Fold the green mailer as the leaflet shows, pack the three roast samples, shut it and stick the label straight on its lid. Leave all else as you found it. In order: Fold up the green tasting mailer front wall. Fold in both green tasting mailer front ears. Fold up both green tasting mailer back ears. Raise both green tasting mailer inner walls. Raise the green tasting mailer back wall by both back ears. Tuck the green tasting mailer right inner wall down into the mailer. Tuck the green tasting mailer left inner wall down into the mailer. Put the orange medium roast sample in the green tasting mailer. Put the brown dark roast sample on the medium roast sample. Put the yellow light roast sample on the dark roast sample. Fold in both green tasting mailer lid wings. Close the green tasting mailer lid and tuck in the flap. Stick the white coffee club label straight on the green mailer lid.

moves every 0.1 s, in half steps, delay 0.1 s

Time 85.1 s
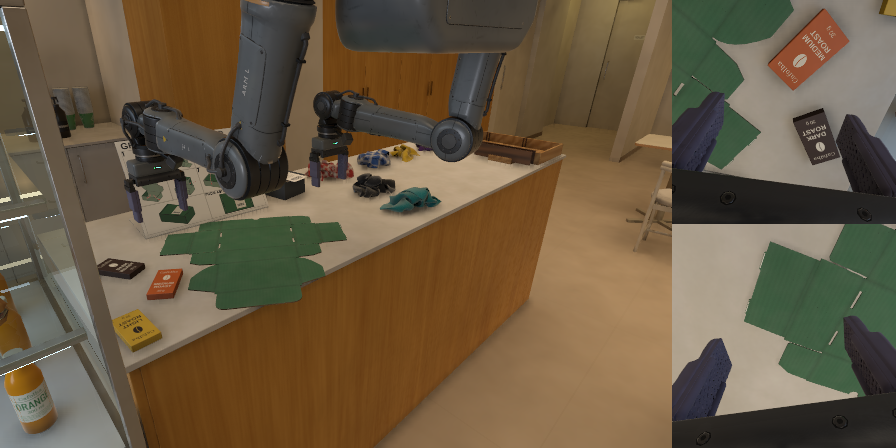C525 R496593528500600500427500432094e568549474 L399593465500600500427500432094e465545403

hold
B502500495
B507502483
B514503467
B521504452
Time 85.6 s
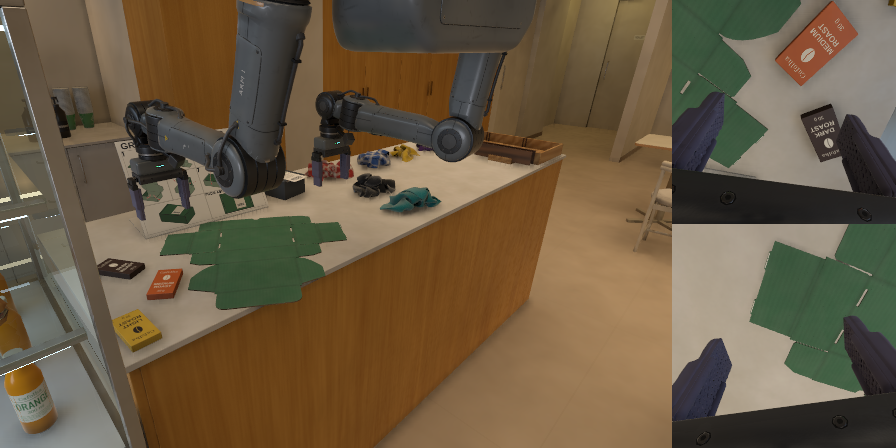C525 R498594531500600500424500435094e568549474 L399593471500600500424500435094e463545406

B526505440
B528506434
B528506433
B527505436
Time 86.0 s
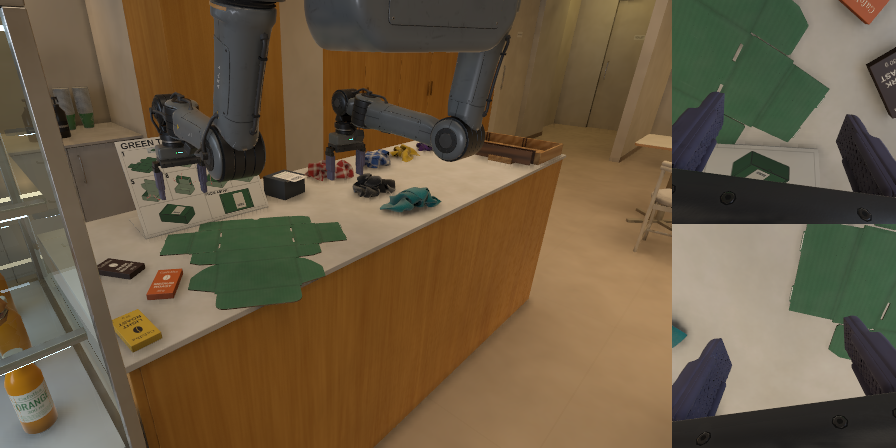C525 R510593543500600500414500450094e569549475 L401593503500600500413500450094e453545425

B524504444
B519503455
B513503470
B506502486
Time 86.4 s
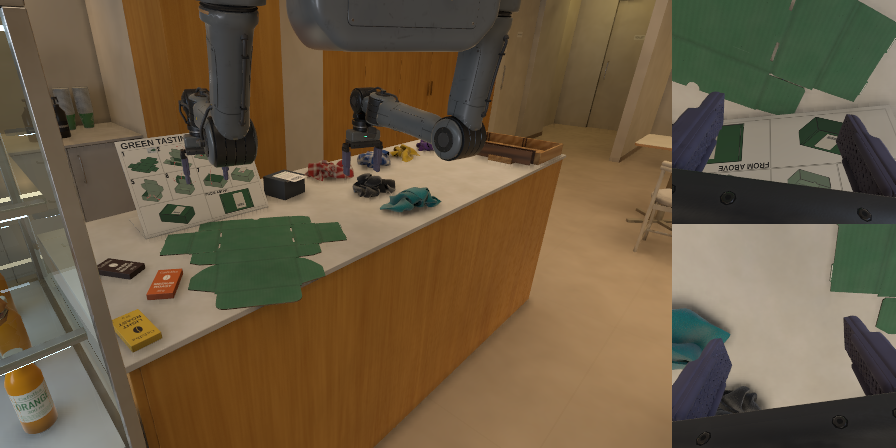C525 R523593552500600500407500464094e569549475 L409593530500600500407500464094e447545446

hold
hold
hold
hold
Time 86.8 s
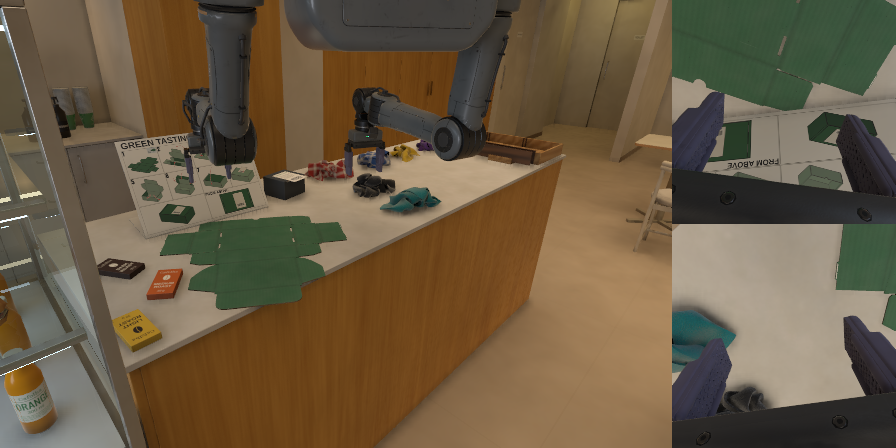C525 R523593553500600500406500465094e569549475 L409593531500600500406500465094e446545449

hold
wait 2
L502496504500500502500
L506494510500502504500
L510490516502502506500
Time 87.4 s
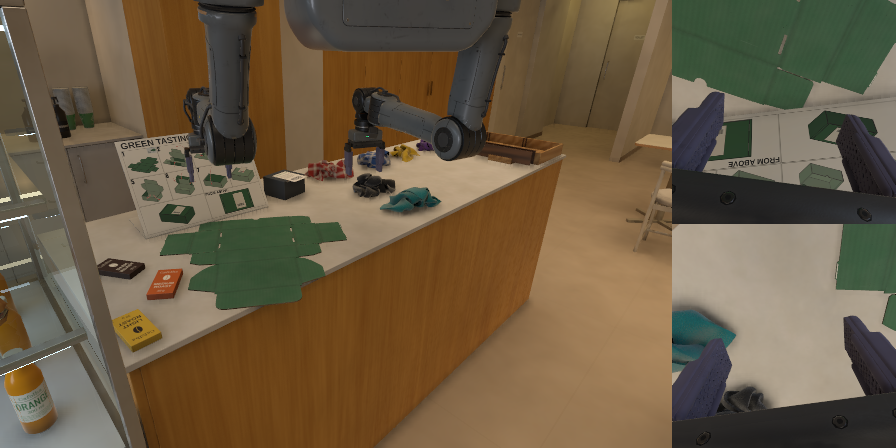C525 R523593553500600500406500465094e569549475 L410592532499600500406499466094e446545449

L514486522502502508500
L517484526502502512500
L521482528504504514500
L527480531506504514500
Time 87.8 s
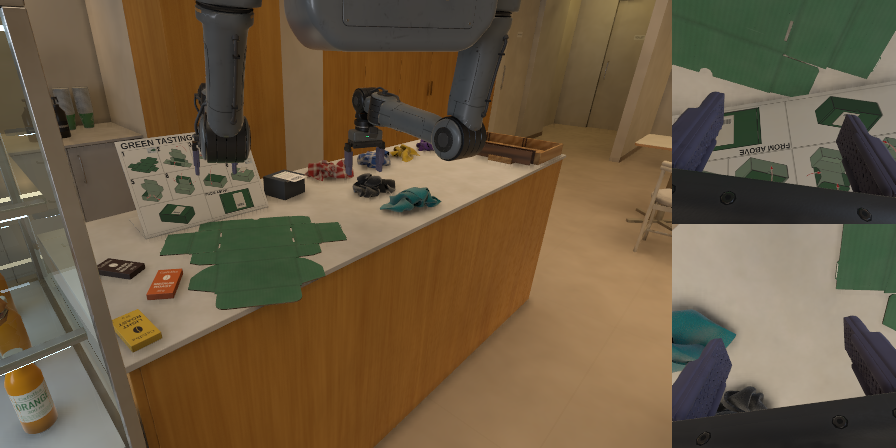C525 R523593553500600500406500465094e569549475 L413589537491600501406492467094e444545450

L533480531506504516500
L539482531506506518500
L545486529506508518500e484494506
L552490523508508518500e484494506
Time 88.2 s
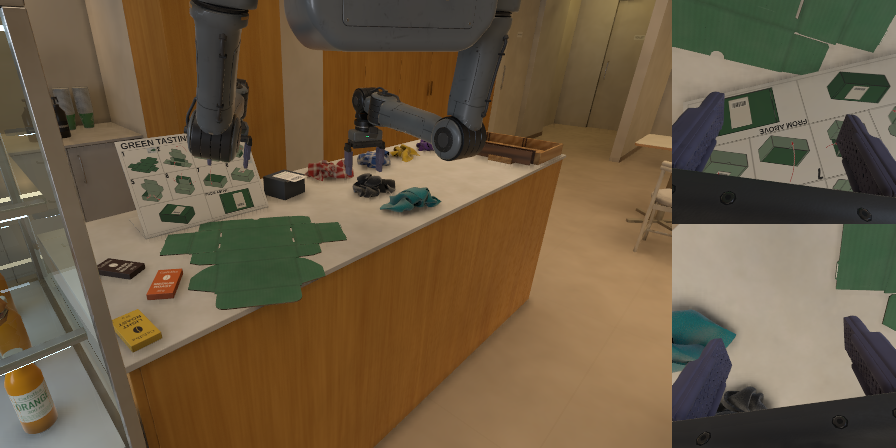C525 R523593553500600500406500465094e569549475 L421585544478597506406481471094e439543451

L558494517510508518500e478492504
L562500515510510518500e474490505
L564504515512514518500e470488507
L568506519516522516500e468486513
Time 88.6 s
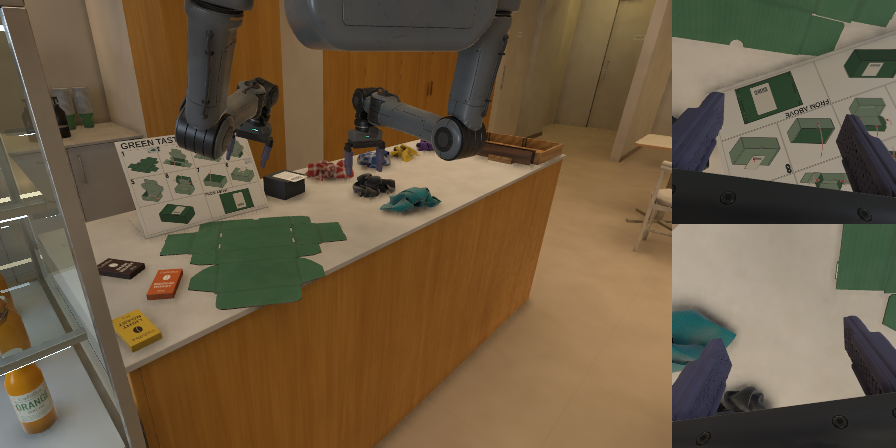C525 R523593553500600500406500465094e569549475 L434584548465592515408469476094e434541452

L573502536520532512500
L579494562524546509500
L580484586524560505500e459452559
L578474594520568500500e461442569
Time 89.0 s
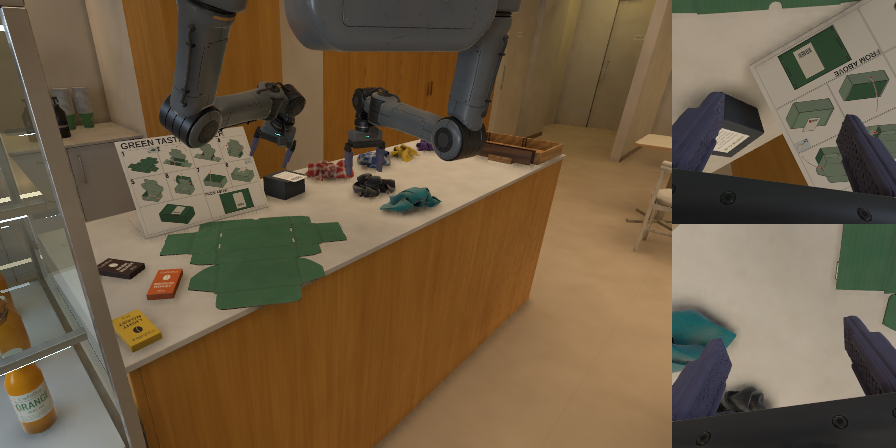C525 R523593553500600500406500465094e569549475 L451584558464584540408462497094e426536458

L570466588514570496500e465436567
L563466571508570496500e467432563
L551466553502568498500e469426561
L535470535496562500500e471422557
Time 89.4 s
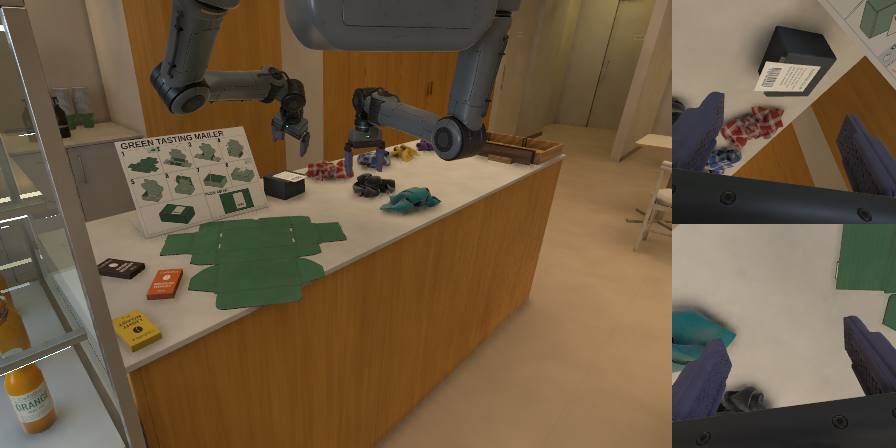C525 R523594553500600500406500465094e569549475 L465578576492580560417461540094e418522473

L520472518490558502500e475418551
L504476504484554504500e479416548
L488480490480548506500e481414542
L475484475476540507500e481416534
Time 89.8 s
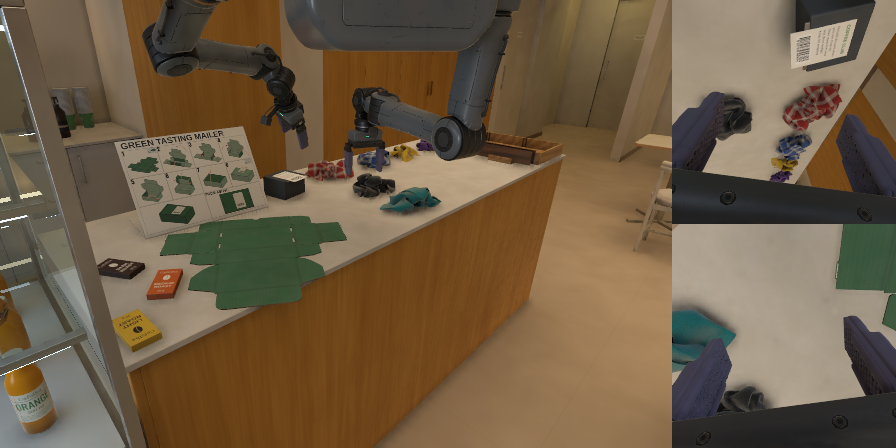C525 R523593553500600500406500465094e569549475 L468572578513585551443465574094e412504484

L463486465476536509500e485418530
L453488459474532511500e488422522
L445490453474526513500e492426518
L439492451474522513500e492430512
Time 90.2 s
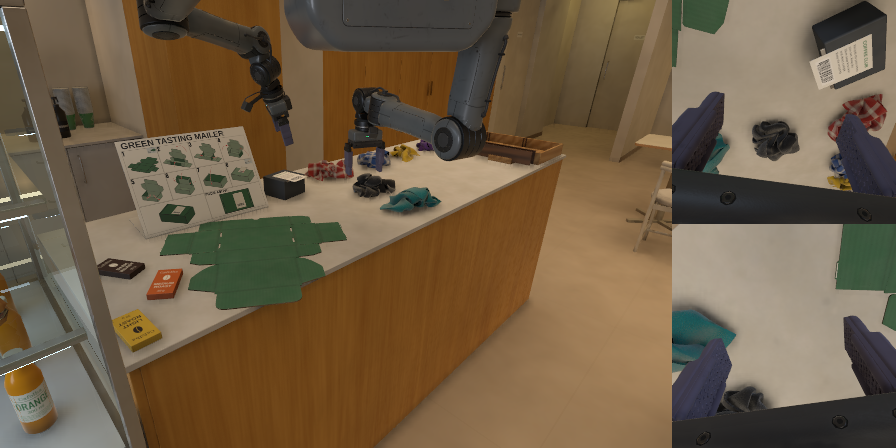C525 R523593553500600500406500465094e569549475 L459570570517594530467477592094e408487490

L435494451476518513500e492436506
L433492453478512514500e496446508
L437490455480510512500e496446504
L439490459482508512500e498452504
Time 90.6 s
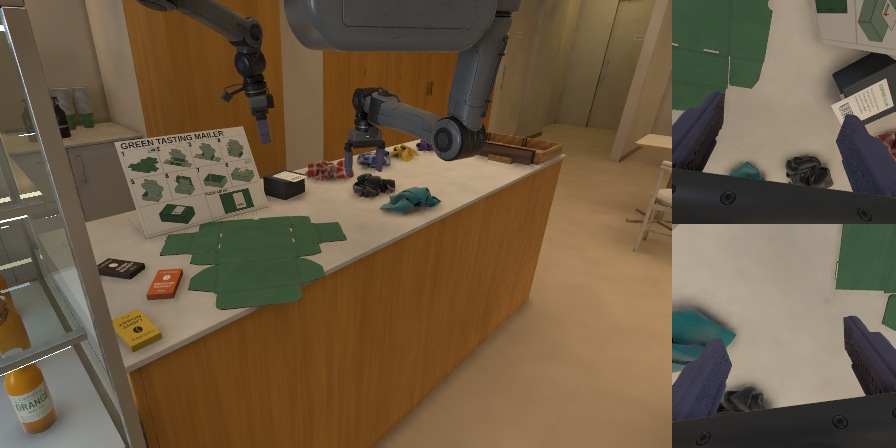C525 R523593553500600500406500465094e569549475 L445568559510599511480491598094e406472492

L445488465484504510500e498462500
L453488469486502508500e498468500
L459488473488502506500e498476498
Re500502500 L468490481490500506500e500480500
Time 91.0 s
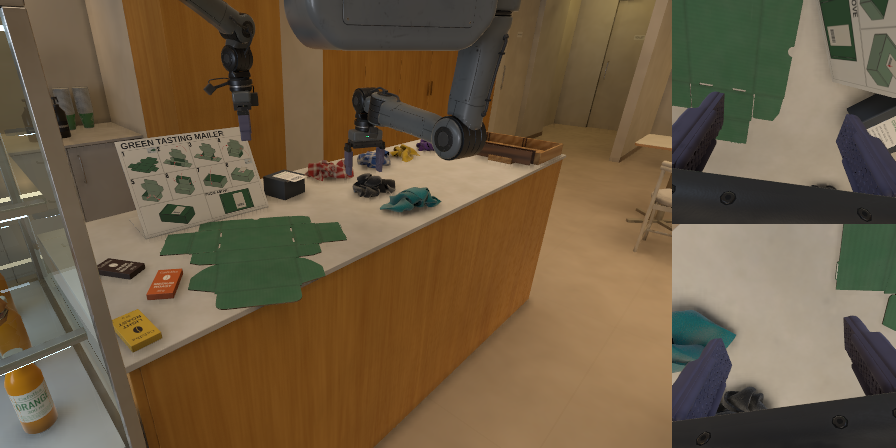C525 R523593553500600500406500465094e569549475 L433565551503600499483502599094e405463491

L478496486e504486500
L488496492496500502500e500490500
Le498498500
hold
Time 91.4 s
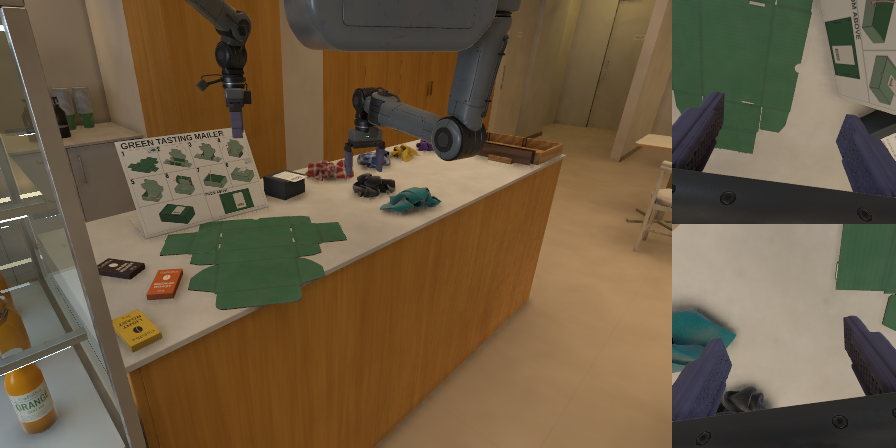C525 R523593553500600500406500465094e569549475 L428564549501600495483505598094e405460491

hold
hold
hold
R496498502
R484492506504498502500
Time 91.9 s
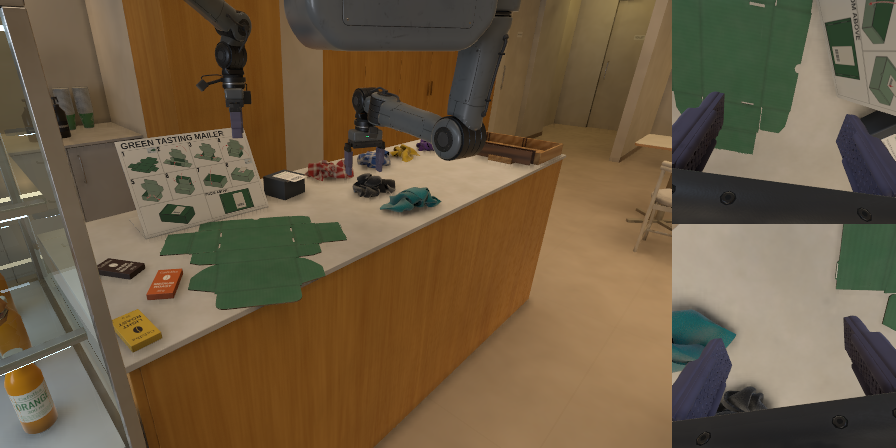C525 R523593553500600500406500465094e569549475 L428564549501600495483506598094e405460491

R468484511510496504500
R450476517514494504500 L500500498
R432466523518492506500
R414456522522490510500
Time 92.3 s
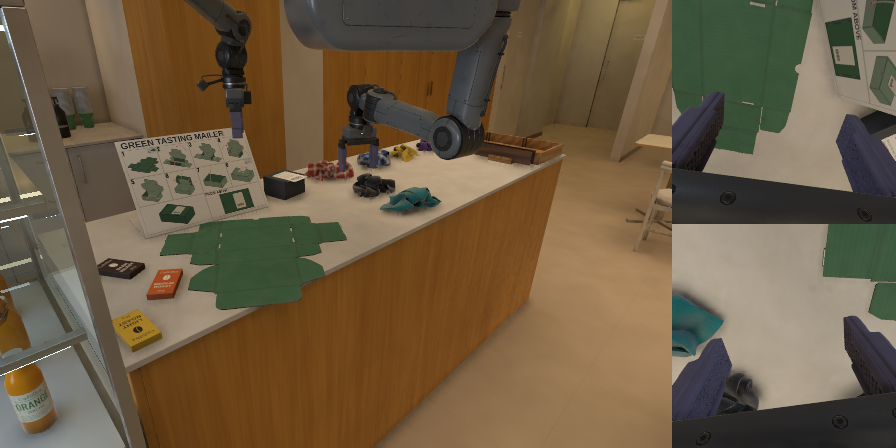C525 R517590555498600507407500463094e569549477 L429564549501600494483506598094e405461491

R400446518524488513500
R384438514528484517500
R370430505530482521500
R360422487530480523500
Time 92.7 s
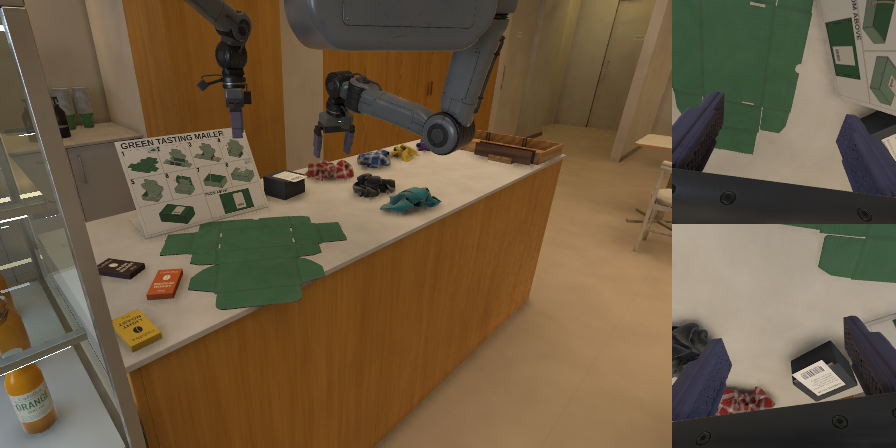C525 R495579559487596524411499454094e565547485 L429564549501600495483506598094e405460491

R353418469529476525500
R351418449529472529500e479484546
R354420427527468531500e481480552
R364428403521464528500e479478550
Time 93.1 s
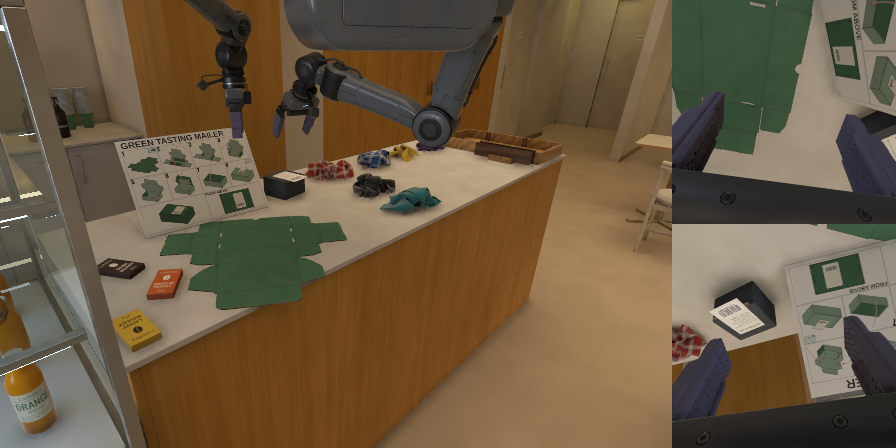C525 R463561552464584541421496438094e561544495 L428564549501600494483506598094e405461491

R375440379517460526500e477474548
R393456364513456526500e481470550
R411468358511452524500e481464558
R431478377512450518500e481452570
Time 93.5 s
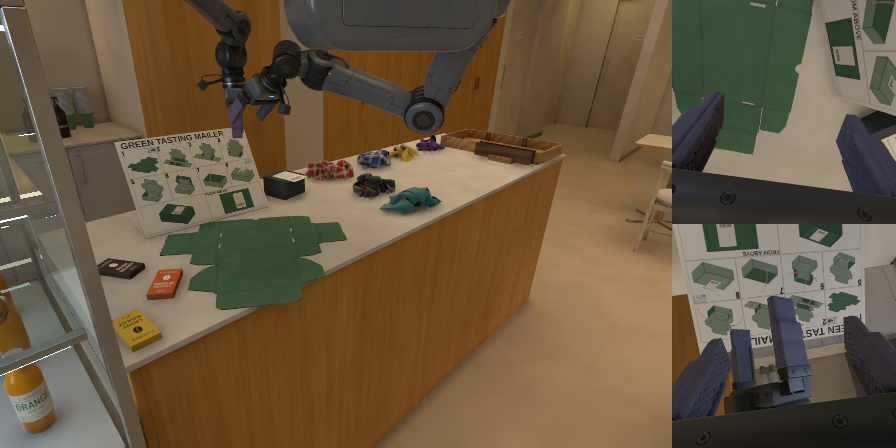C525 R435548527437568537444493418094e556538507 L429564549501600494483506598094e405460491

R452486409512452512500e482442574
R471494439510456506500e486434574
R487504458508458500500e489430570
R503514472506462494500e491428566
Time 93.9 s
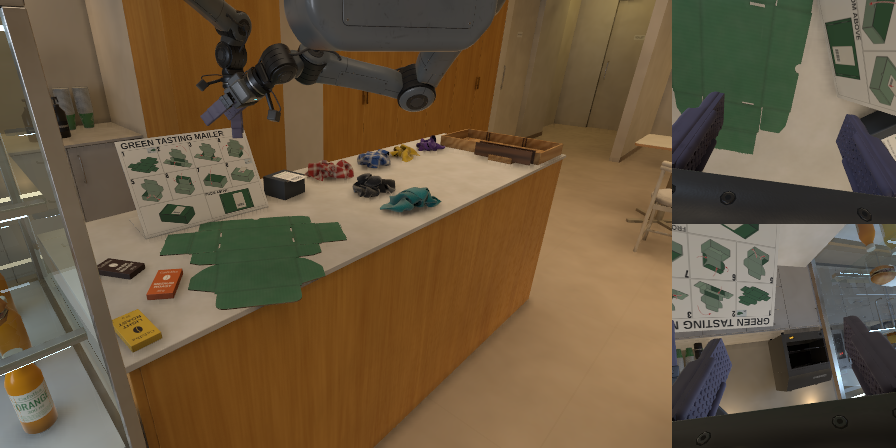C525 R424545506421559518476497403094e552525523 L429564549501600495483506598094e405460491

R516524482504466488500e493426560
R526532493502470484500e495424554
R534534505502476480500e495426546
R542534515500480478500e497430538
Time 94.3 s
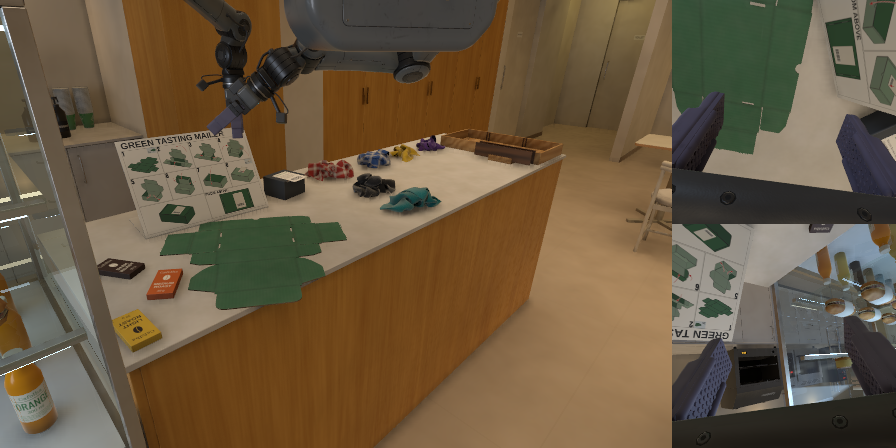C525 R427550501423564500502502400094e550509536 L429564549501600495483506598094e405461491

R546530523500484478500e499434532
R545528527500490478500e499436528
R543524529500494478500e498448520
R539518529500494480500e500454516
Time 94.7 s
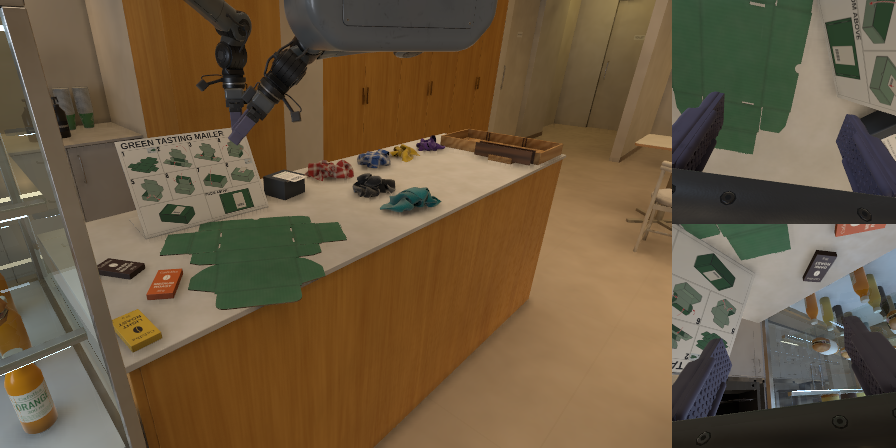C525 R437557506435576492514502401094e550494544 L429564549501600495483506598094e405461491

R535514527500496484500e500460512
R528510523502500488500e500466510
R520506516500500490500
R512504508
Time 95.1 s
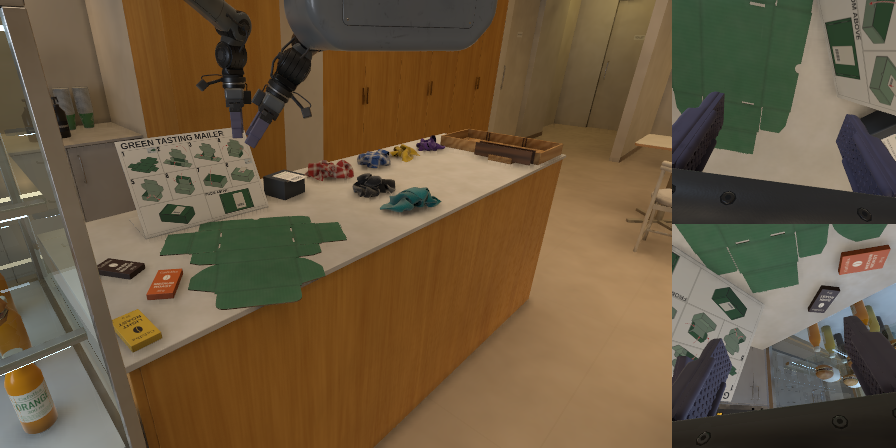C525 R444560512445583491516501401094e550485546 L429564549501600495483506598094e405461491

R504500504500500498500
hold
hold
hold
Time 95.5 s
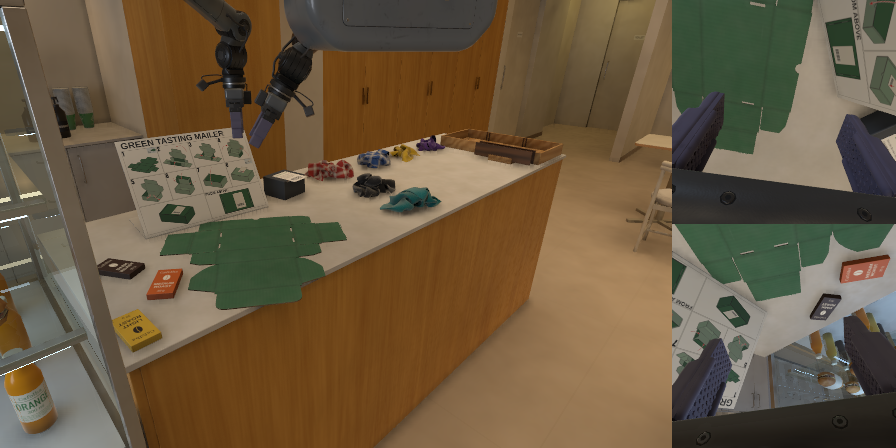C525 R446560513448585491517500401094e550484547 L429564549501600494483506598094e405461491

hold
R500506500 L500506500
R500516500e498512500 L500516500e502512502
R500528500e498524502 L500528500e502526500
R500536500e500538502 L500536500e500538500
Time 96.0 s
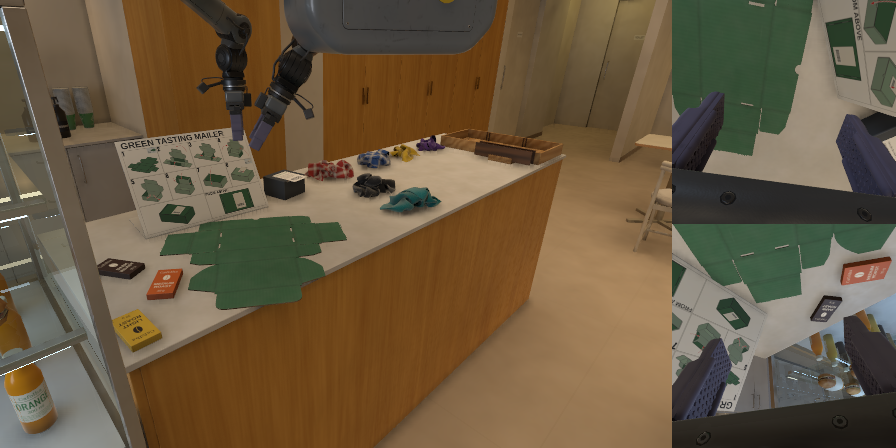C525 R446563513448585491517500401094e550486547 L429567549501600495483506598094e405462491

R500544500e500546500 L500544500e500546500
R500554500e500552498 L500554500e500550500
R500556500e500552498 L500556498e500552502
R500546498e500546498 L500548498e500546500
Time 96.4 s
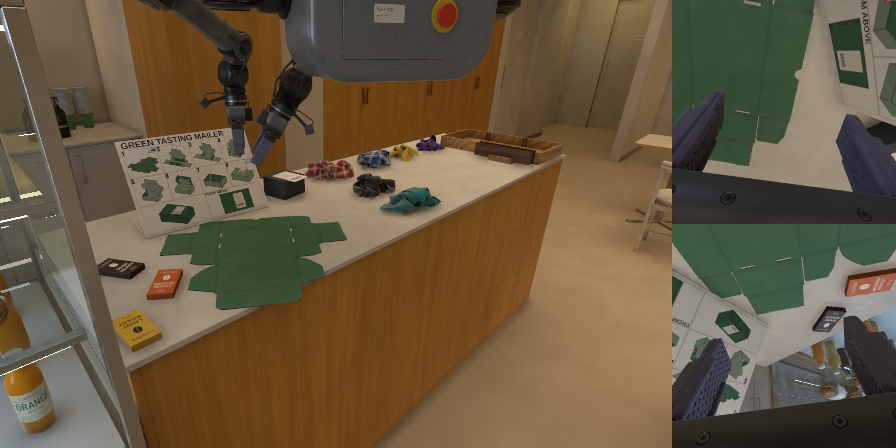C525 R446574513448585491517500401094e550496547 L429578549501600494483506598094e405472491

R500538500e500538500 L498538502e500538500
R500538500e500538500 L498538502e500538500
R500536500e500538500 L500536500e500538500
R500538500e500538500 L502538500e500538500
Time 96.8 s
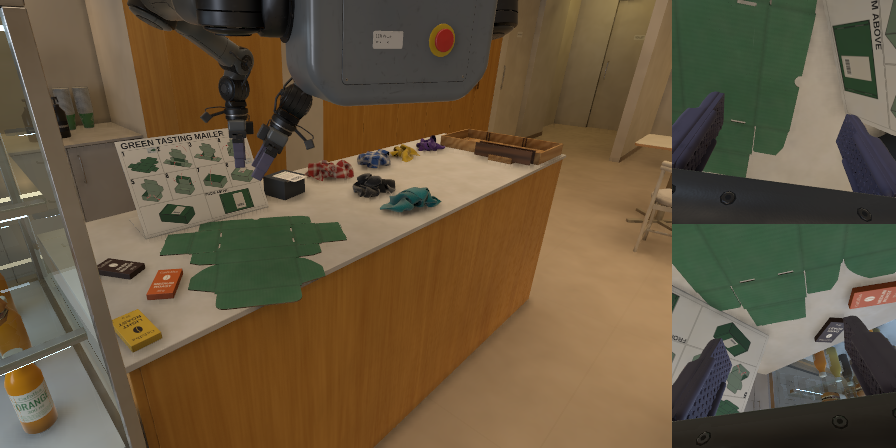C525 R446583513448585491517500401094e550505547 L428587549501600494483506598094e405481492

R500538500e500538500 L500536500e500538500
R500538500e500538500 L500538500e500538500
R500538500e500538500 L500538500e500536500
R500538500e500538500 L500538500e500538500
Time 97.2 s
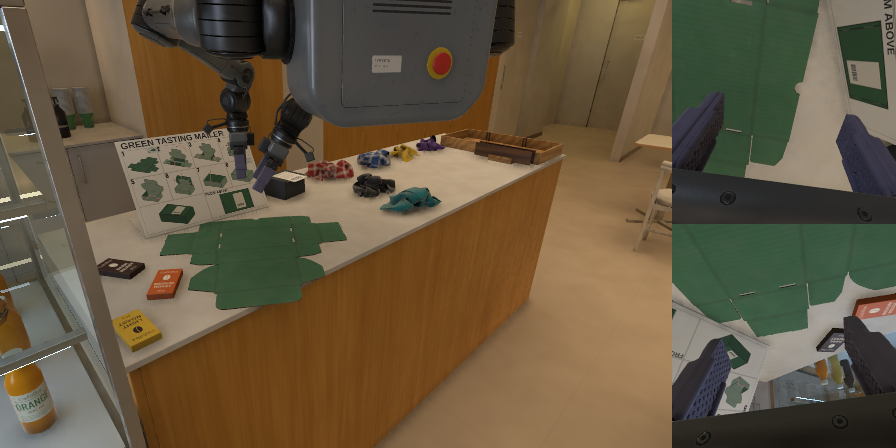C525 R446592513448585491517500401094e550514547 L429595549501600494483506598094e405490492

R500534500e500536500 L500534500e500536500
R500534500e500534500 L500534500e500536500
R500534500e500534500 L500534500e500534500
R500534500e500534500 L500534500e500534500
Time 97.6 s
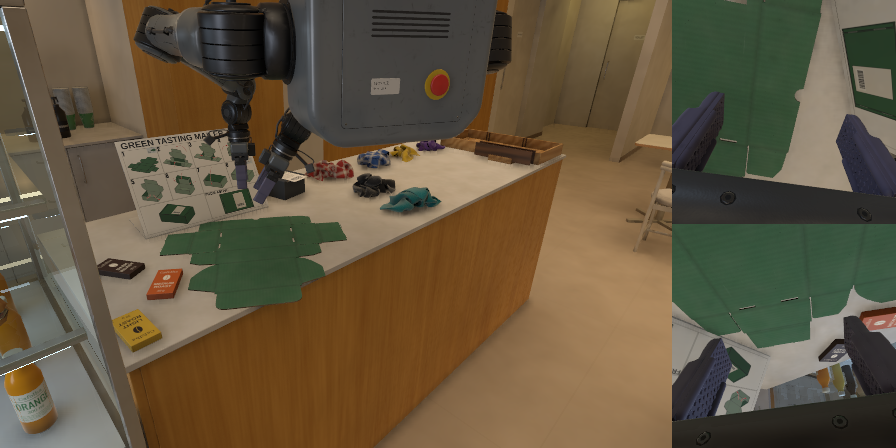C525 R446600513448585491517500401094e550522546 L429603549501600494483506598094e405498492

R500530500e500532502 L500530500e500532500
R500522500e500528502 L500524500e498528498
R500512500
hold
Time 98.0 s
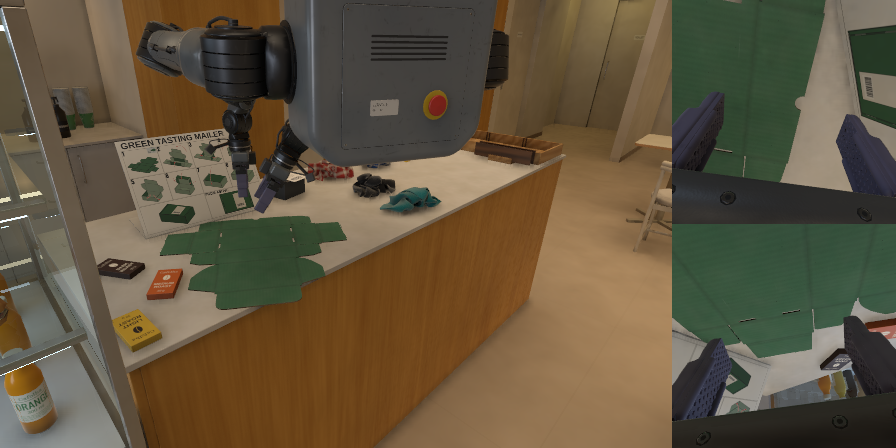C525 R446605513448585491517500401094e550529547 L429609549501600494483506598094e405505491

hold
R500502500
hold
R500500500500500500460 L500502500500500500486
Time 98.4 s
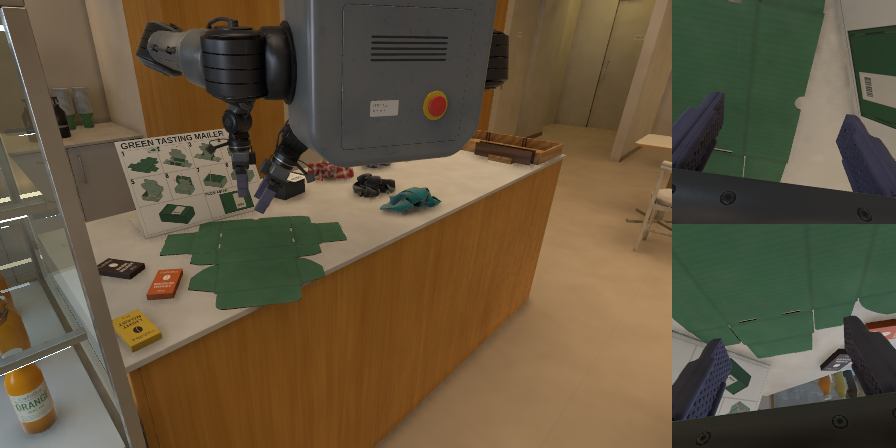C525 R446605513448585491517500401094e550529547 L429609549501600494483506598094e405505491

R500518500500500500460 L500516500
R502542498500498500460 L500536498
R502556496500498500460 L500546496
R502558498502500500460 L500548498500498500500
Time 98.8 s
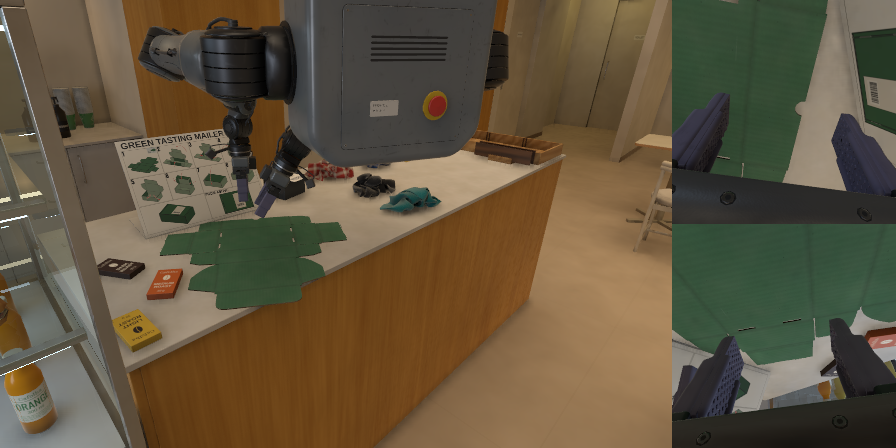C525 R446611513448585490518500402066e550532546 L429614549501600494483506598080e405507492

R500556498502500500460 L498546498
R502558498500498500460e496524492 L500546498
R502558498500498500460 L500548498502498500500
R502556500500498500460 L500546498
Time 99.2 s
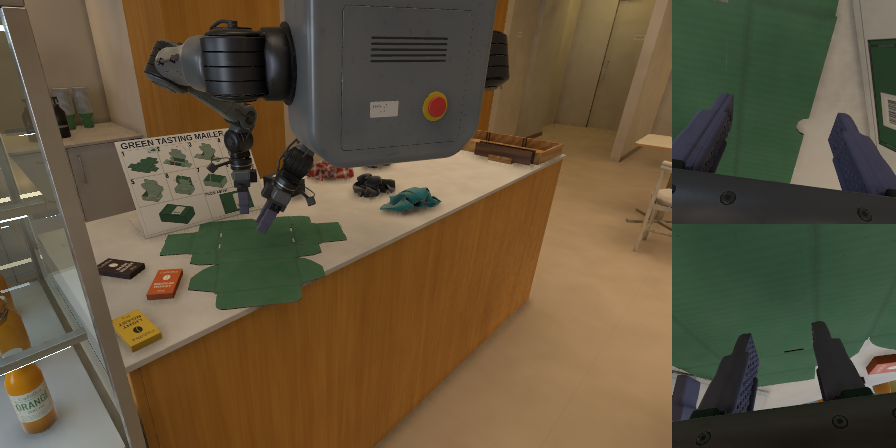C525 R446624512448585490518500402038e549538544 L428624548501600494482506598080e407514493

R500538498500500500469 L500532498
R502516498
hold
R500500502
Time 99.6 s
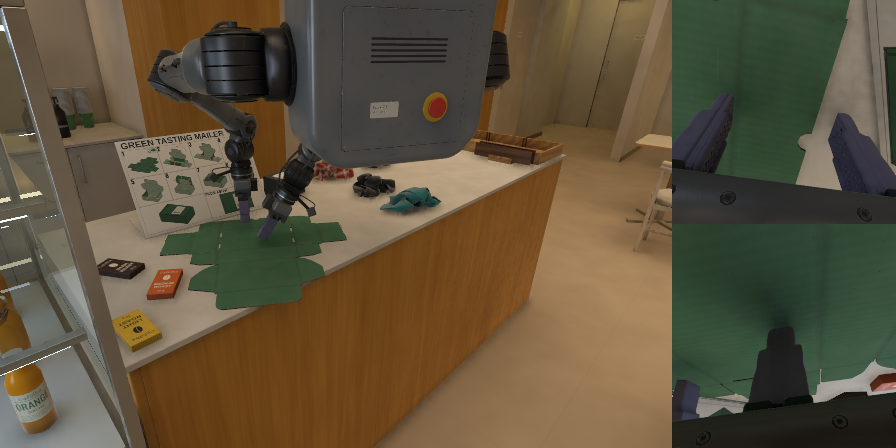C525 R447631512448585491518500402000e549543542 L428630548501600495482505598080e408519493

hold
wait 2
R500504500
R500508500
R500510502
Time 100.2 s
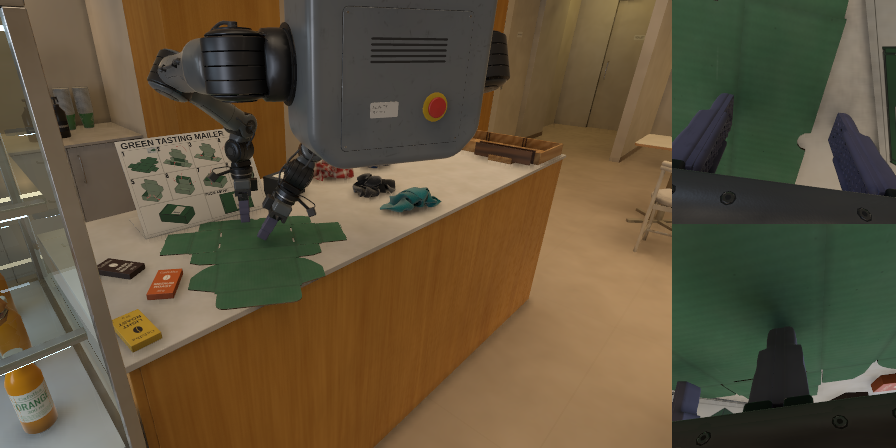C525 R447631512448585491518500402000e549543542 L428630548501600495482505598080e408519493

R500510504
R500508502
R500508502
R500510502
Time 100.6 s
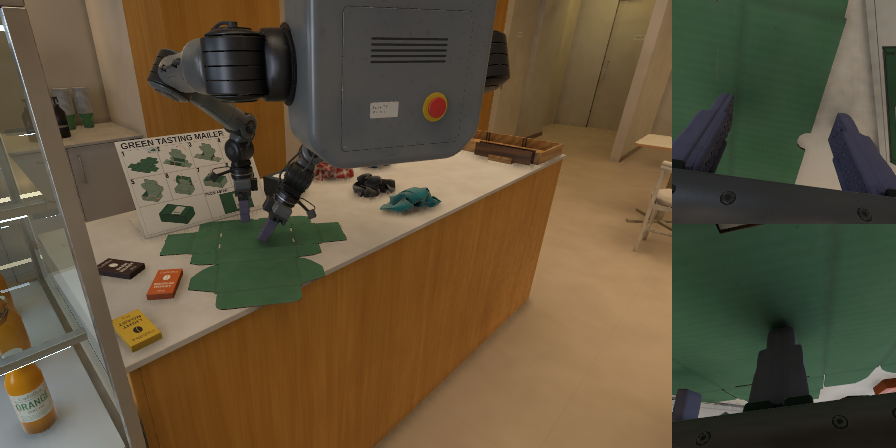C525 R446633513448585491518500402000e548544541 L428630548501600495482505598080e408519493

R500500500
hold
hold
hold
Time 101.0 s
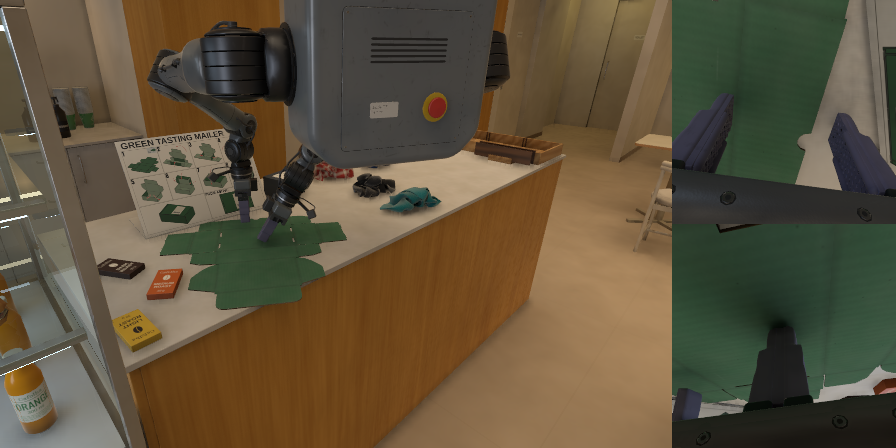C525 R446633513448585491518500402000e549544541 L428630548501600495482505598080e408519493

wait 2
R500504498 L504514500
R500508498 L508528500
R500512498 L506526496
R500516498 L502514494
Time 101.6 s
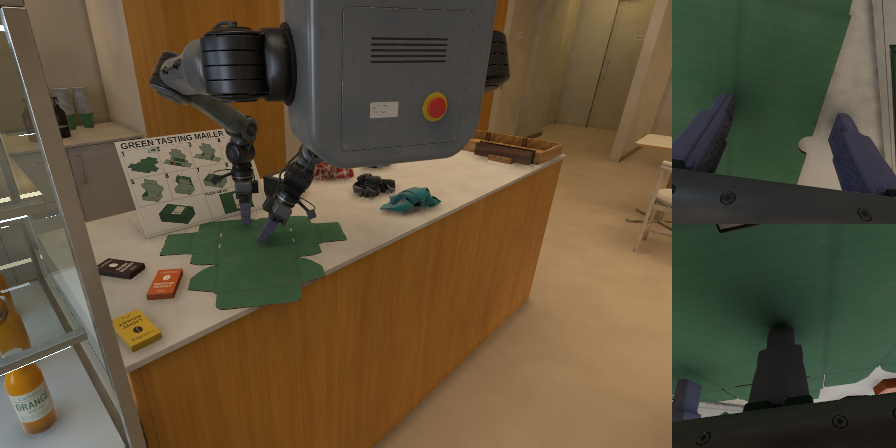C525 R446633513448585491518500402000e549544541 L429633548501600495482505598080e409521494

R500520498 L500506494
R500522498 L500504492
R500524498 L500502490
L500502486
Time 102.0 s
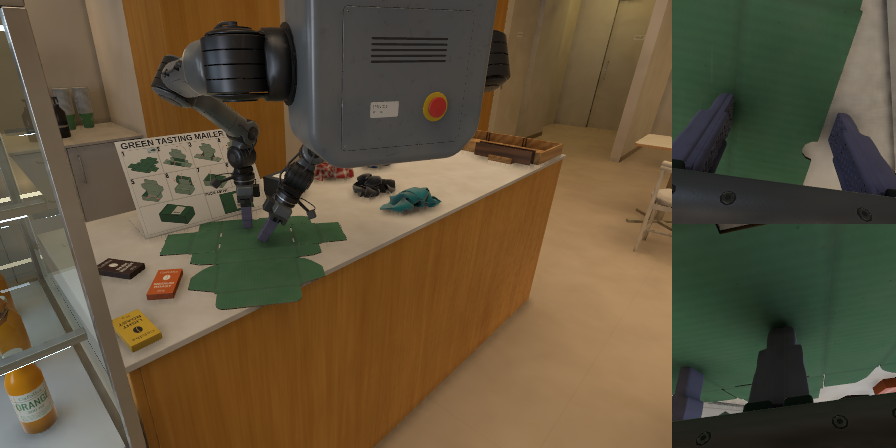C525 R446633513448585490518500402000e549544541 L430635547501600495482505598080e409522493

L500500482
L502500480
L502500486498500500500
L500500486
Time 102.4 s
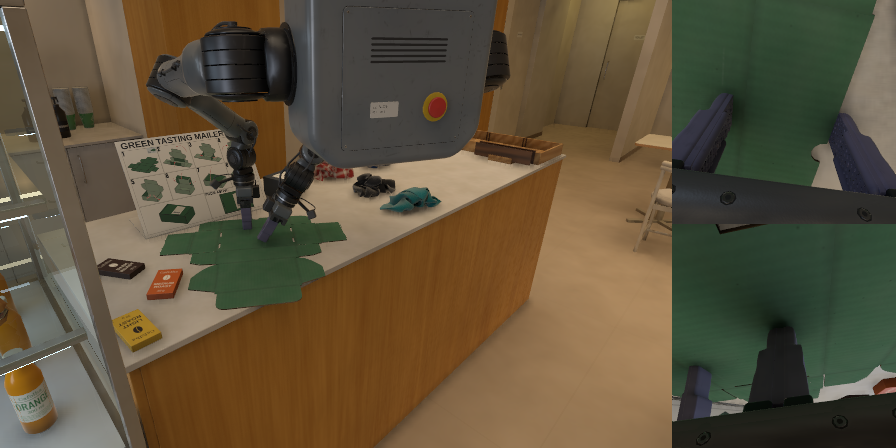C525 R446633513448585490519500402000e549545541 L430635545501600496482504598081e407522492

L500494486500500500500
L500488486504500502500
L500484484508500502500
L502480482510500502500
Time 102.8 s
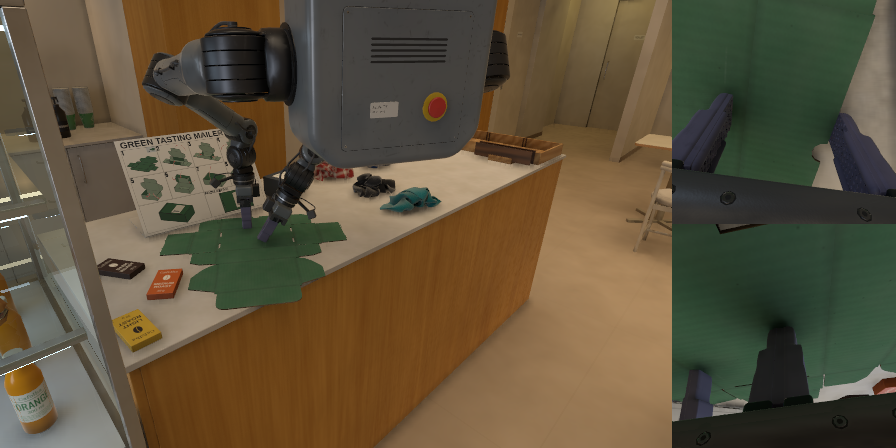C525 R446633513448585490519500402000e549545541 L430633545500600499482501598081e405520491

L502476478512500502500
L505474474514500502500
L505472474516500502500
L502474482514500502500
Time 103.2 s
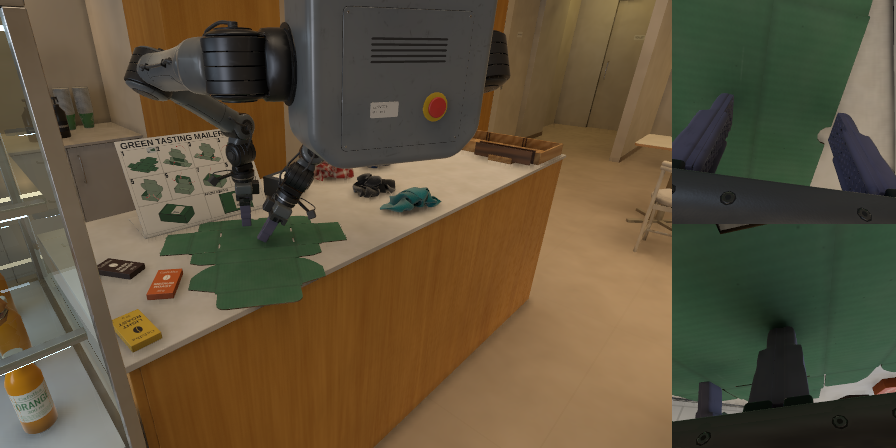C525 R446633513448585490519500402000e549544541 L431628541498600510482490598080e398517484

R500524498500500500500 L498490508496500500500
L493508536478500496500e545502545
L493524542470500493500e567512559
L493536528472500495500
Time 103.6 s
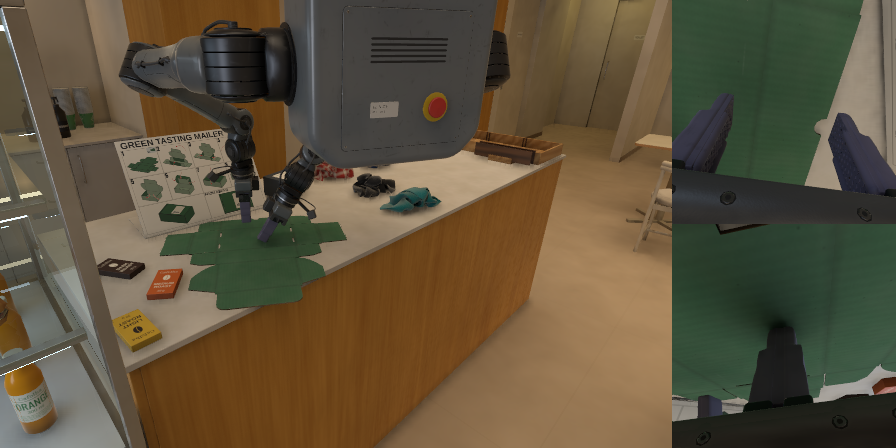C525 R446633513447584490519500402000e549545541 L430626543498600508482492598080e399515486

L498536510484500498500
L502528494
L500514480
L505498474
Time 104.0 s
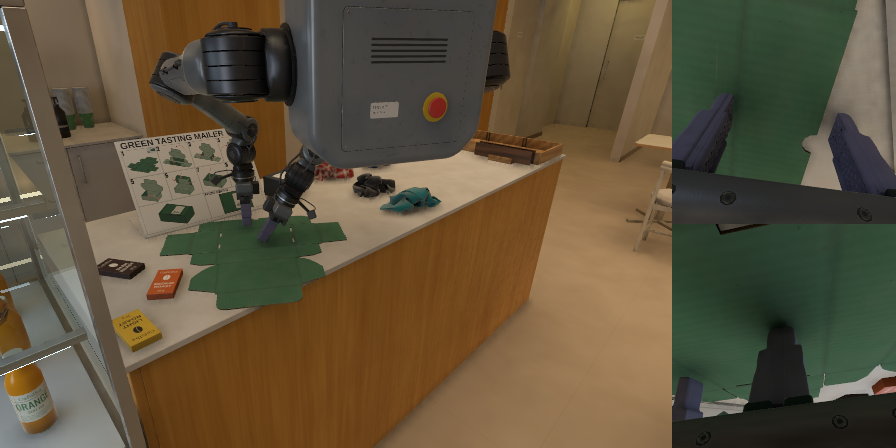C525 R446633513447584490519500402000e549545541 L430633547501600495482506598080e408521493

L503480476
L502468478
L502466478
L505470474
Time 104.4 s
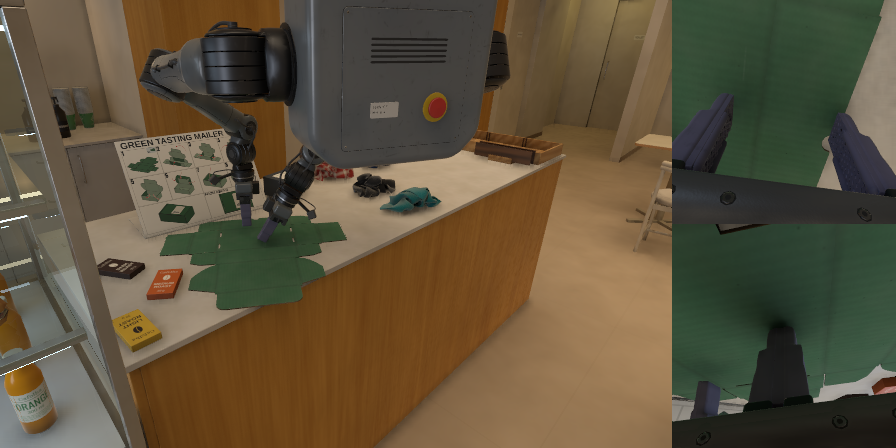C525 R446633513447584490519500402000e549545541 L431629542501600495482505598080e404518490

L505472470
L505474466498500500495
L505474464490500498500
L507474466480500496478
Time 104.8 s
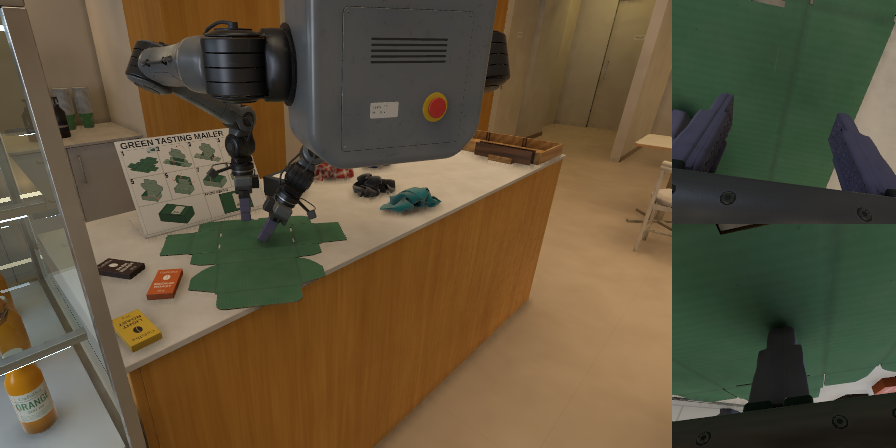C525 R446633513447584490519500402000e549545541 L432623536501600495482505598080e399514486

L505482470476500495500
L503492474474500495475
L503502476472500495500
L505512476472502495486
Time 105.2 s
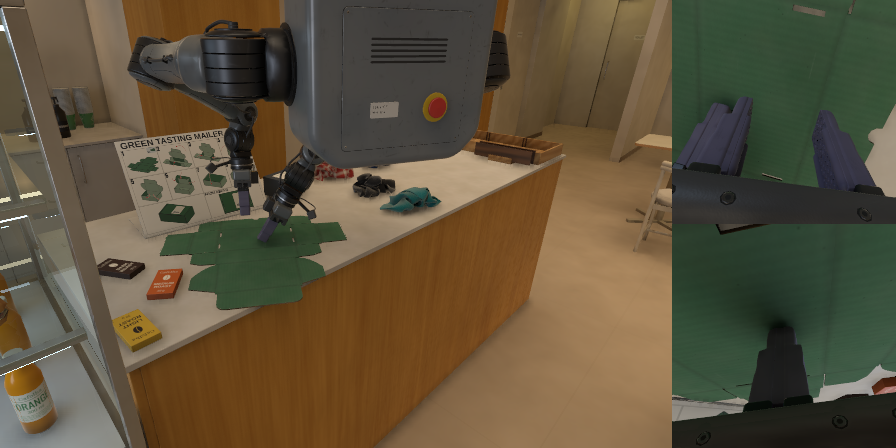C525 R446633513447584490519500402000e549545541 L433619529504598479482522596044e401512488

L505520476472500495500
L502524478472500495495e551524533
L502528478476500495500e551520533
L504530482482500498500e547518525
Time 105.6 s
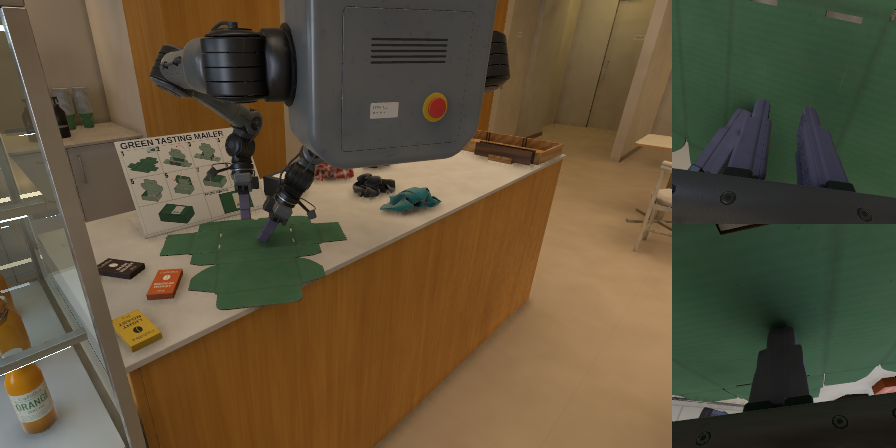C525 R446633513447584490519500402000e549545541 L434623524508591458484542589025e411517495

L502524488488500498500e536516517
L500514492
L498506494498500500500
L498502496
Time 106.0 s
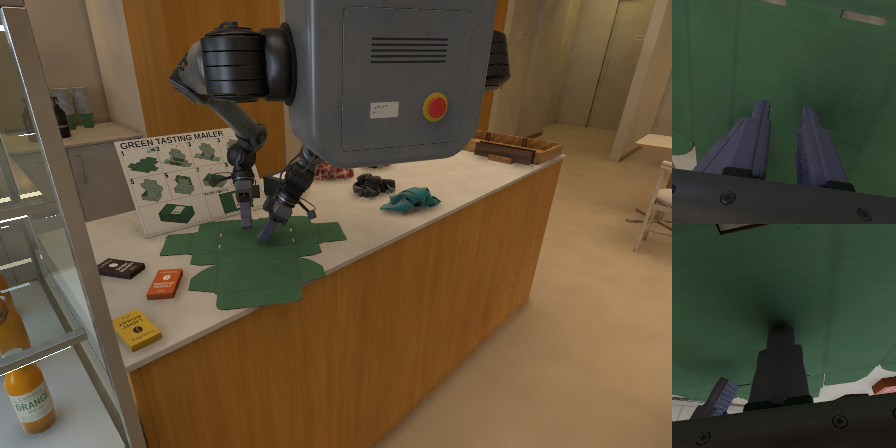C525 R446633513447584490519500402000e549545541 L435627522510586450485551585025e418521499

hold
hold
L498482506510500502507
L496464516518500504510
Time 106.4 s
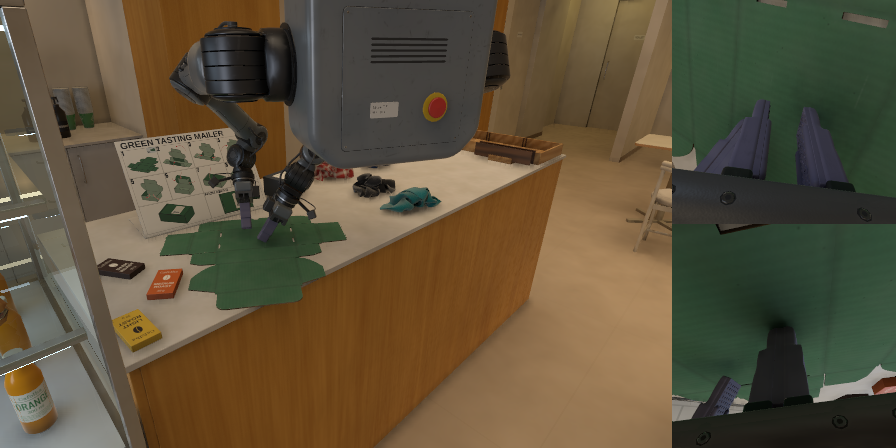C525 R446633513447584490519500402000e549545541 L435627522509586450484551585025e418521499

L494466522522500504500
L498480522520500502506
L496486522520500502500
R500518498 L495486524520500504505
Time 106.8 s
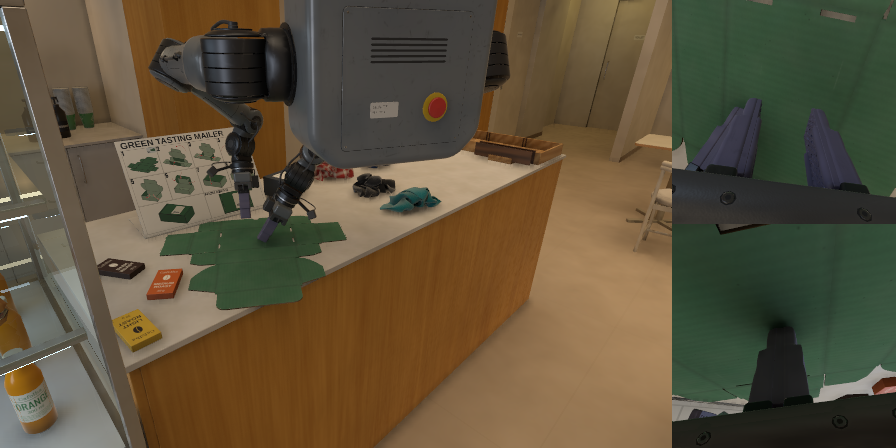C525 R446633513447584490519500402000e549545541 L434621527507593465483536592038e409513495

R500492500 L493474538524500505500
R500464500 L491466552528500505500
R498462500 L493476538518500502500
R500484502 L498492514
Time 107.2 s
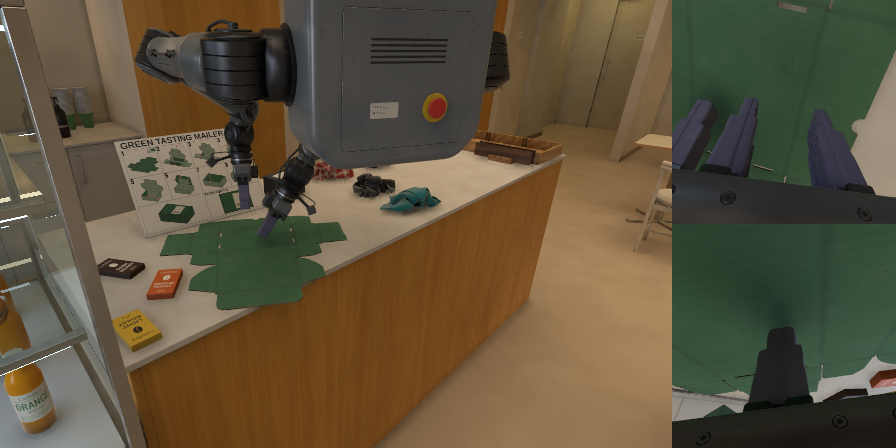C525 R446628513448585490519500402000e549543542 L432615536503598482482518597043e404508491

hold
hold
hold
hold
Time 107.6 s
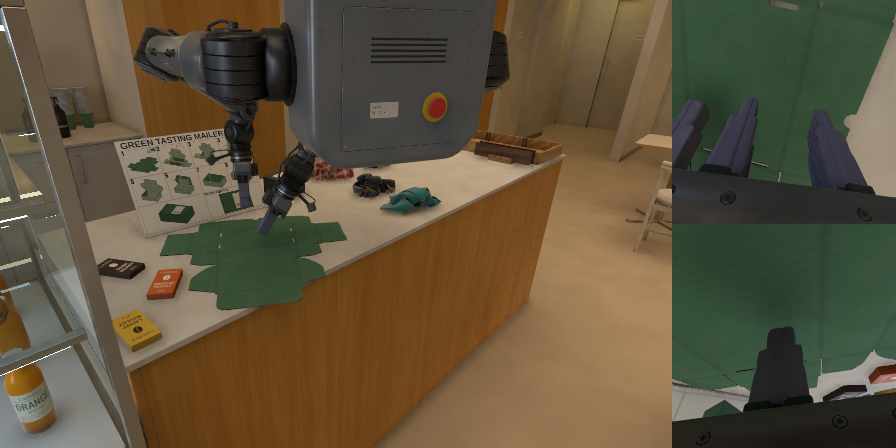C525 R446627513448585490519500402000e550542542 L432615536503598483482518597043e404508490

hold
L500504500
hold
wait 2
R500504494 L491514524506500502537
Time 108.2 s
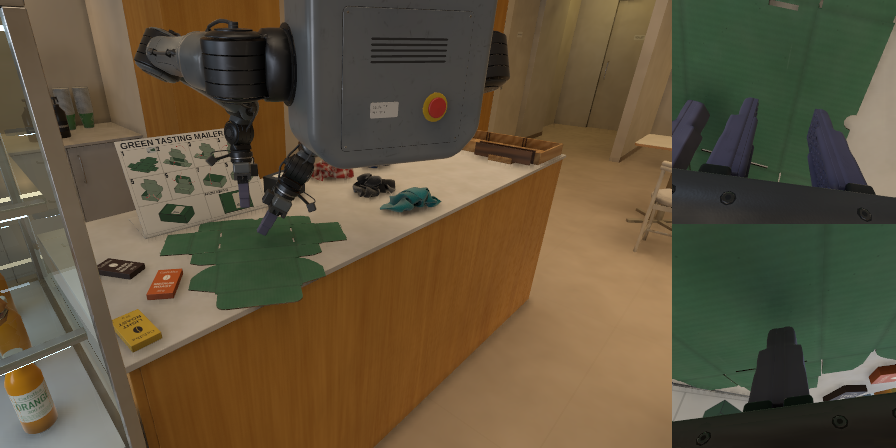C525 R447627513448585490519500402000e550542542 L432615536503598483482518597043e404508491

R502508488 L485528546510500502500
R504508486e496500498 L487542548510498502500
R504508486500498500500 L489552538510498502500
R502508486 L493558526510500502500
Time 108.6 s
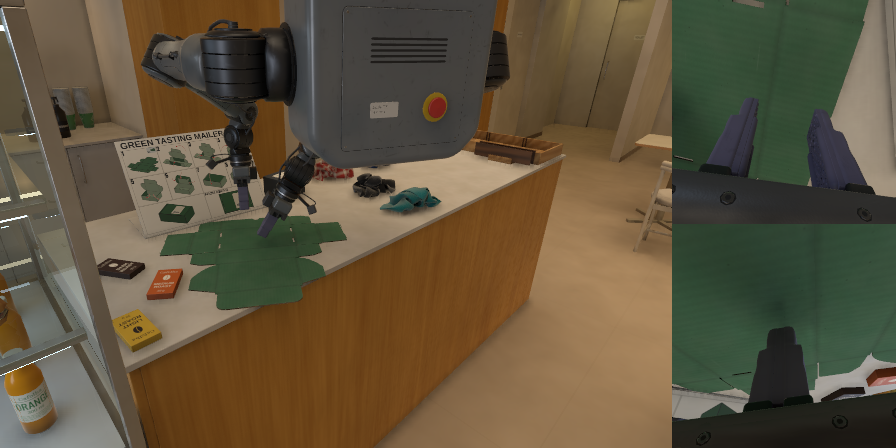C525 R447629511448585490518500402000e549543542 L429621544502599488481512598043e407512493

R502508484 L496560514510500502500
L498546504
L500530496
L500516496502500500500e498506498
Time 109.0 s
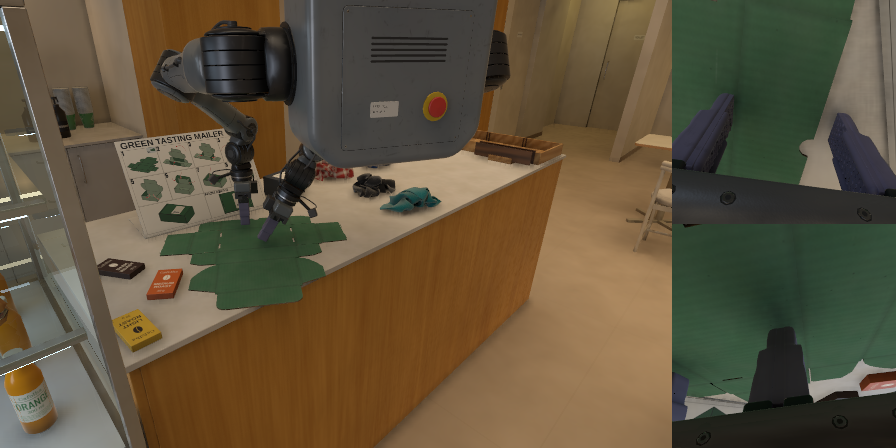C525 R448630508448585490519500402000e549544542 L428633547501600494481506598080e409520494

L500510492e496498498
L502506488
L502504482
L504504478
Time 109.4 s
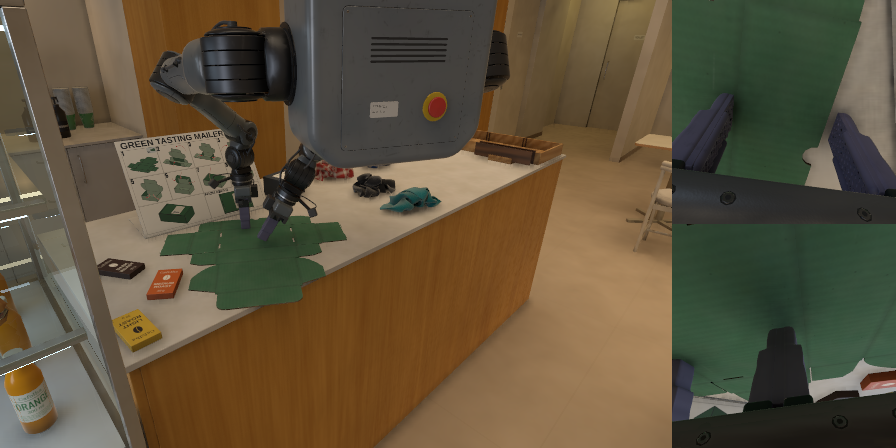C525 R447630509448585490519500402000e549543542 L429635546501600495481505598080e409520493

L504504478
L504504480
L504504480
L502504484
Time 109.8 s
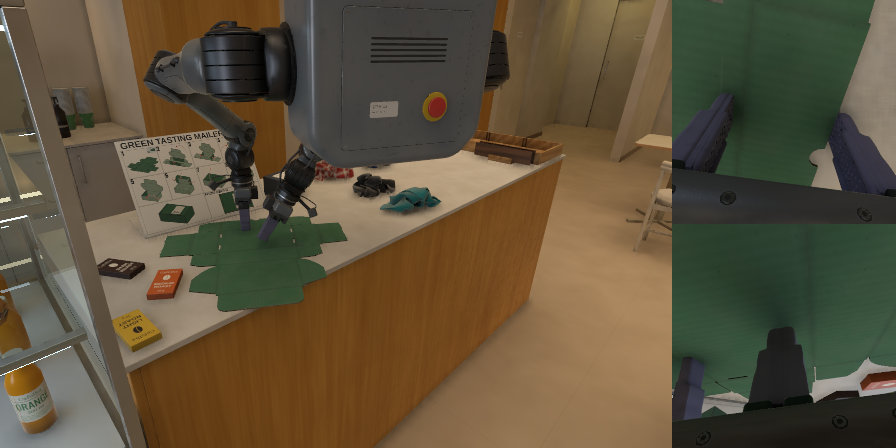C525 R447630509448585490519500402000e549544542 L429635543501600496481504598080e406520492

hold
L500498500
L498494508
L500494510
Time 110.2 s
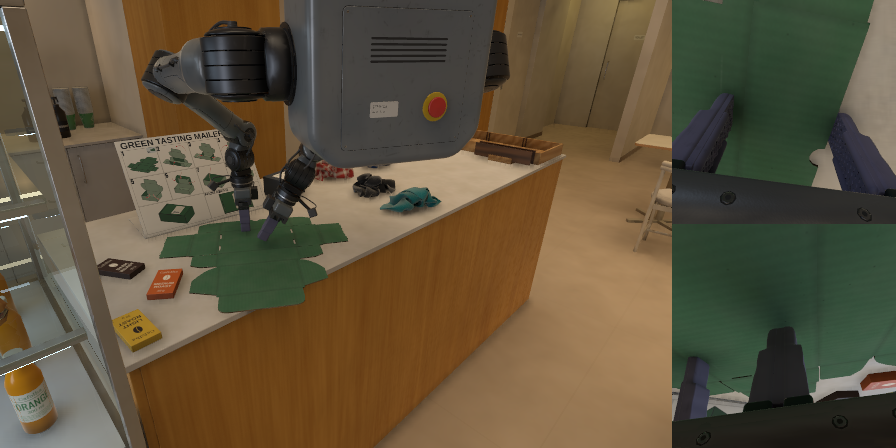C525 R447630508448585490519500402000e549544542 L429635542501600495481505598080e406519491

hold
L500500502
hold
R500502500
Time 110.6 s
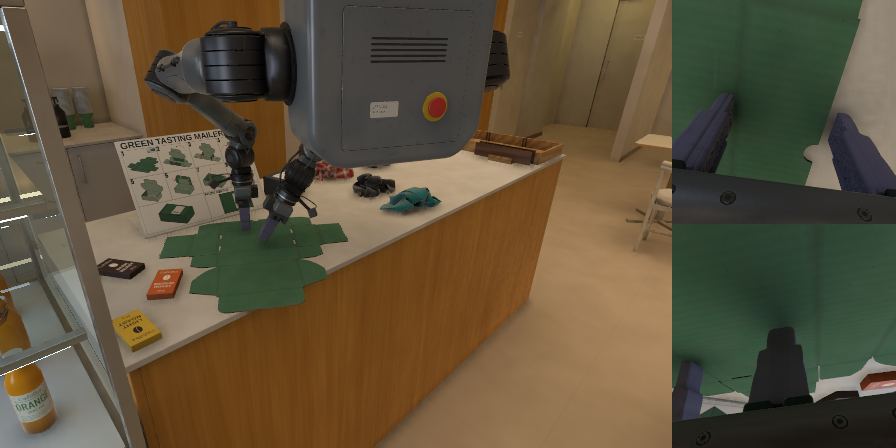C525 R447630508448585490519500402000e549544542 L429634543501600495481505598080e407519492

R500512504 L498500502500498500500
R500520506500498500500 L498502504
R500520506 L498504502
R500518506 L500506500
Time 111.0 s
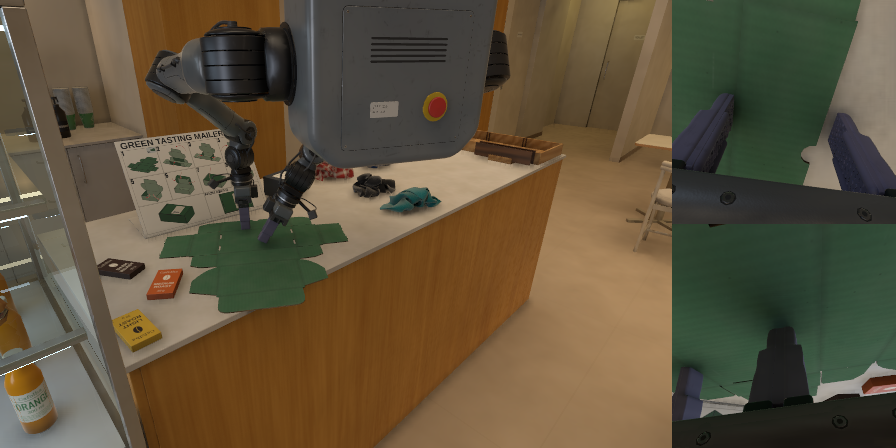C525 R447632509448585490520500402000e549545541 L429634544501600495480506598080e407520492

R500518504 L500504496
R500522506 L502504492
R500524506 L502504490
L502504486
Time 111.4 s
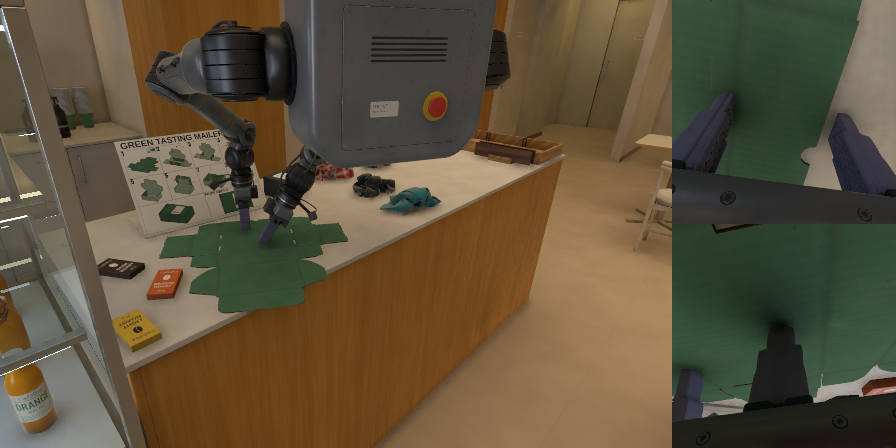C525 R447633509448584489521500402000e549545541 L429635544501600495480505598080e407520492

L502504480
L504502478
L502502482
L502500486
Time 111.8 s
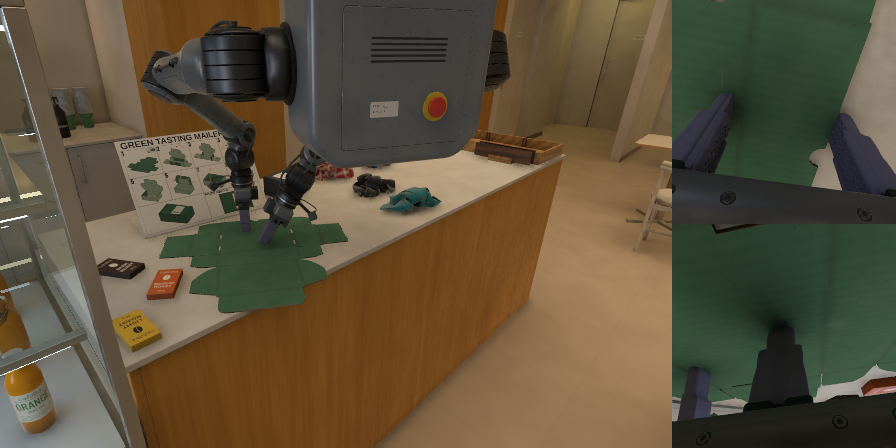C525 R447633509448584488521499402000e549545541 L429635542501600496480504598081e405520491

L502494486500500500500
L502490484504500500500
L502486482506500502500
L502480480508500502500
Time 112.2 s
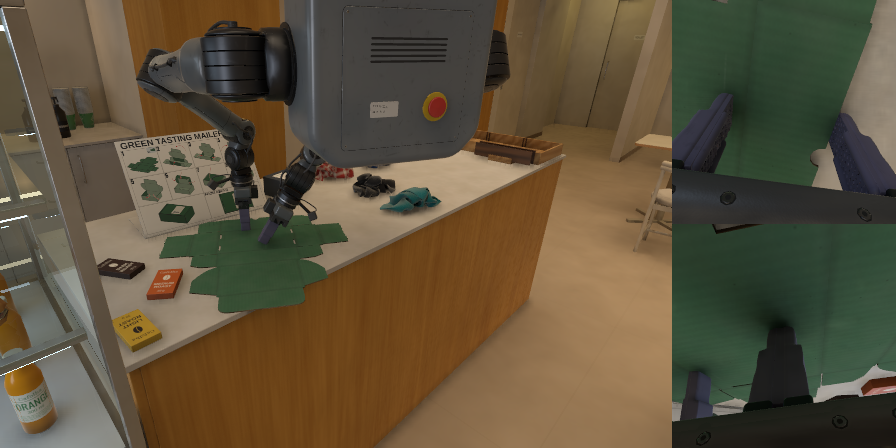C525 R447633509448584488521499402000e549545541 L429633542500600500480500598081e403518489

L505476476510500502500
L505476472512500502500
L507476468514500502500e467478467
L507480468512500502500e473482471
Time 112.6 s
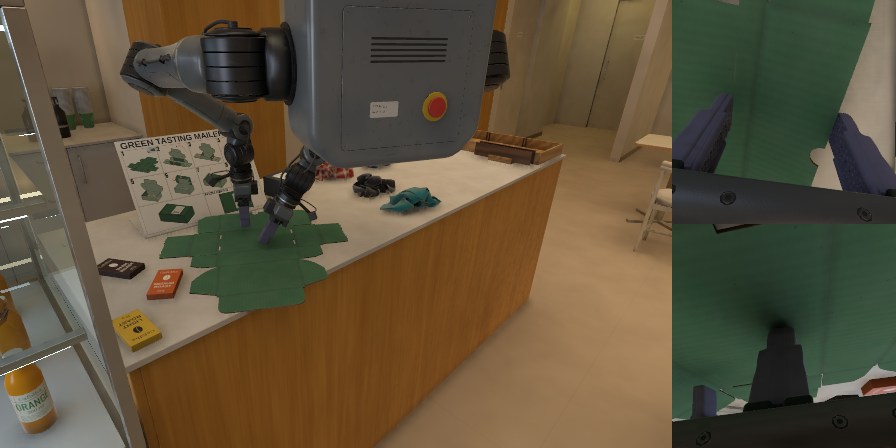C525 R447633509448584488521499402000e549545541 L430628540497599510480489597081e397515484

L500494494494500498500e502492502
L493512524474500493500e541508545
L493528534468500493500
L495534530472500493500
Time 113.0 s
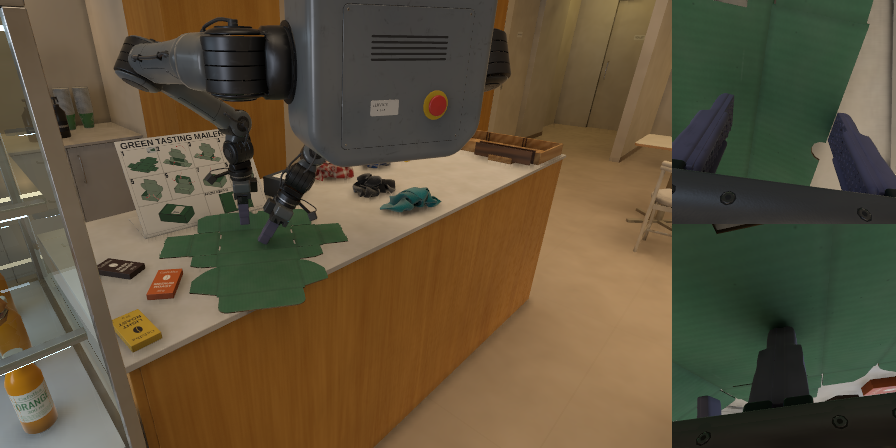C525 R447633509448584488521499402000e549545541 L430626540498600508480492598080e397513485

L498534512482500498500
L500526494494500500500
L500512480
L503498476
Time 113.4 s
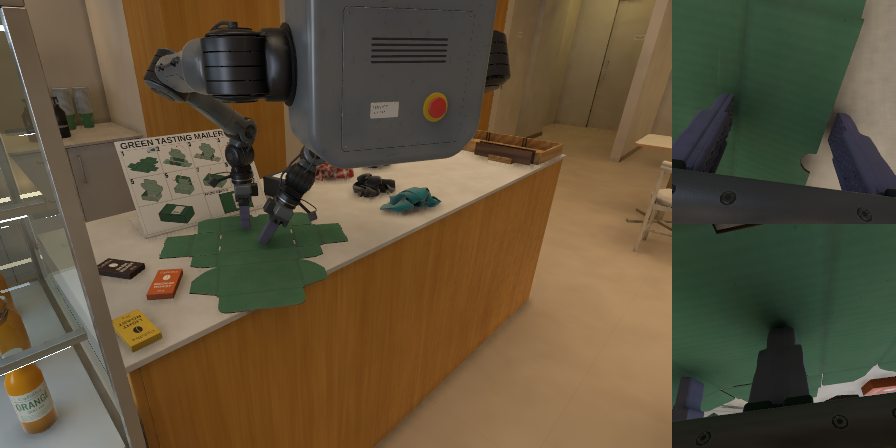C525 R447633509447584488521499402000e549545541 L429633543501600494480506598080e406519492

L504480478
L505470476
L507470470
L507472466
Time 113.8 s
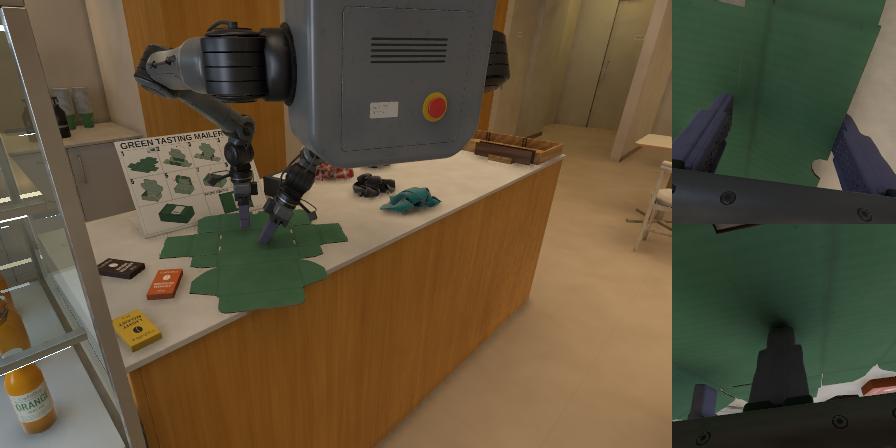C525 R447633509448584488521499402000e549545541 L430629539501600496480504598080e402516489

L509474462
L509476458496500498495e480478488
L509476456488500498500
L509478456480500496478
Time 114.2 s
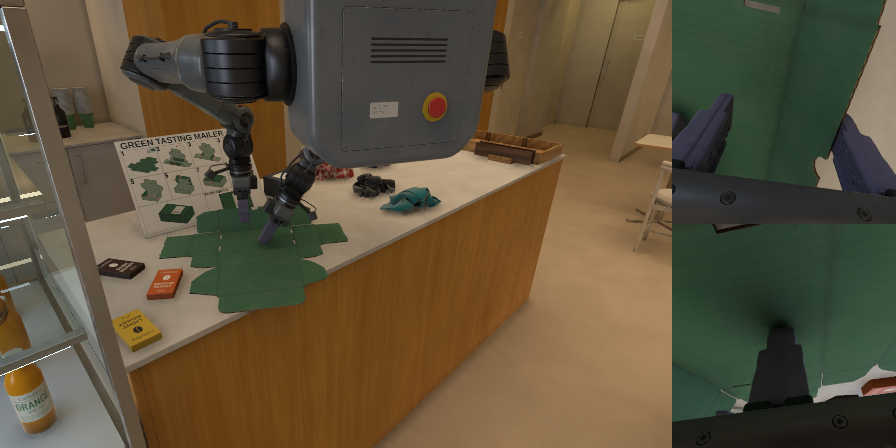C525 R447633509448584488521499402000e549545541 L431623533501600496479505598080e398511485

L509484464474502493500
L507492470472502493462
L507502474470500495500
L507510474470500495475
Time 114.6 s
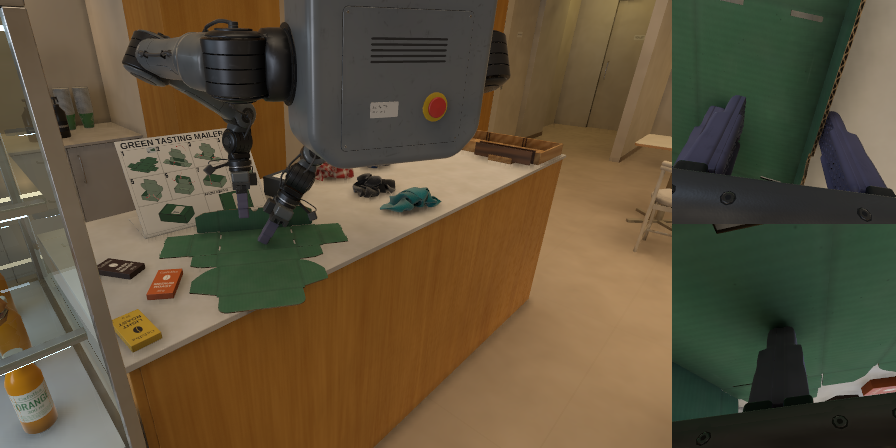C525 R447633509448584488521499402000e549545541 L432619526504598479481521596055e400510487

L505518474472500493500
L503526474472500493495
L504532478476500495500
L504532480480500498500
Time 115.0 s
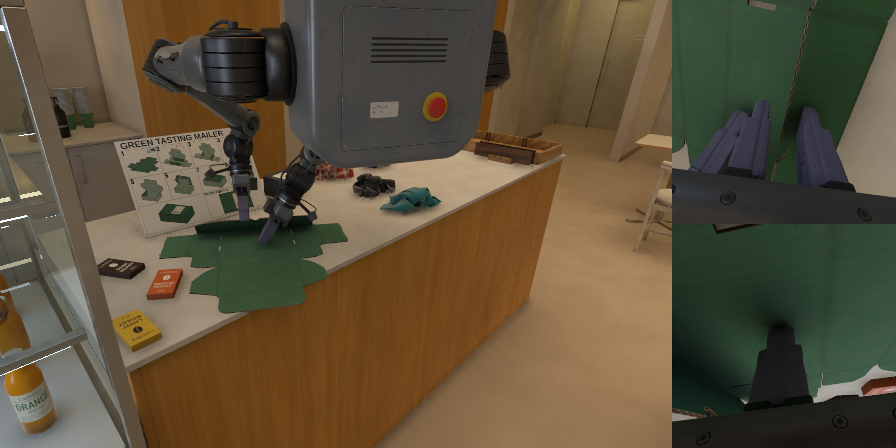C525 R447633509448584488521499402000e549545541 L433622521508591459482542589025e408515493

L504530482486500498500
L502530482492500498500
L502530484496500498503
L502526484
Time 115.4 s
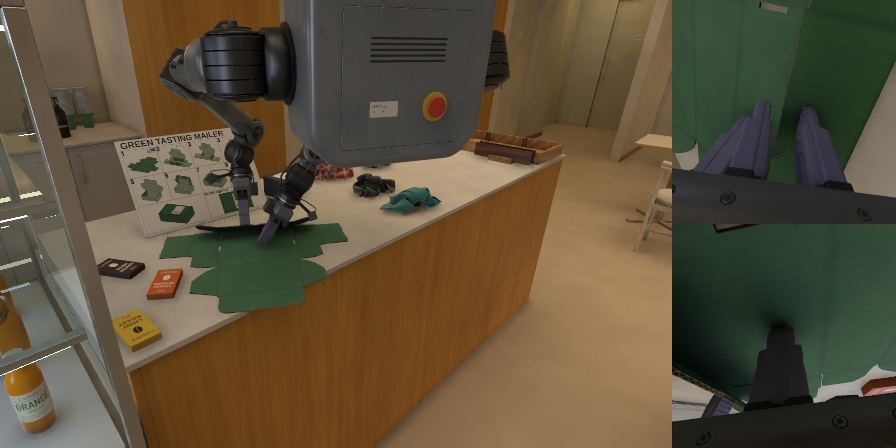C525 R447633509448584488521499402000e549545541 L434625520510586450482551584023e414519497

L502524486
hold
hold
hold
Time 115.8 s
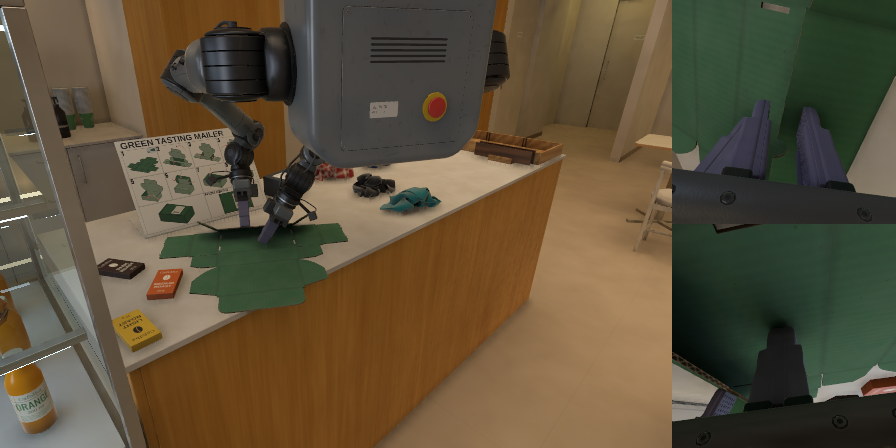C525 R447633509448584488521499402000e549545541 L434625519511586450482552584025e414519497

hold
hold
hold
hold
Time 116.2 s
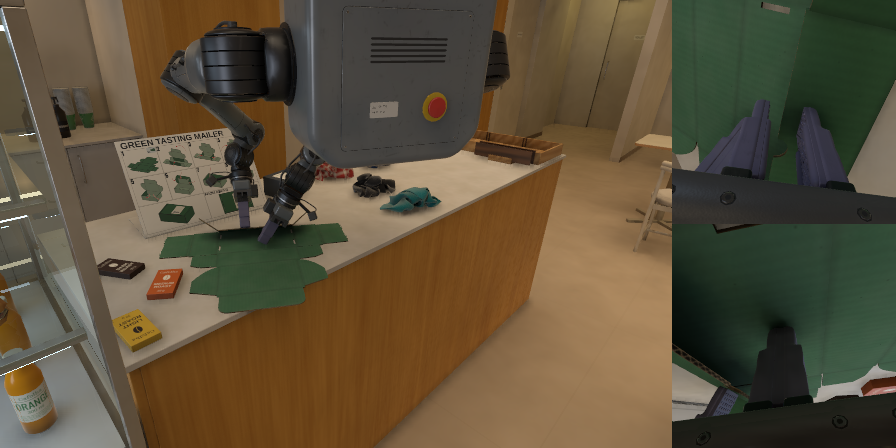C525 R447633509448584488521499402000e549545541 L434626519511586449482552584025e414520497

hold
hold
hold
hold
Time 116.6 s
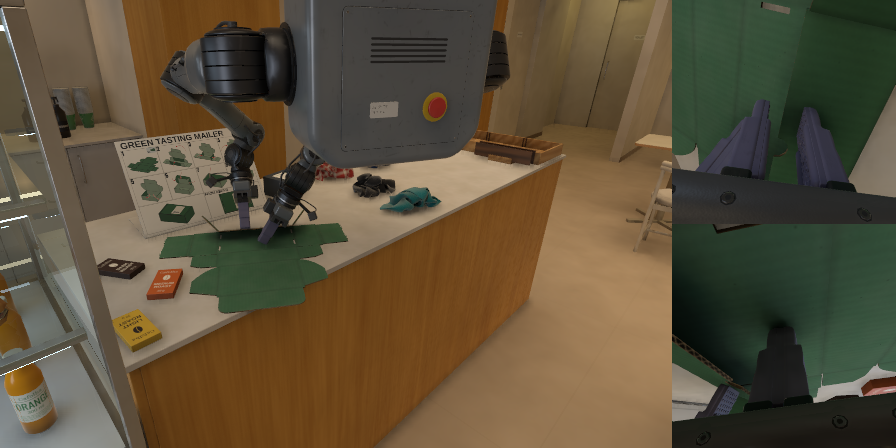C525 R447633509448584488521499402000e549545541 L434626518511586449482552584025e414520497

L498494506510502502506
L496476516520502504509
L496474522522500504500
L496480522522500504510
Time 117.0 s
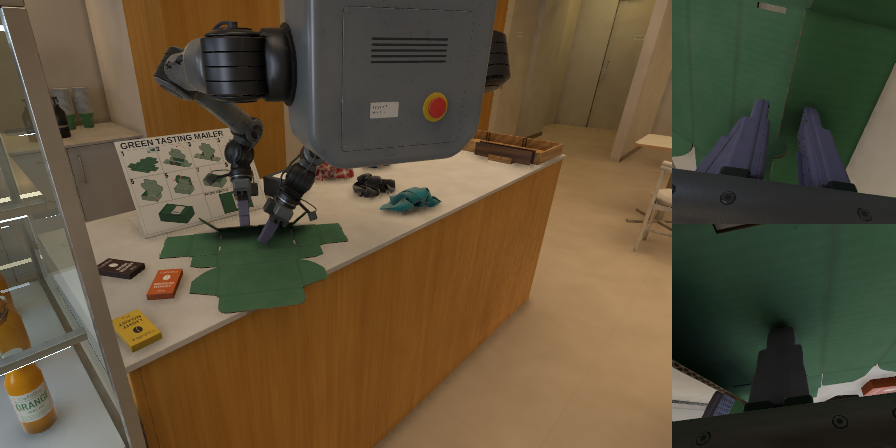C525 R447633509448584488521499402000e549545541 L434624520509589456482545587027e410517495

L496486522520500502500
R500518506 L493484526520500502505e478476482
R502492502 L491474540524500505500e480470486
R502464498 L489466554528500507500e482468486
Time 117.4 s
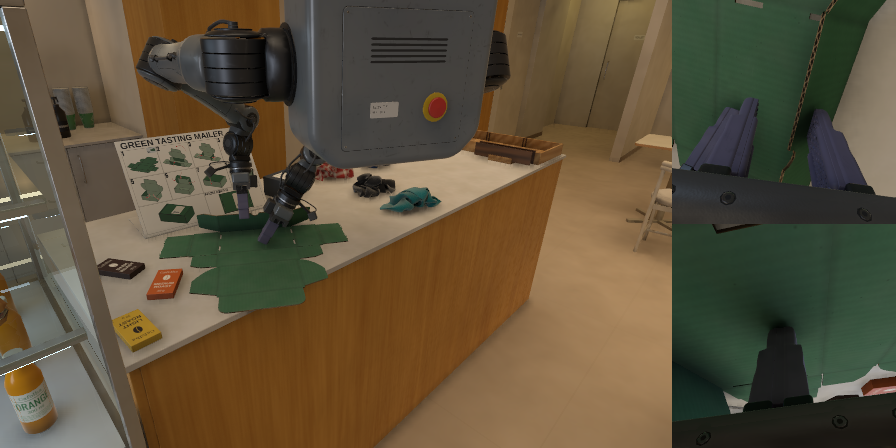C525 R447633509448584488521499402000e549545541 L433620525506595470481530593043e404512490

R498462496 L493476538518500504500
L498492512506500500500
hold
hold
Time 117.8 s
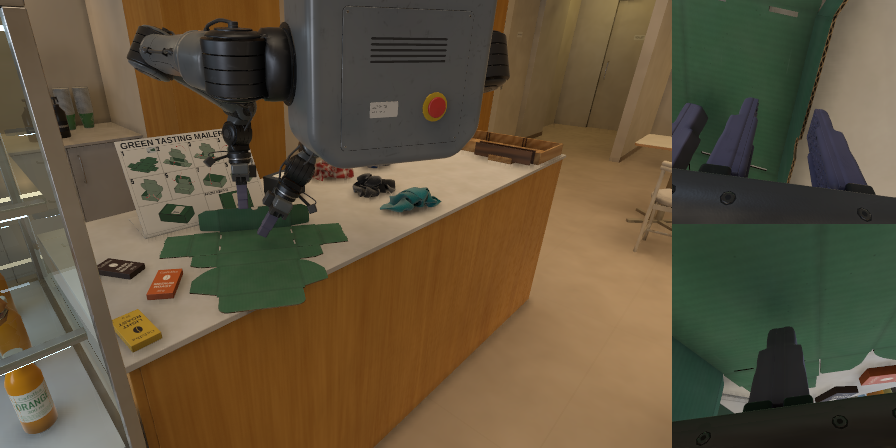C525 R447627509448585489520500402000e550542542 L431615533503599483480517597043e401507488

hold
hold
hold
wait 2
R528468505 L500518506510500502491
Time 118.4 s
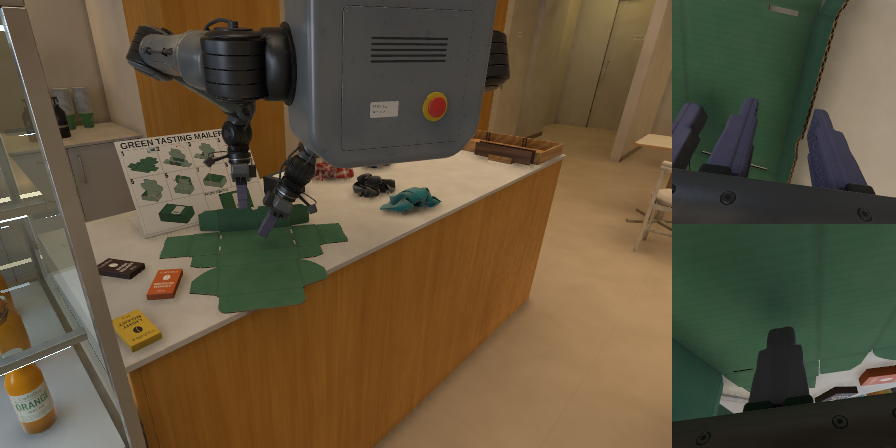C525 R447627509448585489520500402000e550542542 L431615533504599483480517597043e401507488

R556434507e553458531 L498534510518498504500
R576430514498506496500e563448533 L500540512522498504500
R584442514496512492500 L498536510522500504500
R592462516496516490500 L498522500514500502483
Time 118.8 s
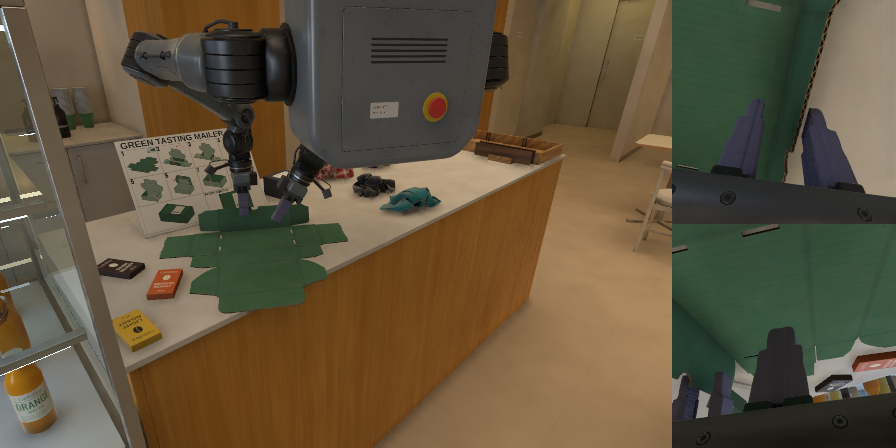C525 R460615511449586490517499401000e559535547 L431622535501600496479504598034e399510486

R600480520496518488500 L502508492504500500466
R606494522496520486500e576478506 L502500494
R606502522496520486500e578480502 L502502494
R606506522496520488500e580482496
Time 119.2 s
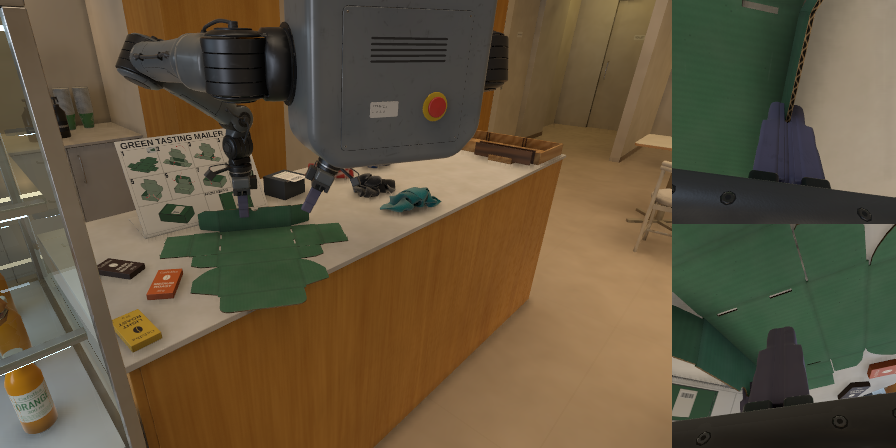C525 R482611515456590495503495400000e576529550 L431623534500600500480500598003e397511484

R604506522496520488540
R606506520496520486540
R604504522496520486540
R606504522498520488540e583476476
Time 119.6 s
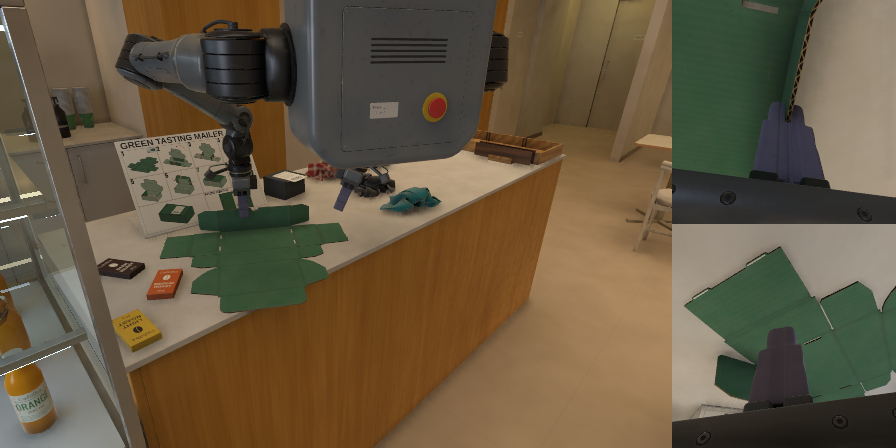C525 R505612520464593499487493401000e595526548 L431623534500600500480500598002e396511484

R606504522498520488540e583476470
R604504522496520486540
R604504520496520486540
R606504522496520486540
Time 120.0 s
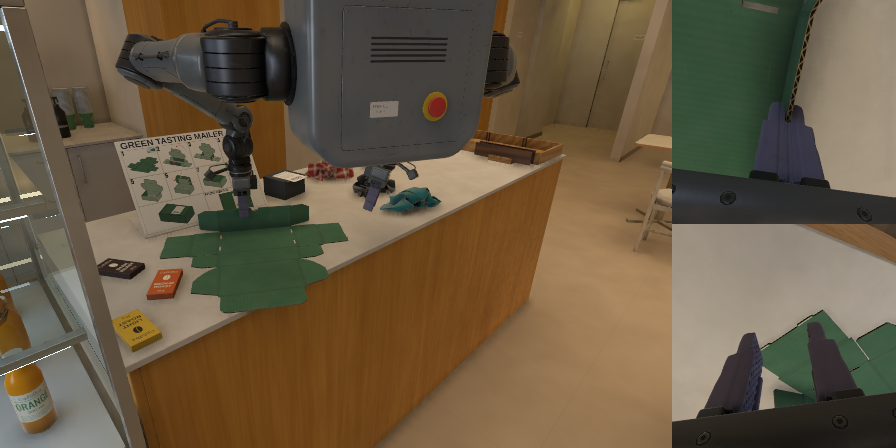C525 R528612526473596502471493405046e613521542 L431623534500600500480500598002e397511484

R606504522496520488531
R604504524496520488500
R604504524496520486500
R603502528496520486500
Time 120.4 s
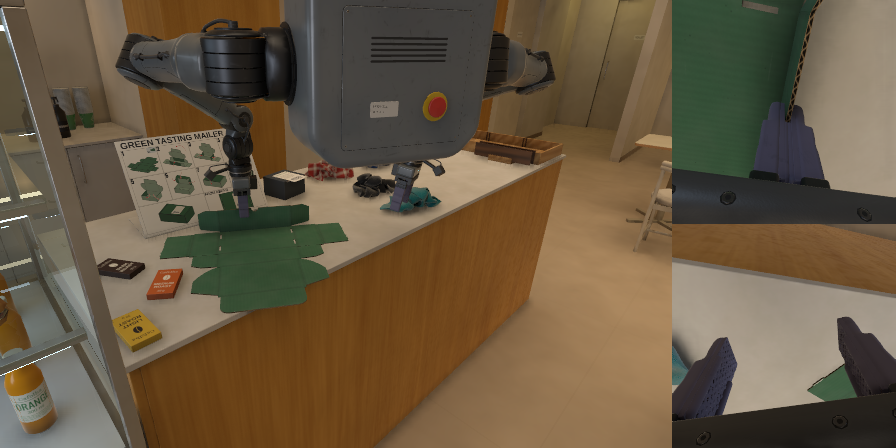C525 R552613531483598502456494411084e631518530 L431623534500600500480500598002e397511484

R603500528496520488500
R603500528496520488500
R603500528496520486500
R603500528496520486500
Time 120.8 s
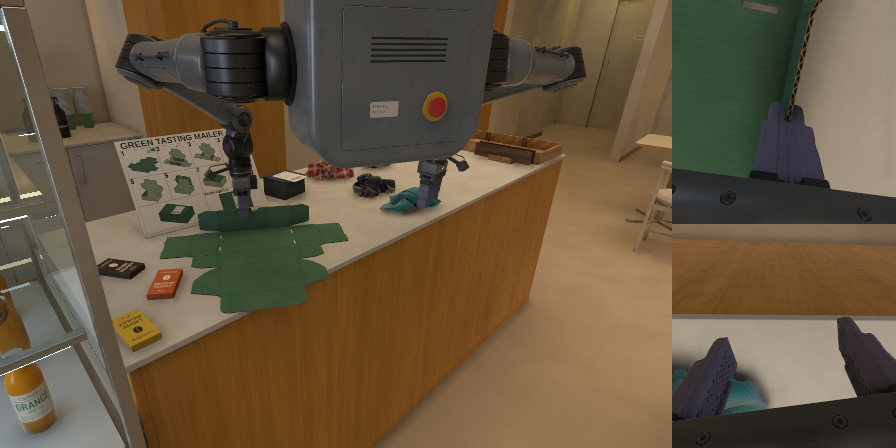C525 R575613537492600501442497419084e643515516 L431623534500600500480500598002e397511484

R596500524498518488500
R560502513498512492500
hold
R500500502
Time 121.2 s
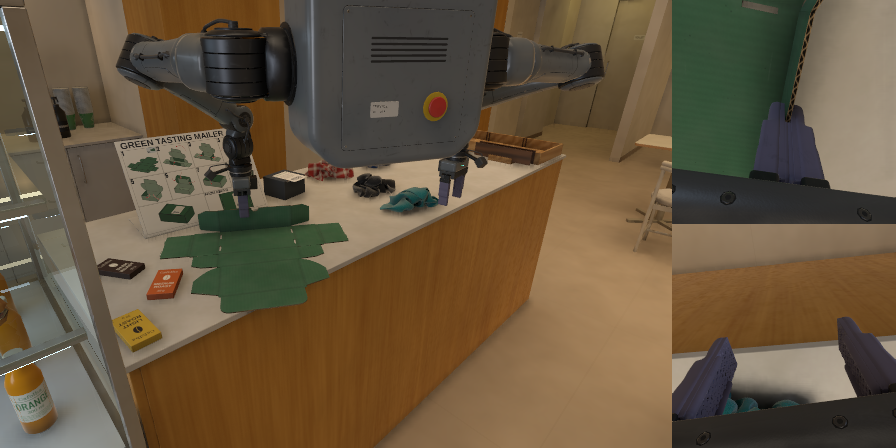C525 R591613541500600500433499426084e648513507 L431623534500600500480500598002e397511484

hold
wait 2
R498500500
R498498500
hold
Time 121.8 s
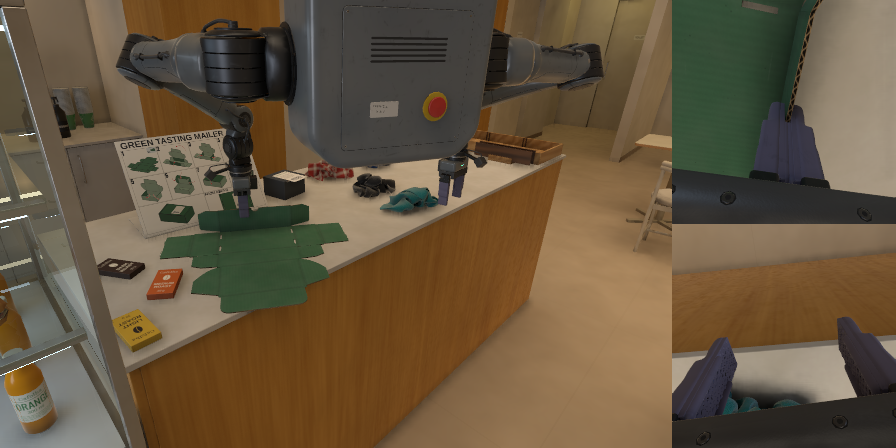C525 R591613541500600500433500426084e648514508 L431623534500600500480500598002e397511484

hold
hold
L524500499500508500500
L546498499500516500500
L556498501500520500500
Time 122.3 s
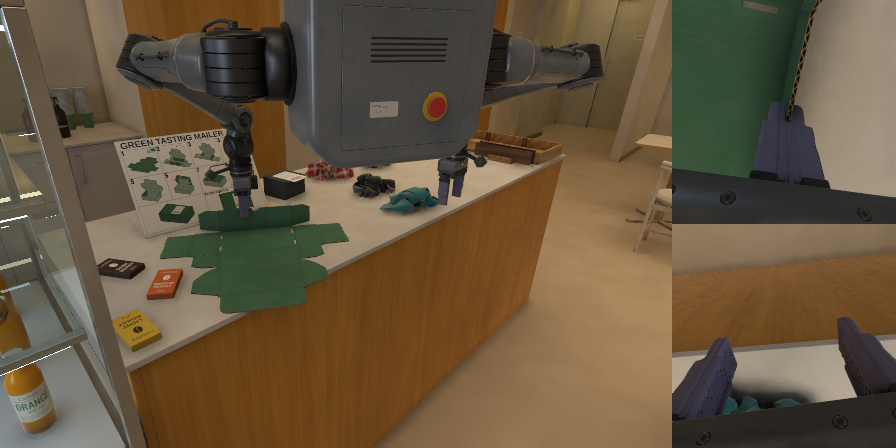C525 R590613541500600500433500426084e648514508 L433623534500600500482500598002e397511485

L554500505500520500500
L556500507500522500500e533498529
L560500507500524500500e539494533
L566498505500528500500
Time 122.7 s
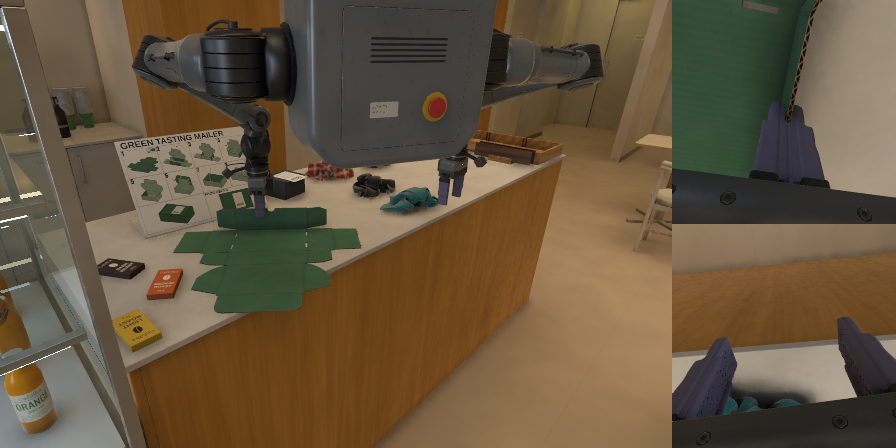C525 R590613541500600500433500426084e648514508 L445623535500600500498500600002e404511490

L572500506500532500500
L580502504500536500500
L586500502502540500500
L594500500502544500500
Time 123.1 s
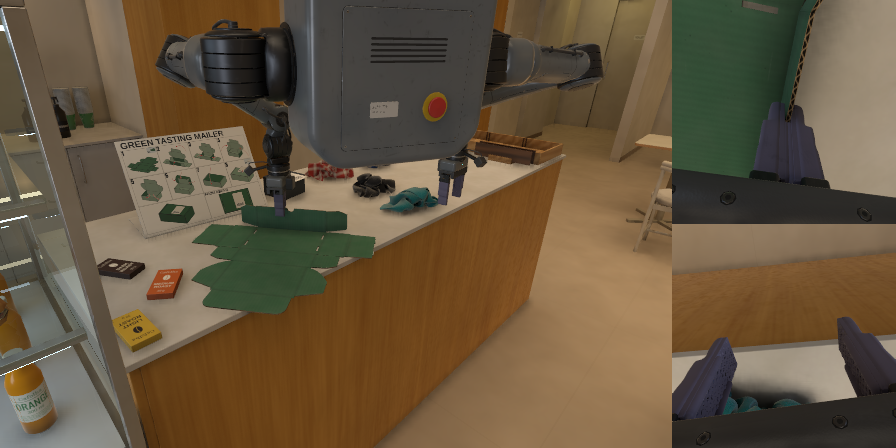C525 R591613541500600500433500426084e648514508 L461623536500600499522501598002e414511498

L598500496500546500500e573498534
L602500490500550500500e581492534
L604498484500554500500
L605500476500556500500
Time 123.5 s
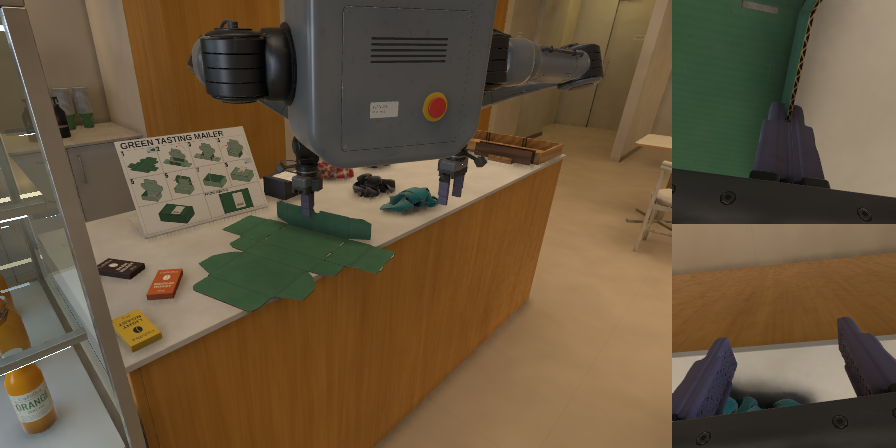C525 R591613541500600500433500426084e648514508 L483623535500600500555500583002e430511505

L603500470500560500500
L597500462500562500500
L589500458500562498500e566504505
L577500454500562498500e546524503
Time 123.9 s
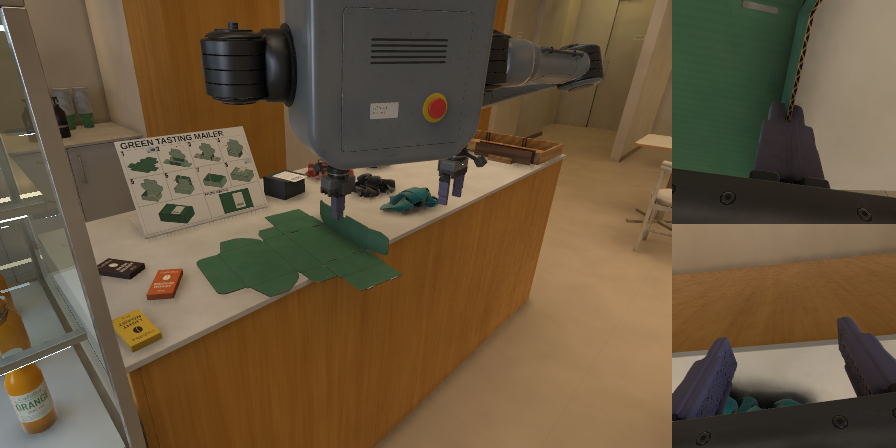C525 R591613541500600500433500426084e648514508 L505623528499600500587501550002e448510509

L569500449500560498500e534542501
L555500447500560500500e528540499
L543500449500560500500e518536496
L531500453500556500500e516522496
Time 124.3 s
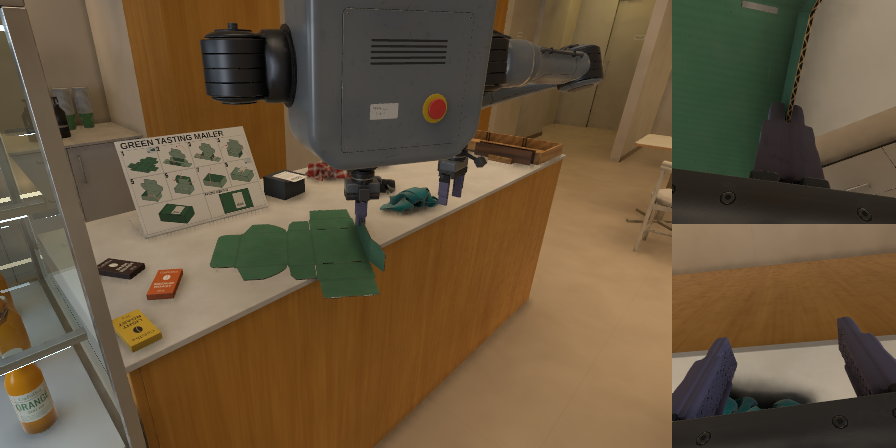C525 R591613541500600500433500426084e648514508 L521623517500600500600500504002e457517510

L519500454500554500500
L509500458500552500500e504506500
L501500464500548498500e494512500
L493500468500544500500e492504500
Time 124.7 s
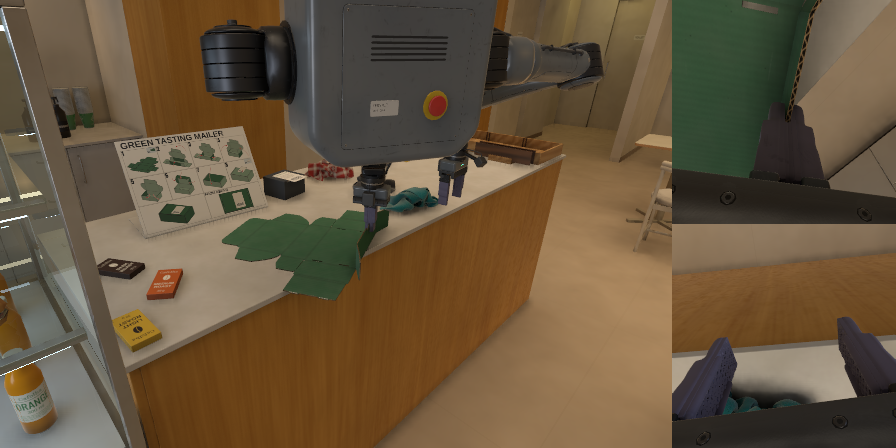C525 R591613541500600500433500426084e648514508 L525623507500600500593500462002e461520509

L489500476500540500500e496494500
L484502480498536500500
L482500484500534500500
L480500486500530500500
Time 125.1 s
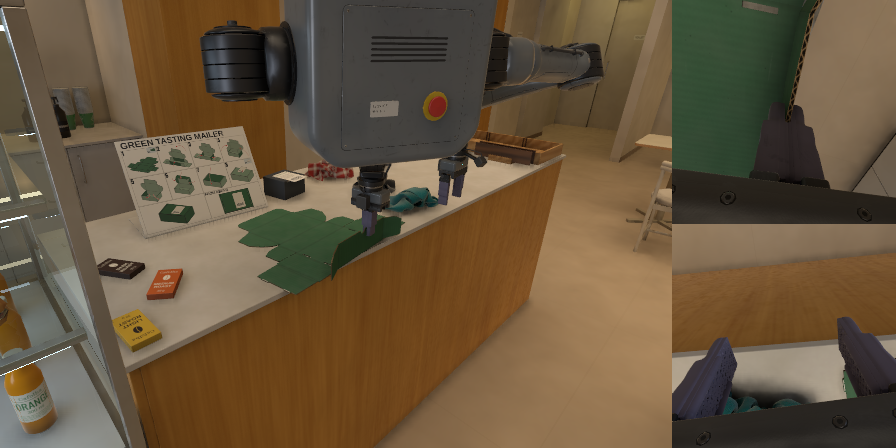C525 R591613541500600500433500426084e648513508 L523623501500600500576500435002e459519509

L480500492500526500500e480504500
L480500496500522500500e472518497
L478500498498520500500
L476500501500520500500
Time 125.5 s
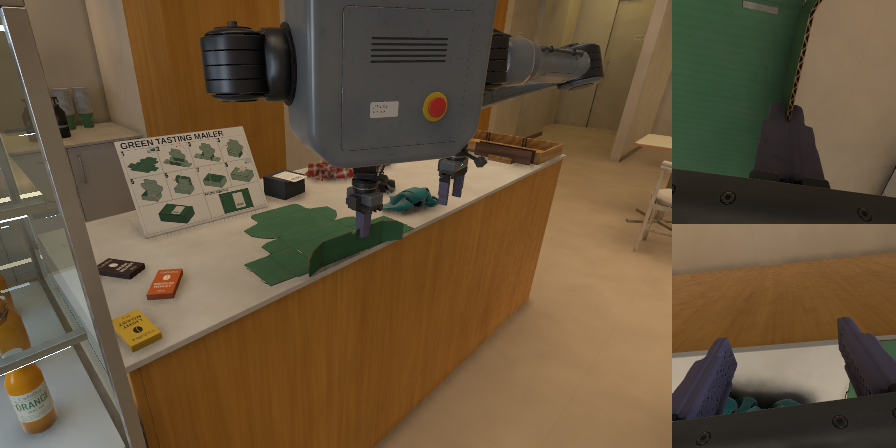C525 R591613541500600500433500426084e648514508 L519623499500600500561501421002e455520509

L474500505500518500535
L482500504
L492500502500502500500
hold
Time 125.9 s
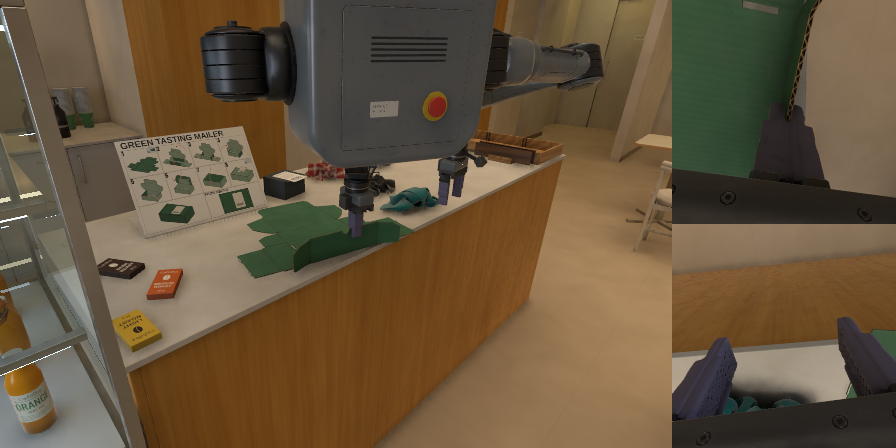C525 R591613541500600500433500426084e648513508 L514623500500600500551500414002e450519509

hold
hold
L502496500500500500510
L502474498
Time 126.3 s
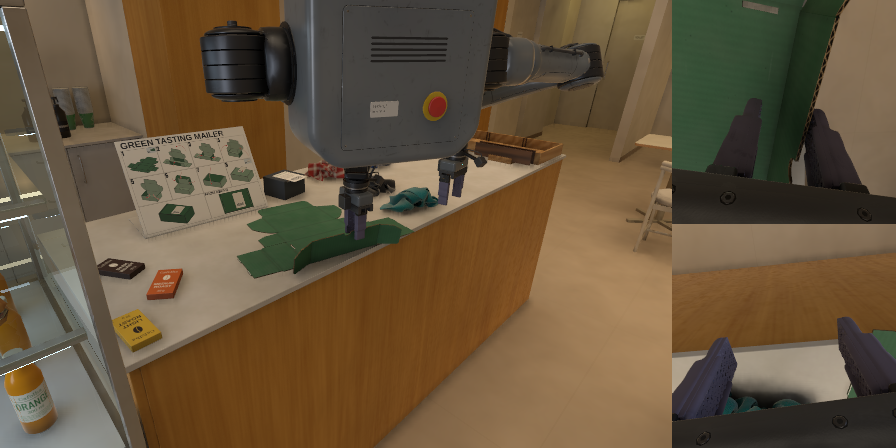C525 R591613541500600500433500426084e648513508 L514623500500600500551500414037e450519509

L504450494
L504440492
L504444492
L502466494
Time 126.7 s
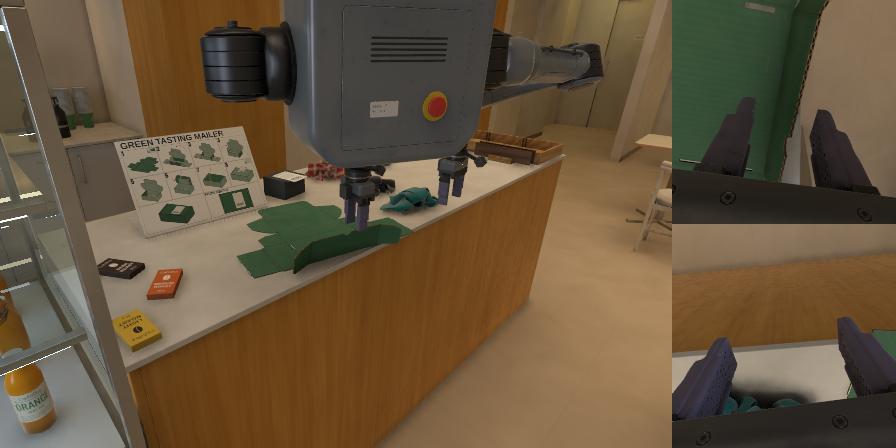C525 R591613541500600500433500426084e648513508 L515614499500600500551500414047e449513509

hold
hold
L500500500
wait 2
L500498502
hold
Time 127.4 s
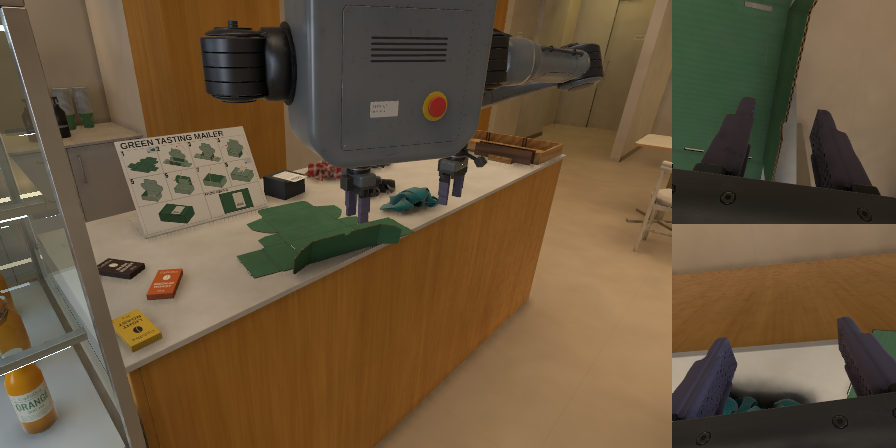C525 R591613541500600500433500426084e648513508 L515609498500600500551500414047e449511509

hold
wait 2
R500500502 L500500502 B499500501
L498500504 B497499501
R498500504500502500500 L498500506 B496499502
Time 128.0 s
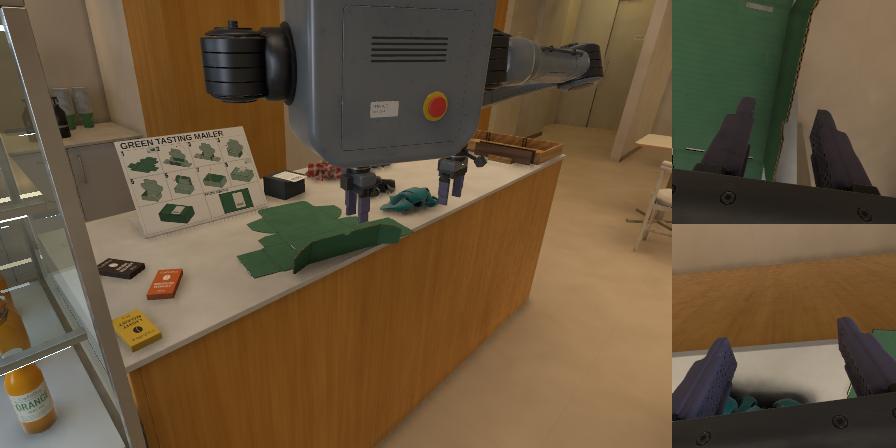C525 R590613542500600500433500425084e648513508 L515609498500600500551500414047e449510509

R498500504 L498500508500502500500 B495498503
R496500508 L494500512 B494498504
R498500508500502500500 L494500512500502500500 B493498504
R498500508 L494500514 B492497505
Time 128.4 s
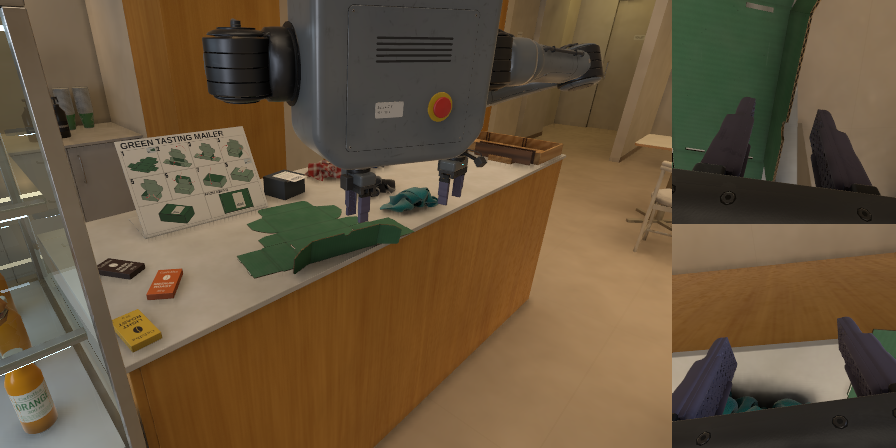C525 R591613542500600500433500426084e648514508 L515609498500600500551500414047e449510507

R496500508500502500500 L494500516500502500500 B490497506
R496500512 L494500518500504500500 B489497506
R496502510500504500500 L492500518 B489497507
R496500512 L492500520500502500500 B488496507
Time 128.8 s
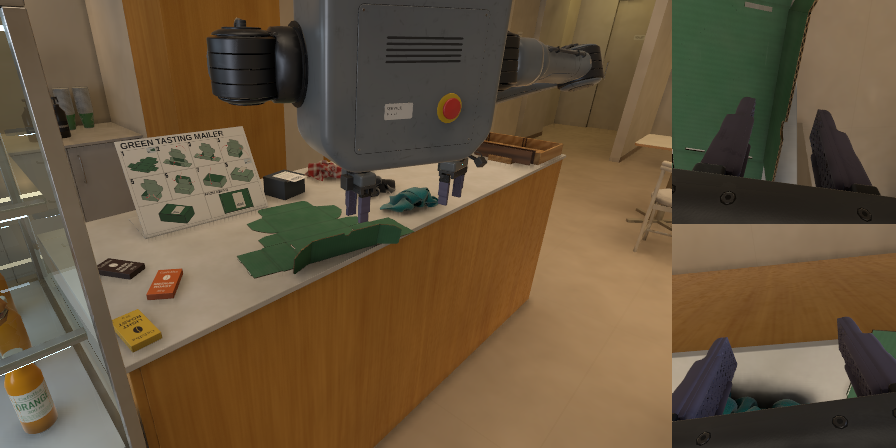C525 R591613541500600500433500426084e649514509 L515609498500600500550500413047e449509502

R496498514500504500500 L490500522500502500500 B487495508
R496500512 L490500522500504500500 B486495508
R494500514500502500500 L489500524500504500500 B486496508
R494500516500504500500 L489500524500504500500 B485496509
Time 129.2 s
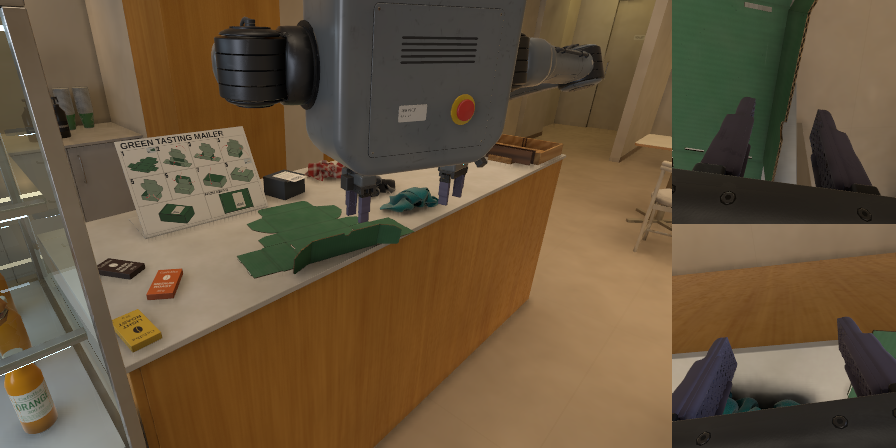C525 R591613541500600500433500426084e649514509 L515609498500600500550500414047e449508495

R494500516502504500500e492498512 L487500524500504500500 B485495509
R496500516502504500500e492494512 L489500526500504500500 B484495509
R494500518500504500500 L489500528 B484495509
R492500516500504500500 L487500526500504500500 B484495510
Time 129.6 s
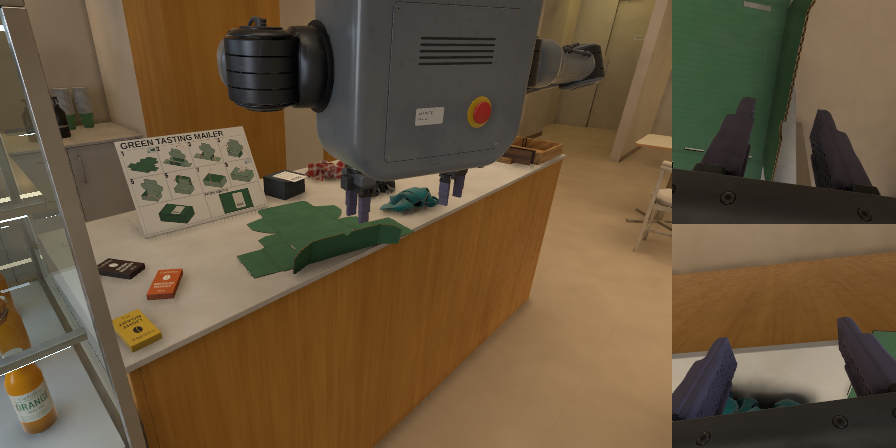C525 R591613541500600500433500426084e650514509 L515609498500600500550500414047e450508487

R494500514500504500500 L487500526500504500500 B485495509
R496500516500504500500 L489500526500504500500 B485495509
R494500516 L489500526 B485495509
R494500516500504500500 L487500524500504500500 B485495509
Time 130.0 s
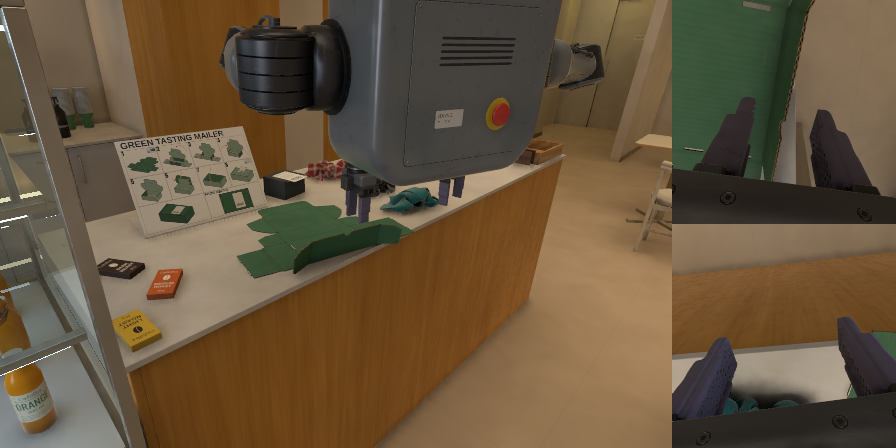C525 R591613541500600500433500426084e650514510 L515609498500600500550500414047e452507479

R494500514 L487500524 B485495509
R496500514500504500500 L489500524500504500500 B486496508
R496500514 L492500522 B486496508
R494500512500502500500 L492500522500502500500 B487496508
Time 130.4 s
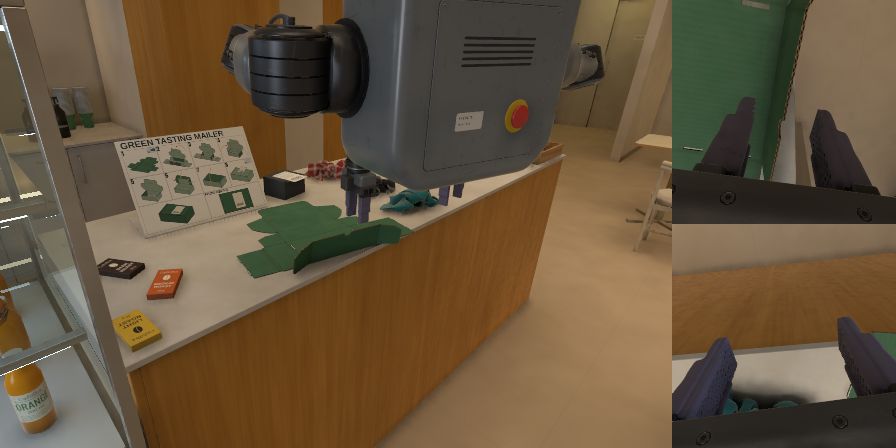C525 R591613540500600500433500426084e650514510 L515609497500600500550500413047e455506472

R496500512500502500500 L492500520500502500500 B488496507
R496498512500504500500 L492500518502504500500 B489497506
R496498510 L492500516 B490497506
R496500510 L492500514500502500500 B491497506
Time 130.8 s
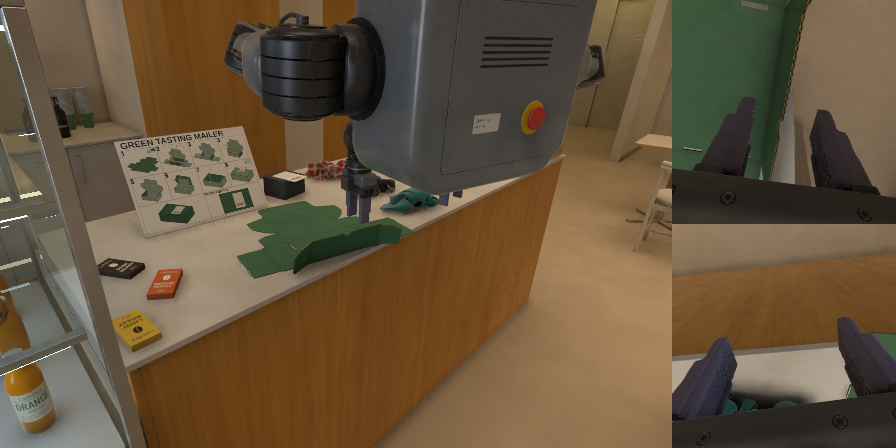C525 R591613540500600500433500426084e650514510 L515609497500600500550500413047e458506466

R496500510500502500500 L494500514 B492497505
R498500508 L496500512 B493498504
R498500504 L496500510500502500500 B494498503
R498500504 L496500508 B496499502
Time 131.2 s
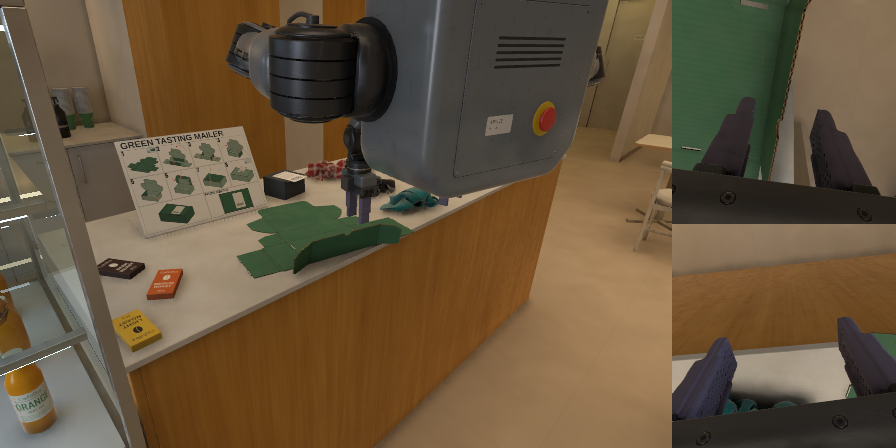C525 R591613540500600500433500426084e650514510 L515609497500600500551500414047e460506462

R498500504500502500500 L498498506 B497499502
hold
R500500500
hold
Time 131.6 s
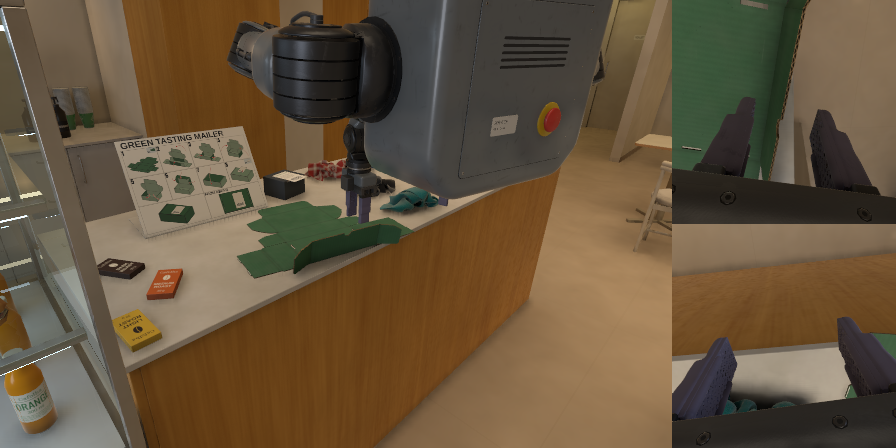C525 R591613540500600500433500426084e650514510 L515609497500600500550500414047e461506460

hold
hold
R496490496 L490500492
R488480492500500500467 L478500484500496500504
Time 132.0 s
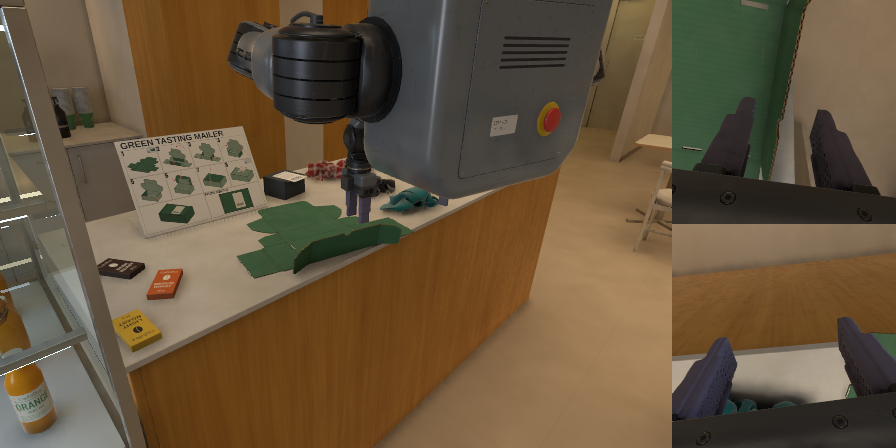C525 R591613540500600500433500426084e650514510 L515609497500600500550500414047e461506460

R478482484500496500500 L472500481500482500500
R470490479502490500500 L474500481500464500500
R470496479504486500500 L474500479500444500500
R470500479504482500500 L474502479500432500500
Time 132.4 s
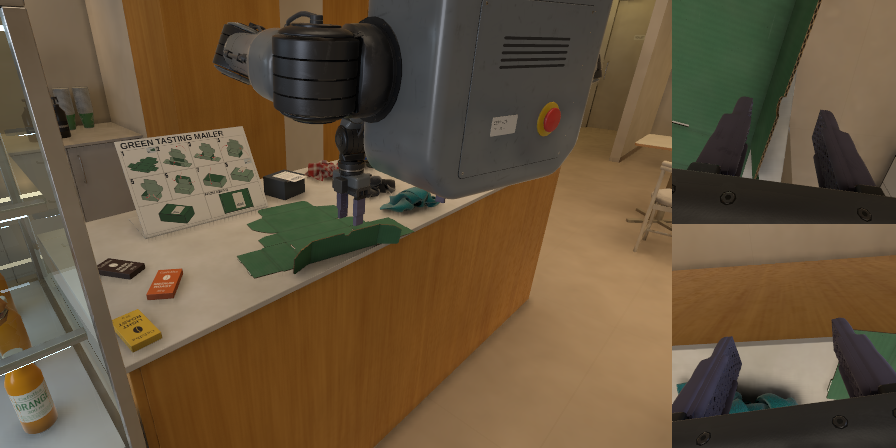C525 R586609536500600501437501423069e649513511 L509609492500600500567500425051e455506458

R468500477502482500500 L476502479500428500500
R468500479502482500500 L476500481500426500500
R468500479504482500500 L476500481500426500500
R468500479504482502500 L476502481500428500500e474508485
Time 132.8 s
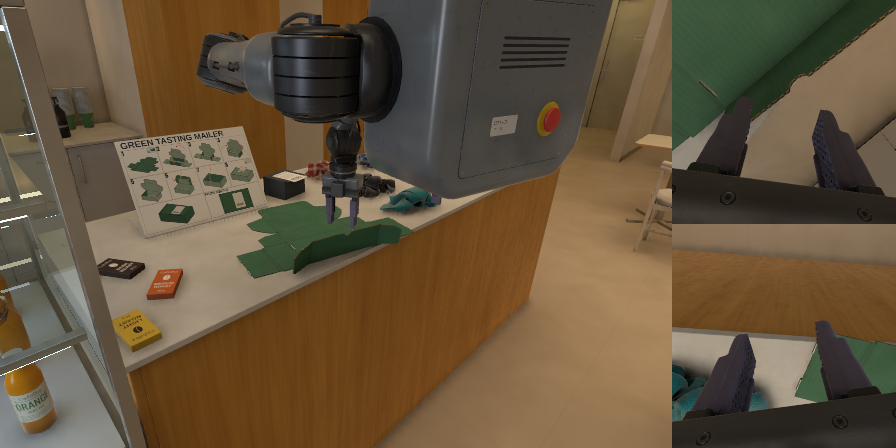C525 R579609532500600503448503415051e646514513 L504609488500600500596500472051e447510454

R468500479504482502500e482500512 L474502479498428500500e480488488
R468500479504482500500e476494515 L474500479498426500500e476492483
R466500479504482500500 L474498481500426500500e472508481
R468502477504482500500 L476502479500426500500e474508481
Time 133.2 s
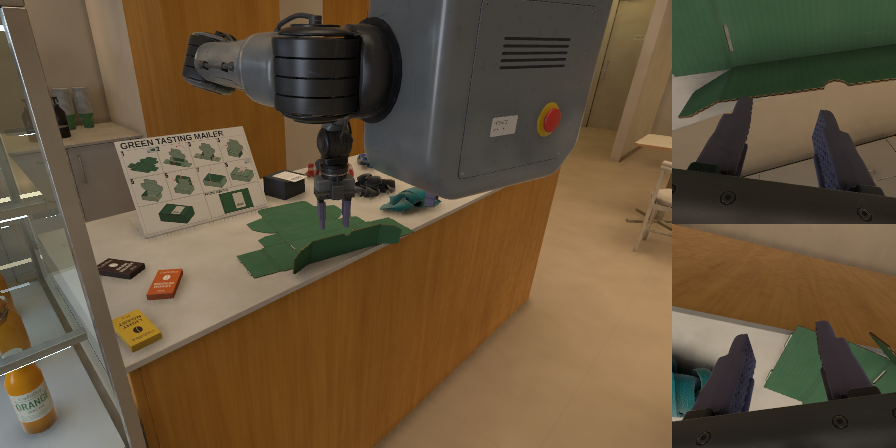C525 R572609527498600507460505408051e641514516 L498609484500600500596500528051e442510450

R468500477504482500500 L476502479502426500500e476490481
R468500481504482500500 L476500481502428498500e474488481
R468500479502482500500 L474500481504428498500
R468500477502482500500 L476500481506426498500
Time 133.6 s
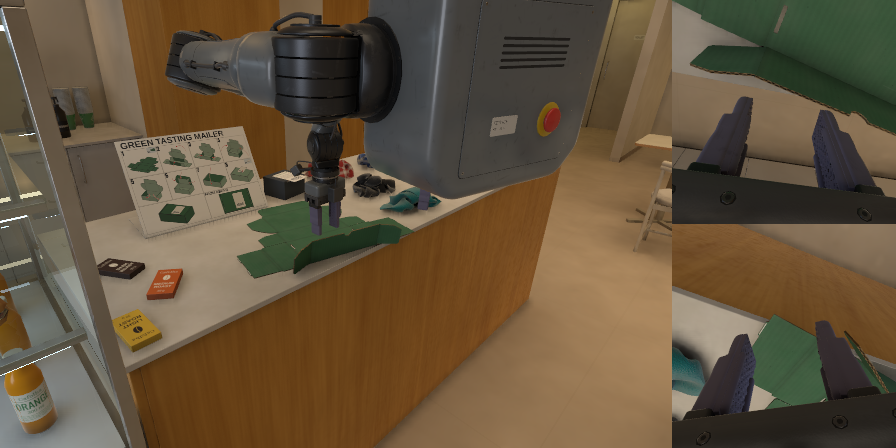C525 R565609522497600509473508404051e636515519 L493609479501600501567499574051e436510446

R468500477504482500500 L476500481508428496500
R468500479504482502500 L476502481508428496500
R468502479504482502500 L474502481508426498500
R468502479504482500500 L476502483508426498500
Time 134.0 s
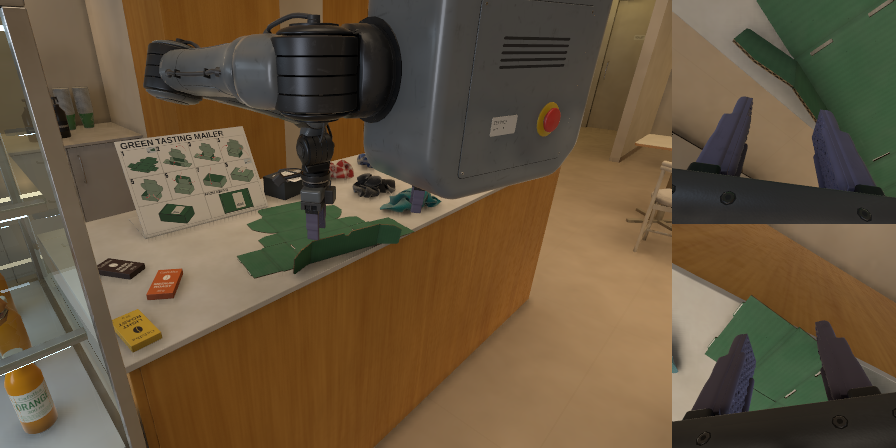C525 R558609517495599511487510401051e629515522 L488610475500600508517492598051e428514438

R466502479504482500500 L474502483506428496500e486488482
R470502479502482500500 L474502483506432496500e488478486
R482502488 L484502490504458498500e494488492
Le500498498
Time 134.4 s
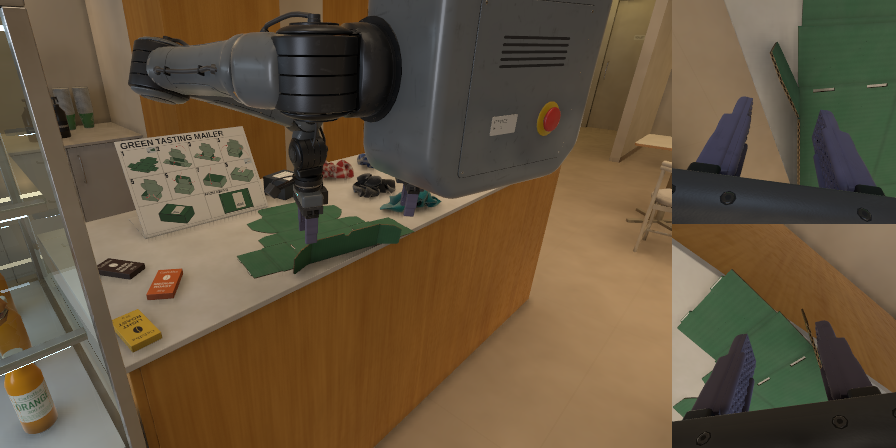C525 R551610513493599513500513401051e622517525 L482610472497599512466487593051e424513433

R500498502502500500500
L500500500500500500500
hold
R500500498500498500500 L498500500500496500500
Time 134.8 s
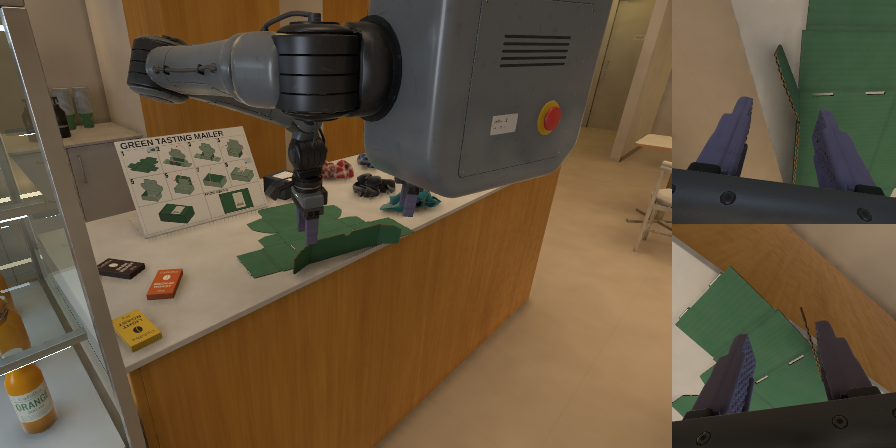C525 R551610513493599513500513401051e621517525 L482610471497599512464487592051e424512433

R488504492500492500500 L490502494504470500500
R474508483502486500500 L480508486506442498500
R470514481504482500500 L478514484508428496500
R478518486504482500500 L482518488508432498500
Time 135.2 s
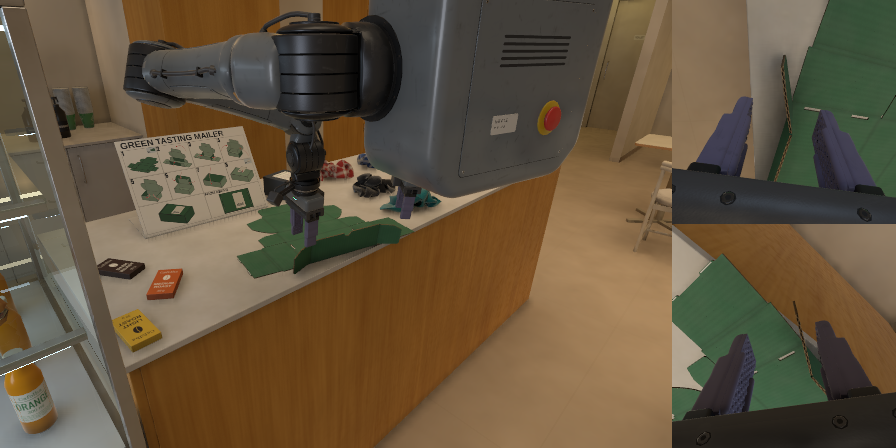C525 R547611510492599514508515401051e618517526 L479611469494599514438485577051e423514431

R490512492 L492512494504458498500
R496504498
hold
hold
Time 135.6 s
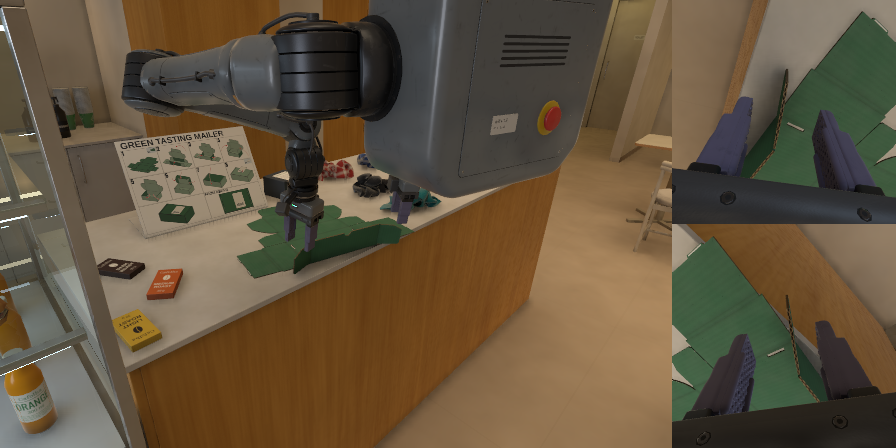C525 R545613509491599515514516402051e614519526 L478613468491599515420484558051e422517430

R498518500500500500494 L496518502500502502494
R496536502 L494536506e504516504
R496544502 L494544506500502500500e502520500
R496542502500502502500 L492542506
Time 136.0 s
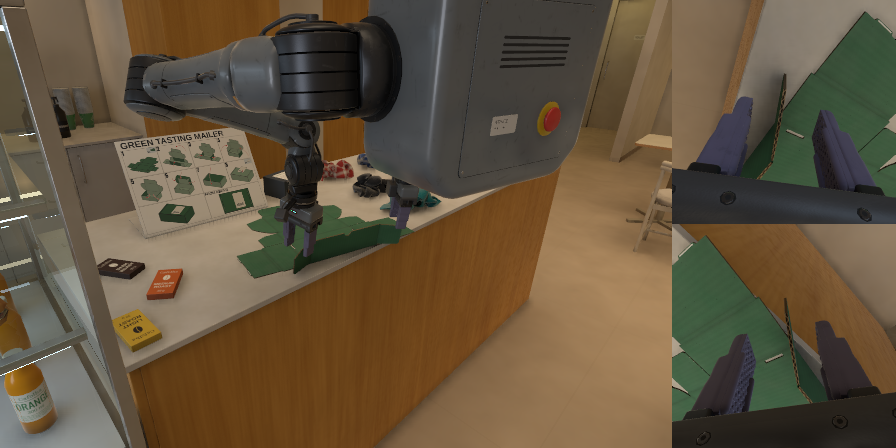C525 R545618509492599515514516402051e613522526 L477618469491598515421484559046e423519430

R496542502 L492542506
R498538502500502500500 L494540504500502500500
R498522500 L496522504
R498508500 L498506502
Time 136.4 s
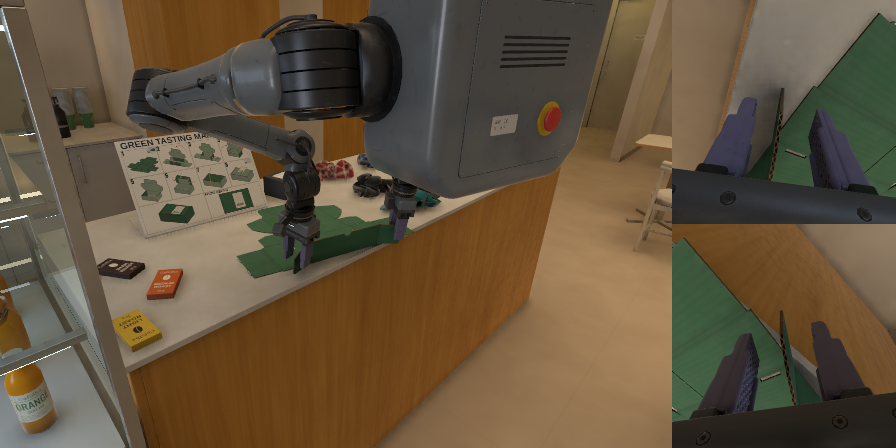C525 R544627510492599515512516402045e612527525 L475627470491598515421484560045e423525430

hold
R500500500500500500460 L502500500500500500460
R500498500500500500460 L502500498500500500460
R500498500500500500460 L500500500500500500460
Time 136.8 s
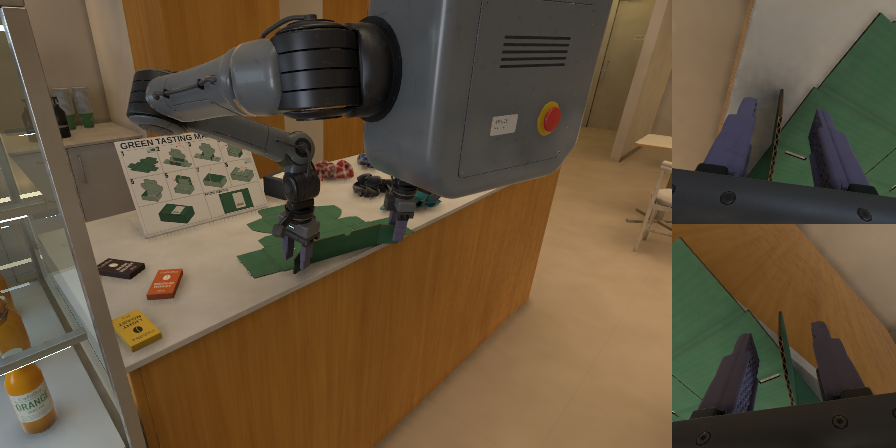C525 R544627510491599515512516402045e612528525 L475627470491598515421484560045e423525430

hold
hold
R500500500500500500470 L500500500500500500469
hold
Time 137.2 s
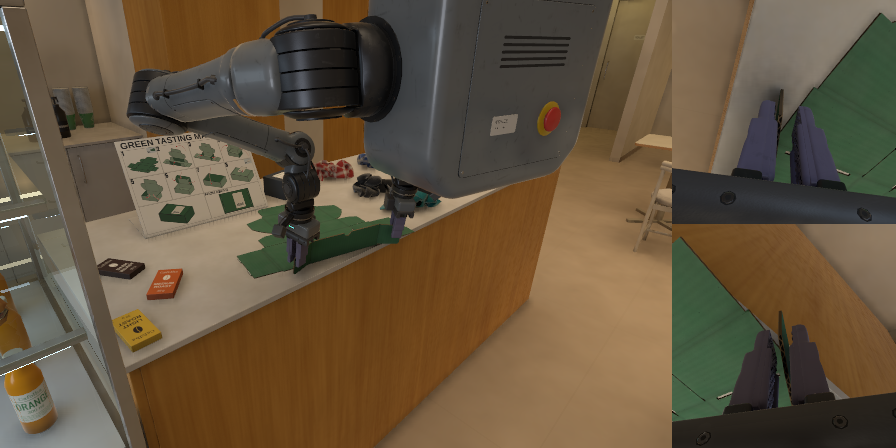C525 R544627510491599515512516402009e612528525 L475627470491598515421484560010e423525429

hold
hold
hold
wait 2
R498498512500472494500e492488504 L490496512496532502500
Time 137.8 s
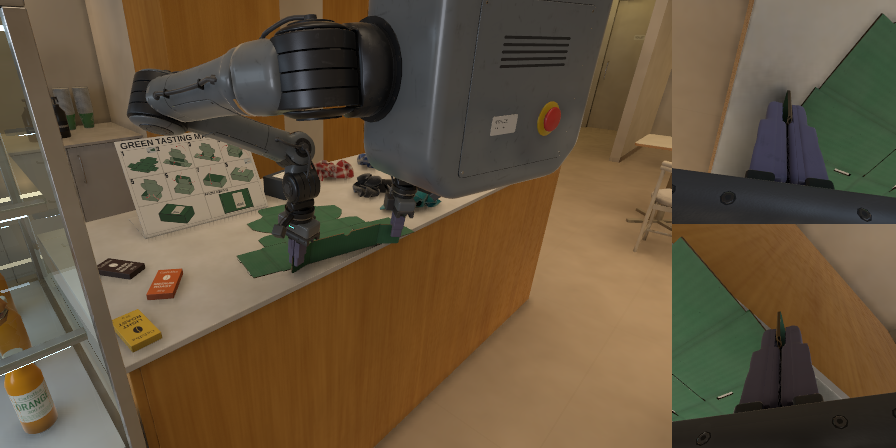C525 R544627510491599515512516402006e612528525 L475627470491598515422483560006e423525430

R493496526500446490500e486478506 L480494522490564506500
R487496532498436488500e488478508 L479494530488576506500
R485496530498436488500e480484506 L483494532488576504500
R483498524498436490500e478484506 L487496534490576504500
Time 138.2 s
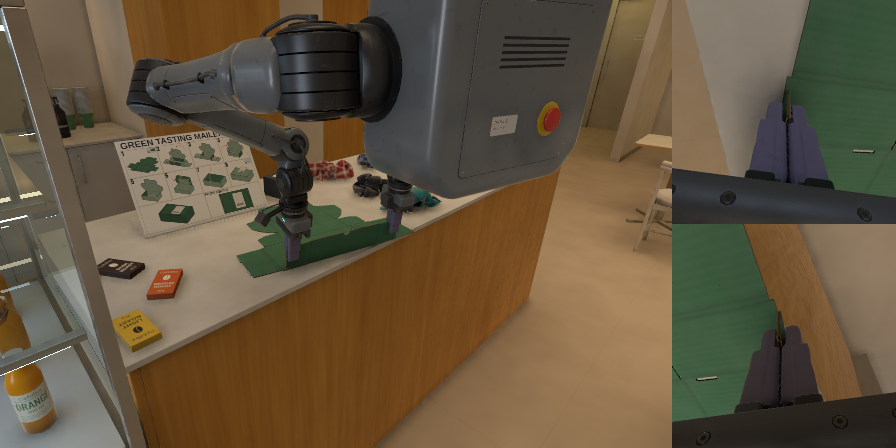C525 R542626515494599511550513414006e609524526 L472626475493599511457487589006e423521431

R482498522498436492500e476482505 L491496536492576504500
R478500520498434492500 L497498536492576502500
R476500517498434492500 L503498534492576502500e523474531
R476500511498440494500 L509498534494576504500
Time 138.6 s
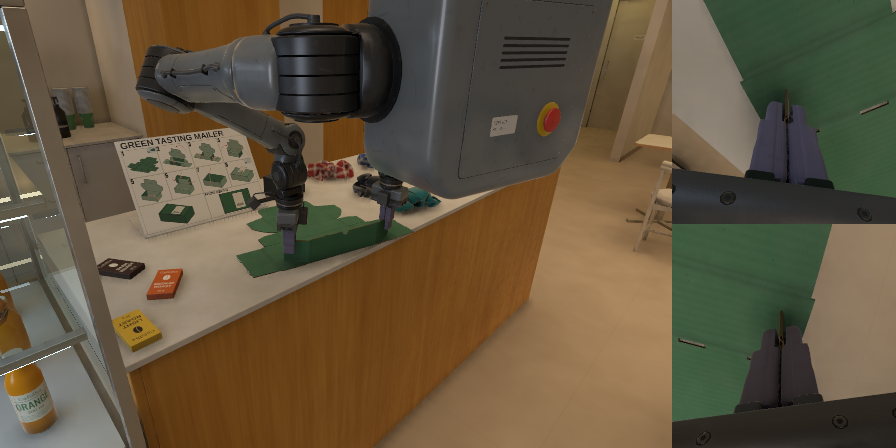C525 R537626520496600507586507449006e604520528 L470626483496600507514494599006e426516436

R476500507500446494500 L513498532496576504500
R474500505500448496500 L517500528498576504500
R474500503500448498500e466488499 L521500526498576504500
R474500499500448498500e466484499 L525500525496576504500e527494525
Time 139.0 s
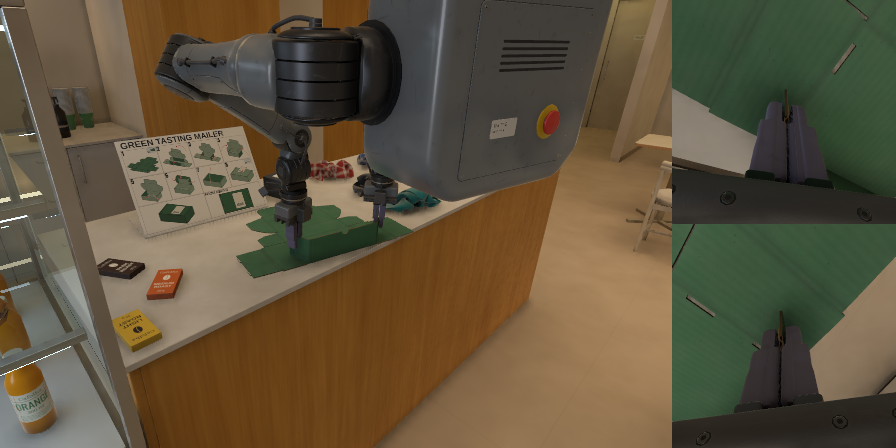C525 R532626522497600505599503489006e597519528 L473626490497600505566498575006e433512443

R476502497502450498500 L528500521498574502500e524504521
R484502498500464498500 L532502513498572502500
R492500496500482498500 L532500509498570504500
R494500498500488500500e494498500 L532500505498570504500e520504514
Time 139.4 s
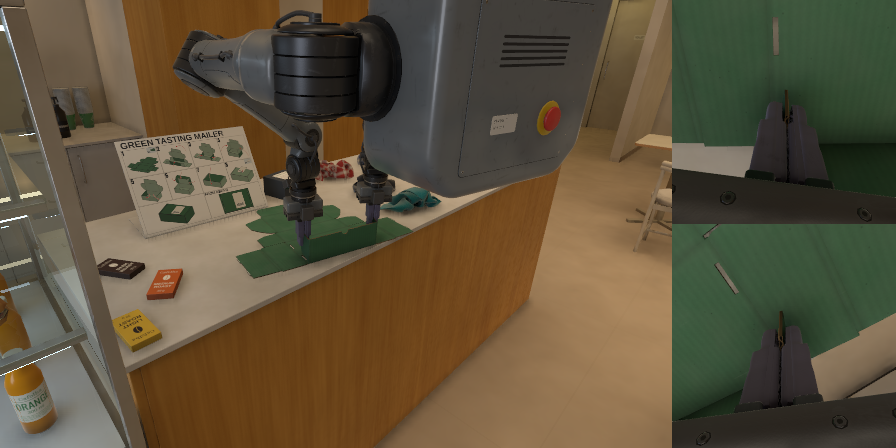C525 R528626522498600504598501520006e591516528 L479626494497600504596501528006e439511448

R494500498500490500500 L530500503498568502500
R494500498500490500500 L530502497498568502500
R496500498500490500500 L528500495498564502500e512506508
R498500500 L518500496500538502500e500516500
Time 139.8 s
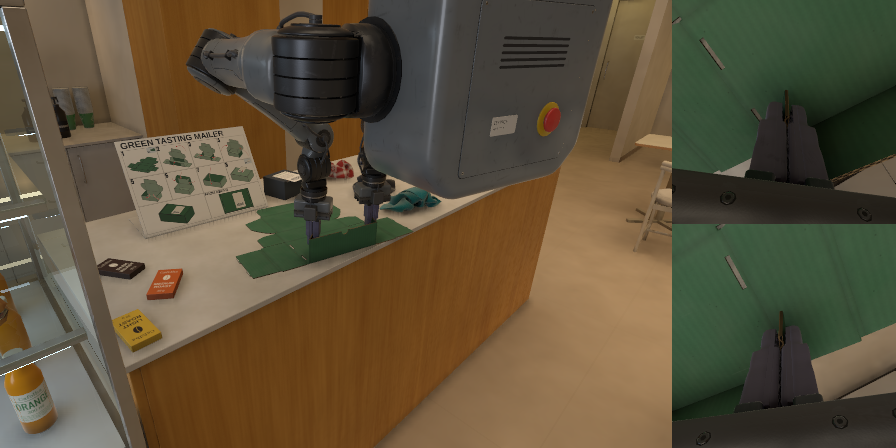C525 R527626521497600504596501529006e589515528 L486626494497600504597504475006e444510452

L504500498500512500500e500506502
L500500500
hold
R498500500500498500500 L502500498500504500500
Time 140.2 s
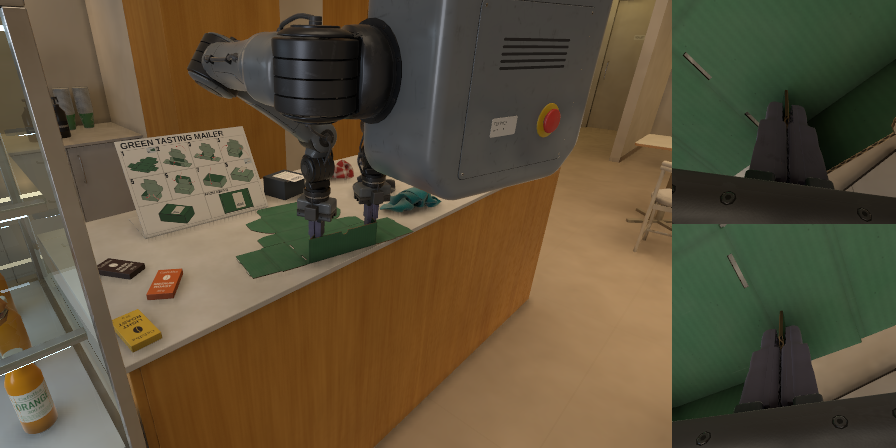C525 R527626521498600504595501530006e589515528 L487626493497600505593504465006e445511452

R498502500502494500500 L512500494500530502500
R494502498502488500500 L518500490498546502500
R490500496500476498500 L504500498500508500500
R484502492500462498500 L484500508500458498500
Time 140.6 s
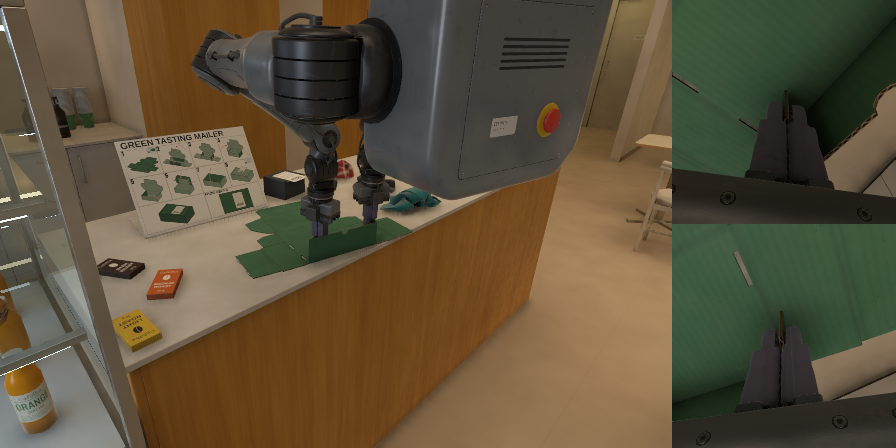C525 R526626521497600504593501537006e588515528 L490626492497600505585505447006e446510453

R480502488502456498500 L472498511502434496500
R482500488502454498500 L470498509502430496500
R484502486502454498500 L470498503502430496500
R484502484500454498500 L470500501502432498500
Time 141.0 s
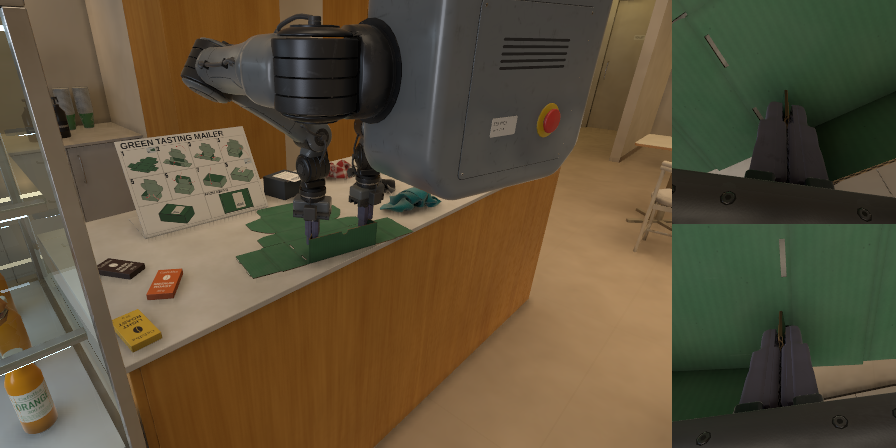C525 R522626519498600505575499566006e583514527 L484626494498600505600503493006e442513450

R484502480500446498500e468484495 L476500497500446498500
R485502474502436498500e466482493 L482500498500460498500e488504490
R487502472502432496500e478498496 L486500496500466498500e496498498
R491502470502432496500e486508496 L486500494500466498500e488504490
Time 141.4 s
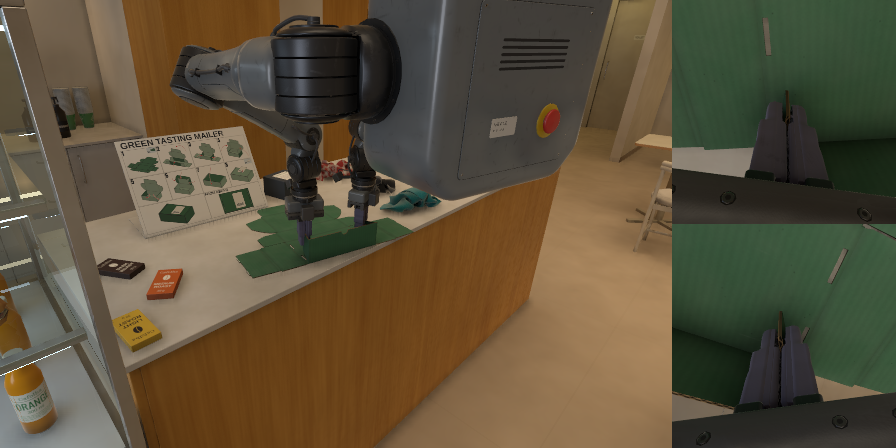C525 R519626514497600505540497592006e577511526 L479626494497600504595501531006e437516447

R495502470502430496500 L488500492502466498500
R499502474502442498500 L488500494502470500500
R502502502500506502500 L492498498502480500500
R505498532498572504500 L498498498502492500500
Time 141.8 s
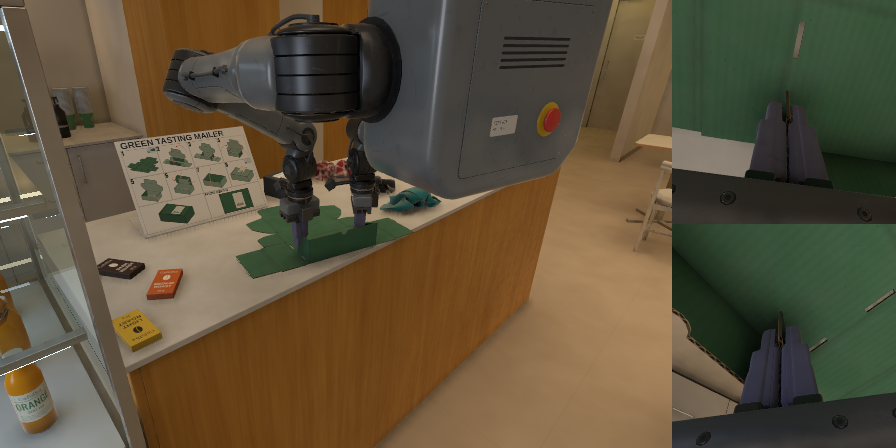C525 R517626508497600505499495600006e574511525 L476626492497600505585500552006e435518444

R515498544498602506500 L502498498502498500500
R523498542500606508500 L500498498502498502500
R531498535500606508500e548516507 L498498498502498502500
R533498529500598508530 L500500498502498502530
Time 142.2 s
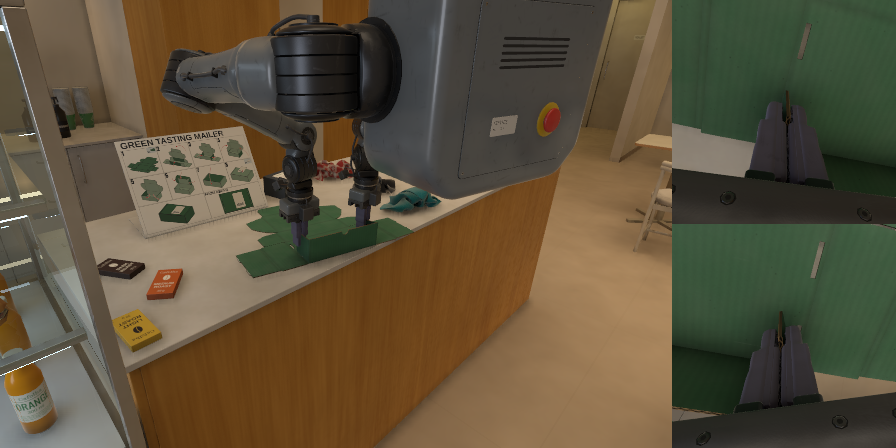C525 R521625517496600506568498574006e582515527 L476625492496600507583500555006e434518443

R522500516500560506500 L498500498502498500500
R508500506500520502500
hold
hold
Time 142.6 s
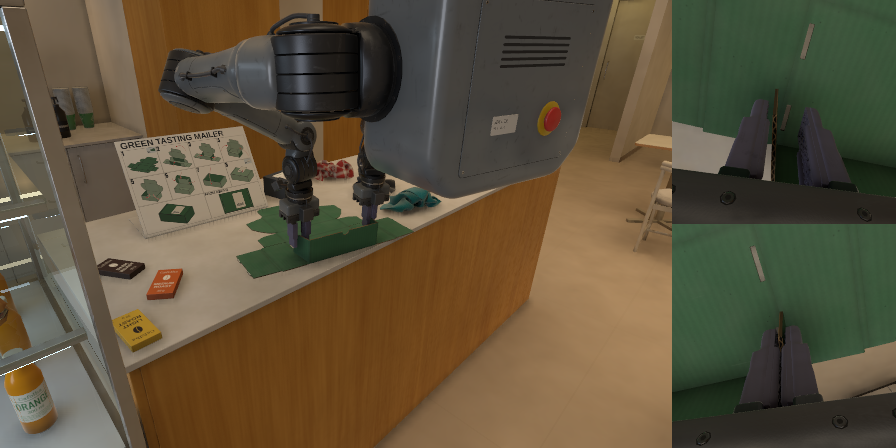C525 R525625520495600507590501544006e590517528 L475625492496600508583499556034e433518443

hold
hold
hold
hold
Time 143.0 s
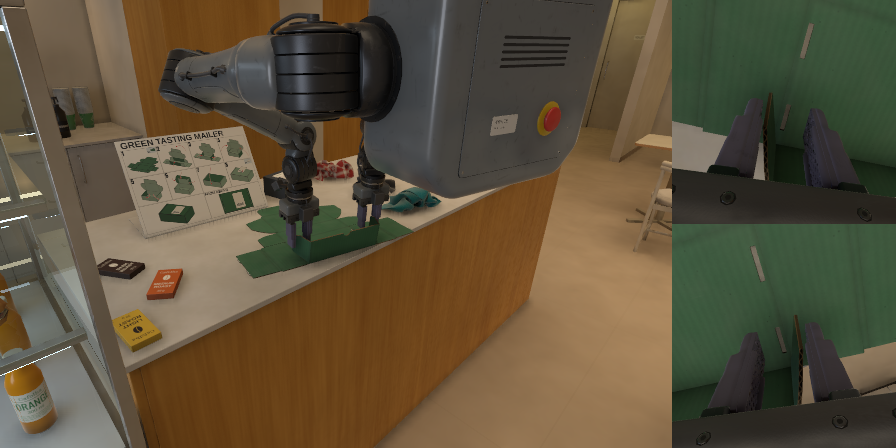C525 R525625520495600507590501544036e589517528 L476625492496600508583499556036e433518443

hold
R487494542500500500535 L471494531500500500535
R474486583498500500500 L443486565498502500500
R468482601494496500500 L428482579498504496500
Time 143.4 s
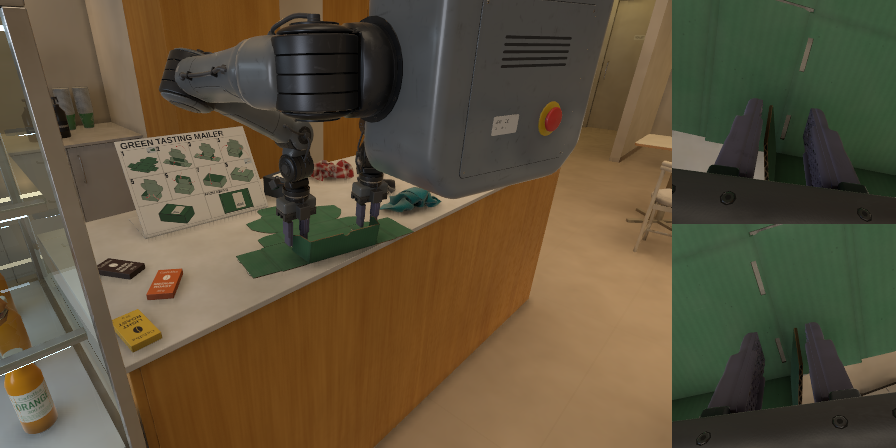C525 R523625526496600507590501544036e589517528 L471625496496600507583499556036e433517443

R472486595490492500500 L430486573496508490500
R476490594488492500500 L429490569494510488500
R478490590490492502500 L433492565494508490500
R487492556494494502500 L459494539
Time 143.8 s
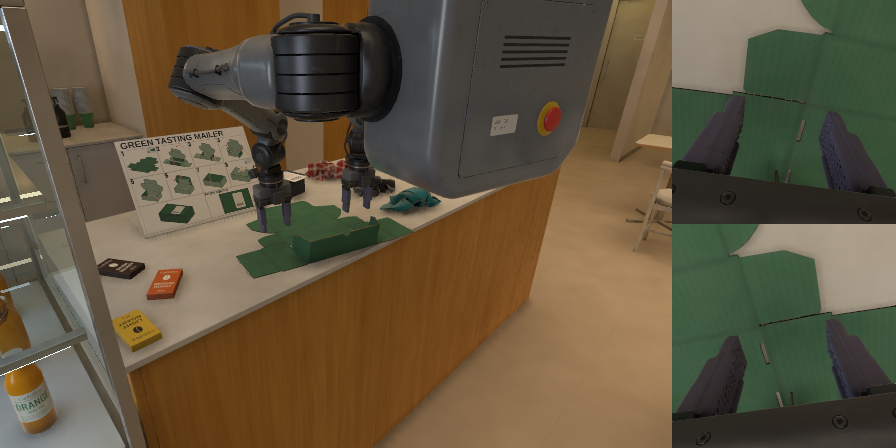C525 R517622548496600499587504549071e582516527 L456622512504600504586495551070e437516446

R498498518 L488498512
L498502498500500500500
hold
hold
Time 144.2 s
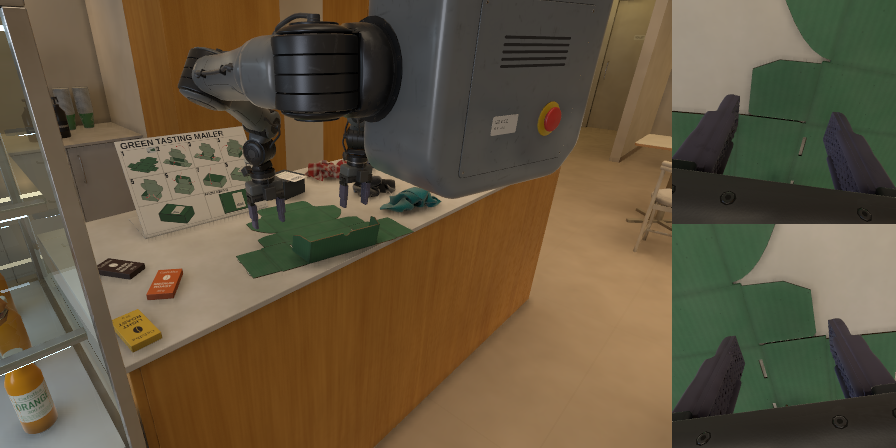C525 R516621552495600497586506550071e578516526 L452621515505600502586494550071e440517449

R498532502 L500532498
R498562504500498500500 L502562498500498500500
R500564498 L502562496
R498544500 L500542500
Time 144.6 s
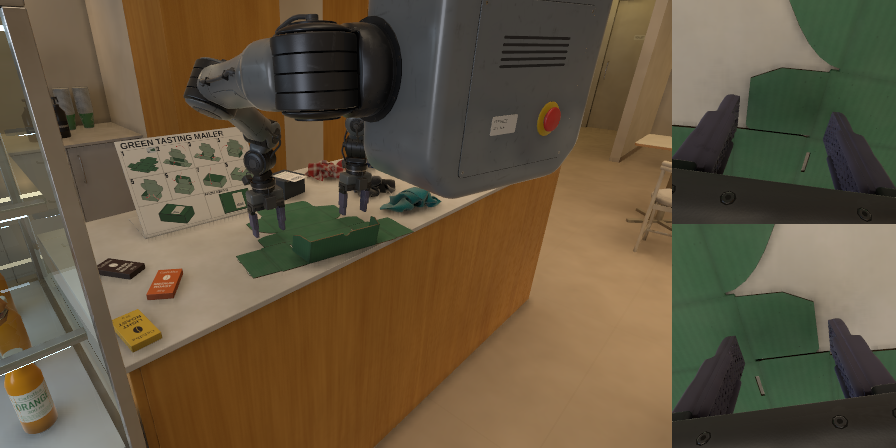C525 R516630553495600497586506551071e576521525 L452630515505600502586494551071e442521449

R496526502 L502526504
R496516498 L506516504
R494506496 L506508502
R492502496 L508502504
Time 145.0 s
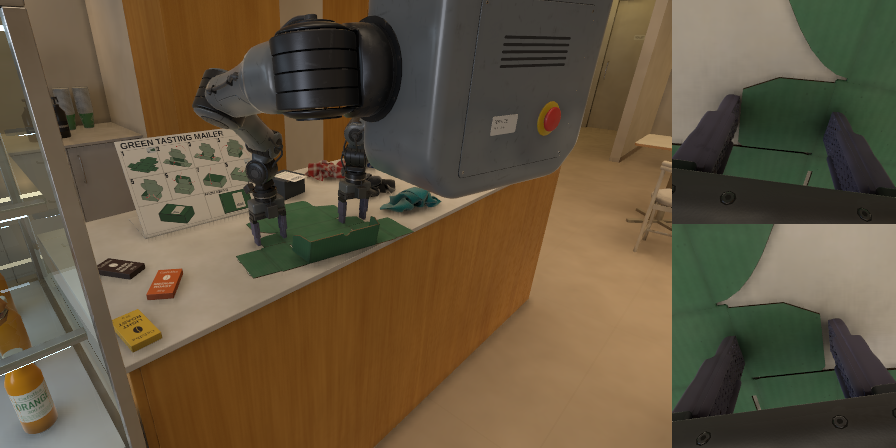C525 R515635552495600497586505551071e573525523 L453635516505600503586494551071e445526450

R490502494 L510502506
R490500494 L512502506
R490500494 L510500504
R492498494 L510498504502500498500
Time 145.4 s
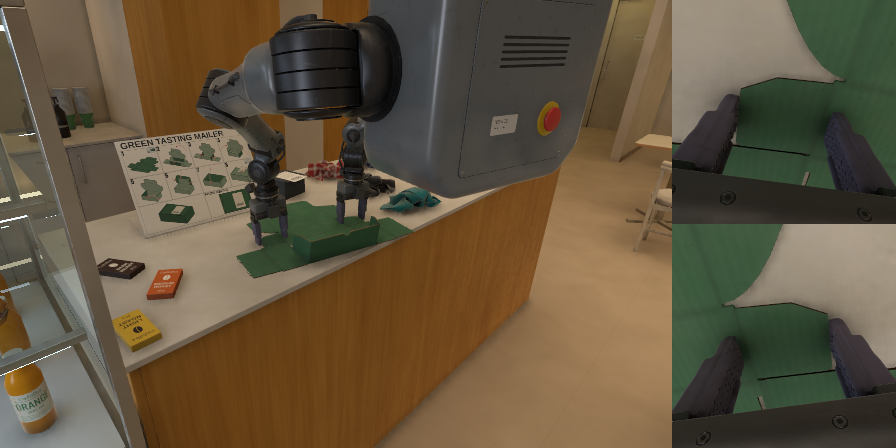C525 R514635552496600498586504551072e572525523 L453635516504600502586496551072e446526451

R492492494500500498500 L510494504500500500500
R490486494502500496500 L512486506498500504500
R488482494504498494500e478480498 L512482506496500508500
R486478492506498490500e474478491 L514480508496502508500
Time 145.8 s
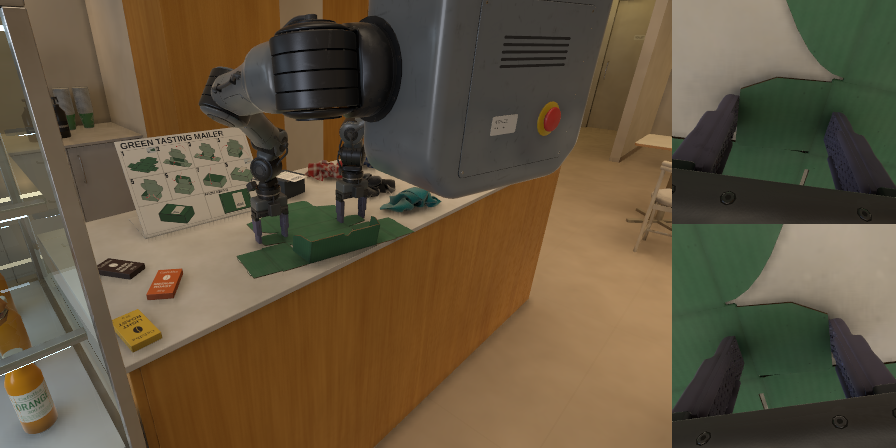C525 R514633552500600500586500551072e570525523 L454633516500600500586500552072e448526452

R482476490506500488500 L518476510494502510500
R478474488506500488500 L520472512494500512500
R476476485508498488500 L526476515492500514500
R476480485506498490500 L524482513494500512500
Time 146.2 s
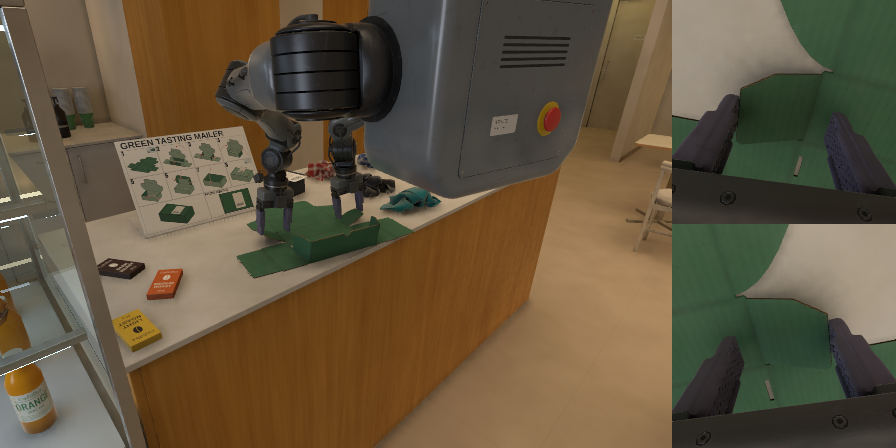C525 R512628551511599506586487550072e563521520 L455628517490599494585512551072e455523457

R496494496496500506500 L506494502504502494500
R516508508488500522500 L484508488513502476500
R526524515483500528500 L476522483517500472500
R524530515485500526500 L476528487517500474500
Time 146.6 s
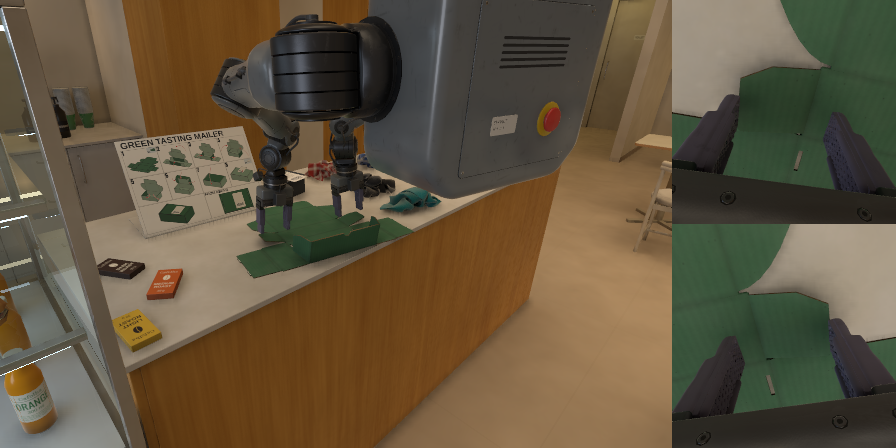C525 R513627551505600503586494551071e565520521 L454627516496600497586506551071e453522456

R512530506492500516500 L490530494510500484500
R496526496 L504526502
R486514492 L514516508
R484502492 L518502512
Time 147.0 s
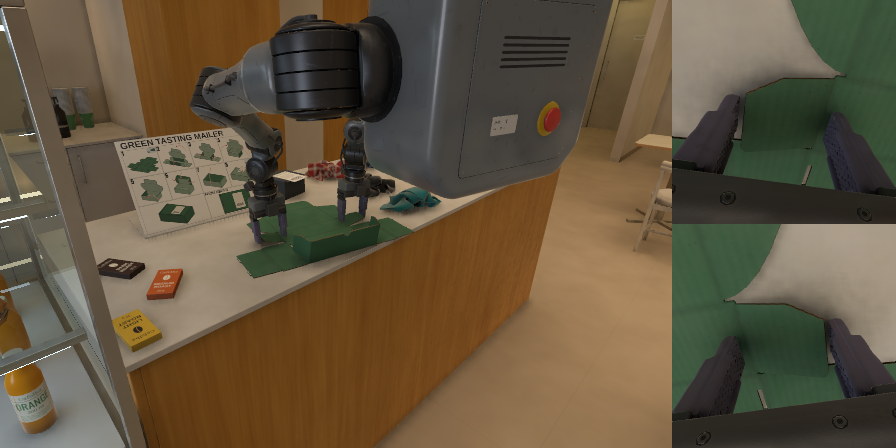C525 R514633552495600497586505551071e573524524 L454633516505600503586494551071e444525450

R482486492 L516486510
R478472488 L522472512e504478506
R472470485 L526470515e506476510
R470474483 L530472517
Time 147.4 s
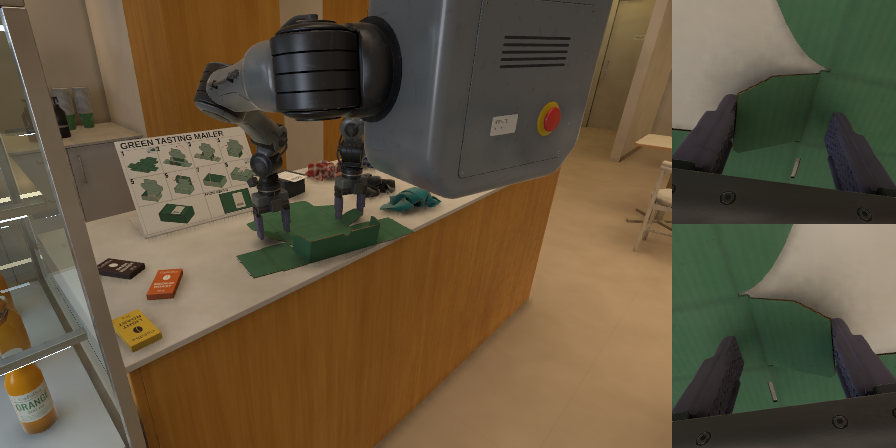C525 R512629551497600498586504550072e571522523 L456629517503600502586496551072e446523451

R466476479498498504500 L536476519
R468478477498498504494 L536480519502500496494
R468476479494500510500 L534478519506500490500
R470476481490500516479 L532476517510500484479
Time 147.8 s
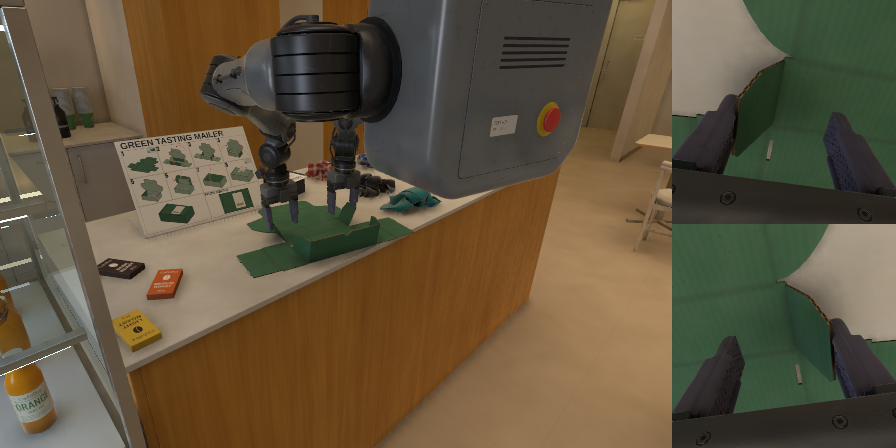C525 R506624547495600497586506551071e569519523 L462624521506600503586493551071e448520454

R476484487488500522500 L524482515512500478500
R482494492485500524464 L518492510513500476465
R484504490485500524500 L516504508513500476500
R482510490485500524478 L516510510515500476484
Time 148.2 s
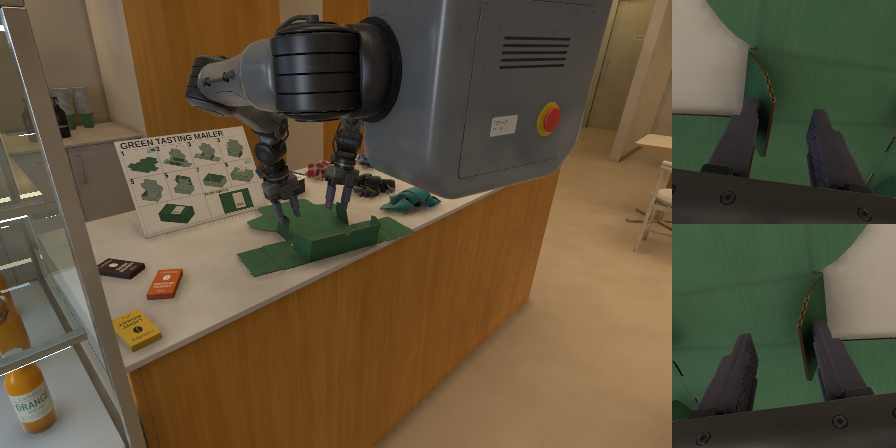C525 R501621544479597487583525549040e575520525 L467621524521597512583475549035e442520450

R484516490485500524500 L516516508515500476500
R486520492487500524500 L516522508515500476500
R488524492490500522500 L514524508512500478500
R488522492490500516503 L514522506510500482503
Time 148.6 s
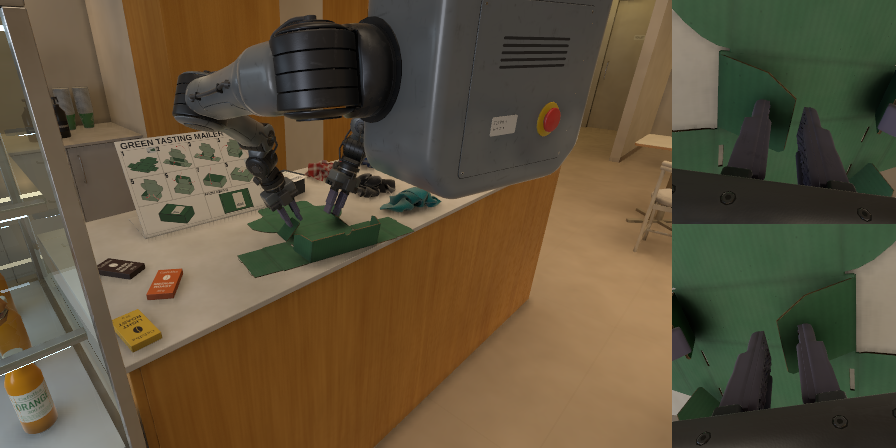C525 R497625542462590478577544546025e582526525 L471625526538590522577456546025e437527444

R490514494494500508500 L508514504
R494502498500500502511 L502502502500500500510
R506484504506500490500 L494482498494500512500
R516472510512500480500 L486472492488500520500
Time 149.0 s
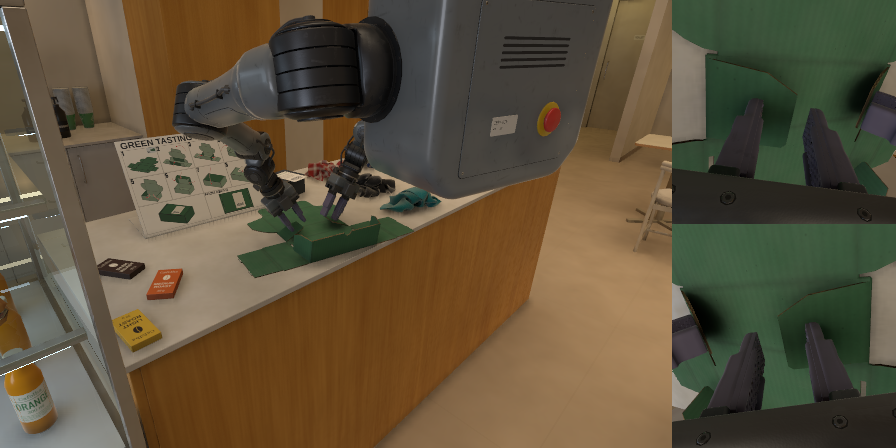C525 R496627541459588475575548545036e583530525 L472627527541588525575452545035e436531443

R510478508508500484500 L490478496492500516500
hold
hold
hold
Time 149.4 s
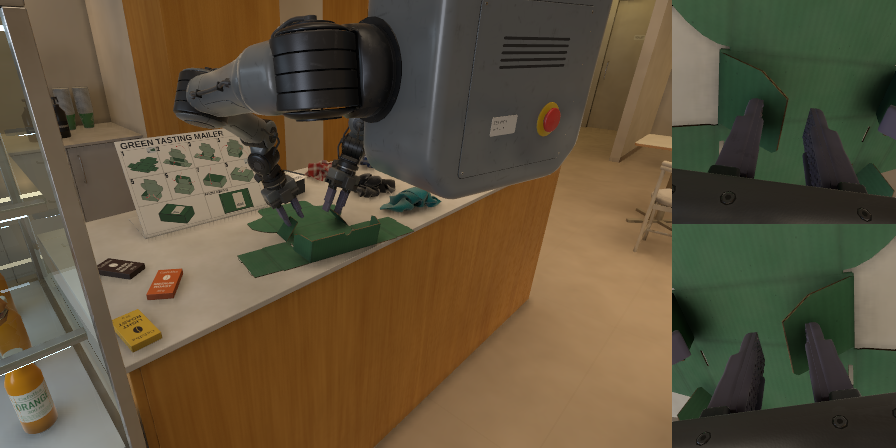C525 R498623542466592480579539547036e581525525 L470623526533592520579461547035e437525445

R518492508508500488500 L482494490492500510503
R532486519514500478500e484462504 L468488481488500520500
R522488516510500484500e486472502 L476488489492500516500
hold
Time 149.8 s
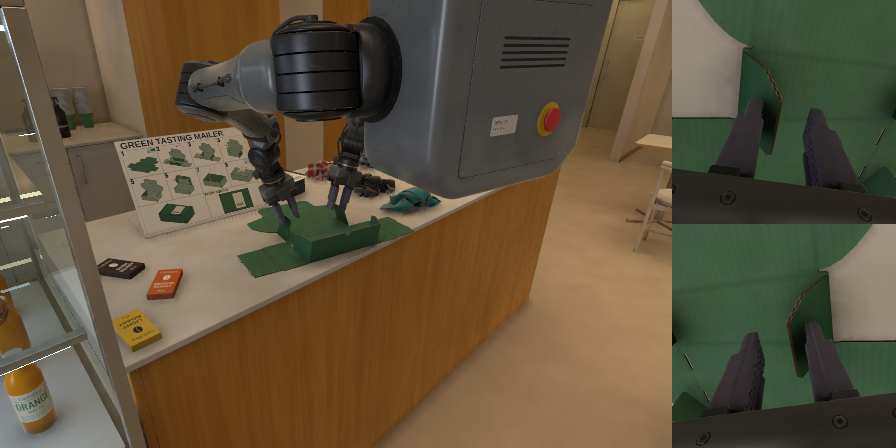C525 R502621545475596486582528549036e580521526 L466621524525596515582471549038e438522446

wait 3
L500500500
hold
hold
R520470500500500500532 L488468484500500500529
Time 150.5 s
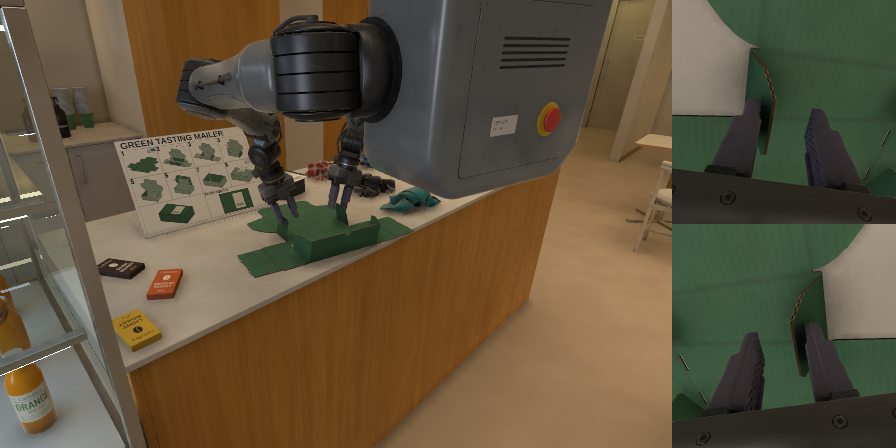C525 R502621545476596486583527549036e579520526 L466621523524596514583472549038e438521447

R542442503 L477442466498500502500
R564454507502500496500 L463454445496500506500
R586484506506500488500 L456484427494500510500
R596504502506500486500 L452504417492500512500
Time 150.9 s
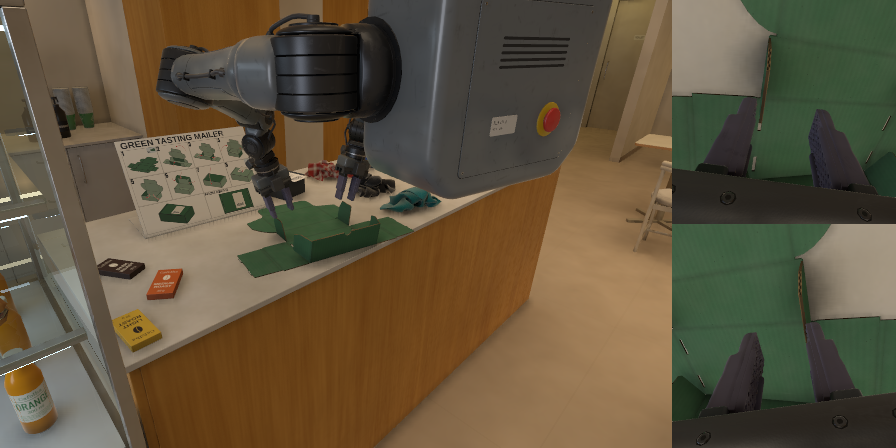C525 R511613546478597487583526549044e589514528 L461613516522597513583475549052e431515440

R594510502506500488500 L452512417492500512500e463480455
R594516498506500488500 L458518419492500512500e465486455
R594524494506500486500e552494497 L460522417492500512500e471494455
R592526490508500486500e546492497 L464526413492500512500
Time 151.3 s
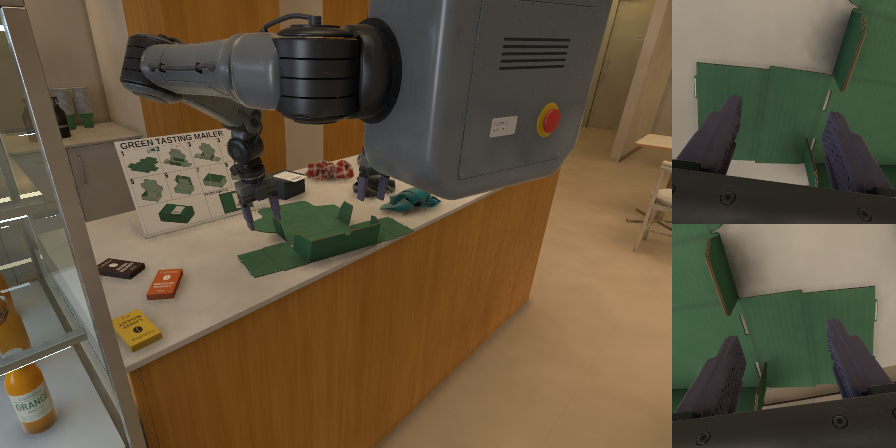C525 R532615546487599492585515550068e603513528 L451615498513599508585485550067e422512430

R580522494508500488500e542494495 L466524423494500512500
R552520493 L481520452494500508500
R516506498 L494504484
hold
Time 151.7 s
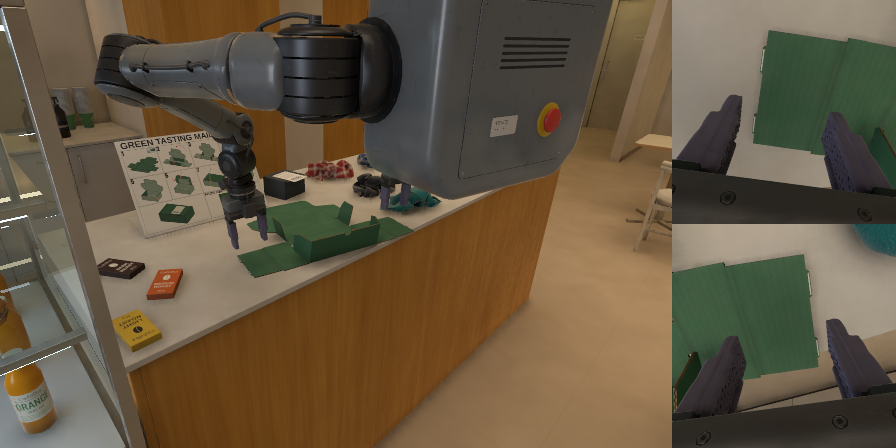C525 R548620544495600497586506551068e612512527 L445620482505600503586494551067e417512422

hold
hold
hold
R498536500 L504538504
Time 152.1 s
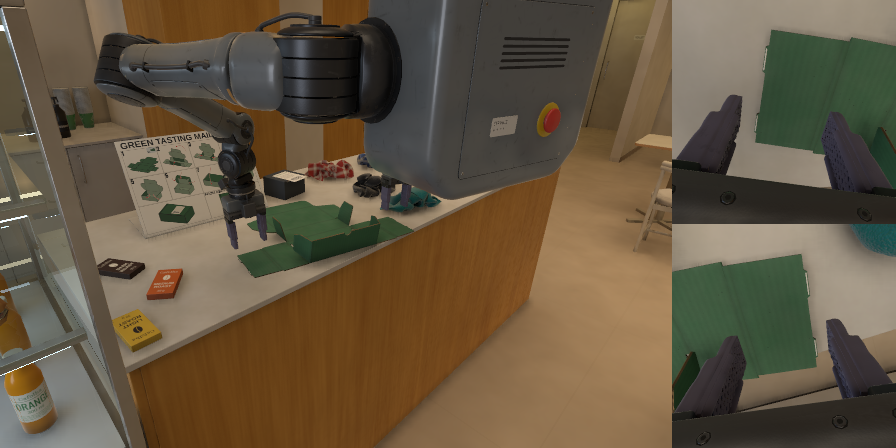C525 R548620544495600497586506551068e612512527 L444620482505600502586495551067e417512422

R498570498 L508570506
R500568496 L508568502
R496544498 L506546504
R494526500 L504528504
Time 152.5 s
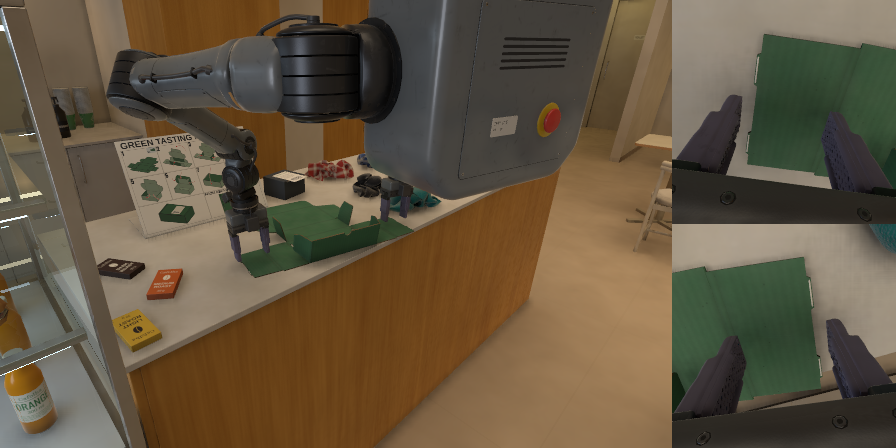C525 R548631544495600497586506551068e608518527 L445631483505600502586495551067e419519425

R496516498 L504516502
R494508496 L506506502
R490502496 L508502506
R486502494 L512502508
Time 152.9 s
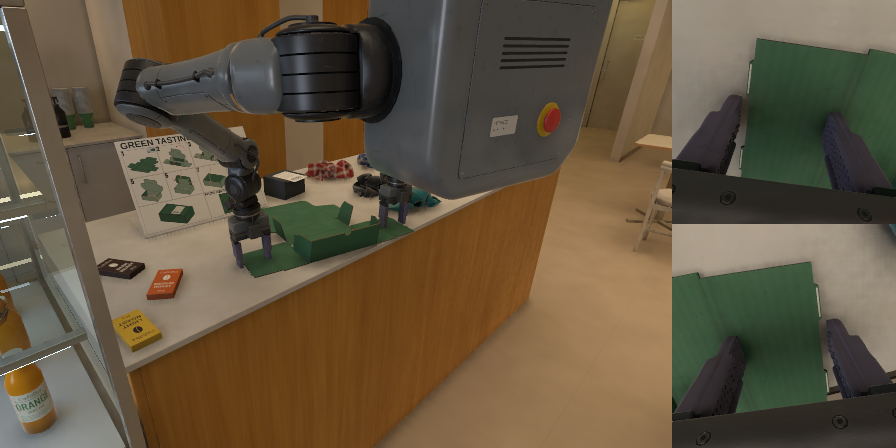C525 R547635544495600497586505551068e606520527 L446635484504600502586495551068e421521427

R486500492 L514502506
L510500504
R494498496 L510498504
R492492496500500498500 L510492504500500500500
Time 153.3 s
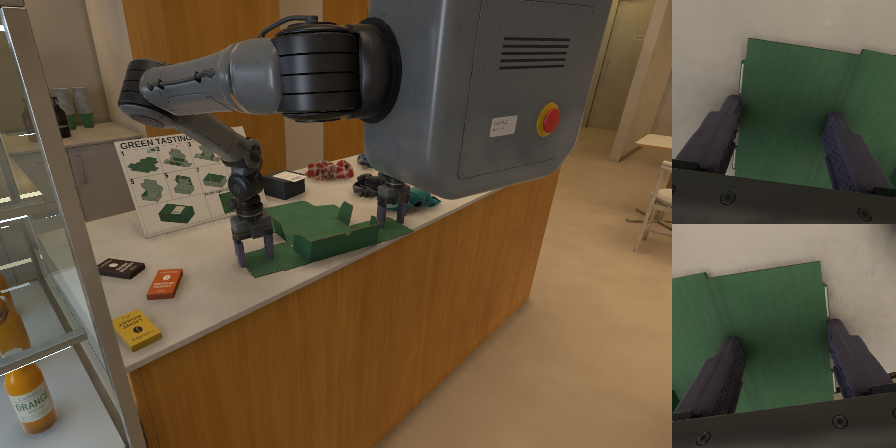C525 R546635543496600498586505551069e605521527 L447635485503600502586496551068e421522428

R492484496504500494500 L510484504498500504500
R488478494504500492500 L510478508496502508500
R486474492504500492500 L512474508496502508500
R482470492506498490500 L518470510494500510500
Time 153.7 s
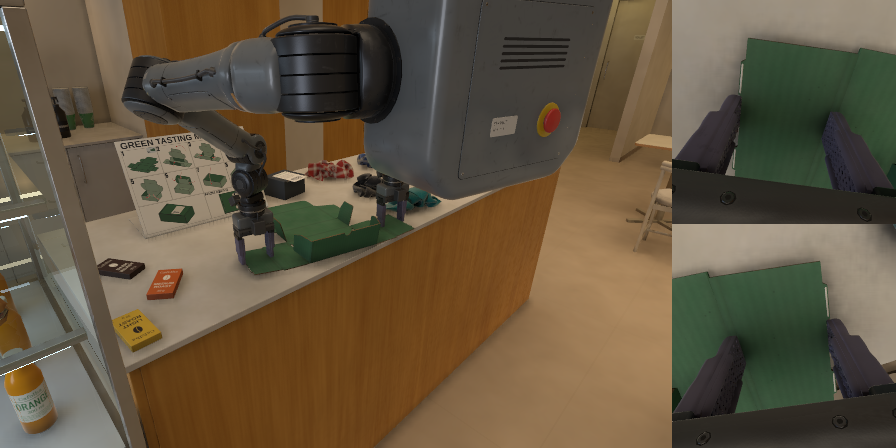C525 R546632543501600500586498550069e602519528 L447632484499600499586502551069e423520431

R476468489508498488500 L522468512492500514500
R472468485510500486500e446476501 L528470517492500516500
R472472485508500488500e450480499 L528474517494500512500
R496492498496498506500 L506490504504502494500
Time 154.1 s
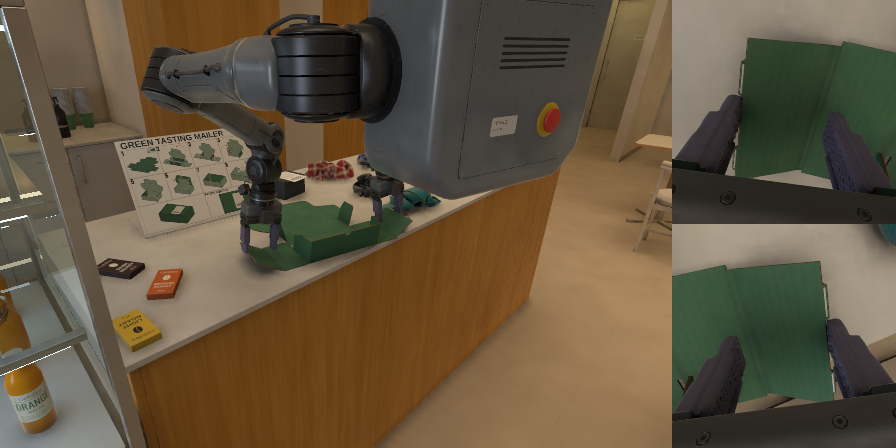C525 R543626541513599508585485550069e594515528 L450626486487599492585515551069e429516439

R522512512485498524500 L480512490515502476500
R532530517483500530500 L470532479519500470500
R528538515485500526500 L474540481517500474500
R514538506492500516500 L486536494508500484500
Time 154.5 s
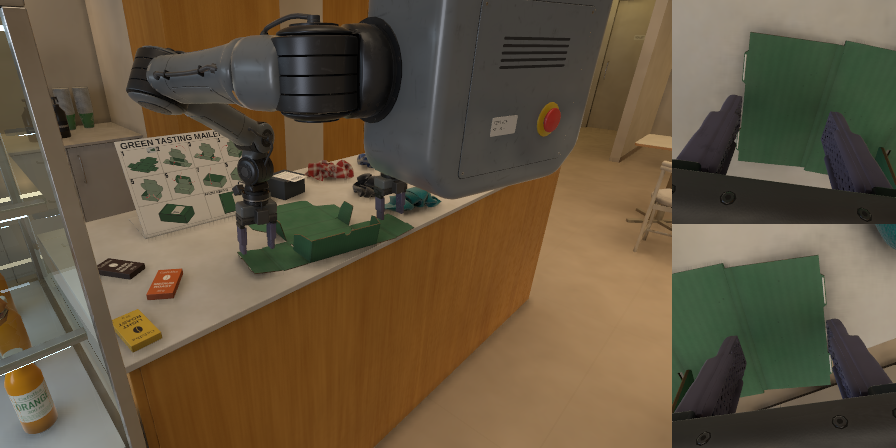C525 R546627543502600501586498551068e603516528 L448628485498600499586502551067e422517430

R496528500 L502526504
R484512494 L514512510
R478496488 L520498510
R480480488 L520480510
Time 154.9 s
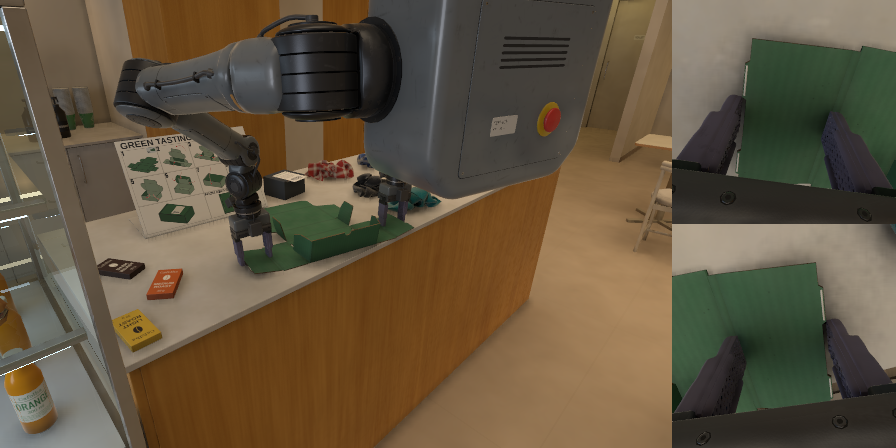C525 R546633543495600497586506551068e606520527 L447633485505600502586495551067e421521427

R476468487 L524466515e504478510
R470466483 L532464519e506474512
R464468479 L536468521504502496500e506484512
R460474477 L541472525
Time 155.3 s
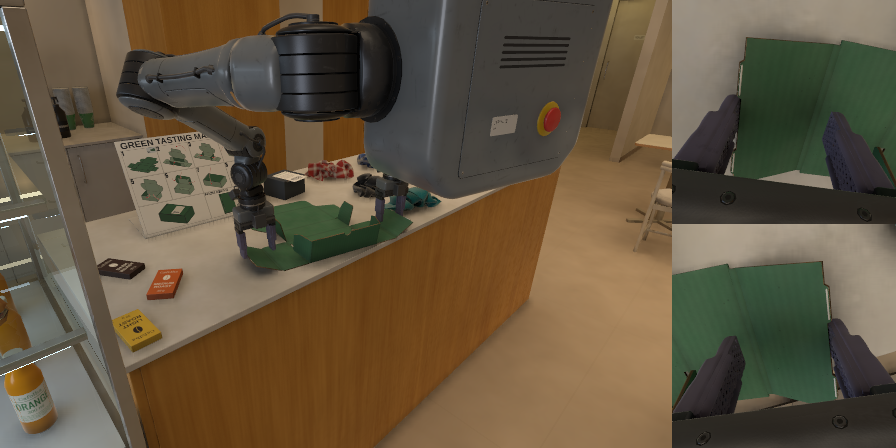C525 R544627542497600498586503551070e605517528 L449627486503600501586497552069e421517429

R459480475498498504468 L543480525504502494468
R482492486500500500500 L526494513500500500500
R500502498502500496460 L504502500498500504460
R502504500504500490460 L502504500494500508460
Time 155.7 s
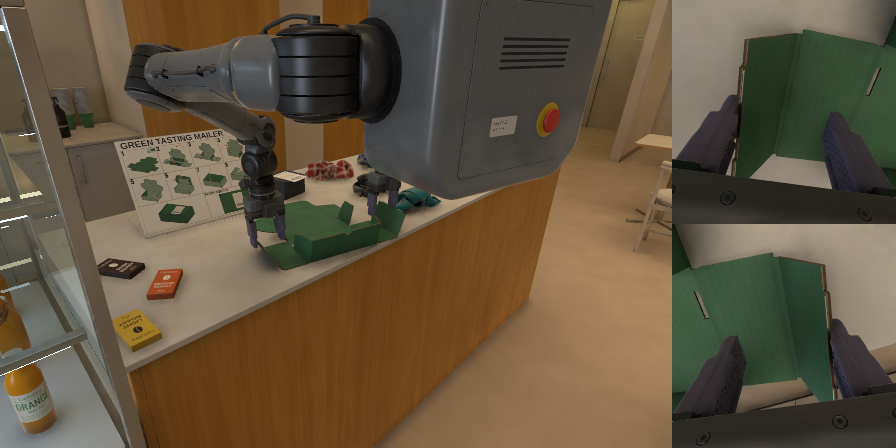C525 R537623538497600499586503551063e602515528 L455623489503600502586497551068e424515432

R496502496506500486461 L504502502492500512460
R498500498506500490500 L506502502496500508466
hold
hold
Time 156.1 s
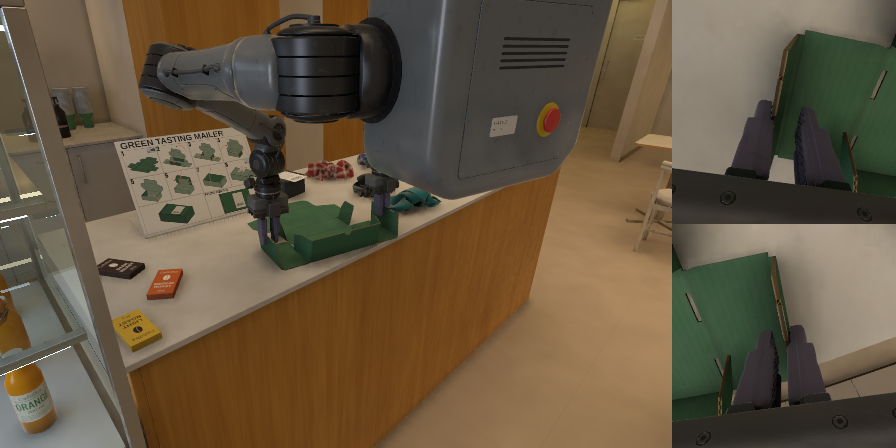C525 R538623538505600503586495551009e596515528 L455623490496600497586505551015e427515437

R500502498500500500491 L502502498500500500491
hold
hold
hold
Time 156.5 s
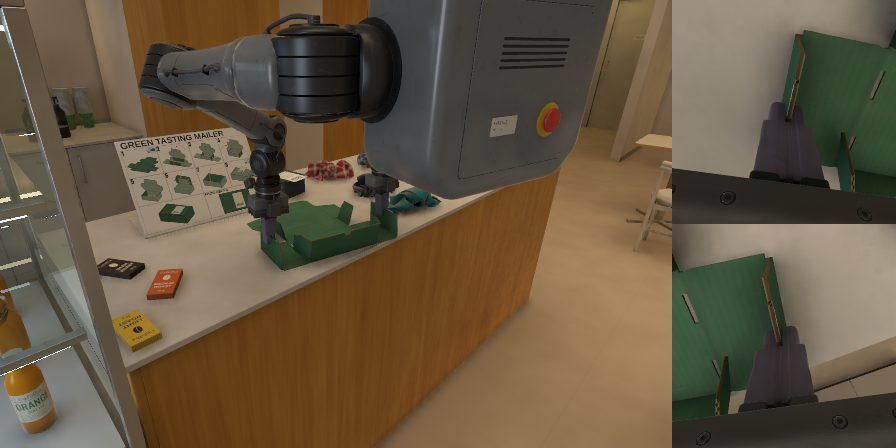C525 R538623538505600503586494551002e596515528 L456623490496600498586505551002e427515437

R498492498 L502492500498500502500
R496482496500500498500 L504482500498500504500
R494472498e490478502 L506474504
R490466496 L508468506
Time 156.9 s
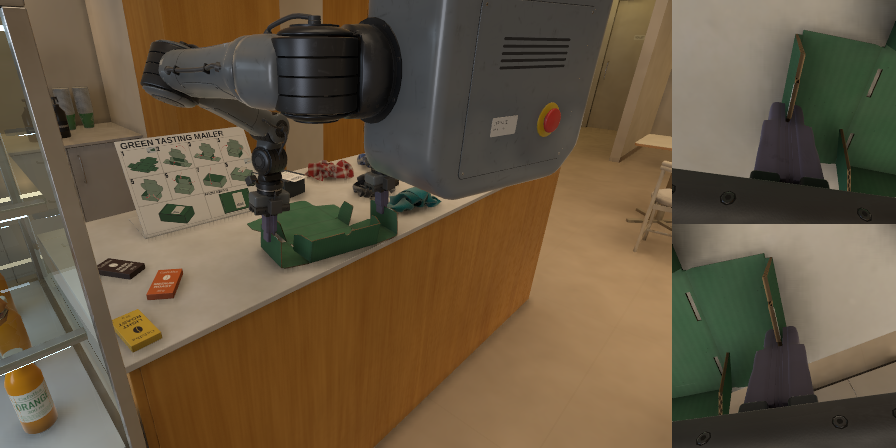C525 R537621538506600504586493551002e595514528 L456621490494600496586507551002e428514438

R486462492 L514462508
R480460490500500500500 L520460512500500500500
R472460483 L528458519
R464462481500500500500 L536460523500500500500
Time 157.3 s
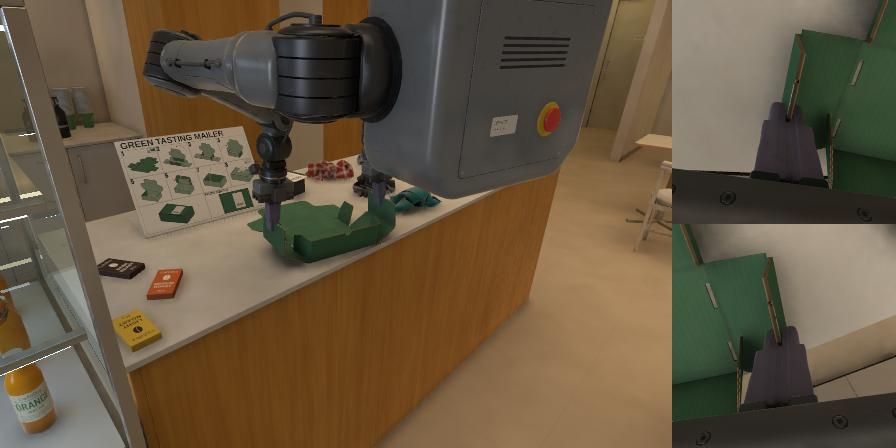C525 R534612536507600504586491551002e594509528 L459613491493600496586508551002e429510439

R457466475500500500500 L543464527500500500500e533464531
R451472471e460478495 L549472529e539464533
R449484471e456474493 L551482531e533482527
R453494473e462484493 L549492529
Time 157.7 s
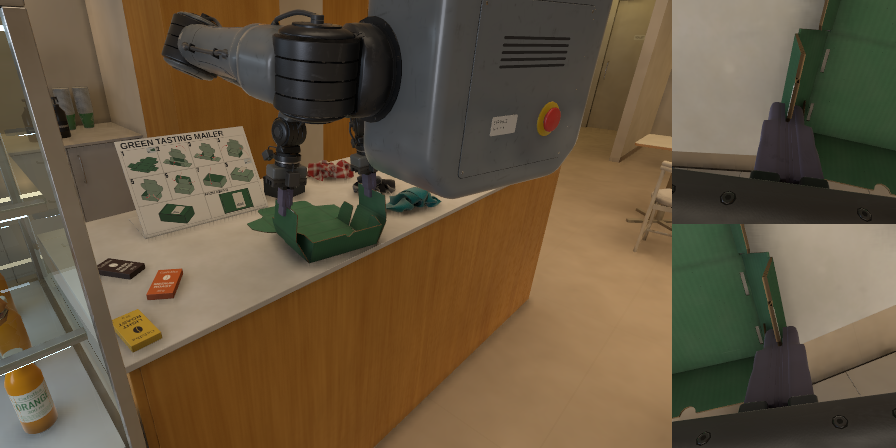C525 R526605531509599505585489551002e586504527 L467605496491599494585511551002e436503446

R468500481 L534500519
R492506496496500506500 L508506504504500494500
R528512517490500518500 L472514483510500482500
R557520533481502530500 L443522465519500468500
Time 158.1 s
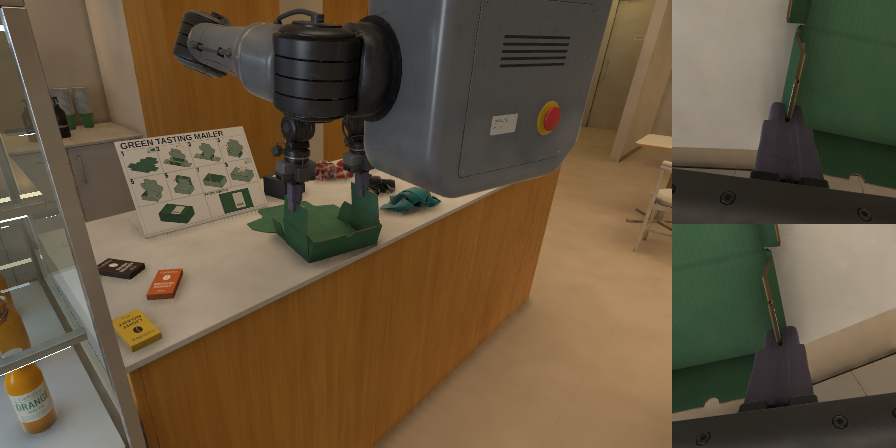C525 R521604528506600504585493551002e581502526 L472604499494600496586507551002e440502449

R567536539477502538500 L431536461523500460500e381544369
R561542535477502540540 L439542465523500462540e407552374
R536532521485502526500 L466530479515500474500
R510514506494502510500
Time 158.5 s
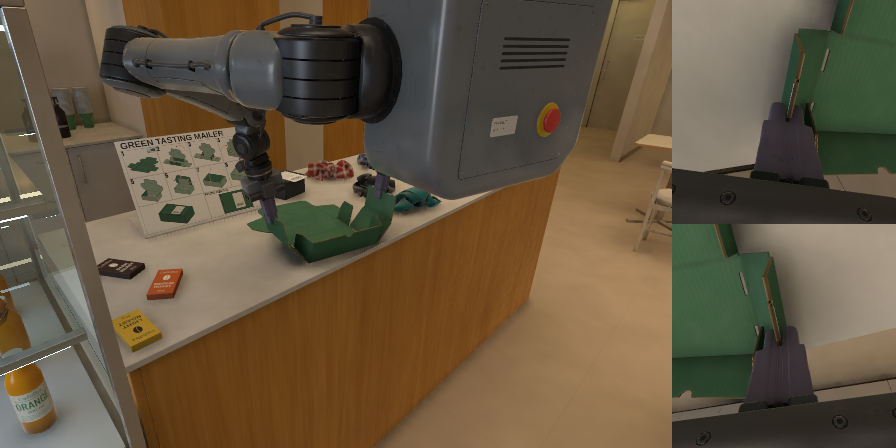C525 R535610537481598489584522550002e610507527 L458610491518598511584479550002e418509424

hold
R502500502
hold
hold
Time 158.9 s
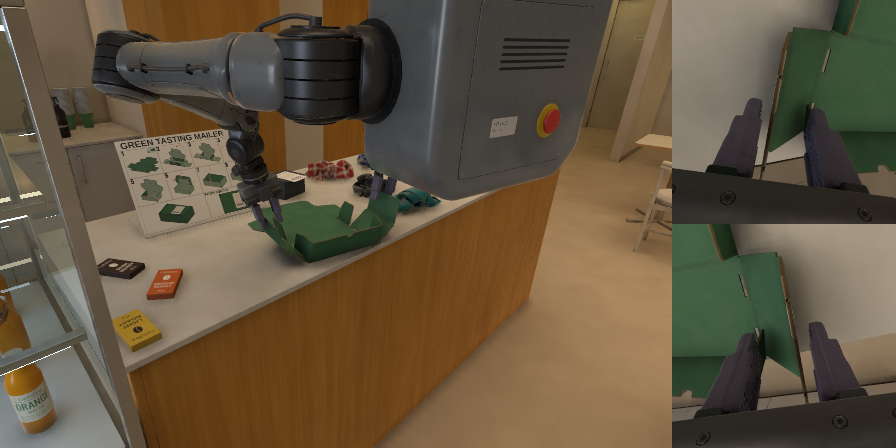C525 R535610537479597488584524549042e613509527 L458610491521597512584476549042e416511421

hold
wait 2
R481498532 L481500532
R461498565500500500511 L463498565500500500511
R446496577500500498500 L458496583500500502500
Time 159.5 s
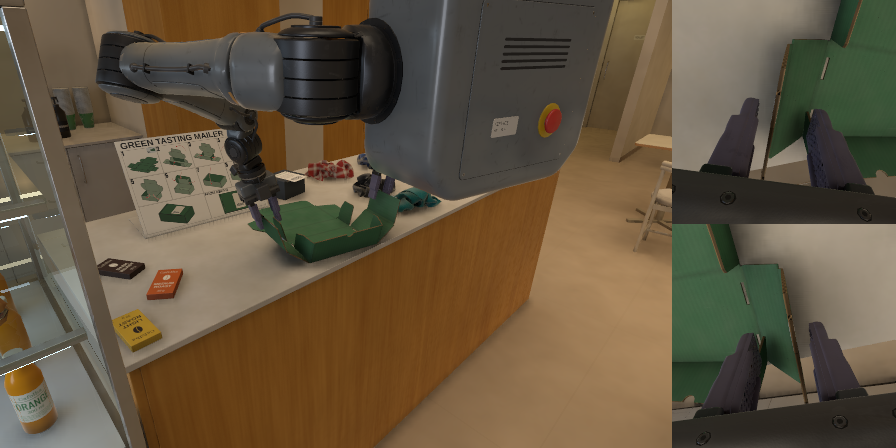C525 R533610541479597488584524549042e612509527 L455611495521597512583476550042e417511423

R445500567502500494500 L466500579496500506500
R439510545504498484500 L488512574490500512500
R431518527507498474500 L512518572486500520500
R426524500509500472500 L537522561483500524500
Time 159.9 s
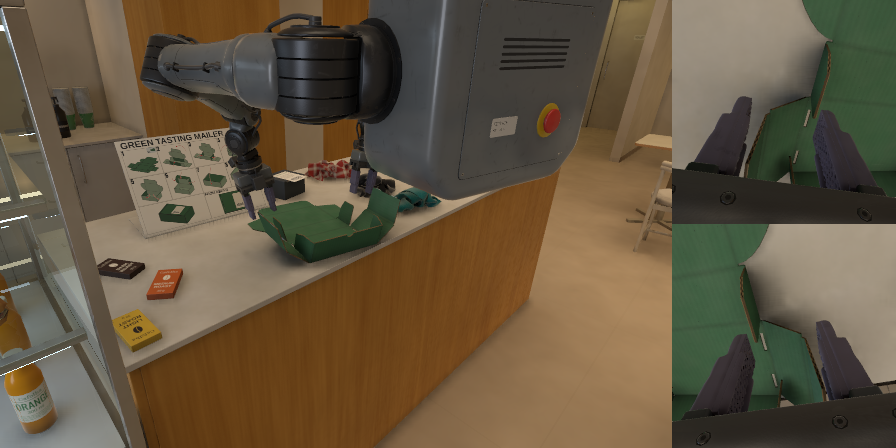C525 R520611554488599489585516550053e591510528 L450612512515599506585484550053e428512438

R434526481509500472500 L551526543483500524500
R462518481506500482500 L538520521490500516500
L514506506
R500502502
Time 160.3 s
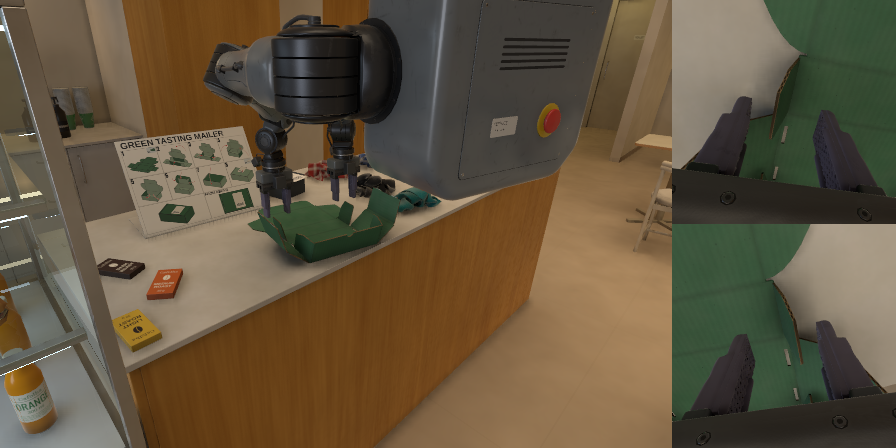C525 R509615552504600494586500551053e563514521 L458616520502600497586500551053e450515455

hold
R500506498 L500504500
R502528500 L502524502
R504554502500498500500 L504546502
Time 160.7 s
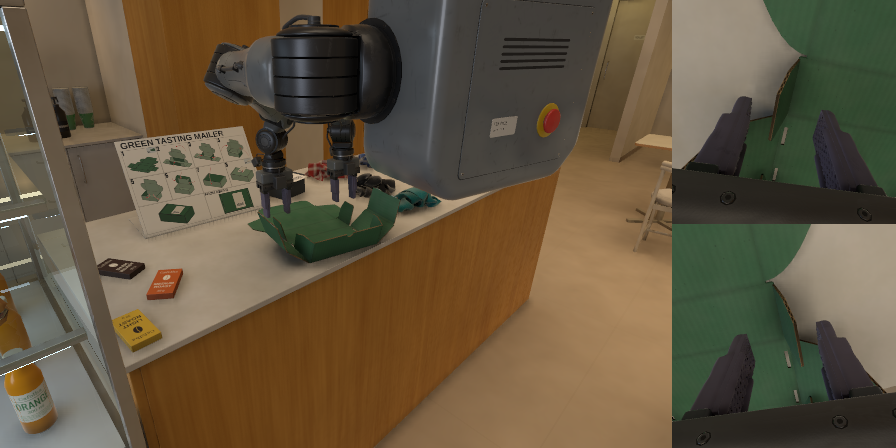C525 R508617552503600494586500551053e563514521 L458616521502600497586500551053e450515455

R506566500 L506558500
R502560498500500500475 L506554502500500500485
R496536496500500500500 L510532506
R488512494 L512508508
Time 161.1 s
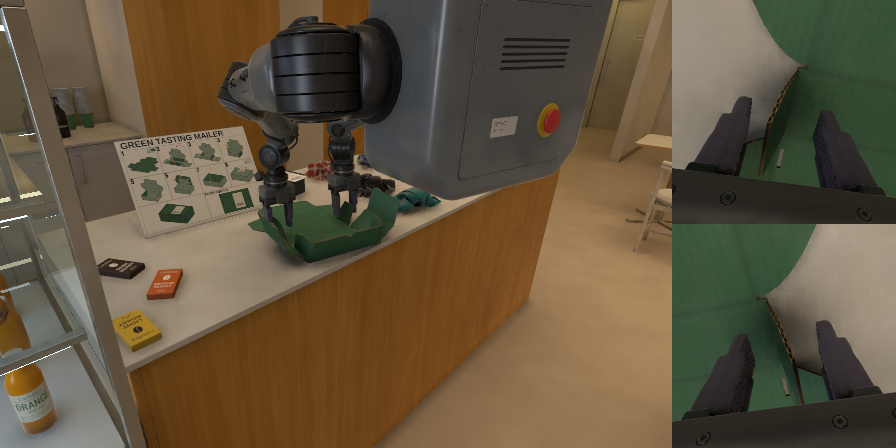C525 R509630552504600494586500551053e560523519 L459628521502600497586500551053e455523457

R490500498 L508500506
hold
hold
R500500500500500500472
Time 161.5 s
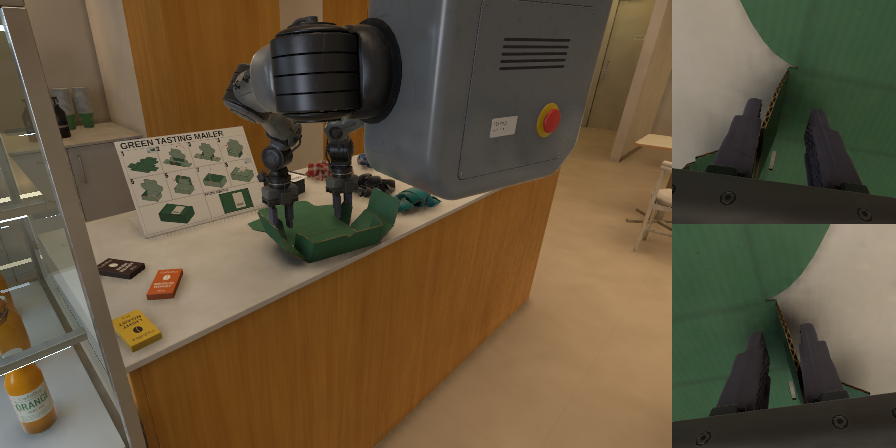C525 R507630551504600494586500551028e558524518 L461628522502600497586500551038e458524458

hold
hold
hold
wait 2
R504496498514500508500 L502496494
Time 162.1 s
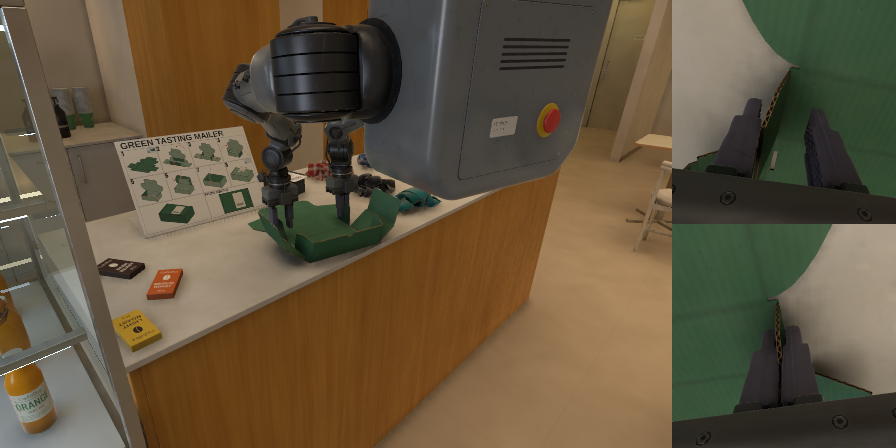C525 R507630551504600494586500551006e558524518 L461628522502600497586500551038e458524458

R504490496528500515500 L506494488500500500497
R506488494534500519500 L512494484
R504488492534498521500 L510494484
R504490492534498521500 L508494486500500500495
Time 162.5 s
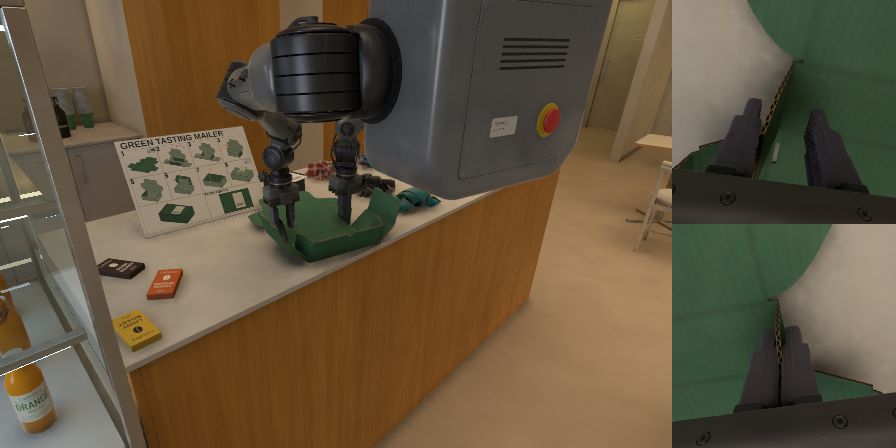C525 R508628550495599511586499551006e572520524 L462627520502600497586500551038e454523457

R504490492534500521500e556488513 L508496486
R506492490534500521500e546494509 L508496484500500500497
R506492490534498521500e538500505 L508498484500500500492
R506494490534498521500e534502505 L508500484
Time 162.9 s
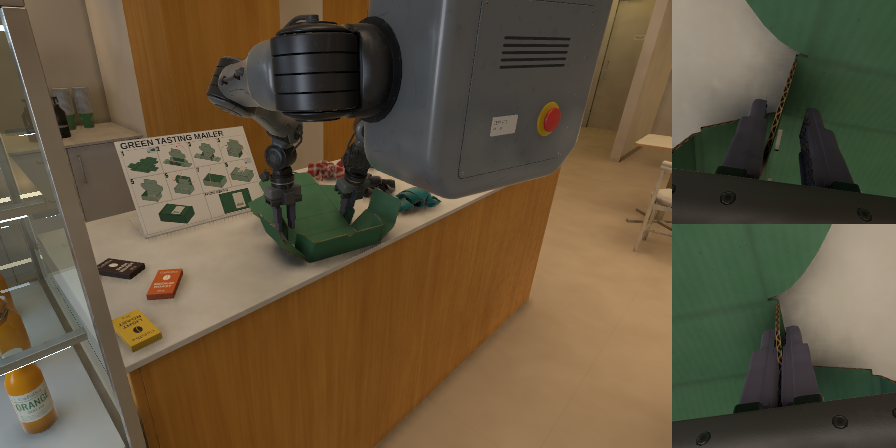C525 R509626548480592534586500551006e584518527 L464626517501600497586500551030e450521455

R506496488534500521500e530510505 L510500484500500498494
R506496488534500521500e536528501 L508502484
R506498488532500519500e538540497 L506502486500500500481
R506500494520500510500e524528497 L506500492
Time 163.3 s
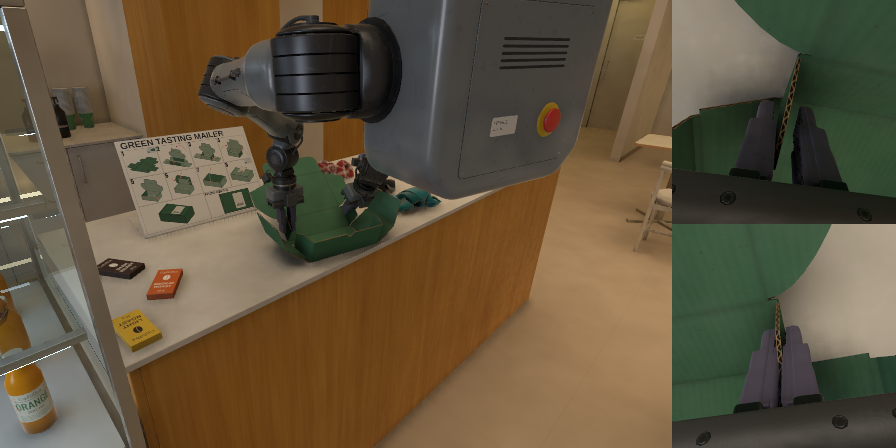C525 R510624546467576555586500552006e591520528 L466626513502600497586499551019e447521453

hold
hold
R500502502504500502514
hold
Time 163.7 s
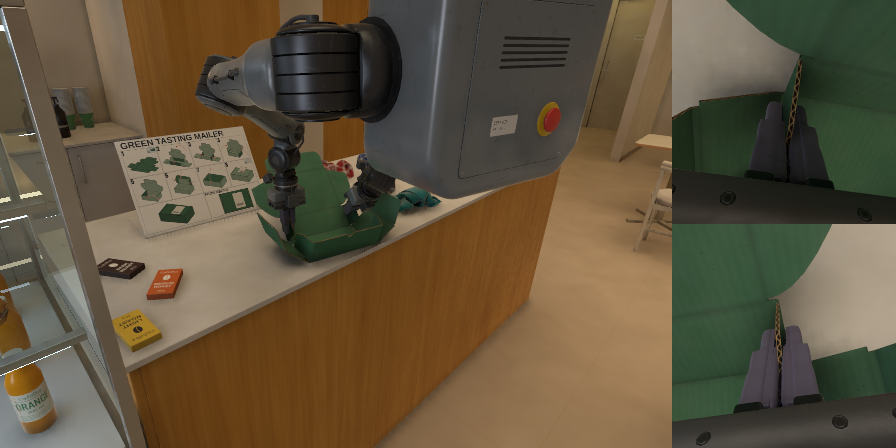C525 R511623545464571561586500551006e595524527 L467626512501600498586500551006e446520452

hold
hold
hold
hold
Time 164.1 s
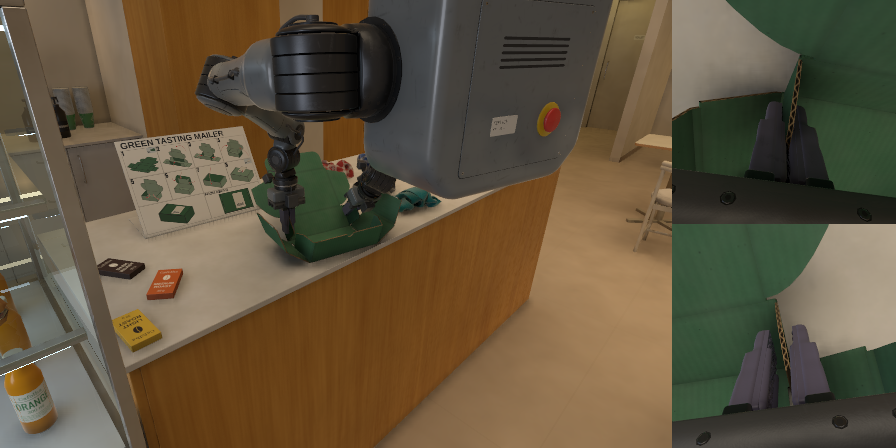C525 R511624545463570561586500551020e595524527 L466626512502600497586500551006e446520453

R500498498
R508482482
R519466466500500500538
R525460459496508500500
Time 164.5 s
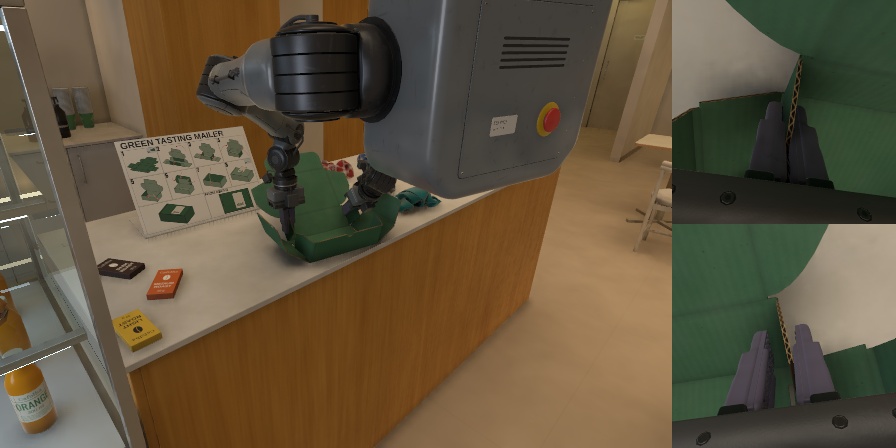C525 R512622543463569562586500551020e596523527 L466626512502600497586500551006e447520453

R521462456490516502500
R517472460482528504500e502538492 L500502500504498502500
R517482466476540505500e468534493 L500502498508498504500
R515484470476544505500e450524495 L502502498510500506500
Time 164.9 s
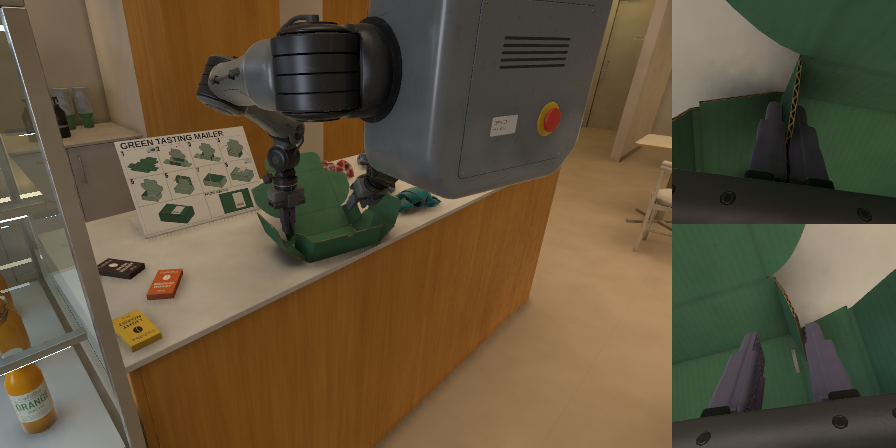C525 R517614534469574560591505541043e600527527 L467626512502600497586500551006e446520453

R513484464472552507500e438512495 L502502498510500506500
R515484452464562507500e424464502 L502502498512500506500
R515484442460570507500e422424506 L502502498514500506500
R513484436458576509500e438416503 L502502498514500508500
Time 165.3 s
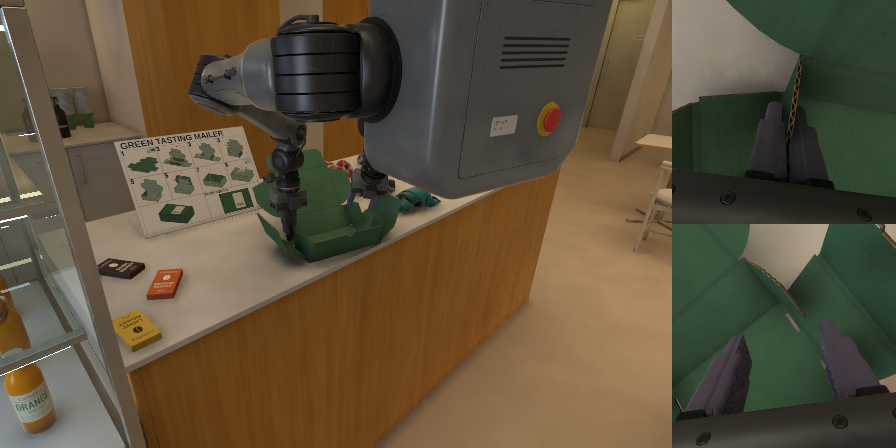C525 R520611525485585551599516501058e588527526 L467626512497600505586500552006e443520450

R511490430454580509500e460424499 L502502496514500508500
R508500426454580509500e476438499 L502502496514500508500
R502512428456576509500e492456500 L502502496514500508500e492500496
R499532438458570509500e510496502 L502504496516500508500
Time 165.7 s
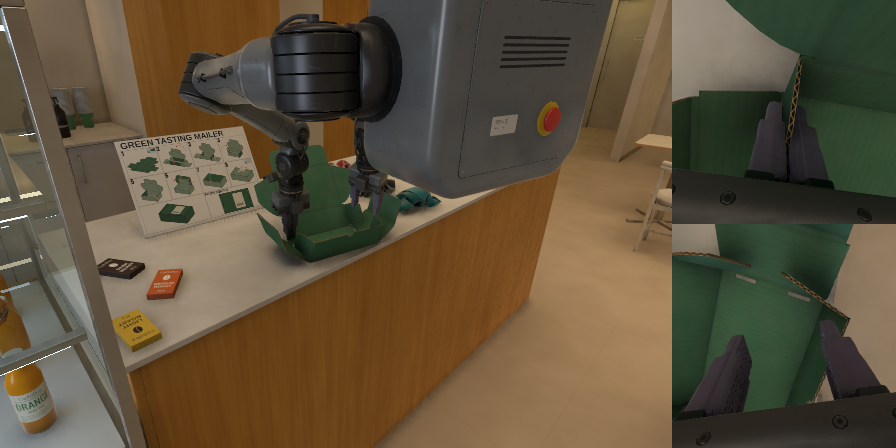C525 R522608511500597524580514442058e579511526 L467627511491599514586500552006e440519448

R499546456466554507500e524532505 L502502498516500508500
R499558476480528504500 L502504496514500508500
R496556494 L504504496514500508500
R492536510e500528498 L502504496514500508500
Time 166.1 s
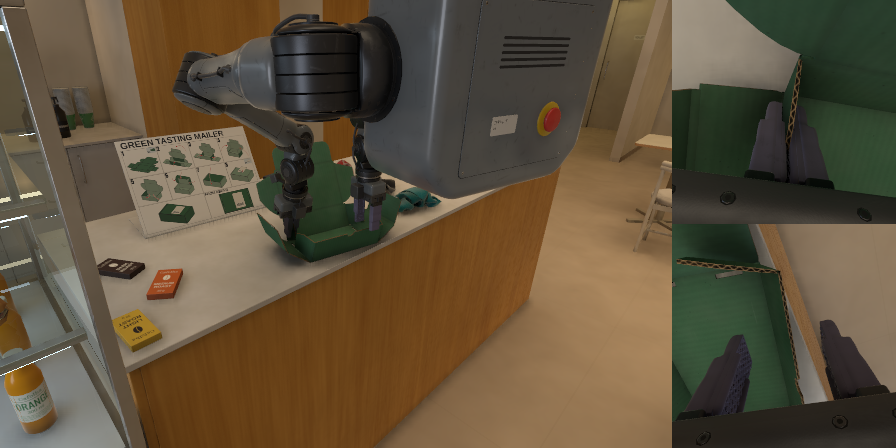C525 R522618501500600500552500415058e581515527 L468627510485596525586500552006e438519447

R490516518500500500465e498516498 L502504496514500508500
R492506518 L502504498516500508500
R492502512500500500460 L502504498514500508500
R496502504500500502460
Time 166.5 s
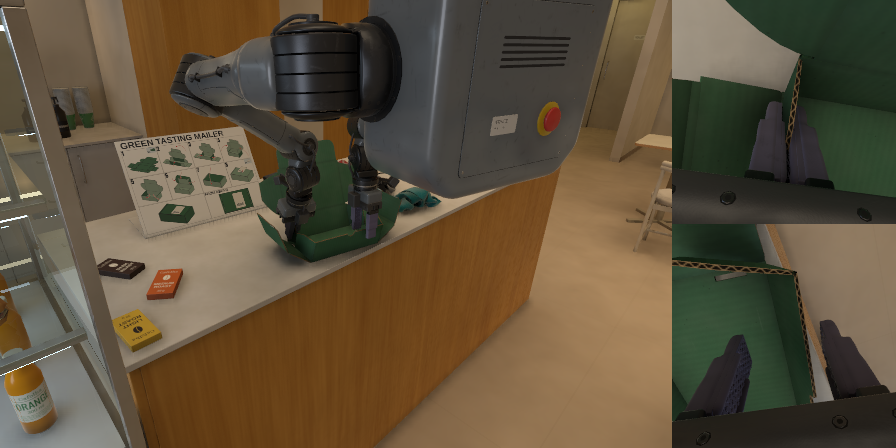C525 R520623504501600500552499414058e580519526 L468628509479591535586500552006e437520446

R500500500502500502460 L500500500
R502500500502500500470
R500500502
hold
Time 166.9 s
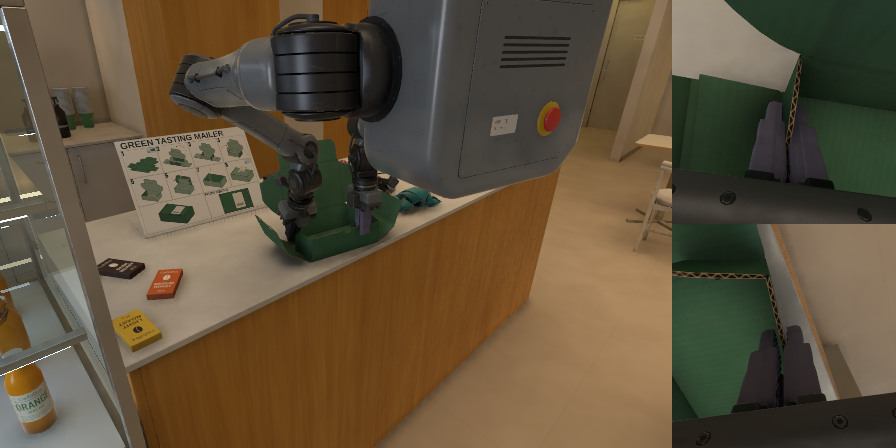C525 R520623504500600500552500414004e580519526 L468628509478590537586500552006e437520445

L500502500506500504500
L500504498516500510500
L502506494524500515500
L502508494524498513500
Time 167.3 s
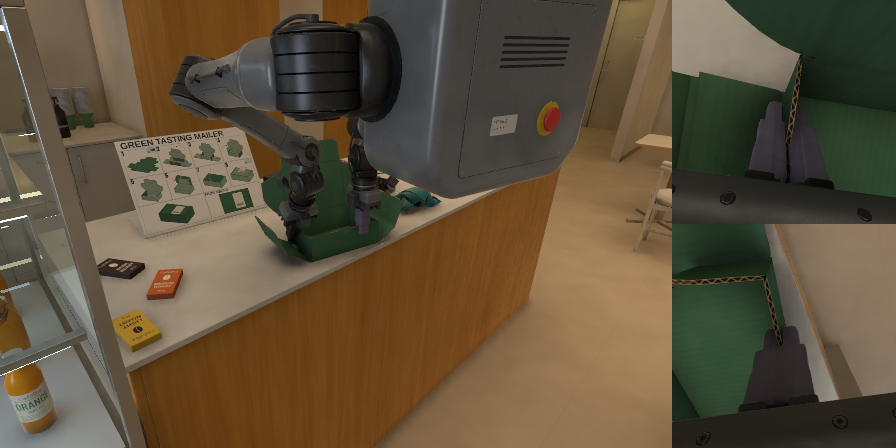C525 R519623504499600500552501415002e580519526 L469628509475587542586500551006e437521446

R500500500498502498526 L500506496516498510500
L498504500508500504500
L498504500504500502500
R500500500500502500500
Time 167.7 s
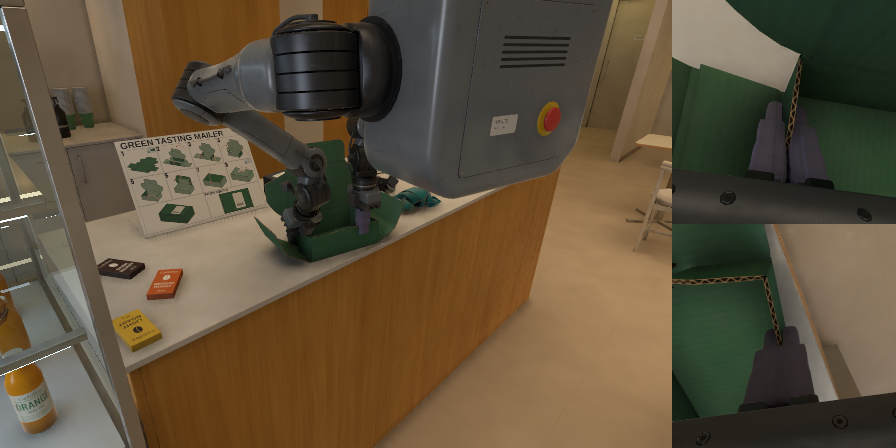C525 R520623504500600500552500415003e580519526 L469629508470581551586500551006e438523446

hold
hold
R504488498
R516454496
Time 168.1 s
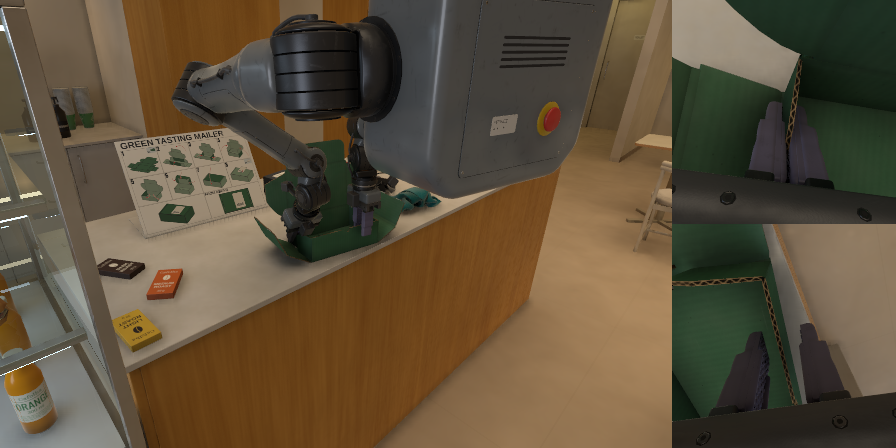C525 R520623504500600500551500414028e580519526 L469629508469581551586500552006e438523446

R534436493502494502507
R558454489506482504500
R564478485508478506500
R538492491504486504500
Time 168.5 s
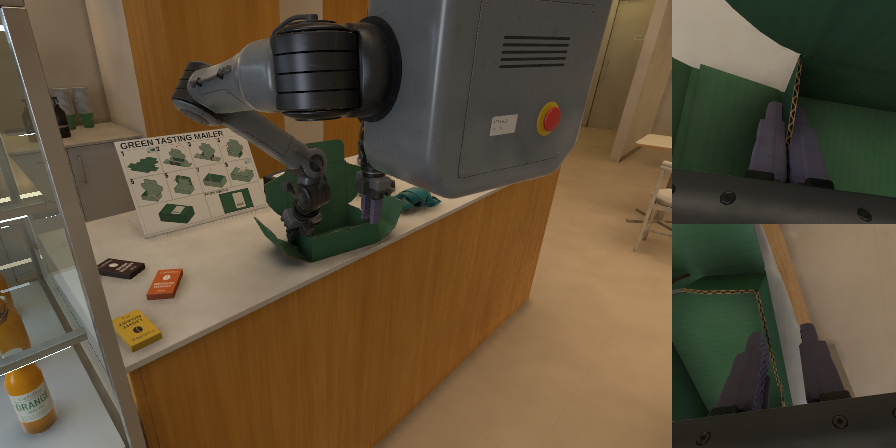C525 R527613503498600502557503418028e589513528 L469629508469580551586500552006e438523446

hold
hold
hold
hold
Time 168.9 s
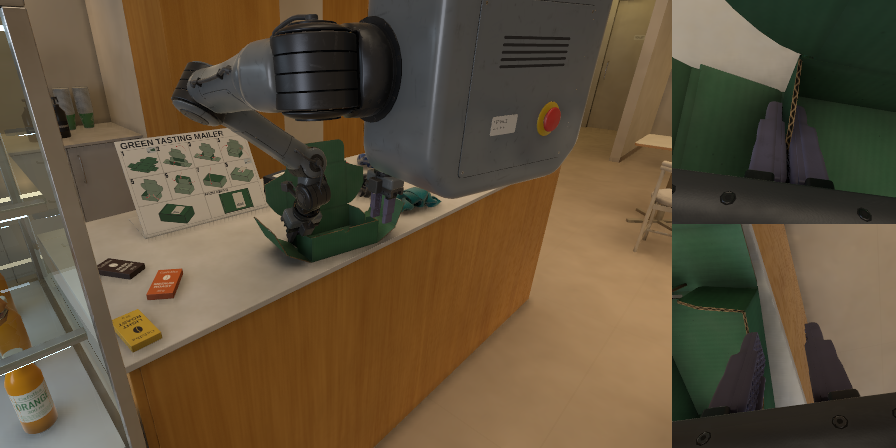C525 R532612502496600504561506421035e594512528 L469629508469580551586500552006e438523446

R536504505510472508500e550494501
R570508511520444518500e610496494 Le506498504
R580510520522440518500
R567512527520444518500
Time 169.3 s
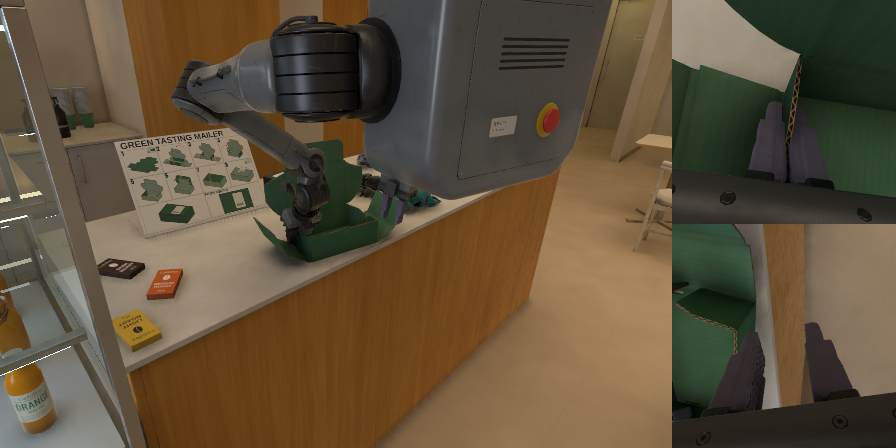C525 R541613504485598511579518441035e606512528 L469629508469580551586500552006e438523446

R559514533518446516500
R555514539518448516500
R551516541518446516500
R555516543520444518500
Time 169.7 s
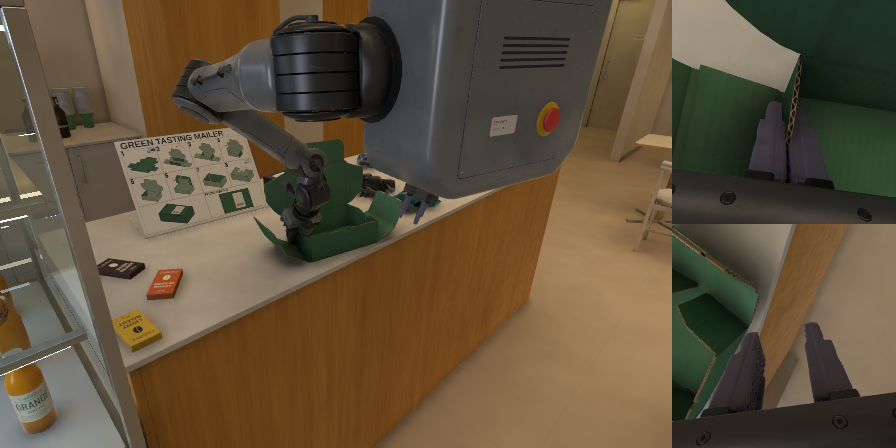C525 R554616512468594514592535479035e638514518 L469629508470580551586500551006e438522446

R555516549522440520500
R551516557522438520500
R539516567522436520500
R512514572524434521500e500508498
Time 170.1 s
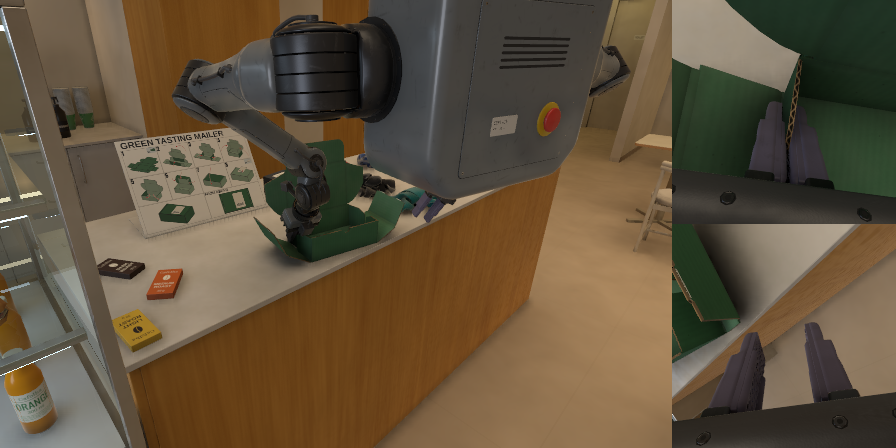C525 R565619524449585509584547526035e659516502 L469629508469580551586500552006e438522446

R484512576524436521500e469516529
R462510573514460514500
R448508571
R439506565502498500500
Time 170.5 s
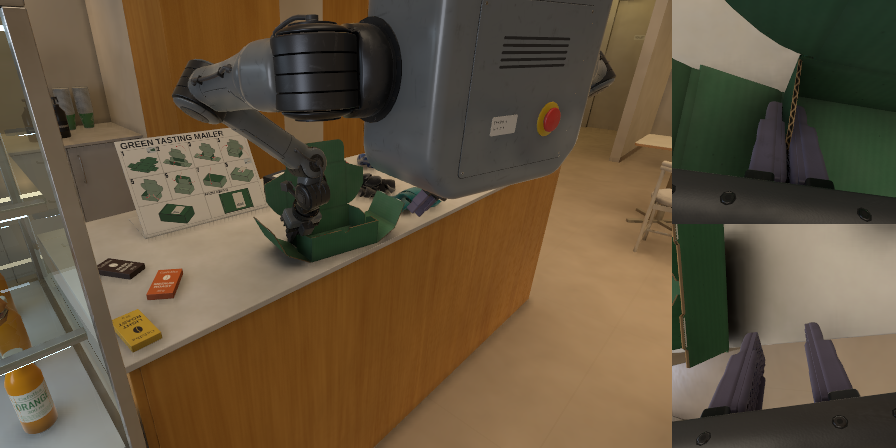C525 R561622540437578499561551560035e654518506 L469629508469580551586500552006e438522446

R437504557
R459500535
R486500512
hold
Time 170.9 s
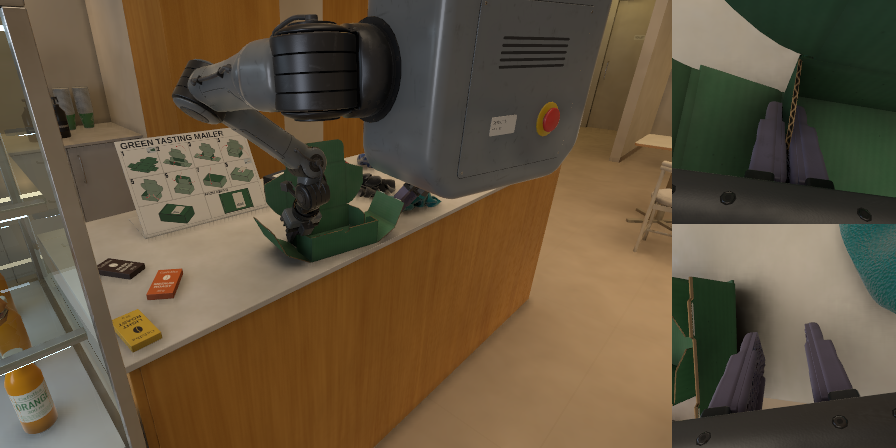C525 R550623550437578499561550561035e642521515 L469629508469580551586500552006e438523446

hold
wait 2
R504502498
hold
hold
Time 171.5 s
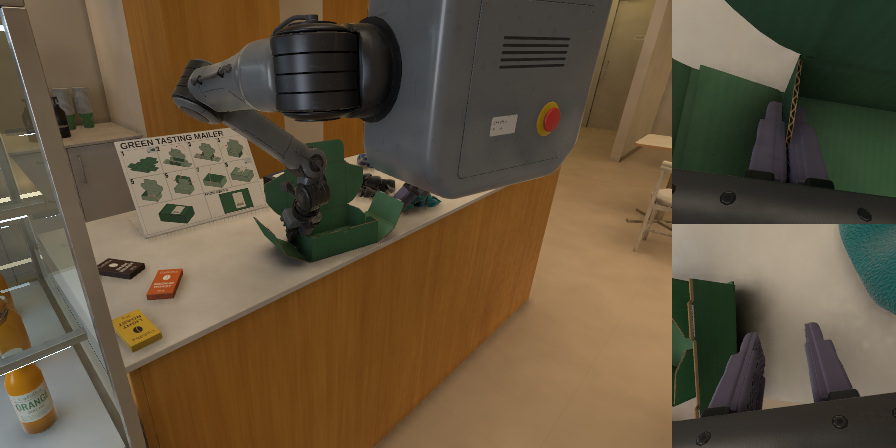C525 R550623551437578499561550561035e642521515 L469629508469580551586500552006e438522446

hold
R476506487498498504505
R451510475496496506513
R439498469494496508500e472504515
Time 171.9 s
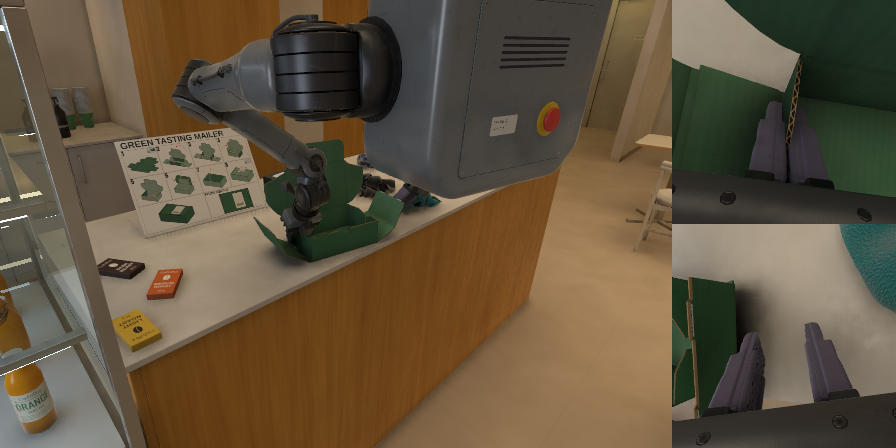C525 R548623549436577498561551561035e641522516 L469629508470580551586500551006e438522446

R443482469494496510529
R449472473494494512500
R451474471494494510500
R445480465
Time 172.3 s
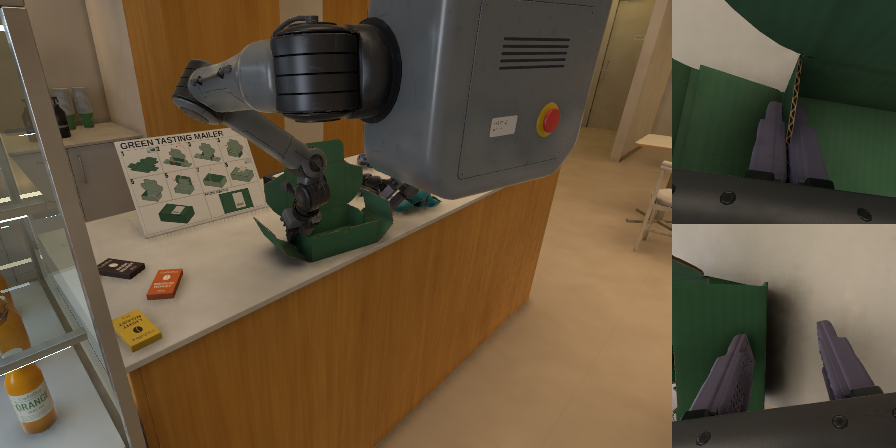C525 R536620543431572493554558561061e636523518 L469629508469580551586500552006e438523446

R439486463500500498497
R451492469504504494500
R466496477506504490495
R478498482508506486500
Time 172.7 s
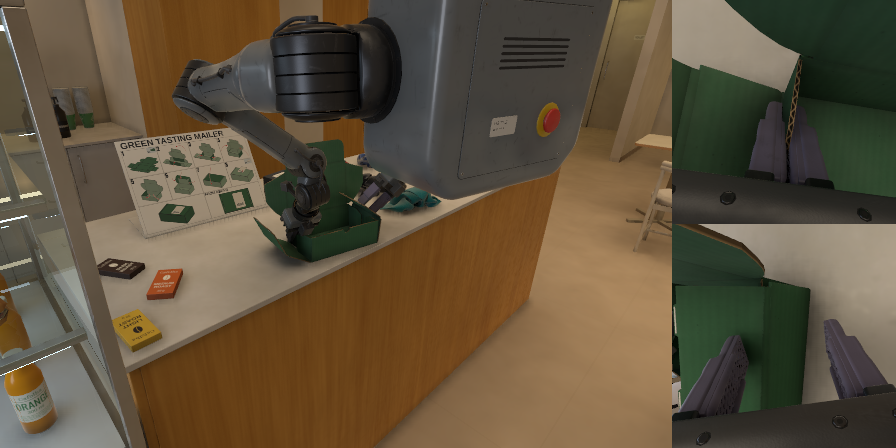C525 R524617536431572493554558560064e631523520 L469629508469580551586500552006e438523446

R480502484510508482495
R480508482512508480500
R484512484512510478500
R490516486513512476500e446492517
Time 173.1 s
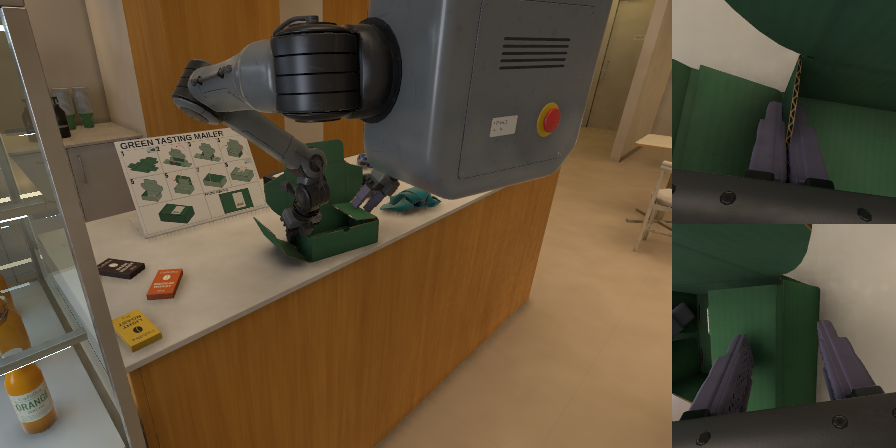C525 R519616533440580502564547561054e625522523 L469629508469580551586500552006e438523446

R492518488515512474495
R496520490515510474500
R498520494515510476494
R500518496512510478500
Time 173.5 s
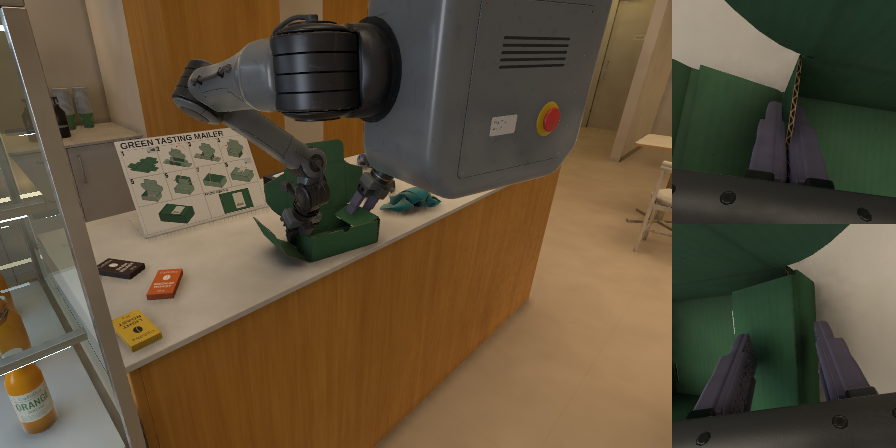C525 R517620530456588515576528559049e613521526 L469629508469580551586500552006e438523446

R500518496510510480494
R504520498510508480500
R506522498510508480495
R510522500512508486500
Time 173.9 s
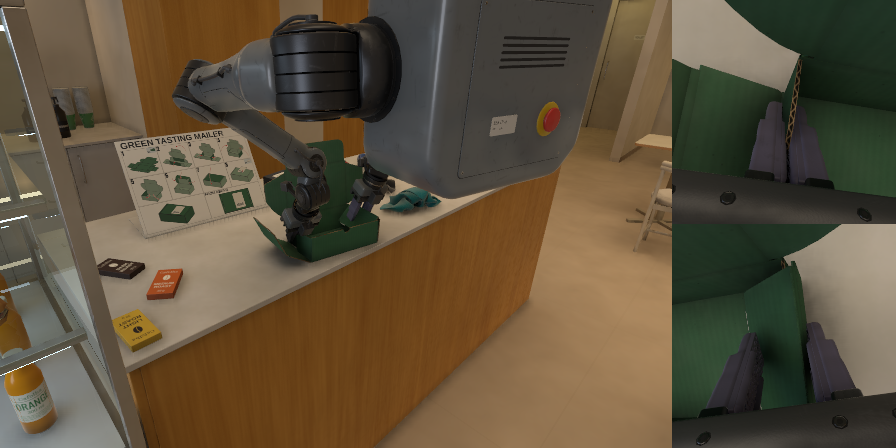C525 R517623530471592526583511555038e601521528 L469629508469580551586500552006e438523446

R510518502514506492495
R514514504518502500500
R516512506522500508495
R518512506516500508500
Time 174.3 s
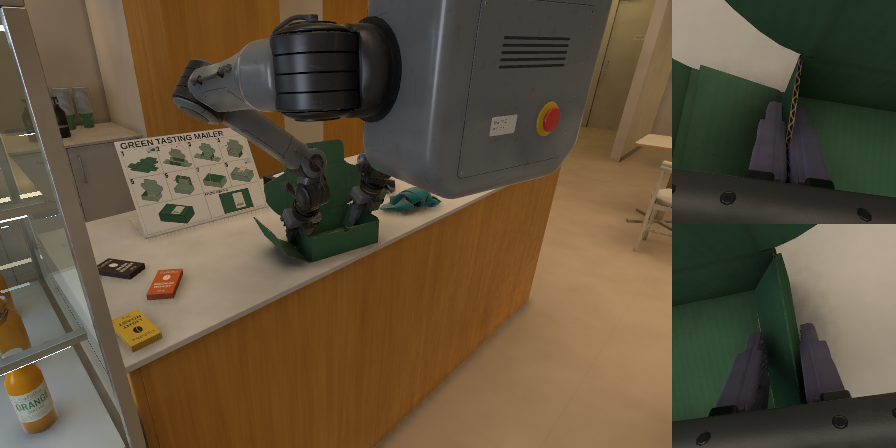C525 R518626530477590537585501552028e595524527 L469629508469580551586500552006e438523446

R514512504508502502495 L500504500
hold
R508506504500500498495
hold
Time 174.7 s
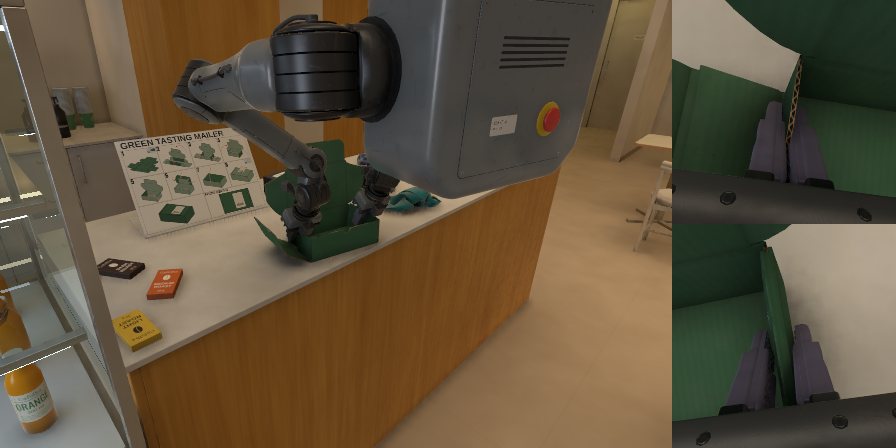C525 R519627531473585544586501552020e598525527 L469629508470580551586500551006e438523446

R506504504500500498495
hold
R506504502502500498495
R506510502
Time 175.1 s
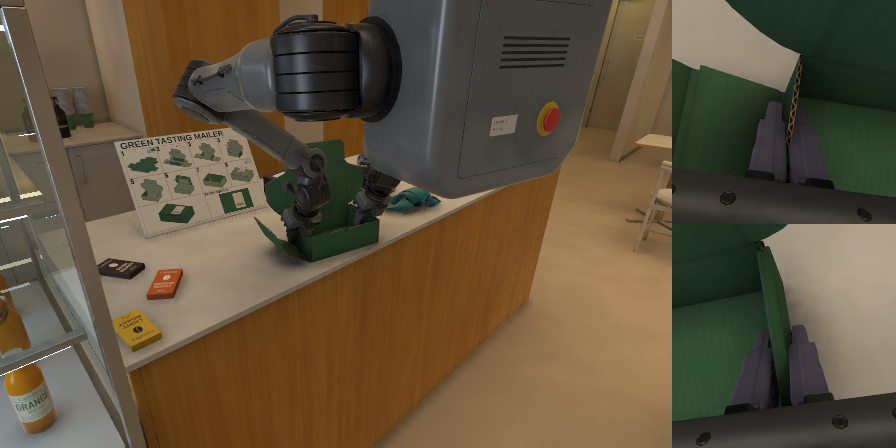C525 R520628531472586544585501552015e598525527 L469629508470580551586500551006e438523446

R506516502500500498495
R506522502
R504528502e488508498
R504532502500502498504
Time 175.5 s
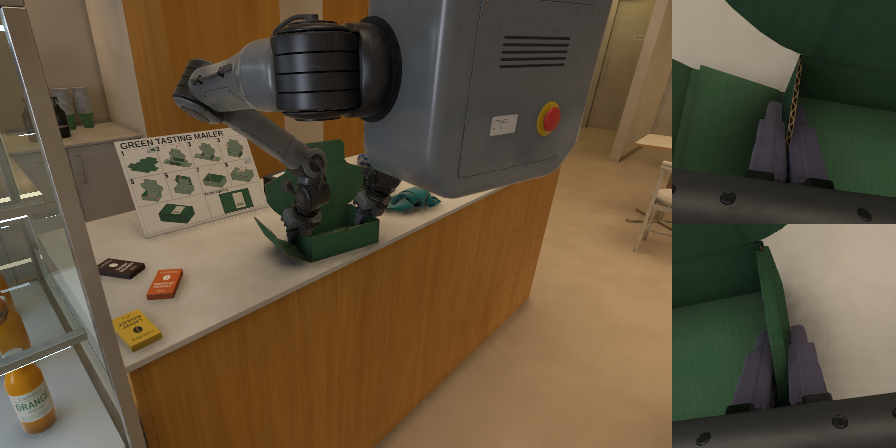C525 R520628531472585544585501552013e598525527 L469629508470580551586500551006e438522446

R504534500
R504536500
hold
hold
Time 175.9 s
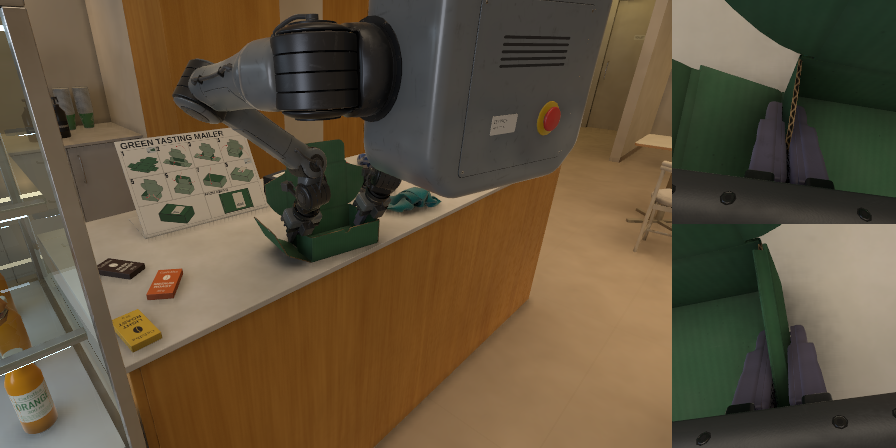C525 R520629531473585544585500552013e597525527 L469629508470580551586500551006e438522446

R504532500
hold
hold
R504532500500500500507
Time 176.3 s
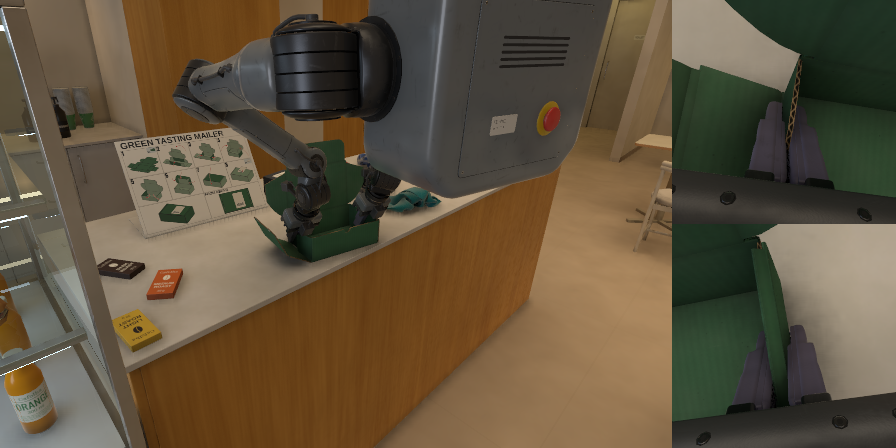C525 R520629531473586544585500552013e597526527 L469629508470580551586500551006e438522446

R504534500
R504534500
R504536500
R504534500504500502507
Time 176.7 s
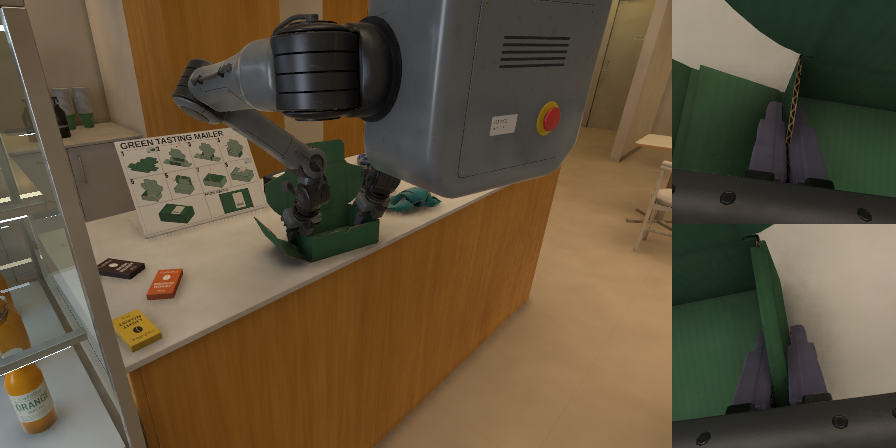C525 R520630531474587543585500552014e597526527 L469629508470580551586500551006e438522446

R502534500
hold
hold
hold
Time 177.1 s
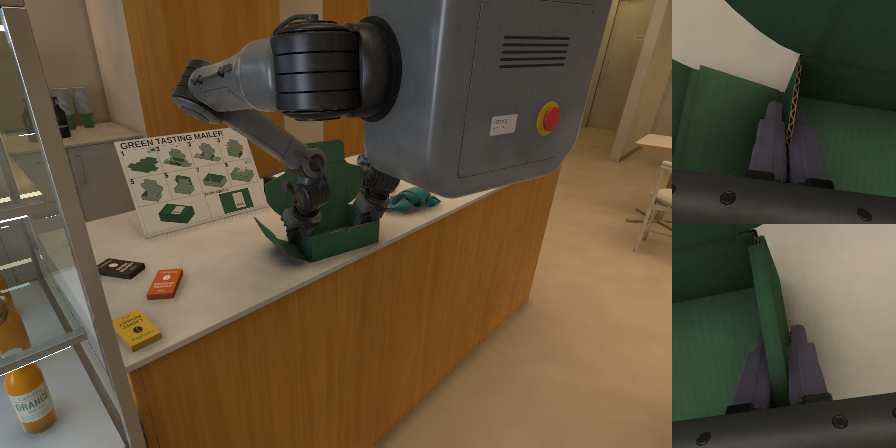C525 R520631531474587542585500552014e596526527 L469629508470580551586500551006e438522446

R504512502 L500502500
R504498502 L500500502
R506494506506504502500 L500500512504502502500
R508496512506508502500 L501502526502506502500
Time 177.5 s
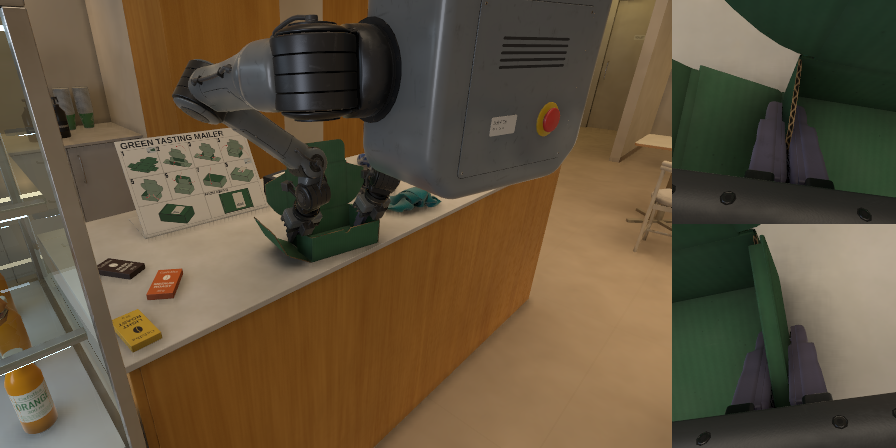C525 R520631531474587542585500552014e597526527 L469629508469580552586500551006e438523446

R512496522504514502500 L501504546502512500500e502506500
R517498526504518502500 L503504558500518500500e500510498
R519498526504522502500 L505506564500520500500
R521498526504522500500 L509506566500522500500e512506508
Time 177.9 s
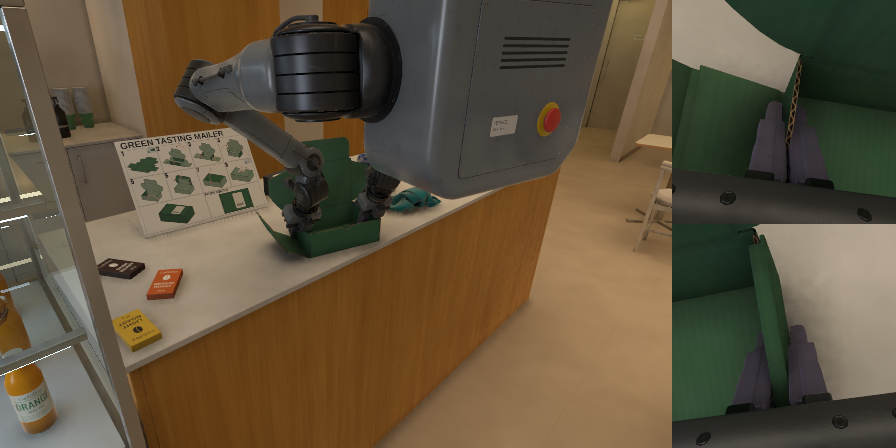C525 R523630534478587545590500543014e598527527 L470628517474579555590500543006e438523447

R519498526504522500500 L507504564500520500500e510516504
R516500520504518502500 L505504554500518500500
R510500512504512502500 L503504532
hold
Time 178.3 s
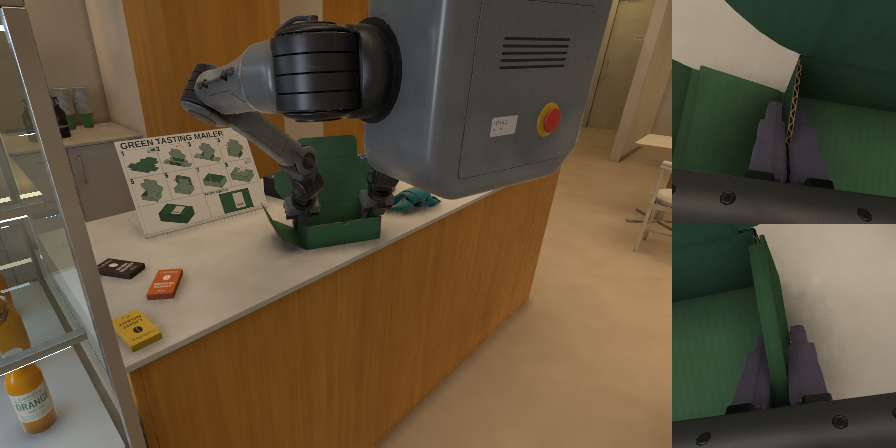C525 R527630539485586548596500529014e598528526 L472628530483579558596500528006e441524448

L498506502500500500500
hold
hold
R500504502
R500506502 L498504500500500500514
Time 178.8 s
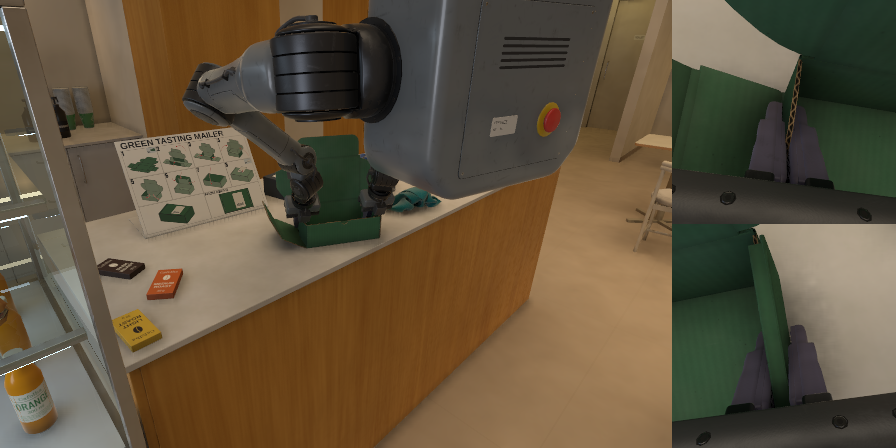C525 R527630540486587548596500527014e598528526 L472628531484579559596500527006e441524449

L498504500500500500500
R500504500
hold
hold
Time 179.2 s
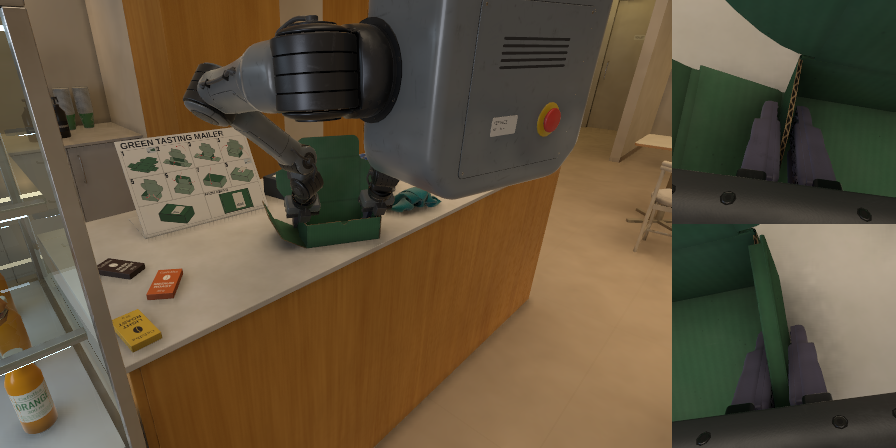C525 R527630540486587548596500528014e598528526 L472628531484579558596500527020e442524449

hold
L500500498
L504478480
L509452462
L513438456
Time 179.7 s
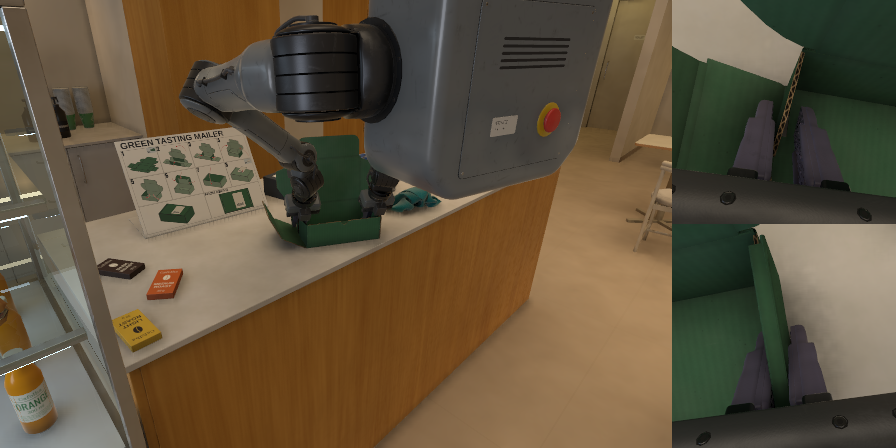C525 R527630540486586548596500527014e598528526 L473625528484579558596500527020e440523448

L511434456
L499424472
L482414490500500500515
L462416497498502494500
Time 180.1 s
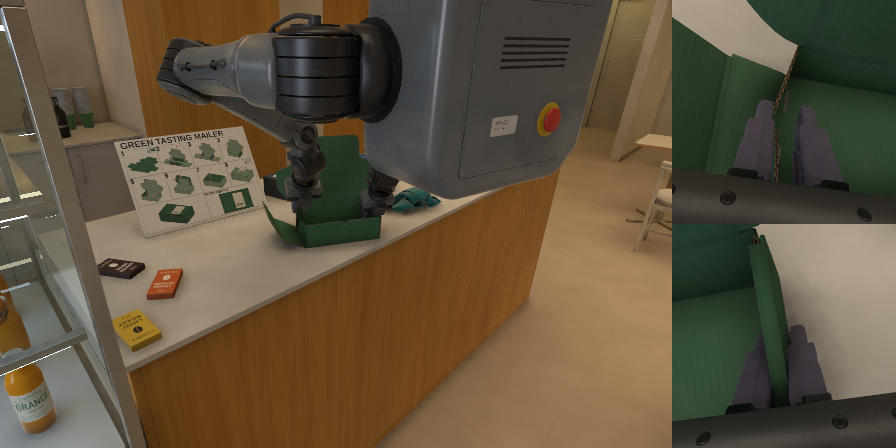C525 R527630540486586548596500527014e598528526 L473609521484579559596500527020e433513443

L446428495496508486500e447446441
L430446491494512478500
L422464490495514474500
L416488490495514472500
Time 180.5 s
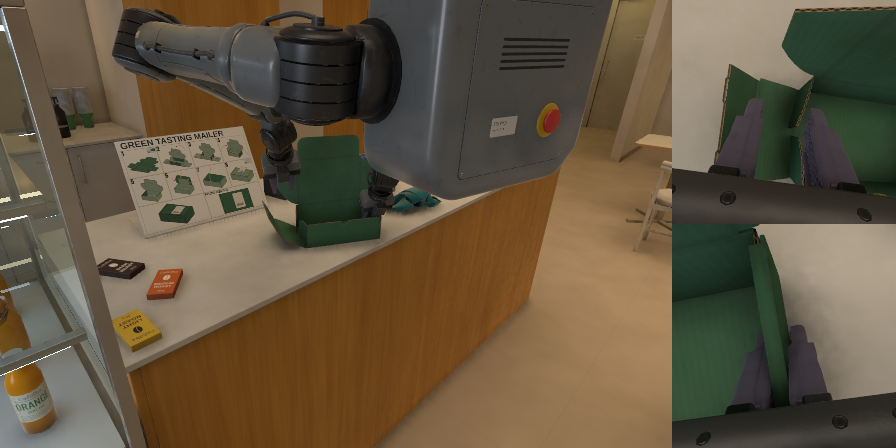C525 R527630540486586548596500527014e598528526 L461595519497582557597489521035e422503430

L416508490495514472500
L424536490493514472500
L436560491495514472500
L456578493495514472500
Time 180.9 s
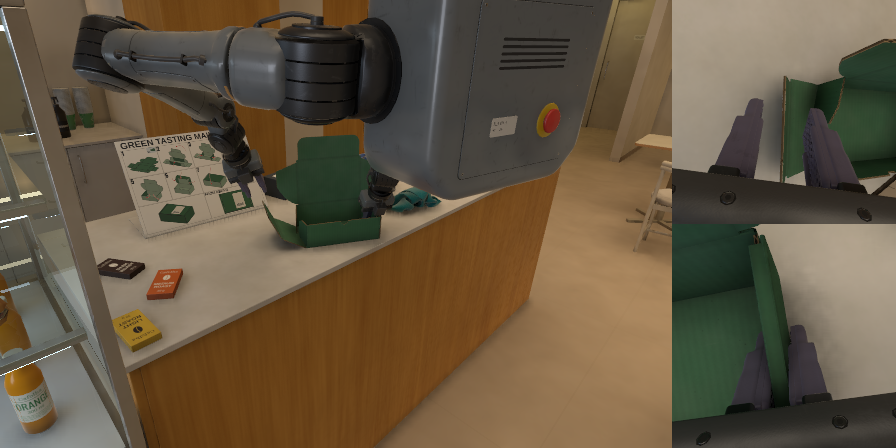C525 R527630540486586548596500527013e598528526 L443599518521583552594469512035e414506416

L474588493495514474500
L492592498494512478500e521558532
L502588498496510482500
L504554500498506490500
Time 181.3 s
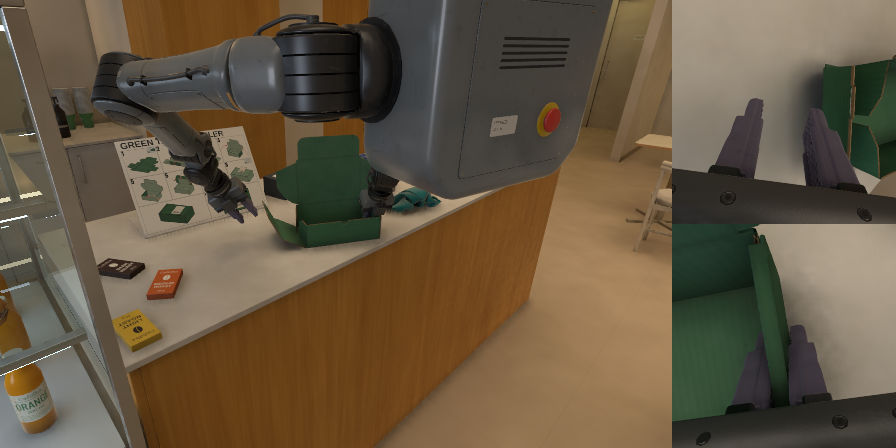C525 R527630540486586548596500527013e598528526 L438618517541579546588452504035e416519419

L502520498
hold
hold
L530506511502500496505
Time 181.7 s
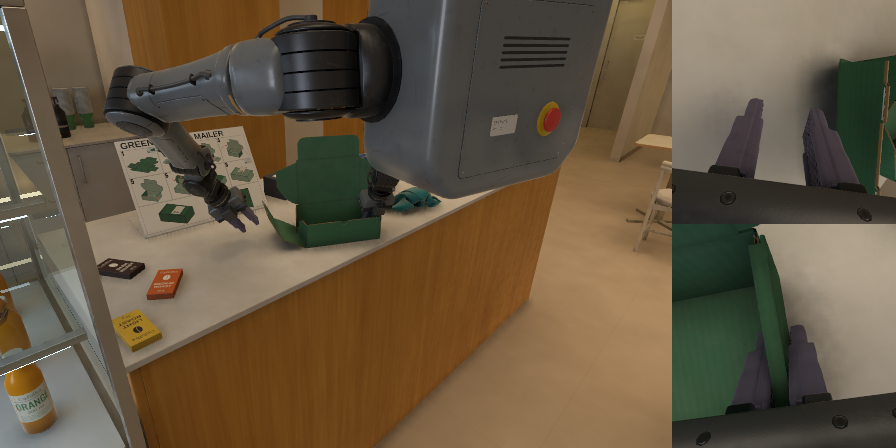C525 R527630540486586548596500527013e598528526 L439623516544578545586449503035e418524422

L558510521502502492513
L568498523502504490500
L560478521504504490529
L556472519504504488500
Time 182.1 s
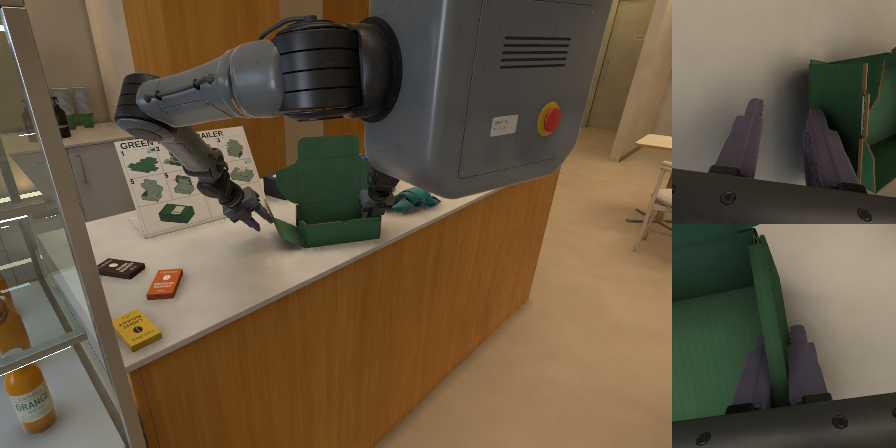C525 R527630540486586548596500527014e598528526 L450623521549574545583444500039e420527425

L556476519502504488500
L564482517
L568486519500500502497
L558492515498498508500
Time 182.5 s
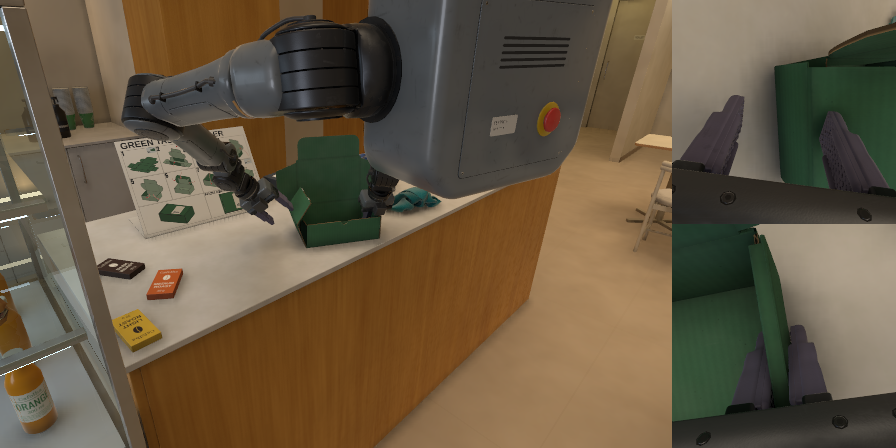C525 R527630540486587548596500527014e598528526 L463617525555570545580440498064e422527427

L540494509496496512494
L528498505496494516500
L530502503496492518497
L528510503494490522500e519478530
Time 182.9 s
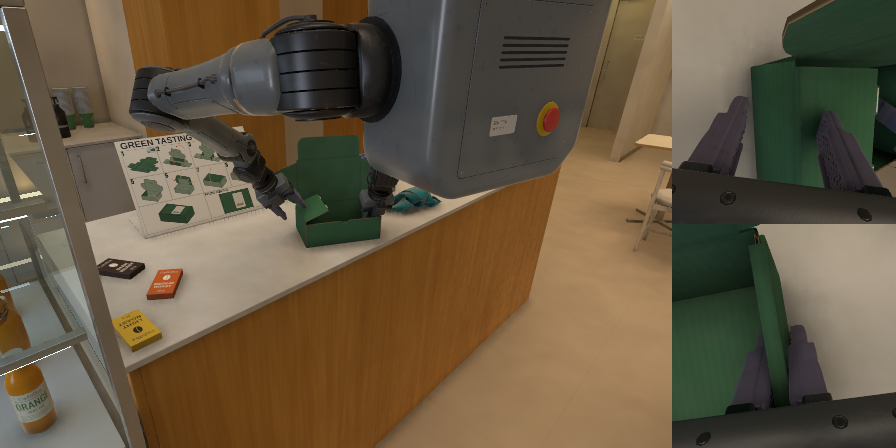C525 R528630540487587548596500527014e598528526 L471616527545577546585448503055e424524431

L524514501491490524497
L516516498491490526500
L512516496491490528496
L510520496491488528500
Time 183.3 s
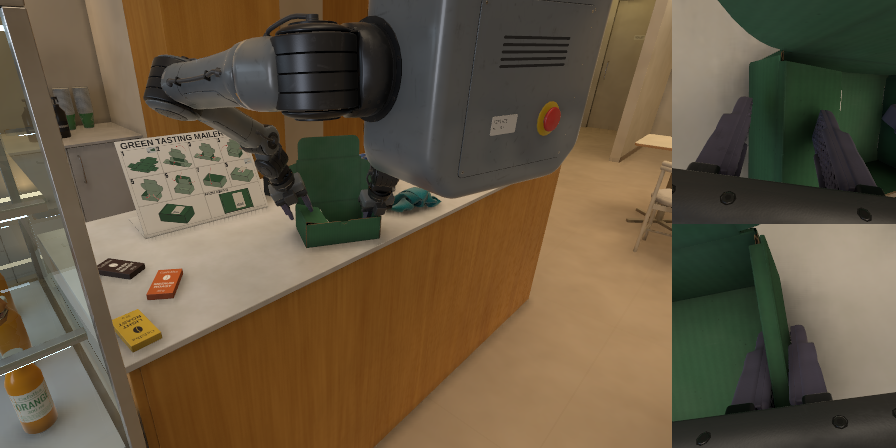C525 R528630540487587548596500527014e598528526 L476618528528585544593464512048e428520437

L506522496491488528496
L504518496493490526500
L502516498494492522495
L498520496494492520494
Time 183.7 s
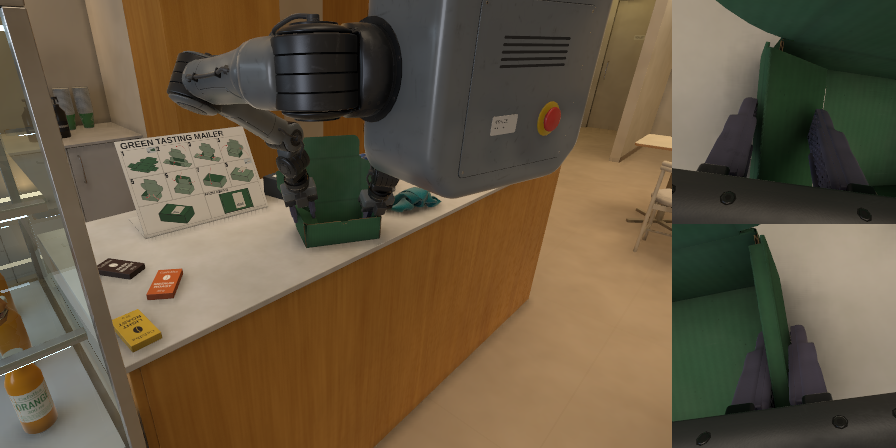C525 R528630540486587548596500527013e598528526 L477622527507591541596484521039e436519445

L498522496496492520495
L494520494498494518500
L490516494504494516495
L486514496514496512500
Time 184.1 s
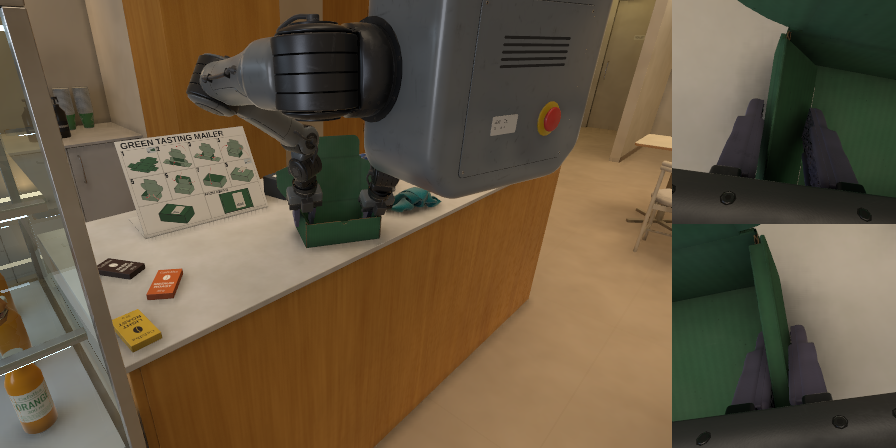C525 R527630540486587548596500527014e598528526 L477626526492592539596497526030e443520450

L484514494520498508495
L482514494516500506500
L486510494508500504495
L490508496
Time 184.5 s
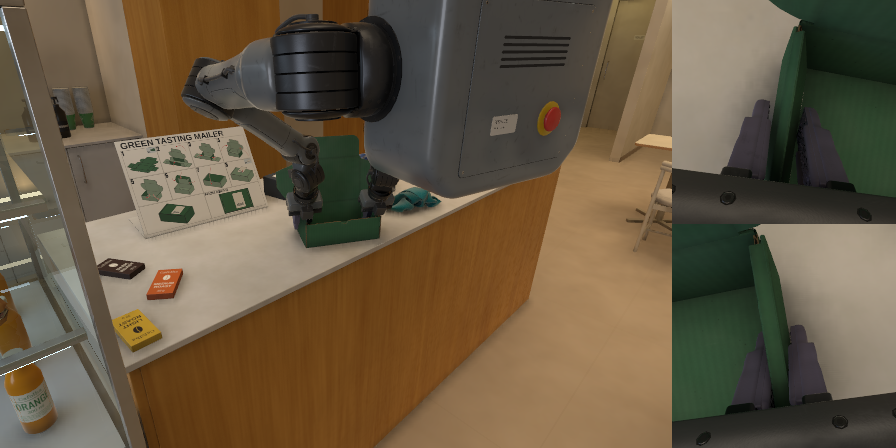C525 R527630540486587548596500527014e598528526 L475627526487586550596499527021e441522449

L492506496498500502495
L492504498498500502500
L494504498498500502495
hold
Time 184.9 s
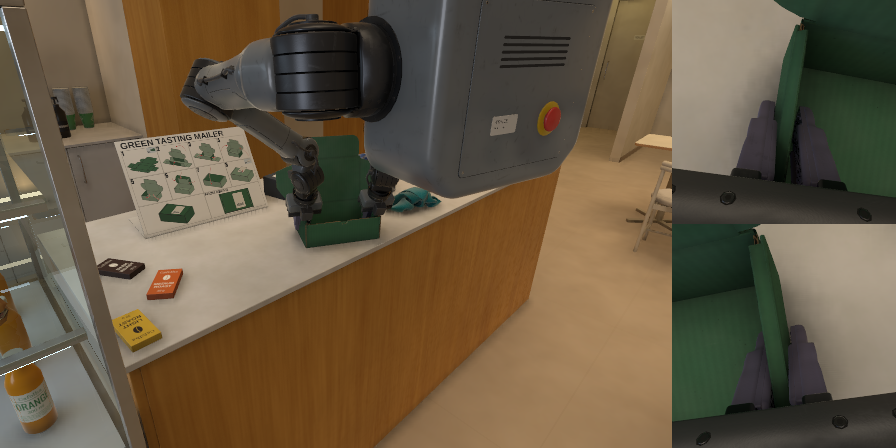C525 R527630540486587548596500527014e598528526 L474628526487586550596499527016e441522448

L494504498500500502495
L494510498
R500504500504500500500 L496518498498500502495
L496522498
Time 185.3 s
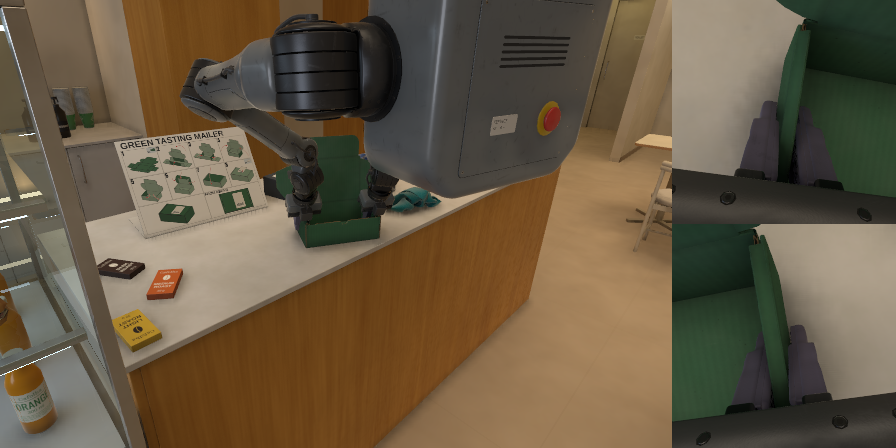C525 R527631540486587547596500527014e598528526 L474628526487586550596499527014e441522448

L496526496500500502504
L496530496
L498534496
L498536496
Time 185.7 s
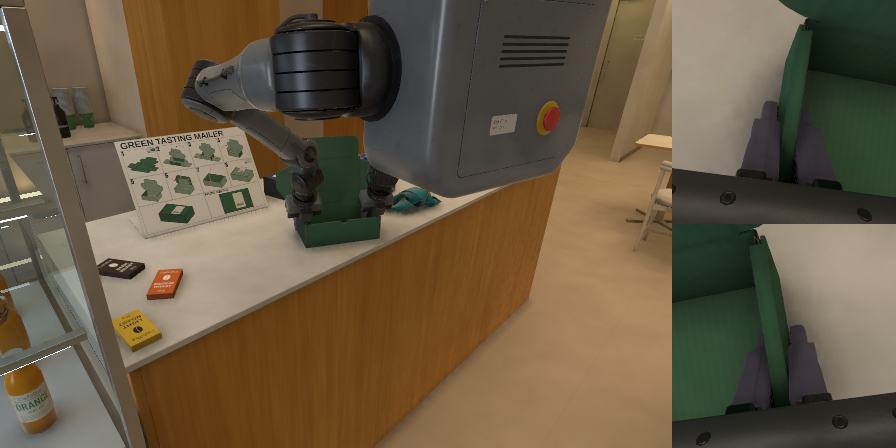C525 R527631540487587547596500527014e598528526 L474629526486585550596500527013e441523448

L498534494
hold
hold
L498532496500500500504
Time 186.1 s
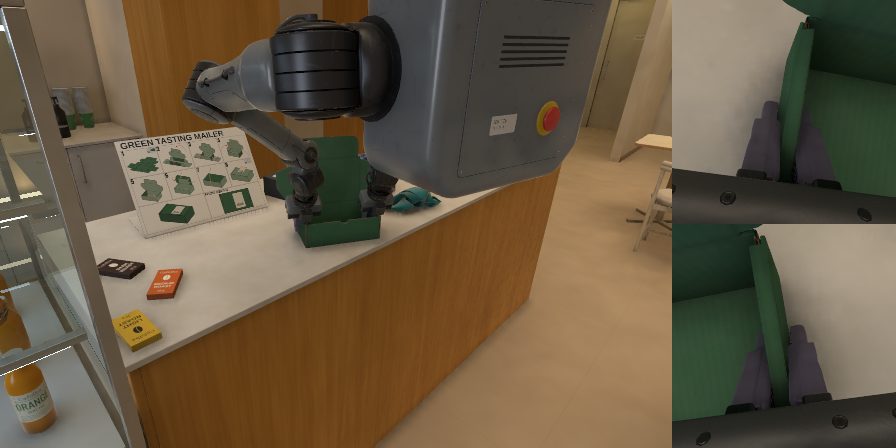C525 R527631540487587547596500527013e598528526 L474629526486586550596500527013e441523449

hold
hold
hold
hold
hold
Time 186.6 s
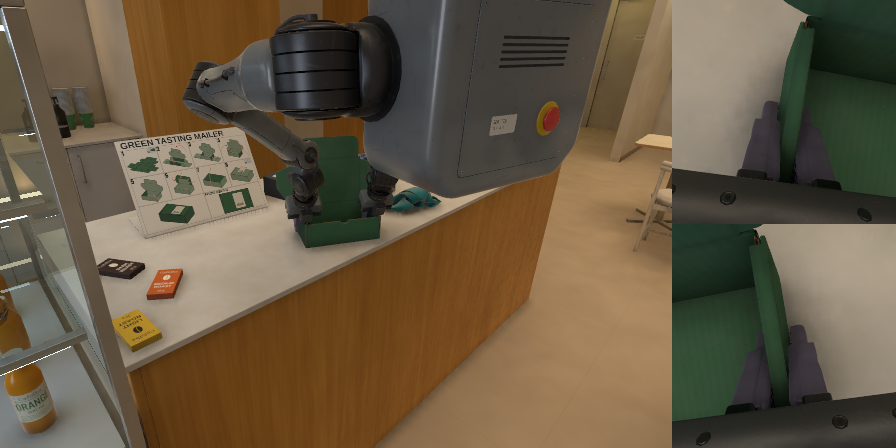C525 R527631540487587547596500527013e598528526 L474629526486586549596500527013e441523449

hold
L498532496500500500507
L498534496
L498536496
L498538496
L498540496
L498538496502500500507
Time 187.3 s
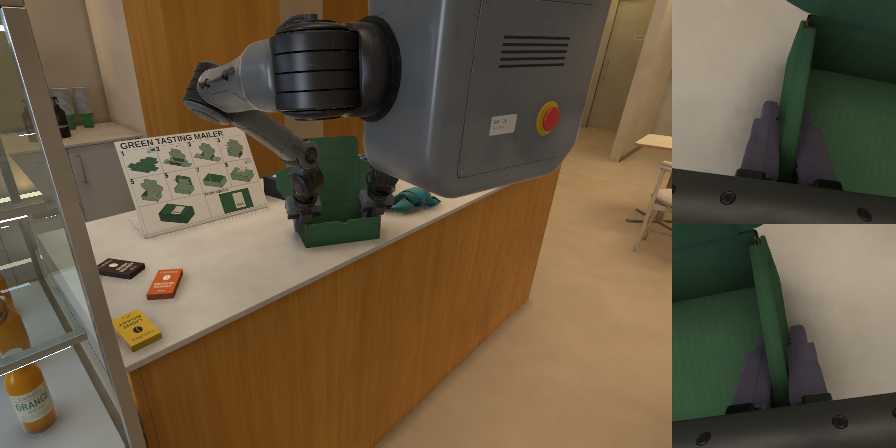C525 R527631540487587547596500527013e598528526 L474630526486586548596500528014e442524449

hold
hold
hold
hold
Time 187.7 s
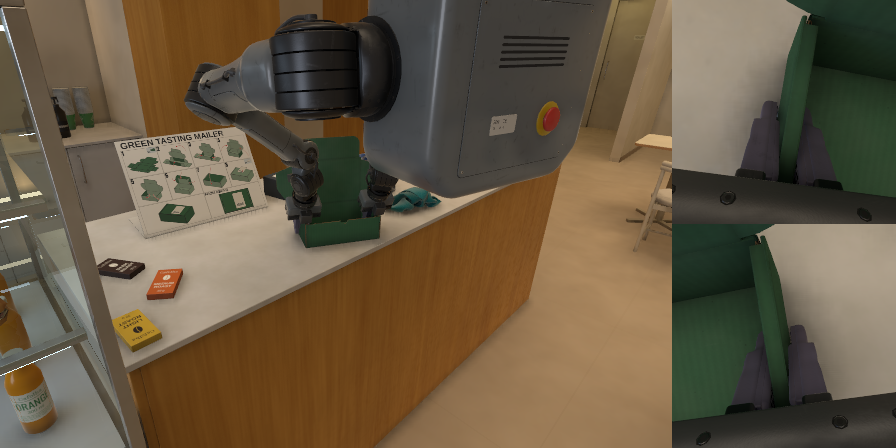C525 R527631540487587547596500527014e598528526 L474631526487587547596500528014e442524449

hold
R468498513506492502500 L468512497506494502500
R435494529506486502500 L438498499506488502500e478492486
R413496532506486502500 L418494502506486502500
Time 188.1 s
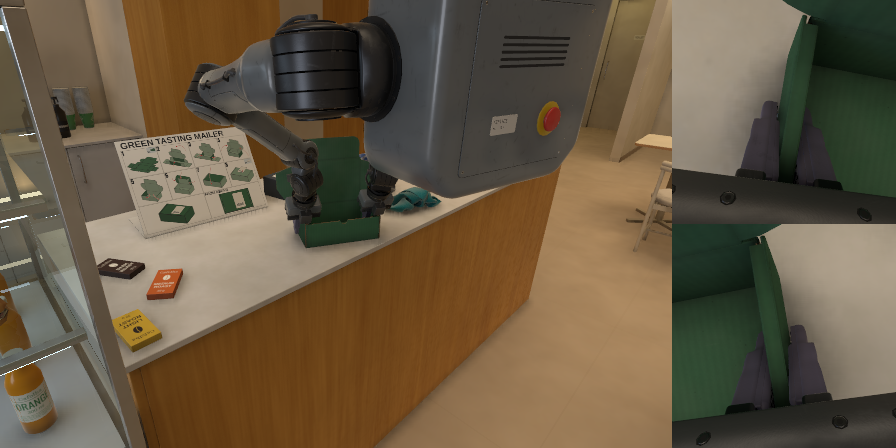C525 R525631541485587547596500530014e597528526 L473631525486587547595500530014e441524448

R415498530504486500500 L420498502504486502500
R423500530500486500500 L428500502502486500500
R423502530500486500500e438496491 L430500503502486500500
R419502530500486500500 L428500500502486500500
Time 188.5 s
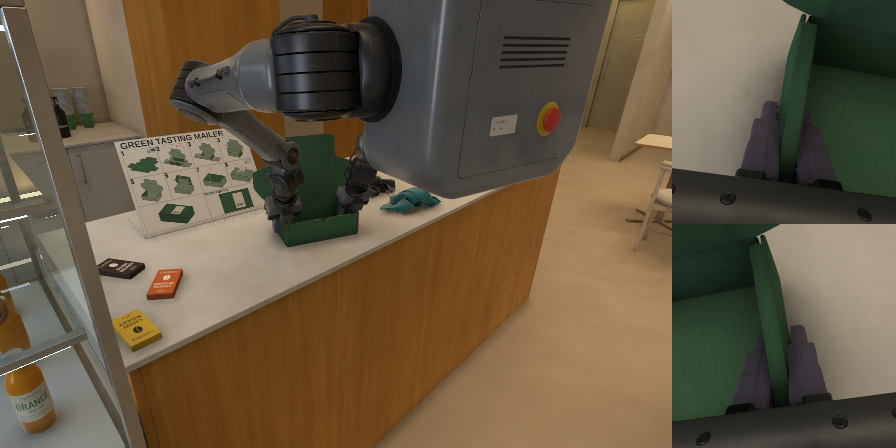C525 R507630548479586547591500541014e584528525 L456630526480586547591500541014e436523445

R419502528500486500500 L428500500500486500500
R421502528500486500500 L430502501500486500500
R427502526500488500500 L434500501502486500500
R454502515500494500500 L458500499
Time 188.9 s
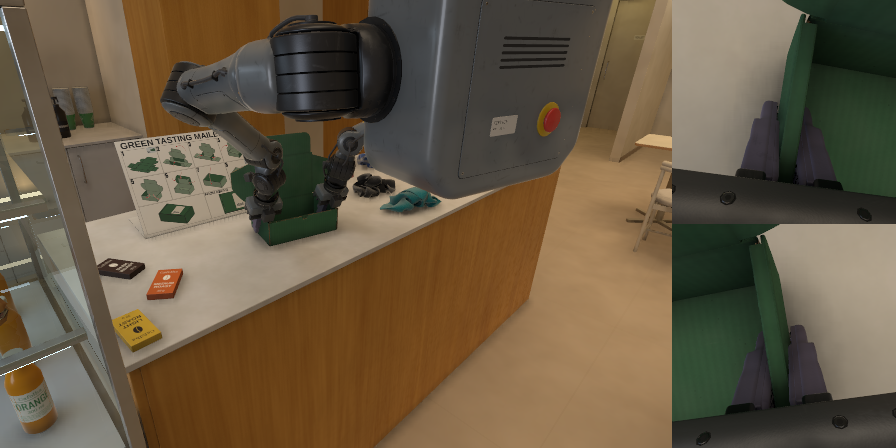C525 R488630554473586544586500552013e570529522 L441630526474586544586500551014e433523442

L484502500500496500500
L500502500
hold
R504502502500500500517 L498500498502500502516
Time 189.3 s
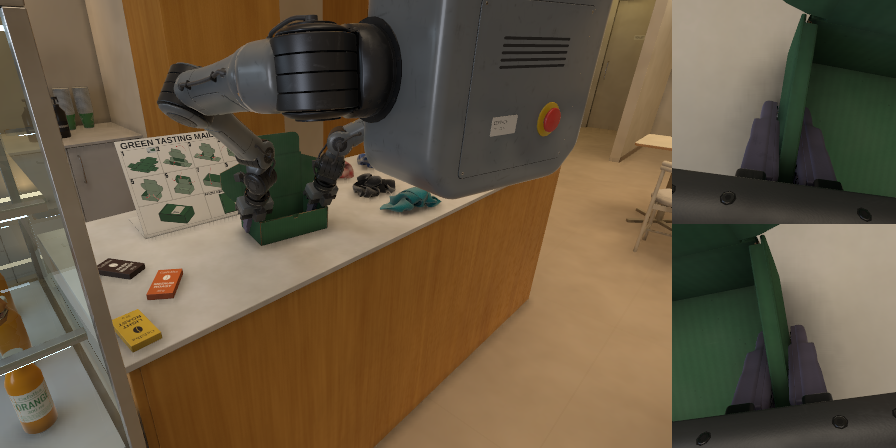C525 R482630556472586543584500554013e565530519 L436630526473586543584500554014e433524441

hold
L498502500
hold
hold
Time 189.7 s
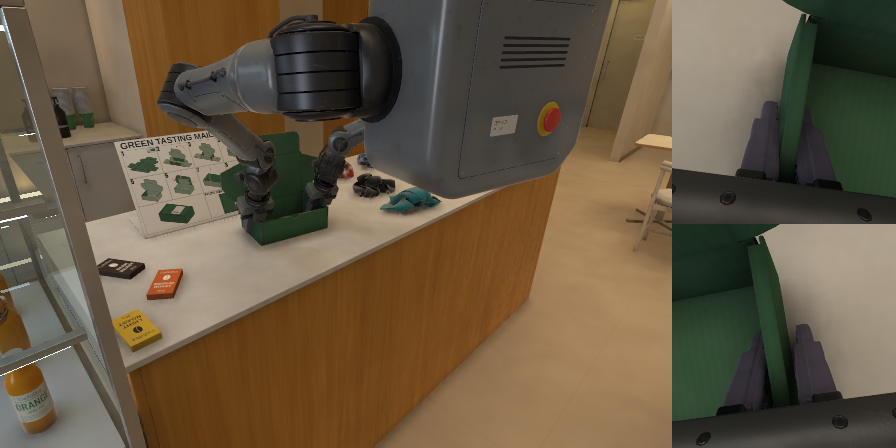C525 R483630556472586543584500555029e565529520 L436630526472586543584500554016e433524441

hold
R502496494 L504496494
R512462478 L514462478e482464490
R523426464 L523428464
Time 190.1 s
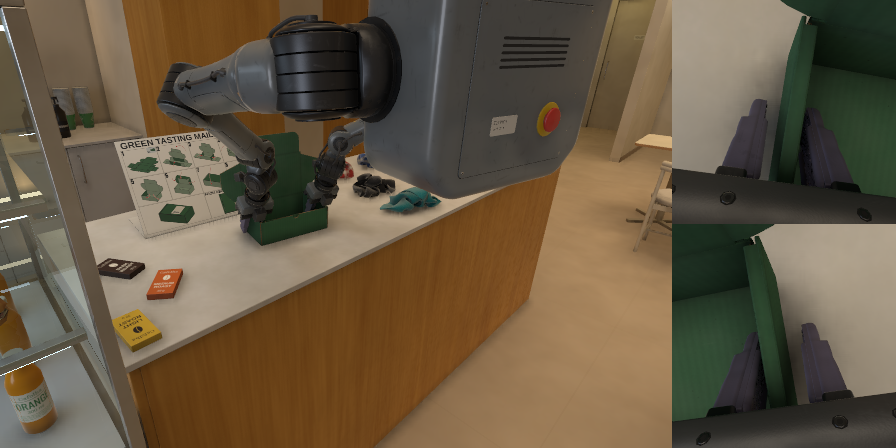C525 R483629556472586543584500554030e566529520 L436629526472586543584500554030e432523441

R533414467 L519426472
R541422473 L512444480
R558442481498502498500 L506454480496500498500
R576462488494502496500e564462515 L501458476492500494500
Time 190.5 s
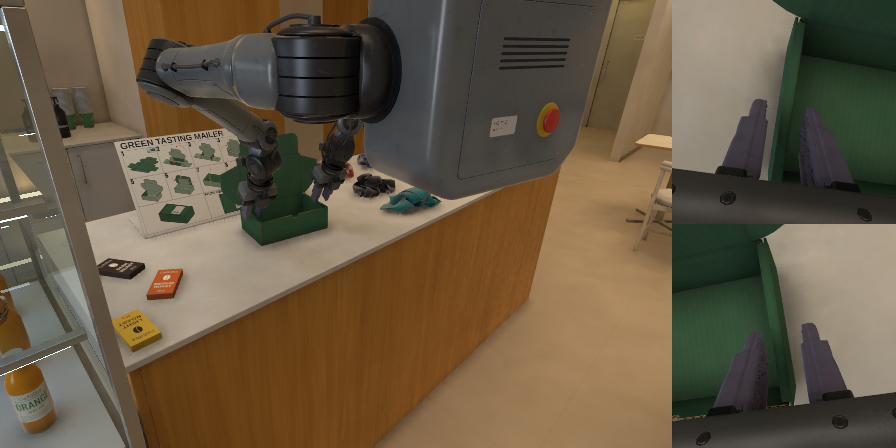C525 R490613549472586543584500555030e576519525 L440615520472585544584500554030e427513436

R588482490484502490500 L491474468484500490500
R594494490474502483521 L481492460476500485540
R596502490470502481500 L473504459472500483540
R594502492470502481500 L469514463470500481540
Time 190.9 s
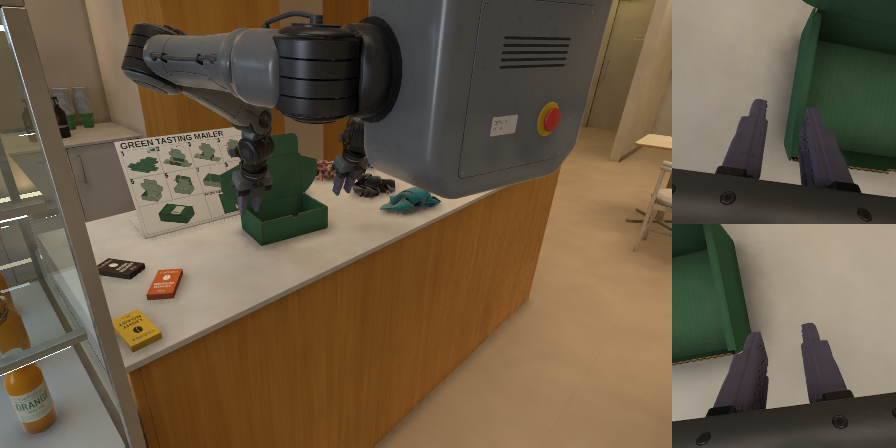C525 R508608546479592534585500553030e590513528 L438609512478592534584500554030e423508432

R596502492470502481500 L467520465470500481540
R596502492470502481500 L467520463472500481532
R596502492470502481500 L467520465472500481500
R590500492474502483500 L467518469472500483500
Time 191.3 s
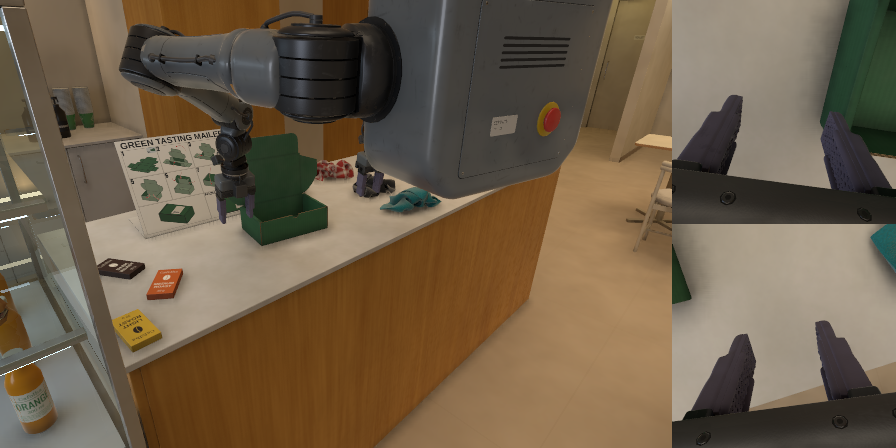C525 R529608544492599513585500552051e602511528 L431613504492599513584500554070e423509432

R554500495484502490500 L480510484484500490500
R518500498
R500502498
L500500500
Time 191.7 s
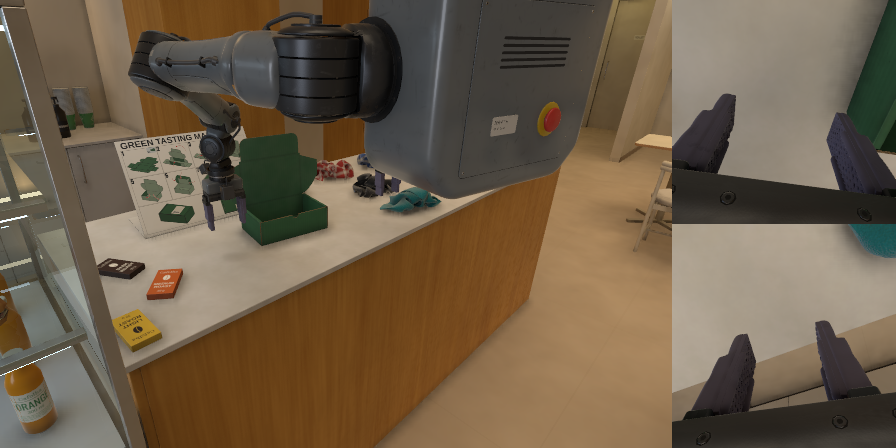C525 R542608543500600500586500551051e607510528 L426615500501600500584499554077e425511434

hold
hold
hold
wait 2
R498500502
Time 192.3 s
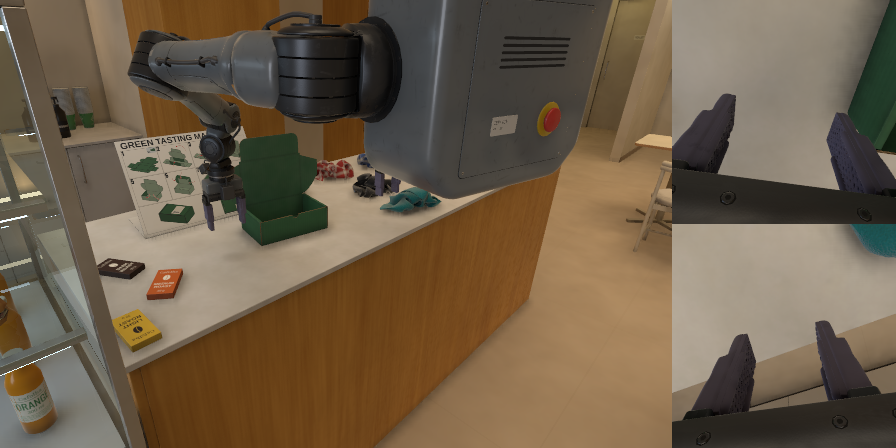C525 R542608543500600500586500551051e607510528 L426615500500600500584499554077e425511434

hold
hold
hold
R500496500e498488502 L500496500
R500482500e498474500 L500482500e502476502
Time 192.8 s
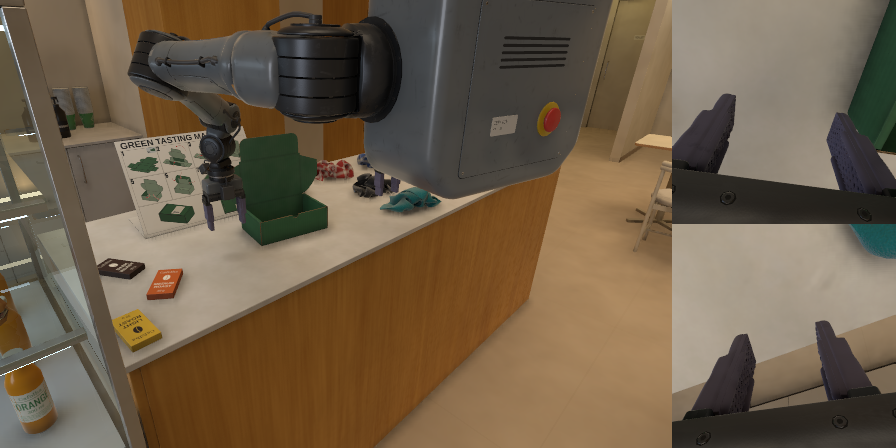C525 R541608544500600500586500551051e607510528 L426615500500600500584500554077e425511434

R498464500e500464500 L500464500e502462502
R498454500e500456500 L500454502e502456502
R500452500e500454500 L500452500e500454500
R500456500e500456500 L500456500e502456502
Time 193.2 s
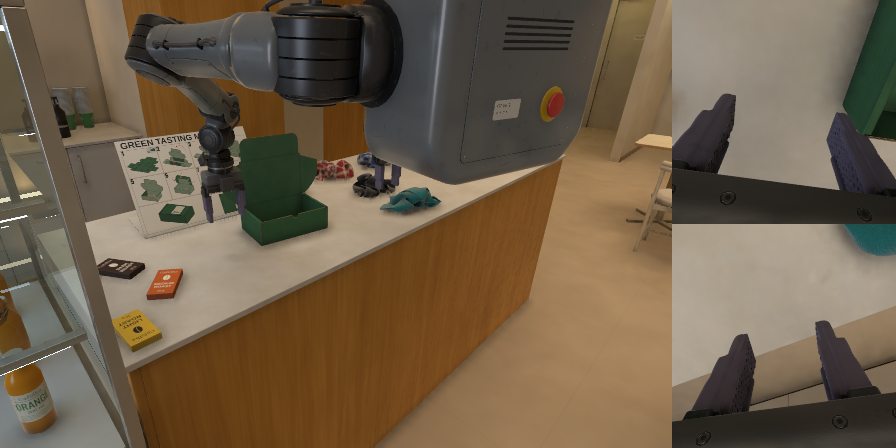C525 R541601543500600500586500551051e607503528 L426608500500600500584500554077e425503435

R500466500e498462500 L500466500e502464502
R500484500 L500484500
hold
hold
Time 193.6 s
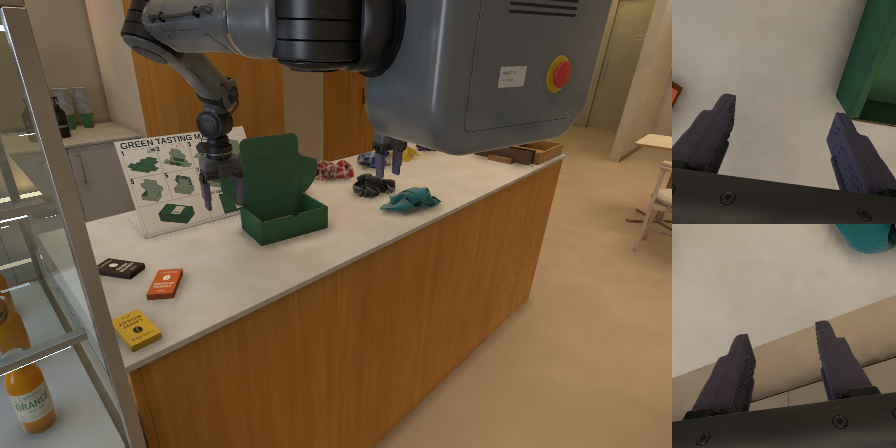C525 R541593544500600500586500551051e606495528 L426601500500600501584499554077e425496435

L500498500
hold
hold
L500500498
L498500498500498500500 B500500499
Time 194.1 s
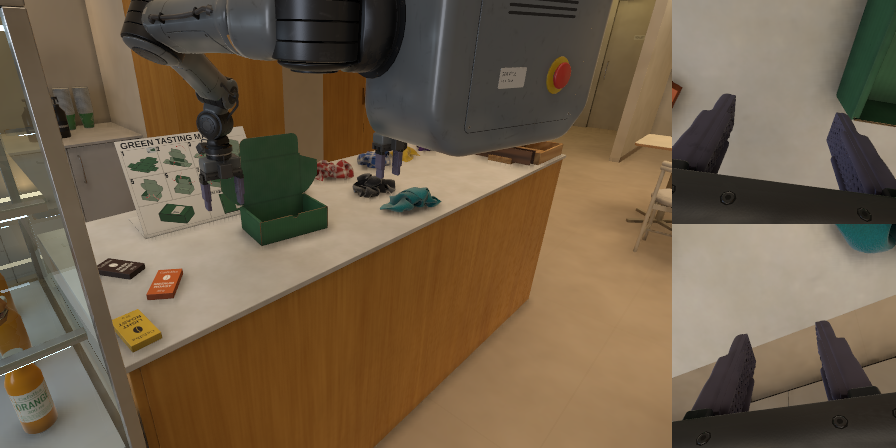C525 R541594543500600500586500551051e606495528 L426601500500600500584499554077e425496435

L496500496 B500500497
L496500494 B500500496
L494500492500498500500 B500500496
L492500490 B501500495
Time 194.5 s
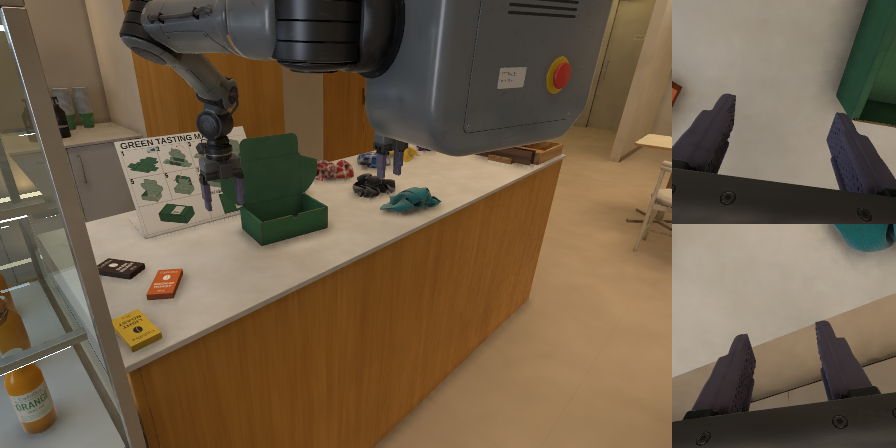C525 R542594544500600500586500550051e607495528 L426601500500600500584499554077e425496435

L492500488500498500500 B501501493
L490498486500496500500 B500501492
L488500484498496500500 B500500491
L488500482498496500500 B500500491
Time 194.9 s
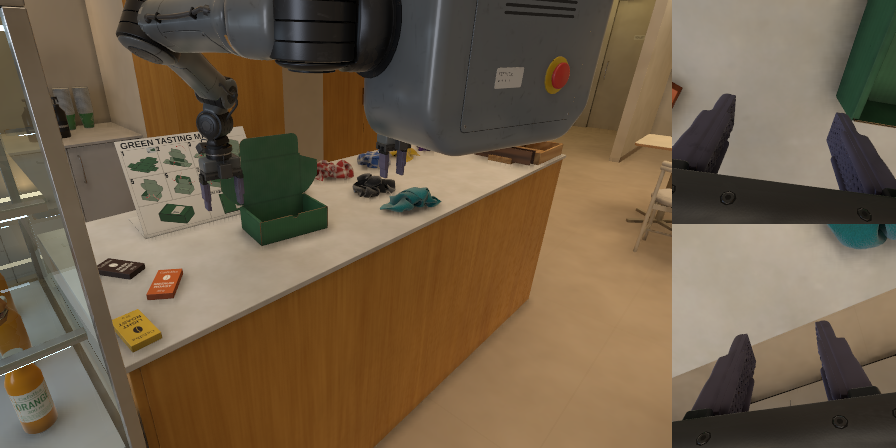C525 R545594544500600500587500549051e609495526 L426601500500600501584500554077e423496435

L488500482500496500500 B501500490
L484500480500496500500 B501501488
L484500478500494500500 B501501487
L485500476500494500500 B500501487
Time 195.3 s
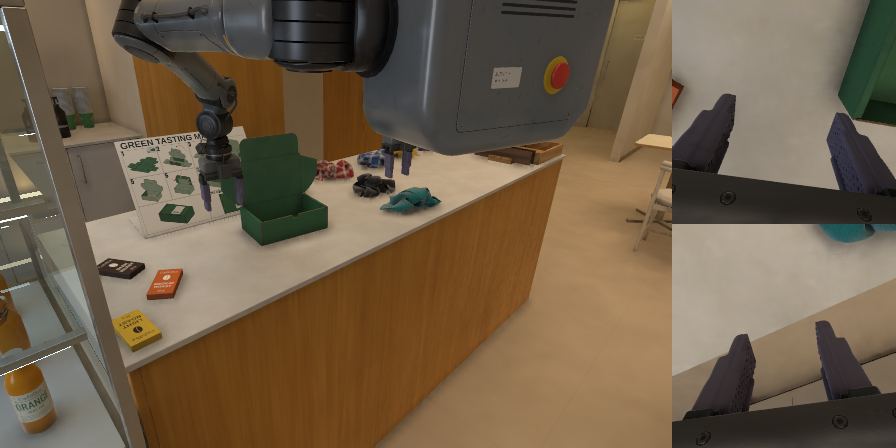C525 R549594544500600500589500546051e613495525 L426601500500600500584500554077e421496435

L483500474500494500500 B500500486
L483500474500494500500 B501500485
L481500474500494500500 B501501484
L479498472500494500500 B501501483
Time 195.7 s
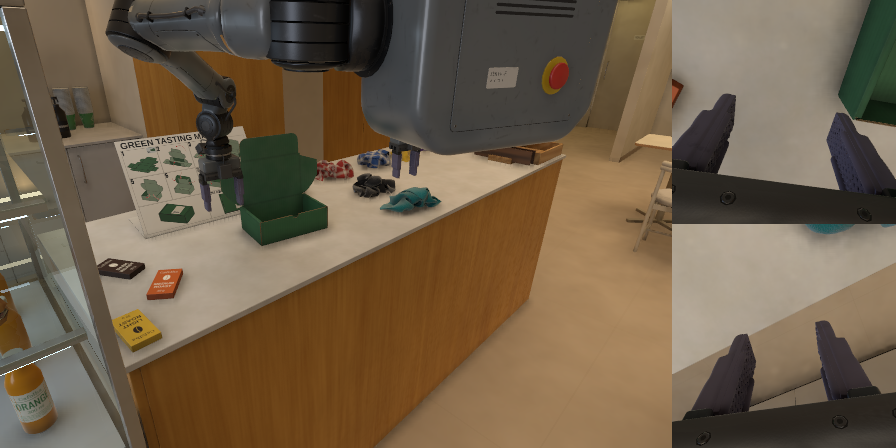C525 R555594544500600500591500542051e618495522 L426601500500600500584500555077e418495436

L479500468500494500500 B501501482
L479500468500492500500 B501501482
L477500467500492500500 B501501481
L477500466500492500500 B501501481
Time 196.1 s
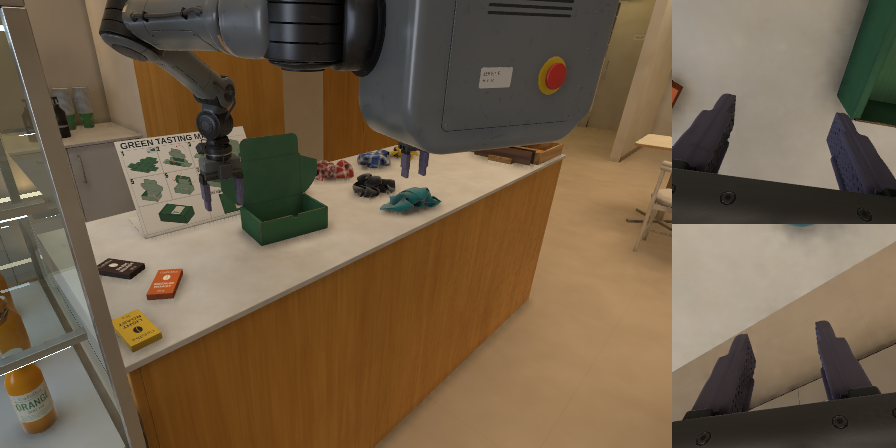C525 R562594544500600500593500537051e624495518 L426601500500600500584500555077e415495437

L477500464500492500500 B501501480
L475500461500492500500 B501500479
Re502500500 L475500461500492500500e481492466 B501500478
L477500462500492500500 B501501478
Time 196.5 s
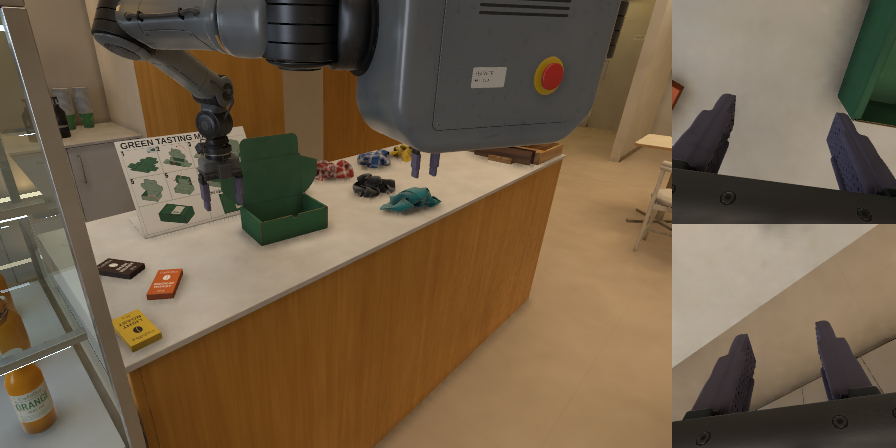C525 R570594543500600500595500531051e630495513 L426601500500600500584500554077e412495437

L473500461500490500500 B501501478
L471500459500490500500 B501501477
L473500459500492500500 B501501477
L473500457500492500500 B501501477
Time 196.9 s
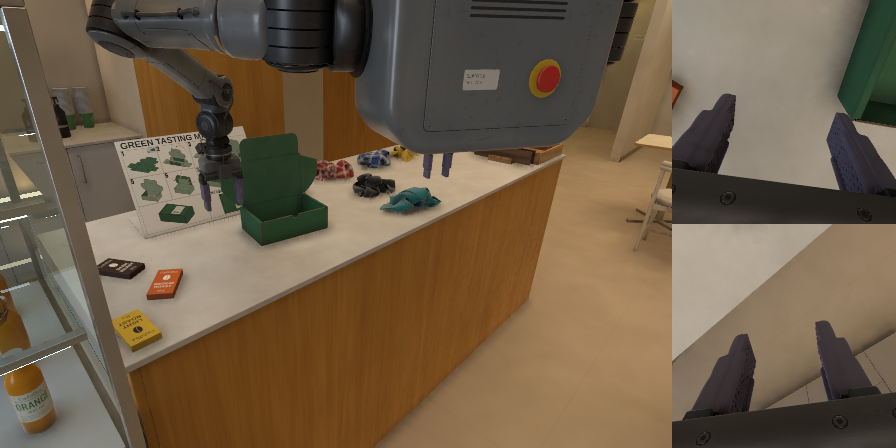C525 R579594541500600500597500524051e637495508 L426601500500600500584500555077e409494439

L471500457500490500500 B501501476
L471500457498490500500 B501501476
L471500457498490500500 B501501476
L471500457500490500500 B502501475
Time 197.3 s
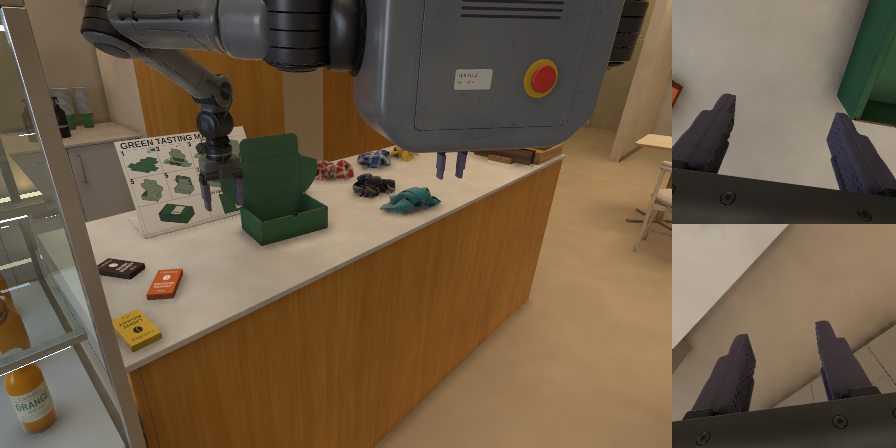C525 R589594539500600500599500517051e644495501 L426601500500600500584500554077e407494439

L471500455500490500500 B502501475
L471500455500490500500 B501501475
L471500455500490500500 B501501476
L471500455500490500500 B501501476
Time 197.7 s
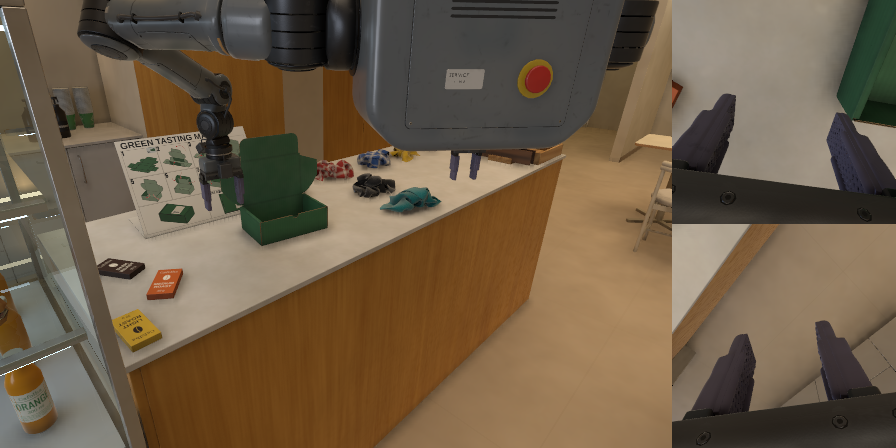C525 R598594536500600500600500510051e651495494 L426601500500600500584500554077e404495440

L471500457500490500500 B501501475
L471500457500490500500 B501501475
L471500457500490500500 B501501476
L471500457500492500500 B501501476
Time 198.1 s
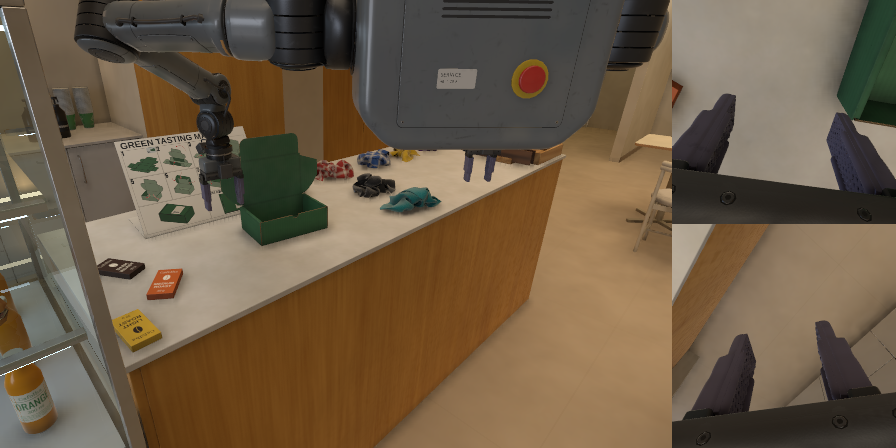C525 R607594532500600500600500502051e657495486 L426601500500600500584500555077e402496440

L473500457500492500500 B501502476
L473500457500490500500 B501501477
L471500459500490500500 B502501477
L473502459500490500500 B502501477
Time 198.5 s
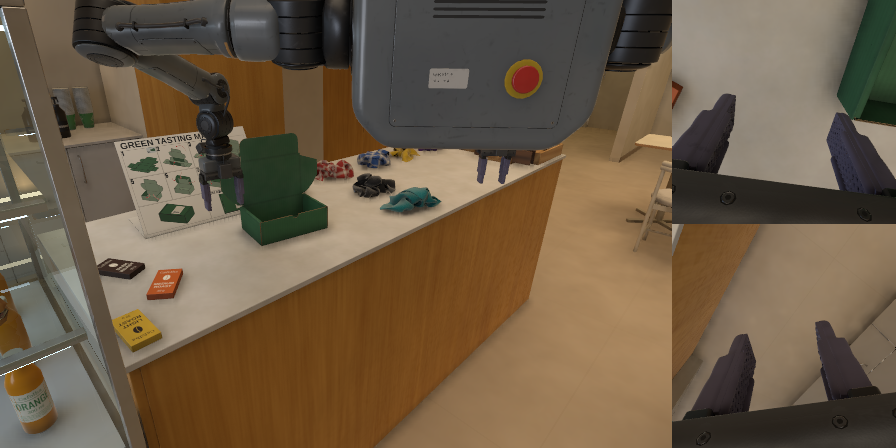C525 R616594527500600500600500495051e662495478 L426601500500600500584500554077e401498439

L475500461500492500500 B501501478
L475500461498492500500 B501501478
L475500461498492500500 B501501478
L475500465500492500500 B501501479
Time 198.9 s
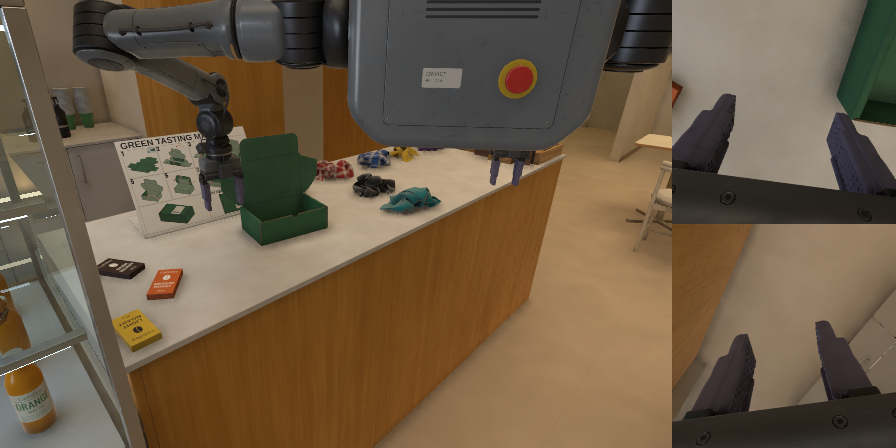C525 R624594523500600500599500488051e666495471 L426601500500600500584500554077e401499439

L477500464500492500500 B501501480
L477500466500492500500e497516452 B501501481
L477500467500492500500 B501501481
L479500470500492500500 B501500482
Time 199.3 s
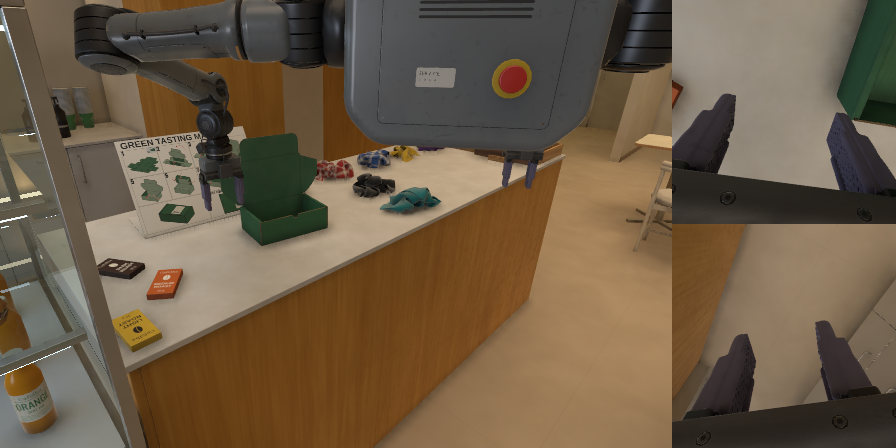C525 R631594518500600500598500481051e669495463 L426601500500600500584500554077e401502438

L479502468500494500500 B501500483
L483500470500494500500 B501501483
R500500500 L481500472500494500500 B500501484
L481500476500494500500 B500501485
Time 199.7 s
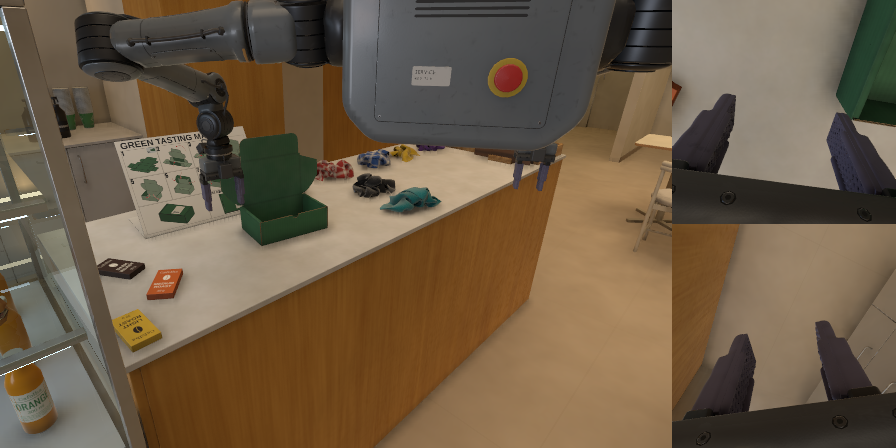C525 R636594514500600500597500476051e672495457 L426601500501600500584500554077e402504437

L483500474500494500500 B501501486
L484500478500494502500 B501500486
L486500480500494502500 B501500488
L486500480500496500500e501506472 B500501489
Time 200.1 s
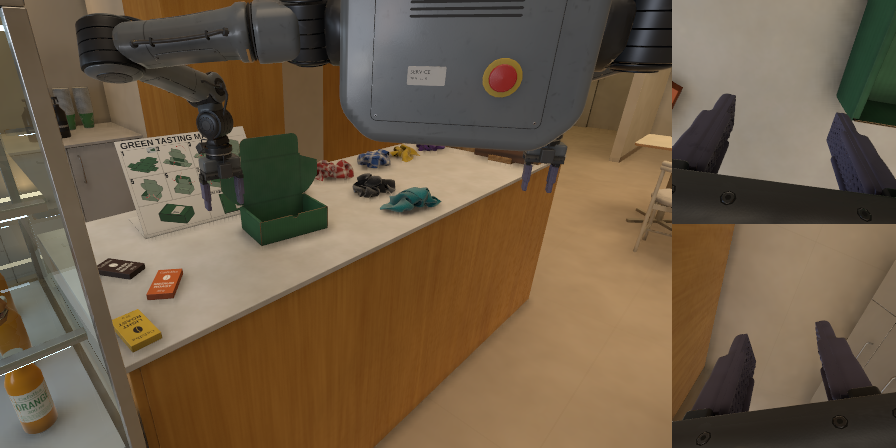C525 R641594510500600500596500472051e674495451 L426601500500600500584500554077e403504437

L486500482500496500500e501510470 B500501489
L486500482500496500500 B501500490
L490500486 B501500492
L492500488500498500500 B500500493
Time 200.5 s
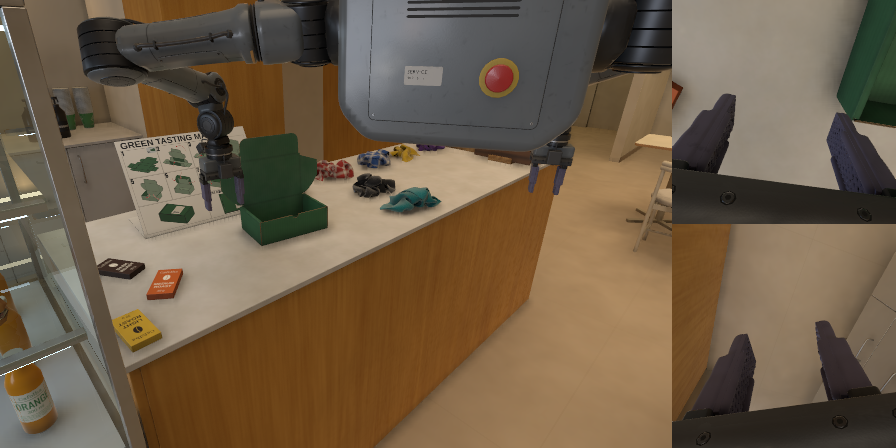C525 R644594507500600500595500469051e675495447 L426601500500600500584500554077e404506436

L492500488500496500500 B500500493
L494500490 B500500494
L496500494500498500500 B500501496
L494500494 B500501497
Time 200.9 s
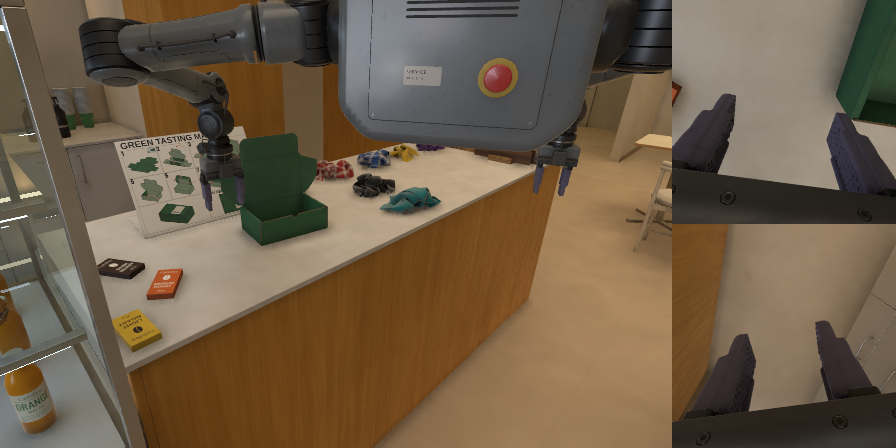C525 R646594505500600500594500467051e676495445 L427601500500600500584500554077e405506436

B500500498
L500500498
hold
hold
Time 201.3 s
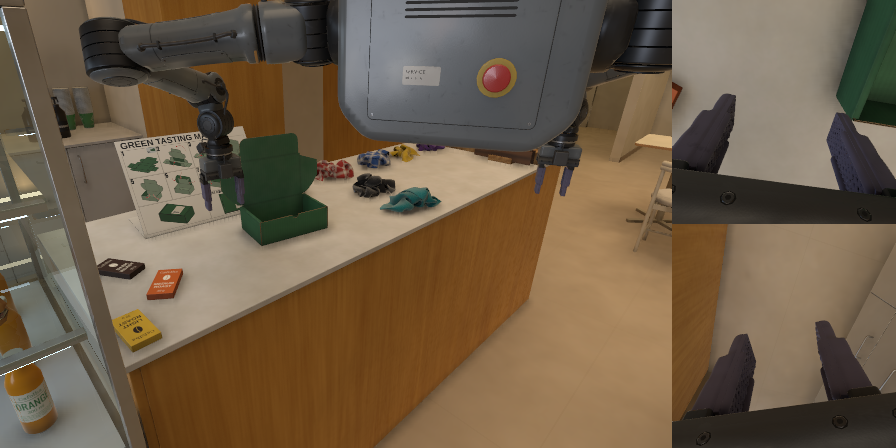C525 R647594504500600500594500466051e676495444 L426601500500600500584500554077e405506436

hold
hold
L475504467500506500500e501482470
L449508433500512500500e503470430
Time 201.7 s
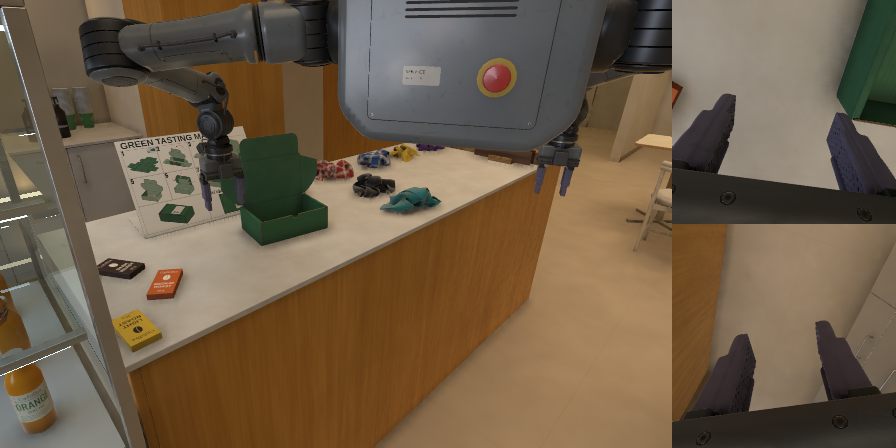C525 R647594504500600500594500466051e676495444 L426601500500600500585500553077e405506436

L438510417500518500500e510476416
L442508423500522500500e514482416
L442508425500524500500e518486426
L440510423500526500500e519482432
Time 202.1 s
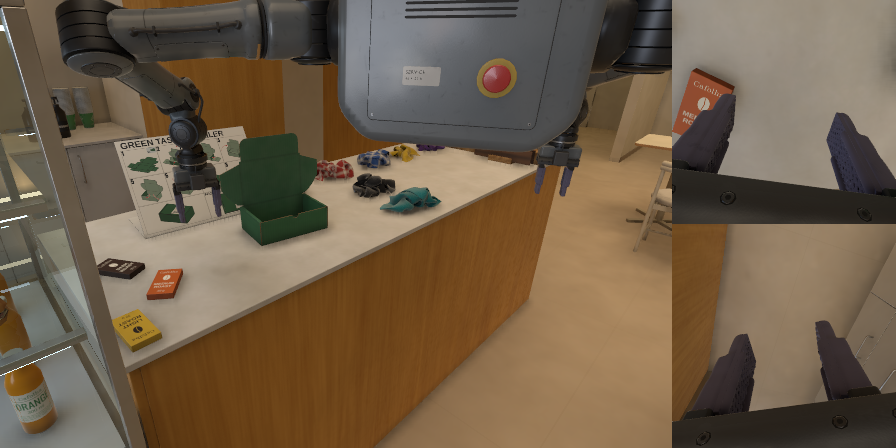C525 R647594504500600500594500466051e676495444 L413603482500600500591500540077e407500419

L442514423500526500500e519480442
L446522427500524500500e513472462
L453542439500524500500e504474488
L465558455500524500500
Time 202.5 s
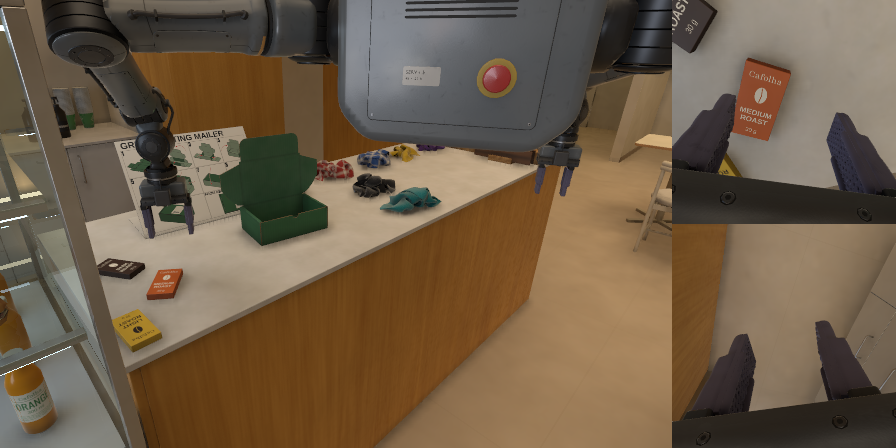C525 R646593504500600500594500466051e676495444 L400607466500600500597500522077e411496407

L483540476500516500500
L494512492
hold
hold
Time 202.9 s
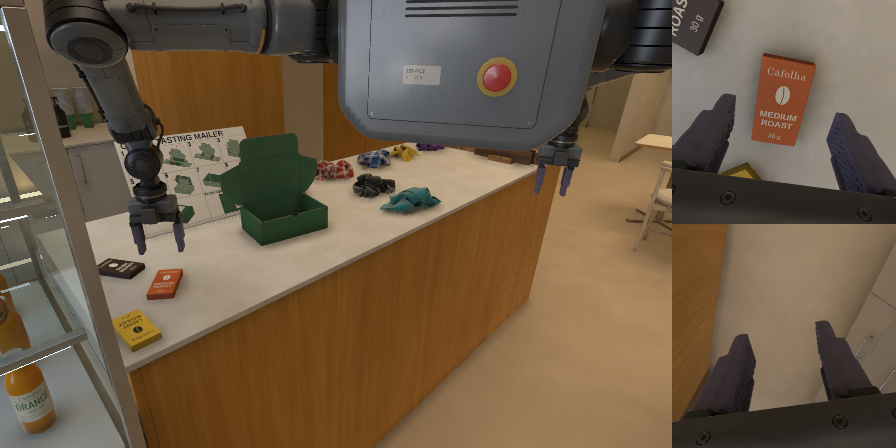C525 R646594504500600500594500466051e676495444 L397614461500600500599500513077e410495408

L504528488
L504558478
L507568474500498500500e502538498
L505564476500498500497e504542496
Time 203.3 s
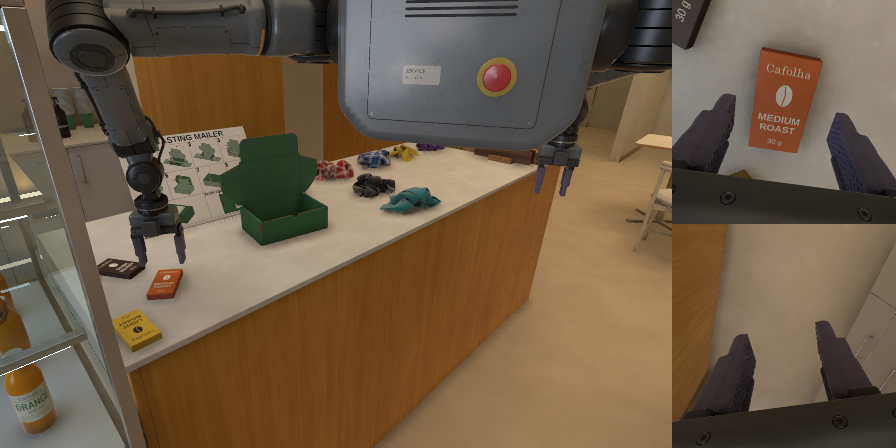C525 R647594504500600500594500466051e676495444 L397623458500600500599500513077e410498409

L502558484
L500546496
L500524502500500502497
hold
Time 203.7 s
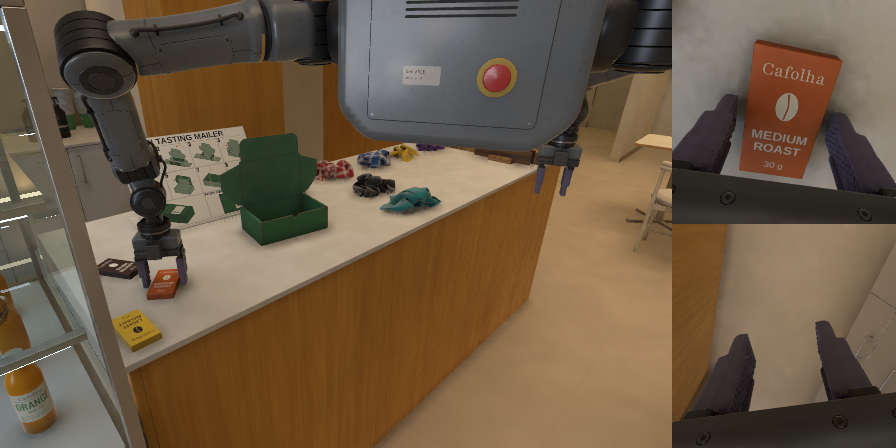C525 R647594504500600500594500466051e676495444 L398634455500600500599500514071e410506410

hold
L500500500500500500497
hold
L500500500500500500497
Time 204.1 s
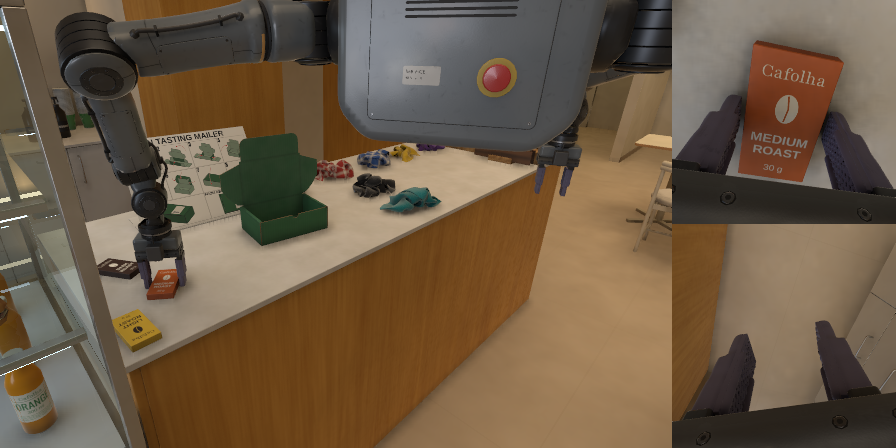C525 R646594504500600500594500466051e676495444 L398634455500600500599500514068e410506410

hold
L500500500500500500497
hold
L500500500500500500497
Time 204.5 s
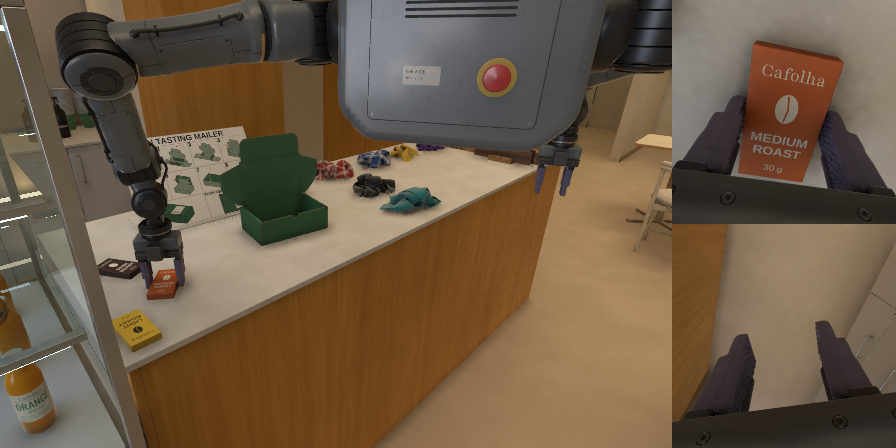C525 R646594504500600500594500466051e676495444 L398634455500600500599500514062e410506410

hold
L500500500500500500497
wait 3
L500462500
L502426500500496500500e507452470
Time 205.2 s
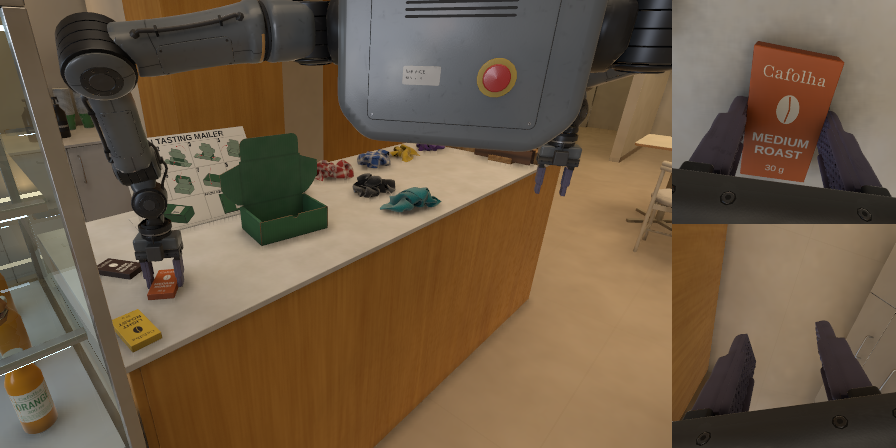C525 R646594504500600500594500466051e676495444 L398634455500600500599500514057e410506410

L502414502500480500500e507442474
Re500496500 L508418510500460500500e500428498
L519426528500446500500e496434514
L533440543500440498500e493454526
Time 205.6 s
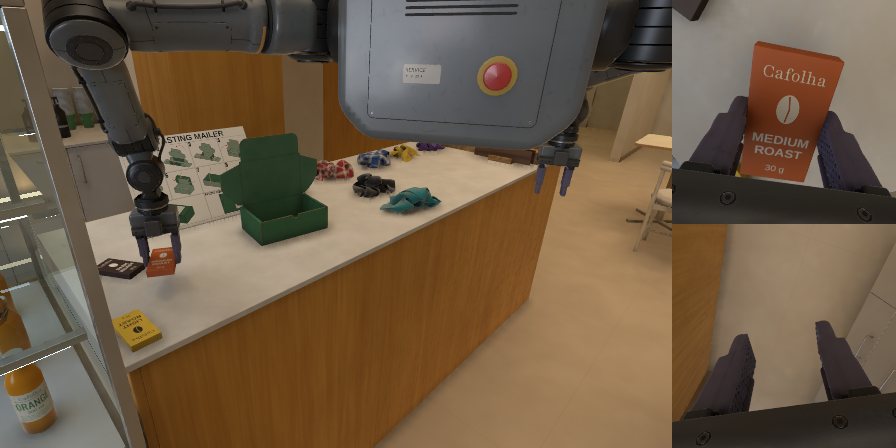C525 R647594504500600500594500466051e676494444 L399617456499600500596501529057e411493406

L545464555500440498500e489480532
L551484563500440500500e487514532
L555492569500438500500e485532538
L553496567500438500500e485536544
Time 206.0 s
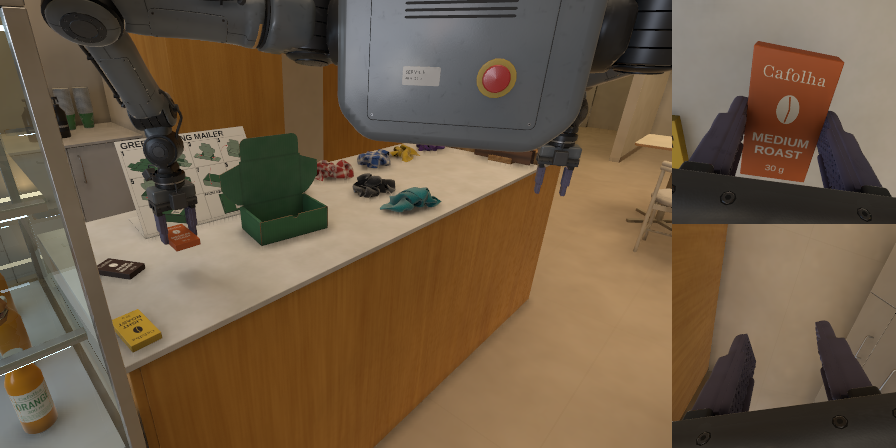C525 R646594504500600500594500466051e676495444 L408608468500600500573500568057e409489412

L551500567500438500500e485536550
L553500567500438500500
L555498567500438500500
L555498567500438500500
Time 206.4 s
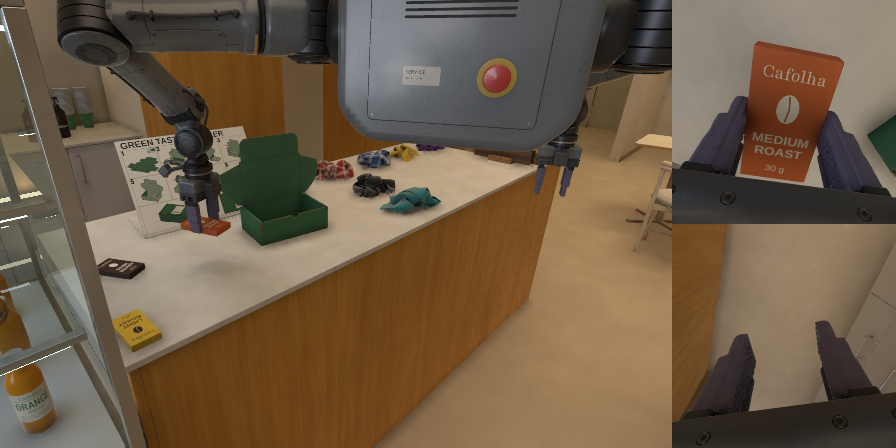C525 R646594504500600500594500466051e676494444 L419608483500600500534500594057e406496423

L553498567500438500500e494526572
L553498567500438500500
L553500567500438498500
L553500567500440498500
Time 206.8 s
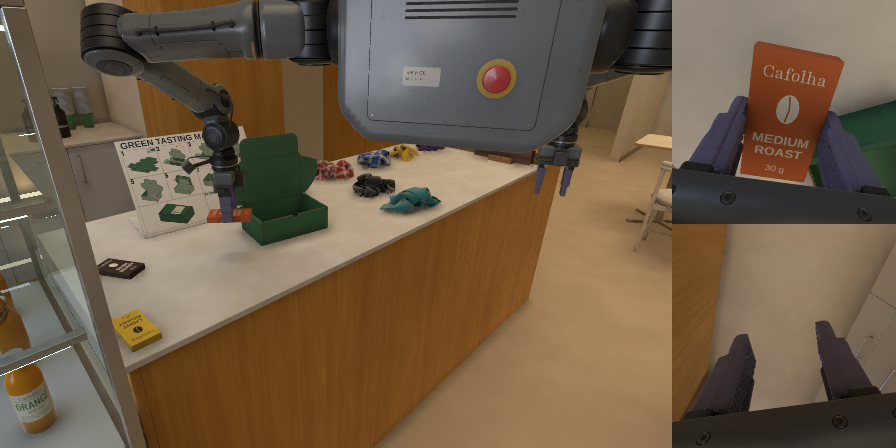C525 R647594504500600500594500466051e676495444 L431607498500600500487500599057e404501440

L553498567500446500500
L553498567500454500500
L553498567500472500500
L553498565
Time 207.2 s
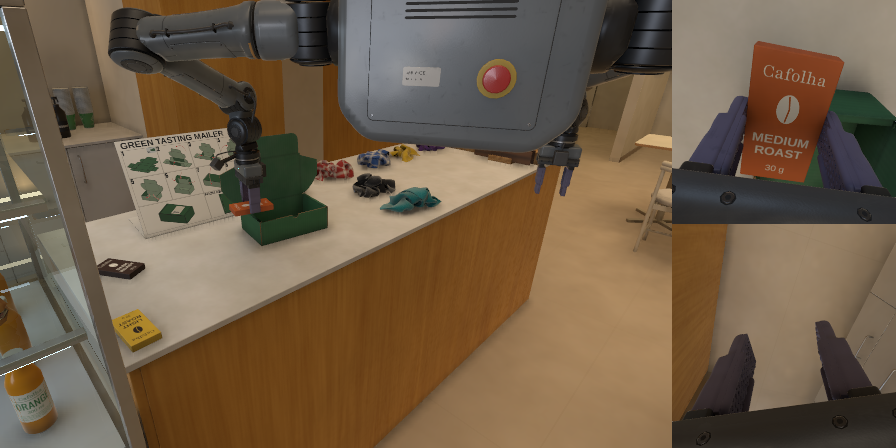C525 R646594504500600500594500466051e676495444 L443607513500600500449500586057e407501460

L553500567
L553504565
L551518563
L545536555
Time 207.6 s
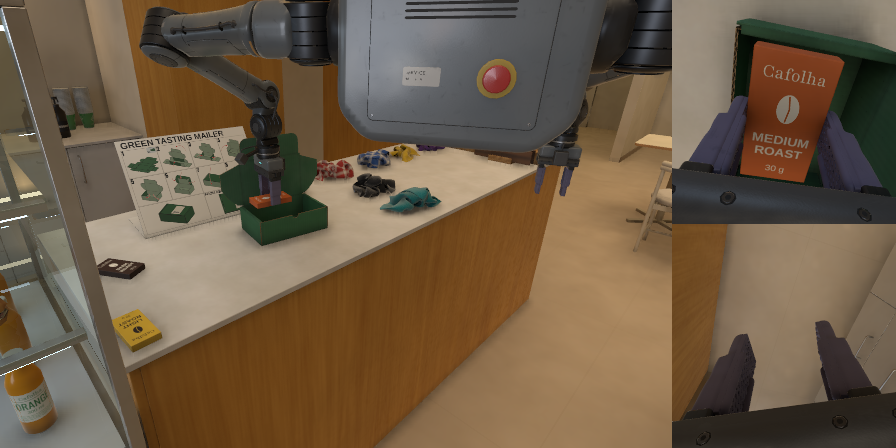C525 R646594504500600500594500466051e676495444 L454607527500600500445500584057e414499480

L531558541
L517574524
L508582508
L502580502
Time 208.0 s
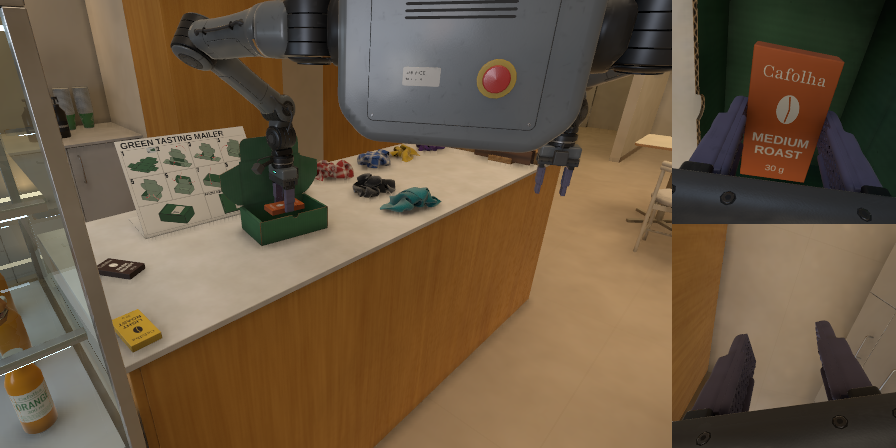C525 R646594504500600500594500466051e676495444 L462619537500600500445500584057e425502495

L498558498
L498534500
L498514500
L500504500
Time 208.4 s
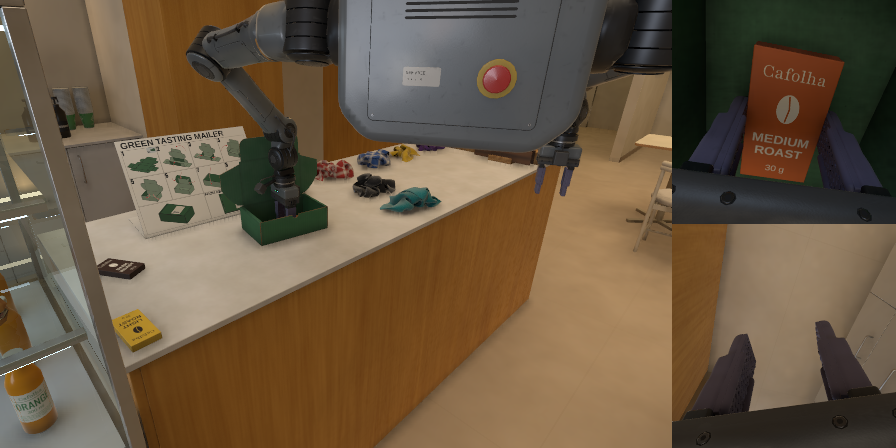C525 R646594504500600500594500466051e676495444 L462633537500600500445500584057e430507499

hold
hold
L500498500500498500512
hold
hold
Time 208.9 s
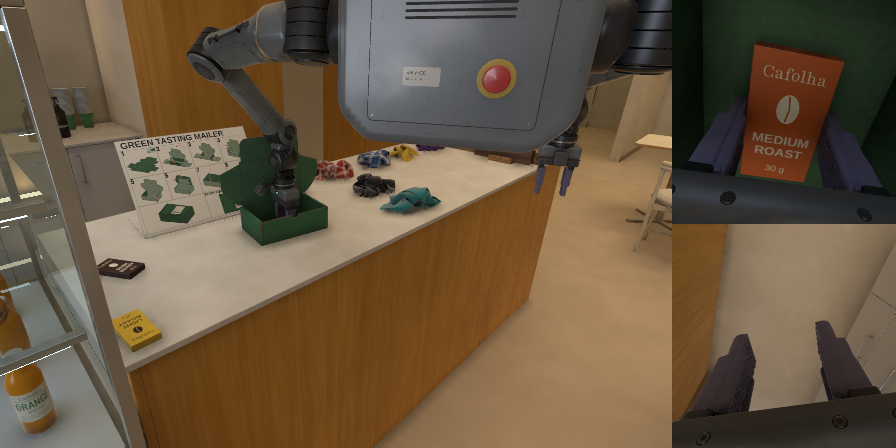C525 R646594504500600500594500466051e676495444 L462633537500600500445500583057e430508499

hold
hold
hold
L500494500
L500458500
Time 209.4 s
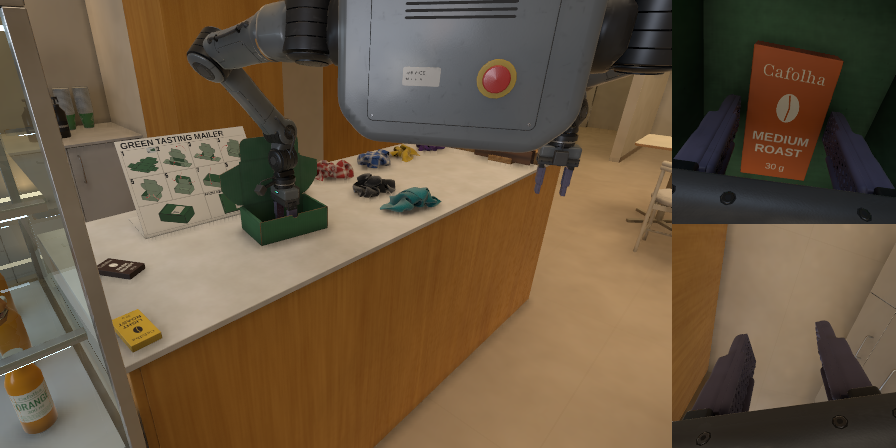C525 R646594504500600500594500466051e676495444 L462633537500600500445500583069e430508499

L498418500
L482406492
L466416477
L445442461
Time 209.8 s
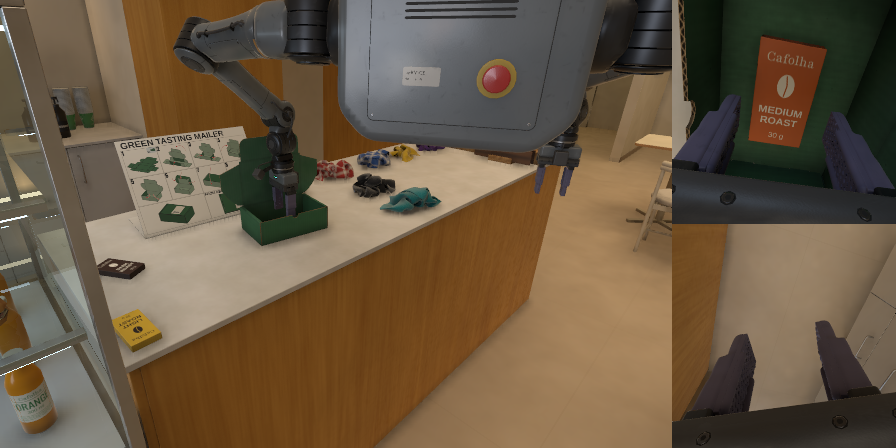C525 R646594504500600500594500466051e676495444 L461619536500600500445500583069e423502493

L425468450
L415486444
L413496442500502500512
L413498440500514500500
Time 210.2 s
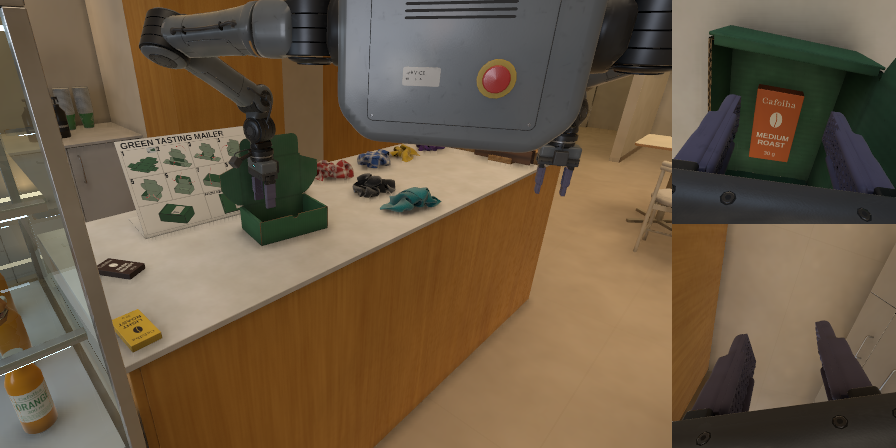C525 R646594504500600500594500466051e676495444 L446610526500600500445500583069e412500475

L413498442500526500500
L413498444500534500500e480496416
L413498444500540500500e486500424
L413498446500542500500e489494432
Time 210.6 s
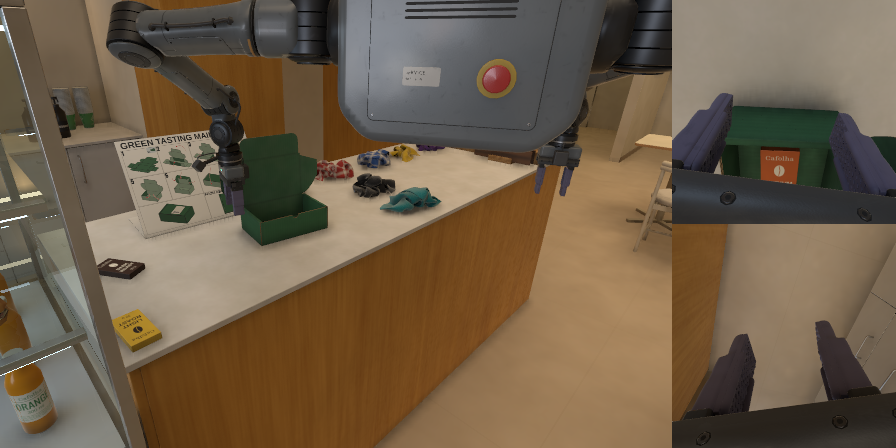C525 R646594504500600500594500466051e676494444 L426609513500600500460500592081e406499456

L411498450500542502500e493488442
L409496452500542502500e497486450
L409494454500542500500e497484456
L407494456500542500500
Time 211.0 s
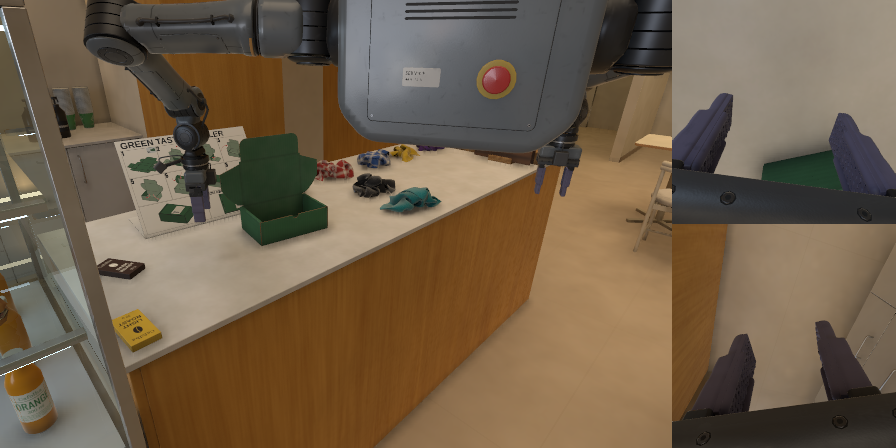C525 R646594504500600500594500466051e676495444 L407609502500600500491500600081e404496442

L407494456500544500500
L407494458500544500500
L407494458500542502500
L407498458500540502500e500490498
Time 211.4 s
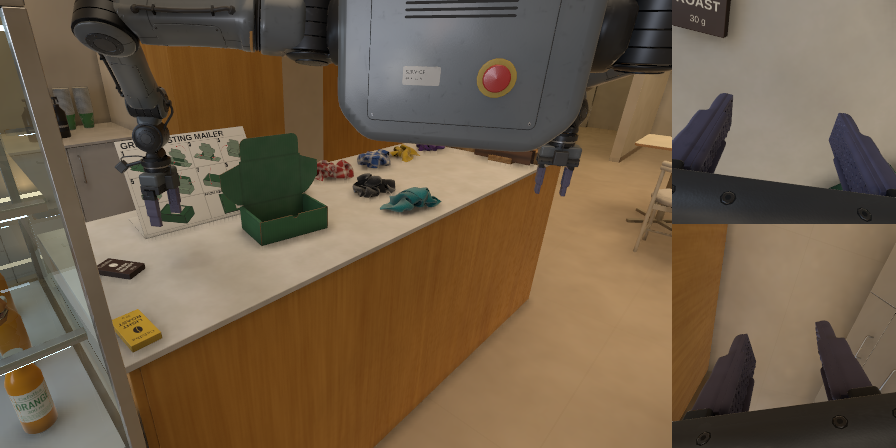C525 R646594504500600500594500466051e676494444 L386607492501600500523500597081e404492437

L407504456500536500500e500498508
L409512456500522500500e500508518
L417516458
L451512475
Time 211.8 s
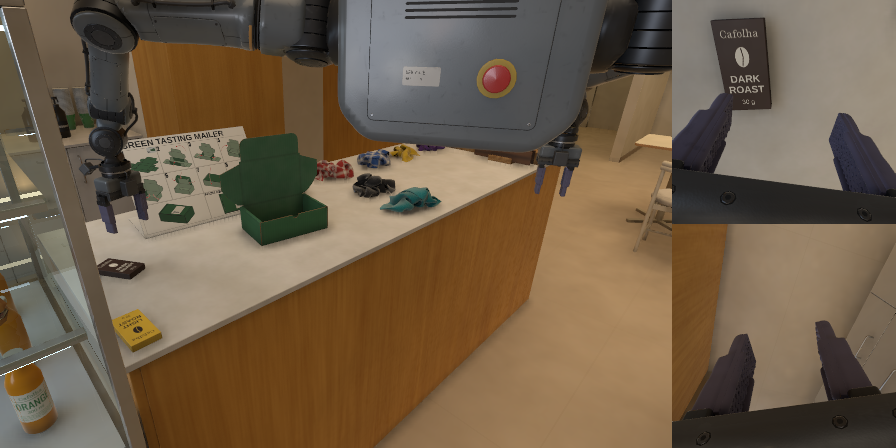C525 R646594504500600500594500466051e676495444 L366608482501600500547500588081e404491438

L484504492
hold
L502500500
L502506498500500500497
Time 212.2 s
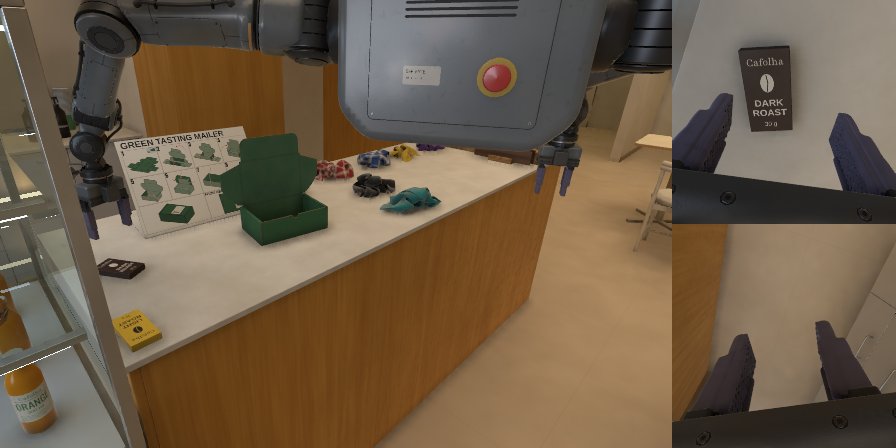C525 R647594504500600500594500466051e676494444 L359610479500600500547500588081e404493440

L508538488500490500500
L512568480500482500500
L512558484500486500500
L506530492500492502500
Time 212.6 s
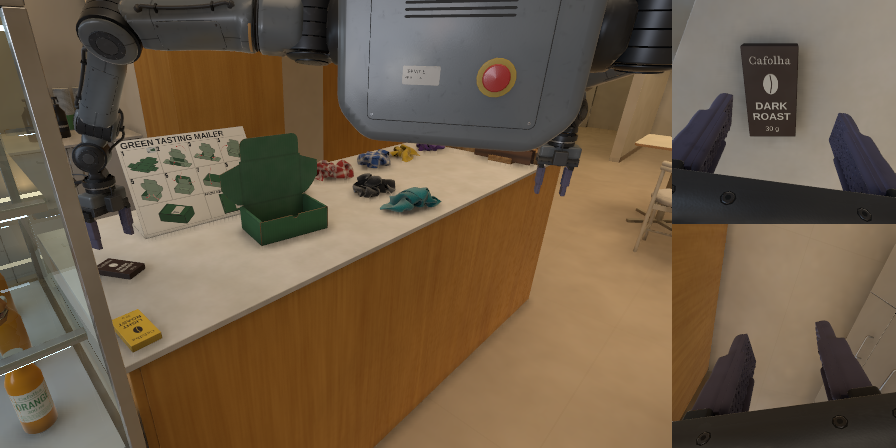C525 R646594504500600500594500466051e676494444 L361618476501600500541500591078e404496441

L500518494500494502500
L502518494500494500500
L504518496
L504518494500496500500
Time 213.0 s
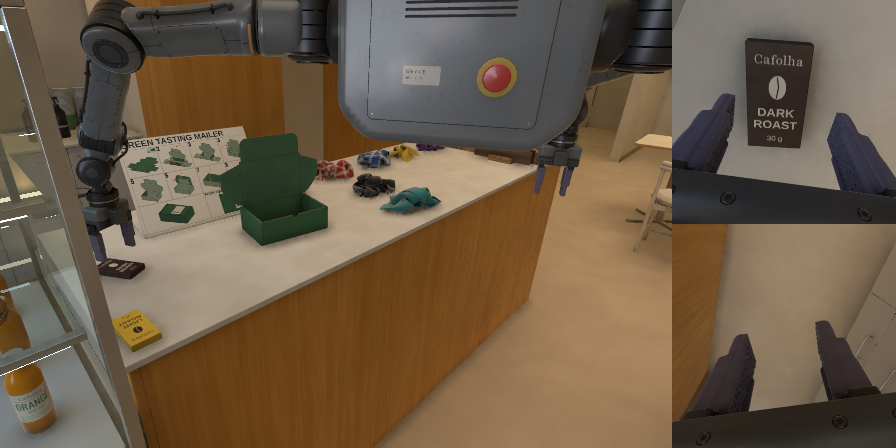C525 R646594504500600500594500466051e676494444 L362623475500600500535500594078e404499442

L502516494500494500500e502516492
L490510500502494504500e505536468
L492512498502494504500e509566446
L510528490500496498497e513578456
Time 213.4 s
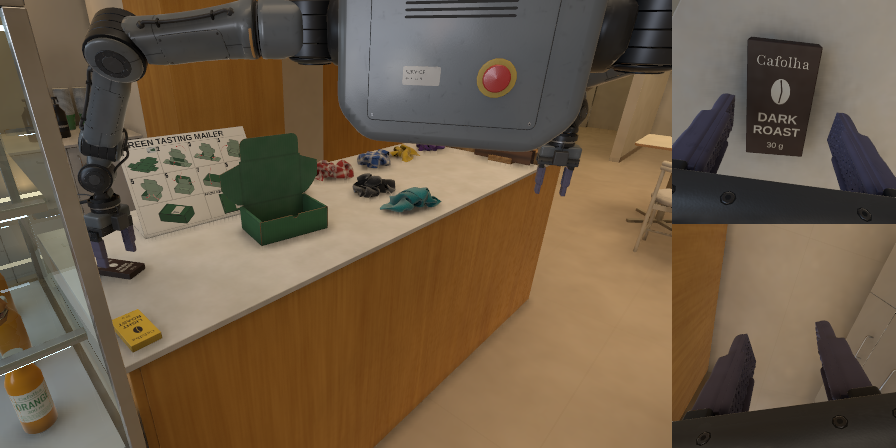C525 R646594504500600500594500466051e676494444 L361627474499600500532500595078e405504440

L514542492498500496496e516574484
L506538498e516560498
L502518500e508532500
L500504498500500500497
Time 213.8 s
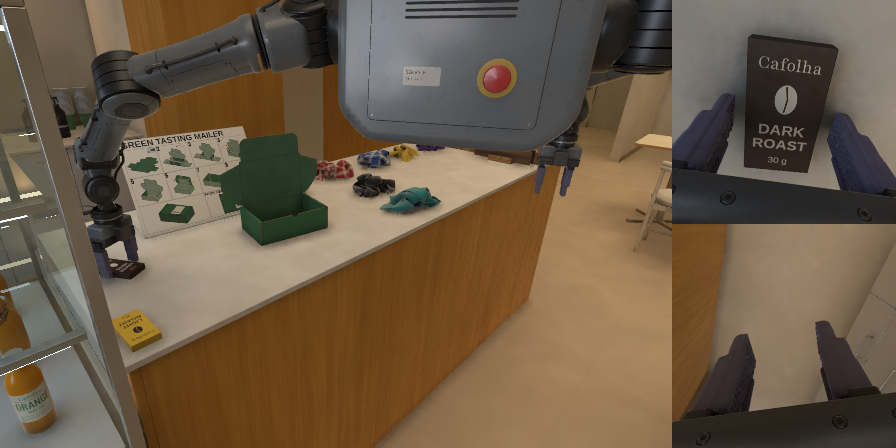C525 R647594504500600500594500466051e676494444 L363634473500600500531500595074e408520434

hold
L500500502500500500497
L500500502
L500498500500498500497
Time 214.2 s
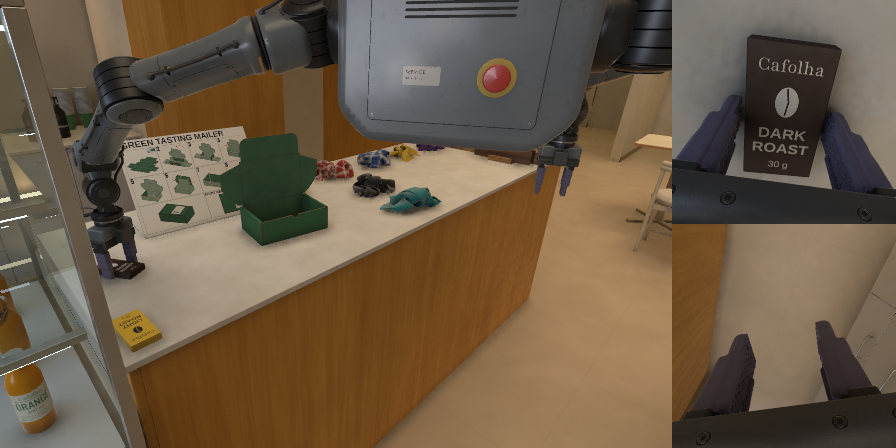C525 R646594504500600500594500466051e676494444 L363635473500600500531500595068e408521434

hold
L500500500500500500497
hold
L500500502500500500497
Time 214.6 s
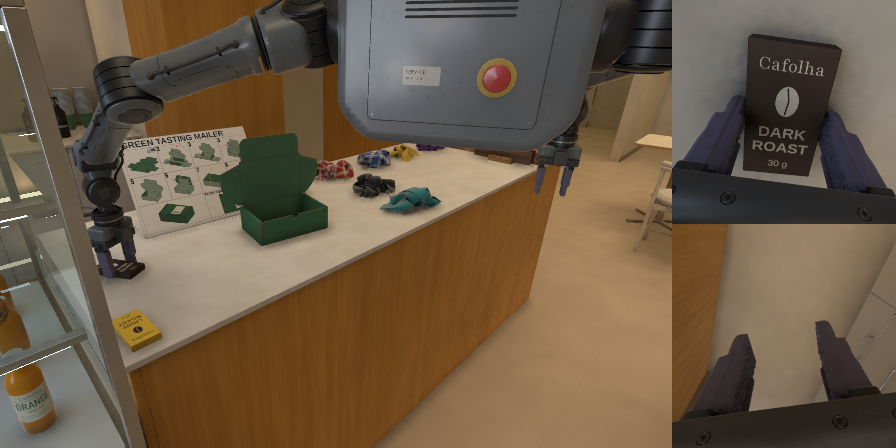C525 R646594504500600500594500466051e676494444 L363634473500600500530500595062e408521434

hold
L500500500500500500497
hold
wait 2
L510460506
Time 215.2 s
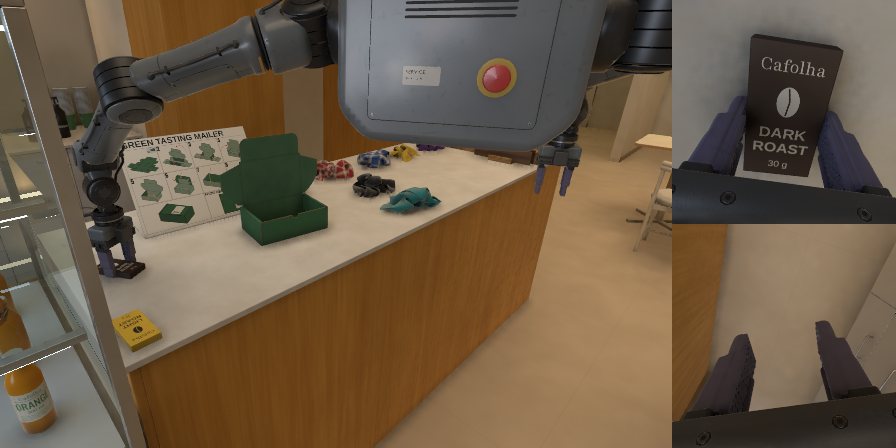C525 R646594504500600500594500466051e676494444 L363634473500600500530500595058e408521434

L524418515
L534406523e493452456
L545418531e499466464
L561438539500498500500e501482476
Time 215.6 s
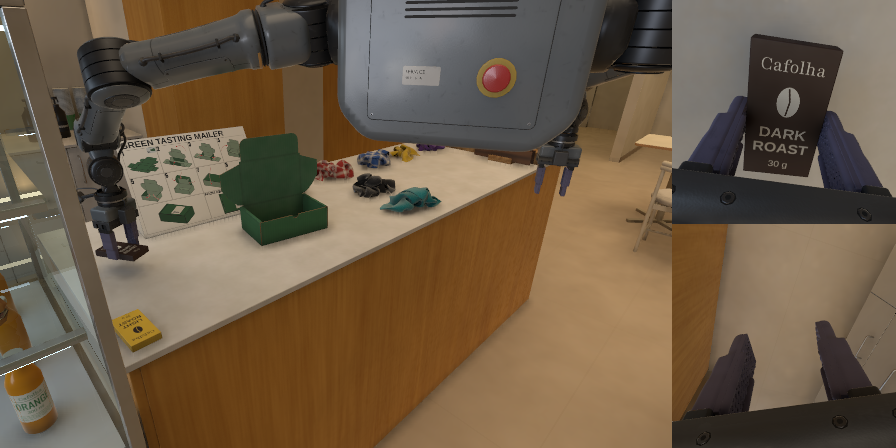C525 R646594504500600500594500466051e676494444 L367620476500600500530500595058e407513427

L575456548500494498500
L583476552500480498500
L585490554500466500500e498504516
L585496556500460500500e495498526
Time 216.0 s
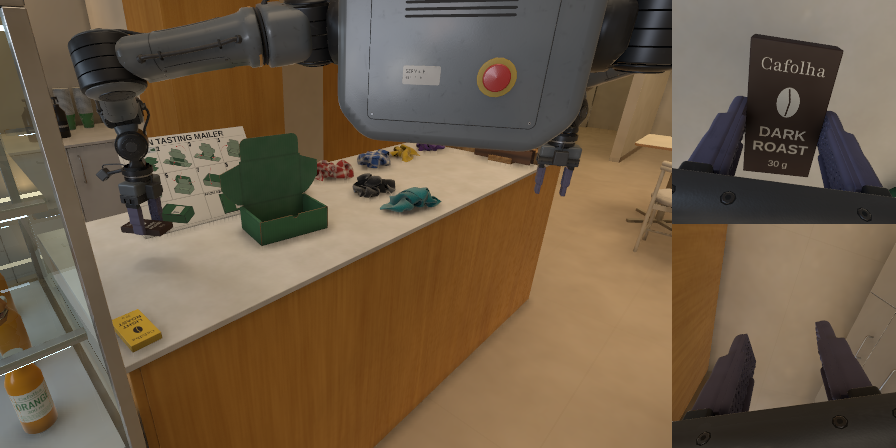C525 R646594504500600500594500466051e676494444 L383610486500600500523500597058e407511424

L585496556500458498500e493492538
L585496554500458498500e493490546
L585496554500460500500e493484554
L585496554500460500500e495484562
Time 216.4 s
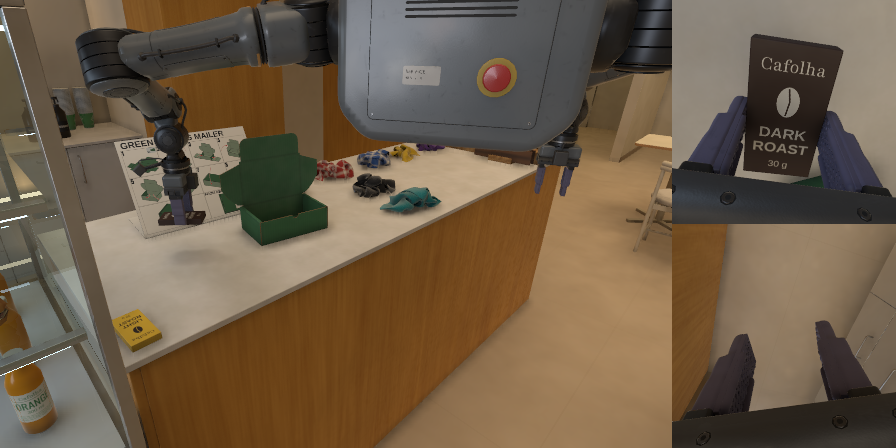C525 R646594504500600500594500466051e676494444 L401609498500600500492500600058e406509432

L585496554500460498500e498482572
L585496556500458498500e500474576
L585496556500460500500e506472588
L585496556500466500500e512476590
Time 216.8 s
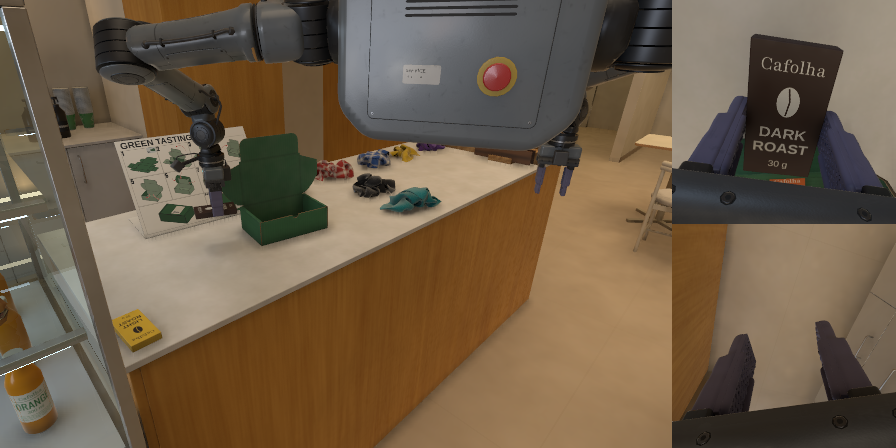C525 R646594504500600500594500466051e676494444 L420608510500600500462500593058e405505447

L587494554500474498500e518478588
L585496554500486498500
L585496554
L585500556
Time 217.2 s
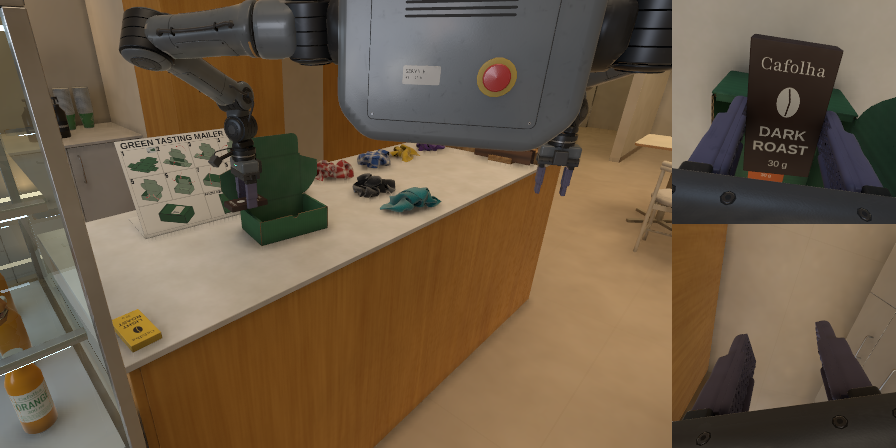C525 R646594504500600500594500466051e676494444 L439608522500600500445500584058e409500467

L583506554
L573530546
L559558537e552520573
L536582523e549530561
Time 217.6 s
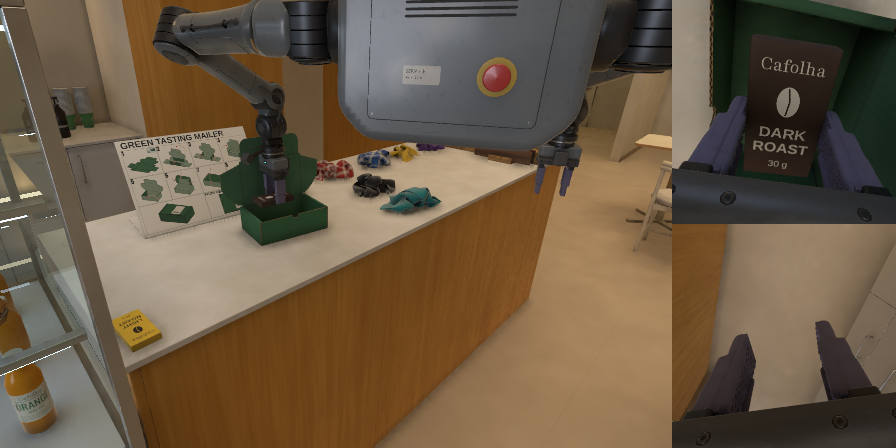C525 R646594504500600500594500466051e676494444 L457610534500600500445500584058e419499487

L514590508e539532543
L500564502e524530523
L498538498e510522506
L498516500e502512500
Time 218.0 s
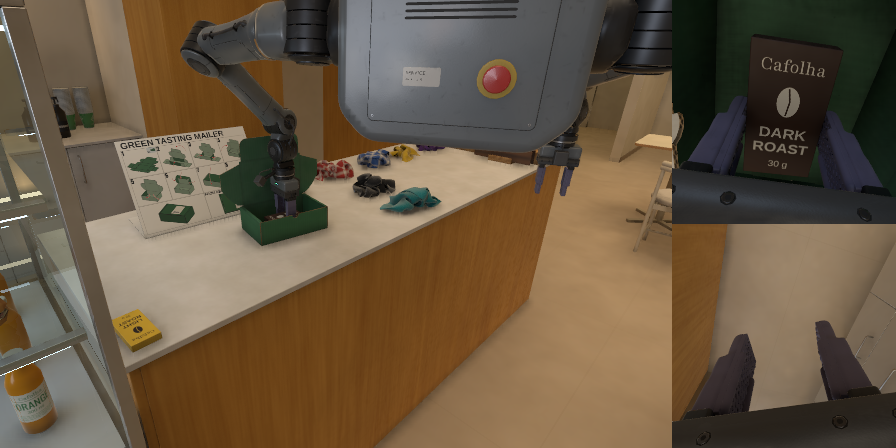C525 R647594504500600500594500466051e676495444 L462627537500600499445501584058e428505497

hold
hold
hold
hold
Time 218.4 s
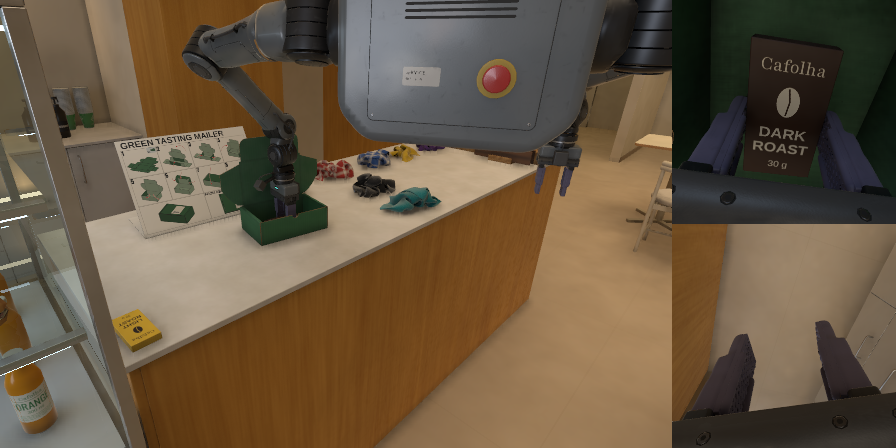C525 R646594504500600500594500466051e676495444 L462630537500600500445500584058e428507497

L494500496500498500500 B500500497
L484500492500496500500 B501500493
L476500485500494500500 B501499489
L470498481500494500500 B502499485
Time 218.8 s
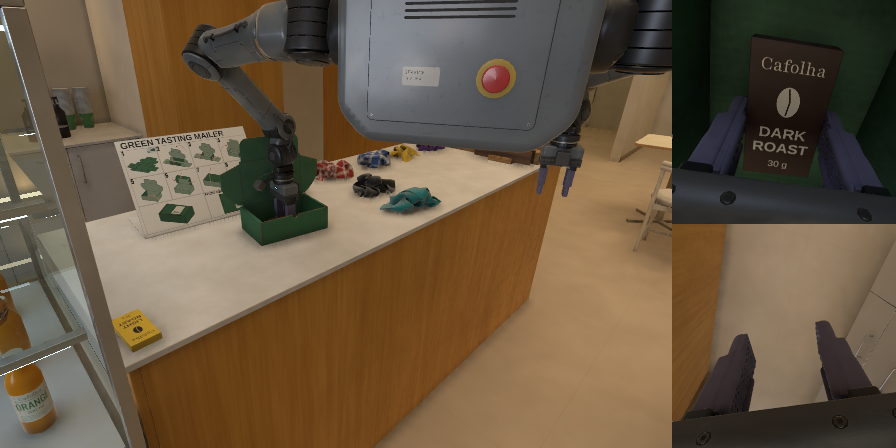C525 R648594503500600500594500465051e676495443 L462630537500600500445500583058e428507498

L469500475500494500500 B502499482
L465500475500494500500 B502499481
L464500477500492500500 B502499481
L468500479500492500500 B502499483
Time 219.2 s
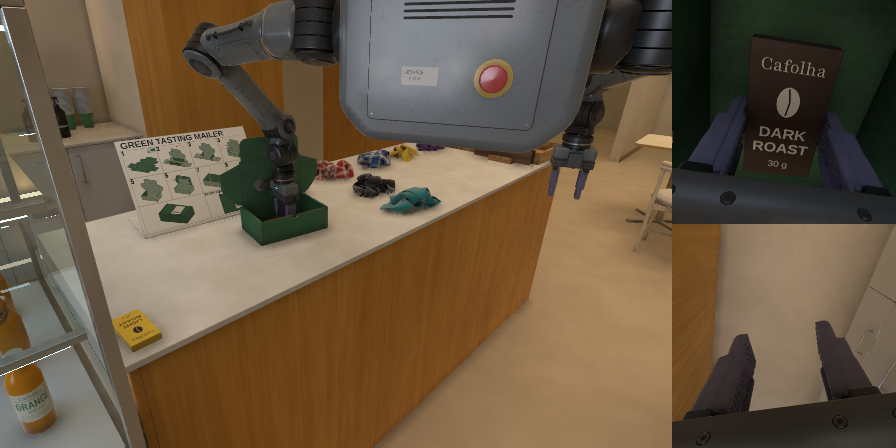C525 R654594498500600500591500460051e678495436 L462630537500600500445500583058e428506499

L474500483 B501499486
L482500488500498502500 B501500490
L490500492500498502500 B500500495
L496498498500498500500
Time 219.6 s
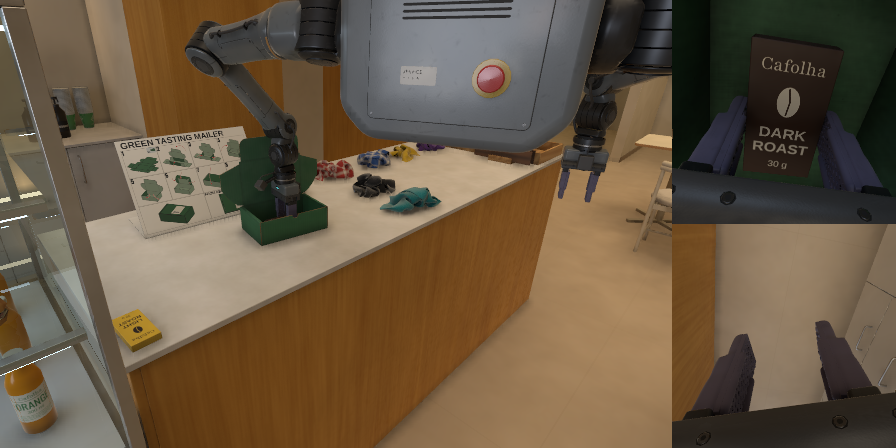C525 R657594494500600500590500456051e680495431 L463630537500600500445500584058e429505500

L498500498
hold
hold
hold
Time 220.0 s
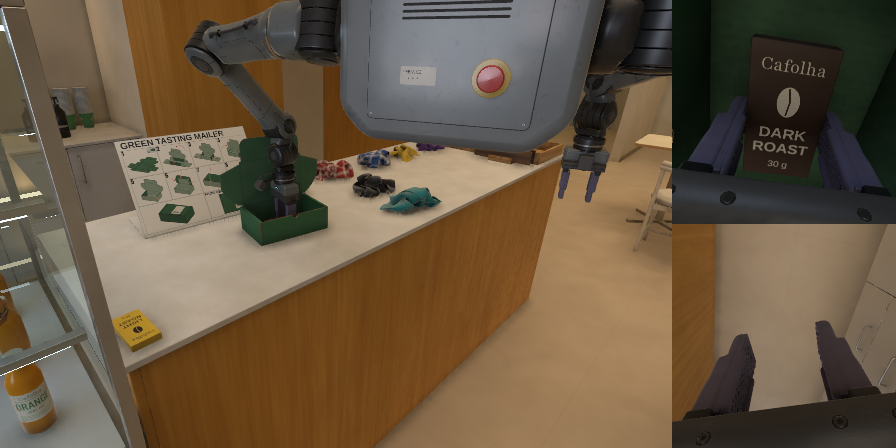C525 R657594494500600500590500456051e680495431 L462630537500600500445500583058e429505500

hold
L500500500500500500512
hold
hold
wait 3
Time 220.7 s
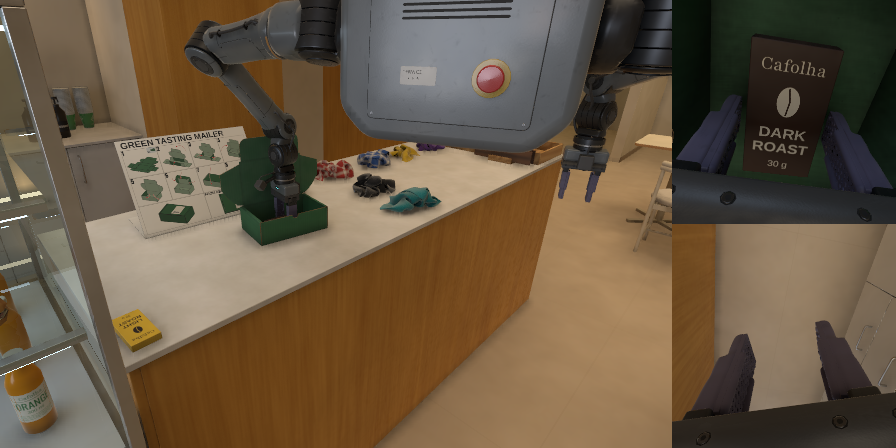C525 R657594494500600500590500456051e680495431 L462630537500600500445500583070e429505500

L500476500
L500434500
L488414490
L471420473
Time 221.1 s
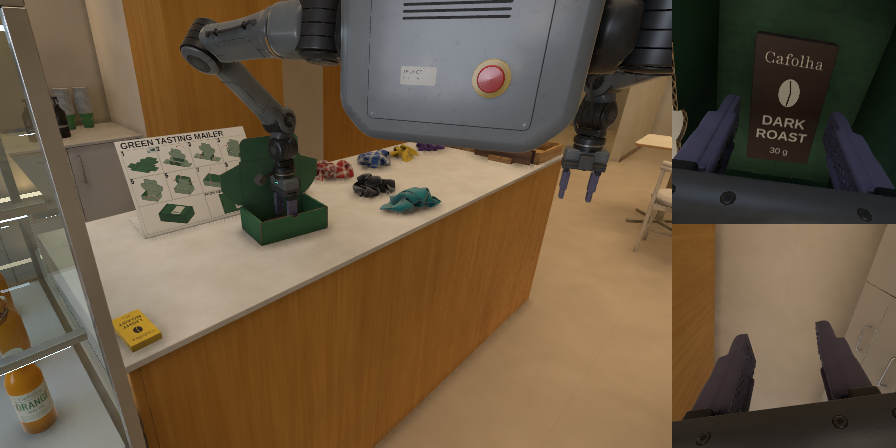C525 R658594493500600500590500456051e680495431 L462623537500600500445500583070e426502497

L453444453
L437472437
L428492426
L426500424e468488405
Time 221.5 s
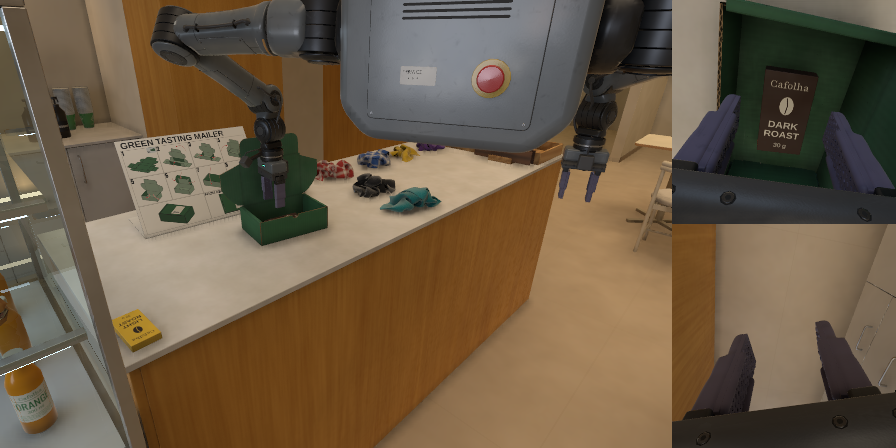C525 R657594494500600500590500456051e680495431 L453610528500600500445500583070e416498480

L443502443e479488430
Re500496500 L475502473e494482478
Le504478510
L500500502e506478518
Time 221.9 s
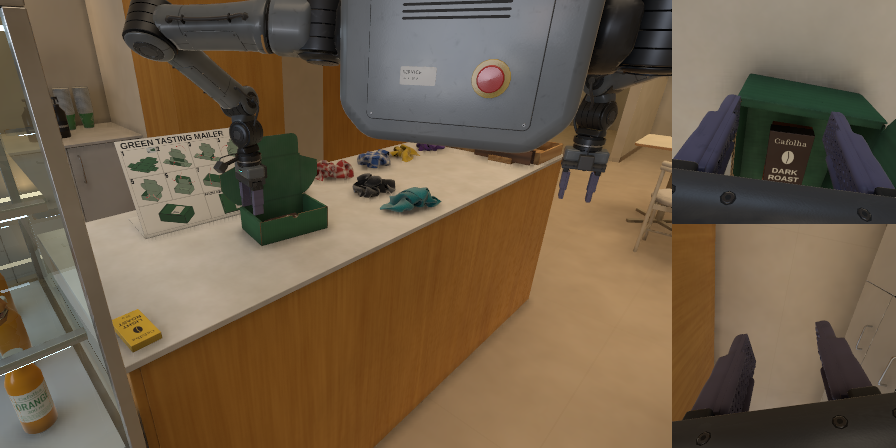C525 R657594493500600500590500456051e680494431 L441610516500600500445500583070e411495466

Le506480516
Le506482514
Le506482514
Le508478518
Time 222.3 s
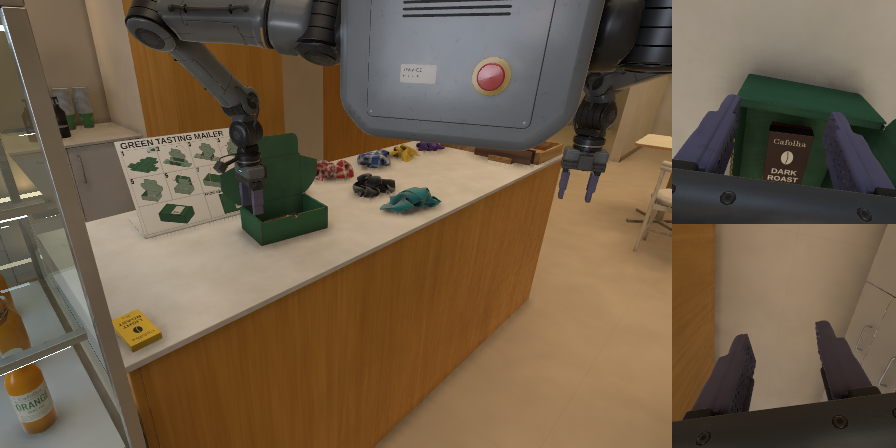C525 R657594493500600500590500456051e680494431 L441610516500600500445500583070e412490470

hold
Le506486512
L500500500e508480516
Le508480516
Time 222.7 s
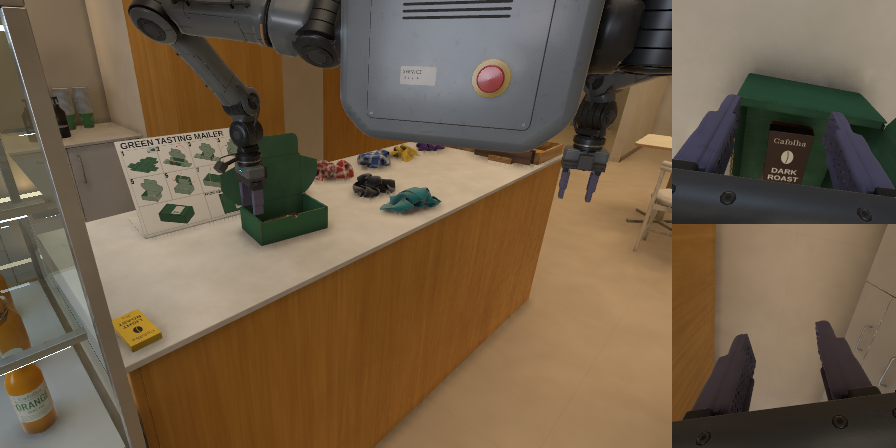C525 R657594493500600500590500456051e680494431 L441610516500600500445500583070e414486473

Le510484518
Le508484514
Le510484516
Le510484516
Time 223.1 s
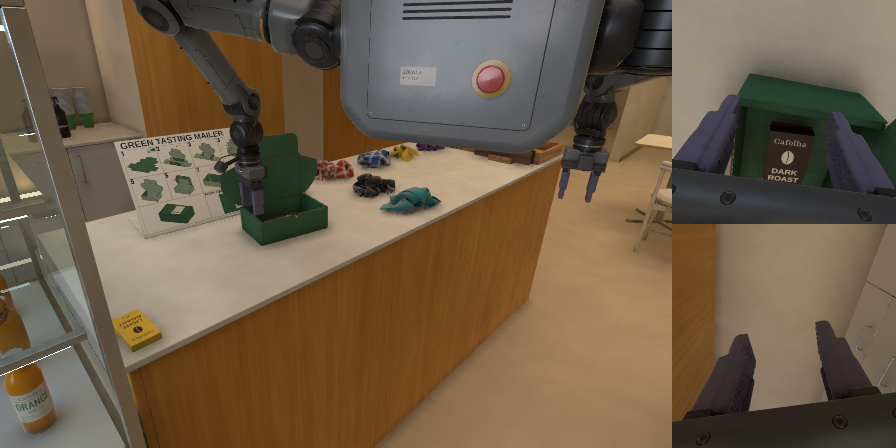C525 R657594493500600500590500456051e680494431 L441610516500600500445500583070e416483476

Le510484516
Le510484516
Le512484518
Le512484516
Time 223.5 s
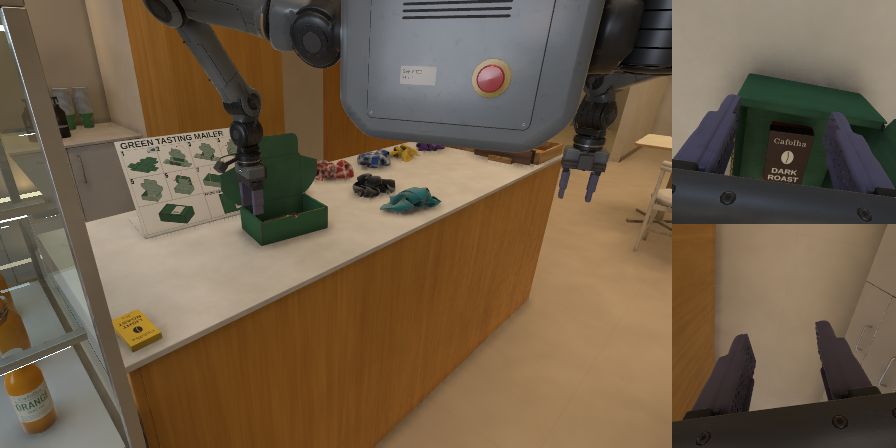C525 R657594494500600500590500456051e680494431 L441610516500600500445500583070e418479480

Le514484518
Le514482518
L494500492500504500512e514480516
L471502461500516500500e514470508
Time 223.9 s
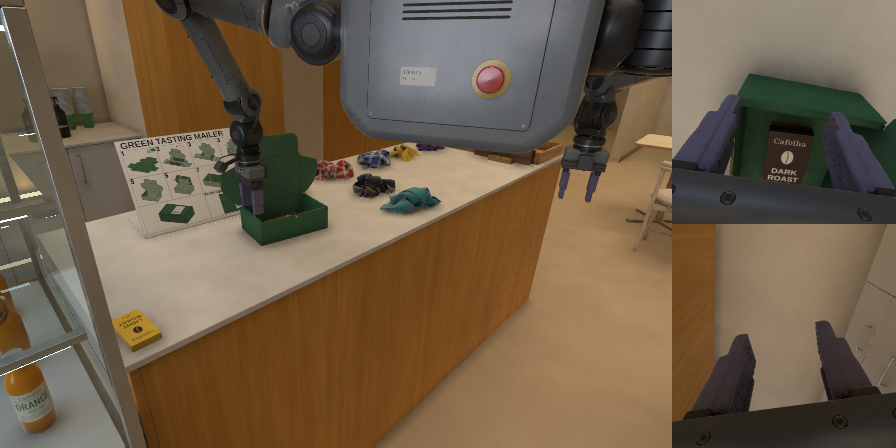C525 R657594493500600500590500456051e680494431 L441610516500600500445500583070e421475484

L445504433498528500500e512462500
L440506417498540500500
L444508411498548500500e512476504
L450510409496552500500e512486510
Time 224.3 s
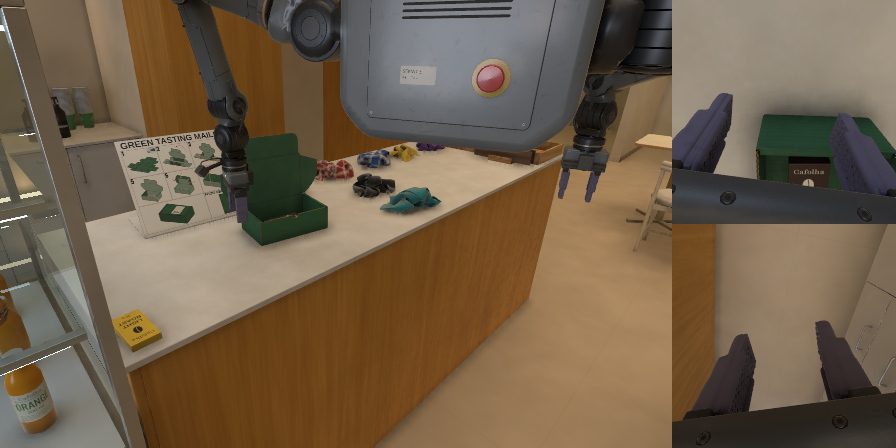C525 R657594494500600500590500456051e680494431 L432611503500600499463501593082e423469485

L452510407496552500500
L454510407498552500500
L456510407498552500500
L456510407498552500500
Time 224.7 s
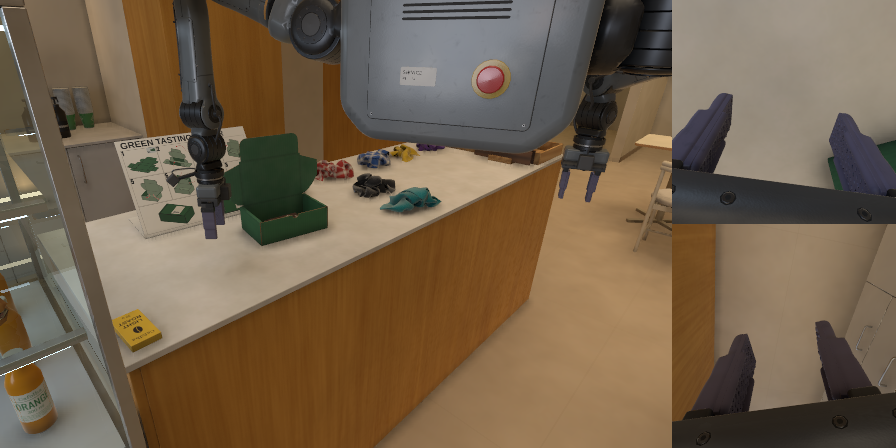C525 R657594494500600500590500456051e680494431 L421613483499600497502503600082e425468487

L454510407498552502500
L456510405496552502500
L458510405496550500500
L460508405498550500500
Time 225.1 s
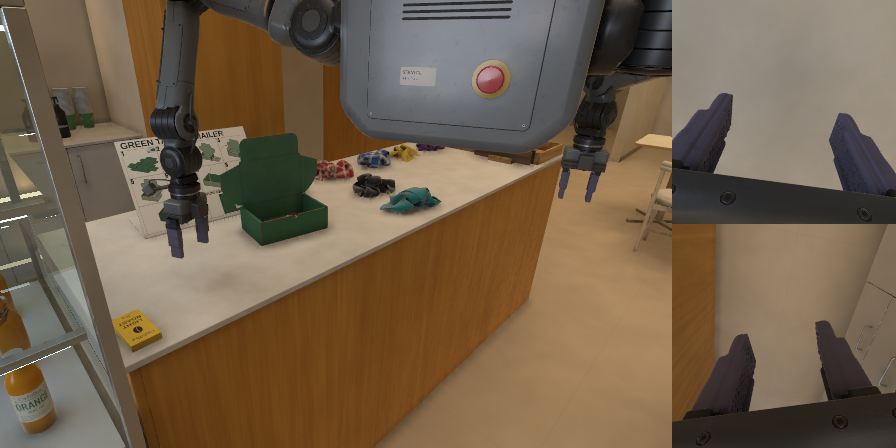C525 R657594493500600500590500456051e680494431 L411615462497600496540505591082e423474487

L464506403498548500500
L468506401498532500500
L470506401498516500500
L472504401500506500500
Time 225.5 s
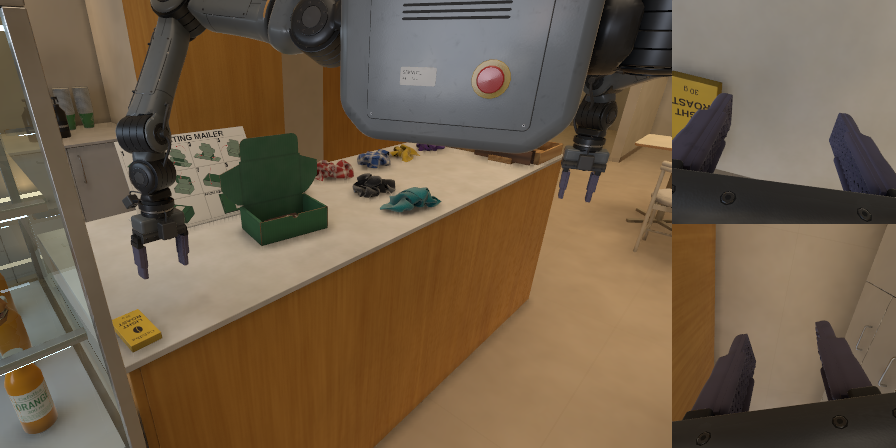C525 R657594494500600500590500456051e680494431 L403617441496600495568507573082e419486485

L474502411
L485502448
hold
hold
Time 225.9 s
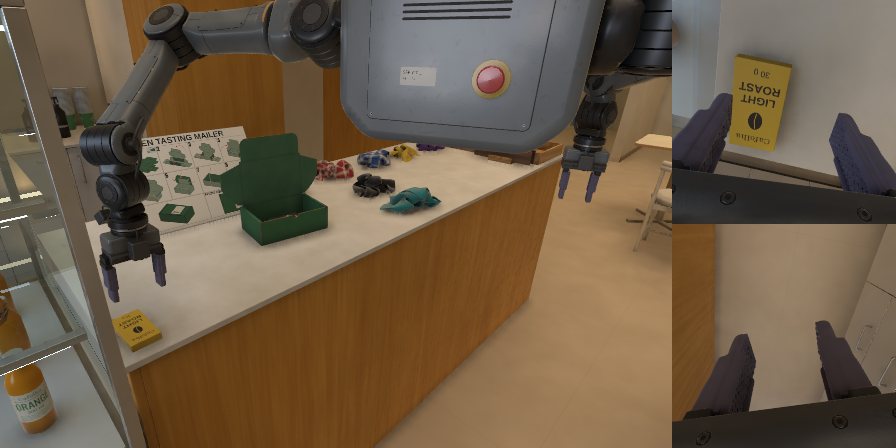C525 R657594493500600500590500456051e680494431 L398618423496600495570507571082e416498480

L500500500
L500504496
L504524482
L507542470
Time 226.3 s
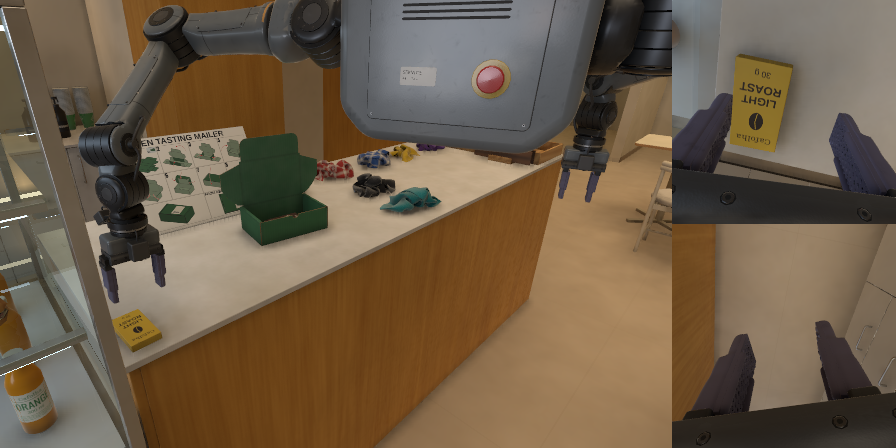C525 R657594493500600500590500456051e680494431 L398618423495600495570507572082e416499479

L509548464
L507546468
L502536482
L500528494
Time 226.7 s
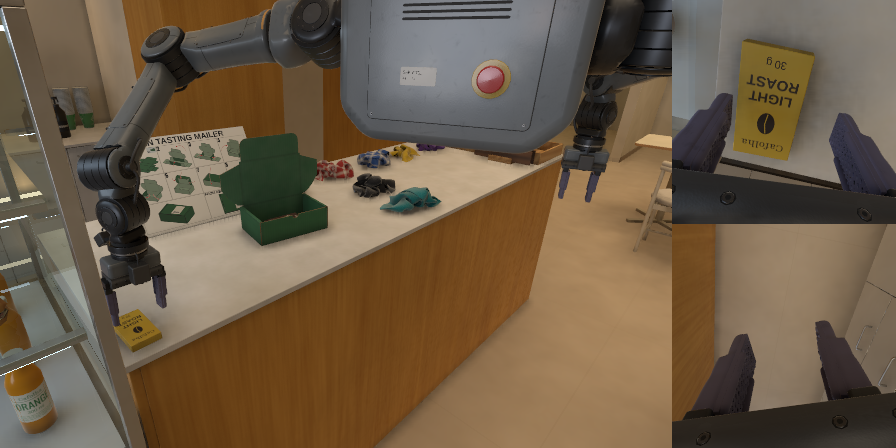C525 R657594493500600500590500456051e680494431 L400628416496600495569506572082e415509474

L500524500
L500522500
L500512500
hold
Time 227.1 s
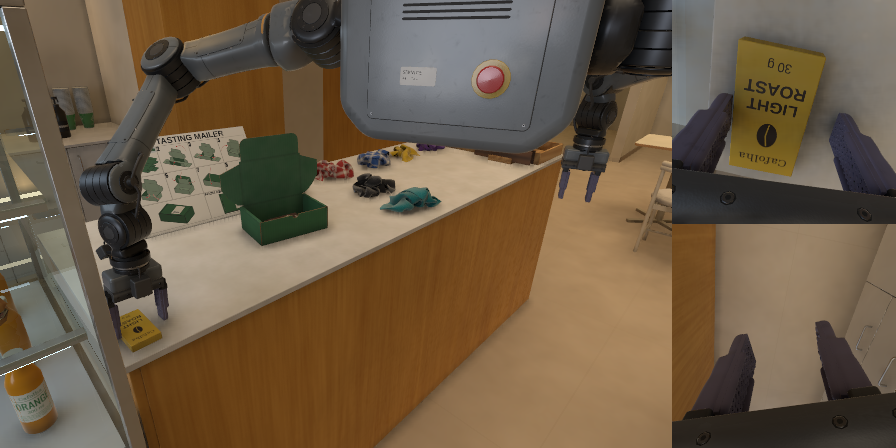C525 R657594493500600500590500456051e680494431 L400634415496600495569507572082e415514472

L500500500500500500497
L500500500500500500496
hold
hold
hold
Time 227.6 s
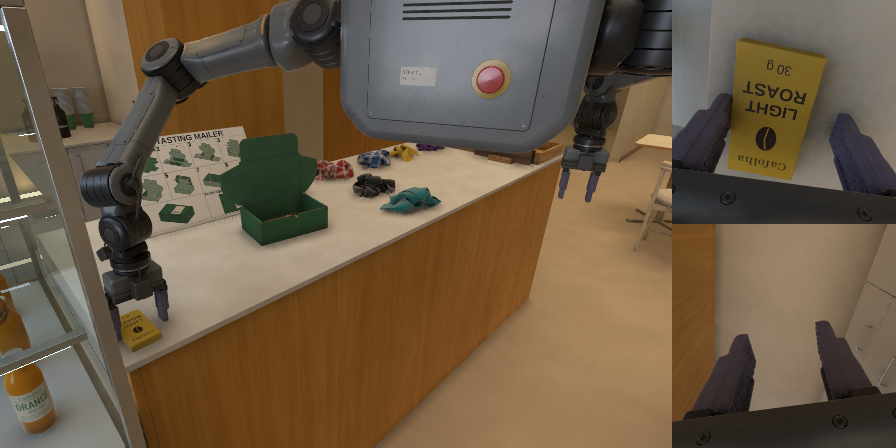C525 R657594493500600500590500456051e680494431 L400634415495600495569507572082e415514472

L500500500500500500497
hold
L500500500500500500497
hold
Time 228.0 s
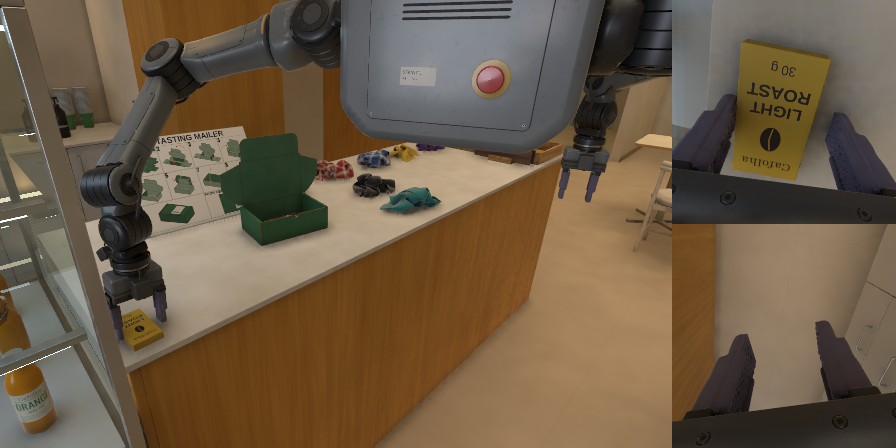C525 R657594493500600500590500456051e680494431 L400634415495600495569507572075e415514472

L500500500500500500497
hold
L500500500500500500497
hold
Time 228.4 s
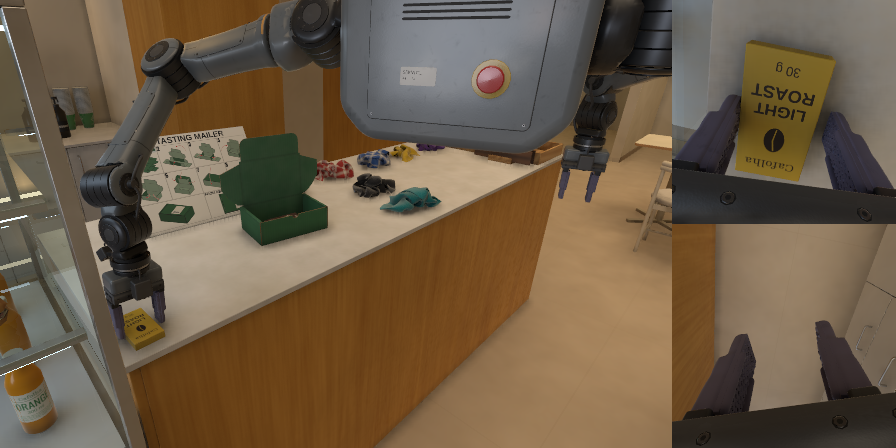C525 R657594493500600500590500456051e680494431 L400634415495600495569507572069e415514472

L500500500500500500497
hold
L500500500500500500497
hold
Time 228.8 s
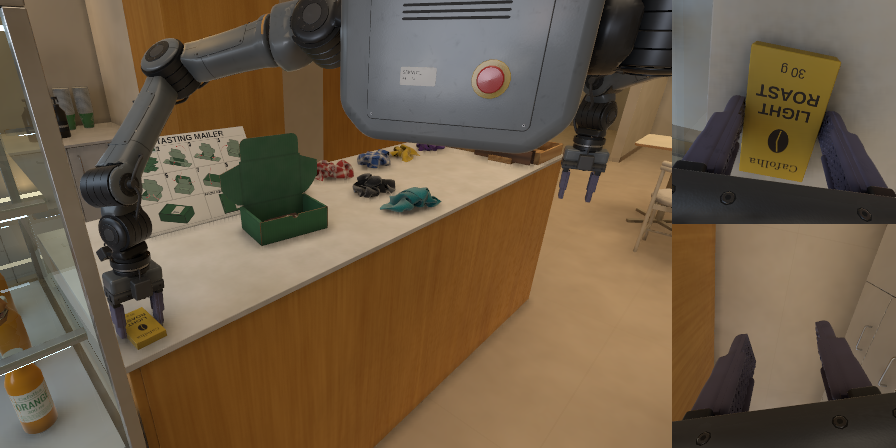C525 R657594493500600500590500456051e680494431 L400634415495600495569507572063e415514472

L500500500500500500497
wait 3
L500500500500500500497
L500500500500500500496
L500500500500500500508
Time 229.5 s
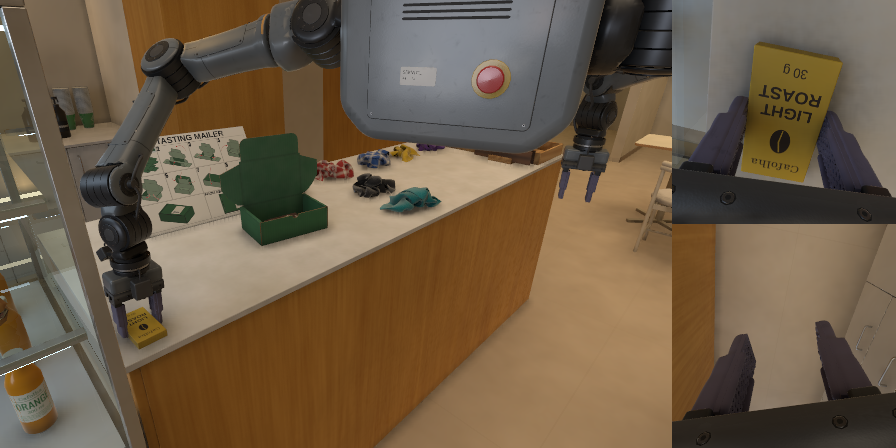C525 R657594493500600500590500456051e680494431 L400634415495600495569507572057e415514472

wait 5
L512462514
L525424533
L527414549500508500500
L531426559500518500500
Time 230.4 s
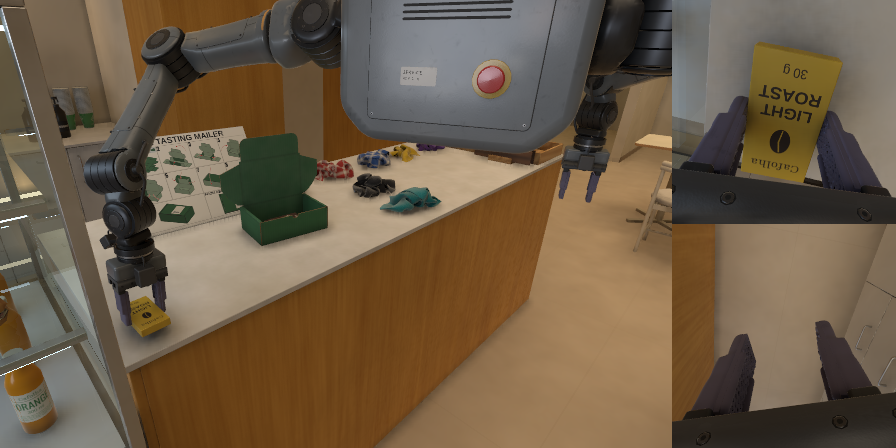C525 R657594493500600500590500456051e680494431 L402626418495600495569507572057e415506476

L532444573500536500500
L532464585500554498500
L528480593500562498500
L528490597500562500500
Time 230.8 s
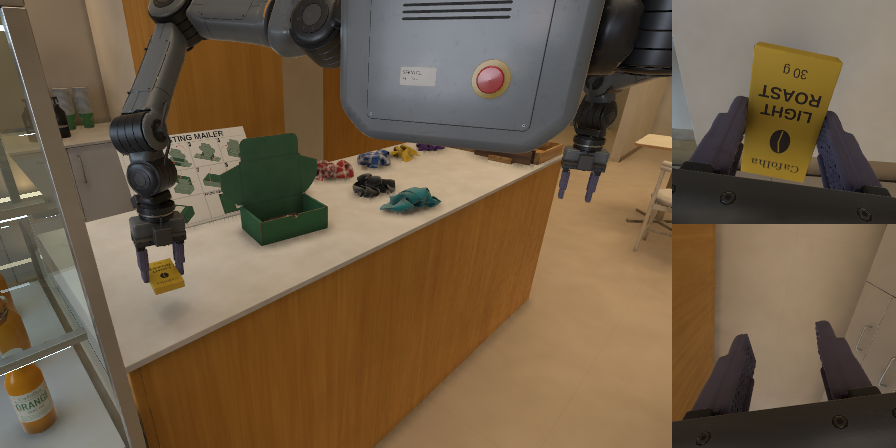C525 R657594494500600500590500456051e680494431 L409613434494600497586507550057e419487485

L528494599500560500500
L526496597500560500500
L526496599500562500500
L528496599500562500500
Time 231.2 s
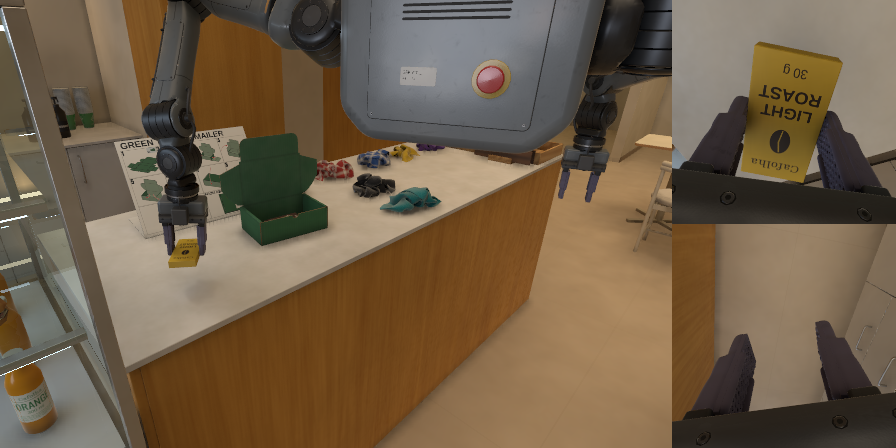C525 R657594494500600500590500456051e680494431 L415611455493600500600507506057e424474490

L528494599500560500500
L528494597500560500500
L528496597500560500500
L530496597500560500500
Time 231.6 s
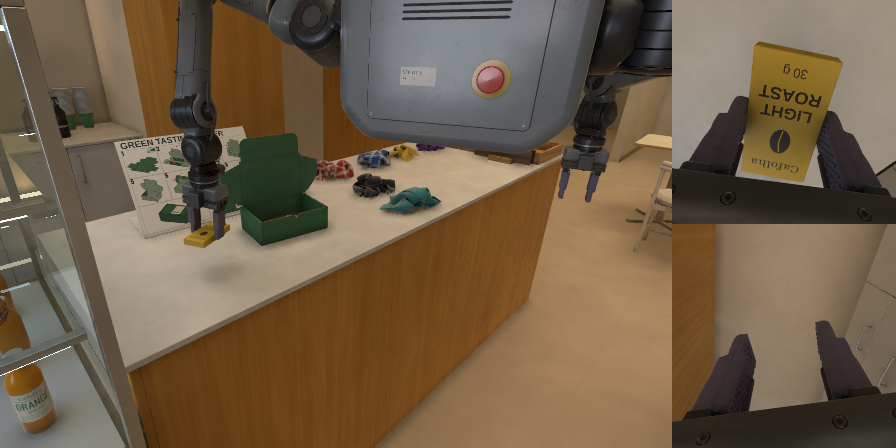C525 R657594494500600500590500456051e680494431 L421610477493600503591507459057e429467493

L536496595500562500500
L544496591500558500500
L552496587500540500500
L556496583500522500500
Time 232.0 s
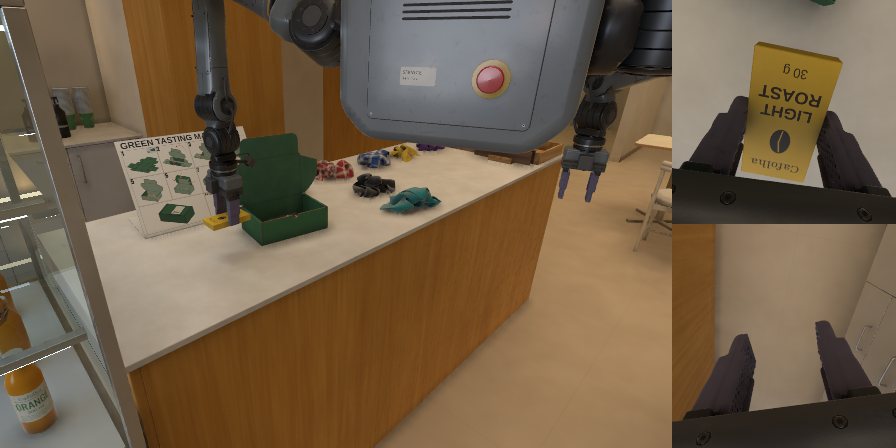C525 R657594494500600500590500456051e680494431 L429609498495600505563507423057e432464495

L560496579500510500500
L564498575
L566498575
L566502573
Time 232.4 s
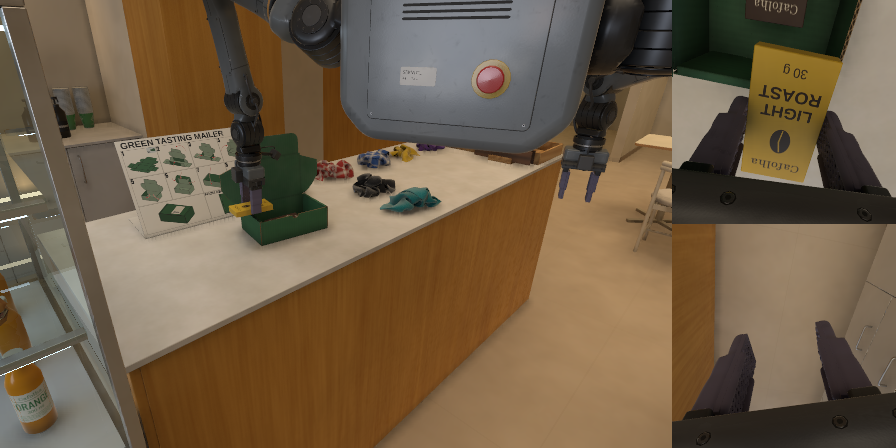C525 R657594494500600500590500456051e680494431 L443609516496600506555507417057e433466497

L565516569
L559530563e490574518
L545540549
L529544535
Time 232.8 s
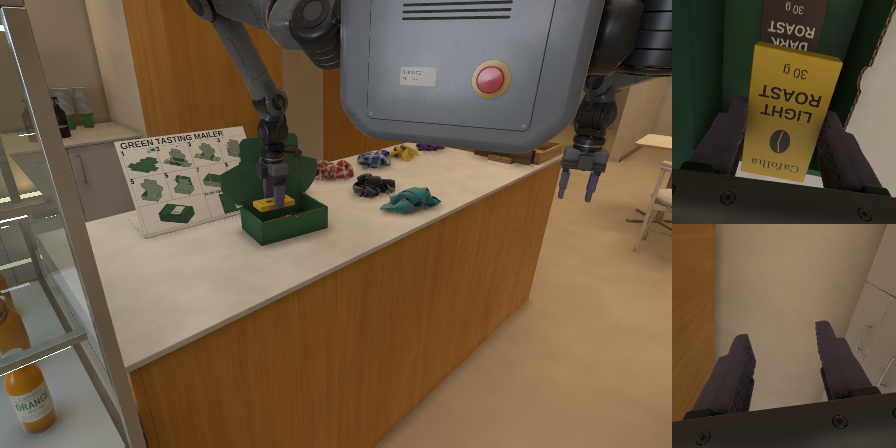C525 R657594493500600500590500456051e680494431 L456612531496600505555507417057e431478501

L519548526e523538533
L518544520e541518545
L514536510e537508537
L504524500e522506520
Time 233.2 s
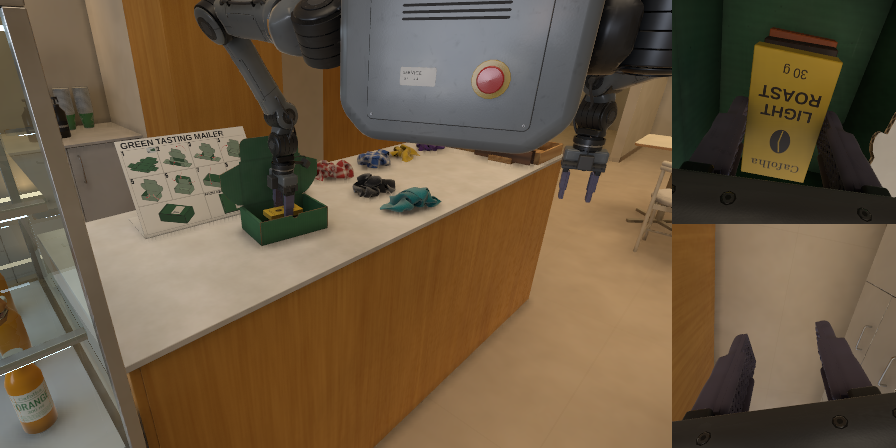C525 R657594494500600500590500456051e680494431 L461622537496600506555507417057e436488508

Le510504508
L500502500
hold
hold
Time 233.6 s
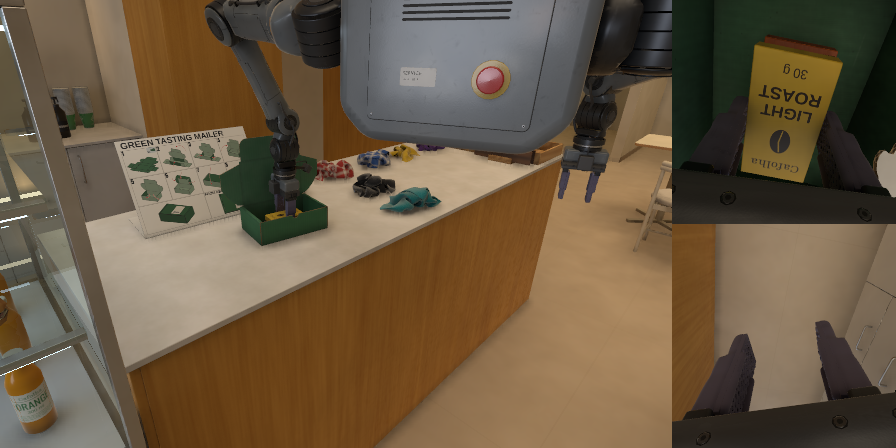C525 R657594493500600500590500456051e680495431 L462625537496600505555507417057e439489511

L500502500500500500512
hold
hold
hold
L500500500
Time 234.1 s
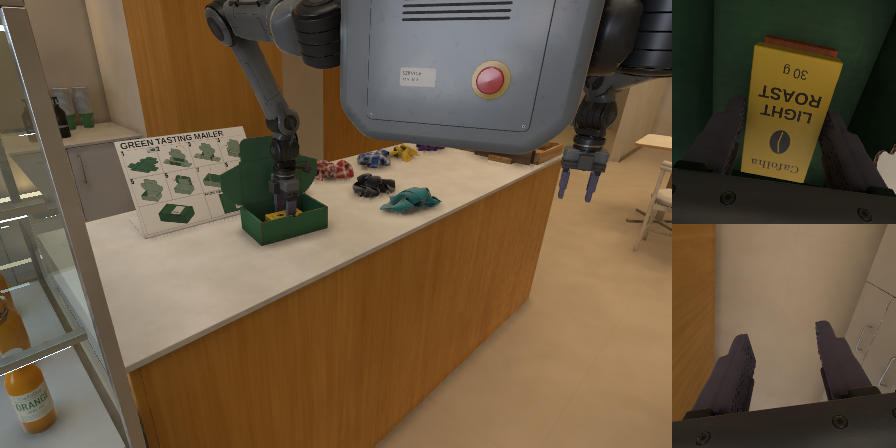C525 R657594494500600500590500456051e680495431 L462625537496600505555507417069e439489511

hold
L500482500e484496486
L500450498e457484459
L504428494e463462459
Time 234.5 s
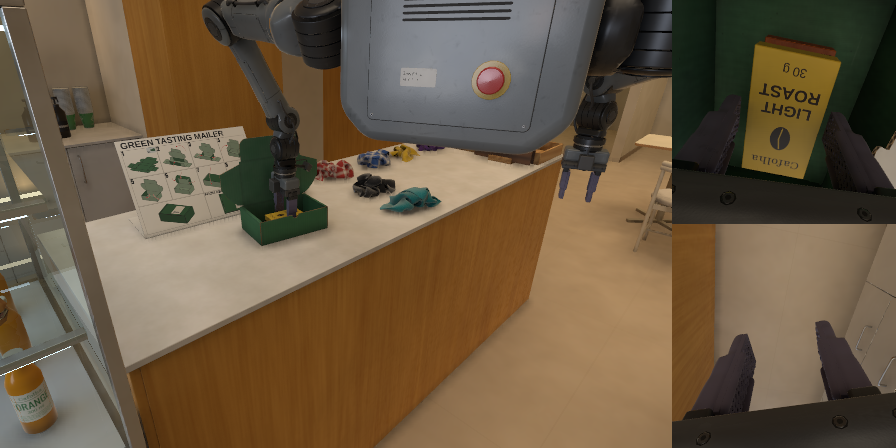C525 R658594493500600500590500456051e680495431 L462622537496600506555507417069e438488510

L517420476e487436474
L527422455500500500497e500424480
L535438431498500498496
L544460413494500498500
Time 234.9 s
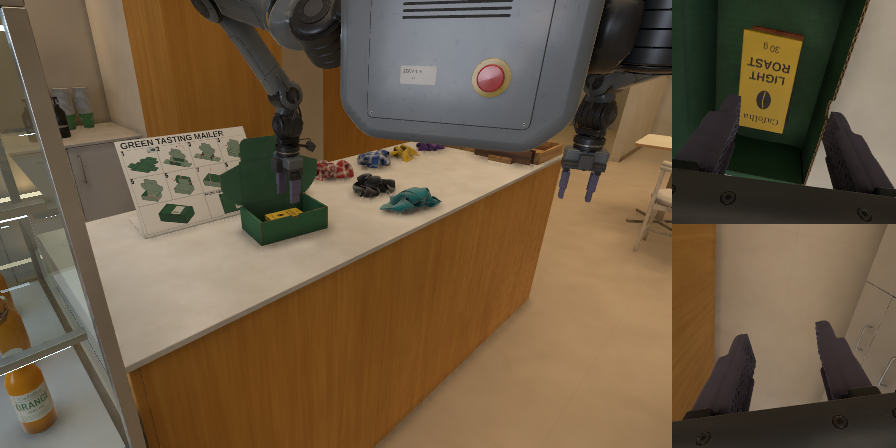C525 R657594494500600500590500456051e680494431 L466605530497600506555507417069e433476502

L548472405490500496500
L548476409490500494500
L531486441494500496497
hold
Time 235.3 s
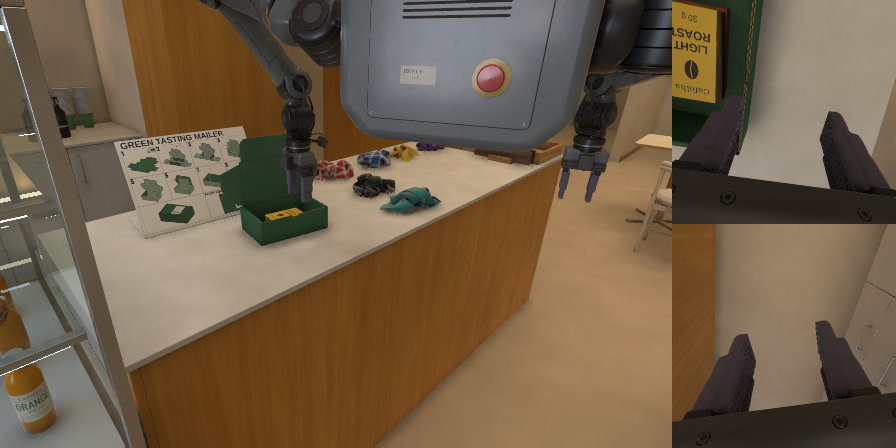C525 R657594493500600500590500456051e680494431 L476599511500600500555500417062e433469500

L502500498498500500497
hold
L500500500500500500497
hold
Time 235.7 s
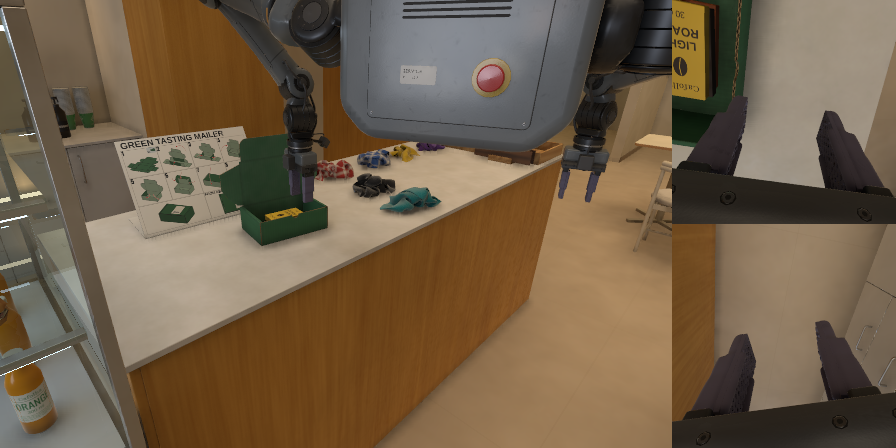C525 R657594493500600500590500456051e680494431 L477599510500600500555500417056e433469500

L500500500500500500497
hold
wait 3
L500502502500498498500
L500502502500494498500
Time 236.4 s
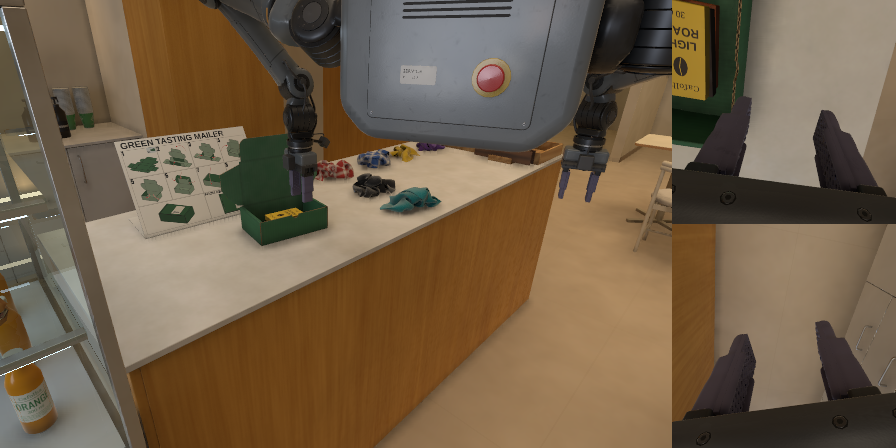C525 R657594493500600500590500456051e680494431 L477599510500600500555500417053e433469500

L502504502500492496500e488510490
L504506500500492494500e482516486
L506506500498490494500e478520484
L508508502498488492500e480526484
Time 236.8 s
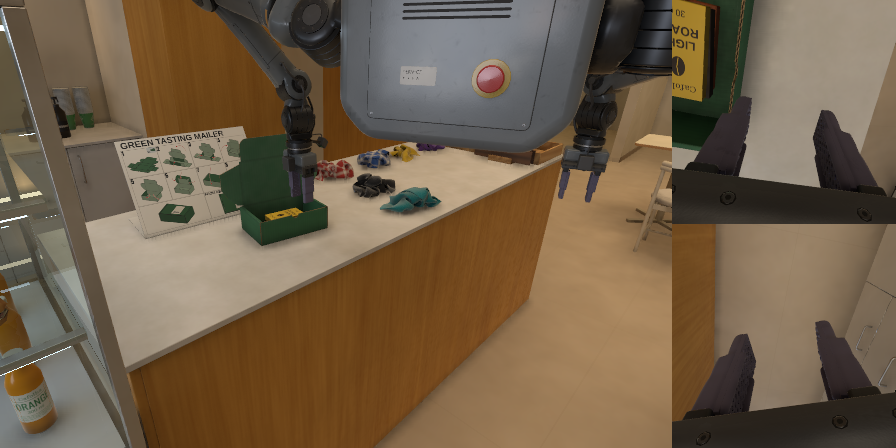C525 R657594493500600500590500456051e680494431 L477600510503600500559498420053e431471498

L512510500498486490500e476530479
L518512498496486490500e476536481
L524514499496486488500e476540481
L530516497496484486500e478544482
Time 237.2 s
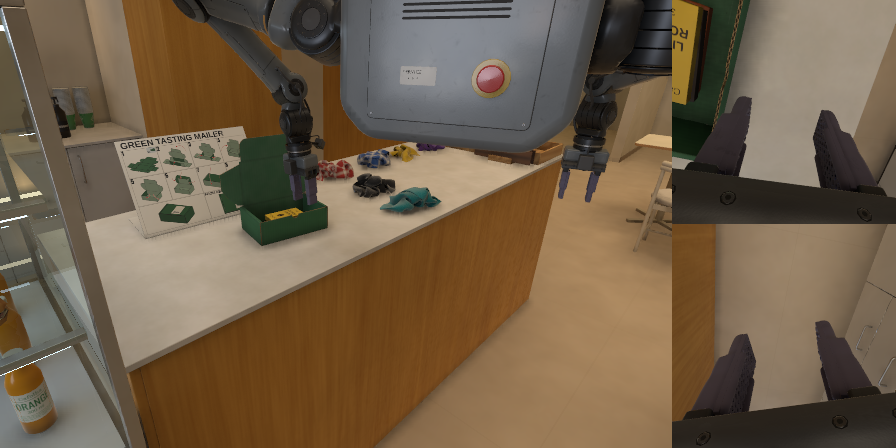C525 R657594493500600500590500456051e680494431 L480602510510599498567492426053e426478494

L536518497494484486500e480554484
L546518495492486484500e482556486
L556518495492488482500e488560490
L566518495490490480500e494566494
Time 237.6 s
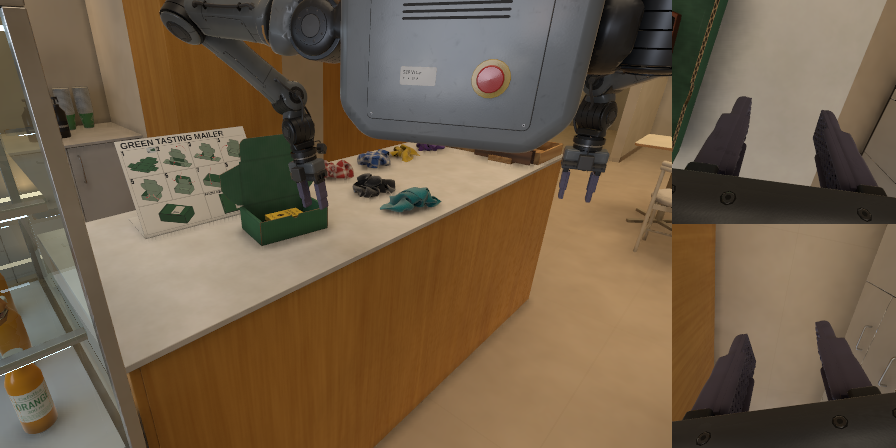C525 R657594493500600500590500456051e680494431 L488606510522598496573481435053e421489490

L576516492488492480500
L584512492488494480500
L594510490488498480500e518572514
L600506488488500480500e527566525
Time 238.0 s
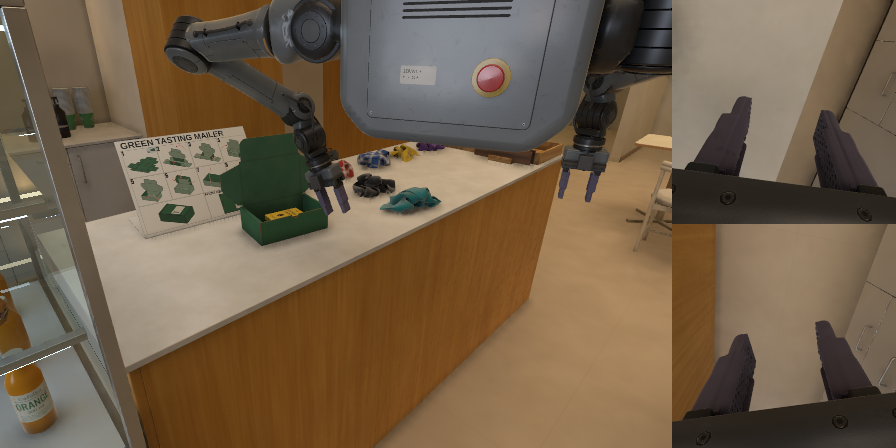C525 R657594494500600500590500456051e680494431 L505609508537592490573464442053e422505490

L612498488488504478500e537566531
L614494484488508480500e545564535
L612488482490512484500e555556543
L612482480492514486500e563548547
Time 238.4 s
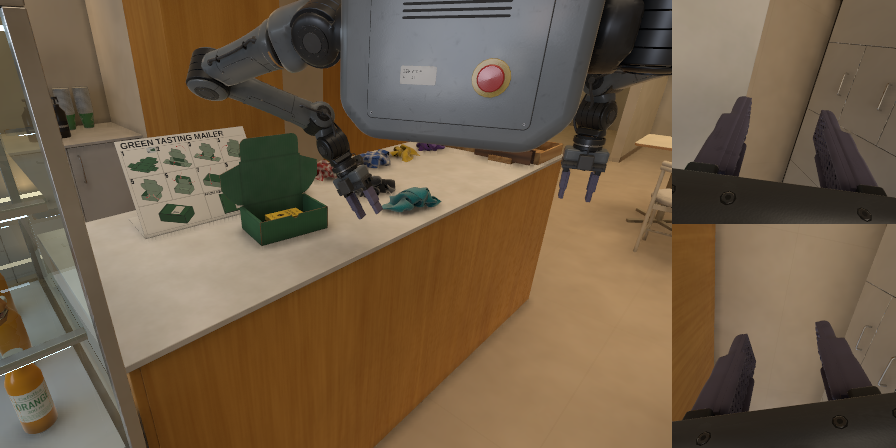C525 R657594494500600500590500456051e680494431 L528610505550584481565448444053e430520496

L610476478492516486500e571538552
L605474474494520490500e577526556
L599472474496524492500e585516558
L591472474498524496500e589502558
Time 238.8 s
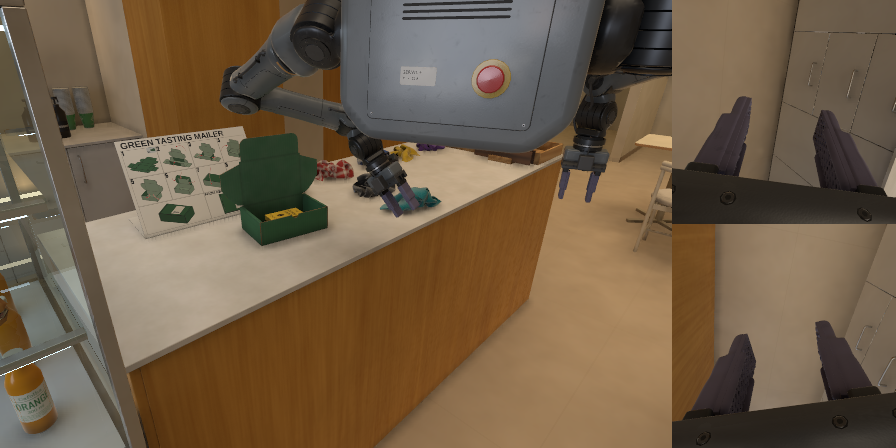C525 R657594493500600500590500456051e680494431 L553605500555578469552440439053e445528508

L581472474502524500500e591490556
L570472477506526502500e593478552
L560476481506526504500e593468548
L552478485510526506500e591456544
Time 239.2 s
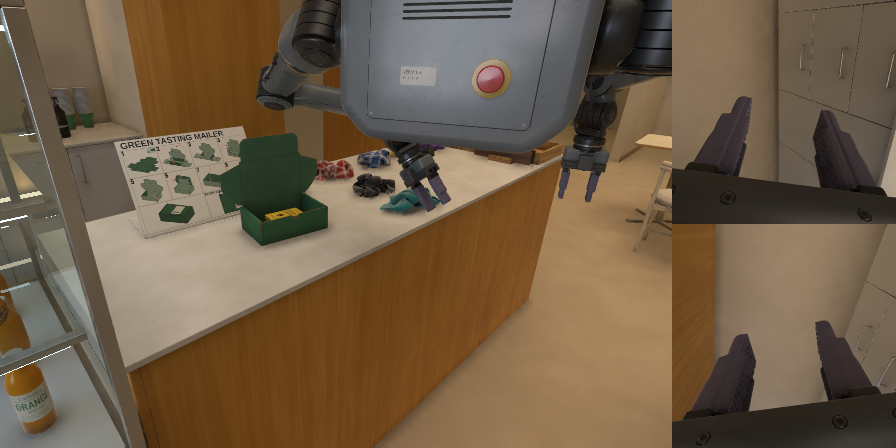C525 R657594493500600500590500456051e680494431 L571599495549578460538440430053e465527520

L542480491514524510500e591448538
L534482497514522512500e585442530
L526484507516520512500e582440522
L518486512520518514500e574436516
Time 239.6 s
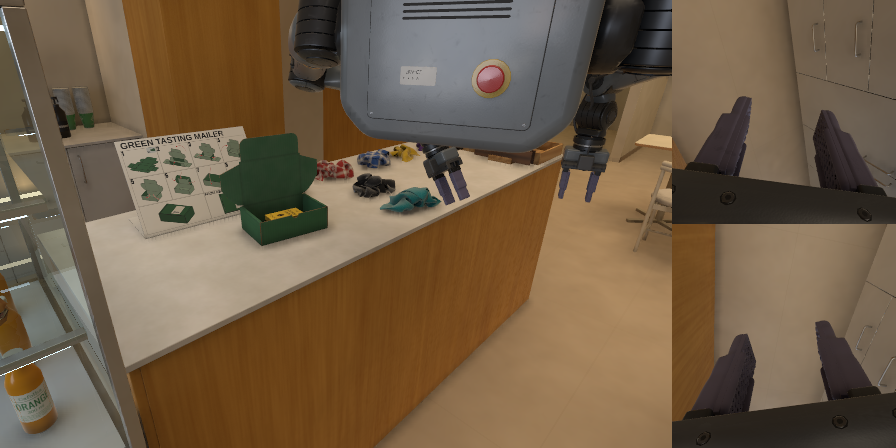C525 R657594493500600500590500456051e680494431 L581594493535584459528449419053e485516528

L514488518520516514500e570434509
L509486524520514514500e570430505
L505486530522512514500e562430499
L501486532522512514500e556432495
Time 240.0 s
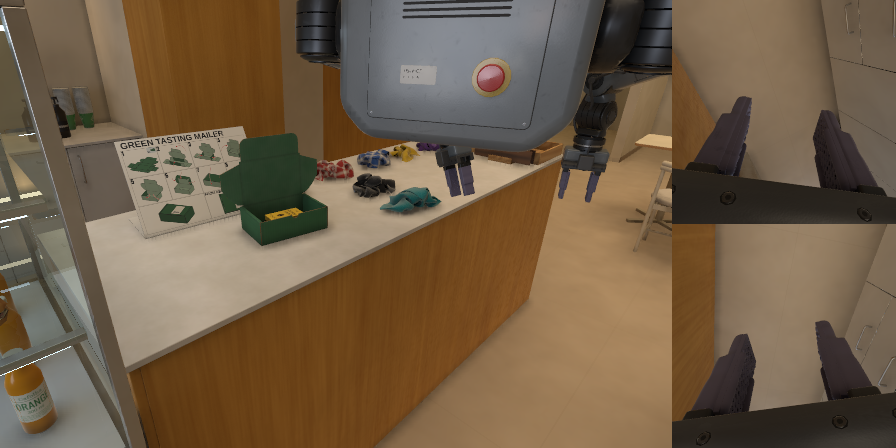C525 R657594493500600500590500456051e680494431 L584591497521593469522464409053e501501531

L501484536522510512500e548438491
L501484538522506512500e542444489
L499482536520504512500e542450485
L497482534518504510500e534454485
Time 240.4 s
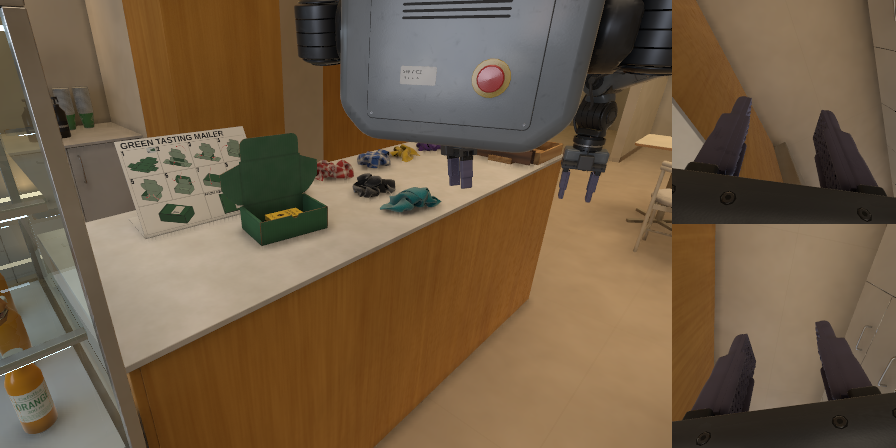C525 R657594494500600500590500456051e680494431 L585588505510598484518482403053e512487529

L497484532516504508500e526460487
L497486526512502506500e522466486
L500488522510500506500e518474488
L498490518508500504500e514480490
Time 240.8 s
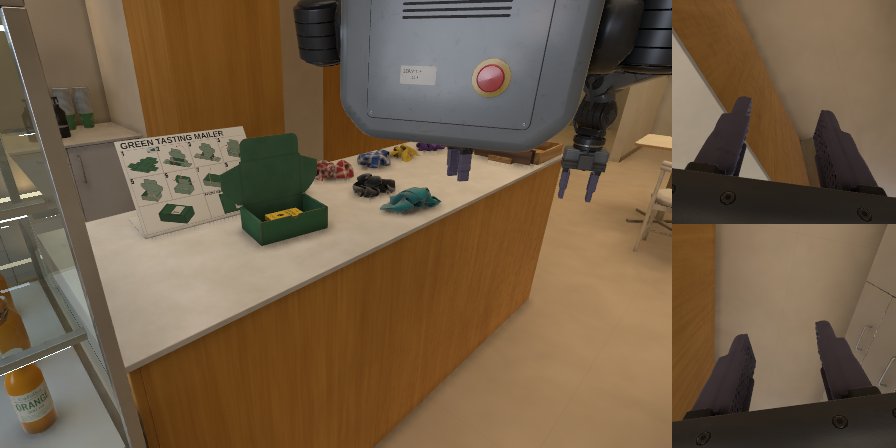C525 R657594494500600500590500456051e680494431 L584584511503600495516495401053e519478526

L498492512506502502500
L500496506504502502500
hold
hold
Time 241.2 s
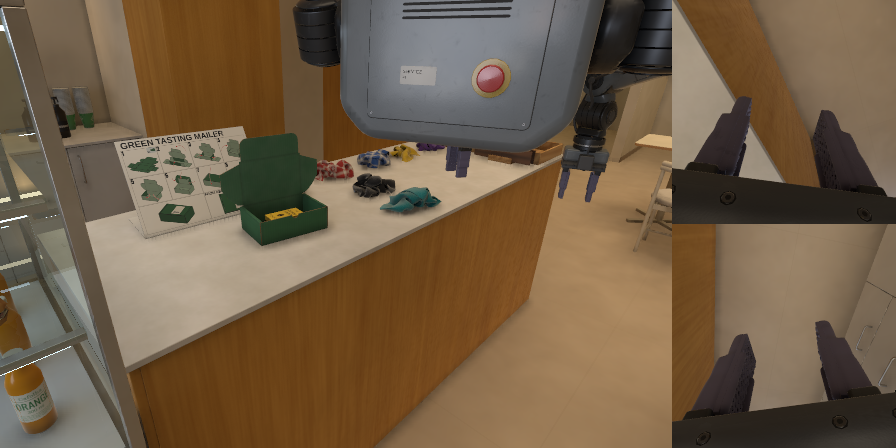C525 R657594494500600500590500456051e680494431 L584583514500600500516500401053e521475524

hold
B500500501
B501501506
B501501515
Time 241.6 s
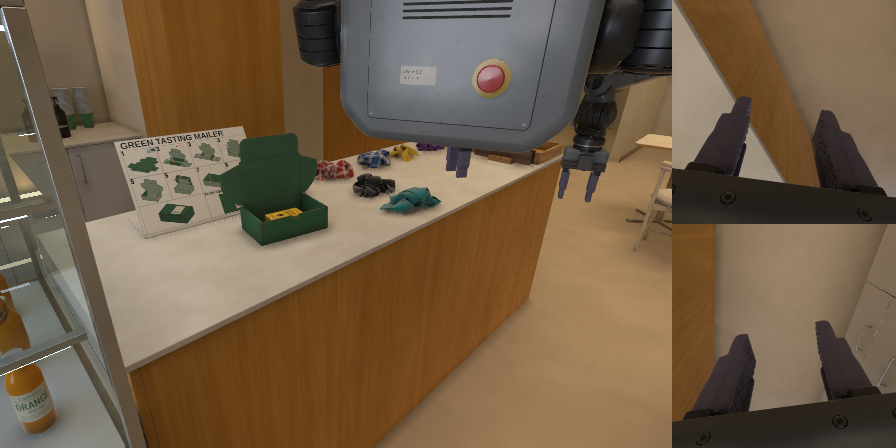C525 R657594494500600500590500456051e680494431 L584583514500600500516500401053e521475524

L498500502 B502502526
B503503535
B503504543
B502505551
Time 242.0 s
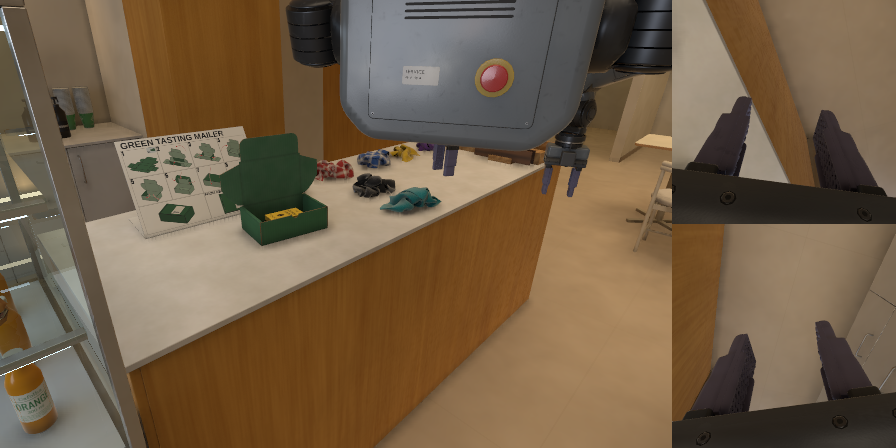C525 R649594505500600500593500464051e678494442 L574583519500600500525500403053e512475524

B503506558
B504507564
B504507570
B505507574
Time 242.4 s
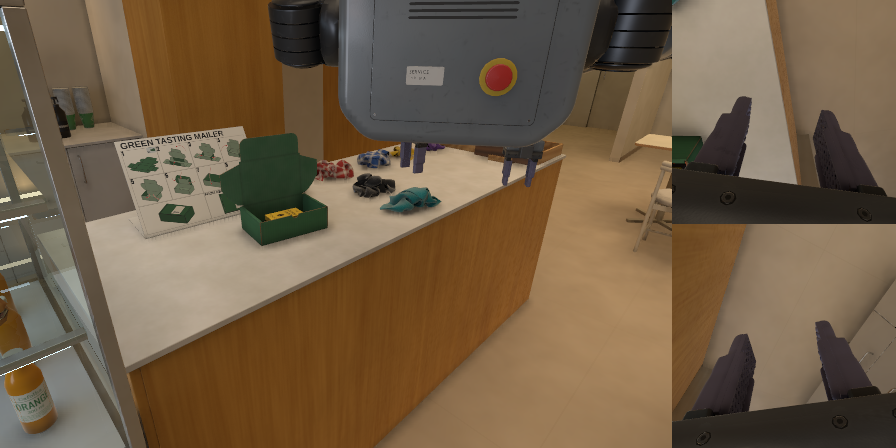C525 R628594525500600500598500482051e668494467 L551583525500600500542500409053e491475518

B506507577
B506507578
B506507579
B506507578
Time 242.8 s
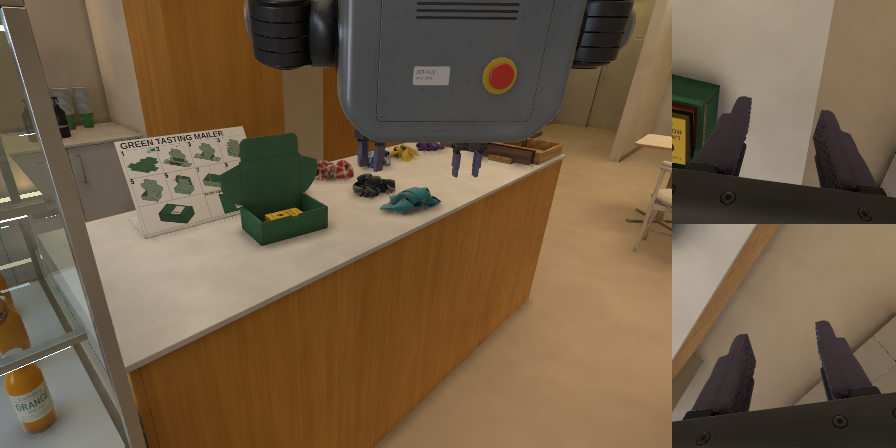C525 R596594545500600500600500506051e650494498 L522583527500600500562500422053e465475506

B506507577
B506507574
B506507570
B505506565
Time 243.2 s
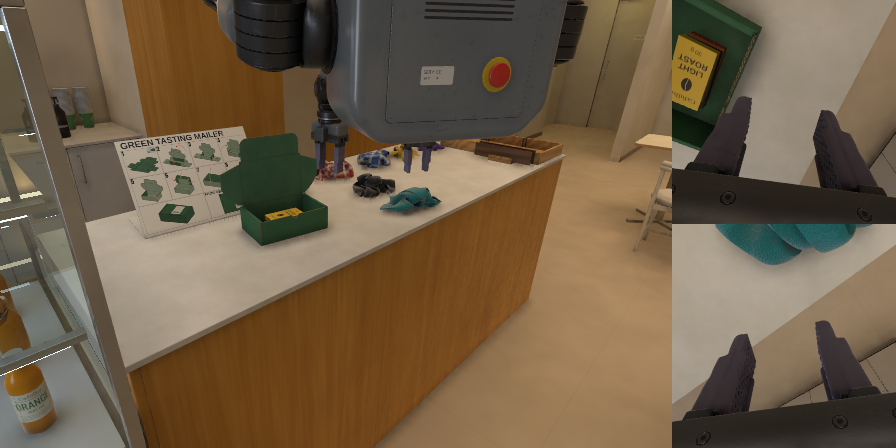C525 R561594557500600500596500529051e624494524 L493583522500600500579500439053e443475489

B504505559
B504504551
B504503543
B503503535
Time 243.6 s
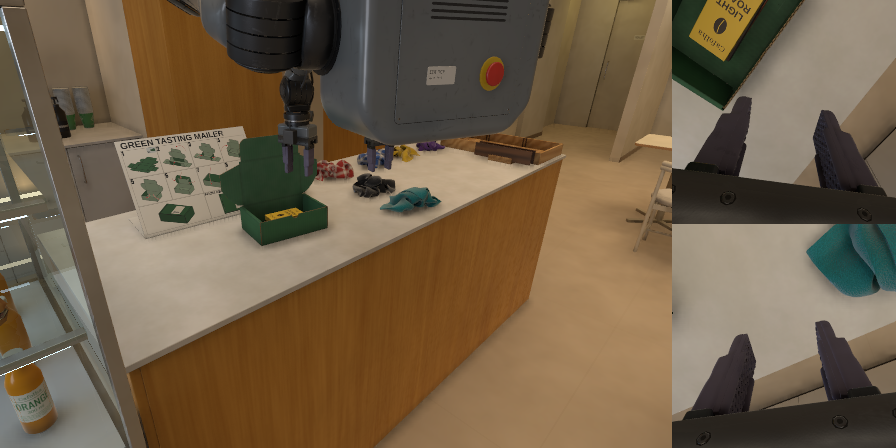C525 R534594560500600500589500545051e600494539 L473583514500600500588500453053e429475471

B502503526
B501502516
hold
hold
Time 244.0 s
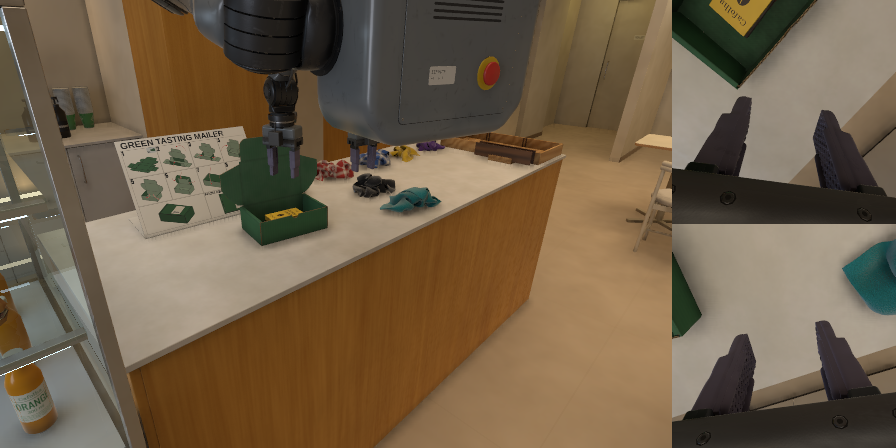C525 R523594560500600500586500552051e588494545 L466583510500600500591500459053e423475463

hold
hold
hold
R500504500 L500504500
R500516500e500516500 L500516500e500516500
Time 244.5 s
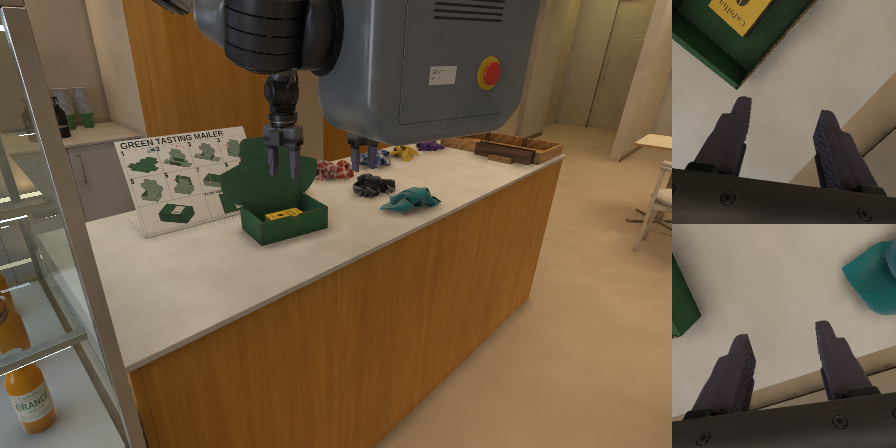C525 R524594560500600500586500551051e589494545 L466583510500600500591500459053e423475463

R500532500e500534500 L500532500e500534500
R502546498e500544500 L500546498e500544500
R500550500e498546500 L500550500e500546502
R500542500e498540500 L500544500e500542502
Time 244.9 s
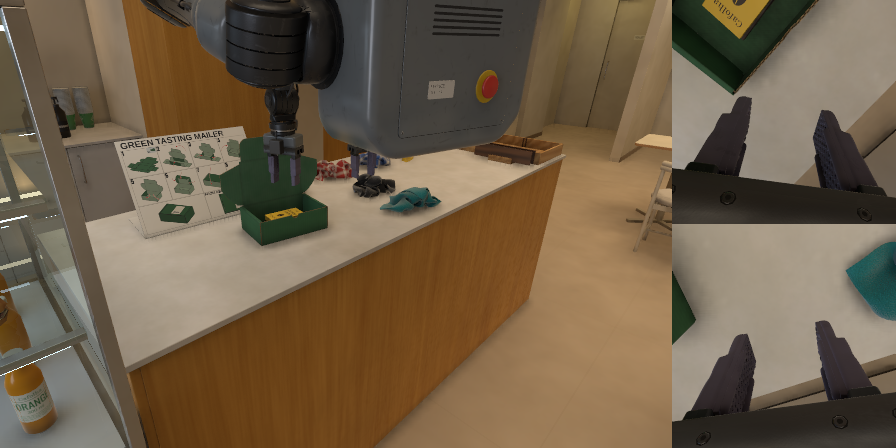C525 R524600560500600500586500551051e589501545 L466590510500600500591500459053e423481463

R500534500e500534500 L500534502e500534500
R500524502e502530500 L500522502e500528496
hold
L500500500
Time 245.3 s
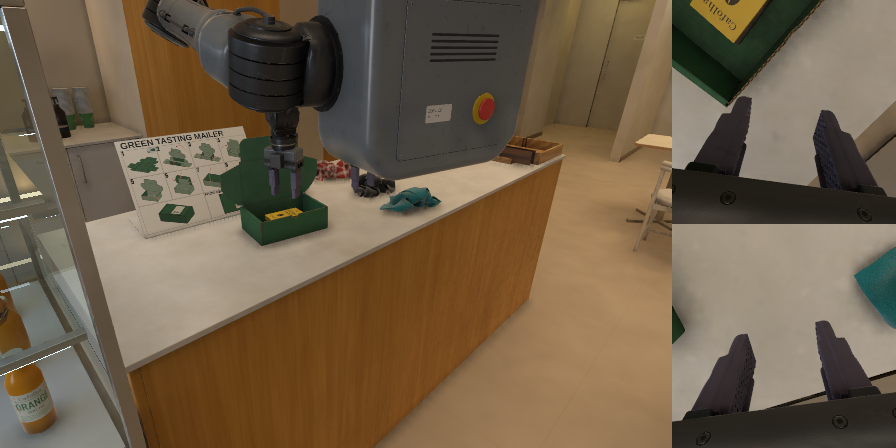C525 R524609560500600500586500551051e589509545 L466598510500600500591500459053e423490463

hold
hold
R500502498
R496488500500496500500 L488494502500502500500
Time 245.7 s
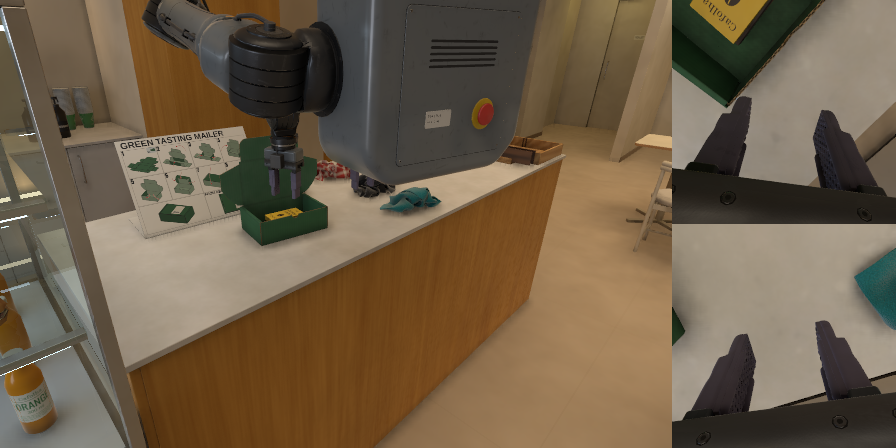C525 R524608560500600500586500551051e589509545 L466598510500600500591500459053e423490463

R490456502500488502500 L454478505502504498500
R478432508500472506500 L426466510506510496500
R466426511502448512500 L418462512510520492500
R458430511504430518500 L420462512512526488500
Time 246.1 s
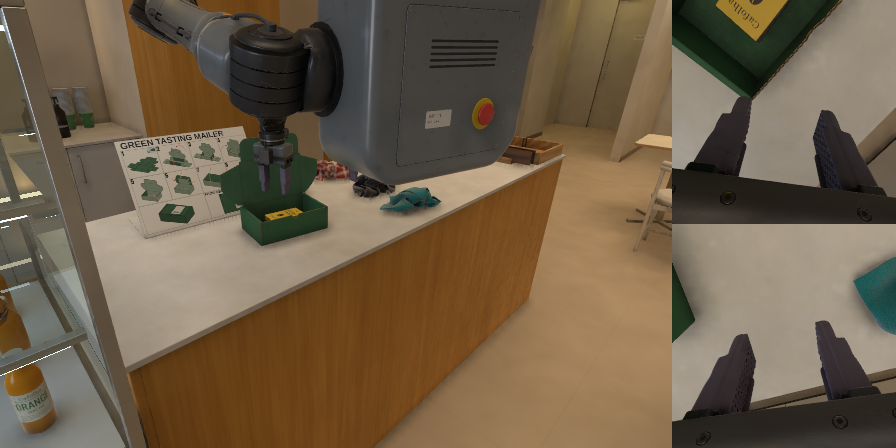C525 R521600561498600500580502561051e589505545 L457593511501600502590500456053e418487457

R452434513506422520500 L420462512512528488500
R448440517506422520500 L420464518514528488500
R442446523504422520500e478470498 L419470524514528488500
R435458529504422520500e462474499 L421474530514528488500e473510463
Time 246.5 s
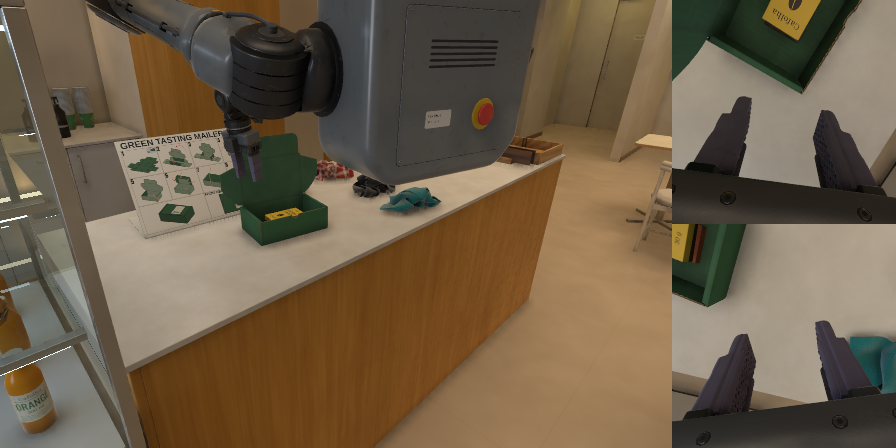C525 R511585564483599499534507594051e590498544 L439585514512599511578497438053e407484443

R433474535506422520500e446486501 L423482540514528488500e480520482
R433494541506422520500e432494501 L425492546514530488500
R437508545504422520500 L429498553514530488500
R447512539504434518500 L441500549512524490500e507532528
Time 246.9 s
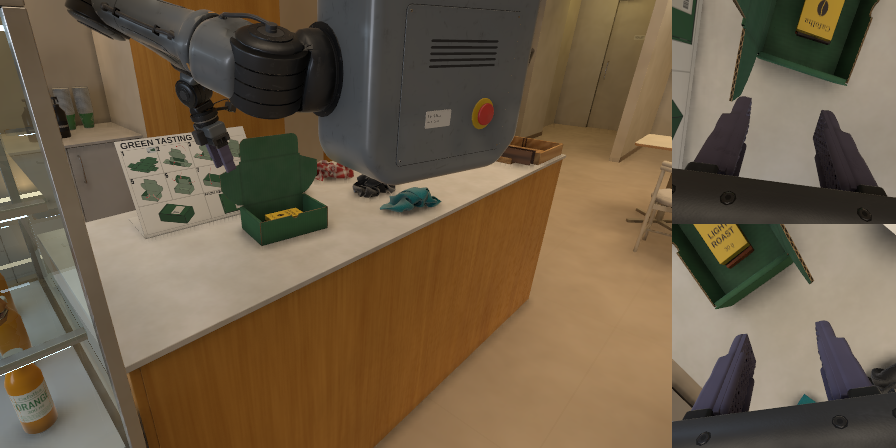C525 R496579572473595488474505597051e579494544 L422581523524596517563498422053e404487439

R472508519504466510500 L469500527e504524518
hold
R504502500500500500500 L502502498500500500500
R502500502500500500500
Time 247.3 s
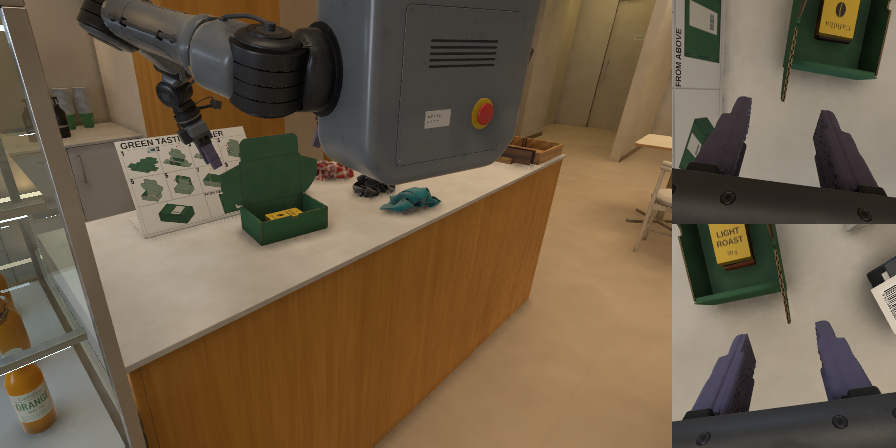C525 R489581577470593481446500584051e568495543 L414581529530593519554500416053e405491443

hold
R496510498500500500486 L504510502500500500485
R488534494 L512532504
R480552492500498500500 L518552508500498500500
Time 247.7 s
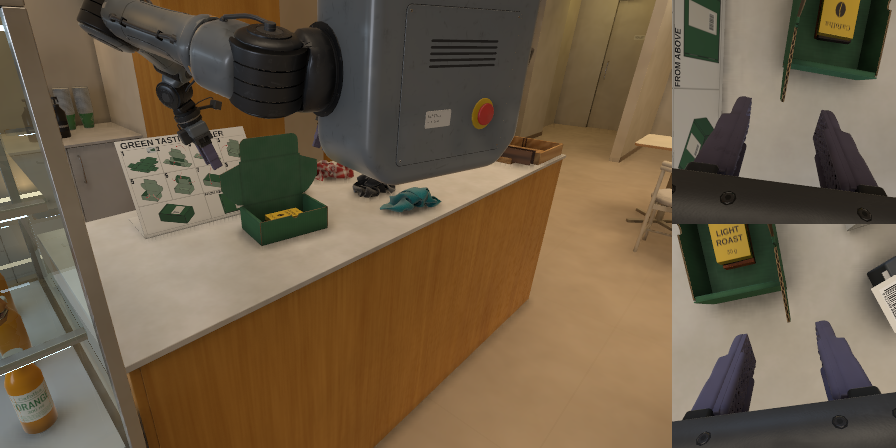C525 R489582577470593481446500584051e568496543 L414582529530593519554500416053e405492443

R478558492 L520558508
R480548494500498500500 L518548508500498500500
R490526498 L508526504
hold
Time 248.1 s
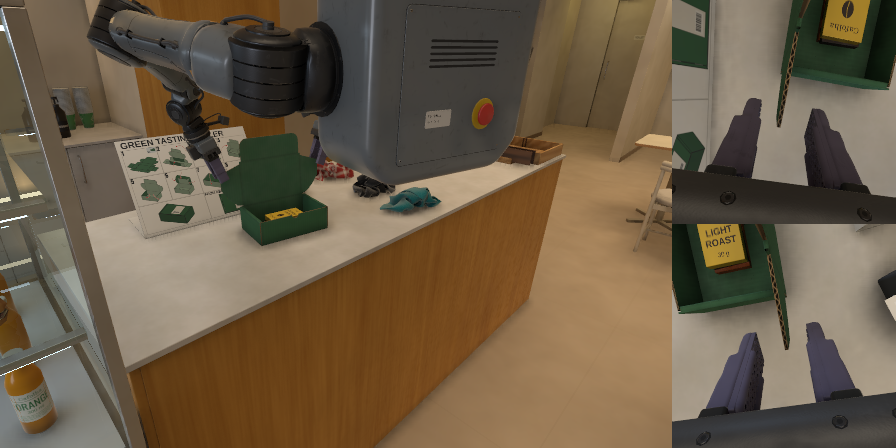C525 R485593575470593480445500584037e562502543 L418593531530593519555499416038e406498447

hold
R500500500500500500462 L500500500502500500462
L500500500
hold
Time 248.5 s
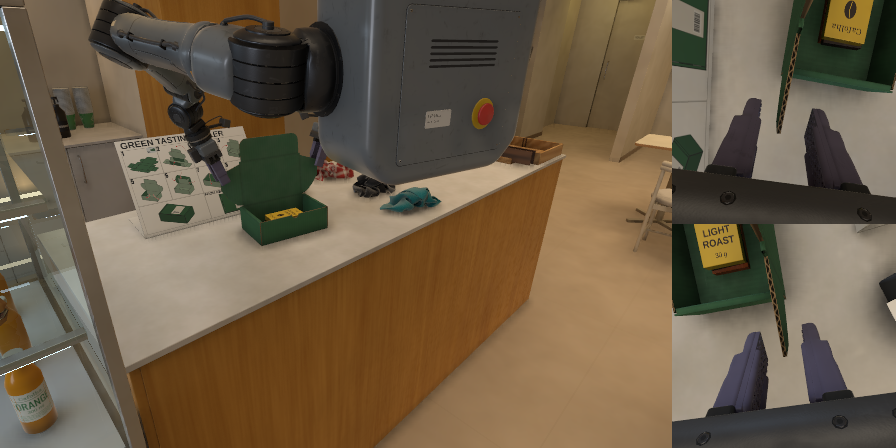C525 R484594575470593480445500583023e562503543 L418594531530593520555500416038e405499446

hold
hold
hold
hold
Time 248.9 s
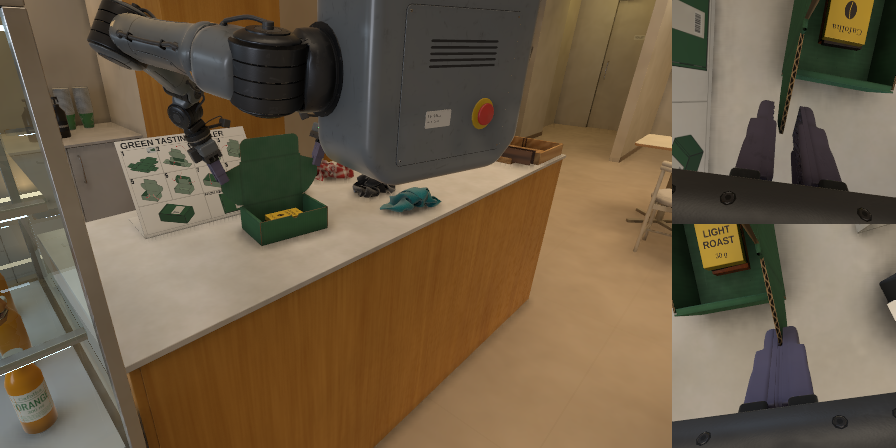C525 R484594575470593480445500583002e562503543 L418594531530593520555500416011e405499446

hold
hold
hold
R508500488502524500500 L508500490500476502500
R512500478502548502500 L516500480502452502500
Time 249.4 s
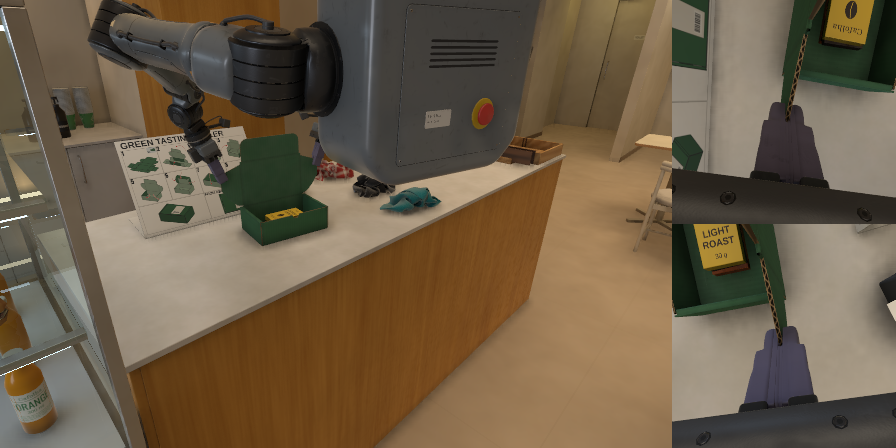C525 R484594575470593481447500585002e562503543 L418594531529593521557500418002e405499446

R515502470502554502500 L523502476504444502500
R509502470502556504500 L522502480504444500500
R507502470502556504500 L524502485504446500500
R507502470500556504500 L526502487502446498500
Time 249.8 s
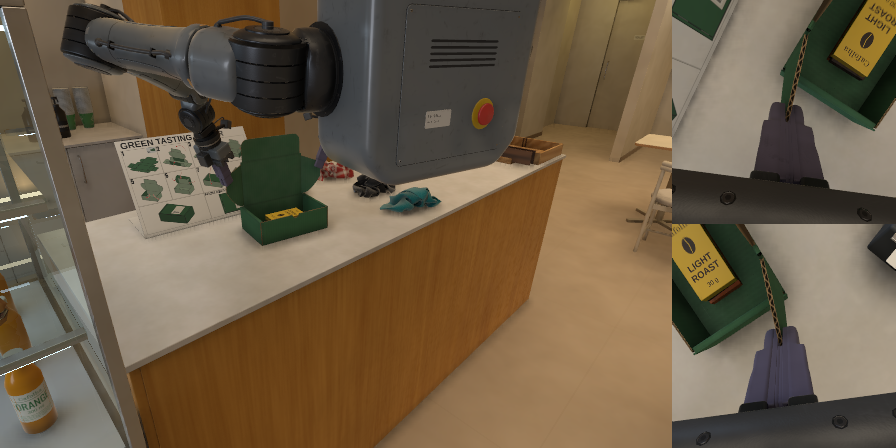C525 R487594568463593498486497599002e578505545 L423594526516593533586503449002e399501436

R503502470500558504500 L528502491502446498500
R501502470500558504500 L528502495504446498500
R497504470500556504500 L530502495504446498500e510502520
R495504472500556504500 L530502499504446498500
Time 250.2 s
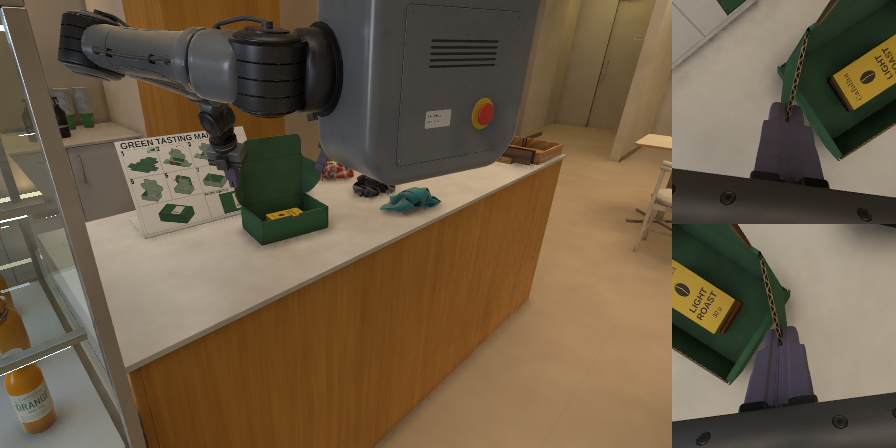C525 R488594562463592515530496595002e584509545 L429594524502592540599504488002e398503434

R491502474500556504500 L530502503504446498500
R489504474500556504500 L528504505504448498500
R487504476500556506500 L528504507504448498500
R484504478500556506500e438500495 L528502509506448498500
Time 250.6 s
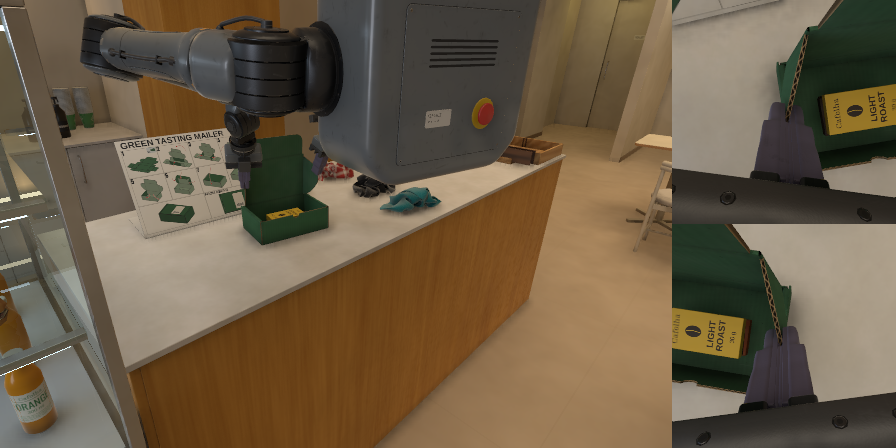C525 R486595556470590530568498574002e578511545 L436595525486590541596502529002e402504442

R482502480500558506500 L528502511506446496500
R482504482502552506500e428496488 L526504513506450498500e547504555
R494512482512532512500e456488493 L520512500516470504500
R508520480526512517500 L516520486526492515500
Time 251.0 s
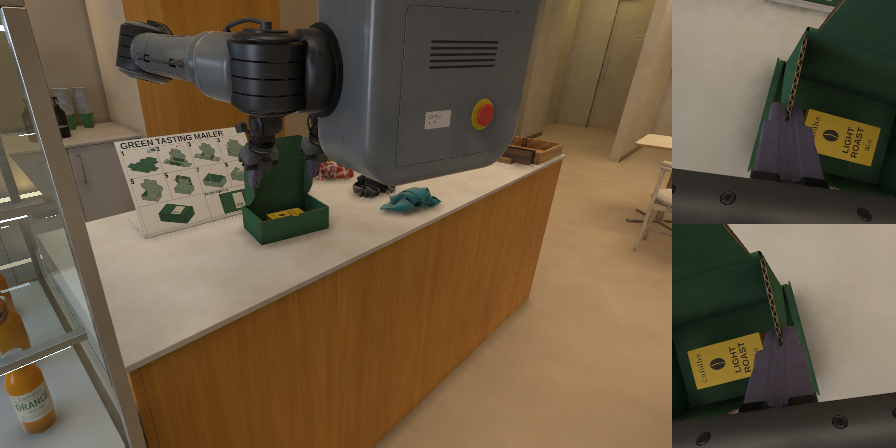C525 R482596552479588543591501541002e563511544 L441596527471588538578499562002e411506454

R515526476532504519500 L514526478530502519500
R514526478532502519500 L512526480530502519500
R512528482530502517500 L510528484530502517500
R512528484530500517500 L510528484530502517500
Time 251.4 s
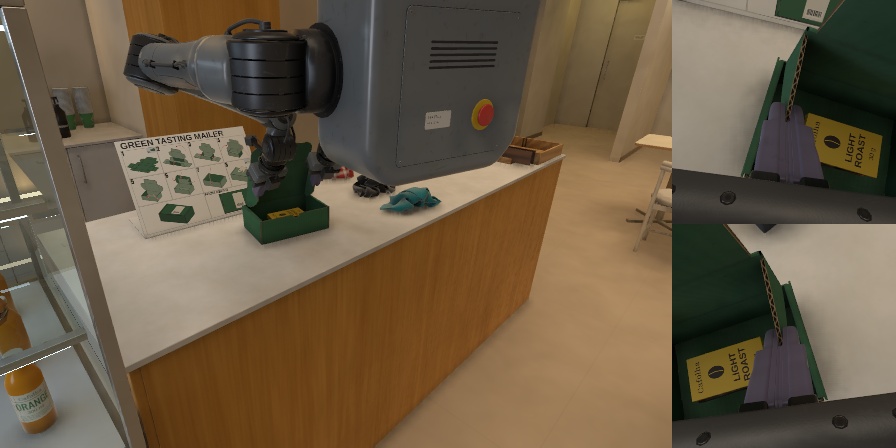C525 R485601547469572562592505539002e560514543 L444601523460572557579495561002e413511457

R510524488528496513500e488546492 L506524484524506517500
R510520492524490507500 L502520488518510516500e516516510
R508516498520488500500 L498516490510512516500e516498514
R508510500514488496500 L496510494504512514500e514484514
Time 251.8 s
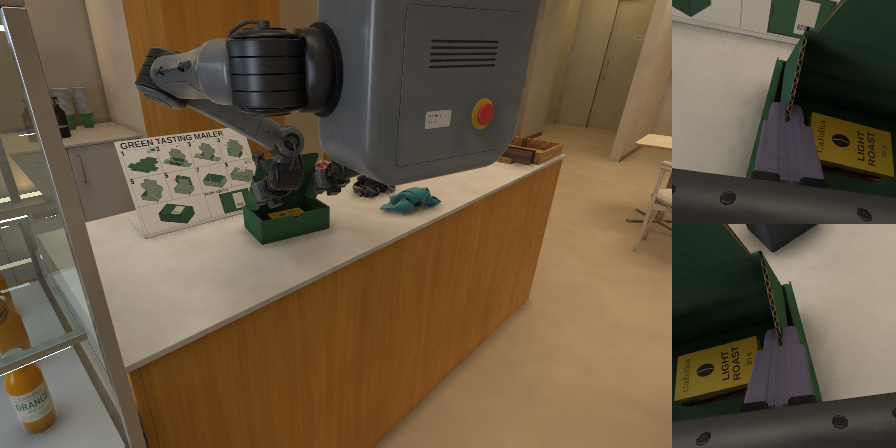C525 R487606545460556573589504545002e557522542 L445606520456556570583495556002e416518460

R504504502506492496500 L498504496e508484510
Re496490500 L498502500500502502500e502494502
hold
hold
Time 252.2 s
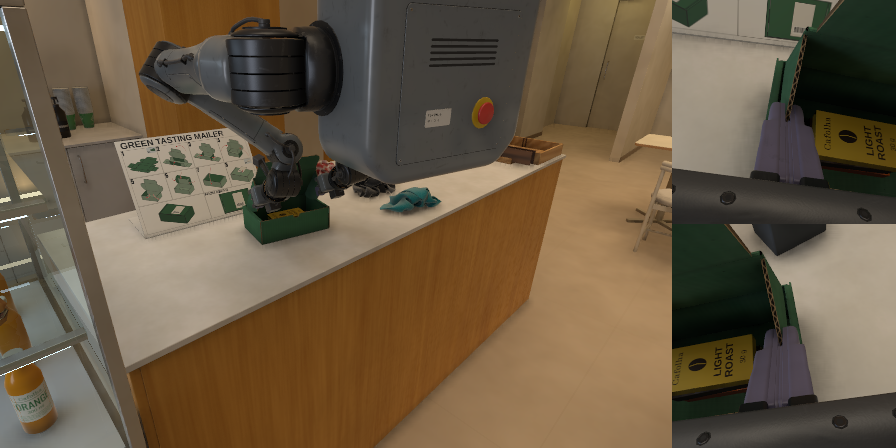C525 R488607545458553573587501549002e555517541 L445607520456553573585499552002e418515461

R500500500500500500500 L502500500500500500517
hold
hold
hold
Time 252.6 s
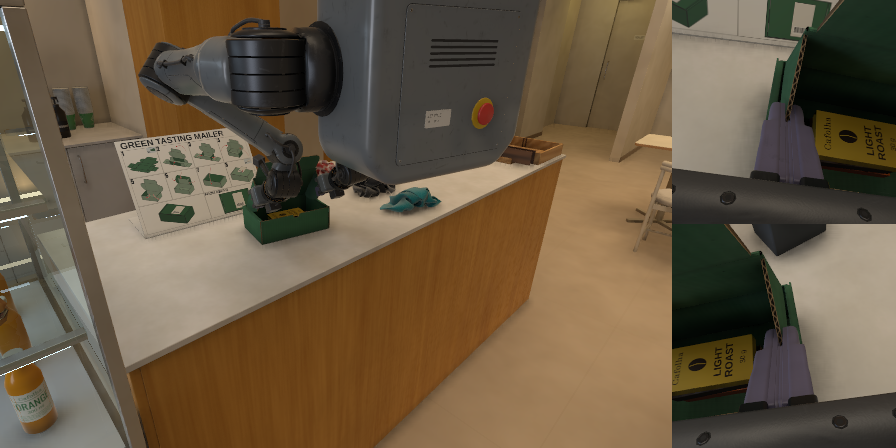C525 R488607545458553573587501549002e555518541 L445607519456553573585499552003e418516461

L500500500
hold
L500496498496500498500
L508472486480500488500
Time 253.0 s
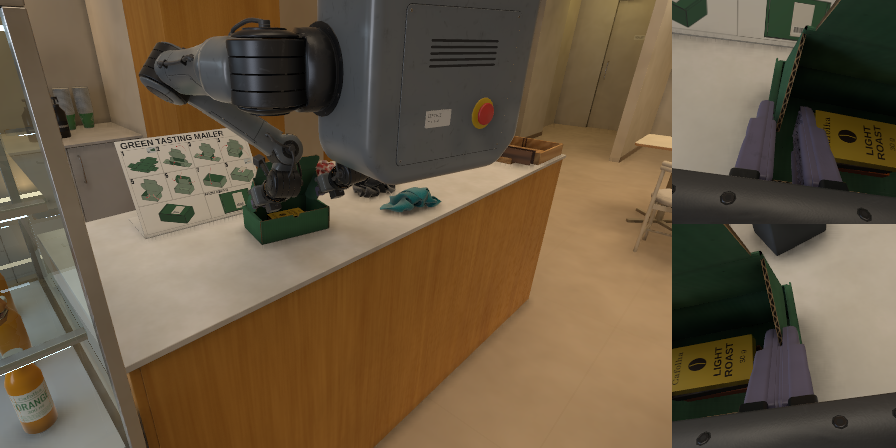C525 R488607545458553573587501549002e555517541 L445607519457553573585499552019e418516461

L509448472466500479500
L483452470474502485500
L456468477490500494481
L446470487498490492500
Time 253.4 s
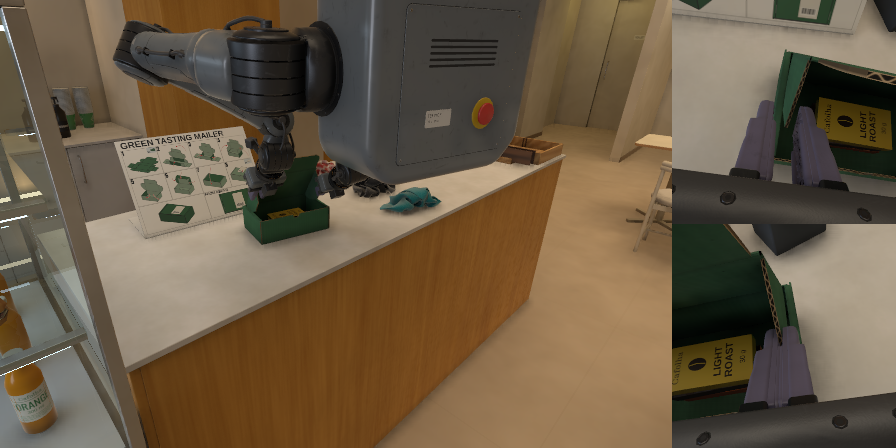C525 R488607545458553573587501549002e555518541 L443598514463569562586499552019e410506454

L450460499502480484500
L460452509507466474500e481472468
L470448519511452464500e494474486
L483448528511446460500
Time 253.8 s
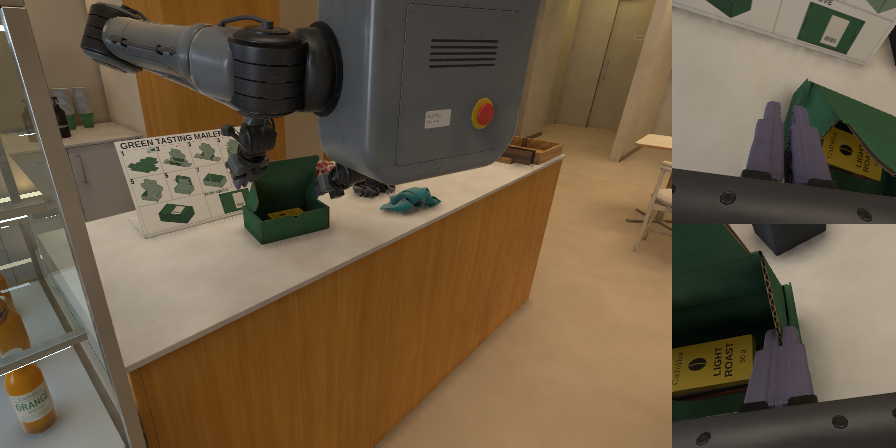C525 R488607545458553573587501549002e555518541 L433589515462573557572484567002e403500443

L497450530509446460500
L519454530509446460500e527460529
L537464529511444460500e543444541
L551476525511444460500e547454543
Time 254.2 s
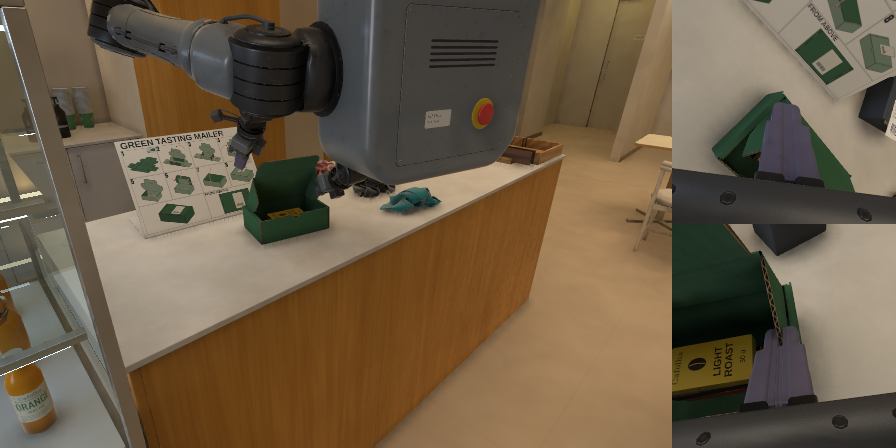C525 R488607545458553573587501549002e555518541 L435578521464580548531462587000e406494446

L562486519511446460500e545464539
L566492517511446460500e537480533
L568496515509448460500e535488531
L568496515509456466500e535486529
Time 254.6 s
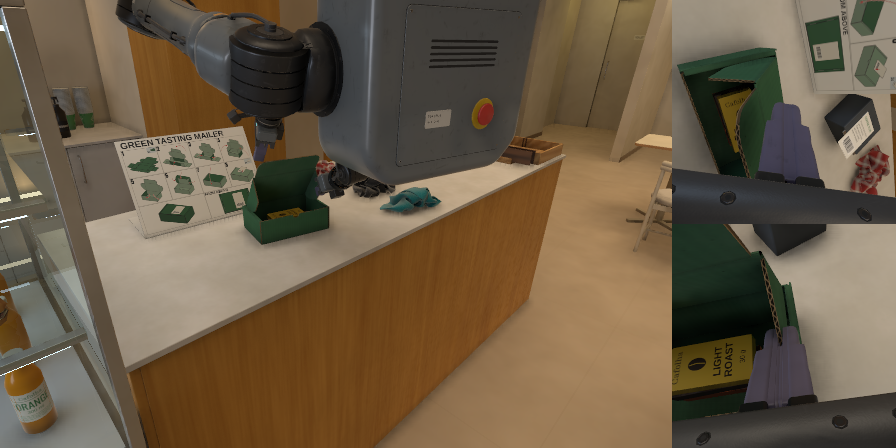C525 R488607545458553573587501549002e555518541 L448576526471587541480453586000e415486454

L562496515507466474500e531494527
L540506503502480484500e518504516
L518512488
L510514480
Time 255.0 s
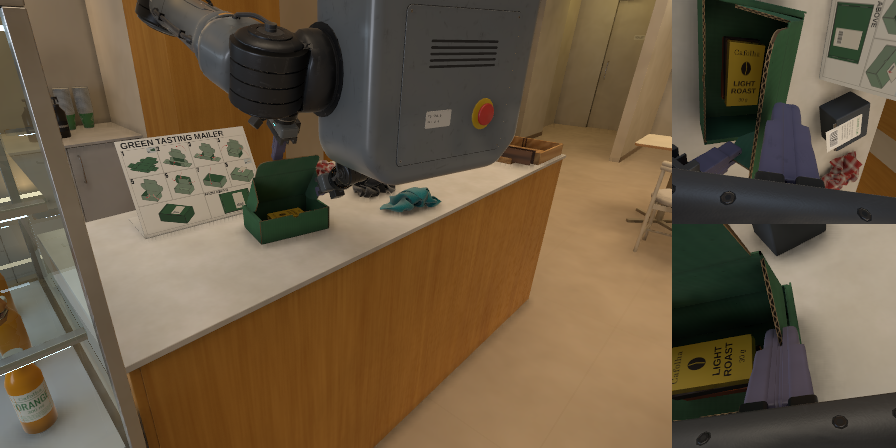C525 R488607545458553573587501549002e555518541 L459576527477589539455455577000e422485460

L512516478
L512520480
L512524480500500500500
L510530482
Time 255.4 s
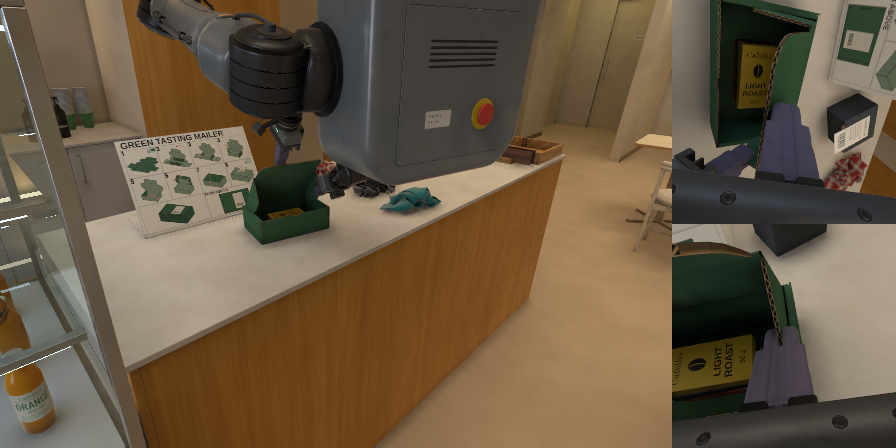C525 R488607545457552574587501549002e555518541 L461579523477589539455454577000e422486460

L508534484
L506534488
L506536490
L504536494
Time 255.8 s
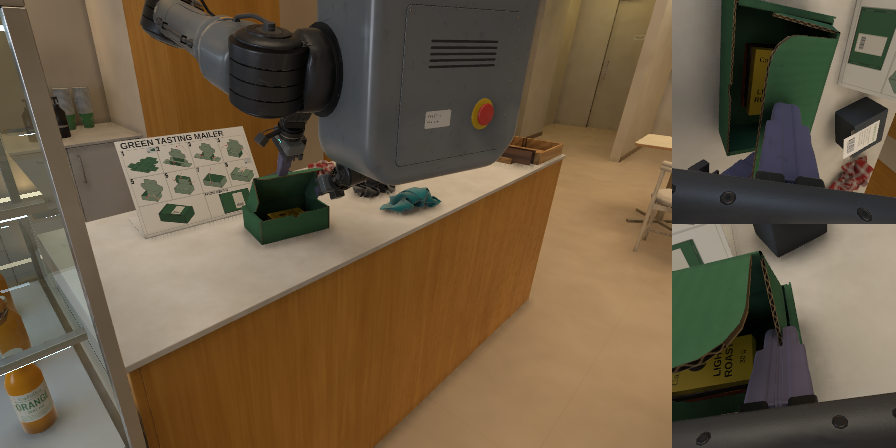C525 R488607545457552574587501550002e555518541 L463586521477589540455454576000e422490462

L502534498
L500524498
hold
hold
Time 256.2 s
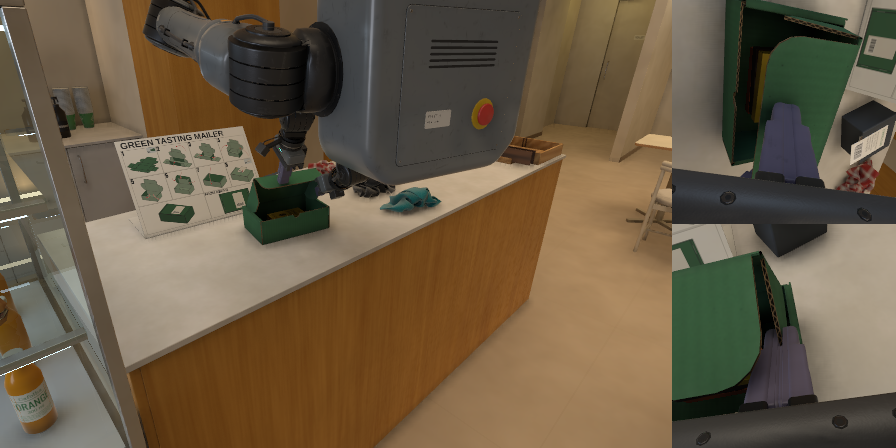C525 R488607545457552574587501550002e555518541 L463591521477589540455454577000e422494463

hold
R502500500498500498517
hold
hold
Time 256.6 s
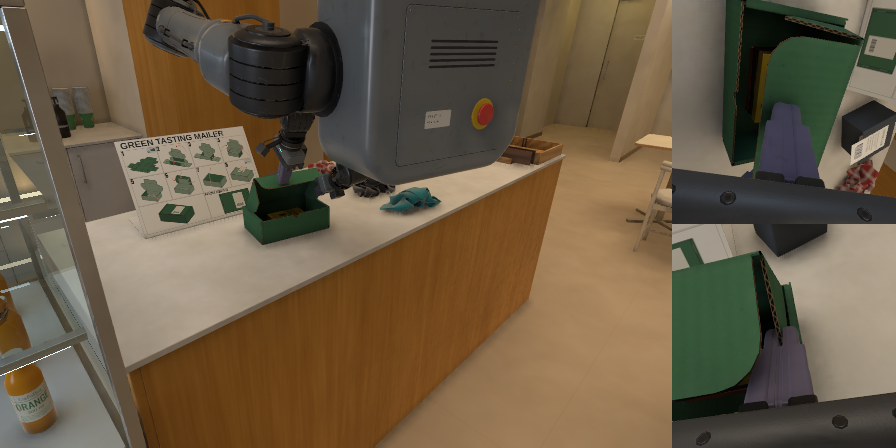C525 R488607545457553573587501550002e555518541 L463591521477589540455454577000e422494463

hold
hold
hold
hold
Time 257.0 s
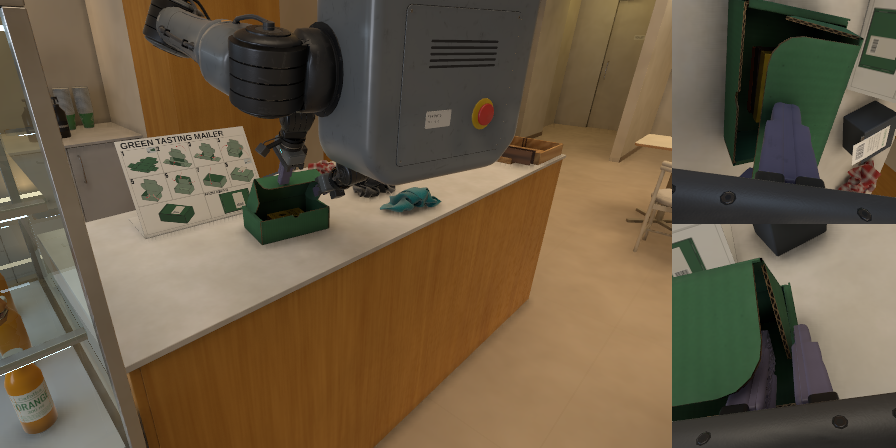C525 R488607545458553573587501550019e555517541 L463591520477589539455455577000e422494463

hold
R506504488484500492500
R519512464458500477500
R543512473455500473500
R570506509474500485500
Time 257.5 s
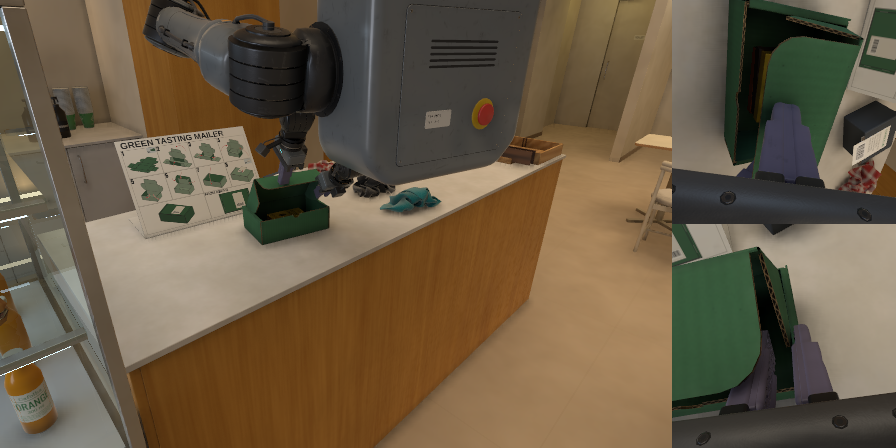C525 R490608541463567565587501549019e558515542 L463591520477589539455455577000e422494463

R575502548e618482516
R558502573496500498500e624498509
R524504587492500496500e594510500
R488506590486498492500e536506499
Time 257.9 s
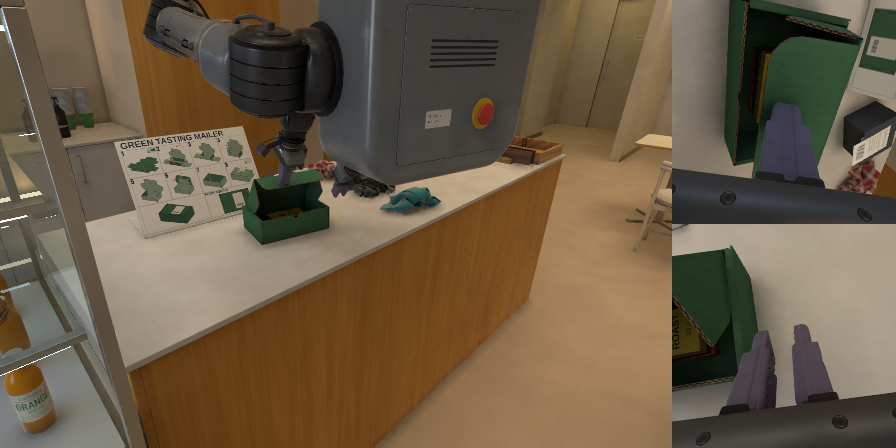C525 R504609550468576556587501549019e580511545 L463591520477589539455455577000e422494463

R462508585480498488500e480496504
R448508583478500488500e446494499
R442512575478500488500
R435514567478498488500
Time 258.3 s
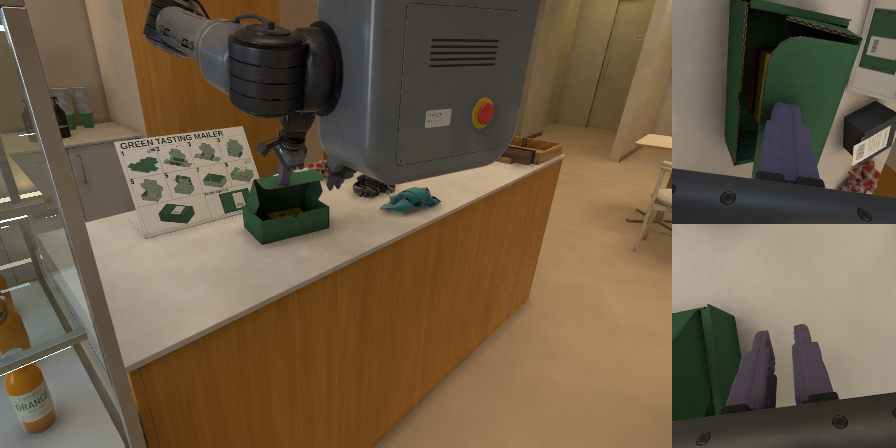C525 R498611569474585545587500550019e580511545 L463591520477589539455455577000e422494463

R425518550480498488500
R415520526480500488500
R410518496478500488540
R409514470480500488540
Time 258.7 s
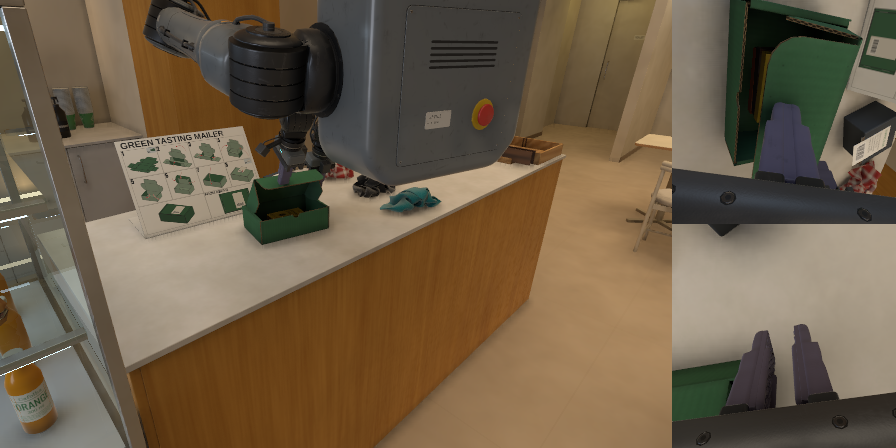C525 R481615580482594530586500551019e557515542 L463591520477589539455455577000e422494463

R413514454484500490540
R415514446490502494540
R419518446496502498536
R419524444
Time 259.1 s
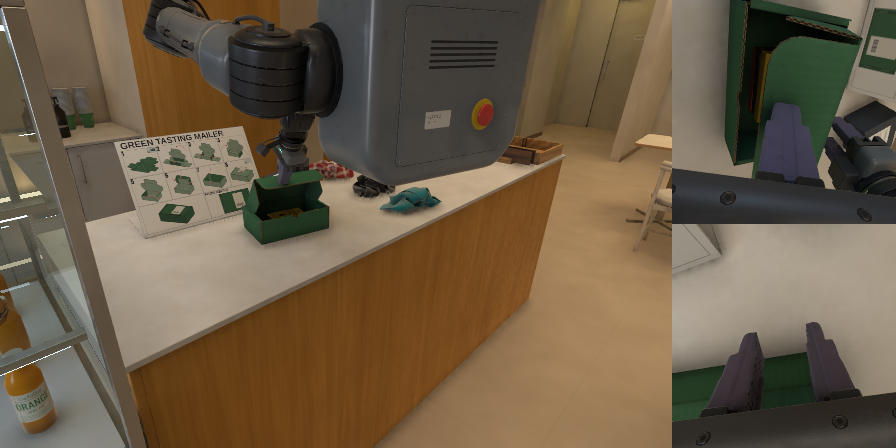C525 R462618571489598518586500551044e531522529 L463591520477589539455455577000e422494463

R443520451
R481508462
R508500482
hold
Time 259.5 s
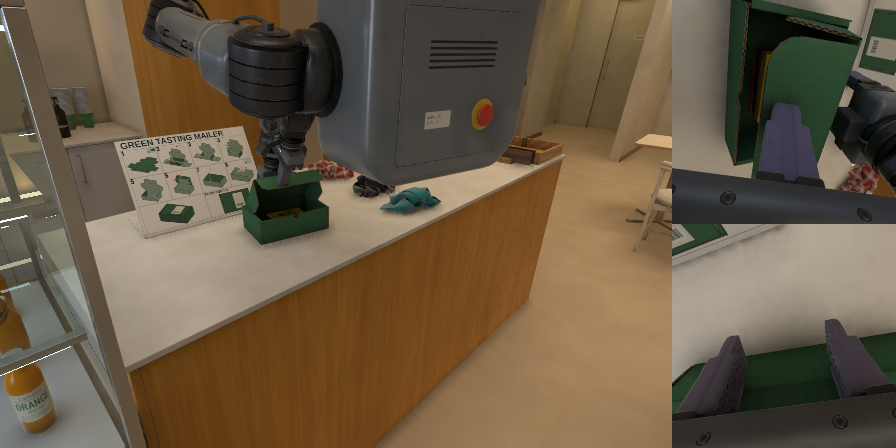C525 R450622559490598517586500551066e519527517 L463591520477589539455455577000e422494463

R500500498
L500502500
hold
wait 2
L504520494e506504506
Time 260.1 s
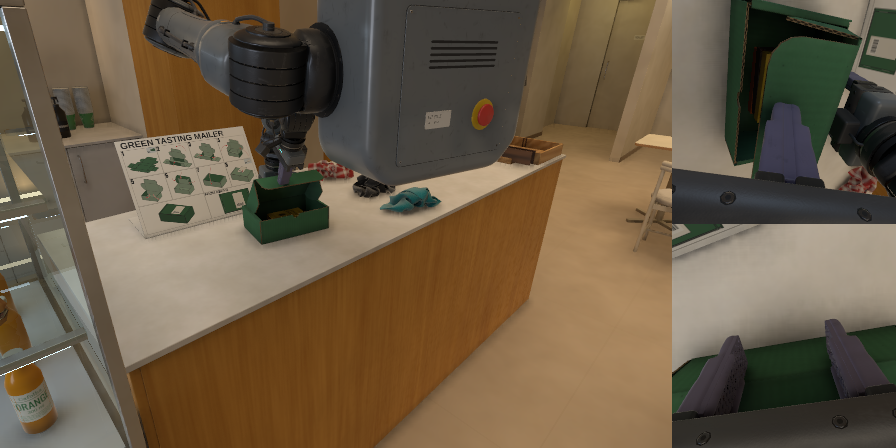C525 R451622559489598518586500551066e521526520 L463591520477589539455455577000e422494463

L506536488500498500500
L504542490
L500542498
L498538504
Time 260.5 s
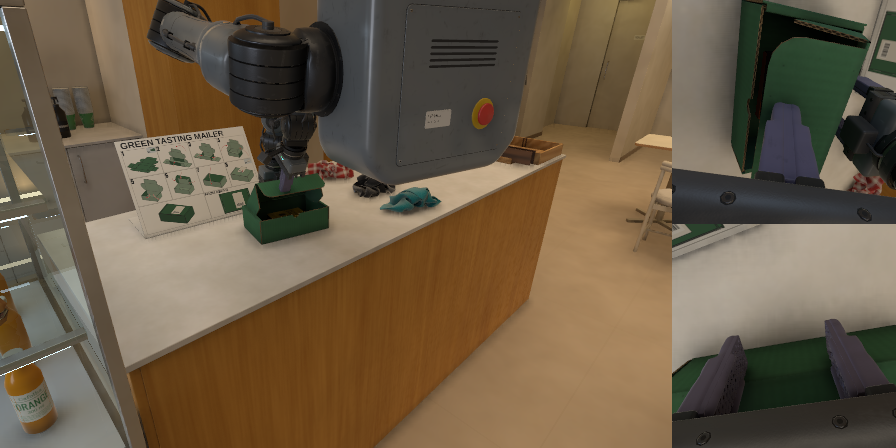C525 R451622559489598518586500551066e521526520 L464597518477589539454455577000e423497465

L496538506
L494534510
L492526512
L492522512
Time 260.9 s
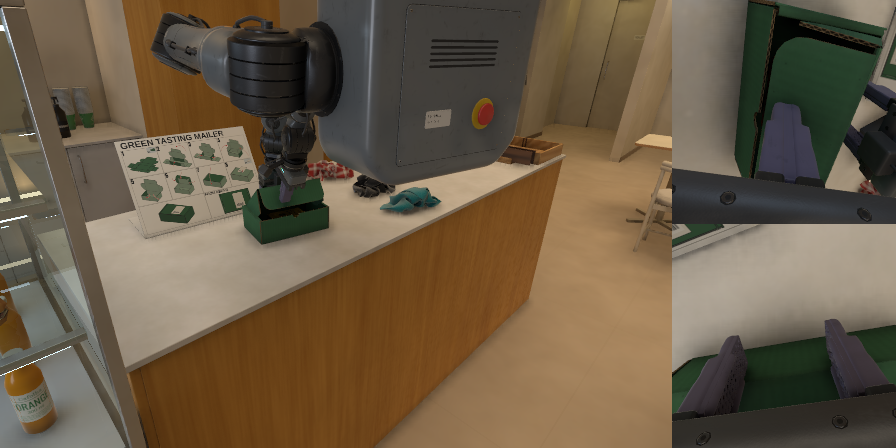C525 R451622559489598518586500551066e521526520 L464605519477589539454455577000e424503466

L494522510
L496520508
L496518504
L498516500
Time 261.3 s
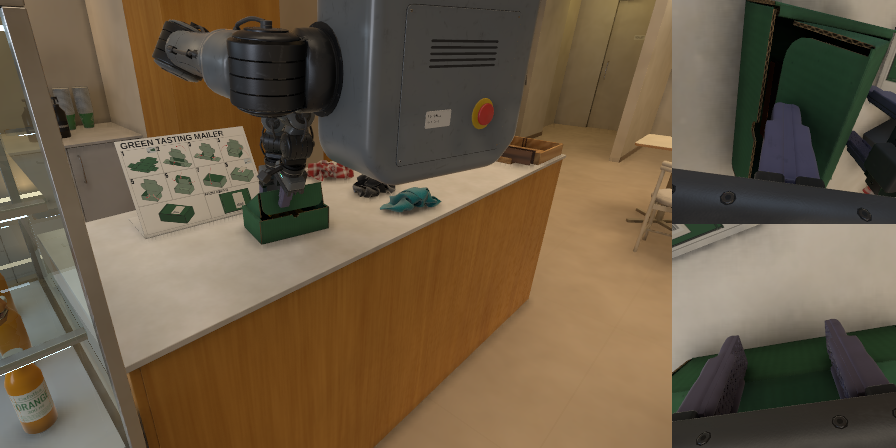C525 R451622559489598518586500551066e521526520 L463609521477589539454455577000e424506466

L500514498
L500514498e506504506
L500514498
L502514496
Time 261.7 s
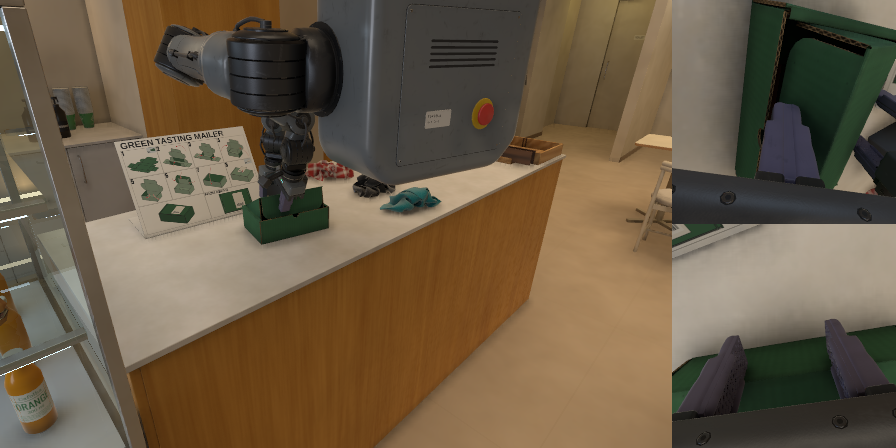C525 R451622559489598518586500551066e521526520 L463612520477589539454455577000e424507467

L502512496
hold
hold
L498502502
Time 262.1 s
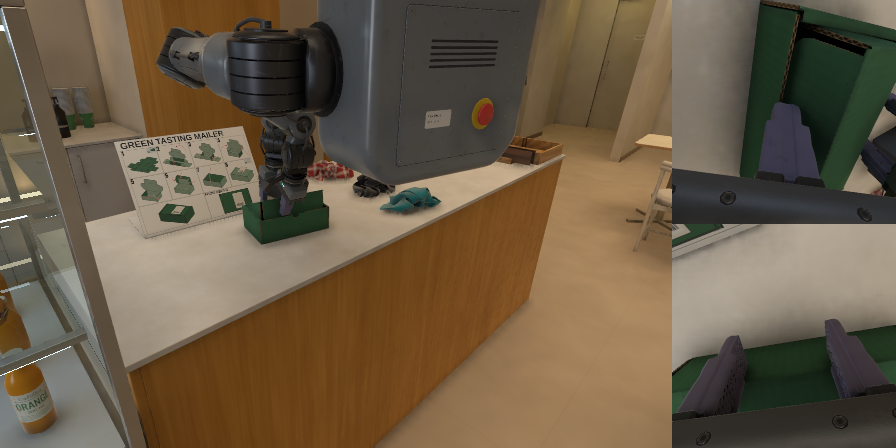C525 R451622559489598518586500551066e521526520 L464614519477589539454455577000e425509467

hold
R502494502 L500498500
R510458514 L506476490496500498500
R519420530500500500481 L510452482490500494500
R533406543500506506500 L508438490488498494500
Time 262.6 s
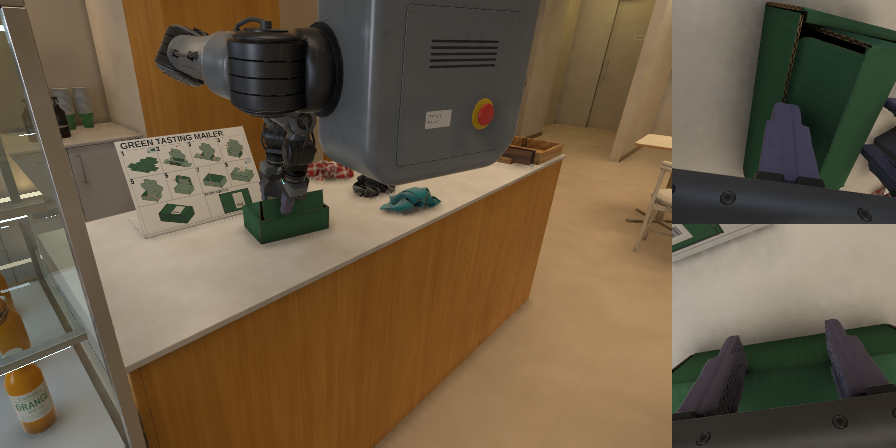C525 R452616561489598518586500550066e523523522 L465611517478590537454457578000e424508467

R549418539498516516500 L502440502488498494500
R567440531495526526500 L500456522488500494500e498466494
R575458526493534536500 L495474538488500494500
R586470522493538542500e679504556 L495502542488500494500
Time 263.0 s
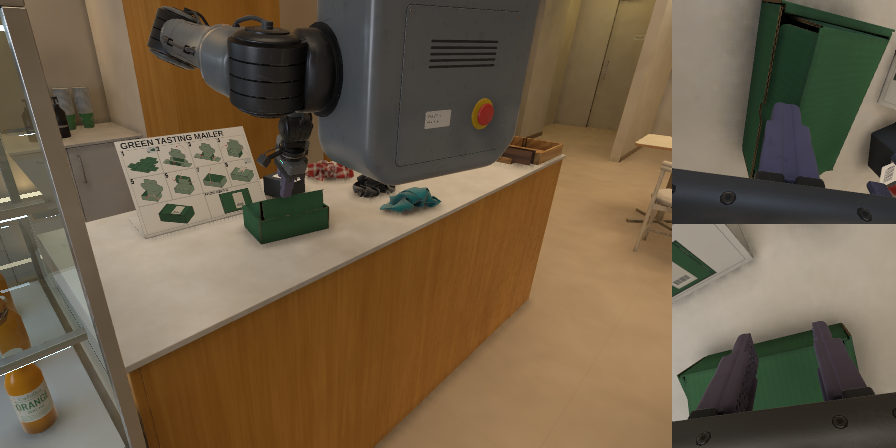C525 R464600569478596518592514537047e544513537 L465600520483594528451467581000e423500465

R594476520493540544500 L495532536490500492500
R594480524493542544500 L498548522494500494500
R589482534493542544500 L498548508
R561488561493540544500 L498544502500500502500
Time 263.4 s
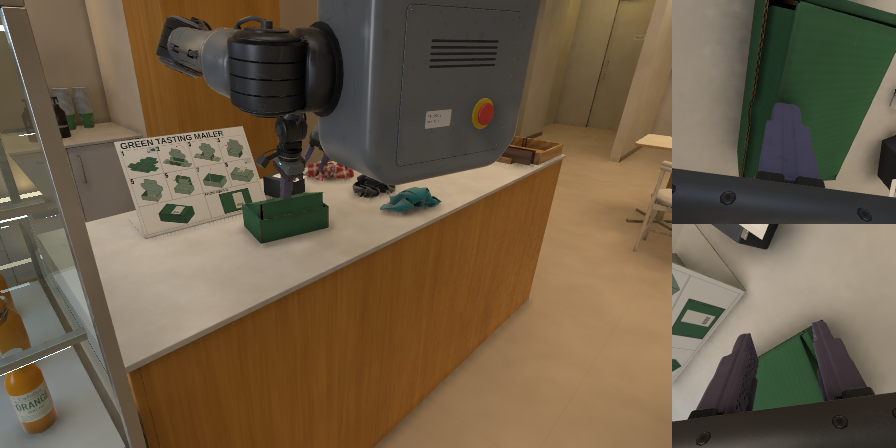C525 R484594574454585525589546506047e583515545 L464606526487597522450474583000e425503467

R526494589493540544500 L498540500
R490504602493542544500 L498532502
R470516603495542544500e486544496 L498526500500500500500
R466540585495536538500 L498520500
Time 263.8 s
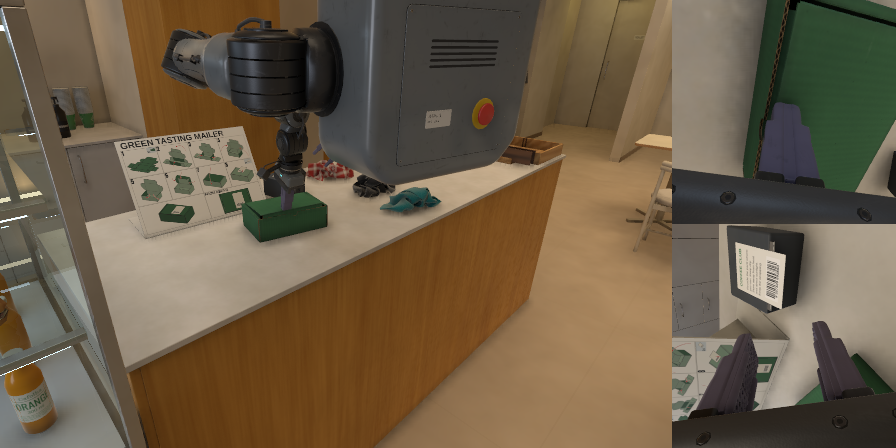C525 R488593593438569538566572478047e600524542 L464614526487597522450474583000e426509468

R473564561497528530500 L498516500
R483554534498516518500 L500510500
R492524510500506506500 L498502500
Re496502500 L488476498498500500500e492478494
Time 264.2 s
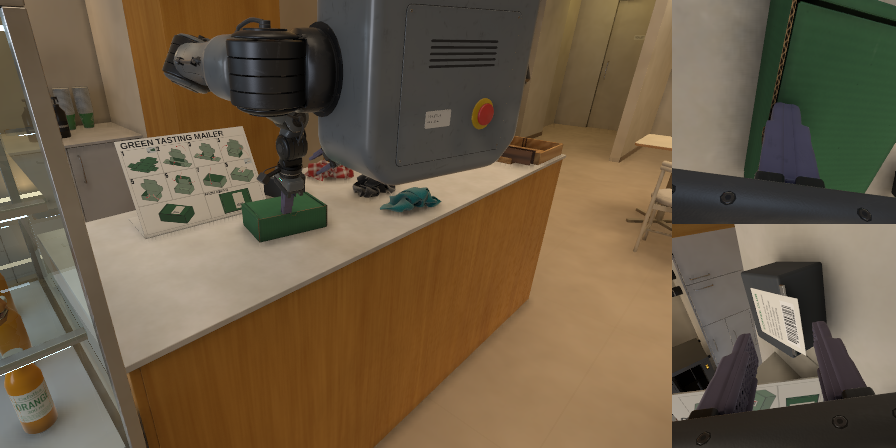C525 R483603605434558548546582466047e593535541 L464617527487597522450474583000e427511468

L474444495496500498500e478456484
L454434493496500498500
L440444491496500498500
L428458488494500496500
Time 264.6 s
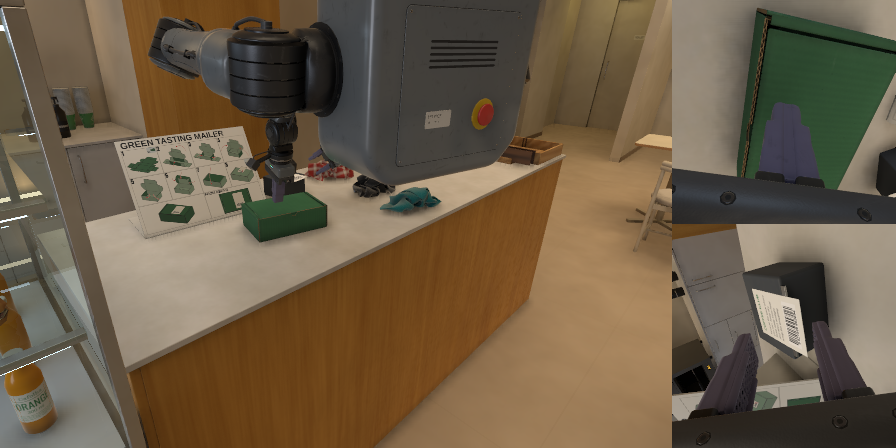C525 R483603605434557548546582466047e592535541 L456606525488597520450477583000e422504465

L422466488494500496500
L418474490494500498500
L420480490494500498500e469482463
L446488493e481486476
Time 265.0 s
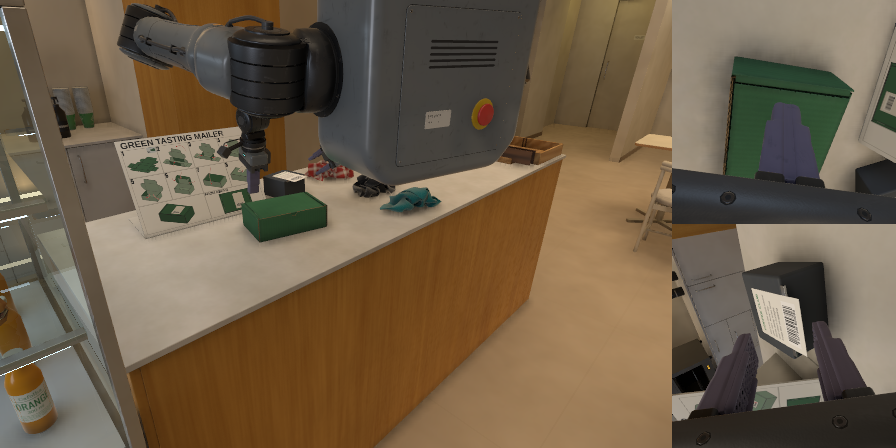C525 R483603605434558548546582466047e592535541 L439599523490598516450482584000e413499456

Le492494490
L500502500
hold
R500502500500500502495 L498500500
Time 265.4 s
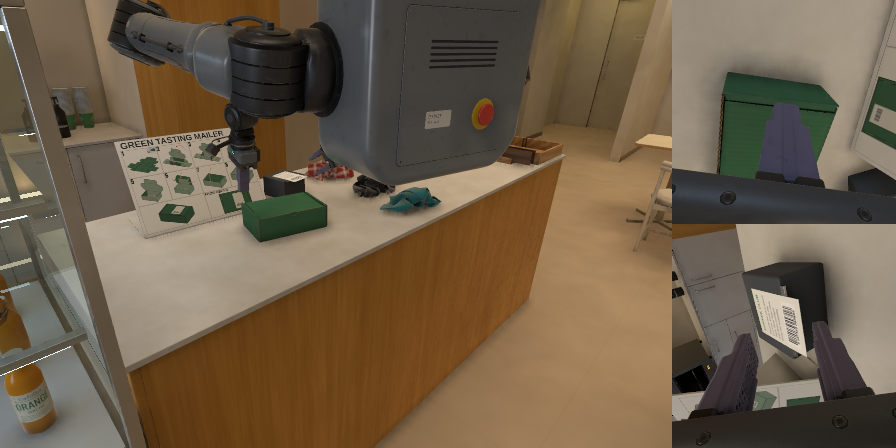C525 R483603605434558548547582466047e592535541 L434598522491598515449483585000e410498453

R490514500506500508500
R478530500512500514500
R472540493514500520500
R472538493516500522500
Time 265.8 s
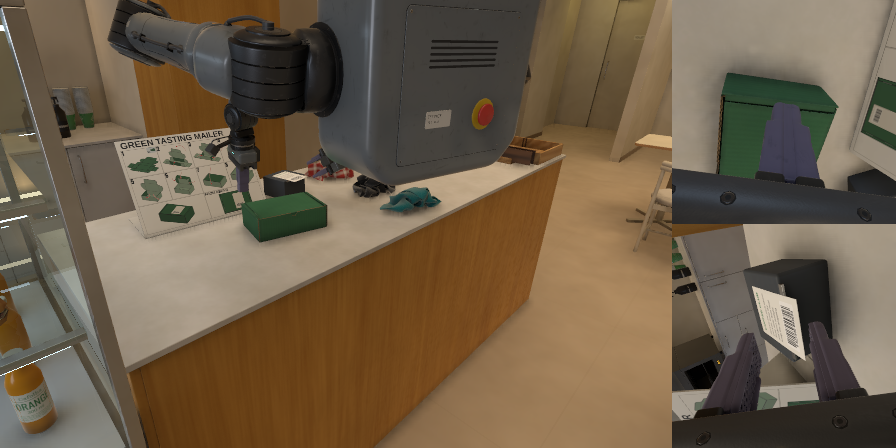C525 R480608605430550551540587471042e591539540 L434598522491598515449483584000e410498453

R474538495516500520500
R474536497516500520500
R474524503512500514500
R474510513
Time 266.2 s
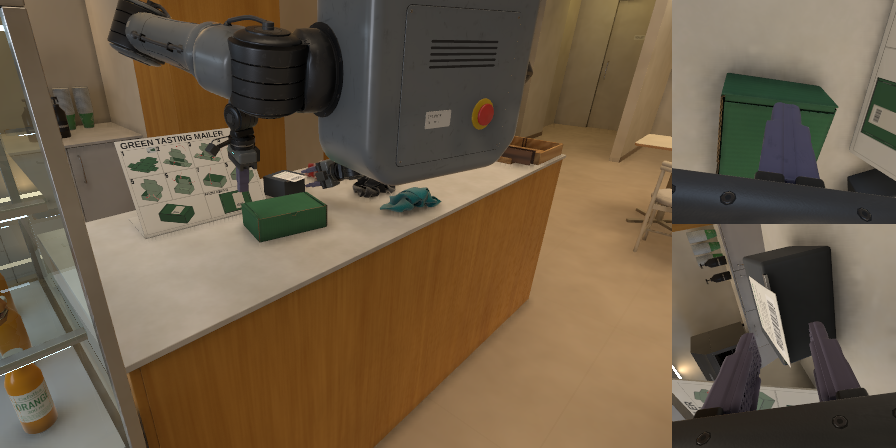C525 R474616604423533555526595481042e584551535 L434598522491598515449483584000e411498453

R474498521
R474498521
R482500512
hold
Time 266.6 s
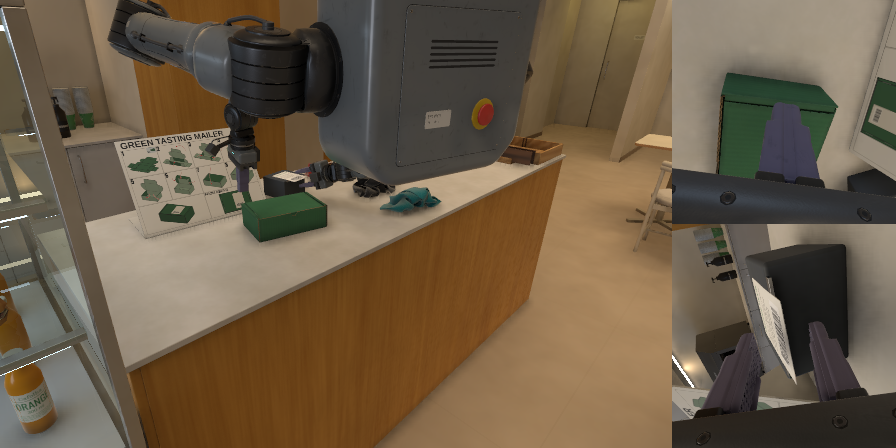C525 R468616608423531556525595482042e575554533 L434598522491598515449482584000e410498453

L502500500
R502500500500502500460
R500500500500500500460
R500500500500500500460
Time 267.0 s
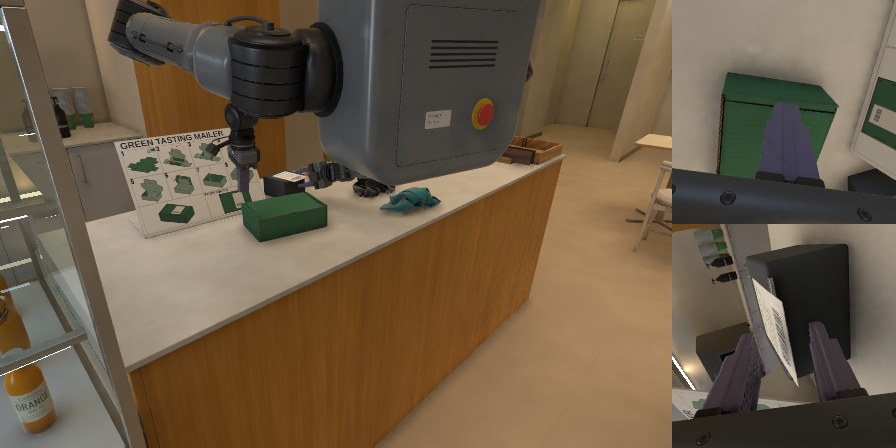C525 R468616608423531556525595482042e574554533 L434598522491598515449482584000e411498453

hold
hold
R500500500500500500469
hold
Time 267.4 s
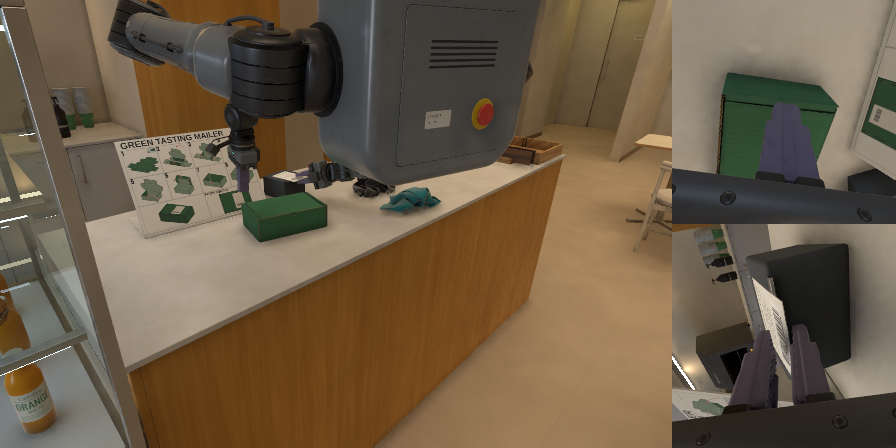C525 R468616608423531556525595482009e574554533 L434598522491598515449483584000e411498453

hold
hold
hold
hold
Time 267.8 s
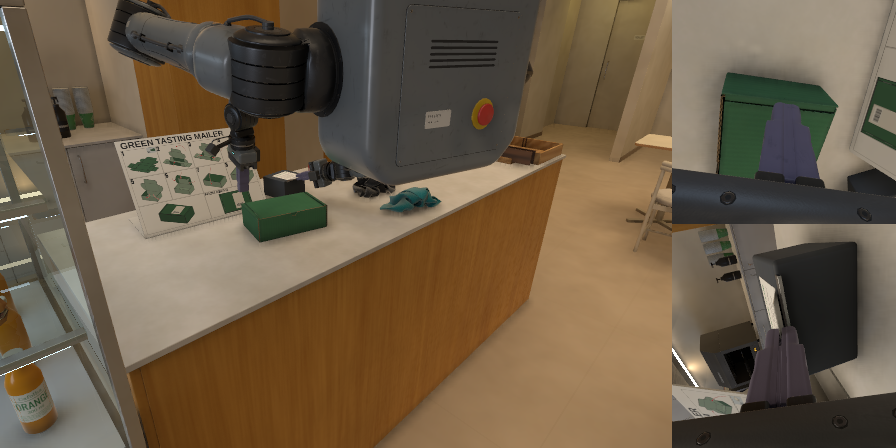C525 R468615608423529557524596483000e575554533 L434598522491598515449482584000e411498453

hold
hold
R509476476
R515440450496500496500e572456524
R518430424496506498500e576456520
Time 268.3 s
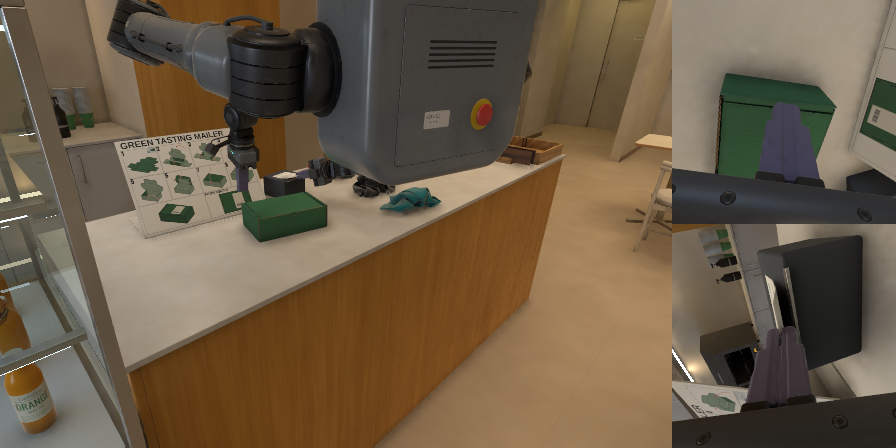C525 R468610605423530557524595482000e577553534 L434598522491598515449482584000e410498453

R512442418498514498500
R502456406500518498500
R500466402498520498500
R500474400498522500500
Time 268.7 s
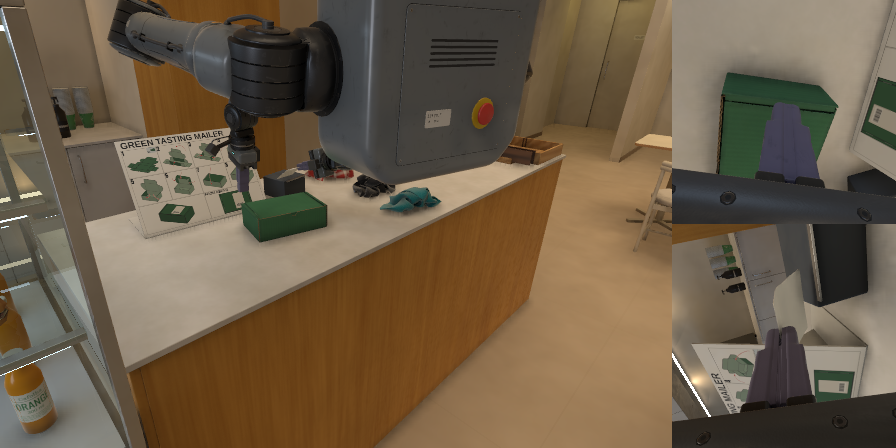C525 R471599586431532565524595478000e590547536 L434598522491598515449483584000e411497453

R496480398500522500500e478520494
R494488396500522500500e456520495
R494490400500522500500e434518495
R496498406498520498500e412506498
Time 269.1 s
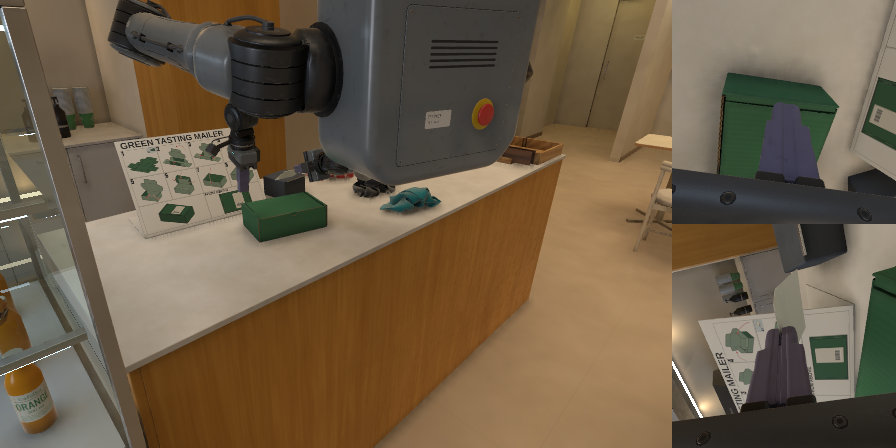C525 R471595564442533575520594474000e587551535 L434598522491598515449483584000e411498453

R494504416498518498500e382476506
R494508426500514500500e354448505
R491514434500508500500e348420501
R495518446500506500500e356402491
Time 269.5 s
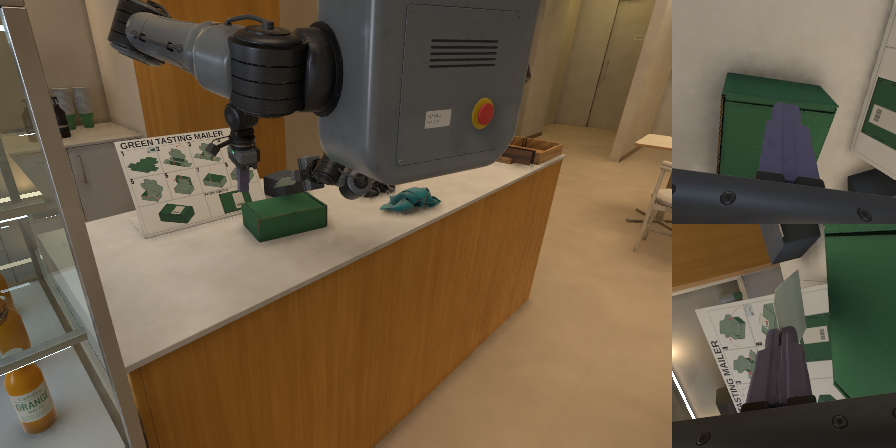C525 R470596546451535580518594470000e563547535 L434598522491598515449482584000e411497453

R497516456e386414482
R499510470502504500500e434450483
R500506484e480484494
hold
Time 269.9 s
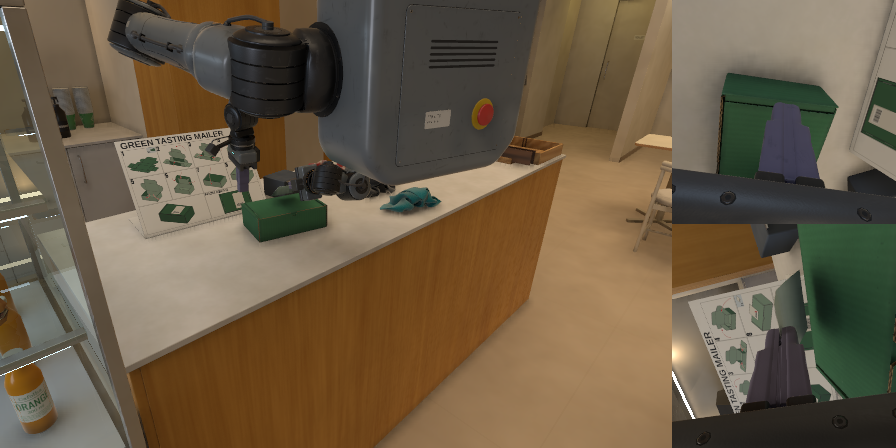C525 R469599537453534581517594471000e539530532 L434598522491598515449483584000e411498453

hold
R500504500
R500524500
R500544500e514536496 L504500504
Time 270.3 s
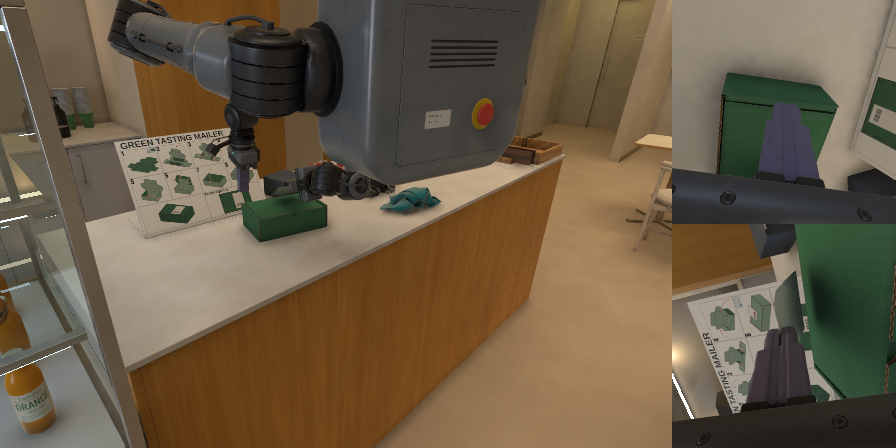C525 R469600537453534581517594470000e539530532 L434598522491598515449482584000e411498453

R500538498e514528498 L521498526
R502520500e508512500 L541496553
R502514500e504508500 L551496563500502500500
R502514498 L553498563
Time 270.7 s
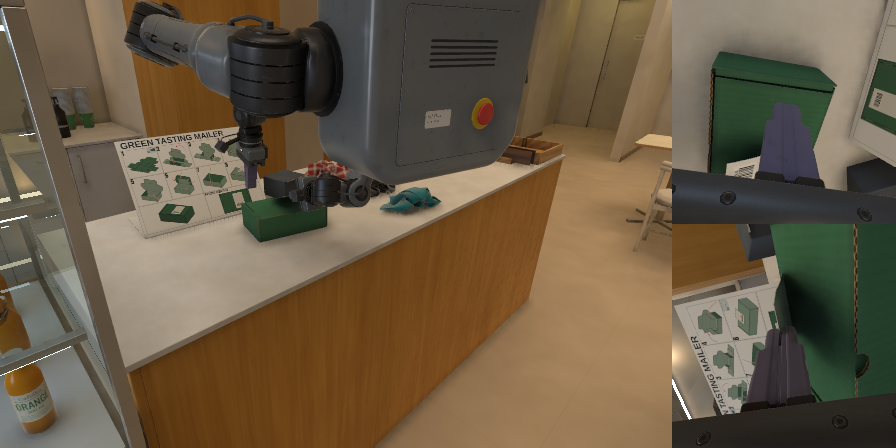C525 R469607537453534582517594470000e541535532 L440597530491598515449483585000e415498458

R500514496 L551500561500502500500
R500512498 L551502563
R500512500 L551510563
R502514498 L549520559502502500500
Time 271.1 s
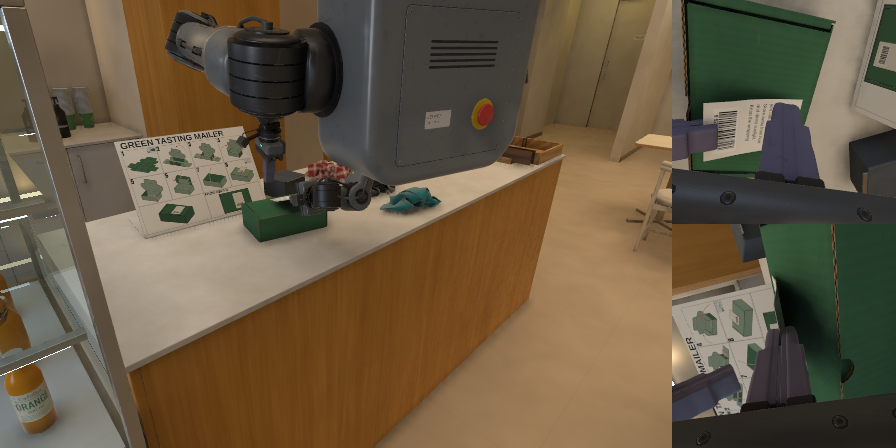C525 R469610537453534581517594471000e541537531 L451598544491599514450483585000e429501469

R502514498 L539538549
R500512498 L529554537500502500500
R500508498 L516556520e544538515
L504550506e520530506
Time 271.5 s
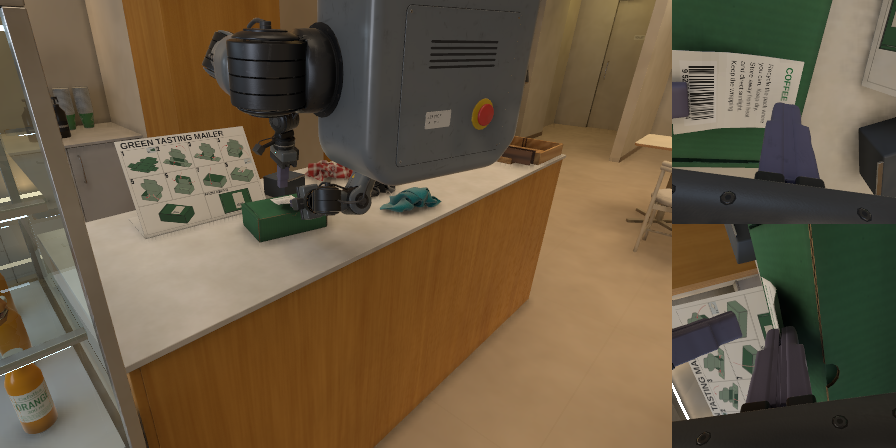C525 R469613536453534581517594470000e541540530 L460607553492599514452483586000e444509477

L498540500e508524502
R500500500 L500530500e506518500
L500520500
L498514500
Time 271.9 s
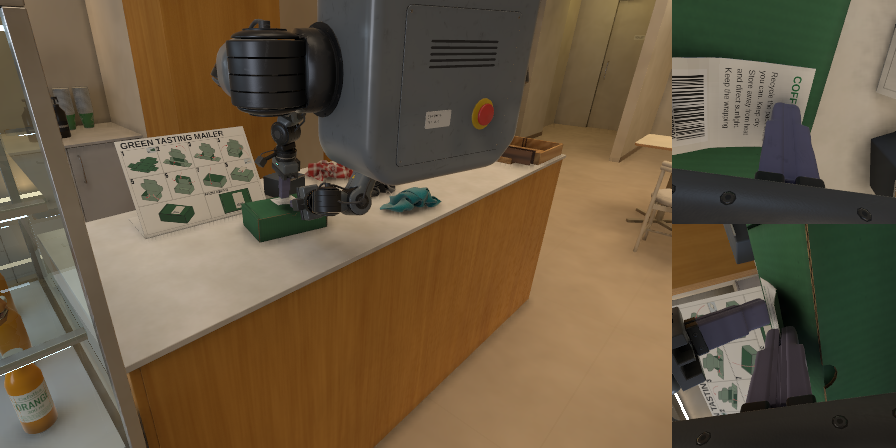C525 R470613536453534581517594470000e541540530 L460615554492599515452483586000e448515478

L500510500
R500500500500502500510 L500510500
R500500500500502500509
hold
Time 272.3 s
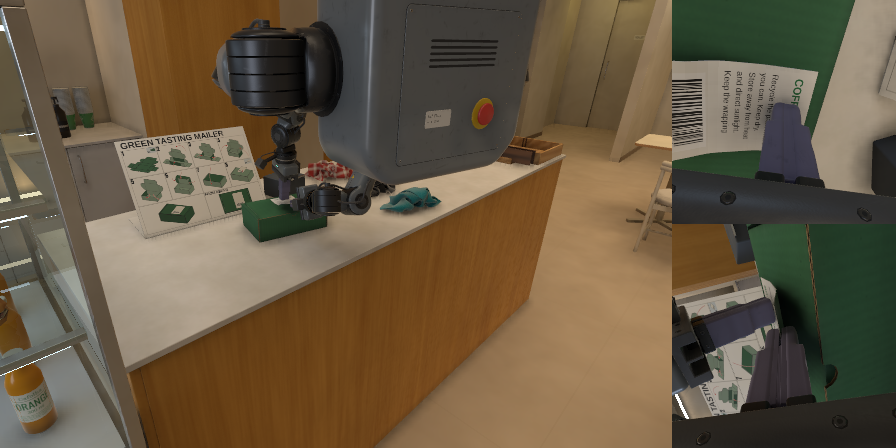C525 R469613536453534582517594470000e541540530 L460616554492599515452483586000e448516478

hold
hold
hold
hold
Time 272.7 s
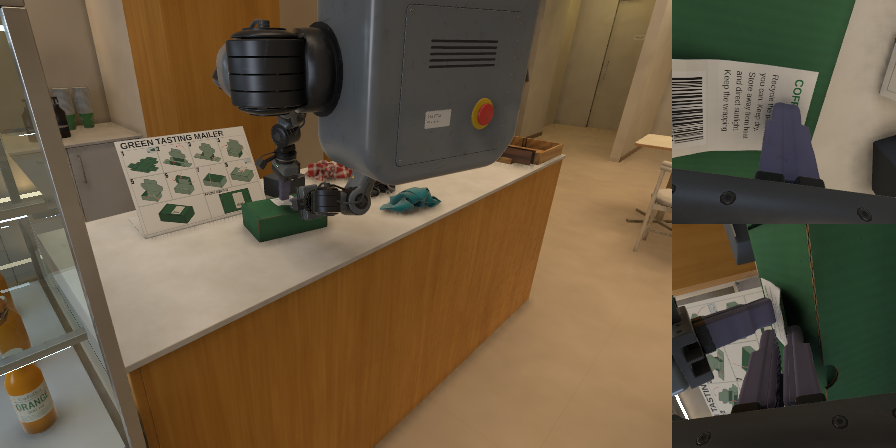C525 R469613536454534582517594470008e541540530 L460616554492599515452483586000e448516479

hold
R506500488e496478506
R512500478e492462510
R515500476e494468508
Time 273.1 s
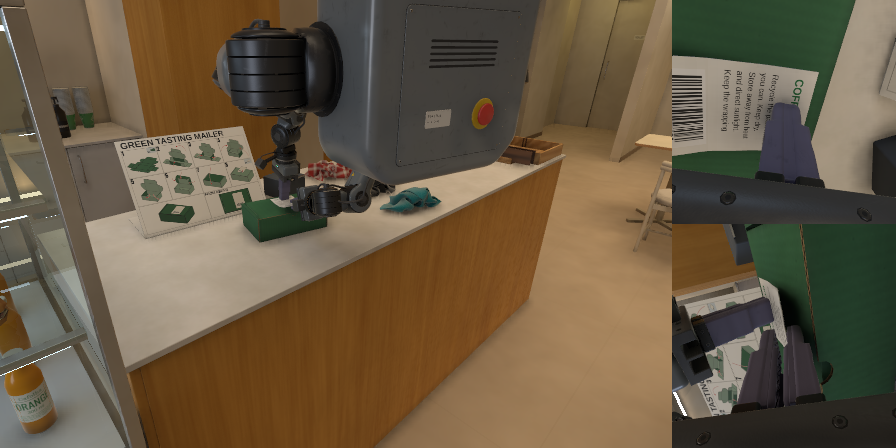C525 R470613535454534582517594470008e540538530 L460616554492599515452483586000e448516479

R515502474e498480506
R517504470496500498500
R519510468494500496500
R515526476494500496500e508516500
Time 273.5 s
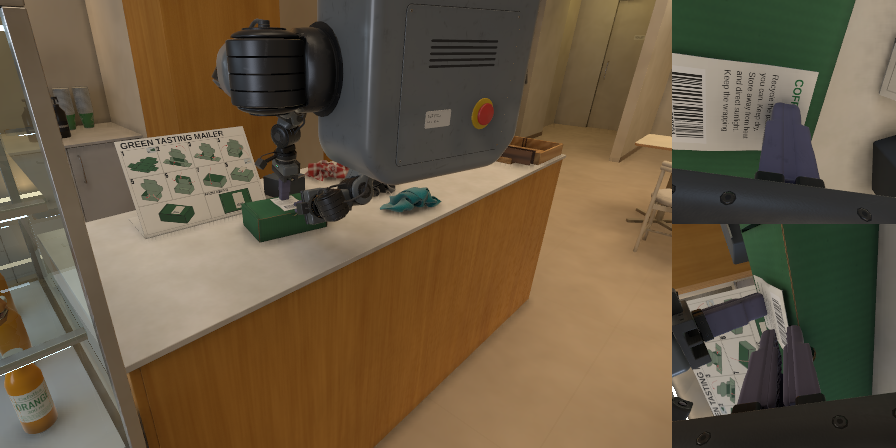C525 R474614529454535581517594469008e539533531 L460616554492599515452483586000e448516479

R506536488494500498500e516526500
R500536504494500498500
R494532514496500496500
R494518512498500498500
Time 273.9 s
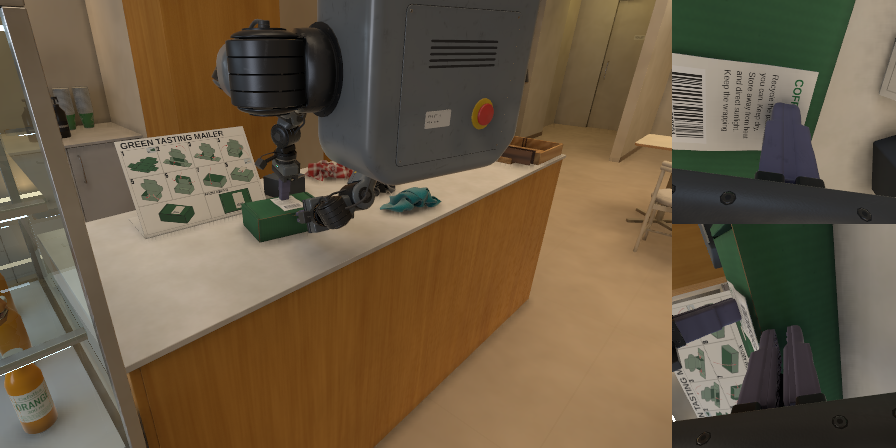C525 R475621527455540580520592465008e542538531 L460616554492599515452483586000e448516479

R498508506
hold
R500502504
hold
L504508490
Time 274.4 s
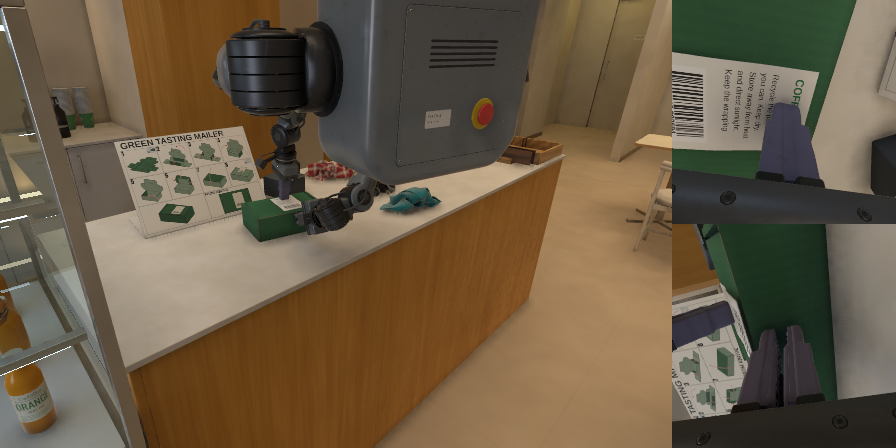C525 R474622528455540580520592465008e543540531 L460616554492598515452483586000e448516479

L510508480
L517508468
L523510460
L523510458
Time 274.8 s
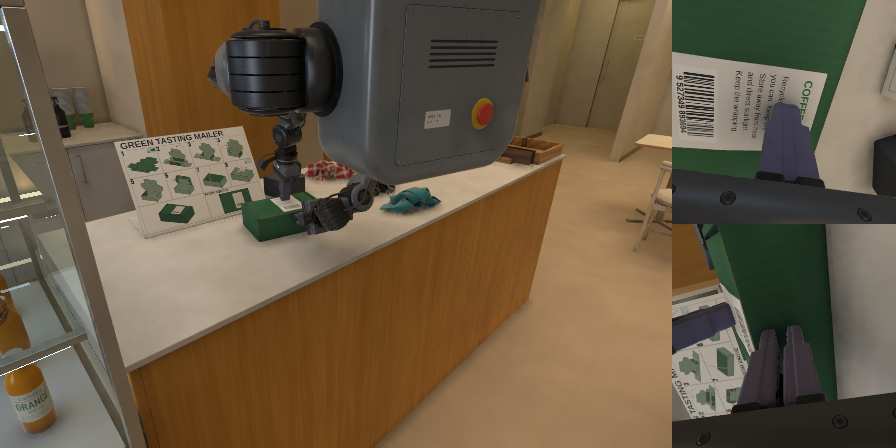C525 R474622528455540580520592465008e543540531 L461616552491598516452482586000e445515478

L523510458
L523510458
L525510459
L523510458
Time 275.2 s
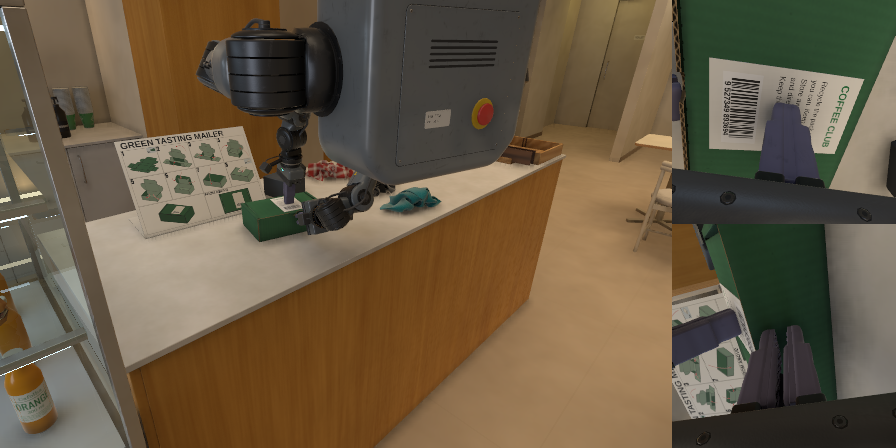C525 R474622528455540580520592465008e543540531 L465616545491598516452481586000e440514476

L523510458
L521510462e492496498
L519510466
L517510470
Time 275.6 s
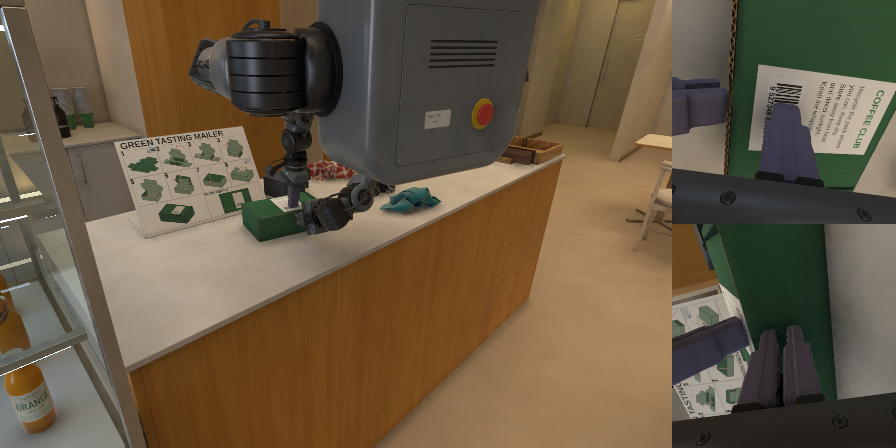C525 R474623528455540580520592465008e543540531 L468617538491598516452481585000e437513474

L515510476
L510510482
hold
hold
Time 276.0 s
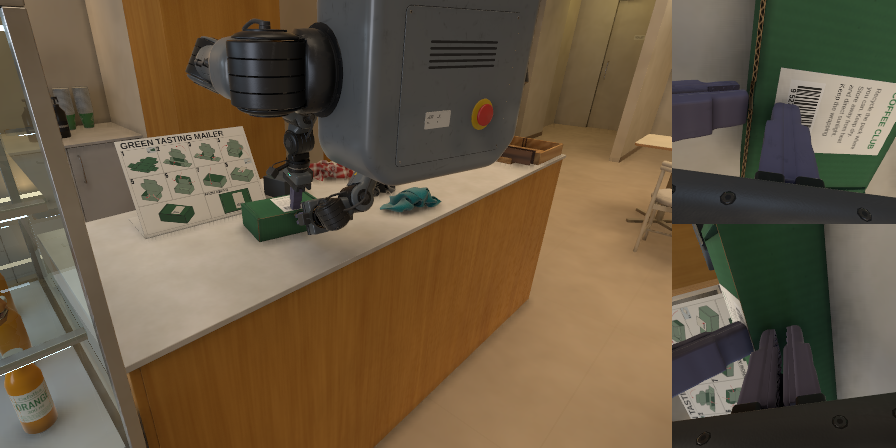C525 R474623528455540580520592465008e543540531 L470617535491598516452481585000e436512474

hold
R542488511486500492500 L492468486
R580474518474500485540 L476430479498500498540
R582466524474500485540 L460430483498500498540
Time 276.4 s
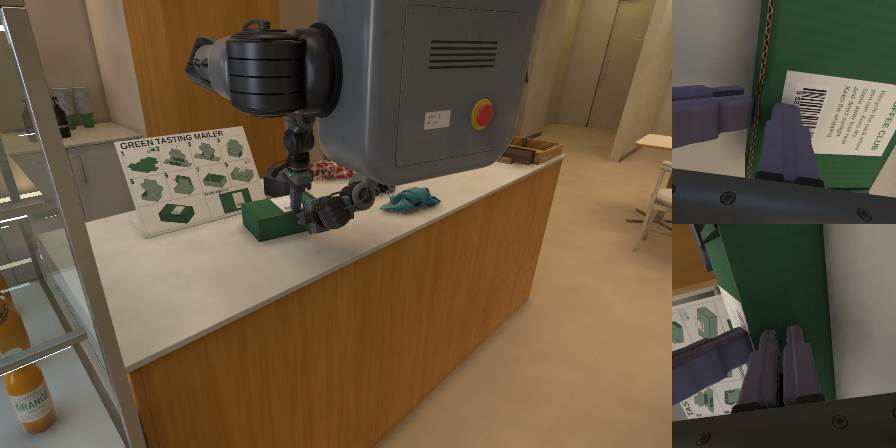C525 R477622528456545578522589461008e549540534 L469615533491598515452482586000e435511473

R562464521478500488540 L449452475494500498540
R550466517480500490540 L445468469492500498540e461470471
R540472517484500494540 L456478477494500498540
R528478517490500496540 L466488483496500498534
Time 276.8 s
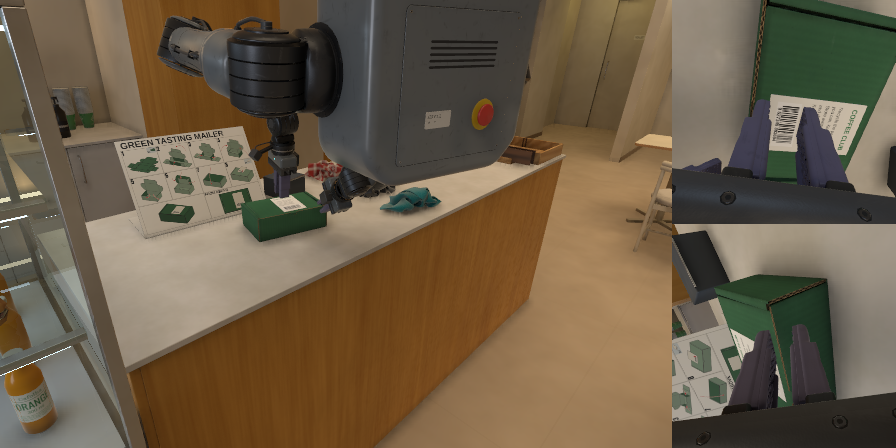C525 R492614533462562568531578446024e585545538 L459603528493599512451486586032e425502466

R520478514492500496528 L470492485496500498500
R520478514490500496500 L470490485496500498500
R522478514490498496500 L470492485496500498500
R522478516492500496500 L470492485496500498500
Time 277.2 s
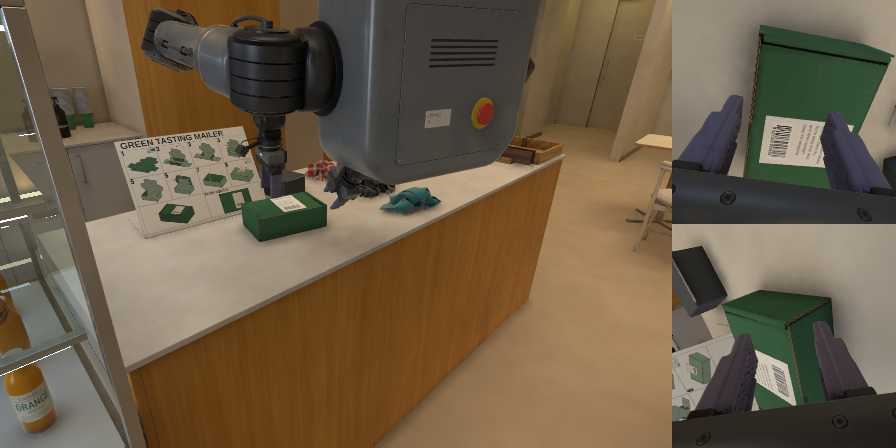C525 R498609536464569562534572440048e604560525 L453600525495599510451489587066e420500462

R520476516492502496500 L468492485
R522474520492502496500 L468490485496500498500
R528476521490502494500 L468492481
R530476521490502494500e462566389 L466490483496500498500
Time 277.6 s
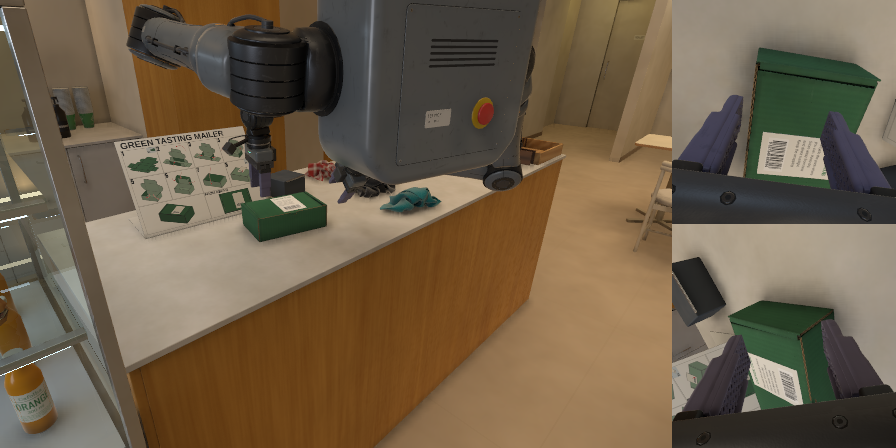C525 R503604539466575557537566435066e610579501 L446598521496600507451492587066e415499458

R528476519490502494500e454546417 L464490483496500498500
R522480516492502496500e459526449 L456486481494500498500e481484476
R512490510e482510484 L433480467492500496500e473480463
R502496504e500500504 L433480467492500496500
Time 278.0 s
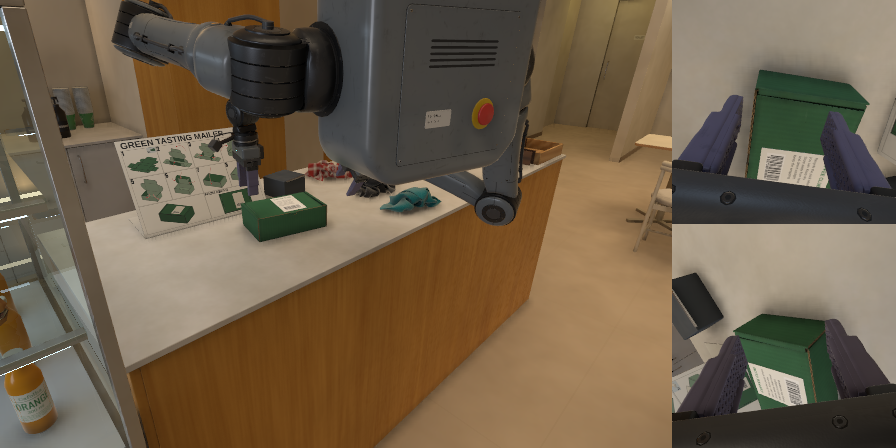C525 R509600543470581551540559430066e600591479 L438596517498600504451496587066e411497453

L462490481
hold
hold
hold
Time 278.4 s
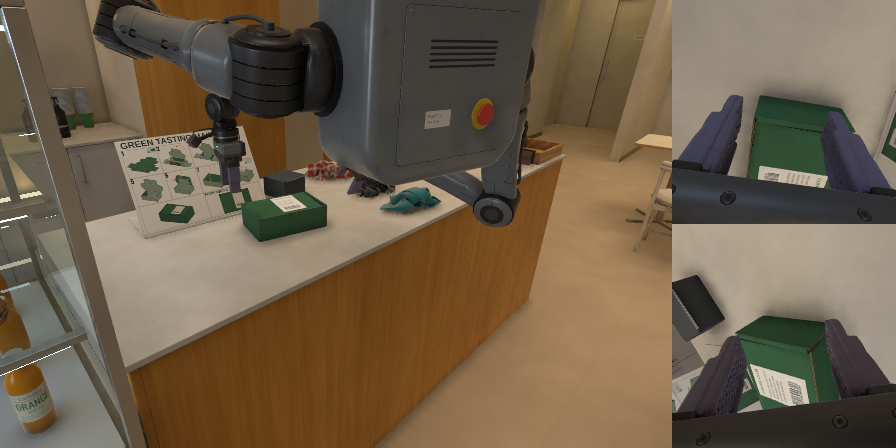C525 R509599543471581551540559430066e600591479 L428593513500600500451500587066e407495448

hold
hold
hold
hold
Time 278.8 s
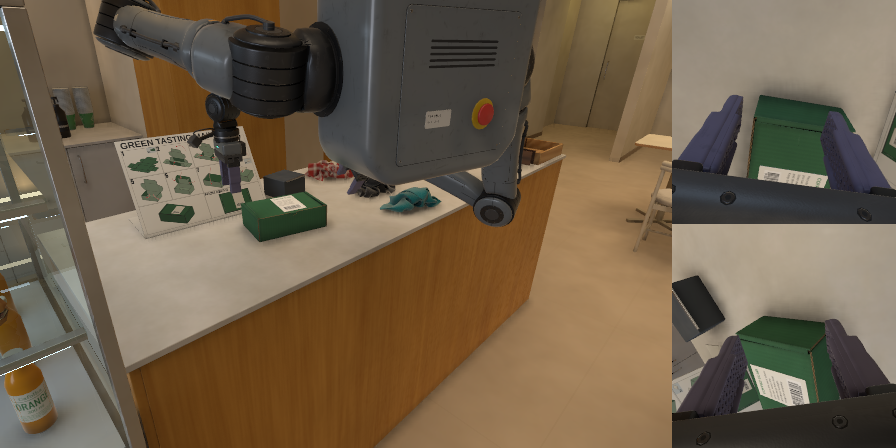C525 R509599543471581551539559430066e600591479 L429593513500600500451500587066e407495448

hold
hold
hold
hold
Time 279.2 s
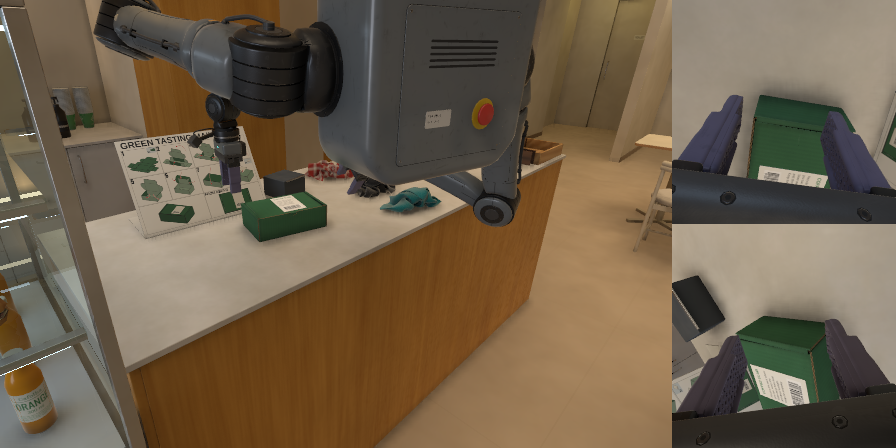C525 R509599543471581551539559430066e600591479 L429593513500600500451500587066e407495448

hold
hold
hold
hold
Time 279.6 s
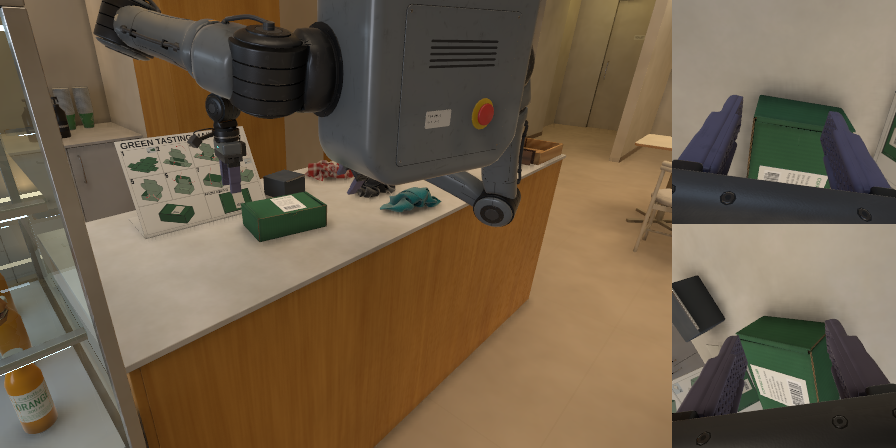C525 R509599543471581551539559430066e600591479 L429593513500600500451500587066e407495448

done
